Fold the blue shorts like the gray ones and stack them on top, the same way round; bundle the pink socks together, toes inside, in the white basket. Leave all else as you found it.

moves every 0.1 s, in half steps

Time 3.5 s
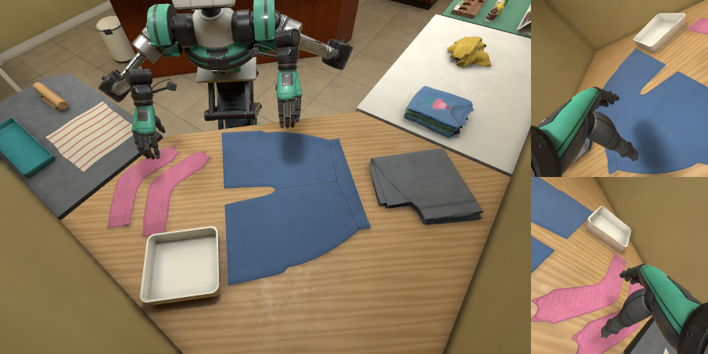C556 R392678414500600499500499400096t515488623i521606624m504606625r487607622l472604602e334672485 L501664430500600500500500600096t515512623i521394624m504394625r488393622l472396602e556660503

hold
L512502502500496500500
L529504503500490500500
L545506503500484500500
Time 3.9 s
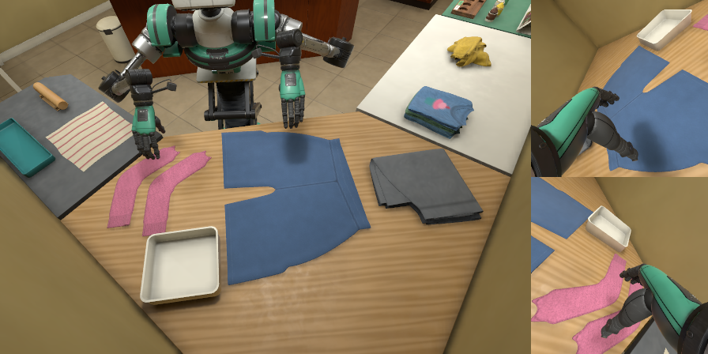C556 R392678414500600499500499400096t515488623i521606624m504606625r487607622l472604602e334672485 L505665430500600501496499600096t515512623i521394624m504394625r488393622l472396602e557659505

R501498502 L554508503500478500500
L562510504500476500500
L569510503500474500500
L576512505499472498500
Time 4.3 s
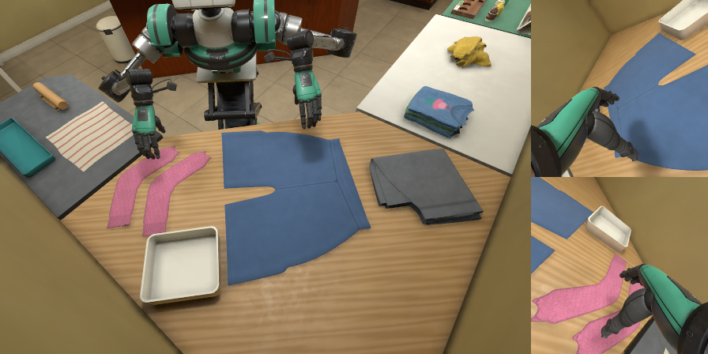C556 R392678414500600499500499400096t515488623i521606624m504606625r487607622l472604602e334672485 L518667431499600501478499598096t515512623i521394624m504394625r488393622l472396602e561655514

L580512505499470498500
L585514505500468500500
L587512505500466500500
L589514506500466500500
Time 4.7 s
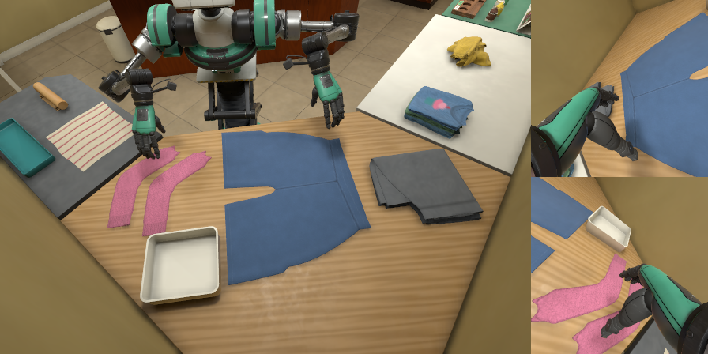C556 R392678414500600499500499400096t515488623i521606624m504606625r487607622l472604602e334672485 L534670432499600501459499591096t515512623i521394624m504394625r488393622l472396602e564646526

L591514505499466498500
L592514507499464498500
L591514505500464500500
L589514506500466500500
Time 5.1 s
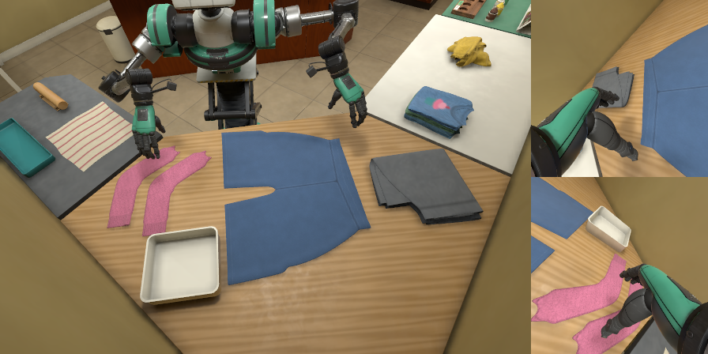C556 R392678414500600499500499400096t515488623i521606624m504606625r487607622l472604602e334672485 L555673433499600500435499576096t515512623i521394624m504394625r488393622l472396602e564637533

L587514505499468498500
L580514505499470498500
L576512505500470500500
L570512505500474500500
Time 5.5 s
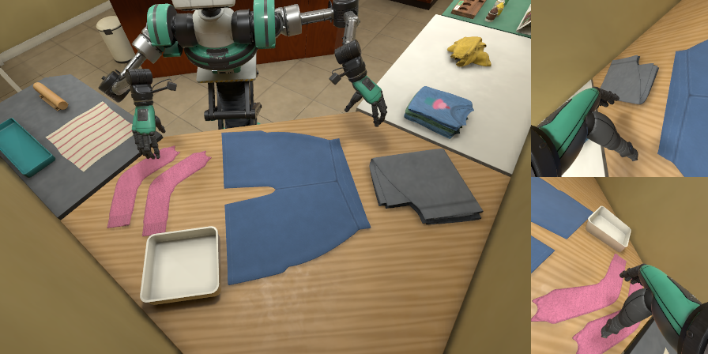C556 R392678414500600499500499400096t515488623i521606624m504606625r487607622l472604602e334672485 L572676434499600500420499560096t515512623i521394624m504394625r488393622l472396602e564635534

L564510503499476498500
L556508504499478498500
L547508504500480500500
L534506503499488498500
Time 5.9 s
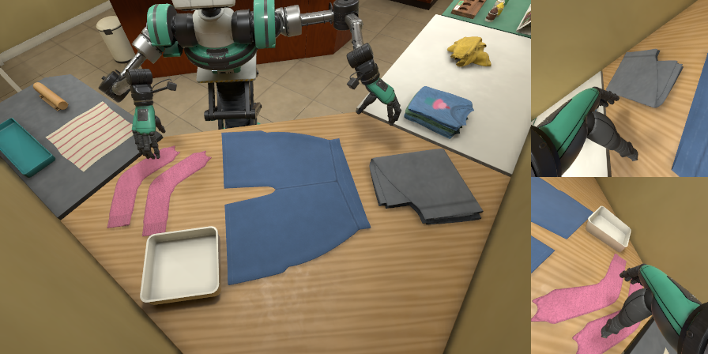C556 R392678414500600499500499400096t515488623i521606624m504606625r487607622l472604602e334672485 L582678435499600500413499549096t515512623i521394624m504394625r488393622l472396602e564637533

L515502500499494498500
hold
hold
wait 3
L498500501
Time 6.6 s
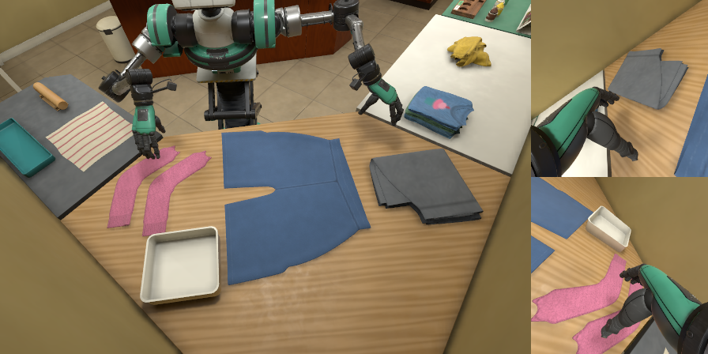C556 R392678414500600499500499400096t515488623i521606624m504606625r487607622l472604602e334672485 L584678435500600500411500546096t515512623i521394624m504394625r488393622l472396602e564637532

L494500500 B501501501
L491498499500502500500 B502502502
L490500498 B502503502
L488500498 B502504503
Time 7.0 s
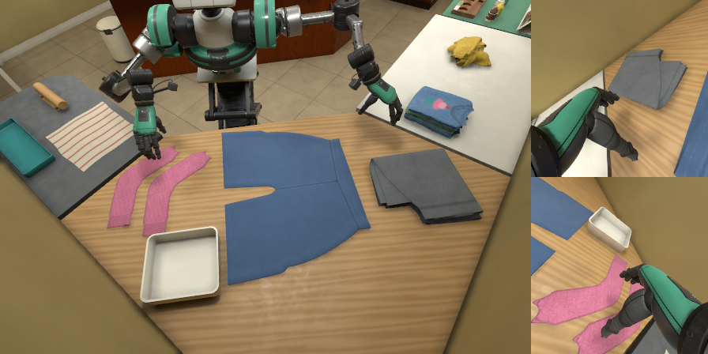C556 R393678414500600499500499400096t515488623i521606624m504606625r487607622l472604602e335672484 L584678435500600500412500547096t515512623i521394624m504394625r488393622l472396602e565637532

L485500500 B503505504
L483498501500502500500 B504506504
L480500498 B504506505
L475500498500502500500 B505507506
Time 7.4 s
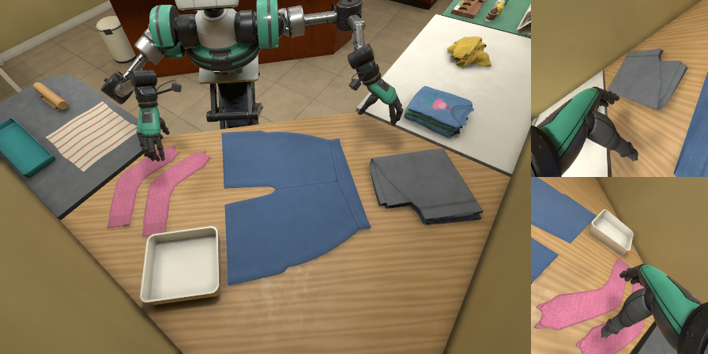C556 R397678412500600499501499400096t515488623i521606624m504606625r487607622l472604602e338672482 L584678435500600500412501547096t515512623i521394624m504394625r488393622l472396602e568638532

L473500498500504500500 B506508506
L471500499 B506509506
L471500497501502502500 B506509507
L467500499501504502500 B506510508
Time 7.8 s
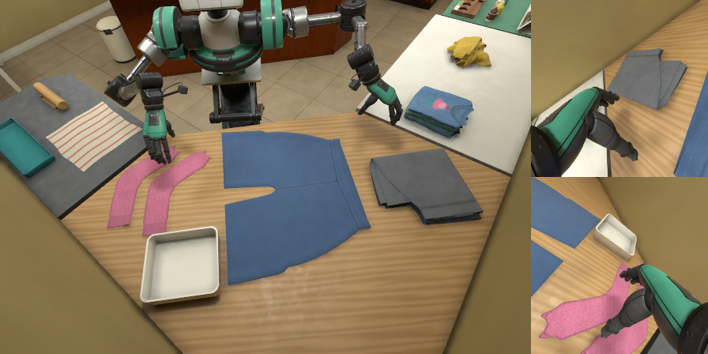C556 R404678409500600499503499400096t515488623i521606624m504606625r487607622l472604602e343672477 L583678435500600500412500547096t515512623i521394624m504394625r488393622l472396602e571639532

L464500498 B507511508
L462500499500504500500 B508512509
L462500497500504500500 B508512509
L459500496500504500500 B508512510
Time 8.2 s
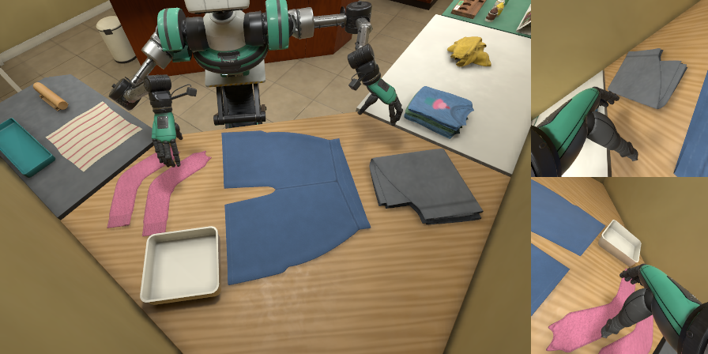C556 R412678405500600499506499400096t515488623i521606624m504606625r487607622l472604602e349672472 L583678435500600500412500547096t515512623i521394624m504394625r488393622l472396602e577641531

L455500497500504500500 B508513510
L456498499500504500500 B509514510
L456500499501504502500 B509514510
L455500497501504502500 B510514511
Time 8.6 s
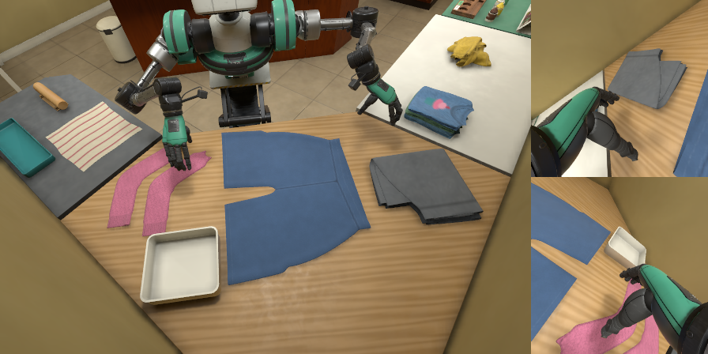C556 R422678401500600499509499400096t515488623i521606624m504606625r487607622l472604602e357672466 L583678435500600500412500547096t515512623i521394624m504394625r488393622l472396602e583645528

L453500496500506500500 B510514511
L451500497500506500500 B510514511
L451500497500504500500 B509515511
L450500500500504500500e496526476 B510515512
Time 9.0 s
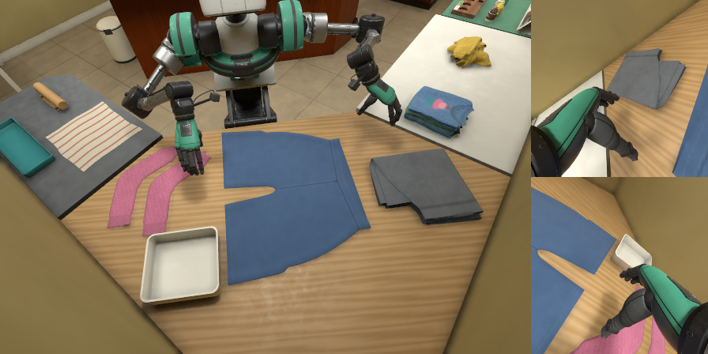C556 R432678396500600500512500401096t515488623i521606624m504606625r487607622l472604602e366672459 L583678434500600500412500547096t515512623i521394624m504394625r488393622l472396602e590651525

L452502499500506500500e495522474 B510515512
L451500497e495524472 B510515512
L448500496503504501500 B510516511
L449498498501506502500 B510515511
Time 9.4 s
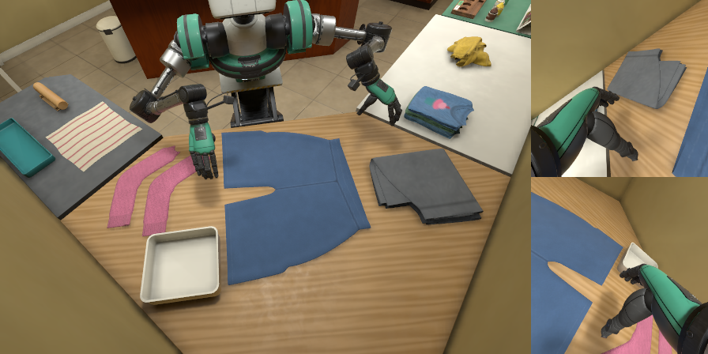C556 R443678393500600500515500401096t515488623i521606624m504606625r487607622l472604602e375672453 L583678434500600500412501547096t515512623i521394624m504394625r488393622l472396602e596656520

L452502499 B510515511
L452500499500504500500 B510515512
L451500497500506500500 B510515511
L453500496e494512470 B509514511
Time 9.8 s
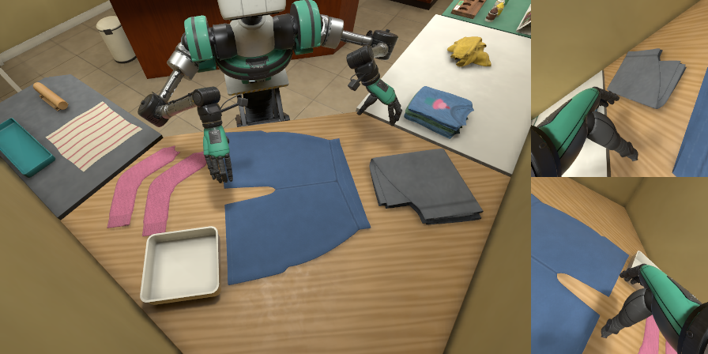C556 R456678388500600500518500402096t515488623i521606624m504606625r487607622l472604602e385672447 L583678434500600500412500547096t515512623i521394624m504394625r488393622l472396602e602661515

L454500498500504500500e498494475 B509514511
L454498498500504500500e499484477 B509514511
L455498497500506500500e500478478 B509514510
L458500498e500476480 B508513510
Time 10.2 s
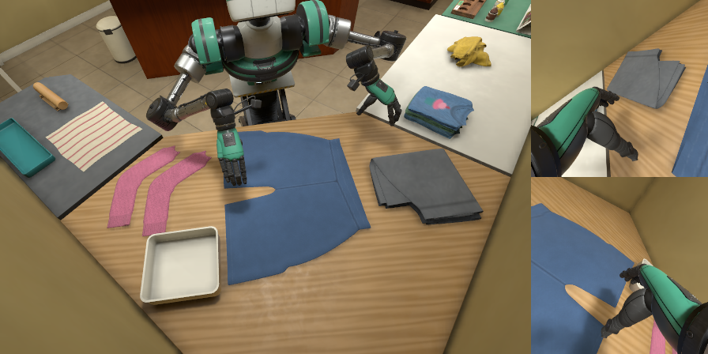C556 R465678386500600499521499402096t515488623i521606624m504606625r487607622l472604602e394672442 L582678434500600500412501547096t515512623i521394624m504394625r488393622l472396602e608658511

L461500499501504502500e498478479 B508512509
L460498497501504502500e498478479 B508512509
L462498497500504500500e498478479 B508511509
L467500499500504500500e499478483 B507511508
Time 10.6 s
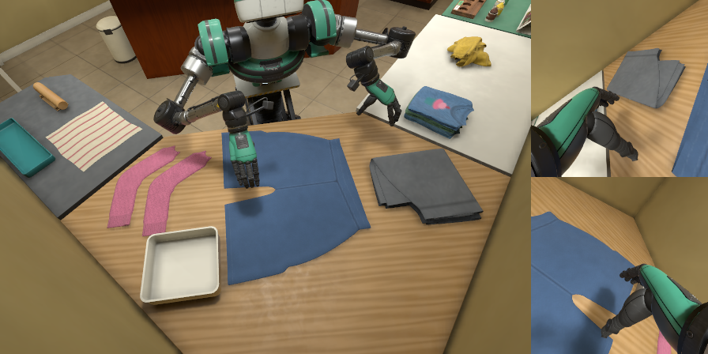C556 R476678383500600500524499403096t515488623i521606624m504606625r487607622l472604602e402672438 L582678434500600500412500547096t515512623i521394624m504394625r488393622l472396602e614654508

L467500499e499482483 B507510507
L469498498e499484481 B506510507
L471498499500504500500e497484484 B506508507
L474500500e499486487 B505508506
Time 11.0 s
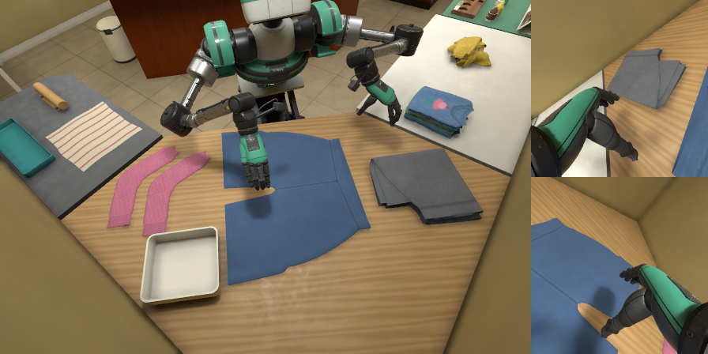C556 R483678381500600500526500403096t515488623i521606624m504606625r487607622l472604602e408672434 L583678434500600500412500547096t515512623i521394624m504394625r488393622l472396602e618650506

L476498499e499488487 B505507506
L478498499500502500500e496490484 B504506505
L482498499e497492488 B504505504
L484498498e498490490 B503505503
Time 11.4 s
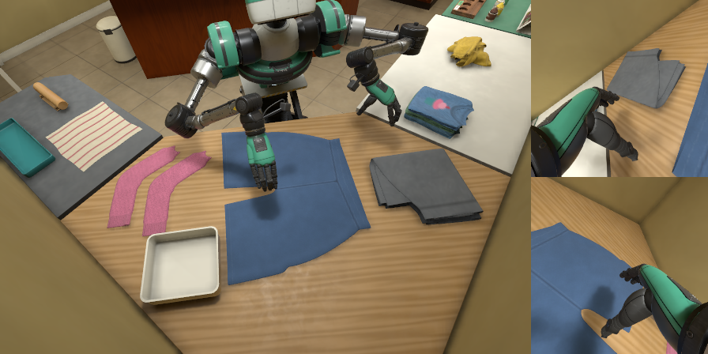C556 R488678380500600500527499404096t515488623i521606624m504606625r487607622l472604602e413672432 L582678434501600500412501547096t515512623i521394624m504394625r488393622l472396602e621648503

L487500499 B502504503
L489500500501502502500 B502503503
hold
B501501501
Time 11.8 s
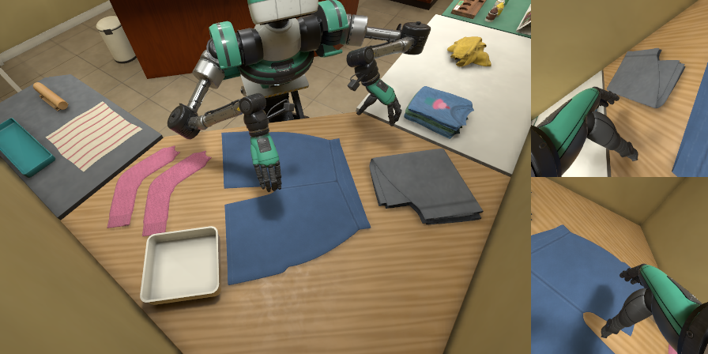C556 R491678380500600500528499404096t515488623i521606624m504606625r487607622l472604602e415672431 L582678434500600500412500548096t515512623i521394624m504394625r488393622l472396602e622647503

L498500501
hold
hold
hold
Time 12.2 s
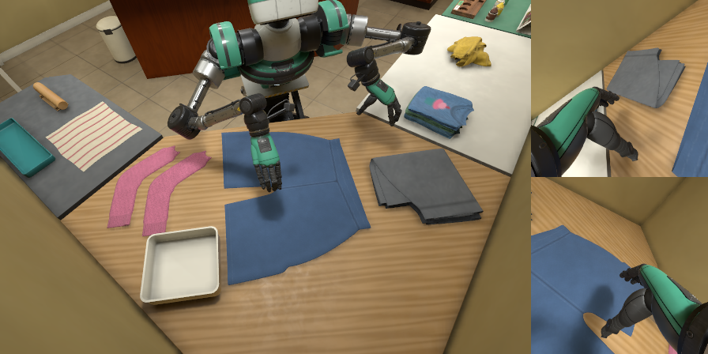C556 R491678380500600500528499404096t515488623i521606624m504606625r487607622l472604602e415672431 L582678435500600500412500547096t515512623i521394624m504394625r488393622l472396602e622647503

R494500485t500504501i500496501m500496500r500496500l500497502 L495500483500506500500t500496501i500504501m500504500r500505500l500503502e495492489
R489498470t500510501i500490501m500490500r500490500l500493504 L490500465500510500500t500490501i500510501m500510500r500510500l500507504e493486479
R486498456500502500500t500511501i500488501m500488500r500488500l500491504 L486500452500514500500t500489501i500512501m500512500r500512500l500509505e490486472
R484500452t500513500i500488500m500488500r500488500l501491504 L486502445500518500500t500487500i500512500m500512500r500512500l501510504
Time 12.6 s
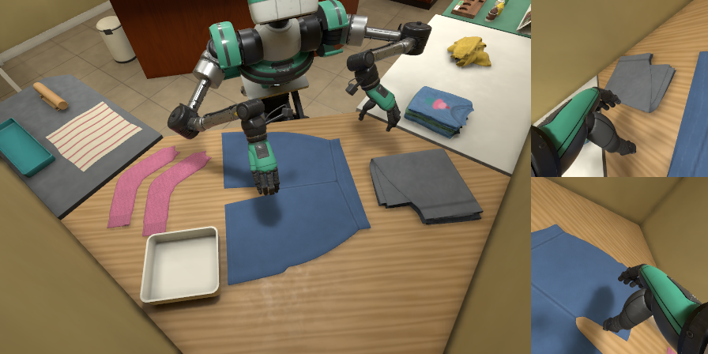C556 R489678374500600500528500404084t515497624i521595626m504597625r488597622l472597606e415672430 L581679429500600501415499553084t515503624i521405626m504403625r488403622l472402606e621645499

R482500447t500512500i500489500m500488500r500488500l501492503 L485502439498520501500t500488500i500511500m500512500r500512500l501510503
R480500443t500504500i500501500m500497500r500494500l500494502 L482504436498520501500t500496500i500499500m500503500r500506500l500506502
R478502438500502500500t500510500i500495500m500497500r500494500l500493501 L481504430500522500500t500490500i500505500m500503500r500506500l500506501
R476502434t500502500i500498500m500498500r500498500l500497500 L479506424500524500500t500498500i500502500m500502500r500502500
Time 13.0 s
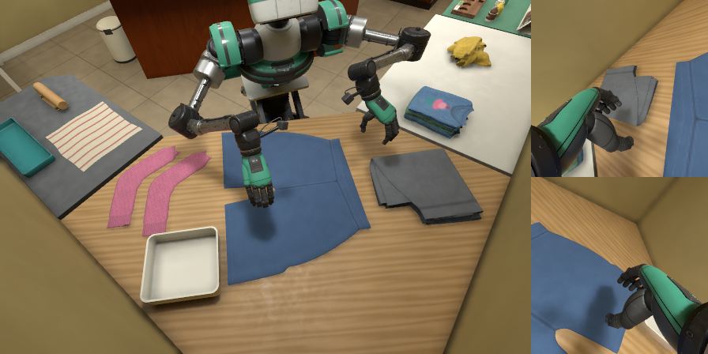C556 R485678361500600501527500404062t515510625i521586626m504588625r488585622l473586609e417670429 L577679413500600501425499566062t515490625i521414626m504412625r488415622l473414609e618646491

R477504430498502501500t500503500m500495500r500497500l500497500 L478508418497526499500t500497500m500505500r500503500
R474508428498502501500t500503500i500499500m500499500l500499500 L477510416497528499500t500497500i500501500m500501500
R475510426498504501500t501516498i500492499m500497499 L477512414498528501500t501484498i500508499m500503499e474500459
R472514425t499500500i500499500m500498500 L476512412498528501500t499500500i500501500m500502500e468508455
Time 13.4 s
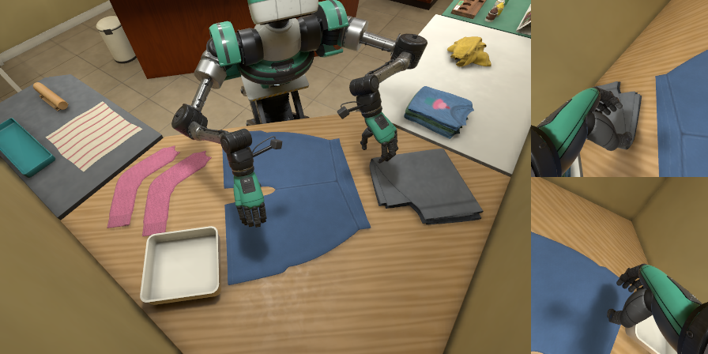C556 R480680346500600501525501403048t516519624i521581625m504584625r488583622l473585609e421668427 L572682396500600501439499580048t516481624i521419625m504416625r488417622l473415609e612646482

R474516424t500495500i500499500 L476514412498528501500t499505500i500501500
R472520425497502499500 L474520413498528501500
R474526428t500497500 L477524414497528499500t500503500
R476532432498504501500 L478528418497528499500
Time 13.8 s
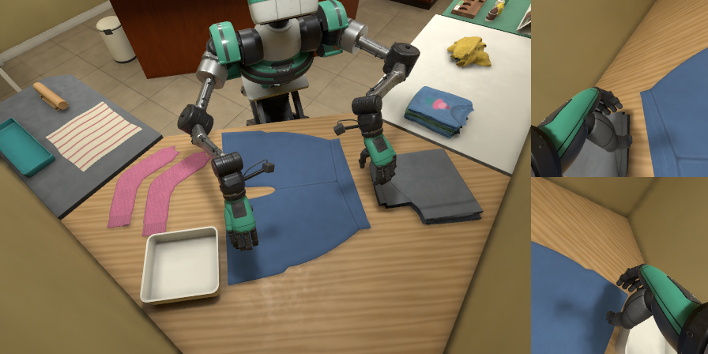C556 R474685330500600501524500403056t515512624i521582625m504583625r488583622l473585609e427665423 L567686378501600501456499590056t515488624i521418625m504417625r488417622l473415609e604649472

R479538440 L479530424498526501500
R481544445498502501500 L480534428496524502500
R483546455 L482540436496524502500
R487550464498502501500 L486544445498522501500
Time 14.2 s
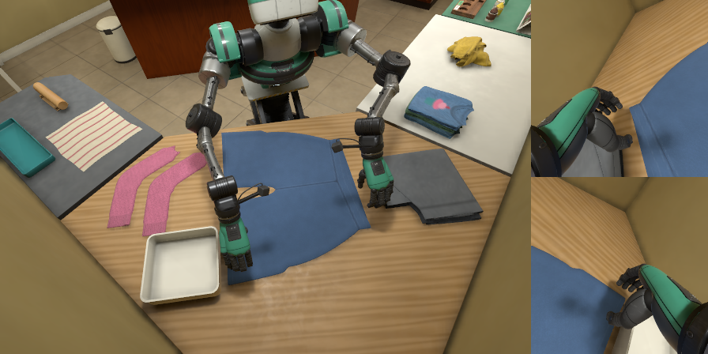C556 R470694319500600501523501403056t515511624i521582625m504583625r488583622l473585609e435662421 L563694363500600501473499596056t515489624i521418625m504417625r488417622l473415609e595652465

R490550476 L489548459498520501500
R493548483498502501500 L491550469497518499500
R494544492 L494548481497516499500e487516495
R498538494 L498540490498514501500e495512498
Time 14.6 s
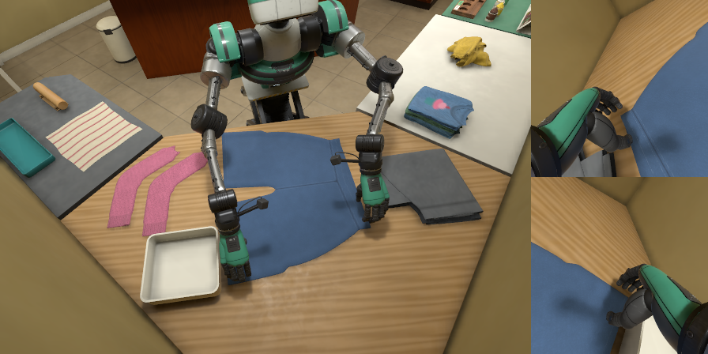C556 R469704316500600500522500402056t515511624i521582625m504583625r488583622l473585609e440662420 L562703357501600500485500599056t515489624i521418625m504417625r488417622l473415609e590655461

R499524498 L499526498
hold
hold
R498498501500502500500
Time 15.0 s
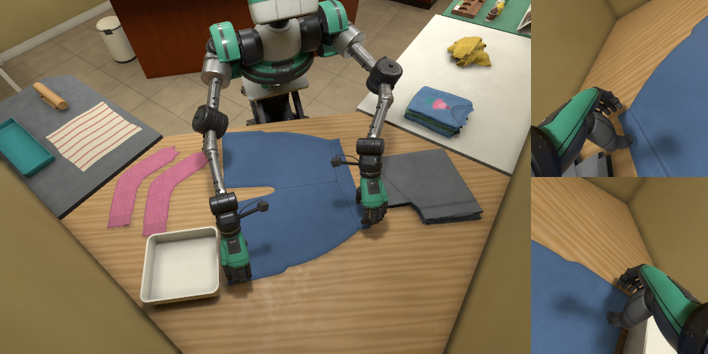C556 R469706316500600500522500402056t515511624i521582625m504583625r488583622l473585609e441663421 L562706357500600500487500599056t515489624i521418625m504417625r488417622l473415609e590657462

hold
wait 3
L500498500
R501496502
hold
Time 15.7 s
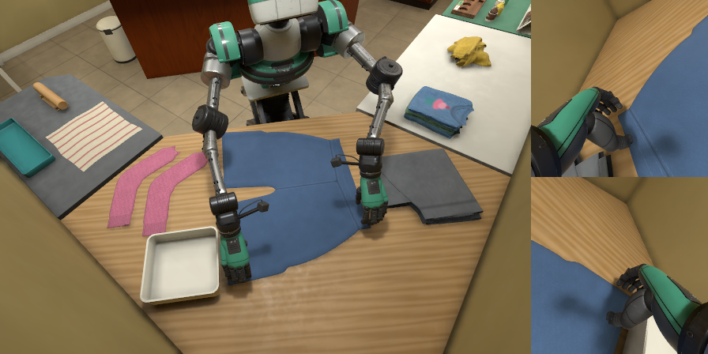C556 R469706316500600500521500402056t515511624i521582625m504583625r488583622l473585609e441663421 L562706357500600500487500599056t515489624i521418625m504417625r488417622l473415609e590657462

hold
hold
R498508501 L498508501
R497518499 L496518500
R499528498 L496528500
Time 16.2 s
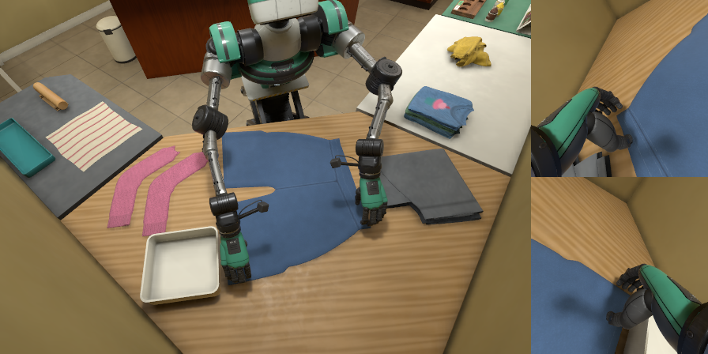C556 R469707316500600500521500402056t515511624i521582625m504583625r488583622l473585609e441663421 L561708357500600500487500599056t515489624i521418625m504417625r488417622l473415609e589657461

R498530496 L493530499
R499528498 L496530500
R499522498 L496524500
R498514501
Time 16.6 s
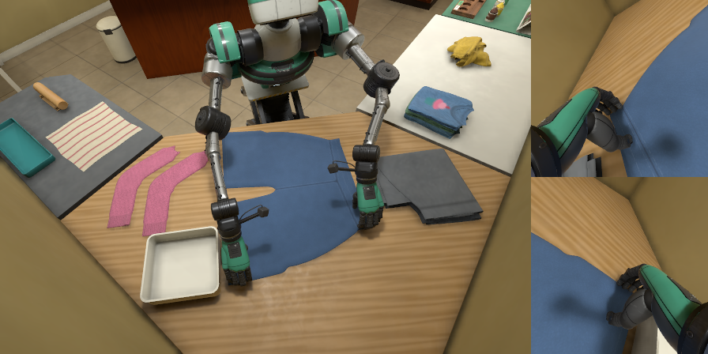C556 R468713315500600500521500402056t515511624i521582625m504583625r488583622l473585609e443664421 L560713357500600500487500599056t515489624i521418625m504417625r488417622l473415609e588660461

L498504501
hold
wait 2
Rm500499500
R500502500i500501500 L500500500
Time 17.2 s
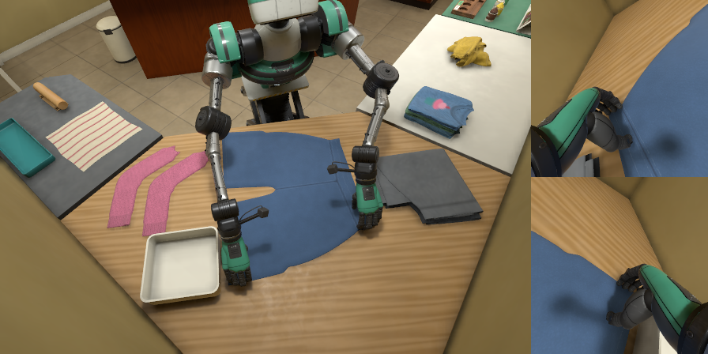C556 R468714315500600500521500402056t515511624i521582625m504582625r488583622l473585609e443664421 L560714357500600500487500599056t515489624i521418625m504417625r488417622l473415609e588660461

R500506500 L500504500
R500508500 L500506500
hold
hold
hold
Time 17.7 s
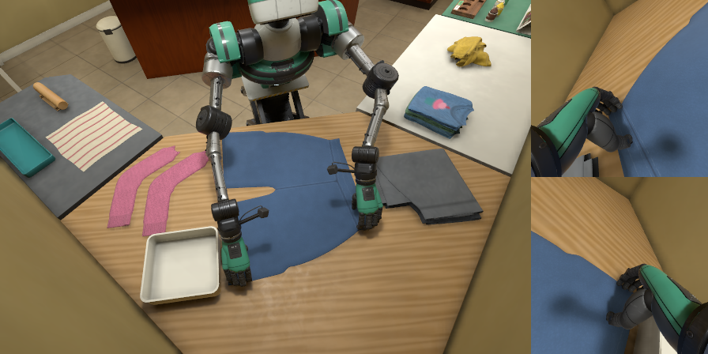C556 R468714315500600500521500402056t515511624i521582625m504582625r488583622l473585609e443664421 L560715357500600500487500599056t515489624i521418625m504417625r488417622l473415609e588661461

L499504498
L500506500
Rm499500500 L500506500
hold
hold
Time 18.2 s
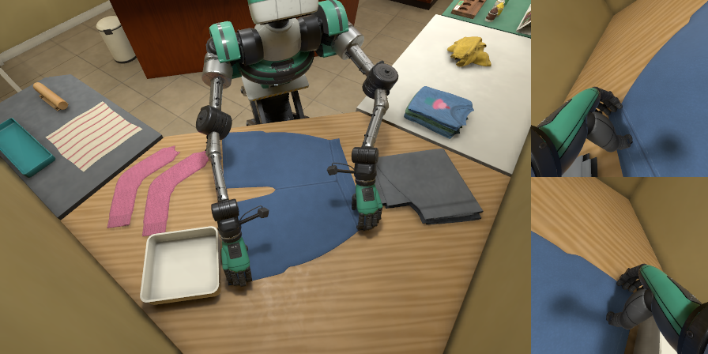C556 R468714315500600500521500402056t515511624i521582625m504582625r488583622l473585609e443664421 L560716357500600500487500599056t515488624i521418625m504417625r488417622l473415609e587661461

hold
Rt500504500i500499500m500499500r500494500l500495500 Lt500497500i500501500m500501500r500505500l500504500
Rt501511500i500495500m500497500r500493500l500494500 Lt501490500i500505500m500503500r500506500l500506500
Rt501518498i500491499m501496499l500495500 Lt501483498i500509499m500505499r500505500
Rt501519497i500490499m500495499r500497500l500497500 Lt501483497i500509499m500505499r500504500l500503500
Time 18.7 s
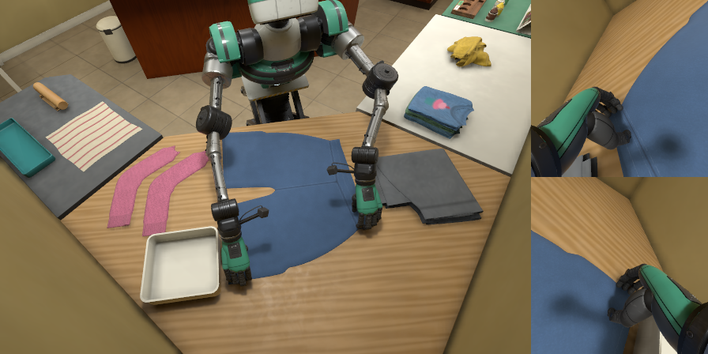C556 R468714315500600500521500402041t516521624i521576625m504579624r488577622l473579609e443664421 L560716357500600500487500599039t516477624i521425625m504421625r488423622l473421609e587661461

Rt501519496i500490498m500493499r500496500l500495500 Lt501486497i500509499m500507499r500505500l500505500
Rt500509498i500494499m500494500r500494500l500494500 Lt500496500i500505500m500505500r500506500l500506500
Rt500501501r500494500l500494500 Lt499501501m500504500r500506500l500506500
Rt499496502i500499501m500498501r500495500l500496500 Lt499503501i500501500l500504500
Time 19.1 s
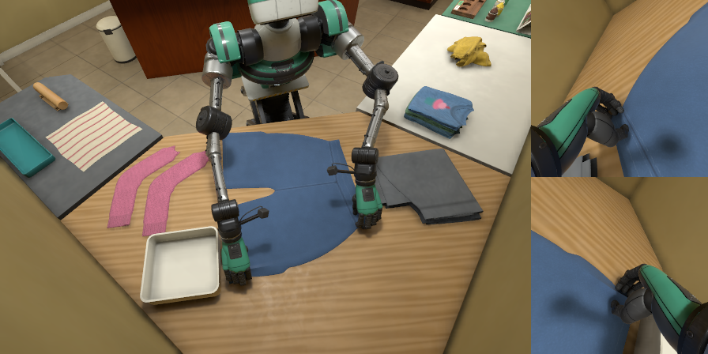C556 R468714315500600500521500402023t516532622i521569624m504572624r488570622l472572609e443664421 L560716357500600500487500599027t516470623i521430625m504427624r488430622l473428609e588661461

Rt499494502i500501501m500500501r500499500l500499500 Lt499505501i500499500r500501500l500501500
Rt499490502i500504501m500502501r500504500l500504500 Lt499508502i500497501m500499501r500496500l500496500
Rt499488502i500506501m500503501r500507500l500506500 Lt500510502i500495501m500498501r500494500l500494500
Rt500489501m500503501l500505500 Lt500508501m500498501r500495500l500495500
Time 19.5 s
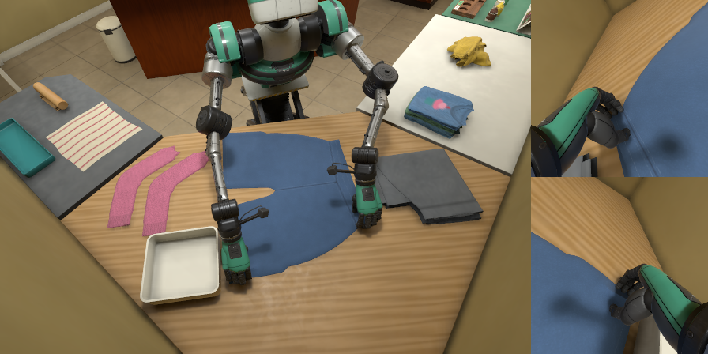C556 R468714315500600500521500402032t515526624i521572625m504573625r488573622l472575609e443664421 L560716357500600500487500599035t515477624i521428625m504426625r488427622l473425609e588661461

Rt500490501i500504501m500503501l500503500 Lt500507500i500496500m500498500
Rt500492500 Lt500506500
Rt500493500i501503500m500503500 Lt500506500i500499500
Rt500498500i501500500m500501500r500497500l500497500 Lt499500500i500503500m500502500r500502500l500502500
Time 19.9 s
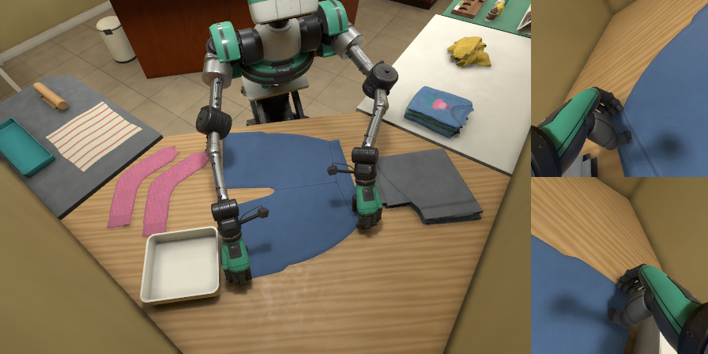C556 R468714315500600500521500402043t515517624i521575625m504575625r488576622l472578609e443664421 L560716357500600500487500599043t515482624i521424626m504425625r488424622l473423609e587661461

Rt500507500i500496500m500498500r500493500l500493500 Lt500493500m500501500r500506500l500505500
Rt501515498i500492499m500496499 Lt501486498i500507499m500503500
Rt501523496i499489498m500494499 Lt501480496i500509498m500505499r500504500l500504500
Rt502522494i499488497m500493498r500498500l500498500 Lt501484496i500509498m500506499r500503500l500504500
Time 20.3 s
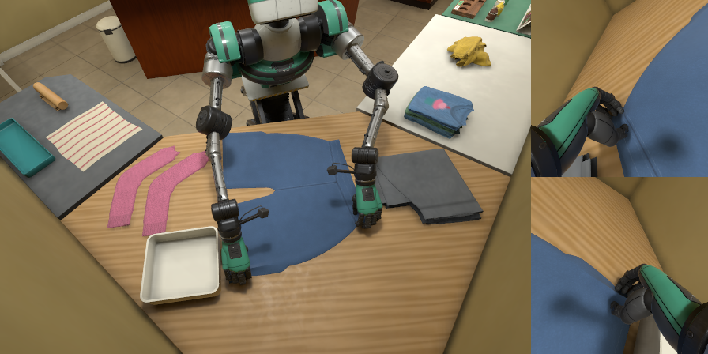C556 R468714315500600500521500402018t516535622i521566624m504570624r488569622l472571609e443664421 L560716357500600500487500599020t516465622i521433624m504429625r488430622l473428609e587661461

Rt501513496m500494499r500496500l500496500 Lt500492498m500505499r500504500l500504500
Rt500503499i500496499r500495500l500495500 Lt500499500r500504500l500504500
Rt499497502i501499501m500498501r500496500l500495500 Lt500502501i500501500m500503500r500504500l500504500
Ri500499501r500497500 Lt500500501i500502500
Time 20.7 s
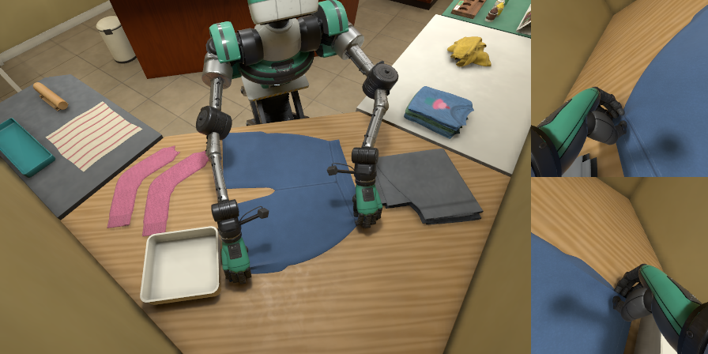C556 R468714315500600500521500402007t516540620i521561623m504565624r488564622l472565609e443664421 L560716357500600500487500599013t516462621i521436624m504433624r488435622l473433609e588661461

Rt500499501i500498500m500499501r500497500l500498500 Lt500495499i500504500m500503500r500502500l500502500
Rt500504499i500496499m500497500r500497500l500497500 Lt501490497i500507499m500504499r500502500l500502500
Rt500506499i500495499m500497500 Lt501486495i499509498m500506499r500503500l500503500
Rt501508498i500494499m500496500r500498500 Lt501486494i499509497m500507498r500503500l500503500
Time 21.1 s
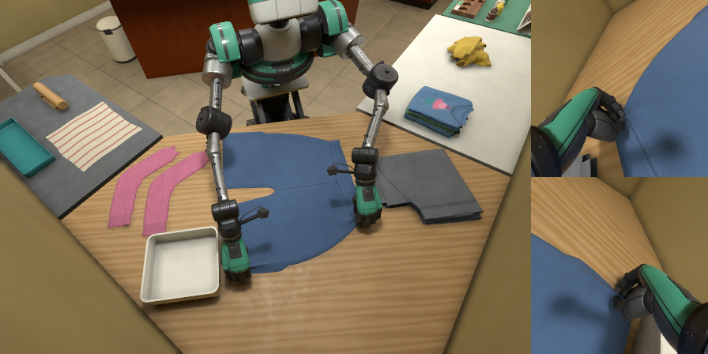C556 R468714315500600500521500402003t516542621i521559623m504562624r488561622l472562609e443664421 L560716357500600500487500599000t516455620i521441623m504438624r488438622l473436609e588661461

Rt501515494i500490497m500495499r500498500l500498500 Lt501487495i500509497m500506499r500503500l500503500
Rt502518492i500488496m500494498r500497500l500498500 Lt502485493i500511496m500505499r500503500l500503500
Rt502519491i499487495m500494498r500497500l500497500 Lt502483492i500513496m500506499
Rt502519490i499485495m500495499r500497500 Lt502482491i499515495m500506498r500502500l500502500
Rt502521489i499484494m500495499l501498500 Lt502481490i499516495m500506498r500502500l500502500
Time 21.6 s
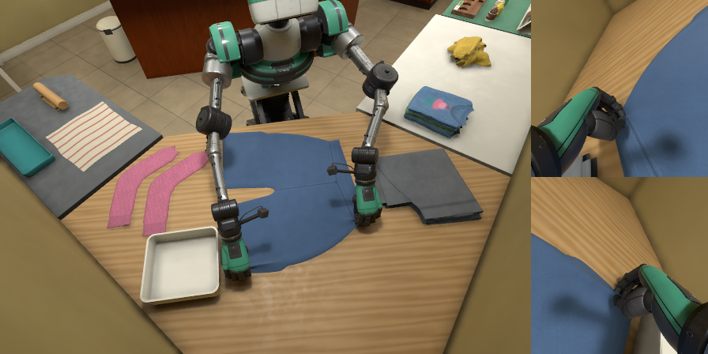C556 R468714315500600500521500402000t517545621i521559624m504557623r488557622l472560609e443664421 L560716357500600500487500599000t517454620i521441624m504442624r488442622l473440609e588661461

Ri499483494r500498500l501498500 Lt502479489i499517494m500506498r500503500l500503500
Rt503522488m500495498r500498500l500498500 Lm501506498
Rt503523488i499482493m500495498l500498500 Lt502478488i499518493m501506498r500502500l500502500
Rm501495498r500498500l500498500 Lt502478488m500506498r500502500l500502500
Rm501494498 Li498519493
Rt503523488i501481493l500499500 Lt502477488m500506498l500502500
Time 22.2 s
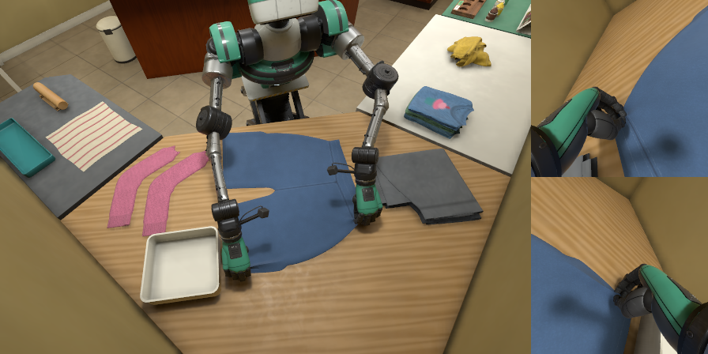C556 R469714315500600500521500402000t516545621i519559625m504555623r488554622l473556609e444664421 L560716357500600500487500599000t518453620i523441625m504446623r488447622l473444609e588661461

Li497519492r500501500
Rt503524488r500499500l500499500 Li498517493m501505498r500501500l500502500
Rt503524487i497482492m500493497 Li498518492r500502500
Rl500499500 Lt503482490m500505498
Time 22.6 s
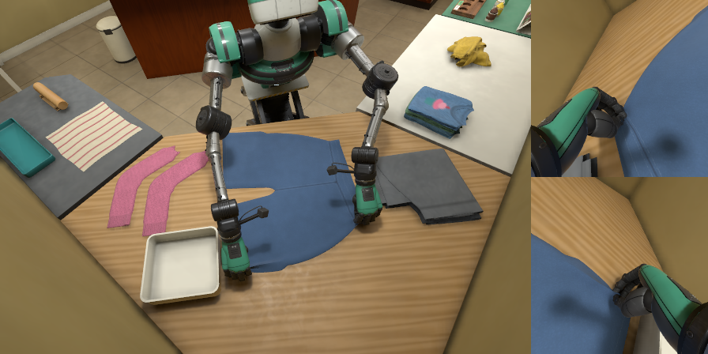C556 R468714315500600500521500402000t516545621i522557625m504555624r488553622l472555609e443664421 L560716357500600500487500599000t516448619i522443625m504447623r488448622l473446609e588661461

Rt503524487
Ri499481492r500499500 Li500519492
R497502503 L500500500t504481490m501505498
R498488505 L501492502t504481489i500520492l500501500
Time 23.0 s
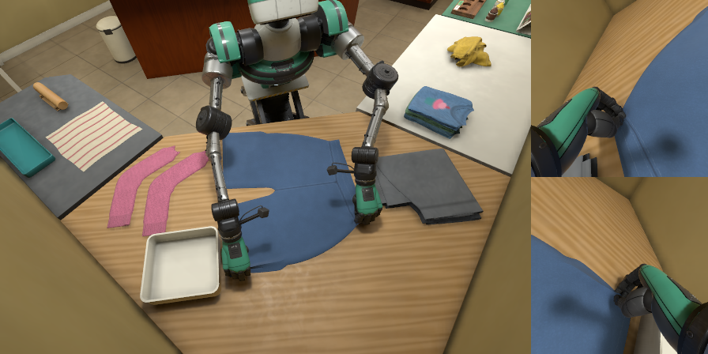C556 R469714315500600500521500402000t515545621i518558625m504555624r488552622l472554609e443665421 L560716357500600500487500599000t515448619i520443625m503448623r488449622l473447609e588661461

R497470508 L500480504
R498450512 L499470507m501506497r500501500
R498440516 L499464509
R499436518 L498462512
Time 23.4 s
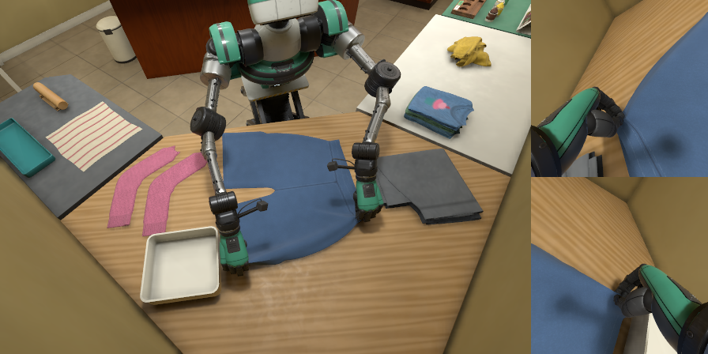C556 R468705318500600500521500402000t515546621i517559625m504555624r488552622l472554609e437665422 L560711358500600500487500599000t515448619i517442626m504447623r488450622l473448609e590659462

R498438516e472486501 L499464509
R499446513 L499468509
R498458510 L500474506e507484501
R499476507 L500486504
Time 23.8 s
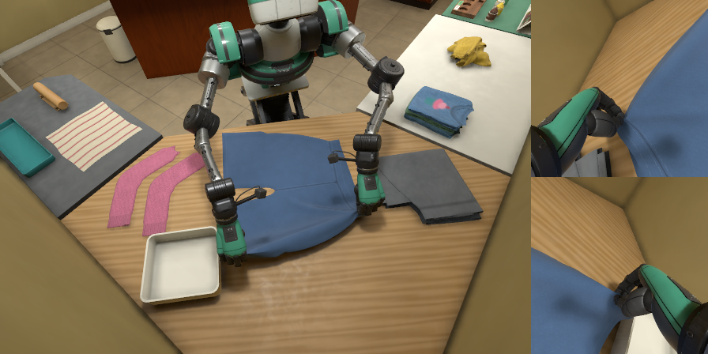C556 R468695320500600500521500402000t515546621i517559625m504555624r488552622l472554609e433663422 L560704360500600500487500599000t515448619i517442626m504447623r488450622l473448609e592657463

hold
hold
hold
L500498500
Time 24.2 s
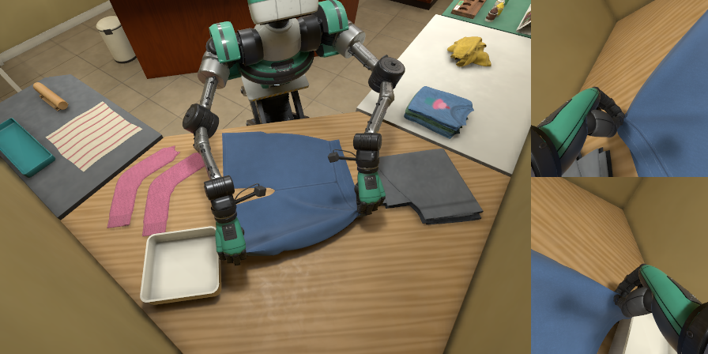C556 R468694321500600500521500402000t515546621i517559625m504555624r488552622l472554609e433663422 L560704360500600500487500599000t515448619i517442626m504447623r488450622l473448609e592656463

R500498500
hold
L500498500
L500498500
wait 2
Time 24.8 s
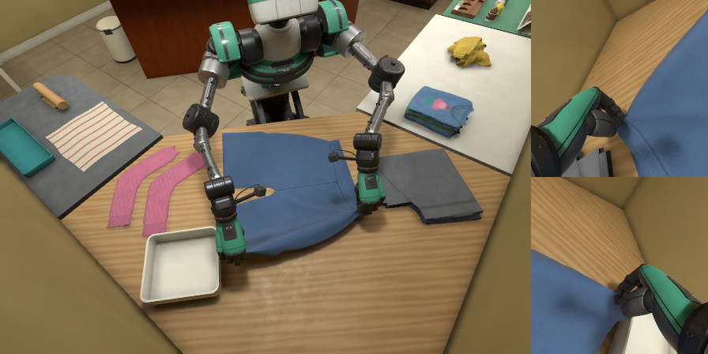C556 R468694321500600500521500402000t515546621i517559625m504555624r488552622l472554609e433663422 L560703360500600500487500599000t515448619i517442626m504447623r488450622l473448609e592656463

R499468503500504500500 L499486498
R499438507500506500500 L501474497
R499424518499506498500 L499468503
R497432529 L499472509
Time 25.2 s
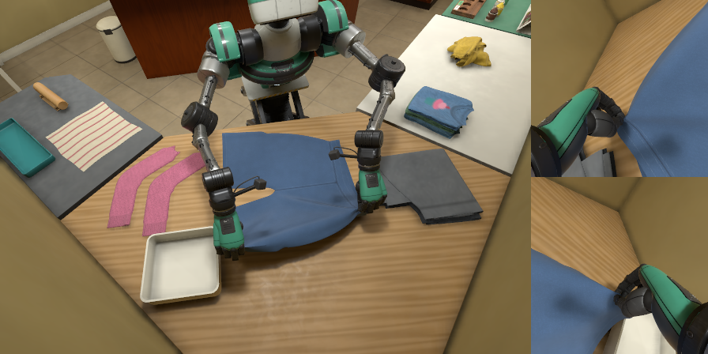C556 R468684322500600500518500402000t515546621i517559625m504555624r488552622l472554609e432660421 L560699360500600500487500599000t515448619i517442626m504447623r488450622l473448609e592654462

R494434537 L499472513
R494436542 L499474513
R493440544 L498476516
R494442548 L499476518
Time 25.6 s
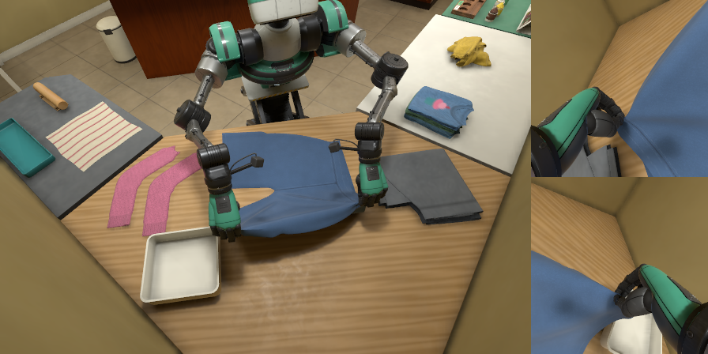C556 R467673329500600500517499402000t515546621i517559625m504555624r488552622l472554609e426659423 L559695362500600500487500599000t515448619i517442626m504447623r488450622l473448609e594653464

R493444551 L497476519
R492448553 L499476518
R491452556 L497476519
R493454560e468490511 L498476520
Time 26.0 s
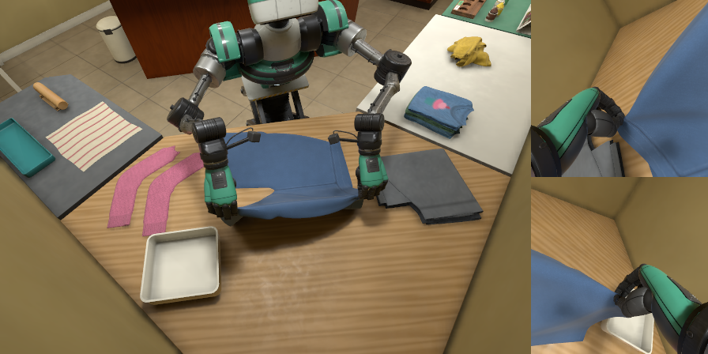C556 R465662340500600499517499402000t515546621i517559625m504555624r488552622l472554609e420658424 L559690366500600500487500599000t515448619i517442626m504447623r488450622l473448609e596651466

R492458562 L498478520
R492460564 L499480522
R491466567 L497482523e515488511
R492470562 L498482520
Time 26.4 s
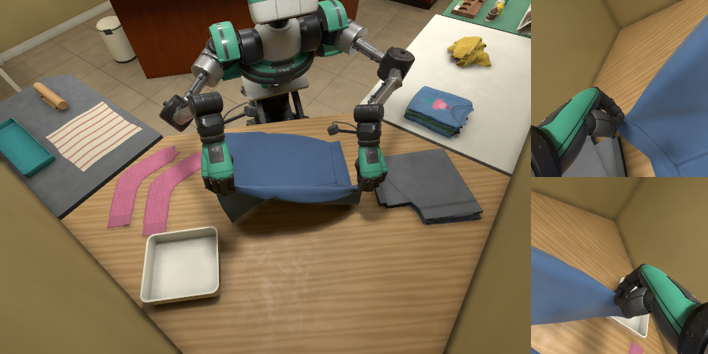C556 R464653354500600499517499402000t515546621i517559625m504555624r488552622l472554609e413657427 L558685370500600500487500599000t515448619i517442626m504447623r488450622l473448609e599650468

R494482542 L499488513
L500494506
R499498503
hold
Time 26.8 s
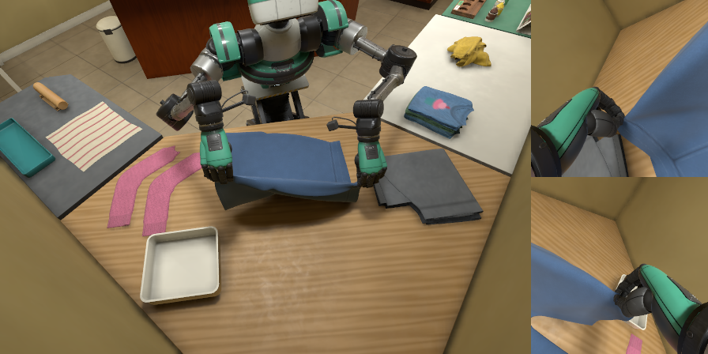C556 R463651360500600500517500402000t515546621i517559625m504555624r488552622l472554609e411657428 L558684372500600500487500599000t515448619i517442626m504447623r488450622l473448609e601649469

hold
hold
hold
hold
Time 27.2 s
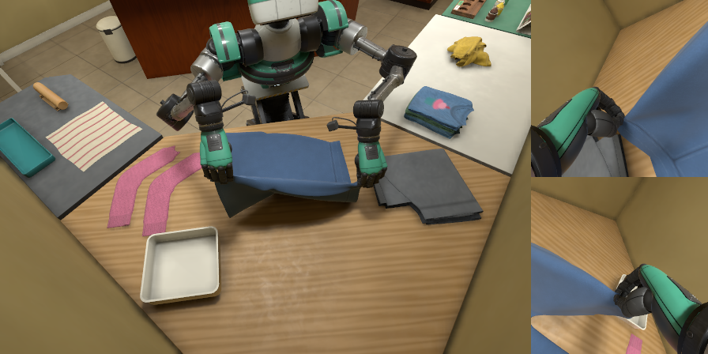C556 R463651360500600500518500402000t515546621i517559625m504555624r488552622l472554609e411657428 L558684372500600500487500599000t515448619i517442626m504447623r488450622l473448609e600649468

hold
hold
hold
hold
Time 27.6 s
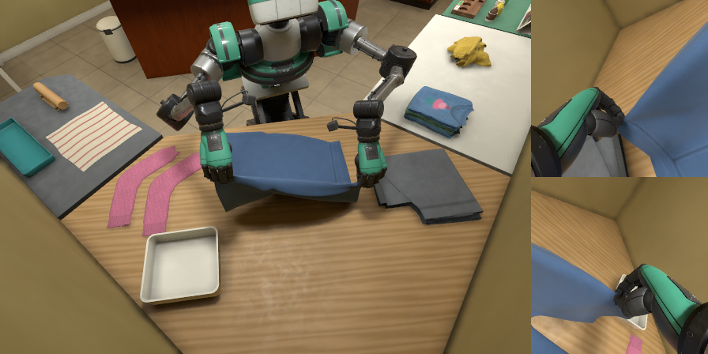C556 R463651360500600500518500402000t515546621i517559625m504555624r488552622l472554609e411657428 L558684372500600500487500599000t515448619i517442626m504447623r488450622l473448609e600649468

hold
hold
hold
hold
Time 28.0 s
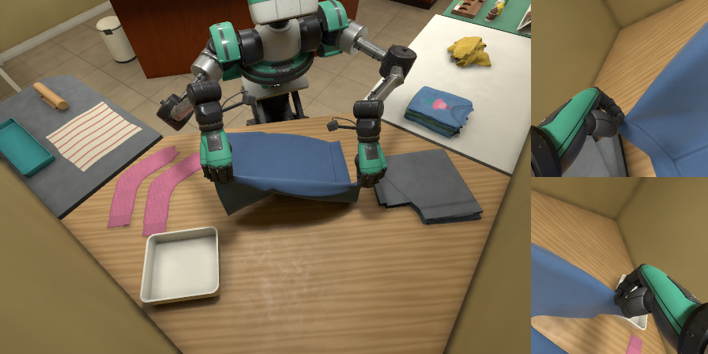C556 R463651360500600500518500402000t515546621i517559625m504555624r488552622l472554609e411657428 L558684372500600500487500599000t515448619i517442626m504447623r488450622l473448609e600649468

hold
hold
hold
hold
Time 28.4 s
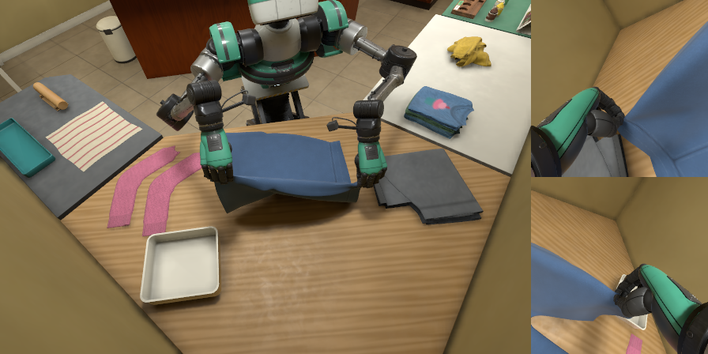C556 R463651360500600500518500402000t515546621i517559625m504555624r488552622l472554609e411657428 L558684372500600500487500599000t515448619i517442626m504447623r488450622l473448609e600649468

hold
hold
hold
hold
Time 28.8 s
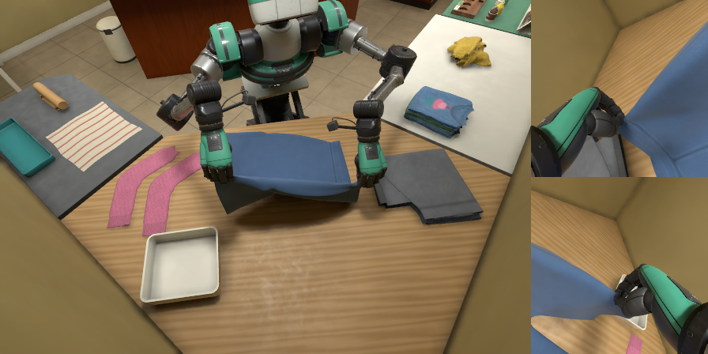C556 R463651360500600500518500402000t515546621i517559625m504555624r488552622l472554609e411657428 L558684372500600500487500599000t515448619i517442626m504447623r488450622l473448609e600649468

hold
hold
hold
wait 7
B498500500
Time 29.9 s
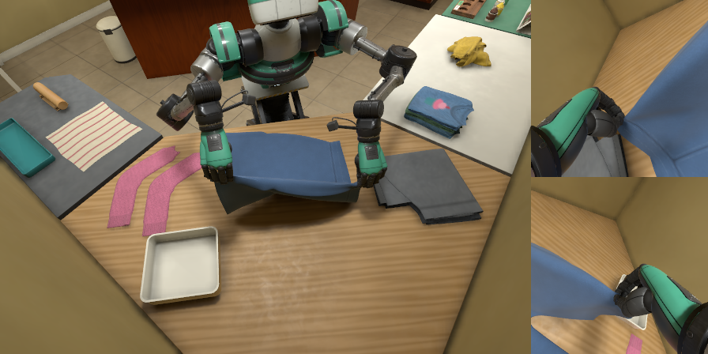C556 R463651360500600500518500402000t515546621i517559625m504555624r488552622l472554609e411657428 L558684372500600500487500599000t515448619i517442626m504447623r488450622l473448609e600649468

B489502500
B475504500
B460507500
B449508500
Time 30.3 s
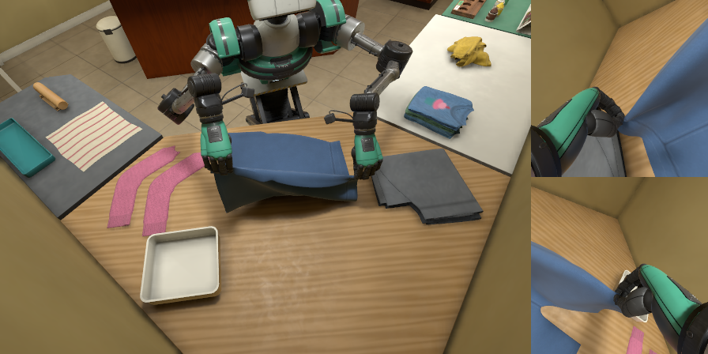C556 R461651371500600501518501402000t515546621i517559625m504555624r488552622l472554609e410657437 L557685383500600501487499599000t515448619i517442626m504447623r488450622l473448609e599649478

B442510499
B440510499
B441510499
B447508500
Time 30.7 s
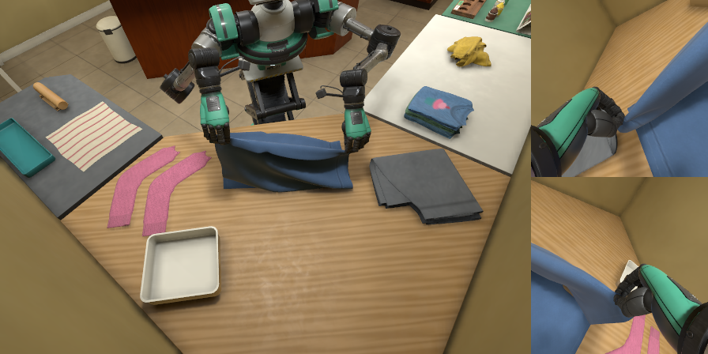C556 R458651396500600500517500402000t515546621i517559625m504555624r488552622l472554609e407657462 L553684409500600500488500599000t515448619i517442626m504447623r488450622l473448609e596649502

B457507500
B470505500
L501504493 B484503500
hold
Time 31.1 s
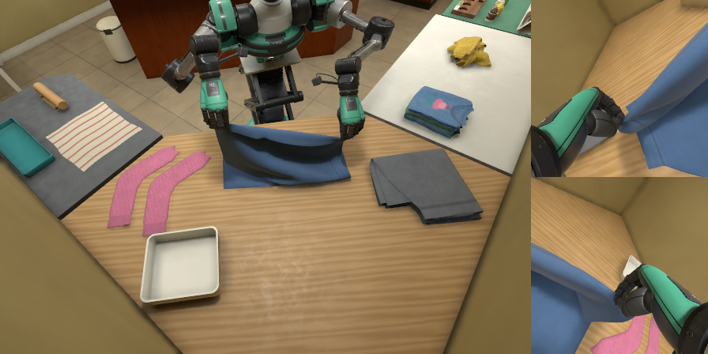C556 R456650408500600499517499402000t515546621i517559625m504555624r488552622l472554609e405657475 L552683420500600500487500599000t515448619i517442626m504447623r488450622l473448609e594649515

hold
hold
hold
hold
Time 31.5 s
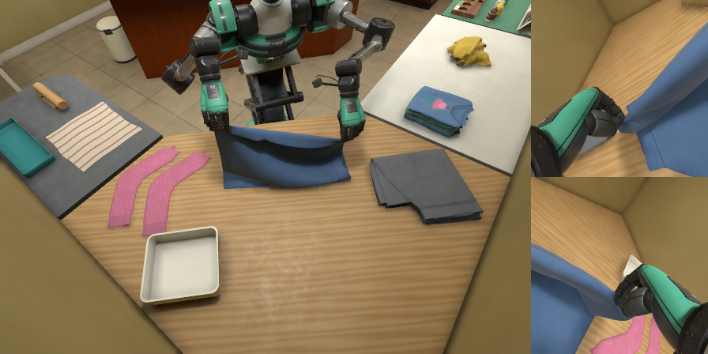C556 R456651407500600500517500402000t515546621i517559625m504555624r488552622l472554609e405657475 L552684419500600500487500599000t515448619i517442626m504447623r488450622l473448609e594649515

hold
hold
hold
hold
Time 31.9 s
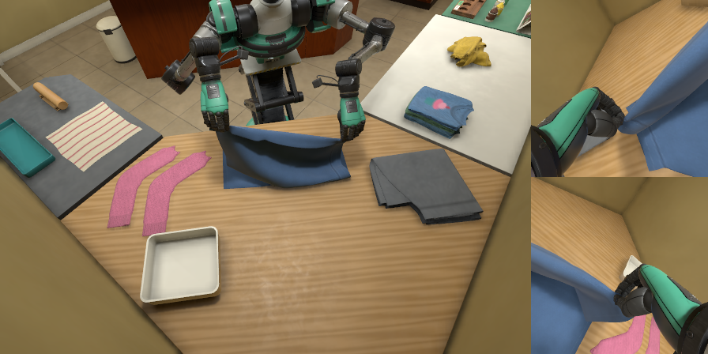C556 R457651406500600500517500402000t515546621i517559625m504555624r488552622l472554609e405657475 L552684419500600500487500599000t515448619i517442626m504447623r488450622l473448609e594649515

hold
hold
hold
L500498500
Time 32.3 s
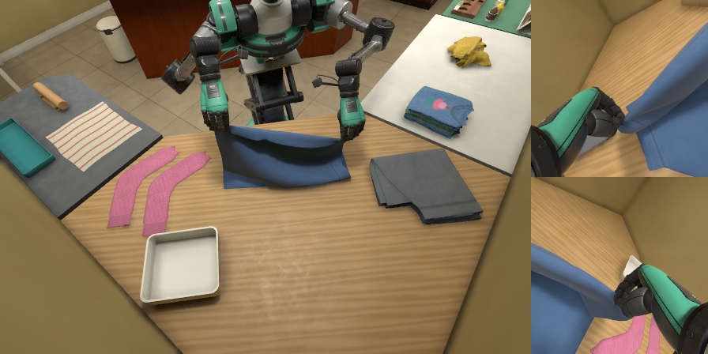C556 R457651407500600500517500402000t515546621i517559625m504555624r488552622l472554609e405657475 L552684419500600500487500599000t515448619i517442626m504447623r488450622l473448609e594649515

hold
hold
hold
hold
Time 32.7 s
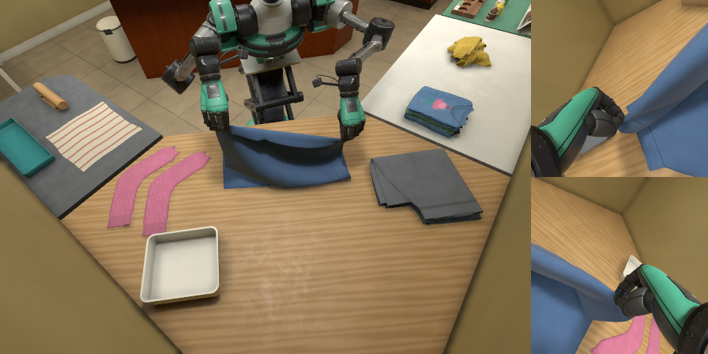C556 R457651407500600500517500402000t515546621i517559625m504555624r488552622l472554609e405657475 L552684419500600500487500599000t515448619i517442626m504447623r488450622l473448609e594649515

hold
hold
hold
hold
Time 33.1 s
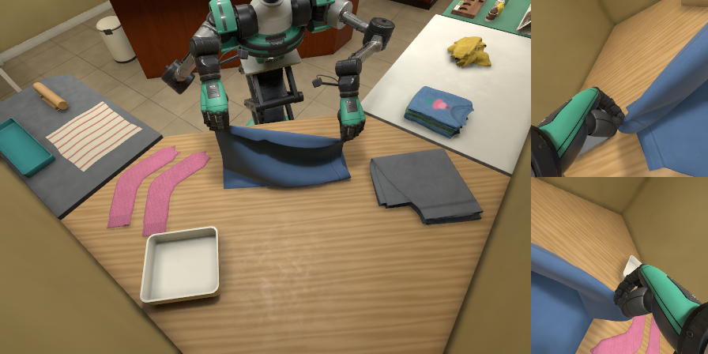C556 R457651407500600500517500402000t515546621i517559625m504555624r488552622l472554609e405657475 L552684419500600500487500599000t515448619i517442626m504447623r488450622l473448609e594649515

hold
hold
hold
hold
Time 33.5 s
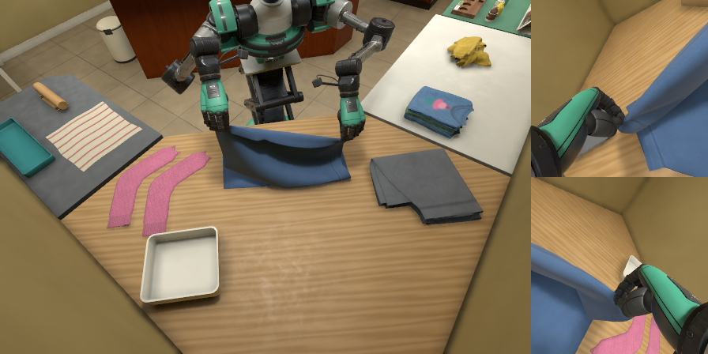C556 R457651407500600500517500402000t516546621i517559625m504555624r488552622l472554609e405657475 L552684419500600500487500599000t515448619i517442626m504447623r488450622l473448609e594649515

hold
hold
hold
hold
hold
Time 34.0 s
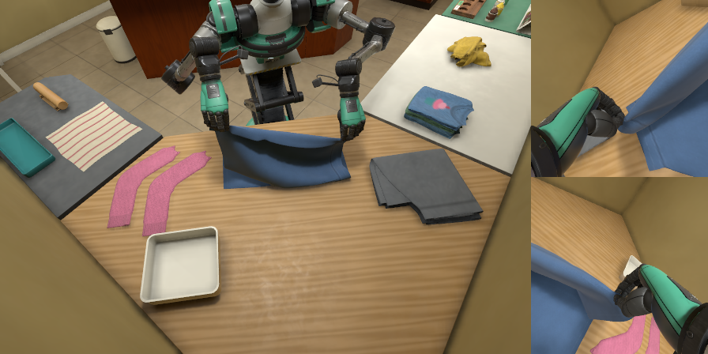C556 R457651407500600500517500402000t516546621i517559625m504555624r488552622l472554609e405657475 L552684419500600500487500599000t515448619i517442626m504447623r488450622l473448609e594649515

hold
hold
hold
hold
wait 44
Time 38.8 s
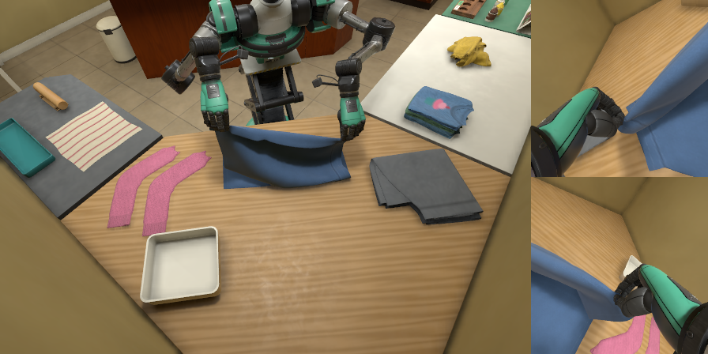C556 R457651407500600500517500402000t516546621i517559625m504555624r488552622l472554609e405657475 L552684419500600500487500599000t515448619i517442626m504447623r488450622l473448609e594649515

R498510525490502498500 L502504506490500498500
R495522550481502497500 L502510510481500497500
R491530567475502498500 L501514517477500497500
R490530569475504498500 L499514522475500498500
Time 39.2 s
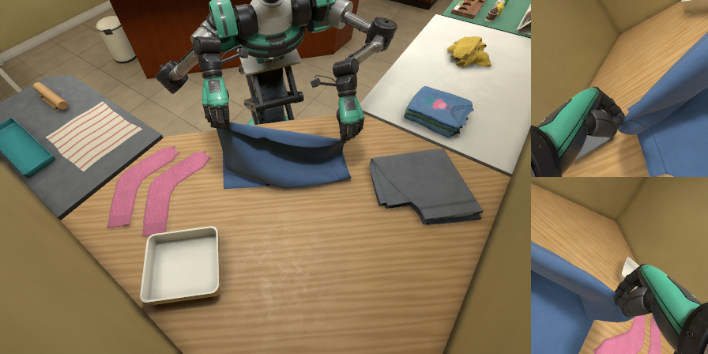C556 R455655416502599486516486402000t516546621i517559625m504555624r488552622l472554609e396662482 L552686421502599487488513598000t515448619i517442626m504447623r488450622l473448609e598651519

R491536567477504497500 L499518522475500498500
R492542564479502496500 L498518520475500498500
R491546560477502497500 L498518520477500497500
R492544558479502496500e424430597 L498518520479500496500
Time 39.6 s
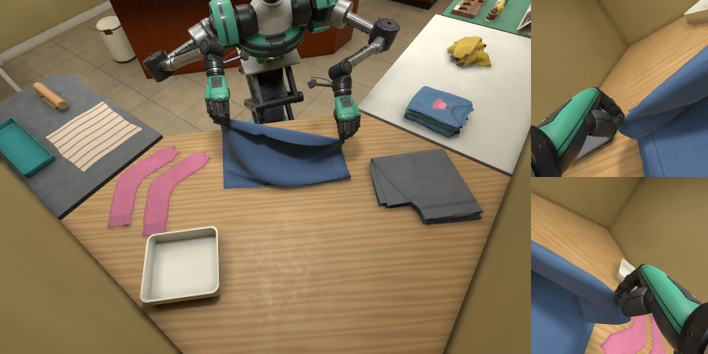C556 R454663426503596471513471405000t516546621i517559625m504555624r488552622l472554609e380661499 L552689424503596472488528595000t515448619i517442626m504448623r488450622l473448609e604656526

R497526538487502499500e452436562 L499512513486500497500
R501510517496500500500e482466525
Re499496503
hold
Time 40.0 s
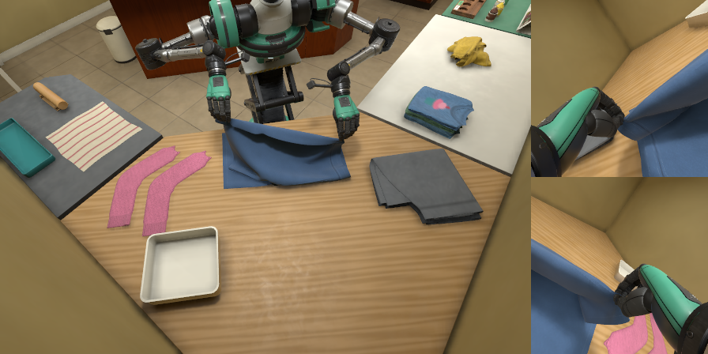C556 R454667431504594465512465407000t516546621i517559625m504555624r488552622l472554609e374652507 L552691425504594466488534593000t515448619i517441626m504448623r488450622l473448609e605658528

hold
Rl500499500
R499496503i503479491 L499498503
R499498503 L499498503
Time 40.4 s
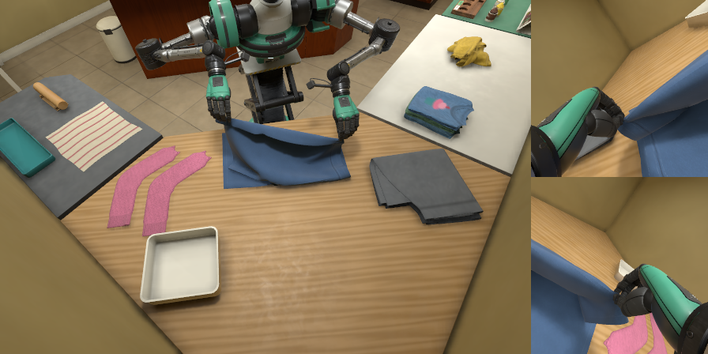C556 R454667431504594466512465407000t519546621i522559626m504553623r488552622l472553609e374652507 L551691426504594466488534593000t515448619i517441626m504448623r488450622l473448609e605658528

hold
Rt500524487i496479491m501495498r500499500
R498498501
hold
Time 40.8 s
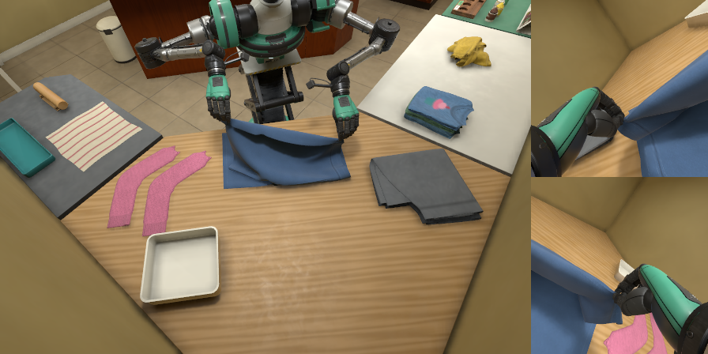C556 R454667431504594466512466407000t519548621i517560626m504552623r488551622l472553609e374651508 L551691426504594466488534593000t515448619i517441626m504448623r488450622l473448609e605658528

R500500500i502477491 L500500500
Re499492503 L500502500e499492503
R500502500l500499500e498484505 Le498484505
R498498501500500500500i504476491m500496499e498476510 Le494478507
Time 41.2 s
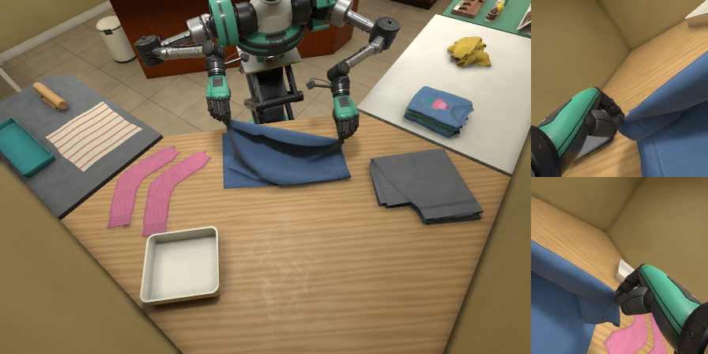C556 R454667431504594466512466407000t520549620i516561626m505551622r488551622l472553609e374650508 L551691425504594466488534593000t515448619i517441626m504447623r488450622l473448609e605656529

R499502503e499478509 L501502502e491478508
Rr500499500e500474511 Le489472511
R501502502t498522488i499474489m500498499l500499500e500474511 Le489470509
Rr500498500e500474511 Le489470509
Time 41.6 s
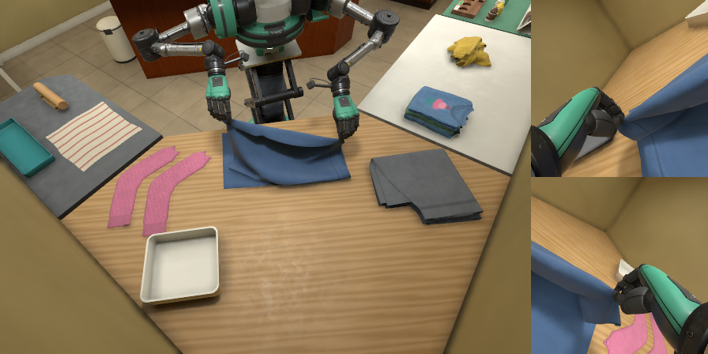C556 R453667431504594466512466407000t520551620i519562627m504547621r488550622l472552609e374645510 L551691426504594466488534593000t515448619i517441626m504448623r488450622l473448609e603650530

Re500476511 Le489472509
Rt500521488e502476510 L500500500e488472507
R499500503e501480508 L501500502e490476507
R499498503e500482506 L501498502e492480506
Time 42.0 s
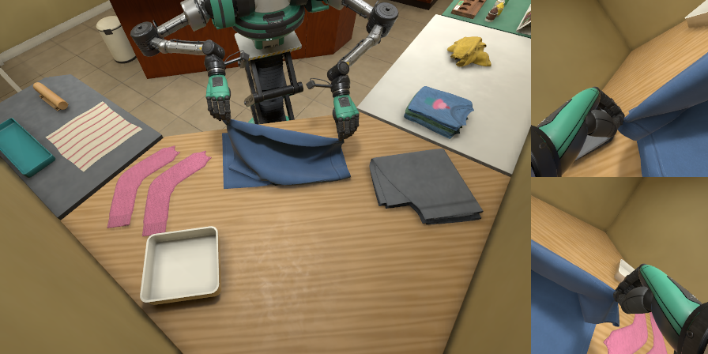C556 R453667431504594466512466407000t519551620i517562627m504547621r488549622l472551609e374640512 L551691426504594466489534593000t515448619i517441626m504448623r488450622l473448609e600645532

Re502488504 L500498500e493486505
R500496500 Le494490502
R500498500
hold
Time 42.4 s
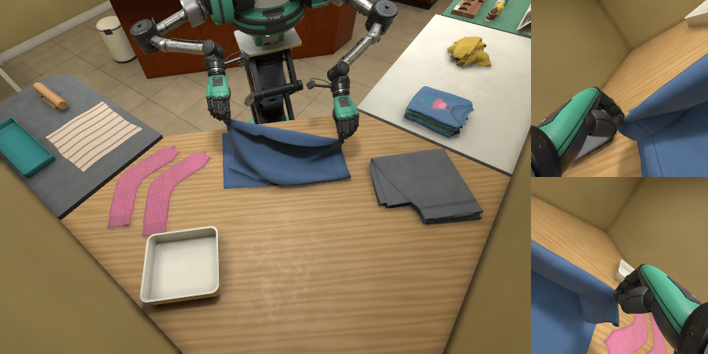C556 R453667431504594466512466407000t519551620i517562627m504547621r488549622l472551609e374638513 L551691426504594466489534593000t515448619i517441626m504448623r488450622l473448609e599643532

L501498502
hold
hold
R496520521491502499500 L500506506488500498500
R494542542480504498500 L500516515480500498500
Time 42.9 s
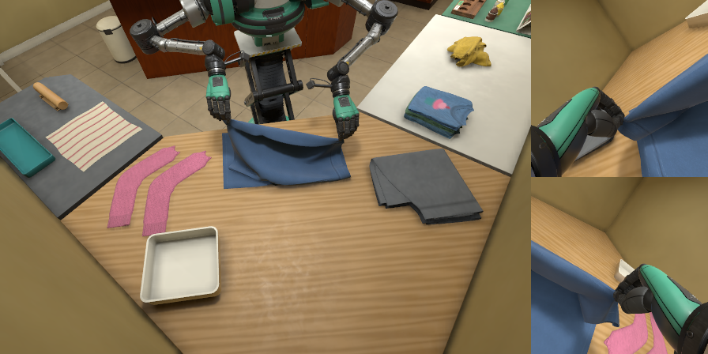C556 R453668432504593464512464407000t519551620i517562627m504547621r488549622l472551609e373637514 L551691426505593464489536592000t515448619i517441626m504447623r488450622l473448609e599643533

R494556552475502498500 L498522520477500497500
R495556550475502498500 L497518519475500498500
R495562545477502497500 L498522516475500498500
R495564539477504497500 L500524515475500498500
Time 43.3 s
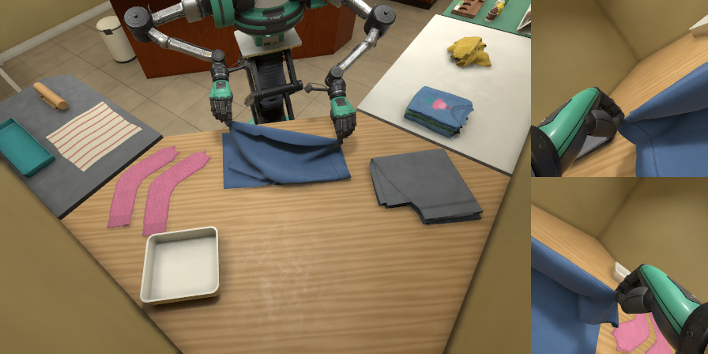C556 R452680442505585448509448415000t519551620i517562627m504547621r488549622l472551609e370630518 L551695429506586449489552585000t515448619i517441626m504448623r488450622l473448609e601651539

R496564536477504497500 L497524514477500497500i503522491e498530520
R496566532475502498500 L497524514477500497500e497530519
R497568529475502498500 L499524513474500496500e493532518
R498564525477504497500 L501526513477500497500
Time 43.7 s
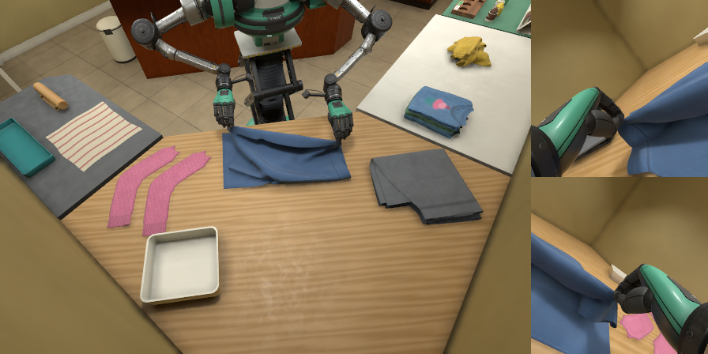C556 R451694448505575434506434425000t519551620i517562627m504547621r488549622l472551609e371642522 L551700432508575435491566575000t515448619i516441626m504448623r488450622l473448609e600657543

R501540517486502497500 L499514507484500498500
R500516506494500500500
hold
hold
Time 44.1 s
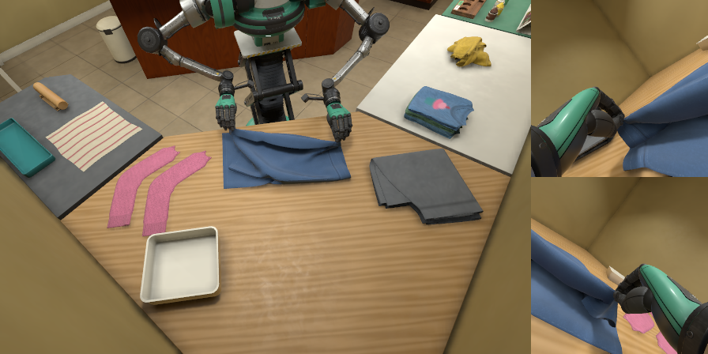C556 R451699450505571429505429430000t519551620i517562627m504547621r488549622l472551609e372649525 L550702432509571430491571570000t515448619i517441626m504448623r488450622l473448609e599660545

hold
hold
L502500499
R502500499
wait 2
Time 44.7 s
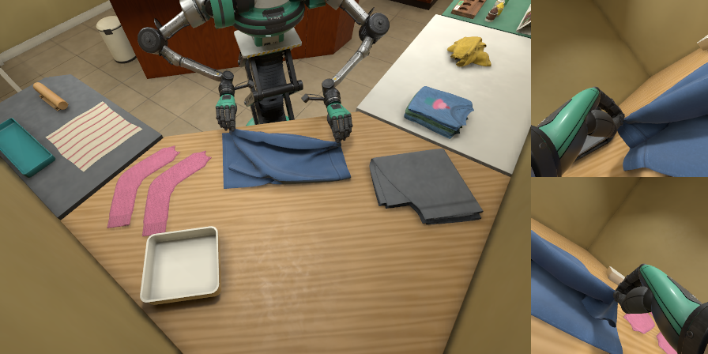C556 R451699449505571429505429430000t519551620i517562627m504547621r488549622l472551609e372649525 L551702432509571430491571570000t515448619i517441626m504448623r488450622l473448609e599660545

hold
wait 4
R498508505 L499506507
R498516510 L498514516
R497526514 L497522523
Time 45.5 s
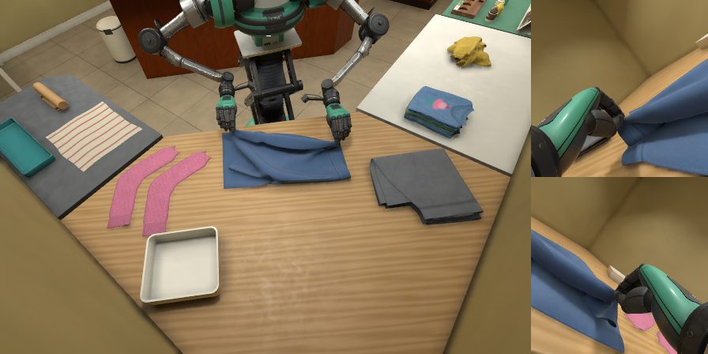C556 R451701450505571429505429430000t519551620i517562627m504547621r488549622l472551609e373650525 L550703433509571430491571570000t515448619i517441626m504448623r488450622l473448609e599661545

R498530516 L498524525
R496534517 L498526527
R496532517e503512503 L498524527
R497528514 L497522523
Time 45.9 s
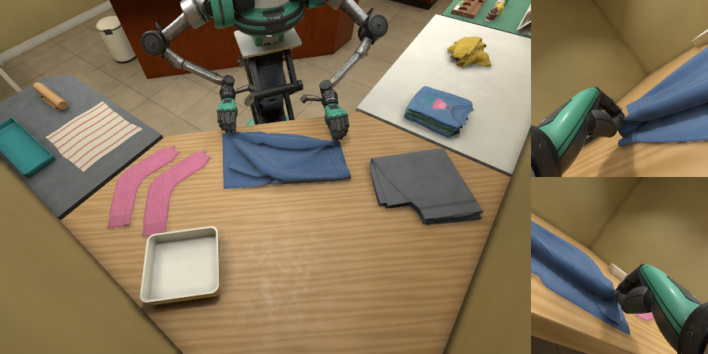C556 R450708454505571429505429430000t519551620i517562627m504547621r488549622l472551609e373653527 L550709440509571430491571570000t515448619i517441626m504448623r488450622l473448609e599663549

R498522512 L496516517
R499514507 L498510510
L500504504
hold
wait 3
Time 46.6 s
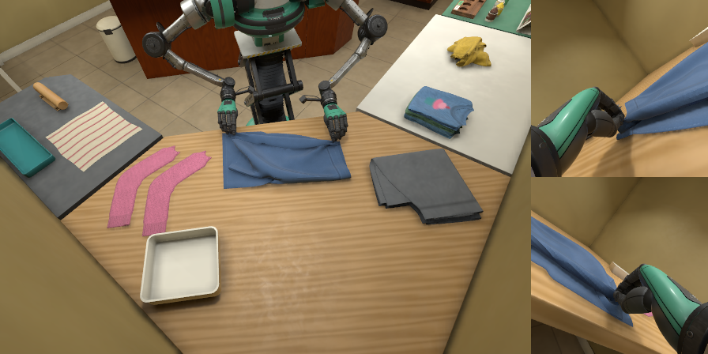C556 R450711455505571429505429430000t519551620i517562627m504547621r488549622l472551609e374655528 L549711441509571430491571570000t515448619i517441626m504448623r488450622l473448609e599664550

Rt500519489i503477491m500499500r500501500 Lt503483490i503521491m500505498r500499500l500499500
Rt498505496i503483494m500507502r499507500l499506501 Lt502496497i503512495m500498500r499493501l499494500
Rt496485503i503498498m500515503r500512500l499511500 Lt500516504i502498499m500489502r499486501l500491500
Rt495476504i503506499m500515503r500514500l500513500 Lt499525505i501490500m500486502r500483501l500485500
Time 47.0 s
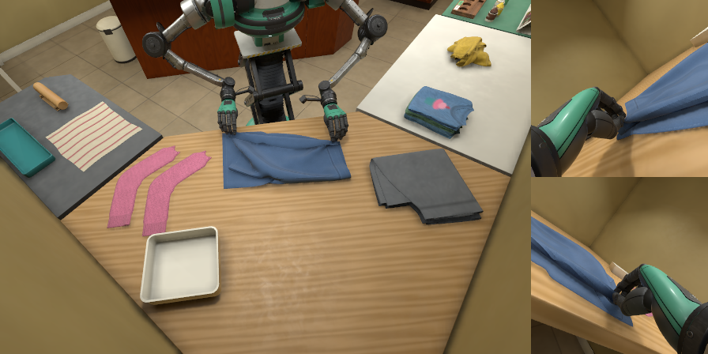C556 R450711455505571429505429430000t518543622i520560626m504557624r487558622l471559610e374655528 L549711441509571430491571570000t515455621i520442625m504441625r487440622l472440609e599664550

Rt495475504i502508499m500514502r501509499l501513499 Lt499527505m500487502r500490499
Ri501507500r500508500 Lt500514502m500494500r500495499l500493500
Rt498490501i500502500 Lt500504500i500498500r500499499
Rm500501500 Ll500499500
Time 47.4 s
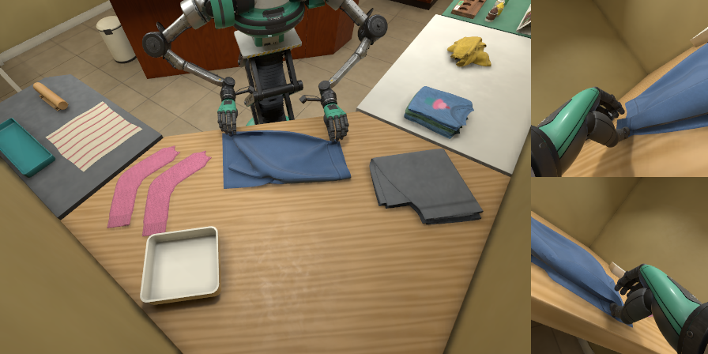C556 R450710455505571429505429430026t515527624i521568625m504568625r488567622l472570609e374654528 L549711441509571430491571570027t515474624i521433626m504432625r487432621l472431609e599664550

Rt499491501i500501500m500502500r500503500l500502500 Lt500502500i500498500m500498500r500498500l500497500
R500498500 L500498500t500502500
R499494498504500500500t499488500i500504500m500504500r500504500l500504500 L500492500503500501500t500504500i500496500m500496500r500496500l500496500
R498484494511500500500t499482500i500509500m500509500r500509500l500508500 L501480497509500501500t500509500i500491500m500491500r500491500l500491500e510480493
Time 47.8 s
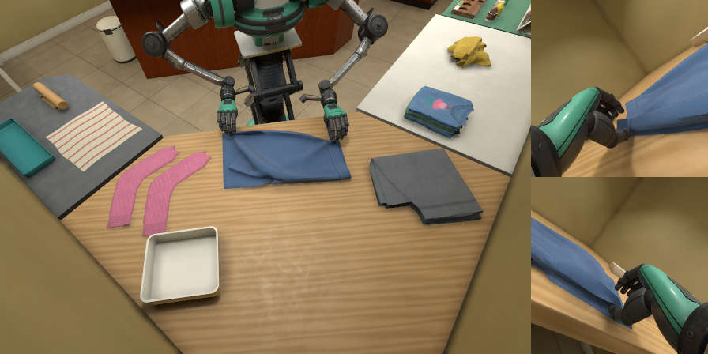C556 R450709455505572431505431428035t515521624i521571625m504571625r488571622l472573609e374654527 L549710441508572431491570571033t515477624i521429626m504429625r487429621l473426609e599664550

R499472492518500501500t499481499i500510500m500509500r500510500l501508500 L501470497518500501500t500510500i500490500m500491500r500490500l500491500
R499462487522500501500t499484499l500506500 L499462498525500502500
R501456487527500502500t499492499l500504500 L499456498528500505500
R500454485529500503500t500505501m500501500 L498452496530500505500
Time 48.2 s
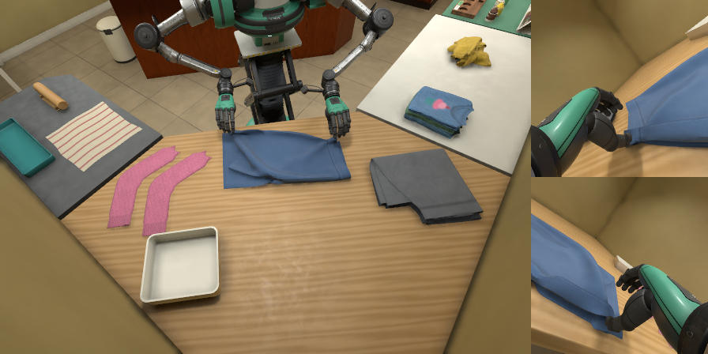C556 R450702453504583444506444418061t514503623i521579625m504579625r488580622l472581609e371644523 L550702441507583444489556582050t515486624i521421626m504421625r487420621l473419609e603657548

R501456487529500503500t501510501 L500456496529500503500
R501462487525500502500t501509501 L499464498525500502500
R501472491518500501500 L500472500519500503500
R501484497t500502500 L498484501
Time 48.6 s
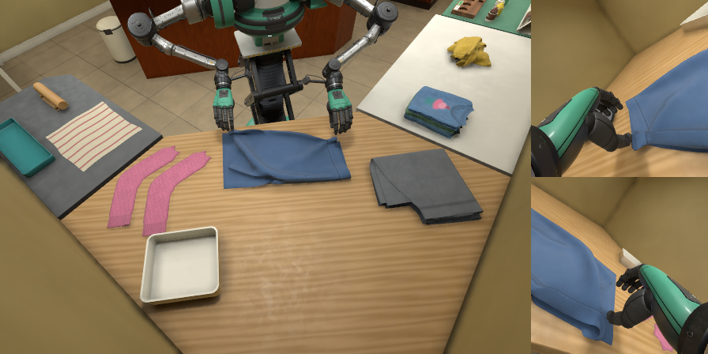C556 R450696451503590457507457410051t515513625i521579625m504579625r488580622l472582609e370635519 L549696441505590457489543589050t515486624i521420626m504421625r487420621l473419609e604650544

hold
hold
R499500498500500500500
hold
hold
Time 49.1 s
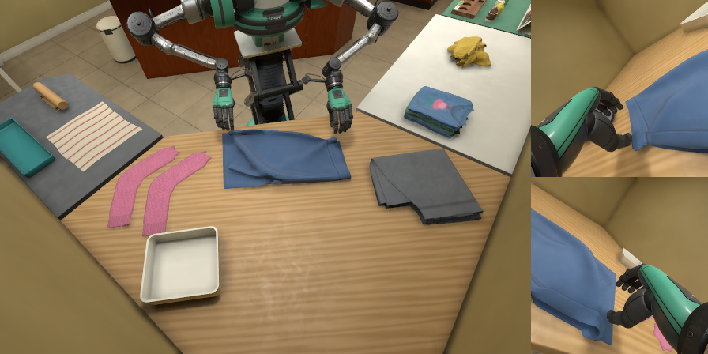C556 R450696451503591458507458410050t515514624i521579625m504579625r488580622l472582609e370634519 L549696441505591458489542590050t515486624i521420626m504421625r487420621l473419609e604649544

R503498486504504498500t500504500i500495500m500495500r500495500l500495500
R505496472508508499500t500505500l500494500
R506496458512512497500t500505500i500495500m500495500r500495500l500494500
R508496451513514499500t500504500i500496500m500496500r500495500l500496500
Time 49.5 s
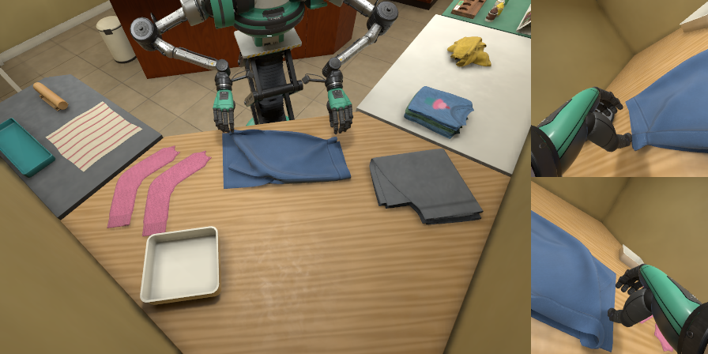C556 R451695447502592461503461408042t515518624i521575625m504575625r488576622l472577609e372641519 L549696441505591458489542590050t515486624i521420626m504421625r487420621l473419609e604650544

R509498444514516498500t500501500i500499500m500499500
R511500439516516497500t500507499i500496499m500498499r500498500
R511502434518518497500t500502500i500499500m500499500
R512506432518520497500t500505499i500497500m500498500
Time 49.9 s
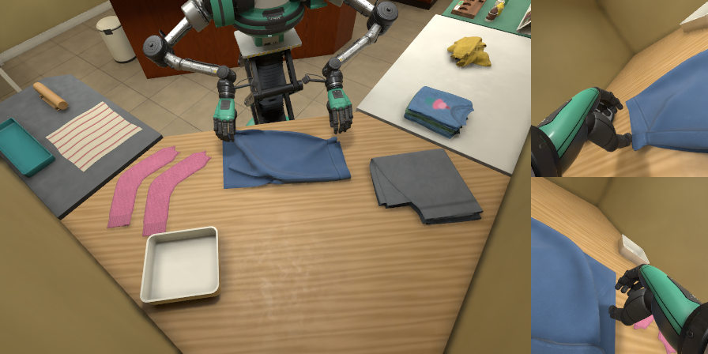C556 R453695434500596474490474404033t515523624i521571625m504572625r488572622l472574609e381656513 L549696441505591458489542590050t515486624i521420626m504421625r487420621l473419609e604650544

R513512434518520497500t501510498i500494499m500496500
R514518435519518499500t500499500i500501500m499500500
R512524441517518499500m500501500e563528454
R510530448514518498500e557520461
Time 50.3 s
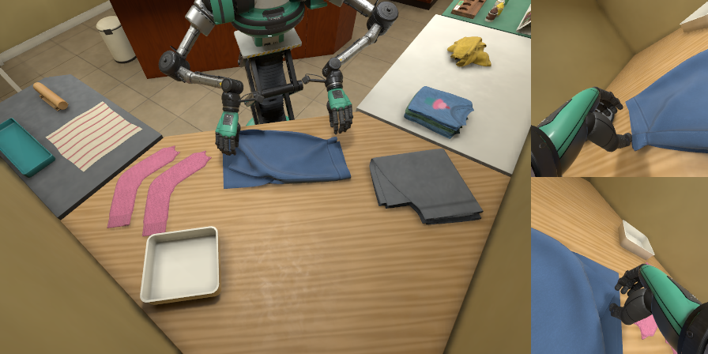C556 R456699421499599488476488404030t515525624i521570625m504571625r488572622l472574609e395666504 L549696441505591458489542590050t515486624i521420626m504421625r487420621l473419609e604650544

R507538460514518498500i500501500e548516471
R505542472514516498500
R504538483510512498500
R501532493508510499500
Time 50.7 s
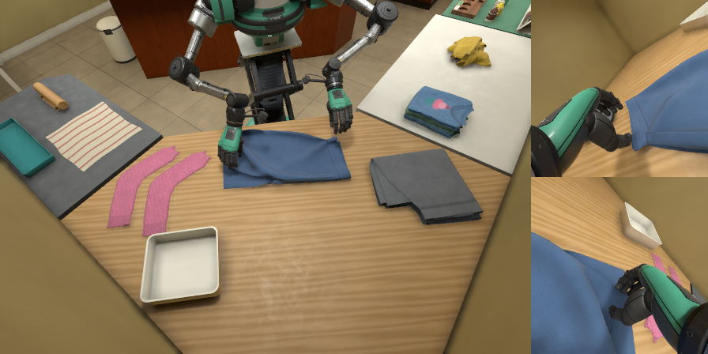C556 R457706415500600497466497406033t515523624i521571625m504571625r488572622l472574609e404669499 L549696441505591458489542590050t515486624i521420626m504421625r487420621l473419609e604649544

R499520498
hold
hold
hold
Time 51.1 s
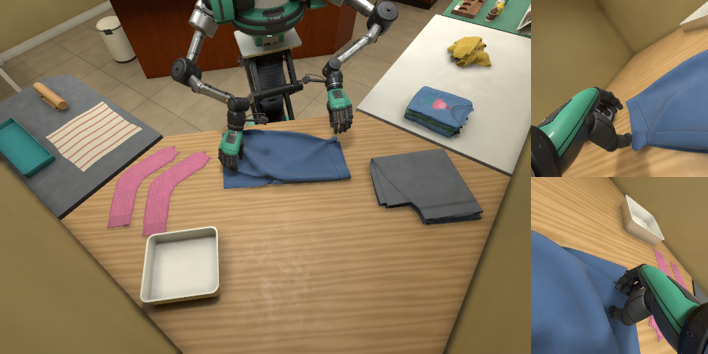C556 R457710414500600500463500407033t515523624i521571625m504571625r488572622l472574609e405669498 L549696441505591458489542590050t515486624i521420626m504421625r487420621l473419609e604649544

R500504500
R500508500
R500512500
R500510500
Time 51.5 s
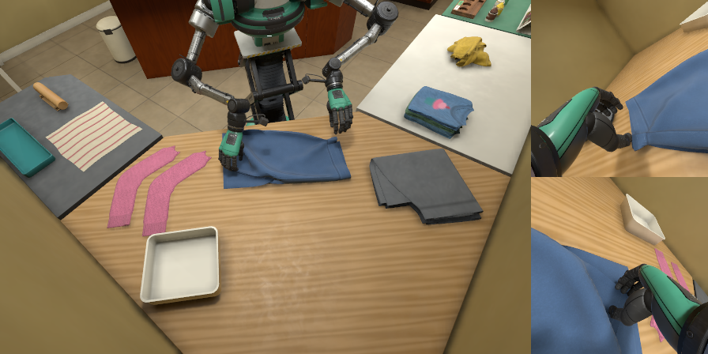C556 R457712414500600500463500407033t515523624i521571625m504571625r488572622l472574609e405670499 L549696441505591458489542590050t515486624i521420626m504421625r487420621l473419609e604649544

hold
hold
R502504499r500496500l500496500
Rt500506499i500498500m500499500r500495500l500495500
Rt500501500i500499500r500499500l500499500
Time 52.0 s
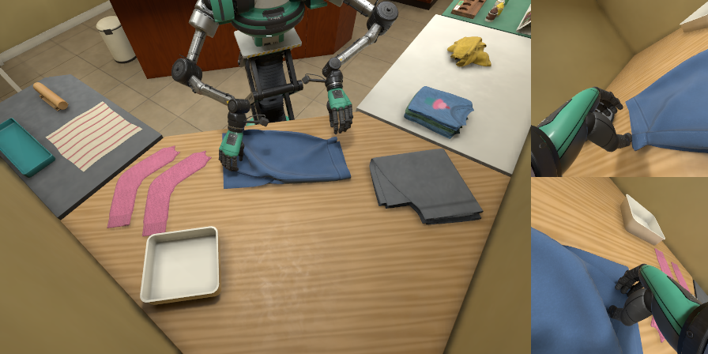C556 R457712414500600500463499407031t515524624i521570625m504570625r488568622l472571609e406670499 L549696441505591458489542590050t515486624i521420626m504421625r487420621l473419609e604649544

Rt500504499i500499500r500498500l500498500
Rt501511498i500495499m500498500r500498500l500497500
Rt500501500i500500501m500501501r500499500l500499500
Rt500505499i500497499m500499500r500498500l500498500
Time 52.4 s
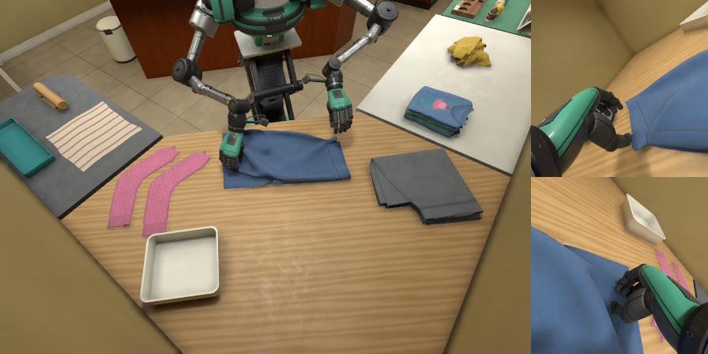C556 R457712414500600500463500407020t516531623i521566624m504567624r488566622l472568609e406670499 L549696441505591458489542590050t515486624i521420626m504421625r487420621l473419609e604649544

Rt499495501i500502500m500502501r499500500l500501500
Rt500504500i500498500m500500501r500497500l500497500
Rt500497501i500501501r500499500l500499500
Ri500502501m500501501l500499500
Rt501509498i500496499m500498500r500498500l500497500
Rt500500501i500499501m500499501r500499500l500499500
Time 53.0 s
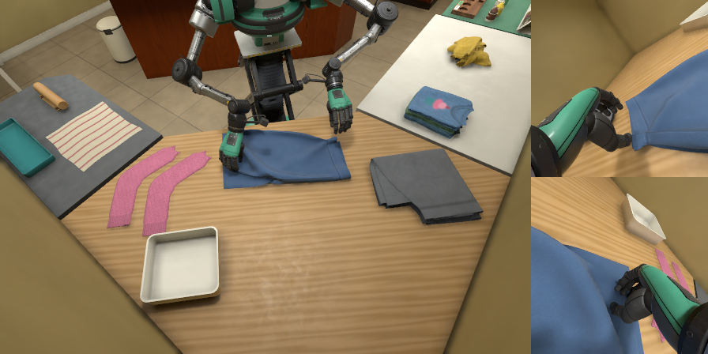C556 R457712414500600500463500407019t516531623i521566625m504565625r487564622l472566609e406670499 L549696441505591458489542590050t515486624i521420626m504421625r487420621l473419609e604649544

Rt500501500i500499500m500499500r500497500l500497500
Rt501510497i500493498m500496499r500497500l500497500
Rt500501500i500498500m500499500r500499500l500499500
Rt500506498i500496499m500498499r500498500l501498500
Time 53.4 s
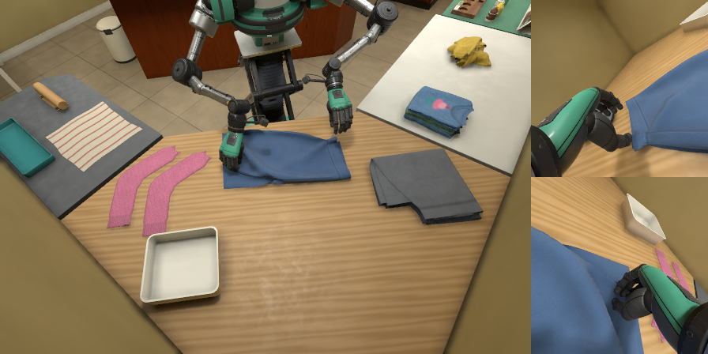C556 R457712414500600500463500407008t516538622i521560624m504562624r487561622l472563609e406670499 L549696441505591458489542590050t515486624i521420626m504421625r487420621l473419609e604649544

Rt499494502i500502501m500500501r500501500l501501500
Rt500498501i500500501r500497500l500498500
Rt501508498i500495499m500498500l500498500
Rt500498501i500501500m500499500r500499500l500499500
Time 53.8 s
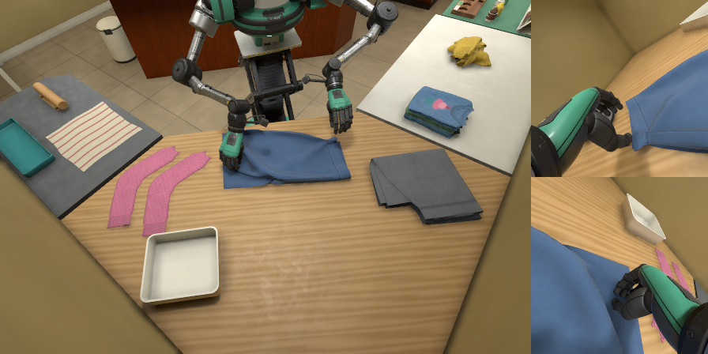C556 R457712414500600500463500407005t516540622i521558624m504561625r487559622l472561609e406670499 L549696441505591458489542590050t515486624i521420626m504421625r487420621l473419609e604649544

Rt500505499i500497499m500497499r500498500l500497500
Rt499495502i500501501m500499500r500501500l500501500
Rt500501500r500498500l500498500
Rt500508498i500496499m500498500r500497500l500498500
Rt500499500i500499500m499500500r500499500l500499500
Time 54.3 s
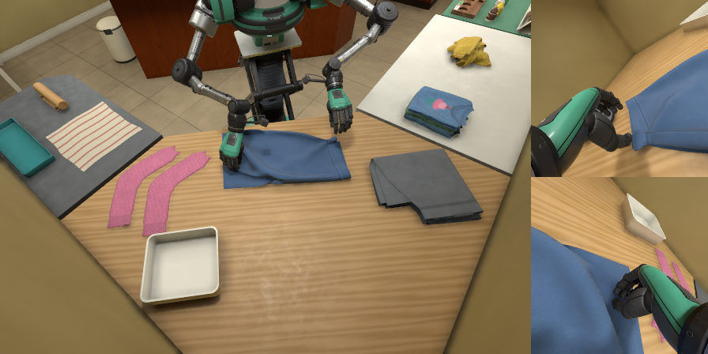C556 R457712414500600500463500407006t516538623i521559625m504560625r487558622l472560609e406670499 L549696441505591458489542590050t515486624i521420626m504421625r487420621l473419609e604649544

Rt500505499i500497499m500498500r500498500l500498500
Rt499494502i500501501m500500501r501500500l501500500
Rt500504499i500498499m500499499r500498500l500498500
Rt500496502i500501501m500498500r500501500l500501500
Rt500501501i500497501m500496500r500496500l500496500
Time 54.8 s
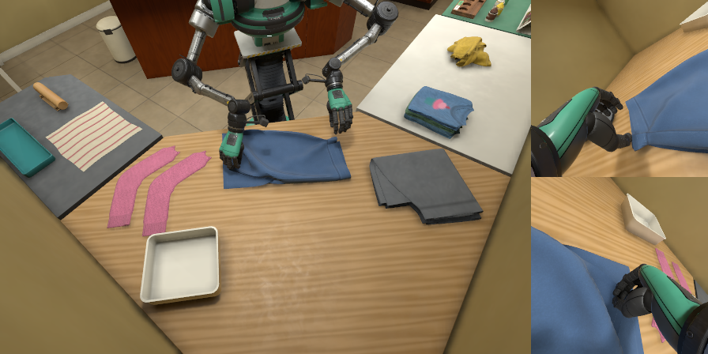C556 R457712414500600500463500407001t515541623i521556625m504558625r488555622l472557609e406670499 L549696441505591458489542590050t515486624i521420626m504421625r487420621l473419609e604649544

Rt500501501r500495500l500495500
Rt500504500i500494500m500495500r500494500l500495500
Rt500504500i500494499m500495500r500494500l500495500
Rt500504500i500493498m500495500l500496500
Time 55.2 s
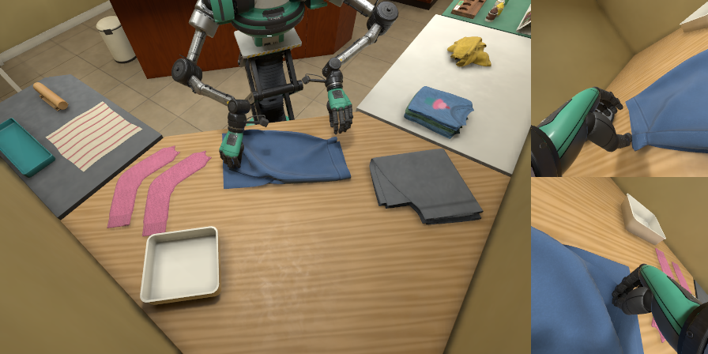C556 R457712414500600500463500407000t515542625i521553626m504552625r487549622l472552609e406670499 L549696441505591458489542590050t515486624i521420626m504421625r487420621l473419609e604649544

Rt500505500m500495500
Rt500506499i500497499m500499500
Rt502517494i499490497m500496498
Rt503530486i498482492m501491495
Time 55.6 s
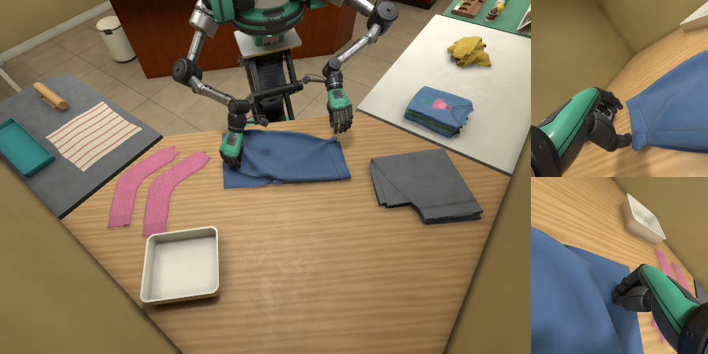C556 R457712414500600500463500407000t515542625i522552626m504550626r488547622l472549609e406670499 L549696441505591458489542590050t515486624i521420626m504421625r487420621l473419609e604649544

Rt505537480i497477489m501489494
Rt505535481i497477489
Rt506534482
hold
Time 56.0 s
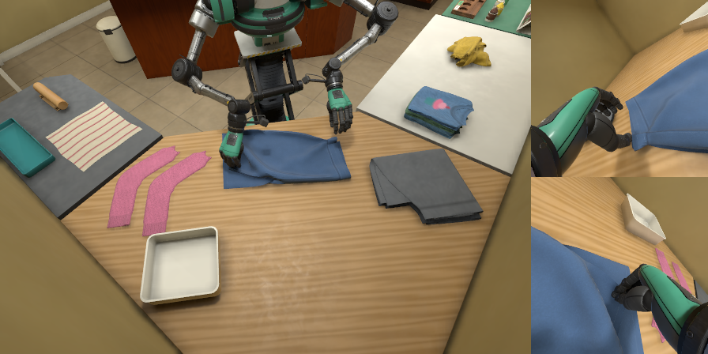C556 R457712414500600500463500407000t513550623i522551626m502548625r488547622l472549609e406670499 L549696441505591458489542590050t515486624i521420626m504421625r487420621l473419609e604649544

hold
Rt506529484
hold
hold
Rm503490495
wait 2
R497494497t506529484
R495486493500496500500
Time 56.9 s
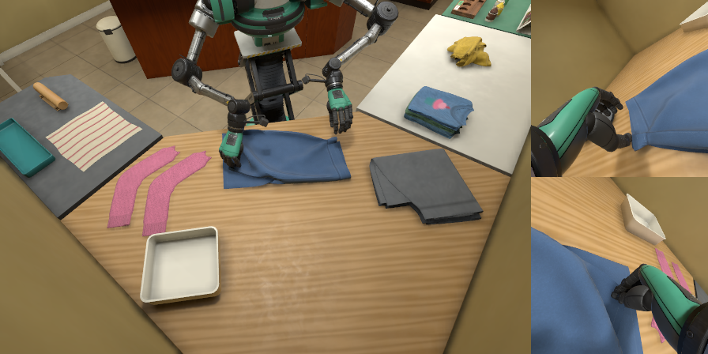C556 R457712414500600500463500407000t513552623i522550626m502548625r488547622l472549609e406670499 L549696441505591458489542590050t515486624i521420626m504421625r487420621l473419609e604649544

R492478491500492500500t506530483
R491474489500490500500
R490474487500492500500
R493476488500492500500
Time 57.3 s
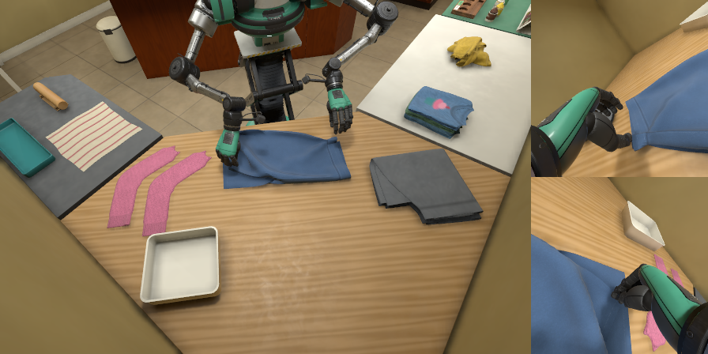C556 R455707411500600500469500405000t513552623i522550626m502548625r488547622l472549609e404668498 L549696441505591458489542590050t515486624i521420626m504421625r487420621l473419609e604649544

R494484492t502492502i499500500m502502500r500504500l500504500
Rt501491501i499501500
R500498500i499500500m501502500
Rt500495500i500498499
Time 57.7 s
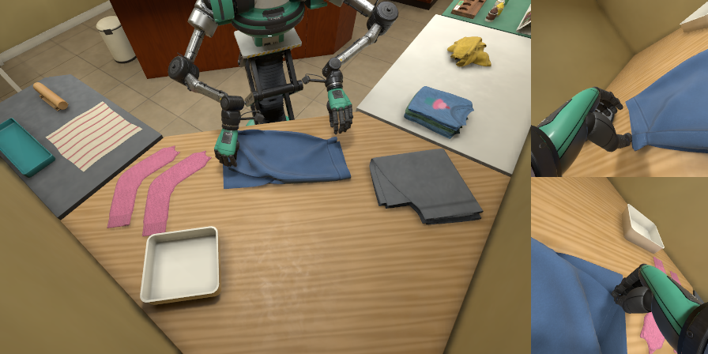C556 R454705411500600500471500404000t514547623i522553626m504549625r488550622l472553609e404667497 L549696441505591458489542590050t515486624i521420626m504421625r487420621l473419609e604649544

Rt500498500i500497499
Ri500497499
Rt500499500m499502501r500501500
R501502502502502499500t500491501i501505501m499509502r499508501l499507501
R503504503504504498500t500476502i502518502m498524504r499521501l498516502
R504504505506506498500t501469501i501527501m499527501r500523500l500525500
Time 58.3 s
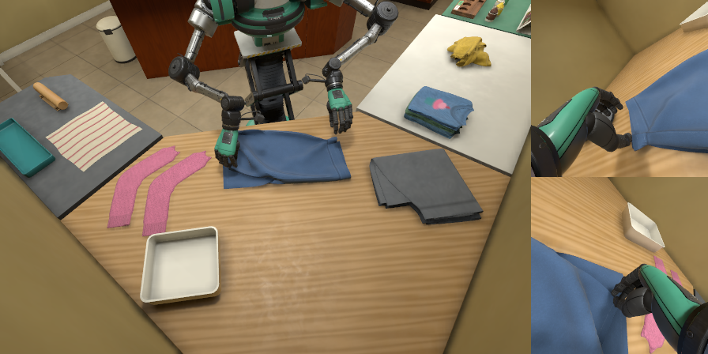C556 R455706411500600501469501405007t514537623i524559627m502559627r487560623l471561611e404667497 L549696441505591458489542590050t515486624i521420626m504421625r487420621l473419609e604649544

R504502505506506498500t500475500i499520500m501523500r501516499l501521499
R503502503504506498500i498513498m502511498r501510499
R503504503504506498500t500494500r500507499l501505499
R504504505504506498500i499502499
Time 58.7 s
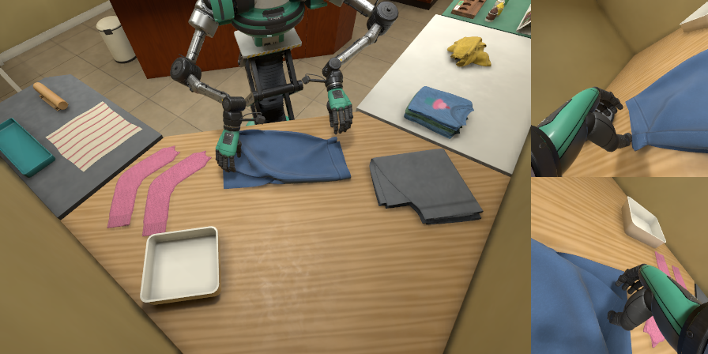C556 R456706412502600504466504406052t514513623i523580627m503581626r488578622l472581610e406668496 L549696441505591458489542590050t515486624i521420626m504421625r487420621l473419609e604649544

R504504505504506498500t501500501
R503504503504504498500t501501501i499499500l500501500
R501506502506502498500
R501506502i499500499
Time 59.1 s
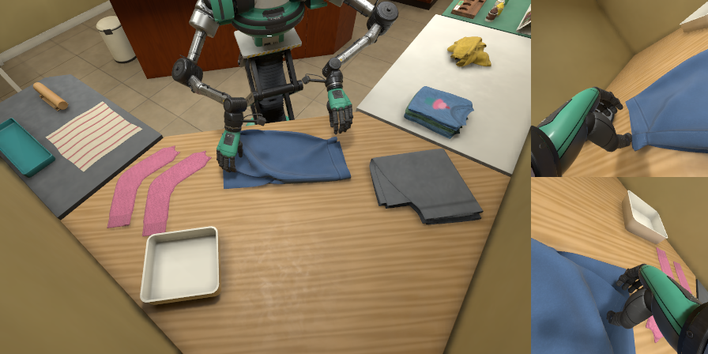C556 R456708413503600507463508408053t515513624i522580626m504581626r487581621l472583609e407668496 L549696441505591458489542590050t515486624i521420626m504421625r487420621l473419609e604649544

R501508502
R501512502
R501514502
R501514502502500499500
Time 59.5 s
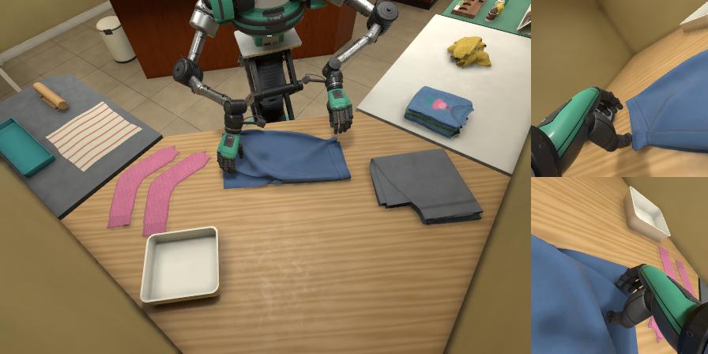C556 R456710413504600508463509408052t515513624i521581625m504581626r487581621l472583609e408669496 L549696441505591458489542590050t515486624i521420626m504421625r487420621l473419609e604649544

R500514500
R500514500
R501512502
hold
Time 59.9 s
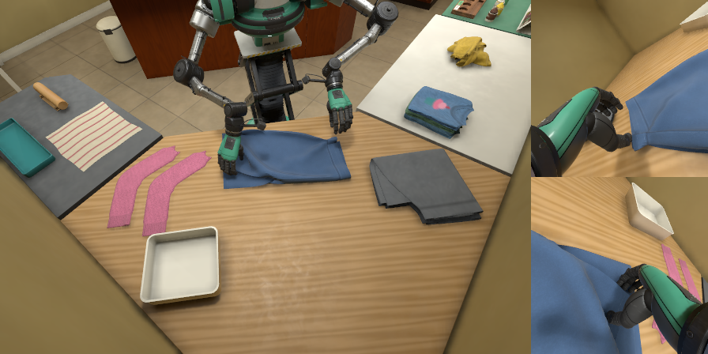C556 R457713413504600509463510408053t515513624i521581625m504581626r487581621l472583609e408670497 L549696441505591458489542590050t515486624i521420626m504421625r487420621l473419609e604649544

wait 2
Rm501499499
R500500500502500499500t500503500i500497501m500497500r500497500l500497500
Rt500504500i500498501m500499500r500494500l500494500
R500500500t501512499i500494500m500497500
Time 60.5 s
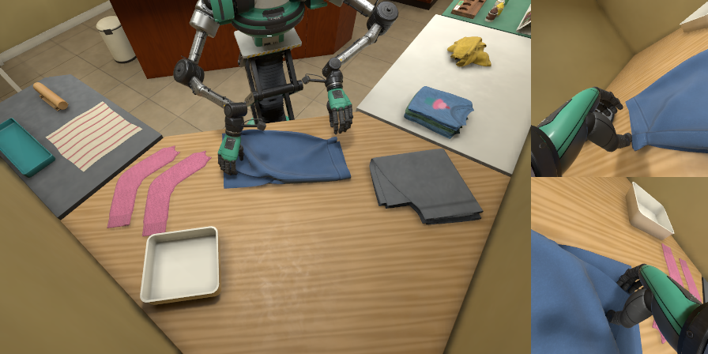C556 R457713413504599510463510408049t515515625i521579626m504579625r487578621l472580609e408670497 L549696441505591458489542590050t515486624i521420626m504421625r487420621l473419609e604649544

Rt500502500i500498500m500499500r500498500l500498500
Rt500507499i500494499m500496500r500496500l500496500
R500502500t499498500i500499500m501500500r500499500l500499500
Rt499500500i500497500m500498500r500498500l500498500
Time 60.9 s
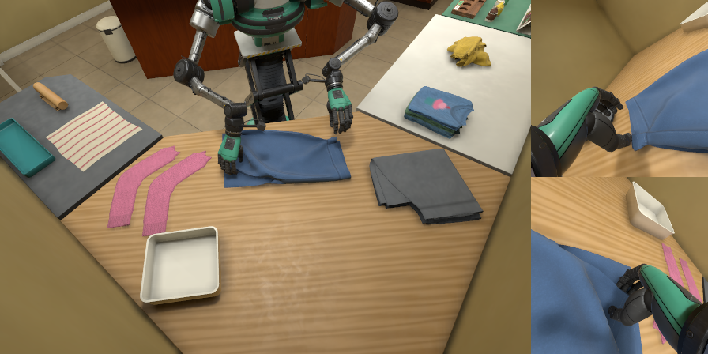C556 R457713413504599510463510408039t515522624i521575625m504577625r487574621l472575609e408670497 L549696441505591458489542590050t515486624i521420626m504421625r487420621l473419609e604649544

Rt500499500i500499500m500499500r500497500l500497500
Rt501507499i500496499m500498500
Rt500500501i500498500m500496500r500501500l501501500
Rt500505500i500496500m500498500r500498500l501498500
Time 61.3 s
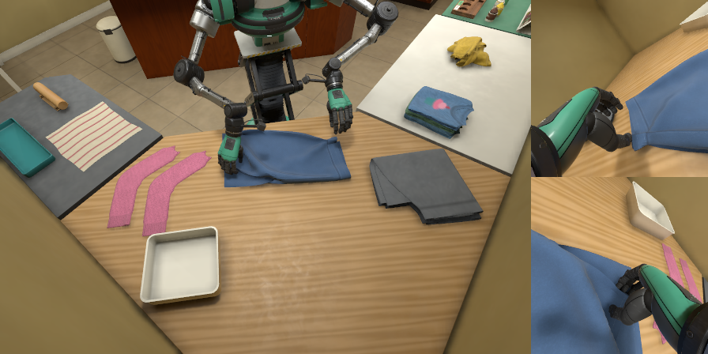C556 R457713413504599510463510408034t515524624i521572625m504575625r487572621l472573609e408670497 L549696441505591458489542590050t515486624i521420626m504421625r487420621l473419609e604649544

Rt500497500i500500501r500502500l500502500
Rt500503499i500499500m500499500r500497500l500497500
Rt500508498i500496499m500497499r500496500l500496500
R500502500t501515497i500492498m500495499
Rt501515496i500492498
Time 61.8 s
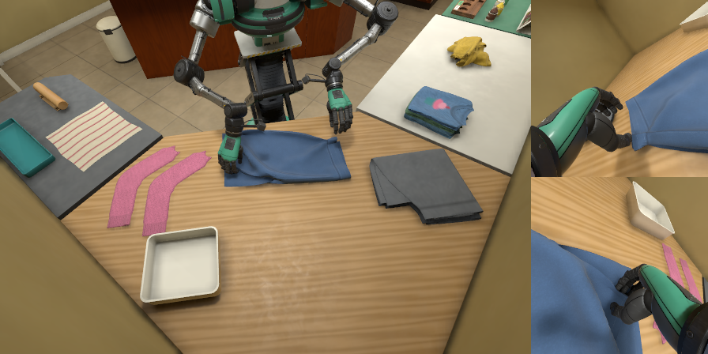C556 R457713413504599510463511408022t516532622i521568625m504571624r487568621l473570609e408670497 L549696441505591458489542590050t515486624i521420626m504421625r487420621l473419609e604649544

Rt501508498m500497500r500498500l500498500
Rt500504500i500497500m500497500r500498500l500498500
Ri500497500m500497500r500497500l500497500
R501500502t500504499i500496499m500496499r500497500
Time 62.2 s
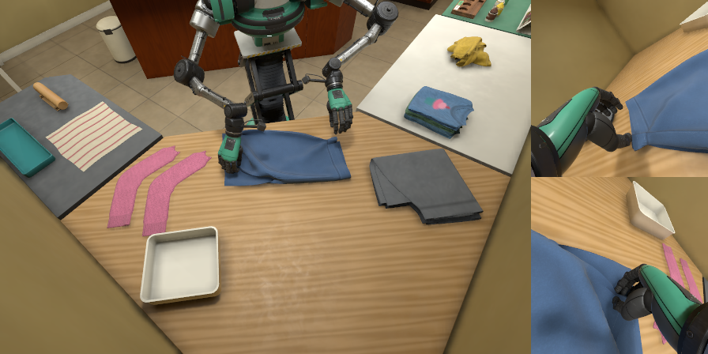C556 R457713413504599510463511408009t516541621i521562624m504567624r487565621l473567609e408670497 L549696441505591458489542590050t515486624i521420626m504421625r487420621l473419609e604649544

Rt501508497i500494499m500495499r500497500l500497500
Rt501510496i500493498m500495499r500497500l500497500
R500500500t501512495i500492498m500495499l500497500
Rt502515493i499489497m500495499r500498500
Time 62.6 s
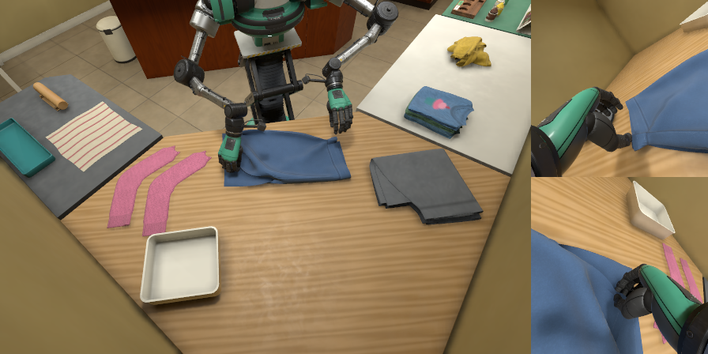C556 R457714413504599510463511408000t516546619i521559623m504561623r487562621l472564609e408670497 L549696441505591458489542590050t515486624i521420626m504421625r487420621l473419609e604649544

Rt502517492i499487496m500495499r500498500l500498500
R500500500t503518491i499486495m500495499r500497500l500497500
Rt503518491i499485495m500495499r500497500l500497500
Rt503519490i499484494m500495499r500497500l500497500
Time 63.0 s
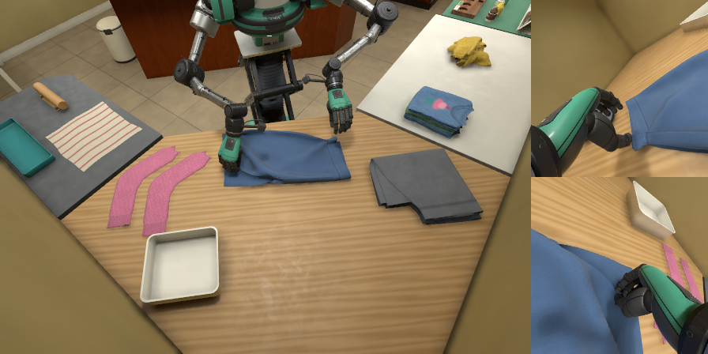C556 R457714413504599510463511408000t516547620i521560624m504558623r487559621l472560609e408670497 L549696441505591458489542590050t515486624i521420626m504421625r487420621l473419609e604649544

Ri499483494
Rt503520489m501494498r500498500l500498500
Rt504521489i500482493r500498500l500498500
hold
Ri499482493m500494498
Rr500499500l500499500
Rt503522488m500494497
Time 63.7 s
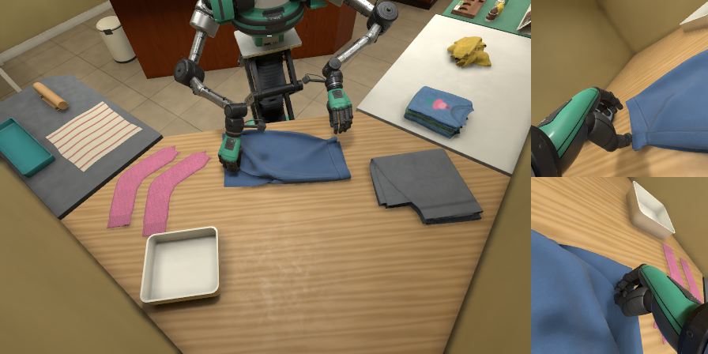C556 R457714413504599510463511408000t516548620i520559625m504556624r487555621l472556609e408670497 L549696441505591458489542590050t515486624i521420626m504421625r487420621l473419609e604649544

Ri499481492r500499500
Rl500499500
Rm501494497r500499500
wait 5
R497492499498496501500
R496480495498490501500
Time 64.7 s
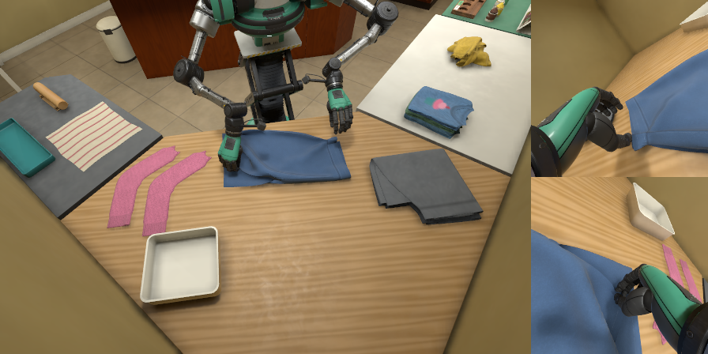C556 R456713413504600509464510407000t515548620i519560625m504557624r487553621l472555609e408670497 L549696441505591458489542590050t515486624i521420626m504421625r487420621l473419609e604649544

R493470490498488501500
R494464485498486501500
R489464479496484502500
R486464473496484500500
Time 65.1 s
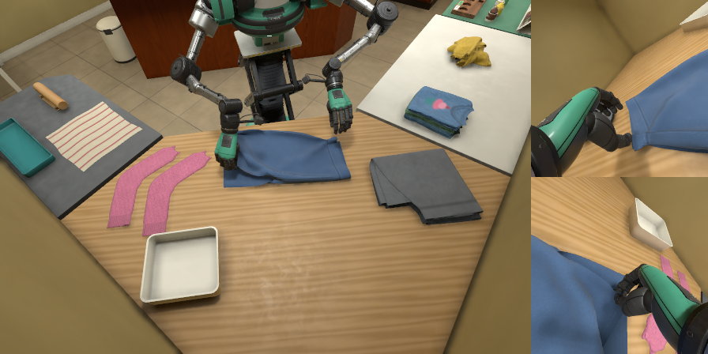C556 R455706409502600508474508404000t515548620i519560625m504557624r487553621l472555609e406667496 L549696441505591458489542590050t515486624i521420626m504421625r487420621l473419609e604649544

R483472470496484500500
R485478469496484502500
R486486471498486501500
R488492477498490501500
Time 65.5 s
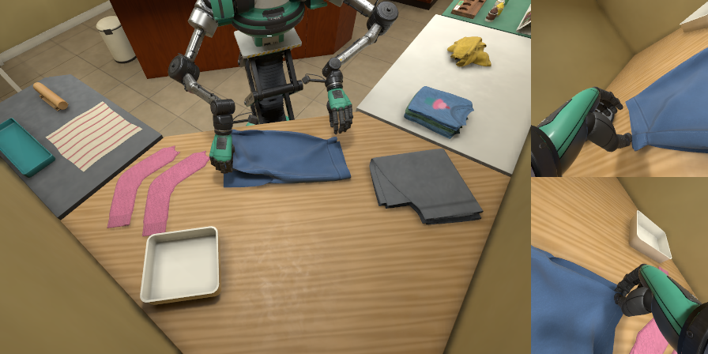C556 R452702404501600506484506402000t516548620i519560625m504557624r487553621l472555609e405664494 L549696441505591458489542590050t515486624i521420626m504421625r487420621l473419609e604649544

R492494486
hold
hold
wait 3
R500502500500498500500
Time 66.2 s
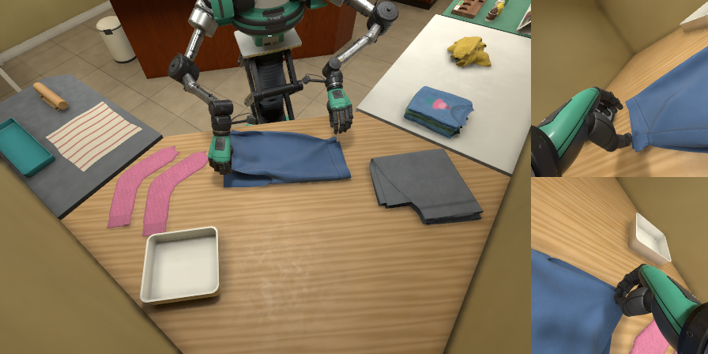C556 R451701402500600505486505401000t516548620i519560625m504557624r487553621l472555609e405664493 L549696441505591458489542590050t515486624i521420626m504421625r487420621l473419609e604649544

hold
hold
hold
R497498493498496501500
R495498483497492499500
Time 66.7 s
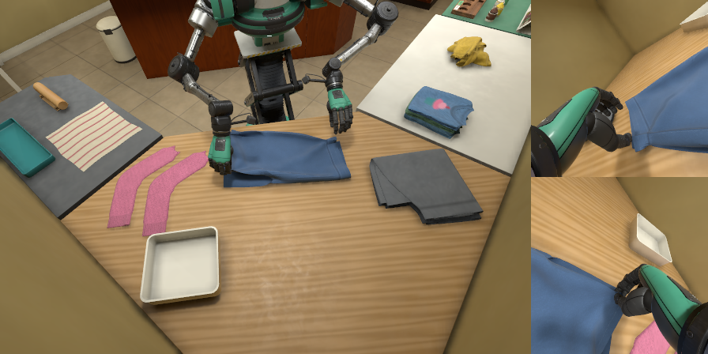C556 R451702401500600505488505401000t516548620i519560625m504557624r487553621l472555609e405664493 L549696441505591458489542590050t515486624i521420626m504421625r487420621l473419609e604649544

R494500474497486499500
R495504472496484500500
R496510471494482500500
R497514473494482500500
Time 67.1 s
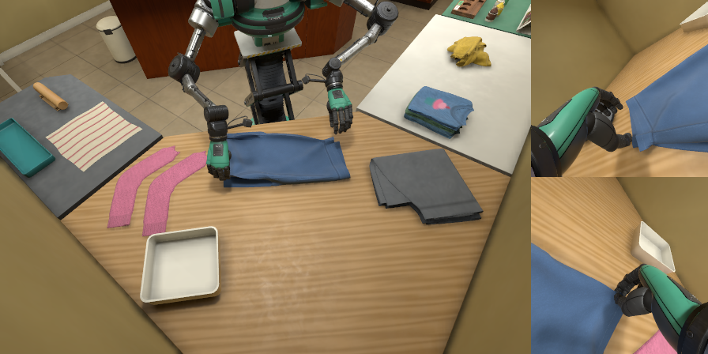C556 R450703396500600502498502400000t516548620i519560625m504557624r487553621l472555609e406663492 L549696441505591458489542590050t515486624i521420626m504421625r487420621l473419609e604649544

R500516478496484500500
R502516484497488499500
R501510491497494499500
R501502497
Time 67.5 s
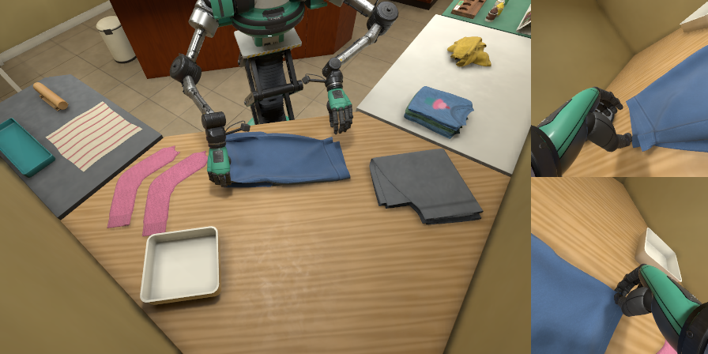C556 R450706392500600500507500400000t516548620i519560625m504557624r487553621l472555609e408663491 L549696441505591458489542590050t515486624i521420626m504421625r487420621l473419609e604649544

hold
hold
hold
hold
R503510503e497498499
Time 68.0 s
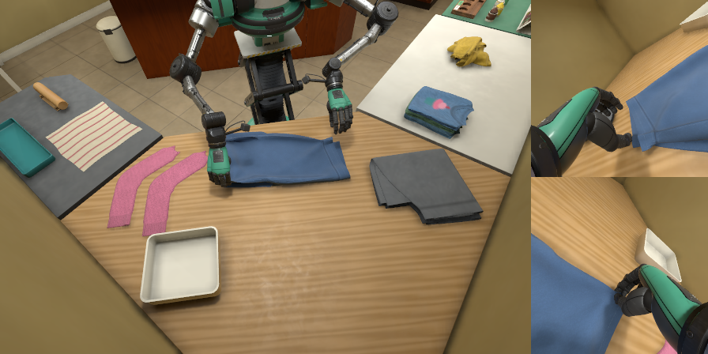C556 R450706392500600500507500400000t516548620i519560625m504557624r487553621l472555609e408663491 L549696441505591458489542590050t515486624i521420626m504421625r487420621l473419609e604649544

R507522506
R508528508
R509526507
R506516504t502512494i501487495m500498499r500504501l500504500
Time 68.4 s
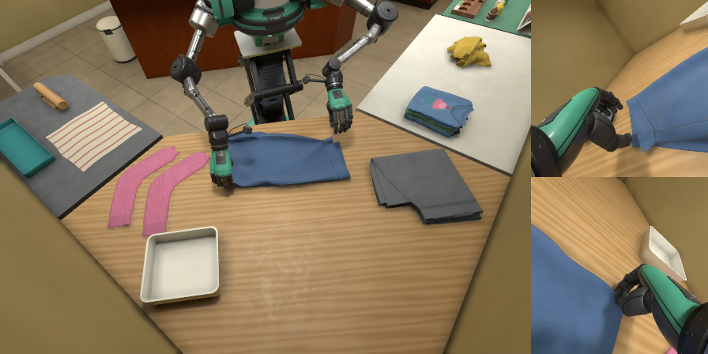C556 R452711393500600500507500400000t516548620i519560625m504557624r487553621l472555609e408664492 L549696441505591458489542590050t515486624i521420626m504421625r487420621l473419609e604650544

Rt500492502i502500499m500506501r500509500l500509500
Rt499478504i501508500m500512502r500513500l500513500
Rt499476504i501510500m500512502r500509499l500508500
Rr500508500l500508500
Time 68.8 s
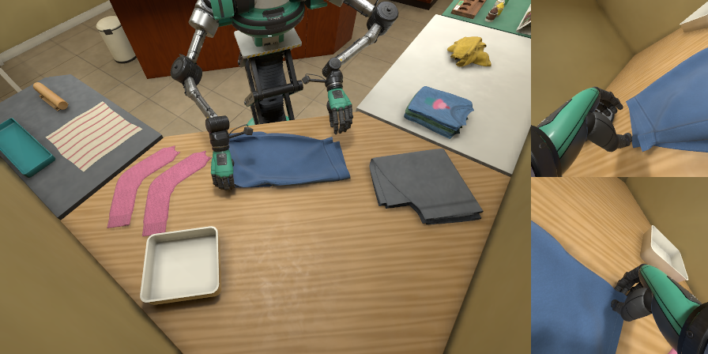C556 R452712393500600500507500400022t515530624i521567625m504567626r487565621l472567609e408664492 L549696441505591458489542590050t515486624i521420626m504421625r487420621l473419609e604650544

Rt500494500i500503500m500502500
Rt500499500
hold
hold
R498482501t500497500i500502500m500503500r500503500l500503500
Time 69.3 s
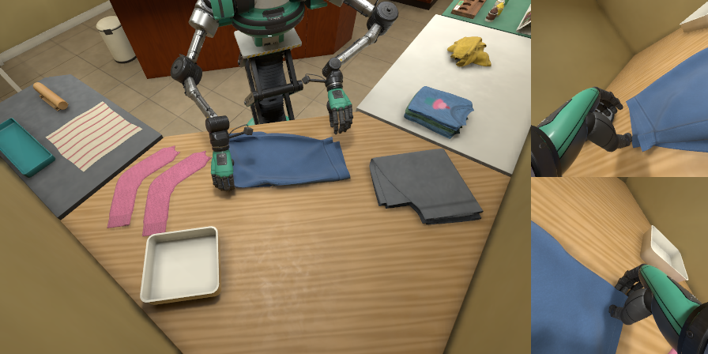C556 R452712393500600500507500400030t515524624i521570625m504569626r487570621l472572609e408664492 L549696441505591458489542590050t515486624i521420626m504421625r487420621l473419609e604650544

R497462503t500492500i500508500m500508500r500508500l500508500
R494448516t500491500i500509500m500509500r500509500l501509500
R492448532
R487452551
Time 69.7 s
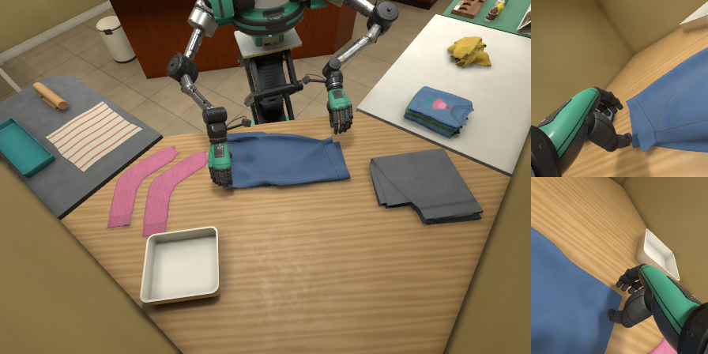C556 R451703396500600499507499400048t515516624i521578625m504578626r487579622l473581610e404662493 L549696441505591458489542590050t515486624i521420626m504421625r487420621l473419609e604650544

R484458565l500501500
R483468579t500499500
R483474583
R484482585e437470546
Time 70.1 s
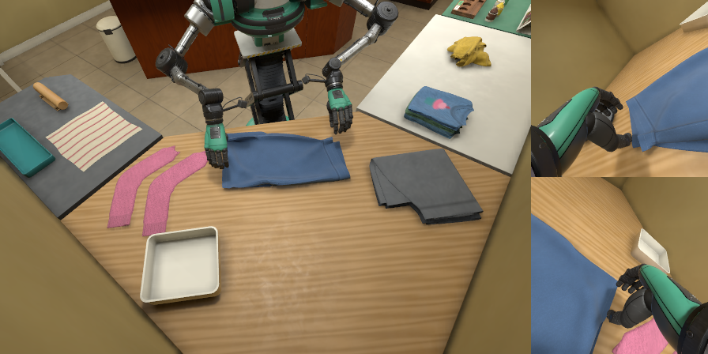C556 R447695411500600499507499400049t515514624i521579625m504579626r487579621l473582610e391659502 L549696441505591458489542590050t515486624i521420626m504421625r487420621l473419609e604650544

R486488584e441462545
R488494579
R489496572
R491500560
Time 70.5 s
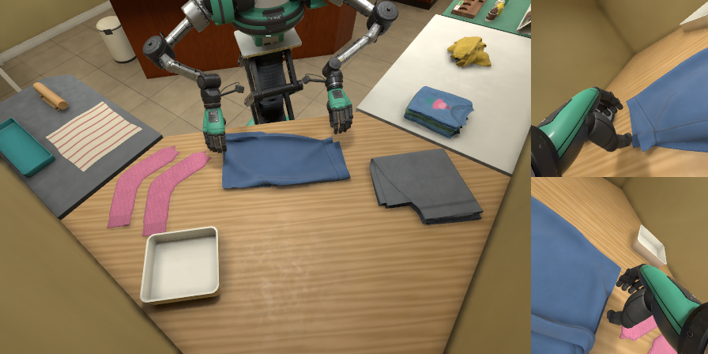C556 R445694427500600499507499400050t515514624i521579625m504579626r487579621l473582610e380651510 L549696441505591458489542590050t515486624i521420626m504421625r487420621l473419609e604649544

R494500548
R497502529
hold
hold
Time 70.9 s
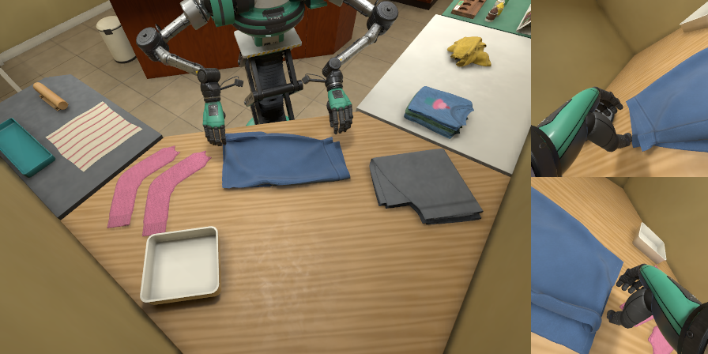C556 R444694434500600499507499400050t515514624i521579625m504579626r487579621l473582610e376646514 L549696441505591458489542590050t515486624i521420626m504421625r487420621l473419609e604649544

hold
R508500509
R519504518500498500500
R529508527
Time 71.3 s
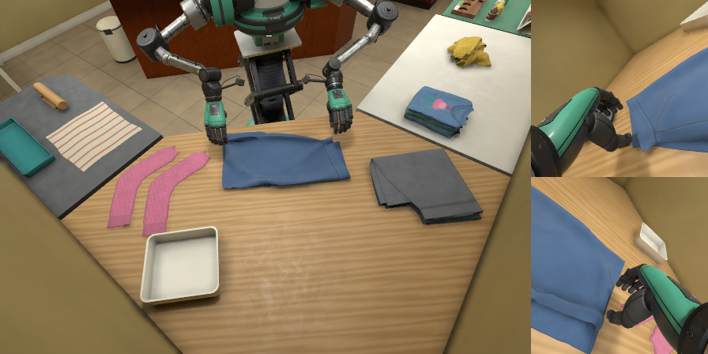C556 R446694436500600500508500400050t515514624i521579625m504579626r487579621l473582610e376647514 L549696441505591458489542590050t515486624i521420626m504421625r487420621l473419609e604649544

R532512530498496501500
R534518533497496499500
R534526533497496499500
R532536530
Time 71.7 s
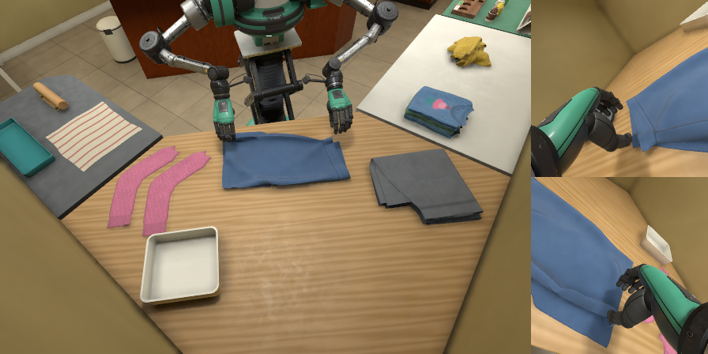C556 R452698442500600498510498401050t515514624i521579625m504579626r487579621l473582610e377651514 L549696441505591458489542590050t515486624i521420626m504421625r487420621l473419609e604649544

R528540525498496501500
R521544519498496501500
R513544514499496498500
R506542508499496498500
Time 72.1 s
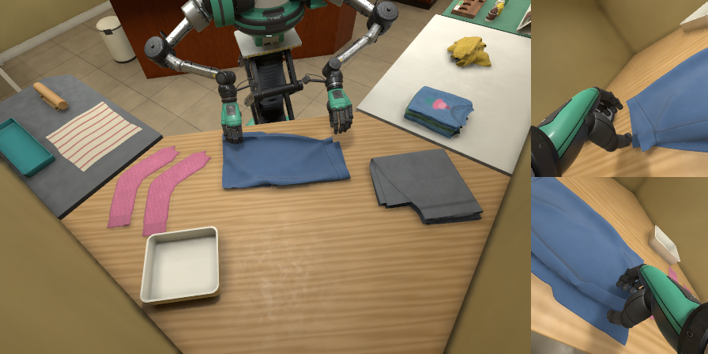C556 R457707446500600497513497401050t515514624i521579625m504579626r487579621l473582610e379656516 L549696441505591458489542590050t515486624i521420626m504421625r487420621l473419609e604649544

R503532503
R501518502
R500506500
hold
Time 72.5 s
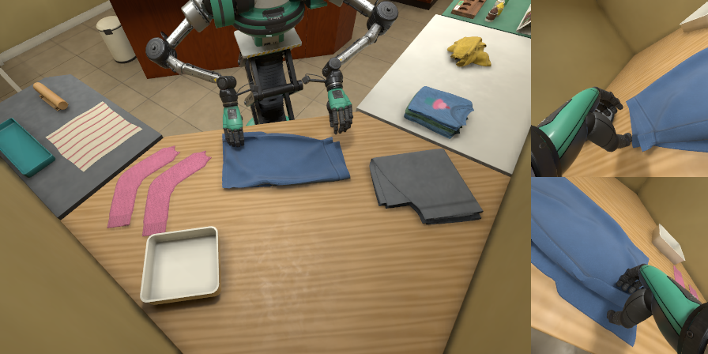C556 R457712447501600497514497401050t515514624i521579625m504579626r487579621l473582610e380658517 L549696441505591458489542590050t515486624i521420626m504421625r487420621l473419609e604649544

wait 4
R500498500
hold
hold
hold
Rt500502500m500499500r500497500l500497500
Rt500508499i500496500m500498499
Rt500502500i500498500m500497500r500498500l500500499
Rt500505500i500497500m500498500l500499500
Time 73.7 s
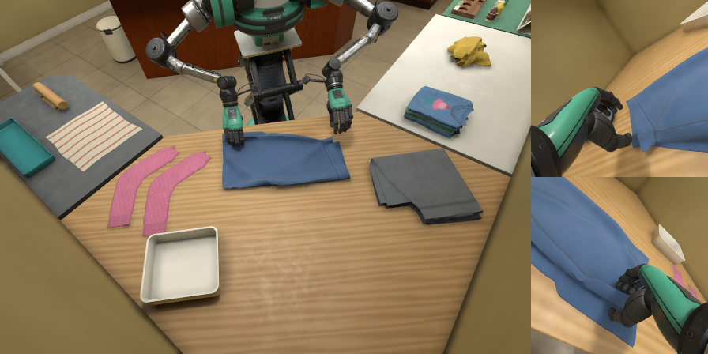C556 R457712446501600497514497401043t515519624i521577625m504577625r487577622l473580609e380658517 L549696441505591458489542590050t515486624i521420626m504421625r487420621l473419609e604649544

Rt501512498i500493499m500495499r500497500l500496500
Rt500499500i500499500m500499500
Rt500508499i500495500m500496500
Rt499495501i500501501m500499501
Rt500500501i500497500m500496500r500496500l500497500
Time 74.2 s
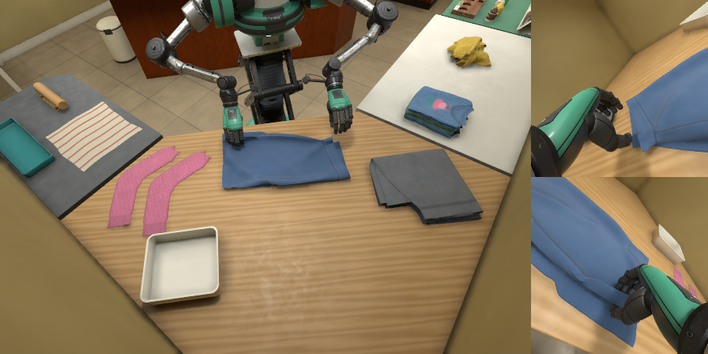C556 R457712446501600497514497401032t515526624i521572625m504573625r487574622l473576609e380658517 L549696441505591458489542590050t515486624i521420626m504421625r487420621l473419609e604649544

Rt500502500i500498500m500498500
Rt500501500m500498500r500498500l500499500
Rt500504500i500498500m500499500r500496500l500496500
Rt501514496i500492498m500495498
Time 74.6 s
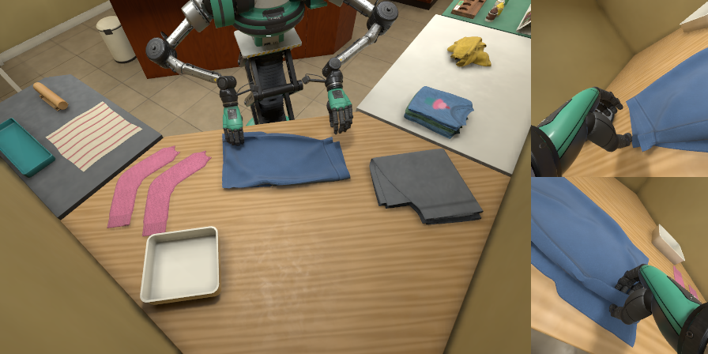C556 R457712446501600497514497401027t515527624i521569625m504570625r487569622l473571609e380658517 L549696441505591458489542590050t515486624i521420626m504421625r487420621l473419609e604649544

Rt500501500i500499500m500499500
Rt500507498i500496499m500497499r500495500l500495500
Rt501509498i500494499m500497500l500495500
Rt502520493i500489497m500494498
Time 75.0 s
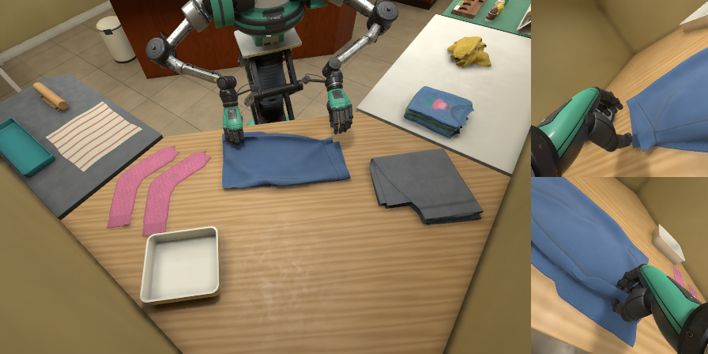C556 R457712446501600497514497401013t516536622i521563624m504566624r487564622l472566609e380658517 L549696441505591458489542590050t515486624i521420626m504421625r487420621l473419609e604649544

Rt503523490i499487496m500492498r500498500l500497500
Rt502518491i499489496m500492498r500497500l500497500
Rt502516492i499488496r500497500l500497500
Rt502517492i500487496m500496499r500497500l500497500
Ri500486495m500496499r500497500l500497500
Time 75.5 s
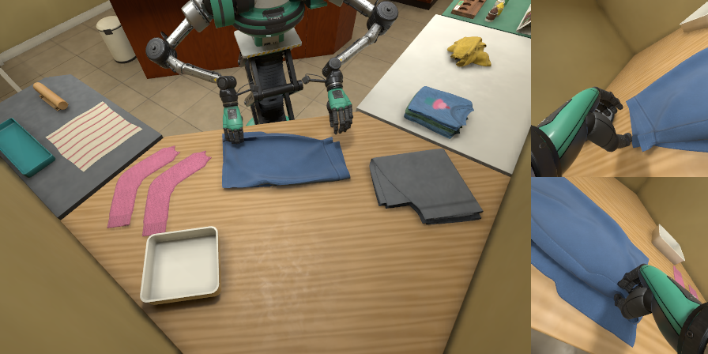C556 R457712446501600497514497401000t516547619i521560624m504558623r487559622l472561609e380658517 L549696441505591458489542590050t515486624i521420626m504421625r487420621l473419609e604649544

Rt503518491i500485495m500495499r500497500l500497500
Rt503518491i499484495m500495499r500497500
Ri499483494m500495498l500498500
Rt503519490i499482493m500494498r500498500l500498500
Rt503520490r500498500l500498500
Rl500498500
Rt503521489m501494498r500498500
Ri499481493l500499500
Rl500499500
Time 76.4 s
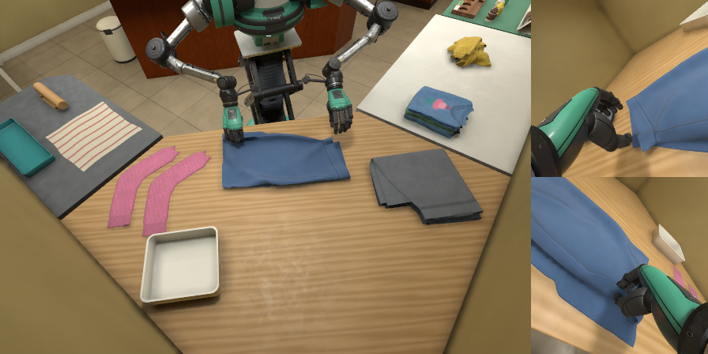C556 R457712446501600497514497401000t516547620i521560625m504556624r487554622l472556609e380658517 L549696441505591458489542590050t515486624i521420626m504421625r487420621l473419609e604649544

Ri499480492m500493497r500499500l500499500
Rt503522488i498480492l500499500
R498494501498500501500r500499500l500499500
R499484503493502499500m501493497
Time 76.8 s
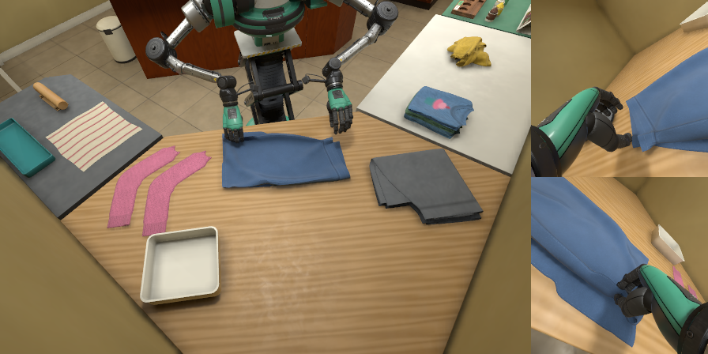C556 R457711446500600496514496401000t515547620i520559625m503555624r487553622l472555609e380658517 L549696441505591458489542590050t515486624i521420626m504421625r487420621l473419609e604649544

R500474506488502498500
R500468511484504498500
R500464511482504499500l500499500
R501460513482506499500t504522488
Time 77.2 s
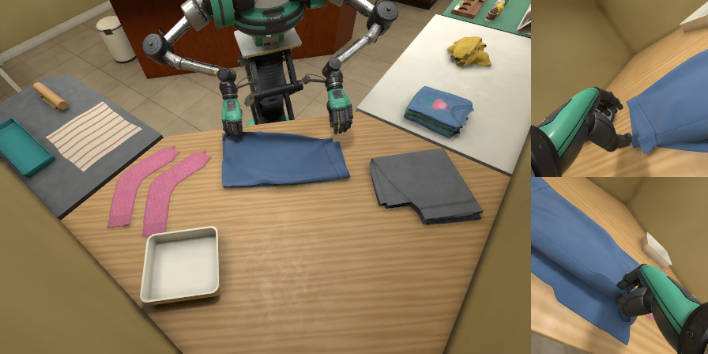C556 R457704448502599484511484402000t515547620i520559625m504555624r487552622l472554609e377655518 L549696441505591458489542590050t515486624i521420626m504421625r487420621l473419609e604649544

R502460514482506499500e486478504
R501462517482504499500e486476504
R500468515484504498500
R500474515486504497500
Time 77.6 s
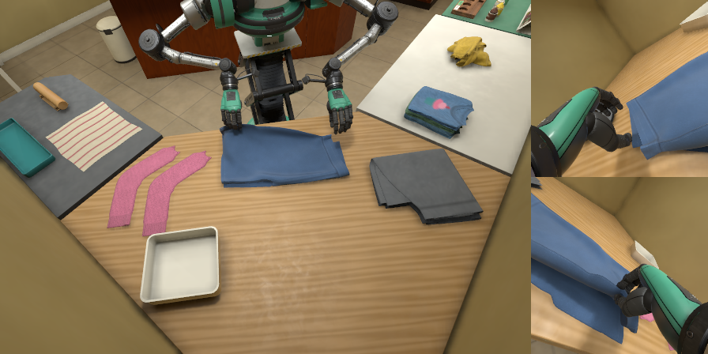C556 R458697451502596472507472404000t515547620i520559625m504555624r487552622l472554609e375651519 L549696441505591458489542590050t515486624i521420626m504421625r487420621l473419609e604650544

R500482511491502499500
R500490506
hold
hold
hold
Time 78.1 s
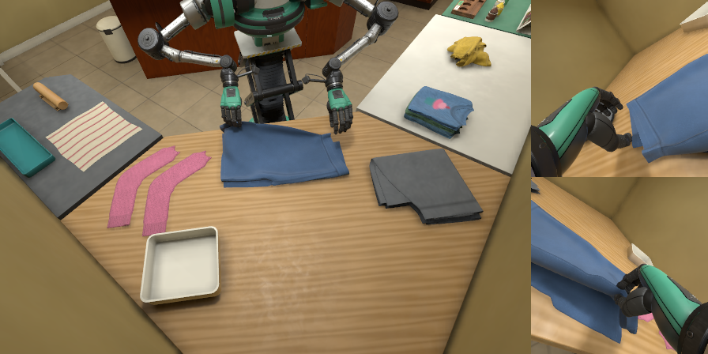C556 R458695452502595470507470405000t515547620i520559625m504555624r487552622l472554609e374650520 L549696441505591458489542590050t515486624i521420626m504421625r487420621l473419609e604649544

hold
R500502500498504512500
R502506499498508525500
R504506498496510532500
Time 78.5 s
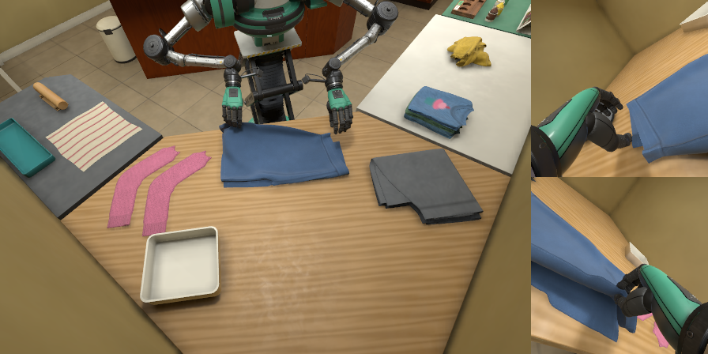C556 R457696451491595469507469405000t515547620i520559625m504555624r487552622l472554609e378656519 L549696441505591458489542590050t515486624i521420626m504421625r487420621l473419609e604649544

R504506500497510534500
R504506500497510534500
R503508501499512533500
R502508499499512533500
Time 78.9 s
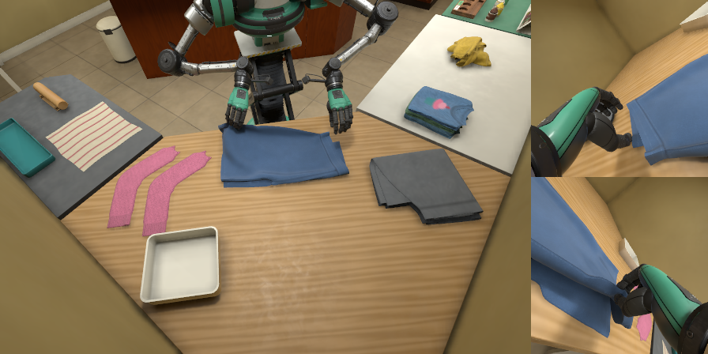C556 R457697451466589469506469405000t515547620i520559625m504555624r487552622l472554609e388669515 L549696441505591458489542590050t515486624i521420626m504421625r487420621l473419609e604649544

R502508499499510533500r500499500
R502508499496510532500
R502506499497510529500
R502504499498506520500
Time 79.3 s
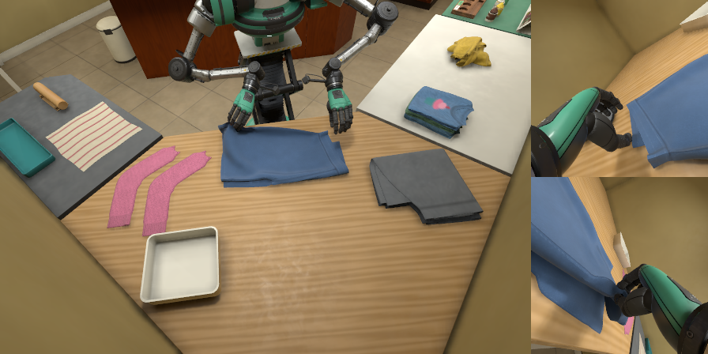C556 R457698451446579471506469405000t515547620i520559626m504555624r487552622l472554609e398675511 L549696441505591458489542590050t515486624i521420626m504421625r487420621l473419609e604649544

hold
hold
hold
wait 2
R499506503499500498500
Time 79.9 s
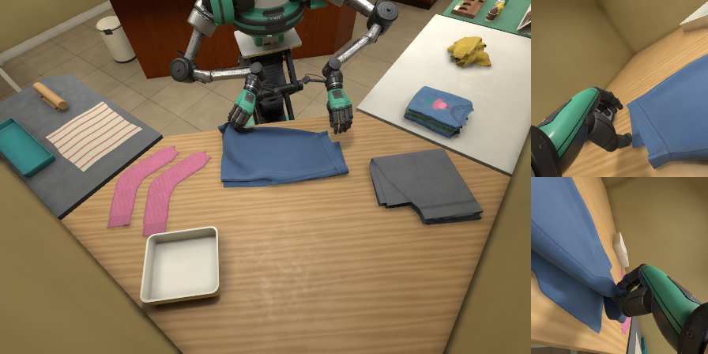C556 R457698451445578470507469405000t515547620i520559626m504555624r487552622l472554609e399675511 L549696441505591458489542590050t515486624i521420626m504421625r487420621l473419609e604649544

R498514505498498496500
R498520505497498497500
R502522506494498496500
R509524507493498494500
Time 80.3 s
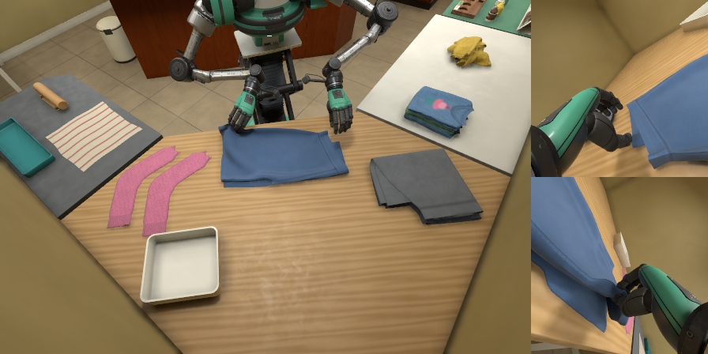C556 R457702452447578468507466406000t515547620i520559626m504555624r487552622l472554609e398676513 L549696441505591458489542590050t515486624i521420626m504421625r487420621l473419609e604649544

R516522506493498494500
R520520507493498494500e509508501
R525516507493498494500e513508499
R528512505495498493500
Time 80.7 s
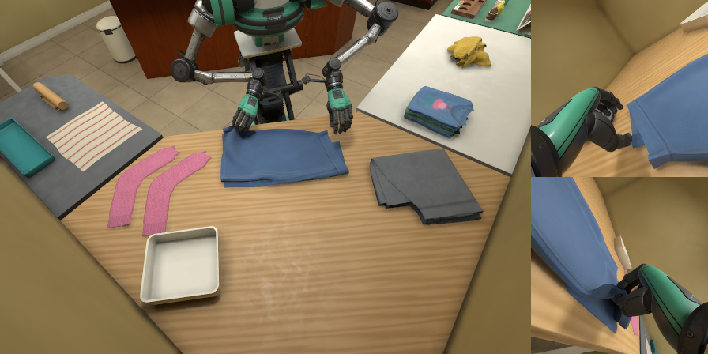C556 R461707453451579463507462408000t515547620i520559626m504555624r487552622l472554609e400677513 L549696441505591458489542590050t515486624i521420626m504421625r487420621l473419609e604650544

R528510505495498493500
R528508505495498493500
R526506504493498494500
R522504501
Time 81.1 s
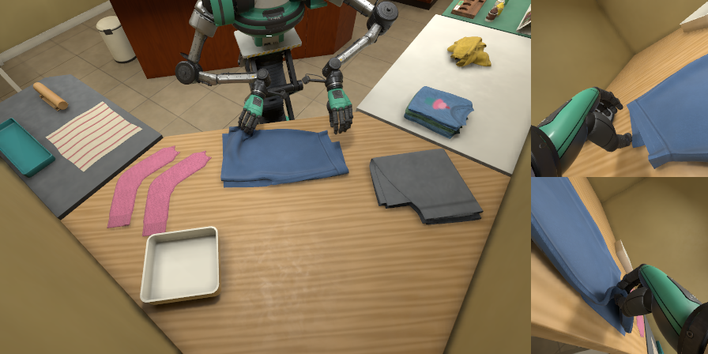C556 R467708454455579460506458410000t515547620i520559626m504555624r487552622l472554609e403680514 L549696441505591458489542590050t515486624i521420626m504421625r487420621l473419609e604649544

R516504502497498497500
R510502502
hold
hold
hold
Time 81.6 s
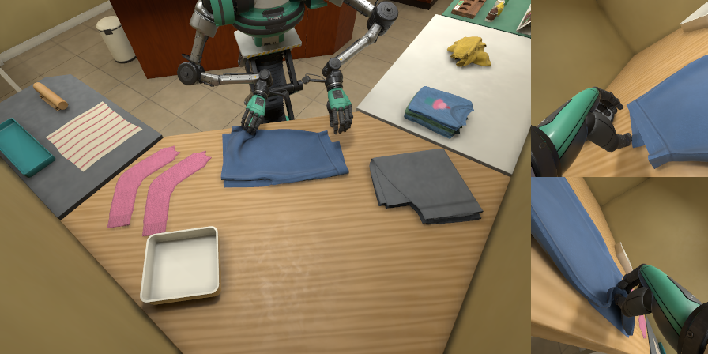C556 R469709454456579458507456410000t515547620i520559626m504555624r487552622l472554609e405681514 L549696441505591458489542590050t515486624i521420626m504421625r487420621l473419609e604649544

R497502499500498494500
R495506498499494487500
R491508499499490481500
R487510499500488478500
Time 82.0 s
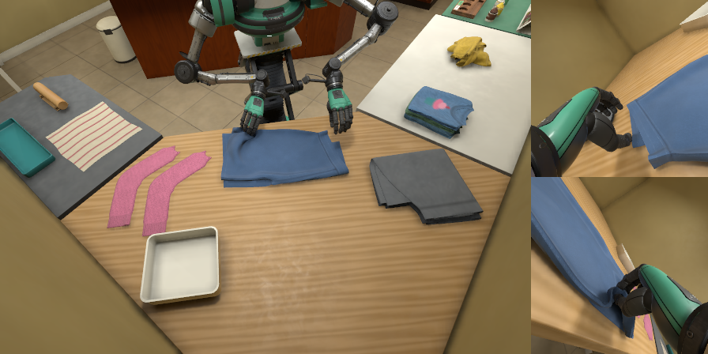C556 R468710453464582456507455411000t515547620i520559626m504555624r487552622l472554609e400679516 L549696441505591458489542590050t515486624i521420626m504421625r487420621l473419609e604649544

R484510498500488474500
R481508497500488474500
R480504498500488474500
R480502498499488477500
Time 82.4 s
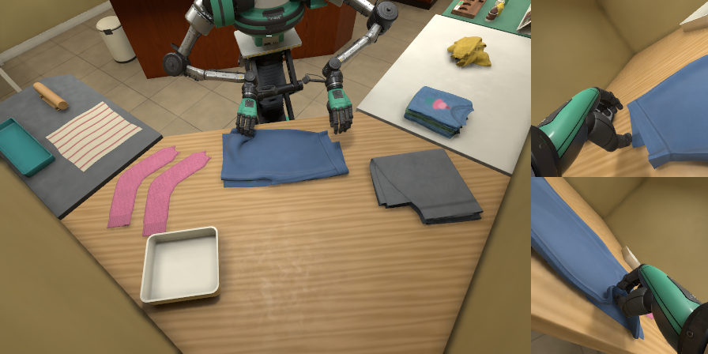C556 R466712453483587454507454411000t515547620i520559626m504555624r487552622l472554609e389672519 L549696441505591458489542590050t515486624i521420626m504421625r487420621l473419609e604649544

R482502499498490479500
R487500499499492483500
R491500499
R497500499501498497500
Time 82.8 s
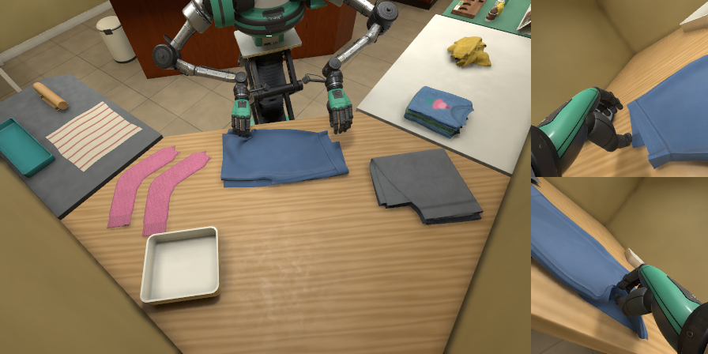C556 R463712452496588453506453412000t515547620i520559626m504555624r487552622l472554609e382664520 L549696441505591458489542590050t515486624i521420626m504421625r487420621l473419609e604649544

R500500500
hold
hold
R488498503
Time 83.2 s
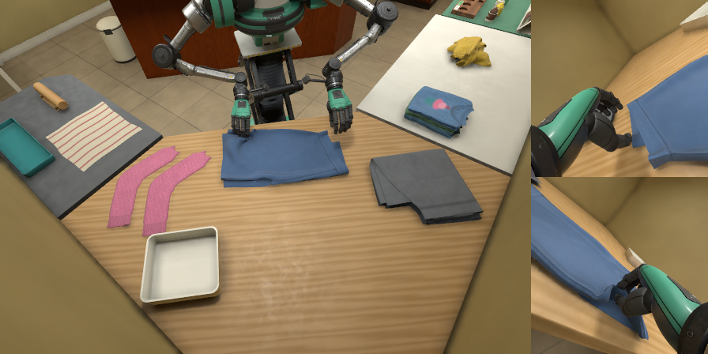C556 R463712453496588453507453412000t515547620i520559626m504555624r487552622l472554609e382664520 L549696441505591458489542590050t515486624i521420626m504421625r487420621l473419609e604649544

R478498505
R482496503t503513494i500486495m500497499r500504500l500504500
R493494503t501499501i500494498m500501500r500506500l500506500
R500492504t500483504i500505500m500509501r500514500l500510500
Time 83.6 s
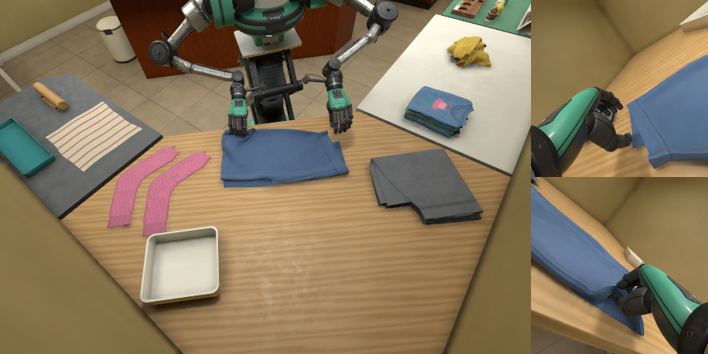C556 R460711453496588453507453412000t515545621i521559626m504557624r487556622l472558609e380661521 L549696441505591458489542590050t515486624i521420626m504421625r487420621l473419609e604649544

R501490508t500486504i500501500m500504501r500505500l500505500
R501484508504498500500t500483503i500507500m500508501r500507500l500508500
R503478507510496498500t500486501i500510500m500510500r500509500l500509500
R507468501516494497500t500485500i500515500m500514500r500510500l501512500e492472482
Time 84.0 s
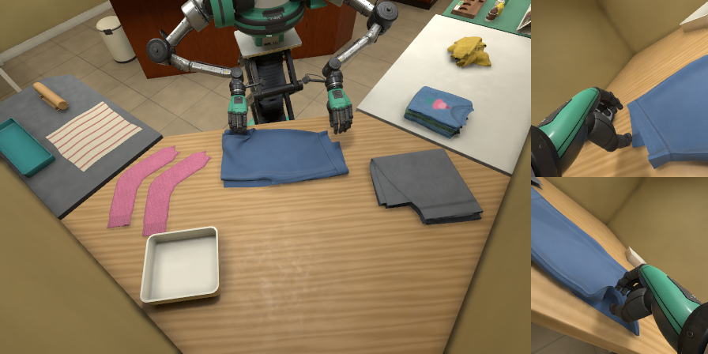C556 R461708455498590457508457410029t515525625i521568625m504568625r487568622l472570609e379659520 L549696441505591458489542590050t515486624i521420626m504421625r487420621l473419609e604649544

R514462496519492499500t500484499i500516500m500515500r500512500l500515500e494472476
R516458491522492500500t500487500i500513500m500513500r500515500l500515500
R517458489523492499500t500492500i500508500
R519460488521492498500m500504500
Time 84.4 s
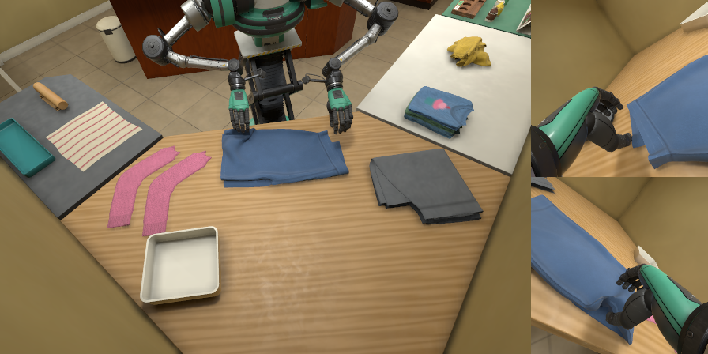C556 R464701454500595470512470405058t515510625i521583626m504583625r487583622l472586610e378654516 L549696441505591458489542590050t515486624i521420626m504421625r487420621l473419609e604650544

R518462486519492499500
R515468485516492497500
R512474486514494498500
R508486492
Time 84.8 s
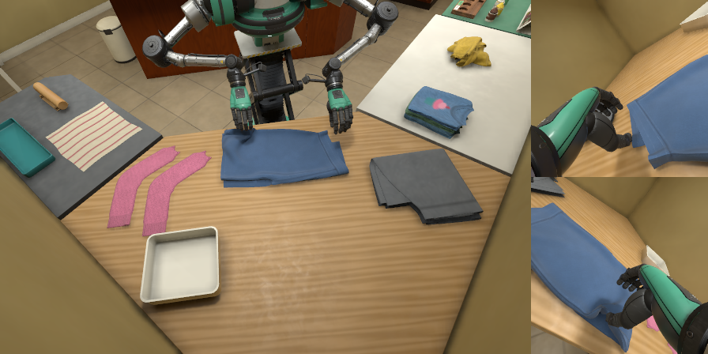C556 R467694451503598482517482403060t515509625i521584626m504584625r487585622l472587609e380653512 L549696441505591458489542590050t515486624i521420626m504421625r487420621l473419609e604650544

R504494498
R501498502502500499500
hold
hold
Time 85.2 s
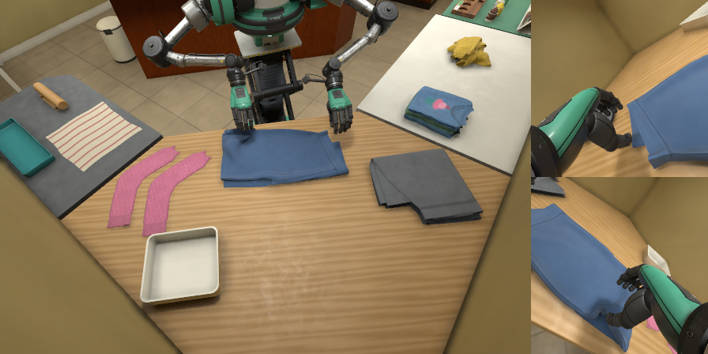C556 R468694452503599483517483403060t515509625i521584626m504584625r487585622l472587609e380653511 L549696441505591458489542590050t515486624i521420626m504421625r487420621l473419609e604650544

R488500503500502500500t500503500i500498500m500497500r500497500l500498500 L497504503504500500500
R476500506500504500500t500505500i500496500m500495500r500495500l500496500 L492508508509500501500
R465500509502506499500i500496500 L488512512512500502500e495492489
R458500509504506500500t500507500i500497500m500499500l500498500 L484514513513500501500
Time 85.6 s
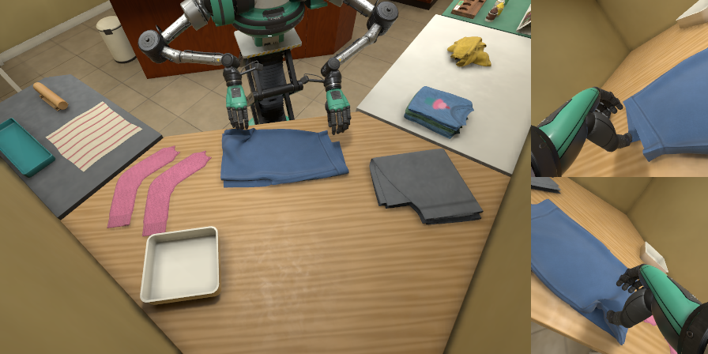C556 R462694453503599484514484402051t515514625i521580626m504580625r487580622l472583610e377648513 L547698443504593464488537592050t515486624i521420626m504421625r487420621l473419609e604649543

R455500511504506500500t500501500m500499500 L482516514516500502500
R451504512504508500500 L481520517516500502500
R451508512504508500500 L481518517516500502500
R453514511504508500500 L481518517518500501500
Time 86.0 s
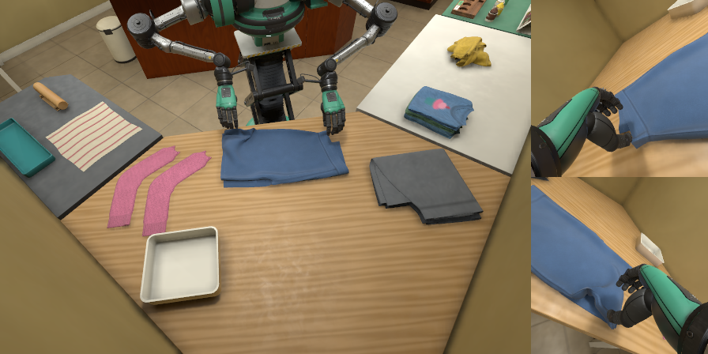C556 R452695455502599487509487401049t515515625i521580626m504579625r487580622l472582610e371635517 L543702447503597475488526596050t515486624i521420626m504421625r487420621l473419609e602649541

R459520511503508501500 L485516515516500502500
R465526509503508501500 L484514513514500503500
R476528506503506501500 L486514513512500502500
R487526505503504501500 L489510509511500500500
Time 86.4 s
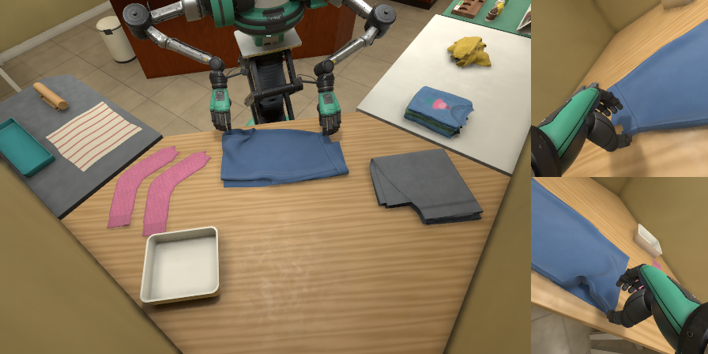C556 R446700457501599489505489401050t515515625i521580626m504579625r487580622l472582610e370627518 L541705450502599483488517598050t515486624i521420626m504421625r487420621l473419609e601649538

R494516502503502501500 L494506507507500501500
hold
L500500500
hold
R501500502 L500500500
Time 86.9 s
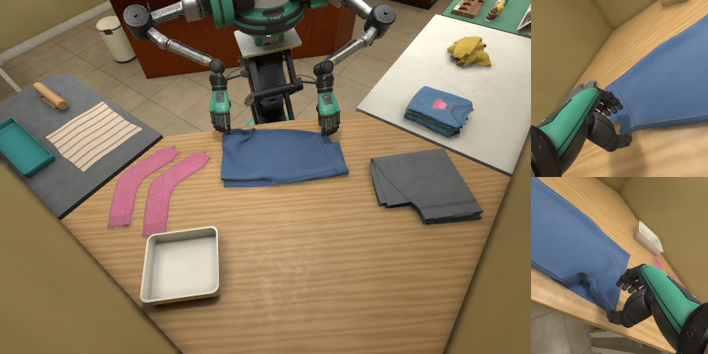C556 R446702457500599490504490401050t515515625i521580626m504579625r487580622l472582610e370628518 L540706450501599486488514598050t515486624i521420626m504421625r487420621l473419609e600649538

R501510502 L499508503
R502522504 L497516503
R502532506 L493524505
R503536507 L494526507
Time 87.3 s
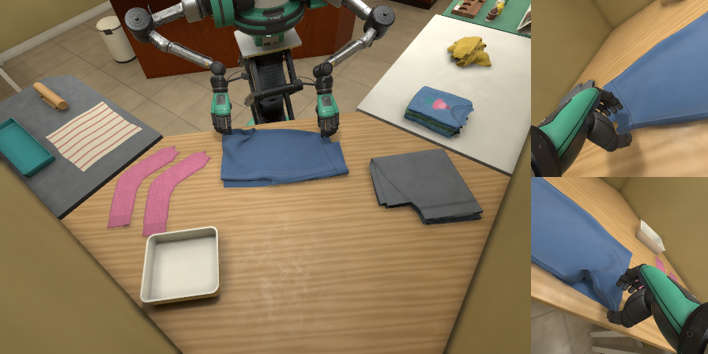C556 R446705457500599490504490401050t515515625i521580626m504579625r487580622l472582610e370631518 L539708451501599486488514598050t515486624i521420626m504421625r487420621l473419609e600651538

R502536506 L496526506e497506499
R502530506 L498520505
R502516504 L497512503
hold
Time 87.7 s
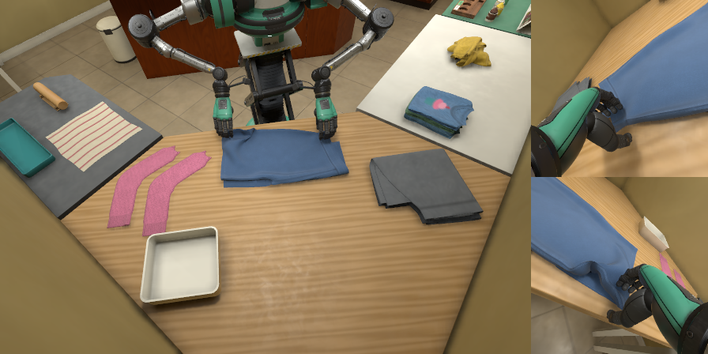C556 R446712459500599490504490401050t515515625i521580626m504579625r487580622l472582610e371636519 L538713452501599486488514598050t515486624i521420626m504421625r487420621l473419609e599652538

hold
R500500500t500502500i500497500m500497500r500497500l500499500 Lt500497500i500503500m500503500r500503500l500502500
Rt500504500i500498500m500499500r500494500l500493500 Lt500495500i500502500m500501500l500503500
Rt500512498i500494499m500497499r500494500 Lt501488499i500506499m500502500
Rt500502500i500498500m500499500r500498500l500499500 Lt500498500i500502500l500501500
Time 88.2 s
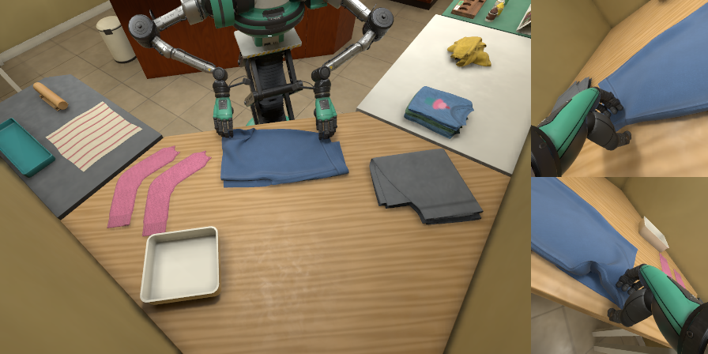C556 R446712458500599490504490401042t515520624i521576625m504577625r487575622l472576610e371636519 L538713452501599486488514598042t515480624i521424625m504423625r487423621l473421609e599652538

Rt500507499i500495500m500496500r500495500l500496500 Lt500494499i500505499m500504499r500504500l500503500
Rt500498500i500499500m500499500r500499500l500499500 Lt499502500i500502500m500504500
Rt500503500i500498500m500499500r500497500l500496500 Lt500495500i500503500m500501500
Rt500497501i500501500m500499500r500502500l500501500 Lt500503501i500500501m500501501
Rt500500501i500498500m500498500r500498500l500499500 Lt500497500i500502500m500501500r500503500l500504500
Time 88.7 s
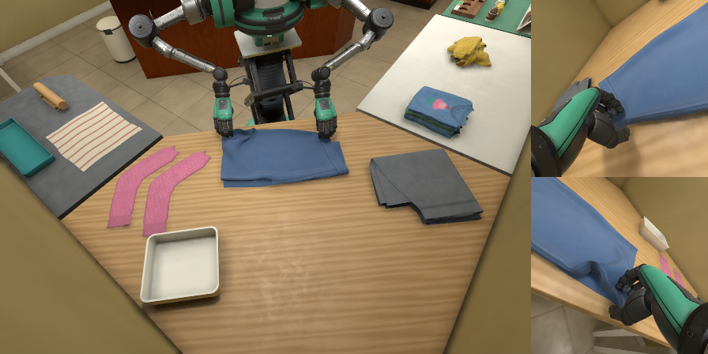C556 R446712458500599490504490401035t515523624i521573625m504575625r487572622l472574610e371636519 L538713452501599486488514598034t515476624i521428625m504426625r487426621l473424609e599652538

Rt500502500m500499500r500497500l500496500 Lt501488497i500507498m500505499
Rt501511498i500494499m500498500r500496500 Lt500501500i500501500m500501500
Rt500501500i501500500m500499500r500499500l500499500 Lt500495499i500504500m500502500
Rt500506499i500497500m500498500r500498500l500498500 Lt499504502i500499501r500502500l500502500
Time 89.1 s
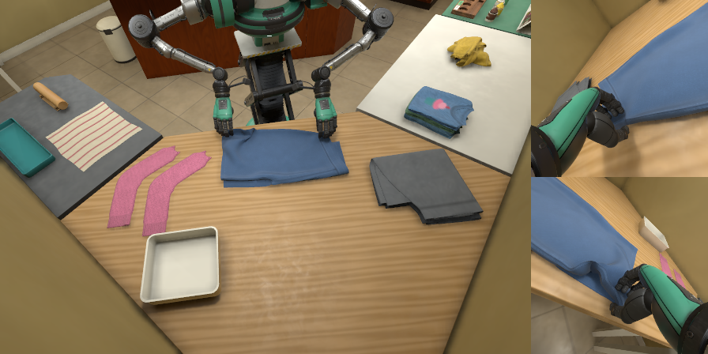C556 R446712458500599490504490401029t516527624i521570625m504572625r487569622l472571610e371636519 L538713452501599486488514598026t515472623i521432625m504429625r487429621l473428609e599652538

Rt499499501i500500501 Lt500502501m499500500r500504500l500503500
Ri500497500m500496500 Lt500493499i500504499m500503500
Rt500502500m500499500r500497500l500497500 Lt500500501i500502500m500501500
Rt501514496i500492498m500496499r500496500l500497500 Lt500498500
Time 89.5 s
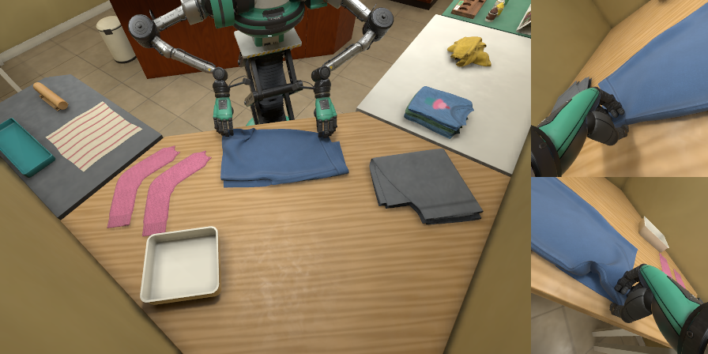C556 R446712458500599490504490401023t515530624i521567625m504569625r487566622l472568610e371636519 L538713452501599486488514598023t515471624i521434625m504431625r487433621l473431609e599652538

Rt500499500i500499500m500498500r500501500l500501499 Lt500504501m500502501
Rt500497501i500500501r500499500l500499499 Lt500499500i500502500m500502500r500503500l500503500
Ri500500501m500496501l500499500 Li500503500m500505500
Rt501507498i499496499m500499500r500496500l500496500 Lt500494499m500501500
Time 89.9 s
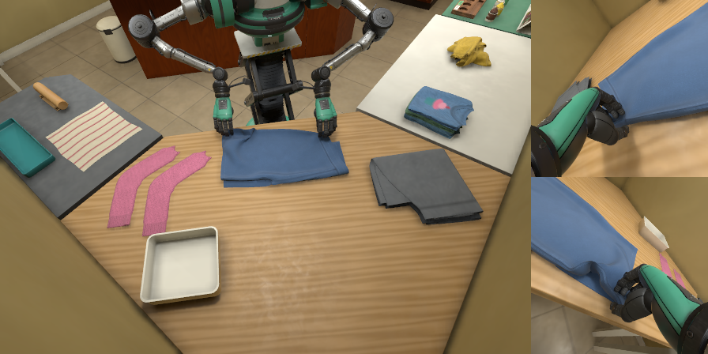C556 R446712458500599490504490401020t515530624i521564625m504565625r487564622l472566609e371636519 L538713452501599486488514598020t515470624i521436625m504435625r487436621l472433609e599652538

Rt501518494i499491497m500496498r500496500l500496500 Lt500499500m500502500
Rt499501500i500497500m500496500r500498500l500498500 Lt500496499i500502499r500504500l500504500
Rt500499500m500498500r500497500l500497500 Lt501488496i500507498m500504499r500505500l500506500
Rt501509497i500494498m500496499r500497500 Lt500499500i500502500m500504500r500502500l500502500
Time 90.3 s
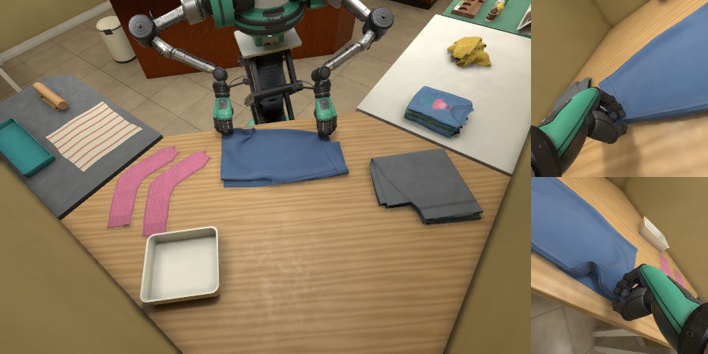C556 R446712458500599490504490401009t515537622i521560625m504562625r487560622l472562609e371636519 L538713452501599486488514598008t516462622i521441624m504437625r487440621l472438609e599652538

Rt503524489i499486494m500493497r500497500l500497500 Lt500496499i500502500m500502499r500502500l500502500
Rt502518492i499490496m500494498 Lt501488496i499506498m500504498r500502500l500502500
Rt501512495i500492497m500497499r500498500l500498500 Lt502481493i499510497m500505498r500503500l500503500
Rt502515494i500490497m501497499 Lt502483493i500509497m500505499
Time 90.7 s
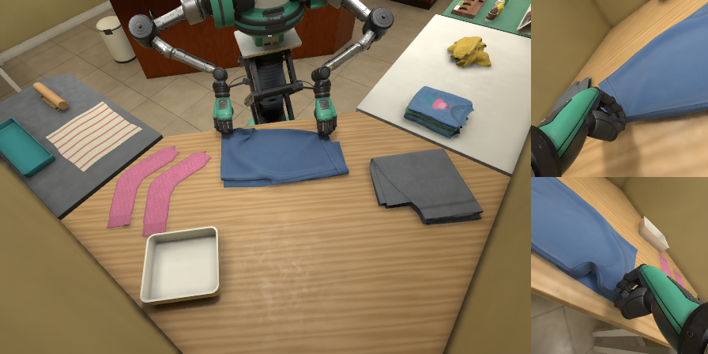C556 R446712458500599490504490401000t516544621i521558624m504559624r487557622l472559609e371636519 L538713452501599486488514598000t516456621i520442624m504441624r487442622l472440610e599652538

Rt503519491i500487495m501495498r500498500l500498500 Lt503479489i500513495m500506498r500502500l500502500
Rt503521490i499485495m500494498 Lt503479489i499515494m500506498r500502500l500502500
Rt503522489i499484494m500493498r500498500l500498500 Lt503478489m501506498
Ri499483494 Li499516494m501506498r500502500l500502500
Rt503523488i499482493m501493497r500498500l500498500 Lt503478488i500517493
Ri499481493m501492497 Lt503478488i500518493m500508497r500502500l500502500
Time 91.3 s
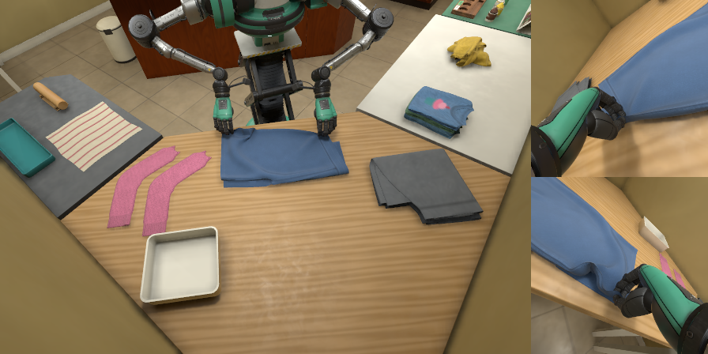C556 R446712458500599490504490401000t516545621i521559625m504557624r487554622l472556609e371636519 L538713452501599486488514598000t517454621i522442625m504443624r487445622l472443610e599652538

Rt503524487r500498500l501498500
Ri498481492m500492497 Lt502477488
Rt503524487i496481492 Li497518493r500501500l500501500
Rr500499500l500499500 Lr500501500
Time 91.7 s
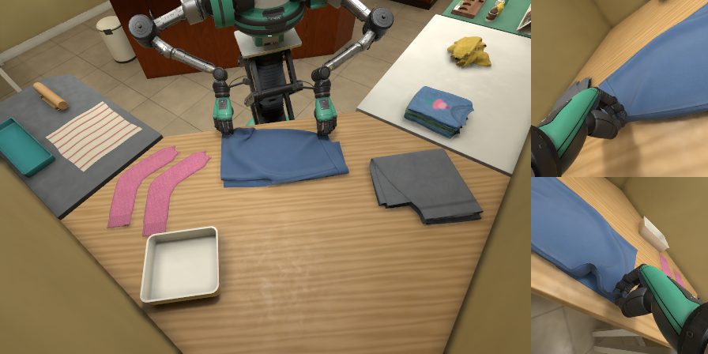C556 R446712458500599490504490401000t515546621i520558625m504557624r487553622l473555609e371636519 L538713452501599486488514598000t518453621i524442625m504445624r487447622l472445610e599652538

Lt502477487m501507497r500502500l500501500
Lt502476487i496519492l500501500
hold
R500498500 L502498499l500501500
R500496500 L504492498i497520492m500508497
R499492498497500499500 L508484494497502499500r500501500
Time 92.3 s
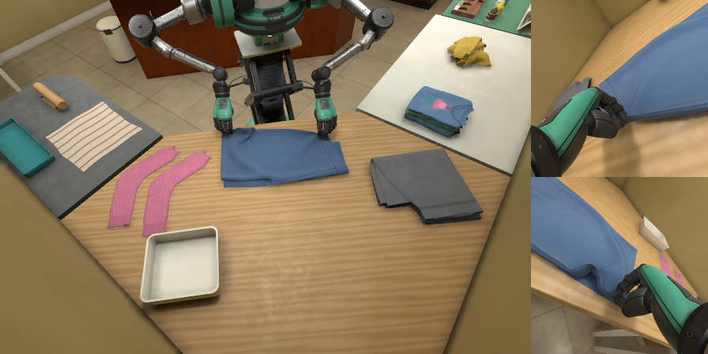C556 R446712458500599490504490401000t514546621i519558626m504557624r487552622l473554609e371636519 L539712452501599486488514598000t517453621i523442626m504445624r487448622l472446610e599652538

R497488497 L511478491t502475486l500501500
R497486497496500500500 L515474489497502499500i497520491r500501500
R497486497 L518474486496502500500m501508496
R497486497496500500500 L523476482496504500500
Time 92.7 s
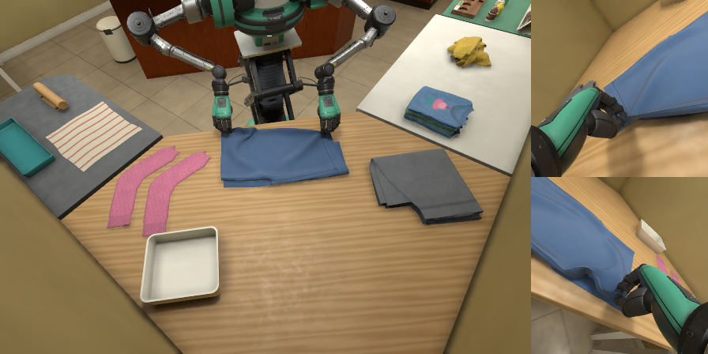C556 R446709458501599487504487401000t514546621i519558626m504557624r487552622l473554609e370633519 L541708450502599484489516598000t517453622i523443626m504445624r487449622l472447610e601650539

R497486497 L526482478496502500500
R496486495496500500500 L525484476496502500500
R495488493 L525490476496502500500
R493490494496500502500 L523494477496504500500
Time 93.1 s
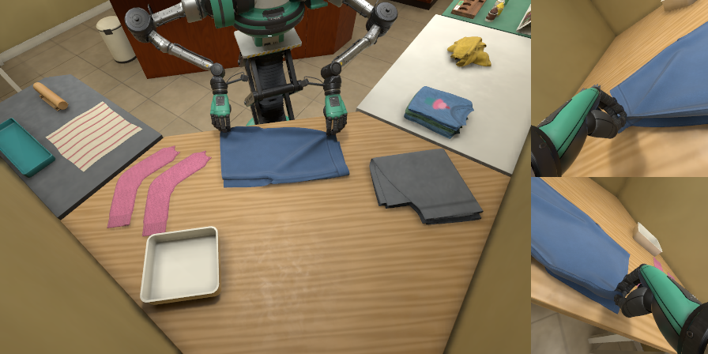C556 R445706457501599485504485401000t514546621i519558626m504557624r487552622l473554609e370630519 L546705445502598481491519598000t517453622i522443626m504445624r487449622l472447610e602648540

R493494494 L521498482
R493498494497500499500 L518500486
L511500491
hold
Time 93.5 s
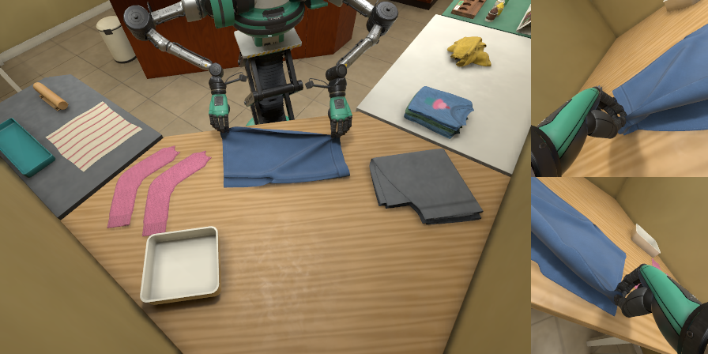C556 R444706455501599483504483402000t514546621i519558626m504557624r487552622l473554609e370628519 L550705441501598480493520598000t517453622i522443626m504445624r487449622l472447610e603648540

hold
hold
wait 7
R501506502496502502500 L501508502493500499500
R500512504492502501500 L499516503487500499500e502510510
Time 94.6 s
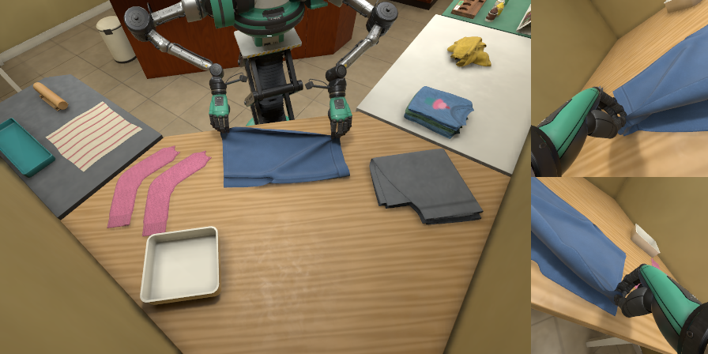C556 R444707456501598481503481402000t514546621i519558626m504557624r487552622l473554609e370629519 L550706441502597477493523597000t517453622i522443626m504445624r487449622l472447610e603648540

R501518508489500500500 L498524505484500498500
R501520508489500500500 L498524505482500499500
R503522507491500499500 L496524506482500499500
R502518506491500499500t505523488 L497518503484500498500
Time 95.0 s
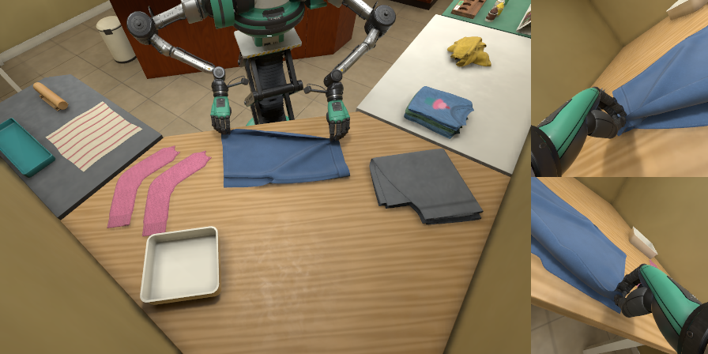C556 R444711457501597474504474403000t514546621i519558626m504557624r487552622l473554609e370633519 L549710442503594465493535594000t517453622i522443626m504445624r487449622l472447610e603652543

R502510506t503514493i501487494m500496498r500504500l499504500 L496510502t501485492i498513494m501503498r500496500l499496500
Rt501495501i502499498m500504500r500510500l500508500 L498504501t499504500i498500498m500494500r500492500l500490500
Rt501482504i502508500m500510501l501510500 L500500500498500501500t498519503i499491500m500488501r501488500l501488500
Rt500479504i501509501m500510501r500511500l500509500 Lt498522503i499491500m500488501r501492499l500491500
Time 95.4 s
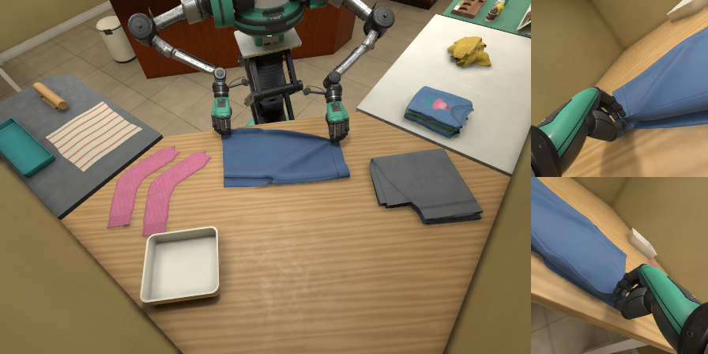C556 R445712457501596473503473404013t515535623i521563625m504564625r487561622l473563609e370635520 L549711442503593463493538592012t516464623i521438625m504437625r488439621l473436610e602654544

Ri500508501l500508500 Lt499518502i500492501r500491500l500493500
Rt500494500m500502500 Lt500506500i500497500m500498500l500495500
Rt500499500l500503500
Rm500501500r500502500l500502500 Lt500501500i500498500m500499500r500497500l500497500
R500496504t500494500i500506500m500507500r500507500l500507500 L500496504t500506500i500493500m500493500r500492500l500492500
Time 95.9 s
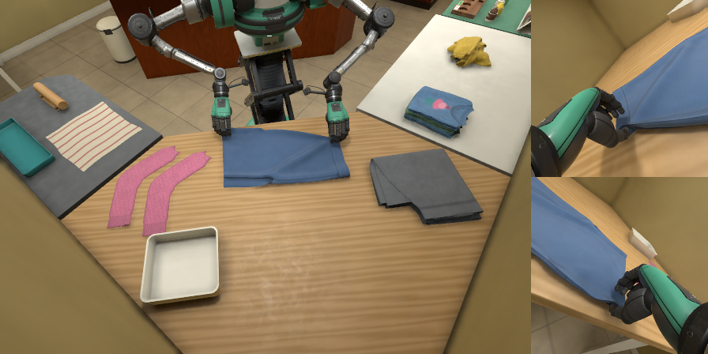C556 R445712457501596473503473404027t515526625i521568625m504568625r487568622l473570609e370635520 L549711442503593463493538592028t515475624i521432625m504432625r487432621l473430610e602654544

R500490506t500498500i500502500m500502500r500503500l500503500 L499492509t500502500i500497500m500497500r500497500l500497500
R502476504502500499500t500494500i500506500m500506500r500506500l500506500 L499488509503500501500t500506500i500494500m500493500r500493500l500494500
R503460497506500500500t500491500i500509500m500509500r500509500l500508500 L500486506504500500500t500510500i500490500m500490500r500490500l500490500
R505448481509500501500 L502482504506500500500t500512500i500488500m500488500r500488500l501491500
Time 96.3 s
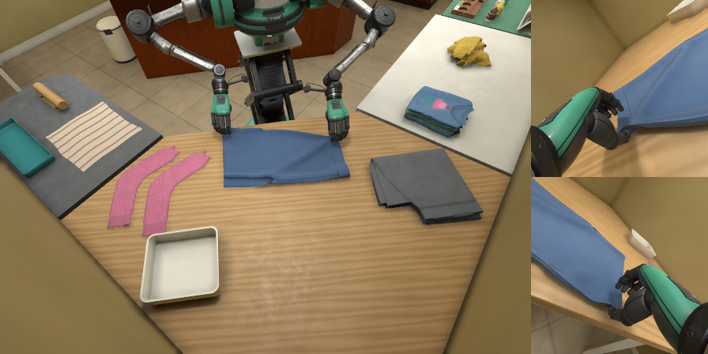C556 R445707458501597475503475403042t515519625i521576626m504576626r487576622l473578609e370631519 L549709443502593464493536593044t515482624i521423626m504423625r487423622l472421610e603653545

R509446464511500500500l500505500 L502482504506500500500l500494499
R511454443512502502500m500501500 L505478502507500501500i500497500m500497500l500496499
R510462426513502501500 L505476502509500501500
R512472415515502500500 L506474500509500501500
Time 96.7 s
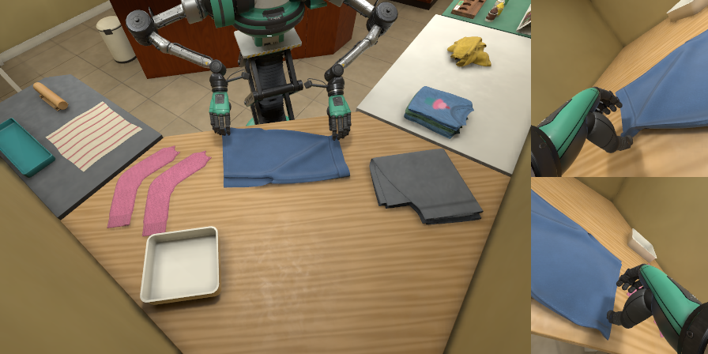C556 R447698447500599483502483401052t515513625i521580626m504581626r487581622l473583609e371634517 L550705444502595469493531595060t515490624i521416626m504416625r487415622l473413609e604650545

R511480408515502500500e535578464 L506474498509500501500
R512490406515500500500 L509474496509500501500
R511496404513500501500 L508474494509500501500e504474490
R511504408513502501500 L510474493509500501500
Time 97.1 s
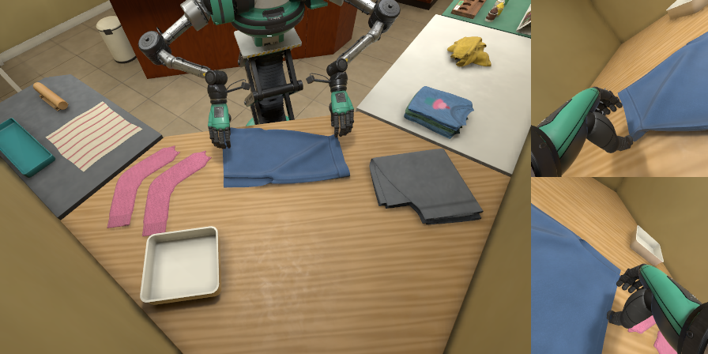C556 R449695431500600493502493400052t515513625i521580626m504580626r487581622l473583609e380650508 L551700444502596474493526596060t515490624i521416626m504416625r487415622l473413609e605646543

R510506411511502500500 L510476493509500501500
R508508421511502500500 L508478494509500501500
R504510429509502501500 L507480495507500501500
R505510439507502501500 L507484495507500501500
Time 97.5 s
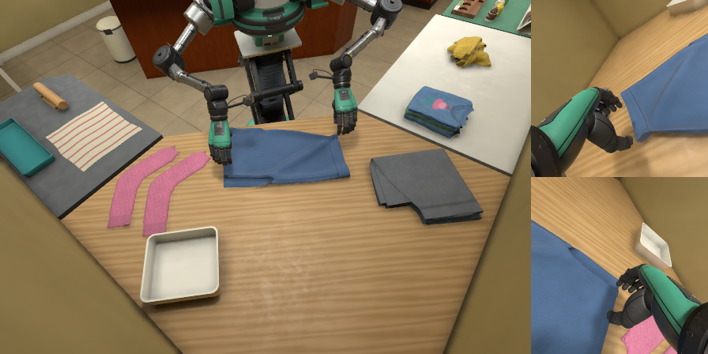C556 R451696412501600504501504400052t515513625i521580626m504580626r487581622l473583609e393657498 L553695443501598480493520598060t515490624i521416626m504416625r487415622l473413609e606642542

R502508449505500502500 L507486495
R501506471503500501500 L503492497503500501500
R498502490
hold
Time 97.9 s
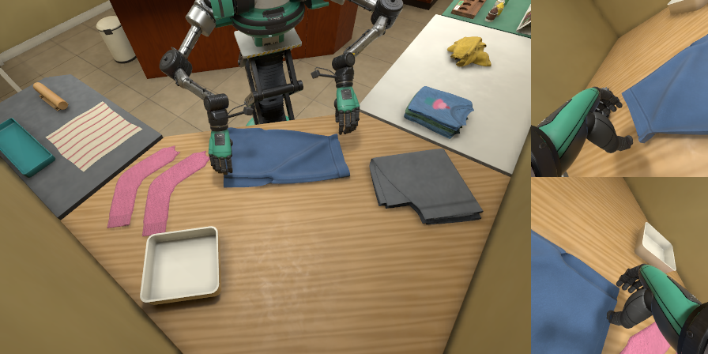C556 R452698405500600507501507400052t515513625i521580626m504580626r487581622l473583609e399658493 L554694442501599483493517598060t515490624i521416626m504416625r487415622l473413609e606641541

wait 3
R500500500
L500500500
hold
hold
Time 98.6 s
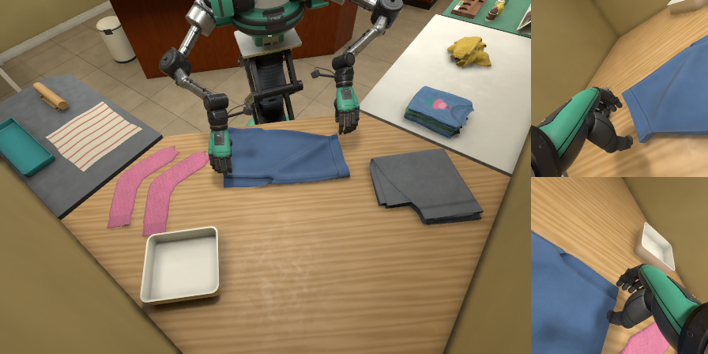C556 R451697405500600507501507400052t515513625i521580626m504580626r487581622l473583609e399658494 L554694442501598483493517598060t515490624i521416626m504416625r487415622l473413609e605641541

R506510498503502501500
R511522495
R516534496502502499500
R516540496502502499500
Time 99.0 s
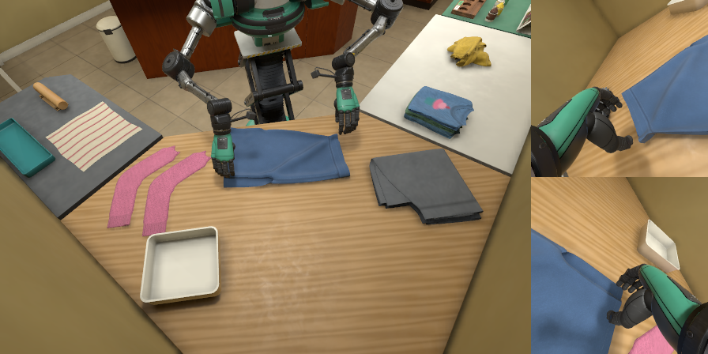C556 R454703404500600508499508400052t515513625i521580626m504580626r487581622l473583609e401659493 L554694442501598483493517598060t515490624i521416626m504416625r487415622l473413609e605641541

R512544497503504501500
R508542499503504501500
R506538498
R502530499502502499500
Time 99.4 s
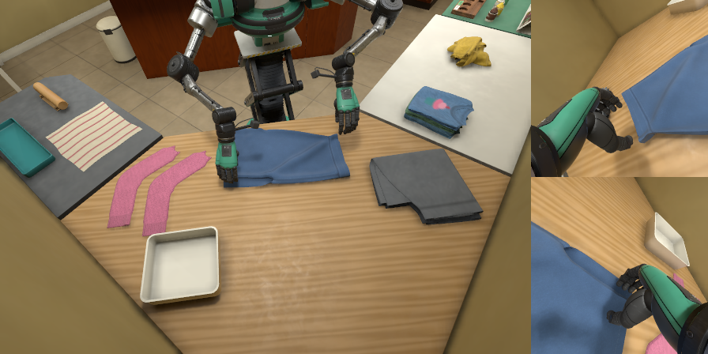C556 R455711404500599510497510401052t515513625i521580626m504580626r487581622l473583609e405662492 L554694442501598483493517598060t515490624i521416626m504416625r487415622l473413609e605641541

R500518500
hold
hold
hold
Rt500503500i500499500m500499500r500495500l500495500
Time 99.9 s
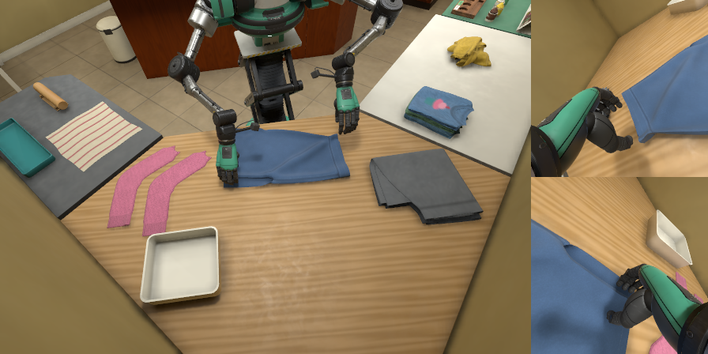C556 R455713404500599511497511401052t515513625i521580626m504580625r487581622l473583609e406663493 L554694442501598483493517598060t515490624i521416626m504416625r487415622l473413609e605641541

Rt500509499i500495499m500497499r500494500l500494500
Rt500503500i500499500m500499500r500496500l500497500
Rt500508499i500495500m500497500r500496500l500496500
Rt500500501i500499500m500498500r500499500l500499500
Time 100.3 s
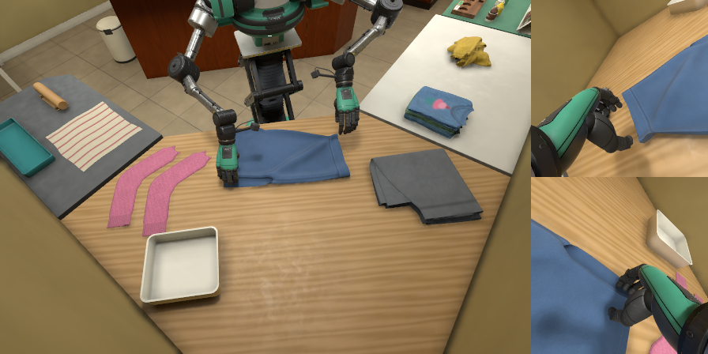C556 R455713404500599511497511401043t515520624i521577625m504578625r487575622l473577609e406663493 L554694442501598483493517598060t515490624i521416626m504416625r487415622l473413609e605641541

R500500500t500502500i500498500m500499500r500497500l500497500
Rt501510498i500494499m500496499r500497500l500497500
Rt500499500i500499500m500498500r500501500l500501500
Rt500499500i500499500m500498500r500500499l500499500
Rt499498501m500501501r500497500l500497500
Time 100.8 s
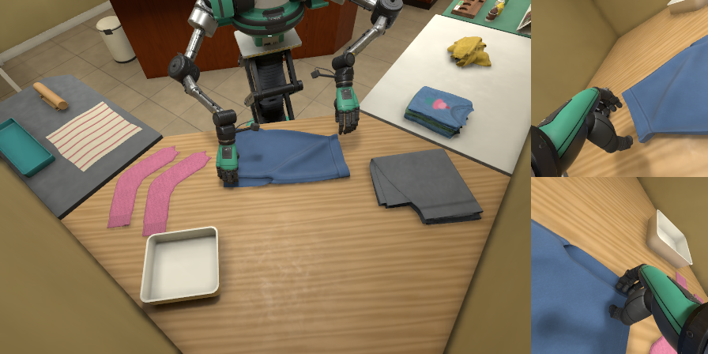C556 R455713404500599511497511401036t515523624i521573625m504575625r487573622l472575609e406663493 L554694442501598483493517598060t515490624i521416626m504416625r487415622l473413609e605641541

R501500497t500509499i500496500m500498500r500496500
Rt500502500m500495500
hold
Rt500502500m500499500r500497500l500497500
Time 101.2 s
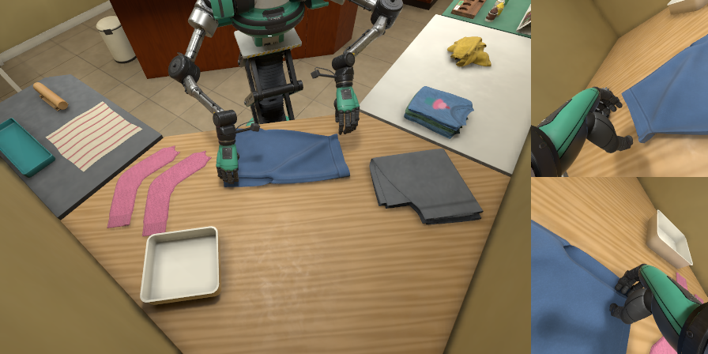C556 R455713403500599511497511401029t515526624i521570625m504571625r487570622l472572609e406663492 L554694442501598483493517598060t515490624i521416626m504416625r487415622l473413609e605641541

Rt501515497i500493499m500498499
Rt502524492i500489497m500496498
Rt502521492i500488497m500494498r500498500l500498500
Rt501511496m500495499r500497500l500497500
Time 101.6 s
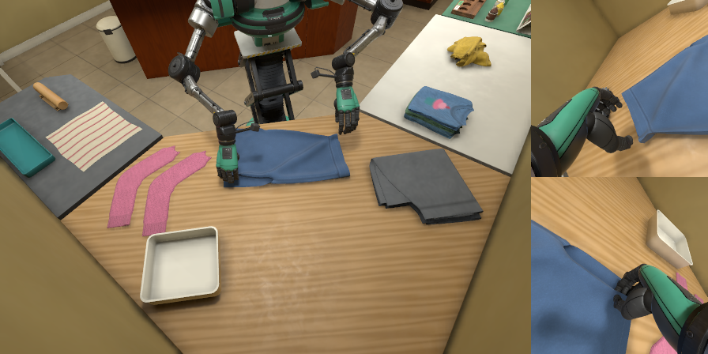C556 R455713403500599511497511401002t517546618i521560623m504567623r487567622l472569609e406663492 L554694442501598483493517598060t515490624i521416626m504416625r487415622l473413609e605641541

Rt501507498i500495499m500496500r500497500l500497500
R499500498t501511496i499492498m500496500r500497500l500497500
Rt502513494i499489497m500495499r500497500l500497500
Rt502515493i499487496m501494499r500497500l500497500
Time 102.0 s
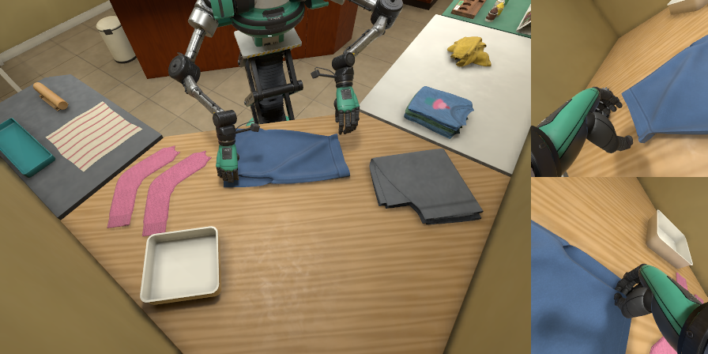C556 R455713403500599511497511401000t516548619i520561624m504562623r487563622l472565609e406663492 L554694442501598483493517598060t515490624i521416626m504416625r487415622l473413609e605641541

Rr500497500l500497500
Rt502517492i500485495m500495499r500497500l500497500
R499500498t502518491i500484494m500494498l500497500
Ri500483494r500498500
Rt502518490m500493498r500498500l500498500
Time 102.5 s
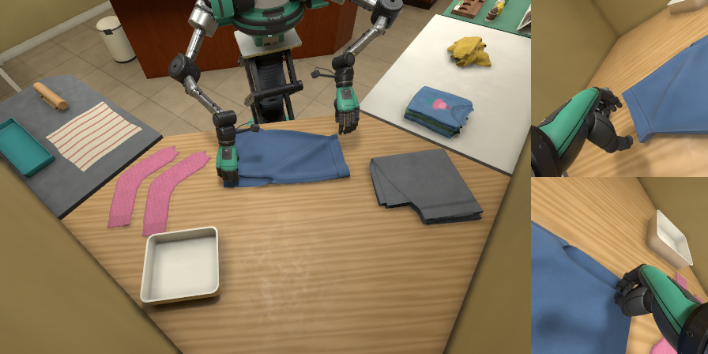C556 R455713403500599511497511401000t517549619i521561625m504560624r487558622l472560609e406663492 L554694442501598483493517598060t515490624i521416626m504416625r487415622l473413609e605641541

Ri499482494
Rt502519489r500498500
Ri498482493m501494497l500499500
Rt502520489i499481492m501493497r500498500l500498500
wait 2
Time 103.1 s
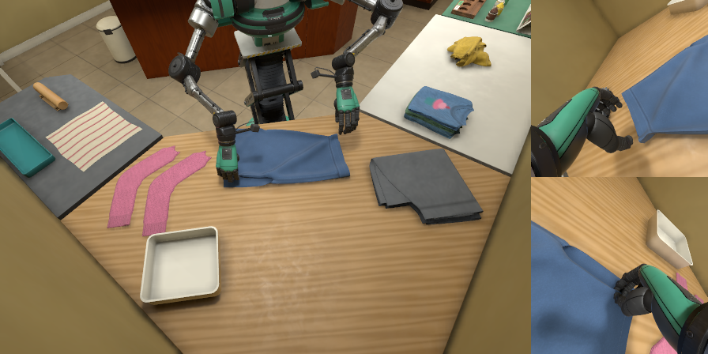C556 R455713403500599511497511401000t518549620i523560625m504556623r487555622l472557609e407663492 L554694442501598483493517598060t515490624i521416626m504416625r487415622l473413609e605641541

Rt502520489
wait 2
Rt501520489
R501494497498500501500
R502490490498498501500
R503488486497498499500l500499500
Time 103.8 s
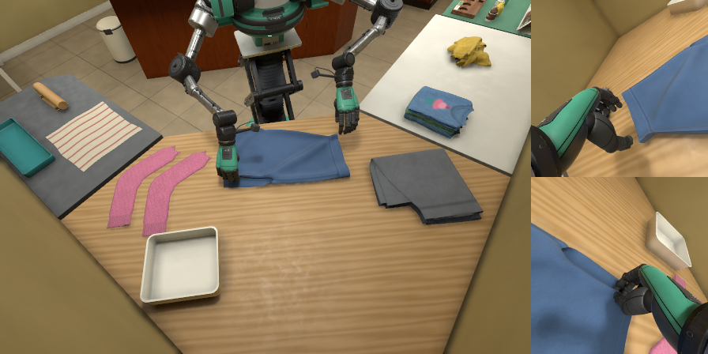C556 R456712401500599510497510401000t518550620i524560625m504556623r487555622l472557609e407663492 L554694442501598483493517598060t515490624i521416626m504416625r487415622l473413609e605641541

R503488481497496499500t501520489
R504492479
R503496477496498502500
R502500480496498502500r500499500
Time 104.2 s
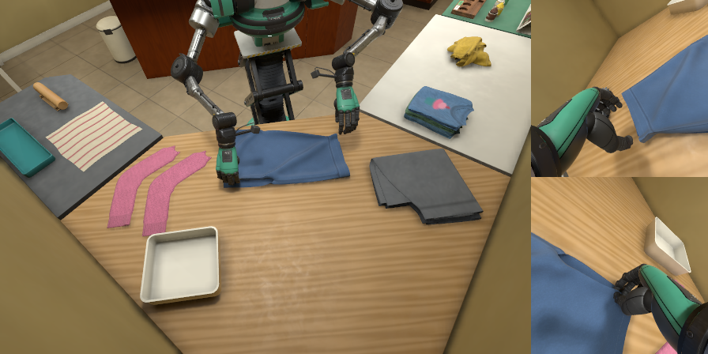C556 R456710397500600508499508400000t518550620i524561625m504556623r487555622l472556609e409662490 L554694442501598483493517598060t515490624i521416626m504416625r487415622l473413609e605641541

R502502484i496480493
R501502491497498499500t500511494i497486495m500498499r500503500l500503500
Rt498492502i498497498m500505501r500509500l500507500
Rt498479504i499504500m500509502r500511500l500508500
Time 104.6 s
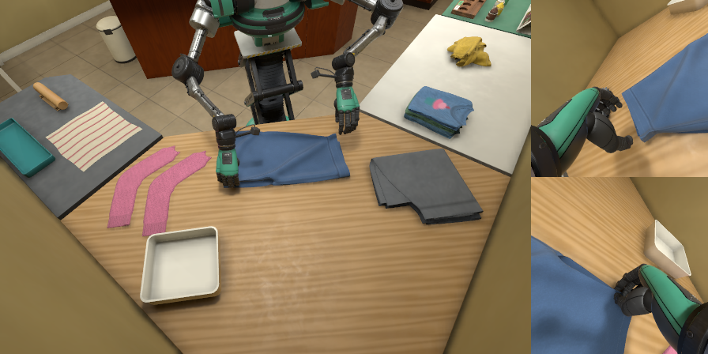C556 R456711395500600507501507400000t516546621i522561625m504559624r487560622l472561609e411662489 L554694442501598483493517598060t515490624i521416626m504416625r487415622l473413609e605641541

Rt498477505i499506500m500510502r500509500l500507500
Rt499483503l500506500
Rt500494501m500502500
hold
Ri500501500m500501500r500501500l500502500
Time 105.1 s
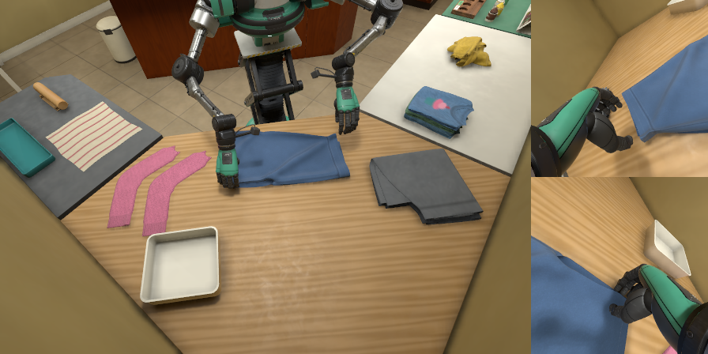C556 R456711395500600507500507400025t515526625i521567626m504567625r487567622l472568609e411662489 L554694442501598483493517598060t515490624i521416626m504416625r487415622l473413609e605641541

R500498496t500494500i500506500m500506500r500507500l500508500
R501492491t500499500i500501500m500501500r500502500l500502500
R504478490500494500500t500495500i500505500m500505500r500505500l500505500
R508462492497488499500t500491500i500509500m500509500r500509500l500509500
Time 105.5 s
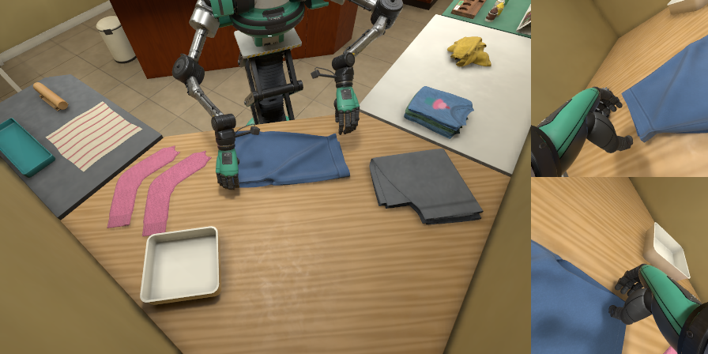C556 R457708394500600507503507400035t515522625i521572626m504572625r487573622l472574610e412661488 L554694442501598483493517598060t515490624i521416626m504416625r487415622l473413609e605641541

R515450500496484500500t500486500i500514500m500514500r500512500l500514500e487482495
R523442508494480500500r500510500e484482498
R529442516494478500500e485486500
R533448521495478498500
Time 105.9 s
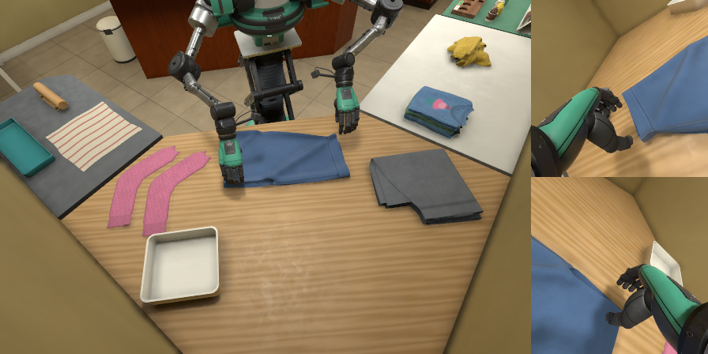C556 R462697396499600502517502402059t515510625i521584626m504584625r487584622l472587609e409658488 L554694442501598483493517598060t515490624i521416626m504416625r487415622l473413609e605641541

R532458524497482497500
R526466521497486499500
R516482513498490501500
hold
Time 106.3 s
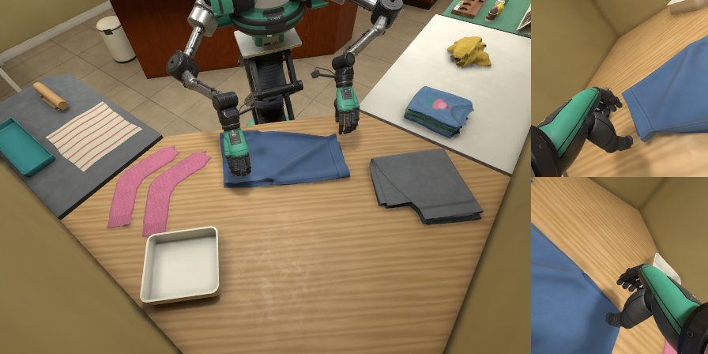C556 R466691399499600500526500404060t515509625i521584626m504584625r487585622l472587609e407657488 L554694442501598483493517598060t515490624i521416626m504416625r487415622l473413609e605641541

hold
hold
hold
R501498502 L502500504
R502498506 L501500508 B502500498
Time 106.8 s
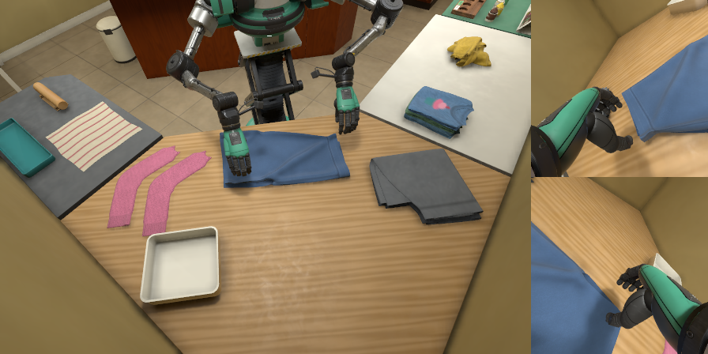C556 R467691399500600500526500404060t515509625i521584626m504584625r487585622l472587609e407657488 L554694442501598483493517598060t515490624i521416626m504416625r487415622l473413609e606641541

R506498508 L504500514500498500500 B504501496
R507500510500498500500 L504500516 B507501494
R511502511 L508502518502496499500 B508501493
R513500514500496500500 L506500526 B510501492
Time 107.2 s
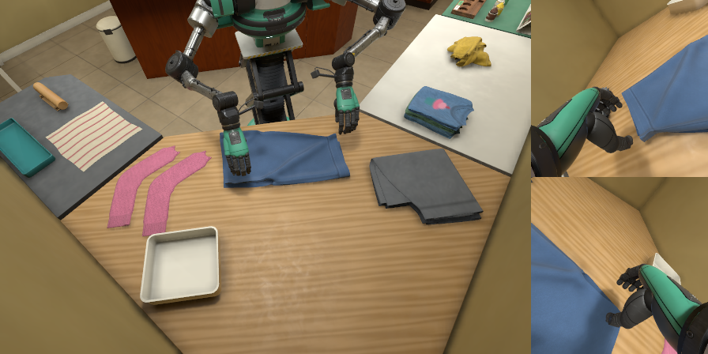C556 R466691399499600500526500403060t515509625i521584626m504584625r487585622l472587609e406657487 L554694442501599483493517598060t515490624i521416626m504416625r487415622l473413609e607641539

R512500519 L506500530500496500500 B511502491
R514498522500496500500 L508498534500496500500 B513502490
R516500522502494499500 L509500535500496500500 B513502488
R518500521502494499500 L509500537500496500500 B515502488
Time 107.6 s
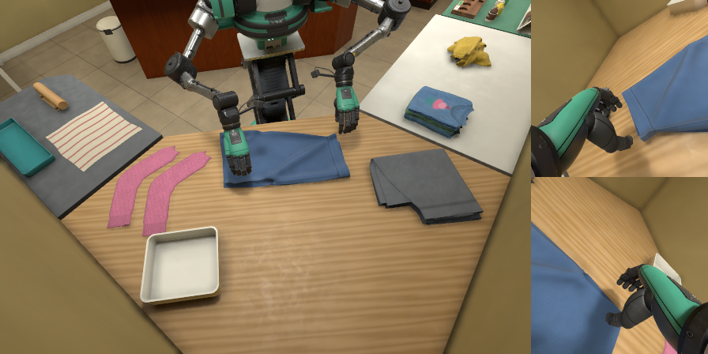C556 R466691399500600500526500404060t515509625i521584626m504584625r487585622l472587609e405658486 L554694442501598483493518598060t515490624i521416626m504416625r487415622l473413609e611641536

R516500523500494500500 L510502539500494500500 B516502487
R517500525500494500500 L511500541500494500500 B517502486
R518500527500494500500 L510500544500494500500 B516502486
R521498528 L511500545502494499500e514488529 B517503486
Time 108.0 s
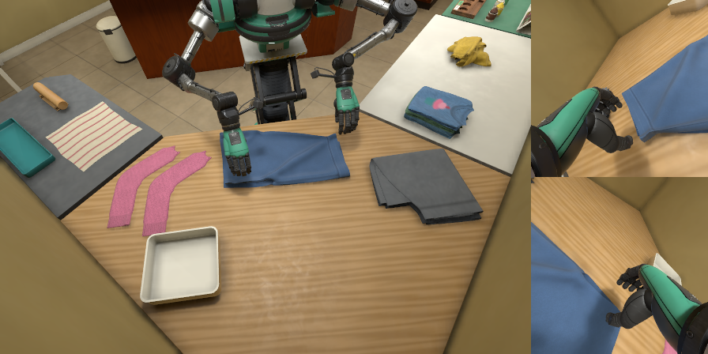C556 R466691399500600500526500404060t515509625i521584626m504584625r487585622l472587609e403659485 L554694442501598482492518598060t515490624i521416626m504416625r487415622l473413609e616641532

R521498528500496500500 L511500545502494499500 B517503486
R520498526502494499500 L510498544500496500500 B517502486
R519500525502494499500 L509502542500496500500 B516502486
R515500524500494500500 L508500540500494500500 B516502486
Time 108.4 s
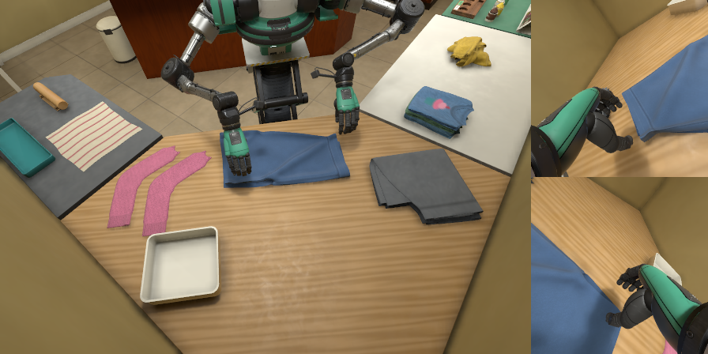C556 R466691399500600500526500403060t515509625i521584626m504584625r487585622l472587609e402660483 L554694442501598482493518598060t515490624i521416626m504416625r487415622l473413609e620639527

R515500524500494500500 L507500538 B515502487
R516498522 L509500537502496499500 B514502489
R515498520500496500500 L508500534502496499500 B512502490
R514498518500496500500 L508500529500496500500 B511501491
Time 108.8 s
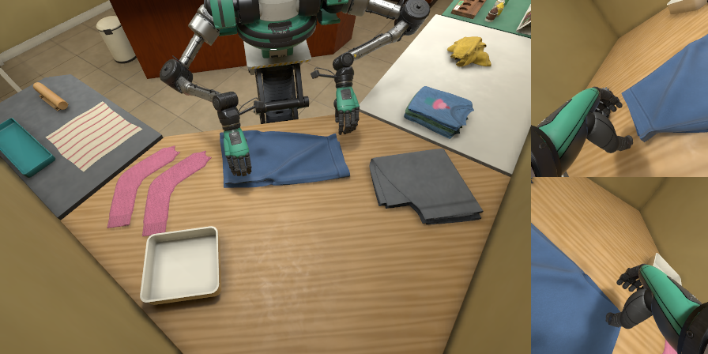C556 R467691399500600500526500403060t515509625i521584626m504584625r487585622l472587609e401660482 L554694442501598483493517598060t515490624i521416626m504416625r487415622l473413609e623638522

R509500516500496500500 L506500526500496500500 B510501492
R507500512 L502500521 B509501493
R507500510500498500500 L502500514 B506501494
R506498508 L503500512500498500500 B504501496
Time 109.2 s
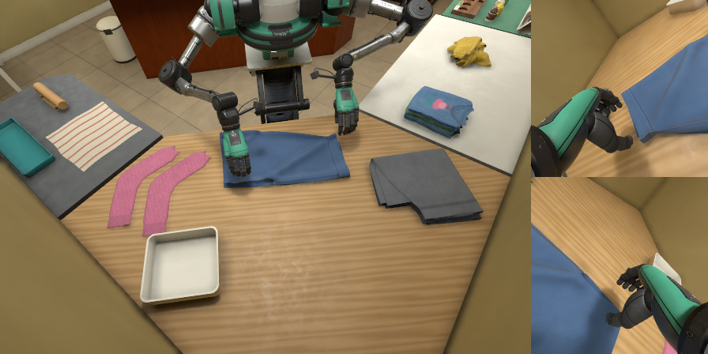C556 R466692399500600500526500403060t515509625i521584626m504584625r487585622l472587609e400661481 L554694441501598483493517598060t515490624i521416626m504416625r487415622l473413609e624637519

hold
R502498504 L502498506
hold
hold
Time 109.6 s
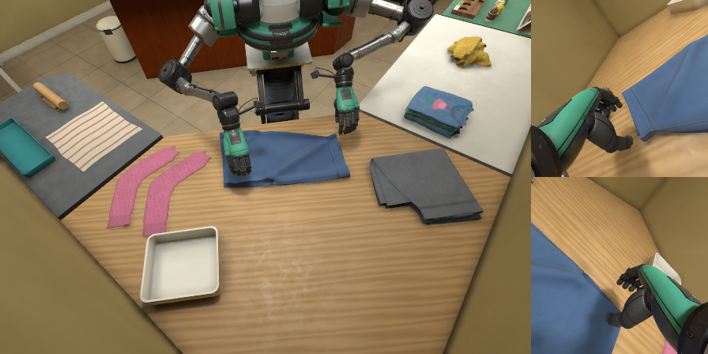C556 R466691399500600500526500403060t515509625i521584626m504584625r487585622l472587609e400661481 L554694442501598482493518598060t515490624i521416626m504416625r487415622l473413609e625637519

hold
R517498499500494500500t500498500i500502500m500502500r500502500l500502500 L502498499500506500500t500501500i500499500m500499500r500499500
R532494499500488500500 L504496498502512499500t500502500i500498500m500498500r500498500l500498500
R545492498500484500500 L505494496502518499500
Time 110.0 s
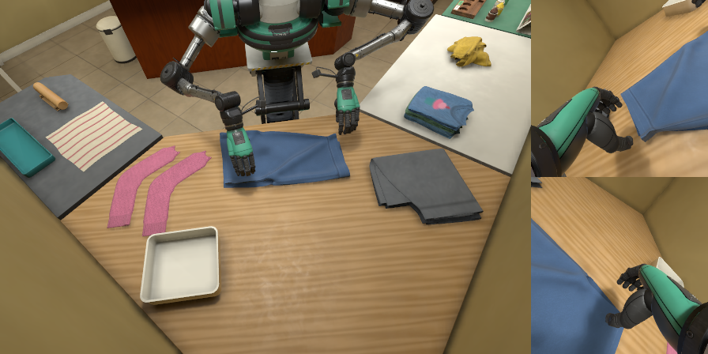C556 R470691399499600500531500405063t515508625i521586626m504586625r487586622l472589609e402661480 L554693442501599483498517599062t515492624i521414626m504414625r487414622l473411609e625636520

R551492498500482500500 L505494496502520499500
R556492498500480500500 L506496493502522499500
R560490498500480500500 L506498493503522497500
R565492499500478500500 L504500494503524497500
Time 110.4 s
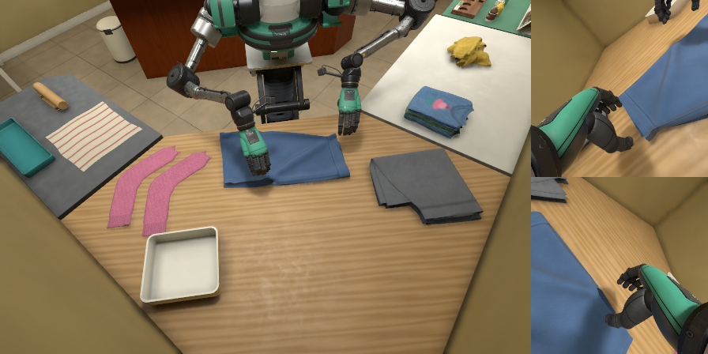C556 R482689399499600500544501410063t515508625i521586626m504586625r487586622l472589609e408662475 L555693441500599485514515598063t515492624i521414626m504414625r487413622l473411609e626634523

R569492499499476498500 L503502492504526498500
R574492499499474498500 L503506492504530498500
R578492500499472498500 L501508493504530498500
R581492502500470500500 L502510495504530498500
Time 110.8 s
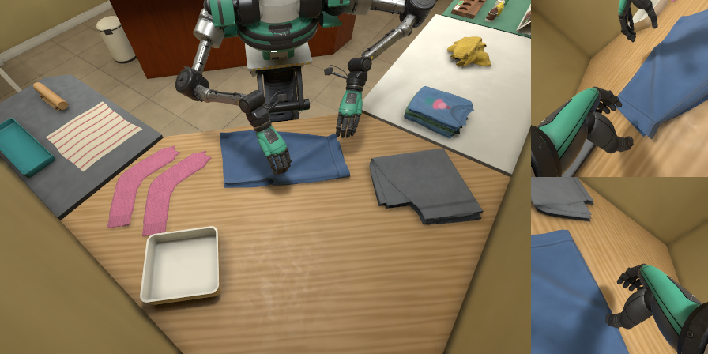C556 R498688398500600500561500420063t515508625i521586626m504586625r487586622l472589609e418662469 L556695439498599488534512593064t515492624i521414626m504414625r487413622l473411609e627632525

R582494504500470500500 L500510494504532498500
R585496505499470498500 L500510494504534498500
R587498505499470498500 L498510494505534496500
R587498505499470498500 L498510496505534496500
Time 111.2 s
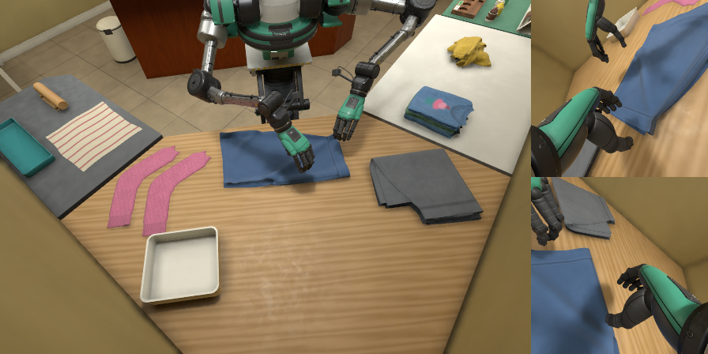C556 R513687399500600500575500434063t515508625i521586626m504586625r487586622l472589609e430661464 L556697438498600491553509584064t515492624i521414626m504414625r487413622l473411609e626632524

R586500507500470500500 L498510496504534498500
R584502508500472500500 L500510496504532498500
R583504511499472498500 L498510494504532498500
R580508510499472498500 L496510495503532497500
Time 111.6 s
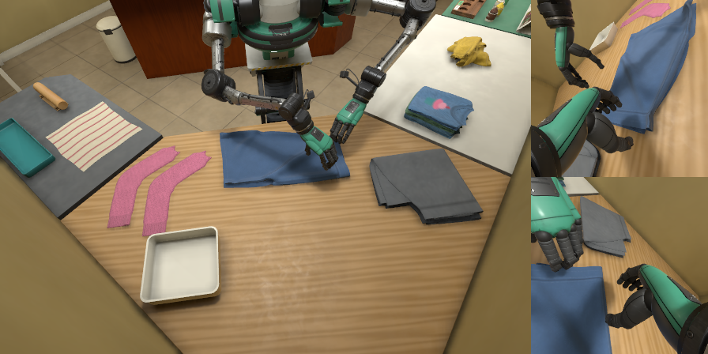C556 R533688401500600501588501453063t515508625i521586626m504586625r487586622l472589609e445658461 L555699437498600495573505568064t515492624i521414626m504414625r487413622l473411609e626633520

R576512511497472499500 L498510496503532497500
R572516511497474499500 L498508496504530498500e492502475
R567520511499474498500e560478498 L498508496504528498500e492500477
R561524511500476500500e556470498 L497508497504526498500
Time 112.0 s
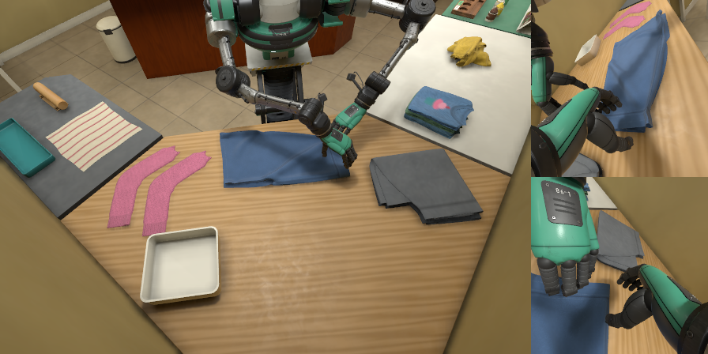C556 R548692403500600500596500471063t515508625i521586626m504586625r487586622l472589609e458654460 L555701437498600497586503551064t515492624i521414626m504414625r487413622l473411609e624633516

R554530510500478500500e551468498 L497508499503524497500
R543534510499480498500e546474502 L499506498501522497500
R532538508499482498500e543482508 L499506498502520499500
R519538505499484498500e536486509 L497504497502518499500
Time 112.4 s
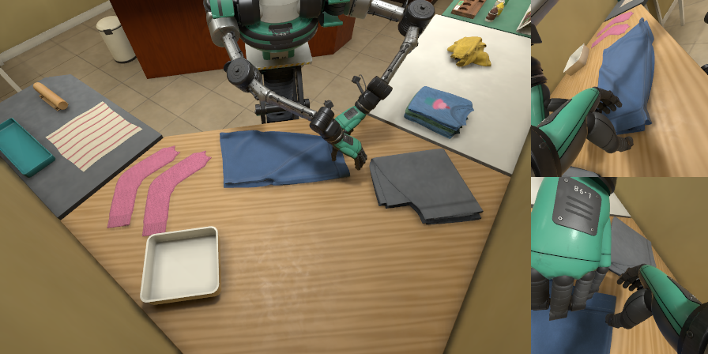C556 R556698405500600500599500484063t515508625i521586626m504586625r487586622l472589609e469648461 L555702436499600499592501538064t515492624i521414626m504414625r487413622l473411609e623635512

R512536502500486500500e532488508 L497506499502516499500
R504522500e517494504 L497502499502510499500
Re505500502 L500500500
R500498500499500498500
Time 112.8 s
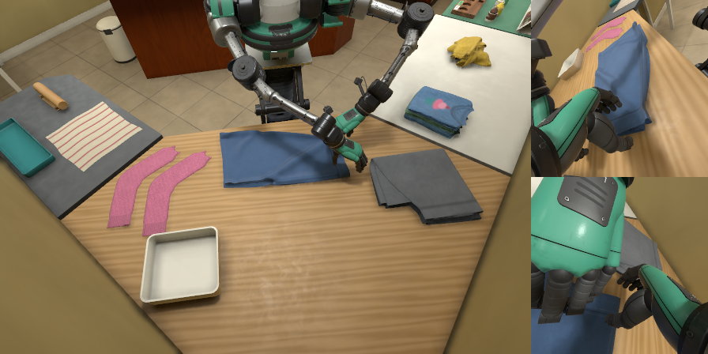C556 R557703405500600500599500490063t515508625i521586626m504586625r487586622l472589609e473647462 L554703436500600500595500531064t515492624i521414626m504414625r487413622l473411609e622636510

hold
R498500501
hold
hold
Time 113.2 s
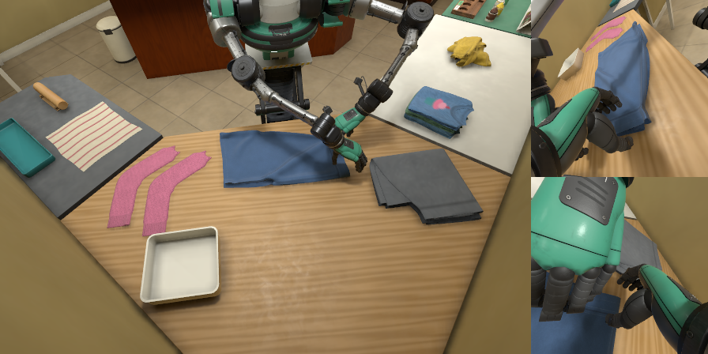C556 R557703405500600500599500490063t515508625i521586626m504586625r487586622l472589609e473647462 L554703436500600500595500531064t515492624i521414626m504414625r487413622l473411609e622636510

hold
R500496500
Re496504495 L500498500e502504499
Re489514489 Le504510500
R500500500e484524483 L500498500e507518501
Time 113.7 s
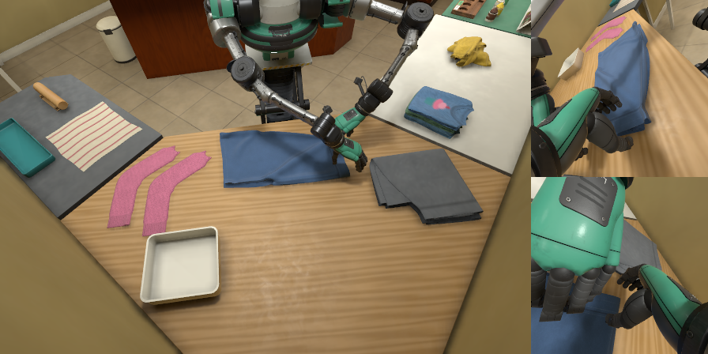C556 R557703405500600500599500490063t515508625i521586626m504586625r487586622l472589609e472648461 L554703436500600500595500531064t515492624i521414626m504414625r487413622l473411609e622636510

Re481526482 L500496500e507522501
R499496498e481530480 Le507526501
Re480532478 Le509528501
Re481536475 Le508532499
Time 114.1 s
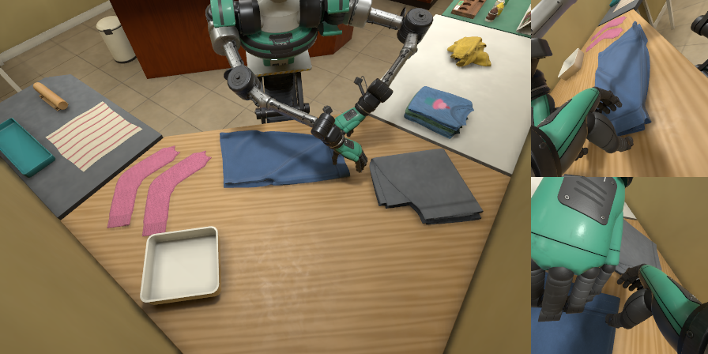C556 R557703405500600500599500490063t515508625i521586626m504586625r487586622l472589609e468655457 L555703436500600500595500531064t515492624i521414626m504414625r487413622l473411609e624642510

Re483536475 Le508534499
Re483536475 Le508536499
Re485536476 Le507536497
Re488536477 Le507536497
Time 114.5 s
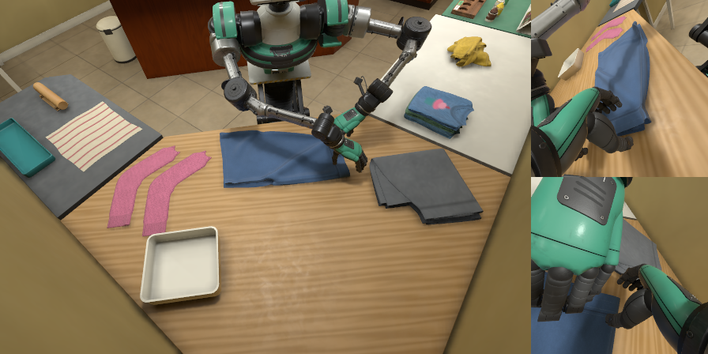C556 R557703405500600500599500490063t515508625i521586626m504586625r487586622l472589609e464662452 L555703436500600500595500531064t515492624i521414626m504414625r487413622l473411609e625649510

Re490534476 L499498503e507536497
Re492532477 Le507536495
R500500500e493530479 L498500501e504534494
Re497524482 L500500500e504530494
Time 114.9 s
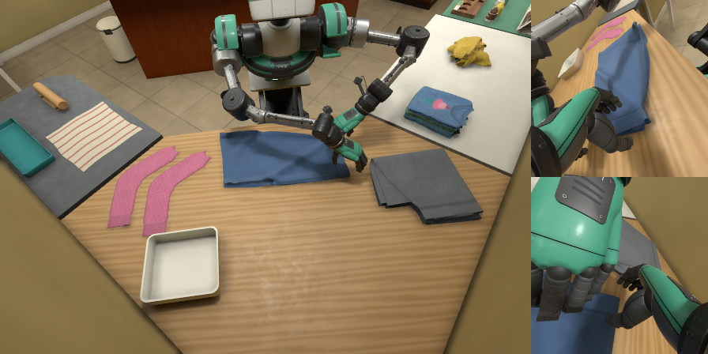C556 R557703405500600500599500490063t515508625i521586626m504586625r487586622l472589609e462669447 L554703436500600500595500531064t515492624i521414626m504414625r487413622l473411609e627656509

Re498520486 Le502524495
R500500500e498516490 L500500500e502518495
R500502500e500510494 Le500512496
hold
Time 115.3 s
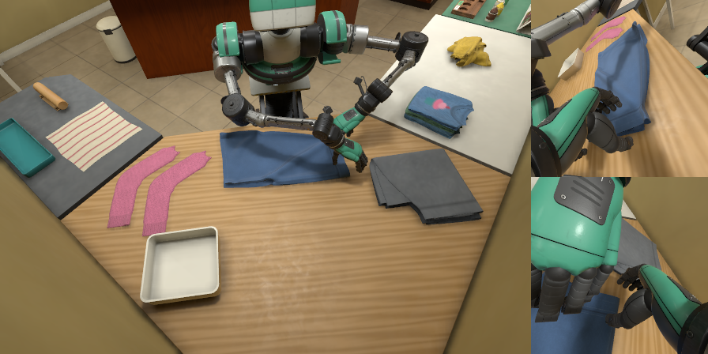C556 R557703405500600500599500490063t515508625i521586626m504586625r487586622l472589609e462673445 L554703436500600500595500531064t515492624i521414626m504414625r487413622l473411609e627660509

hold
hold
hold
hold
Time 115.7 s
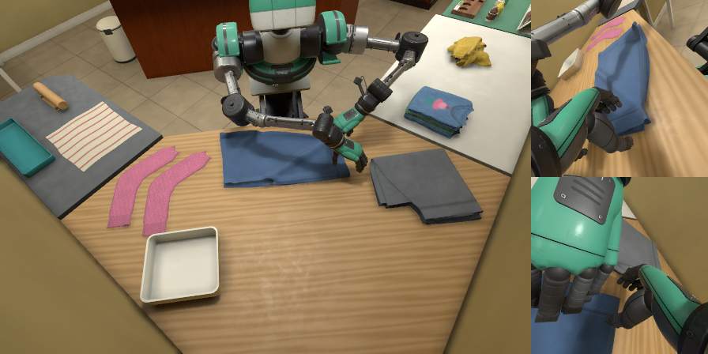C556 R557703405500600500599500490063t515508625i521586626m504586625r487586622l472589609e462673445 L554703436500600500595500531064t515492624i521414626m504414625r487413622l473411609e627660509

R498508501500500504500 L500510500499502503500t500499500i500501500m500501500r500501500l500501500
R497516503502500510500e506490500 L500518500497502508500
R497524503501500513500e510484498 L499526498497504512500
R496526502502500514500e515484500 L499530498497506514500
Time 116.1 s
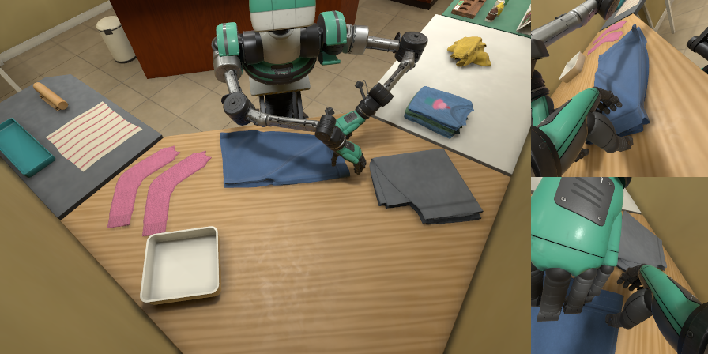C556 R557707405493600501599507490063t515508625i521586626m504586625r487586622l472589609e463671445 L554707436493600498595507529062t515492624i521415626m504415625r487414622l473412609e627661510

R496528502503500516500e519486503 L498532496495506515500
R496528502501500517500e521486504 L499532498495506515500
R497526503502500514500e519488503 L497528499497506512500
R497518503500500511500e514488503 L497520499496504510500
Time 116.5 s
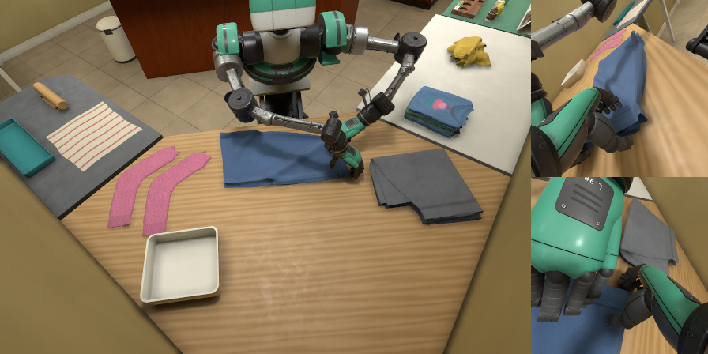C556 R556712406482598502598518490063t515508625i521586626m504586625r487586622l472589609e467668445 L553713435484599496595517525062t515491624i521415626m504415625r487414622l473412609e628663512

R496512502 L499514498
L500504500
R498506501501500502500
hold
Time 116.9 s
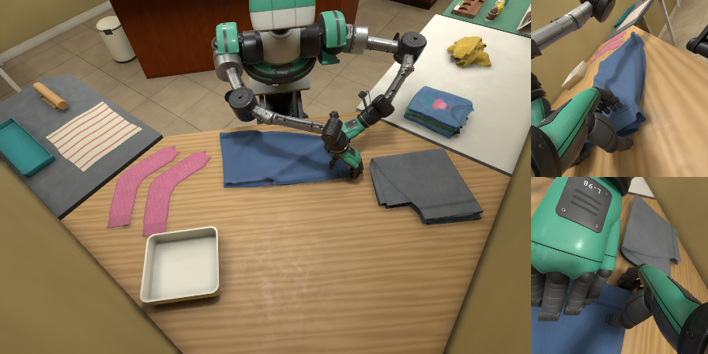C556 R555713406481598502598519490063t515508625i521586625m504586625r487586622l472589609e468667445 L553714435482598495595519524062t515491624i521415626m504415625r487414622l473412609e628664512

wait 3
Rm501501500
hold
L499500498
Ri501500500
hold
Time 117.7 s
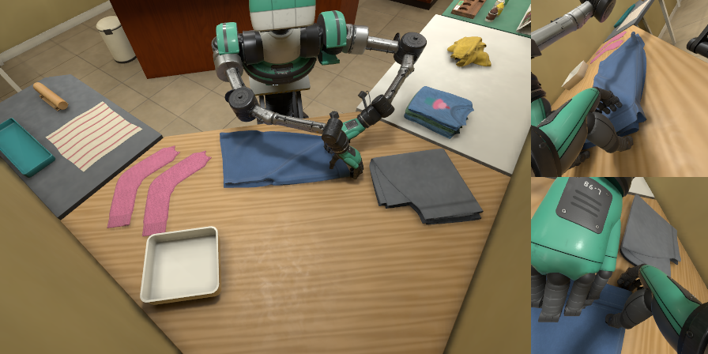C556 R555713406481598502598519490064t515507625i521586625m505586625r487586622l472589609e468667445 L553714435482598495595518524062t515491624i521415626m504415625r487414622l473412609e628664512

hold
L500504500
L500508500
Rm499500500
hold
Rm499500500 Lt500501501
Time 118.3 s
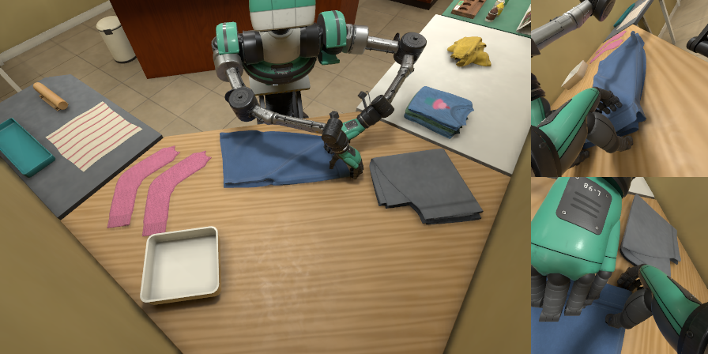C556 R555713406481598502598519490064t515507625i521586625m504586625r487586622l472589609e468667445 L553714435483598495595518524062t515491624i521415626m504415625r487414622l473412609e628664512

hold
Rt500501500i500497500m500497500r500497500l500499500 Lt500498500i500502500m500502500r500503500l500503500
Rt500502500i500498500m500499500r500494500l500494500 L500506500500500504500t500495500m500501500
R500504500502500504500t501512499i500493500m500497500e506490500 L500504500499500507500t501487499i500505500m500503500r500504500l500504500
R500504500500500506500t501523497i500487499m500494499l500496499e509484501 L500504500499500507500t501476497i499511499m500506499
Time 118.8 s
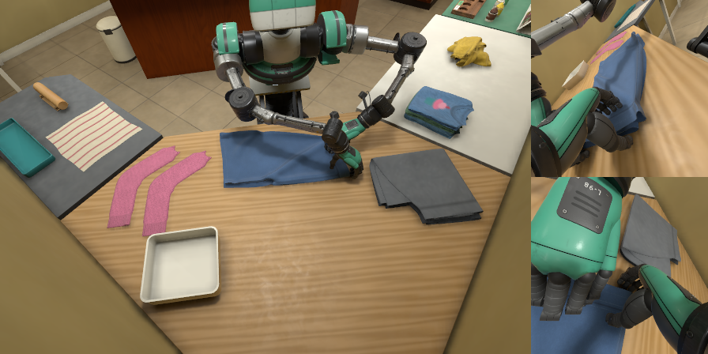C556 R556713406481598502598519490058t515511625i521585625m504585625r487581622l472583610e468666445 L553714435481598495595519524056t515488624i521417626m504416625r487417622l473416609e628664512

R497504499500500506500t502535492i500479498m501489498r500496500l500497500e509484501 L498504501499500507500t502474496i499513499m500508499r500504500l500504500
R497502499500500506500t502529492i500481497m501487498r500492500l500493500e508486503 L500500500499500507500t501481495i500513498m500510499r500508500l500508500
Rt501513496m500489499r500489500l500489500e509486501 L501498502499500507500t499512502i501498500m500501500r500502500l500503500
R501498502500500504500t499497502i500496500m500492500r500489500l500488500 L501500502499500507500t498519504m500500501r500502500l500501500
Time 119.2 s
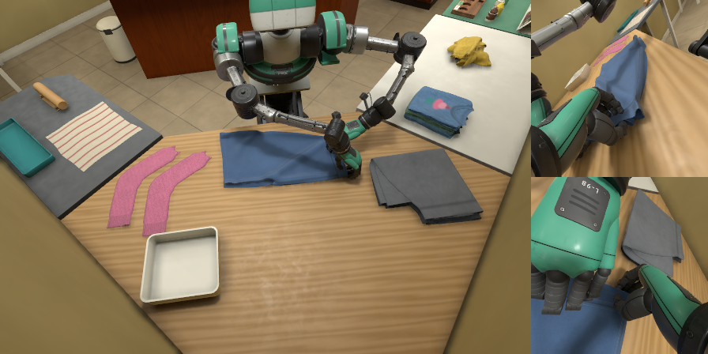C556 R555713406477597502597523490006t517545617i521562622m504570623r487573622l472575609e470663445 L553715435477597494594524524023t516466621i521431624m504426624r487424622l473422609e628664513

Rt499492504r500491500l500492500 L500500500499500507500t499516503i500496501m500501501r500503500l500502500
R500500500502500504500t499490504i500503502m500500501r500497500l500498500 L502500499499500507500t500505501
R499500498502500504500t499487504i500506502m500503502r500502500l500503500 L503502501498500505500t500500501r500502500l500503500
R502500499500498504500t499486503i500508502m500504502r500505499l500505500 L503504501498500505500t500499500r500503500l500503500
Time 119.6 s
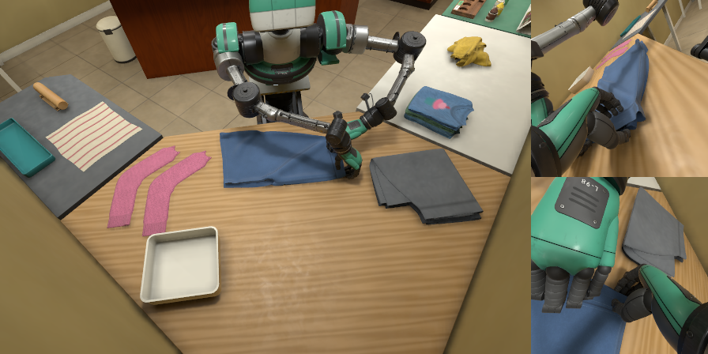C556 R555713406475597503596526490018t516534622i521565625m504568624r487567622l472569609e472663446 L553714435472596493593529524037t516478624i521426625m504427625r488426622l473424609e628664514

Rt499491502i500504501m500501501r500502499l500502500 L501504502499500507500t500491498i500504499m500503499r500505500l500504500
R501502502500500504500 L500504500499500507500t501481495i500510498m500506498
R500502500t500502500i500497500m500498500r500497500l500497500 L500504500499500507500t502479494i500511498m500506498r500503500l500503500
R500502500502500504500t500505499m500499500r500494500l500494500 L500502500498500505500t502477491i499513497m500507498r500503500l500504500
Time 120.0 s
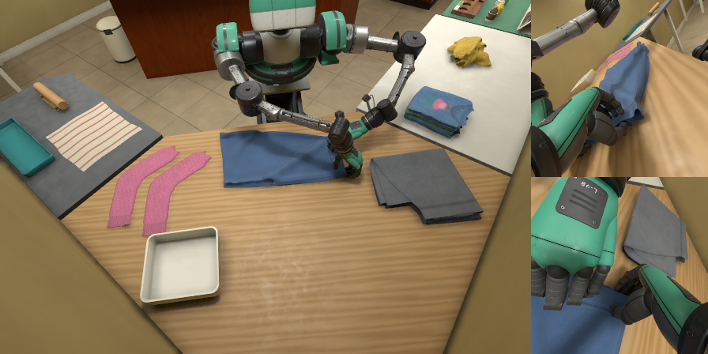C556 R556713406472596503596528490028t515525624i521568625m504568625r487569621l472571609e474662447 L553715435468594492591533524013t516461620i521435623m504432623r488431622l473428609e628664515

R500502500500500504500t501514497i500494498m500497499 L500500500498500505500t499511504i500496502m500499502l500502500
R500502500500500504500t502523493i500489497m500495499r500496500l500496500 L500500500499500507500t498515506i500498502m500501502r500504500l500504500
R500502500500500504500t503529488i499485495m500492497 L502500499499500507500t499516506i501494502m500502502r500505500l500505500
Rt503522490i499487496m500493498r500497500l500497500 L501502502499500507500m500504501
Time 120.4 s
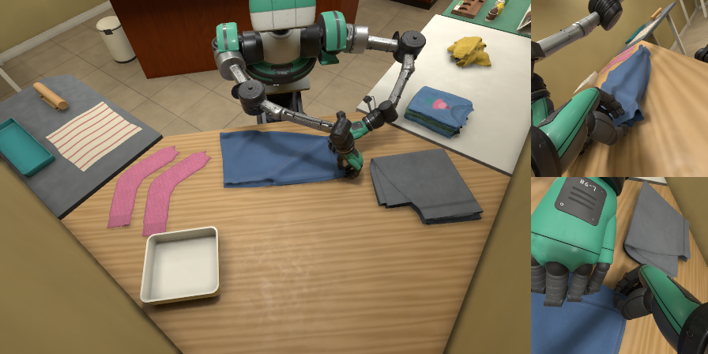C556 R555713406469595503595531490000t516546619i521558623m504562623r487563621l472565609e476662448 L553715435463593491590538523019t515468624i521434625m504434625r488436622l473433609e628665516

R500500500502500504500t502516492i499489496m500494498r500497500l500497500 L501502502498500505500i500497500m500505500r500505500l500505500
R500500500502500504500i500487496r500496500l500497500 L503504501500500504500t500499500i500502500m500501500r500503500l500503500
R501500502500500504500t503516492i500486495m500495499r500496500l500497500 L502506499500500504500t501486496i499510498m500504498
R500500500t503517492i500485495l500497500 L500506500498502505500t503474490i499516496m500506497
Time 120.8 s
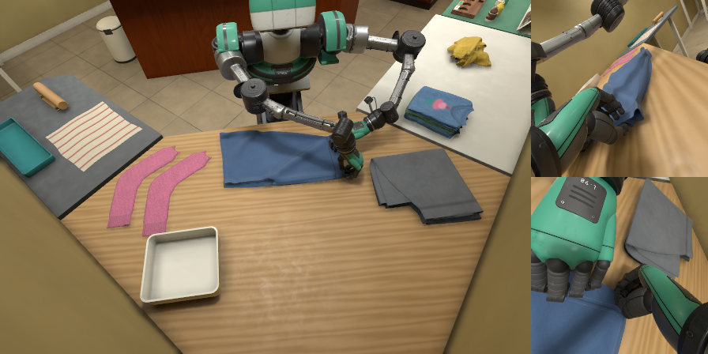C556 R555713406467594503594533491000t516548619i521559624m504558623r487559622l472561609e478661449 L553715435460591490588541523013t515465623i521435625m504438625r488440622l473438609e628665517

R500500500501500502500m500495499r500497500 L498502501498502505500t504470486i499517494m500509496r500501500l500501500
R500500500501500502500t503518491i499484494m500494498l501498500 Lt503478489i500513495r500502500l500502500
Rt502517491m500494498r500497500l501498500 Lm501508497
Rt502515493i498485495l500498500 Li500514495r500502500l500502500
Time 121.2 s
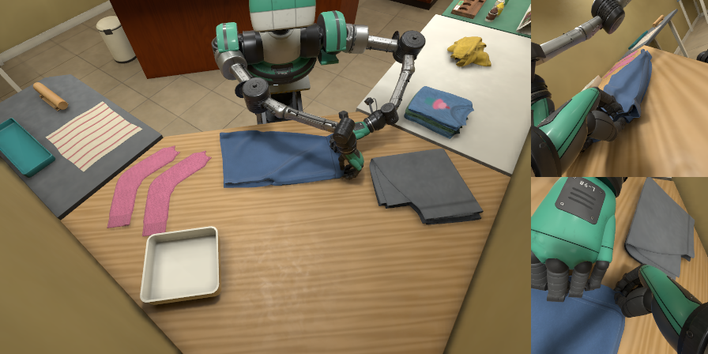C556 R555713406466594504593534491000t516548619i522559624m504557623r487557622l473559609e479661449 L553715435458590489587543522000t516455620i521440624m504441624r488441622l473439609e628665517

Rt502517492i498484494l500498500 L500502500t503479489i499515495m501509497l500502500
Rt503519490i499483493m501494498r500498500 Lm500509497r500502500
Rt504520490i500482493m501493498l500498500 Lt503478489i499516494
Rt504520489 Lm500509497r500502500l500501500
Ri498482493r501498500 Ll500502500
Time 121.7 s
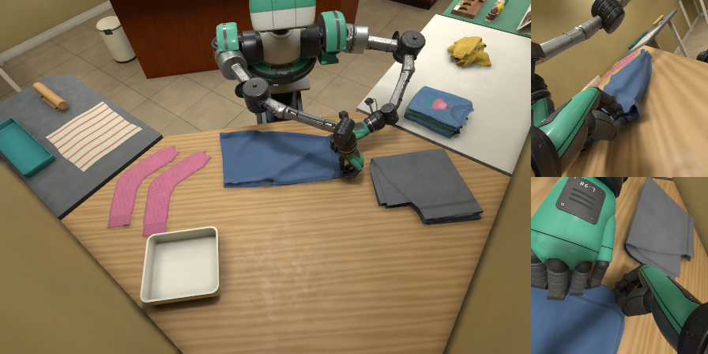C556 R555713406466594504593534491000t516549620i523557625m505556624r487554622l472555609e479661449 L553715435458590489587543522000t516455621i521440625m504441625r488444622l473442609e628665517

Rt503521489i497482493m500492497l500499500 Lt503477488i499517494m500510496
Lr500501500
Ri498481492r500498500l500499500 Lr500502500l500501500
Rt504522488m500491497l500498500 Lt503476487i499518493m501510496
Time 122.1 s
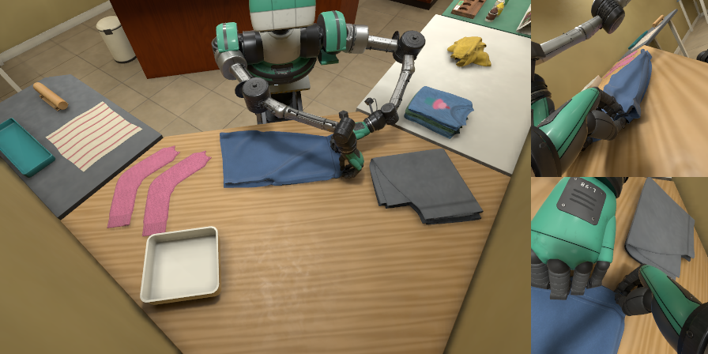C556 R555713406466594504593534491000t514549620i519557625m504556625r488553622l472554609e479661449 L553715435458590489587543522000t516455621i521440625m503443625r487445622l473444609e628665517

Rm501491496 Ll500501500
Rt506524487i504480492r500498499
Ri504480492
Rt503523487i500479491m500492496l500499500
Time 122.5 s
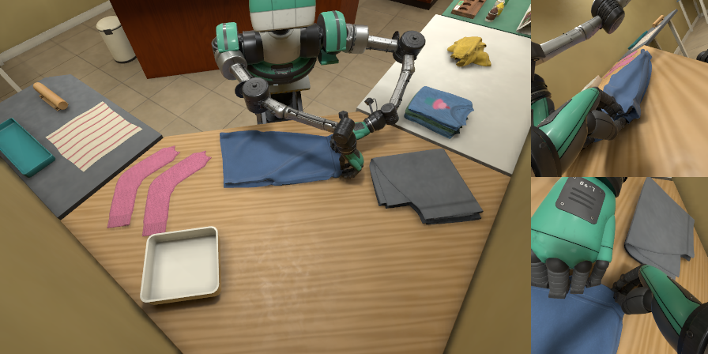C556 R555713406466594504593534490000t518550620i527555625m505553624r488551622l472553609e479661449 L553715435458590489587543522000t516455621i520440625m504444625r487446622l473444609e628665517

Ri492482492
hold
Ri497481491
Ri502478491m501492496r500499500
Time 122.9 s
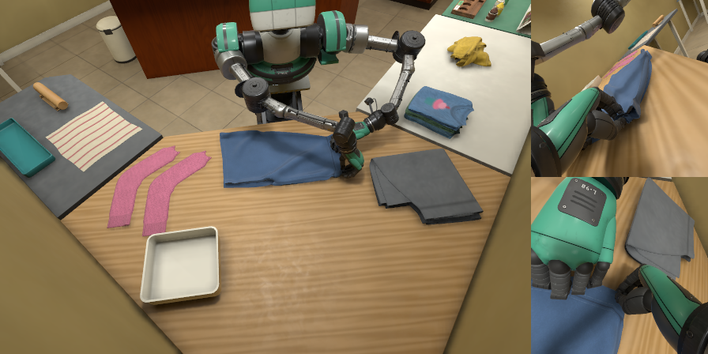C556 R556713406466594504593534491000t515550620i516559626m503554625r488551621l472552609e479661449 L553715435458590489587543522000t516455621i520440625m504443625r487446622l473444609e628665517

hold
R497498497 L498496501
R497490499499500498500 L498488501502498499500
R496482500498500496500 L496478502503498497500
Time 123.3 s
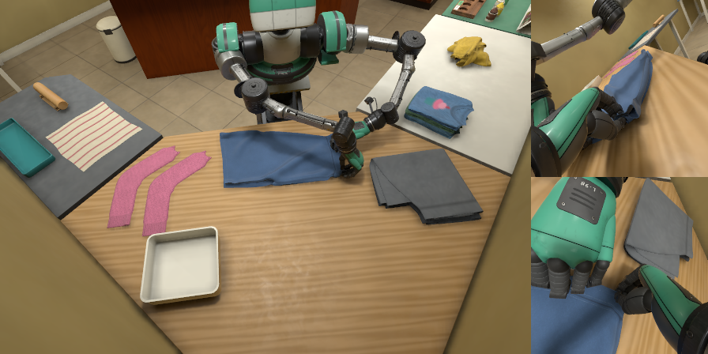C556 R555712406467594503594534491000t516550620i518559626m503554625r488550621l472552609e479661449 L553714435458590489587543523000t516454621i520440625m504444625r487446622l473444609e628665517

R496472500500500494500 L494470500502500495500
R493468499500500494500 L494466500501500493500
R493468499500500494500e480476489 L494466500500500494500
R496470500e482474494 L496468500500500496500
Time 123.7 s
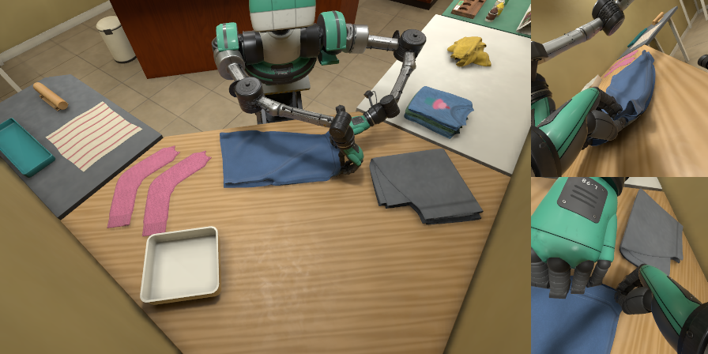C556 R554706406471596503595530491000t516550620i518559626m504554625r488550621l472552609e474658447 L552707435463592490589539523000t516454621i520440625m504444625r487446622l473444609e628663517

R496474500500500496500e487482495 L496472502500500496500
R497484499 L496482502501500497500
R497492499 L498490501
hold
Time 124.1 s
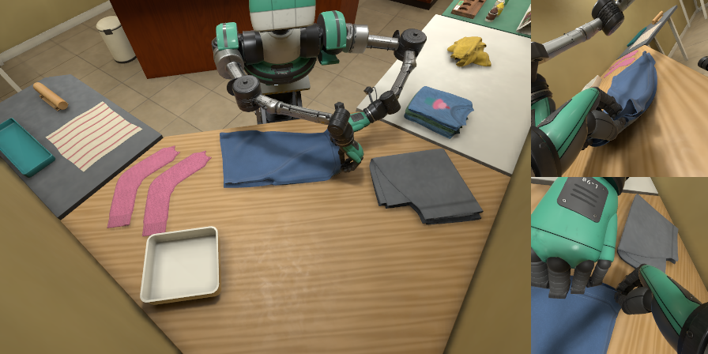C556 R554703406472596503596528491000t516550620i518559626m504554625r488550621l472552609e472656446 L551704435464593490590537523000t516454621i520440625m504444625r487446622l473444609e628663516

hold
hold
R491480499498500496500 L491480499501500497500
R481460497500502494500 L480460500502500495500
R472448495499502492500e458474487 L471448499
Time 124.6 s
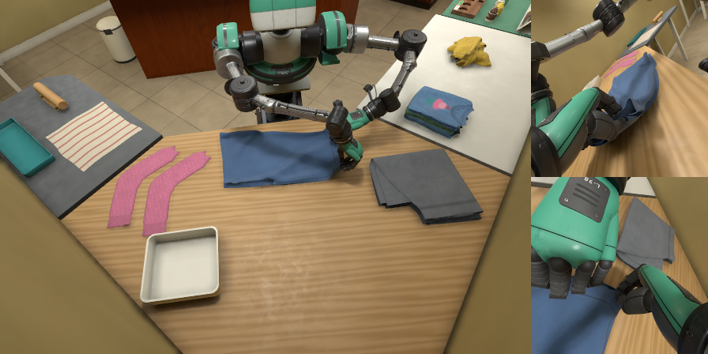C556 R553701406473596502596527491000t516550620i518559626m504554625r488550621l472552609e469654445 L551702434465593491590536523000t516454621i520440625m504444625r487446622l473444609e628662515

R468448496499500492500e456472488 L469448498500500496500
R465448495500500494500 L466448497500500496500
R464450496501500493500 L462450499502500495500
R458452494501500493500 L457452496502500495500
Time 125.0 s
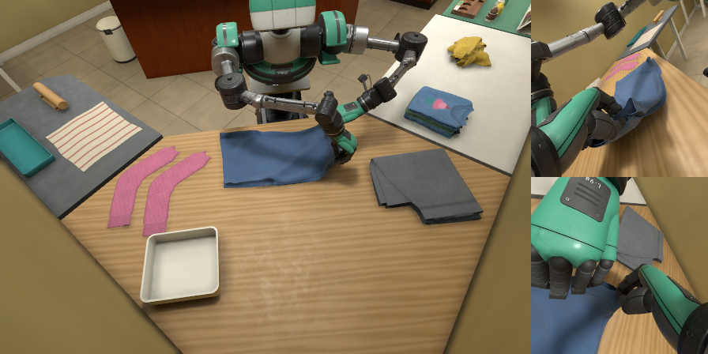C556 R546689405479598502597521490000t516550620i518559626m504554625r488550621l472552609e460650443 L543690434469595492592532523000t516454621i520440625m504444625r487446622l473444609e627661509

R454454494499500492500 L453454496l500501500e489488459
R449454493499500492500 L450454495500500496500
R447456492501500493500 L448456496502500495500
R444456491501500493500e446486501 L444458496
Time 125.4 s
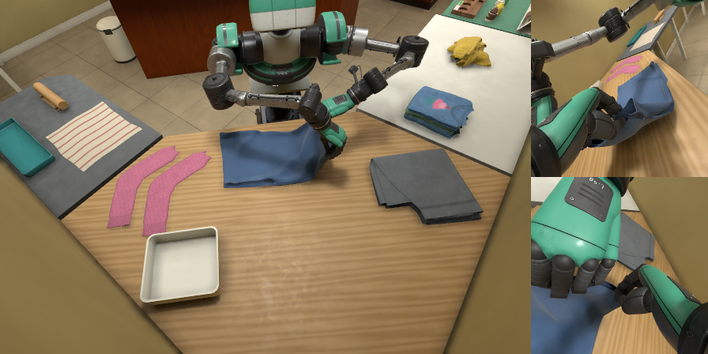C556 R536680404485599501598516490000t516550620i518559626m504554625r488550621l472552609e449648442 L534681432472596493593529523000t516455621i520440625m504444625r487446622l473445609e624659500

R442460492500502494500 L441462495501500497500
R438464492499502492500 L438464496500500496500
R436466492501500491500 L435466495502500495500
R433470491501500493500 L432470494502500495500r500501499
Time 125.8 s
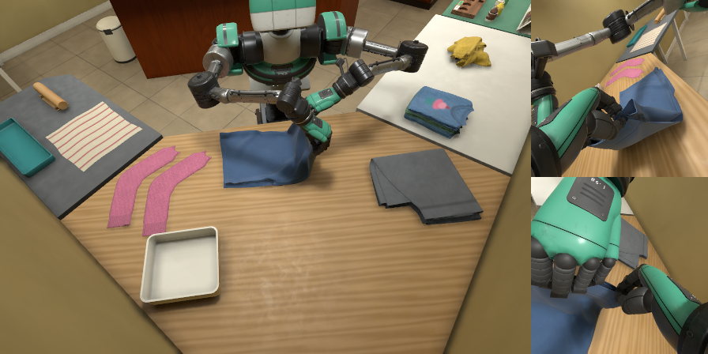C556 R524673402490599501599510490000t516550620i518559626m504554625r488550621l472552609e437647442 L521674431475597494594526524000t516455621i520440625m504444625r487446622l473445609e619656488

R433472489500500494500 L432472494e460474445
R431476490500500494500 L430476495500500496500r500501500
R429478491500500494500 L428478494
R427484492501500493500e444504517 L426482494500500496500
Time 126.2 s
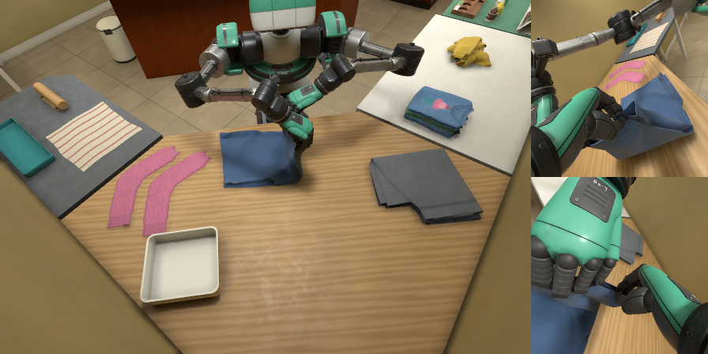C556 R510668400495600500599505490000t516550621i518559626m504554625r488550621l472552609e425648445 L508669429478597494595522524000t516455621i520440625m504444625r487446622l473445609e610651477

R426486490501500493500 L428484494500500496500
R426488490499500492500 L427488492500500496500
R429492491499500492500 L425492493501500497500e442474460
R426496490500500494500 L426496494501500497500
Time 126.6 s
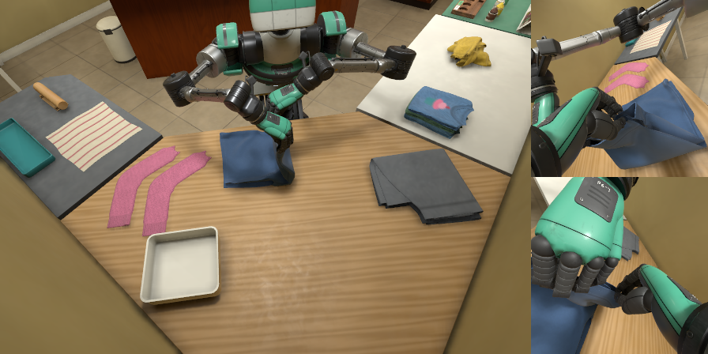C556 R496666398500600499600500490000t516550621i518559626m504554625r488550621l472552609e414650449 L493667427482598495595519524000t516455621i520440625m504444625r487446622l473445609e598647467

R431498492500500494500 L430498495501498497500
R456498495 L455500497501498497500
R483500496 L480498500
hold
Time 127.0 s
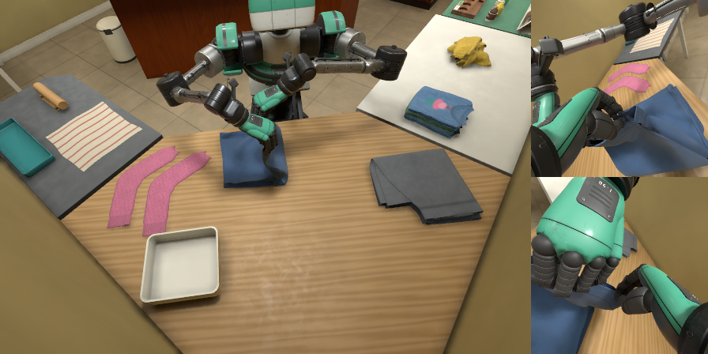C556 R486665397503600499599497490000t516550621i518559626m504554625r488550621l472552609e408652452 L483667426484599496596516525000t516455621i520440625m504444625r487446622l473445609e590644463

hold
hold
hold
L499500503
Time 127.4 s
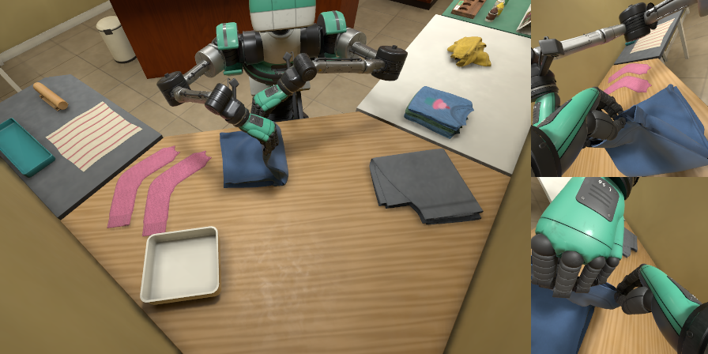C556 R486666397503600499599497490000t516550621i518559626m504554625r488550621l472552609e408652452 L483666426484599496595517525000t516455621i520440625m504444625r487446622l473445609e590644463

hold
hold
hold
hold
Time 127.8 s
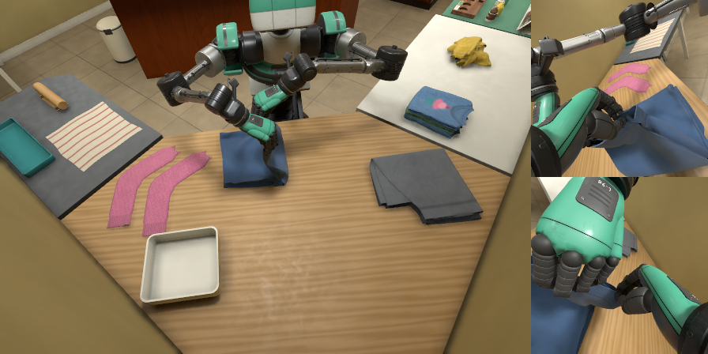C556 R486666397503600499599497490000t516550621i518559626m504554625r488550621l472552609e408652452 L484666426484599496595517525000t516455621i520440625m504444625r487446622l473445609e590644463

hold
hold
hold
hold
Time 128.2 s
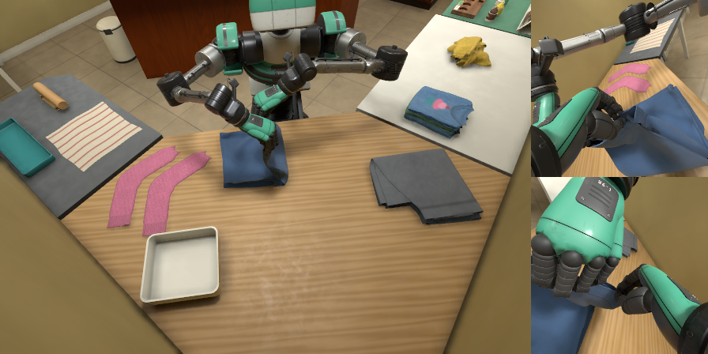C556 R486666397503600499599497490000t516550621i518559626m504554625r488550621l472552609e408652452 L484666426484599496595517525000t516455621i520440625m504444625r487446622l473445609e590644463

hold
R472502496500502494500 L471502499501502497500
R445504493500502489500 L444504496500502496500
R426510490501500487500e454516530 L428508494502500495500e432484477
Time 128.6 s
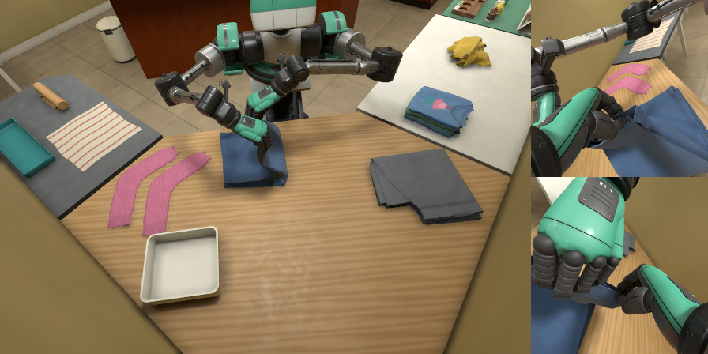C556 R480666397507600499599493490000t516550621i518559626m504554625r488550621l472552609e405654454 L477667425486599496596515524000t516455621i520440625m504444625r487446622l473445609e585643461

R427512492499500487500 L428512494502500495500e435482480
R433516491499500487500 L432516494502500495500
R438518492499500487500 L435518495500500496500
R438522492498500486500 L437520494500500496500
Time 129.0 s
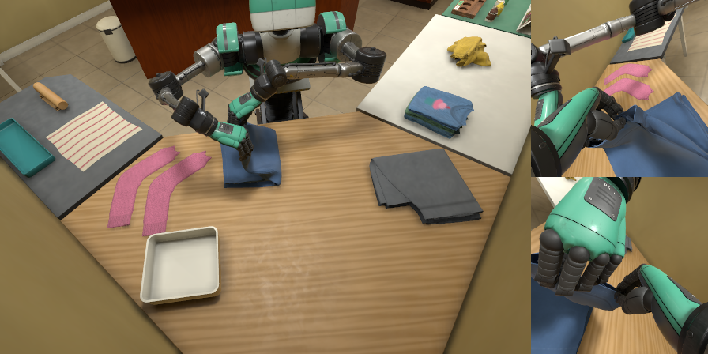C556 R467670395516599498598484490000t516550621i518559626m504553625r488550621l472552609e397657460 L463671423490599498596510524000t516455621i520440625m504444625r487446622l473445609e572641457

R438524492498500486500 L439524495500500494500
R440528493499500487500 L441528495501500493500
R445530493499500487500 L444530496502500495500
R448534494499502487500e479512526 L446532497502500495500e443504498
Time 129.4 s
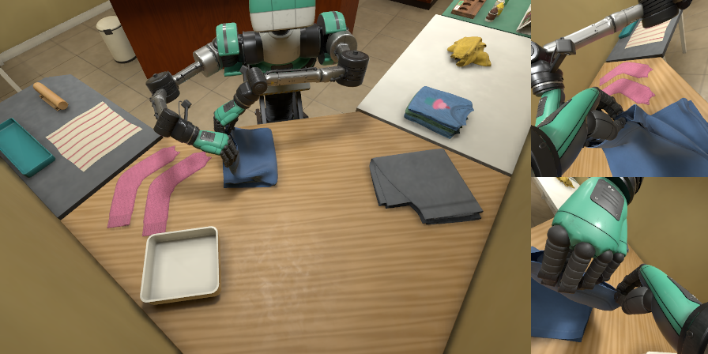C556 R455676393526597497596474491000t516550621i518559626m504553624r488550621l472552609e391661466 L452676422495600499597505524000t516455621i520440625m504444625r487446622l473445609e558642455

R450536495499502487500e480510526 L451534497500500496500e444500500
R455538495499500487500 L453536496500500496500e447506503
R457540496499500487500 L457542496500500496500
R461542495499500487500 L462542497500500496500
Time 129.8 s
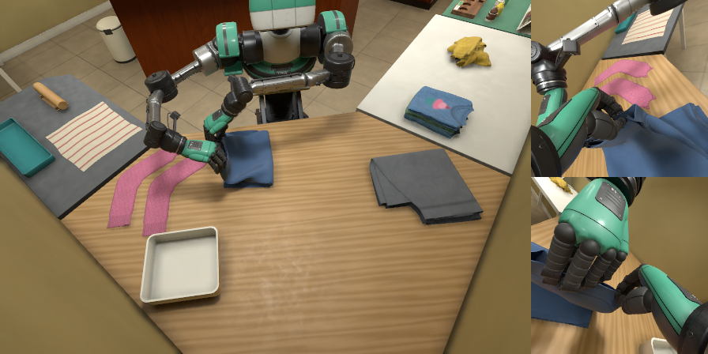C556 R446683392534594497594466490000t516550621i518559626m504553624r488550621l472552609e388664471 L443684421499600500597501524000t516455621i520440625m504444625r487446622l473445609e547643455

R464544496499500487500 L464544498502500495500t503475487
R470546495498500486500 L468546496501500493500
R472548496498500486500 L471548497500500494500i500518493
R477550497499500487500 L476548499500500496500m501509496r500501500
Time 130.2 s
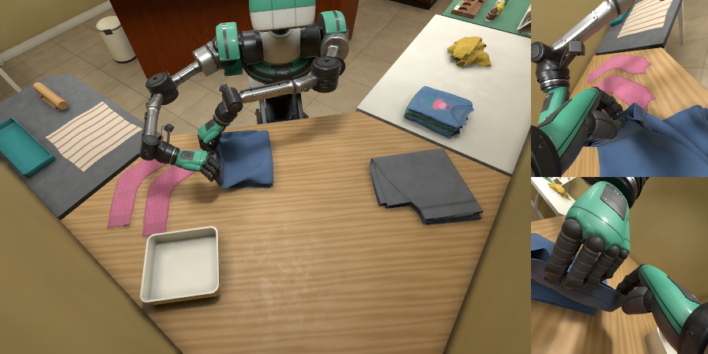C556 R440693391543590496590457491000t516550621i518559626m504553624r488550621l472552609e387668473 L437694420504600501597496524000t516454622i521440625m504444625r487446622l473445609e538647456

R482546499500502489500 L482546499500500496500
R491530499 L489530500501500497500t503475486i499519493m501510496
R496510500498500496500 Lr500501499
Lt503474486l500501500
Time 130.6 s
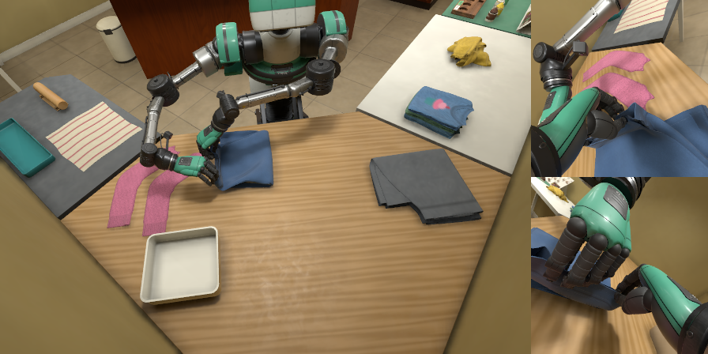C556 R438698391547588495588453491000t516550621i518559626m504553624r488550621l472552609e386671474 L435699420505600501597494524000t517455622i523442625m504445625r487447622l473445609e534650457

R503498501500500500500 Li497518492r500502500
Lm500510495l500501500
Lt502473485i497519492
R499500498 L498502501
R495504498499500498500 L494506500
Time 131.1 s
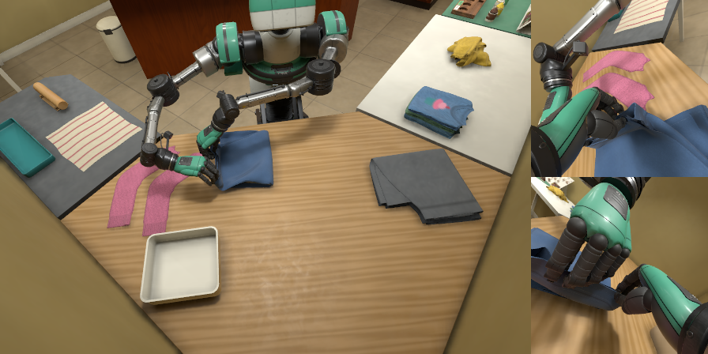C556 R438698391547588495588453491000t516550621i518559626m504553624r488550621l472552609e386671474 L435699420505600501597495524000t517455622i523441626m503445625r487448622l473447609e534650457

R488508498498500496500 L489510500499500503500
R484514498500500496500 L485516500
R480520498500500496500 L485522500500500504500
R481524497500500494500 L485524500500500504500
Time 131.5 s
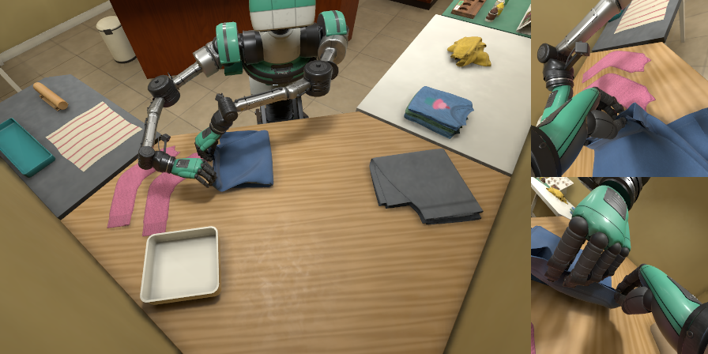C556 R435701391549587495587451491000t516550621i518559626m504553624r488550621l472552609e387672474 L433702420504600501597496524000t517455622i523441626m503445625r487448622l473447609e532653458

R484524498500500494500 L487526499500500504500
R488524498500500496500 L489524500500500504500
R491520499498500496500 L494518500
R496510500 L496510502499500503500e502498499
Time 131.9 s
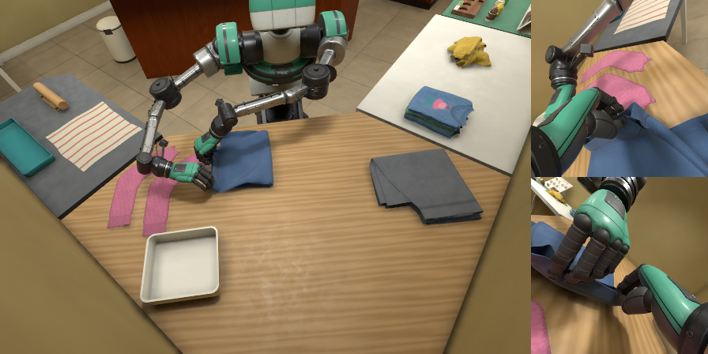C556 R433705391552585495585448491000t516550621i518558626m504553624r488550621l472552609e388674474 L430706419501600500597499524000t517455622i523441626m503445625r487448622l473447609e530656458

Re497492499 L499504503
hold
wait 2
Lt503473486
Rt502512494i501484494m501498498r500504501l499504500 Lt501483491i497513494m501505497r500497500l499497501
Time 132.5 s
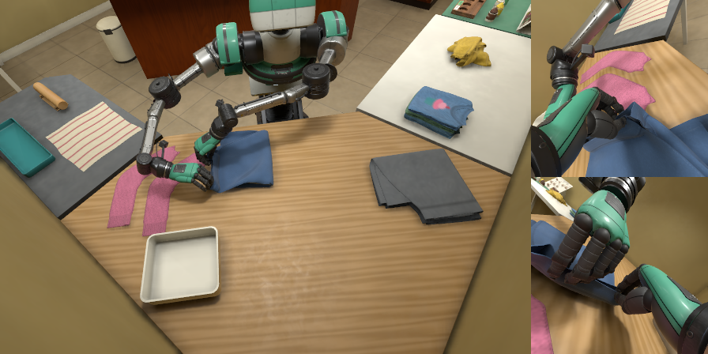C556 R432706391553585494584447492000t516550621i518558626m504553624r488550621l472552609e387673474 L430707419500600500597500524000t517455622i523441626m503445625r487448622l473447609e531655458

Rt500493501i502498498m500506500r500508500l499507500 Lt499502499i498501498m501495499r500490500l500492501
Rt499479504i502507499m500512501r500512500l500512500 Lt498516502i499494500m501489500r501491499l500488500
Rt498477504i502508499m500512501r500508499l501513500 Lt499519503i500493500m500489501r500489499l500492499
Rt498482502r500509500l501508500 Lt499517503i500493501l500493499
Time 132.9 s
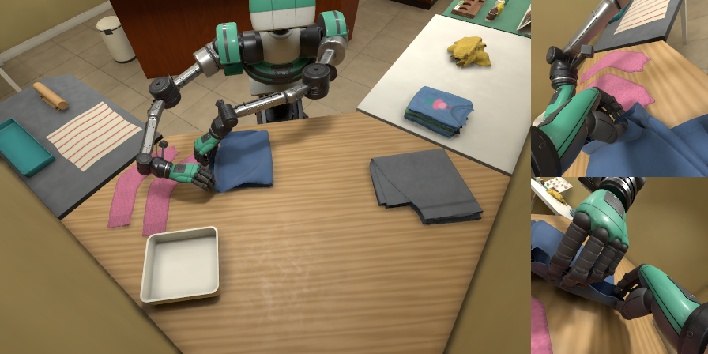C556 R432706390553585494584447492016t516533624i521564625m504564625r488561621l472564609e387673474 L430707420500600500597500524017t515467624i521436625m504435625r488438621l473436609e531655458

Rt499494500i500503500l500505500 Lt500507501i500497500m500498500l500495500
Rl500502500 Lt500501500
Rt500499500i500502500m500502500r500504500l500503500 Lt501500500i500499500m500499500r500498500l500497500
R498496501t500493500i500507500m500507500r500508500l500508500 L497496499t500506500i500494500m500493500r500493500l500493500
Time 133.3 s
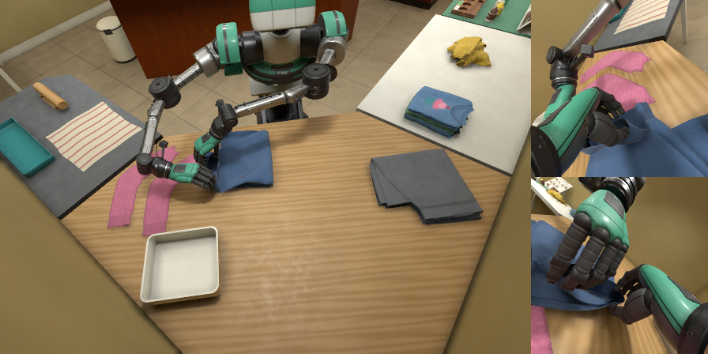C556 R432706390553585494584447492026t515526624i521567625m504567625r488567621l472569609e387673474 L430707420500600500597500524026t515474625i521433625m504433625r487433621l473431609e531655458

R494490500t500498500i500503500m500503500r500503500l500503500 L496490500t500502500i500498500m500498500r500497500l500498500
R493482499502504504500t500494500i500506500m500506500r500506500l500506500 L496480500499500503500t500506500i500494500m500494500r500494500l500494500
R493474499502508506500t501490500i500510500m500510500r500510500l500510500 L498468501498500505500t500510500i500490500m500490500r500490500l500492500
R494464500502512510500t501487500i500512500m500513500r500513500l500513500 L503458501497500508500t500513500i500487500m500487500r500487500l501489500
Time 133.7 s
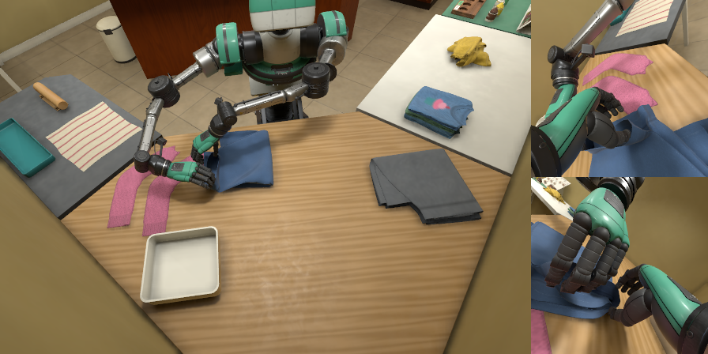C556 R431703390551586494585449489042t515518624i521576625m504576625r488576622l472578610e386672475 L429703419498600499597502524041t515481625i521425625m504425625r487424621l472423609e531654458

R492456501503514512500t500491500 L508452503498500510500
R492450501504516514500i500504500m500504500r500504500 L515448505498500512500l500496500
R493448499502518514500 L520446502497500512500l499497500
R496450500502516514500 L525450502497500512500
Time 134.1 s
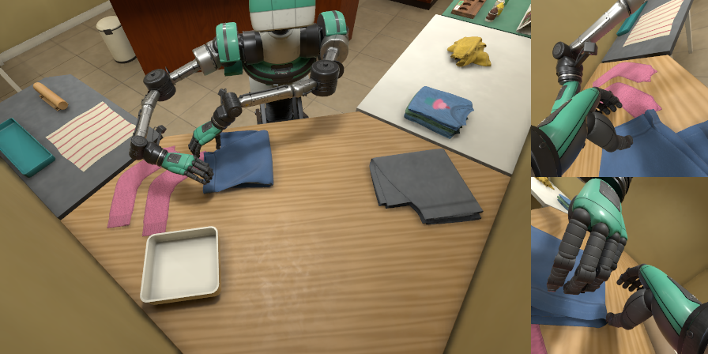C556 R429694390541591490588458478060t515509624i521584625m504584625r487585622l472587610e383667479 L431693420491600497596510524059t515490625i521416625m504416625r487415621l473414609e538650456

R497454499503514512500 L528456505498500510500e549480492
R498460501502514510500 L528464505499500509500e545484494
R500468500502512510500 L523472503499500507500e535490496
R500480500 L514486503e521496498
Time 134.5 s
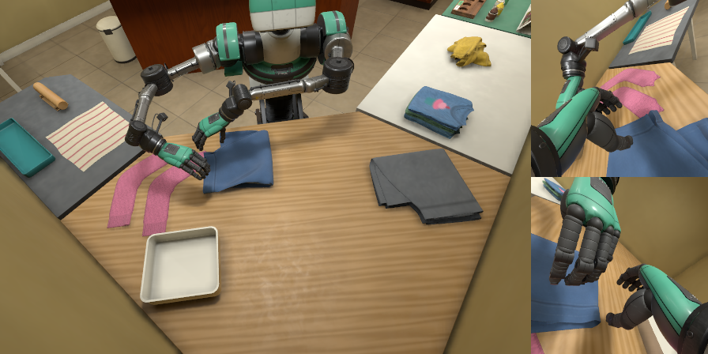C556 R428686390533594488588465469060t515509624i521584625m504584625r487585622l472587610e381663481 L437685420484599495596517524060t515490625i521416625m504416625r487415621l472413609e547647454

hold
hold
L500498500
hold
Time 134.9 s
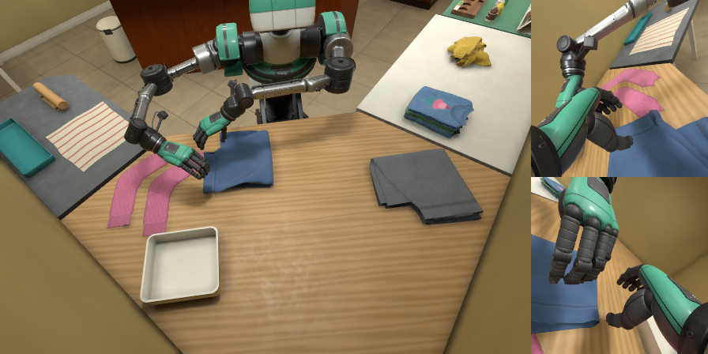C556 R428685390532594488588466468060t515509624i521584625m504584625r487585622l472587610e381663481 L437685420484599495596517524060t515490625i521416625m504416625r487415621l472413609e548647454

hold
hold
hold
L503498501
L503498501
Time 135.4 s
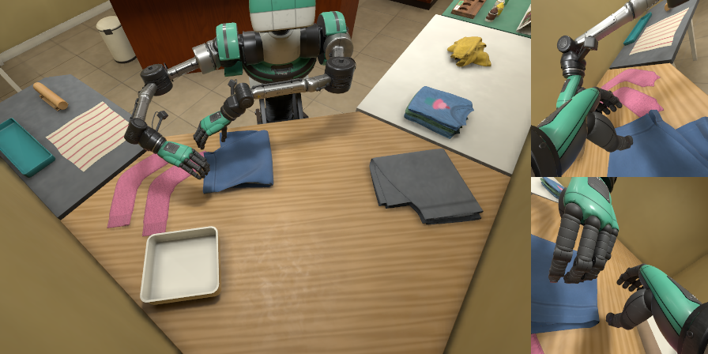C556 R428685390532594488588466468060t515509624i521584625m504584625r487585622l472587610e381663481 L438685421484599495596517524060t515490625i521416625m504416625r487415621l472413609e549647454

hold
hold
R501492502 L499494503e498510501
R501478502e504496500 L499480503e495520504
R500460504e510492498 L499462503498500501500e489518511
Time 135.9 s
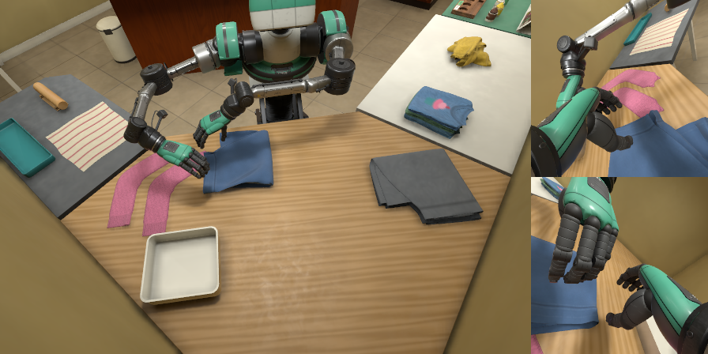C556 R428683390532594488588466468060t515509624i521584625m504584625r487585622l472587610e381662481 L438683421484599495596517524060t515490625i521416625m504416625r487415621l472413609e548649454

R500448504498500501500e516488496 L502450504e485508517
R501438502e519480494 L502440504e481496521
R501446502e518478492 L501446502e479488522
R500456500e517476495 L499458498e481482521
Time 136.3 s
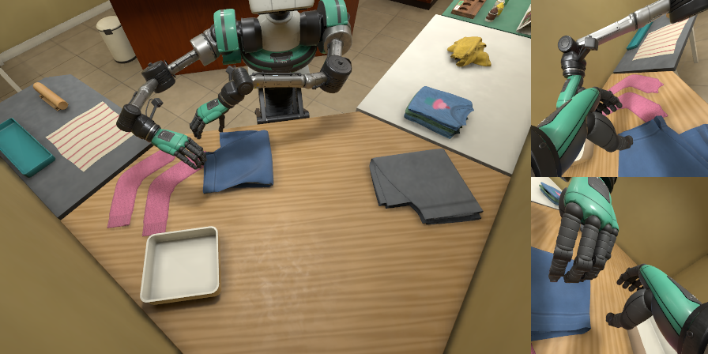C556 R428671391532594487588466468060t515509624i521584625m504584625r487585622l472587610e385659480 L438671421483598495595517524060t515490625i521416625m504416625r487415621l472413609e545648458

R499462498e519476494 L499462498e483480520
R502462499e519476494 L502462499e483478522
R503460501e524476494 L501460502e482478523
R502462499e526476494 L500464500e480480524
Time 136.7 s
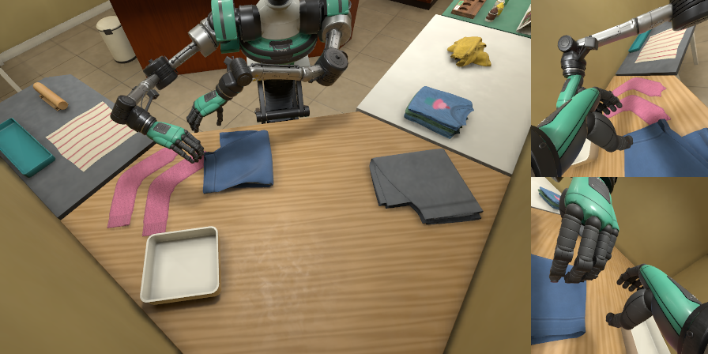C556 R428664390532594488588466468060t515509624i521584625m504584625r487585622l472587610e389654479 L438664421483598495595517524060t515490625i521416625m504416625r487415621l472413609e541644463

R501474497502500499500e527480493 L499474498502500499500e480486524
Re523498492 L501490497e482502519
R499502498 L501500497e489510509
hold
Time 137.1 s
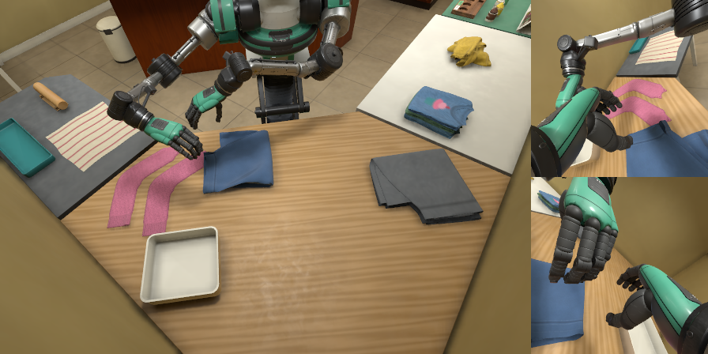C556 R428660390533594489588466468060t515509624i521584625m504584625r487585622l472587610e394652478 L438660421484599496596517524060t515490625i521416625m504416625r487415621l472413609e538643466

hold
hold
hold
B499504493
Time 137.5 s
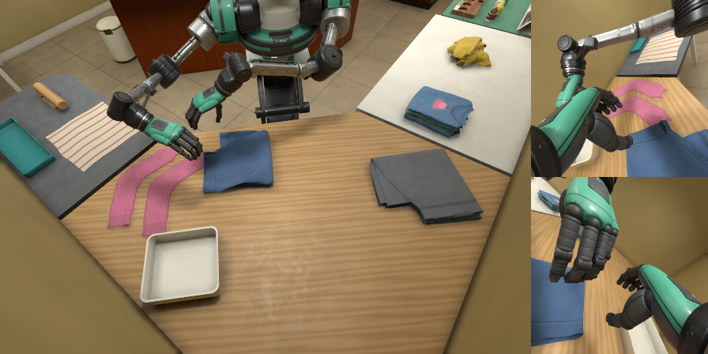C556 R428660390532594488588466468060t515509624i521584625m504584625r487585622l472587610e394652477 L438660421484599496596517524060t515490625i521416625m504416625r487415621l472413609e537644466

B497511479
B495520461
B494528447
B493533436
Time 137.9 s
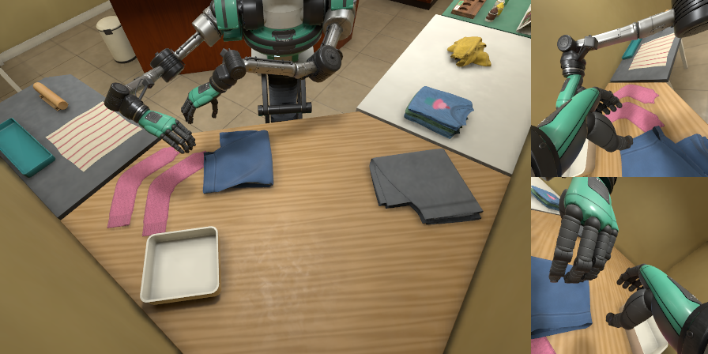C556 R420660400531594485585466460060t515509624i521584625m504584625r487585622l472587610e395652490 L433660429484599497598517515060t515490625i521416625m504416625r487415621l472413609e537643465

R505496502 B492535432
B492535433
B493532439
B494525451
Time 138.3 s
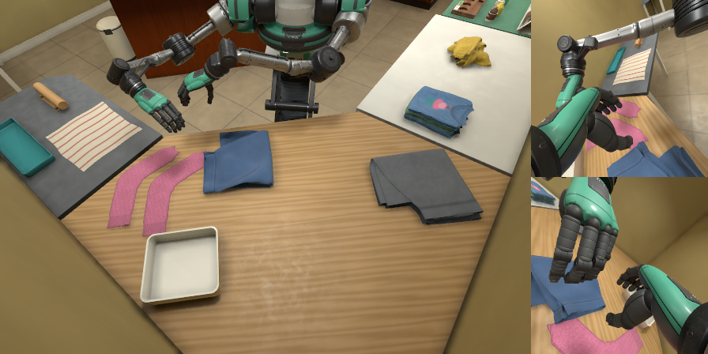C556 R410660422528594480576466444060t515509624i521584625m504584625r487585622l472587610e401652515 L427660448483599500599517496060t515490625i521416625m504416625r487415621l472413609e536643464

B496517467
B498508485
hold
hold
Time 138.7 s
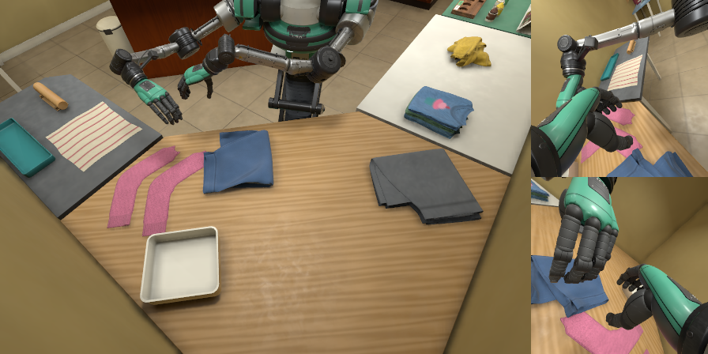C556 R407660428526594478572466440060t515509624i521584625m504584625r487585622l472587610e404652522 L426660454483599501598517490060t515490625i521416625m504416625r487415621l472413609e535643463

hold
hold
hold
hold
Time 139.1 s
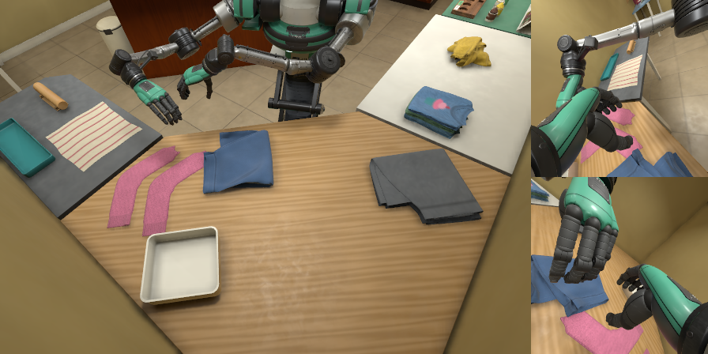C556 R407660428526594478572466440060t515509624i521584625m504584625r487585622l472587610e404652522 L426660454483599501598517490060t515490625i521416625m504416625r487415621l472413609e535643463

hold
hold
hold
hold
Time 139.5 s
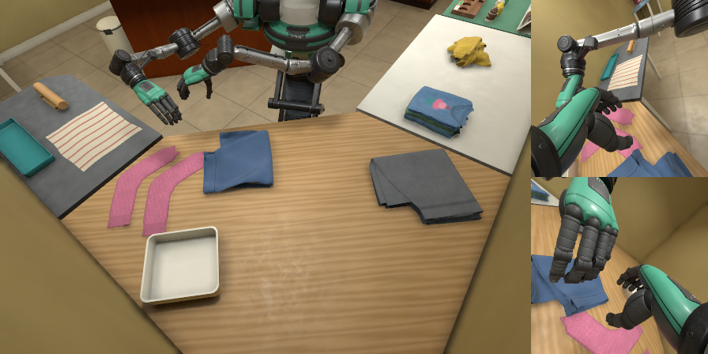C556 R407660428527594478572466440060t515509624i521584625m504584625r487585622l472587610e404652522 L426660454483599501598517490060t515490625i521416625m504416625r487415621l472413609e535643463

Rt500495500i500505500m500505500r500505500l500504499 L530498494500500504500t500506500i500494500m500494500r500495500l501498500e538506477
Rt500489500i500511500m500510500r500511500l500509497 L559500486501500508500t500511500i500489500m500489500r500489500l501494498e577506456
Rt500487500i500513500m500513500r500512500l500510496 L577502481502500510500t500513500i500487500m500487500r500488500l500491497e594510456
Rr500508500l500507497 L579502482502500510500i500492500r500491500l499492497e589518469
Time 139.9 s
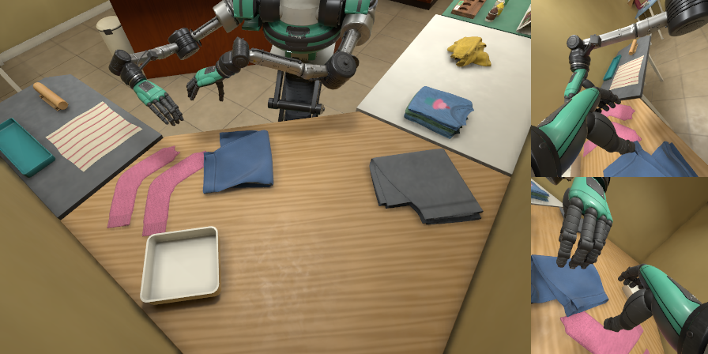C556 R407660428527594478572466440084t515497624i521597625m504596625r487597622l472596607e404652522 L437660451478597501597522491085t515503625i521403626m504404625r487404622l473406608e548645457

Rm500504500r500504500 L575502481502500510500l499493497
L568504482501502508500
Re491486508 L543502488
Re483472516 L517500495
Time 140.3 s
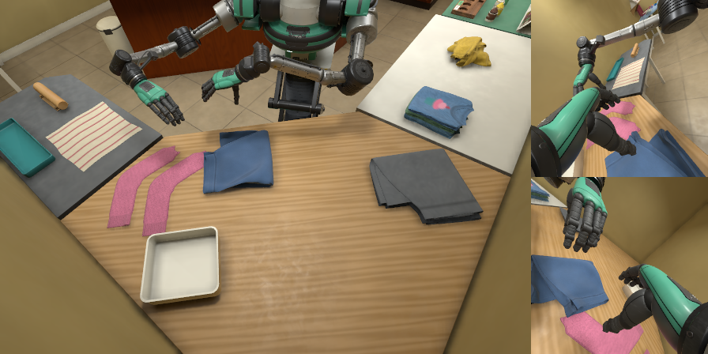C556 R407660428526594478572466440088t515495624i521599625m504598625r487599622l472599605e403651523 L448660448473596502596527490088t515505625i521402626m504402625r487401622l473403606e562650454

Re481464521 L502500499502500499500
Re484464518
Re485462517
Re488464514
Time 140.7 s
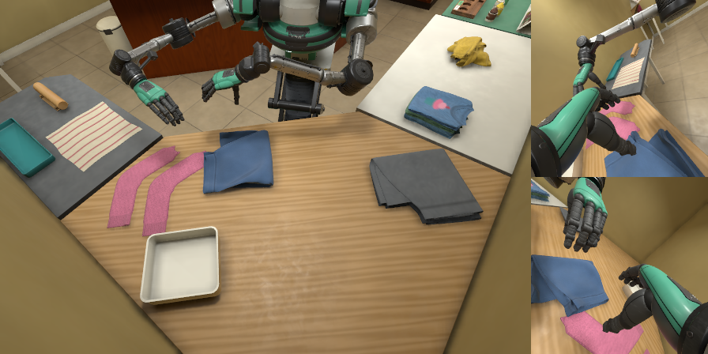C556 R407660428526594478572466440088t515495624i521599625m504598625r487599622l472599605e400644527 L448661448473596503596527491088t515505625i521402626m504402625r487401622l473403606e562650454

Re489466511
Re492468512
Re493468509
Re495468509
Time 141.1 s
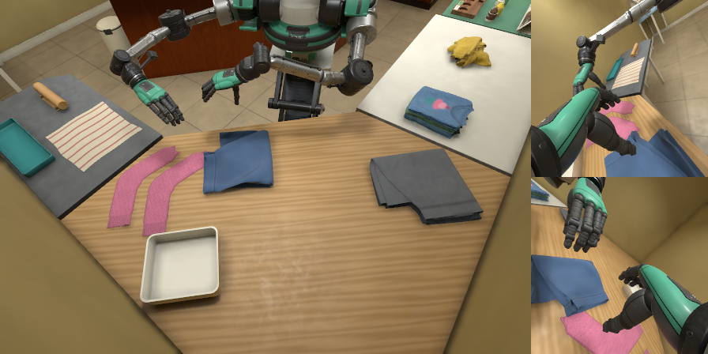C556 R407660428527594478572466440088t515495624i521599625m504598625r487599622l472599605e398637529 L448661448473596503596527491088t515505625i521402626m504402625r487401622l473403606e562650454

Re496470506
Re497472503
Re498476501
Re498474501
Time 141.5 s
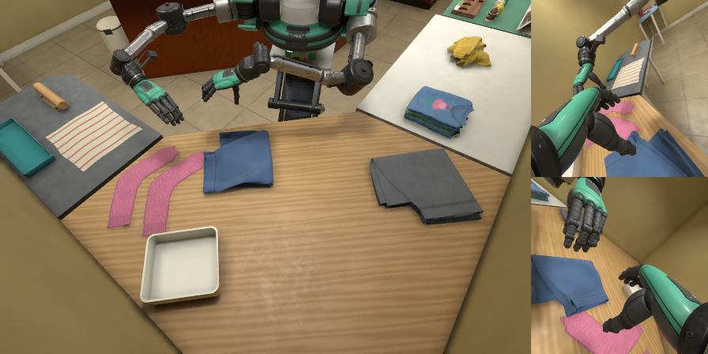C556 R407660428527594478572465440088t515495624i521599625m504598625r487599622l472599605e397631530 L448661448473596503596527491088t515505625i521402626m504402625r487401622l473403606e562650454

R507500501498504501500e496476510 L512500497501500502500
R527502502496518502500 L538502486500500504500
R543504504496530502500 L560504477499500509500
R552506506494534502500 L571506472500500511500e566538507
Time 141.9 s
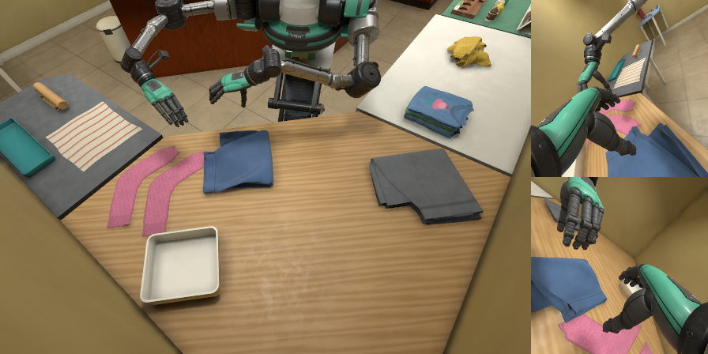C556 R412661428522594473563465431088t515495624i521599625m504598625r487599622l472599605e396628536 L456661445469595502595531491088t515505625i521402626m504402625r487401622l473403606e569653454

R554504505494534502500 L572506470502500510500
R552506506494532502500 L568510467501500508500
R551506507494532500500 L565510464501500508500
R550506509492534501500 L563512460502500510500
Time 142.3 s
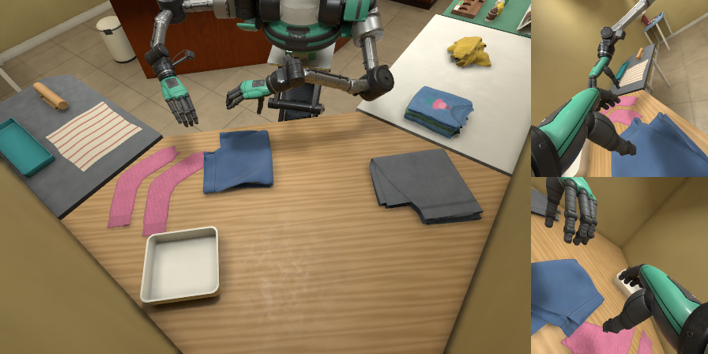C556 R423662429514593465546463419088t515495624i521599625m504598625r487599622l472599605e395628546 L470663438462593503592538491088t515505625i521402626m504402625r487401622l473403606e582659456

R552506510492534501500 L561514459502502510500
R554506510494532500500 L557518456501502508500
R554508510494532502500 L554520453501500508500
R550508509494534502500 L552522448501500508500
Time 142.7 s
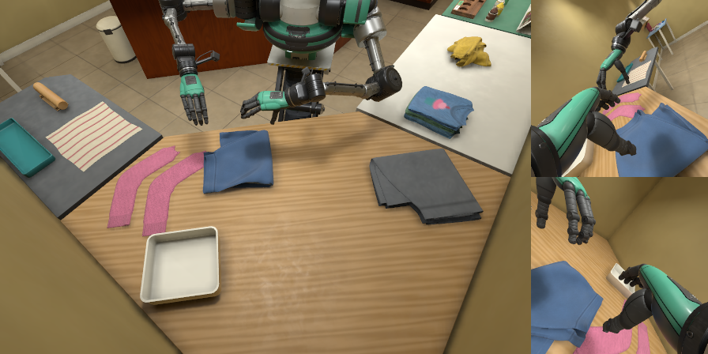C556 R432664431505591459529460413088t515495624i521599625m504598625r487599622l472599605e395628551 L481666430457590504590543491088t515505625i521402626m504402625r487401622l473403606e591663460

R550508511494534500500 L546524446502500510500
R550508509494534500500 L539528442502500510500
R550508509493534503500 L532534443501500508500
R550508509493536503500e500500450 L525538442501500508500
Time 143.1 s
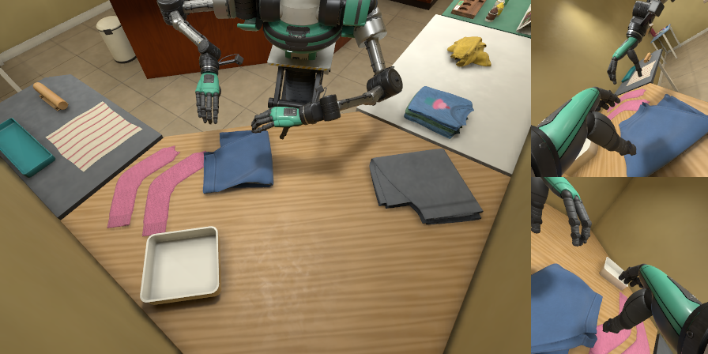C556 R443666433492589455505455411088t515495624i521599625m504598625r487599622l472599605e395629547 L490673417450586505586550491088t515505625i521402626m504402625r487401622l473403606e593667463

R550510509494534500500e507496434 L517544443502500510500
R550510509494534500500e512502421 L510548446500500511500
R550512509494534502500e516506411 L502552449499500509500
R550514511494534502500 L497558456499500509500
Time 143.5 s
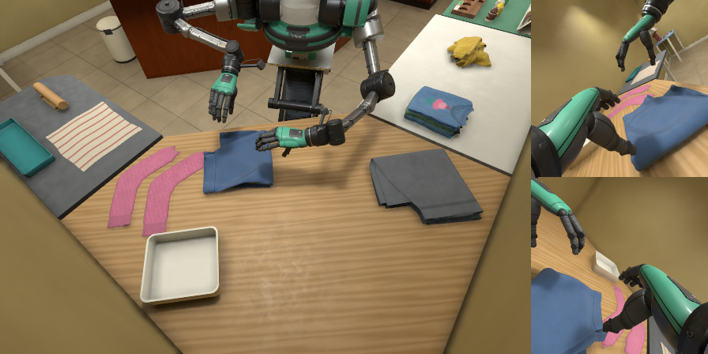C556 R453668435481587454484451414088t515495624i521599625m504598625r487599622l472599605e397630532 L491683406444583506582556492088t515505625i521402626m504402625r487401622l473403606e588669463

R549514512494534502500 L490562465501500508500
R549516512496534502500 L485566476502500510500
R548518510496534502500 L485558485501498508500
R548520510495534504500 L491534493500498504500
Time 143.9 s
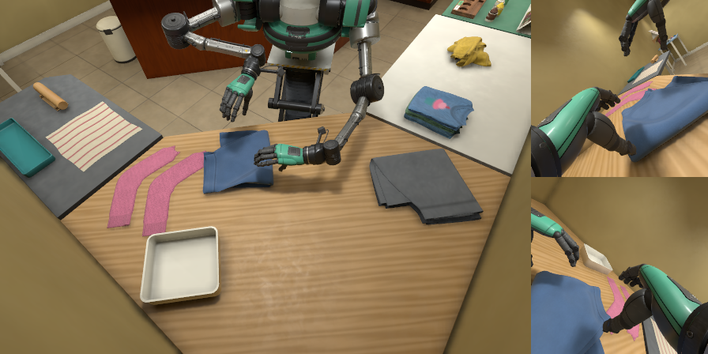C556 R463671438470585456464447423088t515495624i521599625m504598625r487599622l472599605e405633511 L488696401439579507578562493088t515505625i521402626m504402625r487401622l473403606e579672463

R553522512496532502500e574496399
R553524512498530501500e593420396
R543522510497530503500e619356402
R532520508496534506500e636358421
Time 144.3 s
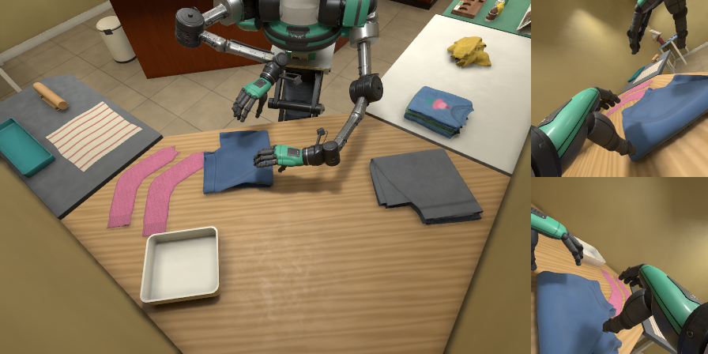C556 R472676440460583460449444434088t515495624i521599625m504598625r487599622l472599605e424621491 L488696401439579506578562492088t515505625i521402626m504402625r487401622l473403606e579672463

R531522511497538503500e644402439
R535526511496538502500e638444457 L501500502
R536532509496536502500e625474467
R534534507496534502500e609498475
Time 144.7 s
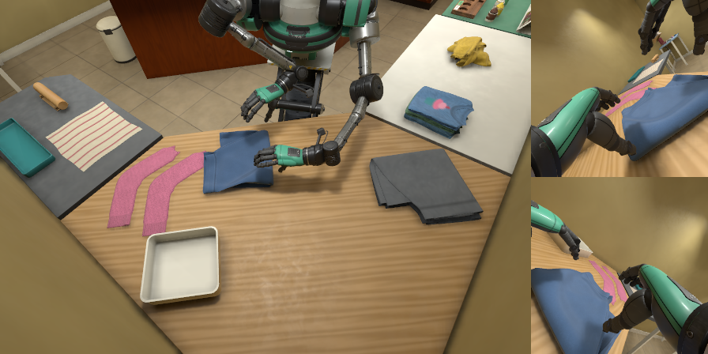C556 R479682442450581469436441452088t515495624i521599625m504598625r487599622l472599605e452607481 L488696401439579506578562492088t515505625i521402626m504402625r487401622l473403606e579672464

R532538508496534502500e596512481
R527542508496534502500e585524486
R524542505496534502500e574528490
R517546504496534500500e562534493
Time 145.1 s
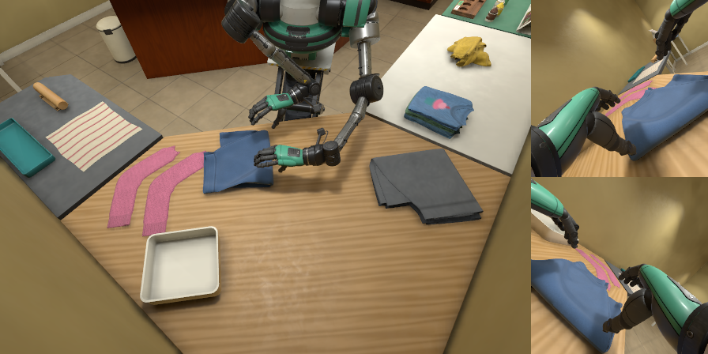C556 R484691444442579479427439471088t515495624i521599625m504598625r487599622l472599605e470611478 L488696401439579506578562492088t515505625i521402626m504402625r487401622l473403606e579672463

R512544502496532500500e548538495
R504530500497520499500e527526497
Re508510499
R500500500500500500500
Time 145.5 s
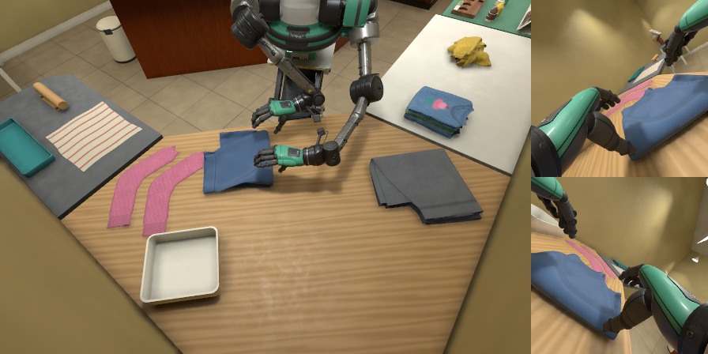C556 R485696444440579485423439481088t515495624i521599625m504598625r487599622l472599605e477616477 L488696401439579506578562492088t515505625i521402626m504402625r487401622l473403606e579672463

hold
R500500500t500502500i500498500m500498500r500498500l500498501 L500500500t500498500i500502500m500502500r500502500l499500500
R498508501t500505501i500497501m500499500 L500508500t500497500m500501500
R498516501t500502500i500498500m500499500 L499518503t500490501i500505501m500503500
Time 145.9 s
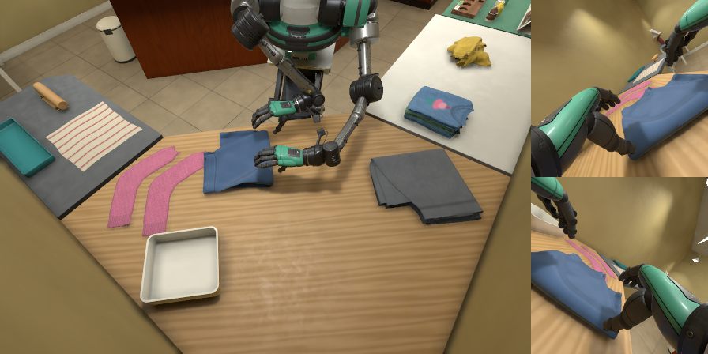C556 R485697444440579485424438481083t515498625i521596626m504597625r487597622l472597606e477617477 L488697401439579506578562492084t515502625i521404626m504403625r487403622l472404607e579672464

R497524499 L498528505t500499500i500501500m500501500l500499499
R497528499e496532495 L497534508t500502499i500499499
R497532499t500499500 L497536508i500498499l500498499
R497532499 L499536507
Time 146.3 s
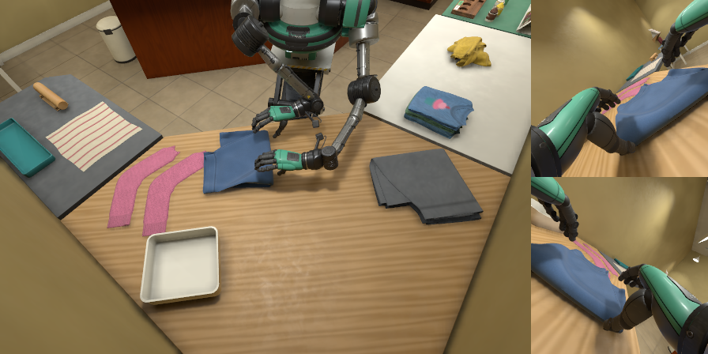C556 R484703444440579485424438481084t515497624i521596625m504597625r487597622l472597606e476622476 L488704402439579506578562492083t515502624i521404625m504404625r487403622l473406607e577674465

R497528499 L498530505
R498522501e497522499 L500524504
R500512500e493518499 L499514503
Re496506500
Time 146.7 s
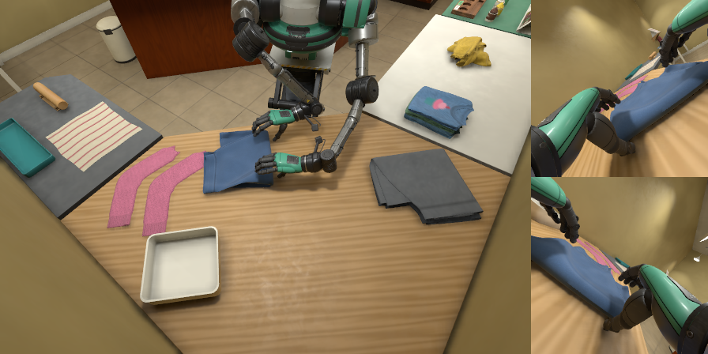C556 R484707444440579485424438481084t515497625i521596625m504597625r487597622l472597606e476627476 L487708403439579506578562492084t515502624i521404625m504404625r487403622l473405607e576675466

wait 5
R500502500 L500500500
Rt501499499
L498500501
hold
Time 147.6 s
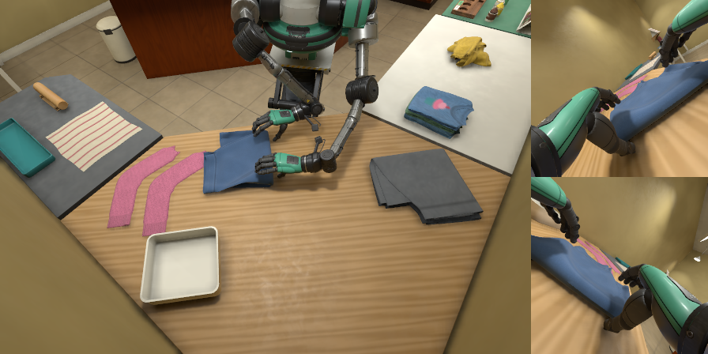C556 R484707444440579485424439481083t515498624i521596625m504597625r487597622l472597606e476627476 L487708403439579506578562492084t515502624i521404625m504404625r487403622l473405607e576675466

R498500501
R498502501t501503501r500496500l500498501 L500500500t500496500i500502500m500501500r500504500l499500500
R497504499t500508501i500497500m500498500 L498504501t501491501i500505501m500502500
R496506500t500517501i500493501m500496500r500495500l500496502 L496506502t500496500i500505500m500505500r500504500l500502501
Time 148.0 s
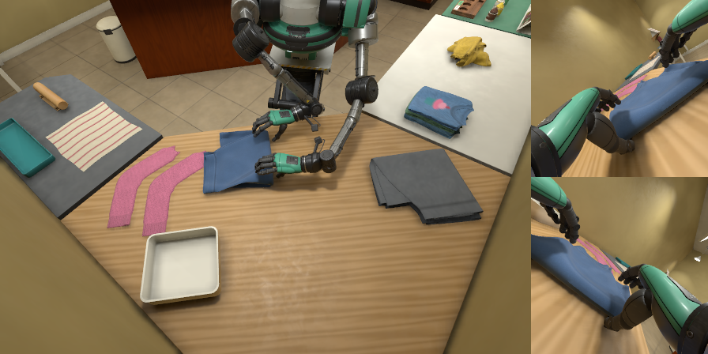C556 R484708444440579485424439481080t515501625i521595625m504597625r488594622l472596607e476627476 L487709403439579506578562492078t515498624i521406625m504405625r487406621l472407608e576675466

R496506500t501527499i499487501m500493500 L496504500t500492500i500505500m500503500r500503500
Rt501524498i499486501m500492500r500496500l500496501 L497502499t500499500i500501500l500502501
R497502499t500490499i500503499m500499500r500498500l500499500 L498502501t500497500i500502500m500501500r500503500
R497502499t499483500i501503499m500496500r500496500l500497501 L498504501t500491500i500506500m500504500r500505500l500503501
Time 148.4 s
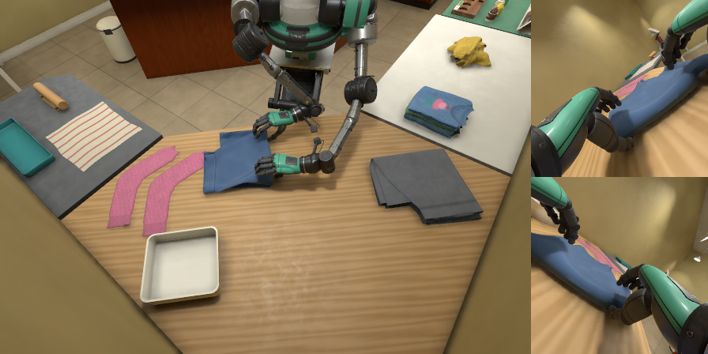C556 R483709444440579485424438481056t516516624i521586626m504590625r488590622l472591608e476628476 L486710403439579506578562492068t515493624i521411625m504408625r487410621l473409609e575675466

R497502499m500497500 Lt500499500i500501500m500502500r500502500
R497502499t500498500i500497500m500495500r500496500l500496501 L496502502t500499500i500504500m500505500r500505500l500504500
R496502500m500497500r500497500l500498500e493508499 L496502502m500505500
R496504500t500503500i500496500m500496500r500496500l500496500 L496504502t500498500i500505500m500505500r500505500l500503500
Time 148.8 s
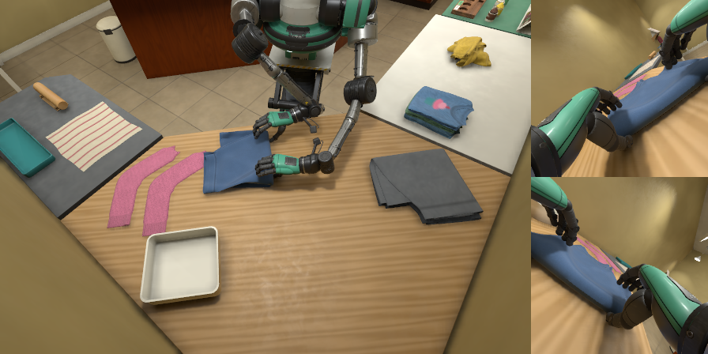C556 R482709444440579485424438481060t515510624i521585626m504585625r488585622l472587609e475628476 L486710403439579506578562492061t515490624i521416625m504413625r487415621l473414609e574675466

R496504500t500507500m500499500 L496502500m500505500
R497504499t501516498i500493499m500496499r500495500l500495500 L496502500t500491500i500505500m500502500r500505500l500505500
R496504500t502526495i500487498m500493498r500495500l500495500 L496504500t501479497i500511499m500505499r500505500l500505500
Rt502524495i500486498m500491499r500493500l500494500 L496504502t502475495i500513498m500507499r500505500l500505500
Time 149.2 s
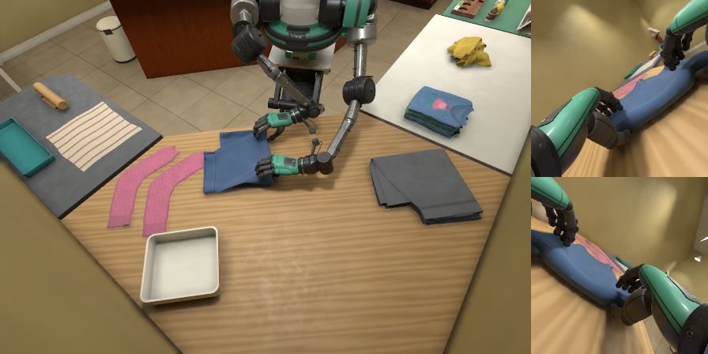C556 R481710443440579485424438481029t516531621i521573624m504578624r488579622l472580609e475629476 L485711403439579506578562492037t516475623i521426625m504420625r487421622l473420609e573675466

R496502500t499490502i500501501m500497501r500498500l500498500 L496502502t502471491i500517497m500512498r500507500l500506500
R497504499t498484504i500504502m500498502r500497500l500498500 L496502502t501483495m500510499r500508500l500508500
R496504500t498483503i500504501 Lt500497500i500506500m500507500r500509500l500508500
R497502499t500498501i500499500m500501500r500495500l500495500 L497502499t500504502i500502500r500505500
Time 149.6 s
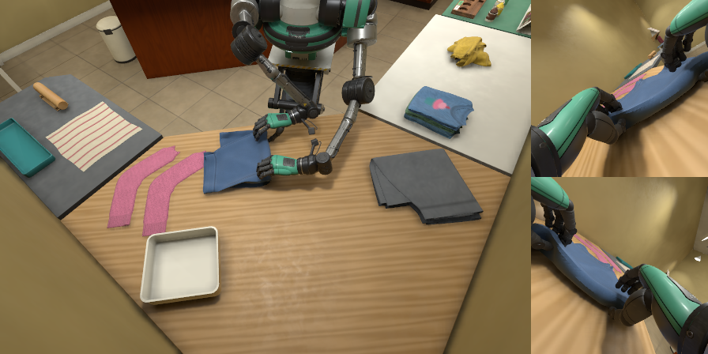C556 R481711443440579485424438481040t515520624i521574626m504575626r488575622l472578609e474630476 L484712403439579506578562492011t517459619i521436624m504431624r487431622l473429609e573675466

R496502500t500506499i500497499m500500499r500494500l500494500e491508499 L497502499t499510504i500498501m500500501r500501500l499500500
R496504500t501514498i500493499m500497499l500495500 L496504502t499514504i500495501r500498500l500498500
R496504500t502522495i500489498m500494499 L494504502t499514503i500494501l500498500
R495502498t502522493i500488497m500493498r500498500l500498500 Lt499509502i500499501m500501501r500501500l500501500
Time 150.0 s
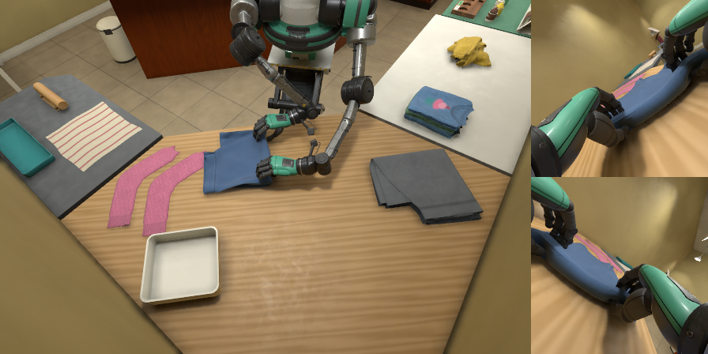C556 R480712443440579485424438481016t516537621i521565624m504571624r488570622l472572609e473631476 L483713403439579506578562492028t515474624i521431625m504430625r487430622l473428609e572675466

R496502500t503525490i499485496m500491498r500496500l500496500 L496502502t499503501i500499500m500499500r500503500l500502500
R497502499m500492498r500495500l500495500 L496502500t500490498i500504499m500501499r500505500l500505500
R497504499t501513495l500496500 L496504500t502478494i499510497m500505498
Rt502515493i500487496m500495499r500496500l500496500 L496502500t503469489i499515496m500508498l500503500
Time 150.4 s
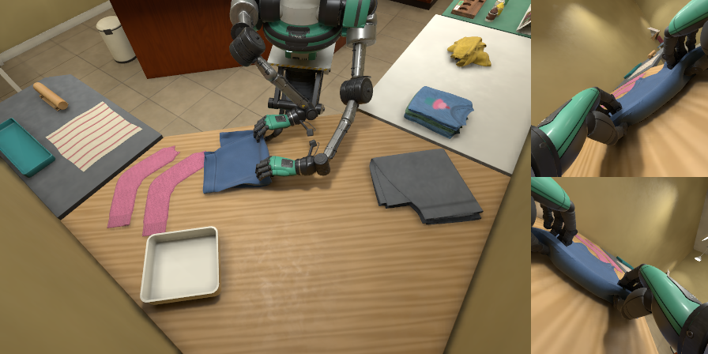C556 R479712443440579485424438481005t516544620i520563624m504565623r488565622l472567609e473631476 L483713403439579506578562492017t516465622i521435624m504432624r487434622l473432609e571675466

R496502500t502514494i500487497r500496500l500497500 L496502502t503474489i499514496m500508498r500502500l500502500
R496502500t501512495i500489497m500496500l500497500 Li500512496m500506498r500503500l500503500
Rt500509497i500490498r500497499l500498500 Lt502484493m500506499r500504500l500503500
Rt500506498i500491498m500498500r500497499l500498500 Lt502487494i500512497m500505499l500503500
Rt500508497i499490497m500497499l500498500 Lt502484493i500513497m500506499r500503500l500503500
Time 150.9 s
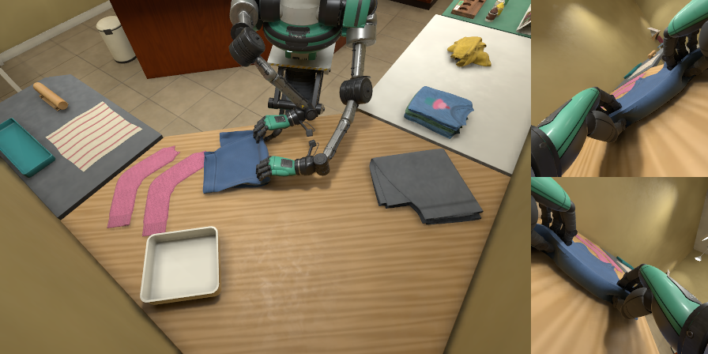C556 R479712443440579485424438481005t517542621i521562625m504563624r487562622l472562609e473631476 L482714403439579506578562492005t516457621i521438624m504437624r487438622l473437609e570675466

Rt501518492i499485495m501494498r500497500l500498500 Lt502480490i499516495m501507498r500503500
Rt502520490i499484494 Lt502478489i499517494m501508497l500502500
Rt502522489i499483494m500494498 Lt503477489r500503499l500502500
R500500500t502522489i499482494m500493498r500497499
R500498500t502523489l500499500 Li499518494m500508497
Rt502523488i500481493m501493497r500497499 L500498500t502477488r501503500l500501500
Rt502524488i500480493m500492497r500496500l500498500
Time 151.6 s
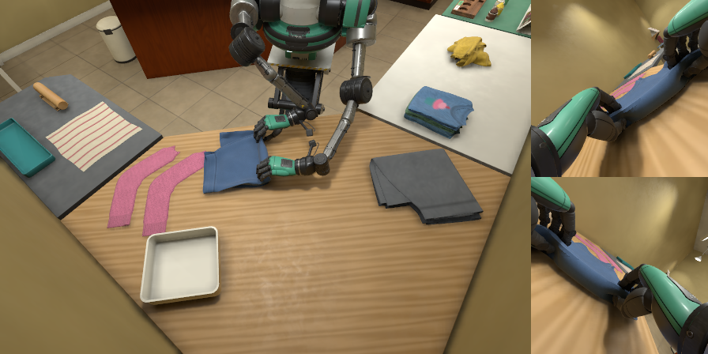C556 R479712443440579485424438481003t517544621i520562625m504562624r487560622l472560609e472631476 L482714403439579506578562492004t517457621i520437625m504438624r487440622l473440609e570675466

Lt503476488i500519493m500509497l500501500
Ll500501500
Rt502525487i500480492m501491497l500499500 Ll500501500
R498498501r501497499 L497498499t503475487i500520493r500503499l500501500
R498486501i500479492l500499500 L498486501e511494495
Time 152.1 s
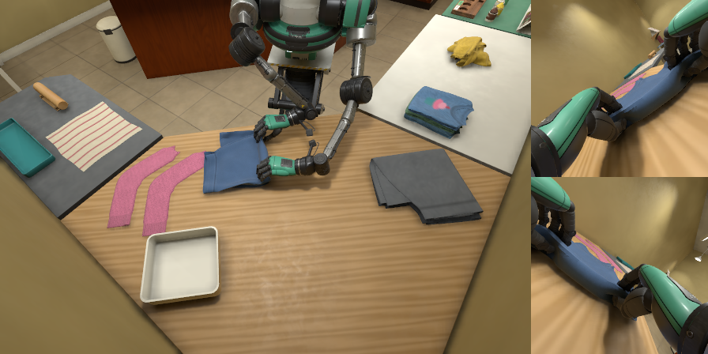C556 R479712443440579485424438481003t517543622i521562626m504561625r487559623l472558609e472631476 L482713403439579506578562492004t517457622i522438625m504439625r488442622l472442609e570675466

R500470500 L498470501m501509496l500501500e517494495
R500456500t502526486r500496499e496462500 L500456500e520496496
R500450500m500491496l500499500e496454502 L500448500t502474486
R498444501e497448503 L500442500m500509496r500503499
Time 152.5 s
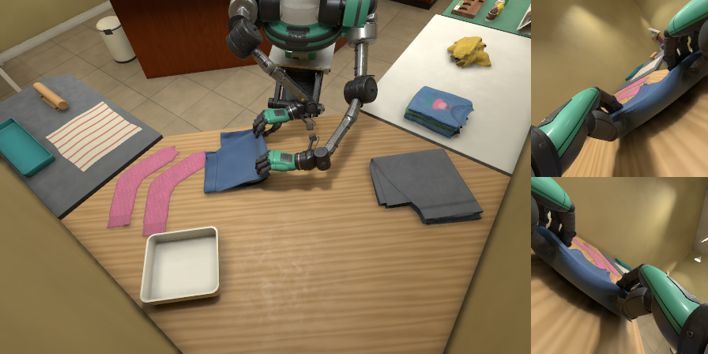C556 R479703443440579485424438481003t518543622i523561626m504560625r487557623l472557609e471624476 L482704403439579506579561492004t518458622i523438626m504439625r487442622l473442609e574674465

R498438501e496444506 L498436501
R496432500e493438509 L496432502
R496428500e494440511 L496426500
R494426500t501527486e491438515 L496424500e505488491
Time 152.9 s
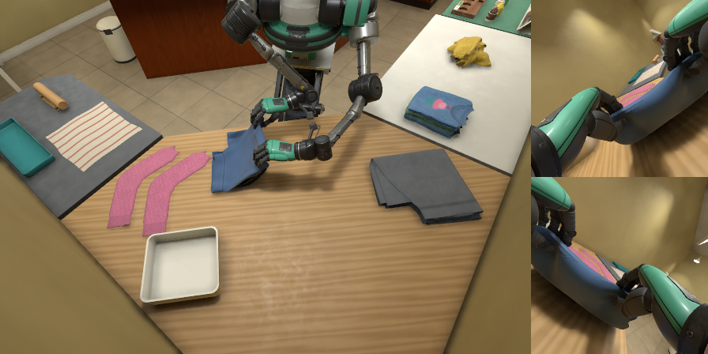C556 R478689443441579484424439481003t518543622i523561626m504560625r487557623l472557609e470612477 L481690403439579506579561492004t518458622i523438626m504440625r487443622l473442609e577671463

R494424500e490438517 L494422500e506478484
R491424499e487438521 L492422501e507474482
R491424499i497479492e489440524 L492422501
R491426499e488442527 L492426501
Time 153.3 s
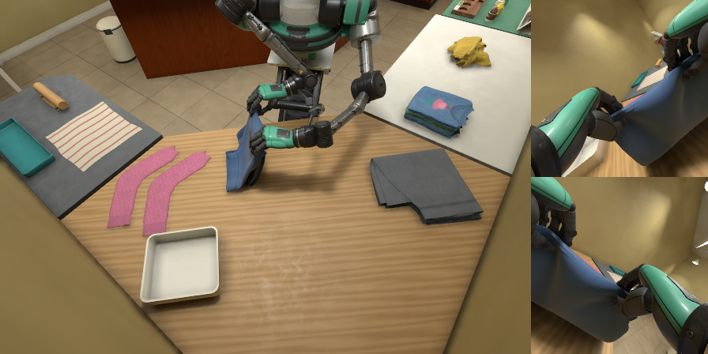C556 R476675442441579484423439481003t518543622i522561626m504560625r487557623l472557609e467599482 L480676403439579506579561493004t518458622i523438626m504440625r487443622l473442609e579666460

R490426502m501491496e488448527 L491426499i497520492
R489430500r500497499l500499500e488452527 L491428499
R489436500e489458526 L490434502
R491442499e491462525 L490440502
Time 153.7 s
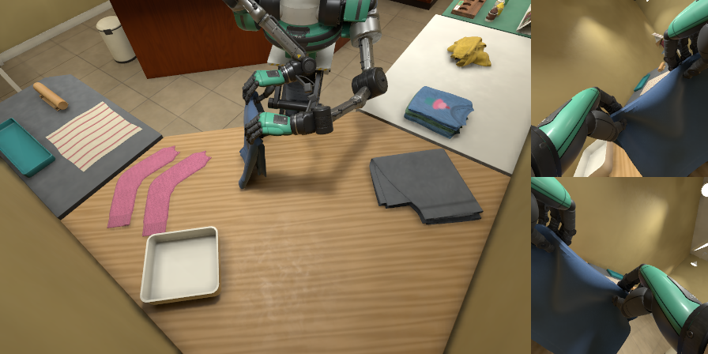C556 R474660443441579485423439481003t517543622i520561626m504560625r487556622l472556609e464588488 L478660403439579506579561492004t517458622i521438626m504440625r487443622l473442609e578660457

R492446501m500491496e491466525 L491446499
R492452501t502528485e492472523 L491452499
R494462500e493478518 L494462500
R496476500 L496476502
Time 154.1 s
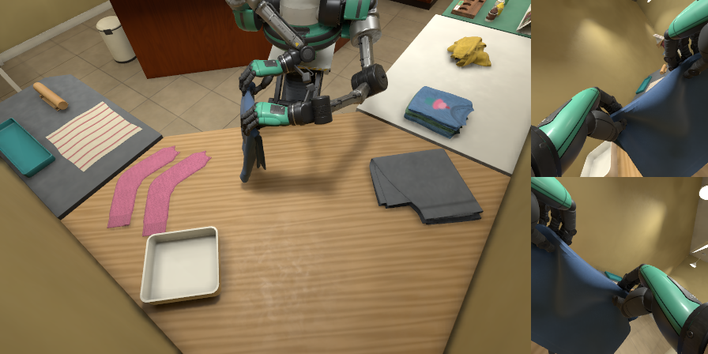C556 R473651443441579485423439480003t517543622i520561626m504560625r487556622l472556609e462582492 L476651403439579506579561492004t517458622i521438626m504440625r487443622l473442609e576655454

L500490500
L500498500
hold
hold
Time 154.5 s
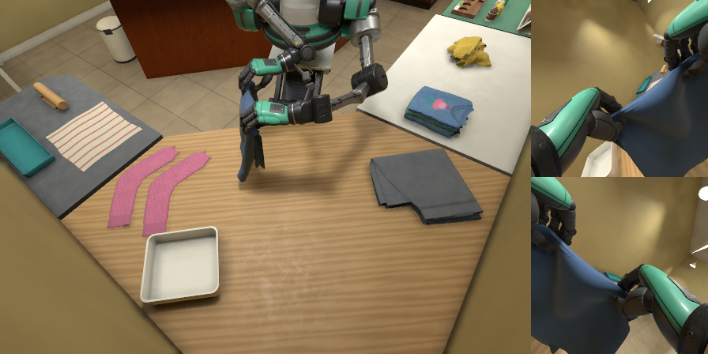C556 R472650442440579485424439481003t517543622i520561626m504560625r487556622l472556609e462582493 L476651403439579506578562492004t517458622i521438626m504440625r487443622l473442609e576655454

hold
hold
hold
hold
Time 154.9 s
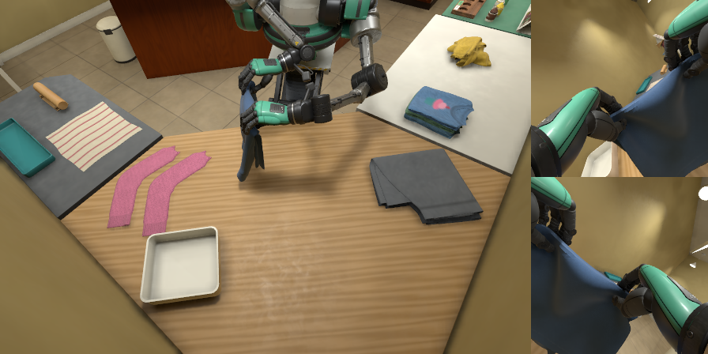C556 R472650443440579485424439481003t517543622i520561626m504560625r487556622l472556609e462582493 L476651403439579506578562492004t517458622i521438626m504440625r487443622l473442609e576655454

hold
hold
hold
hold
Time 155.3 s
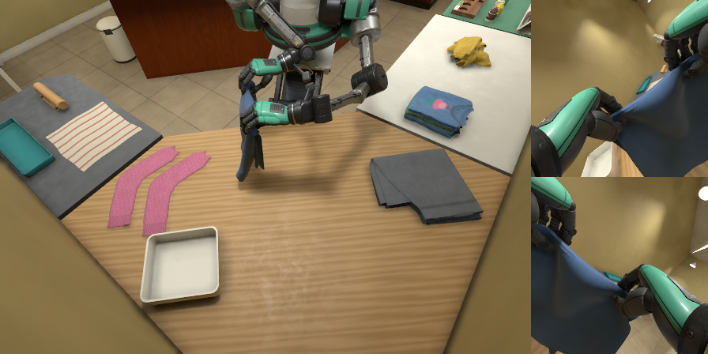C556 R472650443440579485424439481003t517543622i520561626m504560625r487556622l472556609e462582493 L476651403439579506578562492004t517458622i521438626m504440625r487443622l473442609e576655454

hold
hold
hold
hold
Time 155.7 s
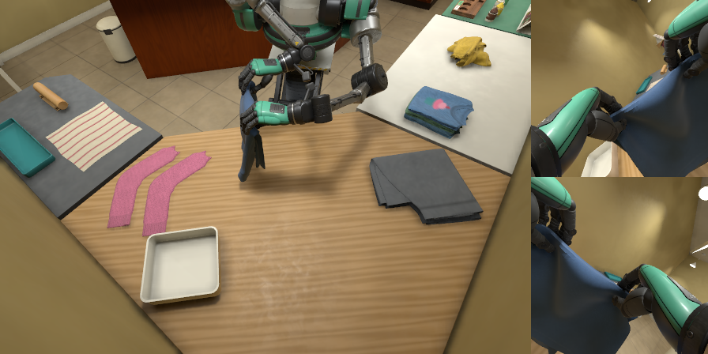C556 R472650443440579485424439481003t517543622i520561626m504560625r487556622l472556609e462582493 L476651403439579506578562492004t517458622i521438626m504440625r487443622l473442609e576655454

hold
hold
hold
hold
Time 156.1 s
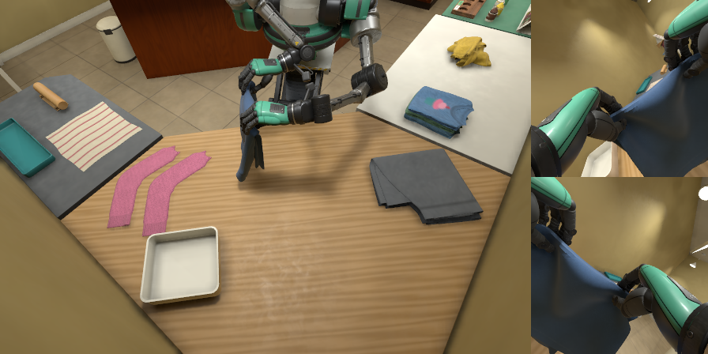C556 R472650443440579485424439481003t517543622i520561626m504560625r487556622l472556609e462582493 L476651403439579506578562492004t517458622i521438626m504440625r487443622l473442609e576655454

hold
hold
hold
hold
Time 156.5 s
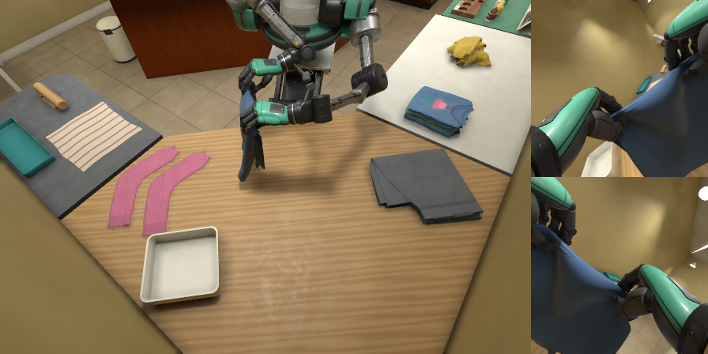C556 R472650443440579485424439481003t517543622i520561626m504560625r487556622l472556609e462582493 L476651403439579506578562492004t517458622i521438626m504440625r487443622l473442609e576655454

hold
hold
hold
hold
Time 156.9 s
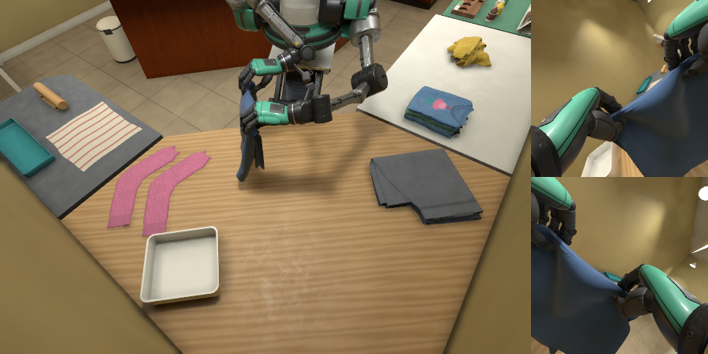C556 R472650443440579485424439481003t517543622i520561626m504560625r487556622l472556609e462582493 L476651403439579506578562492004t517458622i521438626m504440625r487443622l473442609e576655454

hold
hold
hold
hold
hold
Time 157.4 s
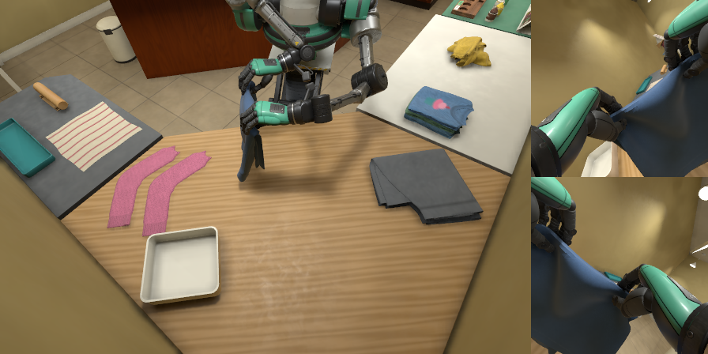C556 R472650443440579485424439481003t517543622i520561626m504560625r487556622l472556609e462582493 L476651403439579506578562492004t517458622i521438626m504440625r487443622l473442609e576655454

hold
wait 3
R499494487500496500500 L506494489500496500500
R497490473500490500500 L511490476500490500500
R495486463500486500500 L516486465500486500500
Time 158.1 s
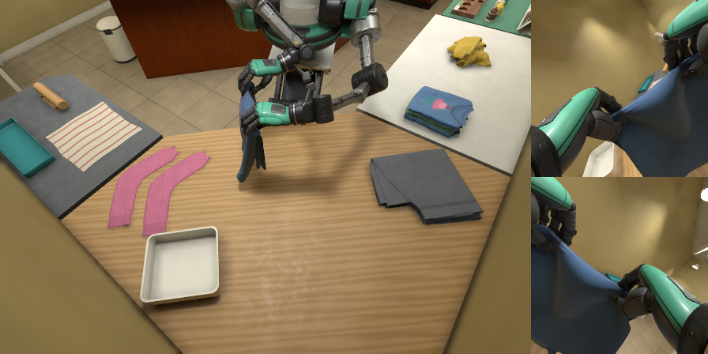C556 R472649440441579483424439478003t517543622i520561626m504560625r487556622l472556609e462582493 L477650400439579504579562495004t517458622i521438626m504440625r487443622l473442609e576654454

R494486459500484500500 L516484461500484500500
R493484453500484500500 L517482458498482501500
R493482449498482501500 L520482455498480501500
R494480444498478501500e492494508 L522480449500480500500
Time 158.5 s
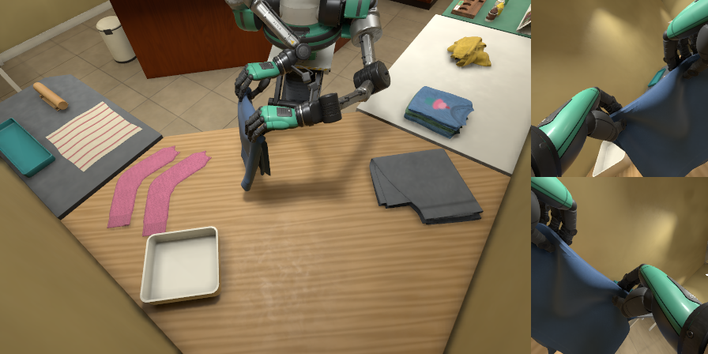C556 R471647430443579476427439469002t517543622i520561626m504560625r487556622l472556609e460581494 L481647391439579497579562504004t517458622i521438626m504440625r487443622l473442609e577652453

R491480439500476500500e489492509 L523478447500478500500
R492484434500476500500e483502501 L522482445500476500500
R493488431500476500500e467520490 L522486445498476501500
R492494430500474500500e454536483 L523496442500474500500
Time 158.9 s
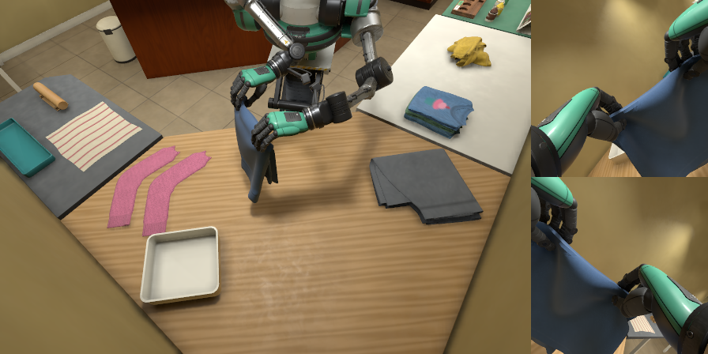C556 R470643416448579468434438458002t518543622i520561626m504560625r487556622l472556609e456582493 L485644379440579487577562517004t516458622i521438626m504440625r487443622l473442609e578648452

R490498426499474498500e448544481 L523498440500474500500
R491500423497472499500i500478491e452548479 L523496440500474500500
R491500423497472499500e459548480 L522496443498474501500
R492500425497474499500i498478491e461550484 L522498445498474501500
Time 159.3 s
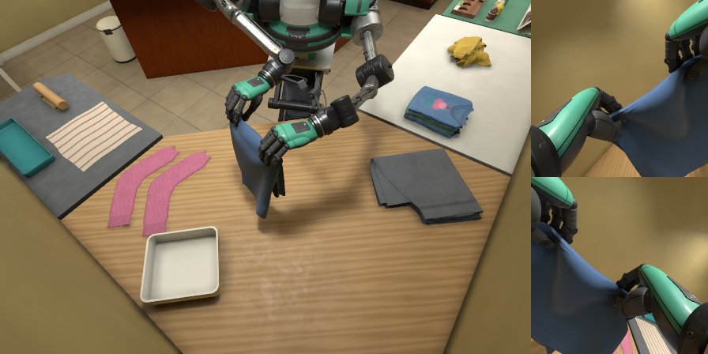C556 R468643400455579459442439446002t520543622i524561626m504560625r487555622l472556609e447592489 L490644366443579476573562531004t516458622i521438626m504440625r487443622l473442609e577645451

R492500425497474499500e470544486 L521498448500474500500
R495500426498474501500 L520498450500476500500
R494498429498476501500 L518496451498476501500
R496498434499478498500 L518498455500478500500
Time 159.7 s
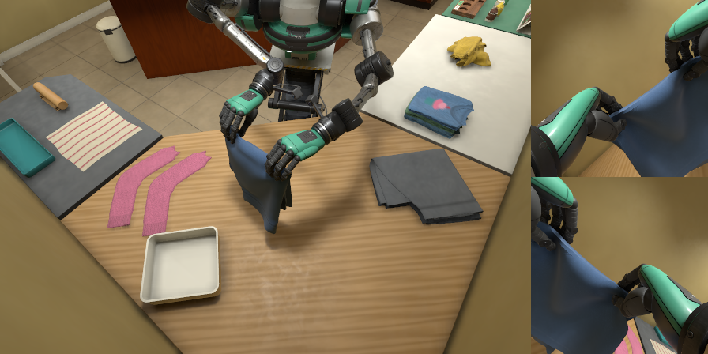C556 R467643384462579451452438437002t519543622i520561626m504559625r487555622l472556609e444599486 L494644355448579467566562543004t516458622i521438626m504440625r487443622l473442609e575642451

R498498438499478498500e490538487 L515496459499480498500
R498498444497480499500e495534487 L512498462499482498500
R496502450497482499500 L511498465498482501500
R500498454498484501500 L512498471498484501500
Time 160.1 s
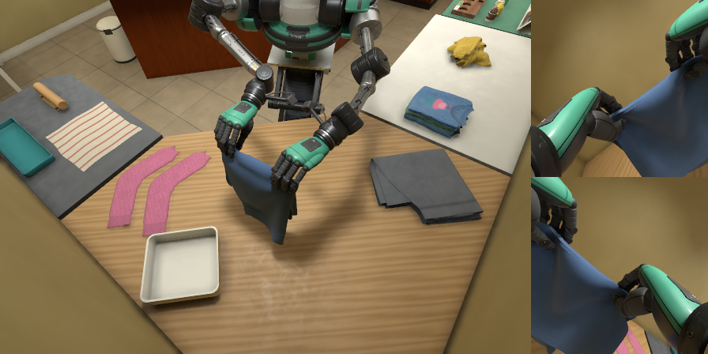C556 R466643372469579447461439431002t519543622i520561626m504559625r487555622l472556609e443605484 L497644347453579460560561551004t516458622i521438626m504440625r487443622l473442609e571638450

R501498462500486500500 L510498476500488500500
R501498478 L505496487500492500500
hold
L501498502
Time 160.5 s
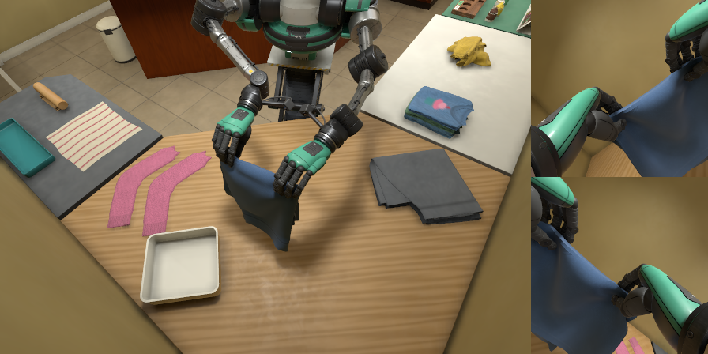C556 R466643366472579445465439429002t519543622i520561626m504559625r487555622l472556609e444607483 L499644343455579458557562555004t516458622i521438626m504440625r487443622l473442609e569636450

Ll500501500
hold
hold
hold
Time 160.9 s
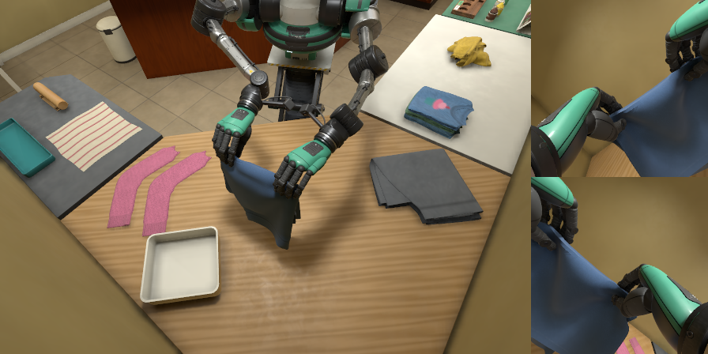C556 R466643366473579445465439429002t519543622i520561626m504559625r487555622l472556609e444607483 L499644343456579457557562555004t516458622i521438626m504440625r487443622l472443609e570636450

R501496502
hold
hold
hold
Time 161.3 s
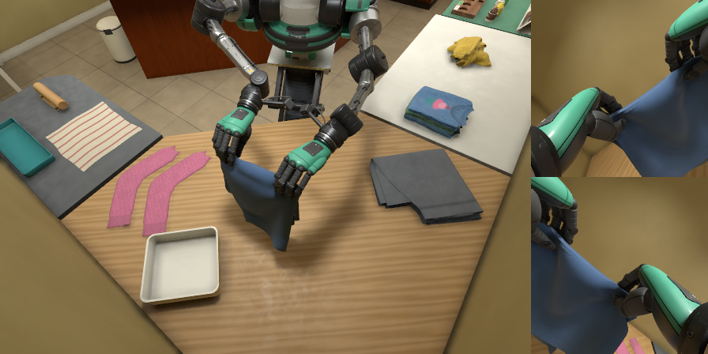C556 R466643366473579445465439429002t519543622i520561626m504559625r487555622l472556609e444607483 L499644343456579457557562555004t516458622i521438626m504440625r487443622l473443609e570636450

hold
B500500502
B501500509
B503500520
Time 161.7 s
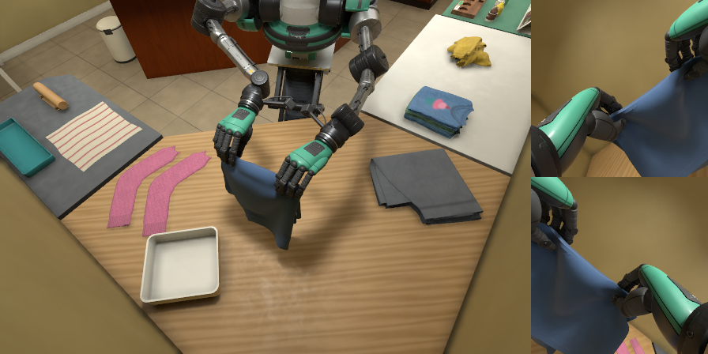C556 R468643366473579445466439429002t519543622i520561626m504559625r487555622l472556609e445607482 L501644343456579457556562555004t516458622i521438626m504440625r487443622l473443609e571636450

B504500533
B506499544
B507499555
B508499564
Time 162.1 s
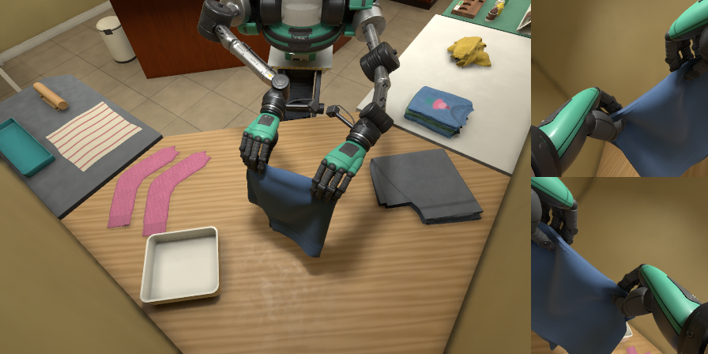C556 R489643358480579442475439425002t519543622i520561626m504559625r487555622l472556609e452607471 L525644339461579452549562562004t516458622i521438626m504440625r487443622l473443609e581636454

B509500571
B510500577
R503498501 B510500581
B510499582
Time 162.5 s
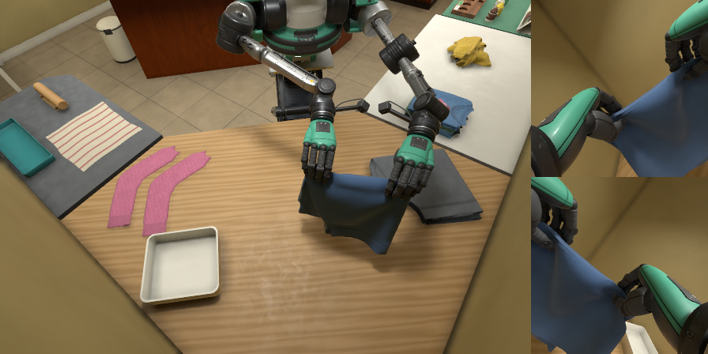C556 R530643351493579439491439421002t520543622i520561626m504559625r487555622l472556609e470607453 L569644340473579445535561571004t516458622i521438626m504440625r487443622l473443609e599636465

B511499581
B510499579
B509499574
B509499567
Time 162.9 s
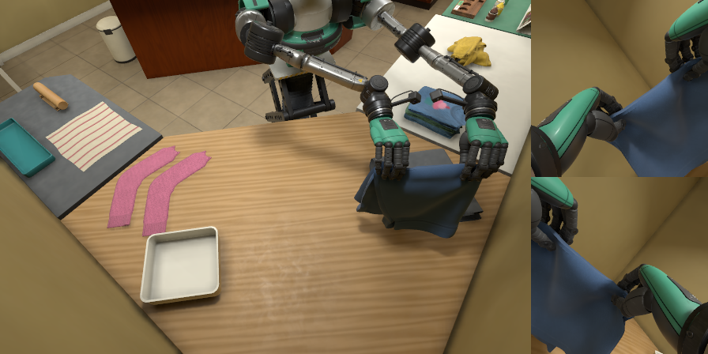C556 R568643352505579439507439421001t520543622i520561626m504559625r487555622l472556609e491607439 L608644350484579441520561576004t516458622i521439625m504440625r487443622l473443609e614637480

B508500559
B506500549
B505500538
B504499526
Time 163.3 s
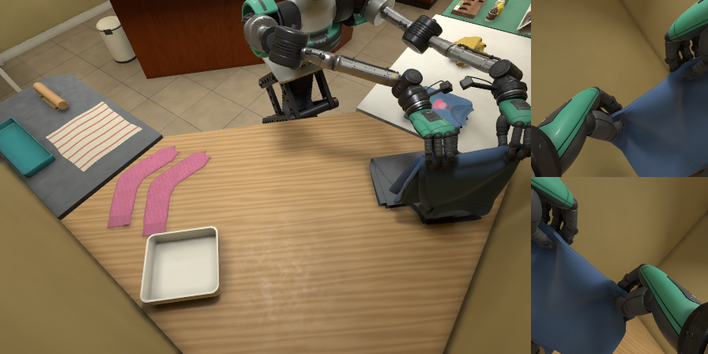C556 R600643360515579441521439424001t520543622i520561626m504559624r487555622l472556609e507607433 L640644364494579439506562579004t515458622i521439625m504440625r487443622l473443609e622637491

B502500513
hold
Lm501509496
hold
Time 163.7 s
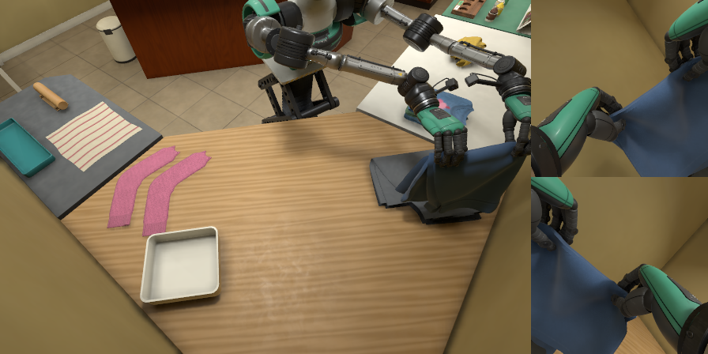C556 R604643361517579441522439424001t520543622i520561626m504559624r487555622l472556609e509607432 L644644366496579439505562579004t515458622i521439625m504440625r487443622l473443609e624637493

hold
Lt504473486
hold
hold
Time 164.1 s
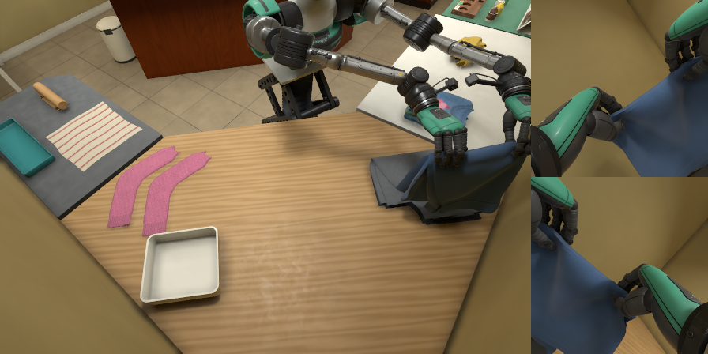C556 R604643361517579441522439424001t520543622i520561626m504559624r487555622l472556609e509607432 L644644366496579439505562579004t515458622i521439625m504440625r487443622l473443609e624636493

hold
hold
hold
hold
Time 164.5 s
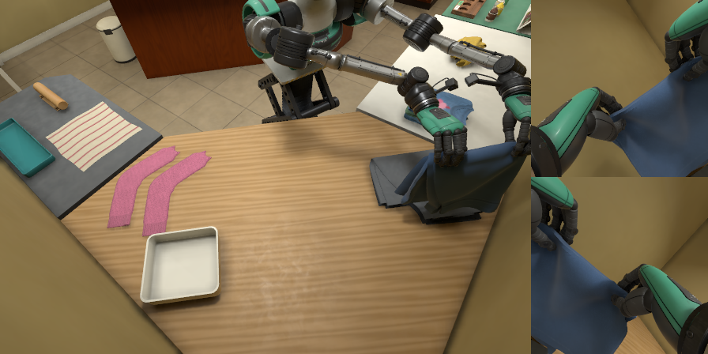C556 R604643361517579441522439424001t520543622i520561626m504559624r487555622l472556609e509607432 L644644366496579439505562579004t515458622i521439625m504440625r487443622l473443609e624636493

hold
hold
hold
hold
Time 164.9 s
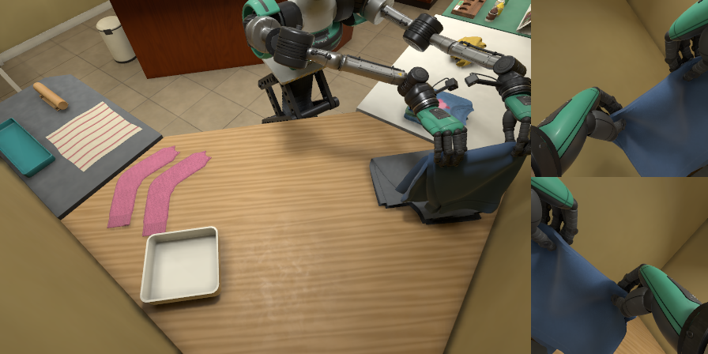C556 R604643361517579441522439424001t520543622i520561626m504559624r487555622l472556609e509607432 L644644366496579439505562579004t515458622i521439625m504440625r487443622l473443609e624636493

hold
hold
hold
hold
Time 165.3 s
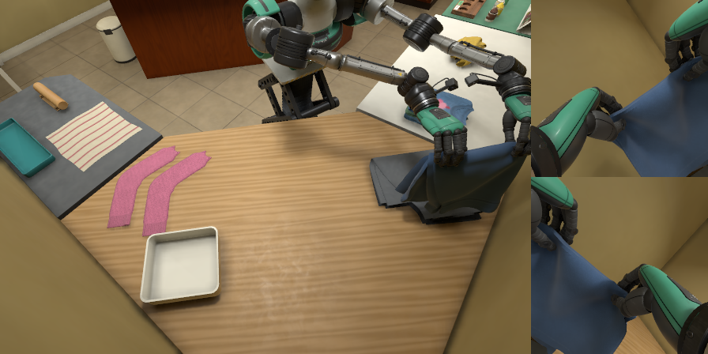C556 R604643361517579441522439424001t520543622i520561626m504559624r487555622l472556609e509607432 L644644366496579439505562579004t515458622i521439625m504440625r487443622l473443609e624636493

hold
hold
hold
hold
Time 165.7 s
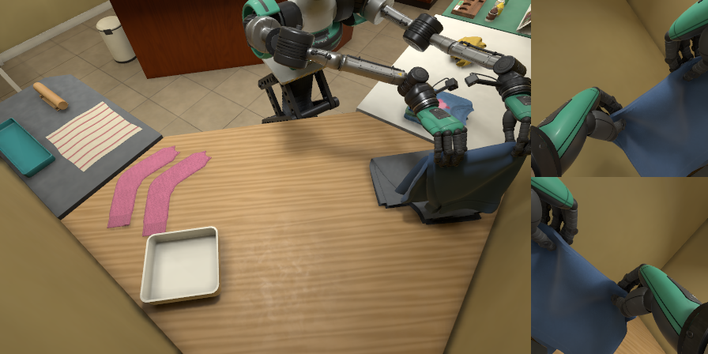C556 R604643361517579441522439424001t520543622i520561626m504559624r487555622l472556609e509607432 L644644366496579439505562579004t515458622i521439625m504440625r487443622l473443609e624636493

hold
hold
hold
R500510500488500498500 L502510499488500498500
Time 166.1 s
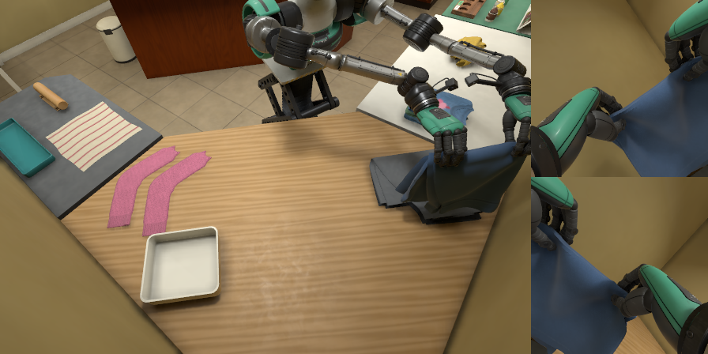C556 R604643361517579441522439424001t520543622i520561626m504559624r487555622l472556609e509607432 L644644366496579439505562579004t515458622i521439625m504440625r487443622l473443609e624636493

R501522497480498498500e498532490 L504522498479500496500
R503532497473498498500e502542488 L504532498474500496500
R502530495472500496500e502546490 L502528495472500496500
R501528497472500496500e506544493 L500528496473500498500
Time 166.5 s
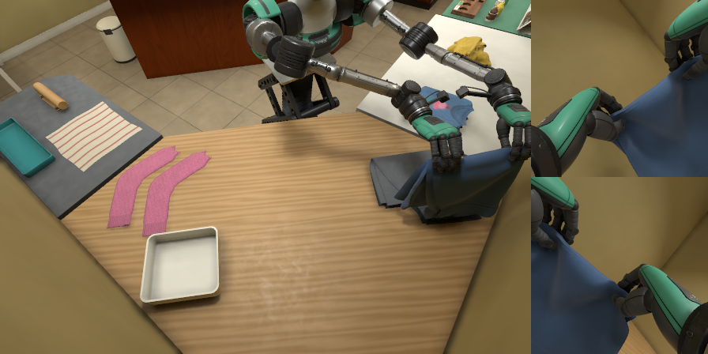C556 R605648360519568429521426436001t520544622i520562626m504559624r487555622l472556609e510614430 L644649365498568427507573568003t515457622i521438626m504440625r487443622l473443609e624647495

R499526498472500496500e507540497 L500526496471500499500m500510496
R499528498472498496500e507544497 L498528496472500496500
R499530498474498496500e506548498 L500532496474500496500
R500536500484500498500 L499536498484500498500
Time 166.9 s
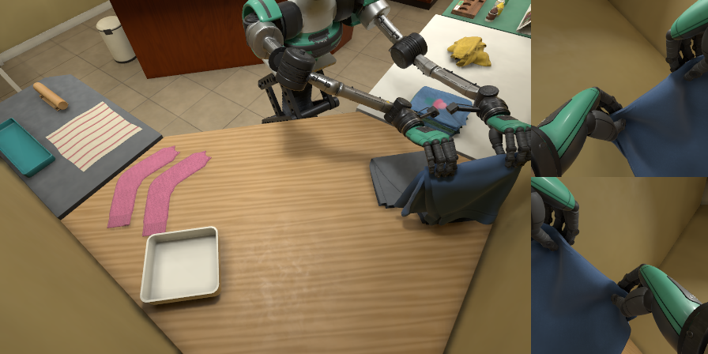C556 R605654358521553418520415451001t520544622i520562626m504559625r487555622l472556609e511624429 L645655363499553415508585553003t515457622i521438626m504439625r487443622l473443609e617654493

R500536500 L497538499
R499538503 L499536503497498499500r500503500
R497536503 L499536503i499521492
R498538512 L498538510
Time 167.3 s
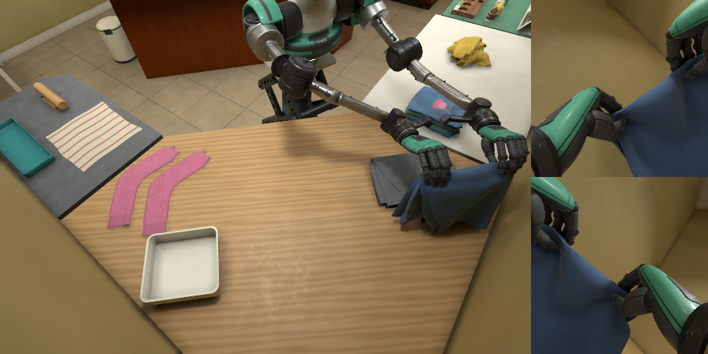C556 R605662358520550416519414453001t520544622i520562626m504559625r487555622l472556609e512629430 L645663363499550414508586550003t516457622i521438626m504439625r487443623l473443609e614656492

R498536520e496532500 L498536520
R496532532 L499532533
R495520539 L497520540l500501500
R495514544 L495516544
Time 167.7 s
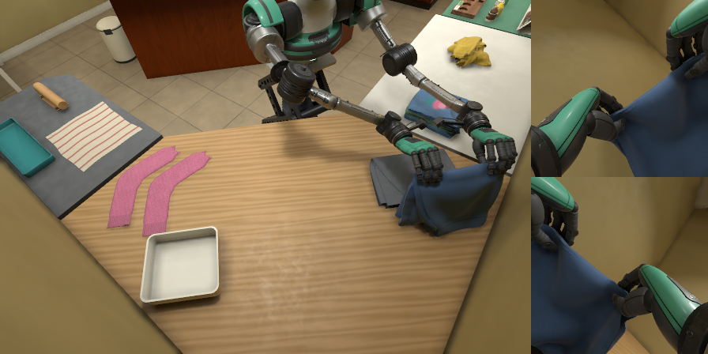C556 R604668364520550416519414453001t520544622i520562626m504559625r487555622l472556609e511634430 L644669369500550414508586550003t516457622i522439626m504439625r487444623l473444609e614666498

R494514542 L493514540
R496510526 L496508526
L498502510
hold
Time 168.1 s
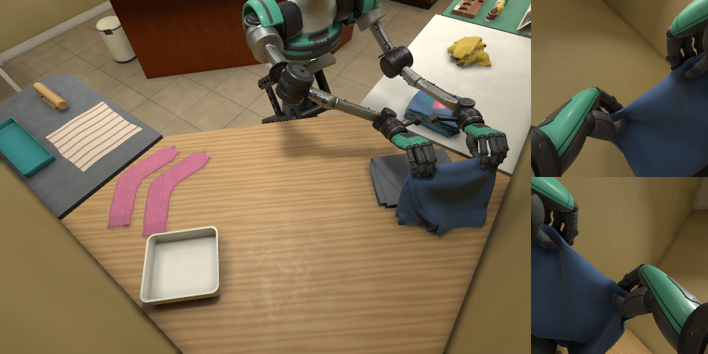C556 R603670370520550416519414453001t520544622i520562626m504559625r487555622l472556609e510635429 L643671374500550413508586550003t516457622i522439626m504439625r487444623l473444609e616673504

hold
hold
hold
L499496503
hold
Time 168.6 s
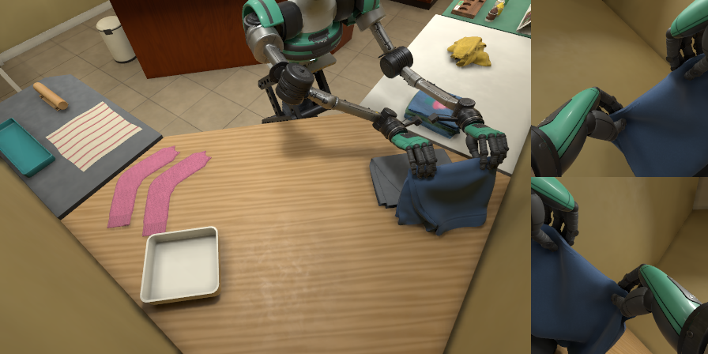C556 R603670369520550416519414453001t520544622i520562626m504559625r487555622l472556609e510635429 L643671374499550413508586550003t516457622i522439626m504439625r487444623l473444609e616673504

R501498502
hold
hold
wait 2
R497508519504500500500 L500508520504500500500
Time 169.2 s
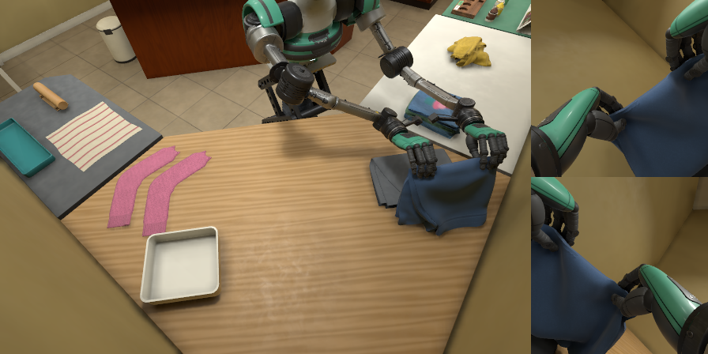C556 R604670370520550416519414453001t520544622i520562626m504559625r487555622l472556609e511635429 L643671374499550413508586550003t516457622i522439626m504439625r487444623l473444609e616673504

R494518537507500501500 L497520538509500501500e530522550
R492524549509500501500 L495526550509500501500e537524562
R495526550509500501500 L493524551509502501500e534518559
R495532550512500502500e500504500 L493530551512502502500
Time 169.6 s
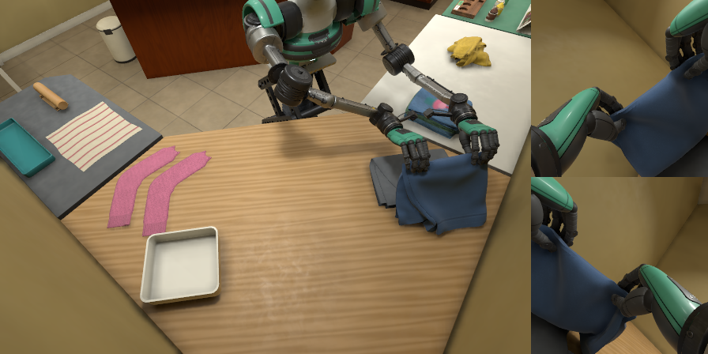C556 R603675378520555419520417448001t520544622i520562626m504559625r487555622l472556609e509636429 L642676383499555417508583555003t516457622i522439626m504440625r487444623l473444609e622677516

R494538552514500503500e501508502 L493538551514500503500
R492540553514500503500e501512502 L494542552514500503500
R492540553513500501500e501514502 L494538552513500501500
R493542551513500501500 L493542551513500501500
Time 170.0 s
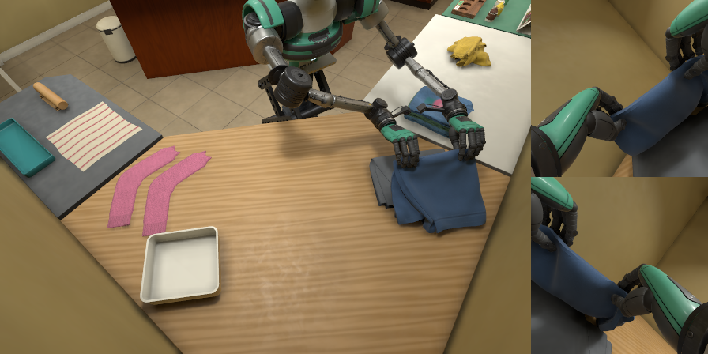C556 R601683388519562424521422441001t520544622i520562626m504559625r487555622l472556609e509638429 L641684393498562422506578562003t516458622i522439626m504440625r487444623l473444609e629678528

R494542548516500502500 L494542548514500503500t503472486
R494544546516500502500 L494544548516500502500
R495540544514500503500 L495542544515502500500m501511496
R497526529 L496524528509502501500
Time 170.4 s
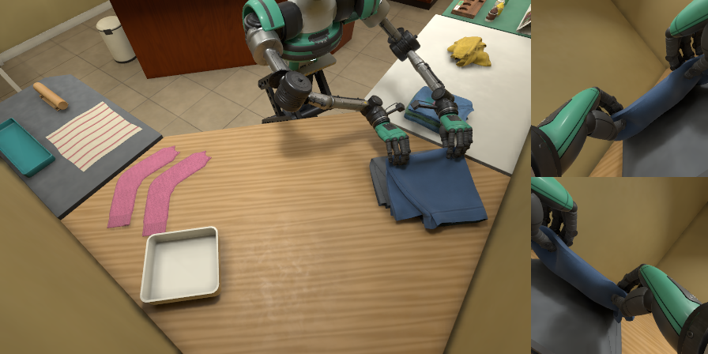C556 R600693399519571432522430432001t520544622i520562626m504559625r487555622l472556609e509643430 L639694404498571430506570571003t516458622i522439626m504440626r487444623l473444609e634676538

R498508512 L498508512m500511495
Li498521492r501503499
R498498501502500499500 Lt504471485
Ll500501500
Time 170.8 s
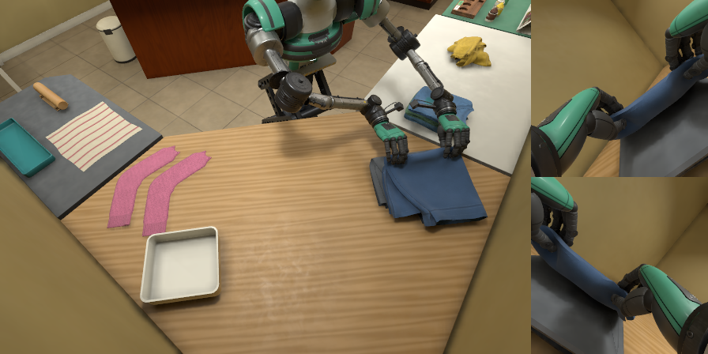C556 R600695400519572433522430432001t520544622i520562626m504559624r487555622l472556609e509644430 L639696406497572431506569572003t516458623i523439626m503440626r487444623l473444609e634676539

R500498500 Li497521491m501511495r500503499
hold
hold
Li498522491
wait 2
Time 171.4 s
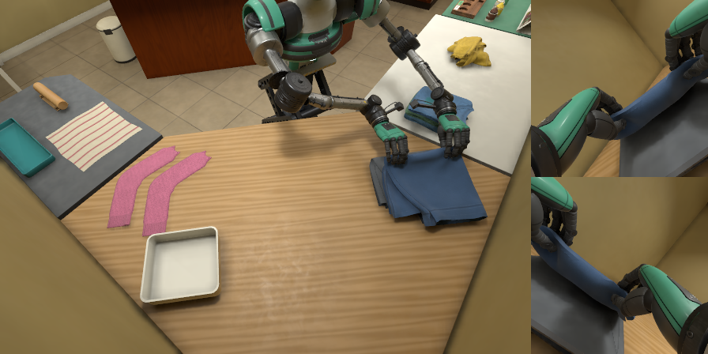C556 R600695400519572433522431431001t520544622i520562626m504559624r487555622l472556609e509644430 L639696405497572431506569572003t515458623i520439626m503440626r487444623l473445609e634676539

R498510512503500501500 L498508512504498500500
R497520523507500501500e506504504 L499520522509498501500
R495526530509500501500 L497526529509500501500
R496522528509500501500 L497526529509500501500
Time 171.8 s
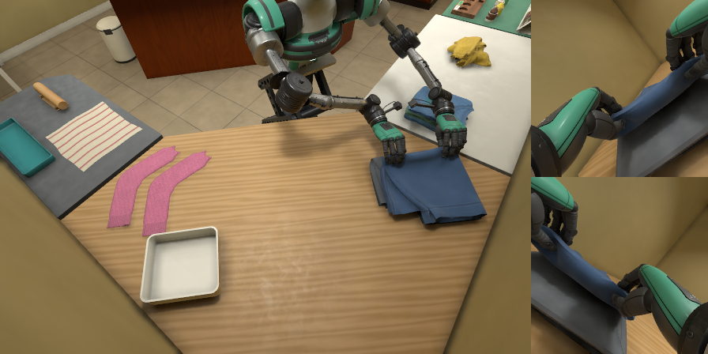C556 R599698404519575436522433429001t520544622i520562626m504559624r487555622l472556609e510644431 L639699409497575434505566575003t515458623i520439626m503440626r487444623l473445609e635675542

R495522524509502501500 L497522523507500501500
R498518520507502501500 L499518518507500501500
R497516519505500502500 L499518518
R498516516504500500500 L499516518504500500500
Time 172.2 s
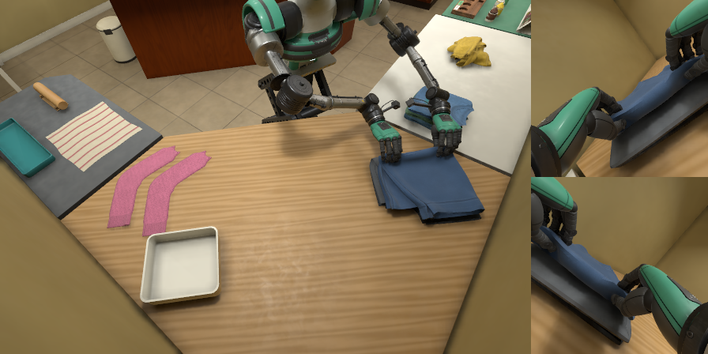C556 R599703408518578440522437425001t520544622i520562626m504559624r487555622l472556609e510647432 L638704413496578437505563578003t515458623i520439626m503440626r487444623l473445609e635675546

R498510512 L498508512
hold
L501500502
R498500501
Rt499527486 Lt504471485
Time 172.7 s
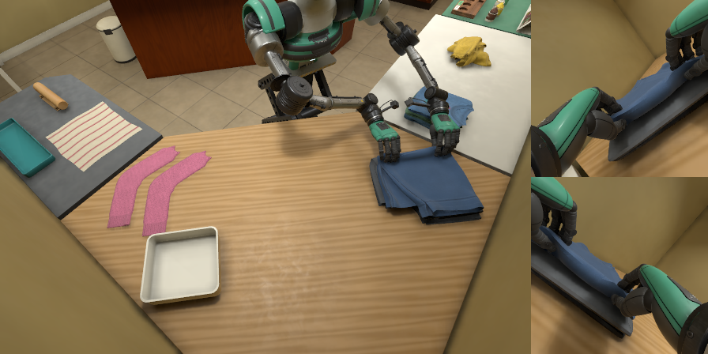C556 R599704410518579441522438425001t520544622i520562626m504559624r487555622l472556609e511648432 L638705415496579438505562578003t515458623i520439626m503440626r487444623l473445609e635675547

Rt498516492i501485494m501497498r500503500l500504501 Lt502482491i500514494m501505497r500498499l499495501
Rt496494500i501500498m500507500r501508500l500513501 Lt500504499i500499498m501494499r501493499l499489501
Rt495479502i501510499m500513501r501517500l500517500 Lt500520501i500489499m501487499r501484499l499482500
Rt495477502i500512500m500513501r501514499l500514499 Lt500522502i500487500m500487500r501485499l501488499
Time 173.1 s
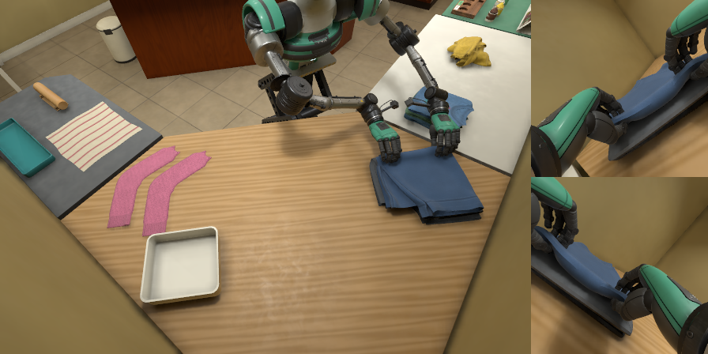C556 R599704410518579441522438425022t517531624i521567625m504569625r488568622l472570610e510648432 L638705415496579438505562578023t515470623i521433625m504431625r488432622l471431610e635675547

Rt497480501i500511500r500509499l501508499 Lt500520501l501492499
Rt498490500i500504500m500503500 Lt500507500i500496500m500498500r500496500l501495499
Rt499493500 Li501500500
R500502500t499493501i500501500m500501500r500503500l500502500 Lt500503500i500498500m500498500r499498500l500496500
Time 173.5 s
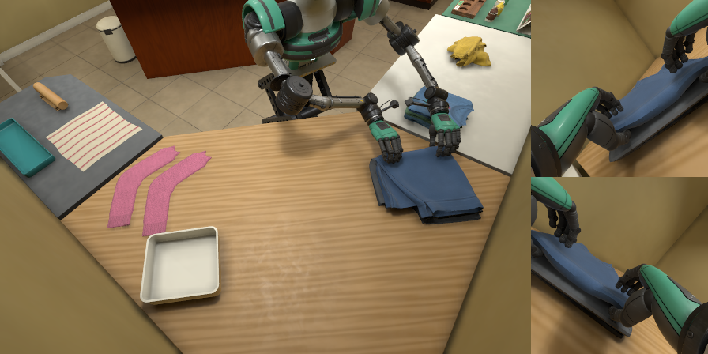C556 R599704410518579441522438425038t515521624i521574625m504574625r488573621l473576609e510648432 L638705415496579438505562578040t515481624i521426625m504426625r488426622l473424609e635675547

R500500504t499486500i500507500m500507500r500508500l500507500 L498498505t500509500i500493500m500492500r500492500l500492500
R498498512t500481500i500510500m500510500r500511500l500509500 L497496512t500514500i500490500m500490500r500490500l500492500
R498498520t500481500 L497496519t500514500
R498498525t500484500m500504500l500504500 L497496523t499512500l500497500
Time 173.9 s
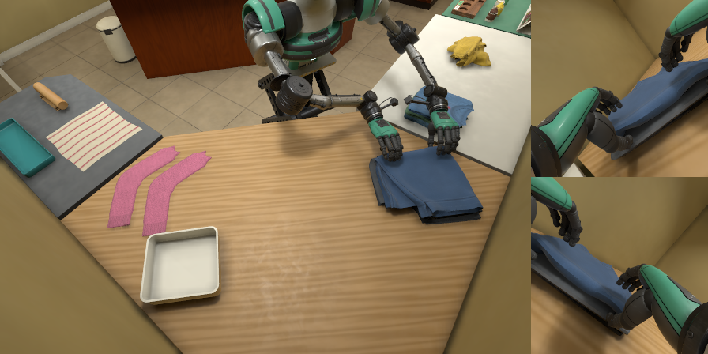C556 R598703413518579441522438424064t515505624i521583625m504583625r488584621l473585609e511648432 L638704418497579438505562578062t515493624i521416625m504416625r488416622l473416609e636675549

R496498528t500491500l500503500e507496501 L496498528l500498500
R498492531t500505500 L498494531t500498500l500498500
R495492535t501509500 L495492535t500494500
R494490537 L494488537
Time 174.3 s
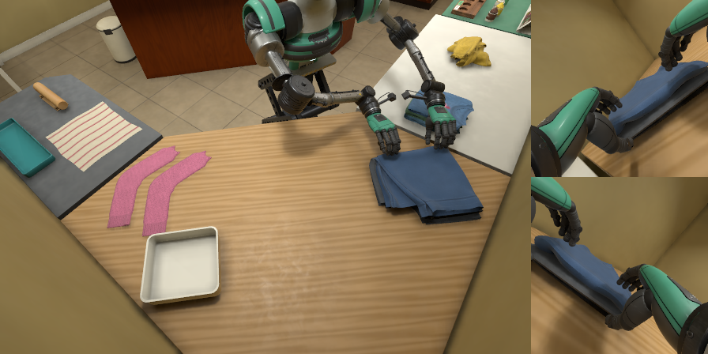C556 R598702418518579441522438425063t515506624i521584625m504584625r488585621l473587609e512648432 L637703424497579438505562578063t515494624i521416625m504416625r488416622l473413609e636674556

R494480537 L493478535
R497468534 L494470533
R498454527e505478496 L496454528
R498444520e501470493 L496442521
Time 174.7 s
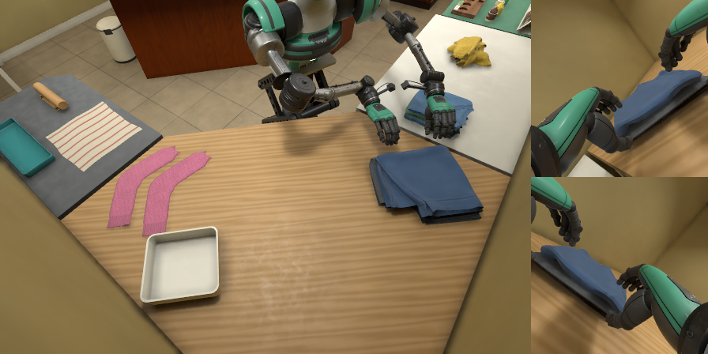C556 R597695426518579441522438425060t515509624i521584625m504584625r488585621l473587609e513646432 L636695431497578438505562578060t515491624i521416625m504416625r488416622l473413609e637671563

R498434516e499468492 L495434515
R498430512e497468493 L497430512
R499432507e497468493 L498434510
R500440504 L500440506
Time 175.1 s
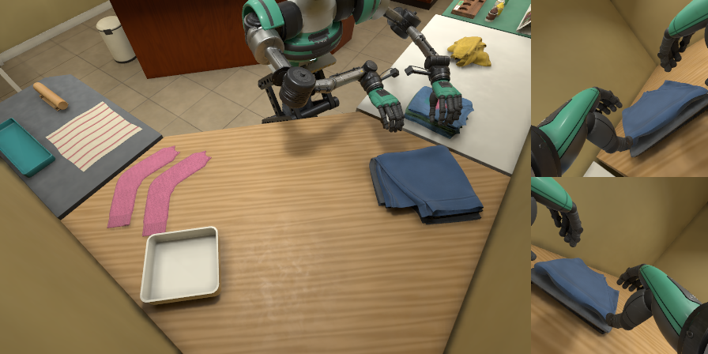C556 R596681428518579441522438425060t515509624i521584625m504584625r488585621l473587609e513639431 L636682433497579438505562578060t515491624i521416625m504416625r488416622l473413609e639668565

R499464503 L501464502
hold
L500498500
hold
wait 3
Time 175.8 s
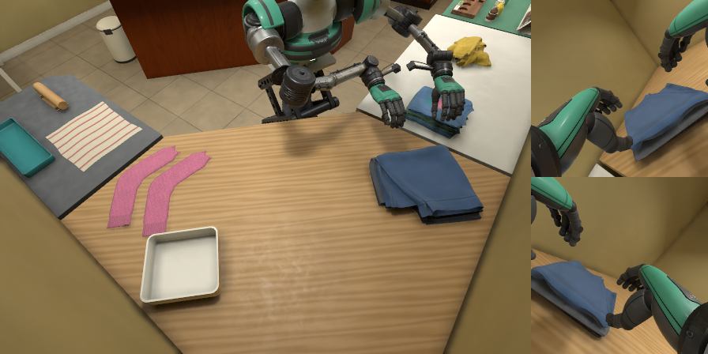C556 R596678428518579441522438425060t515509624i521584625m504584625r488585621l473587609e512638430 L636679434496579438505562578060t515491624i521416625m504416625r488416622l473413609e640666565

R499502498 L499500498
hold
L500500500
hold
hold
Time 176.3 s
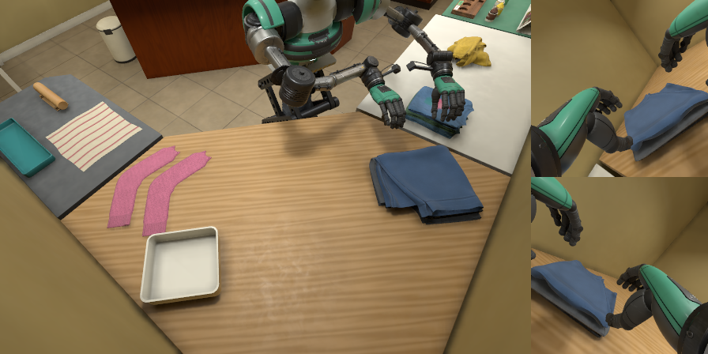C556 R596678428518579441522438425060t515509624i521584625m504584625r488585621l473587609e512638430 L636679433496579438505562578060t515491624i521416625m504416625r488416622l473413609e640666565

R490492487509496505500t500504500i500498500m500499499r500498500l500497500 L496496500508504499500t500497500i500501500r500502500l500502500
R482486473519492509500t500508500i500496500m500498499 L492492497516506497500t501492500i500504500m500501500
R476482464522490510500t500503500i500498500m500499500 L486486493518508497500t500497500i500501500
R475482463521490508500t500499500 L480486493518508497500t500501500
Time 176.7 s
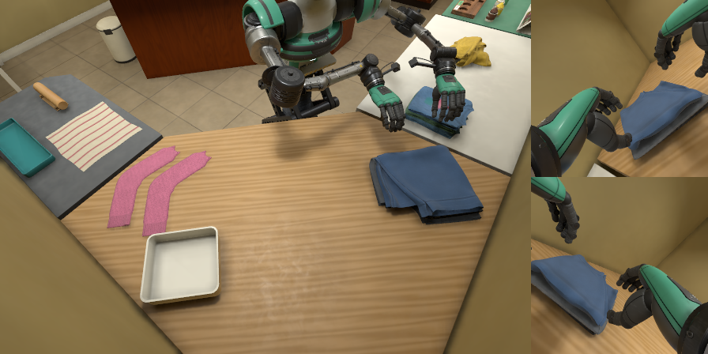C556 R593676424516585450529447420053t515514624i521581625m504583625r488583621l473584609e505636427 L635678433495584445508555583054t515486624i521418625m504417625r488417622l473415609e642665562

R472482460521490508500i500501500e438478483 L477484497518506497500i500499500m500501500
R471484456519492509500e437478485 L472484496516506497500
R471486456518492507500e439482489 L468484496516506497500
R470488454518492507500 L464484496514506498500
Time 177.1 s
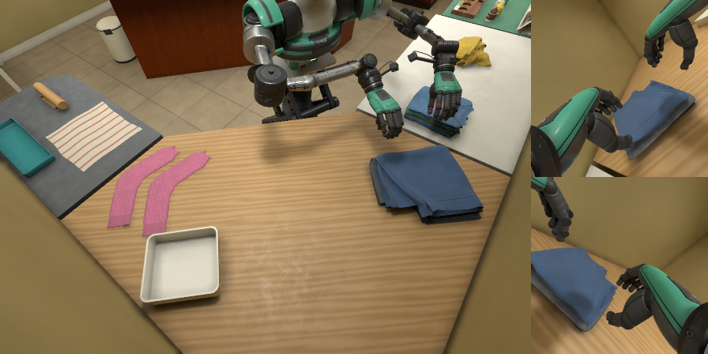C556 R587673414513593465538463415055t515512624i521582625m504583625r488583621l473584609e492632424 L628674432495590458514543589056t515489624i521417625m504417625r488417622l473415609e643664556

R467490453516492506500 L457486496514506498500
R464488450516492506500 L451486497514506496500
R464492450516494506500 L445488497514506496500
R463492448514494507500 L438488498513506499500
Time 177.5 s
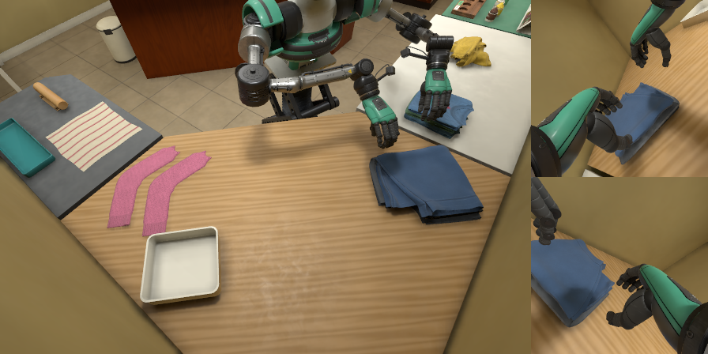C556 R579672405510597476544474414056t515512624i521582625m504583625r488583621l473584609e480630423 L618672432495594467519533592056t515489624i521417625m504417625r488417622l473415609e643664548

R462496447513494505500e451488503 L435490499511504500500
R463496448510494504500 L436492499510504498500
R476498469508498503500 L459496500
L483498501
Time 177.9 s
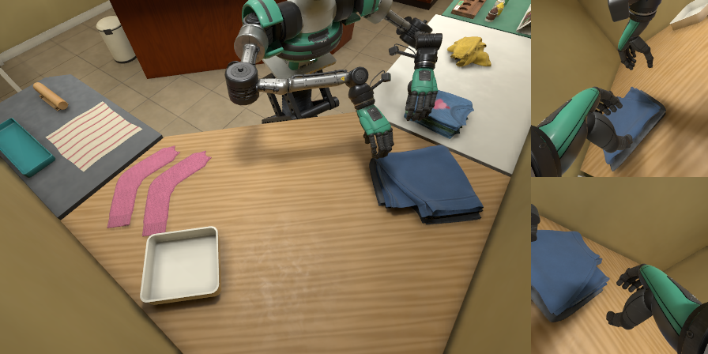C556 R573671396507598483547482414056t515512624i521582625m504583625r488583621l473584609e472628424 L607671432495596472521528594056t515489624i521417625m504417625r488417622l473415609e642665541

R500500500500500500500
hold
hold
R483500481505498502500 L467498499504502500500
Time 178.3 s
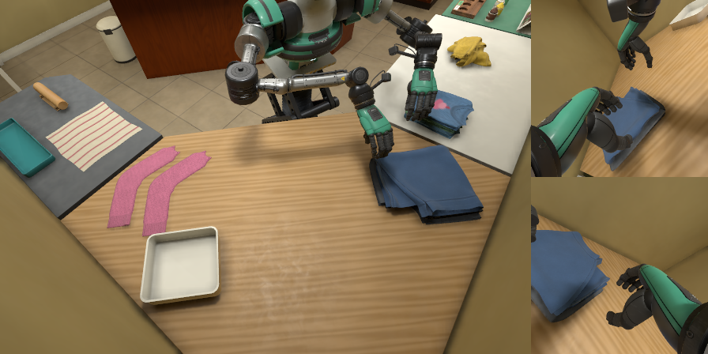C556 R574671397507598483547481414056t515512624i521582625m504583625r488583621l473584609e472628424 L607671432495596472521528594056t515489624i521417625m504417625r488417622l473415609e642665541

R468500459509496505500 L433498500508504499500
R458502448510496504500 L412498503508504499500
R457504451510496502500 L411500505508502499500
R459504454508496503500 L411502505508502499500
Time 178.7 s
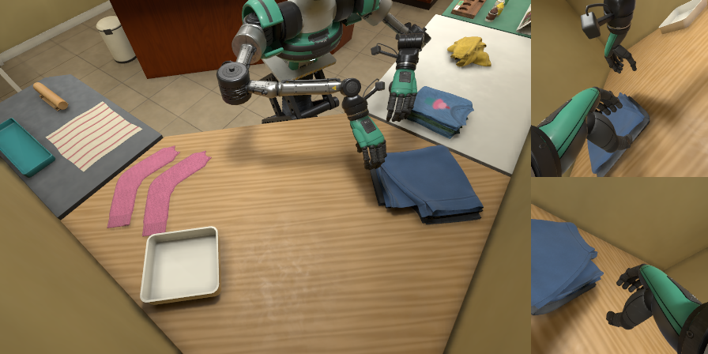C556 R565672387505599491550490414056t515512624i521582625m504583625r488583621l473584609e466629425 L589671433495598479523522595056t515489624i521417625m504417625r488417622l473415609e639667532

R460504456506496504500 L409502506506504498500
R463506459506496504500 L407506507506504498500
R462508462506498504500e483496505 L406506509506502500500
R463508464505498502500e483494505 L406508509504502500500
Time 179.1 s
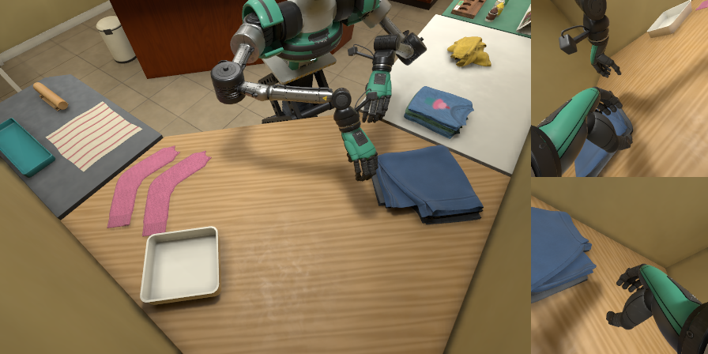C556 R557674378502600495553495415056t515512624i521582625m504583625r488583621l473584609e462629426 L570672434496598483525518595056t515489624i521417625m504417625r488417622l473415609e632669521

R464508465505498502500 L409510510504502500500
R463510468505498502500 L410512512504502498500
R466508471 L410510514
R468510475503498501500 L415512514502502499500
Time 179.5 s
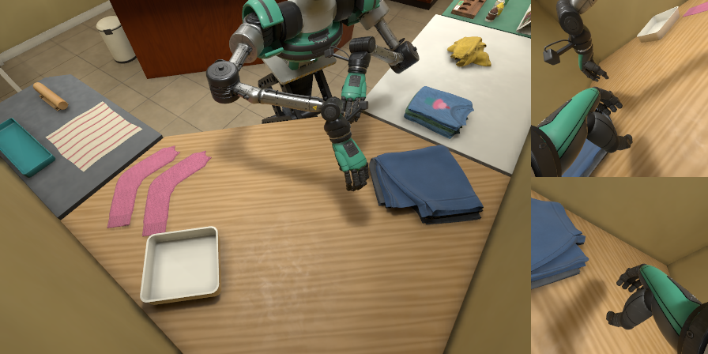C556 R550676372501600498554498416056t515512624i521582625m504583625r488583621l473584609e458629427 L552675437496599485527516595056t515489624i521417625m504417625r488417622l473415609e623672511

R469510478 L421512514503502501500
R473508481503500501500 L429512513
R473508483 L434512513
R477508486 L443510513
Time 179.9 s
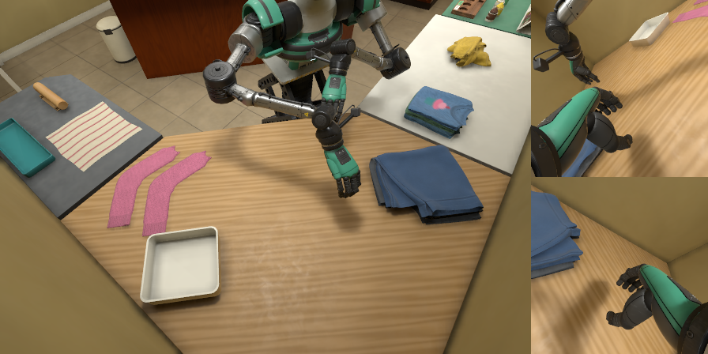C556 R544678368500600500554500416056t515512624i521582625m504583625r488583621l473584609e456630428 L537677440496599486527514595056t515489624i521417625m504417625r488417622l473415609e614673504

R478508490 L451508512
R486502493 L471506508502500499500
L488502503
hold
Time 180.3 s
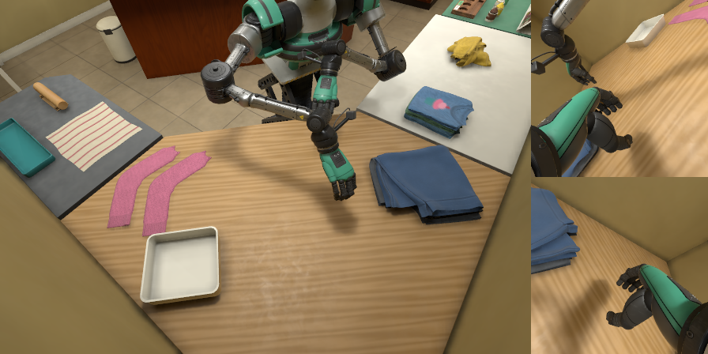C556 R542678367500600500554500416056t515512624i521582625m504583625r488583621l473584609e454631429 L532678441496599487527514595056t515489624i521417625m504417625r488417622l473415609e609674501

hold
hold
hold
B499498499
B498491493
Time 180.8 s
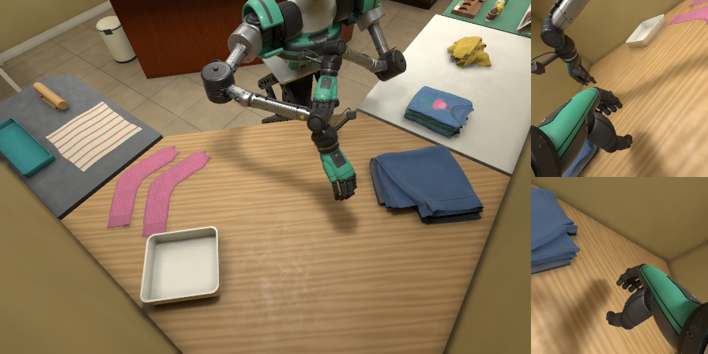C556 R541678367500600500554500416056t515512624i521582625m504583625r488583621l473584609e454631429 L532678441496599487527514595056t515489624i521417625m504417625r488417622l473415609e609674501

R498500501 B495482483
B492473474
B489465467
B487459462
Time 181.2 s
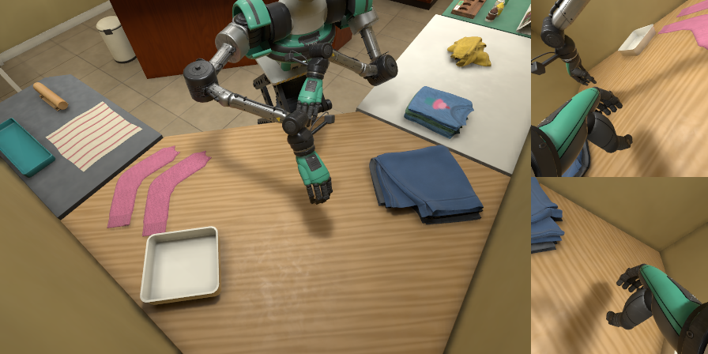C556 R520678364500600500548500412056t515512624i521582625m504583625r488583621l473584609e436631432 L515678438495599487534514593056t515489624i521417625m504417625r488417622l473415609e596674493

B485455458
B485454455
B485454455
B486456458
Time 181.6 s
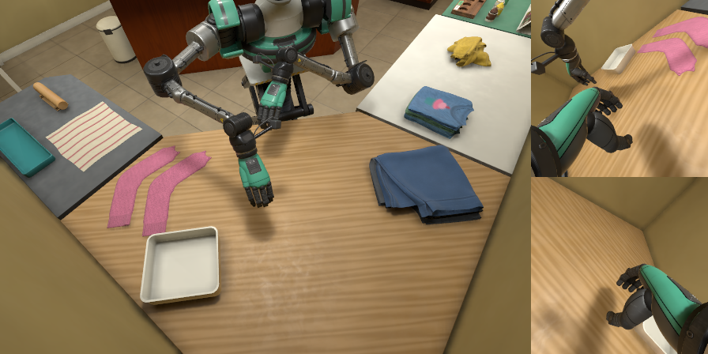C556 R479678362500600500537500407056t515512624i521582625m504583625r488583621l473584609e405631440 L483678437494599488545514588056t515489624i521417625m504417625r488417622l473415609e571674481

B487460463
B489466468
B492474475
B495484484
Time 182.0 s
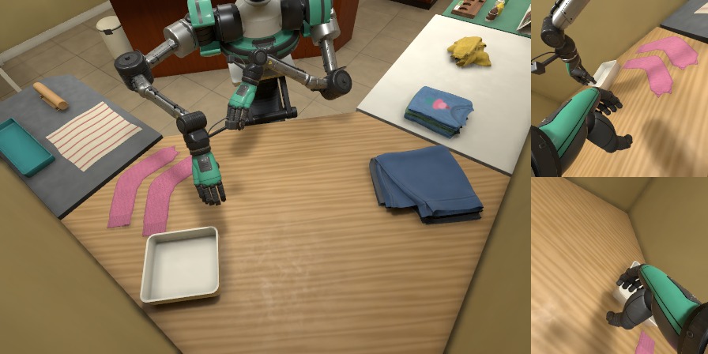C556 R450678365501600500529500404056t515512624i521582625m504583625r488583621l473584609e382631449 L461678438493599488553513584056t515489624i521417625m504417625r488417622l473415609e551674475

B498492493
B501491493
B503482485
B504469474
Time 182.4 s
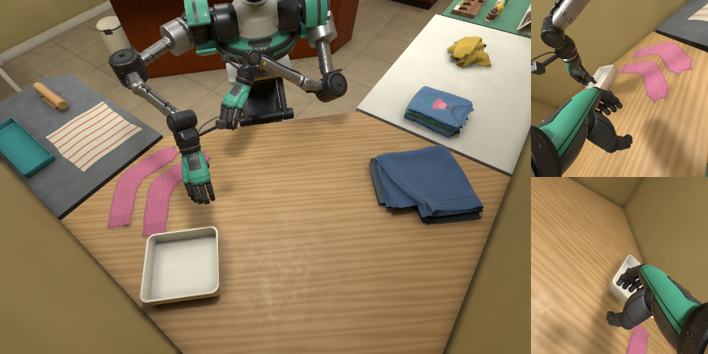C556 R440678365499600500525500403056t515512624i521582625m504583625r488583621l473584609e375631451 L454678439492599488556514582056t515489624i521417625m504417625r488417622l473415609e545674471

B504458466
B505449459
B505445455
B505444454
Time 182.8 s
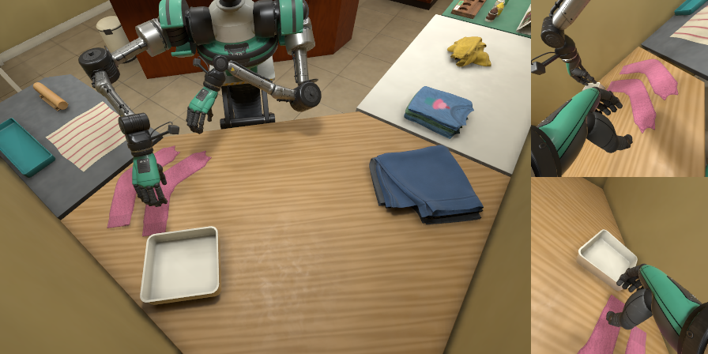C556 R406678364500600500516500401056t515512624i521582625m504583625r488583621l473584609e347631458 L427678436491599490563514576056t515489624i521417625m504417625r488417622l473415609e519674459

B504446455
B505451459
B504460466
B503471476
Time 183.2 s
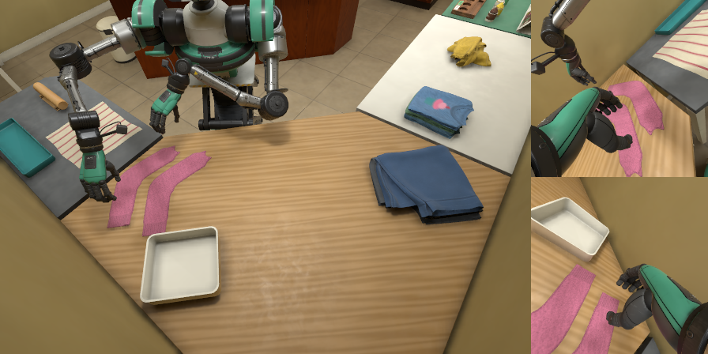C556 R366679369501600500503500400056t515512624i521582625m504583625r488583621l473584609e320631468 L395678437490599491572513568056t515489624i521417625m504417625r488417622l473415609e491674449

B502483486
hold
hold
hold
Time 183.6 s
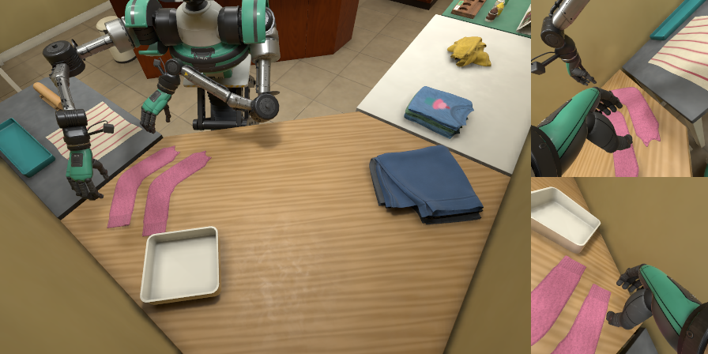C556 R355678371500600500500500400056t515512624i521582625m504583625r488583621l473584609e315631471 L387678438490599491575514565056t515489624i521417625m504417625r488417622l473415609e485674447

hold
hold
hold
hold
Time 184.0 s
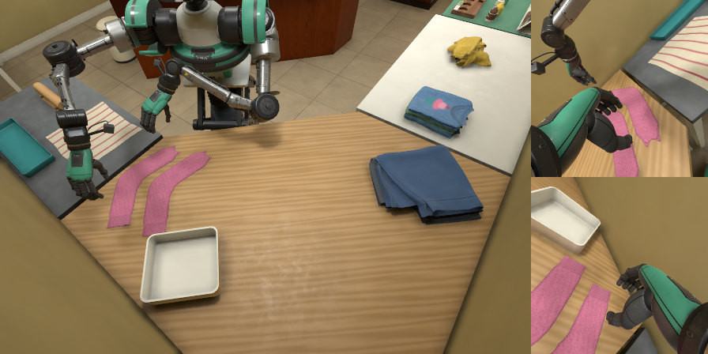C556 R355678371500600500500500400056t515512624i521582625m504583625r488583621l473584609e315631471 L386678438490599491575514565056t515489624i521417625m504417625r488417622l473415609e485674447

hold
R498508490t500505500i500495500m500495500r500495500l500496500 L499512498t500494500i500505500m500505500r500505500l500506500
R494518481 L495526498
R493530473503498501500t500505500m500495500r500495500l500496500 L494538496502500499500i500505500m500505500r500505500
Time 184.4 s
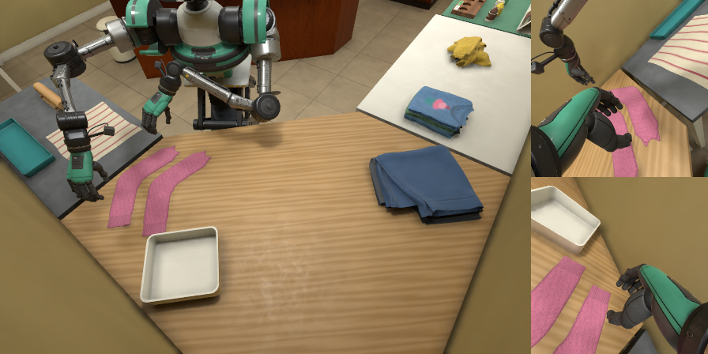C556 R355679369500600500500500400051t515514624i521579625m504580625r488580621l473582609e316631469 L387680438490599491575514565051t515486624i521420625m504420625r488420622l473419609e485675448

R494534470t500507500i500497500m500499500 L494542496t500496500i500502500m500501500r500502500
R496542469502498499500t500501500i500499500m500499500 L495548498501500497500t501489499i500505500m500502500
R495548472502498499500t500505500i500497500m500498500 L495552498501500497500t500499500i500501500m500501500
R494554474503498501500t499498500i500501500m500499500 L495556498t500503500
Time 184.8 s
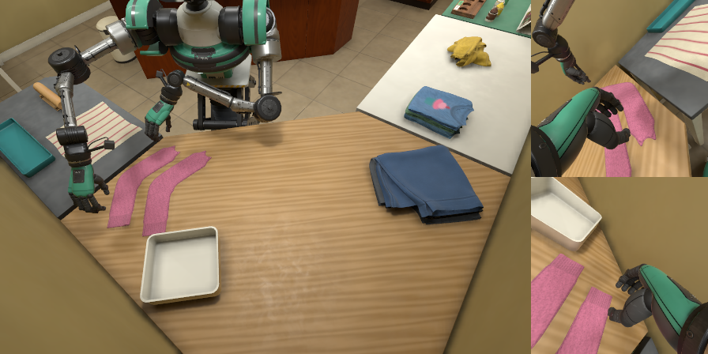C556 R353689362500600502502502400042t515519624i521576625m504577625r488577621l473579609e320634464 L385691438491599492575512565038t516477624i521425625m504424625r488423622l473421609e487678450

R493556479i500501500 L496558495502500499500t499506501
R496560484503498501500t500497500i500501500 L497558497
R497558488 L499554498502500499500
R499554492e516516487 L500550500
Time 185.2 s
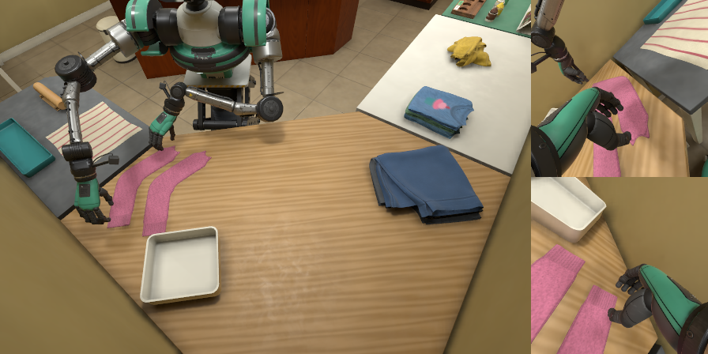C556 R352701359500600504503504400044t515518624i521576625m504576625r488577621l473579609e324639460 L384702437492599493575510566044t515483624i521424625m504424625r488423622l473421609e489681454

R500548494500498500500e513512490 L500546500501500497500
R498540496 L498540501
R500536500502500499500 L498532501
R500520500 L500518500
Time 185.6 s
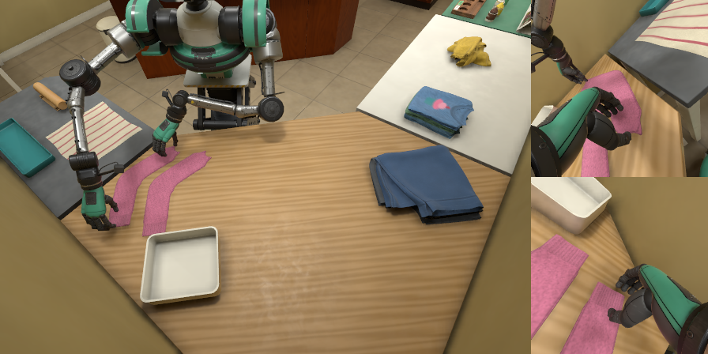C556 R352710358500600505504505400044t515517624i521576625m504576625r488577621l473579609e327642459 L384711437493600494575509565044t515483624i521424625m504424625r488423622l473421609e490683456

Le503496497
hold
hold
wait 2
R498498501 L499498498
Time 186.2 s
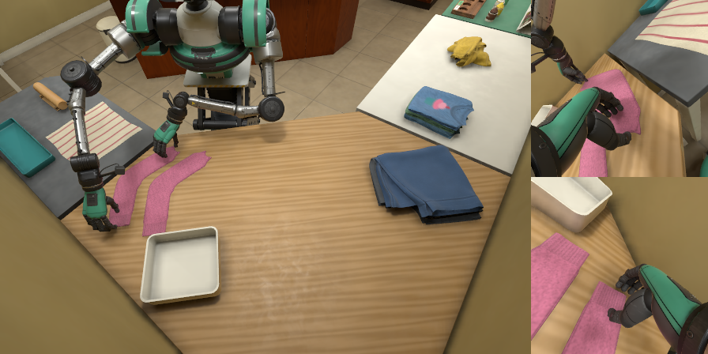C556 R352711358500600505504505400044t515517624i521576625m504576625r488577621l473579609e327643459 L384712437493600494575509566044t515483624i521424625m504424625r488423622l473421609e490683455

hold
R498498501
hold
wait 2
R500510500 L501508502
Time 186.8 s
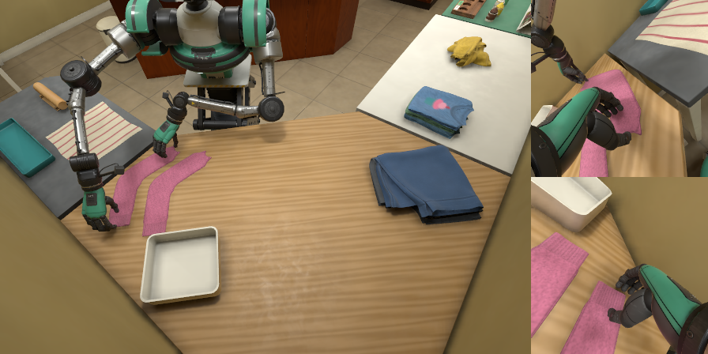C556 R352711358500600505503505400044t515517624i521576625m504576625r488577621l473579609e327642459 L384712437493600494575509566044t515483624i521424625m504424625r488423622l473421609e490683455

R501518497 L502518504
R502520499 L503522503
R500516500 L501516502
L500508500
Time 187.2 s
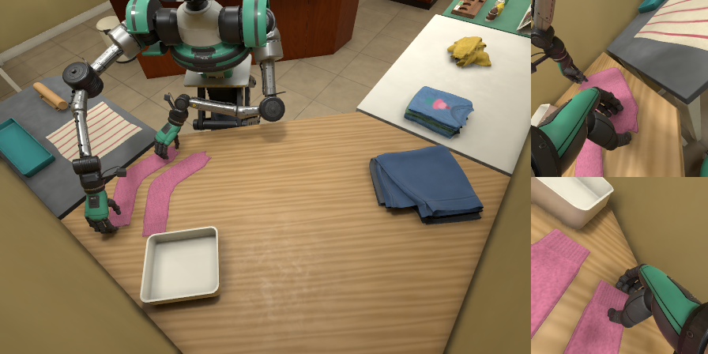C556 R352714357500600505504505400043t515517624i521576625m504576625r488577621l473579609e328644458 L384715437493600494575509566044t514483624i521424625m504424625r488423622l473421609e491683456

hold
Lt501500500
hold
hold
R499506503496500502500 L500506500501500497500t502500500
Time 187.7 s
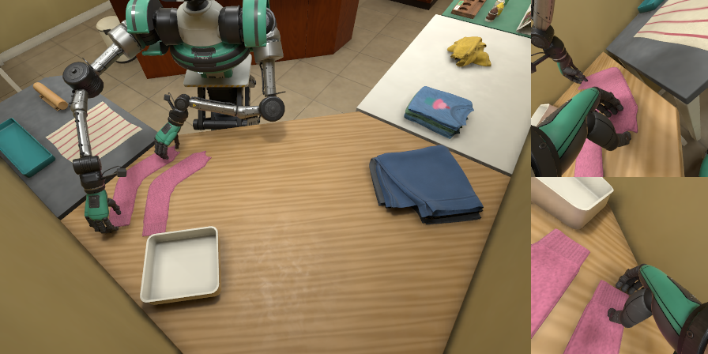C556 R352714357500600504504504400043t515517624i521576625m504576625r488577621l473579609e328644458 L384715437494600494575509565044t514483624i521424625m504424625r488423622l473421609e491683456

R499506503494500500500t500502500i500498500m500498500r500498500l500498500 L499506498503500497500t501497500i500502500m500502500r500503500l500503500
R499506503496500500500t500508499i500497500r500494500l500494500 Lt501495500m500501500
Rt501516497i500492499m500496499 L499506498502498499500t501487498i500506499m500503499r500506500l500505500
Rt502522496i500489499m500495499r500496500l500496500 Lt502479496i499510498m500505499l500504500
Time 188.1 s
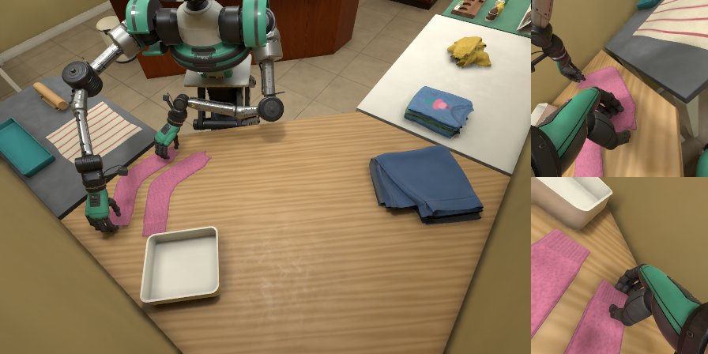C556 R352714358500600501503501400028t516528622i521571625m504573625r488571621l473574609e327644460 L384715437495600496575506566033t515476623i521429625m504426624r488428622l473426609e490683456

Rt501514497i500492499m500495499r500497500l500496500 L499504498500500500500r500504500l500504500
Rt500503500m500496500r500495500l500495500 Lt500510502i500495501m500499501r500497500l500497500
Rt499496502r500494500l500494500 Lt499516503i501491502m500497501
Rt499495502i500500501 Lt499511503i501494502m500499502r500499500l500499500
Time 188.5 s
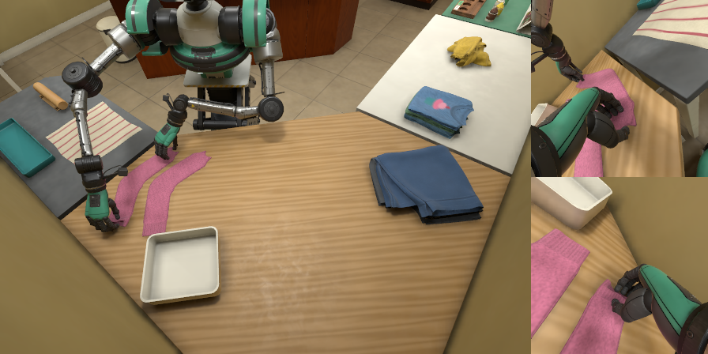C556 R352714357500600501503501400016t516536622i521565624m504568624r488566621l473568609e327644460 L384715437495600496575506566031t516473623i521428625m504427625r488427622l473424609e490683456

Rt499494502i500501501r500500501l500499500 Lt499506502i500500501m500501501
Rt499491502i500504501m500502501r500505500l500504500 Lt499505501i500502500m500502500
Rt499489502i500506501m500503501r500507500l500507500 Lt499506501l500501500
Rt500490502i500506501 Li500501500
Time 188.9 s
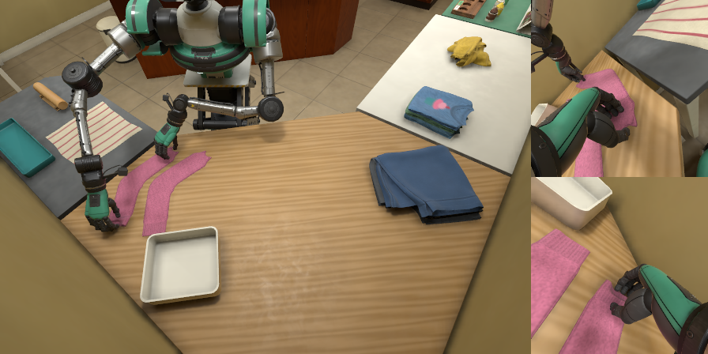C556 R352714358500600501503501400027t515527624i521568625m504570625r488571622l473572609e327644460 L384715437495600496575506566033t515476624i521428626m504428625r488428622l473426609e490683456

Rt500491501i500505500m500502500 Lt499506501i500501500
Rt500493501i500504500 Lt499506501
Rt500494500i500503500 Lt499507501
Rt500499500i500499500m500498500r500497500l500498500 Lt500502501i500503500m500503500r500503500l500503500
Rt500505500m500499500r500495500l500495500 Lt500497499i500504499m500502499r500507500l500507500
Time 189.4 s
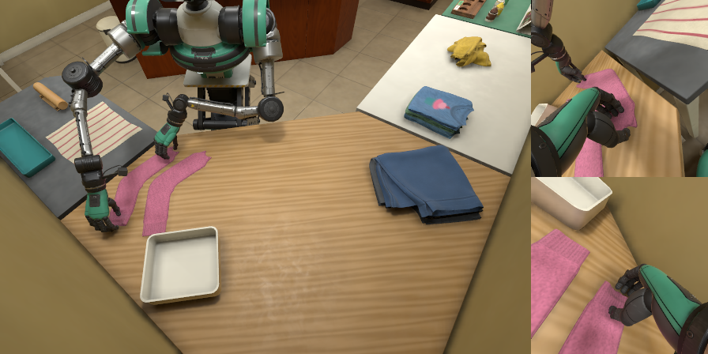C556 R352714358500600501503501400034t515522624i521572625m504571625r488571622l473573609e327644459 L384715437495600496575506566032t515476625i521429626m504429625r488429622l473427609e490683456

Rt501515497i500493499m500497499 Lt501491498i500506499m500503499r500507500l500507500
Rt502525493i500488497m500495498 Lt500499500i500500499m500501500r500499500l500499500
Rt503528490i499486496m500492498r500498500l500498500 Lt500500501i500501501m500502501r500499500l500499500
Rr500497500l500498500 Lt500499500i500501500m500500501r500503500l500503500
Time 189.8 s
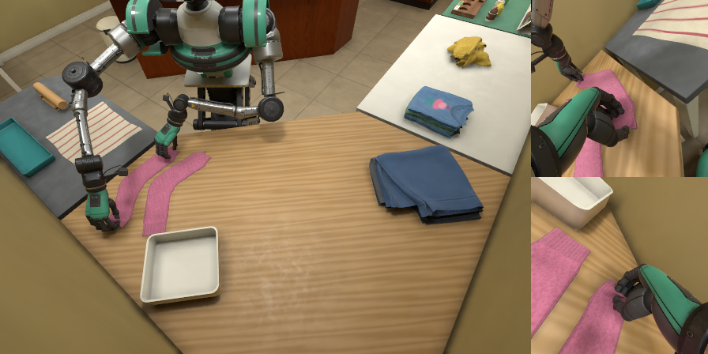C556 R352715358500600501503501400003t517545618i521561622m504565623r488567622l473569609e327644460 L384715437495600496575506566025t516472624i521432625m504432625r488432622l473430609e490683456

Rt501507498i500495499r500496500l500497500 L500504500t501489497i500507499m500503499l500505500
Rt500501501i500496500r500496500l500496500 Lt499500500i500501500m500502500r500499500l500499500
Rt500497502i500498501m500499501r500497500l500496500 Lt499503501l500497500
Rt499494503i500499501m500500501r500497500l500497500 Li500497501
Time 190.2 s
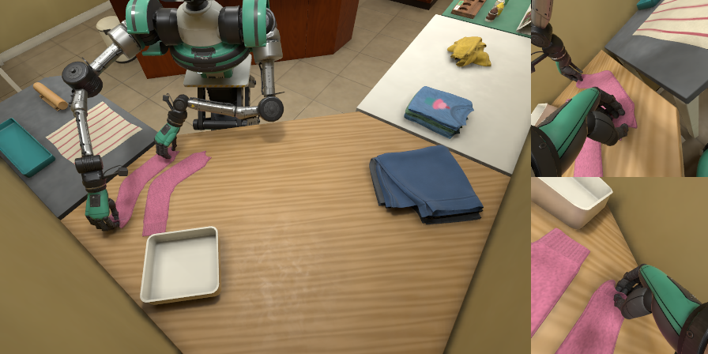C556 R352714358500600501503501400001t516545619i520561624m504562623r488562622l473564609e327644460 L384715437495600496575506566019t515469623i521436625m504434625r488434622l472432609e490683456

Rl500497500 L500502500t500503501i500499500r500504500l500503500
R499502503t499494503i500501501m500500501r500498500 Lt500495499i500505499m500503499r500507500l500507500
Rt500495502r500498500 Lt501487496i500509497m500505498
Rt500495502i500502501l500499500 Lt501485495i499509497m500505498
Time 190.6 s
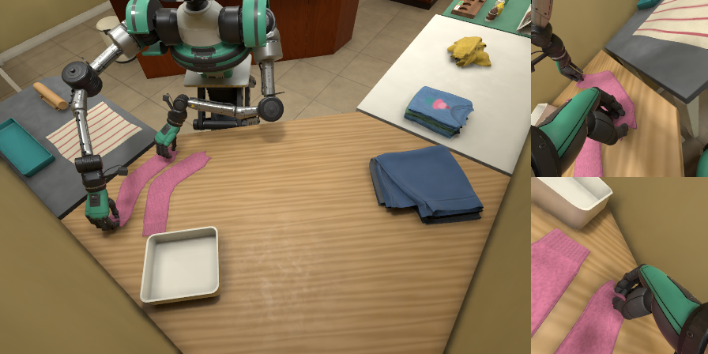C556 R352714358500600501503501400007t515539622i520561625m504562625r488559622l473561609e326644460 L384715437495600496575506566012t516464622i521440624m504436625r488439622l472437609e490683456

R500504500m500499500r500498500l500498500 Lt501491497i500505499r500502500
Rt500498501i501500500 Lt501495499i500503500m500502500l500501500
Rm500499500 Lt501490496i500507498m500503499
Rt500502500i500499500m500499500 Lt502485494i499510497m500505499r500502500l500502500
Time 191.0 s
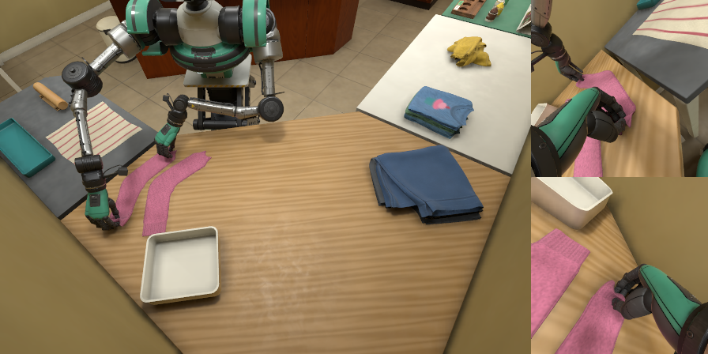C556 R352714358500600501503501400008t515538623i521561625m504561625r488557622l473559609e326644460 L384716437495600496575506566000t516456620i521443624m504441623r488441622l472439609e490683456

Rt501509497i499495498m500497499 Lt503481491i499513495m500506498r500502500l500502500
Rt502518493i499490497m500494498r500499500l500499500 Lm500505499r500503500l500503500
Rt502517493i500490497m500494498 Lt503486494r500503500l500503500
Rt502518492i500489496m500495498 Lt503489495i499513495m500504499l500503500
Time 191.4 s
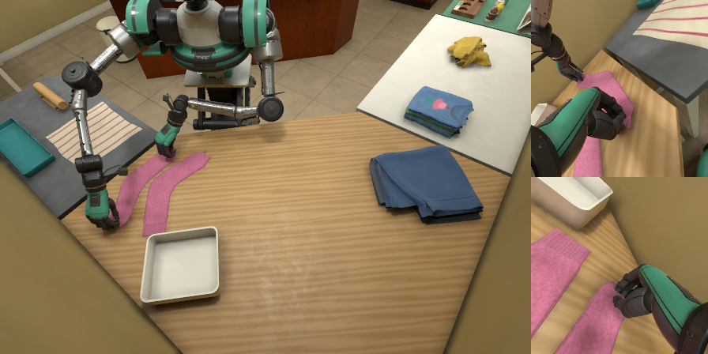C556 R352714358500600501503501400000t516543622i521558624m504557624r488557622l473558609e326644460 L384716437495600496575506566000t515448618i521444624m504445623r488445622l472443609e490683456

Rt503524488i499486495m500494498r500499500l500499500 L497500499t503486493i499514494m500505498r500502500
Rt503525487i499485494m501493498 Li499516494r500502500l500502500
Ri499484494r500498500l500498500 Lt504485492m501505498
R498504501t504525486i500483493m501493497r500498500 Li500517493m501506498
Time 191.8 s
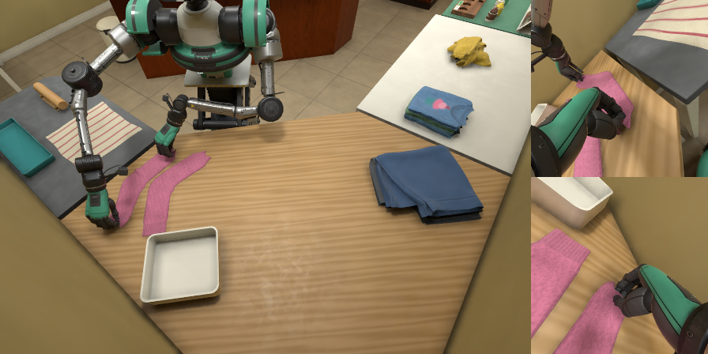C556 R352714358500600501503501400000t516544622i521559625m505556624r488555622l472557609e326644460 L384715437495600496575506566000t515448618i519444625m504445623r488447622l472445609e489683456

Rr500498500l500498500 Lt504484492r500501500l500501500
Rt503525486 Lt504484491i500517493r500502500l500501500
R501504502m500493497 Lt504483491i499517493m500506498l500501500
L500502500l500501500
Ri497482493 Li499518493
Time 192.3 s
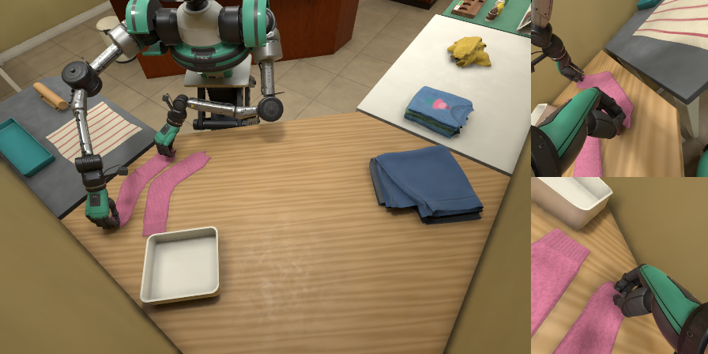C556 R352714358500600501503501400000t517545621i523559625m504555624r488554622l472555609e326644460 L384715437495600496575506566000t514449619i519444625m504446623r488448622l472446609e489683456

Li500519492m501507497r500501500l500501500
Rt503525487 Lt505482490l500501500
Rr500499500 Ll500501500
R498504501500500500500 Lt506481490l500501500
Rt504526486i500481492m500493497l500499500 L499500498t505483491i503519492m500504498l500500501
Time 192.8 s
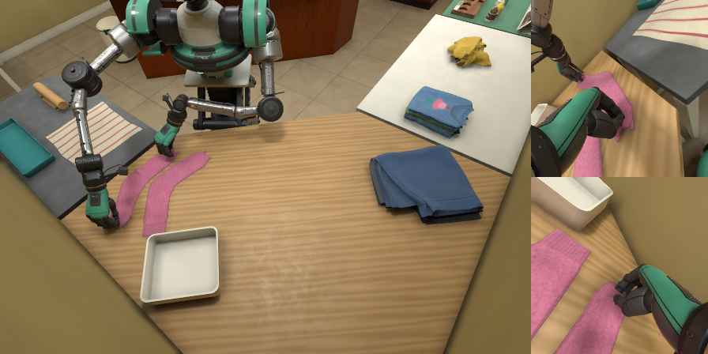C556 R352714358500600501504501400000t515545622i520559625m504555624r488553622l472555609e326644460 L384715437495600496575506566000t514449619i517444625m504448623r488449622l472447609e489683456

R497500503 L499492498499498503500t503497498i503509496m500496500r499492501l499492501
R496496506 L499484498495494504500t501520504i501489500m500488501r499481501l499481501
R498492510i499480492m501493497r500499500 L500484494494490507500t501529505i499481500m499478502r500477500l500478500
R500490511 L500490494494490507500t500532505i500486500m500481502l501487499
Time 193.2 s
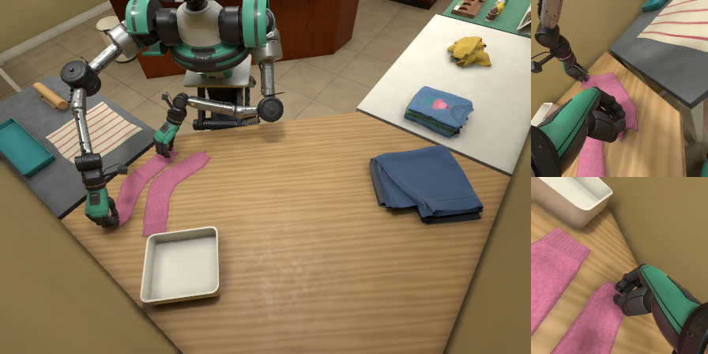C556 R352714359500600501504501400000t516546622i522559625m504554624r488553622l472554609e325644461 L384713436493599493572510568014t515464622i521435625m504435624r487432623l471430611e490684456

Rm501493497l500499500 L500496496497492503500t500519502i500489500r501491499l501492499
Ll501495499
hold
hold
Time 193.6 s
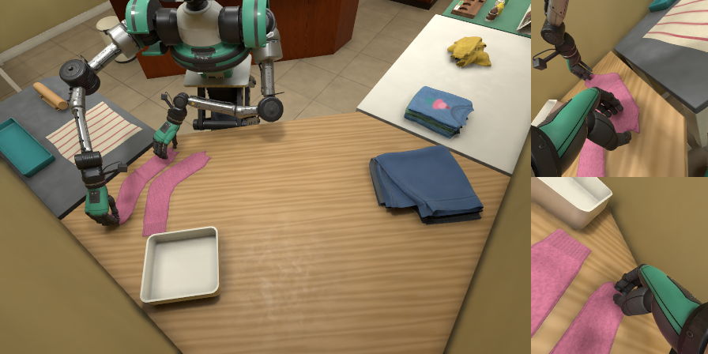C556 R352713360500600501504501400000t517547621i523560626m504554624r488552622l472554609e324644462 L384713435491599492570512571044t515483624i521424625m504424625r488423622l473421609e489684457

hold
hold
L500506500
L500512500
L500516500
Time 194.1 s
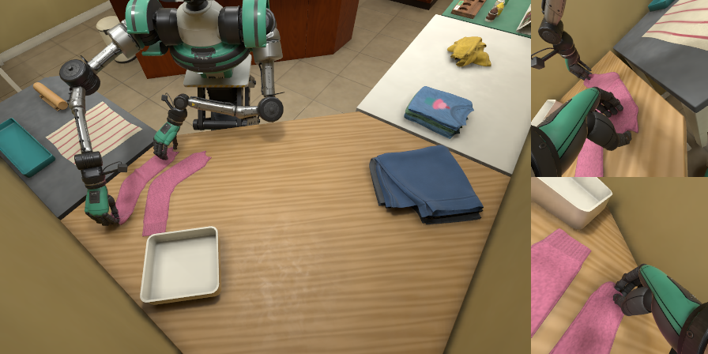C556 R352713360500600501504501400000t517547621i523560626m504554624r488552622l472554609e324644462 L384714435491599492570512571044t515483624i521424625m504424625r488423622l473421609e490684457

L500512500
hold
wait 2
L499506498498500501500t500497500i500502500m500502500r500503500l500503500
Lt500494500r500505500l500505500
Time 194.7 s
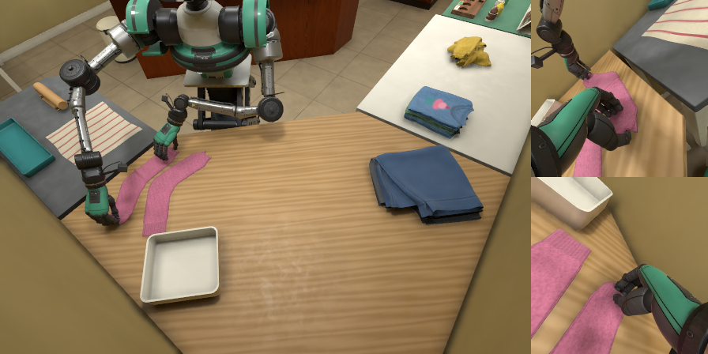C556 R352713360500600501504501400000t517547621i523560626m504554624r488552622l472554609e324644462 L383714435491599492570512571044t515483624i521424625m504424625r488424622l473422609e489685458

L498508496t501483497i500508499m500504499
L498508496496500502500t502477495i500510498m500505498r500504500l500504500
L498506496495500504500t503471492i500514497m500508498r500503500l500503500
L497500499t502480493i500512497m500508498r500505500l500505500
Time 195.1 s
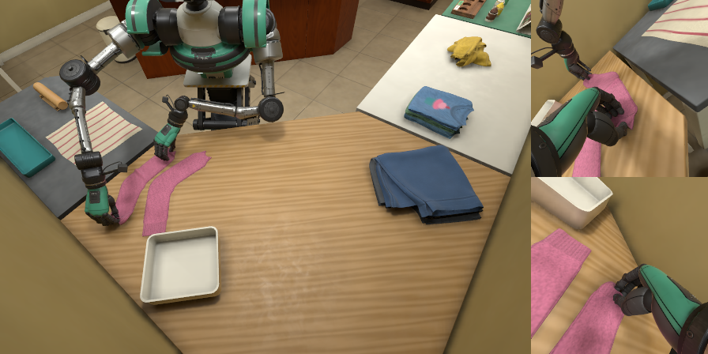C556 R352713360500600501504501400000t517547621i523560626m504554624r488552622l472554609e324644462 L383716435490599490570514570012t517460620i521436623m504431624r488429622l473427609e490685458

L499498498495500504500t502482493i499512497m501509499r500506500l500506500
L499500498495500504500i499510498m501508499r500507500l500507500
L500500500496500506500i500511497m500506499r500506500l500506500
L499500498495500504500t501492497i500511497m500504500r500505500l500505500
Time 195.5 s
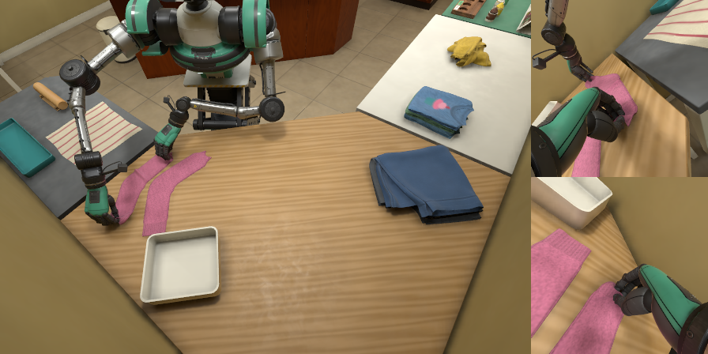C556 R352713360500600501504501400000t517547621i523560626m504554624r488552622l472554609e324644462 L383715434487598487569518570000t517452618i521439624m505441622r488437622l473435609e491686459

L498500501497500503500t500496500i500508498m500502501r500504500l500504500
L498500501t499501502i500506499m500500501r500503500l500503500
Lt499504502i500505499m500500501r500503500l500504500
Lt499505503i500503500r500503500
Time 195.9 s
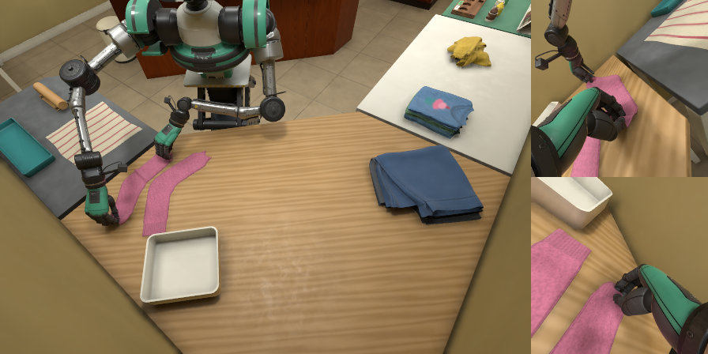C556 R352713360500600501504501400000t517547621i523560626m504554624r488552622l472554609e324644462 L382715434486598486569520570000t516455620i521441624m504441624r488442622l473440609e491686459

Lt499506502
Lt500505502i500500501r500502500l500501500
Lt500504501r500502500l500502500
Li500499500m500500501
Lt500501501i500501500
L500500500497500503500t501490497i499506498m500503499
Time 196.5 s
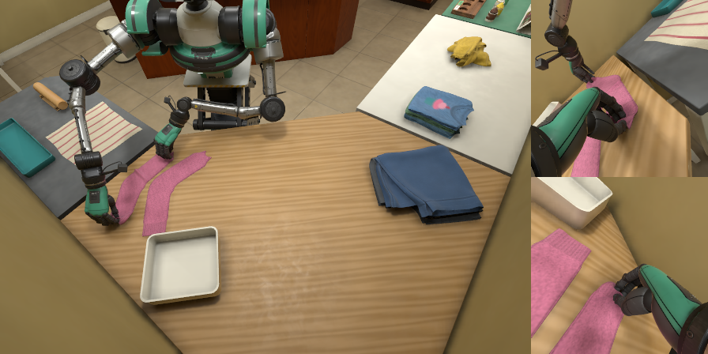C556 R352713360500600501504501400000t517547621i523560626m504554624r488552622l472554609e324644462 L382715434486598486569520570004t515460623i521442625m504441625r488445622l473444609e491686459

L503500501492500506500t503479491i499513495m500507497
L503502501492500508500t504473486i499515493m500509496r500501500l500501500
L501500502492500508500i499516493
L500500500r500502500l500501500
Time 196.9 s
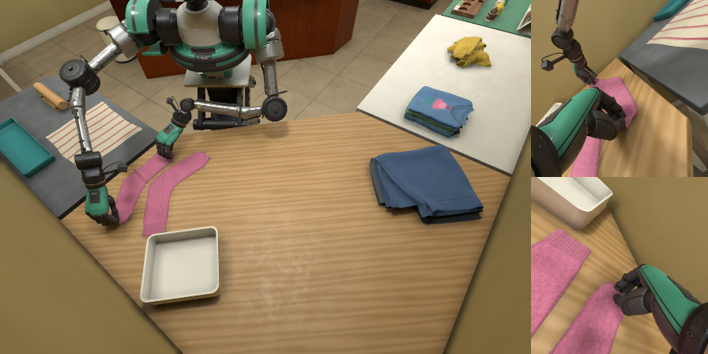C556 R352713360500600501504501400000t517547621i523560626m504554624r488552622l472554609e324644462 L382715434482597482568526569000t515455622i521443625m504445623r488446622l473444609e494687461

Lt504475487i500517493m500506498l500501500
Ll500501500
Li499518493m501507498l500501500
Lt503476487m501508497r500501500l500502500
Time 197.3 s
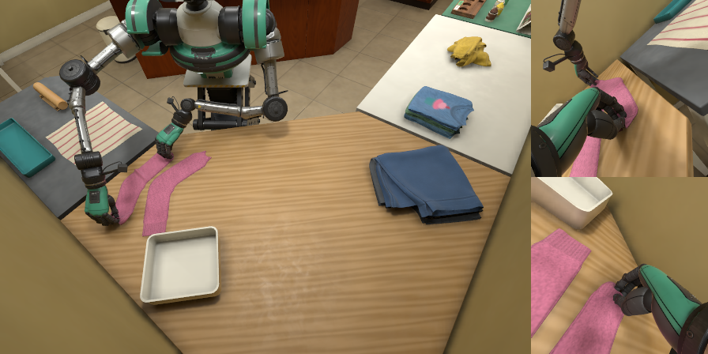C556 R352713360500600501504501400000t517547621i523560626m504554624r488552622l472554609e324644462 L382715434481596480568528568000t516453621i522443625m504445624r488448622l473446609e494687461

Li498519492r500502500
Lt505475486m501509496l500502500
hold
R500492500 L500492500r500501500
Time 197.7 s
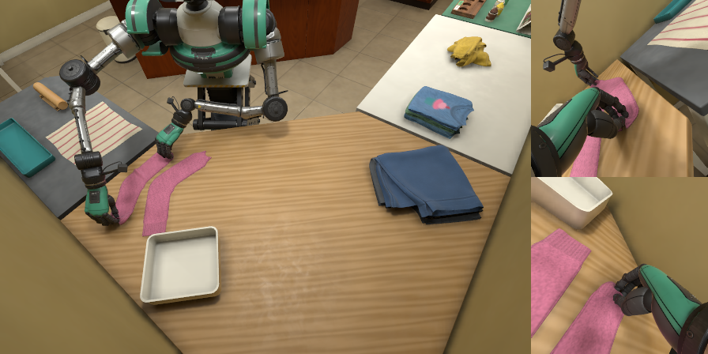C556 R352713360500600501504501400000t517547621i523560626m504554624r488552622l472554609e324644462 L382715434481596480568528568000t517452621i527446625m504445625r488449622l473448609e494687461

R501480502 L501480502i493516493e500492489
R501468502 L501468502
R503460501503500501500 L503462501
R505456502 L503454501i494517492
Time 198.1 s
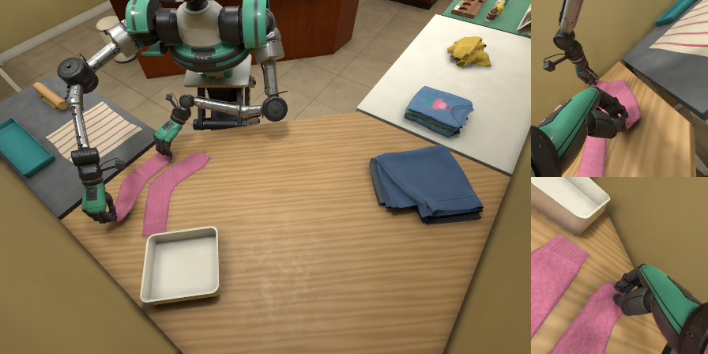C556 R352707360500600501503501400000t517547621i523560626m504554624r488552622l472554609e323642462 L383710434481596480568528568000t516452621i526445625m504445625r488450622l473448609e494685459

R509450505 L505450502
R512448508502500499500 L506446504
R513446510e494474500 L509446505
R517448510503500501500 L510446504
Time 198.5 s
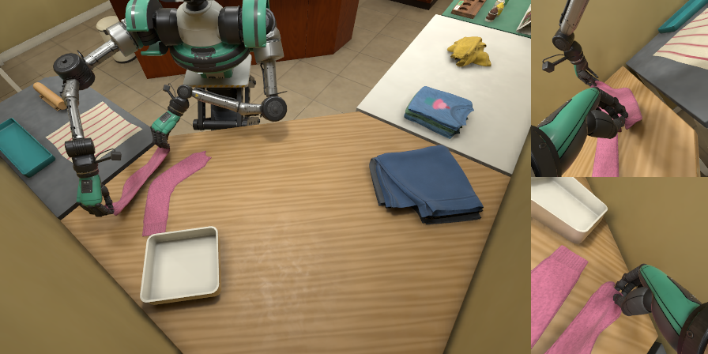C556 R354697362500600503503503400000t517547621i523560626m504554624r488552622l472554609e322637463 L384699435480596480568528568000t516452621i526445625m504445625r488450622l473448609e493684457

R518450512503500501500 L515446505e501484482
R518454512 L516452506e501484482
R518458512504500498500 L515456505
R518466512 L515462505
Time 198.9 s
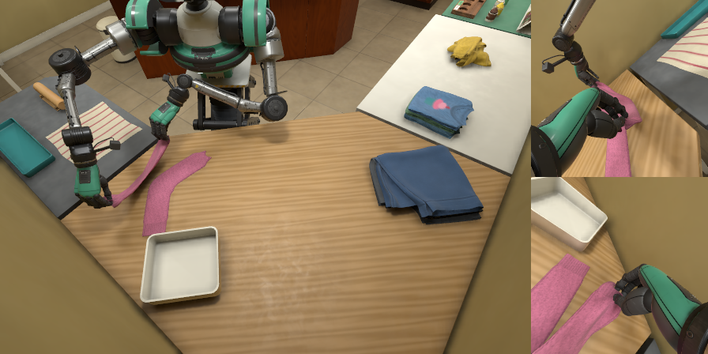C556 R358687364500600504503504400000t517547621i523560626m504554624r488552622l472553609e321634463 L387689436481596480568528568000t516452621i526445625m504445625r488450622l473448609e493681454

R518472512 L513466505
R512482508 L510478502
R506490504
hold
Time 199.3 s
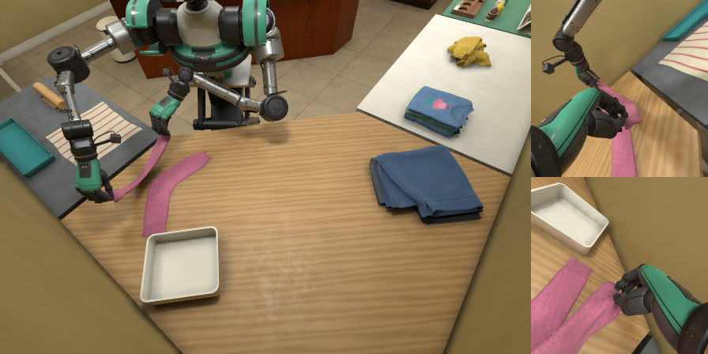C556 R360683366500600505503505400000t517547621i523560626m504554624r488552622l472553609e320632464 L389685436481596480568528568000t516452621i526445625m504445625r488450622l473448609e493680453

hold
hold
R502498499 L502500499
R515500494 L515500494
R528502488500498500500 L528502488500502500500
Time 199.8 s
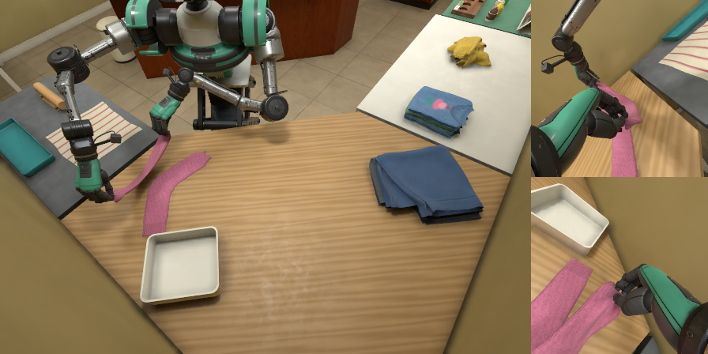C556 R360683366500600505503505400000t517547621i523560626m504554624r488552622l472553609e321632463 L389685436481596480568528568000t516452621i526445625m504445625r488450622l473448609e494680453

R537510484 L538508486
R541516483 L541516485500502500500
R539522485 L539522484500502500500
R538526486500498500500 L537526484500502500500
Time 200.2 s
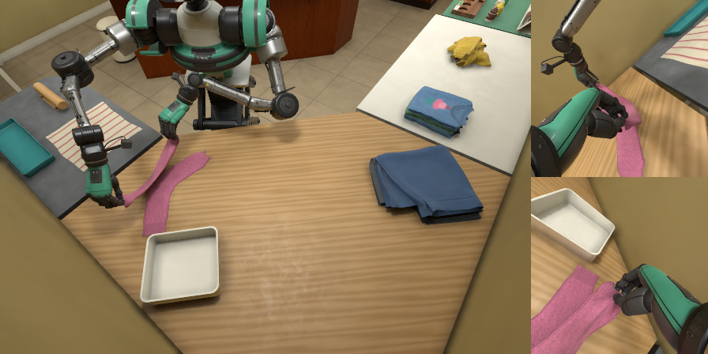C556 R369686362500600505504505400000t517547621i523560626m504554624r488552622l472554609e326634458 L398688433480596480569528567000t516452621i526445625m504445625r488450622l473448609e504679455

R538530486e526506478 L537530484500502500500
R539532484 L539532484500502500500
R539536484 L541536483500502500500
R539542485 L541540483500502500500
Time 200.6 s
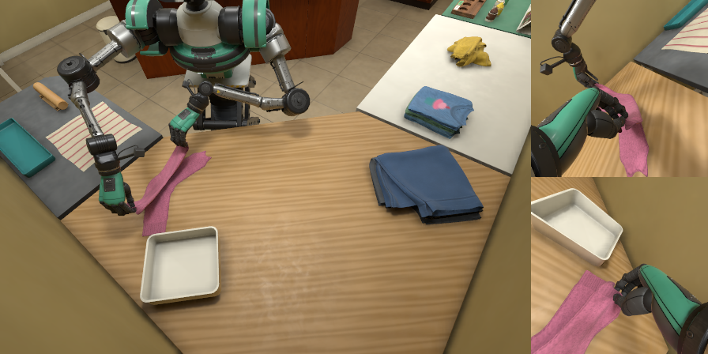C556 R377693359500600506505506400000t517547621i523560626m504554624r488552622l472553609e332636453 L406694429480596481570528566000t516452621i526445625m504445625r488450622l473448609e515679460

R536546487 L537546484500502500500e551488524
R534550488498498501500 L533550486500502500500
R528550488 L528550488500502500500
R522548491500498500500 L523550492
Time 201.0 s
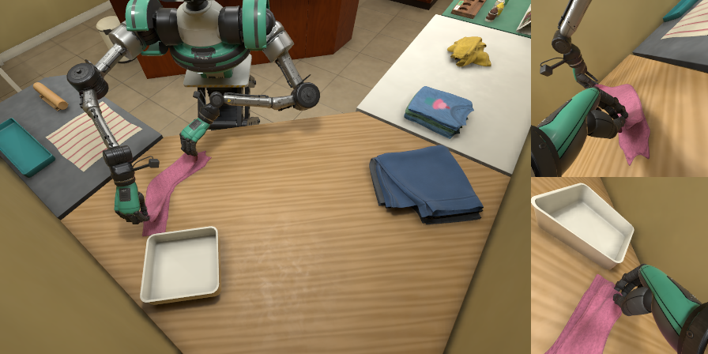C556 R384703356499600505506505400000t517547621i523560626m504554624r488552622l472553609e339641450 L412704426480596481571528565000t516452621i526445625m504445625r488450622l473448609e523677465

R513540495 L515542494500502500500
R507534497 L509534496500504500500
R504524498 L506524498
R503516501 L502516499
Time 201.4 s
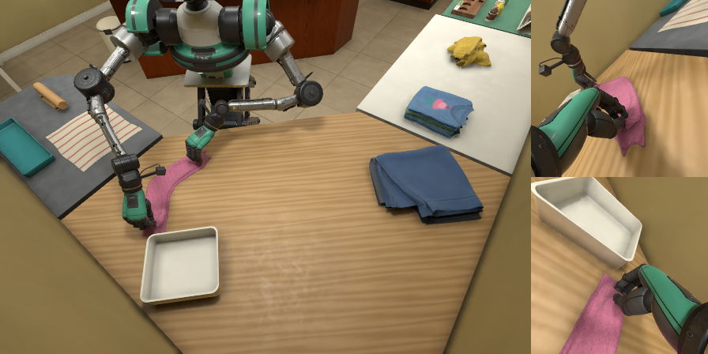C556 R386711355499600506507506400000t517547621i523560626m504554624r488552622l472553609e342644449 L415712425479596482572528564000t516452621i526445625m504445625r488450622l473448609e526677468

R501506502500498500500
R500502500
L501500502
hold
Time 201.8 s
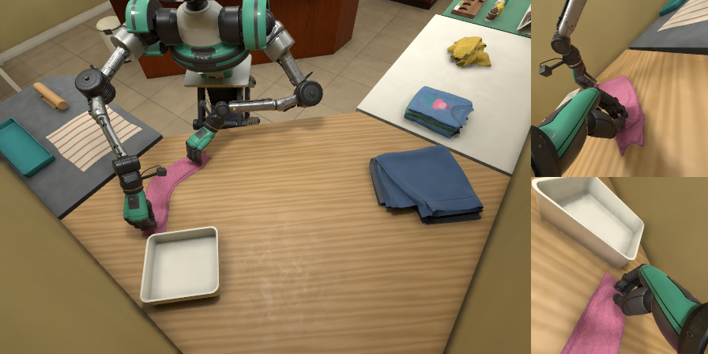C556 R386712355499600506507506400000t517547621i523560626m504554624r488552622l472553609e342645449 L415713425479596482572528564000t516452621i526445625m504445625r488450622l473448609e526677468

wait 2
Rt502522488i497482493m500495497r500501500l500501500 Lt503479489i494515493m500508496r499499500l499499500
R499498498t500510496i498488496m500498499r500503500l500503500 Lt501491496i495509496m500504498r499496500l500497500
Rt499489502i499501499m500508501r500507499l500510500 L503498501t500511502i497497499m500494500r500490500l500489500
R501494497t499477503i500510500m500516502r500513500l500514500 L503496503t500523503i499487500m500488500r500486500l500483500
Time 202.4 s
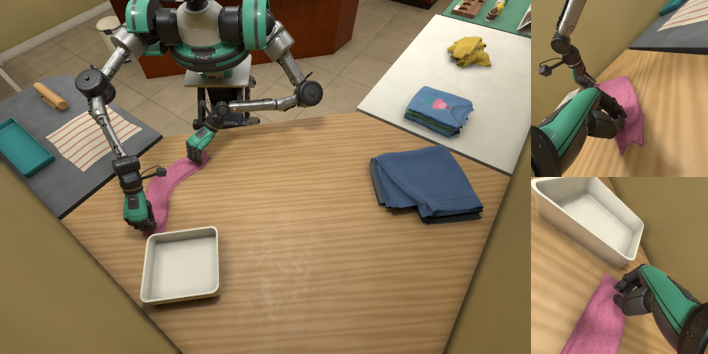C556 R386712355499600506507506400000t516545622i521559625m504556624r488555621l472558609e343645449 L415713426479596482572528564000t514454621i522443625m504443625r487446622l472444609e526677468

R501492497t499474503i499513500m501516501r500516500 L504494505t501532503i499480500m500484500r501484500l500484500
R501488497t499484501i500510500m500509500r500510500l500509500 L504494505t500528501i499478500m500484500r500484500l500483500
R497486499t500496500i500503500r500506500l500506500 L503494503503502497500i500485500m500484500r500483500l501487500
R496480500i500499500 L503492503507502495500t500507500i500493500l501491500
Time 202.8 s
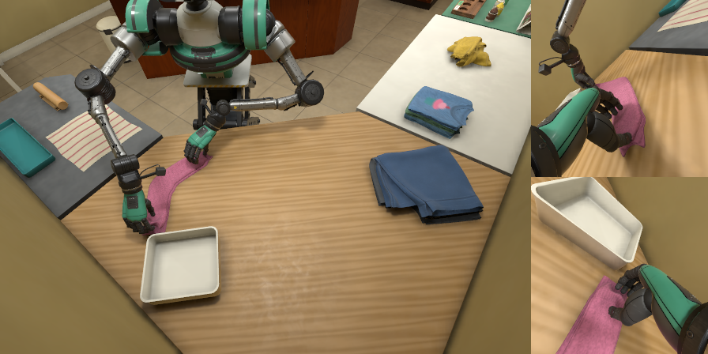C556 R386710354499600506507506400034t515522624i521571625m504571625r488570621l472571609e343644448 L416712426480596482572527564051t515487624i521420625m504423625r487424622l473421610e527677468

R490472502i500499500m500499500e486480504 L502490504505500496500t500503500r500493500l500494500
R486460504t500498500i500502500m500502500r500503500l500503500 L502488504503500497500t500500501
R472450505t500495500i500506500m500506500r500506500l500506500 L503490503503500497500t500499500
R460446508t500495500 L503490503503500497500t500499500
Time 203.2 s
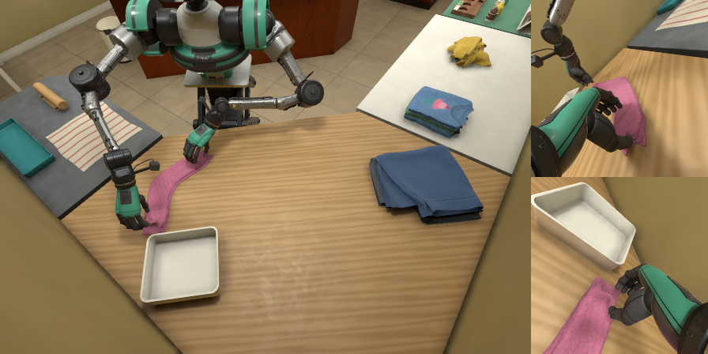C556 R383702355499600505507506400037t515521624i521573625m504573625r488574621l472576610e339640449 L417710427483597485573523564057t515489625i521418625m504418625r487418622l473415610e527676466

R446446510m500503500 L503492503505500496500
R435450510500500500500 L501492502502500495500
R428460509 L501494502502500495500
R429470511 L499496503503500497500
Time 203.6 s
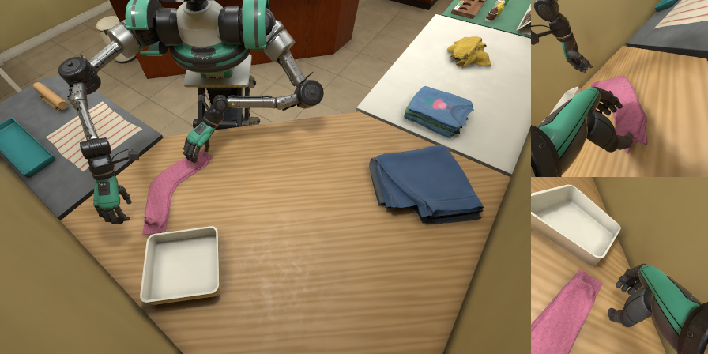C556 R370692357499600505507505400044t515518624i521576625m504576625r488577621l472579609e331636455 L417709428486598487574519565056t515489624i521418625m504418625r487418622l473415610e526675465

R436482512e468488527 L500498500
R448488511
R470494506
hold
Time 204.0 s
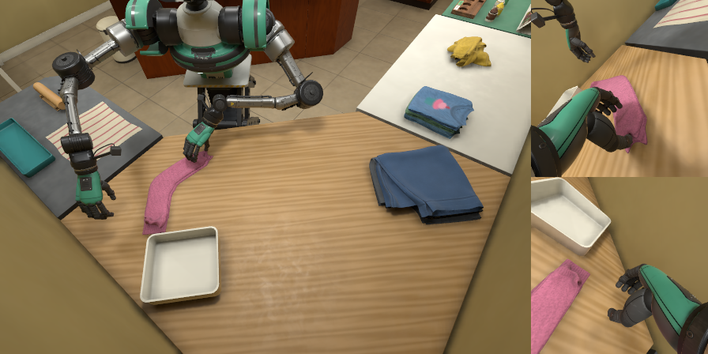C556 R359689359499600505507505400044t515518624i521576625m504576625r488577621l472579609e325635459 L417709428487598488574518565056t515489624i521418625m504418625r487418622l473415610e525675464

hold
hold
R500498500
L501500502t500502500i500498500m500498500r500497500l500498500
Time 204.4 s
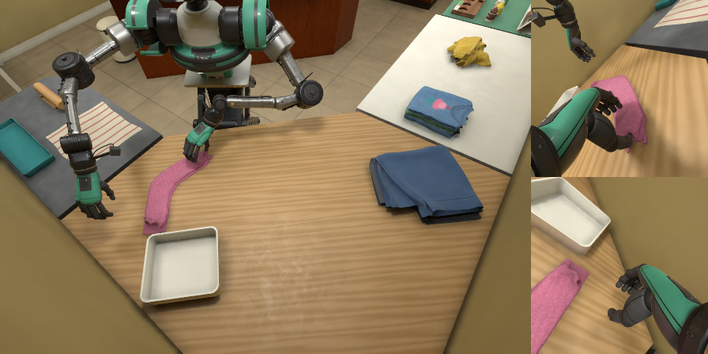C556 R359689359499600505507505400044t515518624i521576625m504576625r488577621l472579609e325635459 L417709428487598488574518565056t515489624i521418625m504417625r487417622l473415610e526675464

L506510504502500499500
L510520509503500497500
L509524507503500497500
L503524503
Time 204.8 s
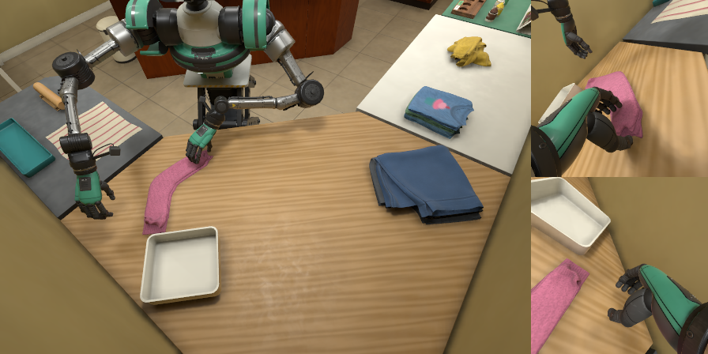C556 R359689359499600505507505400044t515518624i521576625m504576625r488577621l472579609e325635459 L419712429488599490574515565060t515490624i521416625m504416625r487415622l473413610e526675465

L500520500501500497500
L500514500
hold
hold
Lt500498500i500501500r500505500l500505500
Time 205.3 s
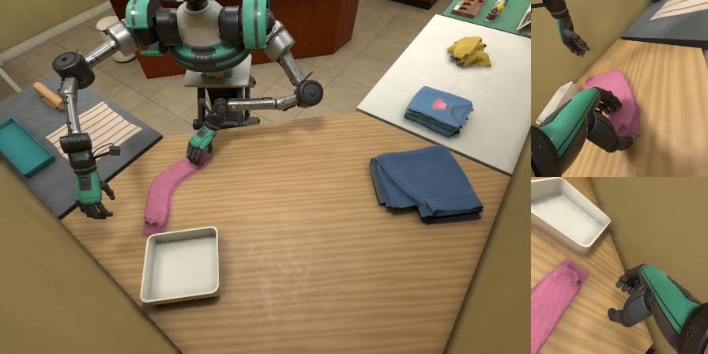C556 R359689359499600505507505400044t515518624i521576625m504576625r488577621l472579609e325635459 L419714429489599491575514565060t515490624i521416625m504416625r487415622l473413610e526676466

L499506498t501491500i500504500m500502500r500507500l500506500
Lt501480498i500510500m500505500
L499506498499500503500t502476497i500511499m500506499
Lt502471493i500516498m500510499r500504500l500504500
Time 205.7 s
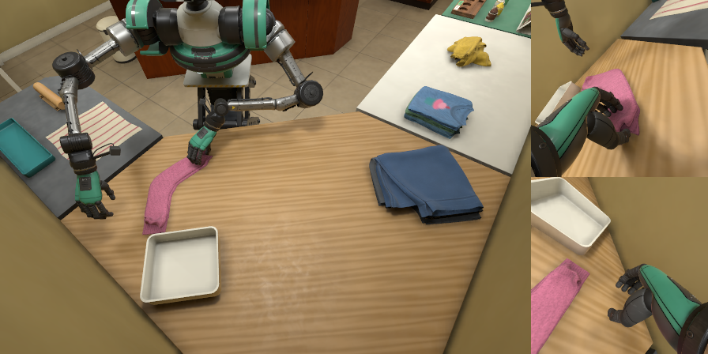C556 R359689359499600505507505400044t515518624i521576625m504576625r488577621l472579609e325635459 L419715429490599491575514565042t515478623i521423625m504419625r487421622l473419610e526676466

L500500500497500503500t501485496i500511498m500509499r500507500l500507500
L500498500497500503500t500497500i500505500m500507500r500509500l500509500
L499500503497500503500t499505502m500504500r500507499l500507500
L498500501497500503500t499508503i500498501r500503500l500503500
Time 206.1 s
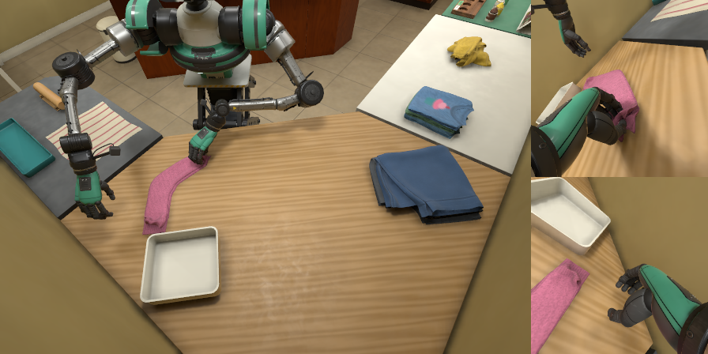C556 R359689359499600505507505400044t515518624i521576625m504576625r488577621l472579609e325635459 L418715428487599489574517565015t516462620i521434624m504430624r487431622l473429610e527676467

L500500500495500504500t499514504i500496501m500500501r500499500l500499500
L500500500495500504500m500500501r500499500l500499500
L501502502495500504500t499506502i500500501m500501501r500502500l500502500
L503506501495500504500t500501501i500501500m501500500r500505500l500505500
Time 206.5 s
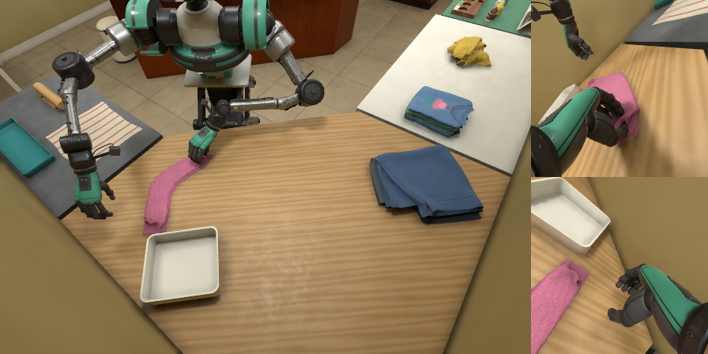C556 R359689359499600505507505400044t515518624i521576625m504576625r488577621l472579609e325635459 L418715428484598486574521564025t515470623i521431625m504430625r487430622l473428610e528677468

L502506499496500506500t501492499i500506499m500502500
L502506499t502485496i500509498m500505499r500503500l500503500
Lt501489497i500507498r500502500l500502500
Lt500497499i500503499r500503500l500503500
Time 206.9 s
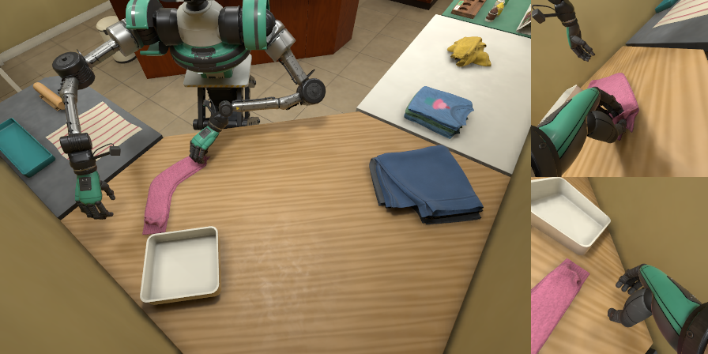C556 R359689359499600505507505400044t515518624i521576625m504576625r488577621l472579609e325635459 L418715428481597484573524564006t516458621i521439624m504435624r487436622l473434610e529677470

Lt499503502i500500501r500503500l500503500
Lt499506502i500499501
Li500499501r500502500l500502500
Lt500505502m500500501r500502500
hold
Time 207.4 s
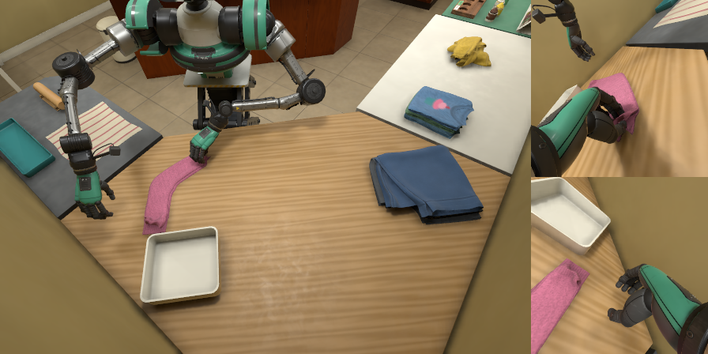C556 R359689359499600505507505400044t515518624i521576625m504576625r488577621l472579609e325635459 L418715428481597484573525564010t516462622i521438625m504435625r487440622l473438610e529677470

Lt500502501l500501500
L500502500498500501500t501492497i500506498m500504498r500501500
L500502500495500504500t502480492i499512496m500507497l500501500
L500502500494500507500t503474487i499515494m500509497
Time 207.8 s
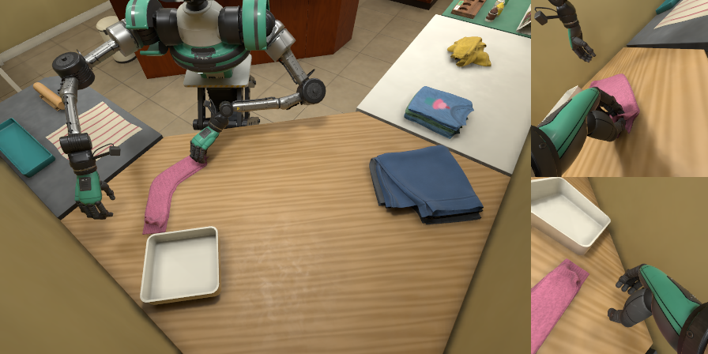C556 R359689359499600505507505400044t515518624i521576625m504576625r488577621l472579609e325635459 L418715428479596482572527563000t516455621i521441624m504440623r487441622l473439610e529677471

Lr500501500l500501500
L500500500497500503500i500515495l500502500
L500500500497500503500t503479489m501505498r500502500
Lt503479489i499517494m501506498r500502500l500502500
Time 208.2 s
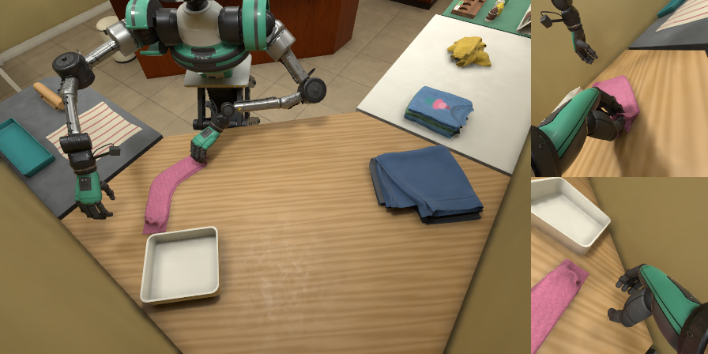C556 R359689359499600505507505400044t515518624i521576625m504576625r488577621l472579609e325635459 L418716428477595480572530563000t516453620i522440625m504441623r487442622l473441610e530677472

Lt503479489r500502500
Lm500507498r500502500l500502500
Lt503478489i499518493
hold
Lt504478488i500519493m500507497r500501500l500501500
hold
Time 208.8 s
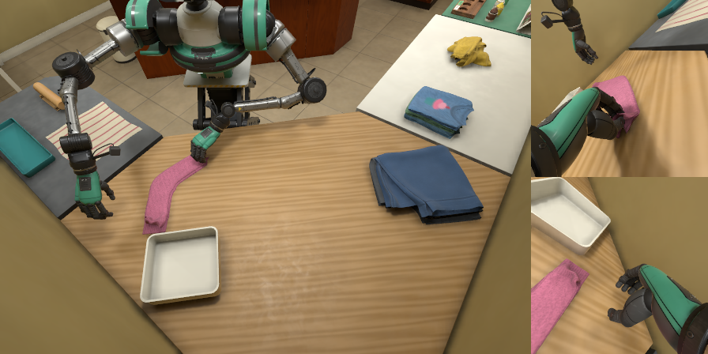C556 R359689359499600505507505400044t515518624i521576625m504576625r488577621l472579609e325635459 L418715428477595480572531563000t516453621i521440625m504442624r487445622l472443610e530677473

Lt504477487r500501500
L500496500m501507497l500501500
L499486498r500501500e501494491
L496474495i498520492e497490484
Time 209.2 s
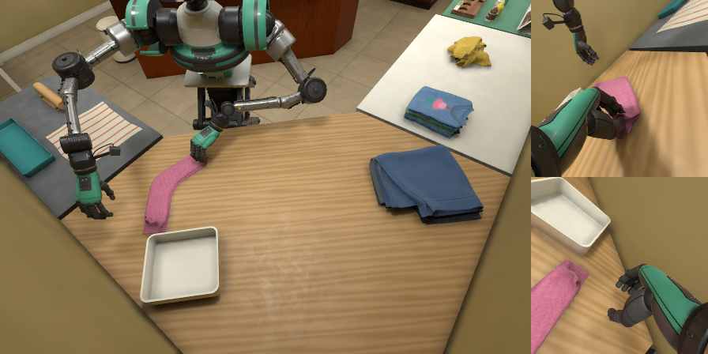C556 R359689359499600505507505400044t515518624i521576625m504576625r488577621l472579609e325635459 L418714428477595480572531563000t516453621i522440626m504442624r487446622l472444610e530677472

L490464491503500497500m500507497e488490472
L484456487506500493500e475492461
L477454482512500486500m500507497e460490445
L469456474515500483500e442488435
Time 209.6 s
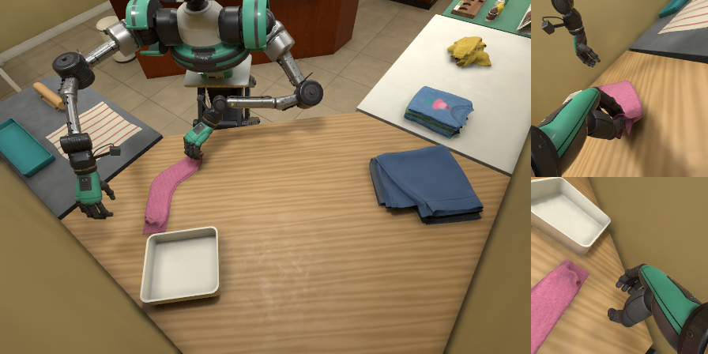C556 R359689359499600505507505400044t515518624i521576625m504576625r488577621l472579609e325635459 L414705425483598486573522564000t515453621i520440626m504443624r487446622l472444610e526675464

L461460469517500480500e428484428
L464472472516500482500
L478484483511500489500
hold
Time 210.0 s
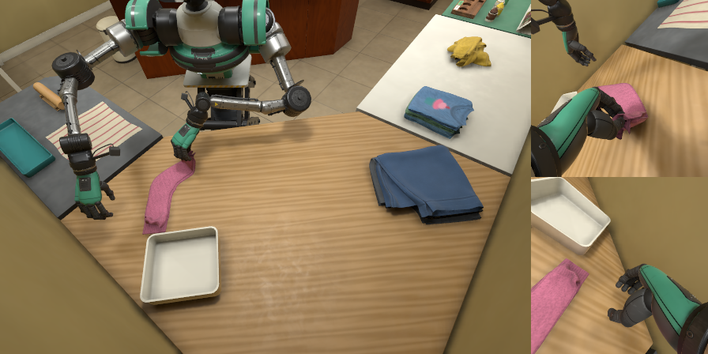C556 R359689359499600505507505400044t515518624i521576625m504576625r488577621l472579609e325635459 L409701420494600495575508566000t515453621i520440626m504443624r487446622l472444610e513672453

hold
L503498501
hold
hold
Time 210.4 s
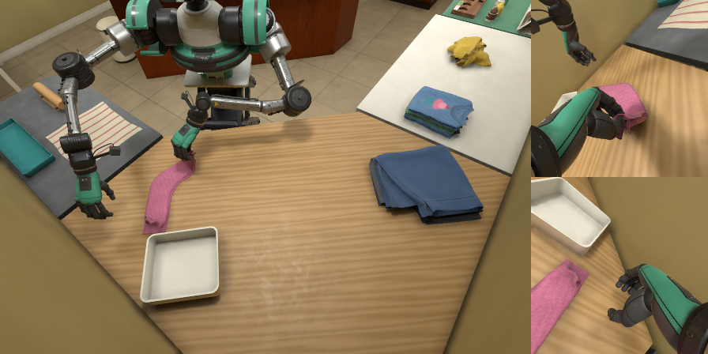C556 R359689359499600505507505400044t515518624i521576625m504576625r488577621l472579609e325635459 L409701420493600495575509566000t515453621i520440626m504443624r487446622l472444610e513672453

hold
hold
hold
hold
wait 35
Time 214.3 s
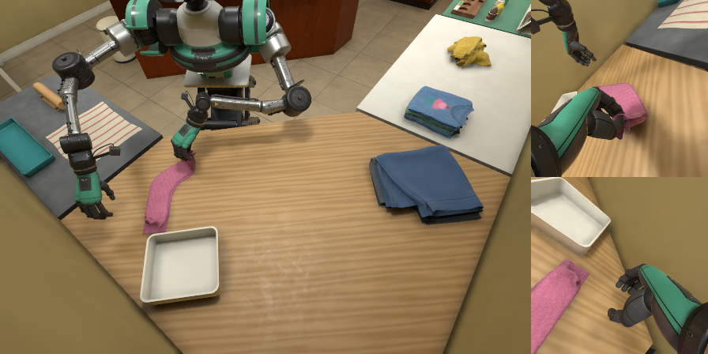C556 R359689359499600505507505400044t515518624i521576625m504576625r488577621l472579609e325635459 L409701420493600495575509566000t515453621i520440626m504443624r487446622l472444610e513672453

L480496483509500490500
L458494463517500480500
L446498455522500475500
L450510458521500474500
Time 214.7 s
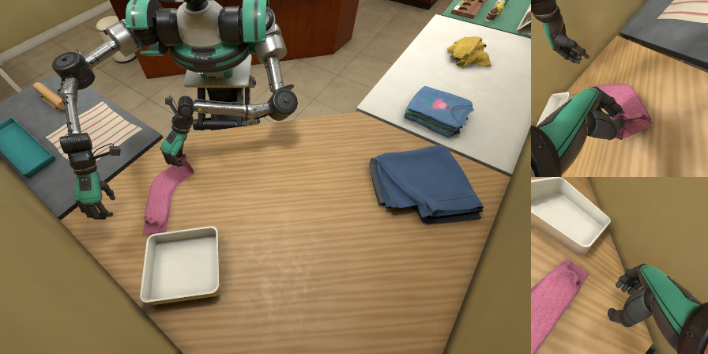C556 R359689359499600505507505400044t515518624i521576625m504576625r488577621l472579609e325635459 L403701415505600505575493566000t515453621i520440626m504443624r487446622l472444610e501669445

L457520464521500474500
L463526468520500476500
L467528473519500479500
L472528475516500482500
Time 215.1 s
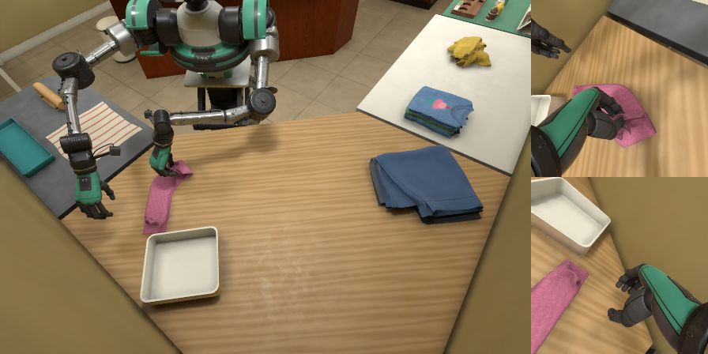C556 R359689359499600505507505400044t515518624i521576625m504576625r488577621l472579609e325635459 L395706408523595520572470563000t515453621i520440626m504443624r487446622l472444610e482664441

L479524481512498486500
L486518487505498491500
L493508494503500497500
L497502499
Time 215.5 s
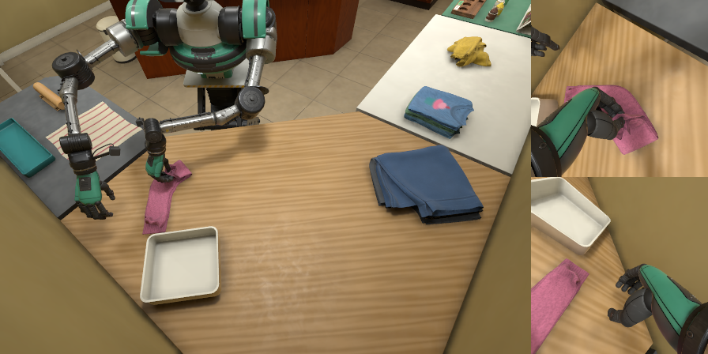C556 R359689359499600505507505400044t515518624i521576625m504576625r488577621l472579609e325635459 L392709405529592526569460560000t515453621i520440626m504443624r487446622l472444610e473661440

L500500500498500501500
hold
hold
L497500497t504477488e497490497
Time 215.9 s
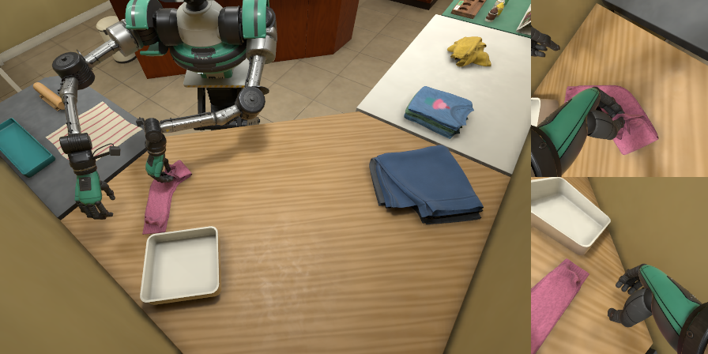C556 R359689359499600505507505400044t515518624i521576625m504576625r488577621l472579609e325635459 L392710405529592526569461561000t515453621i520440626m504443624r487446622l472444610e473662440

L493498494t503485492i500515494m501504498r500499500l500499500e493484494
L490498491497500503500t501504500i501503498m500496500r500492500l499492500
L491498493496500506500t500523504i501489500m500486502r500486500l499484500
L491498493493500509500t500529503i501484500m500484501r500483500l500486500
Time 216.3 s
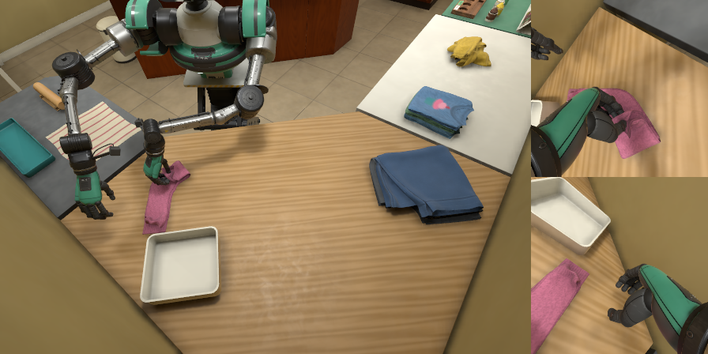C556 R359689359499600505507505400044t515518624i521576625m504576625r488577621l472579609e325635459 L390709404527593524570464562017t515466623i521435625m504434625r487435622l472432610e472660440

L492496492491500510500t500512503i500496501m500499501r500498500l501499499
L492494491489500511500t500504500i500499500m500501500r500498500l501499499
L492494491489500511500t500501500i500499500m500499500r500497500l500496500
L488492492488500514500t500508500i500491500m500490500r500490500l500489500
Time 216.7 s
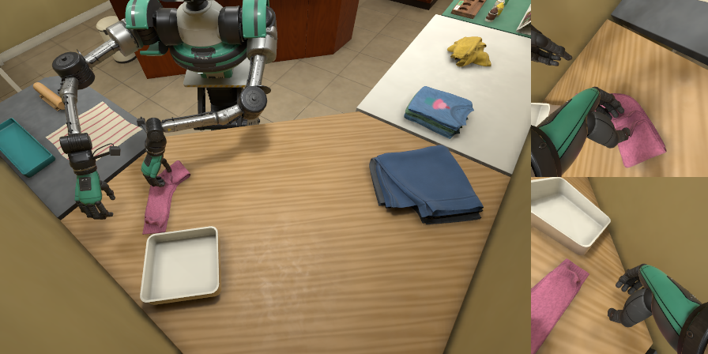C556 R359689359499600505507505400044t515518624i521576625m504576625r488577621l472579609e325635459 L388709402519597517573474564032t515477624i521429626m504430625r487429622l472428609e475661440

L491488493488500514500t500513500i500487500m500486500r500486500l500486500
L497478497488500514500
L502472499487500514500
L510466509485500517500
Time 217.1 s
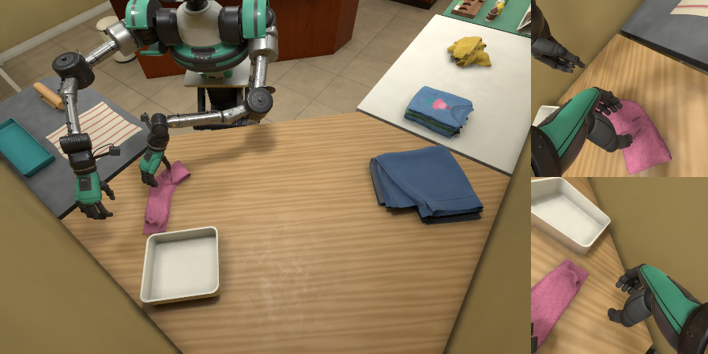C556 R359689359499600505507505400044t515518624i521576625m504576625r488577621l472579609e325635459 L387705400510599509574486565055t515488624i521418625m504418625r487417622l472416609e480663440

L520464517484500518500
L533468527484500518500
L541476535483500520500
L542490537483500520500
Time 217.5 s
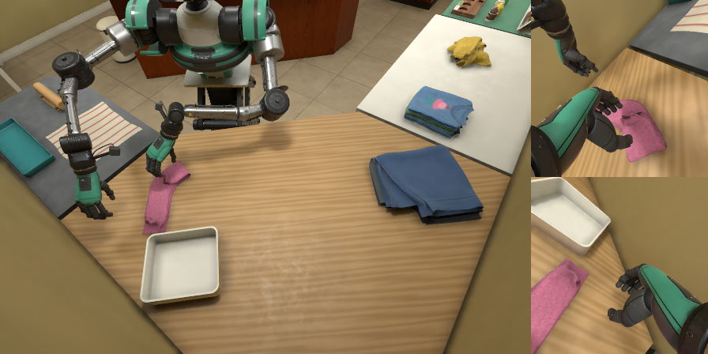C556 R359689359499600505507505400044t515518624i521576625m504576625r488577621l472579609e325635459 L393698406495600495575508566056t515488624i521418625m504418625r487417622l473416609e494667443

L539500536484500520500e574520527
L532508530488500514500e561516526
L525512522491500510500
L514510513496500506500
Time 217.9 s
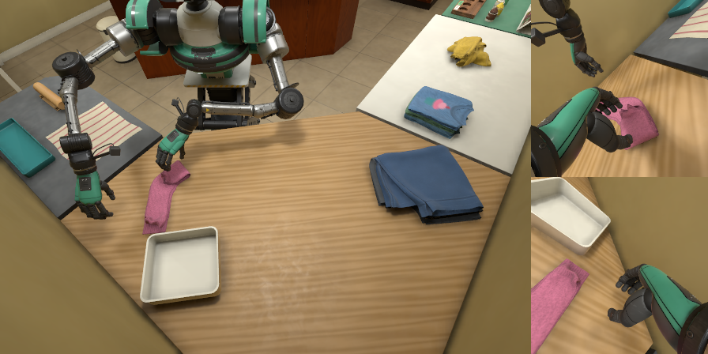C556 R359689359499600505507505400044t515518624i521576625m504576625r488577621l472579609e325635459 L399699411485598487573520565056t515489624i521418625m504418625r487417622l473416609e506671449

hold
hold
hold
hold
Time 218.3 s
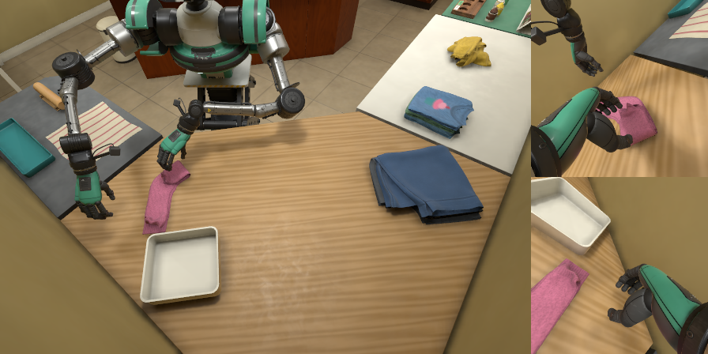C556 R359689359499600505507505400044t515518624i521576625m504576625r488577621l472579609e325635459 L399700411484598487573521565056t515489624i521418625m504418625r487417622l473416609e508671449

L506516504497498503500t500496500i500503500m500503500r500503500l500503500
L513534505493494505500t500495500i500502500m500501500r500504500
L514548507493494505500t500487499i500505500m500503500
L509546505495498504500t500499500i500501500m500501500l500501500
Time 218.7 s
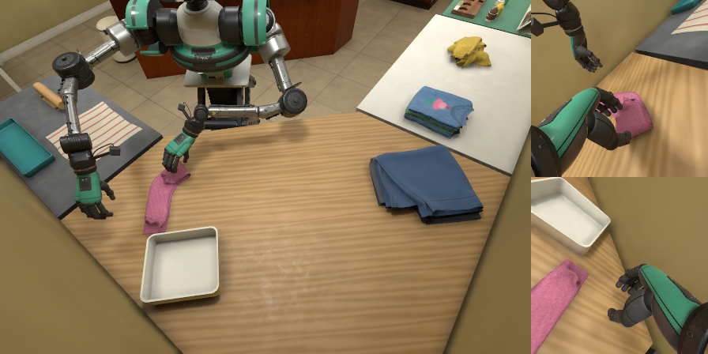C556 R359689359499600505507505400044t515518624i521576625m504576625r488577621l472579609e325635459 L401707412482597483571525566044t515480624i521421626m504420625r487421622l473419609e510675453

L503542503t500493499i500505499m500504499
L503534501t500505501i500501500m500501500
L501526502i500499500
L500518500
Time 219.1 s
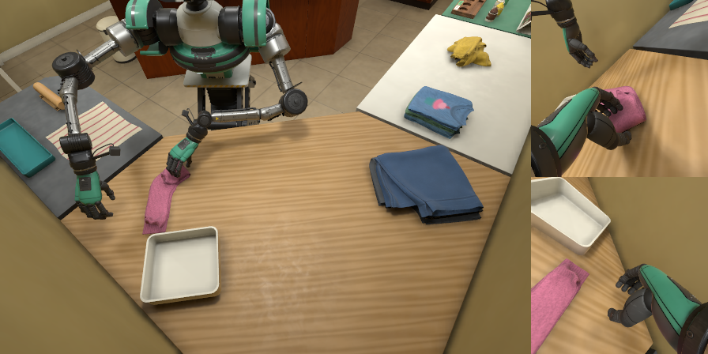C556 R359689359499600505507505400044t515518624i521576625m504576625r488577621l472579609e325635459 L401713413481597482571526566046t515483625i521423625m504422625r487421622l473419609e511677456

L500510500t500502500i500499500
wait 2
Lt500502500
Lt500499500i500502500m500502500r500502500l500502500
R500500500 Lt500496500m500501500r500506500l500506500
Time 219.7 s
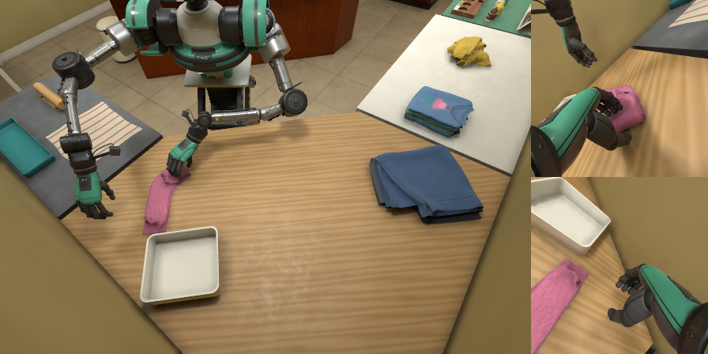C556 R359689359499600505507505400044t515518624i521576625m504576625r488577621l472579609e325635459 L401714413481597482571526566047t515484624i521422625m504422625r487421622l473419609e511678457

L497504499499498503500t501490499i500505500m500502500
L497506497497498503500t501481497i500509499m500505499r500504499l500504500
L497504497495500504500t501481496i500510499m500506499r500503499l500503500
L499500498493500505500t501486497i500509499m500507499r500505500l500505500
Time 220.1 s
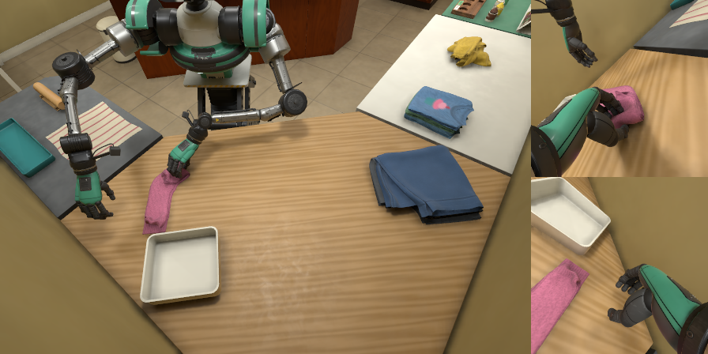C556 R359689359499600505507505400044t515518624i521576625m504576625r488577621l472579609e325635459 L401715412480596481570528566023t516467622i521431625m504427625r487427621l473426609e511679457

L500500500496500506500t500496499i500504499r500506500l500506500
L500500500496500506500t500502501i500502500m500504500r500506500l500506500
L500502500494500507500t499504501r500505500l500504500
L498500501494500507500t499504502l500503500
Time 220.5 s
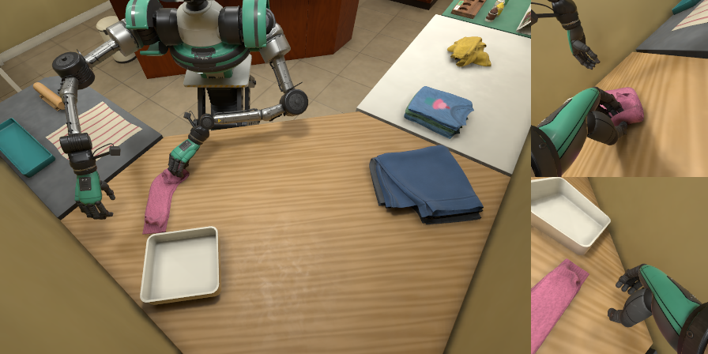C556 R359689359499600505507505400044t515518624i521576625m504576625r488577621l472579609e325635459 L400715412476594477569533565016t516464622i521435624m504432624r487435621l473433609e512680459

L498502501494500507500t500501501i500501500m500502500r500502500l500502500
L497502499492500508500t500496500i500503500m500503500r500502500l500502500
L499502498491500508500t501492498i500504499m500503500l500502500
L499502498491500508500t501488496i500507498m500505499r500502500l500502500
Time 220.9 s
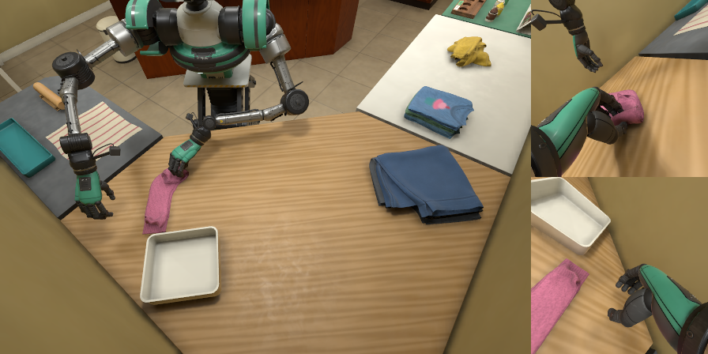C556 R359689359499600505507505400044t515518624i521576625m504576625r488577621l472579609e325635459 L400715412471592473567540563012t516463622i521437624m504435625r487437622l473435609e513682462

L500502500491500508500t501492497r500503500l500502500
L500502500494500507500t500497500i500503500l500502500
Lt500500501i500502500m500501500
L500500500t500502501i500501500r500501500l500502500
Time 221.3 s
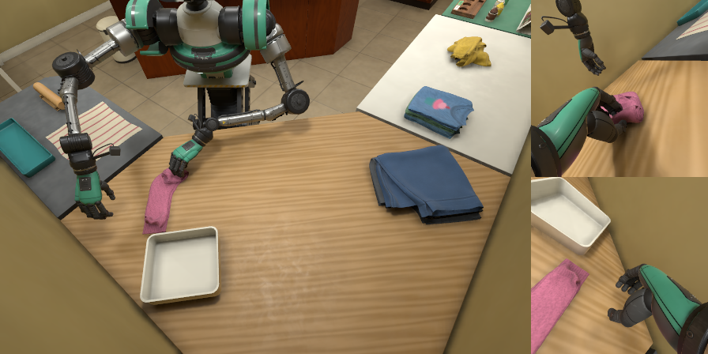C556 R359689359499600505507505400044t515518624i521576625m504576625r488577621l472579609e325635459 L400715411466589469565546561009t516461623i521438624m504437624r487440622l473438609e514683465

Lt500502500i500501500r500502500l500502500
Lt499503501
Lt499503501i500500501m500500501
Lt500501500i500501500m500501500
L500500500498500501500t501490497i500506498m500504499
L500502500495500504500t502479491i499513495m500507497r500501500l500501500
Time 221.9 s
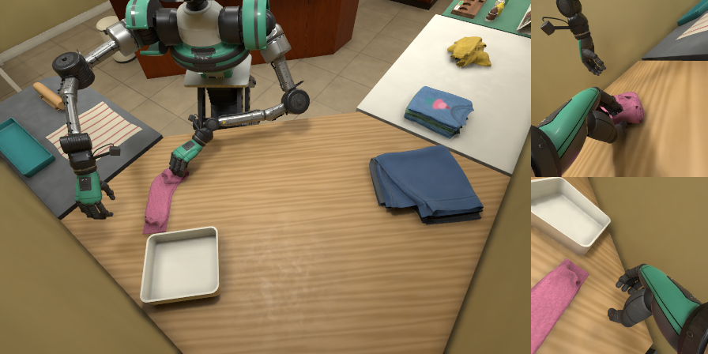C556 R359689359499600505507505400044t515518624i521576625m504576625r488577621l472579609e325635459 L400715411466588468564547561006t516460622i521440624m504439624r487441622l473440609e514684465

L500500500494500507500t503473487i499516494m500509497
Lt503475487
L500500500r500501500l500501500
L500500500498500501500t503475488i499517494m501508497r500502500
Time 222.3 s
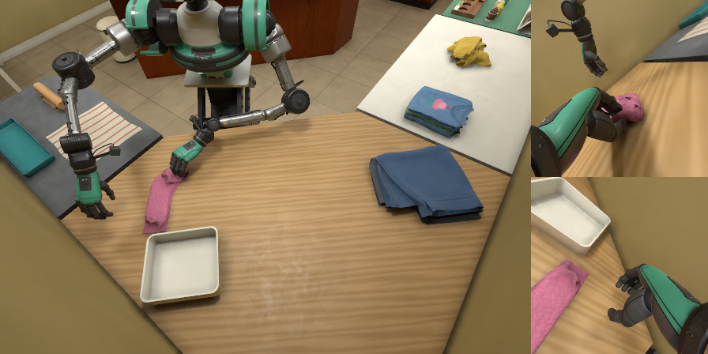C556 R359689359499600505507505400044t515518624i521576625m504576625r488577621l472579609e325635459 L399715411464587466563550560004t516458622i521440625m504440624r487442622l473441609e514685467

Lm501509497l500501500
Lt503474487i499518493r500502500l500502500
L500500500m500510497r500502500
Lt503473486i499519493m500510496l500502500
Lr500502499
hold
Li501520492m501510496r500502500l500501500
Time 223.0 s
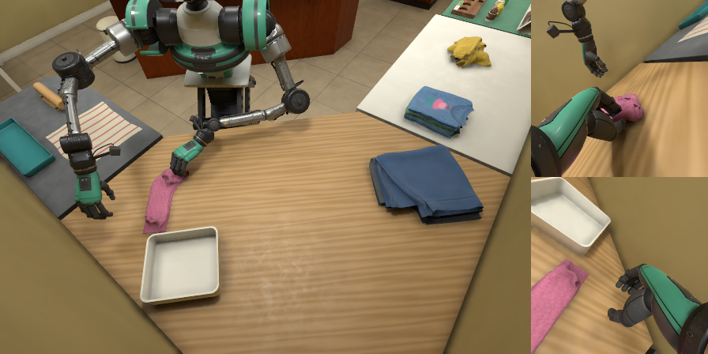C556 R359689359499600505507505400044t515518624i521576625m504576625r488577621l472579609e325635459 L399715411463586466563550559003t516458622i519440625m503441625r487445622l472444609e514685468

hold
R498496501 L499494498502498499500t504472486
R494494502 L499486498e498492486
R490492502 L496478495505496496500
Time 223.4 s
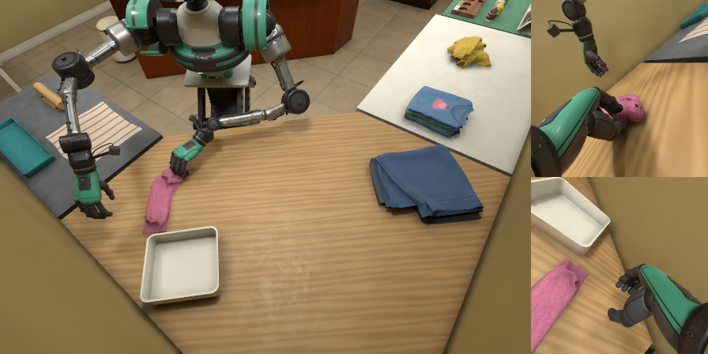C556 R359689359499600505507505400044t515518624i521576625m504576625r488577621l472579609e325635459 L399714411464587466563550560003t517458623i522440625m504441625r487446622l472445609e514684466

R488490503 L494476492506492493500t503472485r500502499
R488488503 L491470489508490492500m501511495l500501500
R486486504 L493468488509488492500
R484486504 L491466484512486488500
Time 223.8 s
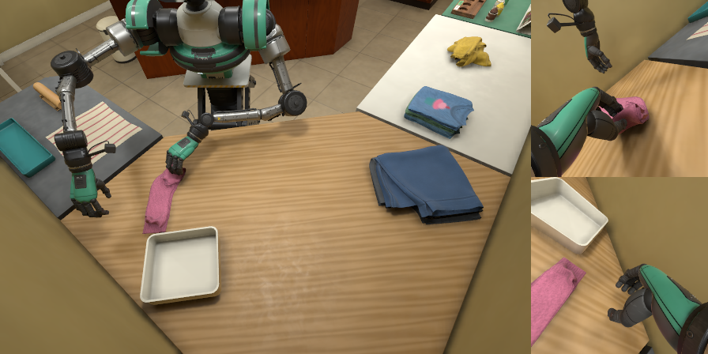C556 R356687360499600505507505400044t515518624i521576625m504576625r488577621l472579609e324634460 L398708409471590469561543567003t517458623i522440625m504441625r487447622l472445609e510683461

R484486504 L490468481514484487500
R486488504 L486472478516482487500
R486488504 L485476474516478487500
R486488504 L484476472519476488500
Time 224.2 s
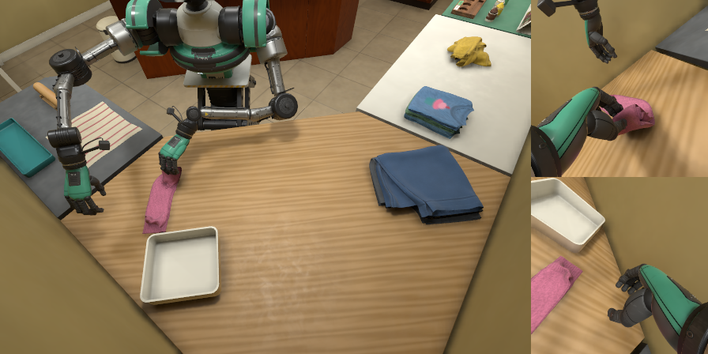C556 R353684360499600505507505400044t515518624i521576625m504576625r488577621l472579609e322633462 L396703404483596476555530578003t517458623i522440625m505441625r487447622l472446609e500681455

R486488504 L486480471519476488500
R490490502 L486484471519476488500t503471485
R492492501 L486486471519476490500
R494494502 L490490481515484494500
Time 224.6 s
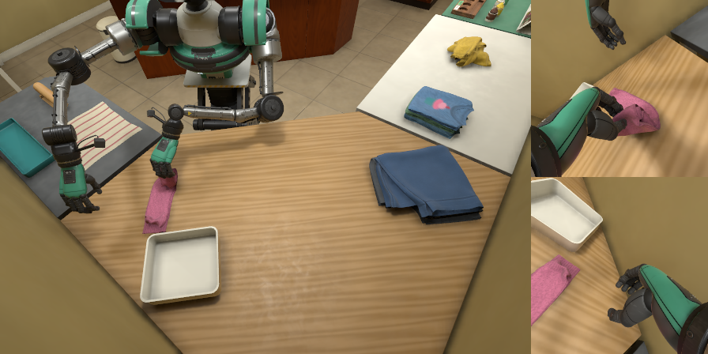C556 R351682361499600505508505400044t515518624i521576625m504576625r488577621l472579609e321633462 L394700399494599488542514590002t517458623i522440625m505441625r487447622l472446609e487677450

Li498520492
L500500500499498498500
R502498499
hold
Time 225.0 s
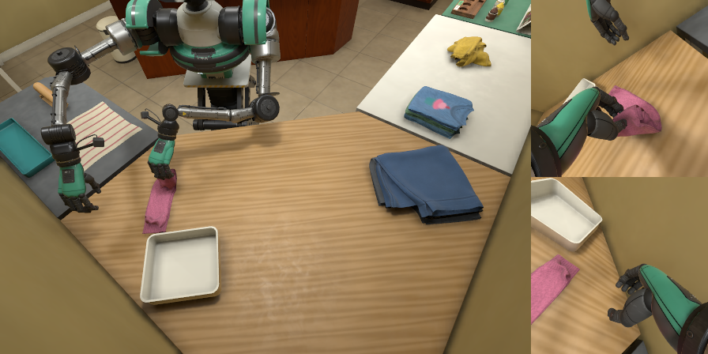C556 R351682361499600505507505400044t515518624i521576625m504576625r488577621l472579609e321633463 L393699398496599490539511591003t517458623i523441626m505441625r487447622l472446609e484676449

hold
hold
hold
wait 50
L495500489510490498500
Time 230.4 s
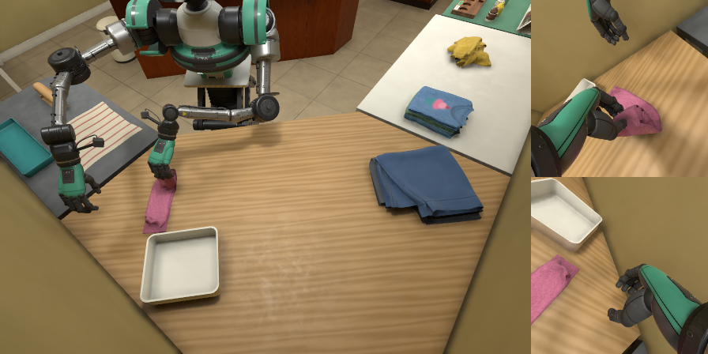C556 R351682361499600505507505400044t515518624i521576625m504576625r488577621l472579609e321633463 L393699398496599490539511591003t517458623i523441626m505441625r487447622l472446609e484676449

L490502476519480494500e454476485
L485504469523476492500e443466483
L485506469523476492500e447460481
L486508473524478494500e452456479
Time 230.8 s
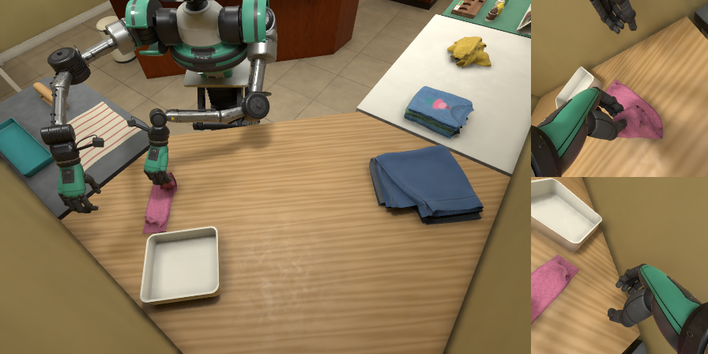C556 R351682361499600505507505400044t515518624i521576625m504576625r488577621l472579609e321632463 L391700393500600503527497596002t517458623i523441626m505441625r487447622l472446609e474670446

L489512474522478495500e458454479
L489512474521480498500e460454482
L490514476521482498500t503470484e462456488
L500500500500500500500m500511495r501501500l500501500
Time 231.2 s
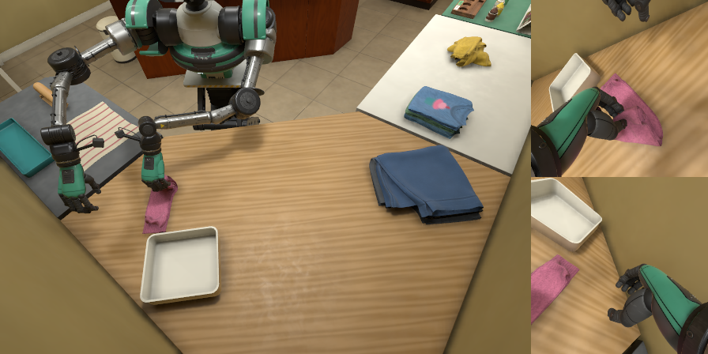C556 R351682361499600505507505400044t515518624i521576625m504576625r488577621l472579609e321632463 L389703389502599517514483598002t517458623i523441626m505441625r487447622l472446609e468664443

Li497521491
hold
Lr500501500
hold
hold
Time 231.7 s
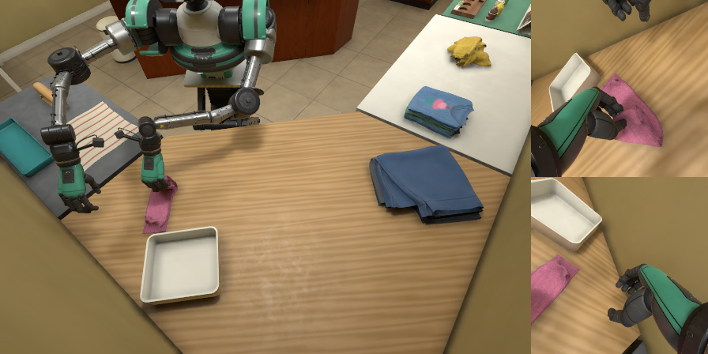C556 R351682361499600505507505400044t515518624i521576625m504576625r488577621l472579609e321632463 L389703389502599517514483598002t516458623i522441626m504441626r488448622l472446609e468663443

L498502494496502500500
L495506489492504501500e507492495
L495510487490506502500e509490492
L496512486490508502500e512492493
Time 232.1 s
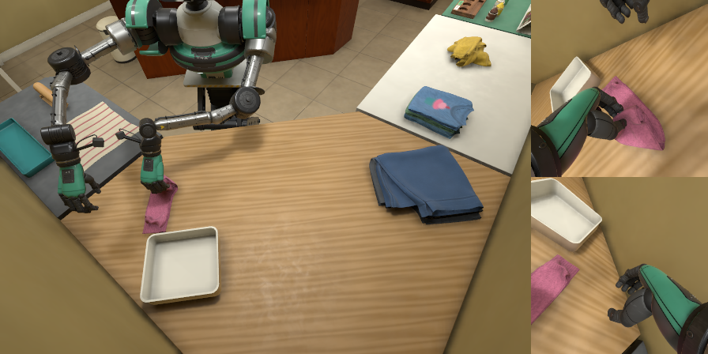C556 R351682361499600505507505400044t515518624i521576625m504576625r488577621l472579609e321632463 L388704387502599512517488598002t516458623i522441626m504441626r488448622l472446609e469662442

L495514489490508502500e511498495
L496512491491508504500e511498495
L496512495493506503500e511496495
L498510496494506502500e508494494
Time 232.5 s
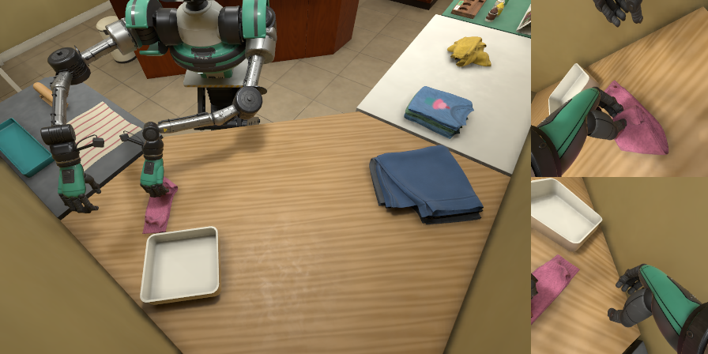C556 R351682361499600505507505400044t515518624i521576625m504576625r488577621l472579609e321632463 L387707385501600506522494597002t516458623i522440626m504441626r488448622l472446609e471661441

L499508498e505498496
hold
L500500500
hold
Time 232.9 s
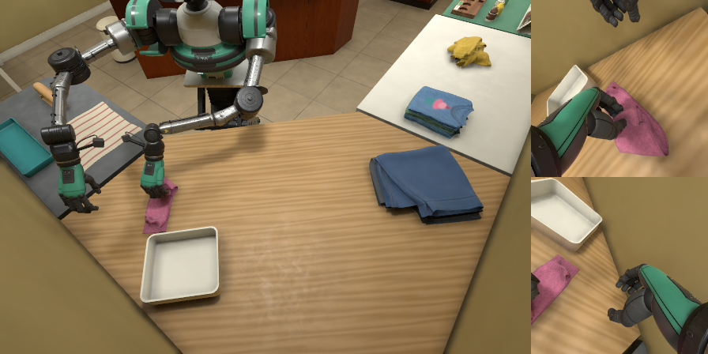C556 R351682361499600505507505400044t515518624i521576625m504576625r488577621l472579609e321632463 L387708385501600505524495597002t516458623i522440626m504441626r488448622l472446609e472661441

hold
hold
L500500496498502501500t503474487i498519493m500510496r500499500l500499500
L500500494496504500500t501486494i498512495m500506497r500497500l500496500
L501500491494504500500t499507500i499499499m500497499r500493499l500490500
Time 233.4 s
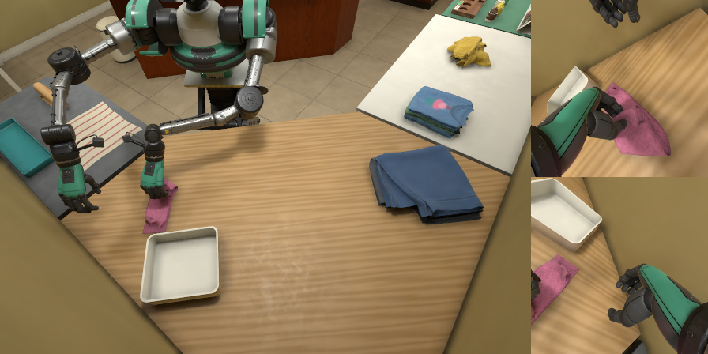C556 R351682361499600505507505400044t515518624i521576625m504576625r488577621l472579609e321632463 L387708384501600503525497597003t516459623i521440626m504441626r488446622l473444609e472661441

L498498490492502501500t499519501i500489499m500488499r500488500l501487500
L500498489491500504500t499527501i500482499m501485499r500484500l498482500
L497498488491500504500t500522501i500484500m500485500l499486500
L499498487490500502500t500509500i500493500m500493500r500490500l500490500
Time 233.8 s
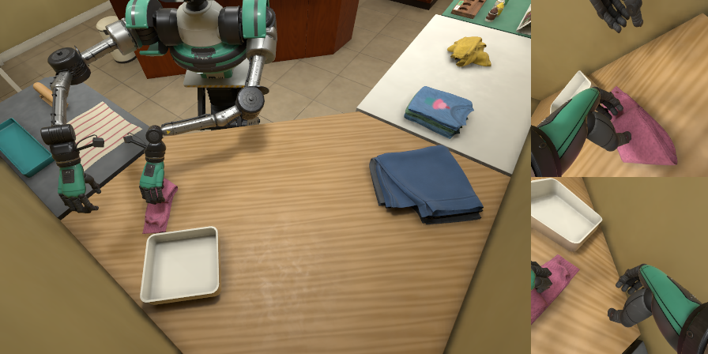C556 R351682361499600505507505400044t515518624i521576625m504576625r488577621l472579609e321632463 L387708381499600497526503597046t515485624i521423625m504424625r487429622l472424609e473662441

L498498486490500502500t500501500r500493500
L497498484490500502500t500498500i500501500
L499498483490500502500
L499496483491500504500
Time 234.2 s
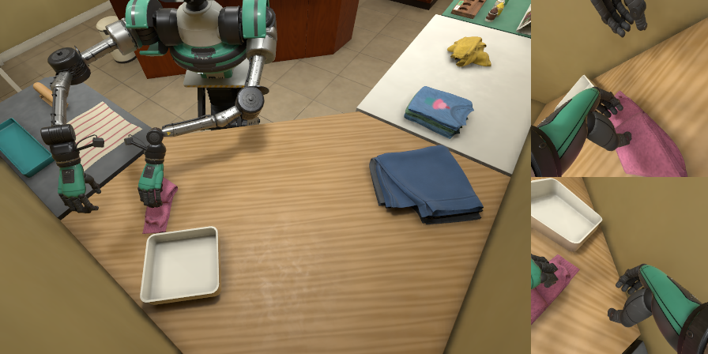C556 R351682361499600505507505400044t515518624i521576625m504576625r488577621l472579609e321632463 L386707377497599490526511596045t515483624i521423625m504423625r487423622l473421609e473662441

L499496483491500504500t500499500
L497496484490500502500
L496494486490500502500
L497488488493500503500
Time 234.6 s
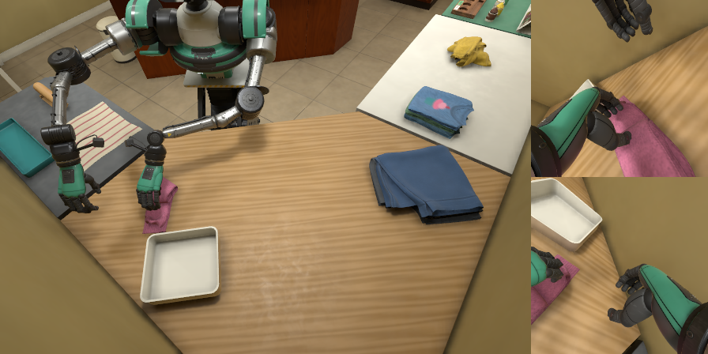C556 R351682361499600505507505400044t515518624i521576625m504576625r488577621l472579609e321632463 L386706374496598483526517595044t515483624i521423625m504423625r487423622l473421609e473662441

L501482491494500502500
L500474496494498502500
L502468499496500500500
L509460507498504501500
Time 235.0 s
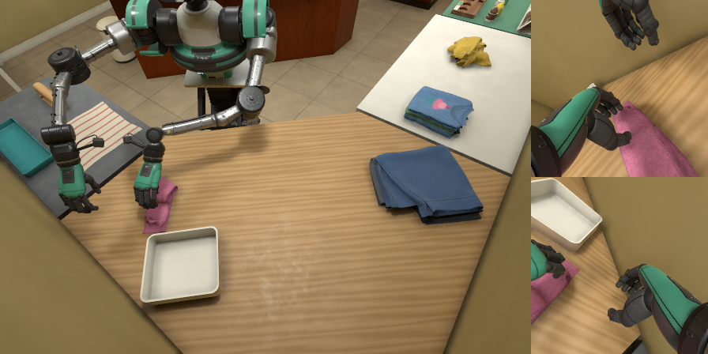C556 R351682361499600505507505400044t515518624i521576625m504576625r488577621l472579609e321632463 L386701373495598480526521594044t515483624i521423625m504423625r487423622l473421609e474661440

L522454517498506501500e538488488
L538450529500510500500
L554452540500512500500
L570460548500514500500
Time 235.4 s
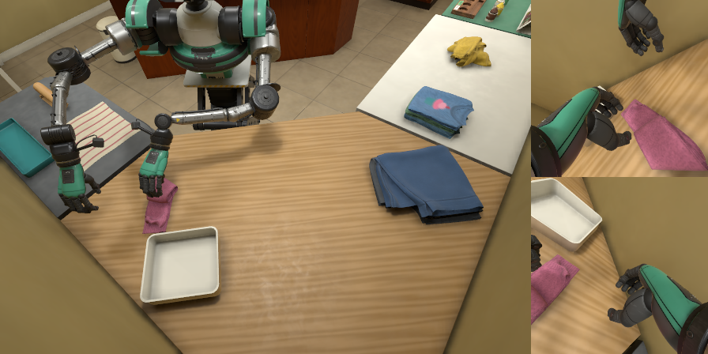C556 R351682361499600505507505400044t515518624i521576625m504576625r488577621l472579609e321632463 L394691379492598479532522592044t515483624i521423625m504423625r487423622l473421609e485659438

L579468553502514499500
L585474557502516499500e604498515
L585478557502516499500e604492521
L582486554502514499500
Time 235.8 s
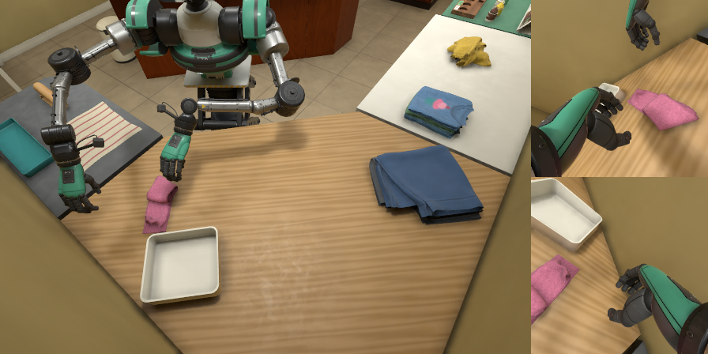C556 R351682361499600505507505400044t515518624i521576625m504576625r488577621l472579609e321633462 L411686391490598480542522588044t515483624i521423625m504423625r487423622l473421609e506660441

L574490551502514499500
L564494544502512499500
L552494536501510497500
L531498522
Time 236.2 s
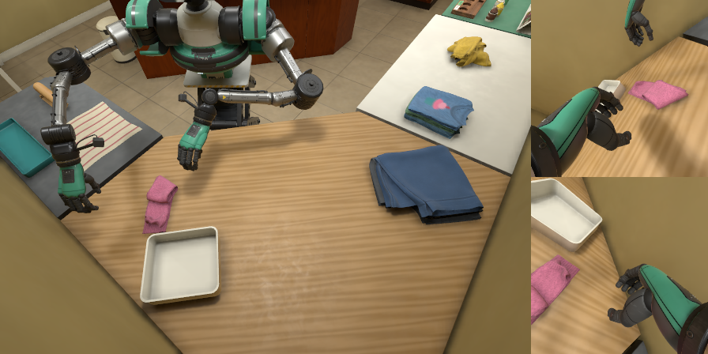C556 R351682361499600505507505400044t515518624i521576625m504576625r488577621l472579609e321633463 L424684399489598481548522585044t515483624i521423625m504423625r487423622l473421609e522658448

L510500509502502499500
L500500500
hold
hold
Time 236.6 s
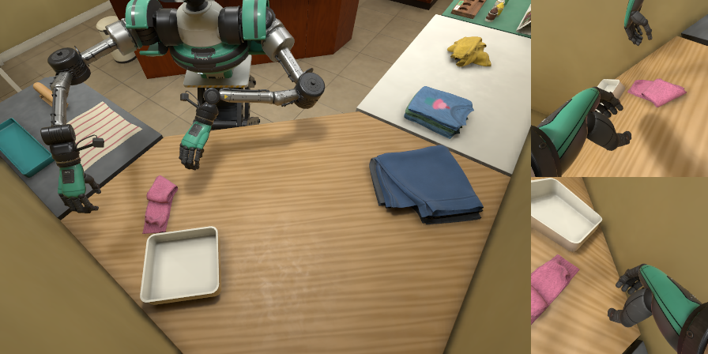C556 R351682361499600505507505400044t515518624i521576625m504576625r488577621l472579609e321633463 L424684399489598482549521585044t515483624i521423625m504423625r487423622l473421609e524658449

hold
hold
L502500499
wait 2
L501498502
hold
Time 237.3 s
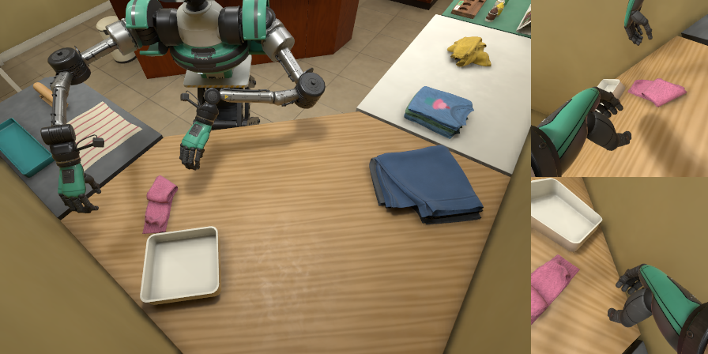C556 R351682361499600505507505400044t515518624i521576625m504576625r488577621l472579609e321633463 L424684399489598482549521585044t515483624i521423625m504423625r487423622l473421609e524658449

R506502498500502500500t500495500i500505500m500505500r500505500l500505500 L508496503t500501500l500499500
R517504493500504500500t500494500i500506500m500506500r500506500l500506500 L524494505498498501500
R530506489500506500500 L541490509498494501500
R539508485502508499500 L550488511498492501500
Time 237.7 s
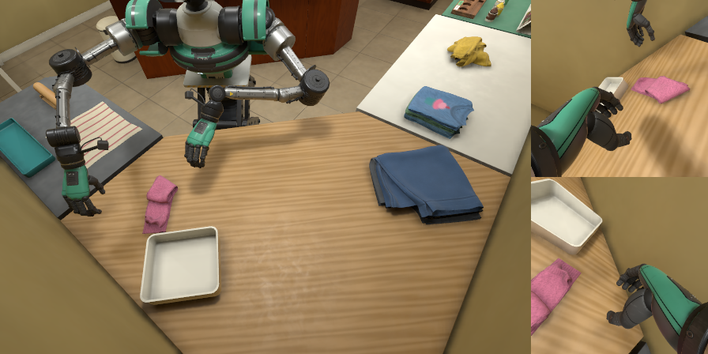C556 R355683359500600505504505400055t515512624i521582625m504582625r488582621l472584609e323633461 L430683400489597480546522586045t515483624i521423625m504423625r487423622l473421609e528657452

R543512484501508497500 L557486513496492502500
R545516483499510498500t500499500 L564486512496492502500e557474541
R549518483499510498500 L570486512496492502500
R554520484502512499500 L575486514496492502500
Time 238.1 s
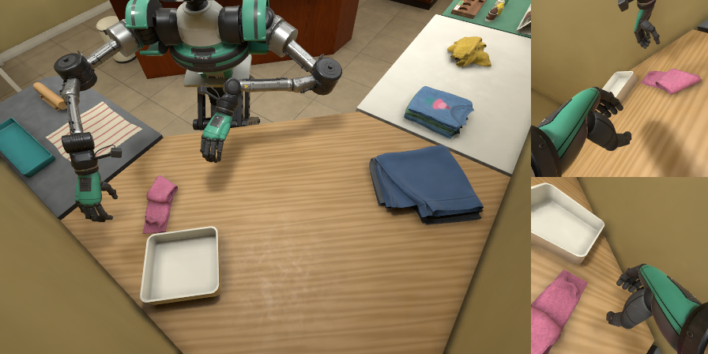C556 R365686355502600506497506400056t515511624i521582625m504582625r488583621l472585609e329634456 L444680403489597477541526588045t515483624i521423625m504423625r487423622l473421609e538653460

R557526485502512499500 L580488514496490502500
R557528485499512498500 L582488513494490502500
R553532486499512498500 L582490513494490502500
R550534490501512497500e538508477 L581492511494490502500
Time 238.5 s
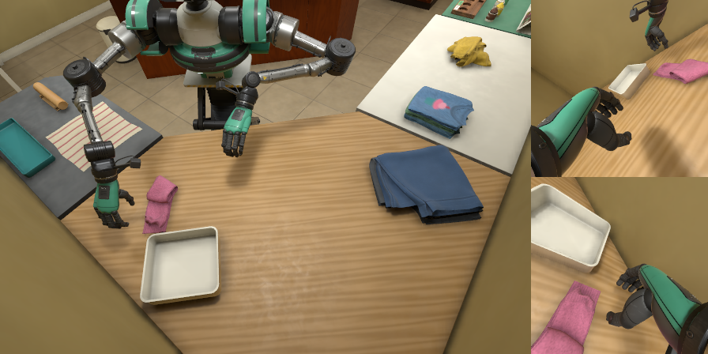C556 R376693352504600507488507401056t515511624i521582625m504582625r488583621l472585609e337637450 L460678405489596472534530589045t515483624i521423625m504423625r487423622l473421609e551644475

R545538494501512497500 L576494509496490502500
R541540494499512498500 L554496505
R529534496500508500500 L525500502
R514516498500504500500
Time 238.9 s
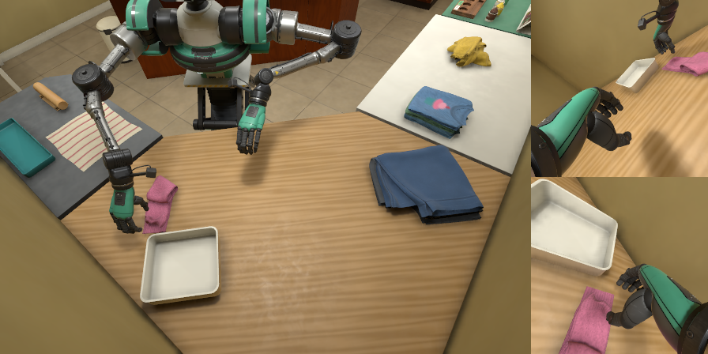C556 R383700351505600507482508402056t515511624i521582625m504582625r488583621l472585609e344639447 L470677406490595471531531590045t515483624i521423625m504423625r487423622l473421609e556636486

hold
L500498500
hold
hold
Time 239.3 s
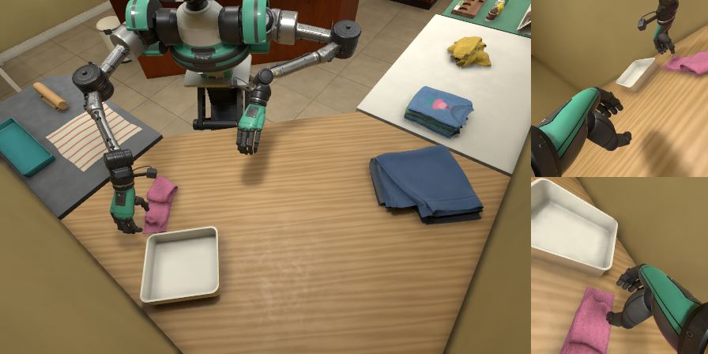C556 R383700351505600507481508402056t515511624i521582625m504582625r488583621l472585609e344639447 L470677406490595471531531590045t515483624i521423625m504423625r487423622l473421609e556636486

R500500500 L500500500
hold
R500502500
R502500499
hold
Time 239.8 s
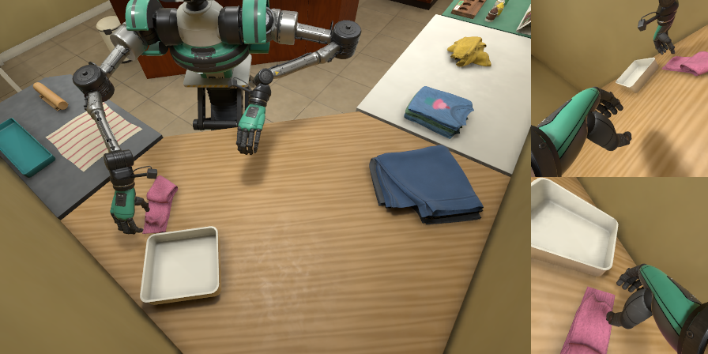C556 R384700351505600507482508402056t515511624i521582625m504582625r488583621l472585609e345639446 L470677406490595471531531590045t515483624i521423625m504423625r487423622l473421609e556636486

hold
hold
R509520501500496500500
R516538502503492501500
R519548503
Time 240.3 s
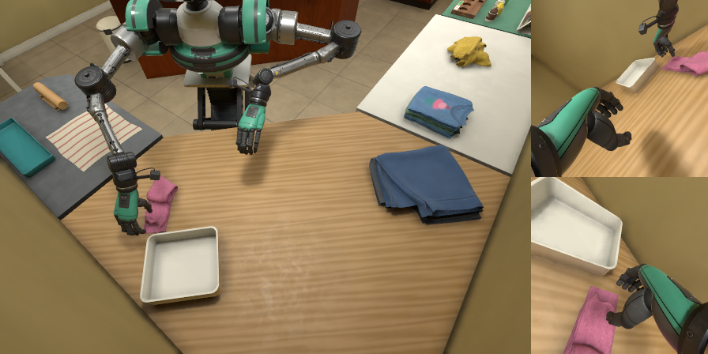C556 R385704351505600508484509402056t515511624i521582625m504582625r488583621l472585609e346641446 L470677406490595471531531590045t515483624i521423625m504423625r487423622l473421609e556636486

R514542503
R508538503
R504530500
R503522501
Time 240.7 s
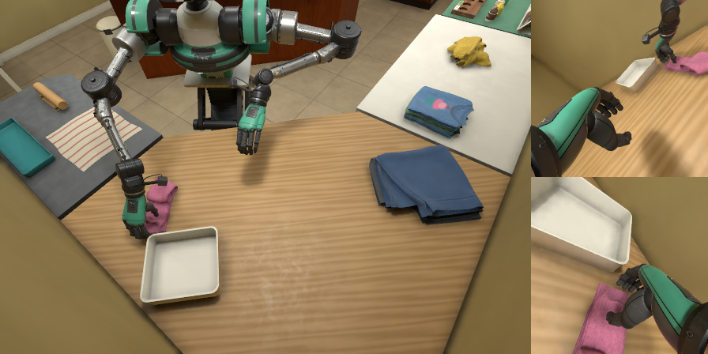C556 R387712352505600509485509402056t515511624i521582625m504582625r488583621l472585609e349645446 L470677406490595471531531590045t515483624i521423625m504423625r487423622l473421609e556636486

R500514500
hold
hold
hold
R501506502t500503500i500498500m500498501r500498500l500498500
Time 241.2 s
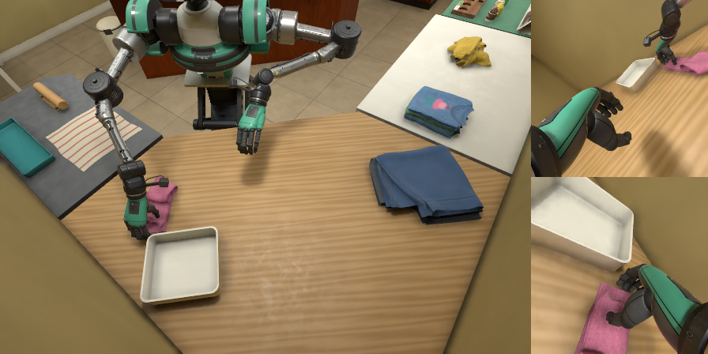C556 R387713351505600508485509402055t515511624i521582625m504582625r488583621l472585609e350646446 L470677406490595471531531590045t515483624i521423625m504423625r487423622l473421609e556636486

R502506504501500502500t500506500i500497500m500499500r500494500l500494500
R500506504t501517498i500491500m500496500r500494500
R500506504t501521496i500489499m501494499r500495500l500496500
R500506504t502528492i500483497m501490498r500495500l500496500
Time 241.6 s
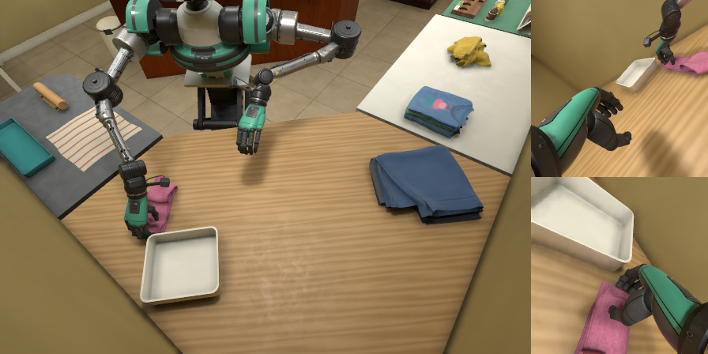C556 R387714352504600507485508401035t516526623i521575625m504578625r488577621l472579609e349646446 L470677406490595471531531590045t515483624i521423625m504423625r487423622l473421609e556636486

R500506506t502520494i500486497m500490498r500493500l500493500
Rt500505499i500493499m500493500r500493500l500492500
R500502504t498481506i500506502m500502502r500498500l500499500
Rt498484506i500506502m500504502r500499500l500499500
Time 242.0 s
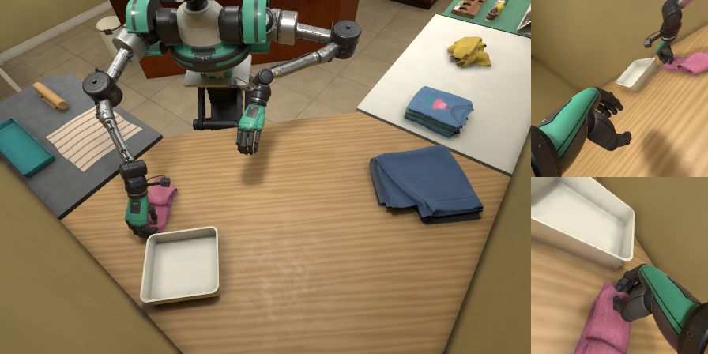C556 R388714352504600508485508402010t517541619i521564623m504569623r488569621l472571610e349646446 L470677406490595471531531590045t515483624i521423625m504423625r487423622l473421609e556636486

R500502504t499488504i500503502m500501502r500499500l500499500
Rt500499501i500502501m500501501r500496500l500496500
R502506504t501509498i500497499m500498500r500496500l500496500
Rt502520495i500491498m500495499r500496500l500496500
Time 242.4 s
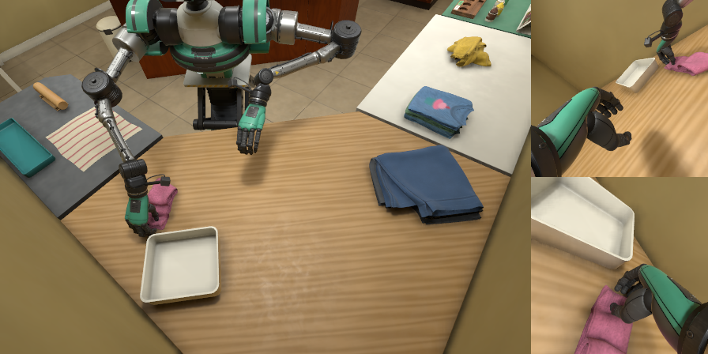C556 R388714353504600508485508402023t515530624i521567625m504570625r488566621l472569610e348646446 L470677406490595471531531590045t515483624i521423625m504423625r487423622l473421609e556636486

R500506504t503526490i499487496m500492498r500498500
Rt502519492i499489497r500498500l500498500
Rt500506498i500495499m500497500r500497500l500497500
Rt500497502i500498500m500500501
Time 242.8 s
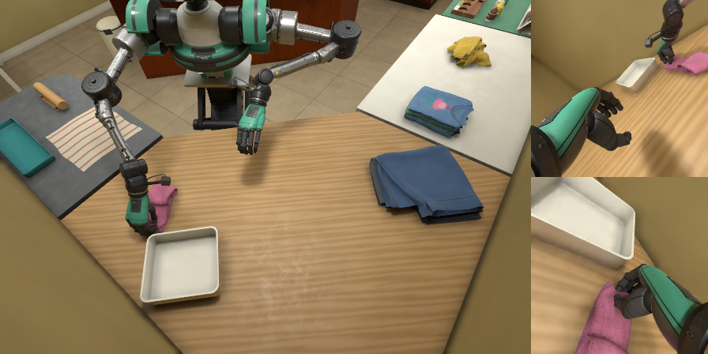C556 R388714353504600508485509402001t516546619i520561623m504564623r488564621l472566610e348646446 L470677406490595471531531590045t515483624i521423625m504423625r487423622l473421609e556636486

Rt499495503i500499501r500497500l500497500
Rt499494503i500500501
Rt499494503r500498500l500498500
Rm500500501r500498500l500498500
Rt500496501
Rt500496501
R501506502t500503499i500497499m500498499r500499500l500499500
Rt501514494i500491497m500495498
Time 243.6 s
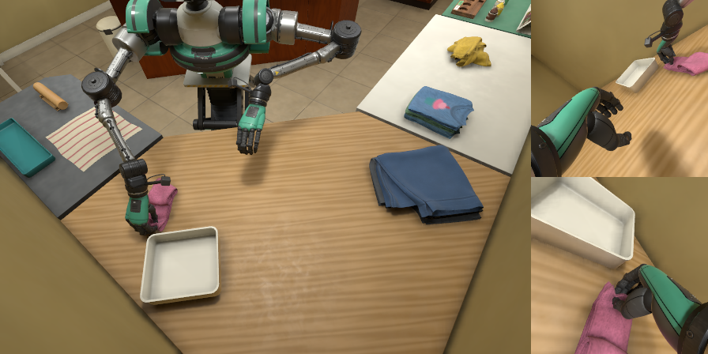C556 R388714353504600508485508402007t516540622i521560625m504564625r488559622l472561610e348646446 L470677406490595471531531590045t515483624i521423625m504423625r487423622l473421609e556636486

Rt503525488i500485494m500492497
Rt504525487i499486494
Ri499486494m500494498
R501504502i499485494r500499500l500499500
Rm500494498e499494498
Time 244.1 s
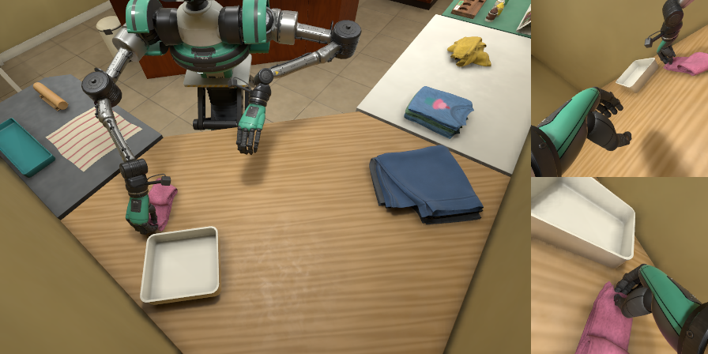C556 R388714354504600508485509402000t516546620i521558624m504559623r488558622l472560610e348646446 L470677406490595471531531590045t515483624i521423625m504423625r487423622l473421609e556636486

R499506503t503522489i499484494r500498500l500498500
Rm501494498
hold
Rt503522488i499482493m501493497r500499500l500499500
Rr500499500
hold
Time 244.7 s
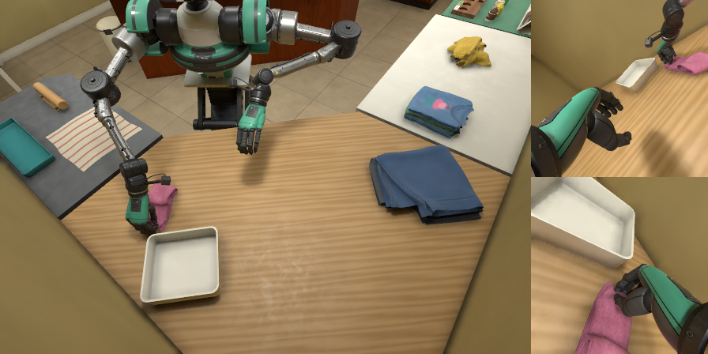C556 R388714354504600508485508402000t516547621i522559625m505559624r488556622l472557610e348645446 L470677406490595471531531590045t515483624i521423625m504423625r487423622l473421609e556636486

R501506502r500499500
hold
R501500502499500503500
R502490504496500506500
R501476508492500506500
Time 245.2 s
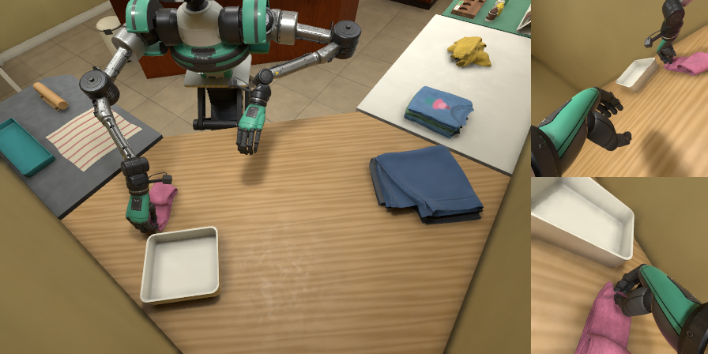C556 R388713354501600506484506401000t516548620i522559625m505558623r488555622l472557610e347644446 L470677406490595471531531590045t515483624i521423625m504423625r487423622l473421609e556636486

R501464513487500505500t503522488m500493498l500499500
R501456519482498503500
R502454525478498505500i498482493r500499500
R500458530476500504500t503522488i498481493
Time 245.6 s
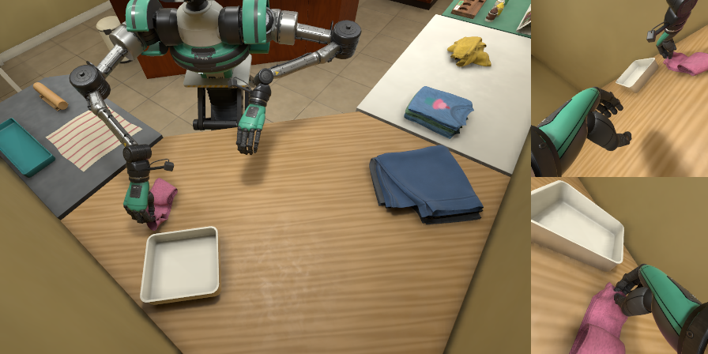C556 R388704358498600492485492401000t516548621i521559625m504557624r488554622l472556610e339642450 L470677406490595471531531590045t515483624i521423625m504423625r487423622l473421609e556636486

R502462536474500505500m500494497
R501470534477500503500t504523487i499481492r500499500l500499500e466490521
R502484521t504524487m500493497
Rr500499500
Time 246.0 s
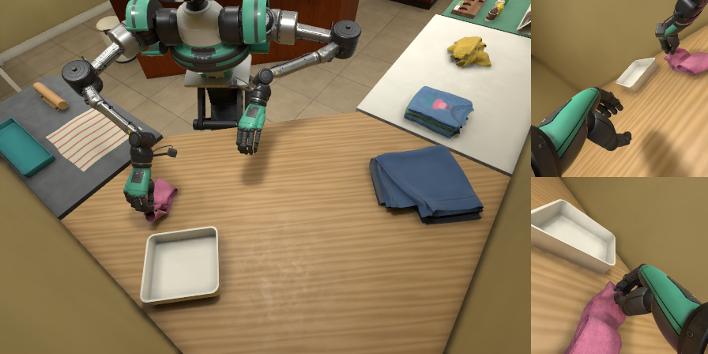C556 R388699363496598479485479403000t516548621i521558625m504556624r488553622l472555610e332640454 L470677406490595471531531590045t515483624i521423625m504423625r487423622l473421609e556636486

hold
Ri499480492r500499500l500499500
hold
Rm501493497
hold
Rt504524486
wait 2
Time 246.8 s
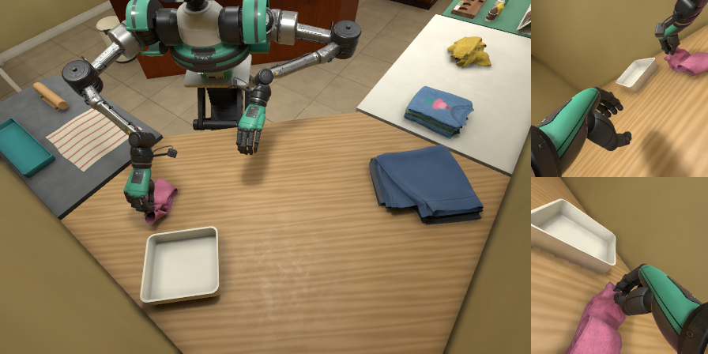C556 R388699363496598480485480403000t516548621i522558626m504556624r488552622l472554610e332640454 L470677406490595471531531590045t515483624i521423625m504423625r487423622l473421609e556636486

R500492515492500501500
R501482534479500502500
R501482549474500505500
R504488555471500504500
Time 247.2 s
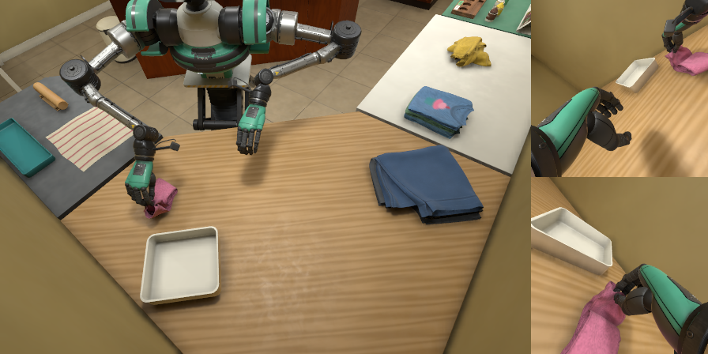C556 R388696368495595469486468406000t516548621i522558626m504556624r488552622l472554610e328641458 L470677406490595471531531590045t515483624i521423625m504423625r487423622l473421609e556636486

R504500555471500504500
R505508552471500504500e482518523
R503514549474500505500
R503516542474500505500
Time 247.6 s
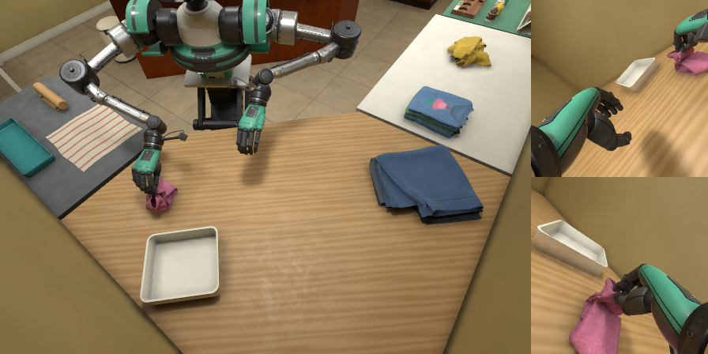C556 R389697378492586450487449415000t516548621i522558626m504556624r488552622l472554610e323644463 L470677406490595471531531590045t515483624i521423625m504423625r487423622l473421609e556636486

R503520538477500503500
R503520533484500503500
R502514521490500502500
hold
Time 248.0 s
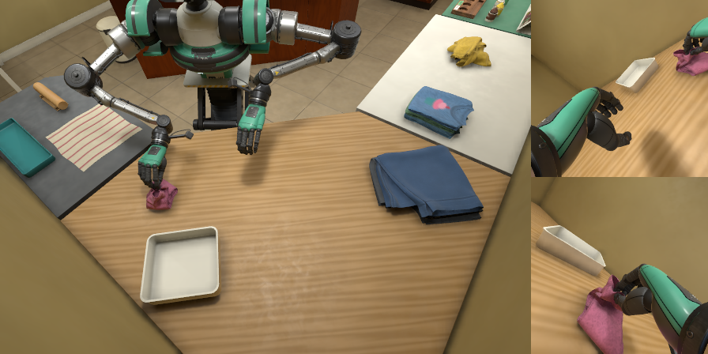C556 R389700384490579440488439422000t516548621i522558626m504556624r488552622l472554610e323649465 L470677406490595471531531590045t515483624i521423625m504423625r487423622l473421609e556636486

R501500502
hold
hold
R500500500
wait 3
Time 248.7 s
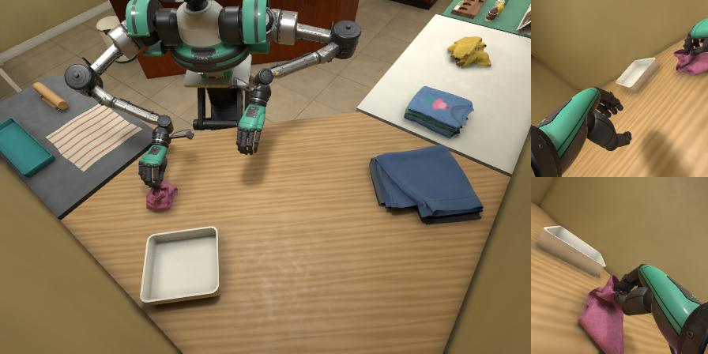C556 R389700384490579439488439422000t516548621i522558626m504556624r488552622l472554610e323649465 L470677406490595471531531590045t515483624i521423625m504423625r487423622l473421609e556636486

R500506511498500501500
R500512522496500500500
R503516527494500500500
R504516524e503508501
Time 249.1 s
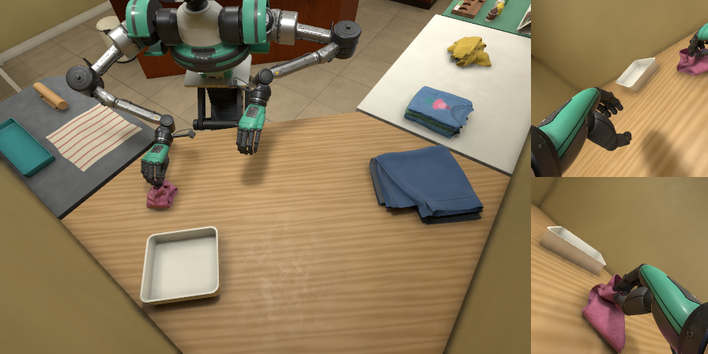C556 R390703388490577437488436424000t516548621i522558626m504556624r488552622l472554610e323651466 L470677406490595471531531590045t515483624i521423625m504423625r487423622l473421609e556636486

R505516522498500501500
R504514516
R502510510
hold
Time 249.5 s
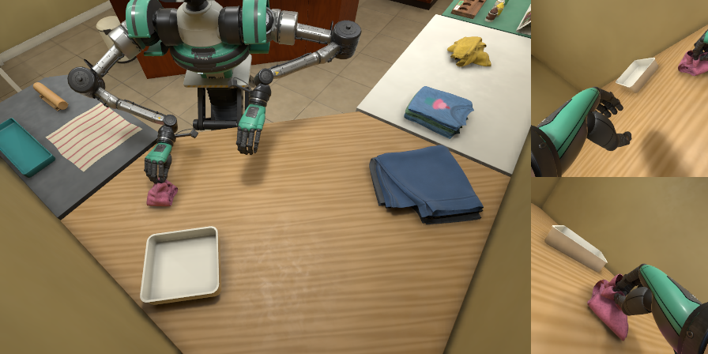C556 R390705391490577437488436424000t516548621i522558626m504556624r488552622l472554610e323652466 L470677406490595471531531590045t515483624i521423625m504423625r487423622l473421609e556636486

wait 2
R502502504t503519490i498484494m500496498r499503501l500502501
R501502508t500497500i499501499m500510501r500510501l497513502
R503502512500502500500t499470503i500521500m500524501r500526501l499527501
R500502511t500463504i501527500m500528501r500529499l501527499
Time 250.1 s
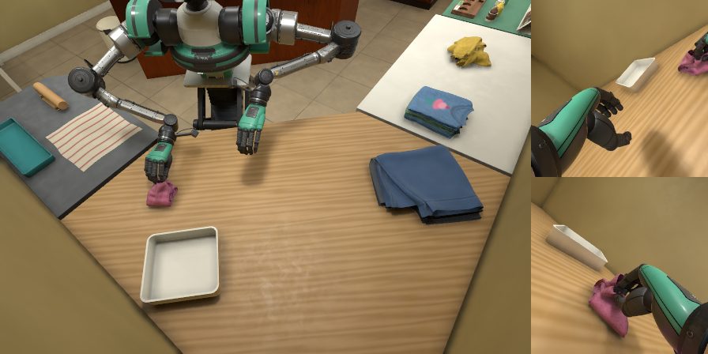C556 R391706392490577437488436424010t515540622i521564626m504567625r487565623l470569612e323653467 L470677406490595471531531590045t515483624i521423625m504423625r487423622l473421609e556636486

R502500510500504500500t500466502i500523500r500520499
R501500508500504500500t500483499r500510499l502509498
R504498509500504500500t500494499
R503498512500504500500
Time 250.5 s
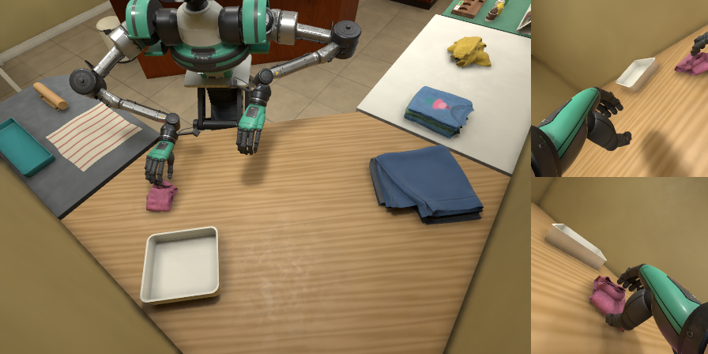C556 R391706394488577437486436424063t515508624i521586626m504586626r487585622l472587610e324654466 L470677406490595471531531590045t515483624i521423625m504423625r487423622l473421609e556636486

R504498514502504499500
R501498513504504498500
R501496513504504500500
R501494513504504500500
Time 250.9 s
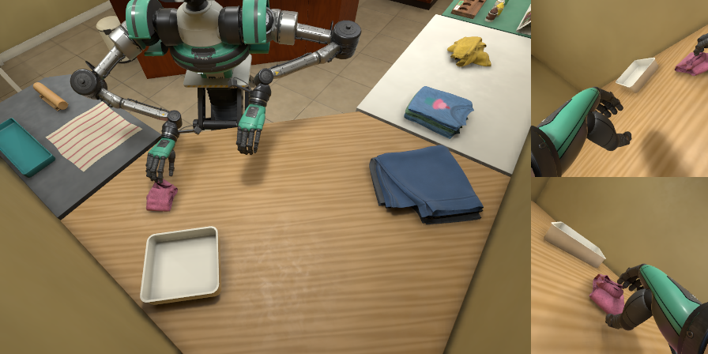C556 R391705397487578439484438424064t515507624i521586626m504586626r487586622l473588609e324655467 L470677406490595471531531590045t515483624i521423625m504423625r487423622l473421609e556636486

R503492512504504498500
R503488512506504498500
R501482508506504500500e501488493
R502478504508504499500
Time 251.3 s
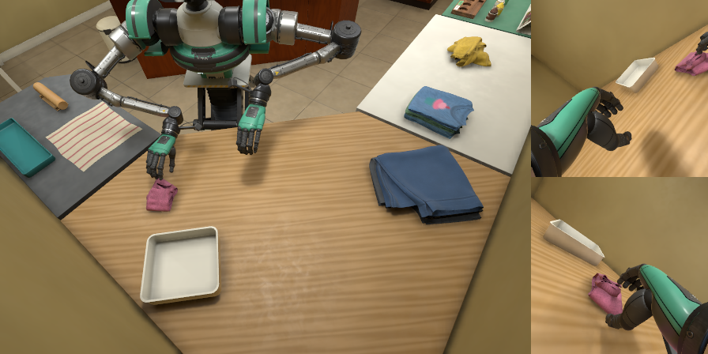C556 R392704399486580442481440422064t515507624i521586626m504586626r487586622l473588609e324654466 L470677406490595471531531590045t515483624i521423625m504423625r487423622l473421609e556636486

R502478499510504498500
R501476497510504498500
R500478496510504498500
R500482494508504499500
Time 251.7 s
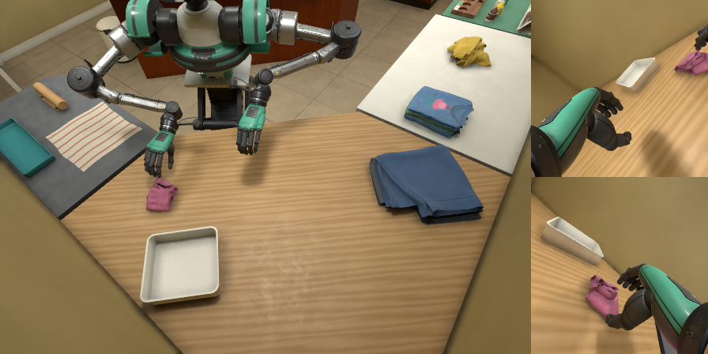C556 R392699399485584448478446419064t515507624i521586626m504586626r487586622l473588609e324651465 L470677406490595471531531590045t515483624i521423625m504423625r487423622l473421609e556636486

R500488496506502498500
hold
R500500500500500500500
hold
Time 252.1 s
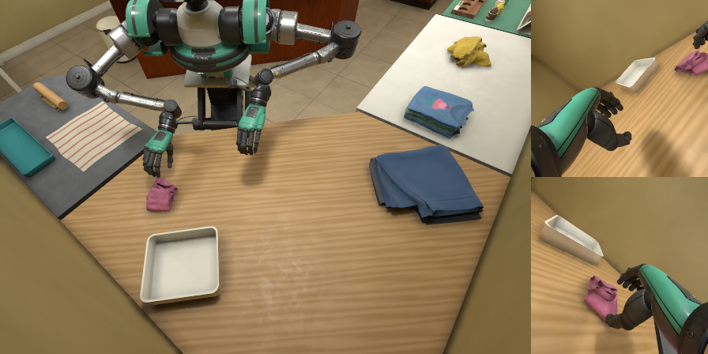C556 R392697399486586451476449417064t515507624i521586626m504586626r487586622l473588609e324651465 L470677406490595471531531590045t515483624i521423625m504423625r487423622l473421609e556636486

R499500498500500500500t500498500i500502500m500502500r500503500l500502500
R498496486507498497500t500494500i500506500m500506500r500507500l500505498
R495494472514496496500l500505498
R493498464518492497500
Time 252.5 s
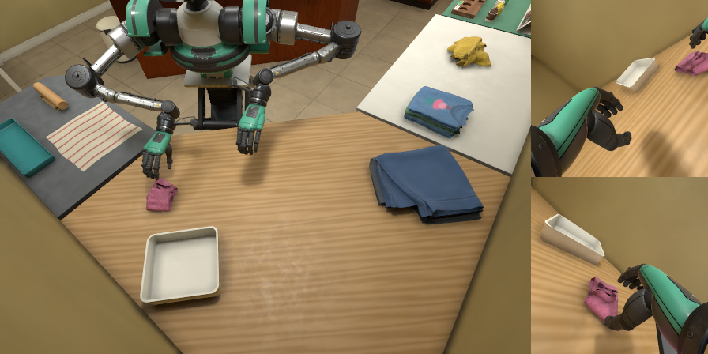C556 R392697397487587453477452416072t515504624i521591626m504590626r487591622l473590609e323649465 L470677406490595471531531590045t515483624i521423625m504423625r487423622l473421609e556636486

R493504464519492494500
R495516472517492495500
R497528482514494496500e499494498
R499538492510496498500e503502497
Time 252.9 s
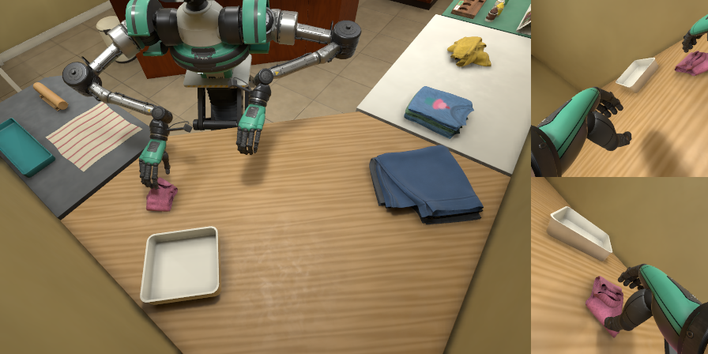C556 R391700391492593464480464409075t515502624i521592626m504592626r487593622l473592608e323647465 L470677406490595471531531590045t515483624i521423625m504423625r487423622l473421609e556636486

R499540498506498498500e506508498
R500538500504500498500
R500532500
R500528500
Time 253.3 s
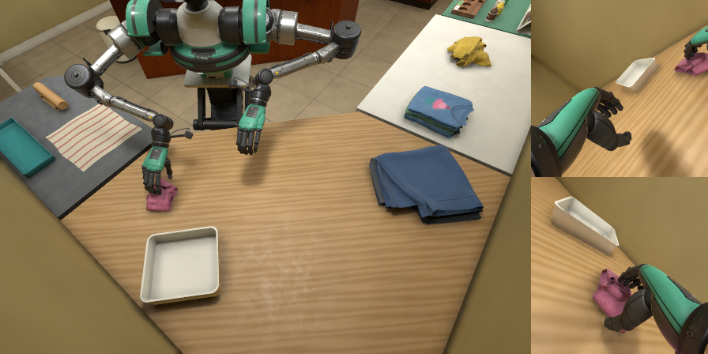C556 R391708390493595469481468407075t515502624i521592626m504592626r487593622l473592608e324650464 L470677406490595471531531590045t515483624i521423625m504423625r487423622l473421609e556636486

R501522502
R501514502
hold
hold
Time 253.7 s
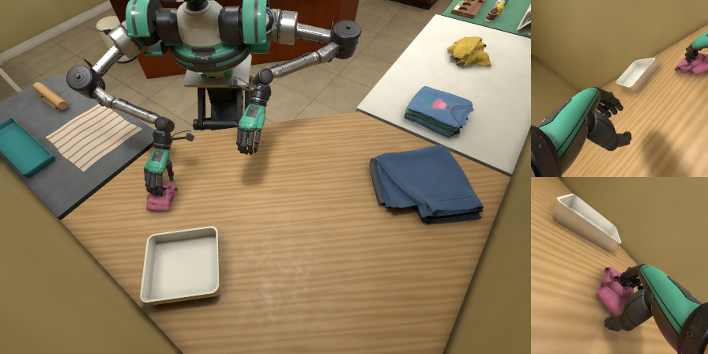C556 R391711390493595469481468407075t514503624i521593626m504592626r487593622l473592608e324651464 L470677406490595471531531590045t515483624i521423625m504423625r487423622l473421609e556636486

hold
R497506499t501501501i500498500m500498500r500498500l499500500
R497506497t501506501i500499500m500499500r500494500l499498501
R498508496t501517500i500494501m501496500r500495500
R498508494t502524499i500490501m501495500
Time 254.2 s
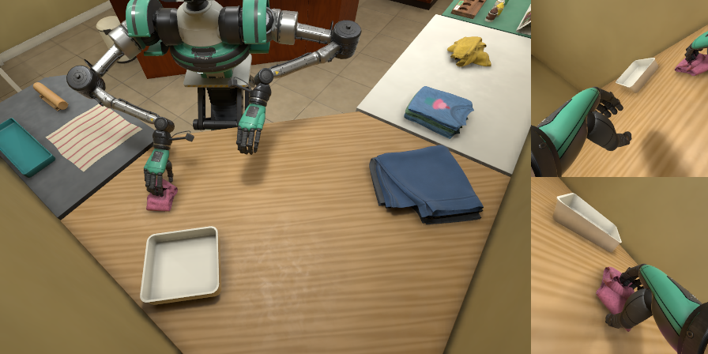C556 R391711390493595469481468407062t515513625i521589626m504590626r487588622l472590609e324651464 L470677407490595471531531590045t515483624i521423625m504423625r487423622l473421609e556636486

R498508494t502530495i500485500m500492499r500498500l500499500
R498502496496500502500t502531491i500480497m500487498r500493500l500494500
R499500498496500502500t501519494i500484497m500487498r500489500l500490500
R499500498494500500500t501507498i500489498m500490499r500489500l500492500
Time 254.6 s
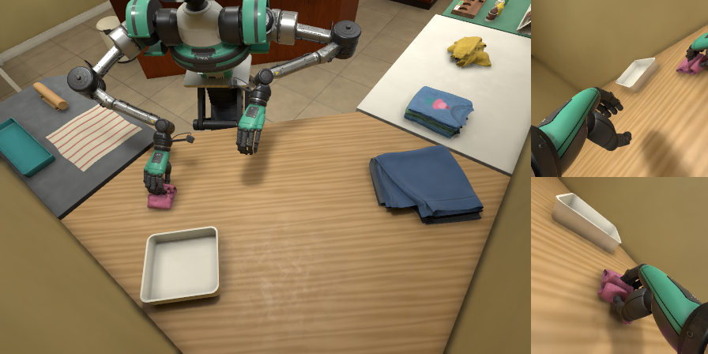C556 R390712389493594467481466408017t516542618i521573625m504576624r487579622l472581609e325651464 L470677406490595471531531590045t515483624i521423625m504423625r487423622l473421609e556636486

R499502498494500500500t500495502i500496499m500496500r500494500l500495500
R499502498494500500500t499485504i500500501m500499501
R499502498492500501500t499478505i500505501m500503502r500502500l500501500
R499502498492500501500i500503501m500501501r500500499l500499500
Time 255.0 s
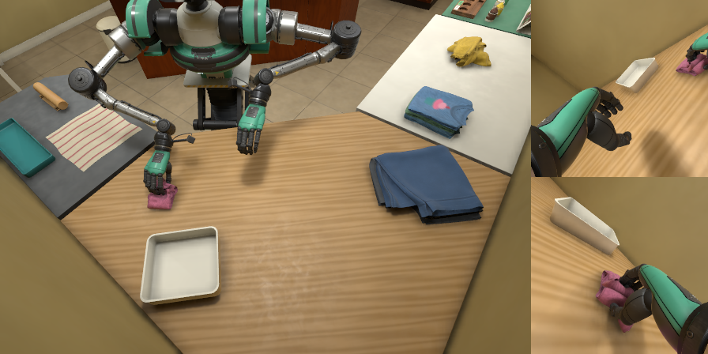C556 R390712388492592463481462410032t516527623i521573625m504575625r487576622l472578609e325652465 L470677406490595471531531590045t515483624i521423625m504423625r487423622l473421609e556636486

R498502496492500501500t499489502i500502500
R498504496491500504500t500498501i500498500m500497500r500497500
R498506496489500505500t500504500m500499500r500494500l500494500
R498510496488500503500t501512498i500494499m500498499
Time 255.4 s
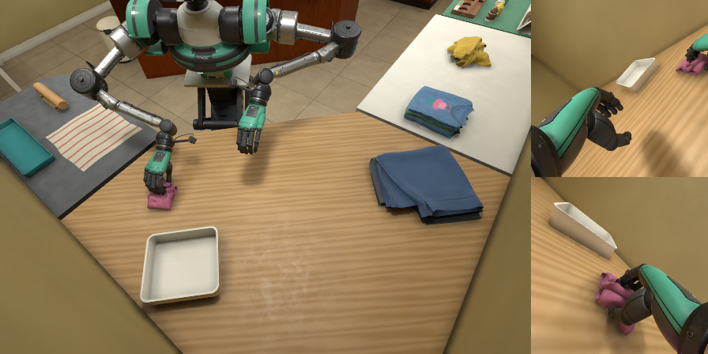C556 R390712388490589455482454413035t515524624i521573625m504574625r487572621l472574609e325654465 L470677407490595471531531590045t515483624i521423625m504423625r487423622l473421609e556636486

R498510494486500502500t502522495i500489498m500495499r500496500l500495500e506506498
R498508496486500502500t503529490i500484496m500492498r500497500
R500502496482500503500t503526489i499484495m500491498r500497500l500497500
R499504498483500505500t502517493i499486496m500492498r500496500l500496500
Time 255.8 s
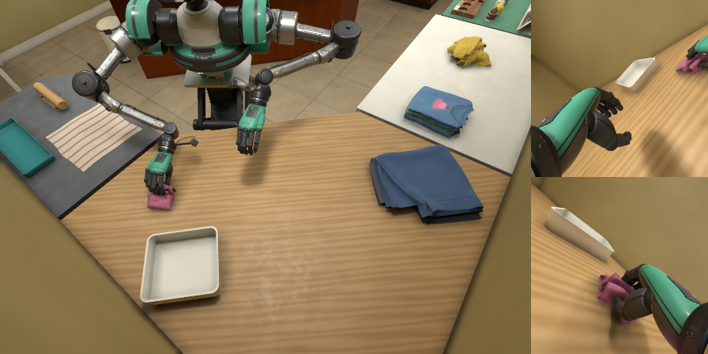C556 R390713386489583446483444419012t516541620i521568624m504569624r487568621l472570609e326655465 L470677406490595471531531590045t515483624i521423625m504423625r487423622l473421609e556636486

R500504500488500503500t501510496i500488497m500494499r500496500l500496500
Rt501507498i500490498l500497500
Rt501503500i500492499m500496500r500497500l500498500
Rt500500501i500494499m500497500l500498500
Rt500498501i500495499m500498500r500497500
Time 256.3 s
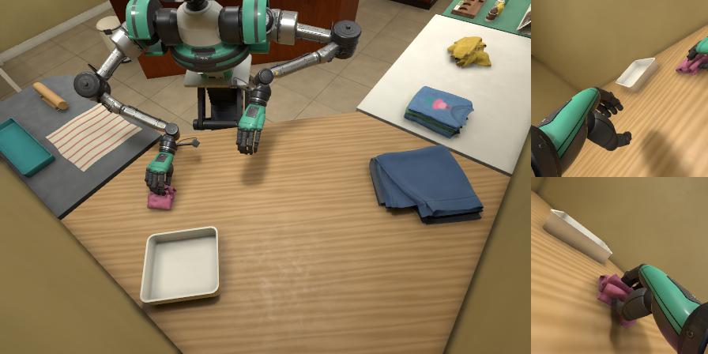C556 R390713386488581443484441421016t516536623i521567625m504567625r487564622l472565609e327657465 L470677406490595471531531590045t515483624i521423625m504423625r487423622l473421609e556636486

Rt500498501i500496500l500498500
R499502498t500498501i500497500
Rt500498501i500498500m500499500
Rr500498500
hold
Rt500498501l500499500
hold
Rt500506498i500494498m500497499
R499508498t502518493i499487496m500493498
R498510496t503529487i499482494m500490497
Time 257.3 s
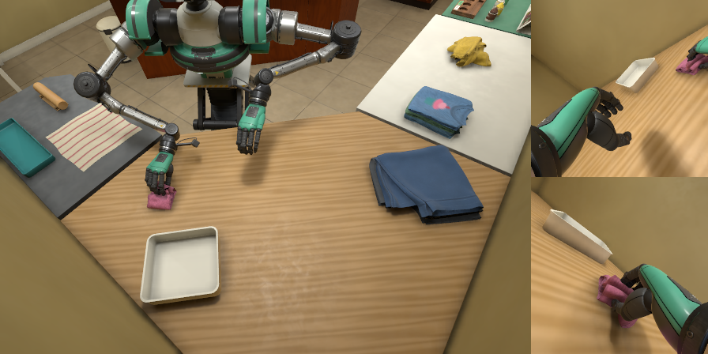C556 R390713386488581443484441421014t516537623i521565625m504566625r487562622l472563609e327657465 L470677406490595471531531590045t515483624i521423625m504423625r487423622l473421609e556636486

R498508496t503527487i499482494
R498508496r500498499
R498508496t503525488i499481494l500499500
R498508496m501490497
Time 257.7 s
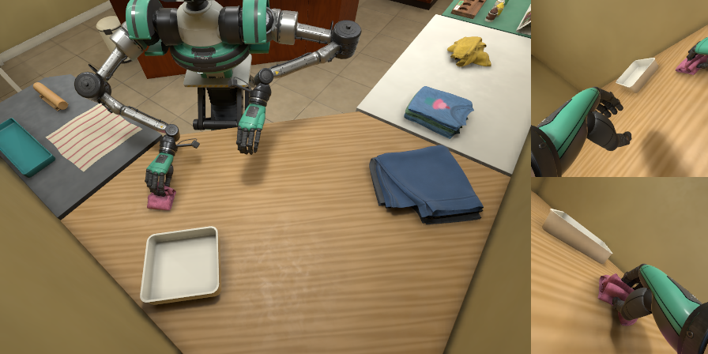C556 R390713385488581442484441421011t516540622i521566625m504566625r487562622l472563609e327657465 L470677407490595471531531590045t515483624i521423625m504423625r487423622l473421609e556636486

Rt503525488r501497500
Ri500480493m501489496l500499500
Rt504526487
Rr500497499
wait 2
R499500498
R498492496
R498480496i499479493
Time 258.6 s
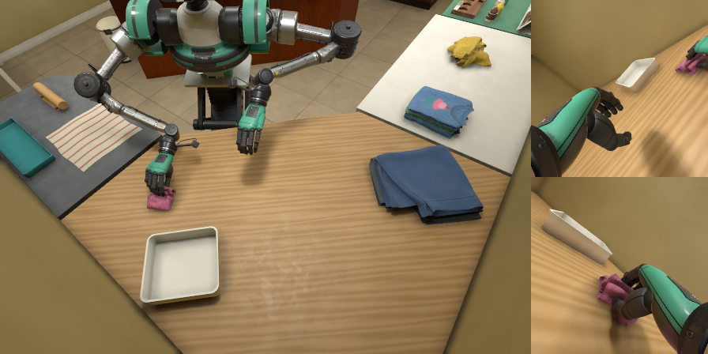C556 R390712385488581442484441421010t516540622i521565625m504565625r487562622l472561609e327657465 L470677406490595471531531590045t515483624i521423625m504423625r487423622l473421609e556636486

R498468496500498500500
R500456496500496500500r500497499
R503448492500494500500l500499500e487470499
R506440489500492500500t503527487
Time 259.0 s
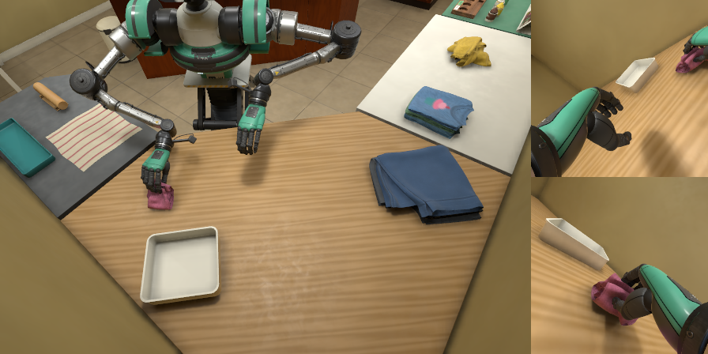C556 R390704384490581442486441420010t516539622i521565626m504565625r487561622l472561609e324653465 L470677406490595471531531590045t515483624i521423625m504423625r487423622l473421609e556636486

R505438487500492500500
R508438483500490500500
R508440479500490500500r501497499
R506460484
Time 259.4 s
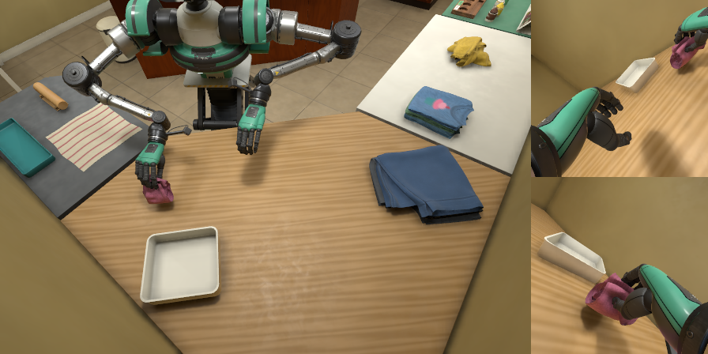C556 R391693381493581442491441420010t516540622i521565626m504565625r487561622l472560609e322647465 L470677406490595471531531590045t515483624i521423625m504423625r487423622l473421609e556636486

hold
hold
hold
hold
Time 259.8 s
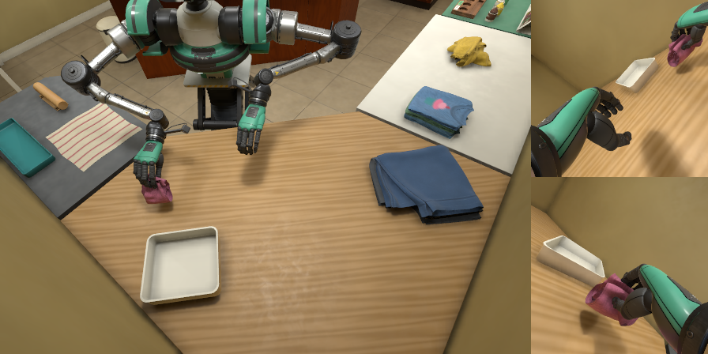C556 R392690380494581442492441419010t516540622i521565626m504565625r487561622l472560609e322646465 L470677406490595471531531590045t515483624i521423625m504423625r487423622l473421609e556636486

hold
hold
hold
hold
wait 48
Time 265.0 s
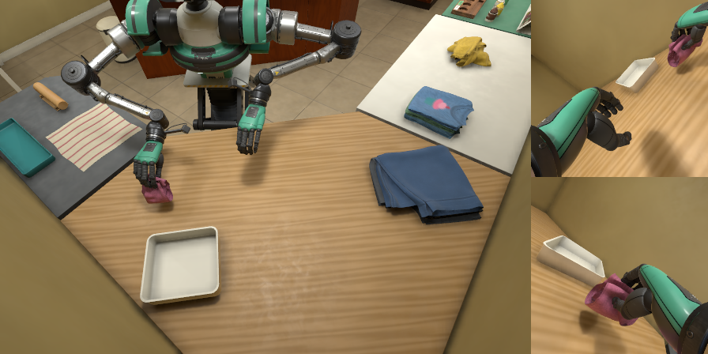C556 R392690380494581442492441419010t516540622i521565626m504564625r487561622l472560609e322646465 L470677406490595471531531590045t515483624i521423625m504423625r487423622l473421609e556636486

R504486490500498500500e501488493 L503492497498498501500i500499500m500499500r500499500
R508474479500496500500e504482490 L508486492
R513466469502494499500e509482485 L511482489
R514466461502494499500e512482482 L514478487497498499500
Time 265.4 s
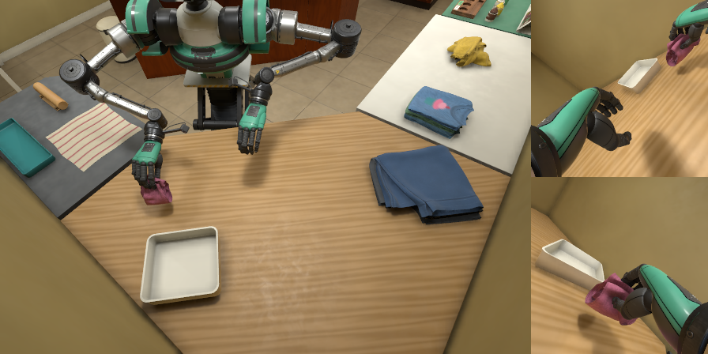C556 R394686376495581442494442419010t516540622i521565626m504564625r487561622l472560609e323644463 L471675405490595470530532590046t515483624i521423625m504423625r487422622l473421609e556635487

R517466454503494501500 L515478485
R520464446503492501500 L516476482498498501500
R522466439502492499500 L517474480498498501500
R525470435502492499500 L519474479498498501500
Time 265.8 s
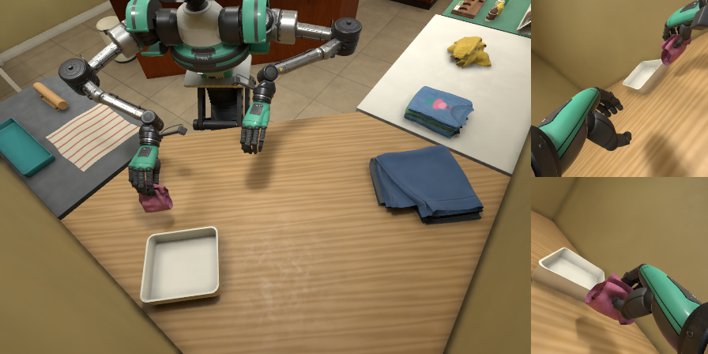C556 R398679365498583444498444417010t516540622i521565626m504564625r487561622l472560609e327641458 L474670401490594469528533590046t515483624i521423625m504423625r487422622l473421609e557633487

R527476430502492499500e538484467 L518474477498498501500
R530480427502490499500e543484464 L520474474496498502500
R531484424503490501500e548486464 L521474474496498502500
R529488425503490501500e551494467 L521476474498496501500
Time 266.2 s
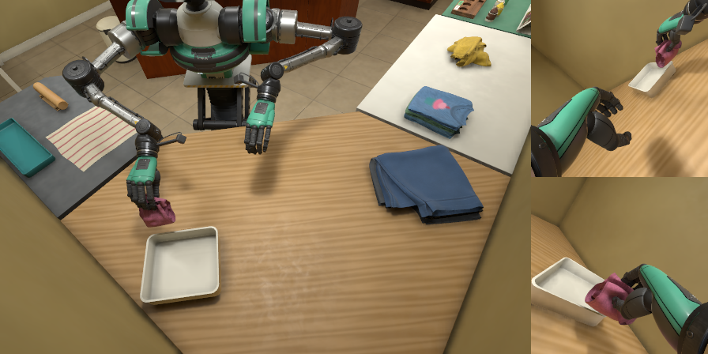C556 R404675350502584446503446416010t517540622i521565626m504564625r487561622l472560609e336638451 L478665396490594467527535590046t515483624i521423625m504423625r487422622l473421609e557632488

R529492425502490499500e556494468 L521476474498496501500
R527496426502492499500e561494470 L519478473
R525500431500492500500e564496471 L518480475496498500500
R525500435500492500500 L518480475
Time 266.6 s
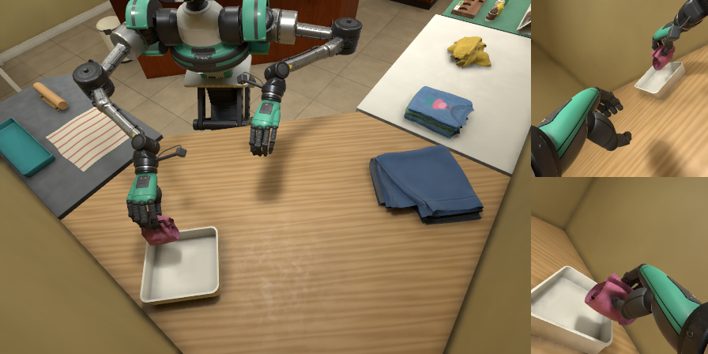C556 R410674335505585448509447415010t517540622i521565626m504564625r487561622l472560609e349636444 L482661390491593465525536590046t515483624i521423625m504423625r487422622l473421609e556632487

R521506441501492502500 L517484478498498501500
R519506447503494501500 L514486481498498501500
R517508454500496500500 L513488484
R514506461500496500500m500490497 L511488485
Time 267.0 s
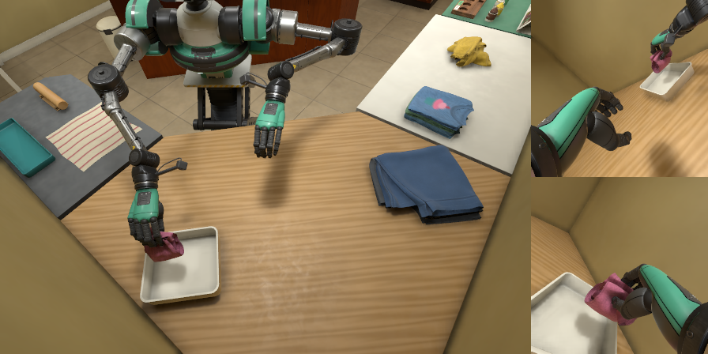C556 R414675323507586449513449415010t517540622i521565626m504564625r487560622l472560609e363636440 L486658386491593464524537590046t515483624i521423625m504423625r487422622l473421609e556633485

R508504477
Rr500497500
R498500501i499479492l500499500
Rt502527486
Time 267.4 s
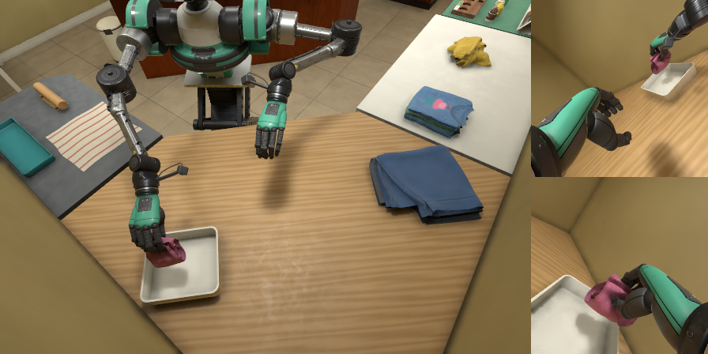C556 R415675320508586449514449415009t518540622i521565626m504563625r487560622l472560609e368636440 L487657385491593464524537590046t515483624i521423625m504423625r487422622l473421609e556633485

hold
hold
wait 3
L500500500
R500510500e496522500 L500508500e500508500
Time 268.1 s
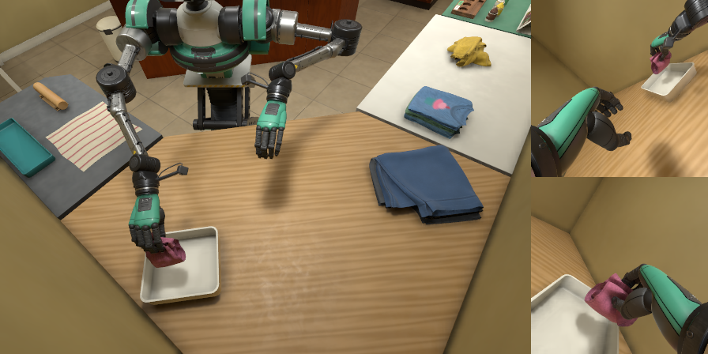C556 R415675321507586449514449415009t517540622i519565626m504563625r487559622l472559609e368636440 L486657385491593464524538590046t515483624i521423625m504423625r487422622l473421609e556633485

R502528499e491560499 L499524498e501526497
R502550499502500499500e488594497 L499544498e500546496
R498558496e488606497 L498556496e502556495
R498562496e493610499 L499562498503500501500e503554497
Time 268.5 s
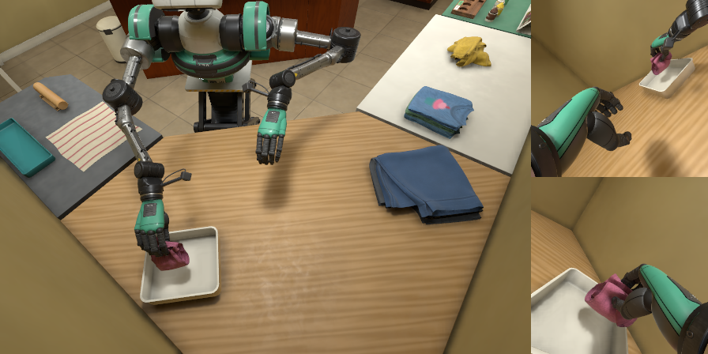C556 R415685321508586450514450415009t517540622i519565626m504563625r487559622l472559609e366653439 L486666384491593464524537590046t515483624i521423625m504423625r487422622l473421609e556641484

R500552500e495598498 L500552500e503546497
R501540502e495586498 L501542502500500500500e504538498
R501534502e497584497 L501536502e504534498
R501532502e501588497 L499534503e504532500
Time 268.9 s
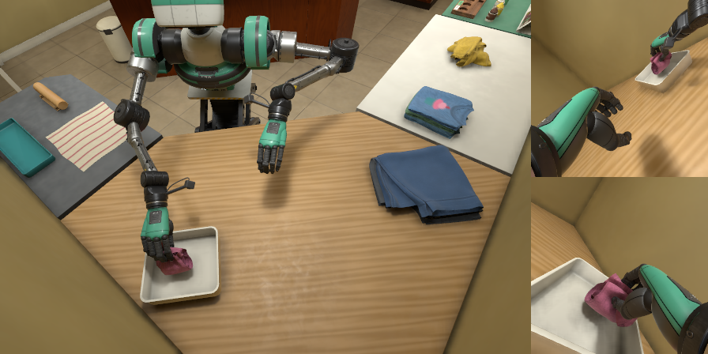C556 R415695320508586450514449415009t517540622i519565626m504563625r487559622l472559609e365672439 L487676384491593464524537590046t515483624i521423625m504423625r487422622l473421609e557649484

R500520500e505586496 L499524503498500501500e503528501
R500500500497500499500e511558500 L499506503
Re510526502
hold
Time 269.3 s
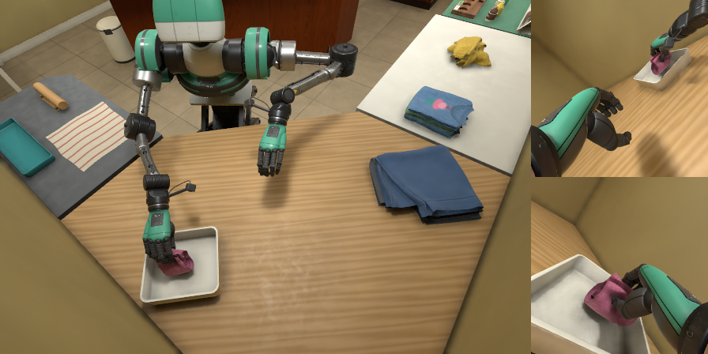C556 R415696320508586449514448415009t518540622i519565626m504563625r487559622l472559609e366684438 L486678384490593463523538590046t515483624i521423625m504423625r487422622l473421609e557653484

R500502504
hold
hold
hold
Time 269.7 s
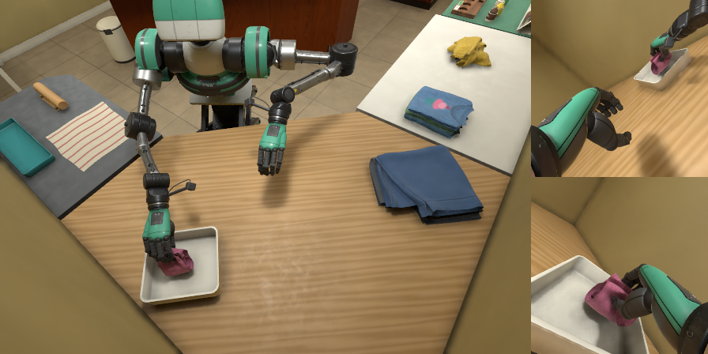C556 R415697321508586449514448415009t518540622i519565626m504563625r487559622l472559609e367684439 L486678384490593464523538590046t515483624i521423625m504423625r487422622l473421609e557653484

hold
hold
hold
hold
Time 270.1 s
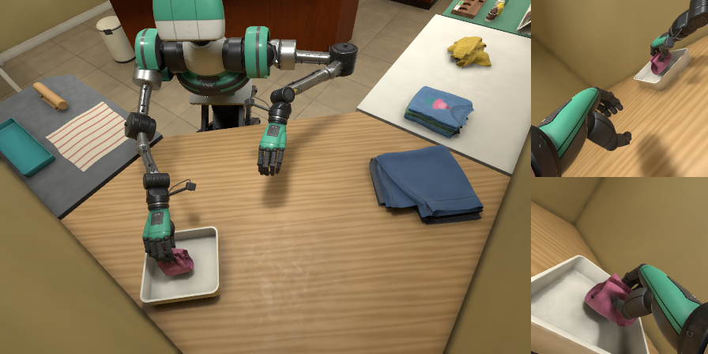C556 R415697321508586449514448415009t518540622i519565626m504563625r487559622l472559609e367684439 L486678385490593464523538590046t515483624i521423625m504423625r487422622l473421609e557653484

hold
hold
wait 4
R501506493
R503514486
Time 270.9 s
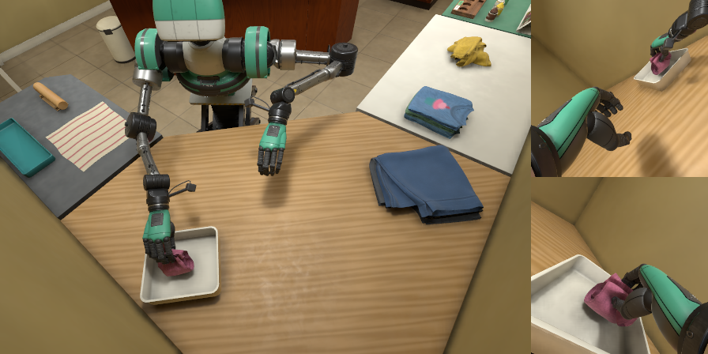C556 R415698320508586449514449415009t518540622i519565626m504563625r487559622l472559609e367684438 L486678385490593464523538590046t515483624i521423625m504423625r487422622l473421609e557653484

R503518481
R504518483501500502500
R503518492504500500500
R501518502509500501500
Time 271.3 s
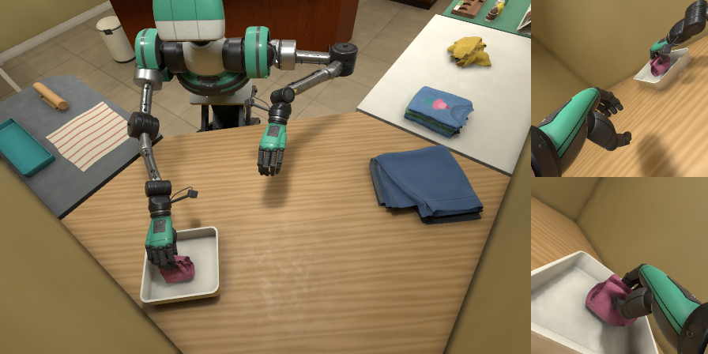C556 R416702317508587451514451414009t518540622i519565626m504563625r487559622l472559609e371682437 L487678384490593464523538590046t515483624i521423625m504423625r487422622l473421609e557653484

R500518506512500502500
R501518508517500504500
R501518508519500503500
R499516507519500503500t502528486
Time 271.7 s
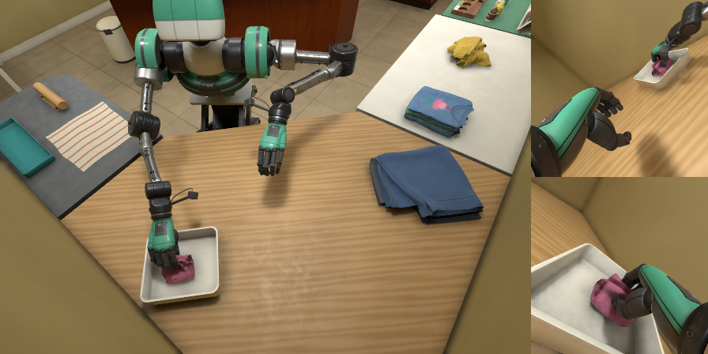C556 R416706319506592461515461409009t518540622i519565626m504563625r487559622l472559609e373680436 L486678384490593464523538590046t515483624i521423625m504423625r487422622l473421609e557653484

R498514505519500503500
R500510504516500502500i501478493m501490496r500498499
hold
R501502502503500501500
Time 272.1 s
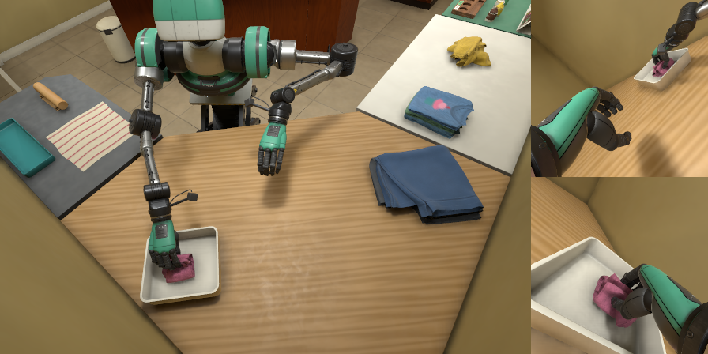C556 R416708320505595469515469406009t518539623i521564626m504563625r487559622l472559609e376676435 L487678384490593464523538590046t515483624i521423625m504423625r487422622l473421609e557653484

Ri499478492m500490496r500498499l500499500
Rt501530485
hold
Rt501527487i499480493m500491497r500499500l500501500
R499500503t499511495i500492497m500500499r500507501l499508501
R500500504t498488501i500507499m500511500r501512500l499516501
R500500504503500501500t497477502i500515500m500516500r501515499l500520500
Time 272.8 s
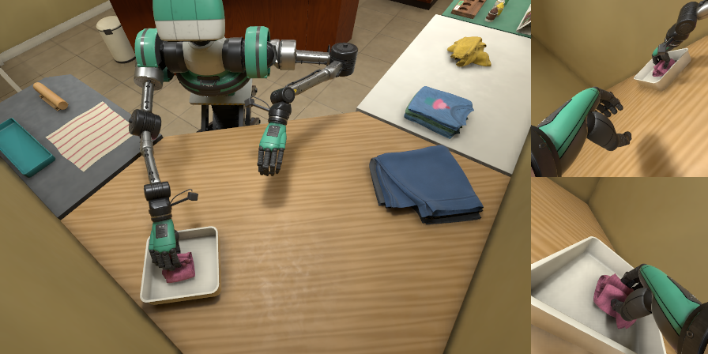C556 R416708320504595470515470406021t517532623i521568625m504569625r487567622l471570611e375677435 L486678384490593464523538590046t515483624i521423625m504423625r487422622l473421609e557653484

R500498504504500500500t498476501i500515500m500515500
R502496504t499482500m500508500r500510500l501508499
R500498504t500494500i500502500m500502500
R498498505t500501500
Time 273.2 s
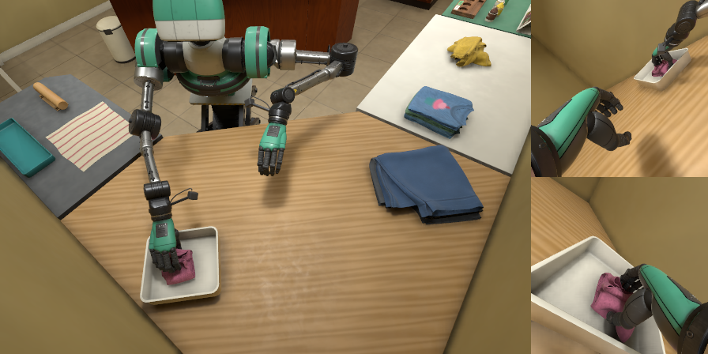C556 R416708321504596472515471405054t515511624i521580626m504580625r488579622l472582610e375677435 L486678384490593464523538590046t515483624i521423625m504423625r487422622l473421609e557653484

R498496505i500499500
R498494505
R499494503
R499494503
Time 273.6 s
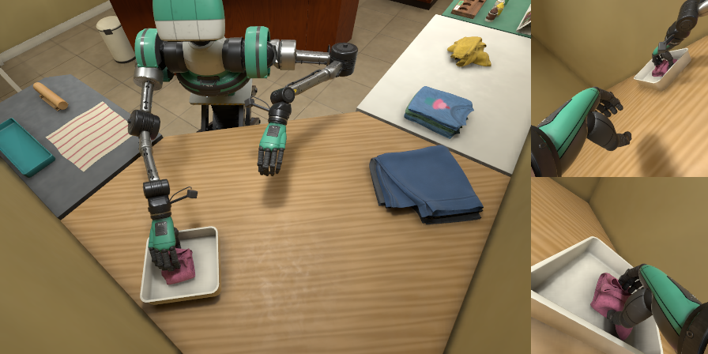C556 R416707322504596471515471406050t515514624i521579626m504580625r488580622l472582609e374678435 L486678384490593464523538590046t515483624i521423625m504423625r487422622l473421609e557653484

R501492502
R500488504
R500482504
R500478504497500499500
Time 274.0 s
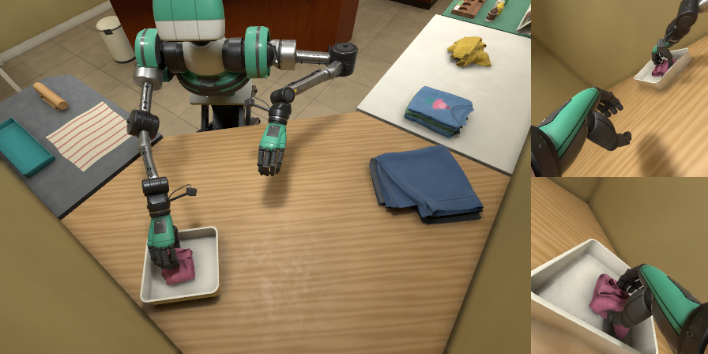C556 R416705323504596471515471405050t515514624i521579626m504580625r488580622l472582609e373678435 L486678384490593464523538590046t515483624i521423625m504423625r487422622l473421609e557653484

R501472502496500500500
R500466504496500500500
R496458506496500500500
R494452511493500499500
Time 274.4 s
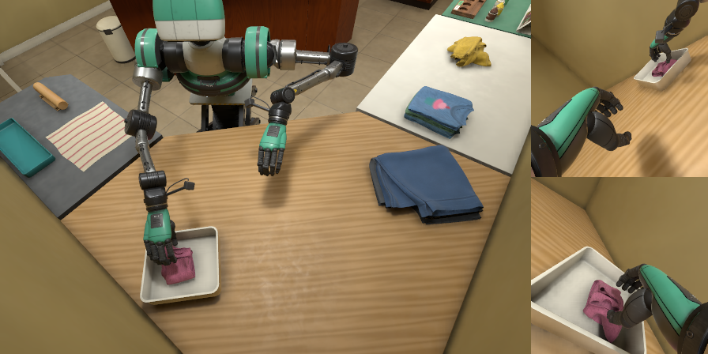C556 R415697324505595468515468407050t515514624i521579626m504580625r488580622l472582609e371677435 L486678384490593464523538590046t515483624i521423625m504423625r487422622l473421609e557653484

R494448518490500498500
R490446524490500498500e464506507
R488448529491500499500
R484450535493500499500
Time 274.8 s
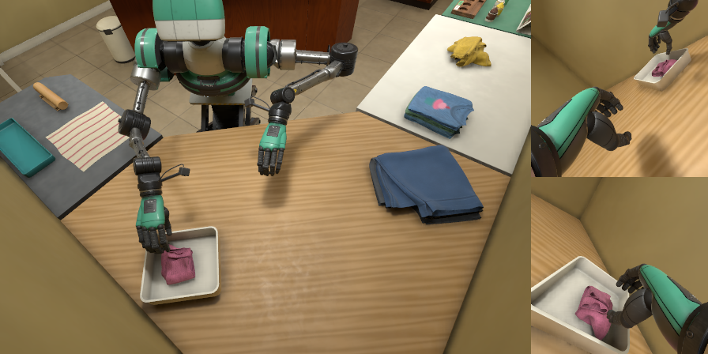C556 R413686329506592461515461409050t515514624i521579626m504580625r488580622l472582609e364679437 L486678384490593464523538590046t515483624i521423625m504423625r487422622l473421609e557653484

R480458541
R477464542497500499500
R479474537497500499500
R490488522
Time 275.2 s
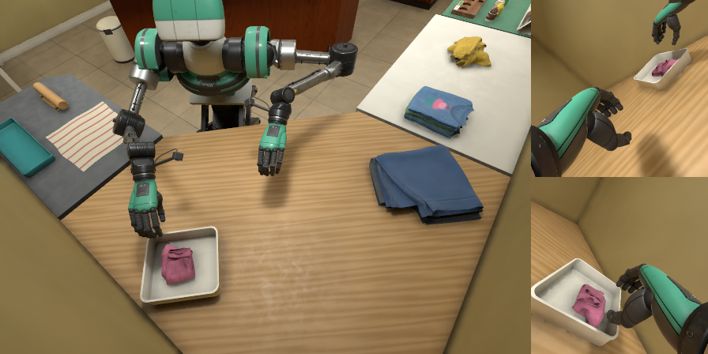C556 R409679336506591459514458410050t515514624i521579626m504580625r488580622l472582609e356682440 L486678384490593464523538590046t515483624i521423625m504423625r487422622l473421609e557653484

hold
R500500500
hold
hold
hold
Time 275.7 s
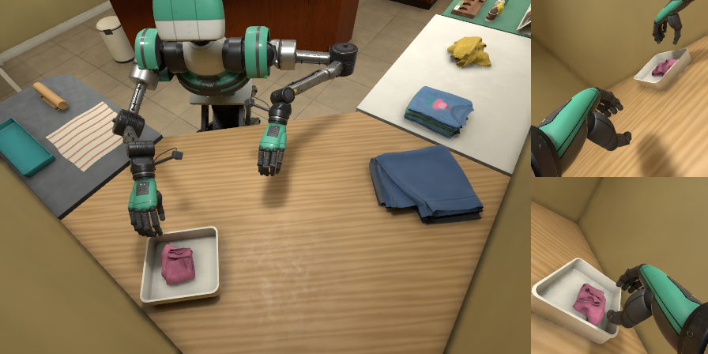C556 R409679337507591459514458410050t515514624i521579626m504580625r488580622l472582609e356682440 L486678384490593464523538590046t515483624i521423625m504423625r487422622l473421609e557653484

R500496500
hold
hold
hold
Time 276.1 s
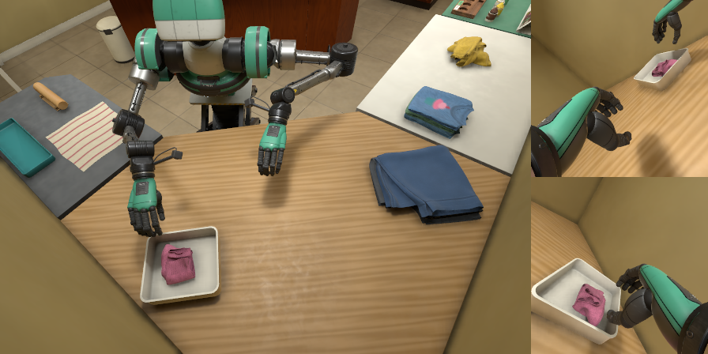C556 R409679337507591459514458410050t515514624i521579626m504580625r488580622l472582609e356682440 L486678384490593464523538590046t515483624i521423625m504423625r487422622l473421609e557653484

R490492517t500495500i500504500m500504500r500505500l500504500
R482486534500498500500t500490500i500510500m500510500r500510500l500510499
R472482547
R467482555503496501500
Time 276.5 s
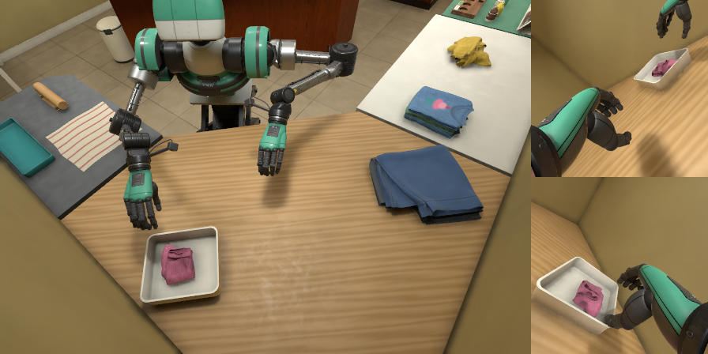C556 R405676344507591459515458410068t515505624i521589626m504589625r488589622l472592608e351684442 L486678384490593464523538590046t515483624i521423625m504423625r487422622l473421609e557653484

R462482564
R460482569504498500500
R460486574504498500500e444504532
R460490574505496502500
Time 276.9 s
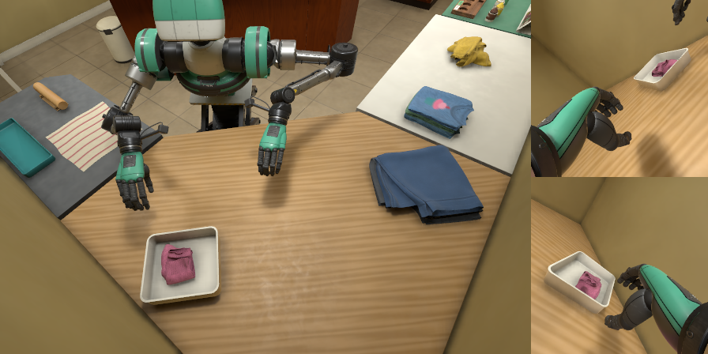C556 R398673356507591460517460410070t515505624i521589626m504590625r488590622l472592608e341686449 L486678384490593464523538590046t515483624i521423625m504423625r487422622l473421609e557653484

R462494568505496502500
R466496562504496500500
R471498556
R476500545504498500500
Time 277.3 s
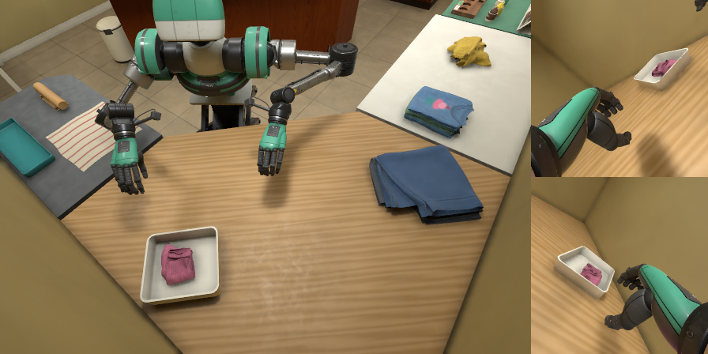C556 R390672371508592462519461410070t515505624i521589626m504590625r488590622l472592608e331687456 L486678384490593464523538590046t515483624i521423625m504423625r487422622l473421609e557653484

R485500526
hold
hold
hold
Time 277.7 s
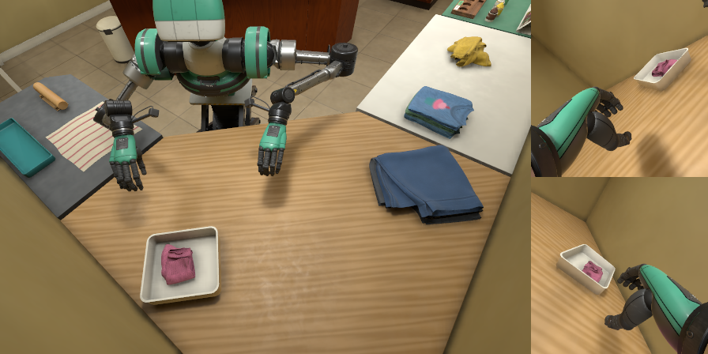C556 R389672373507593464520463409070t515505624i521589626m504590625r488590622l472592608e329687458 L486678384490593464523538590046t515483624i521423625m504423625r487422622l473421609e557653484

hold
hold
hold
hold
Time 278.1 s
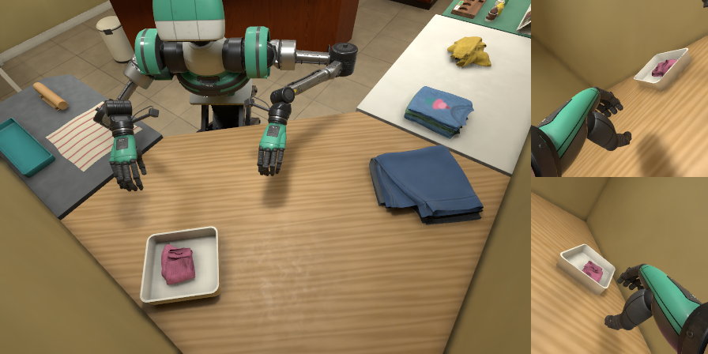C556 R389672373507593464520463409070t515505624i521589626m504590625r488590622l472592608e329687458 L486678384490593464523538590046t515483624i521423625m504423625r487422622l473421609e557653484

hold
hold
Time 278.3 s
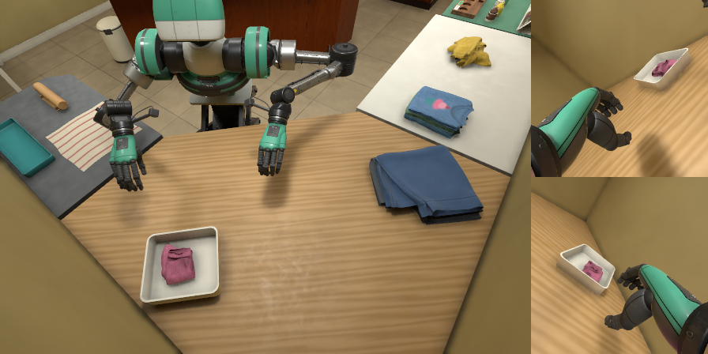C556 R389672373507593464520463409070t515505624i521589626m504590625r488590622l472592608e329687458 L486678384490593464523538590046t515483624i521423625m504423625r487422622l473421609e557653484

hold
hold
hold
hold
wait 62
done
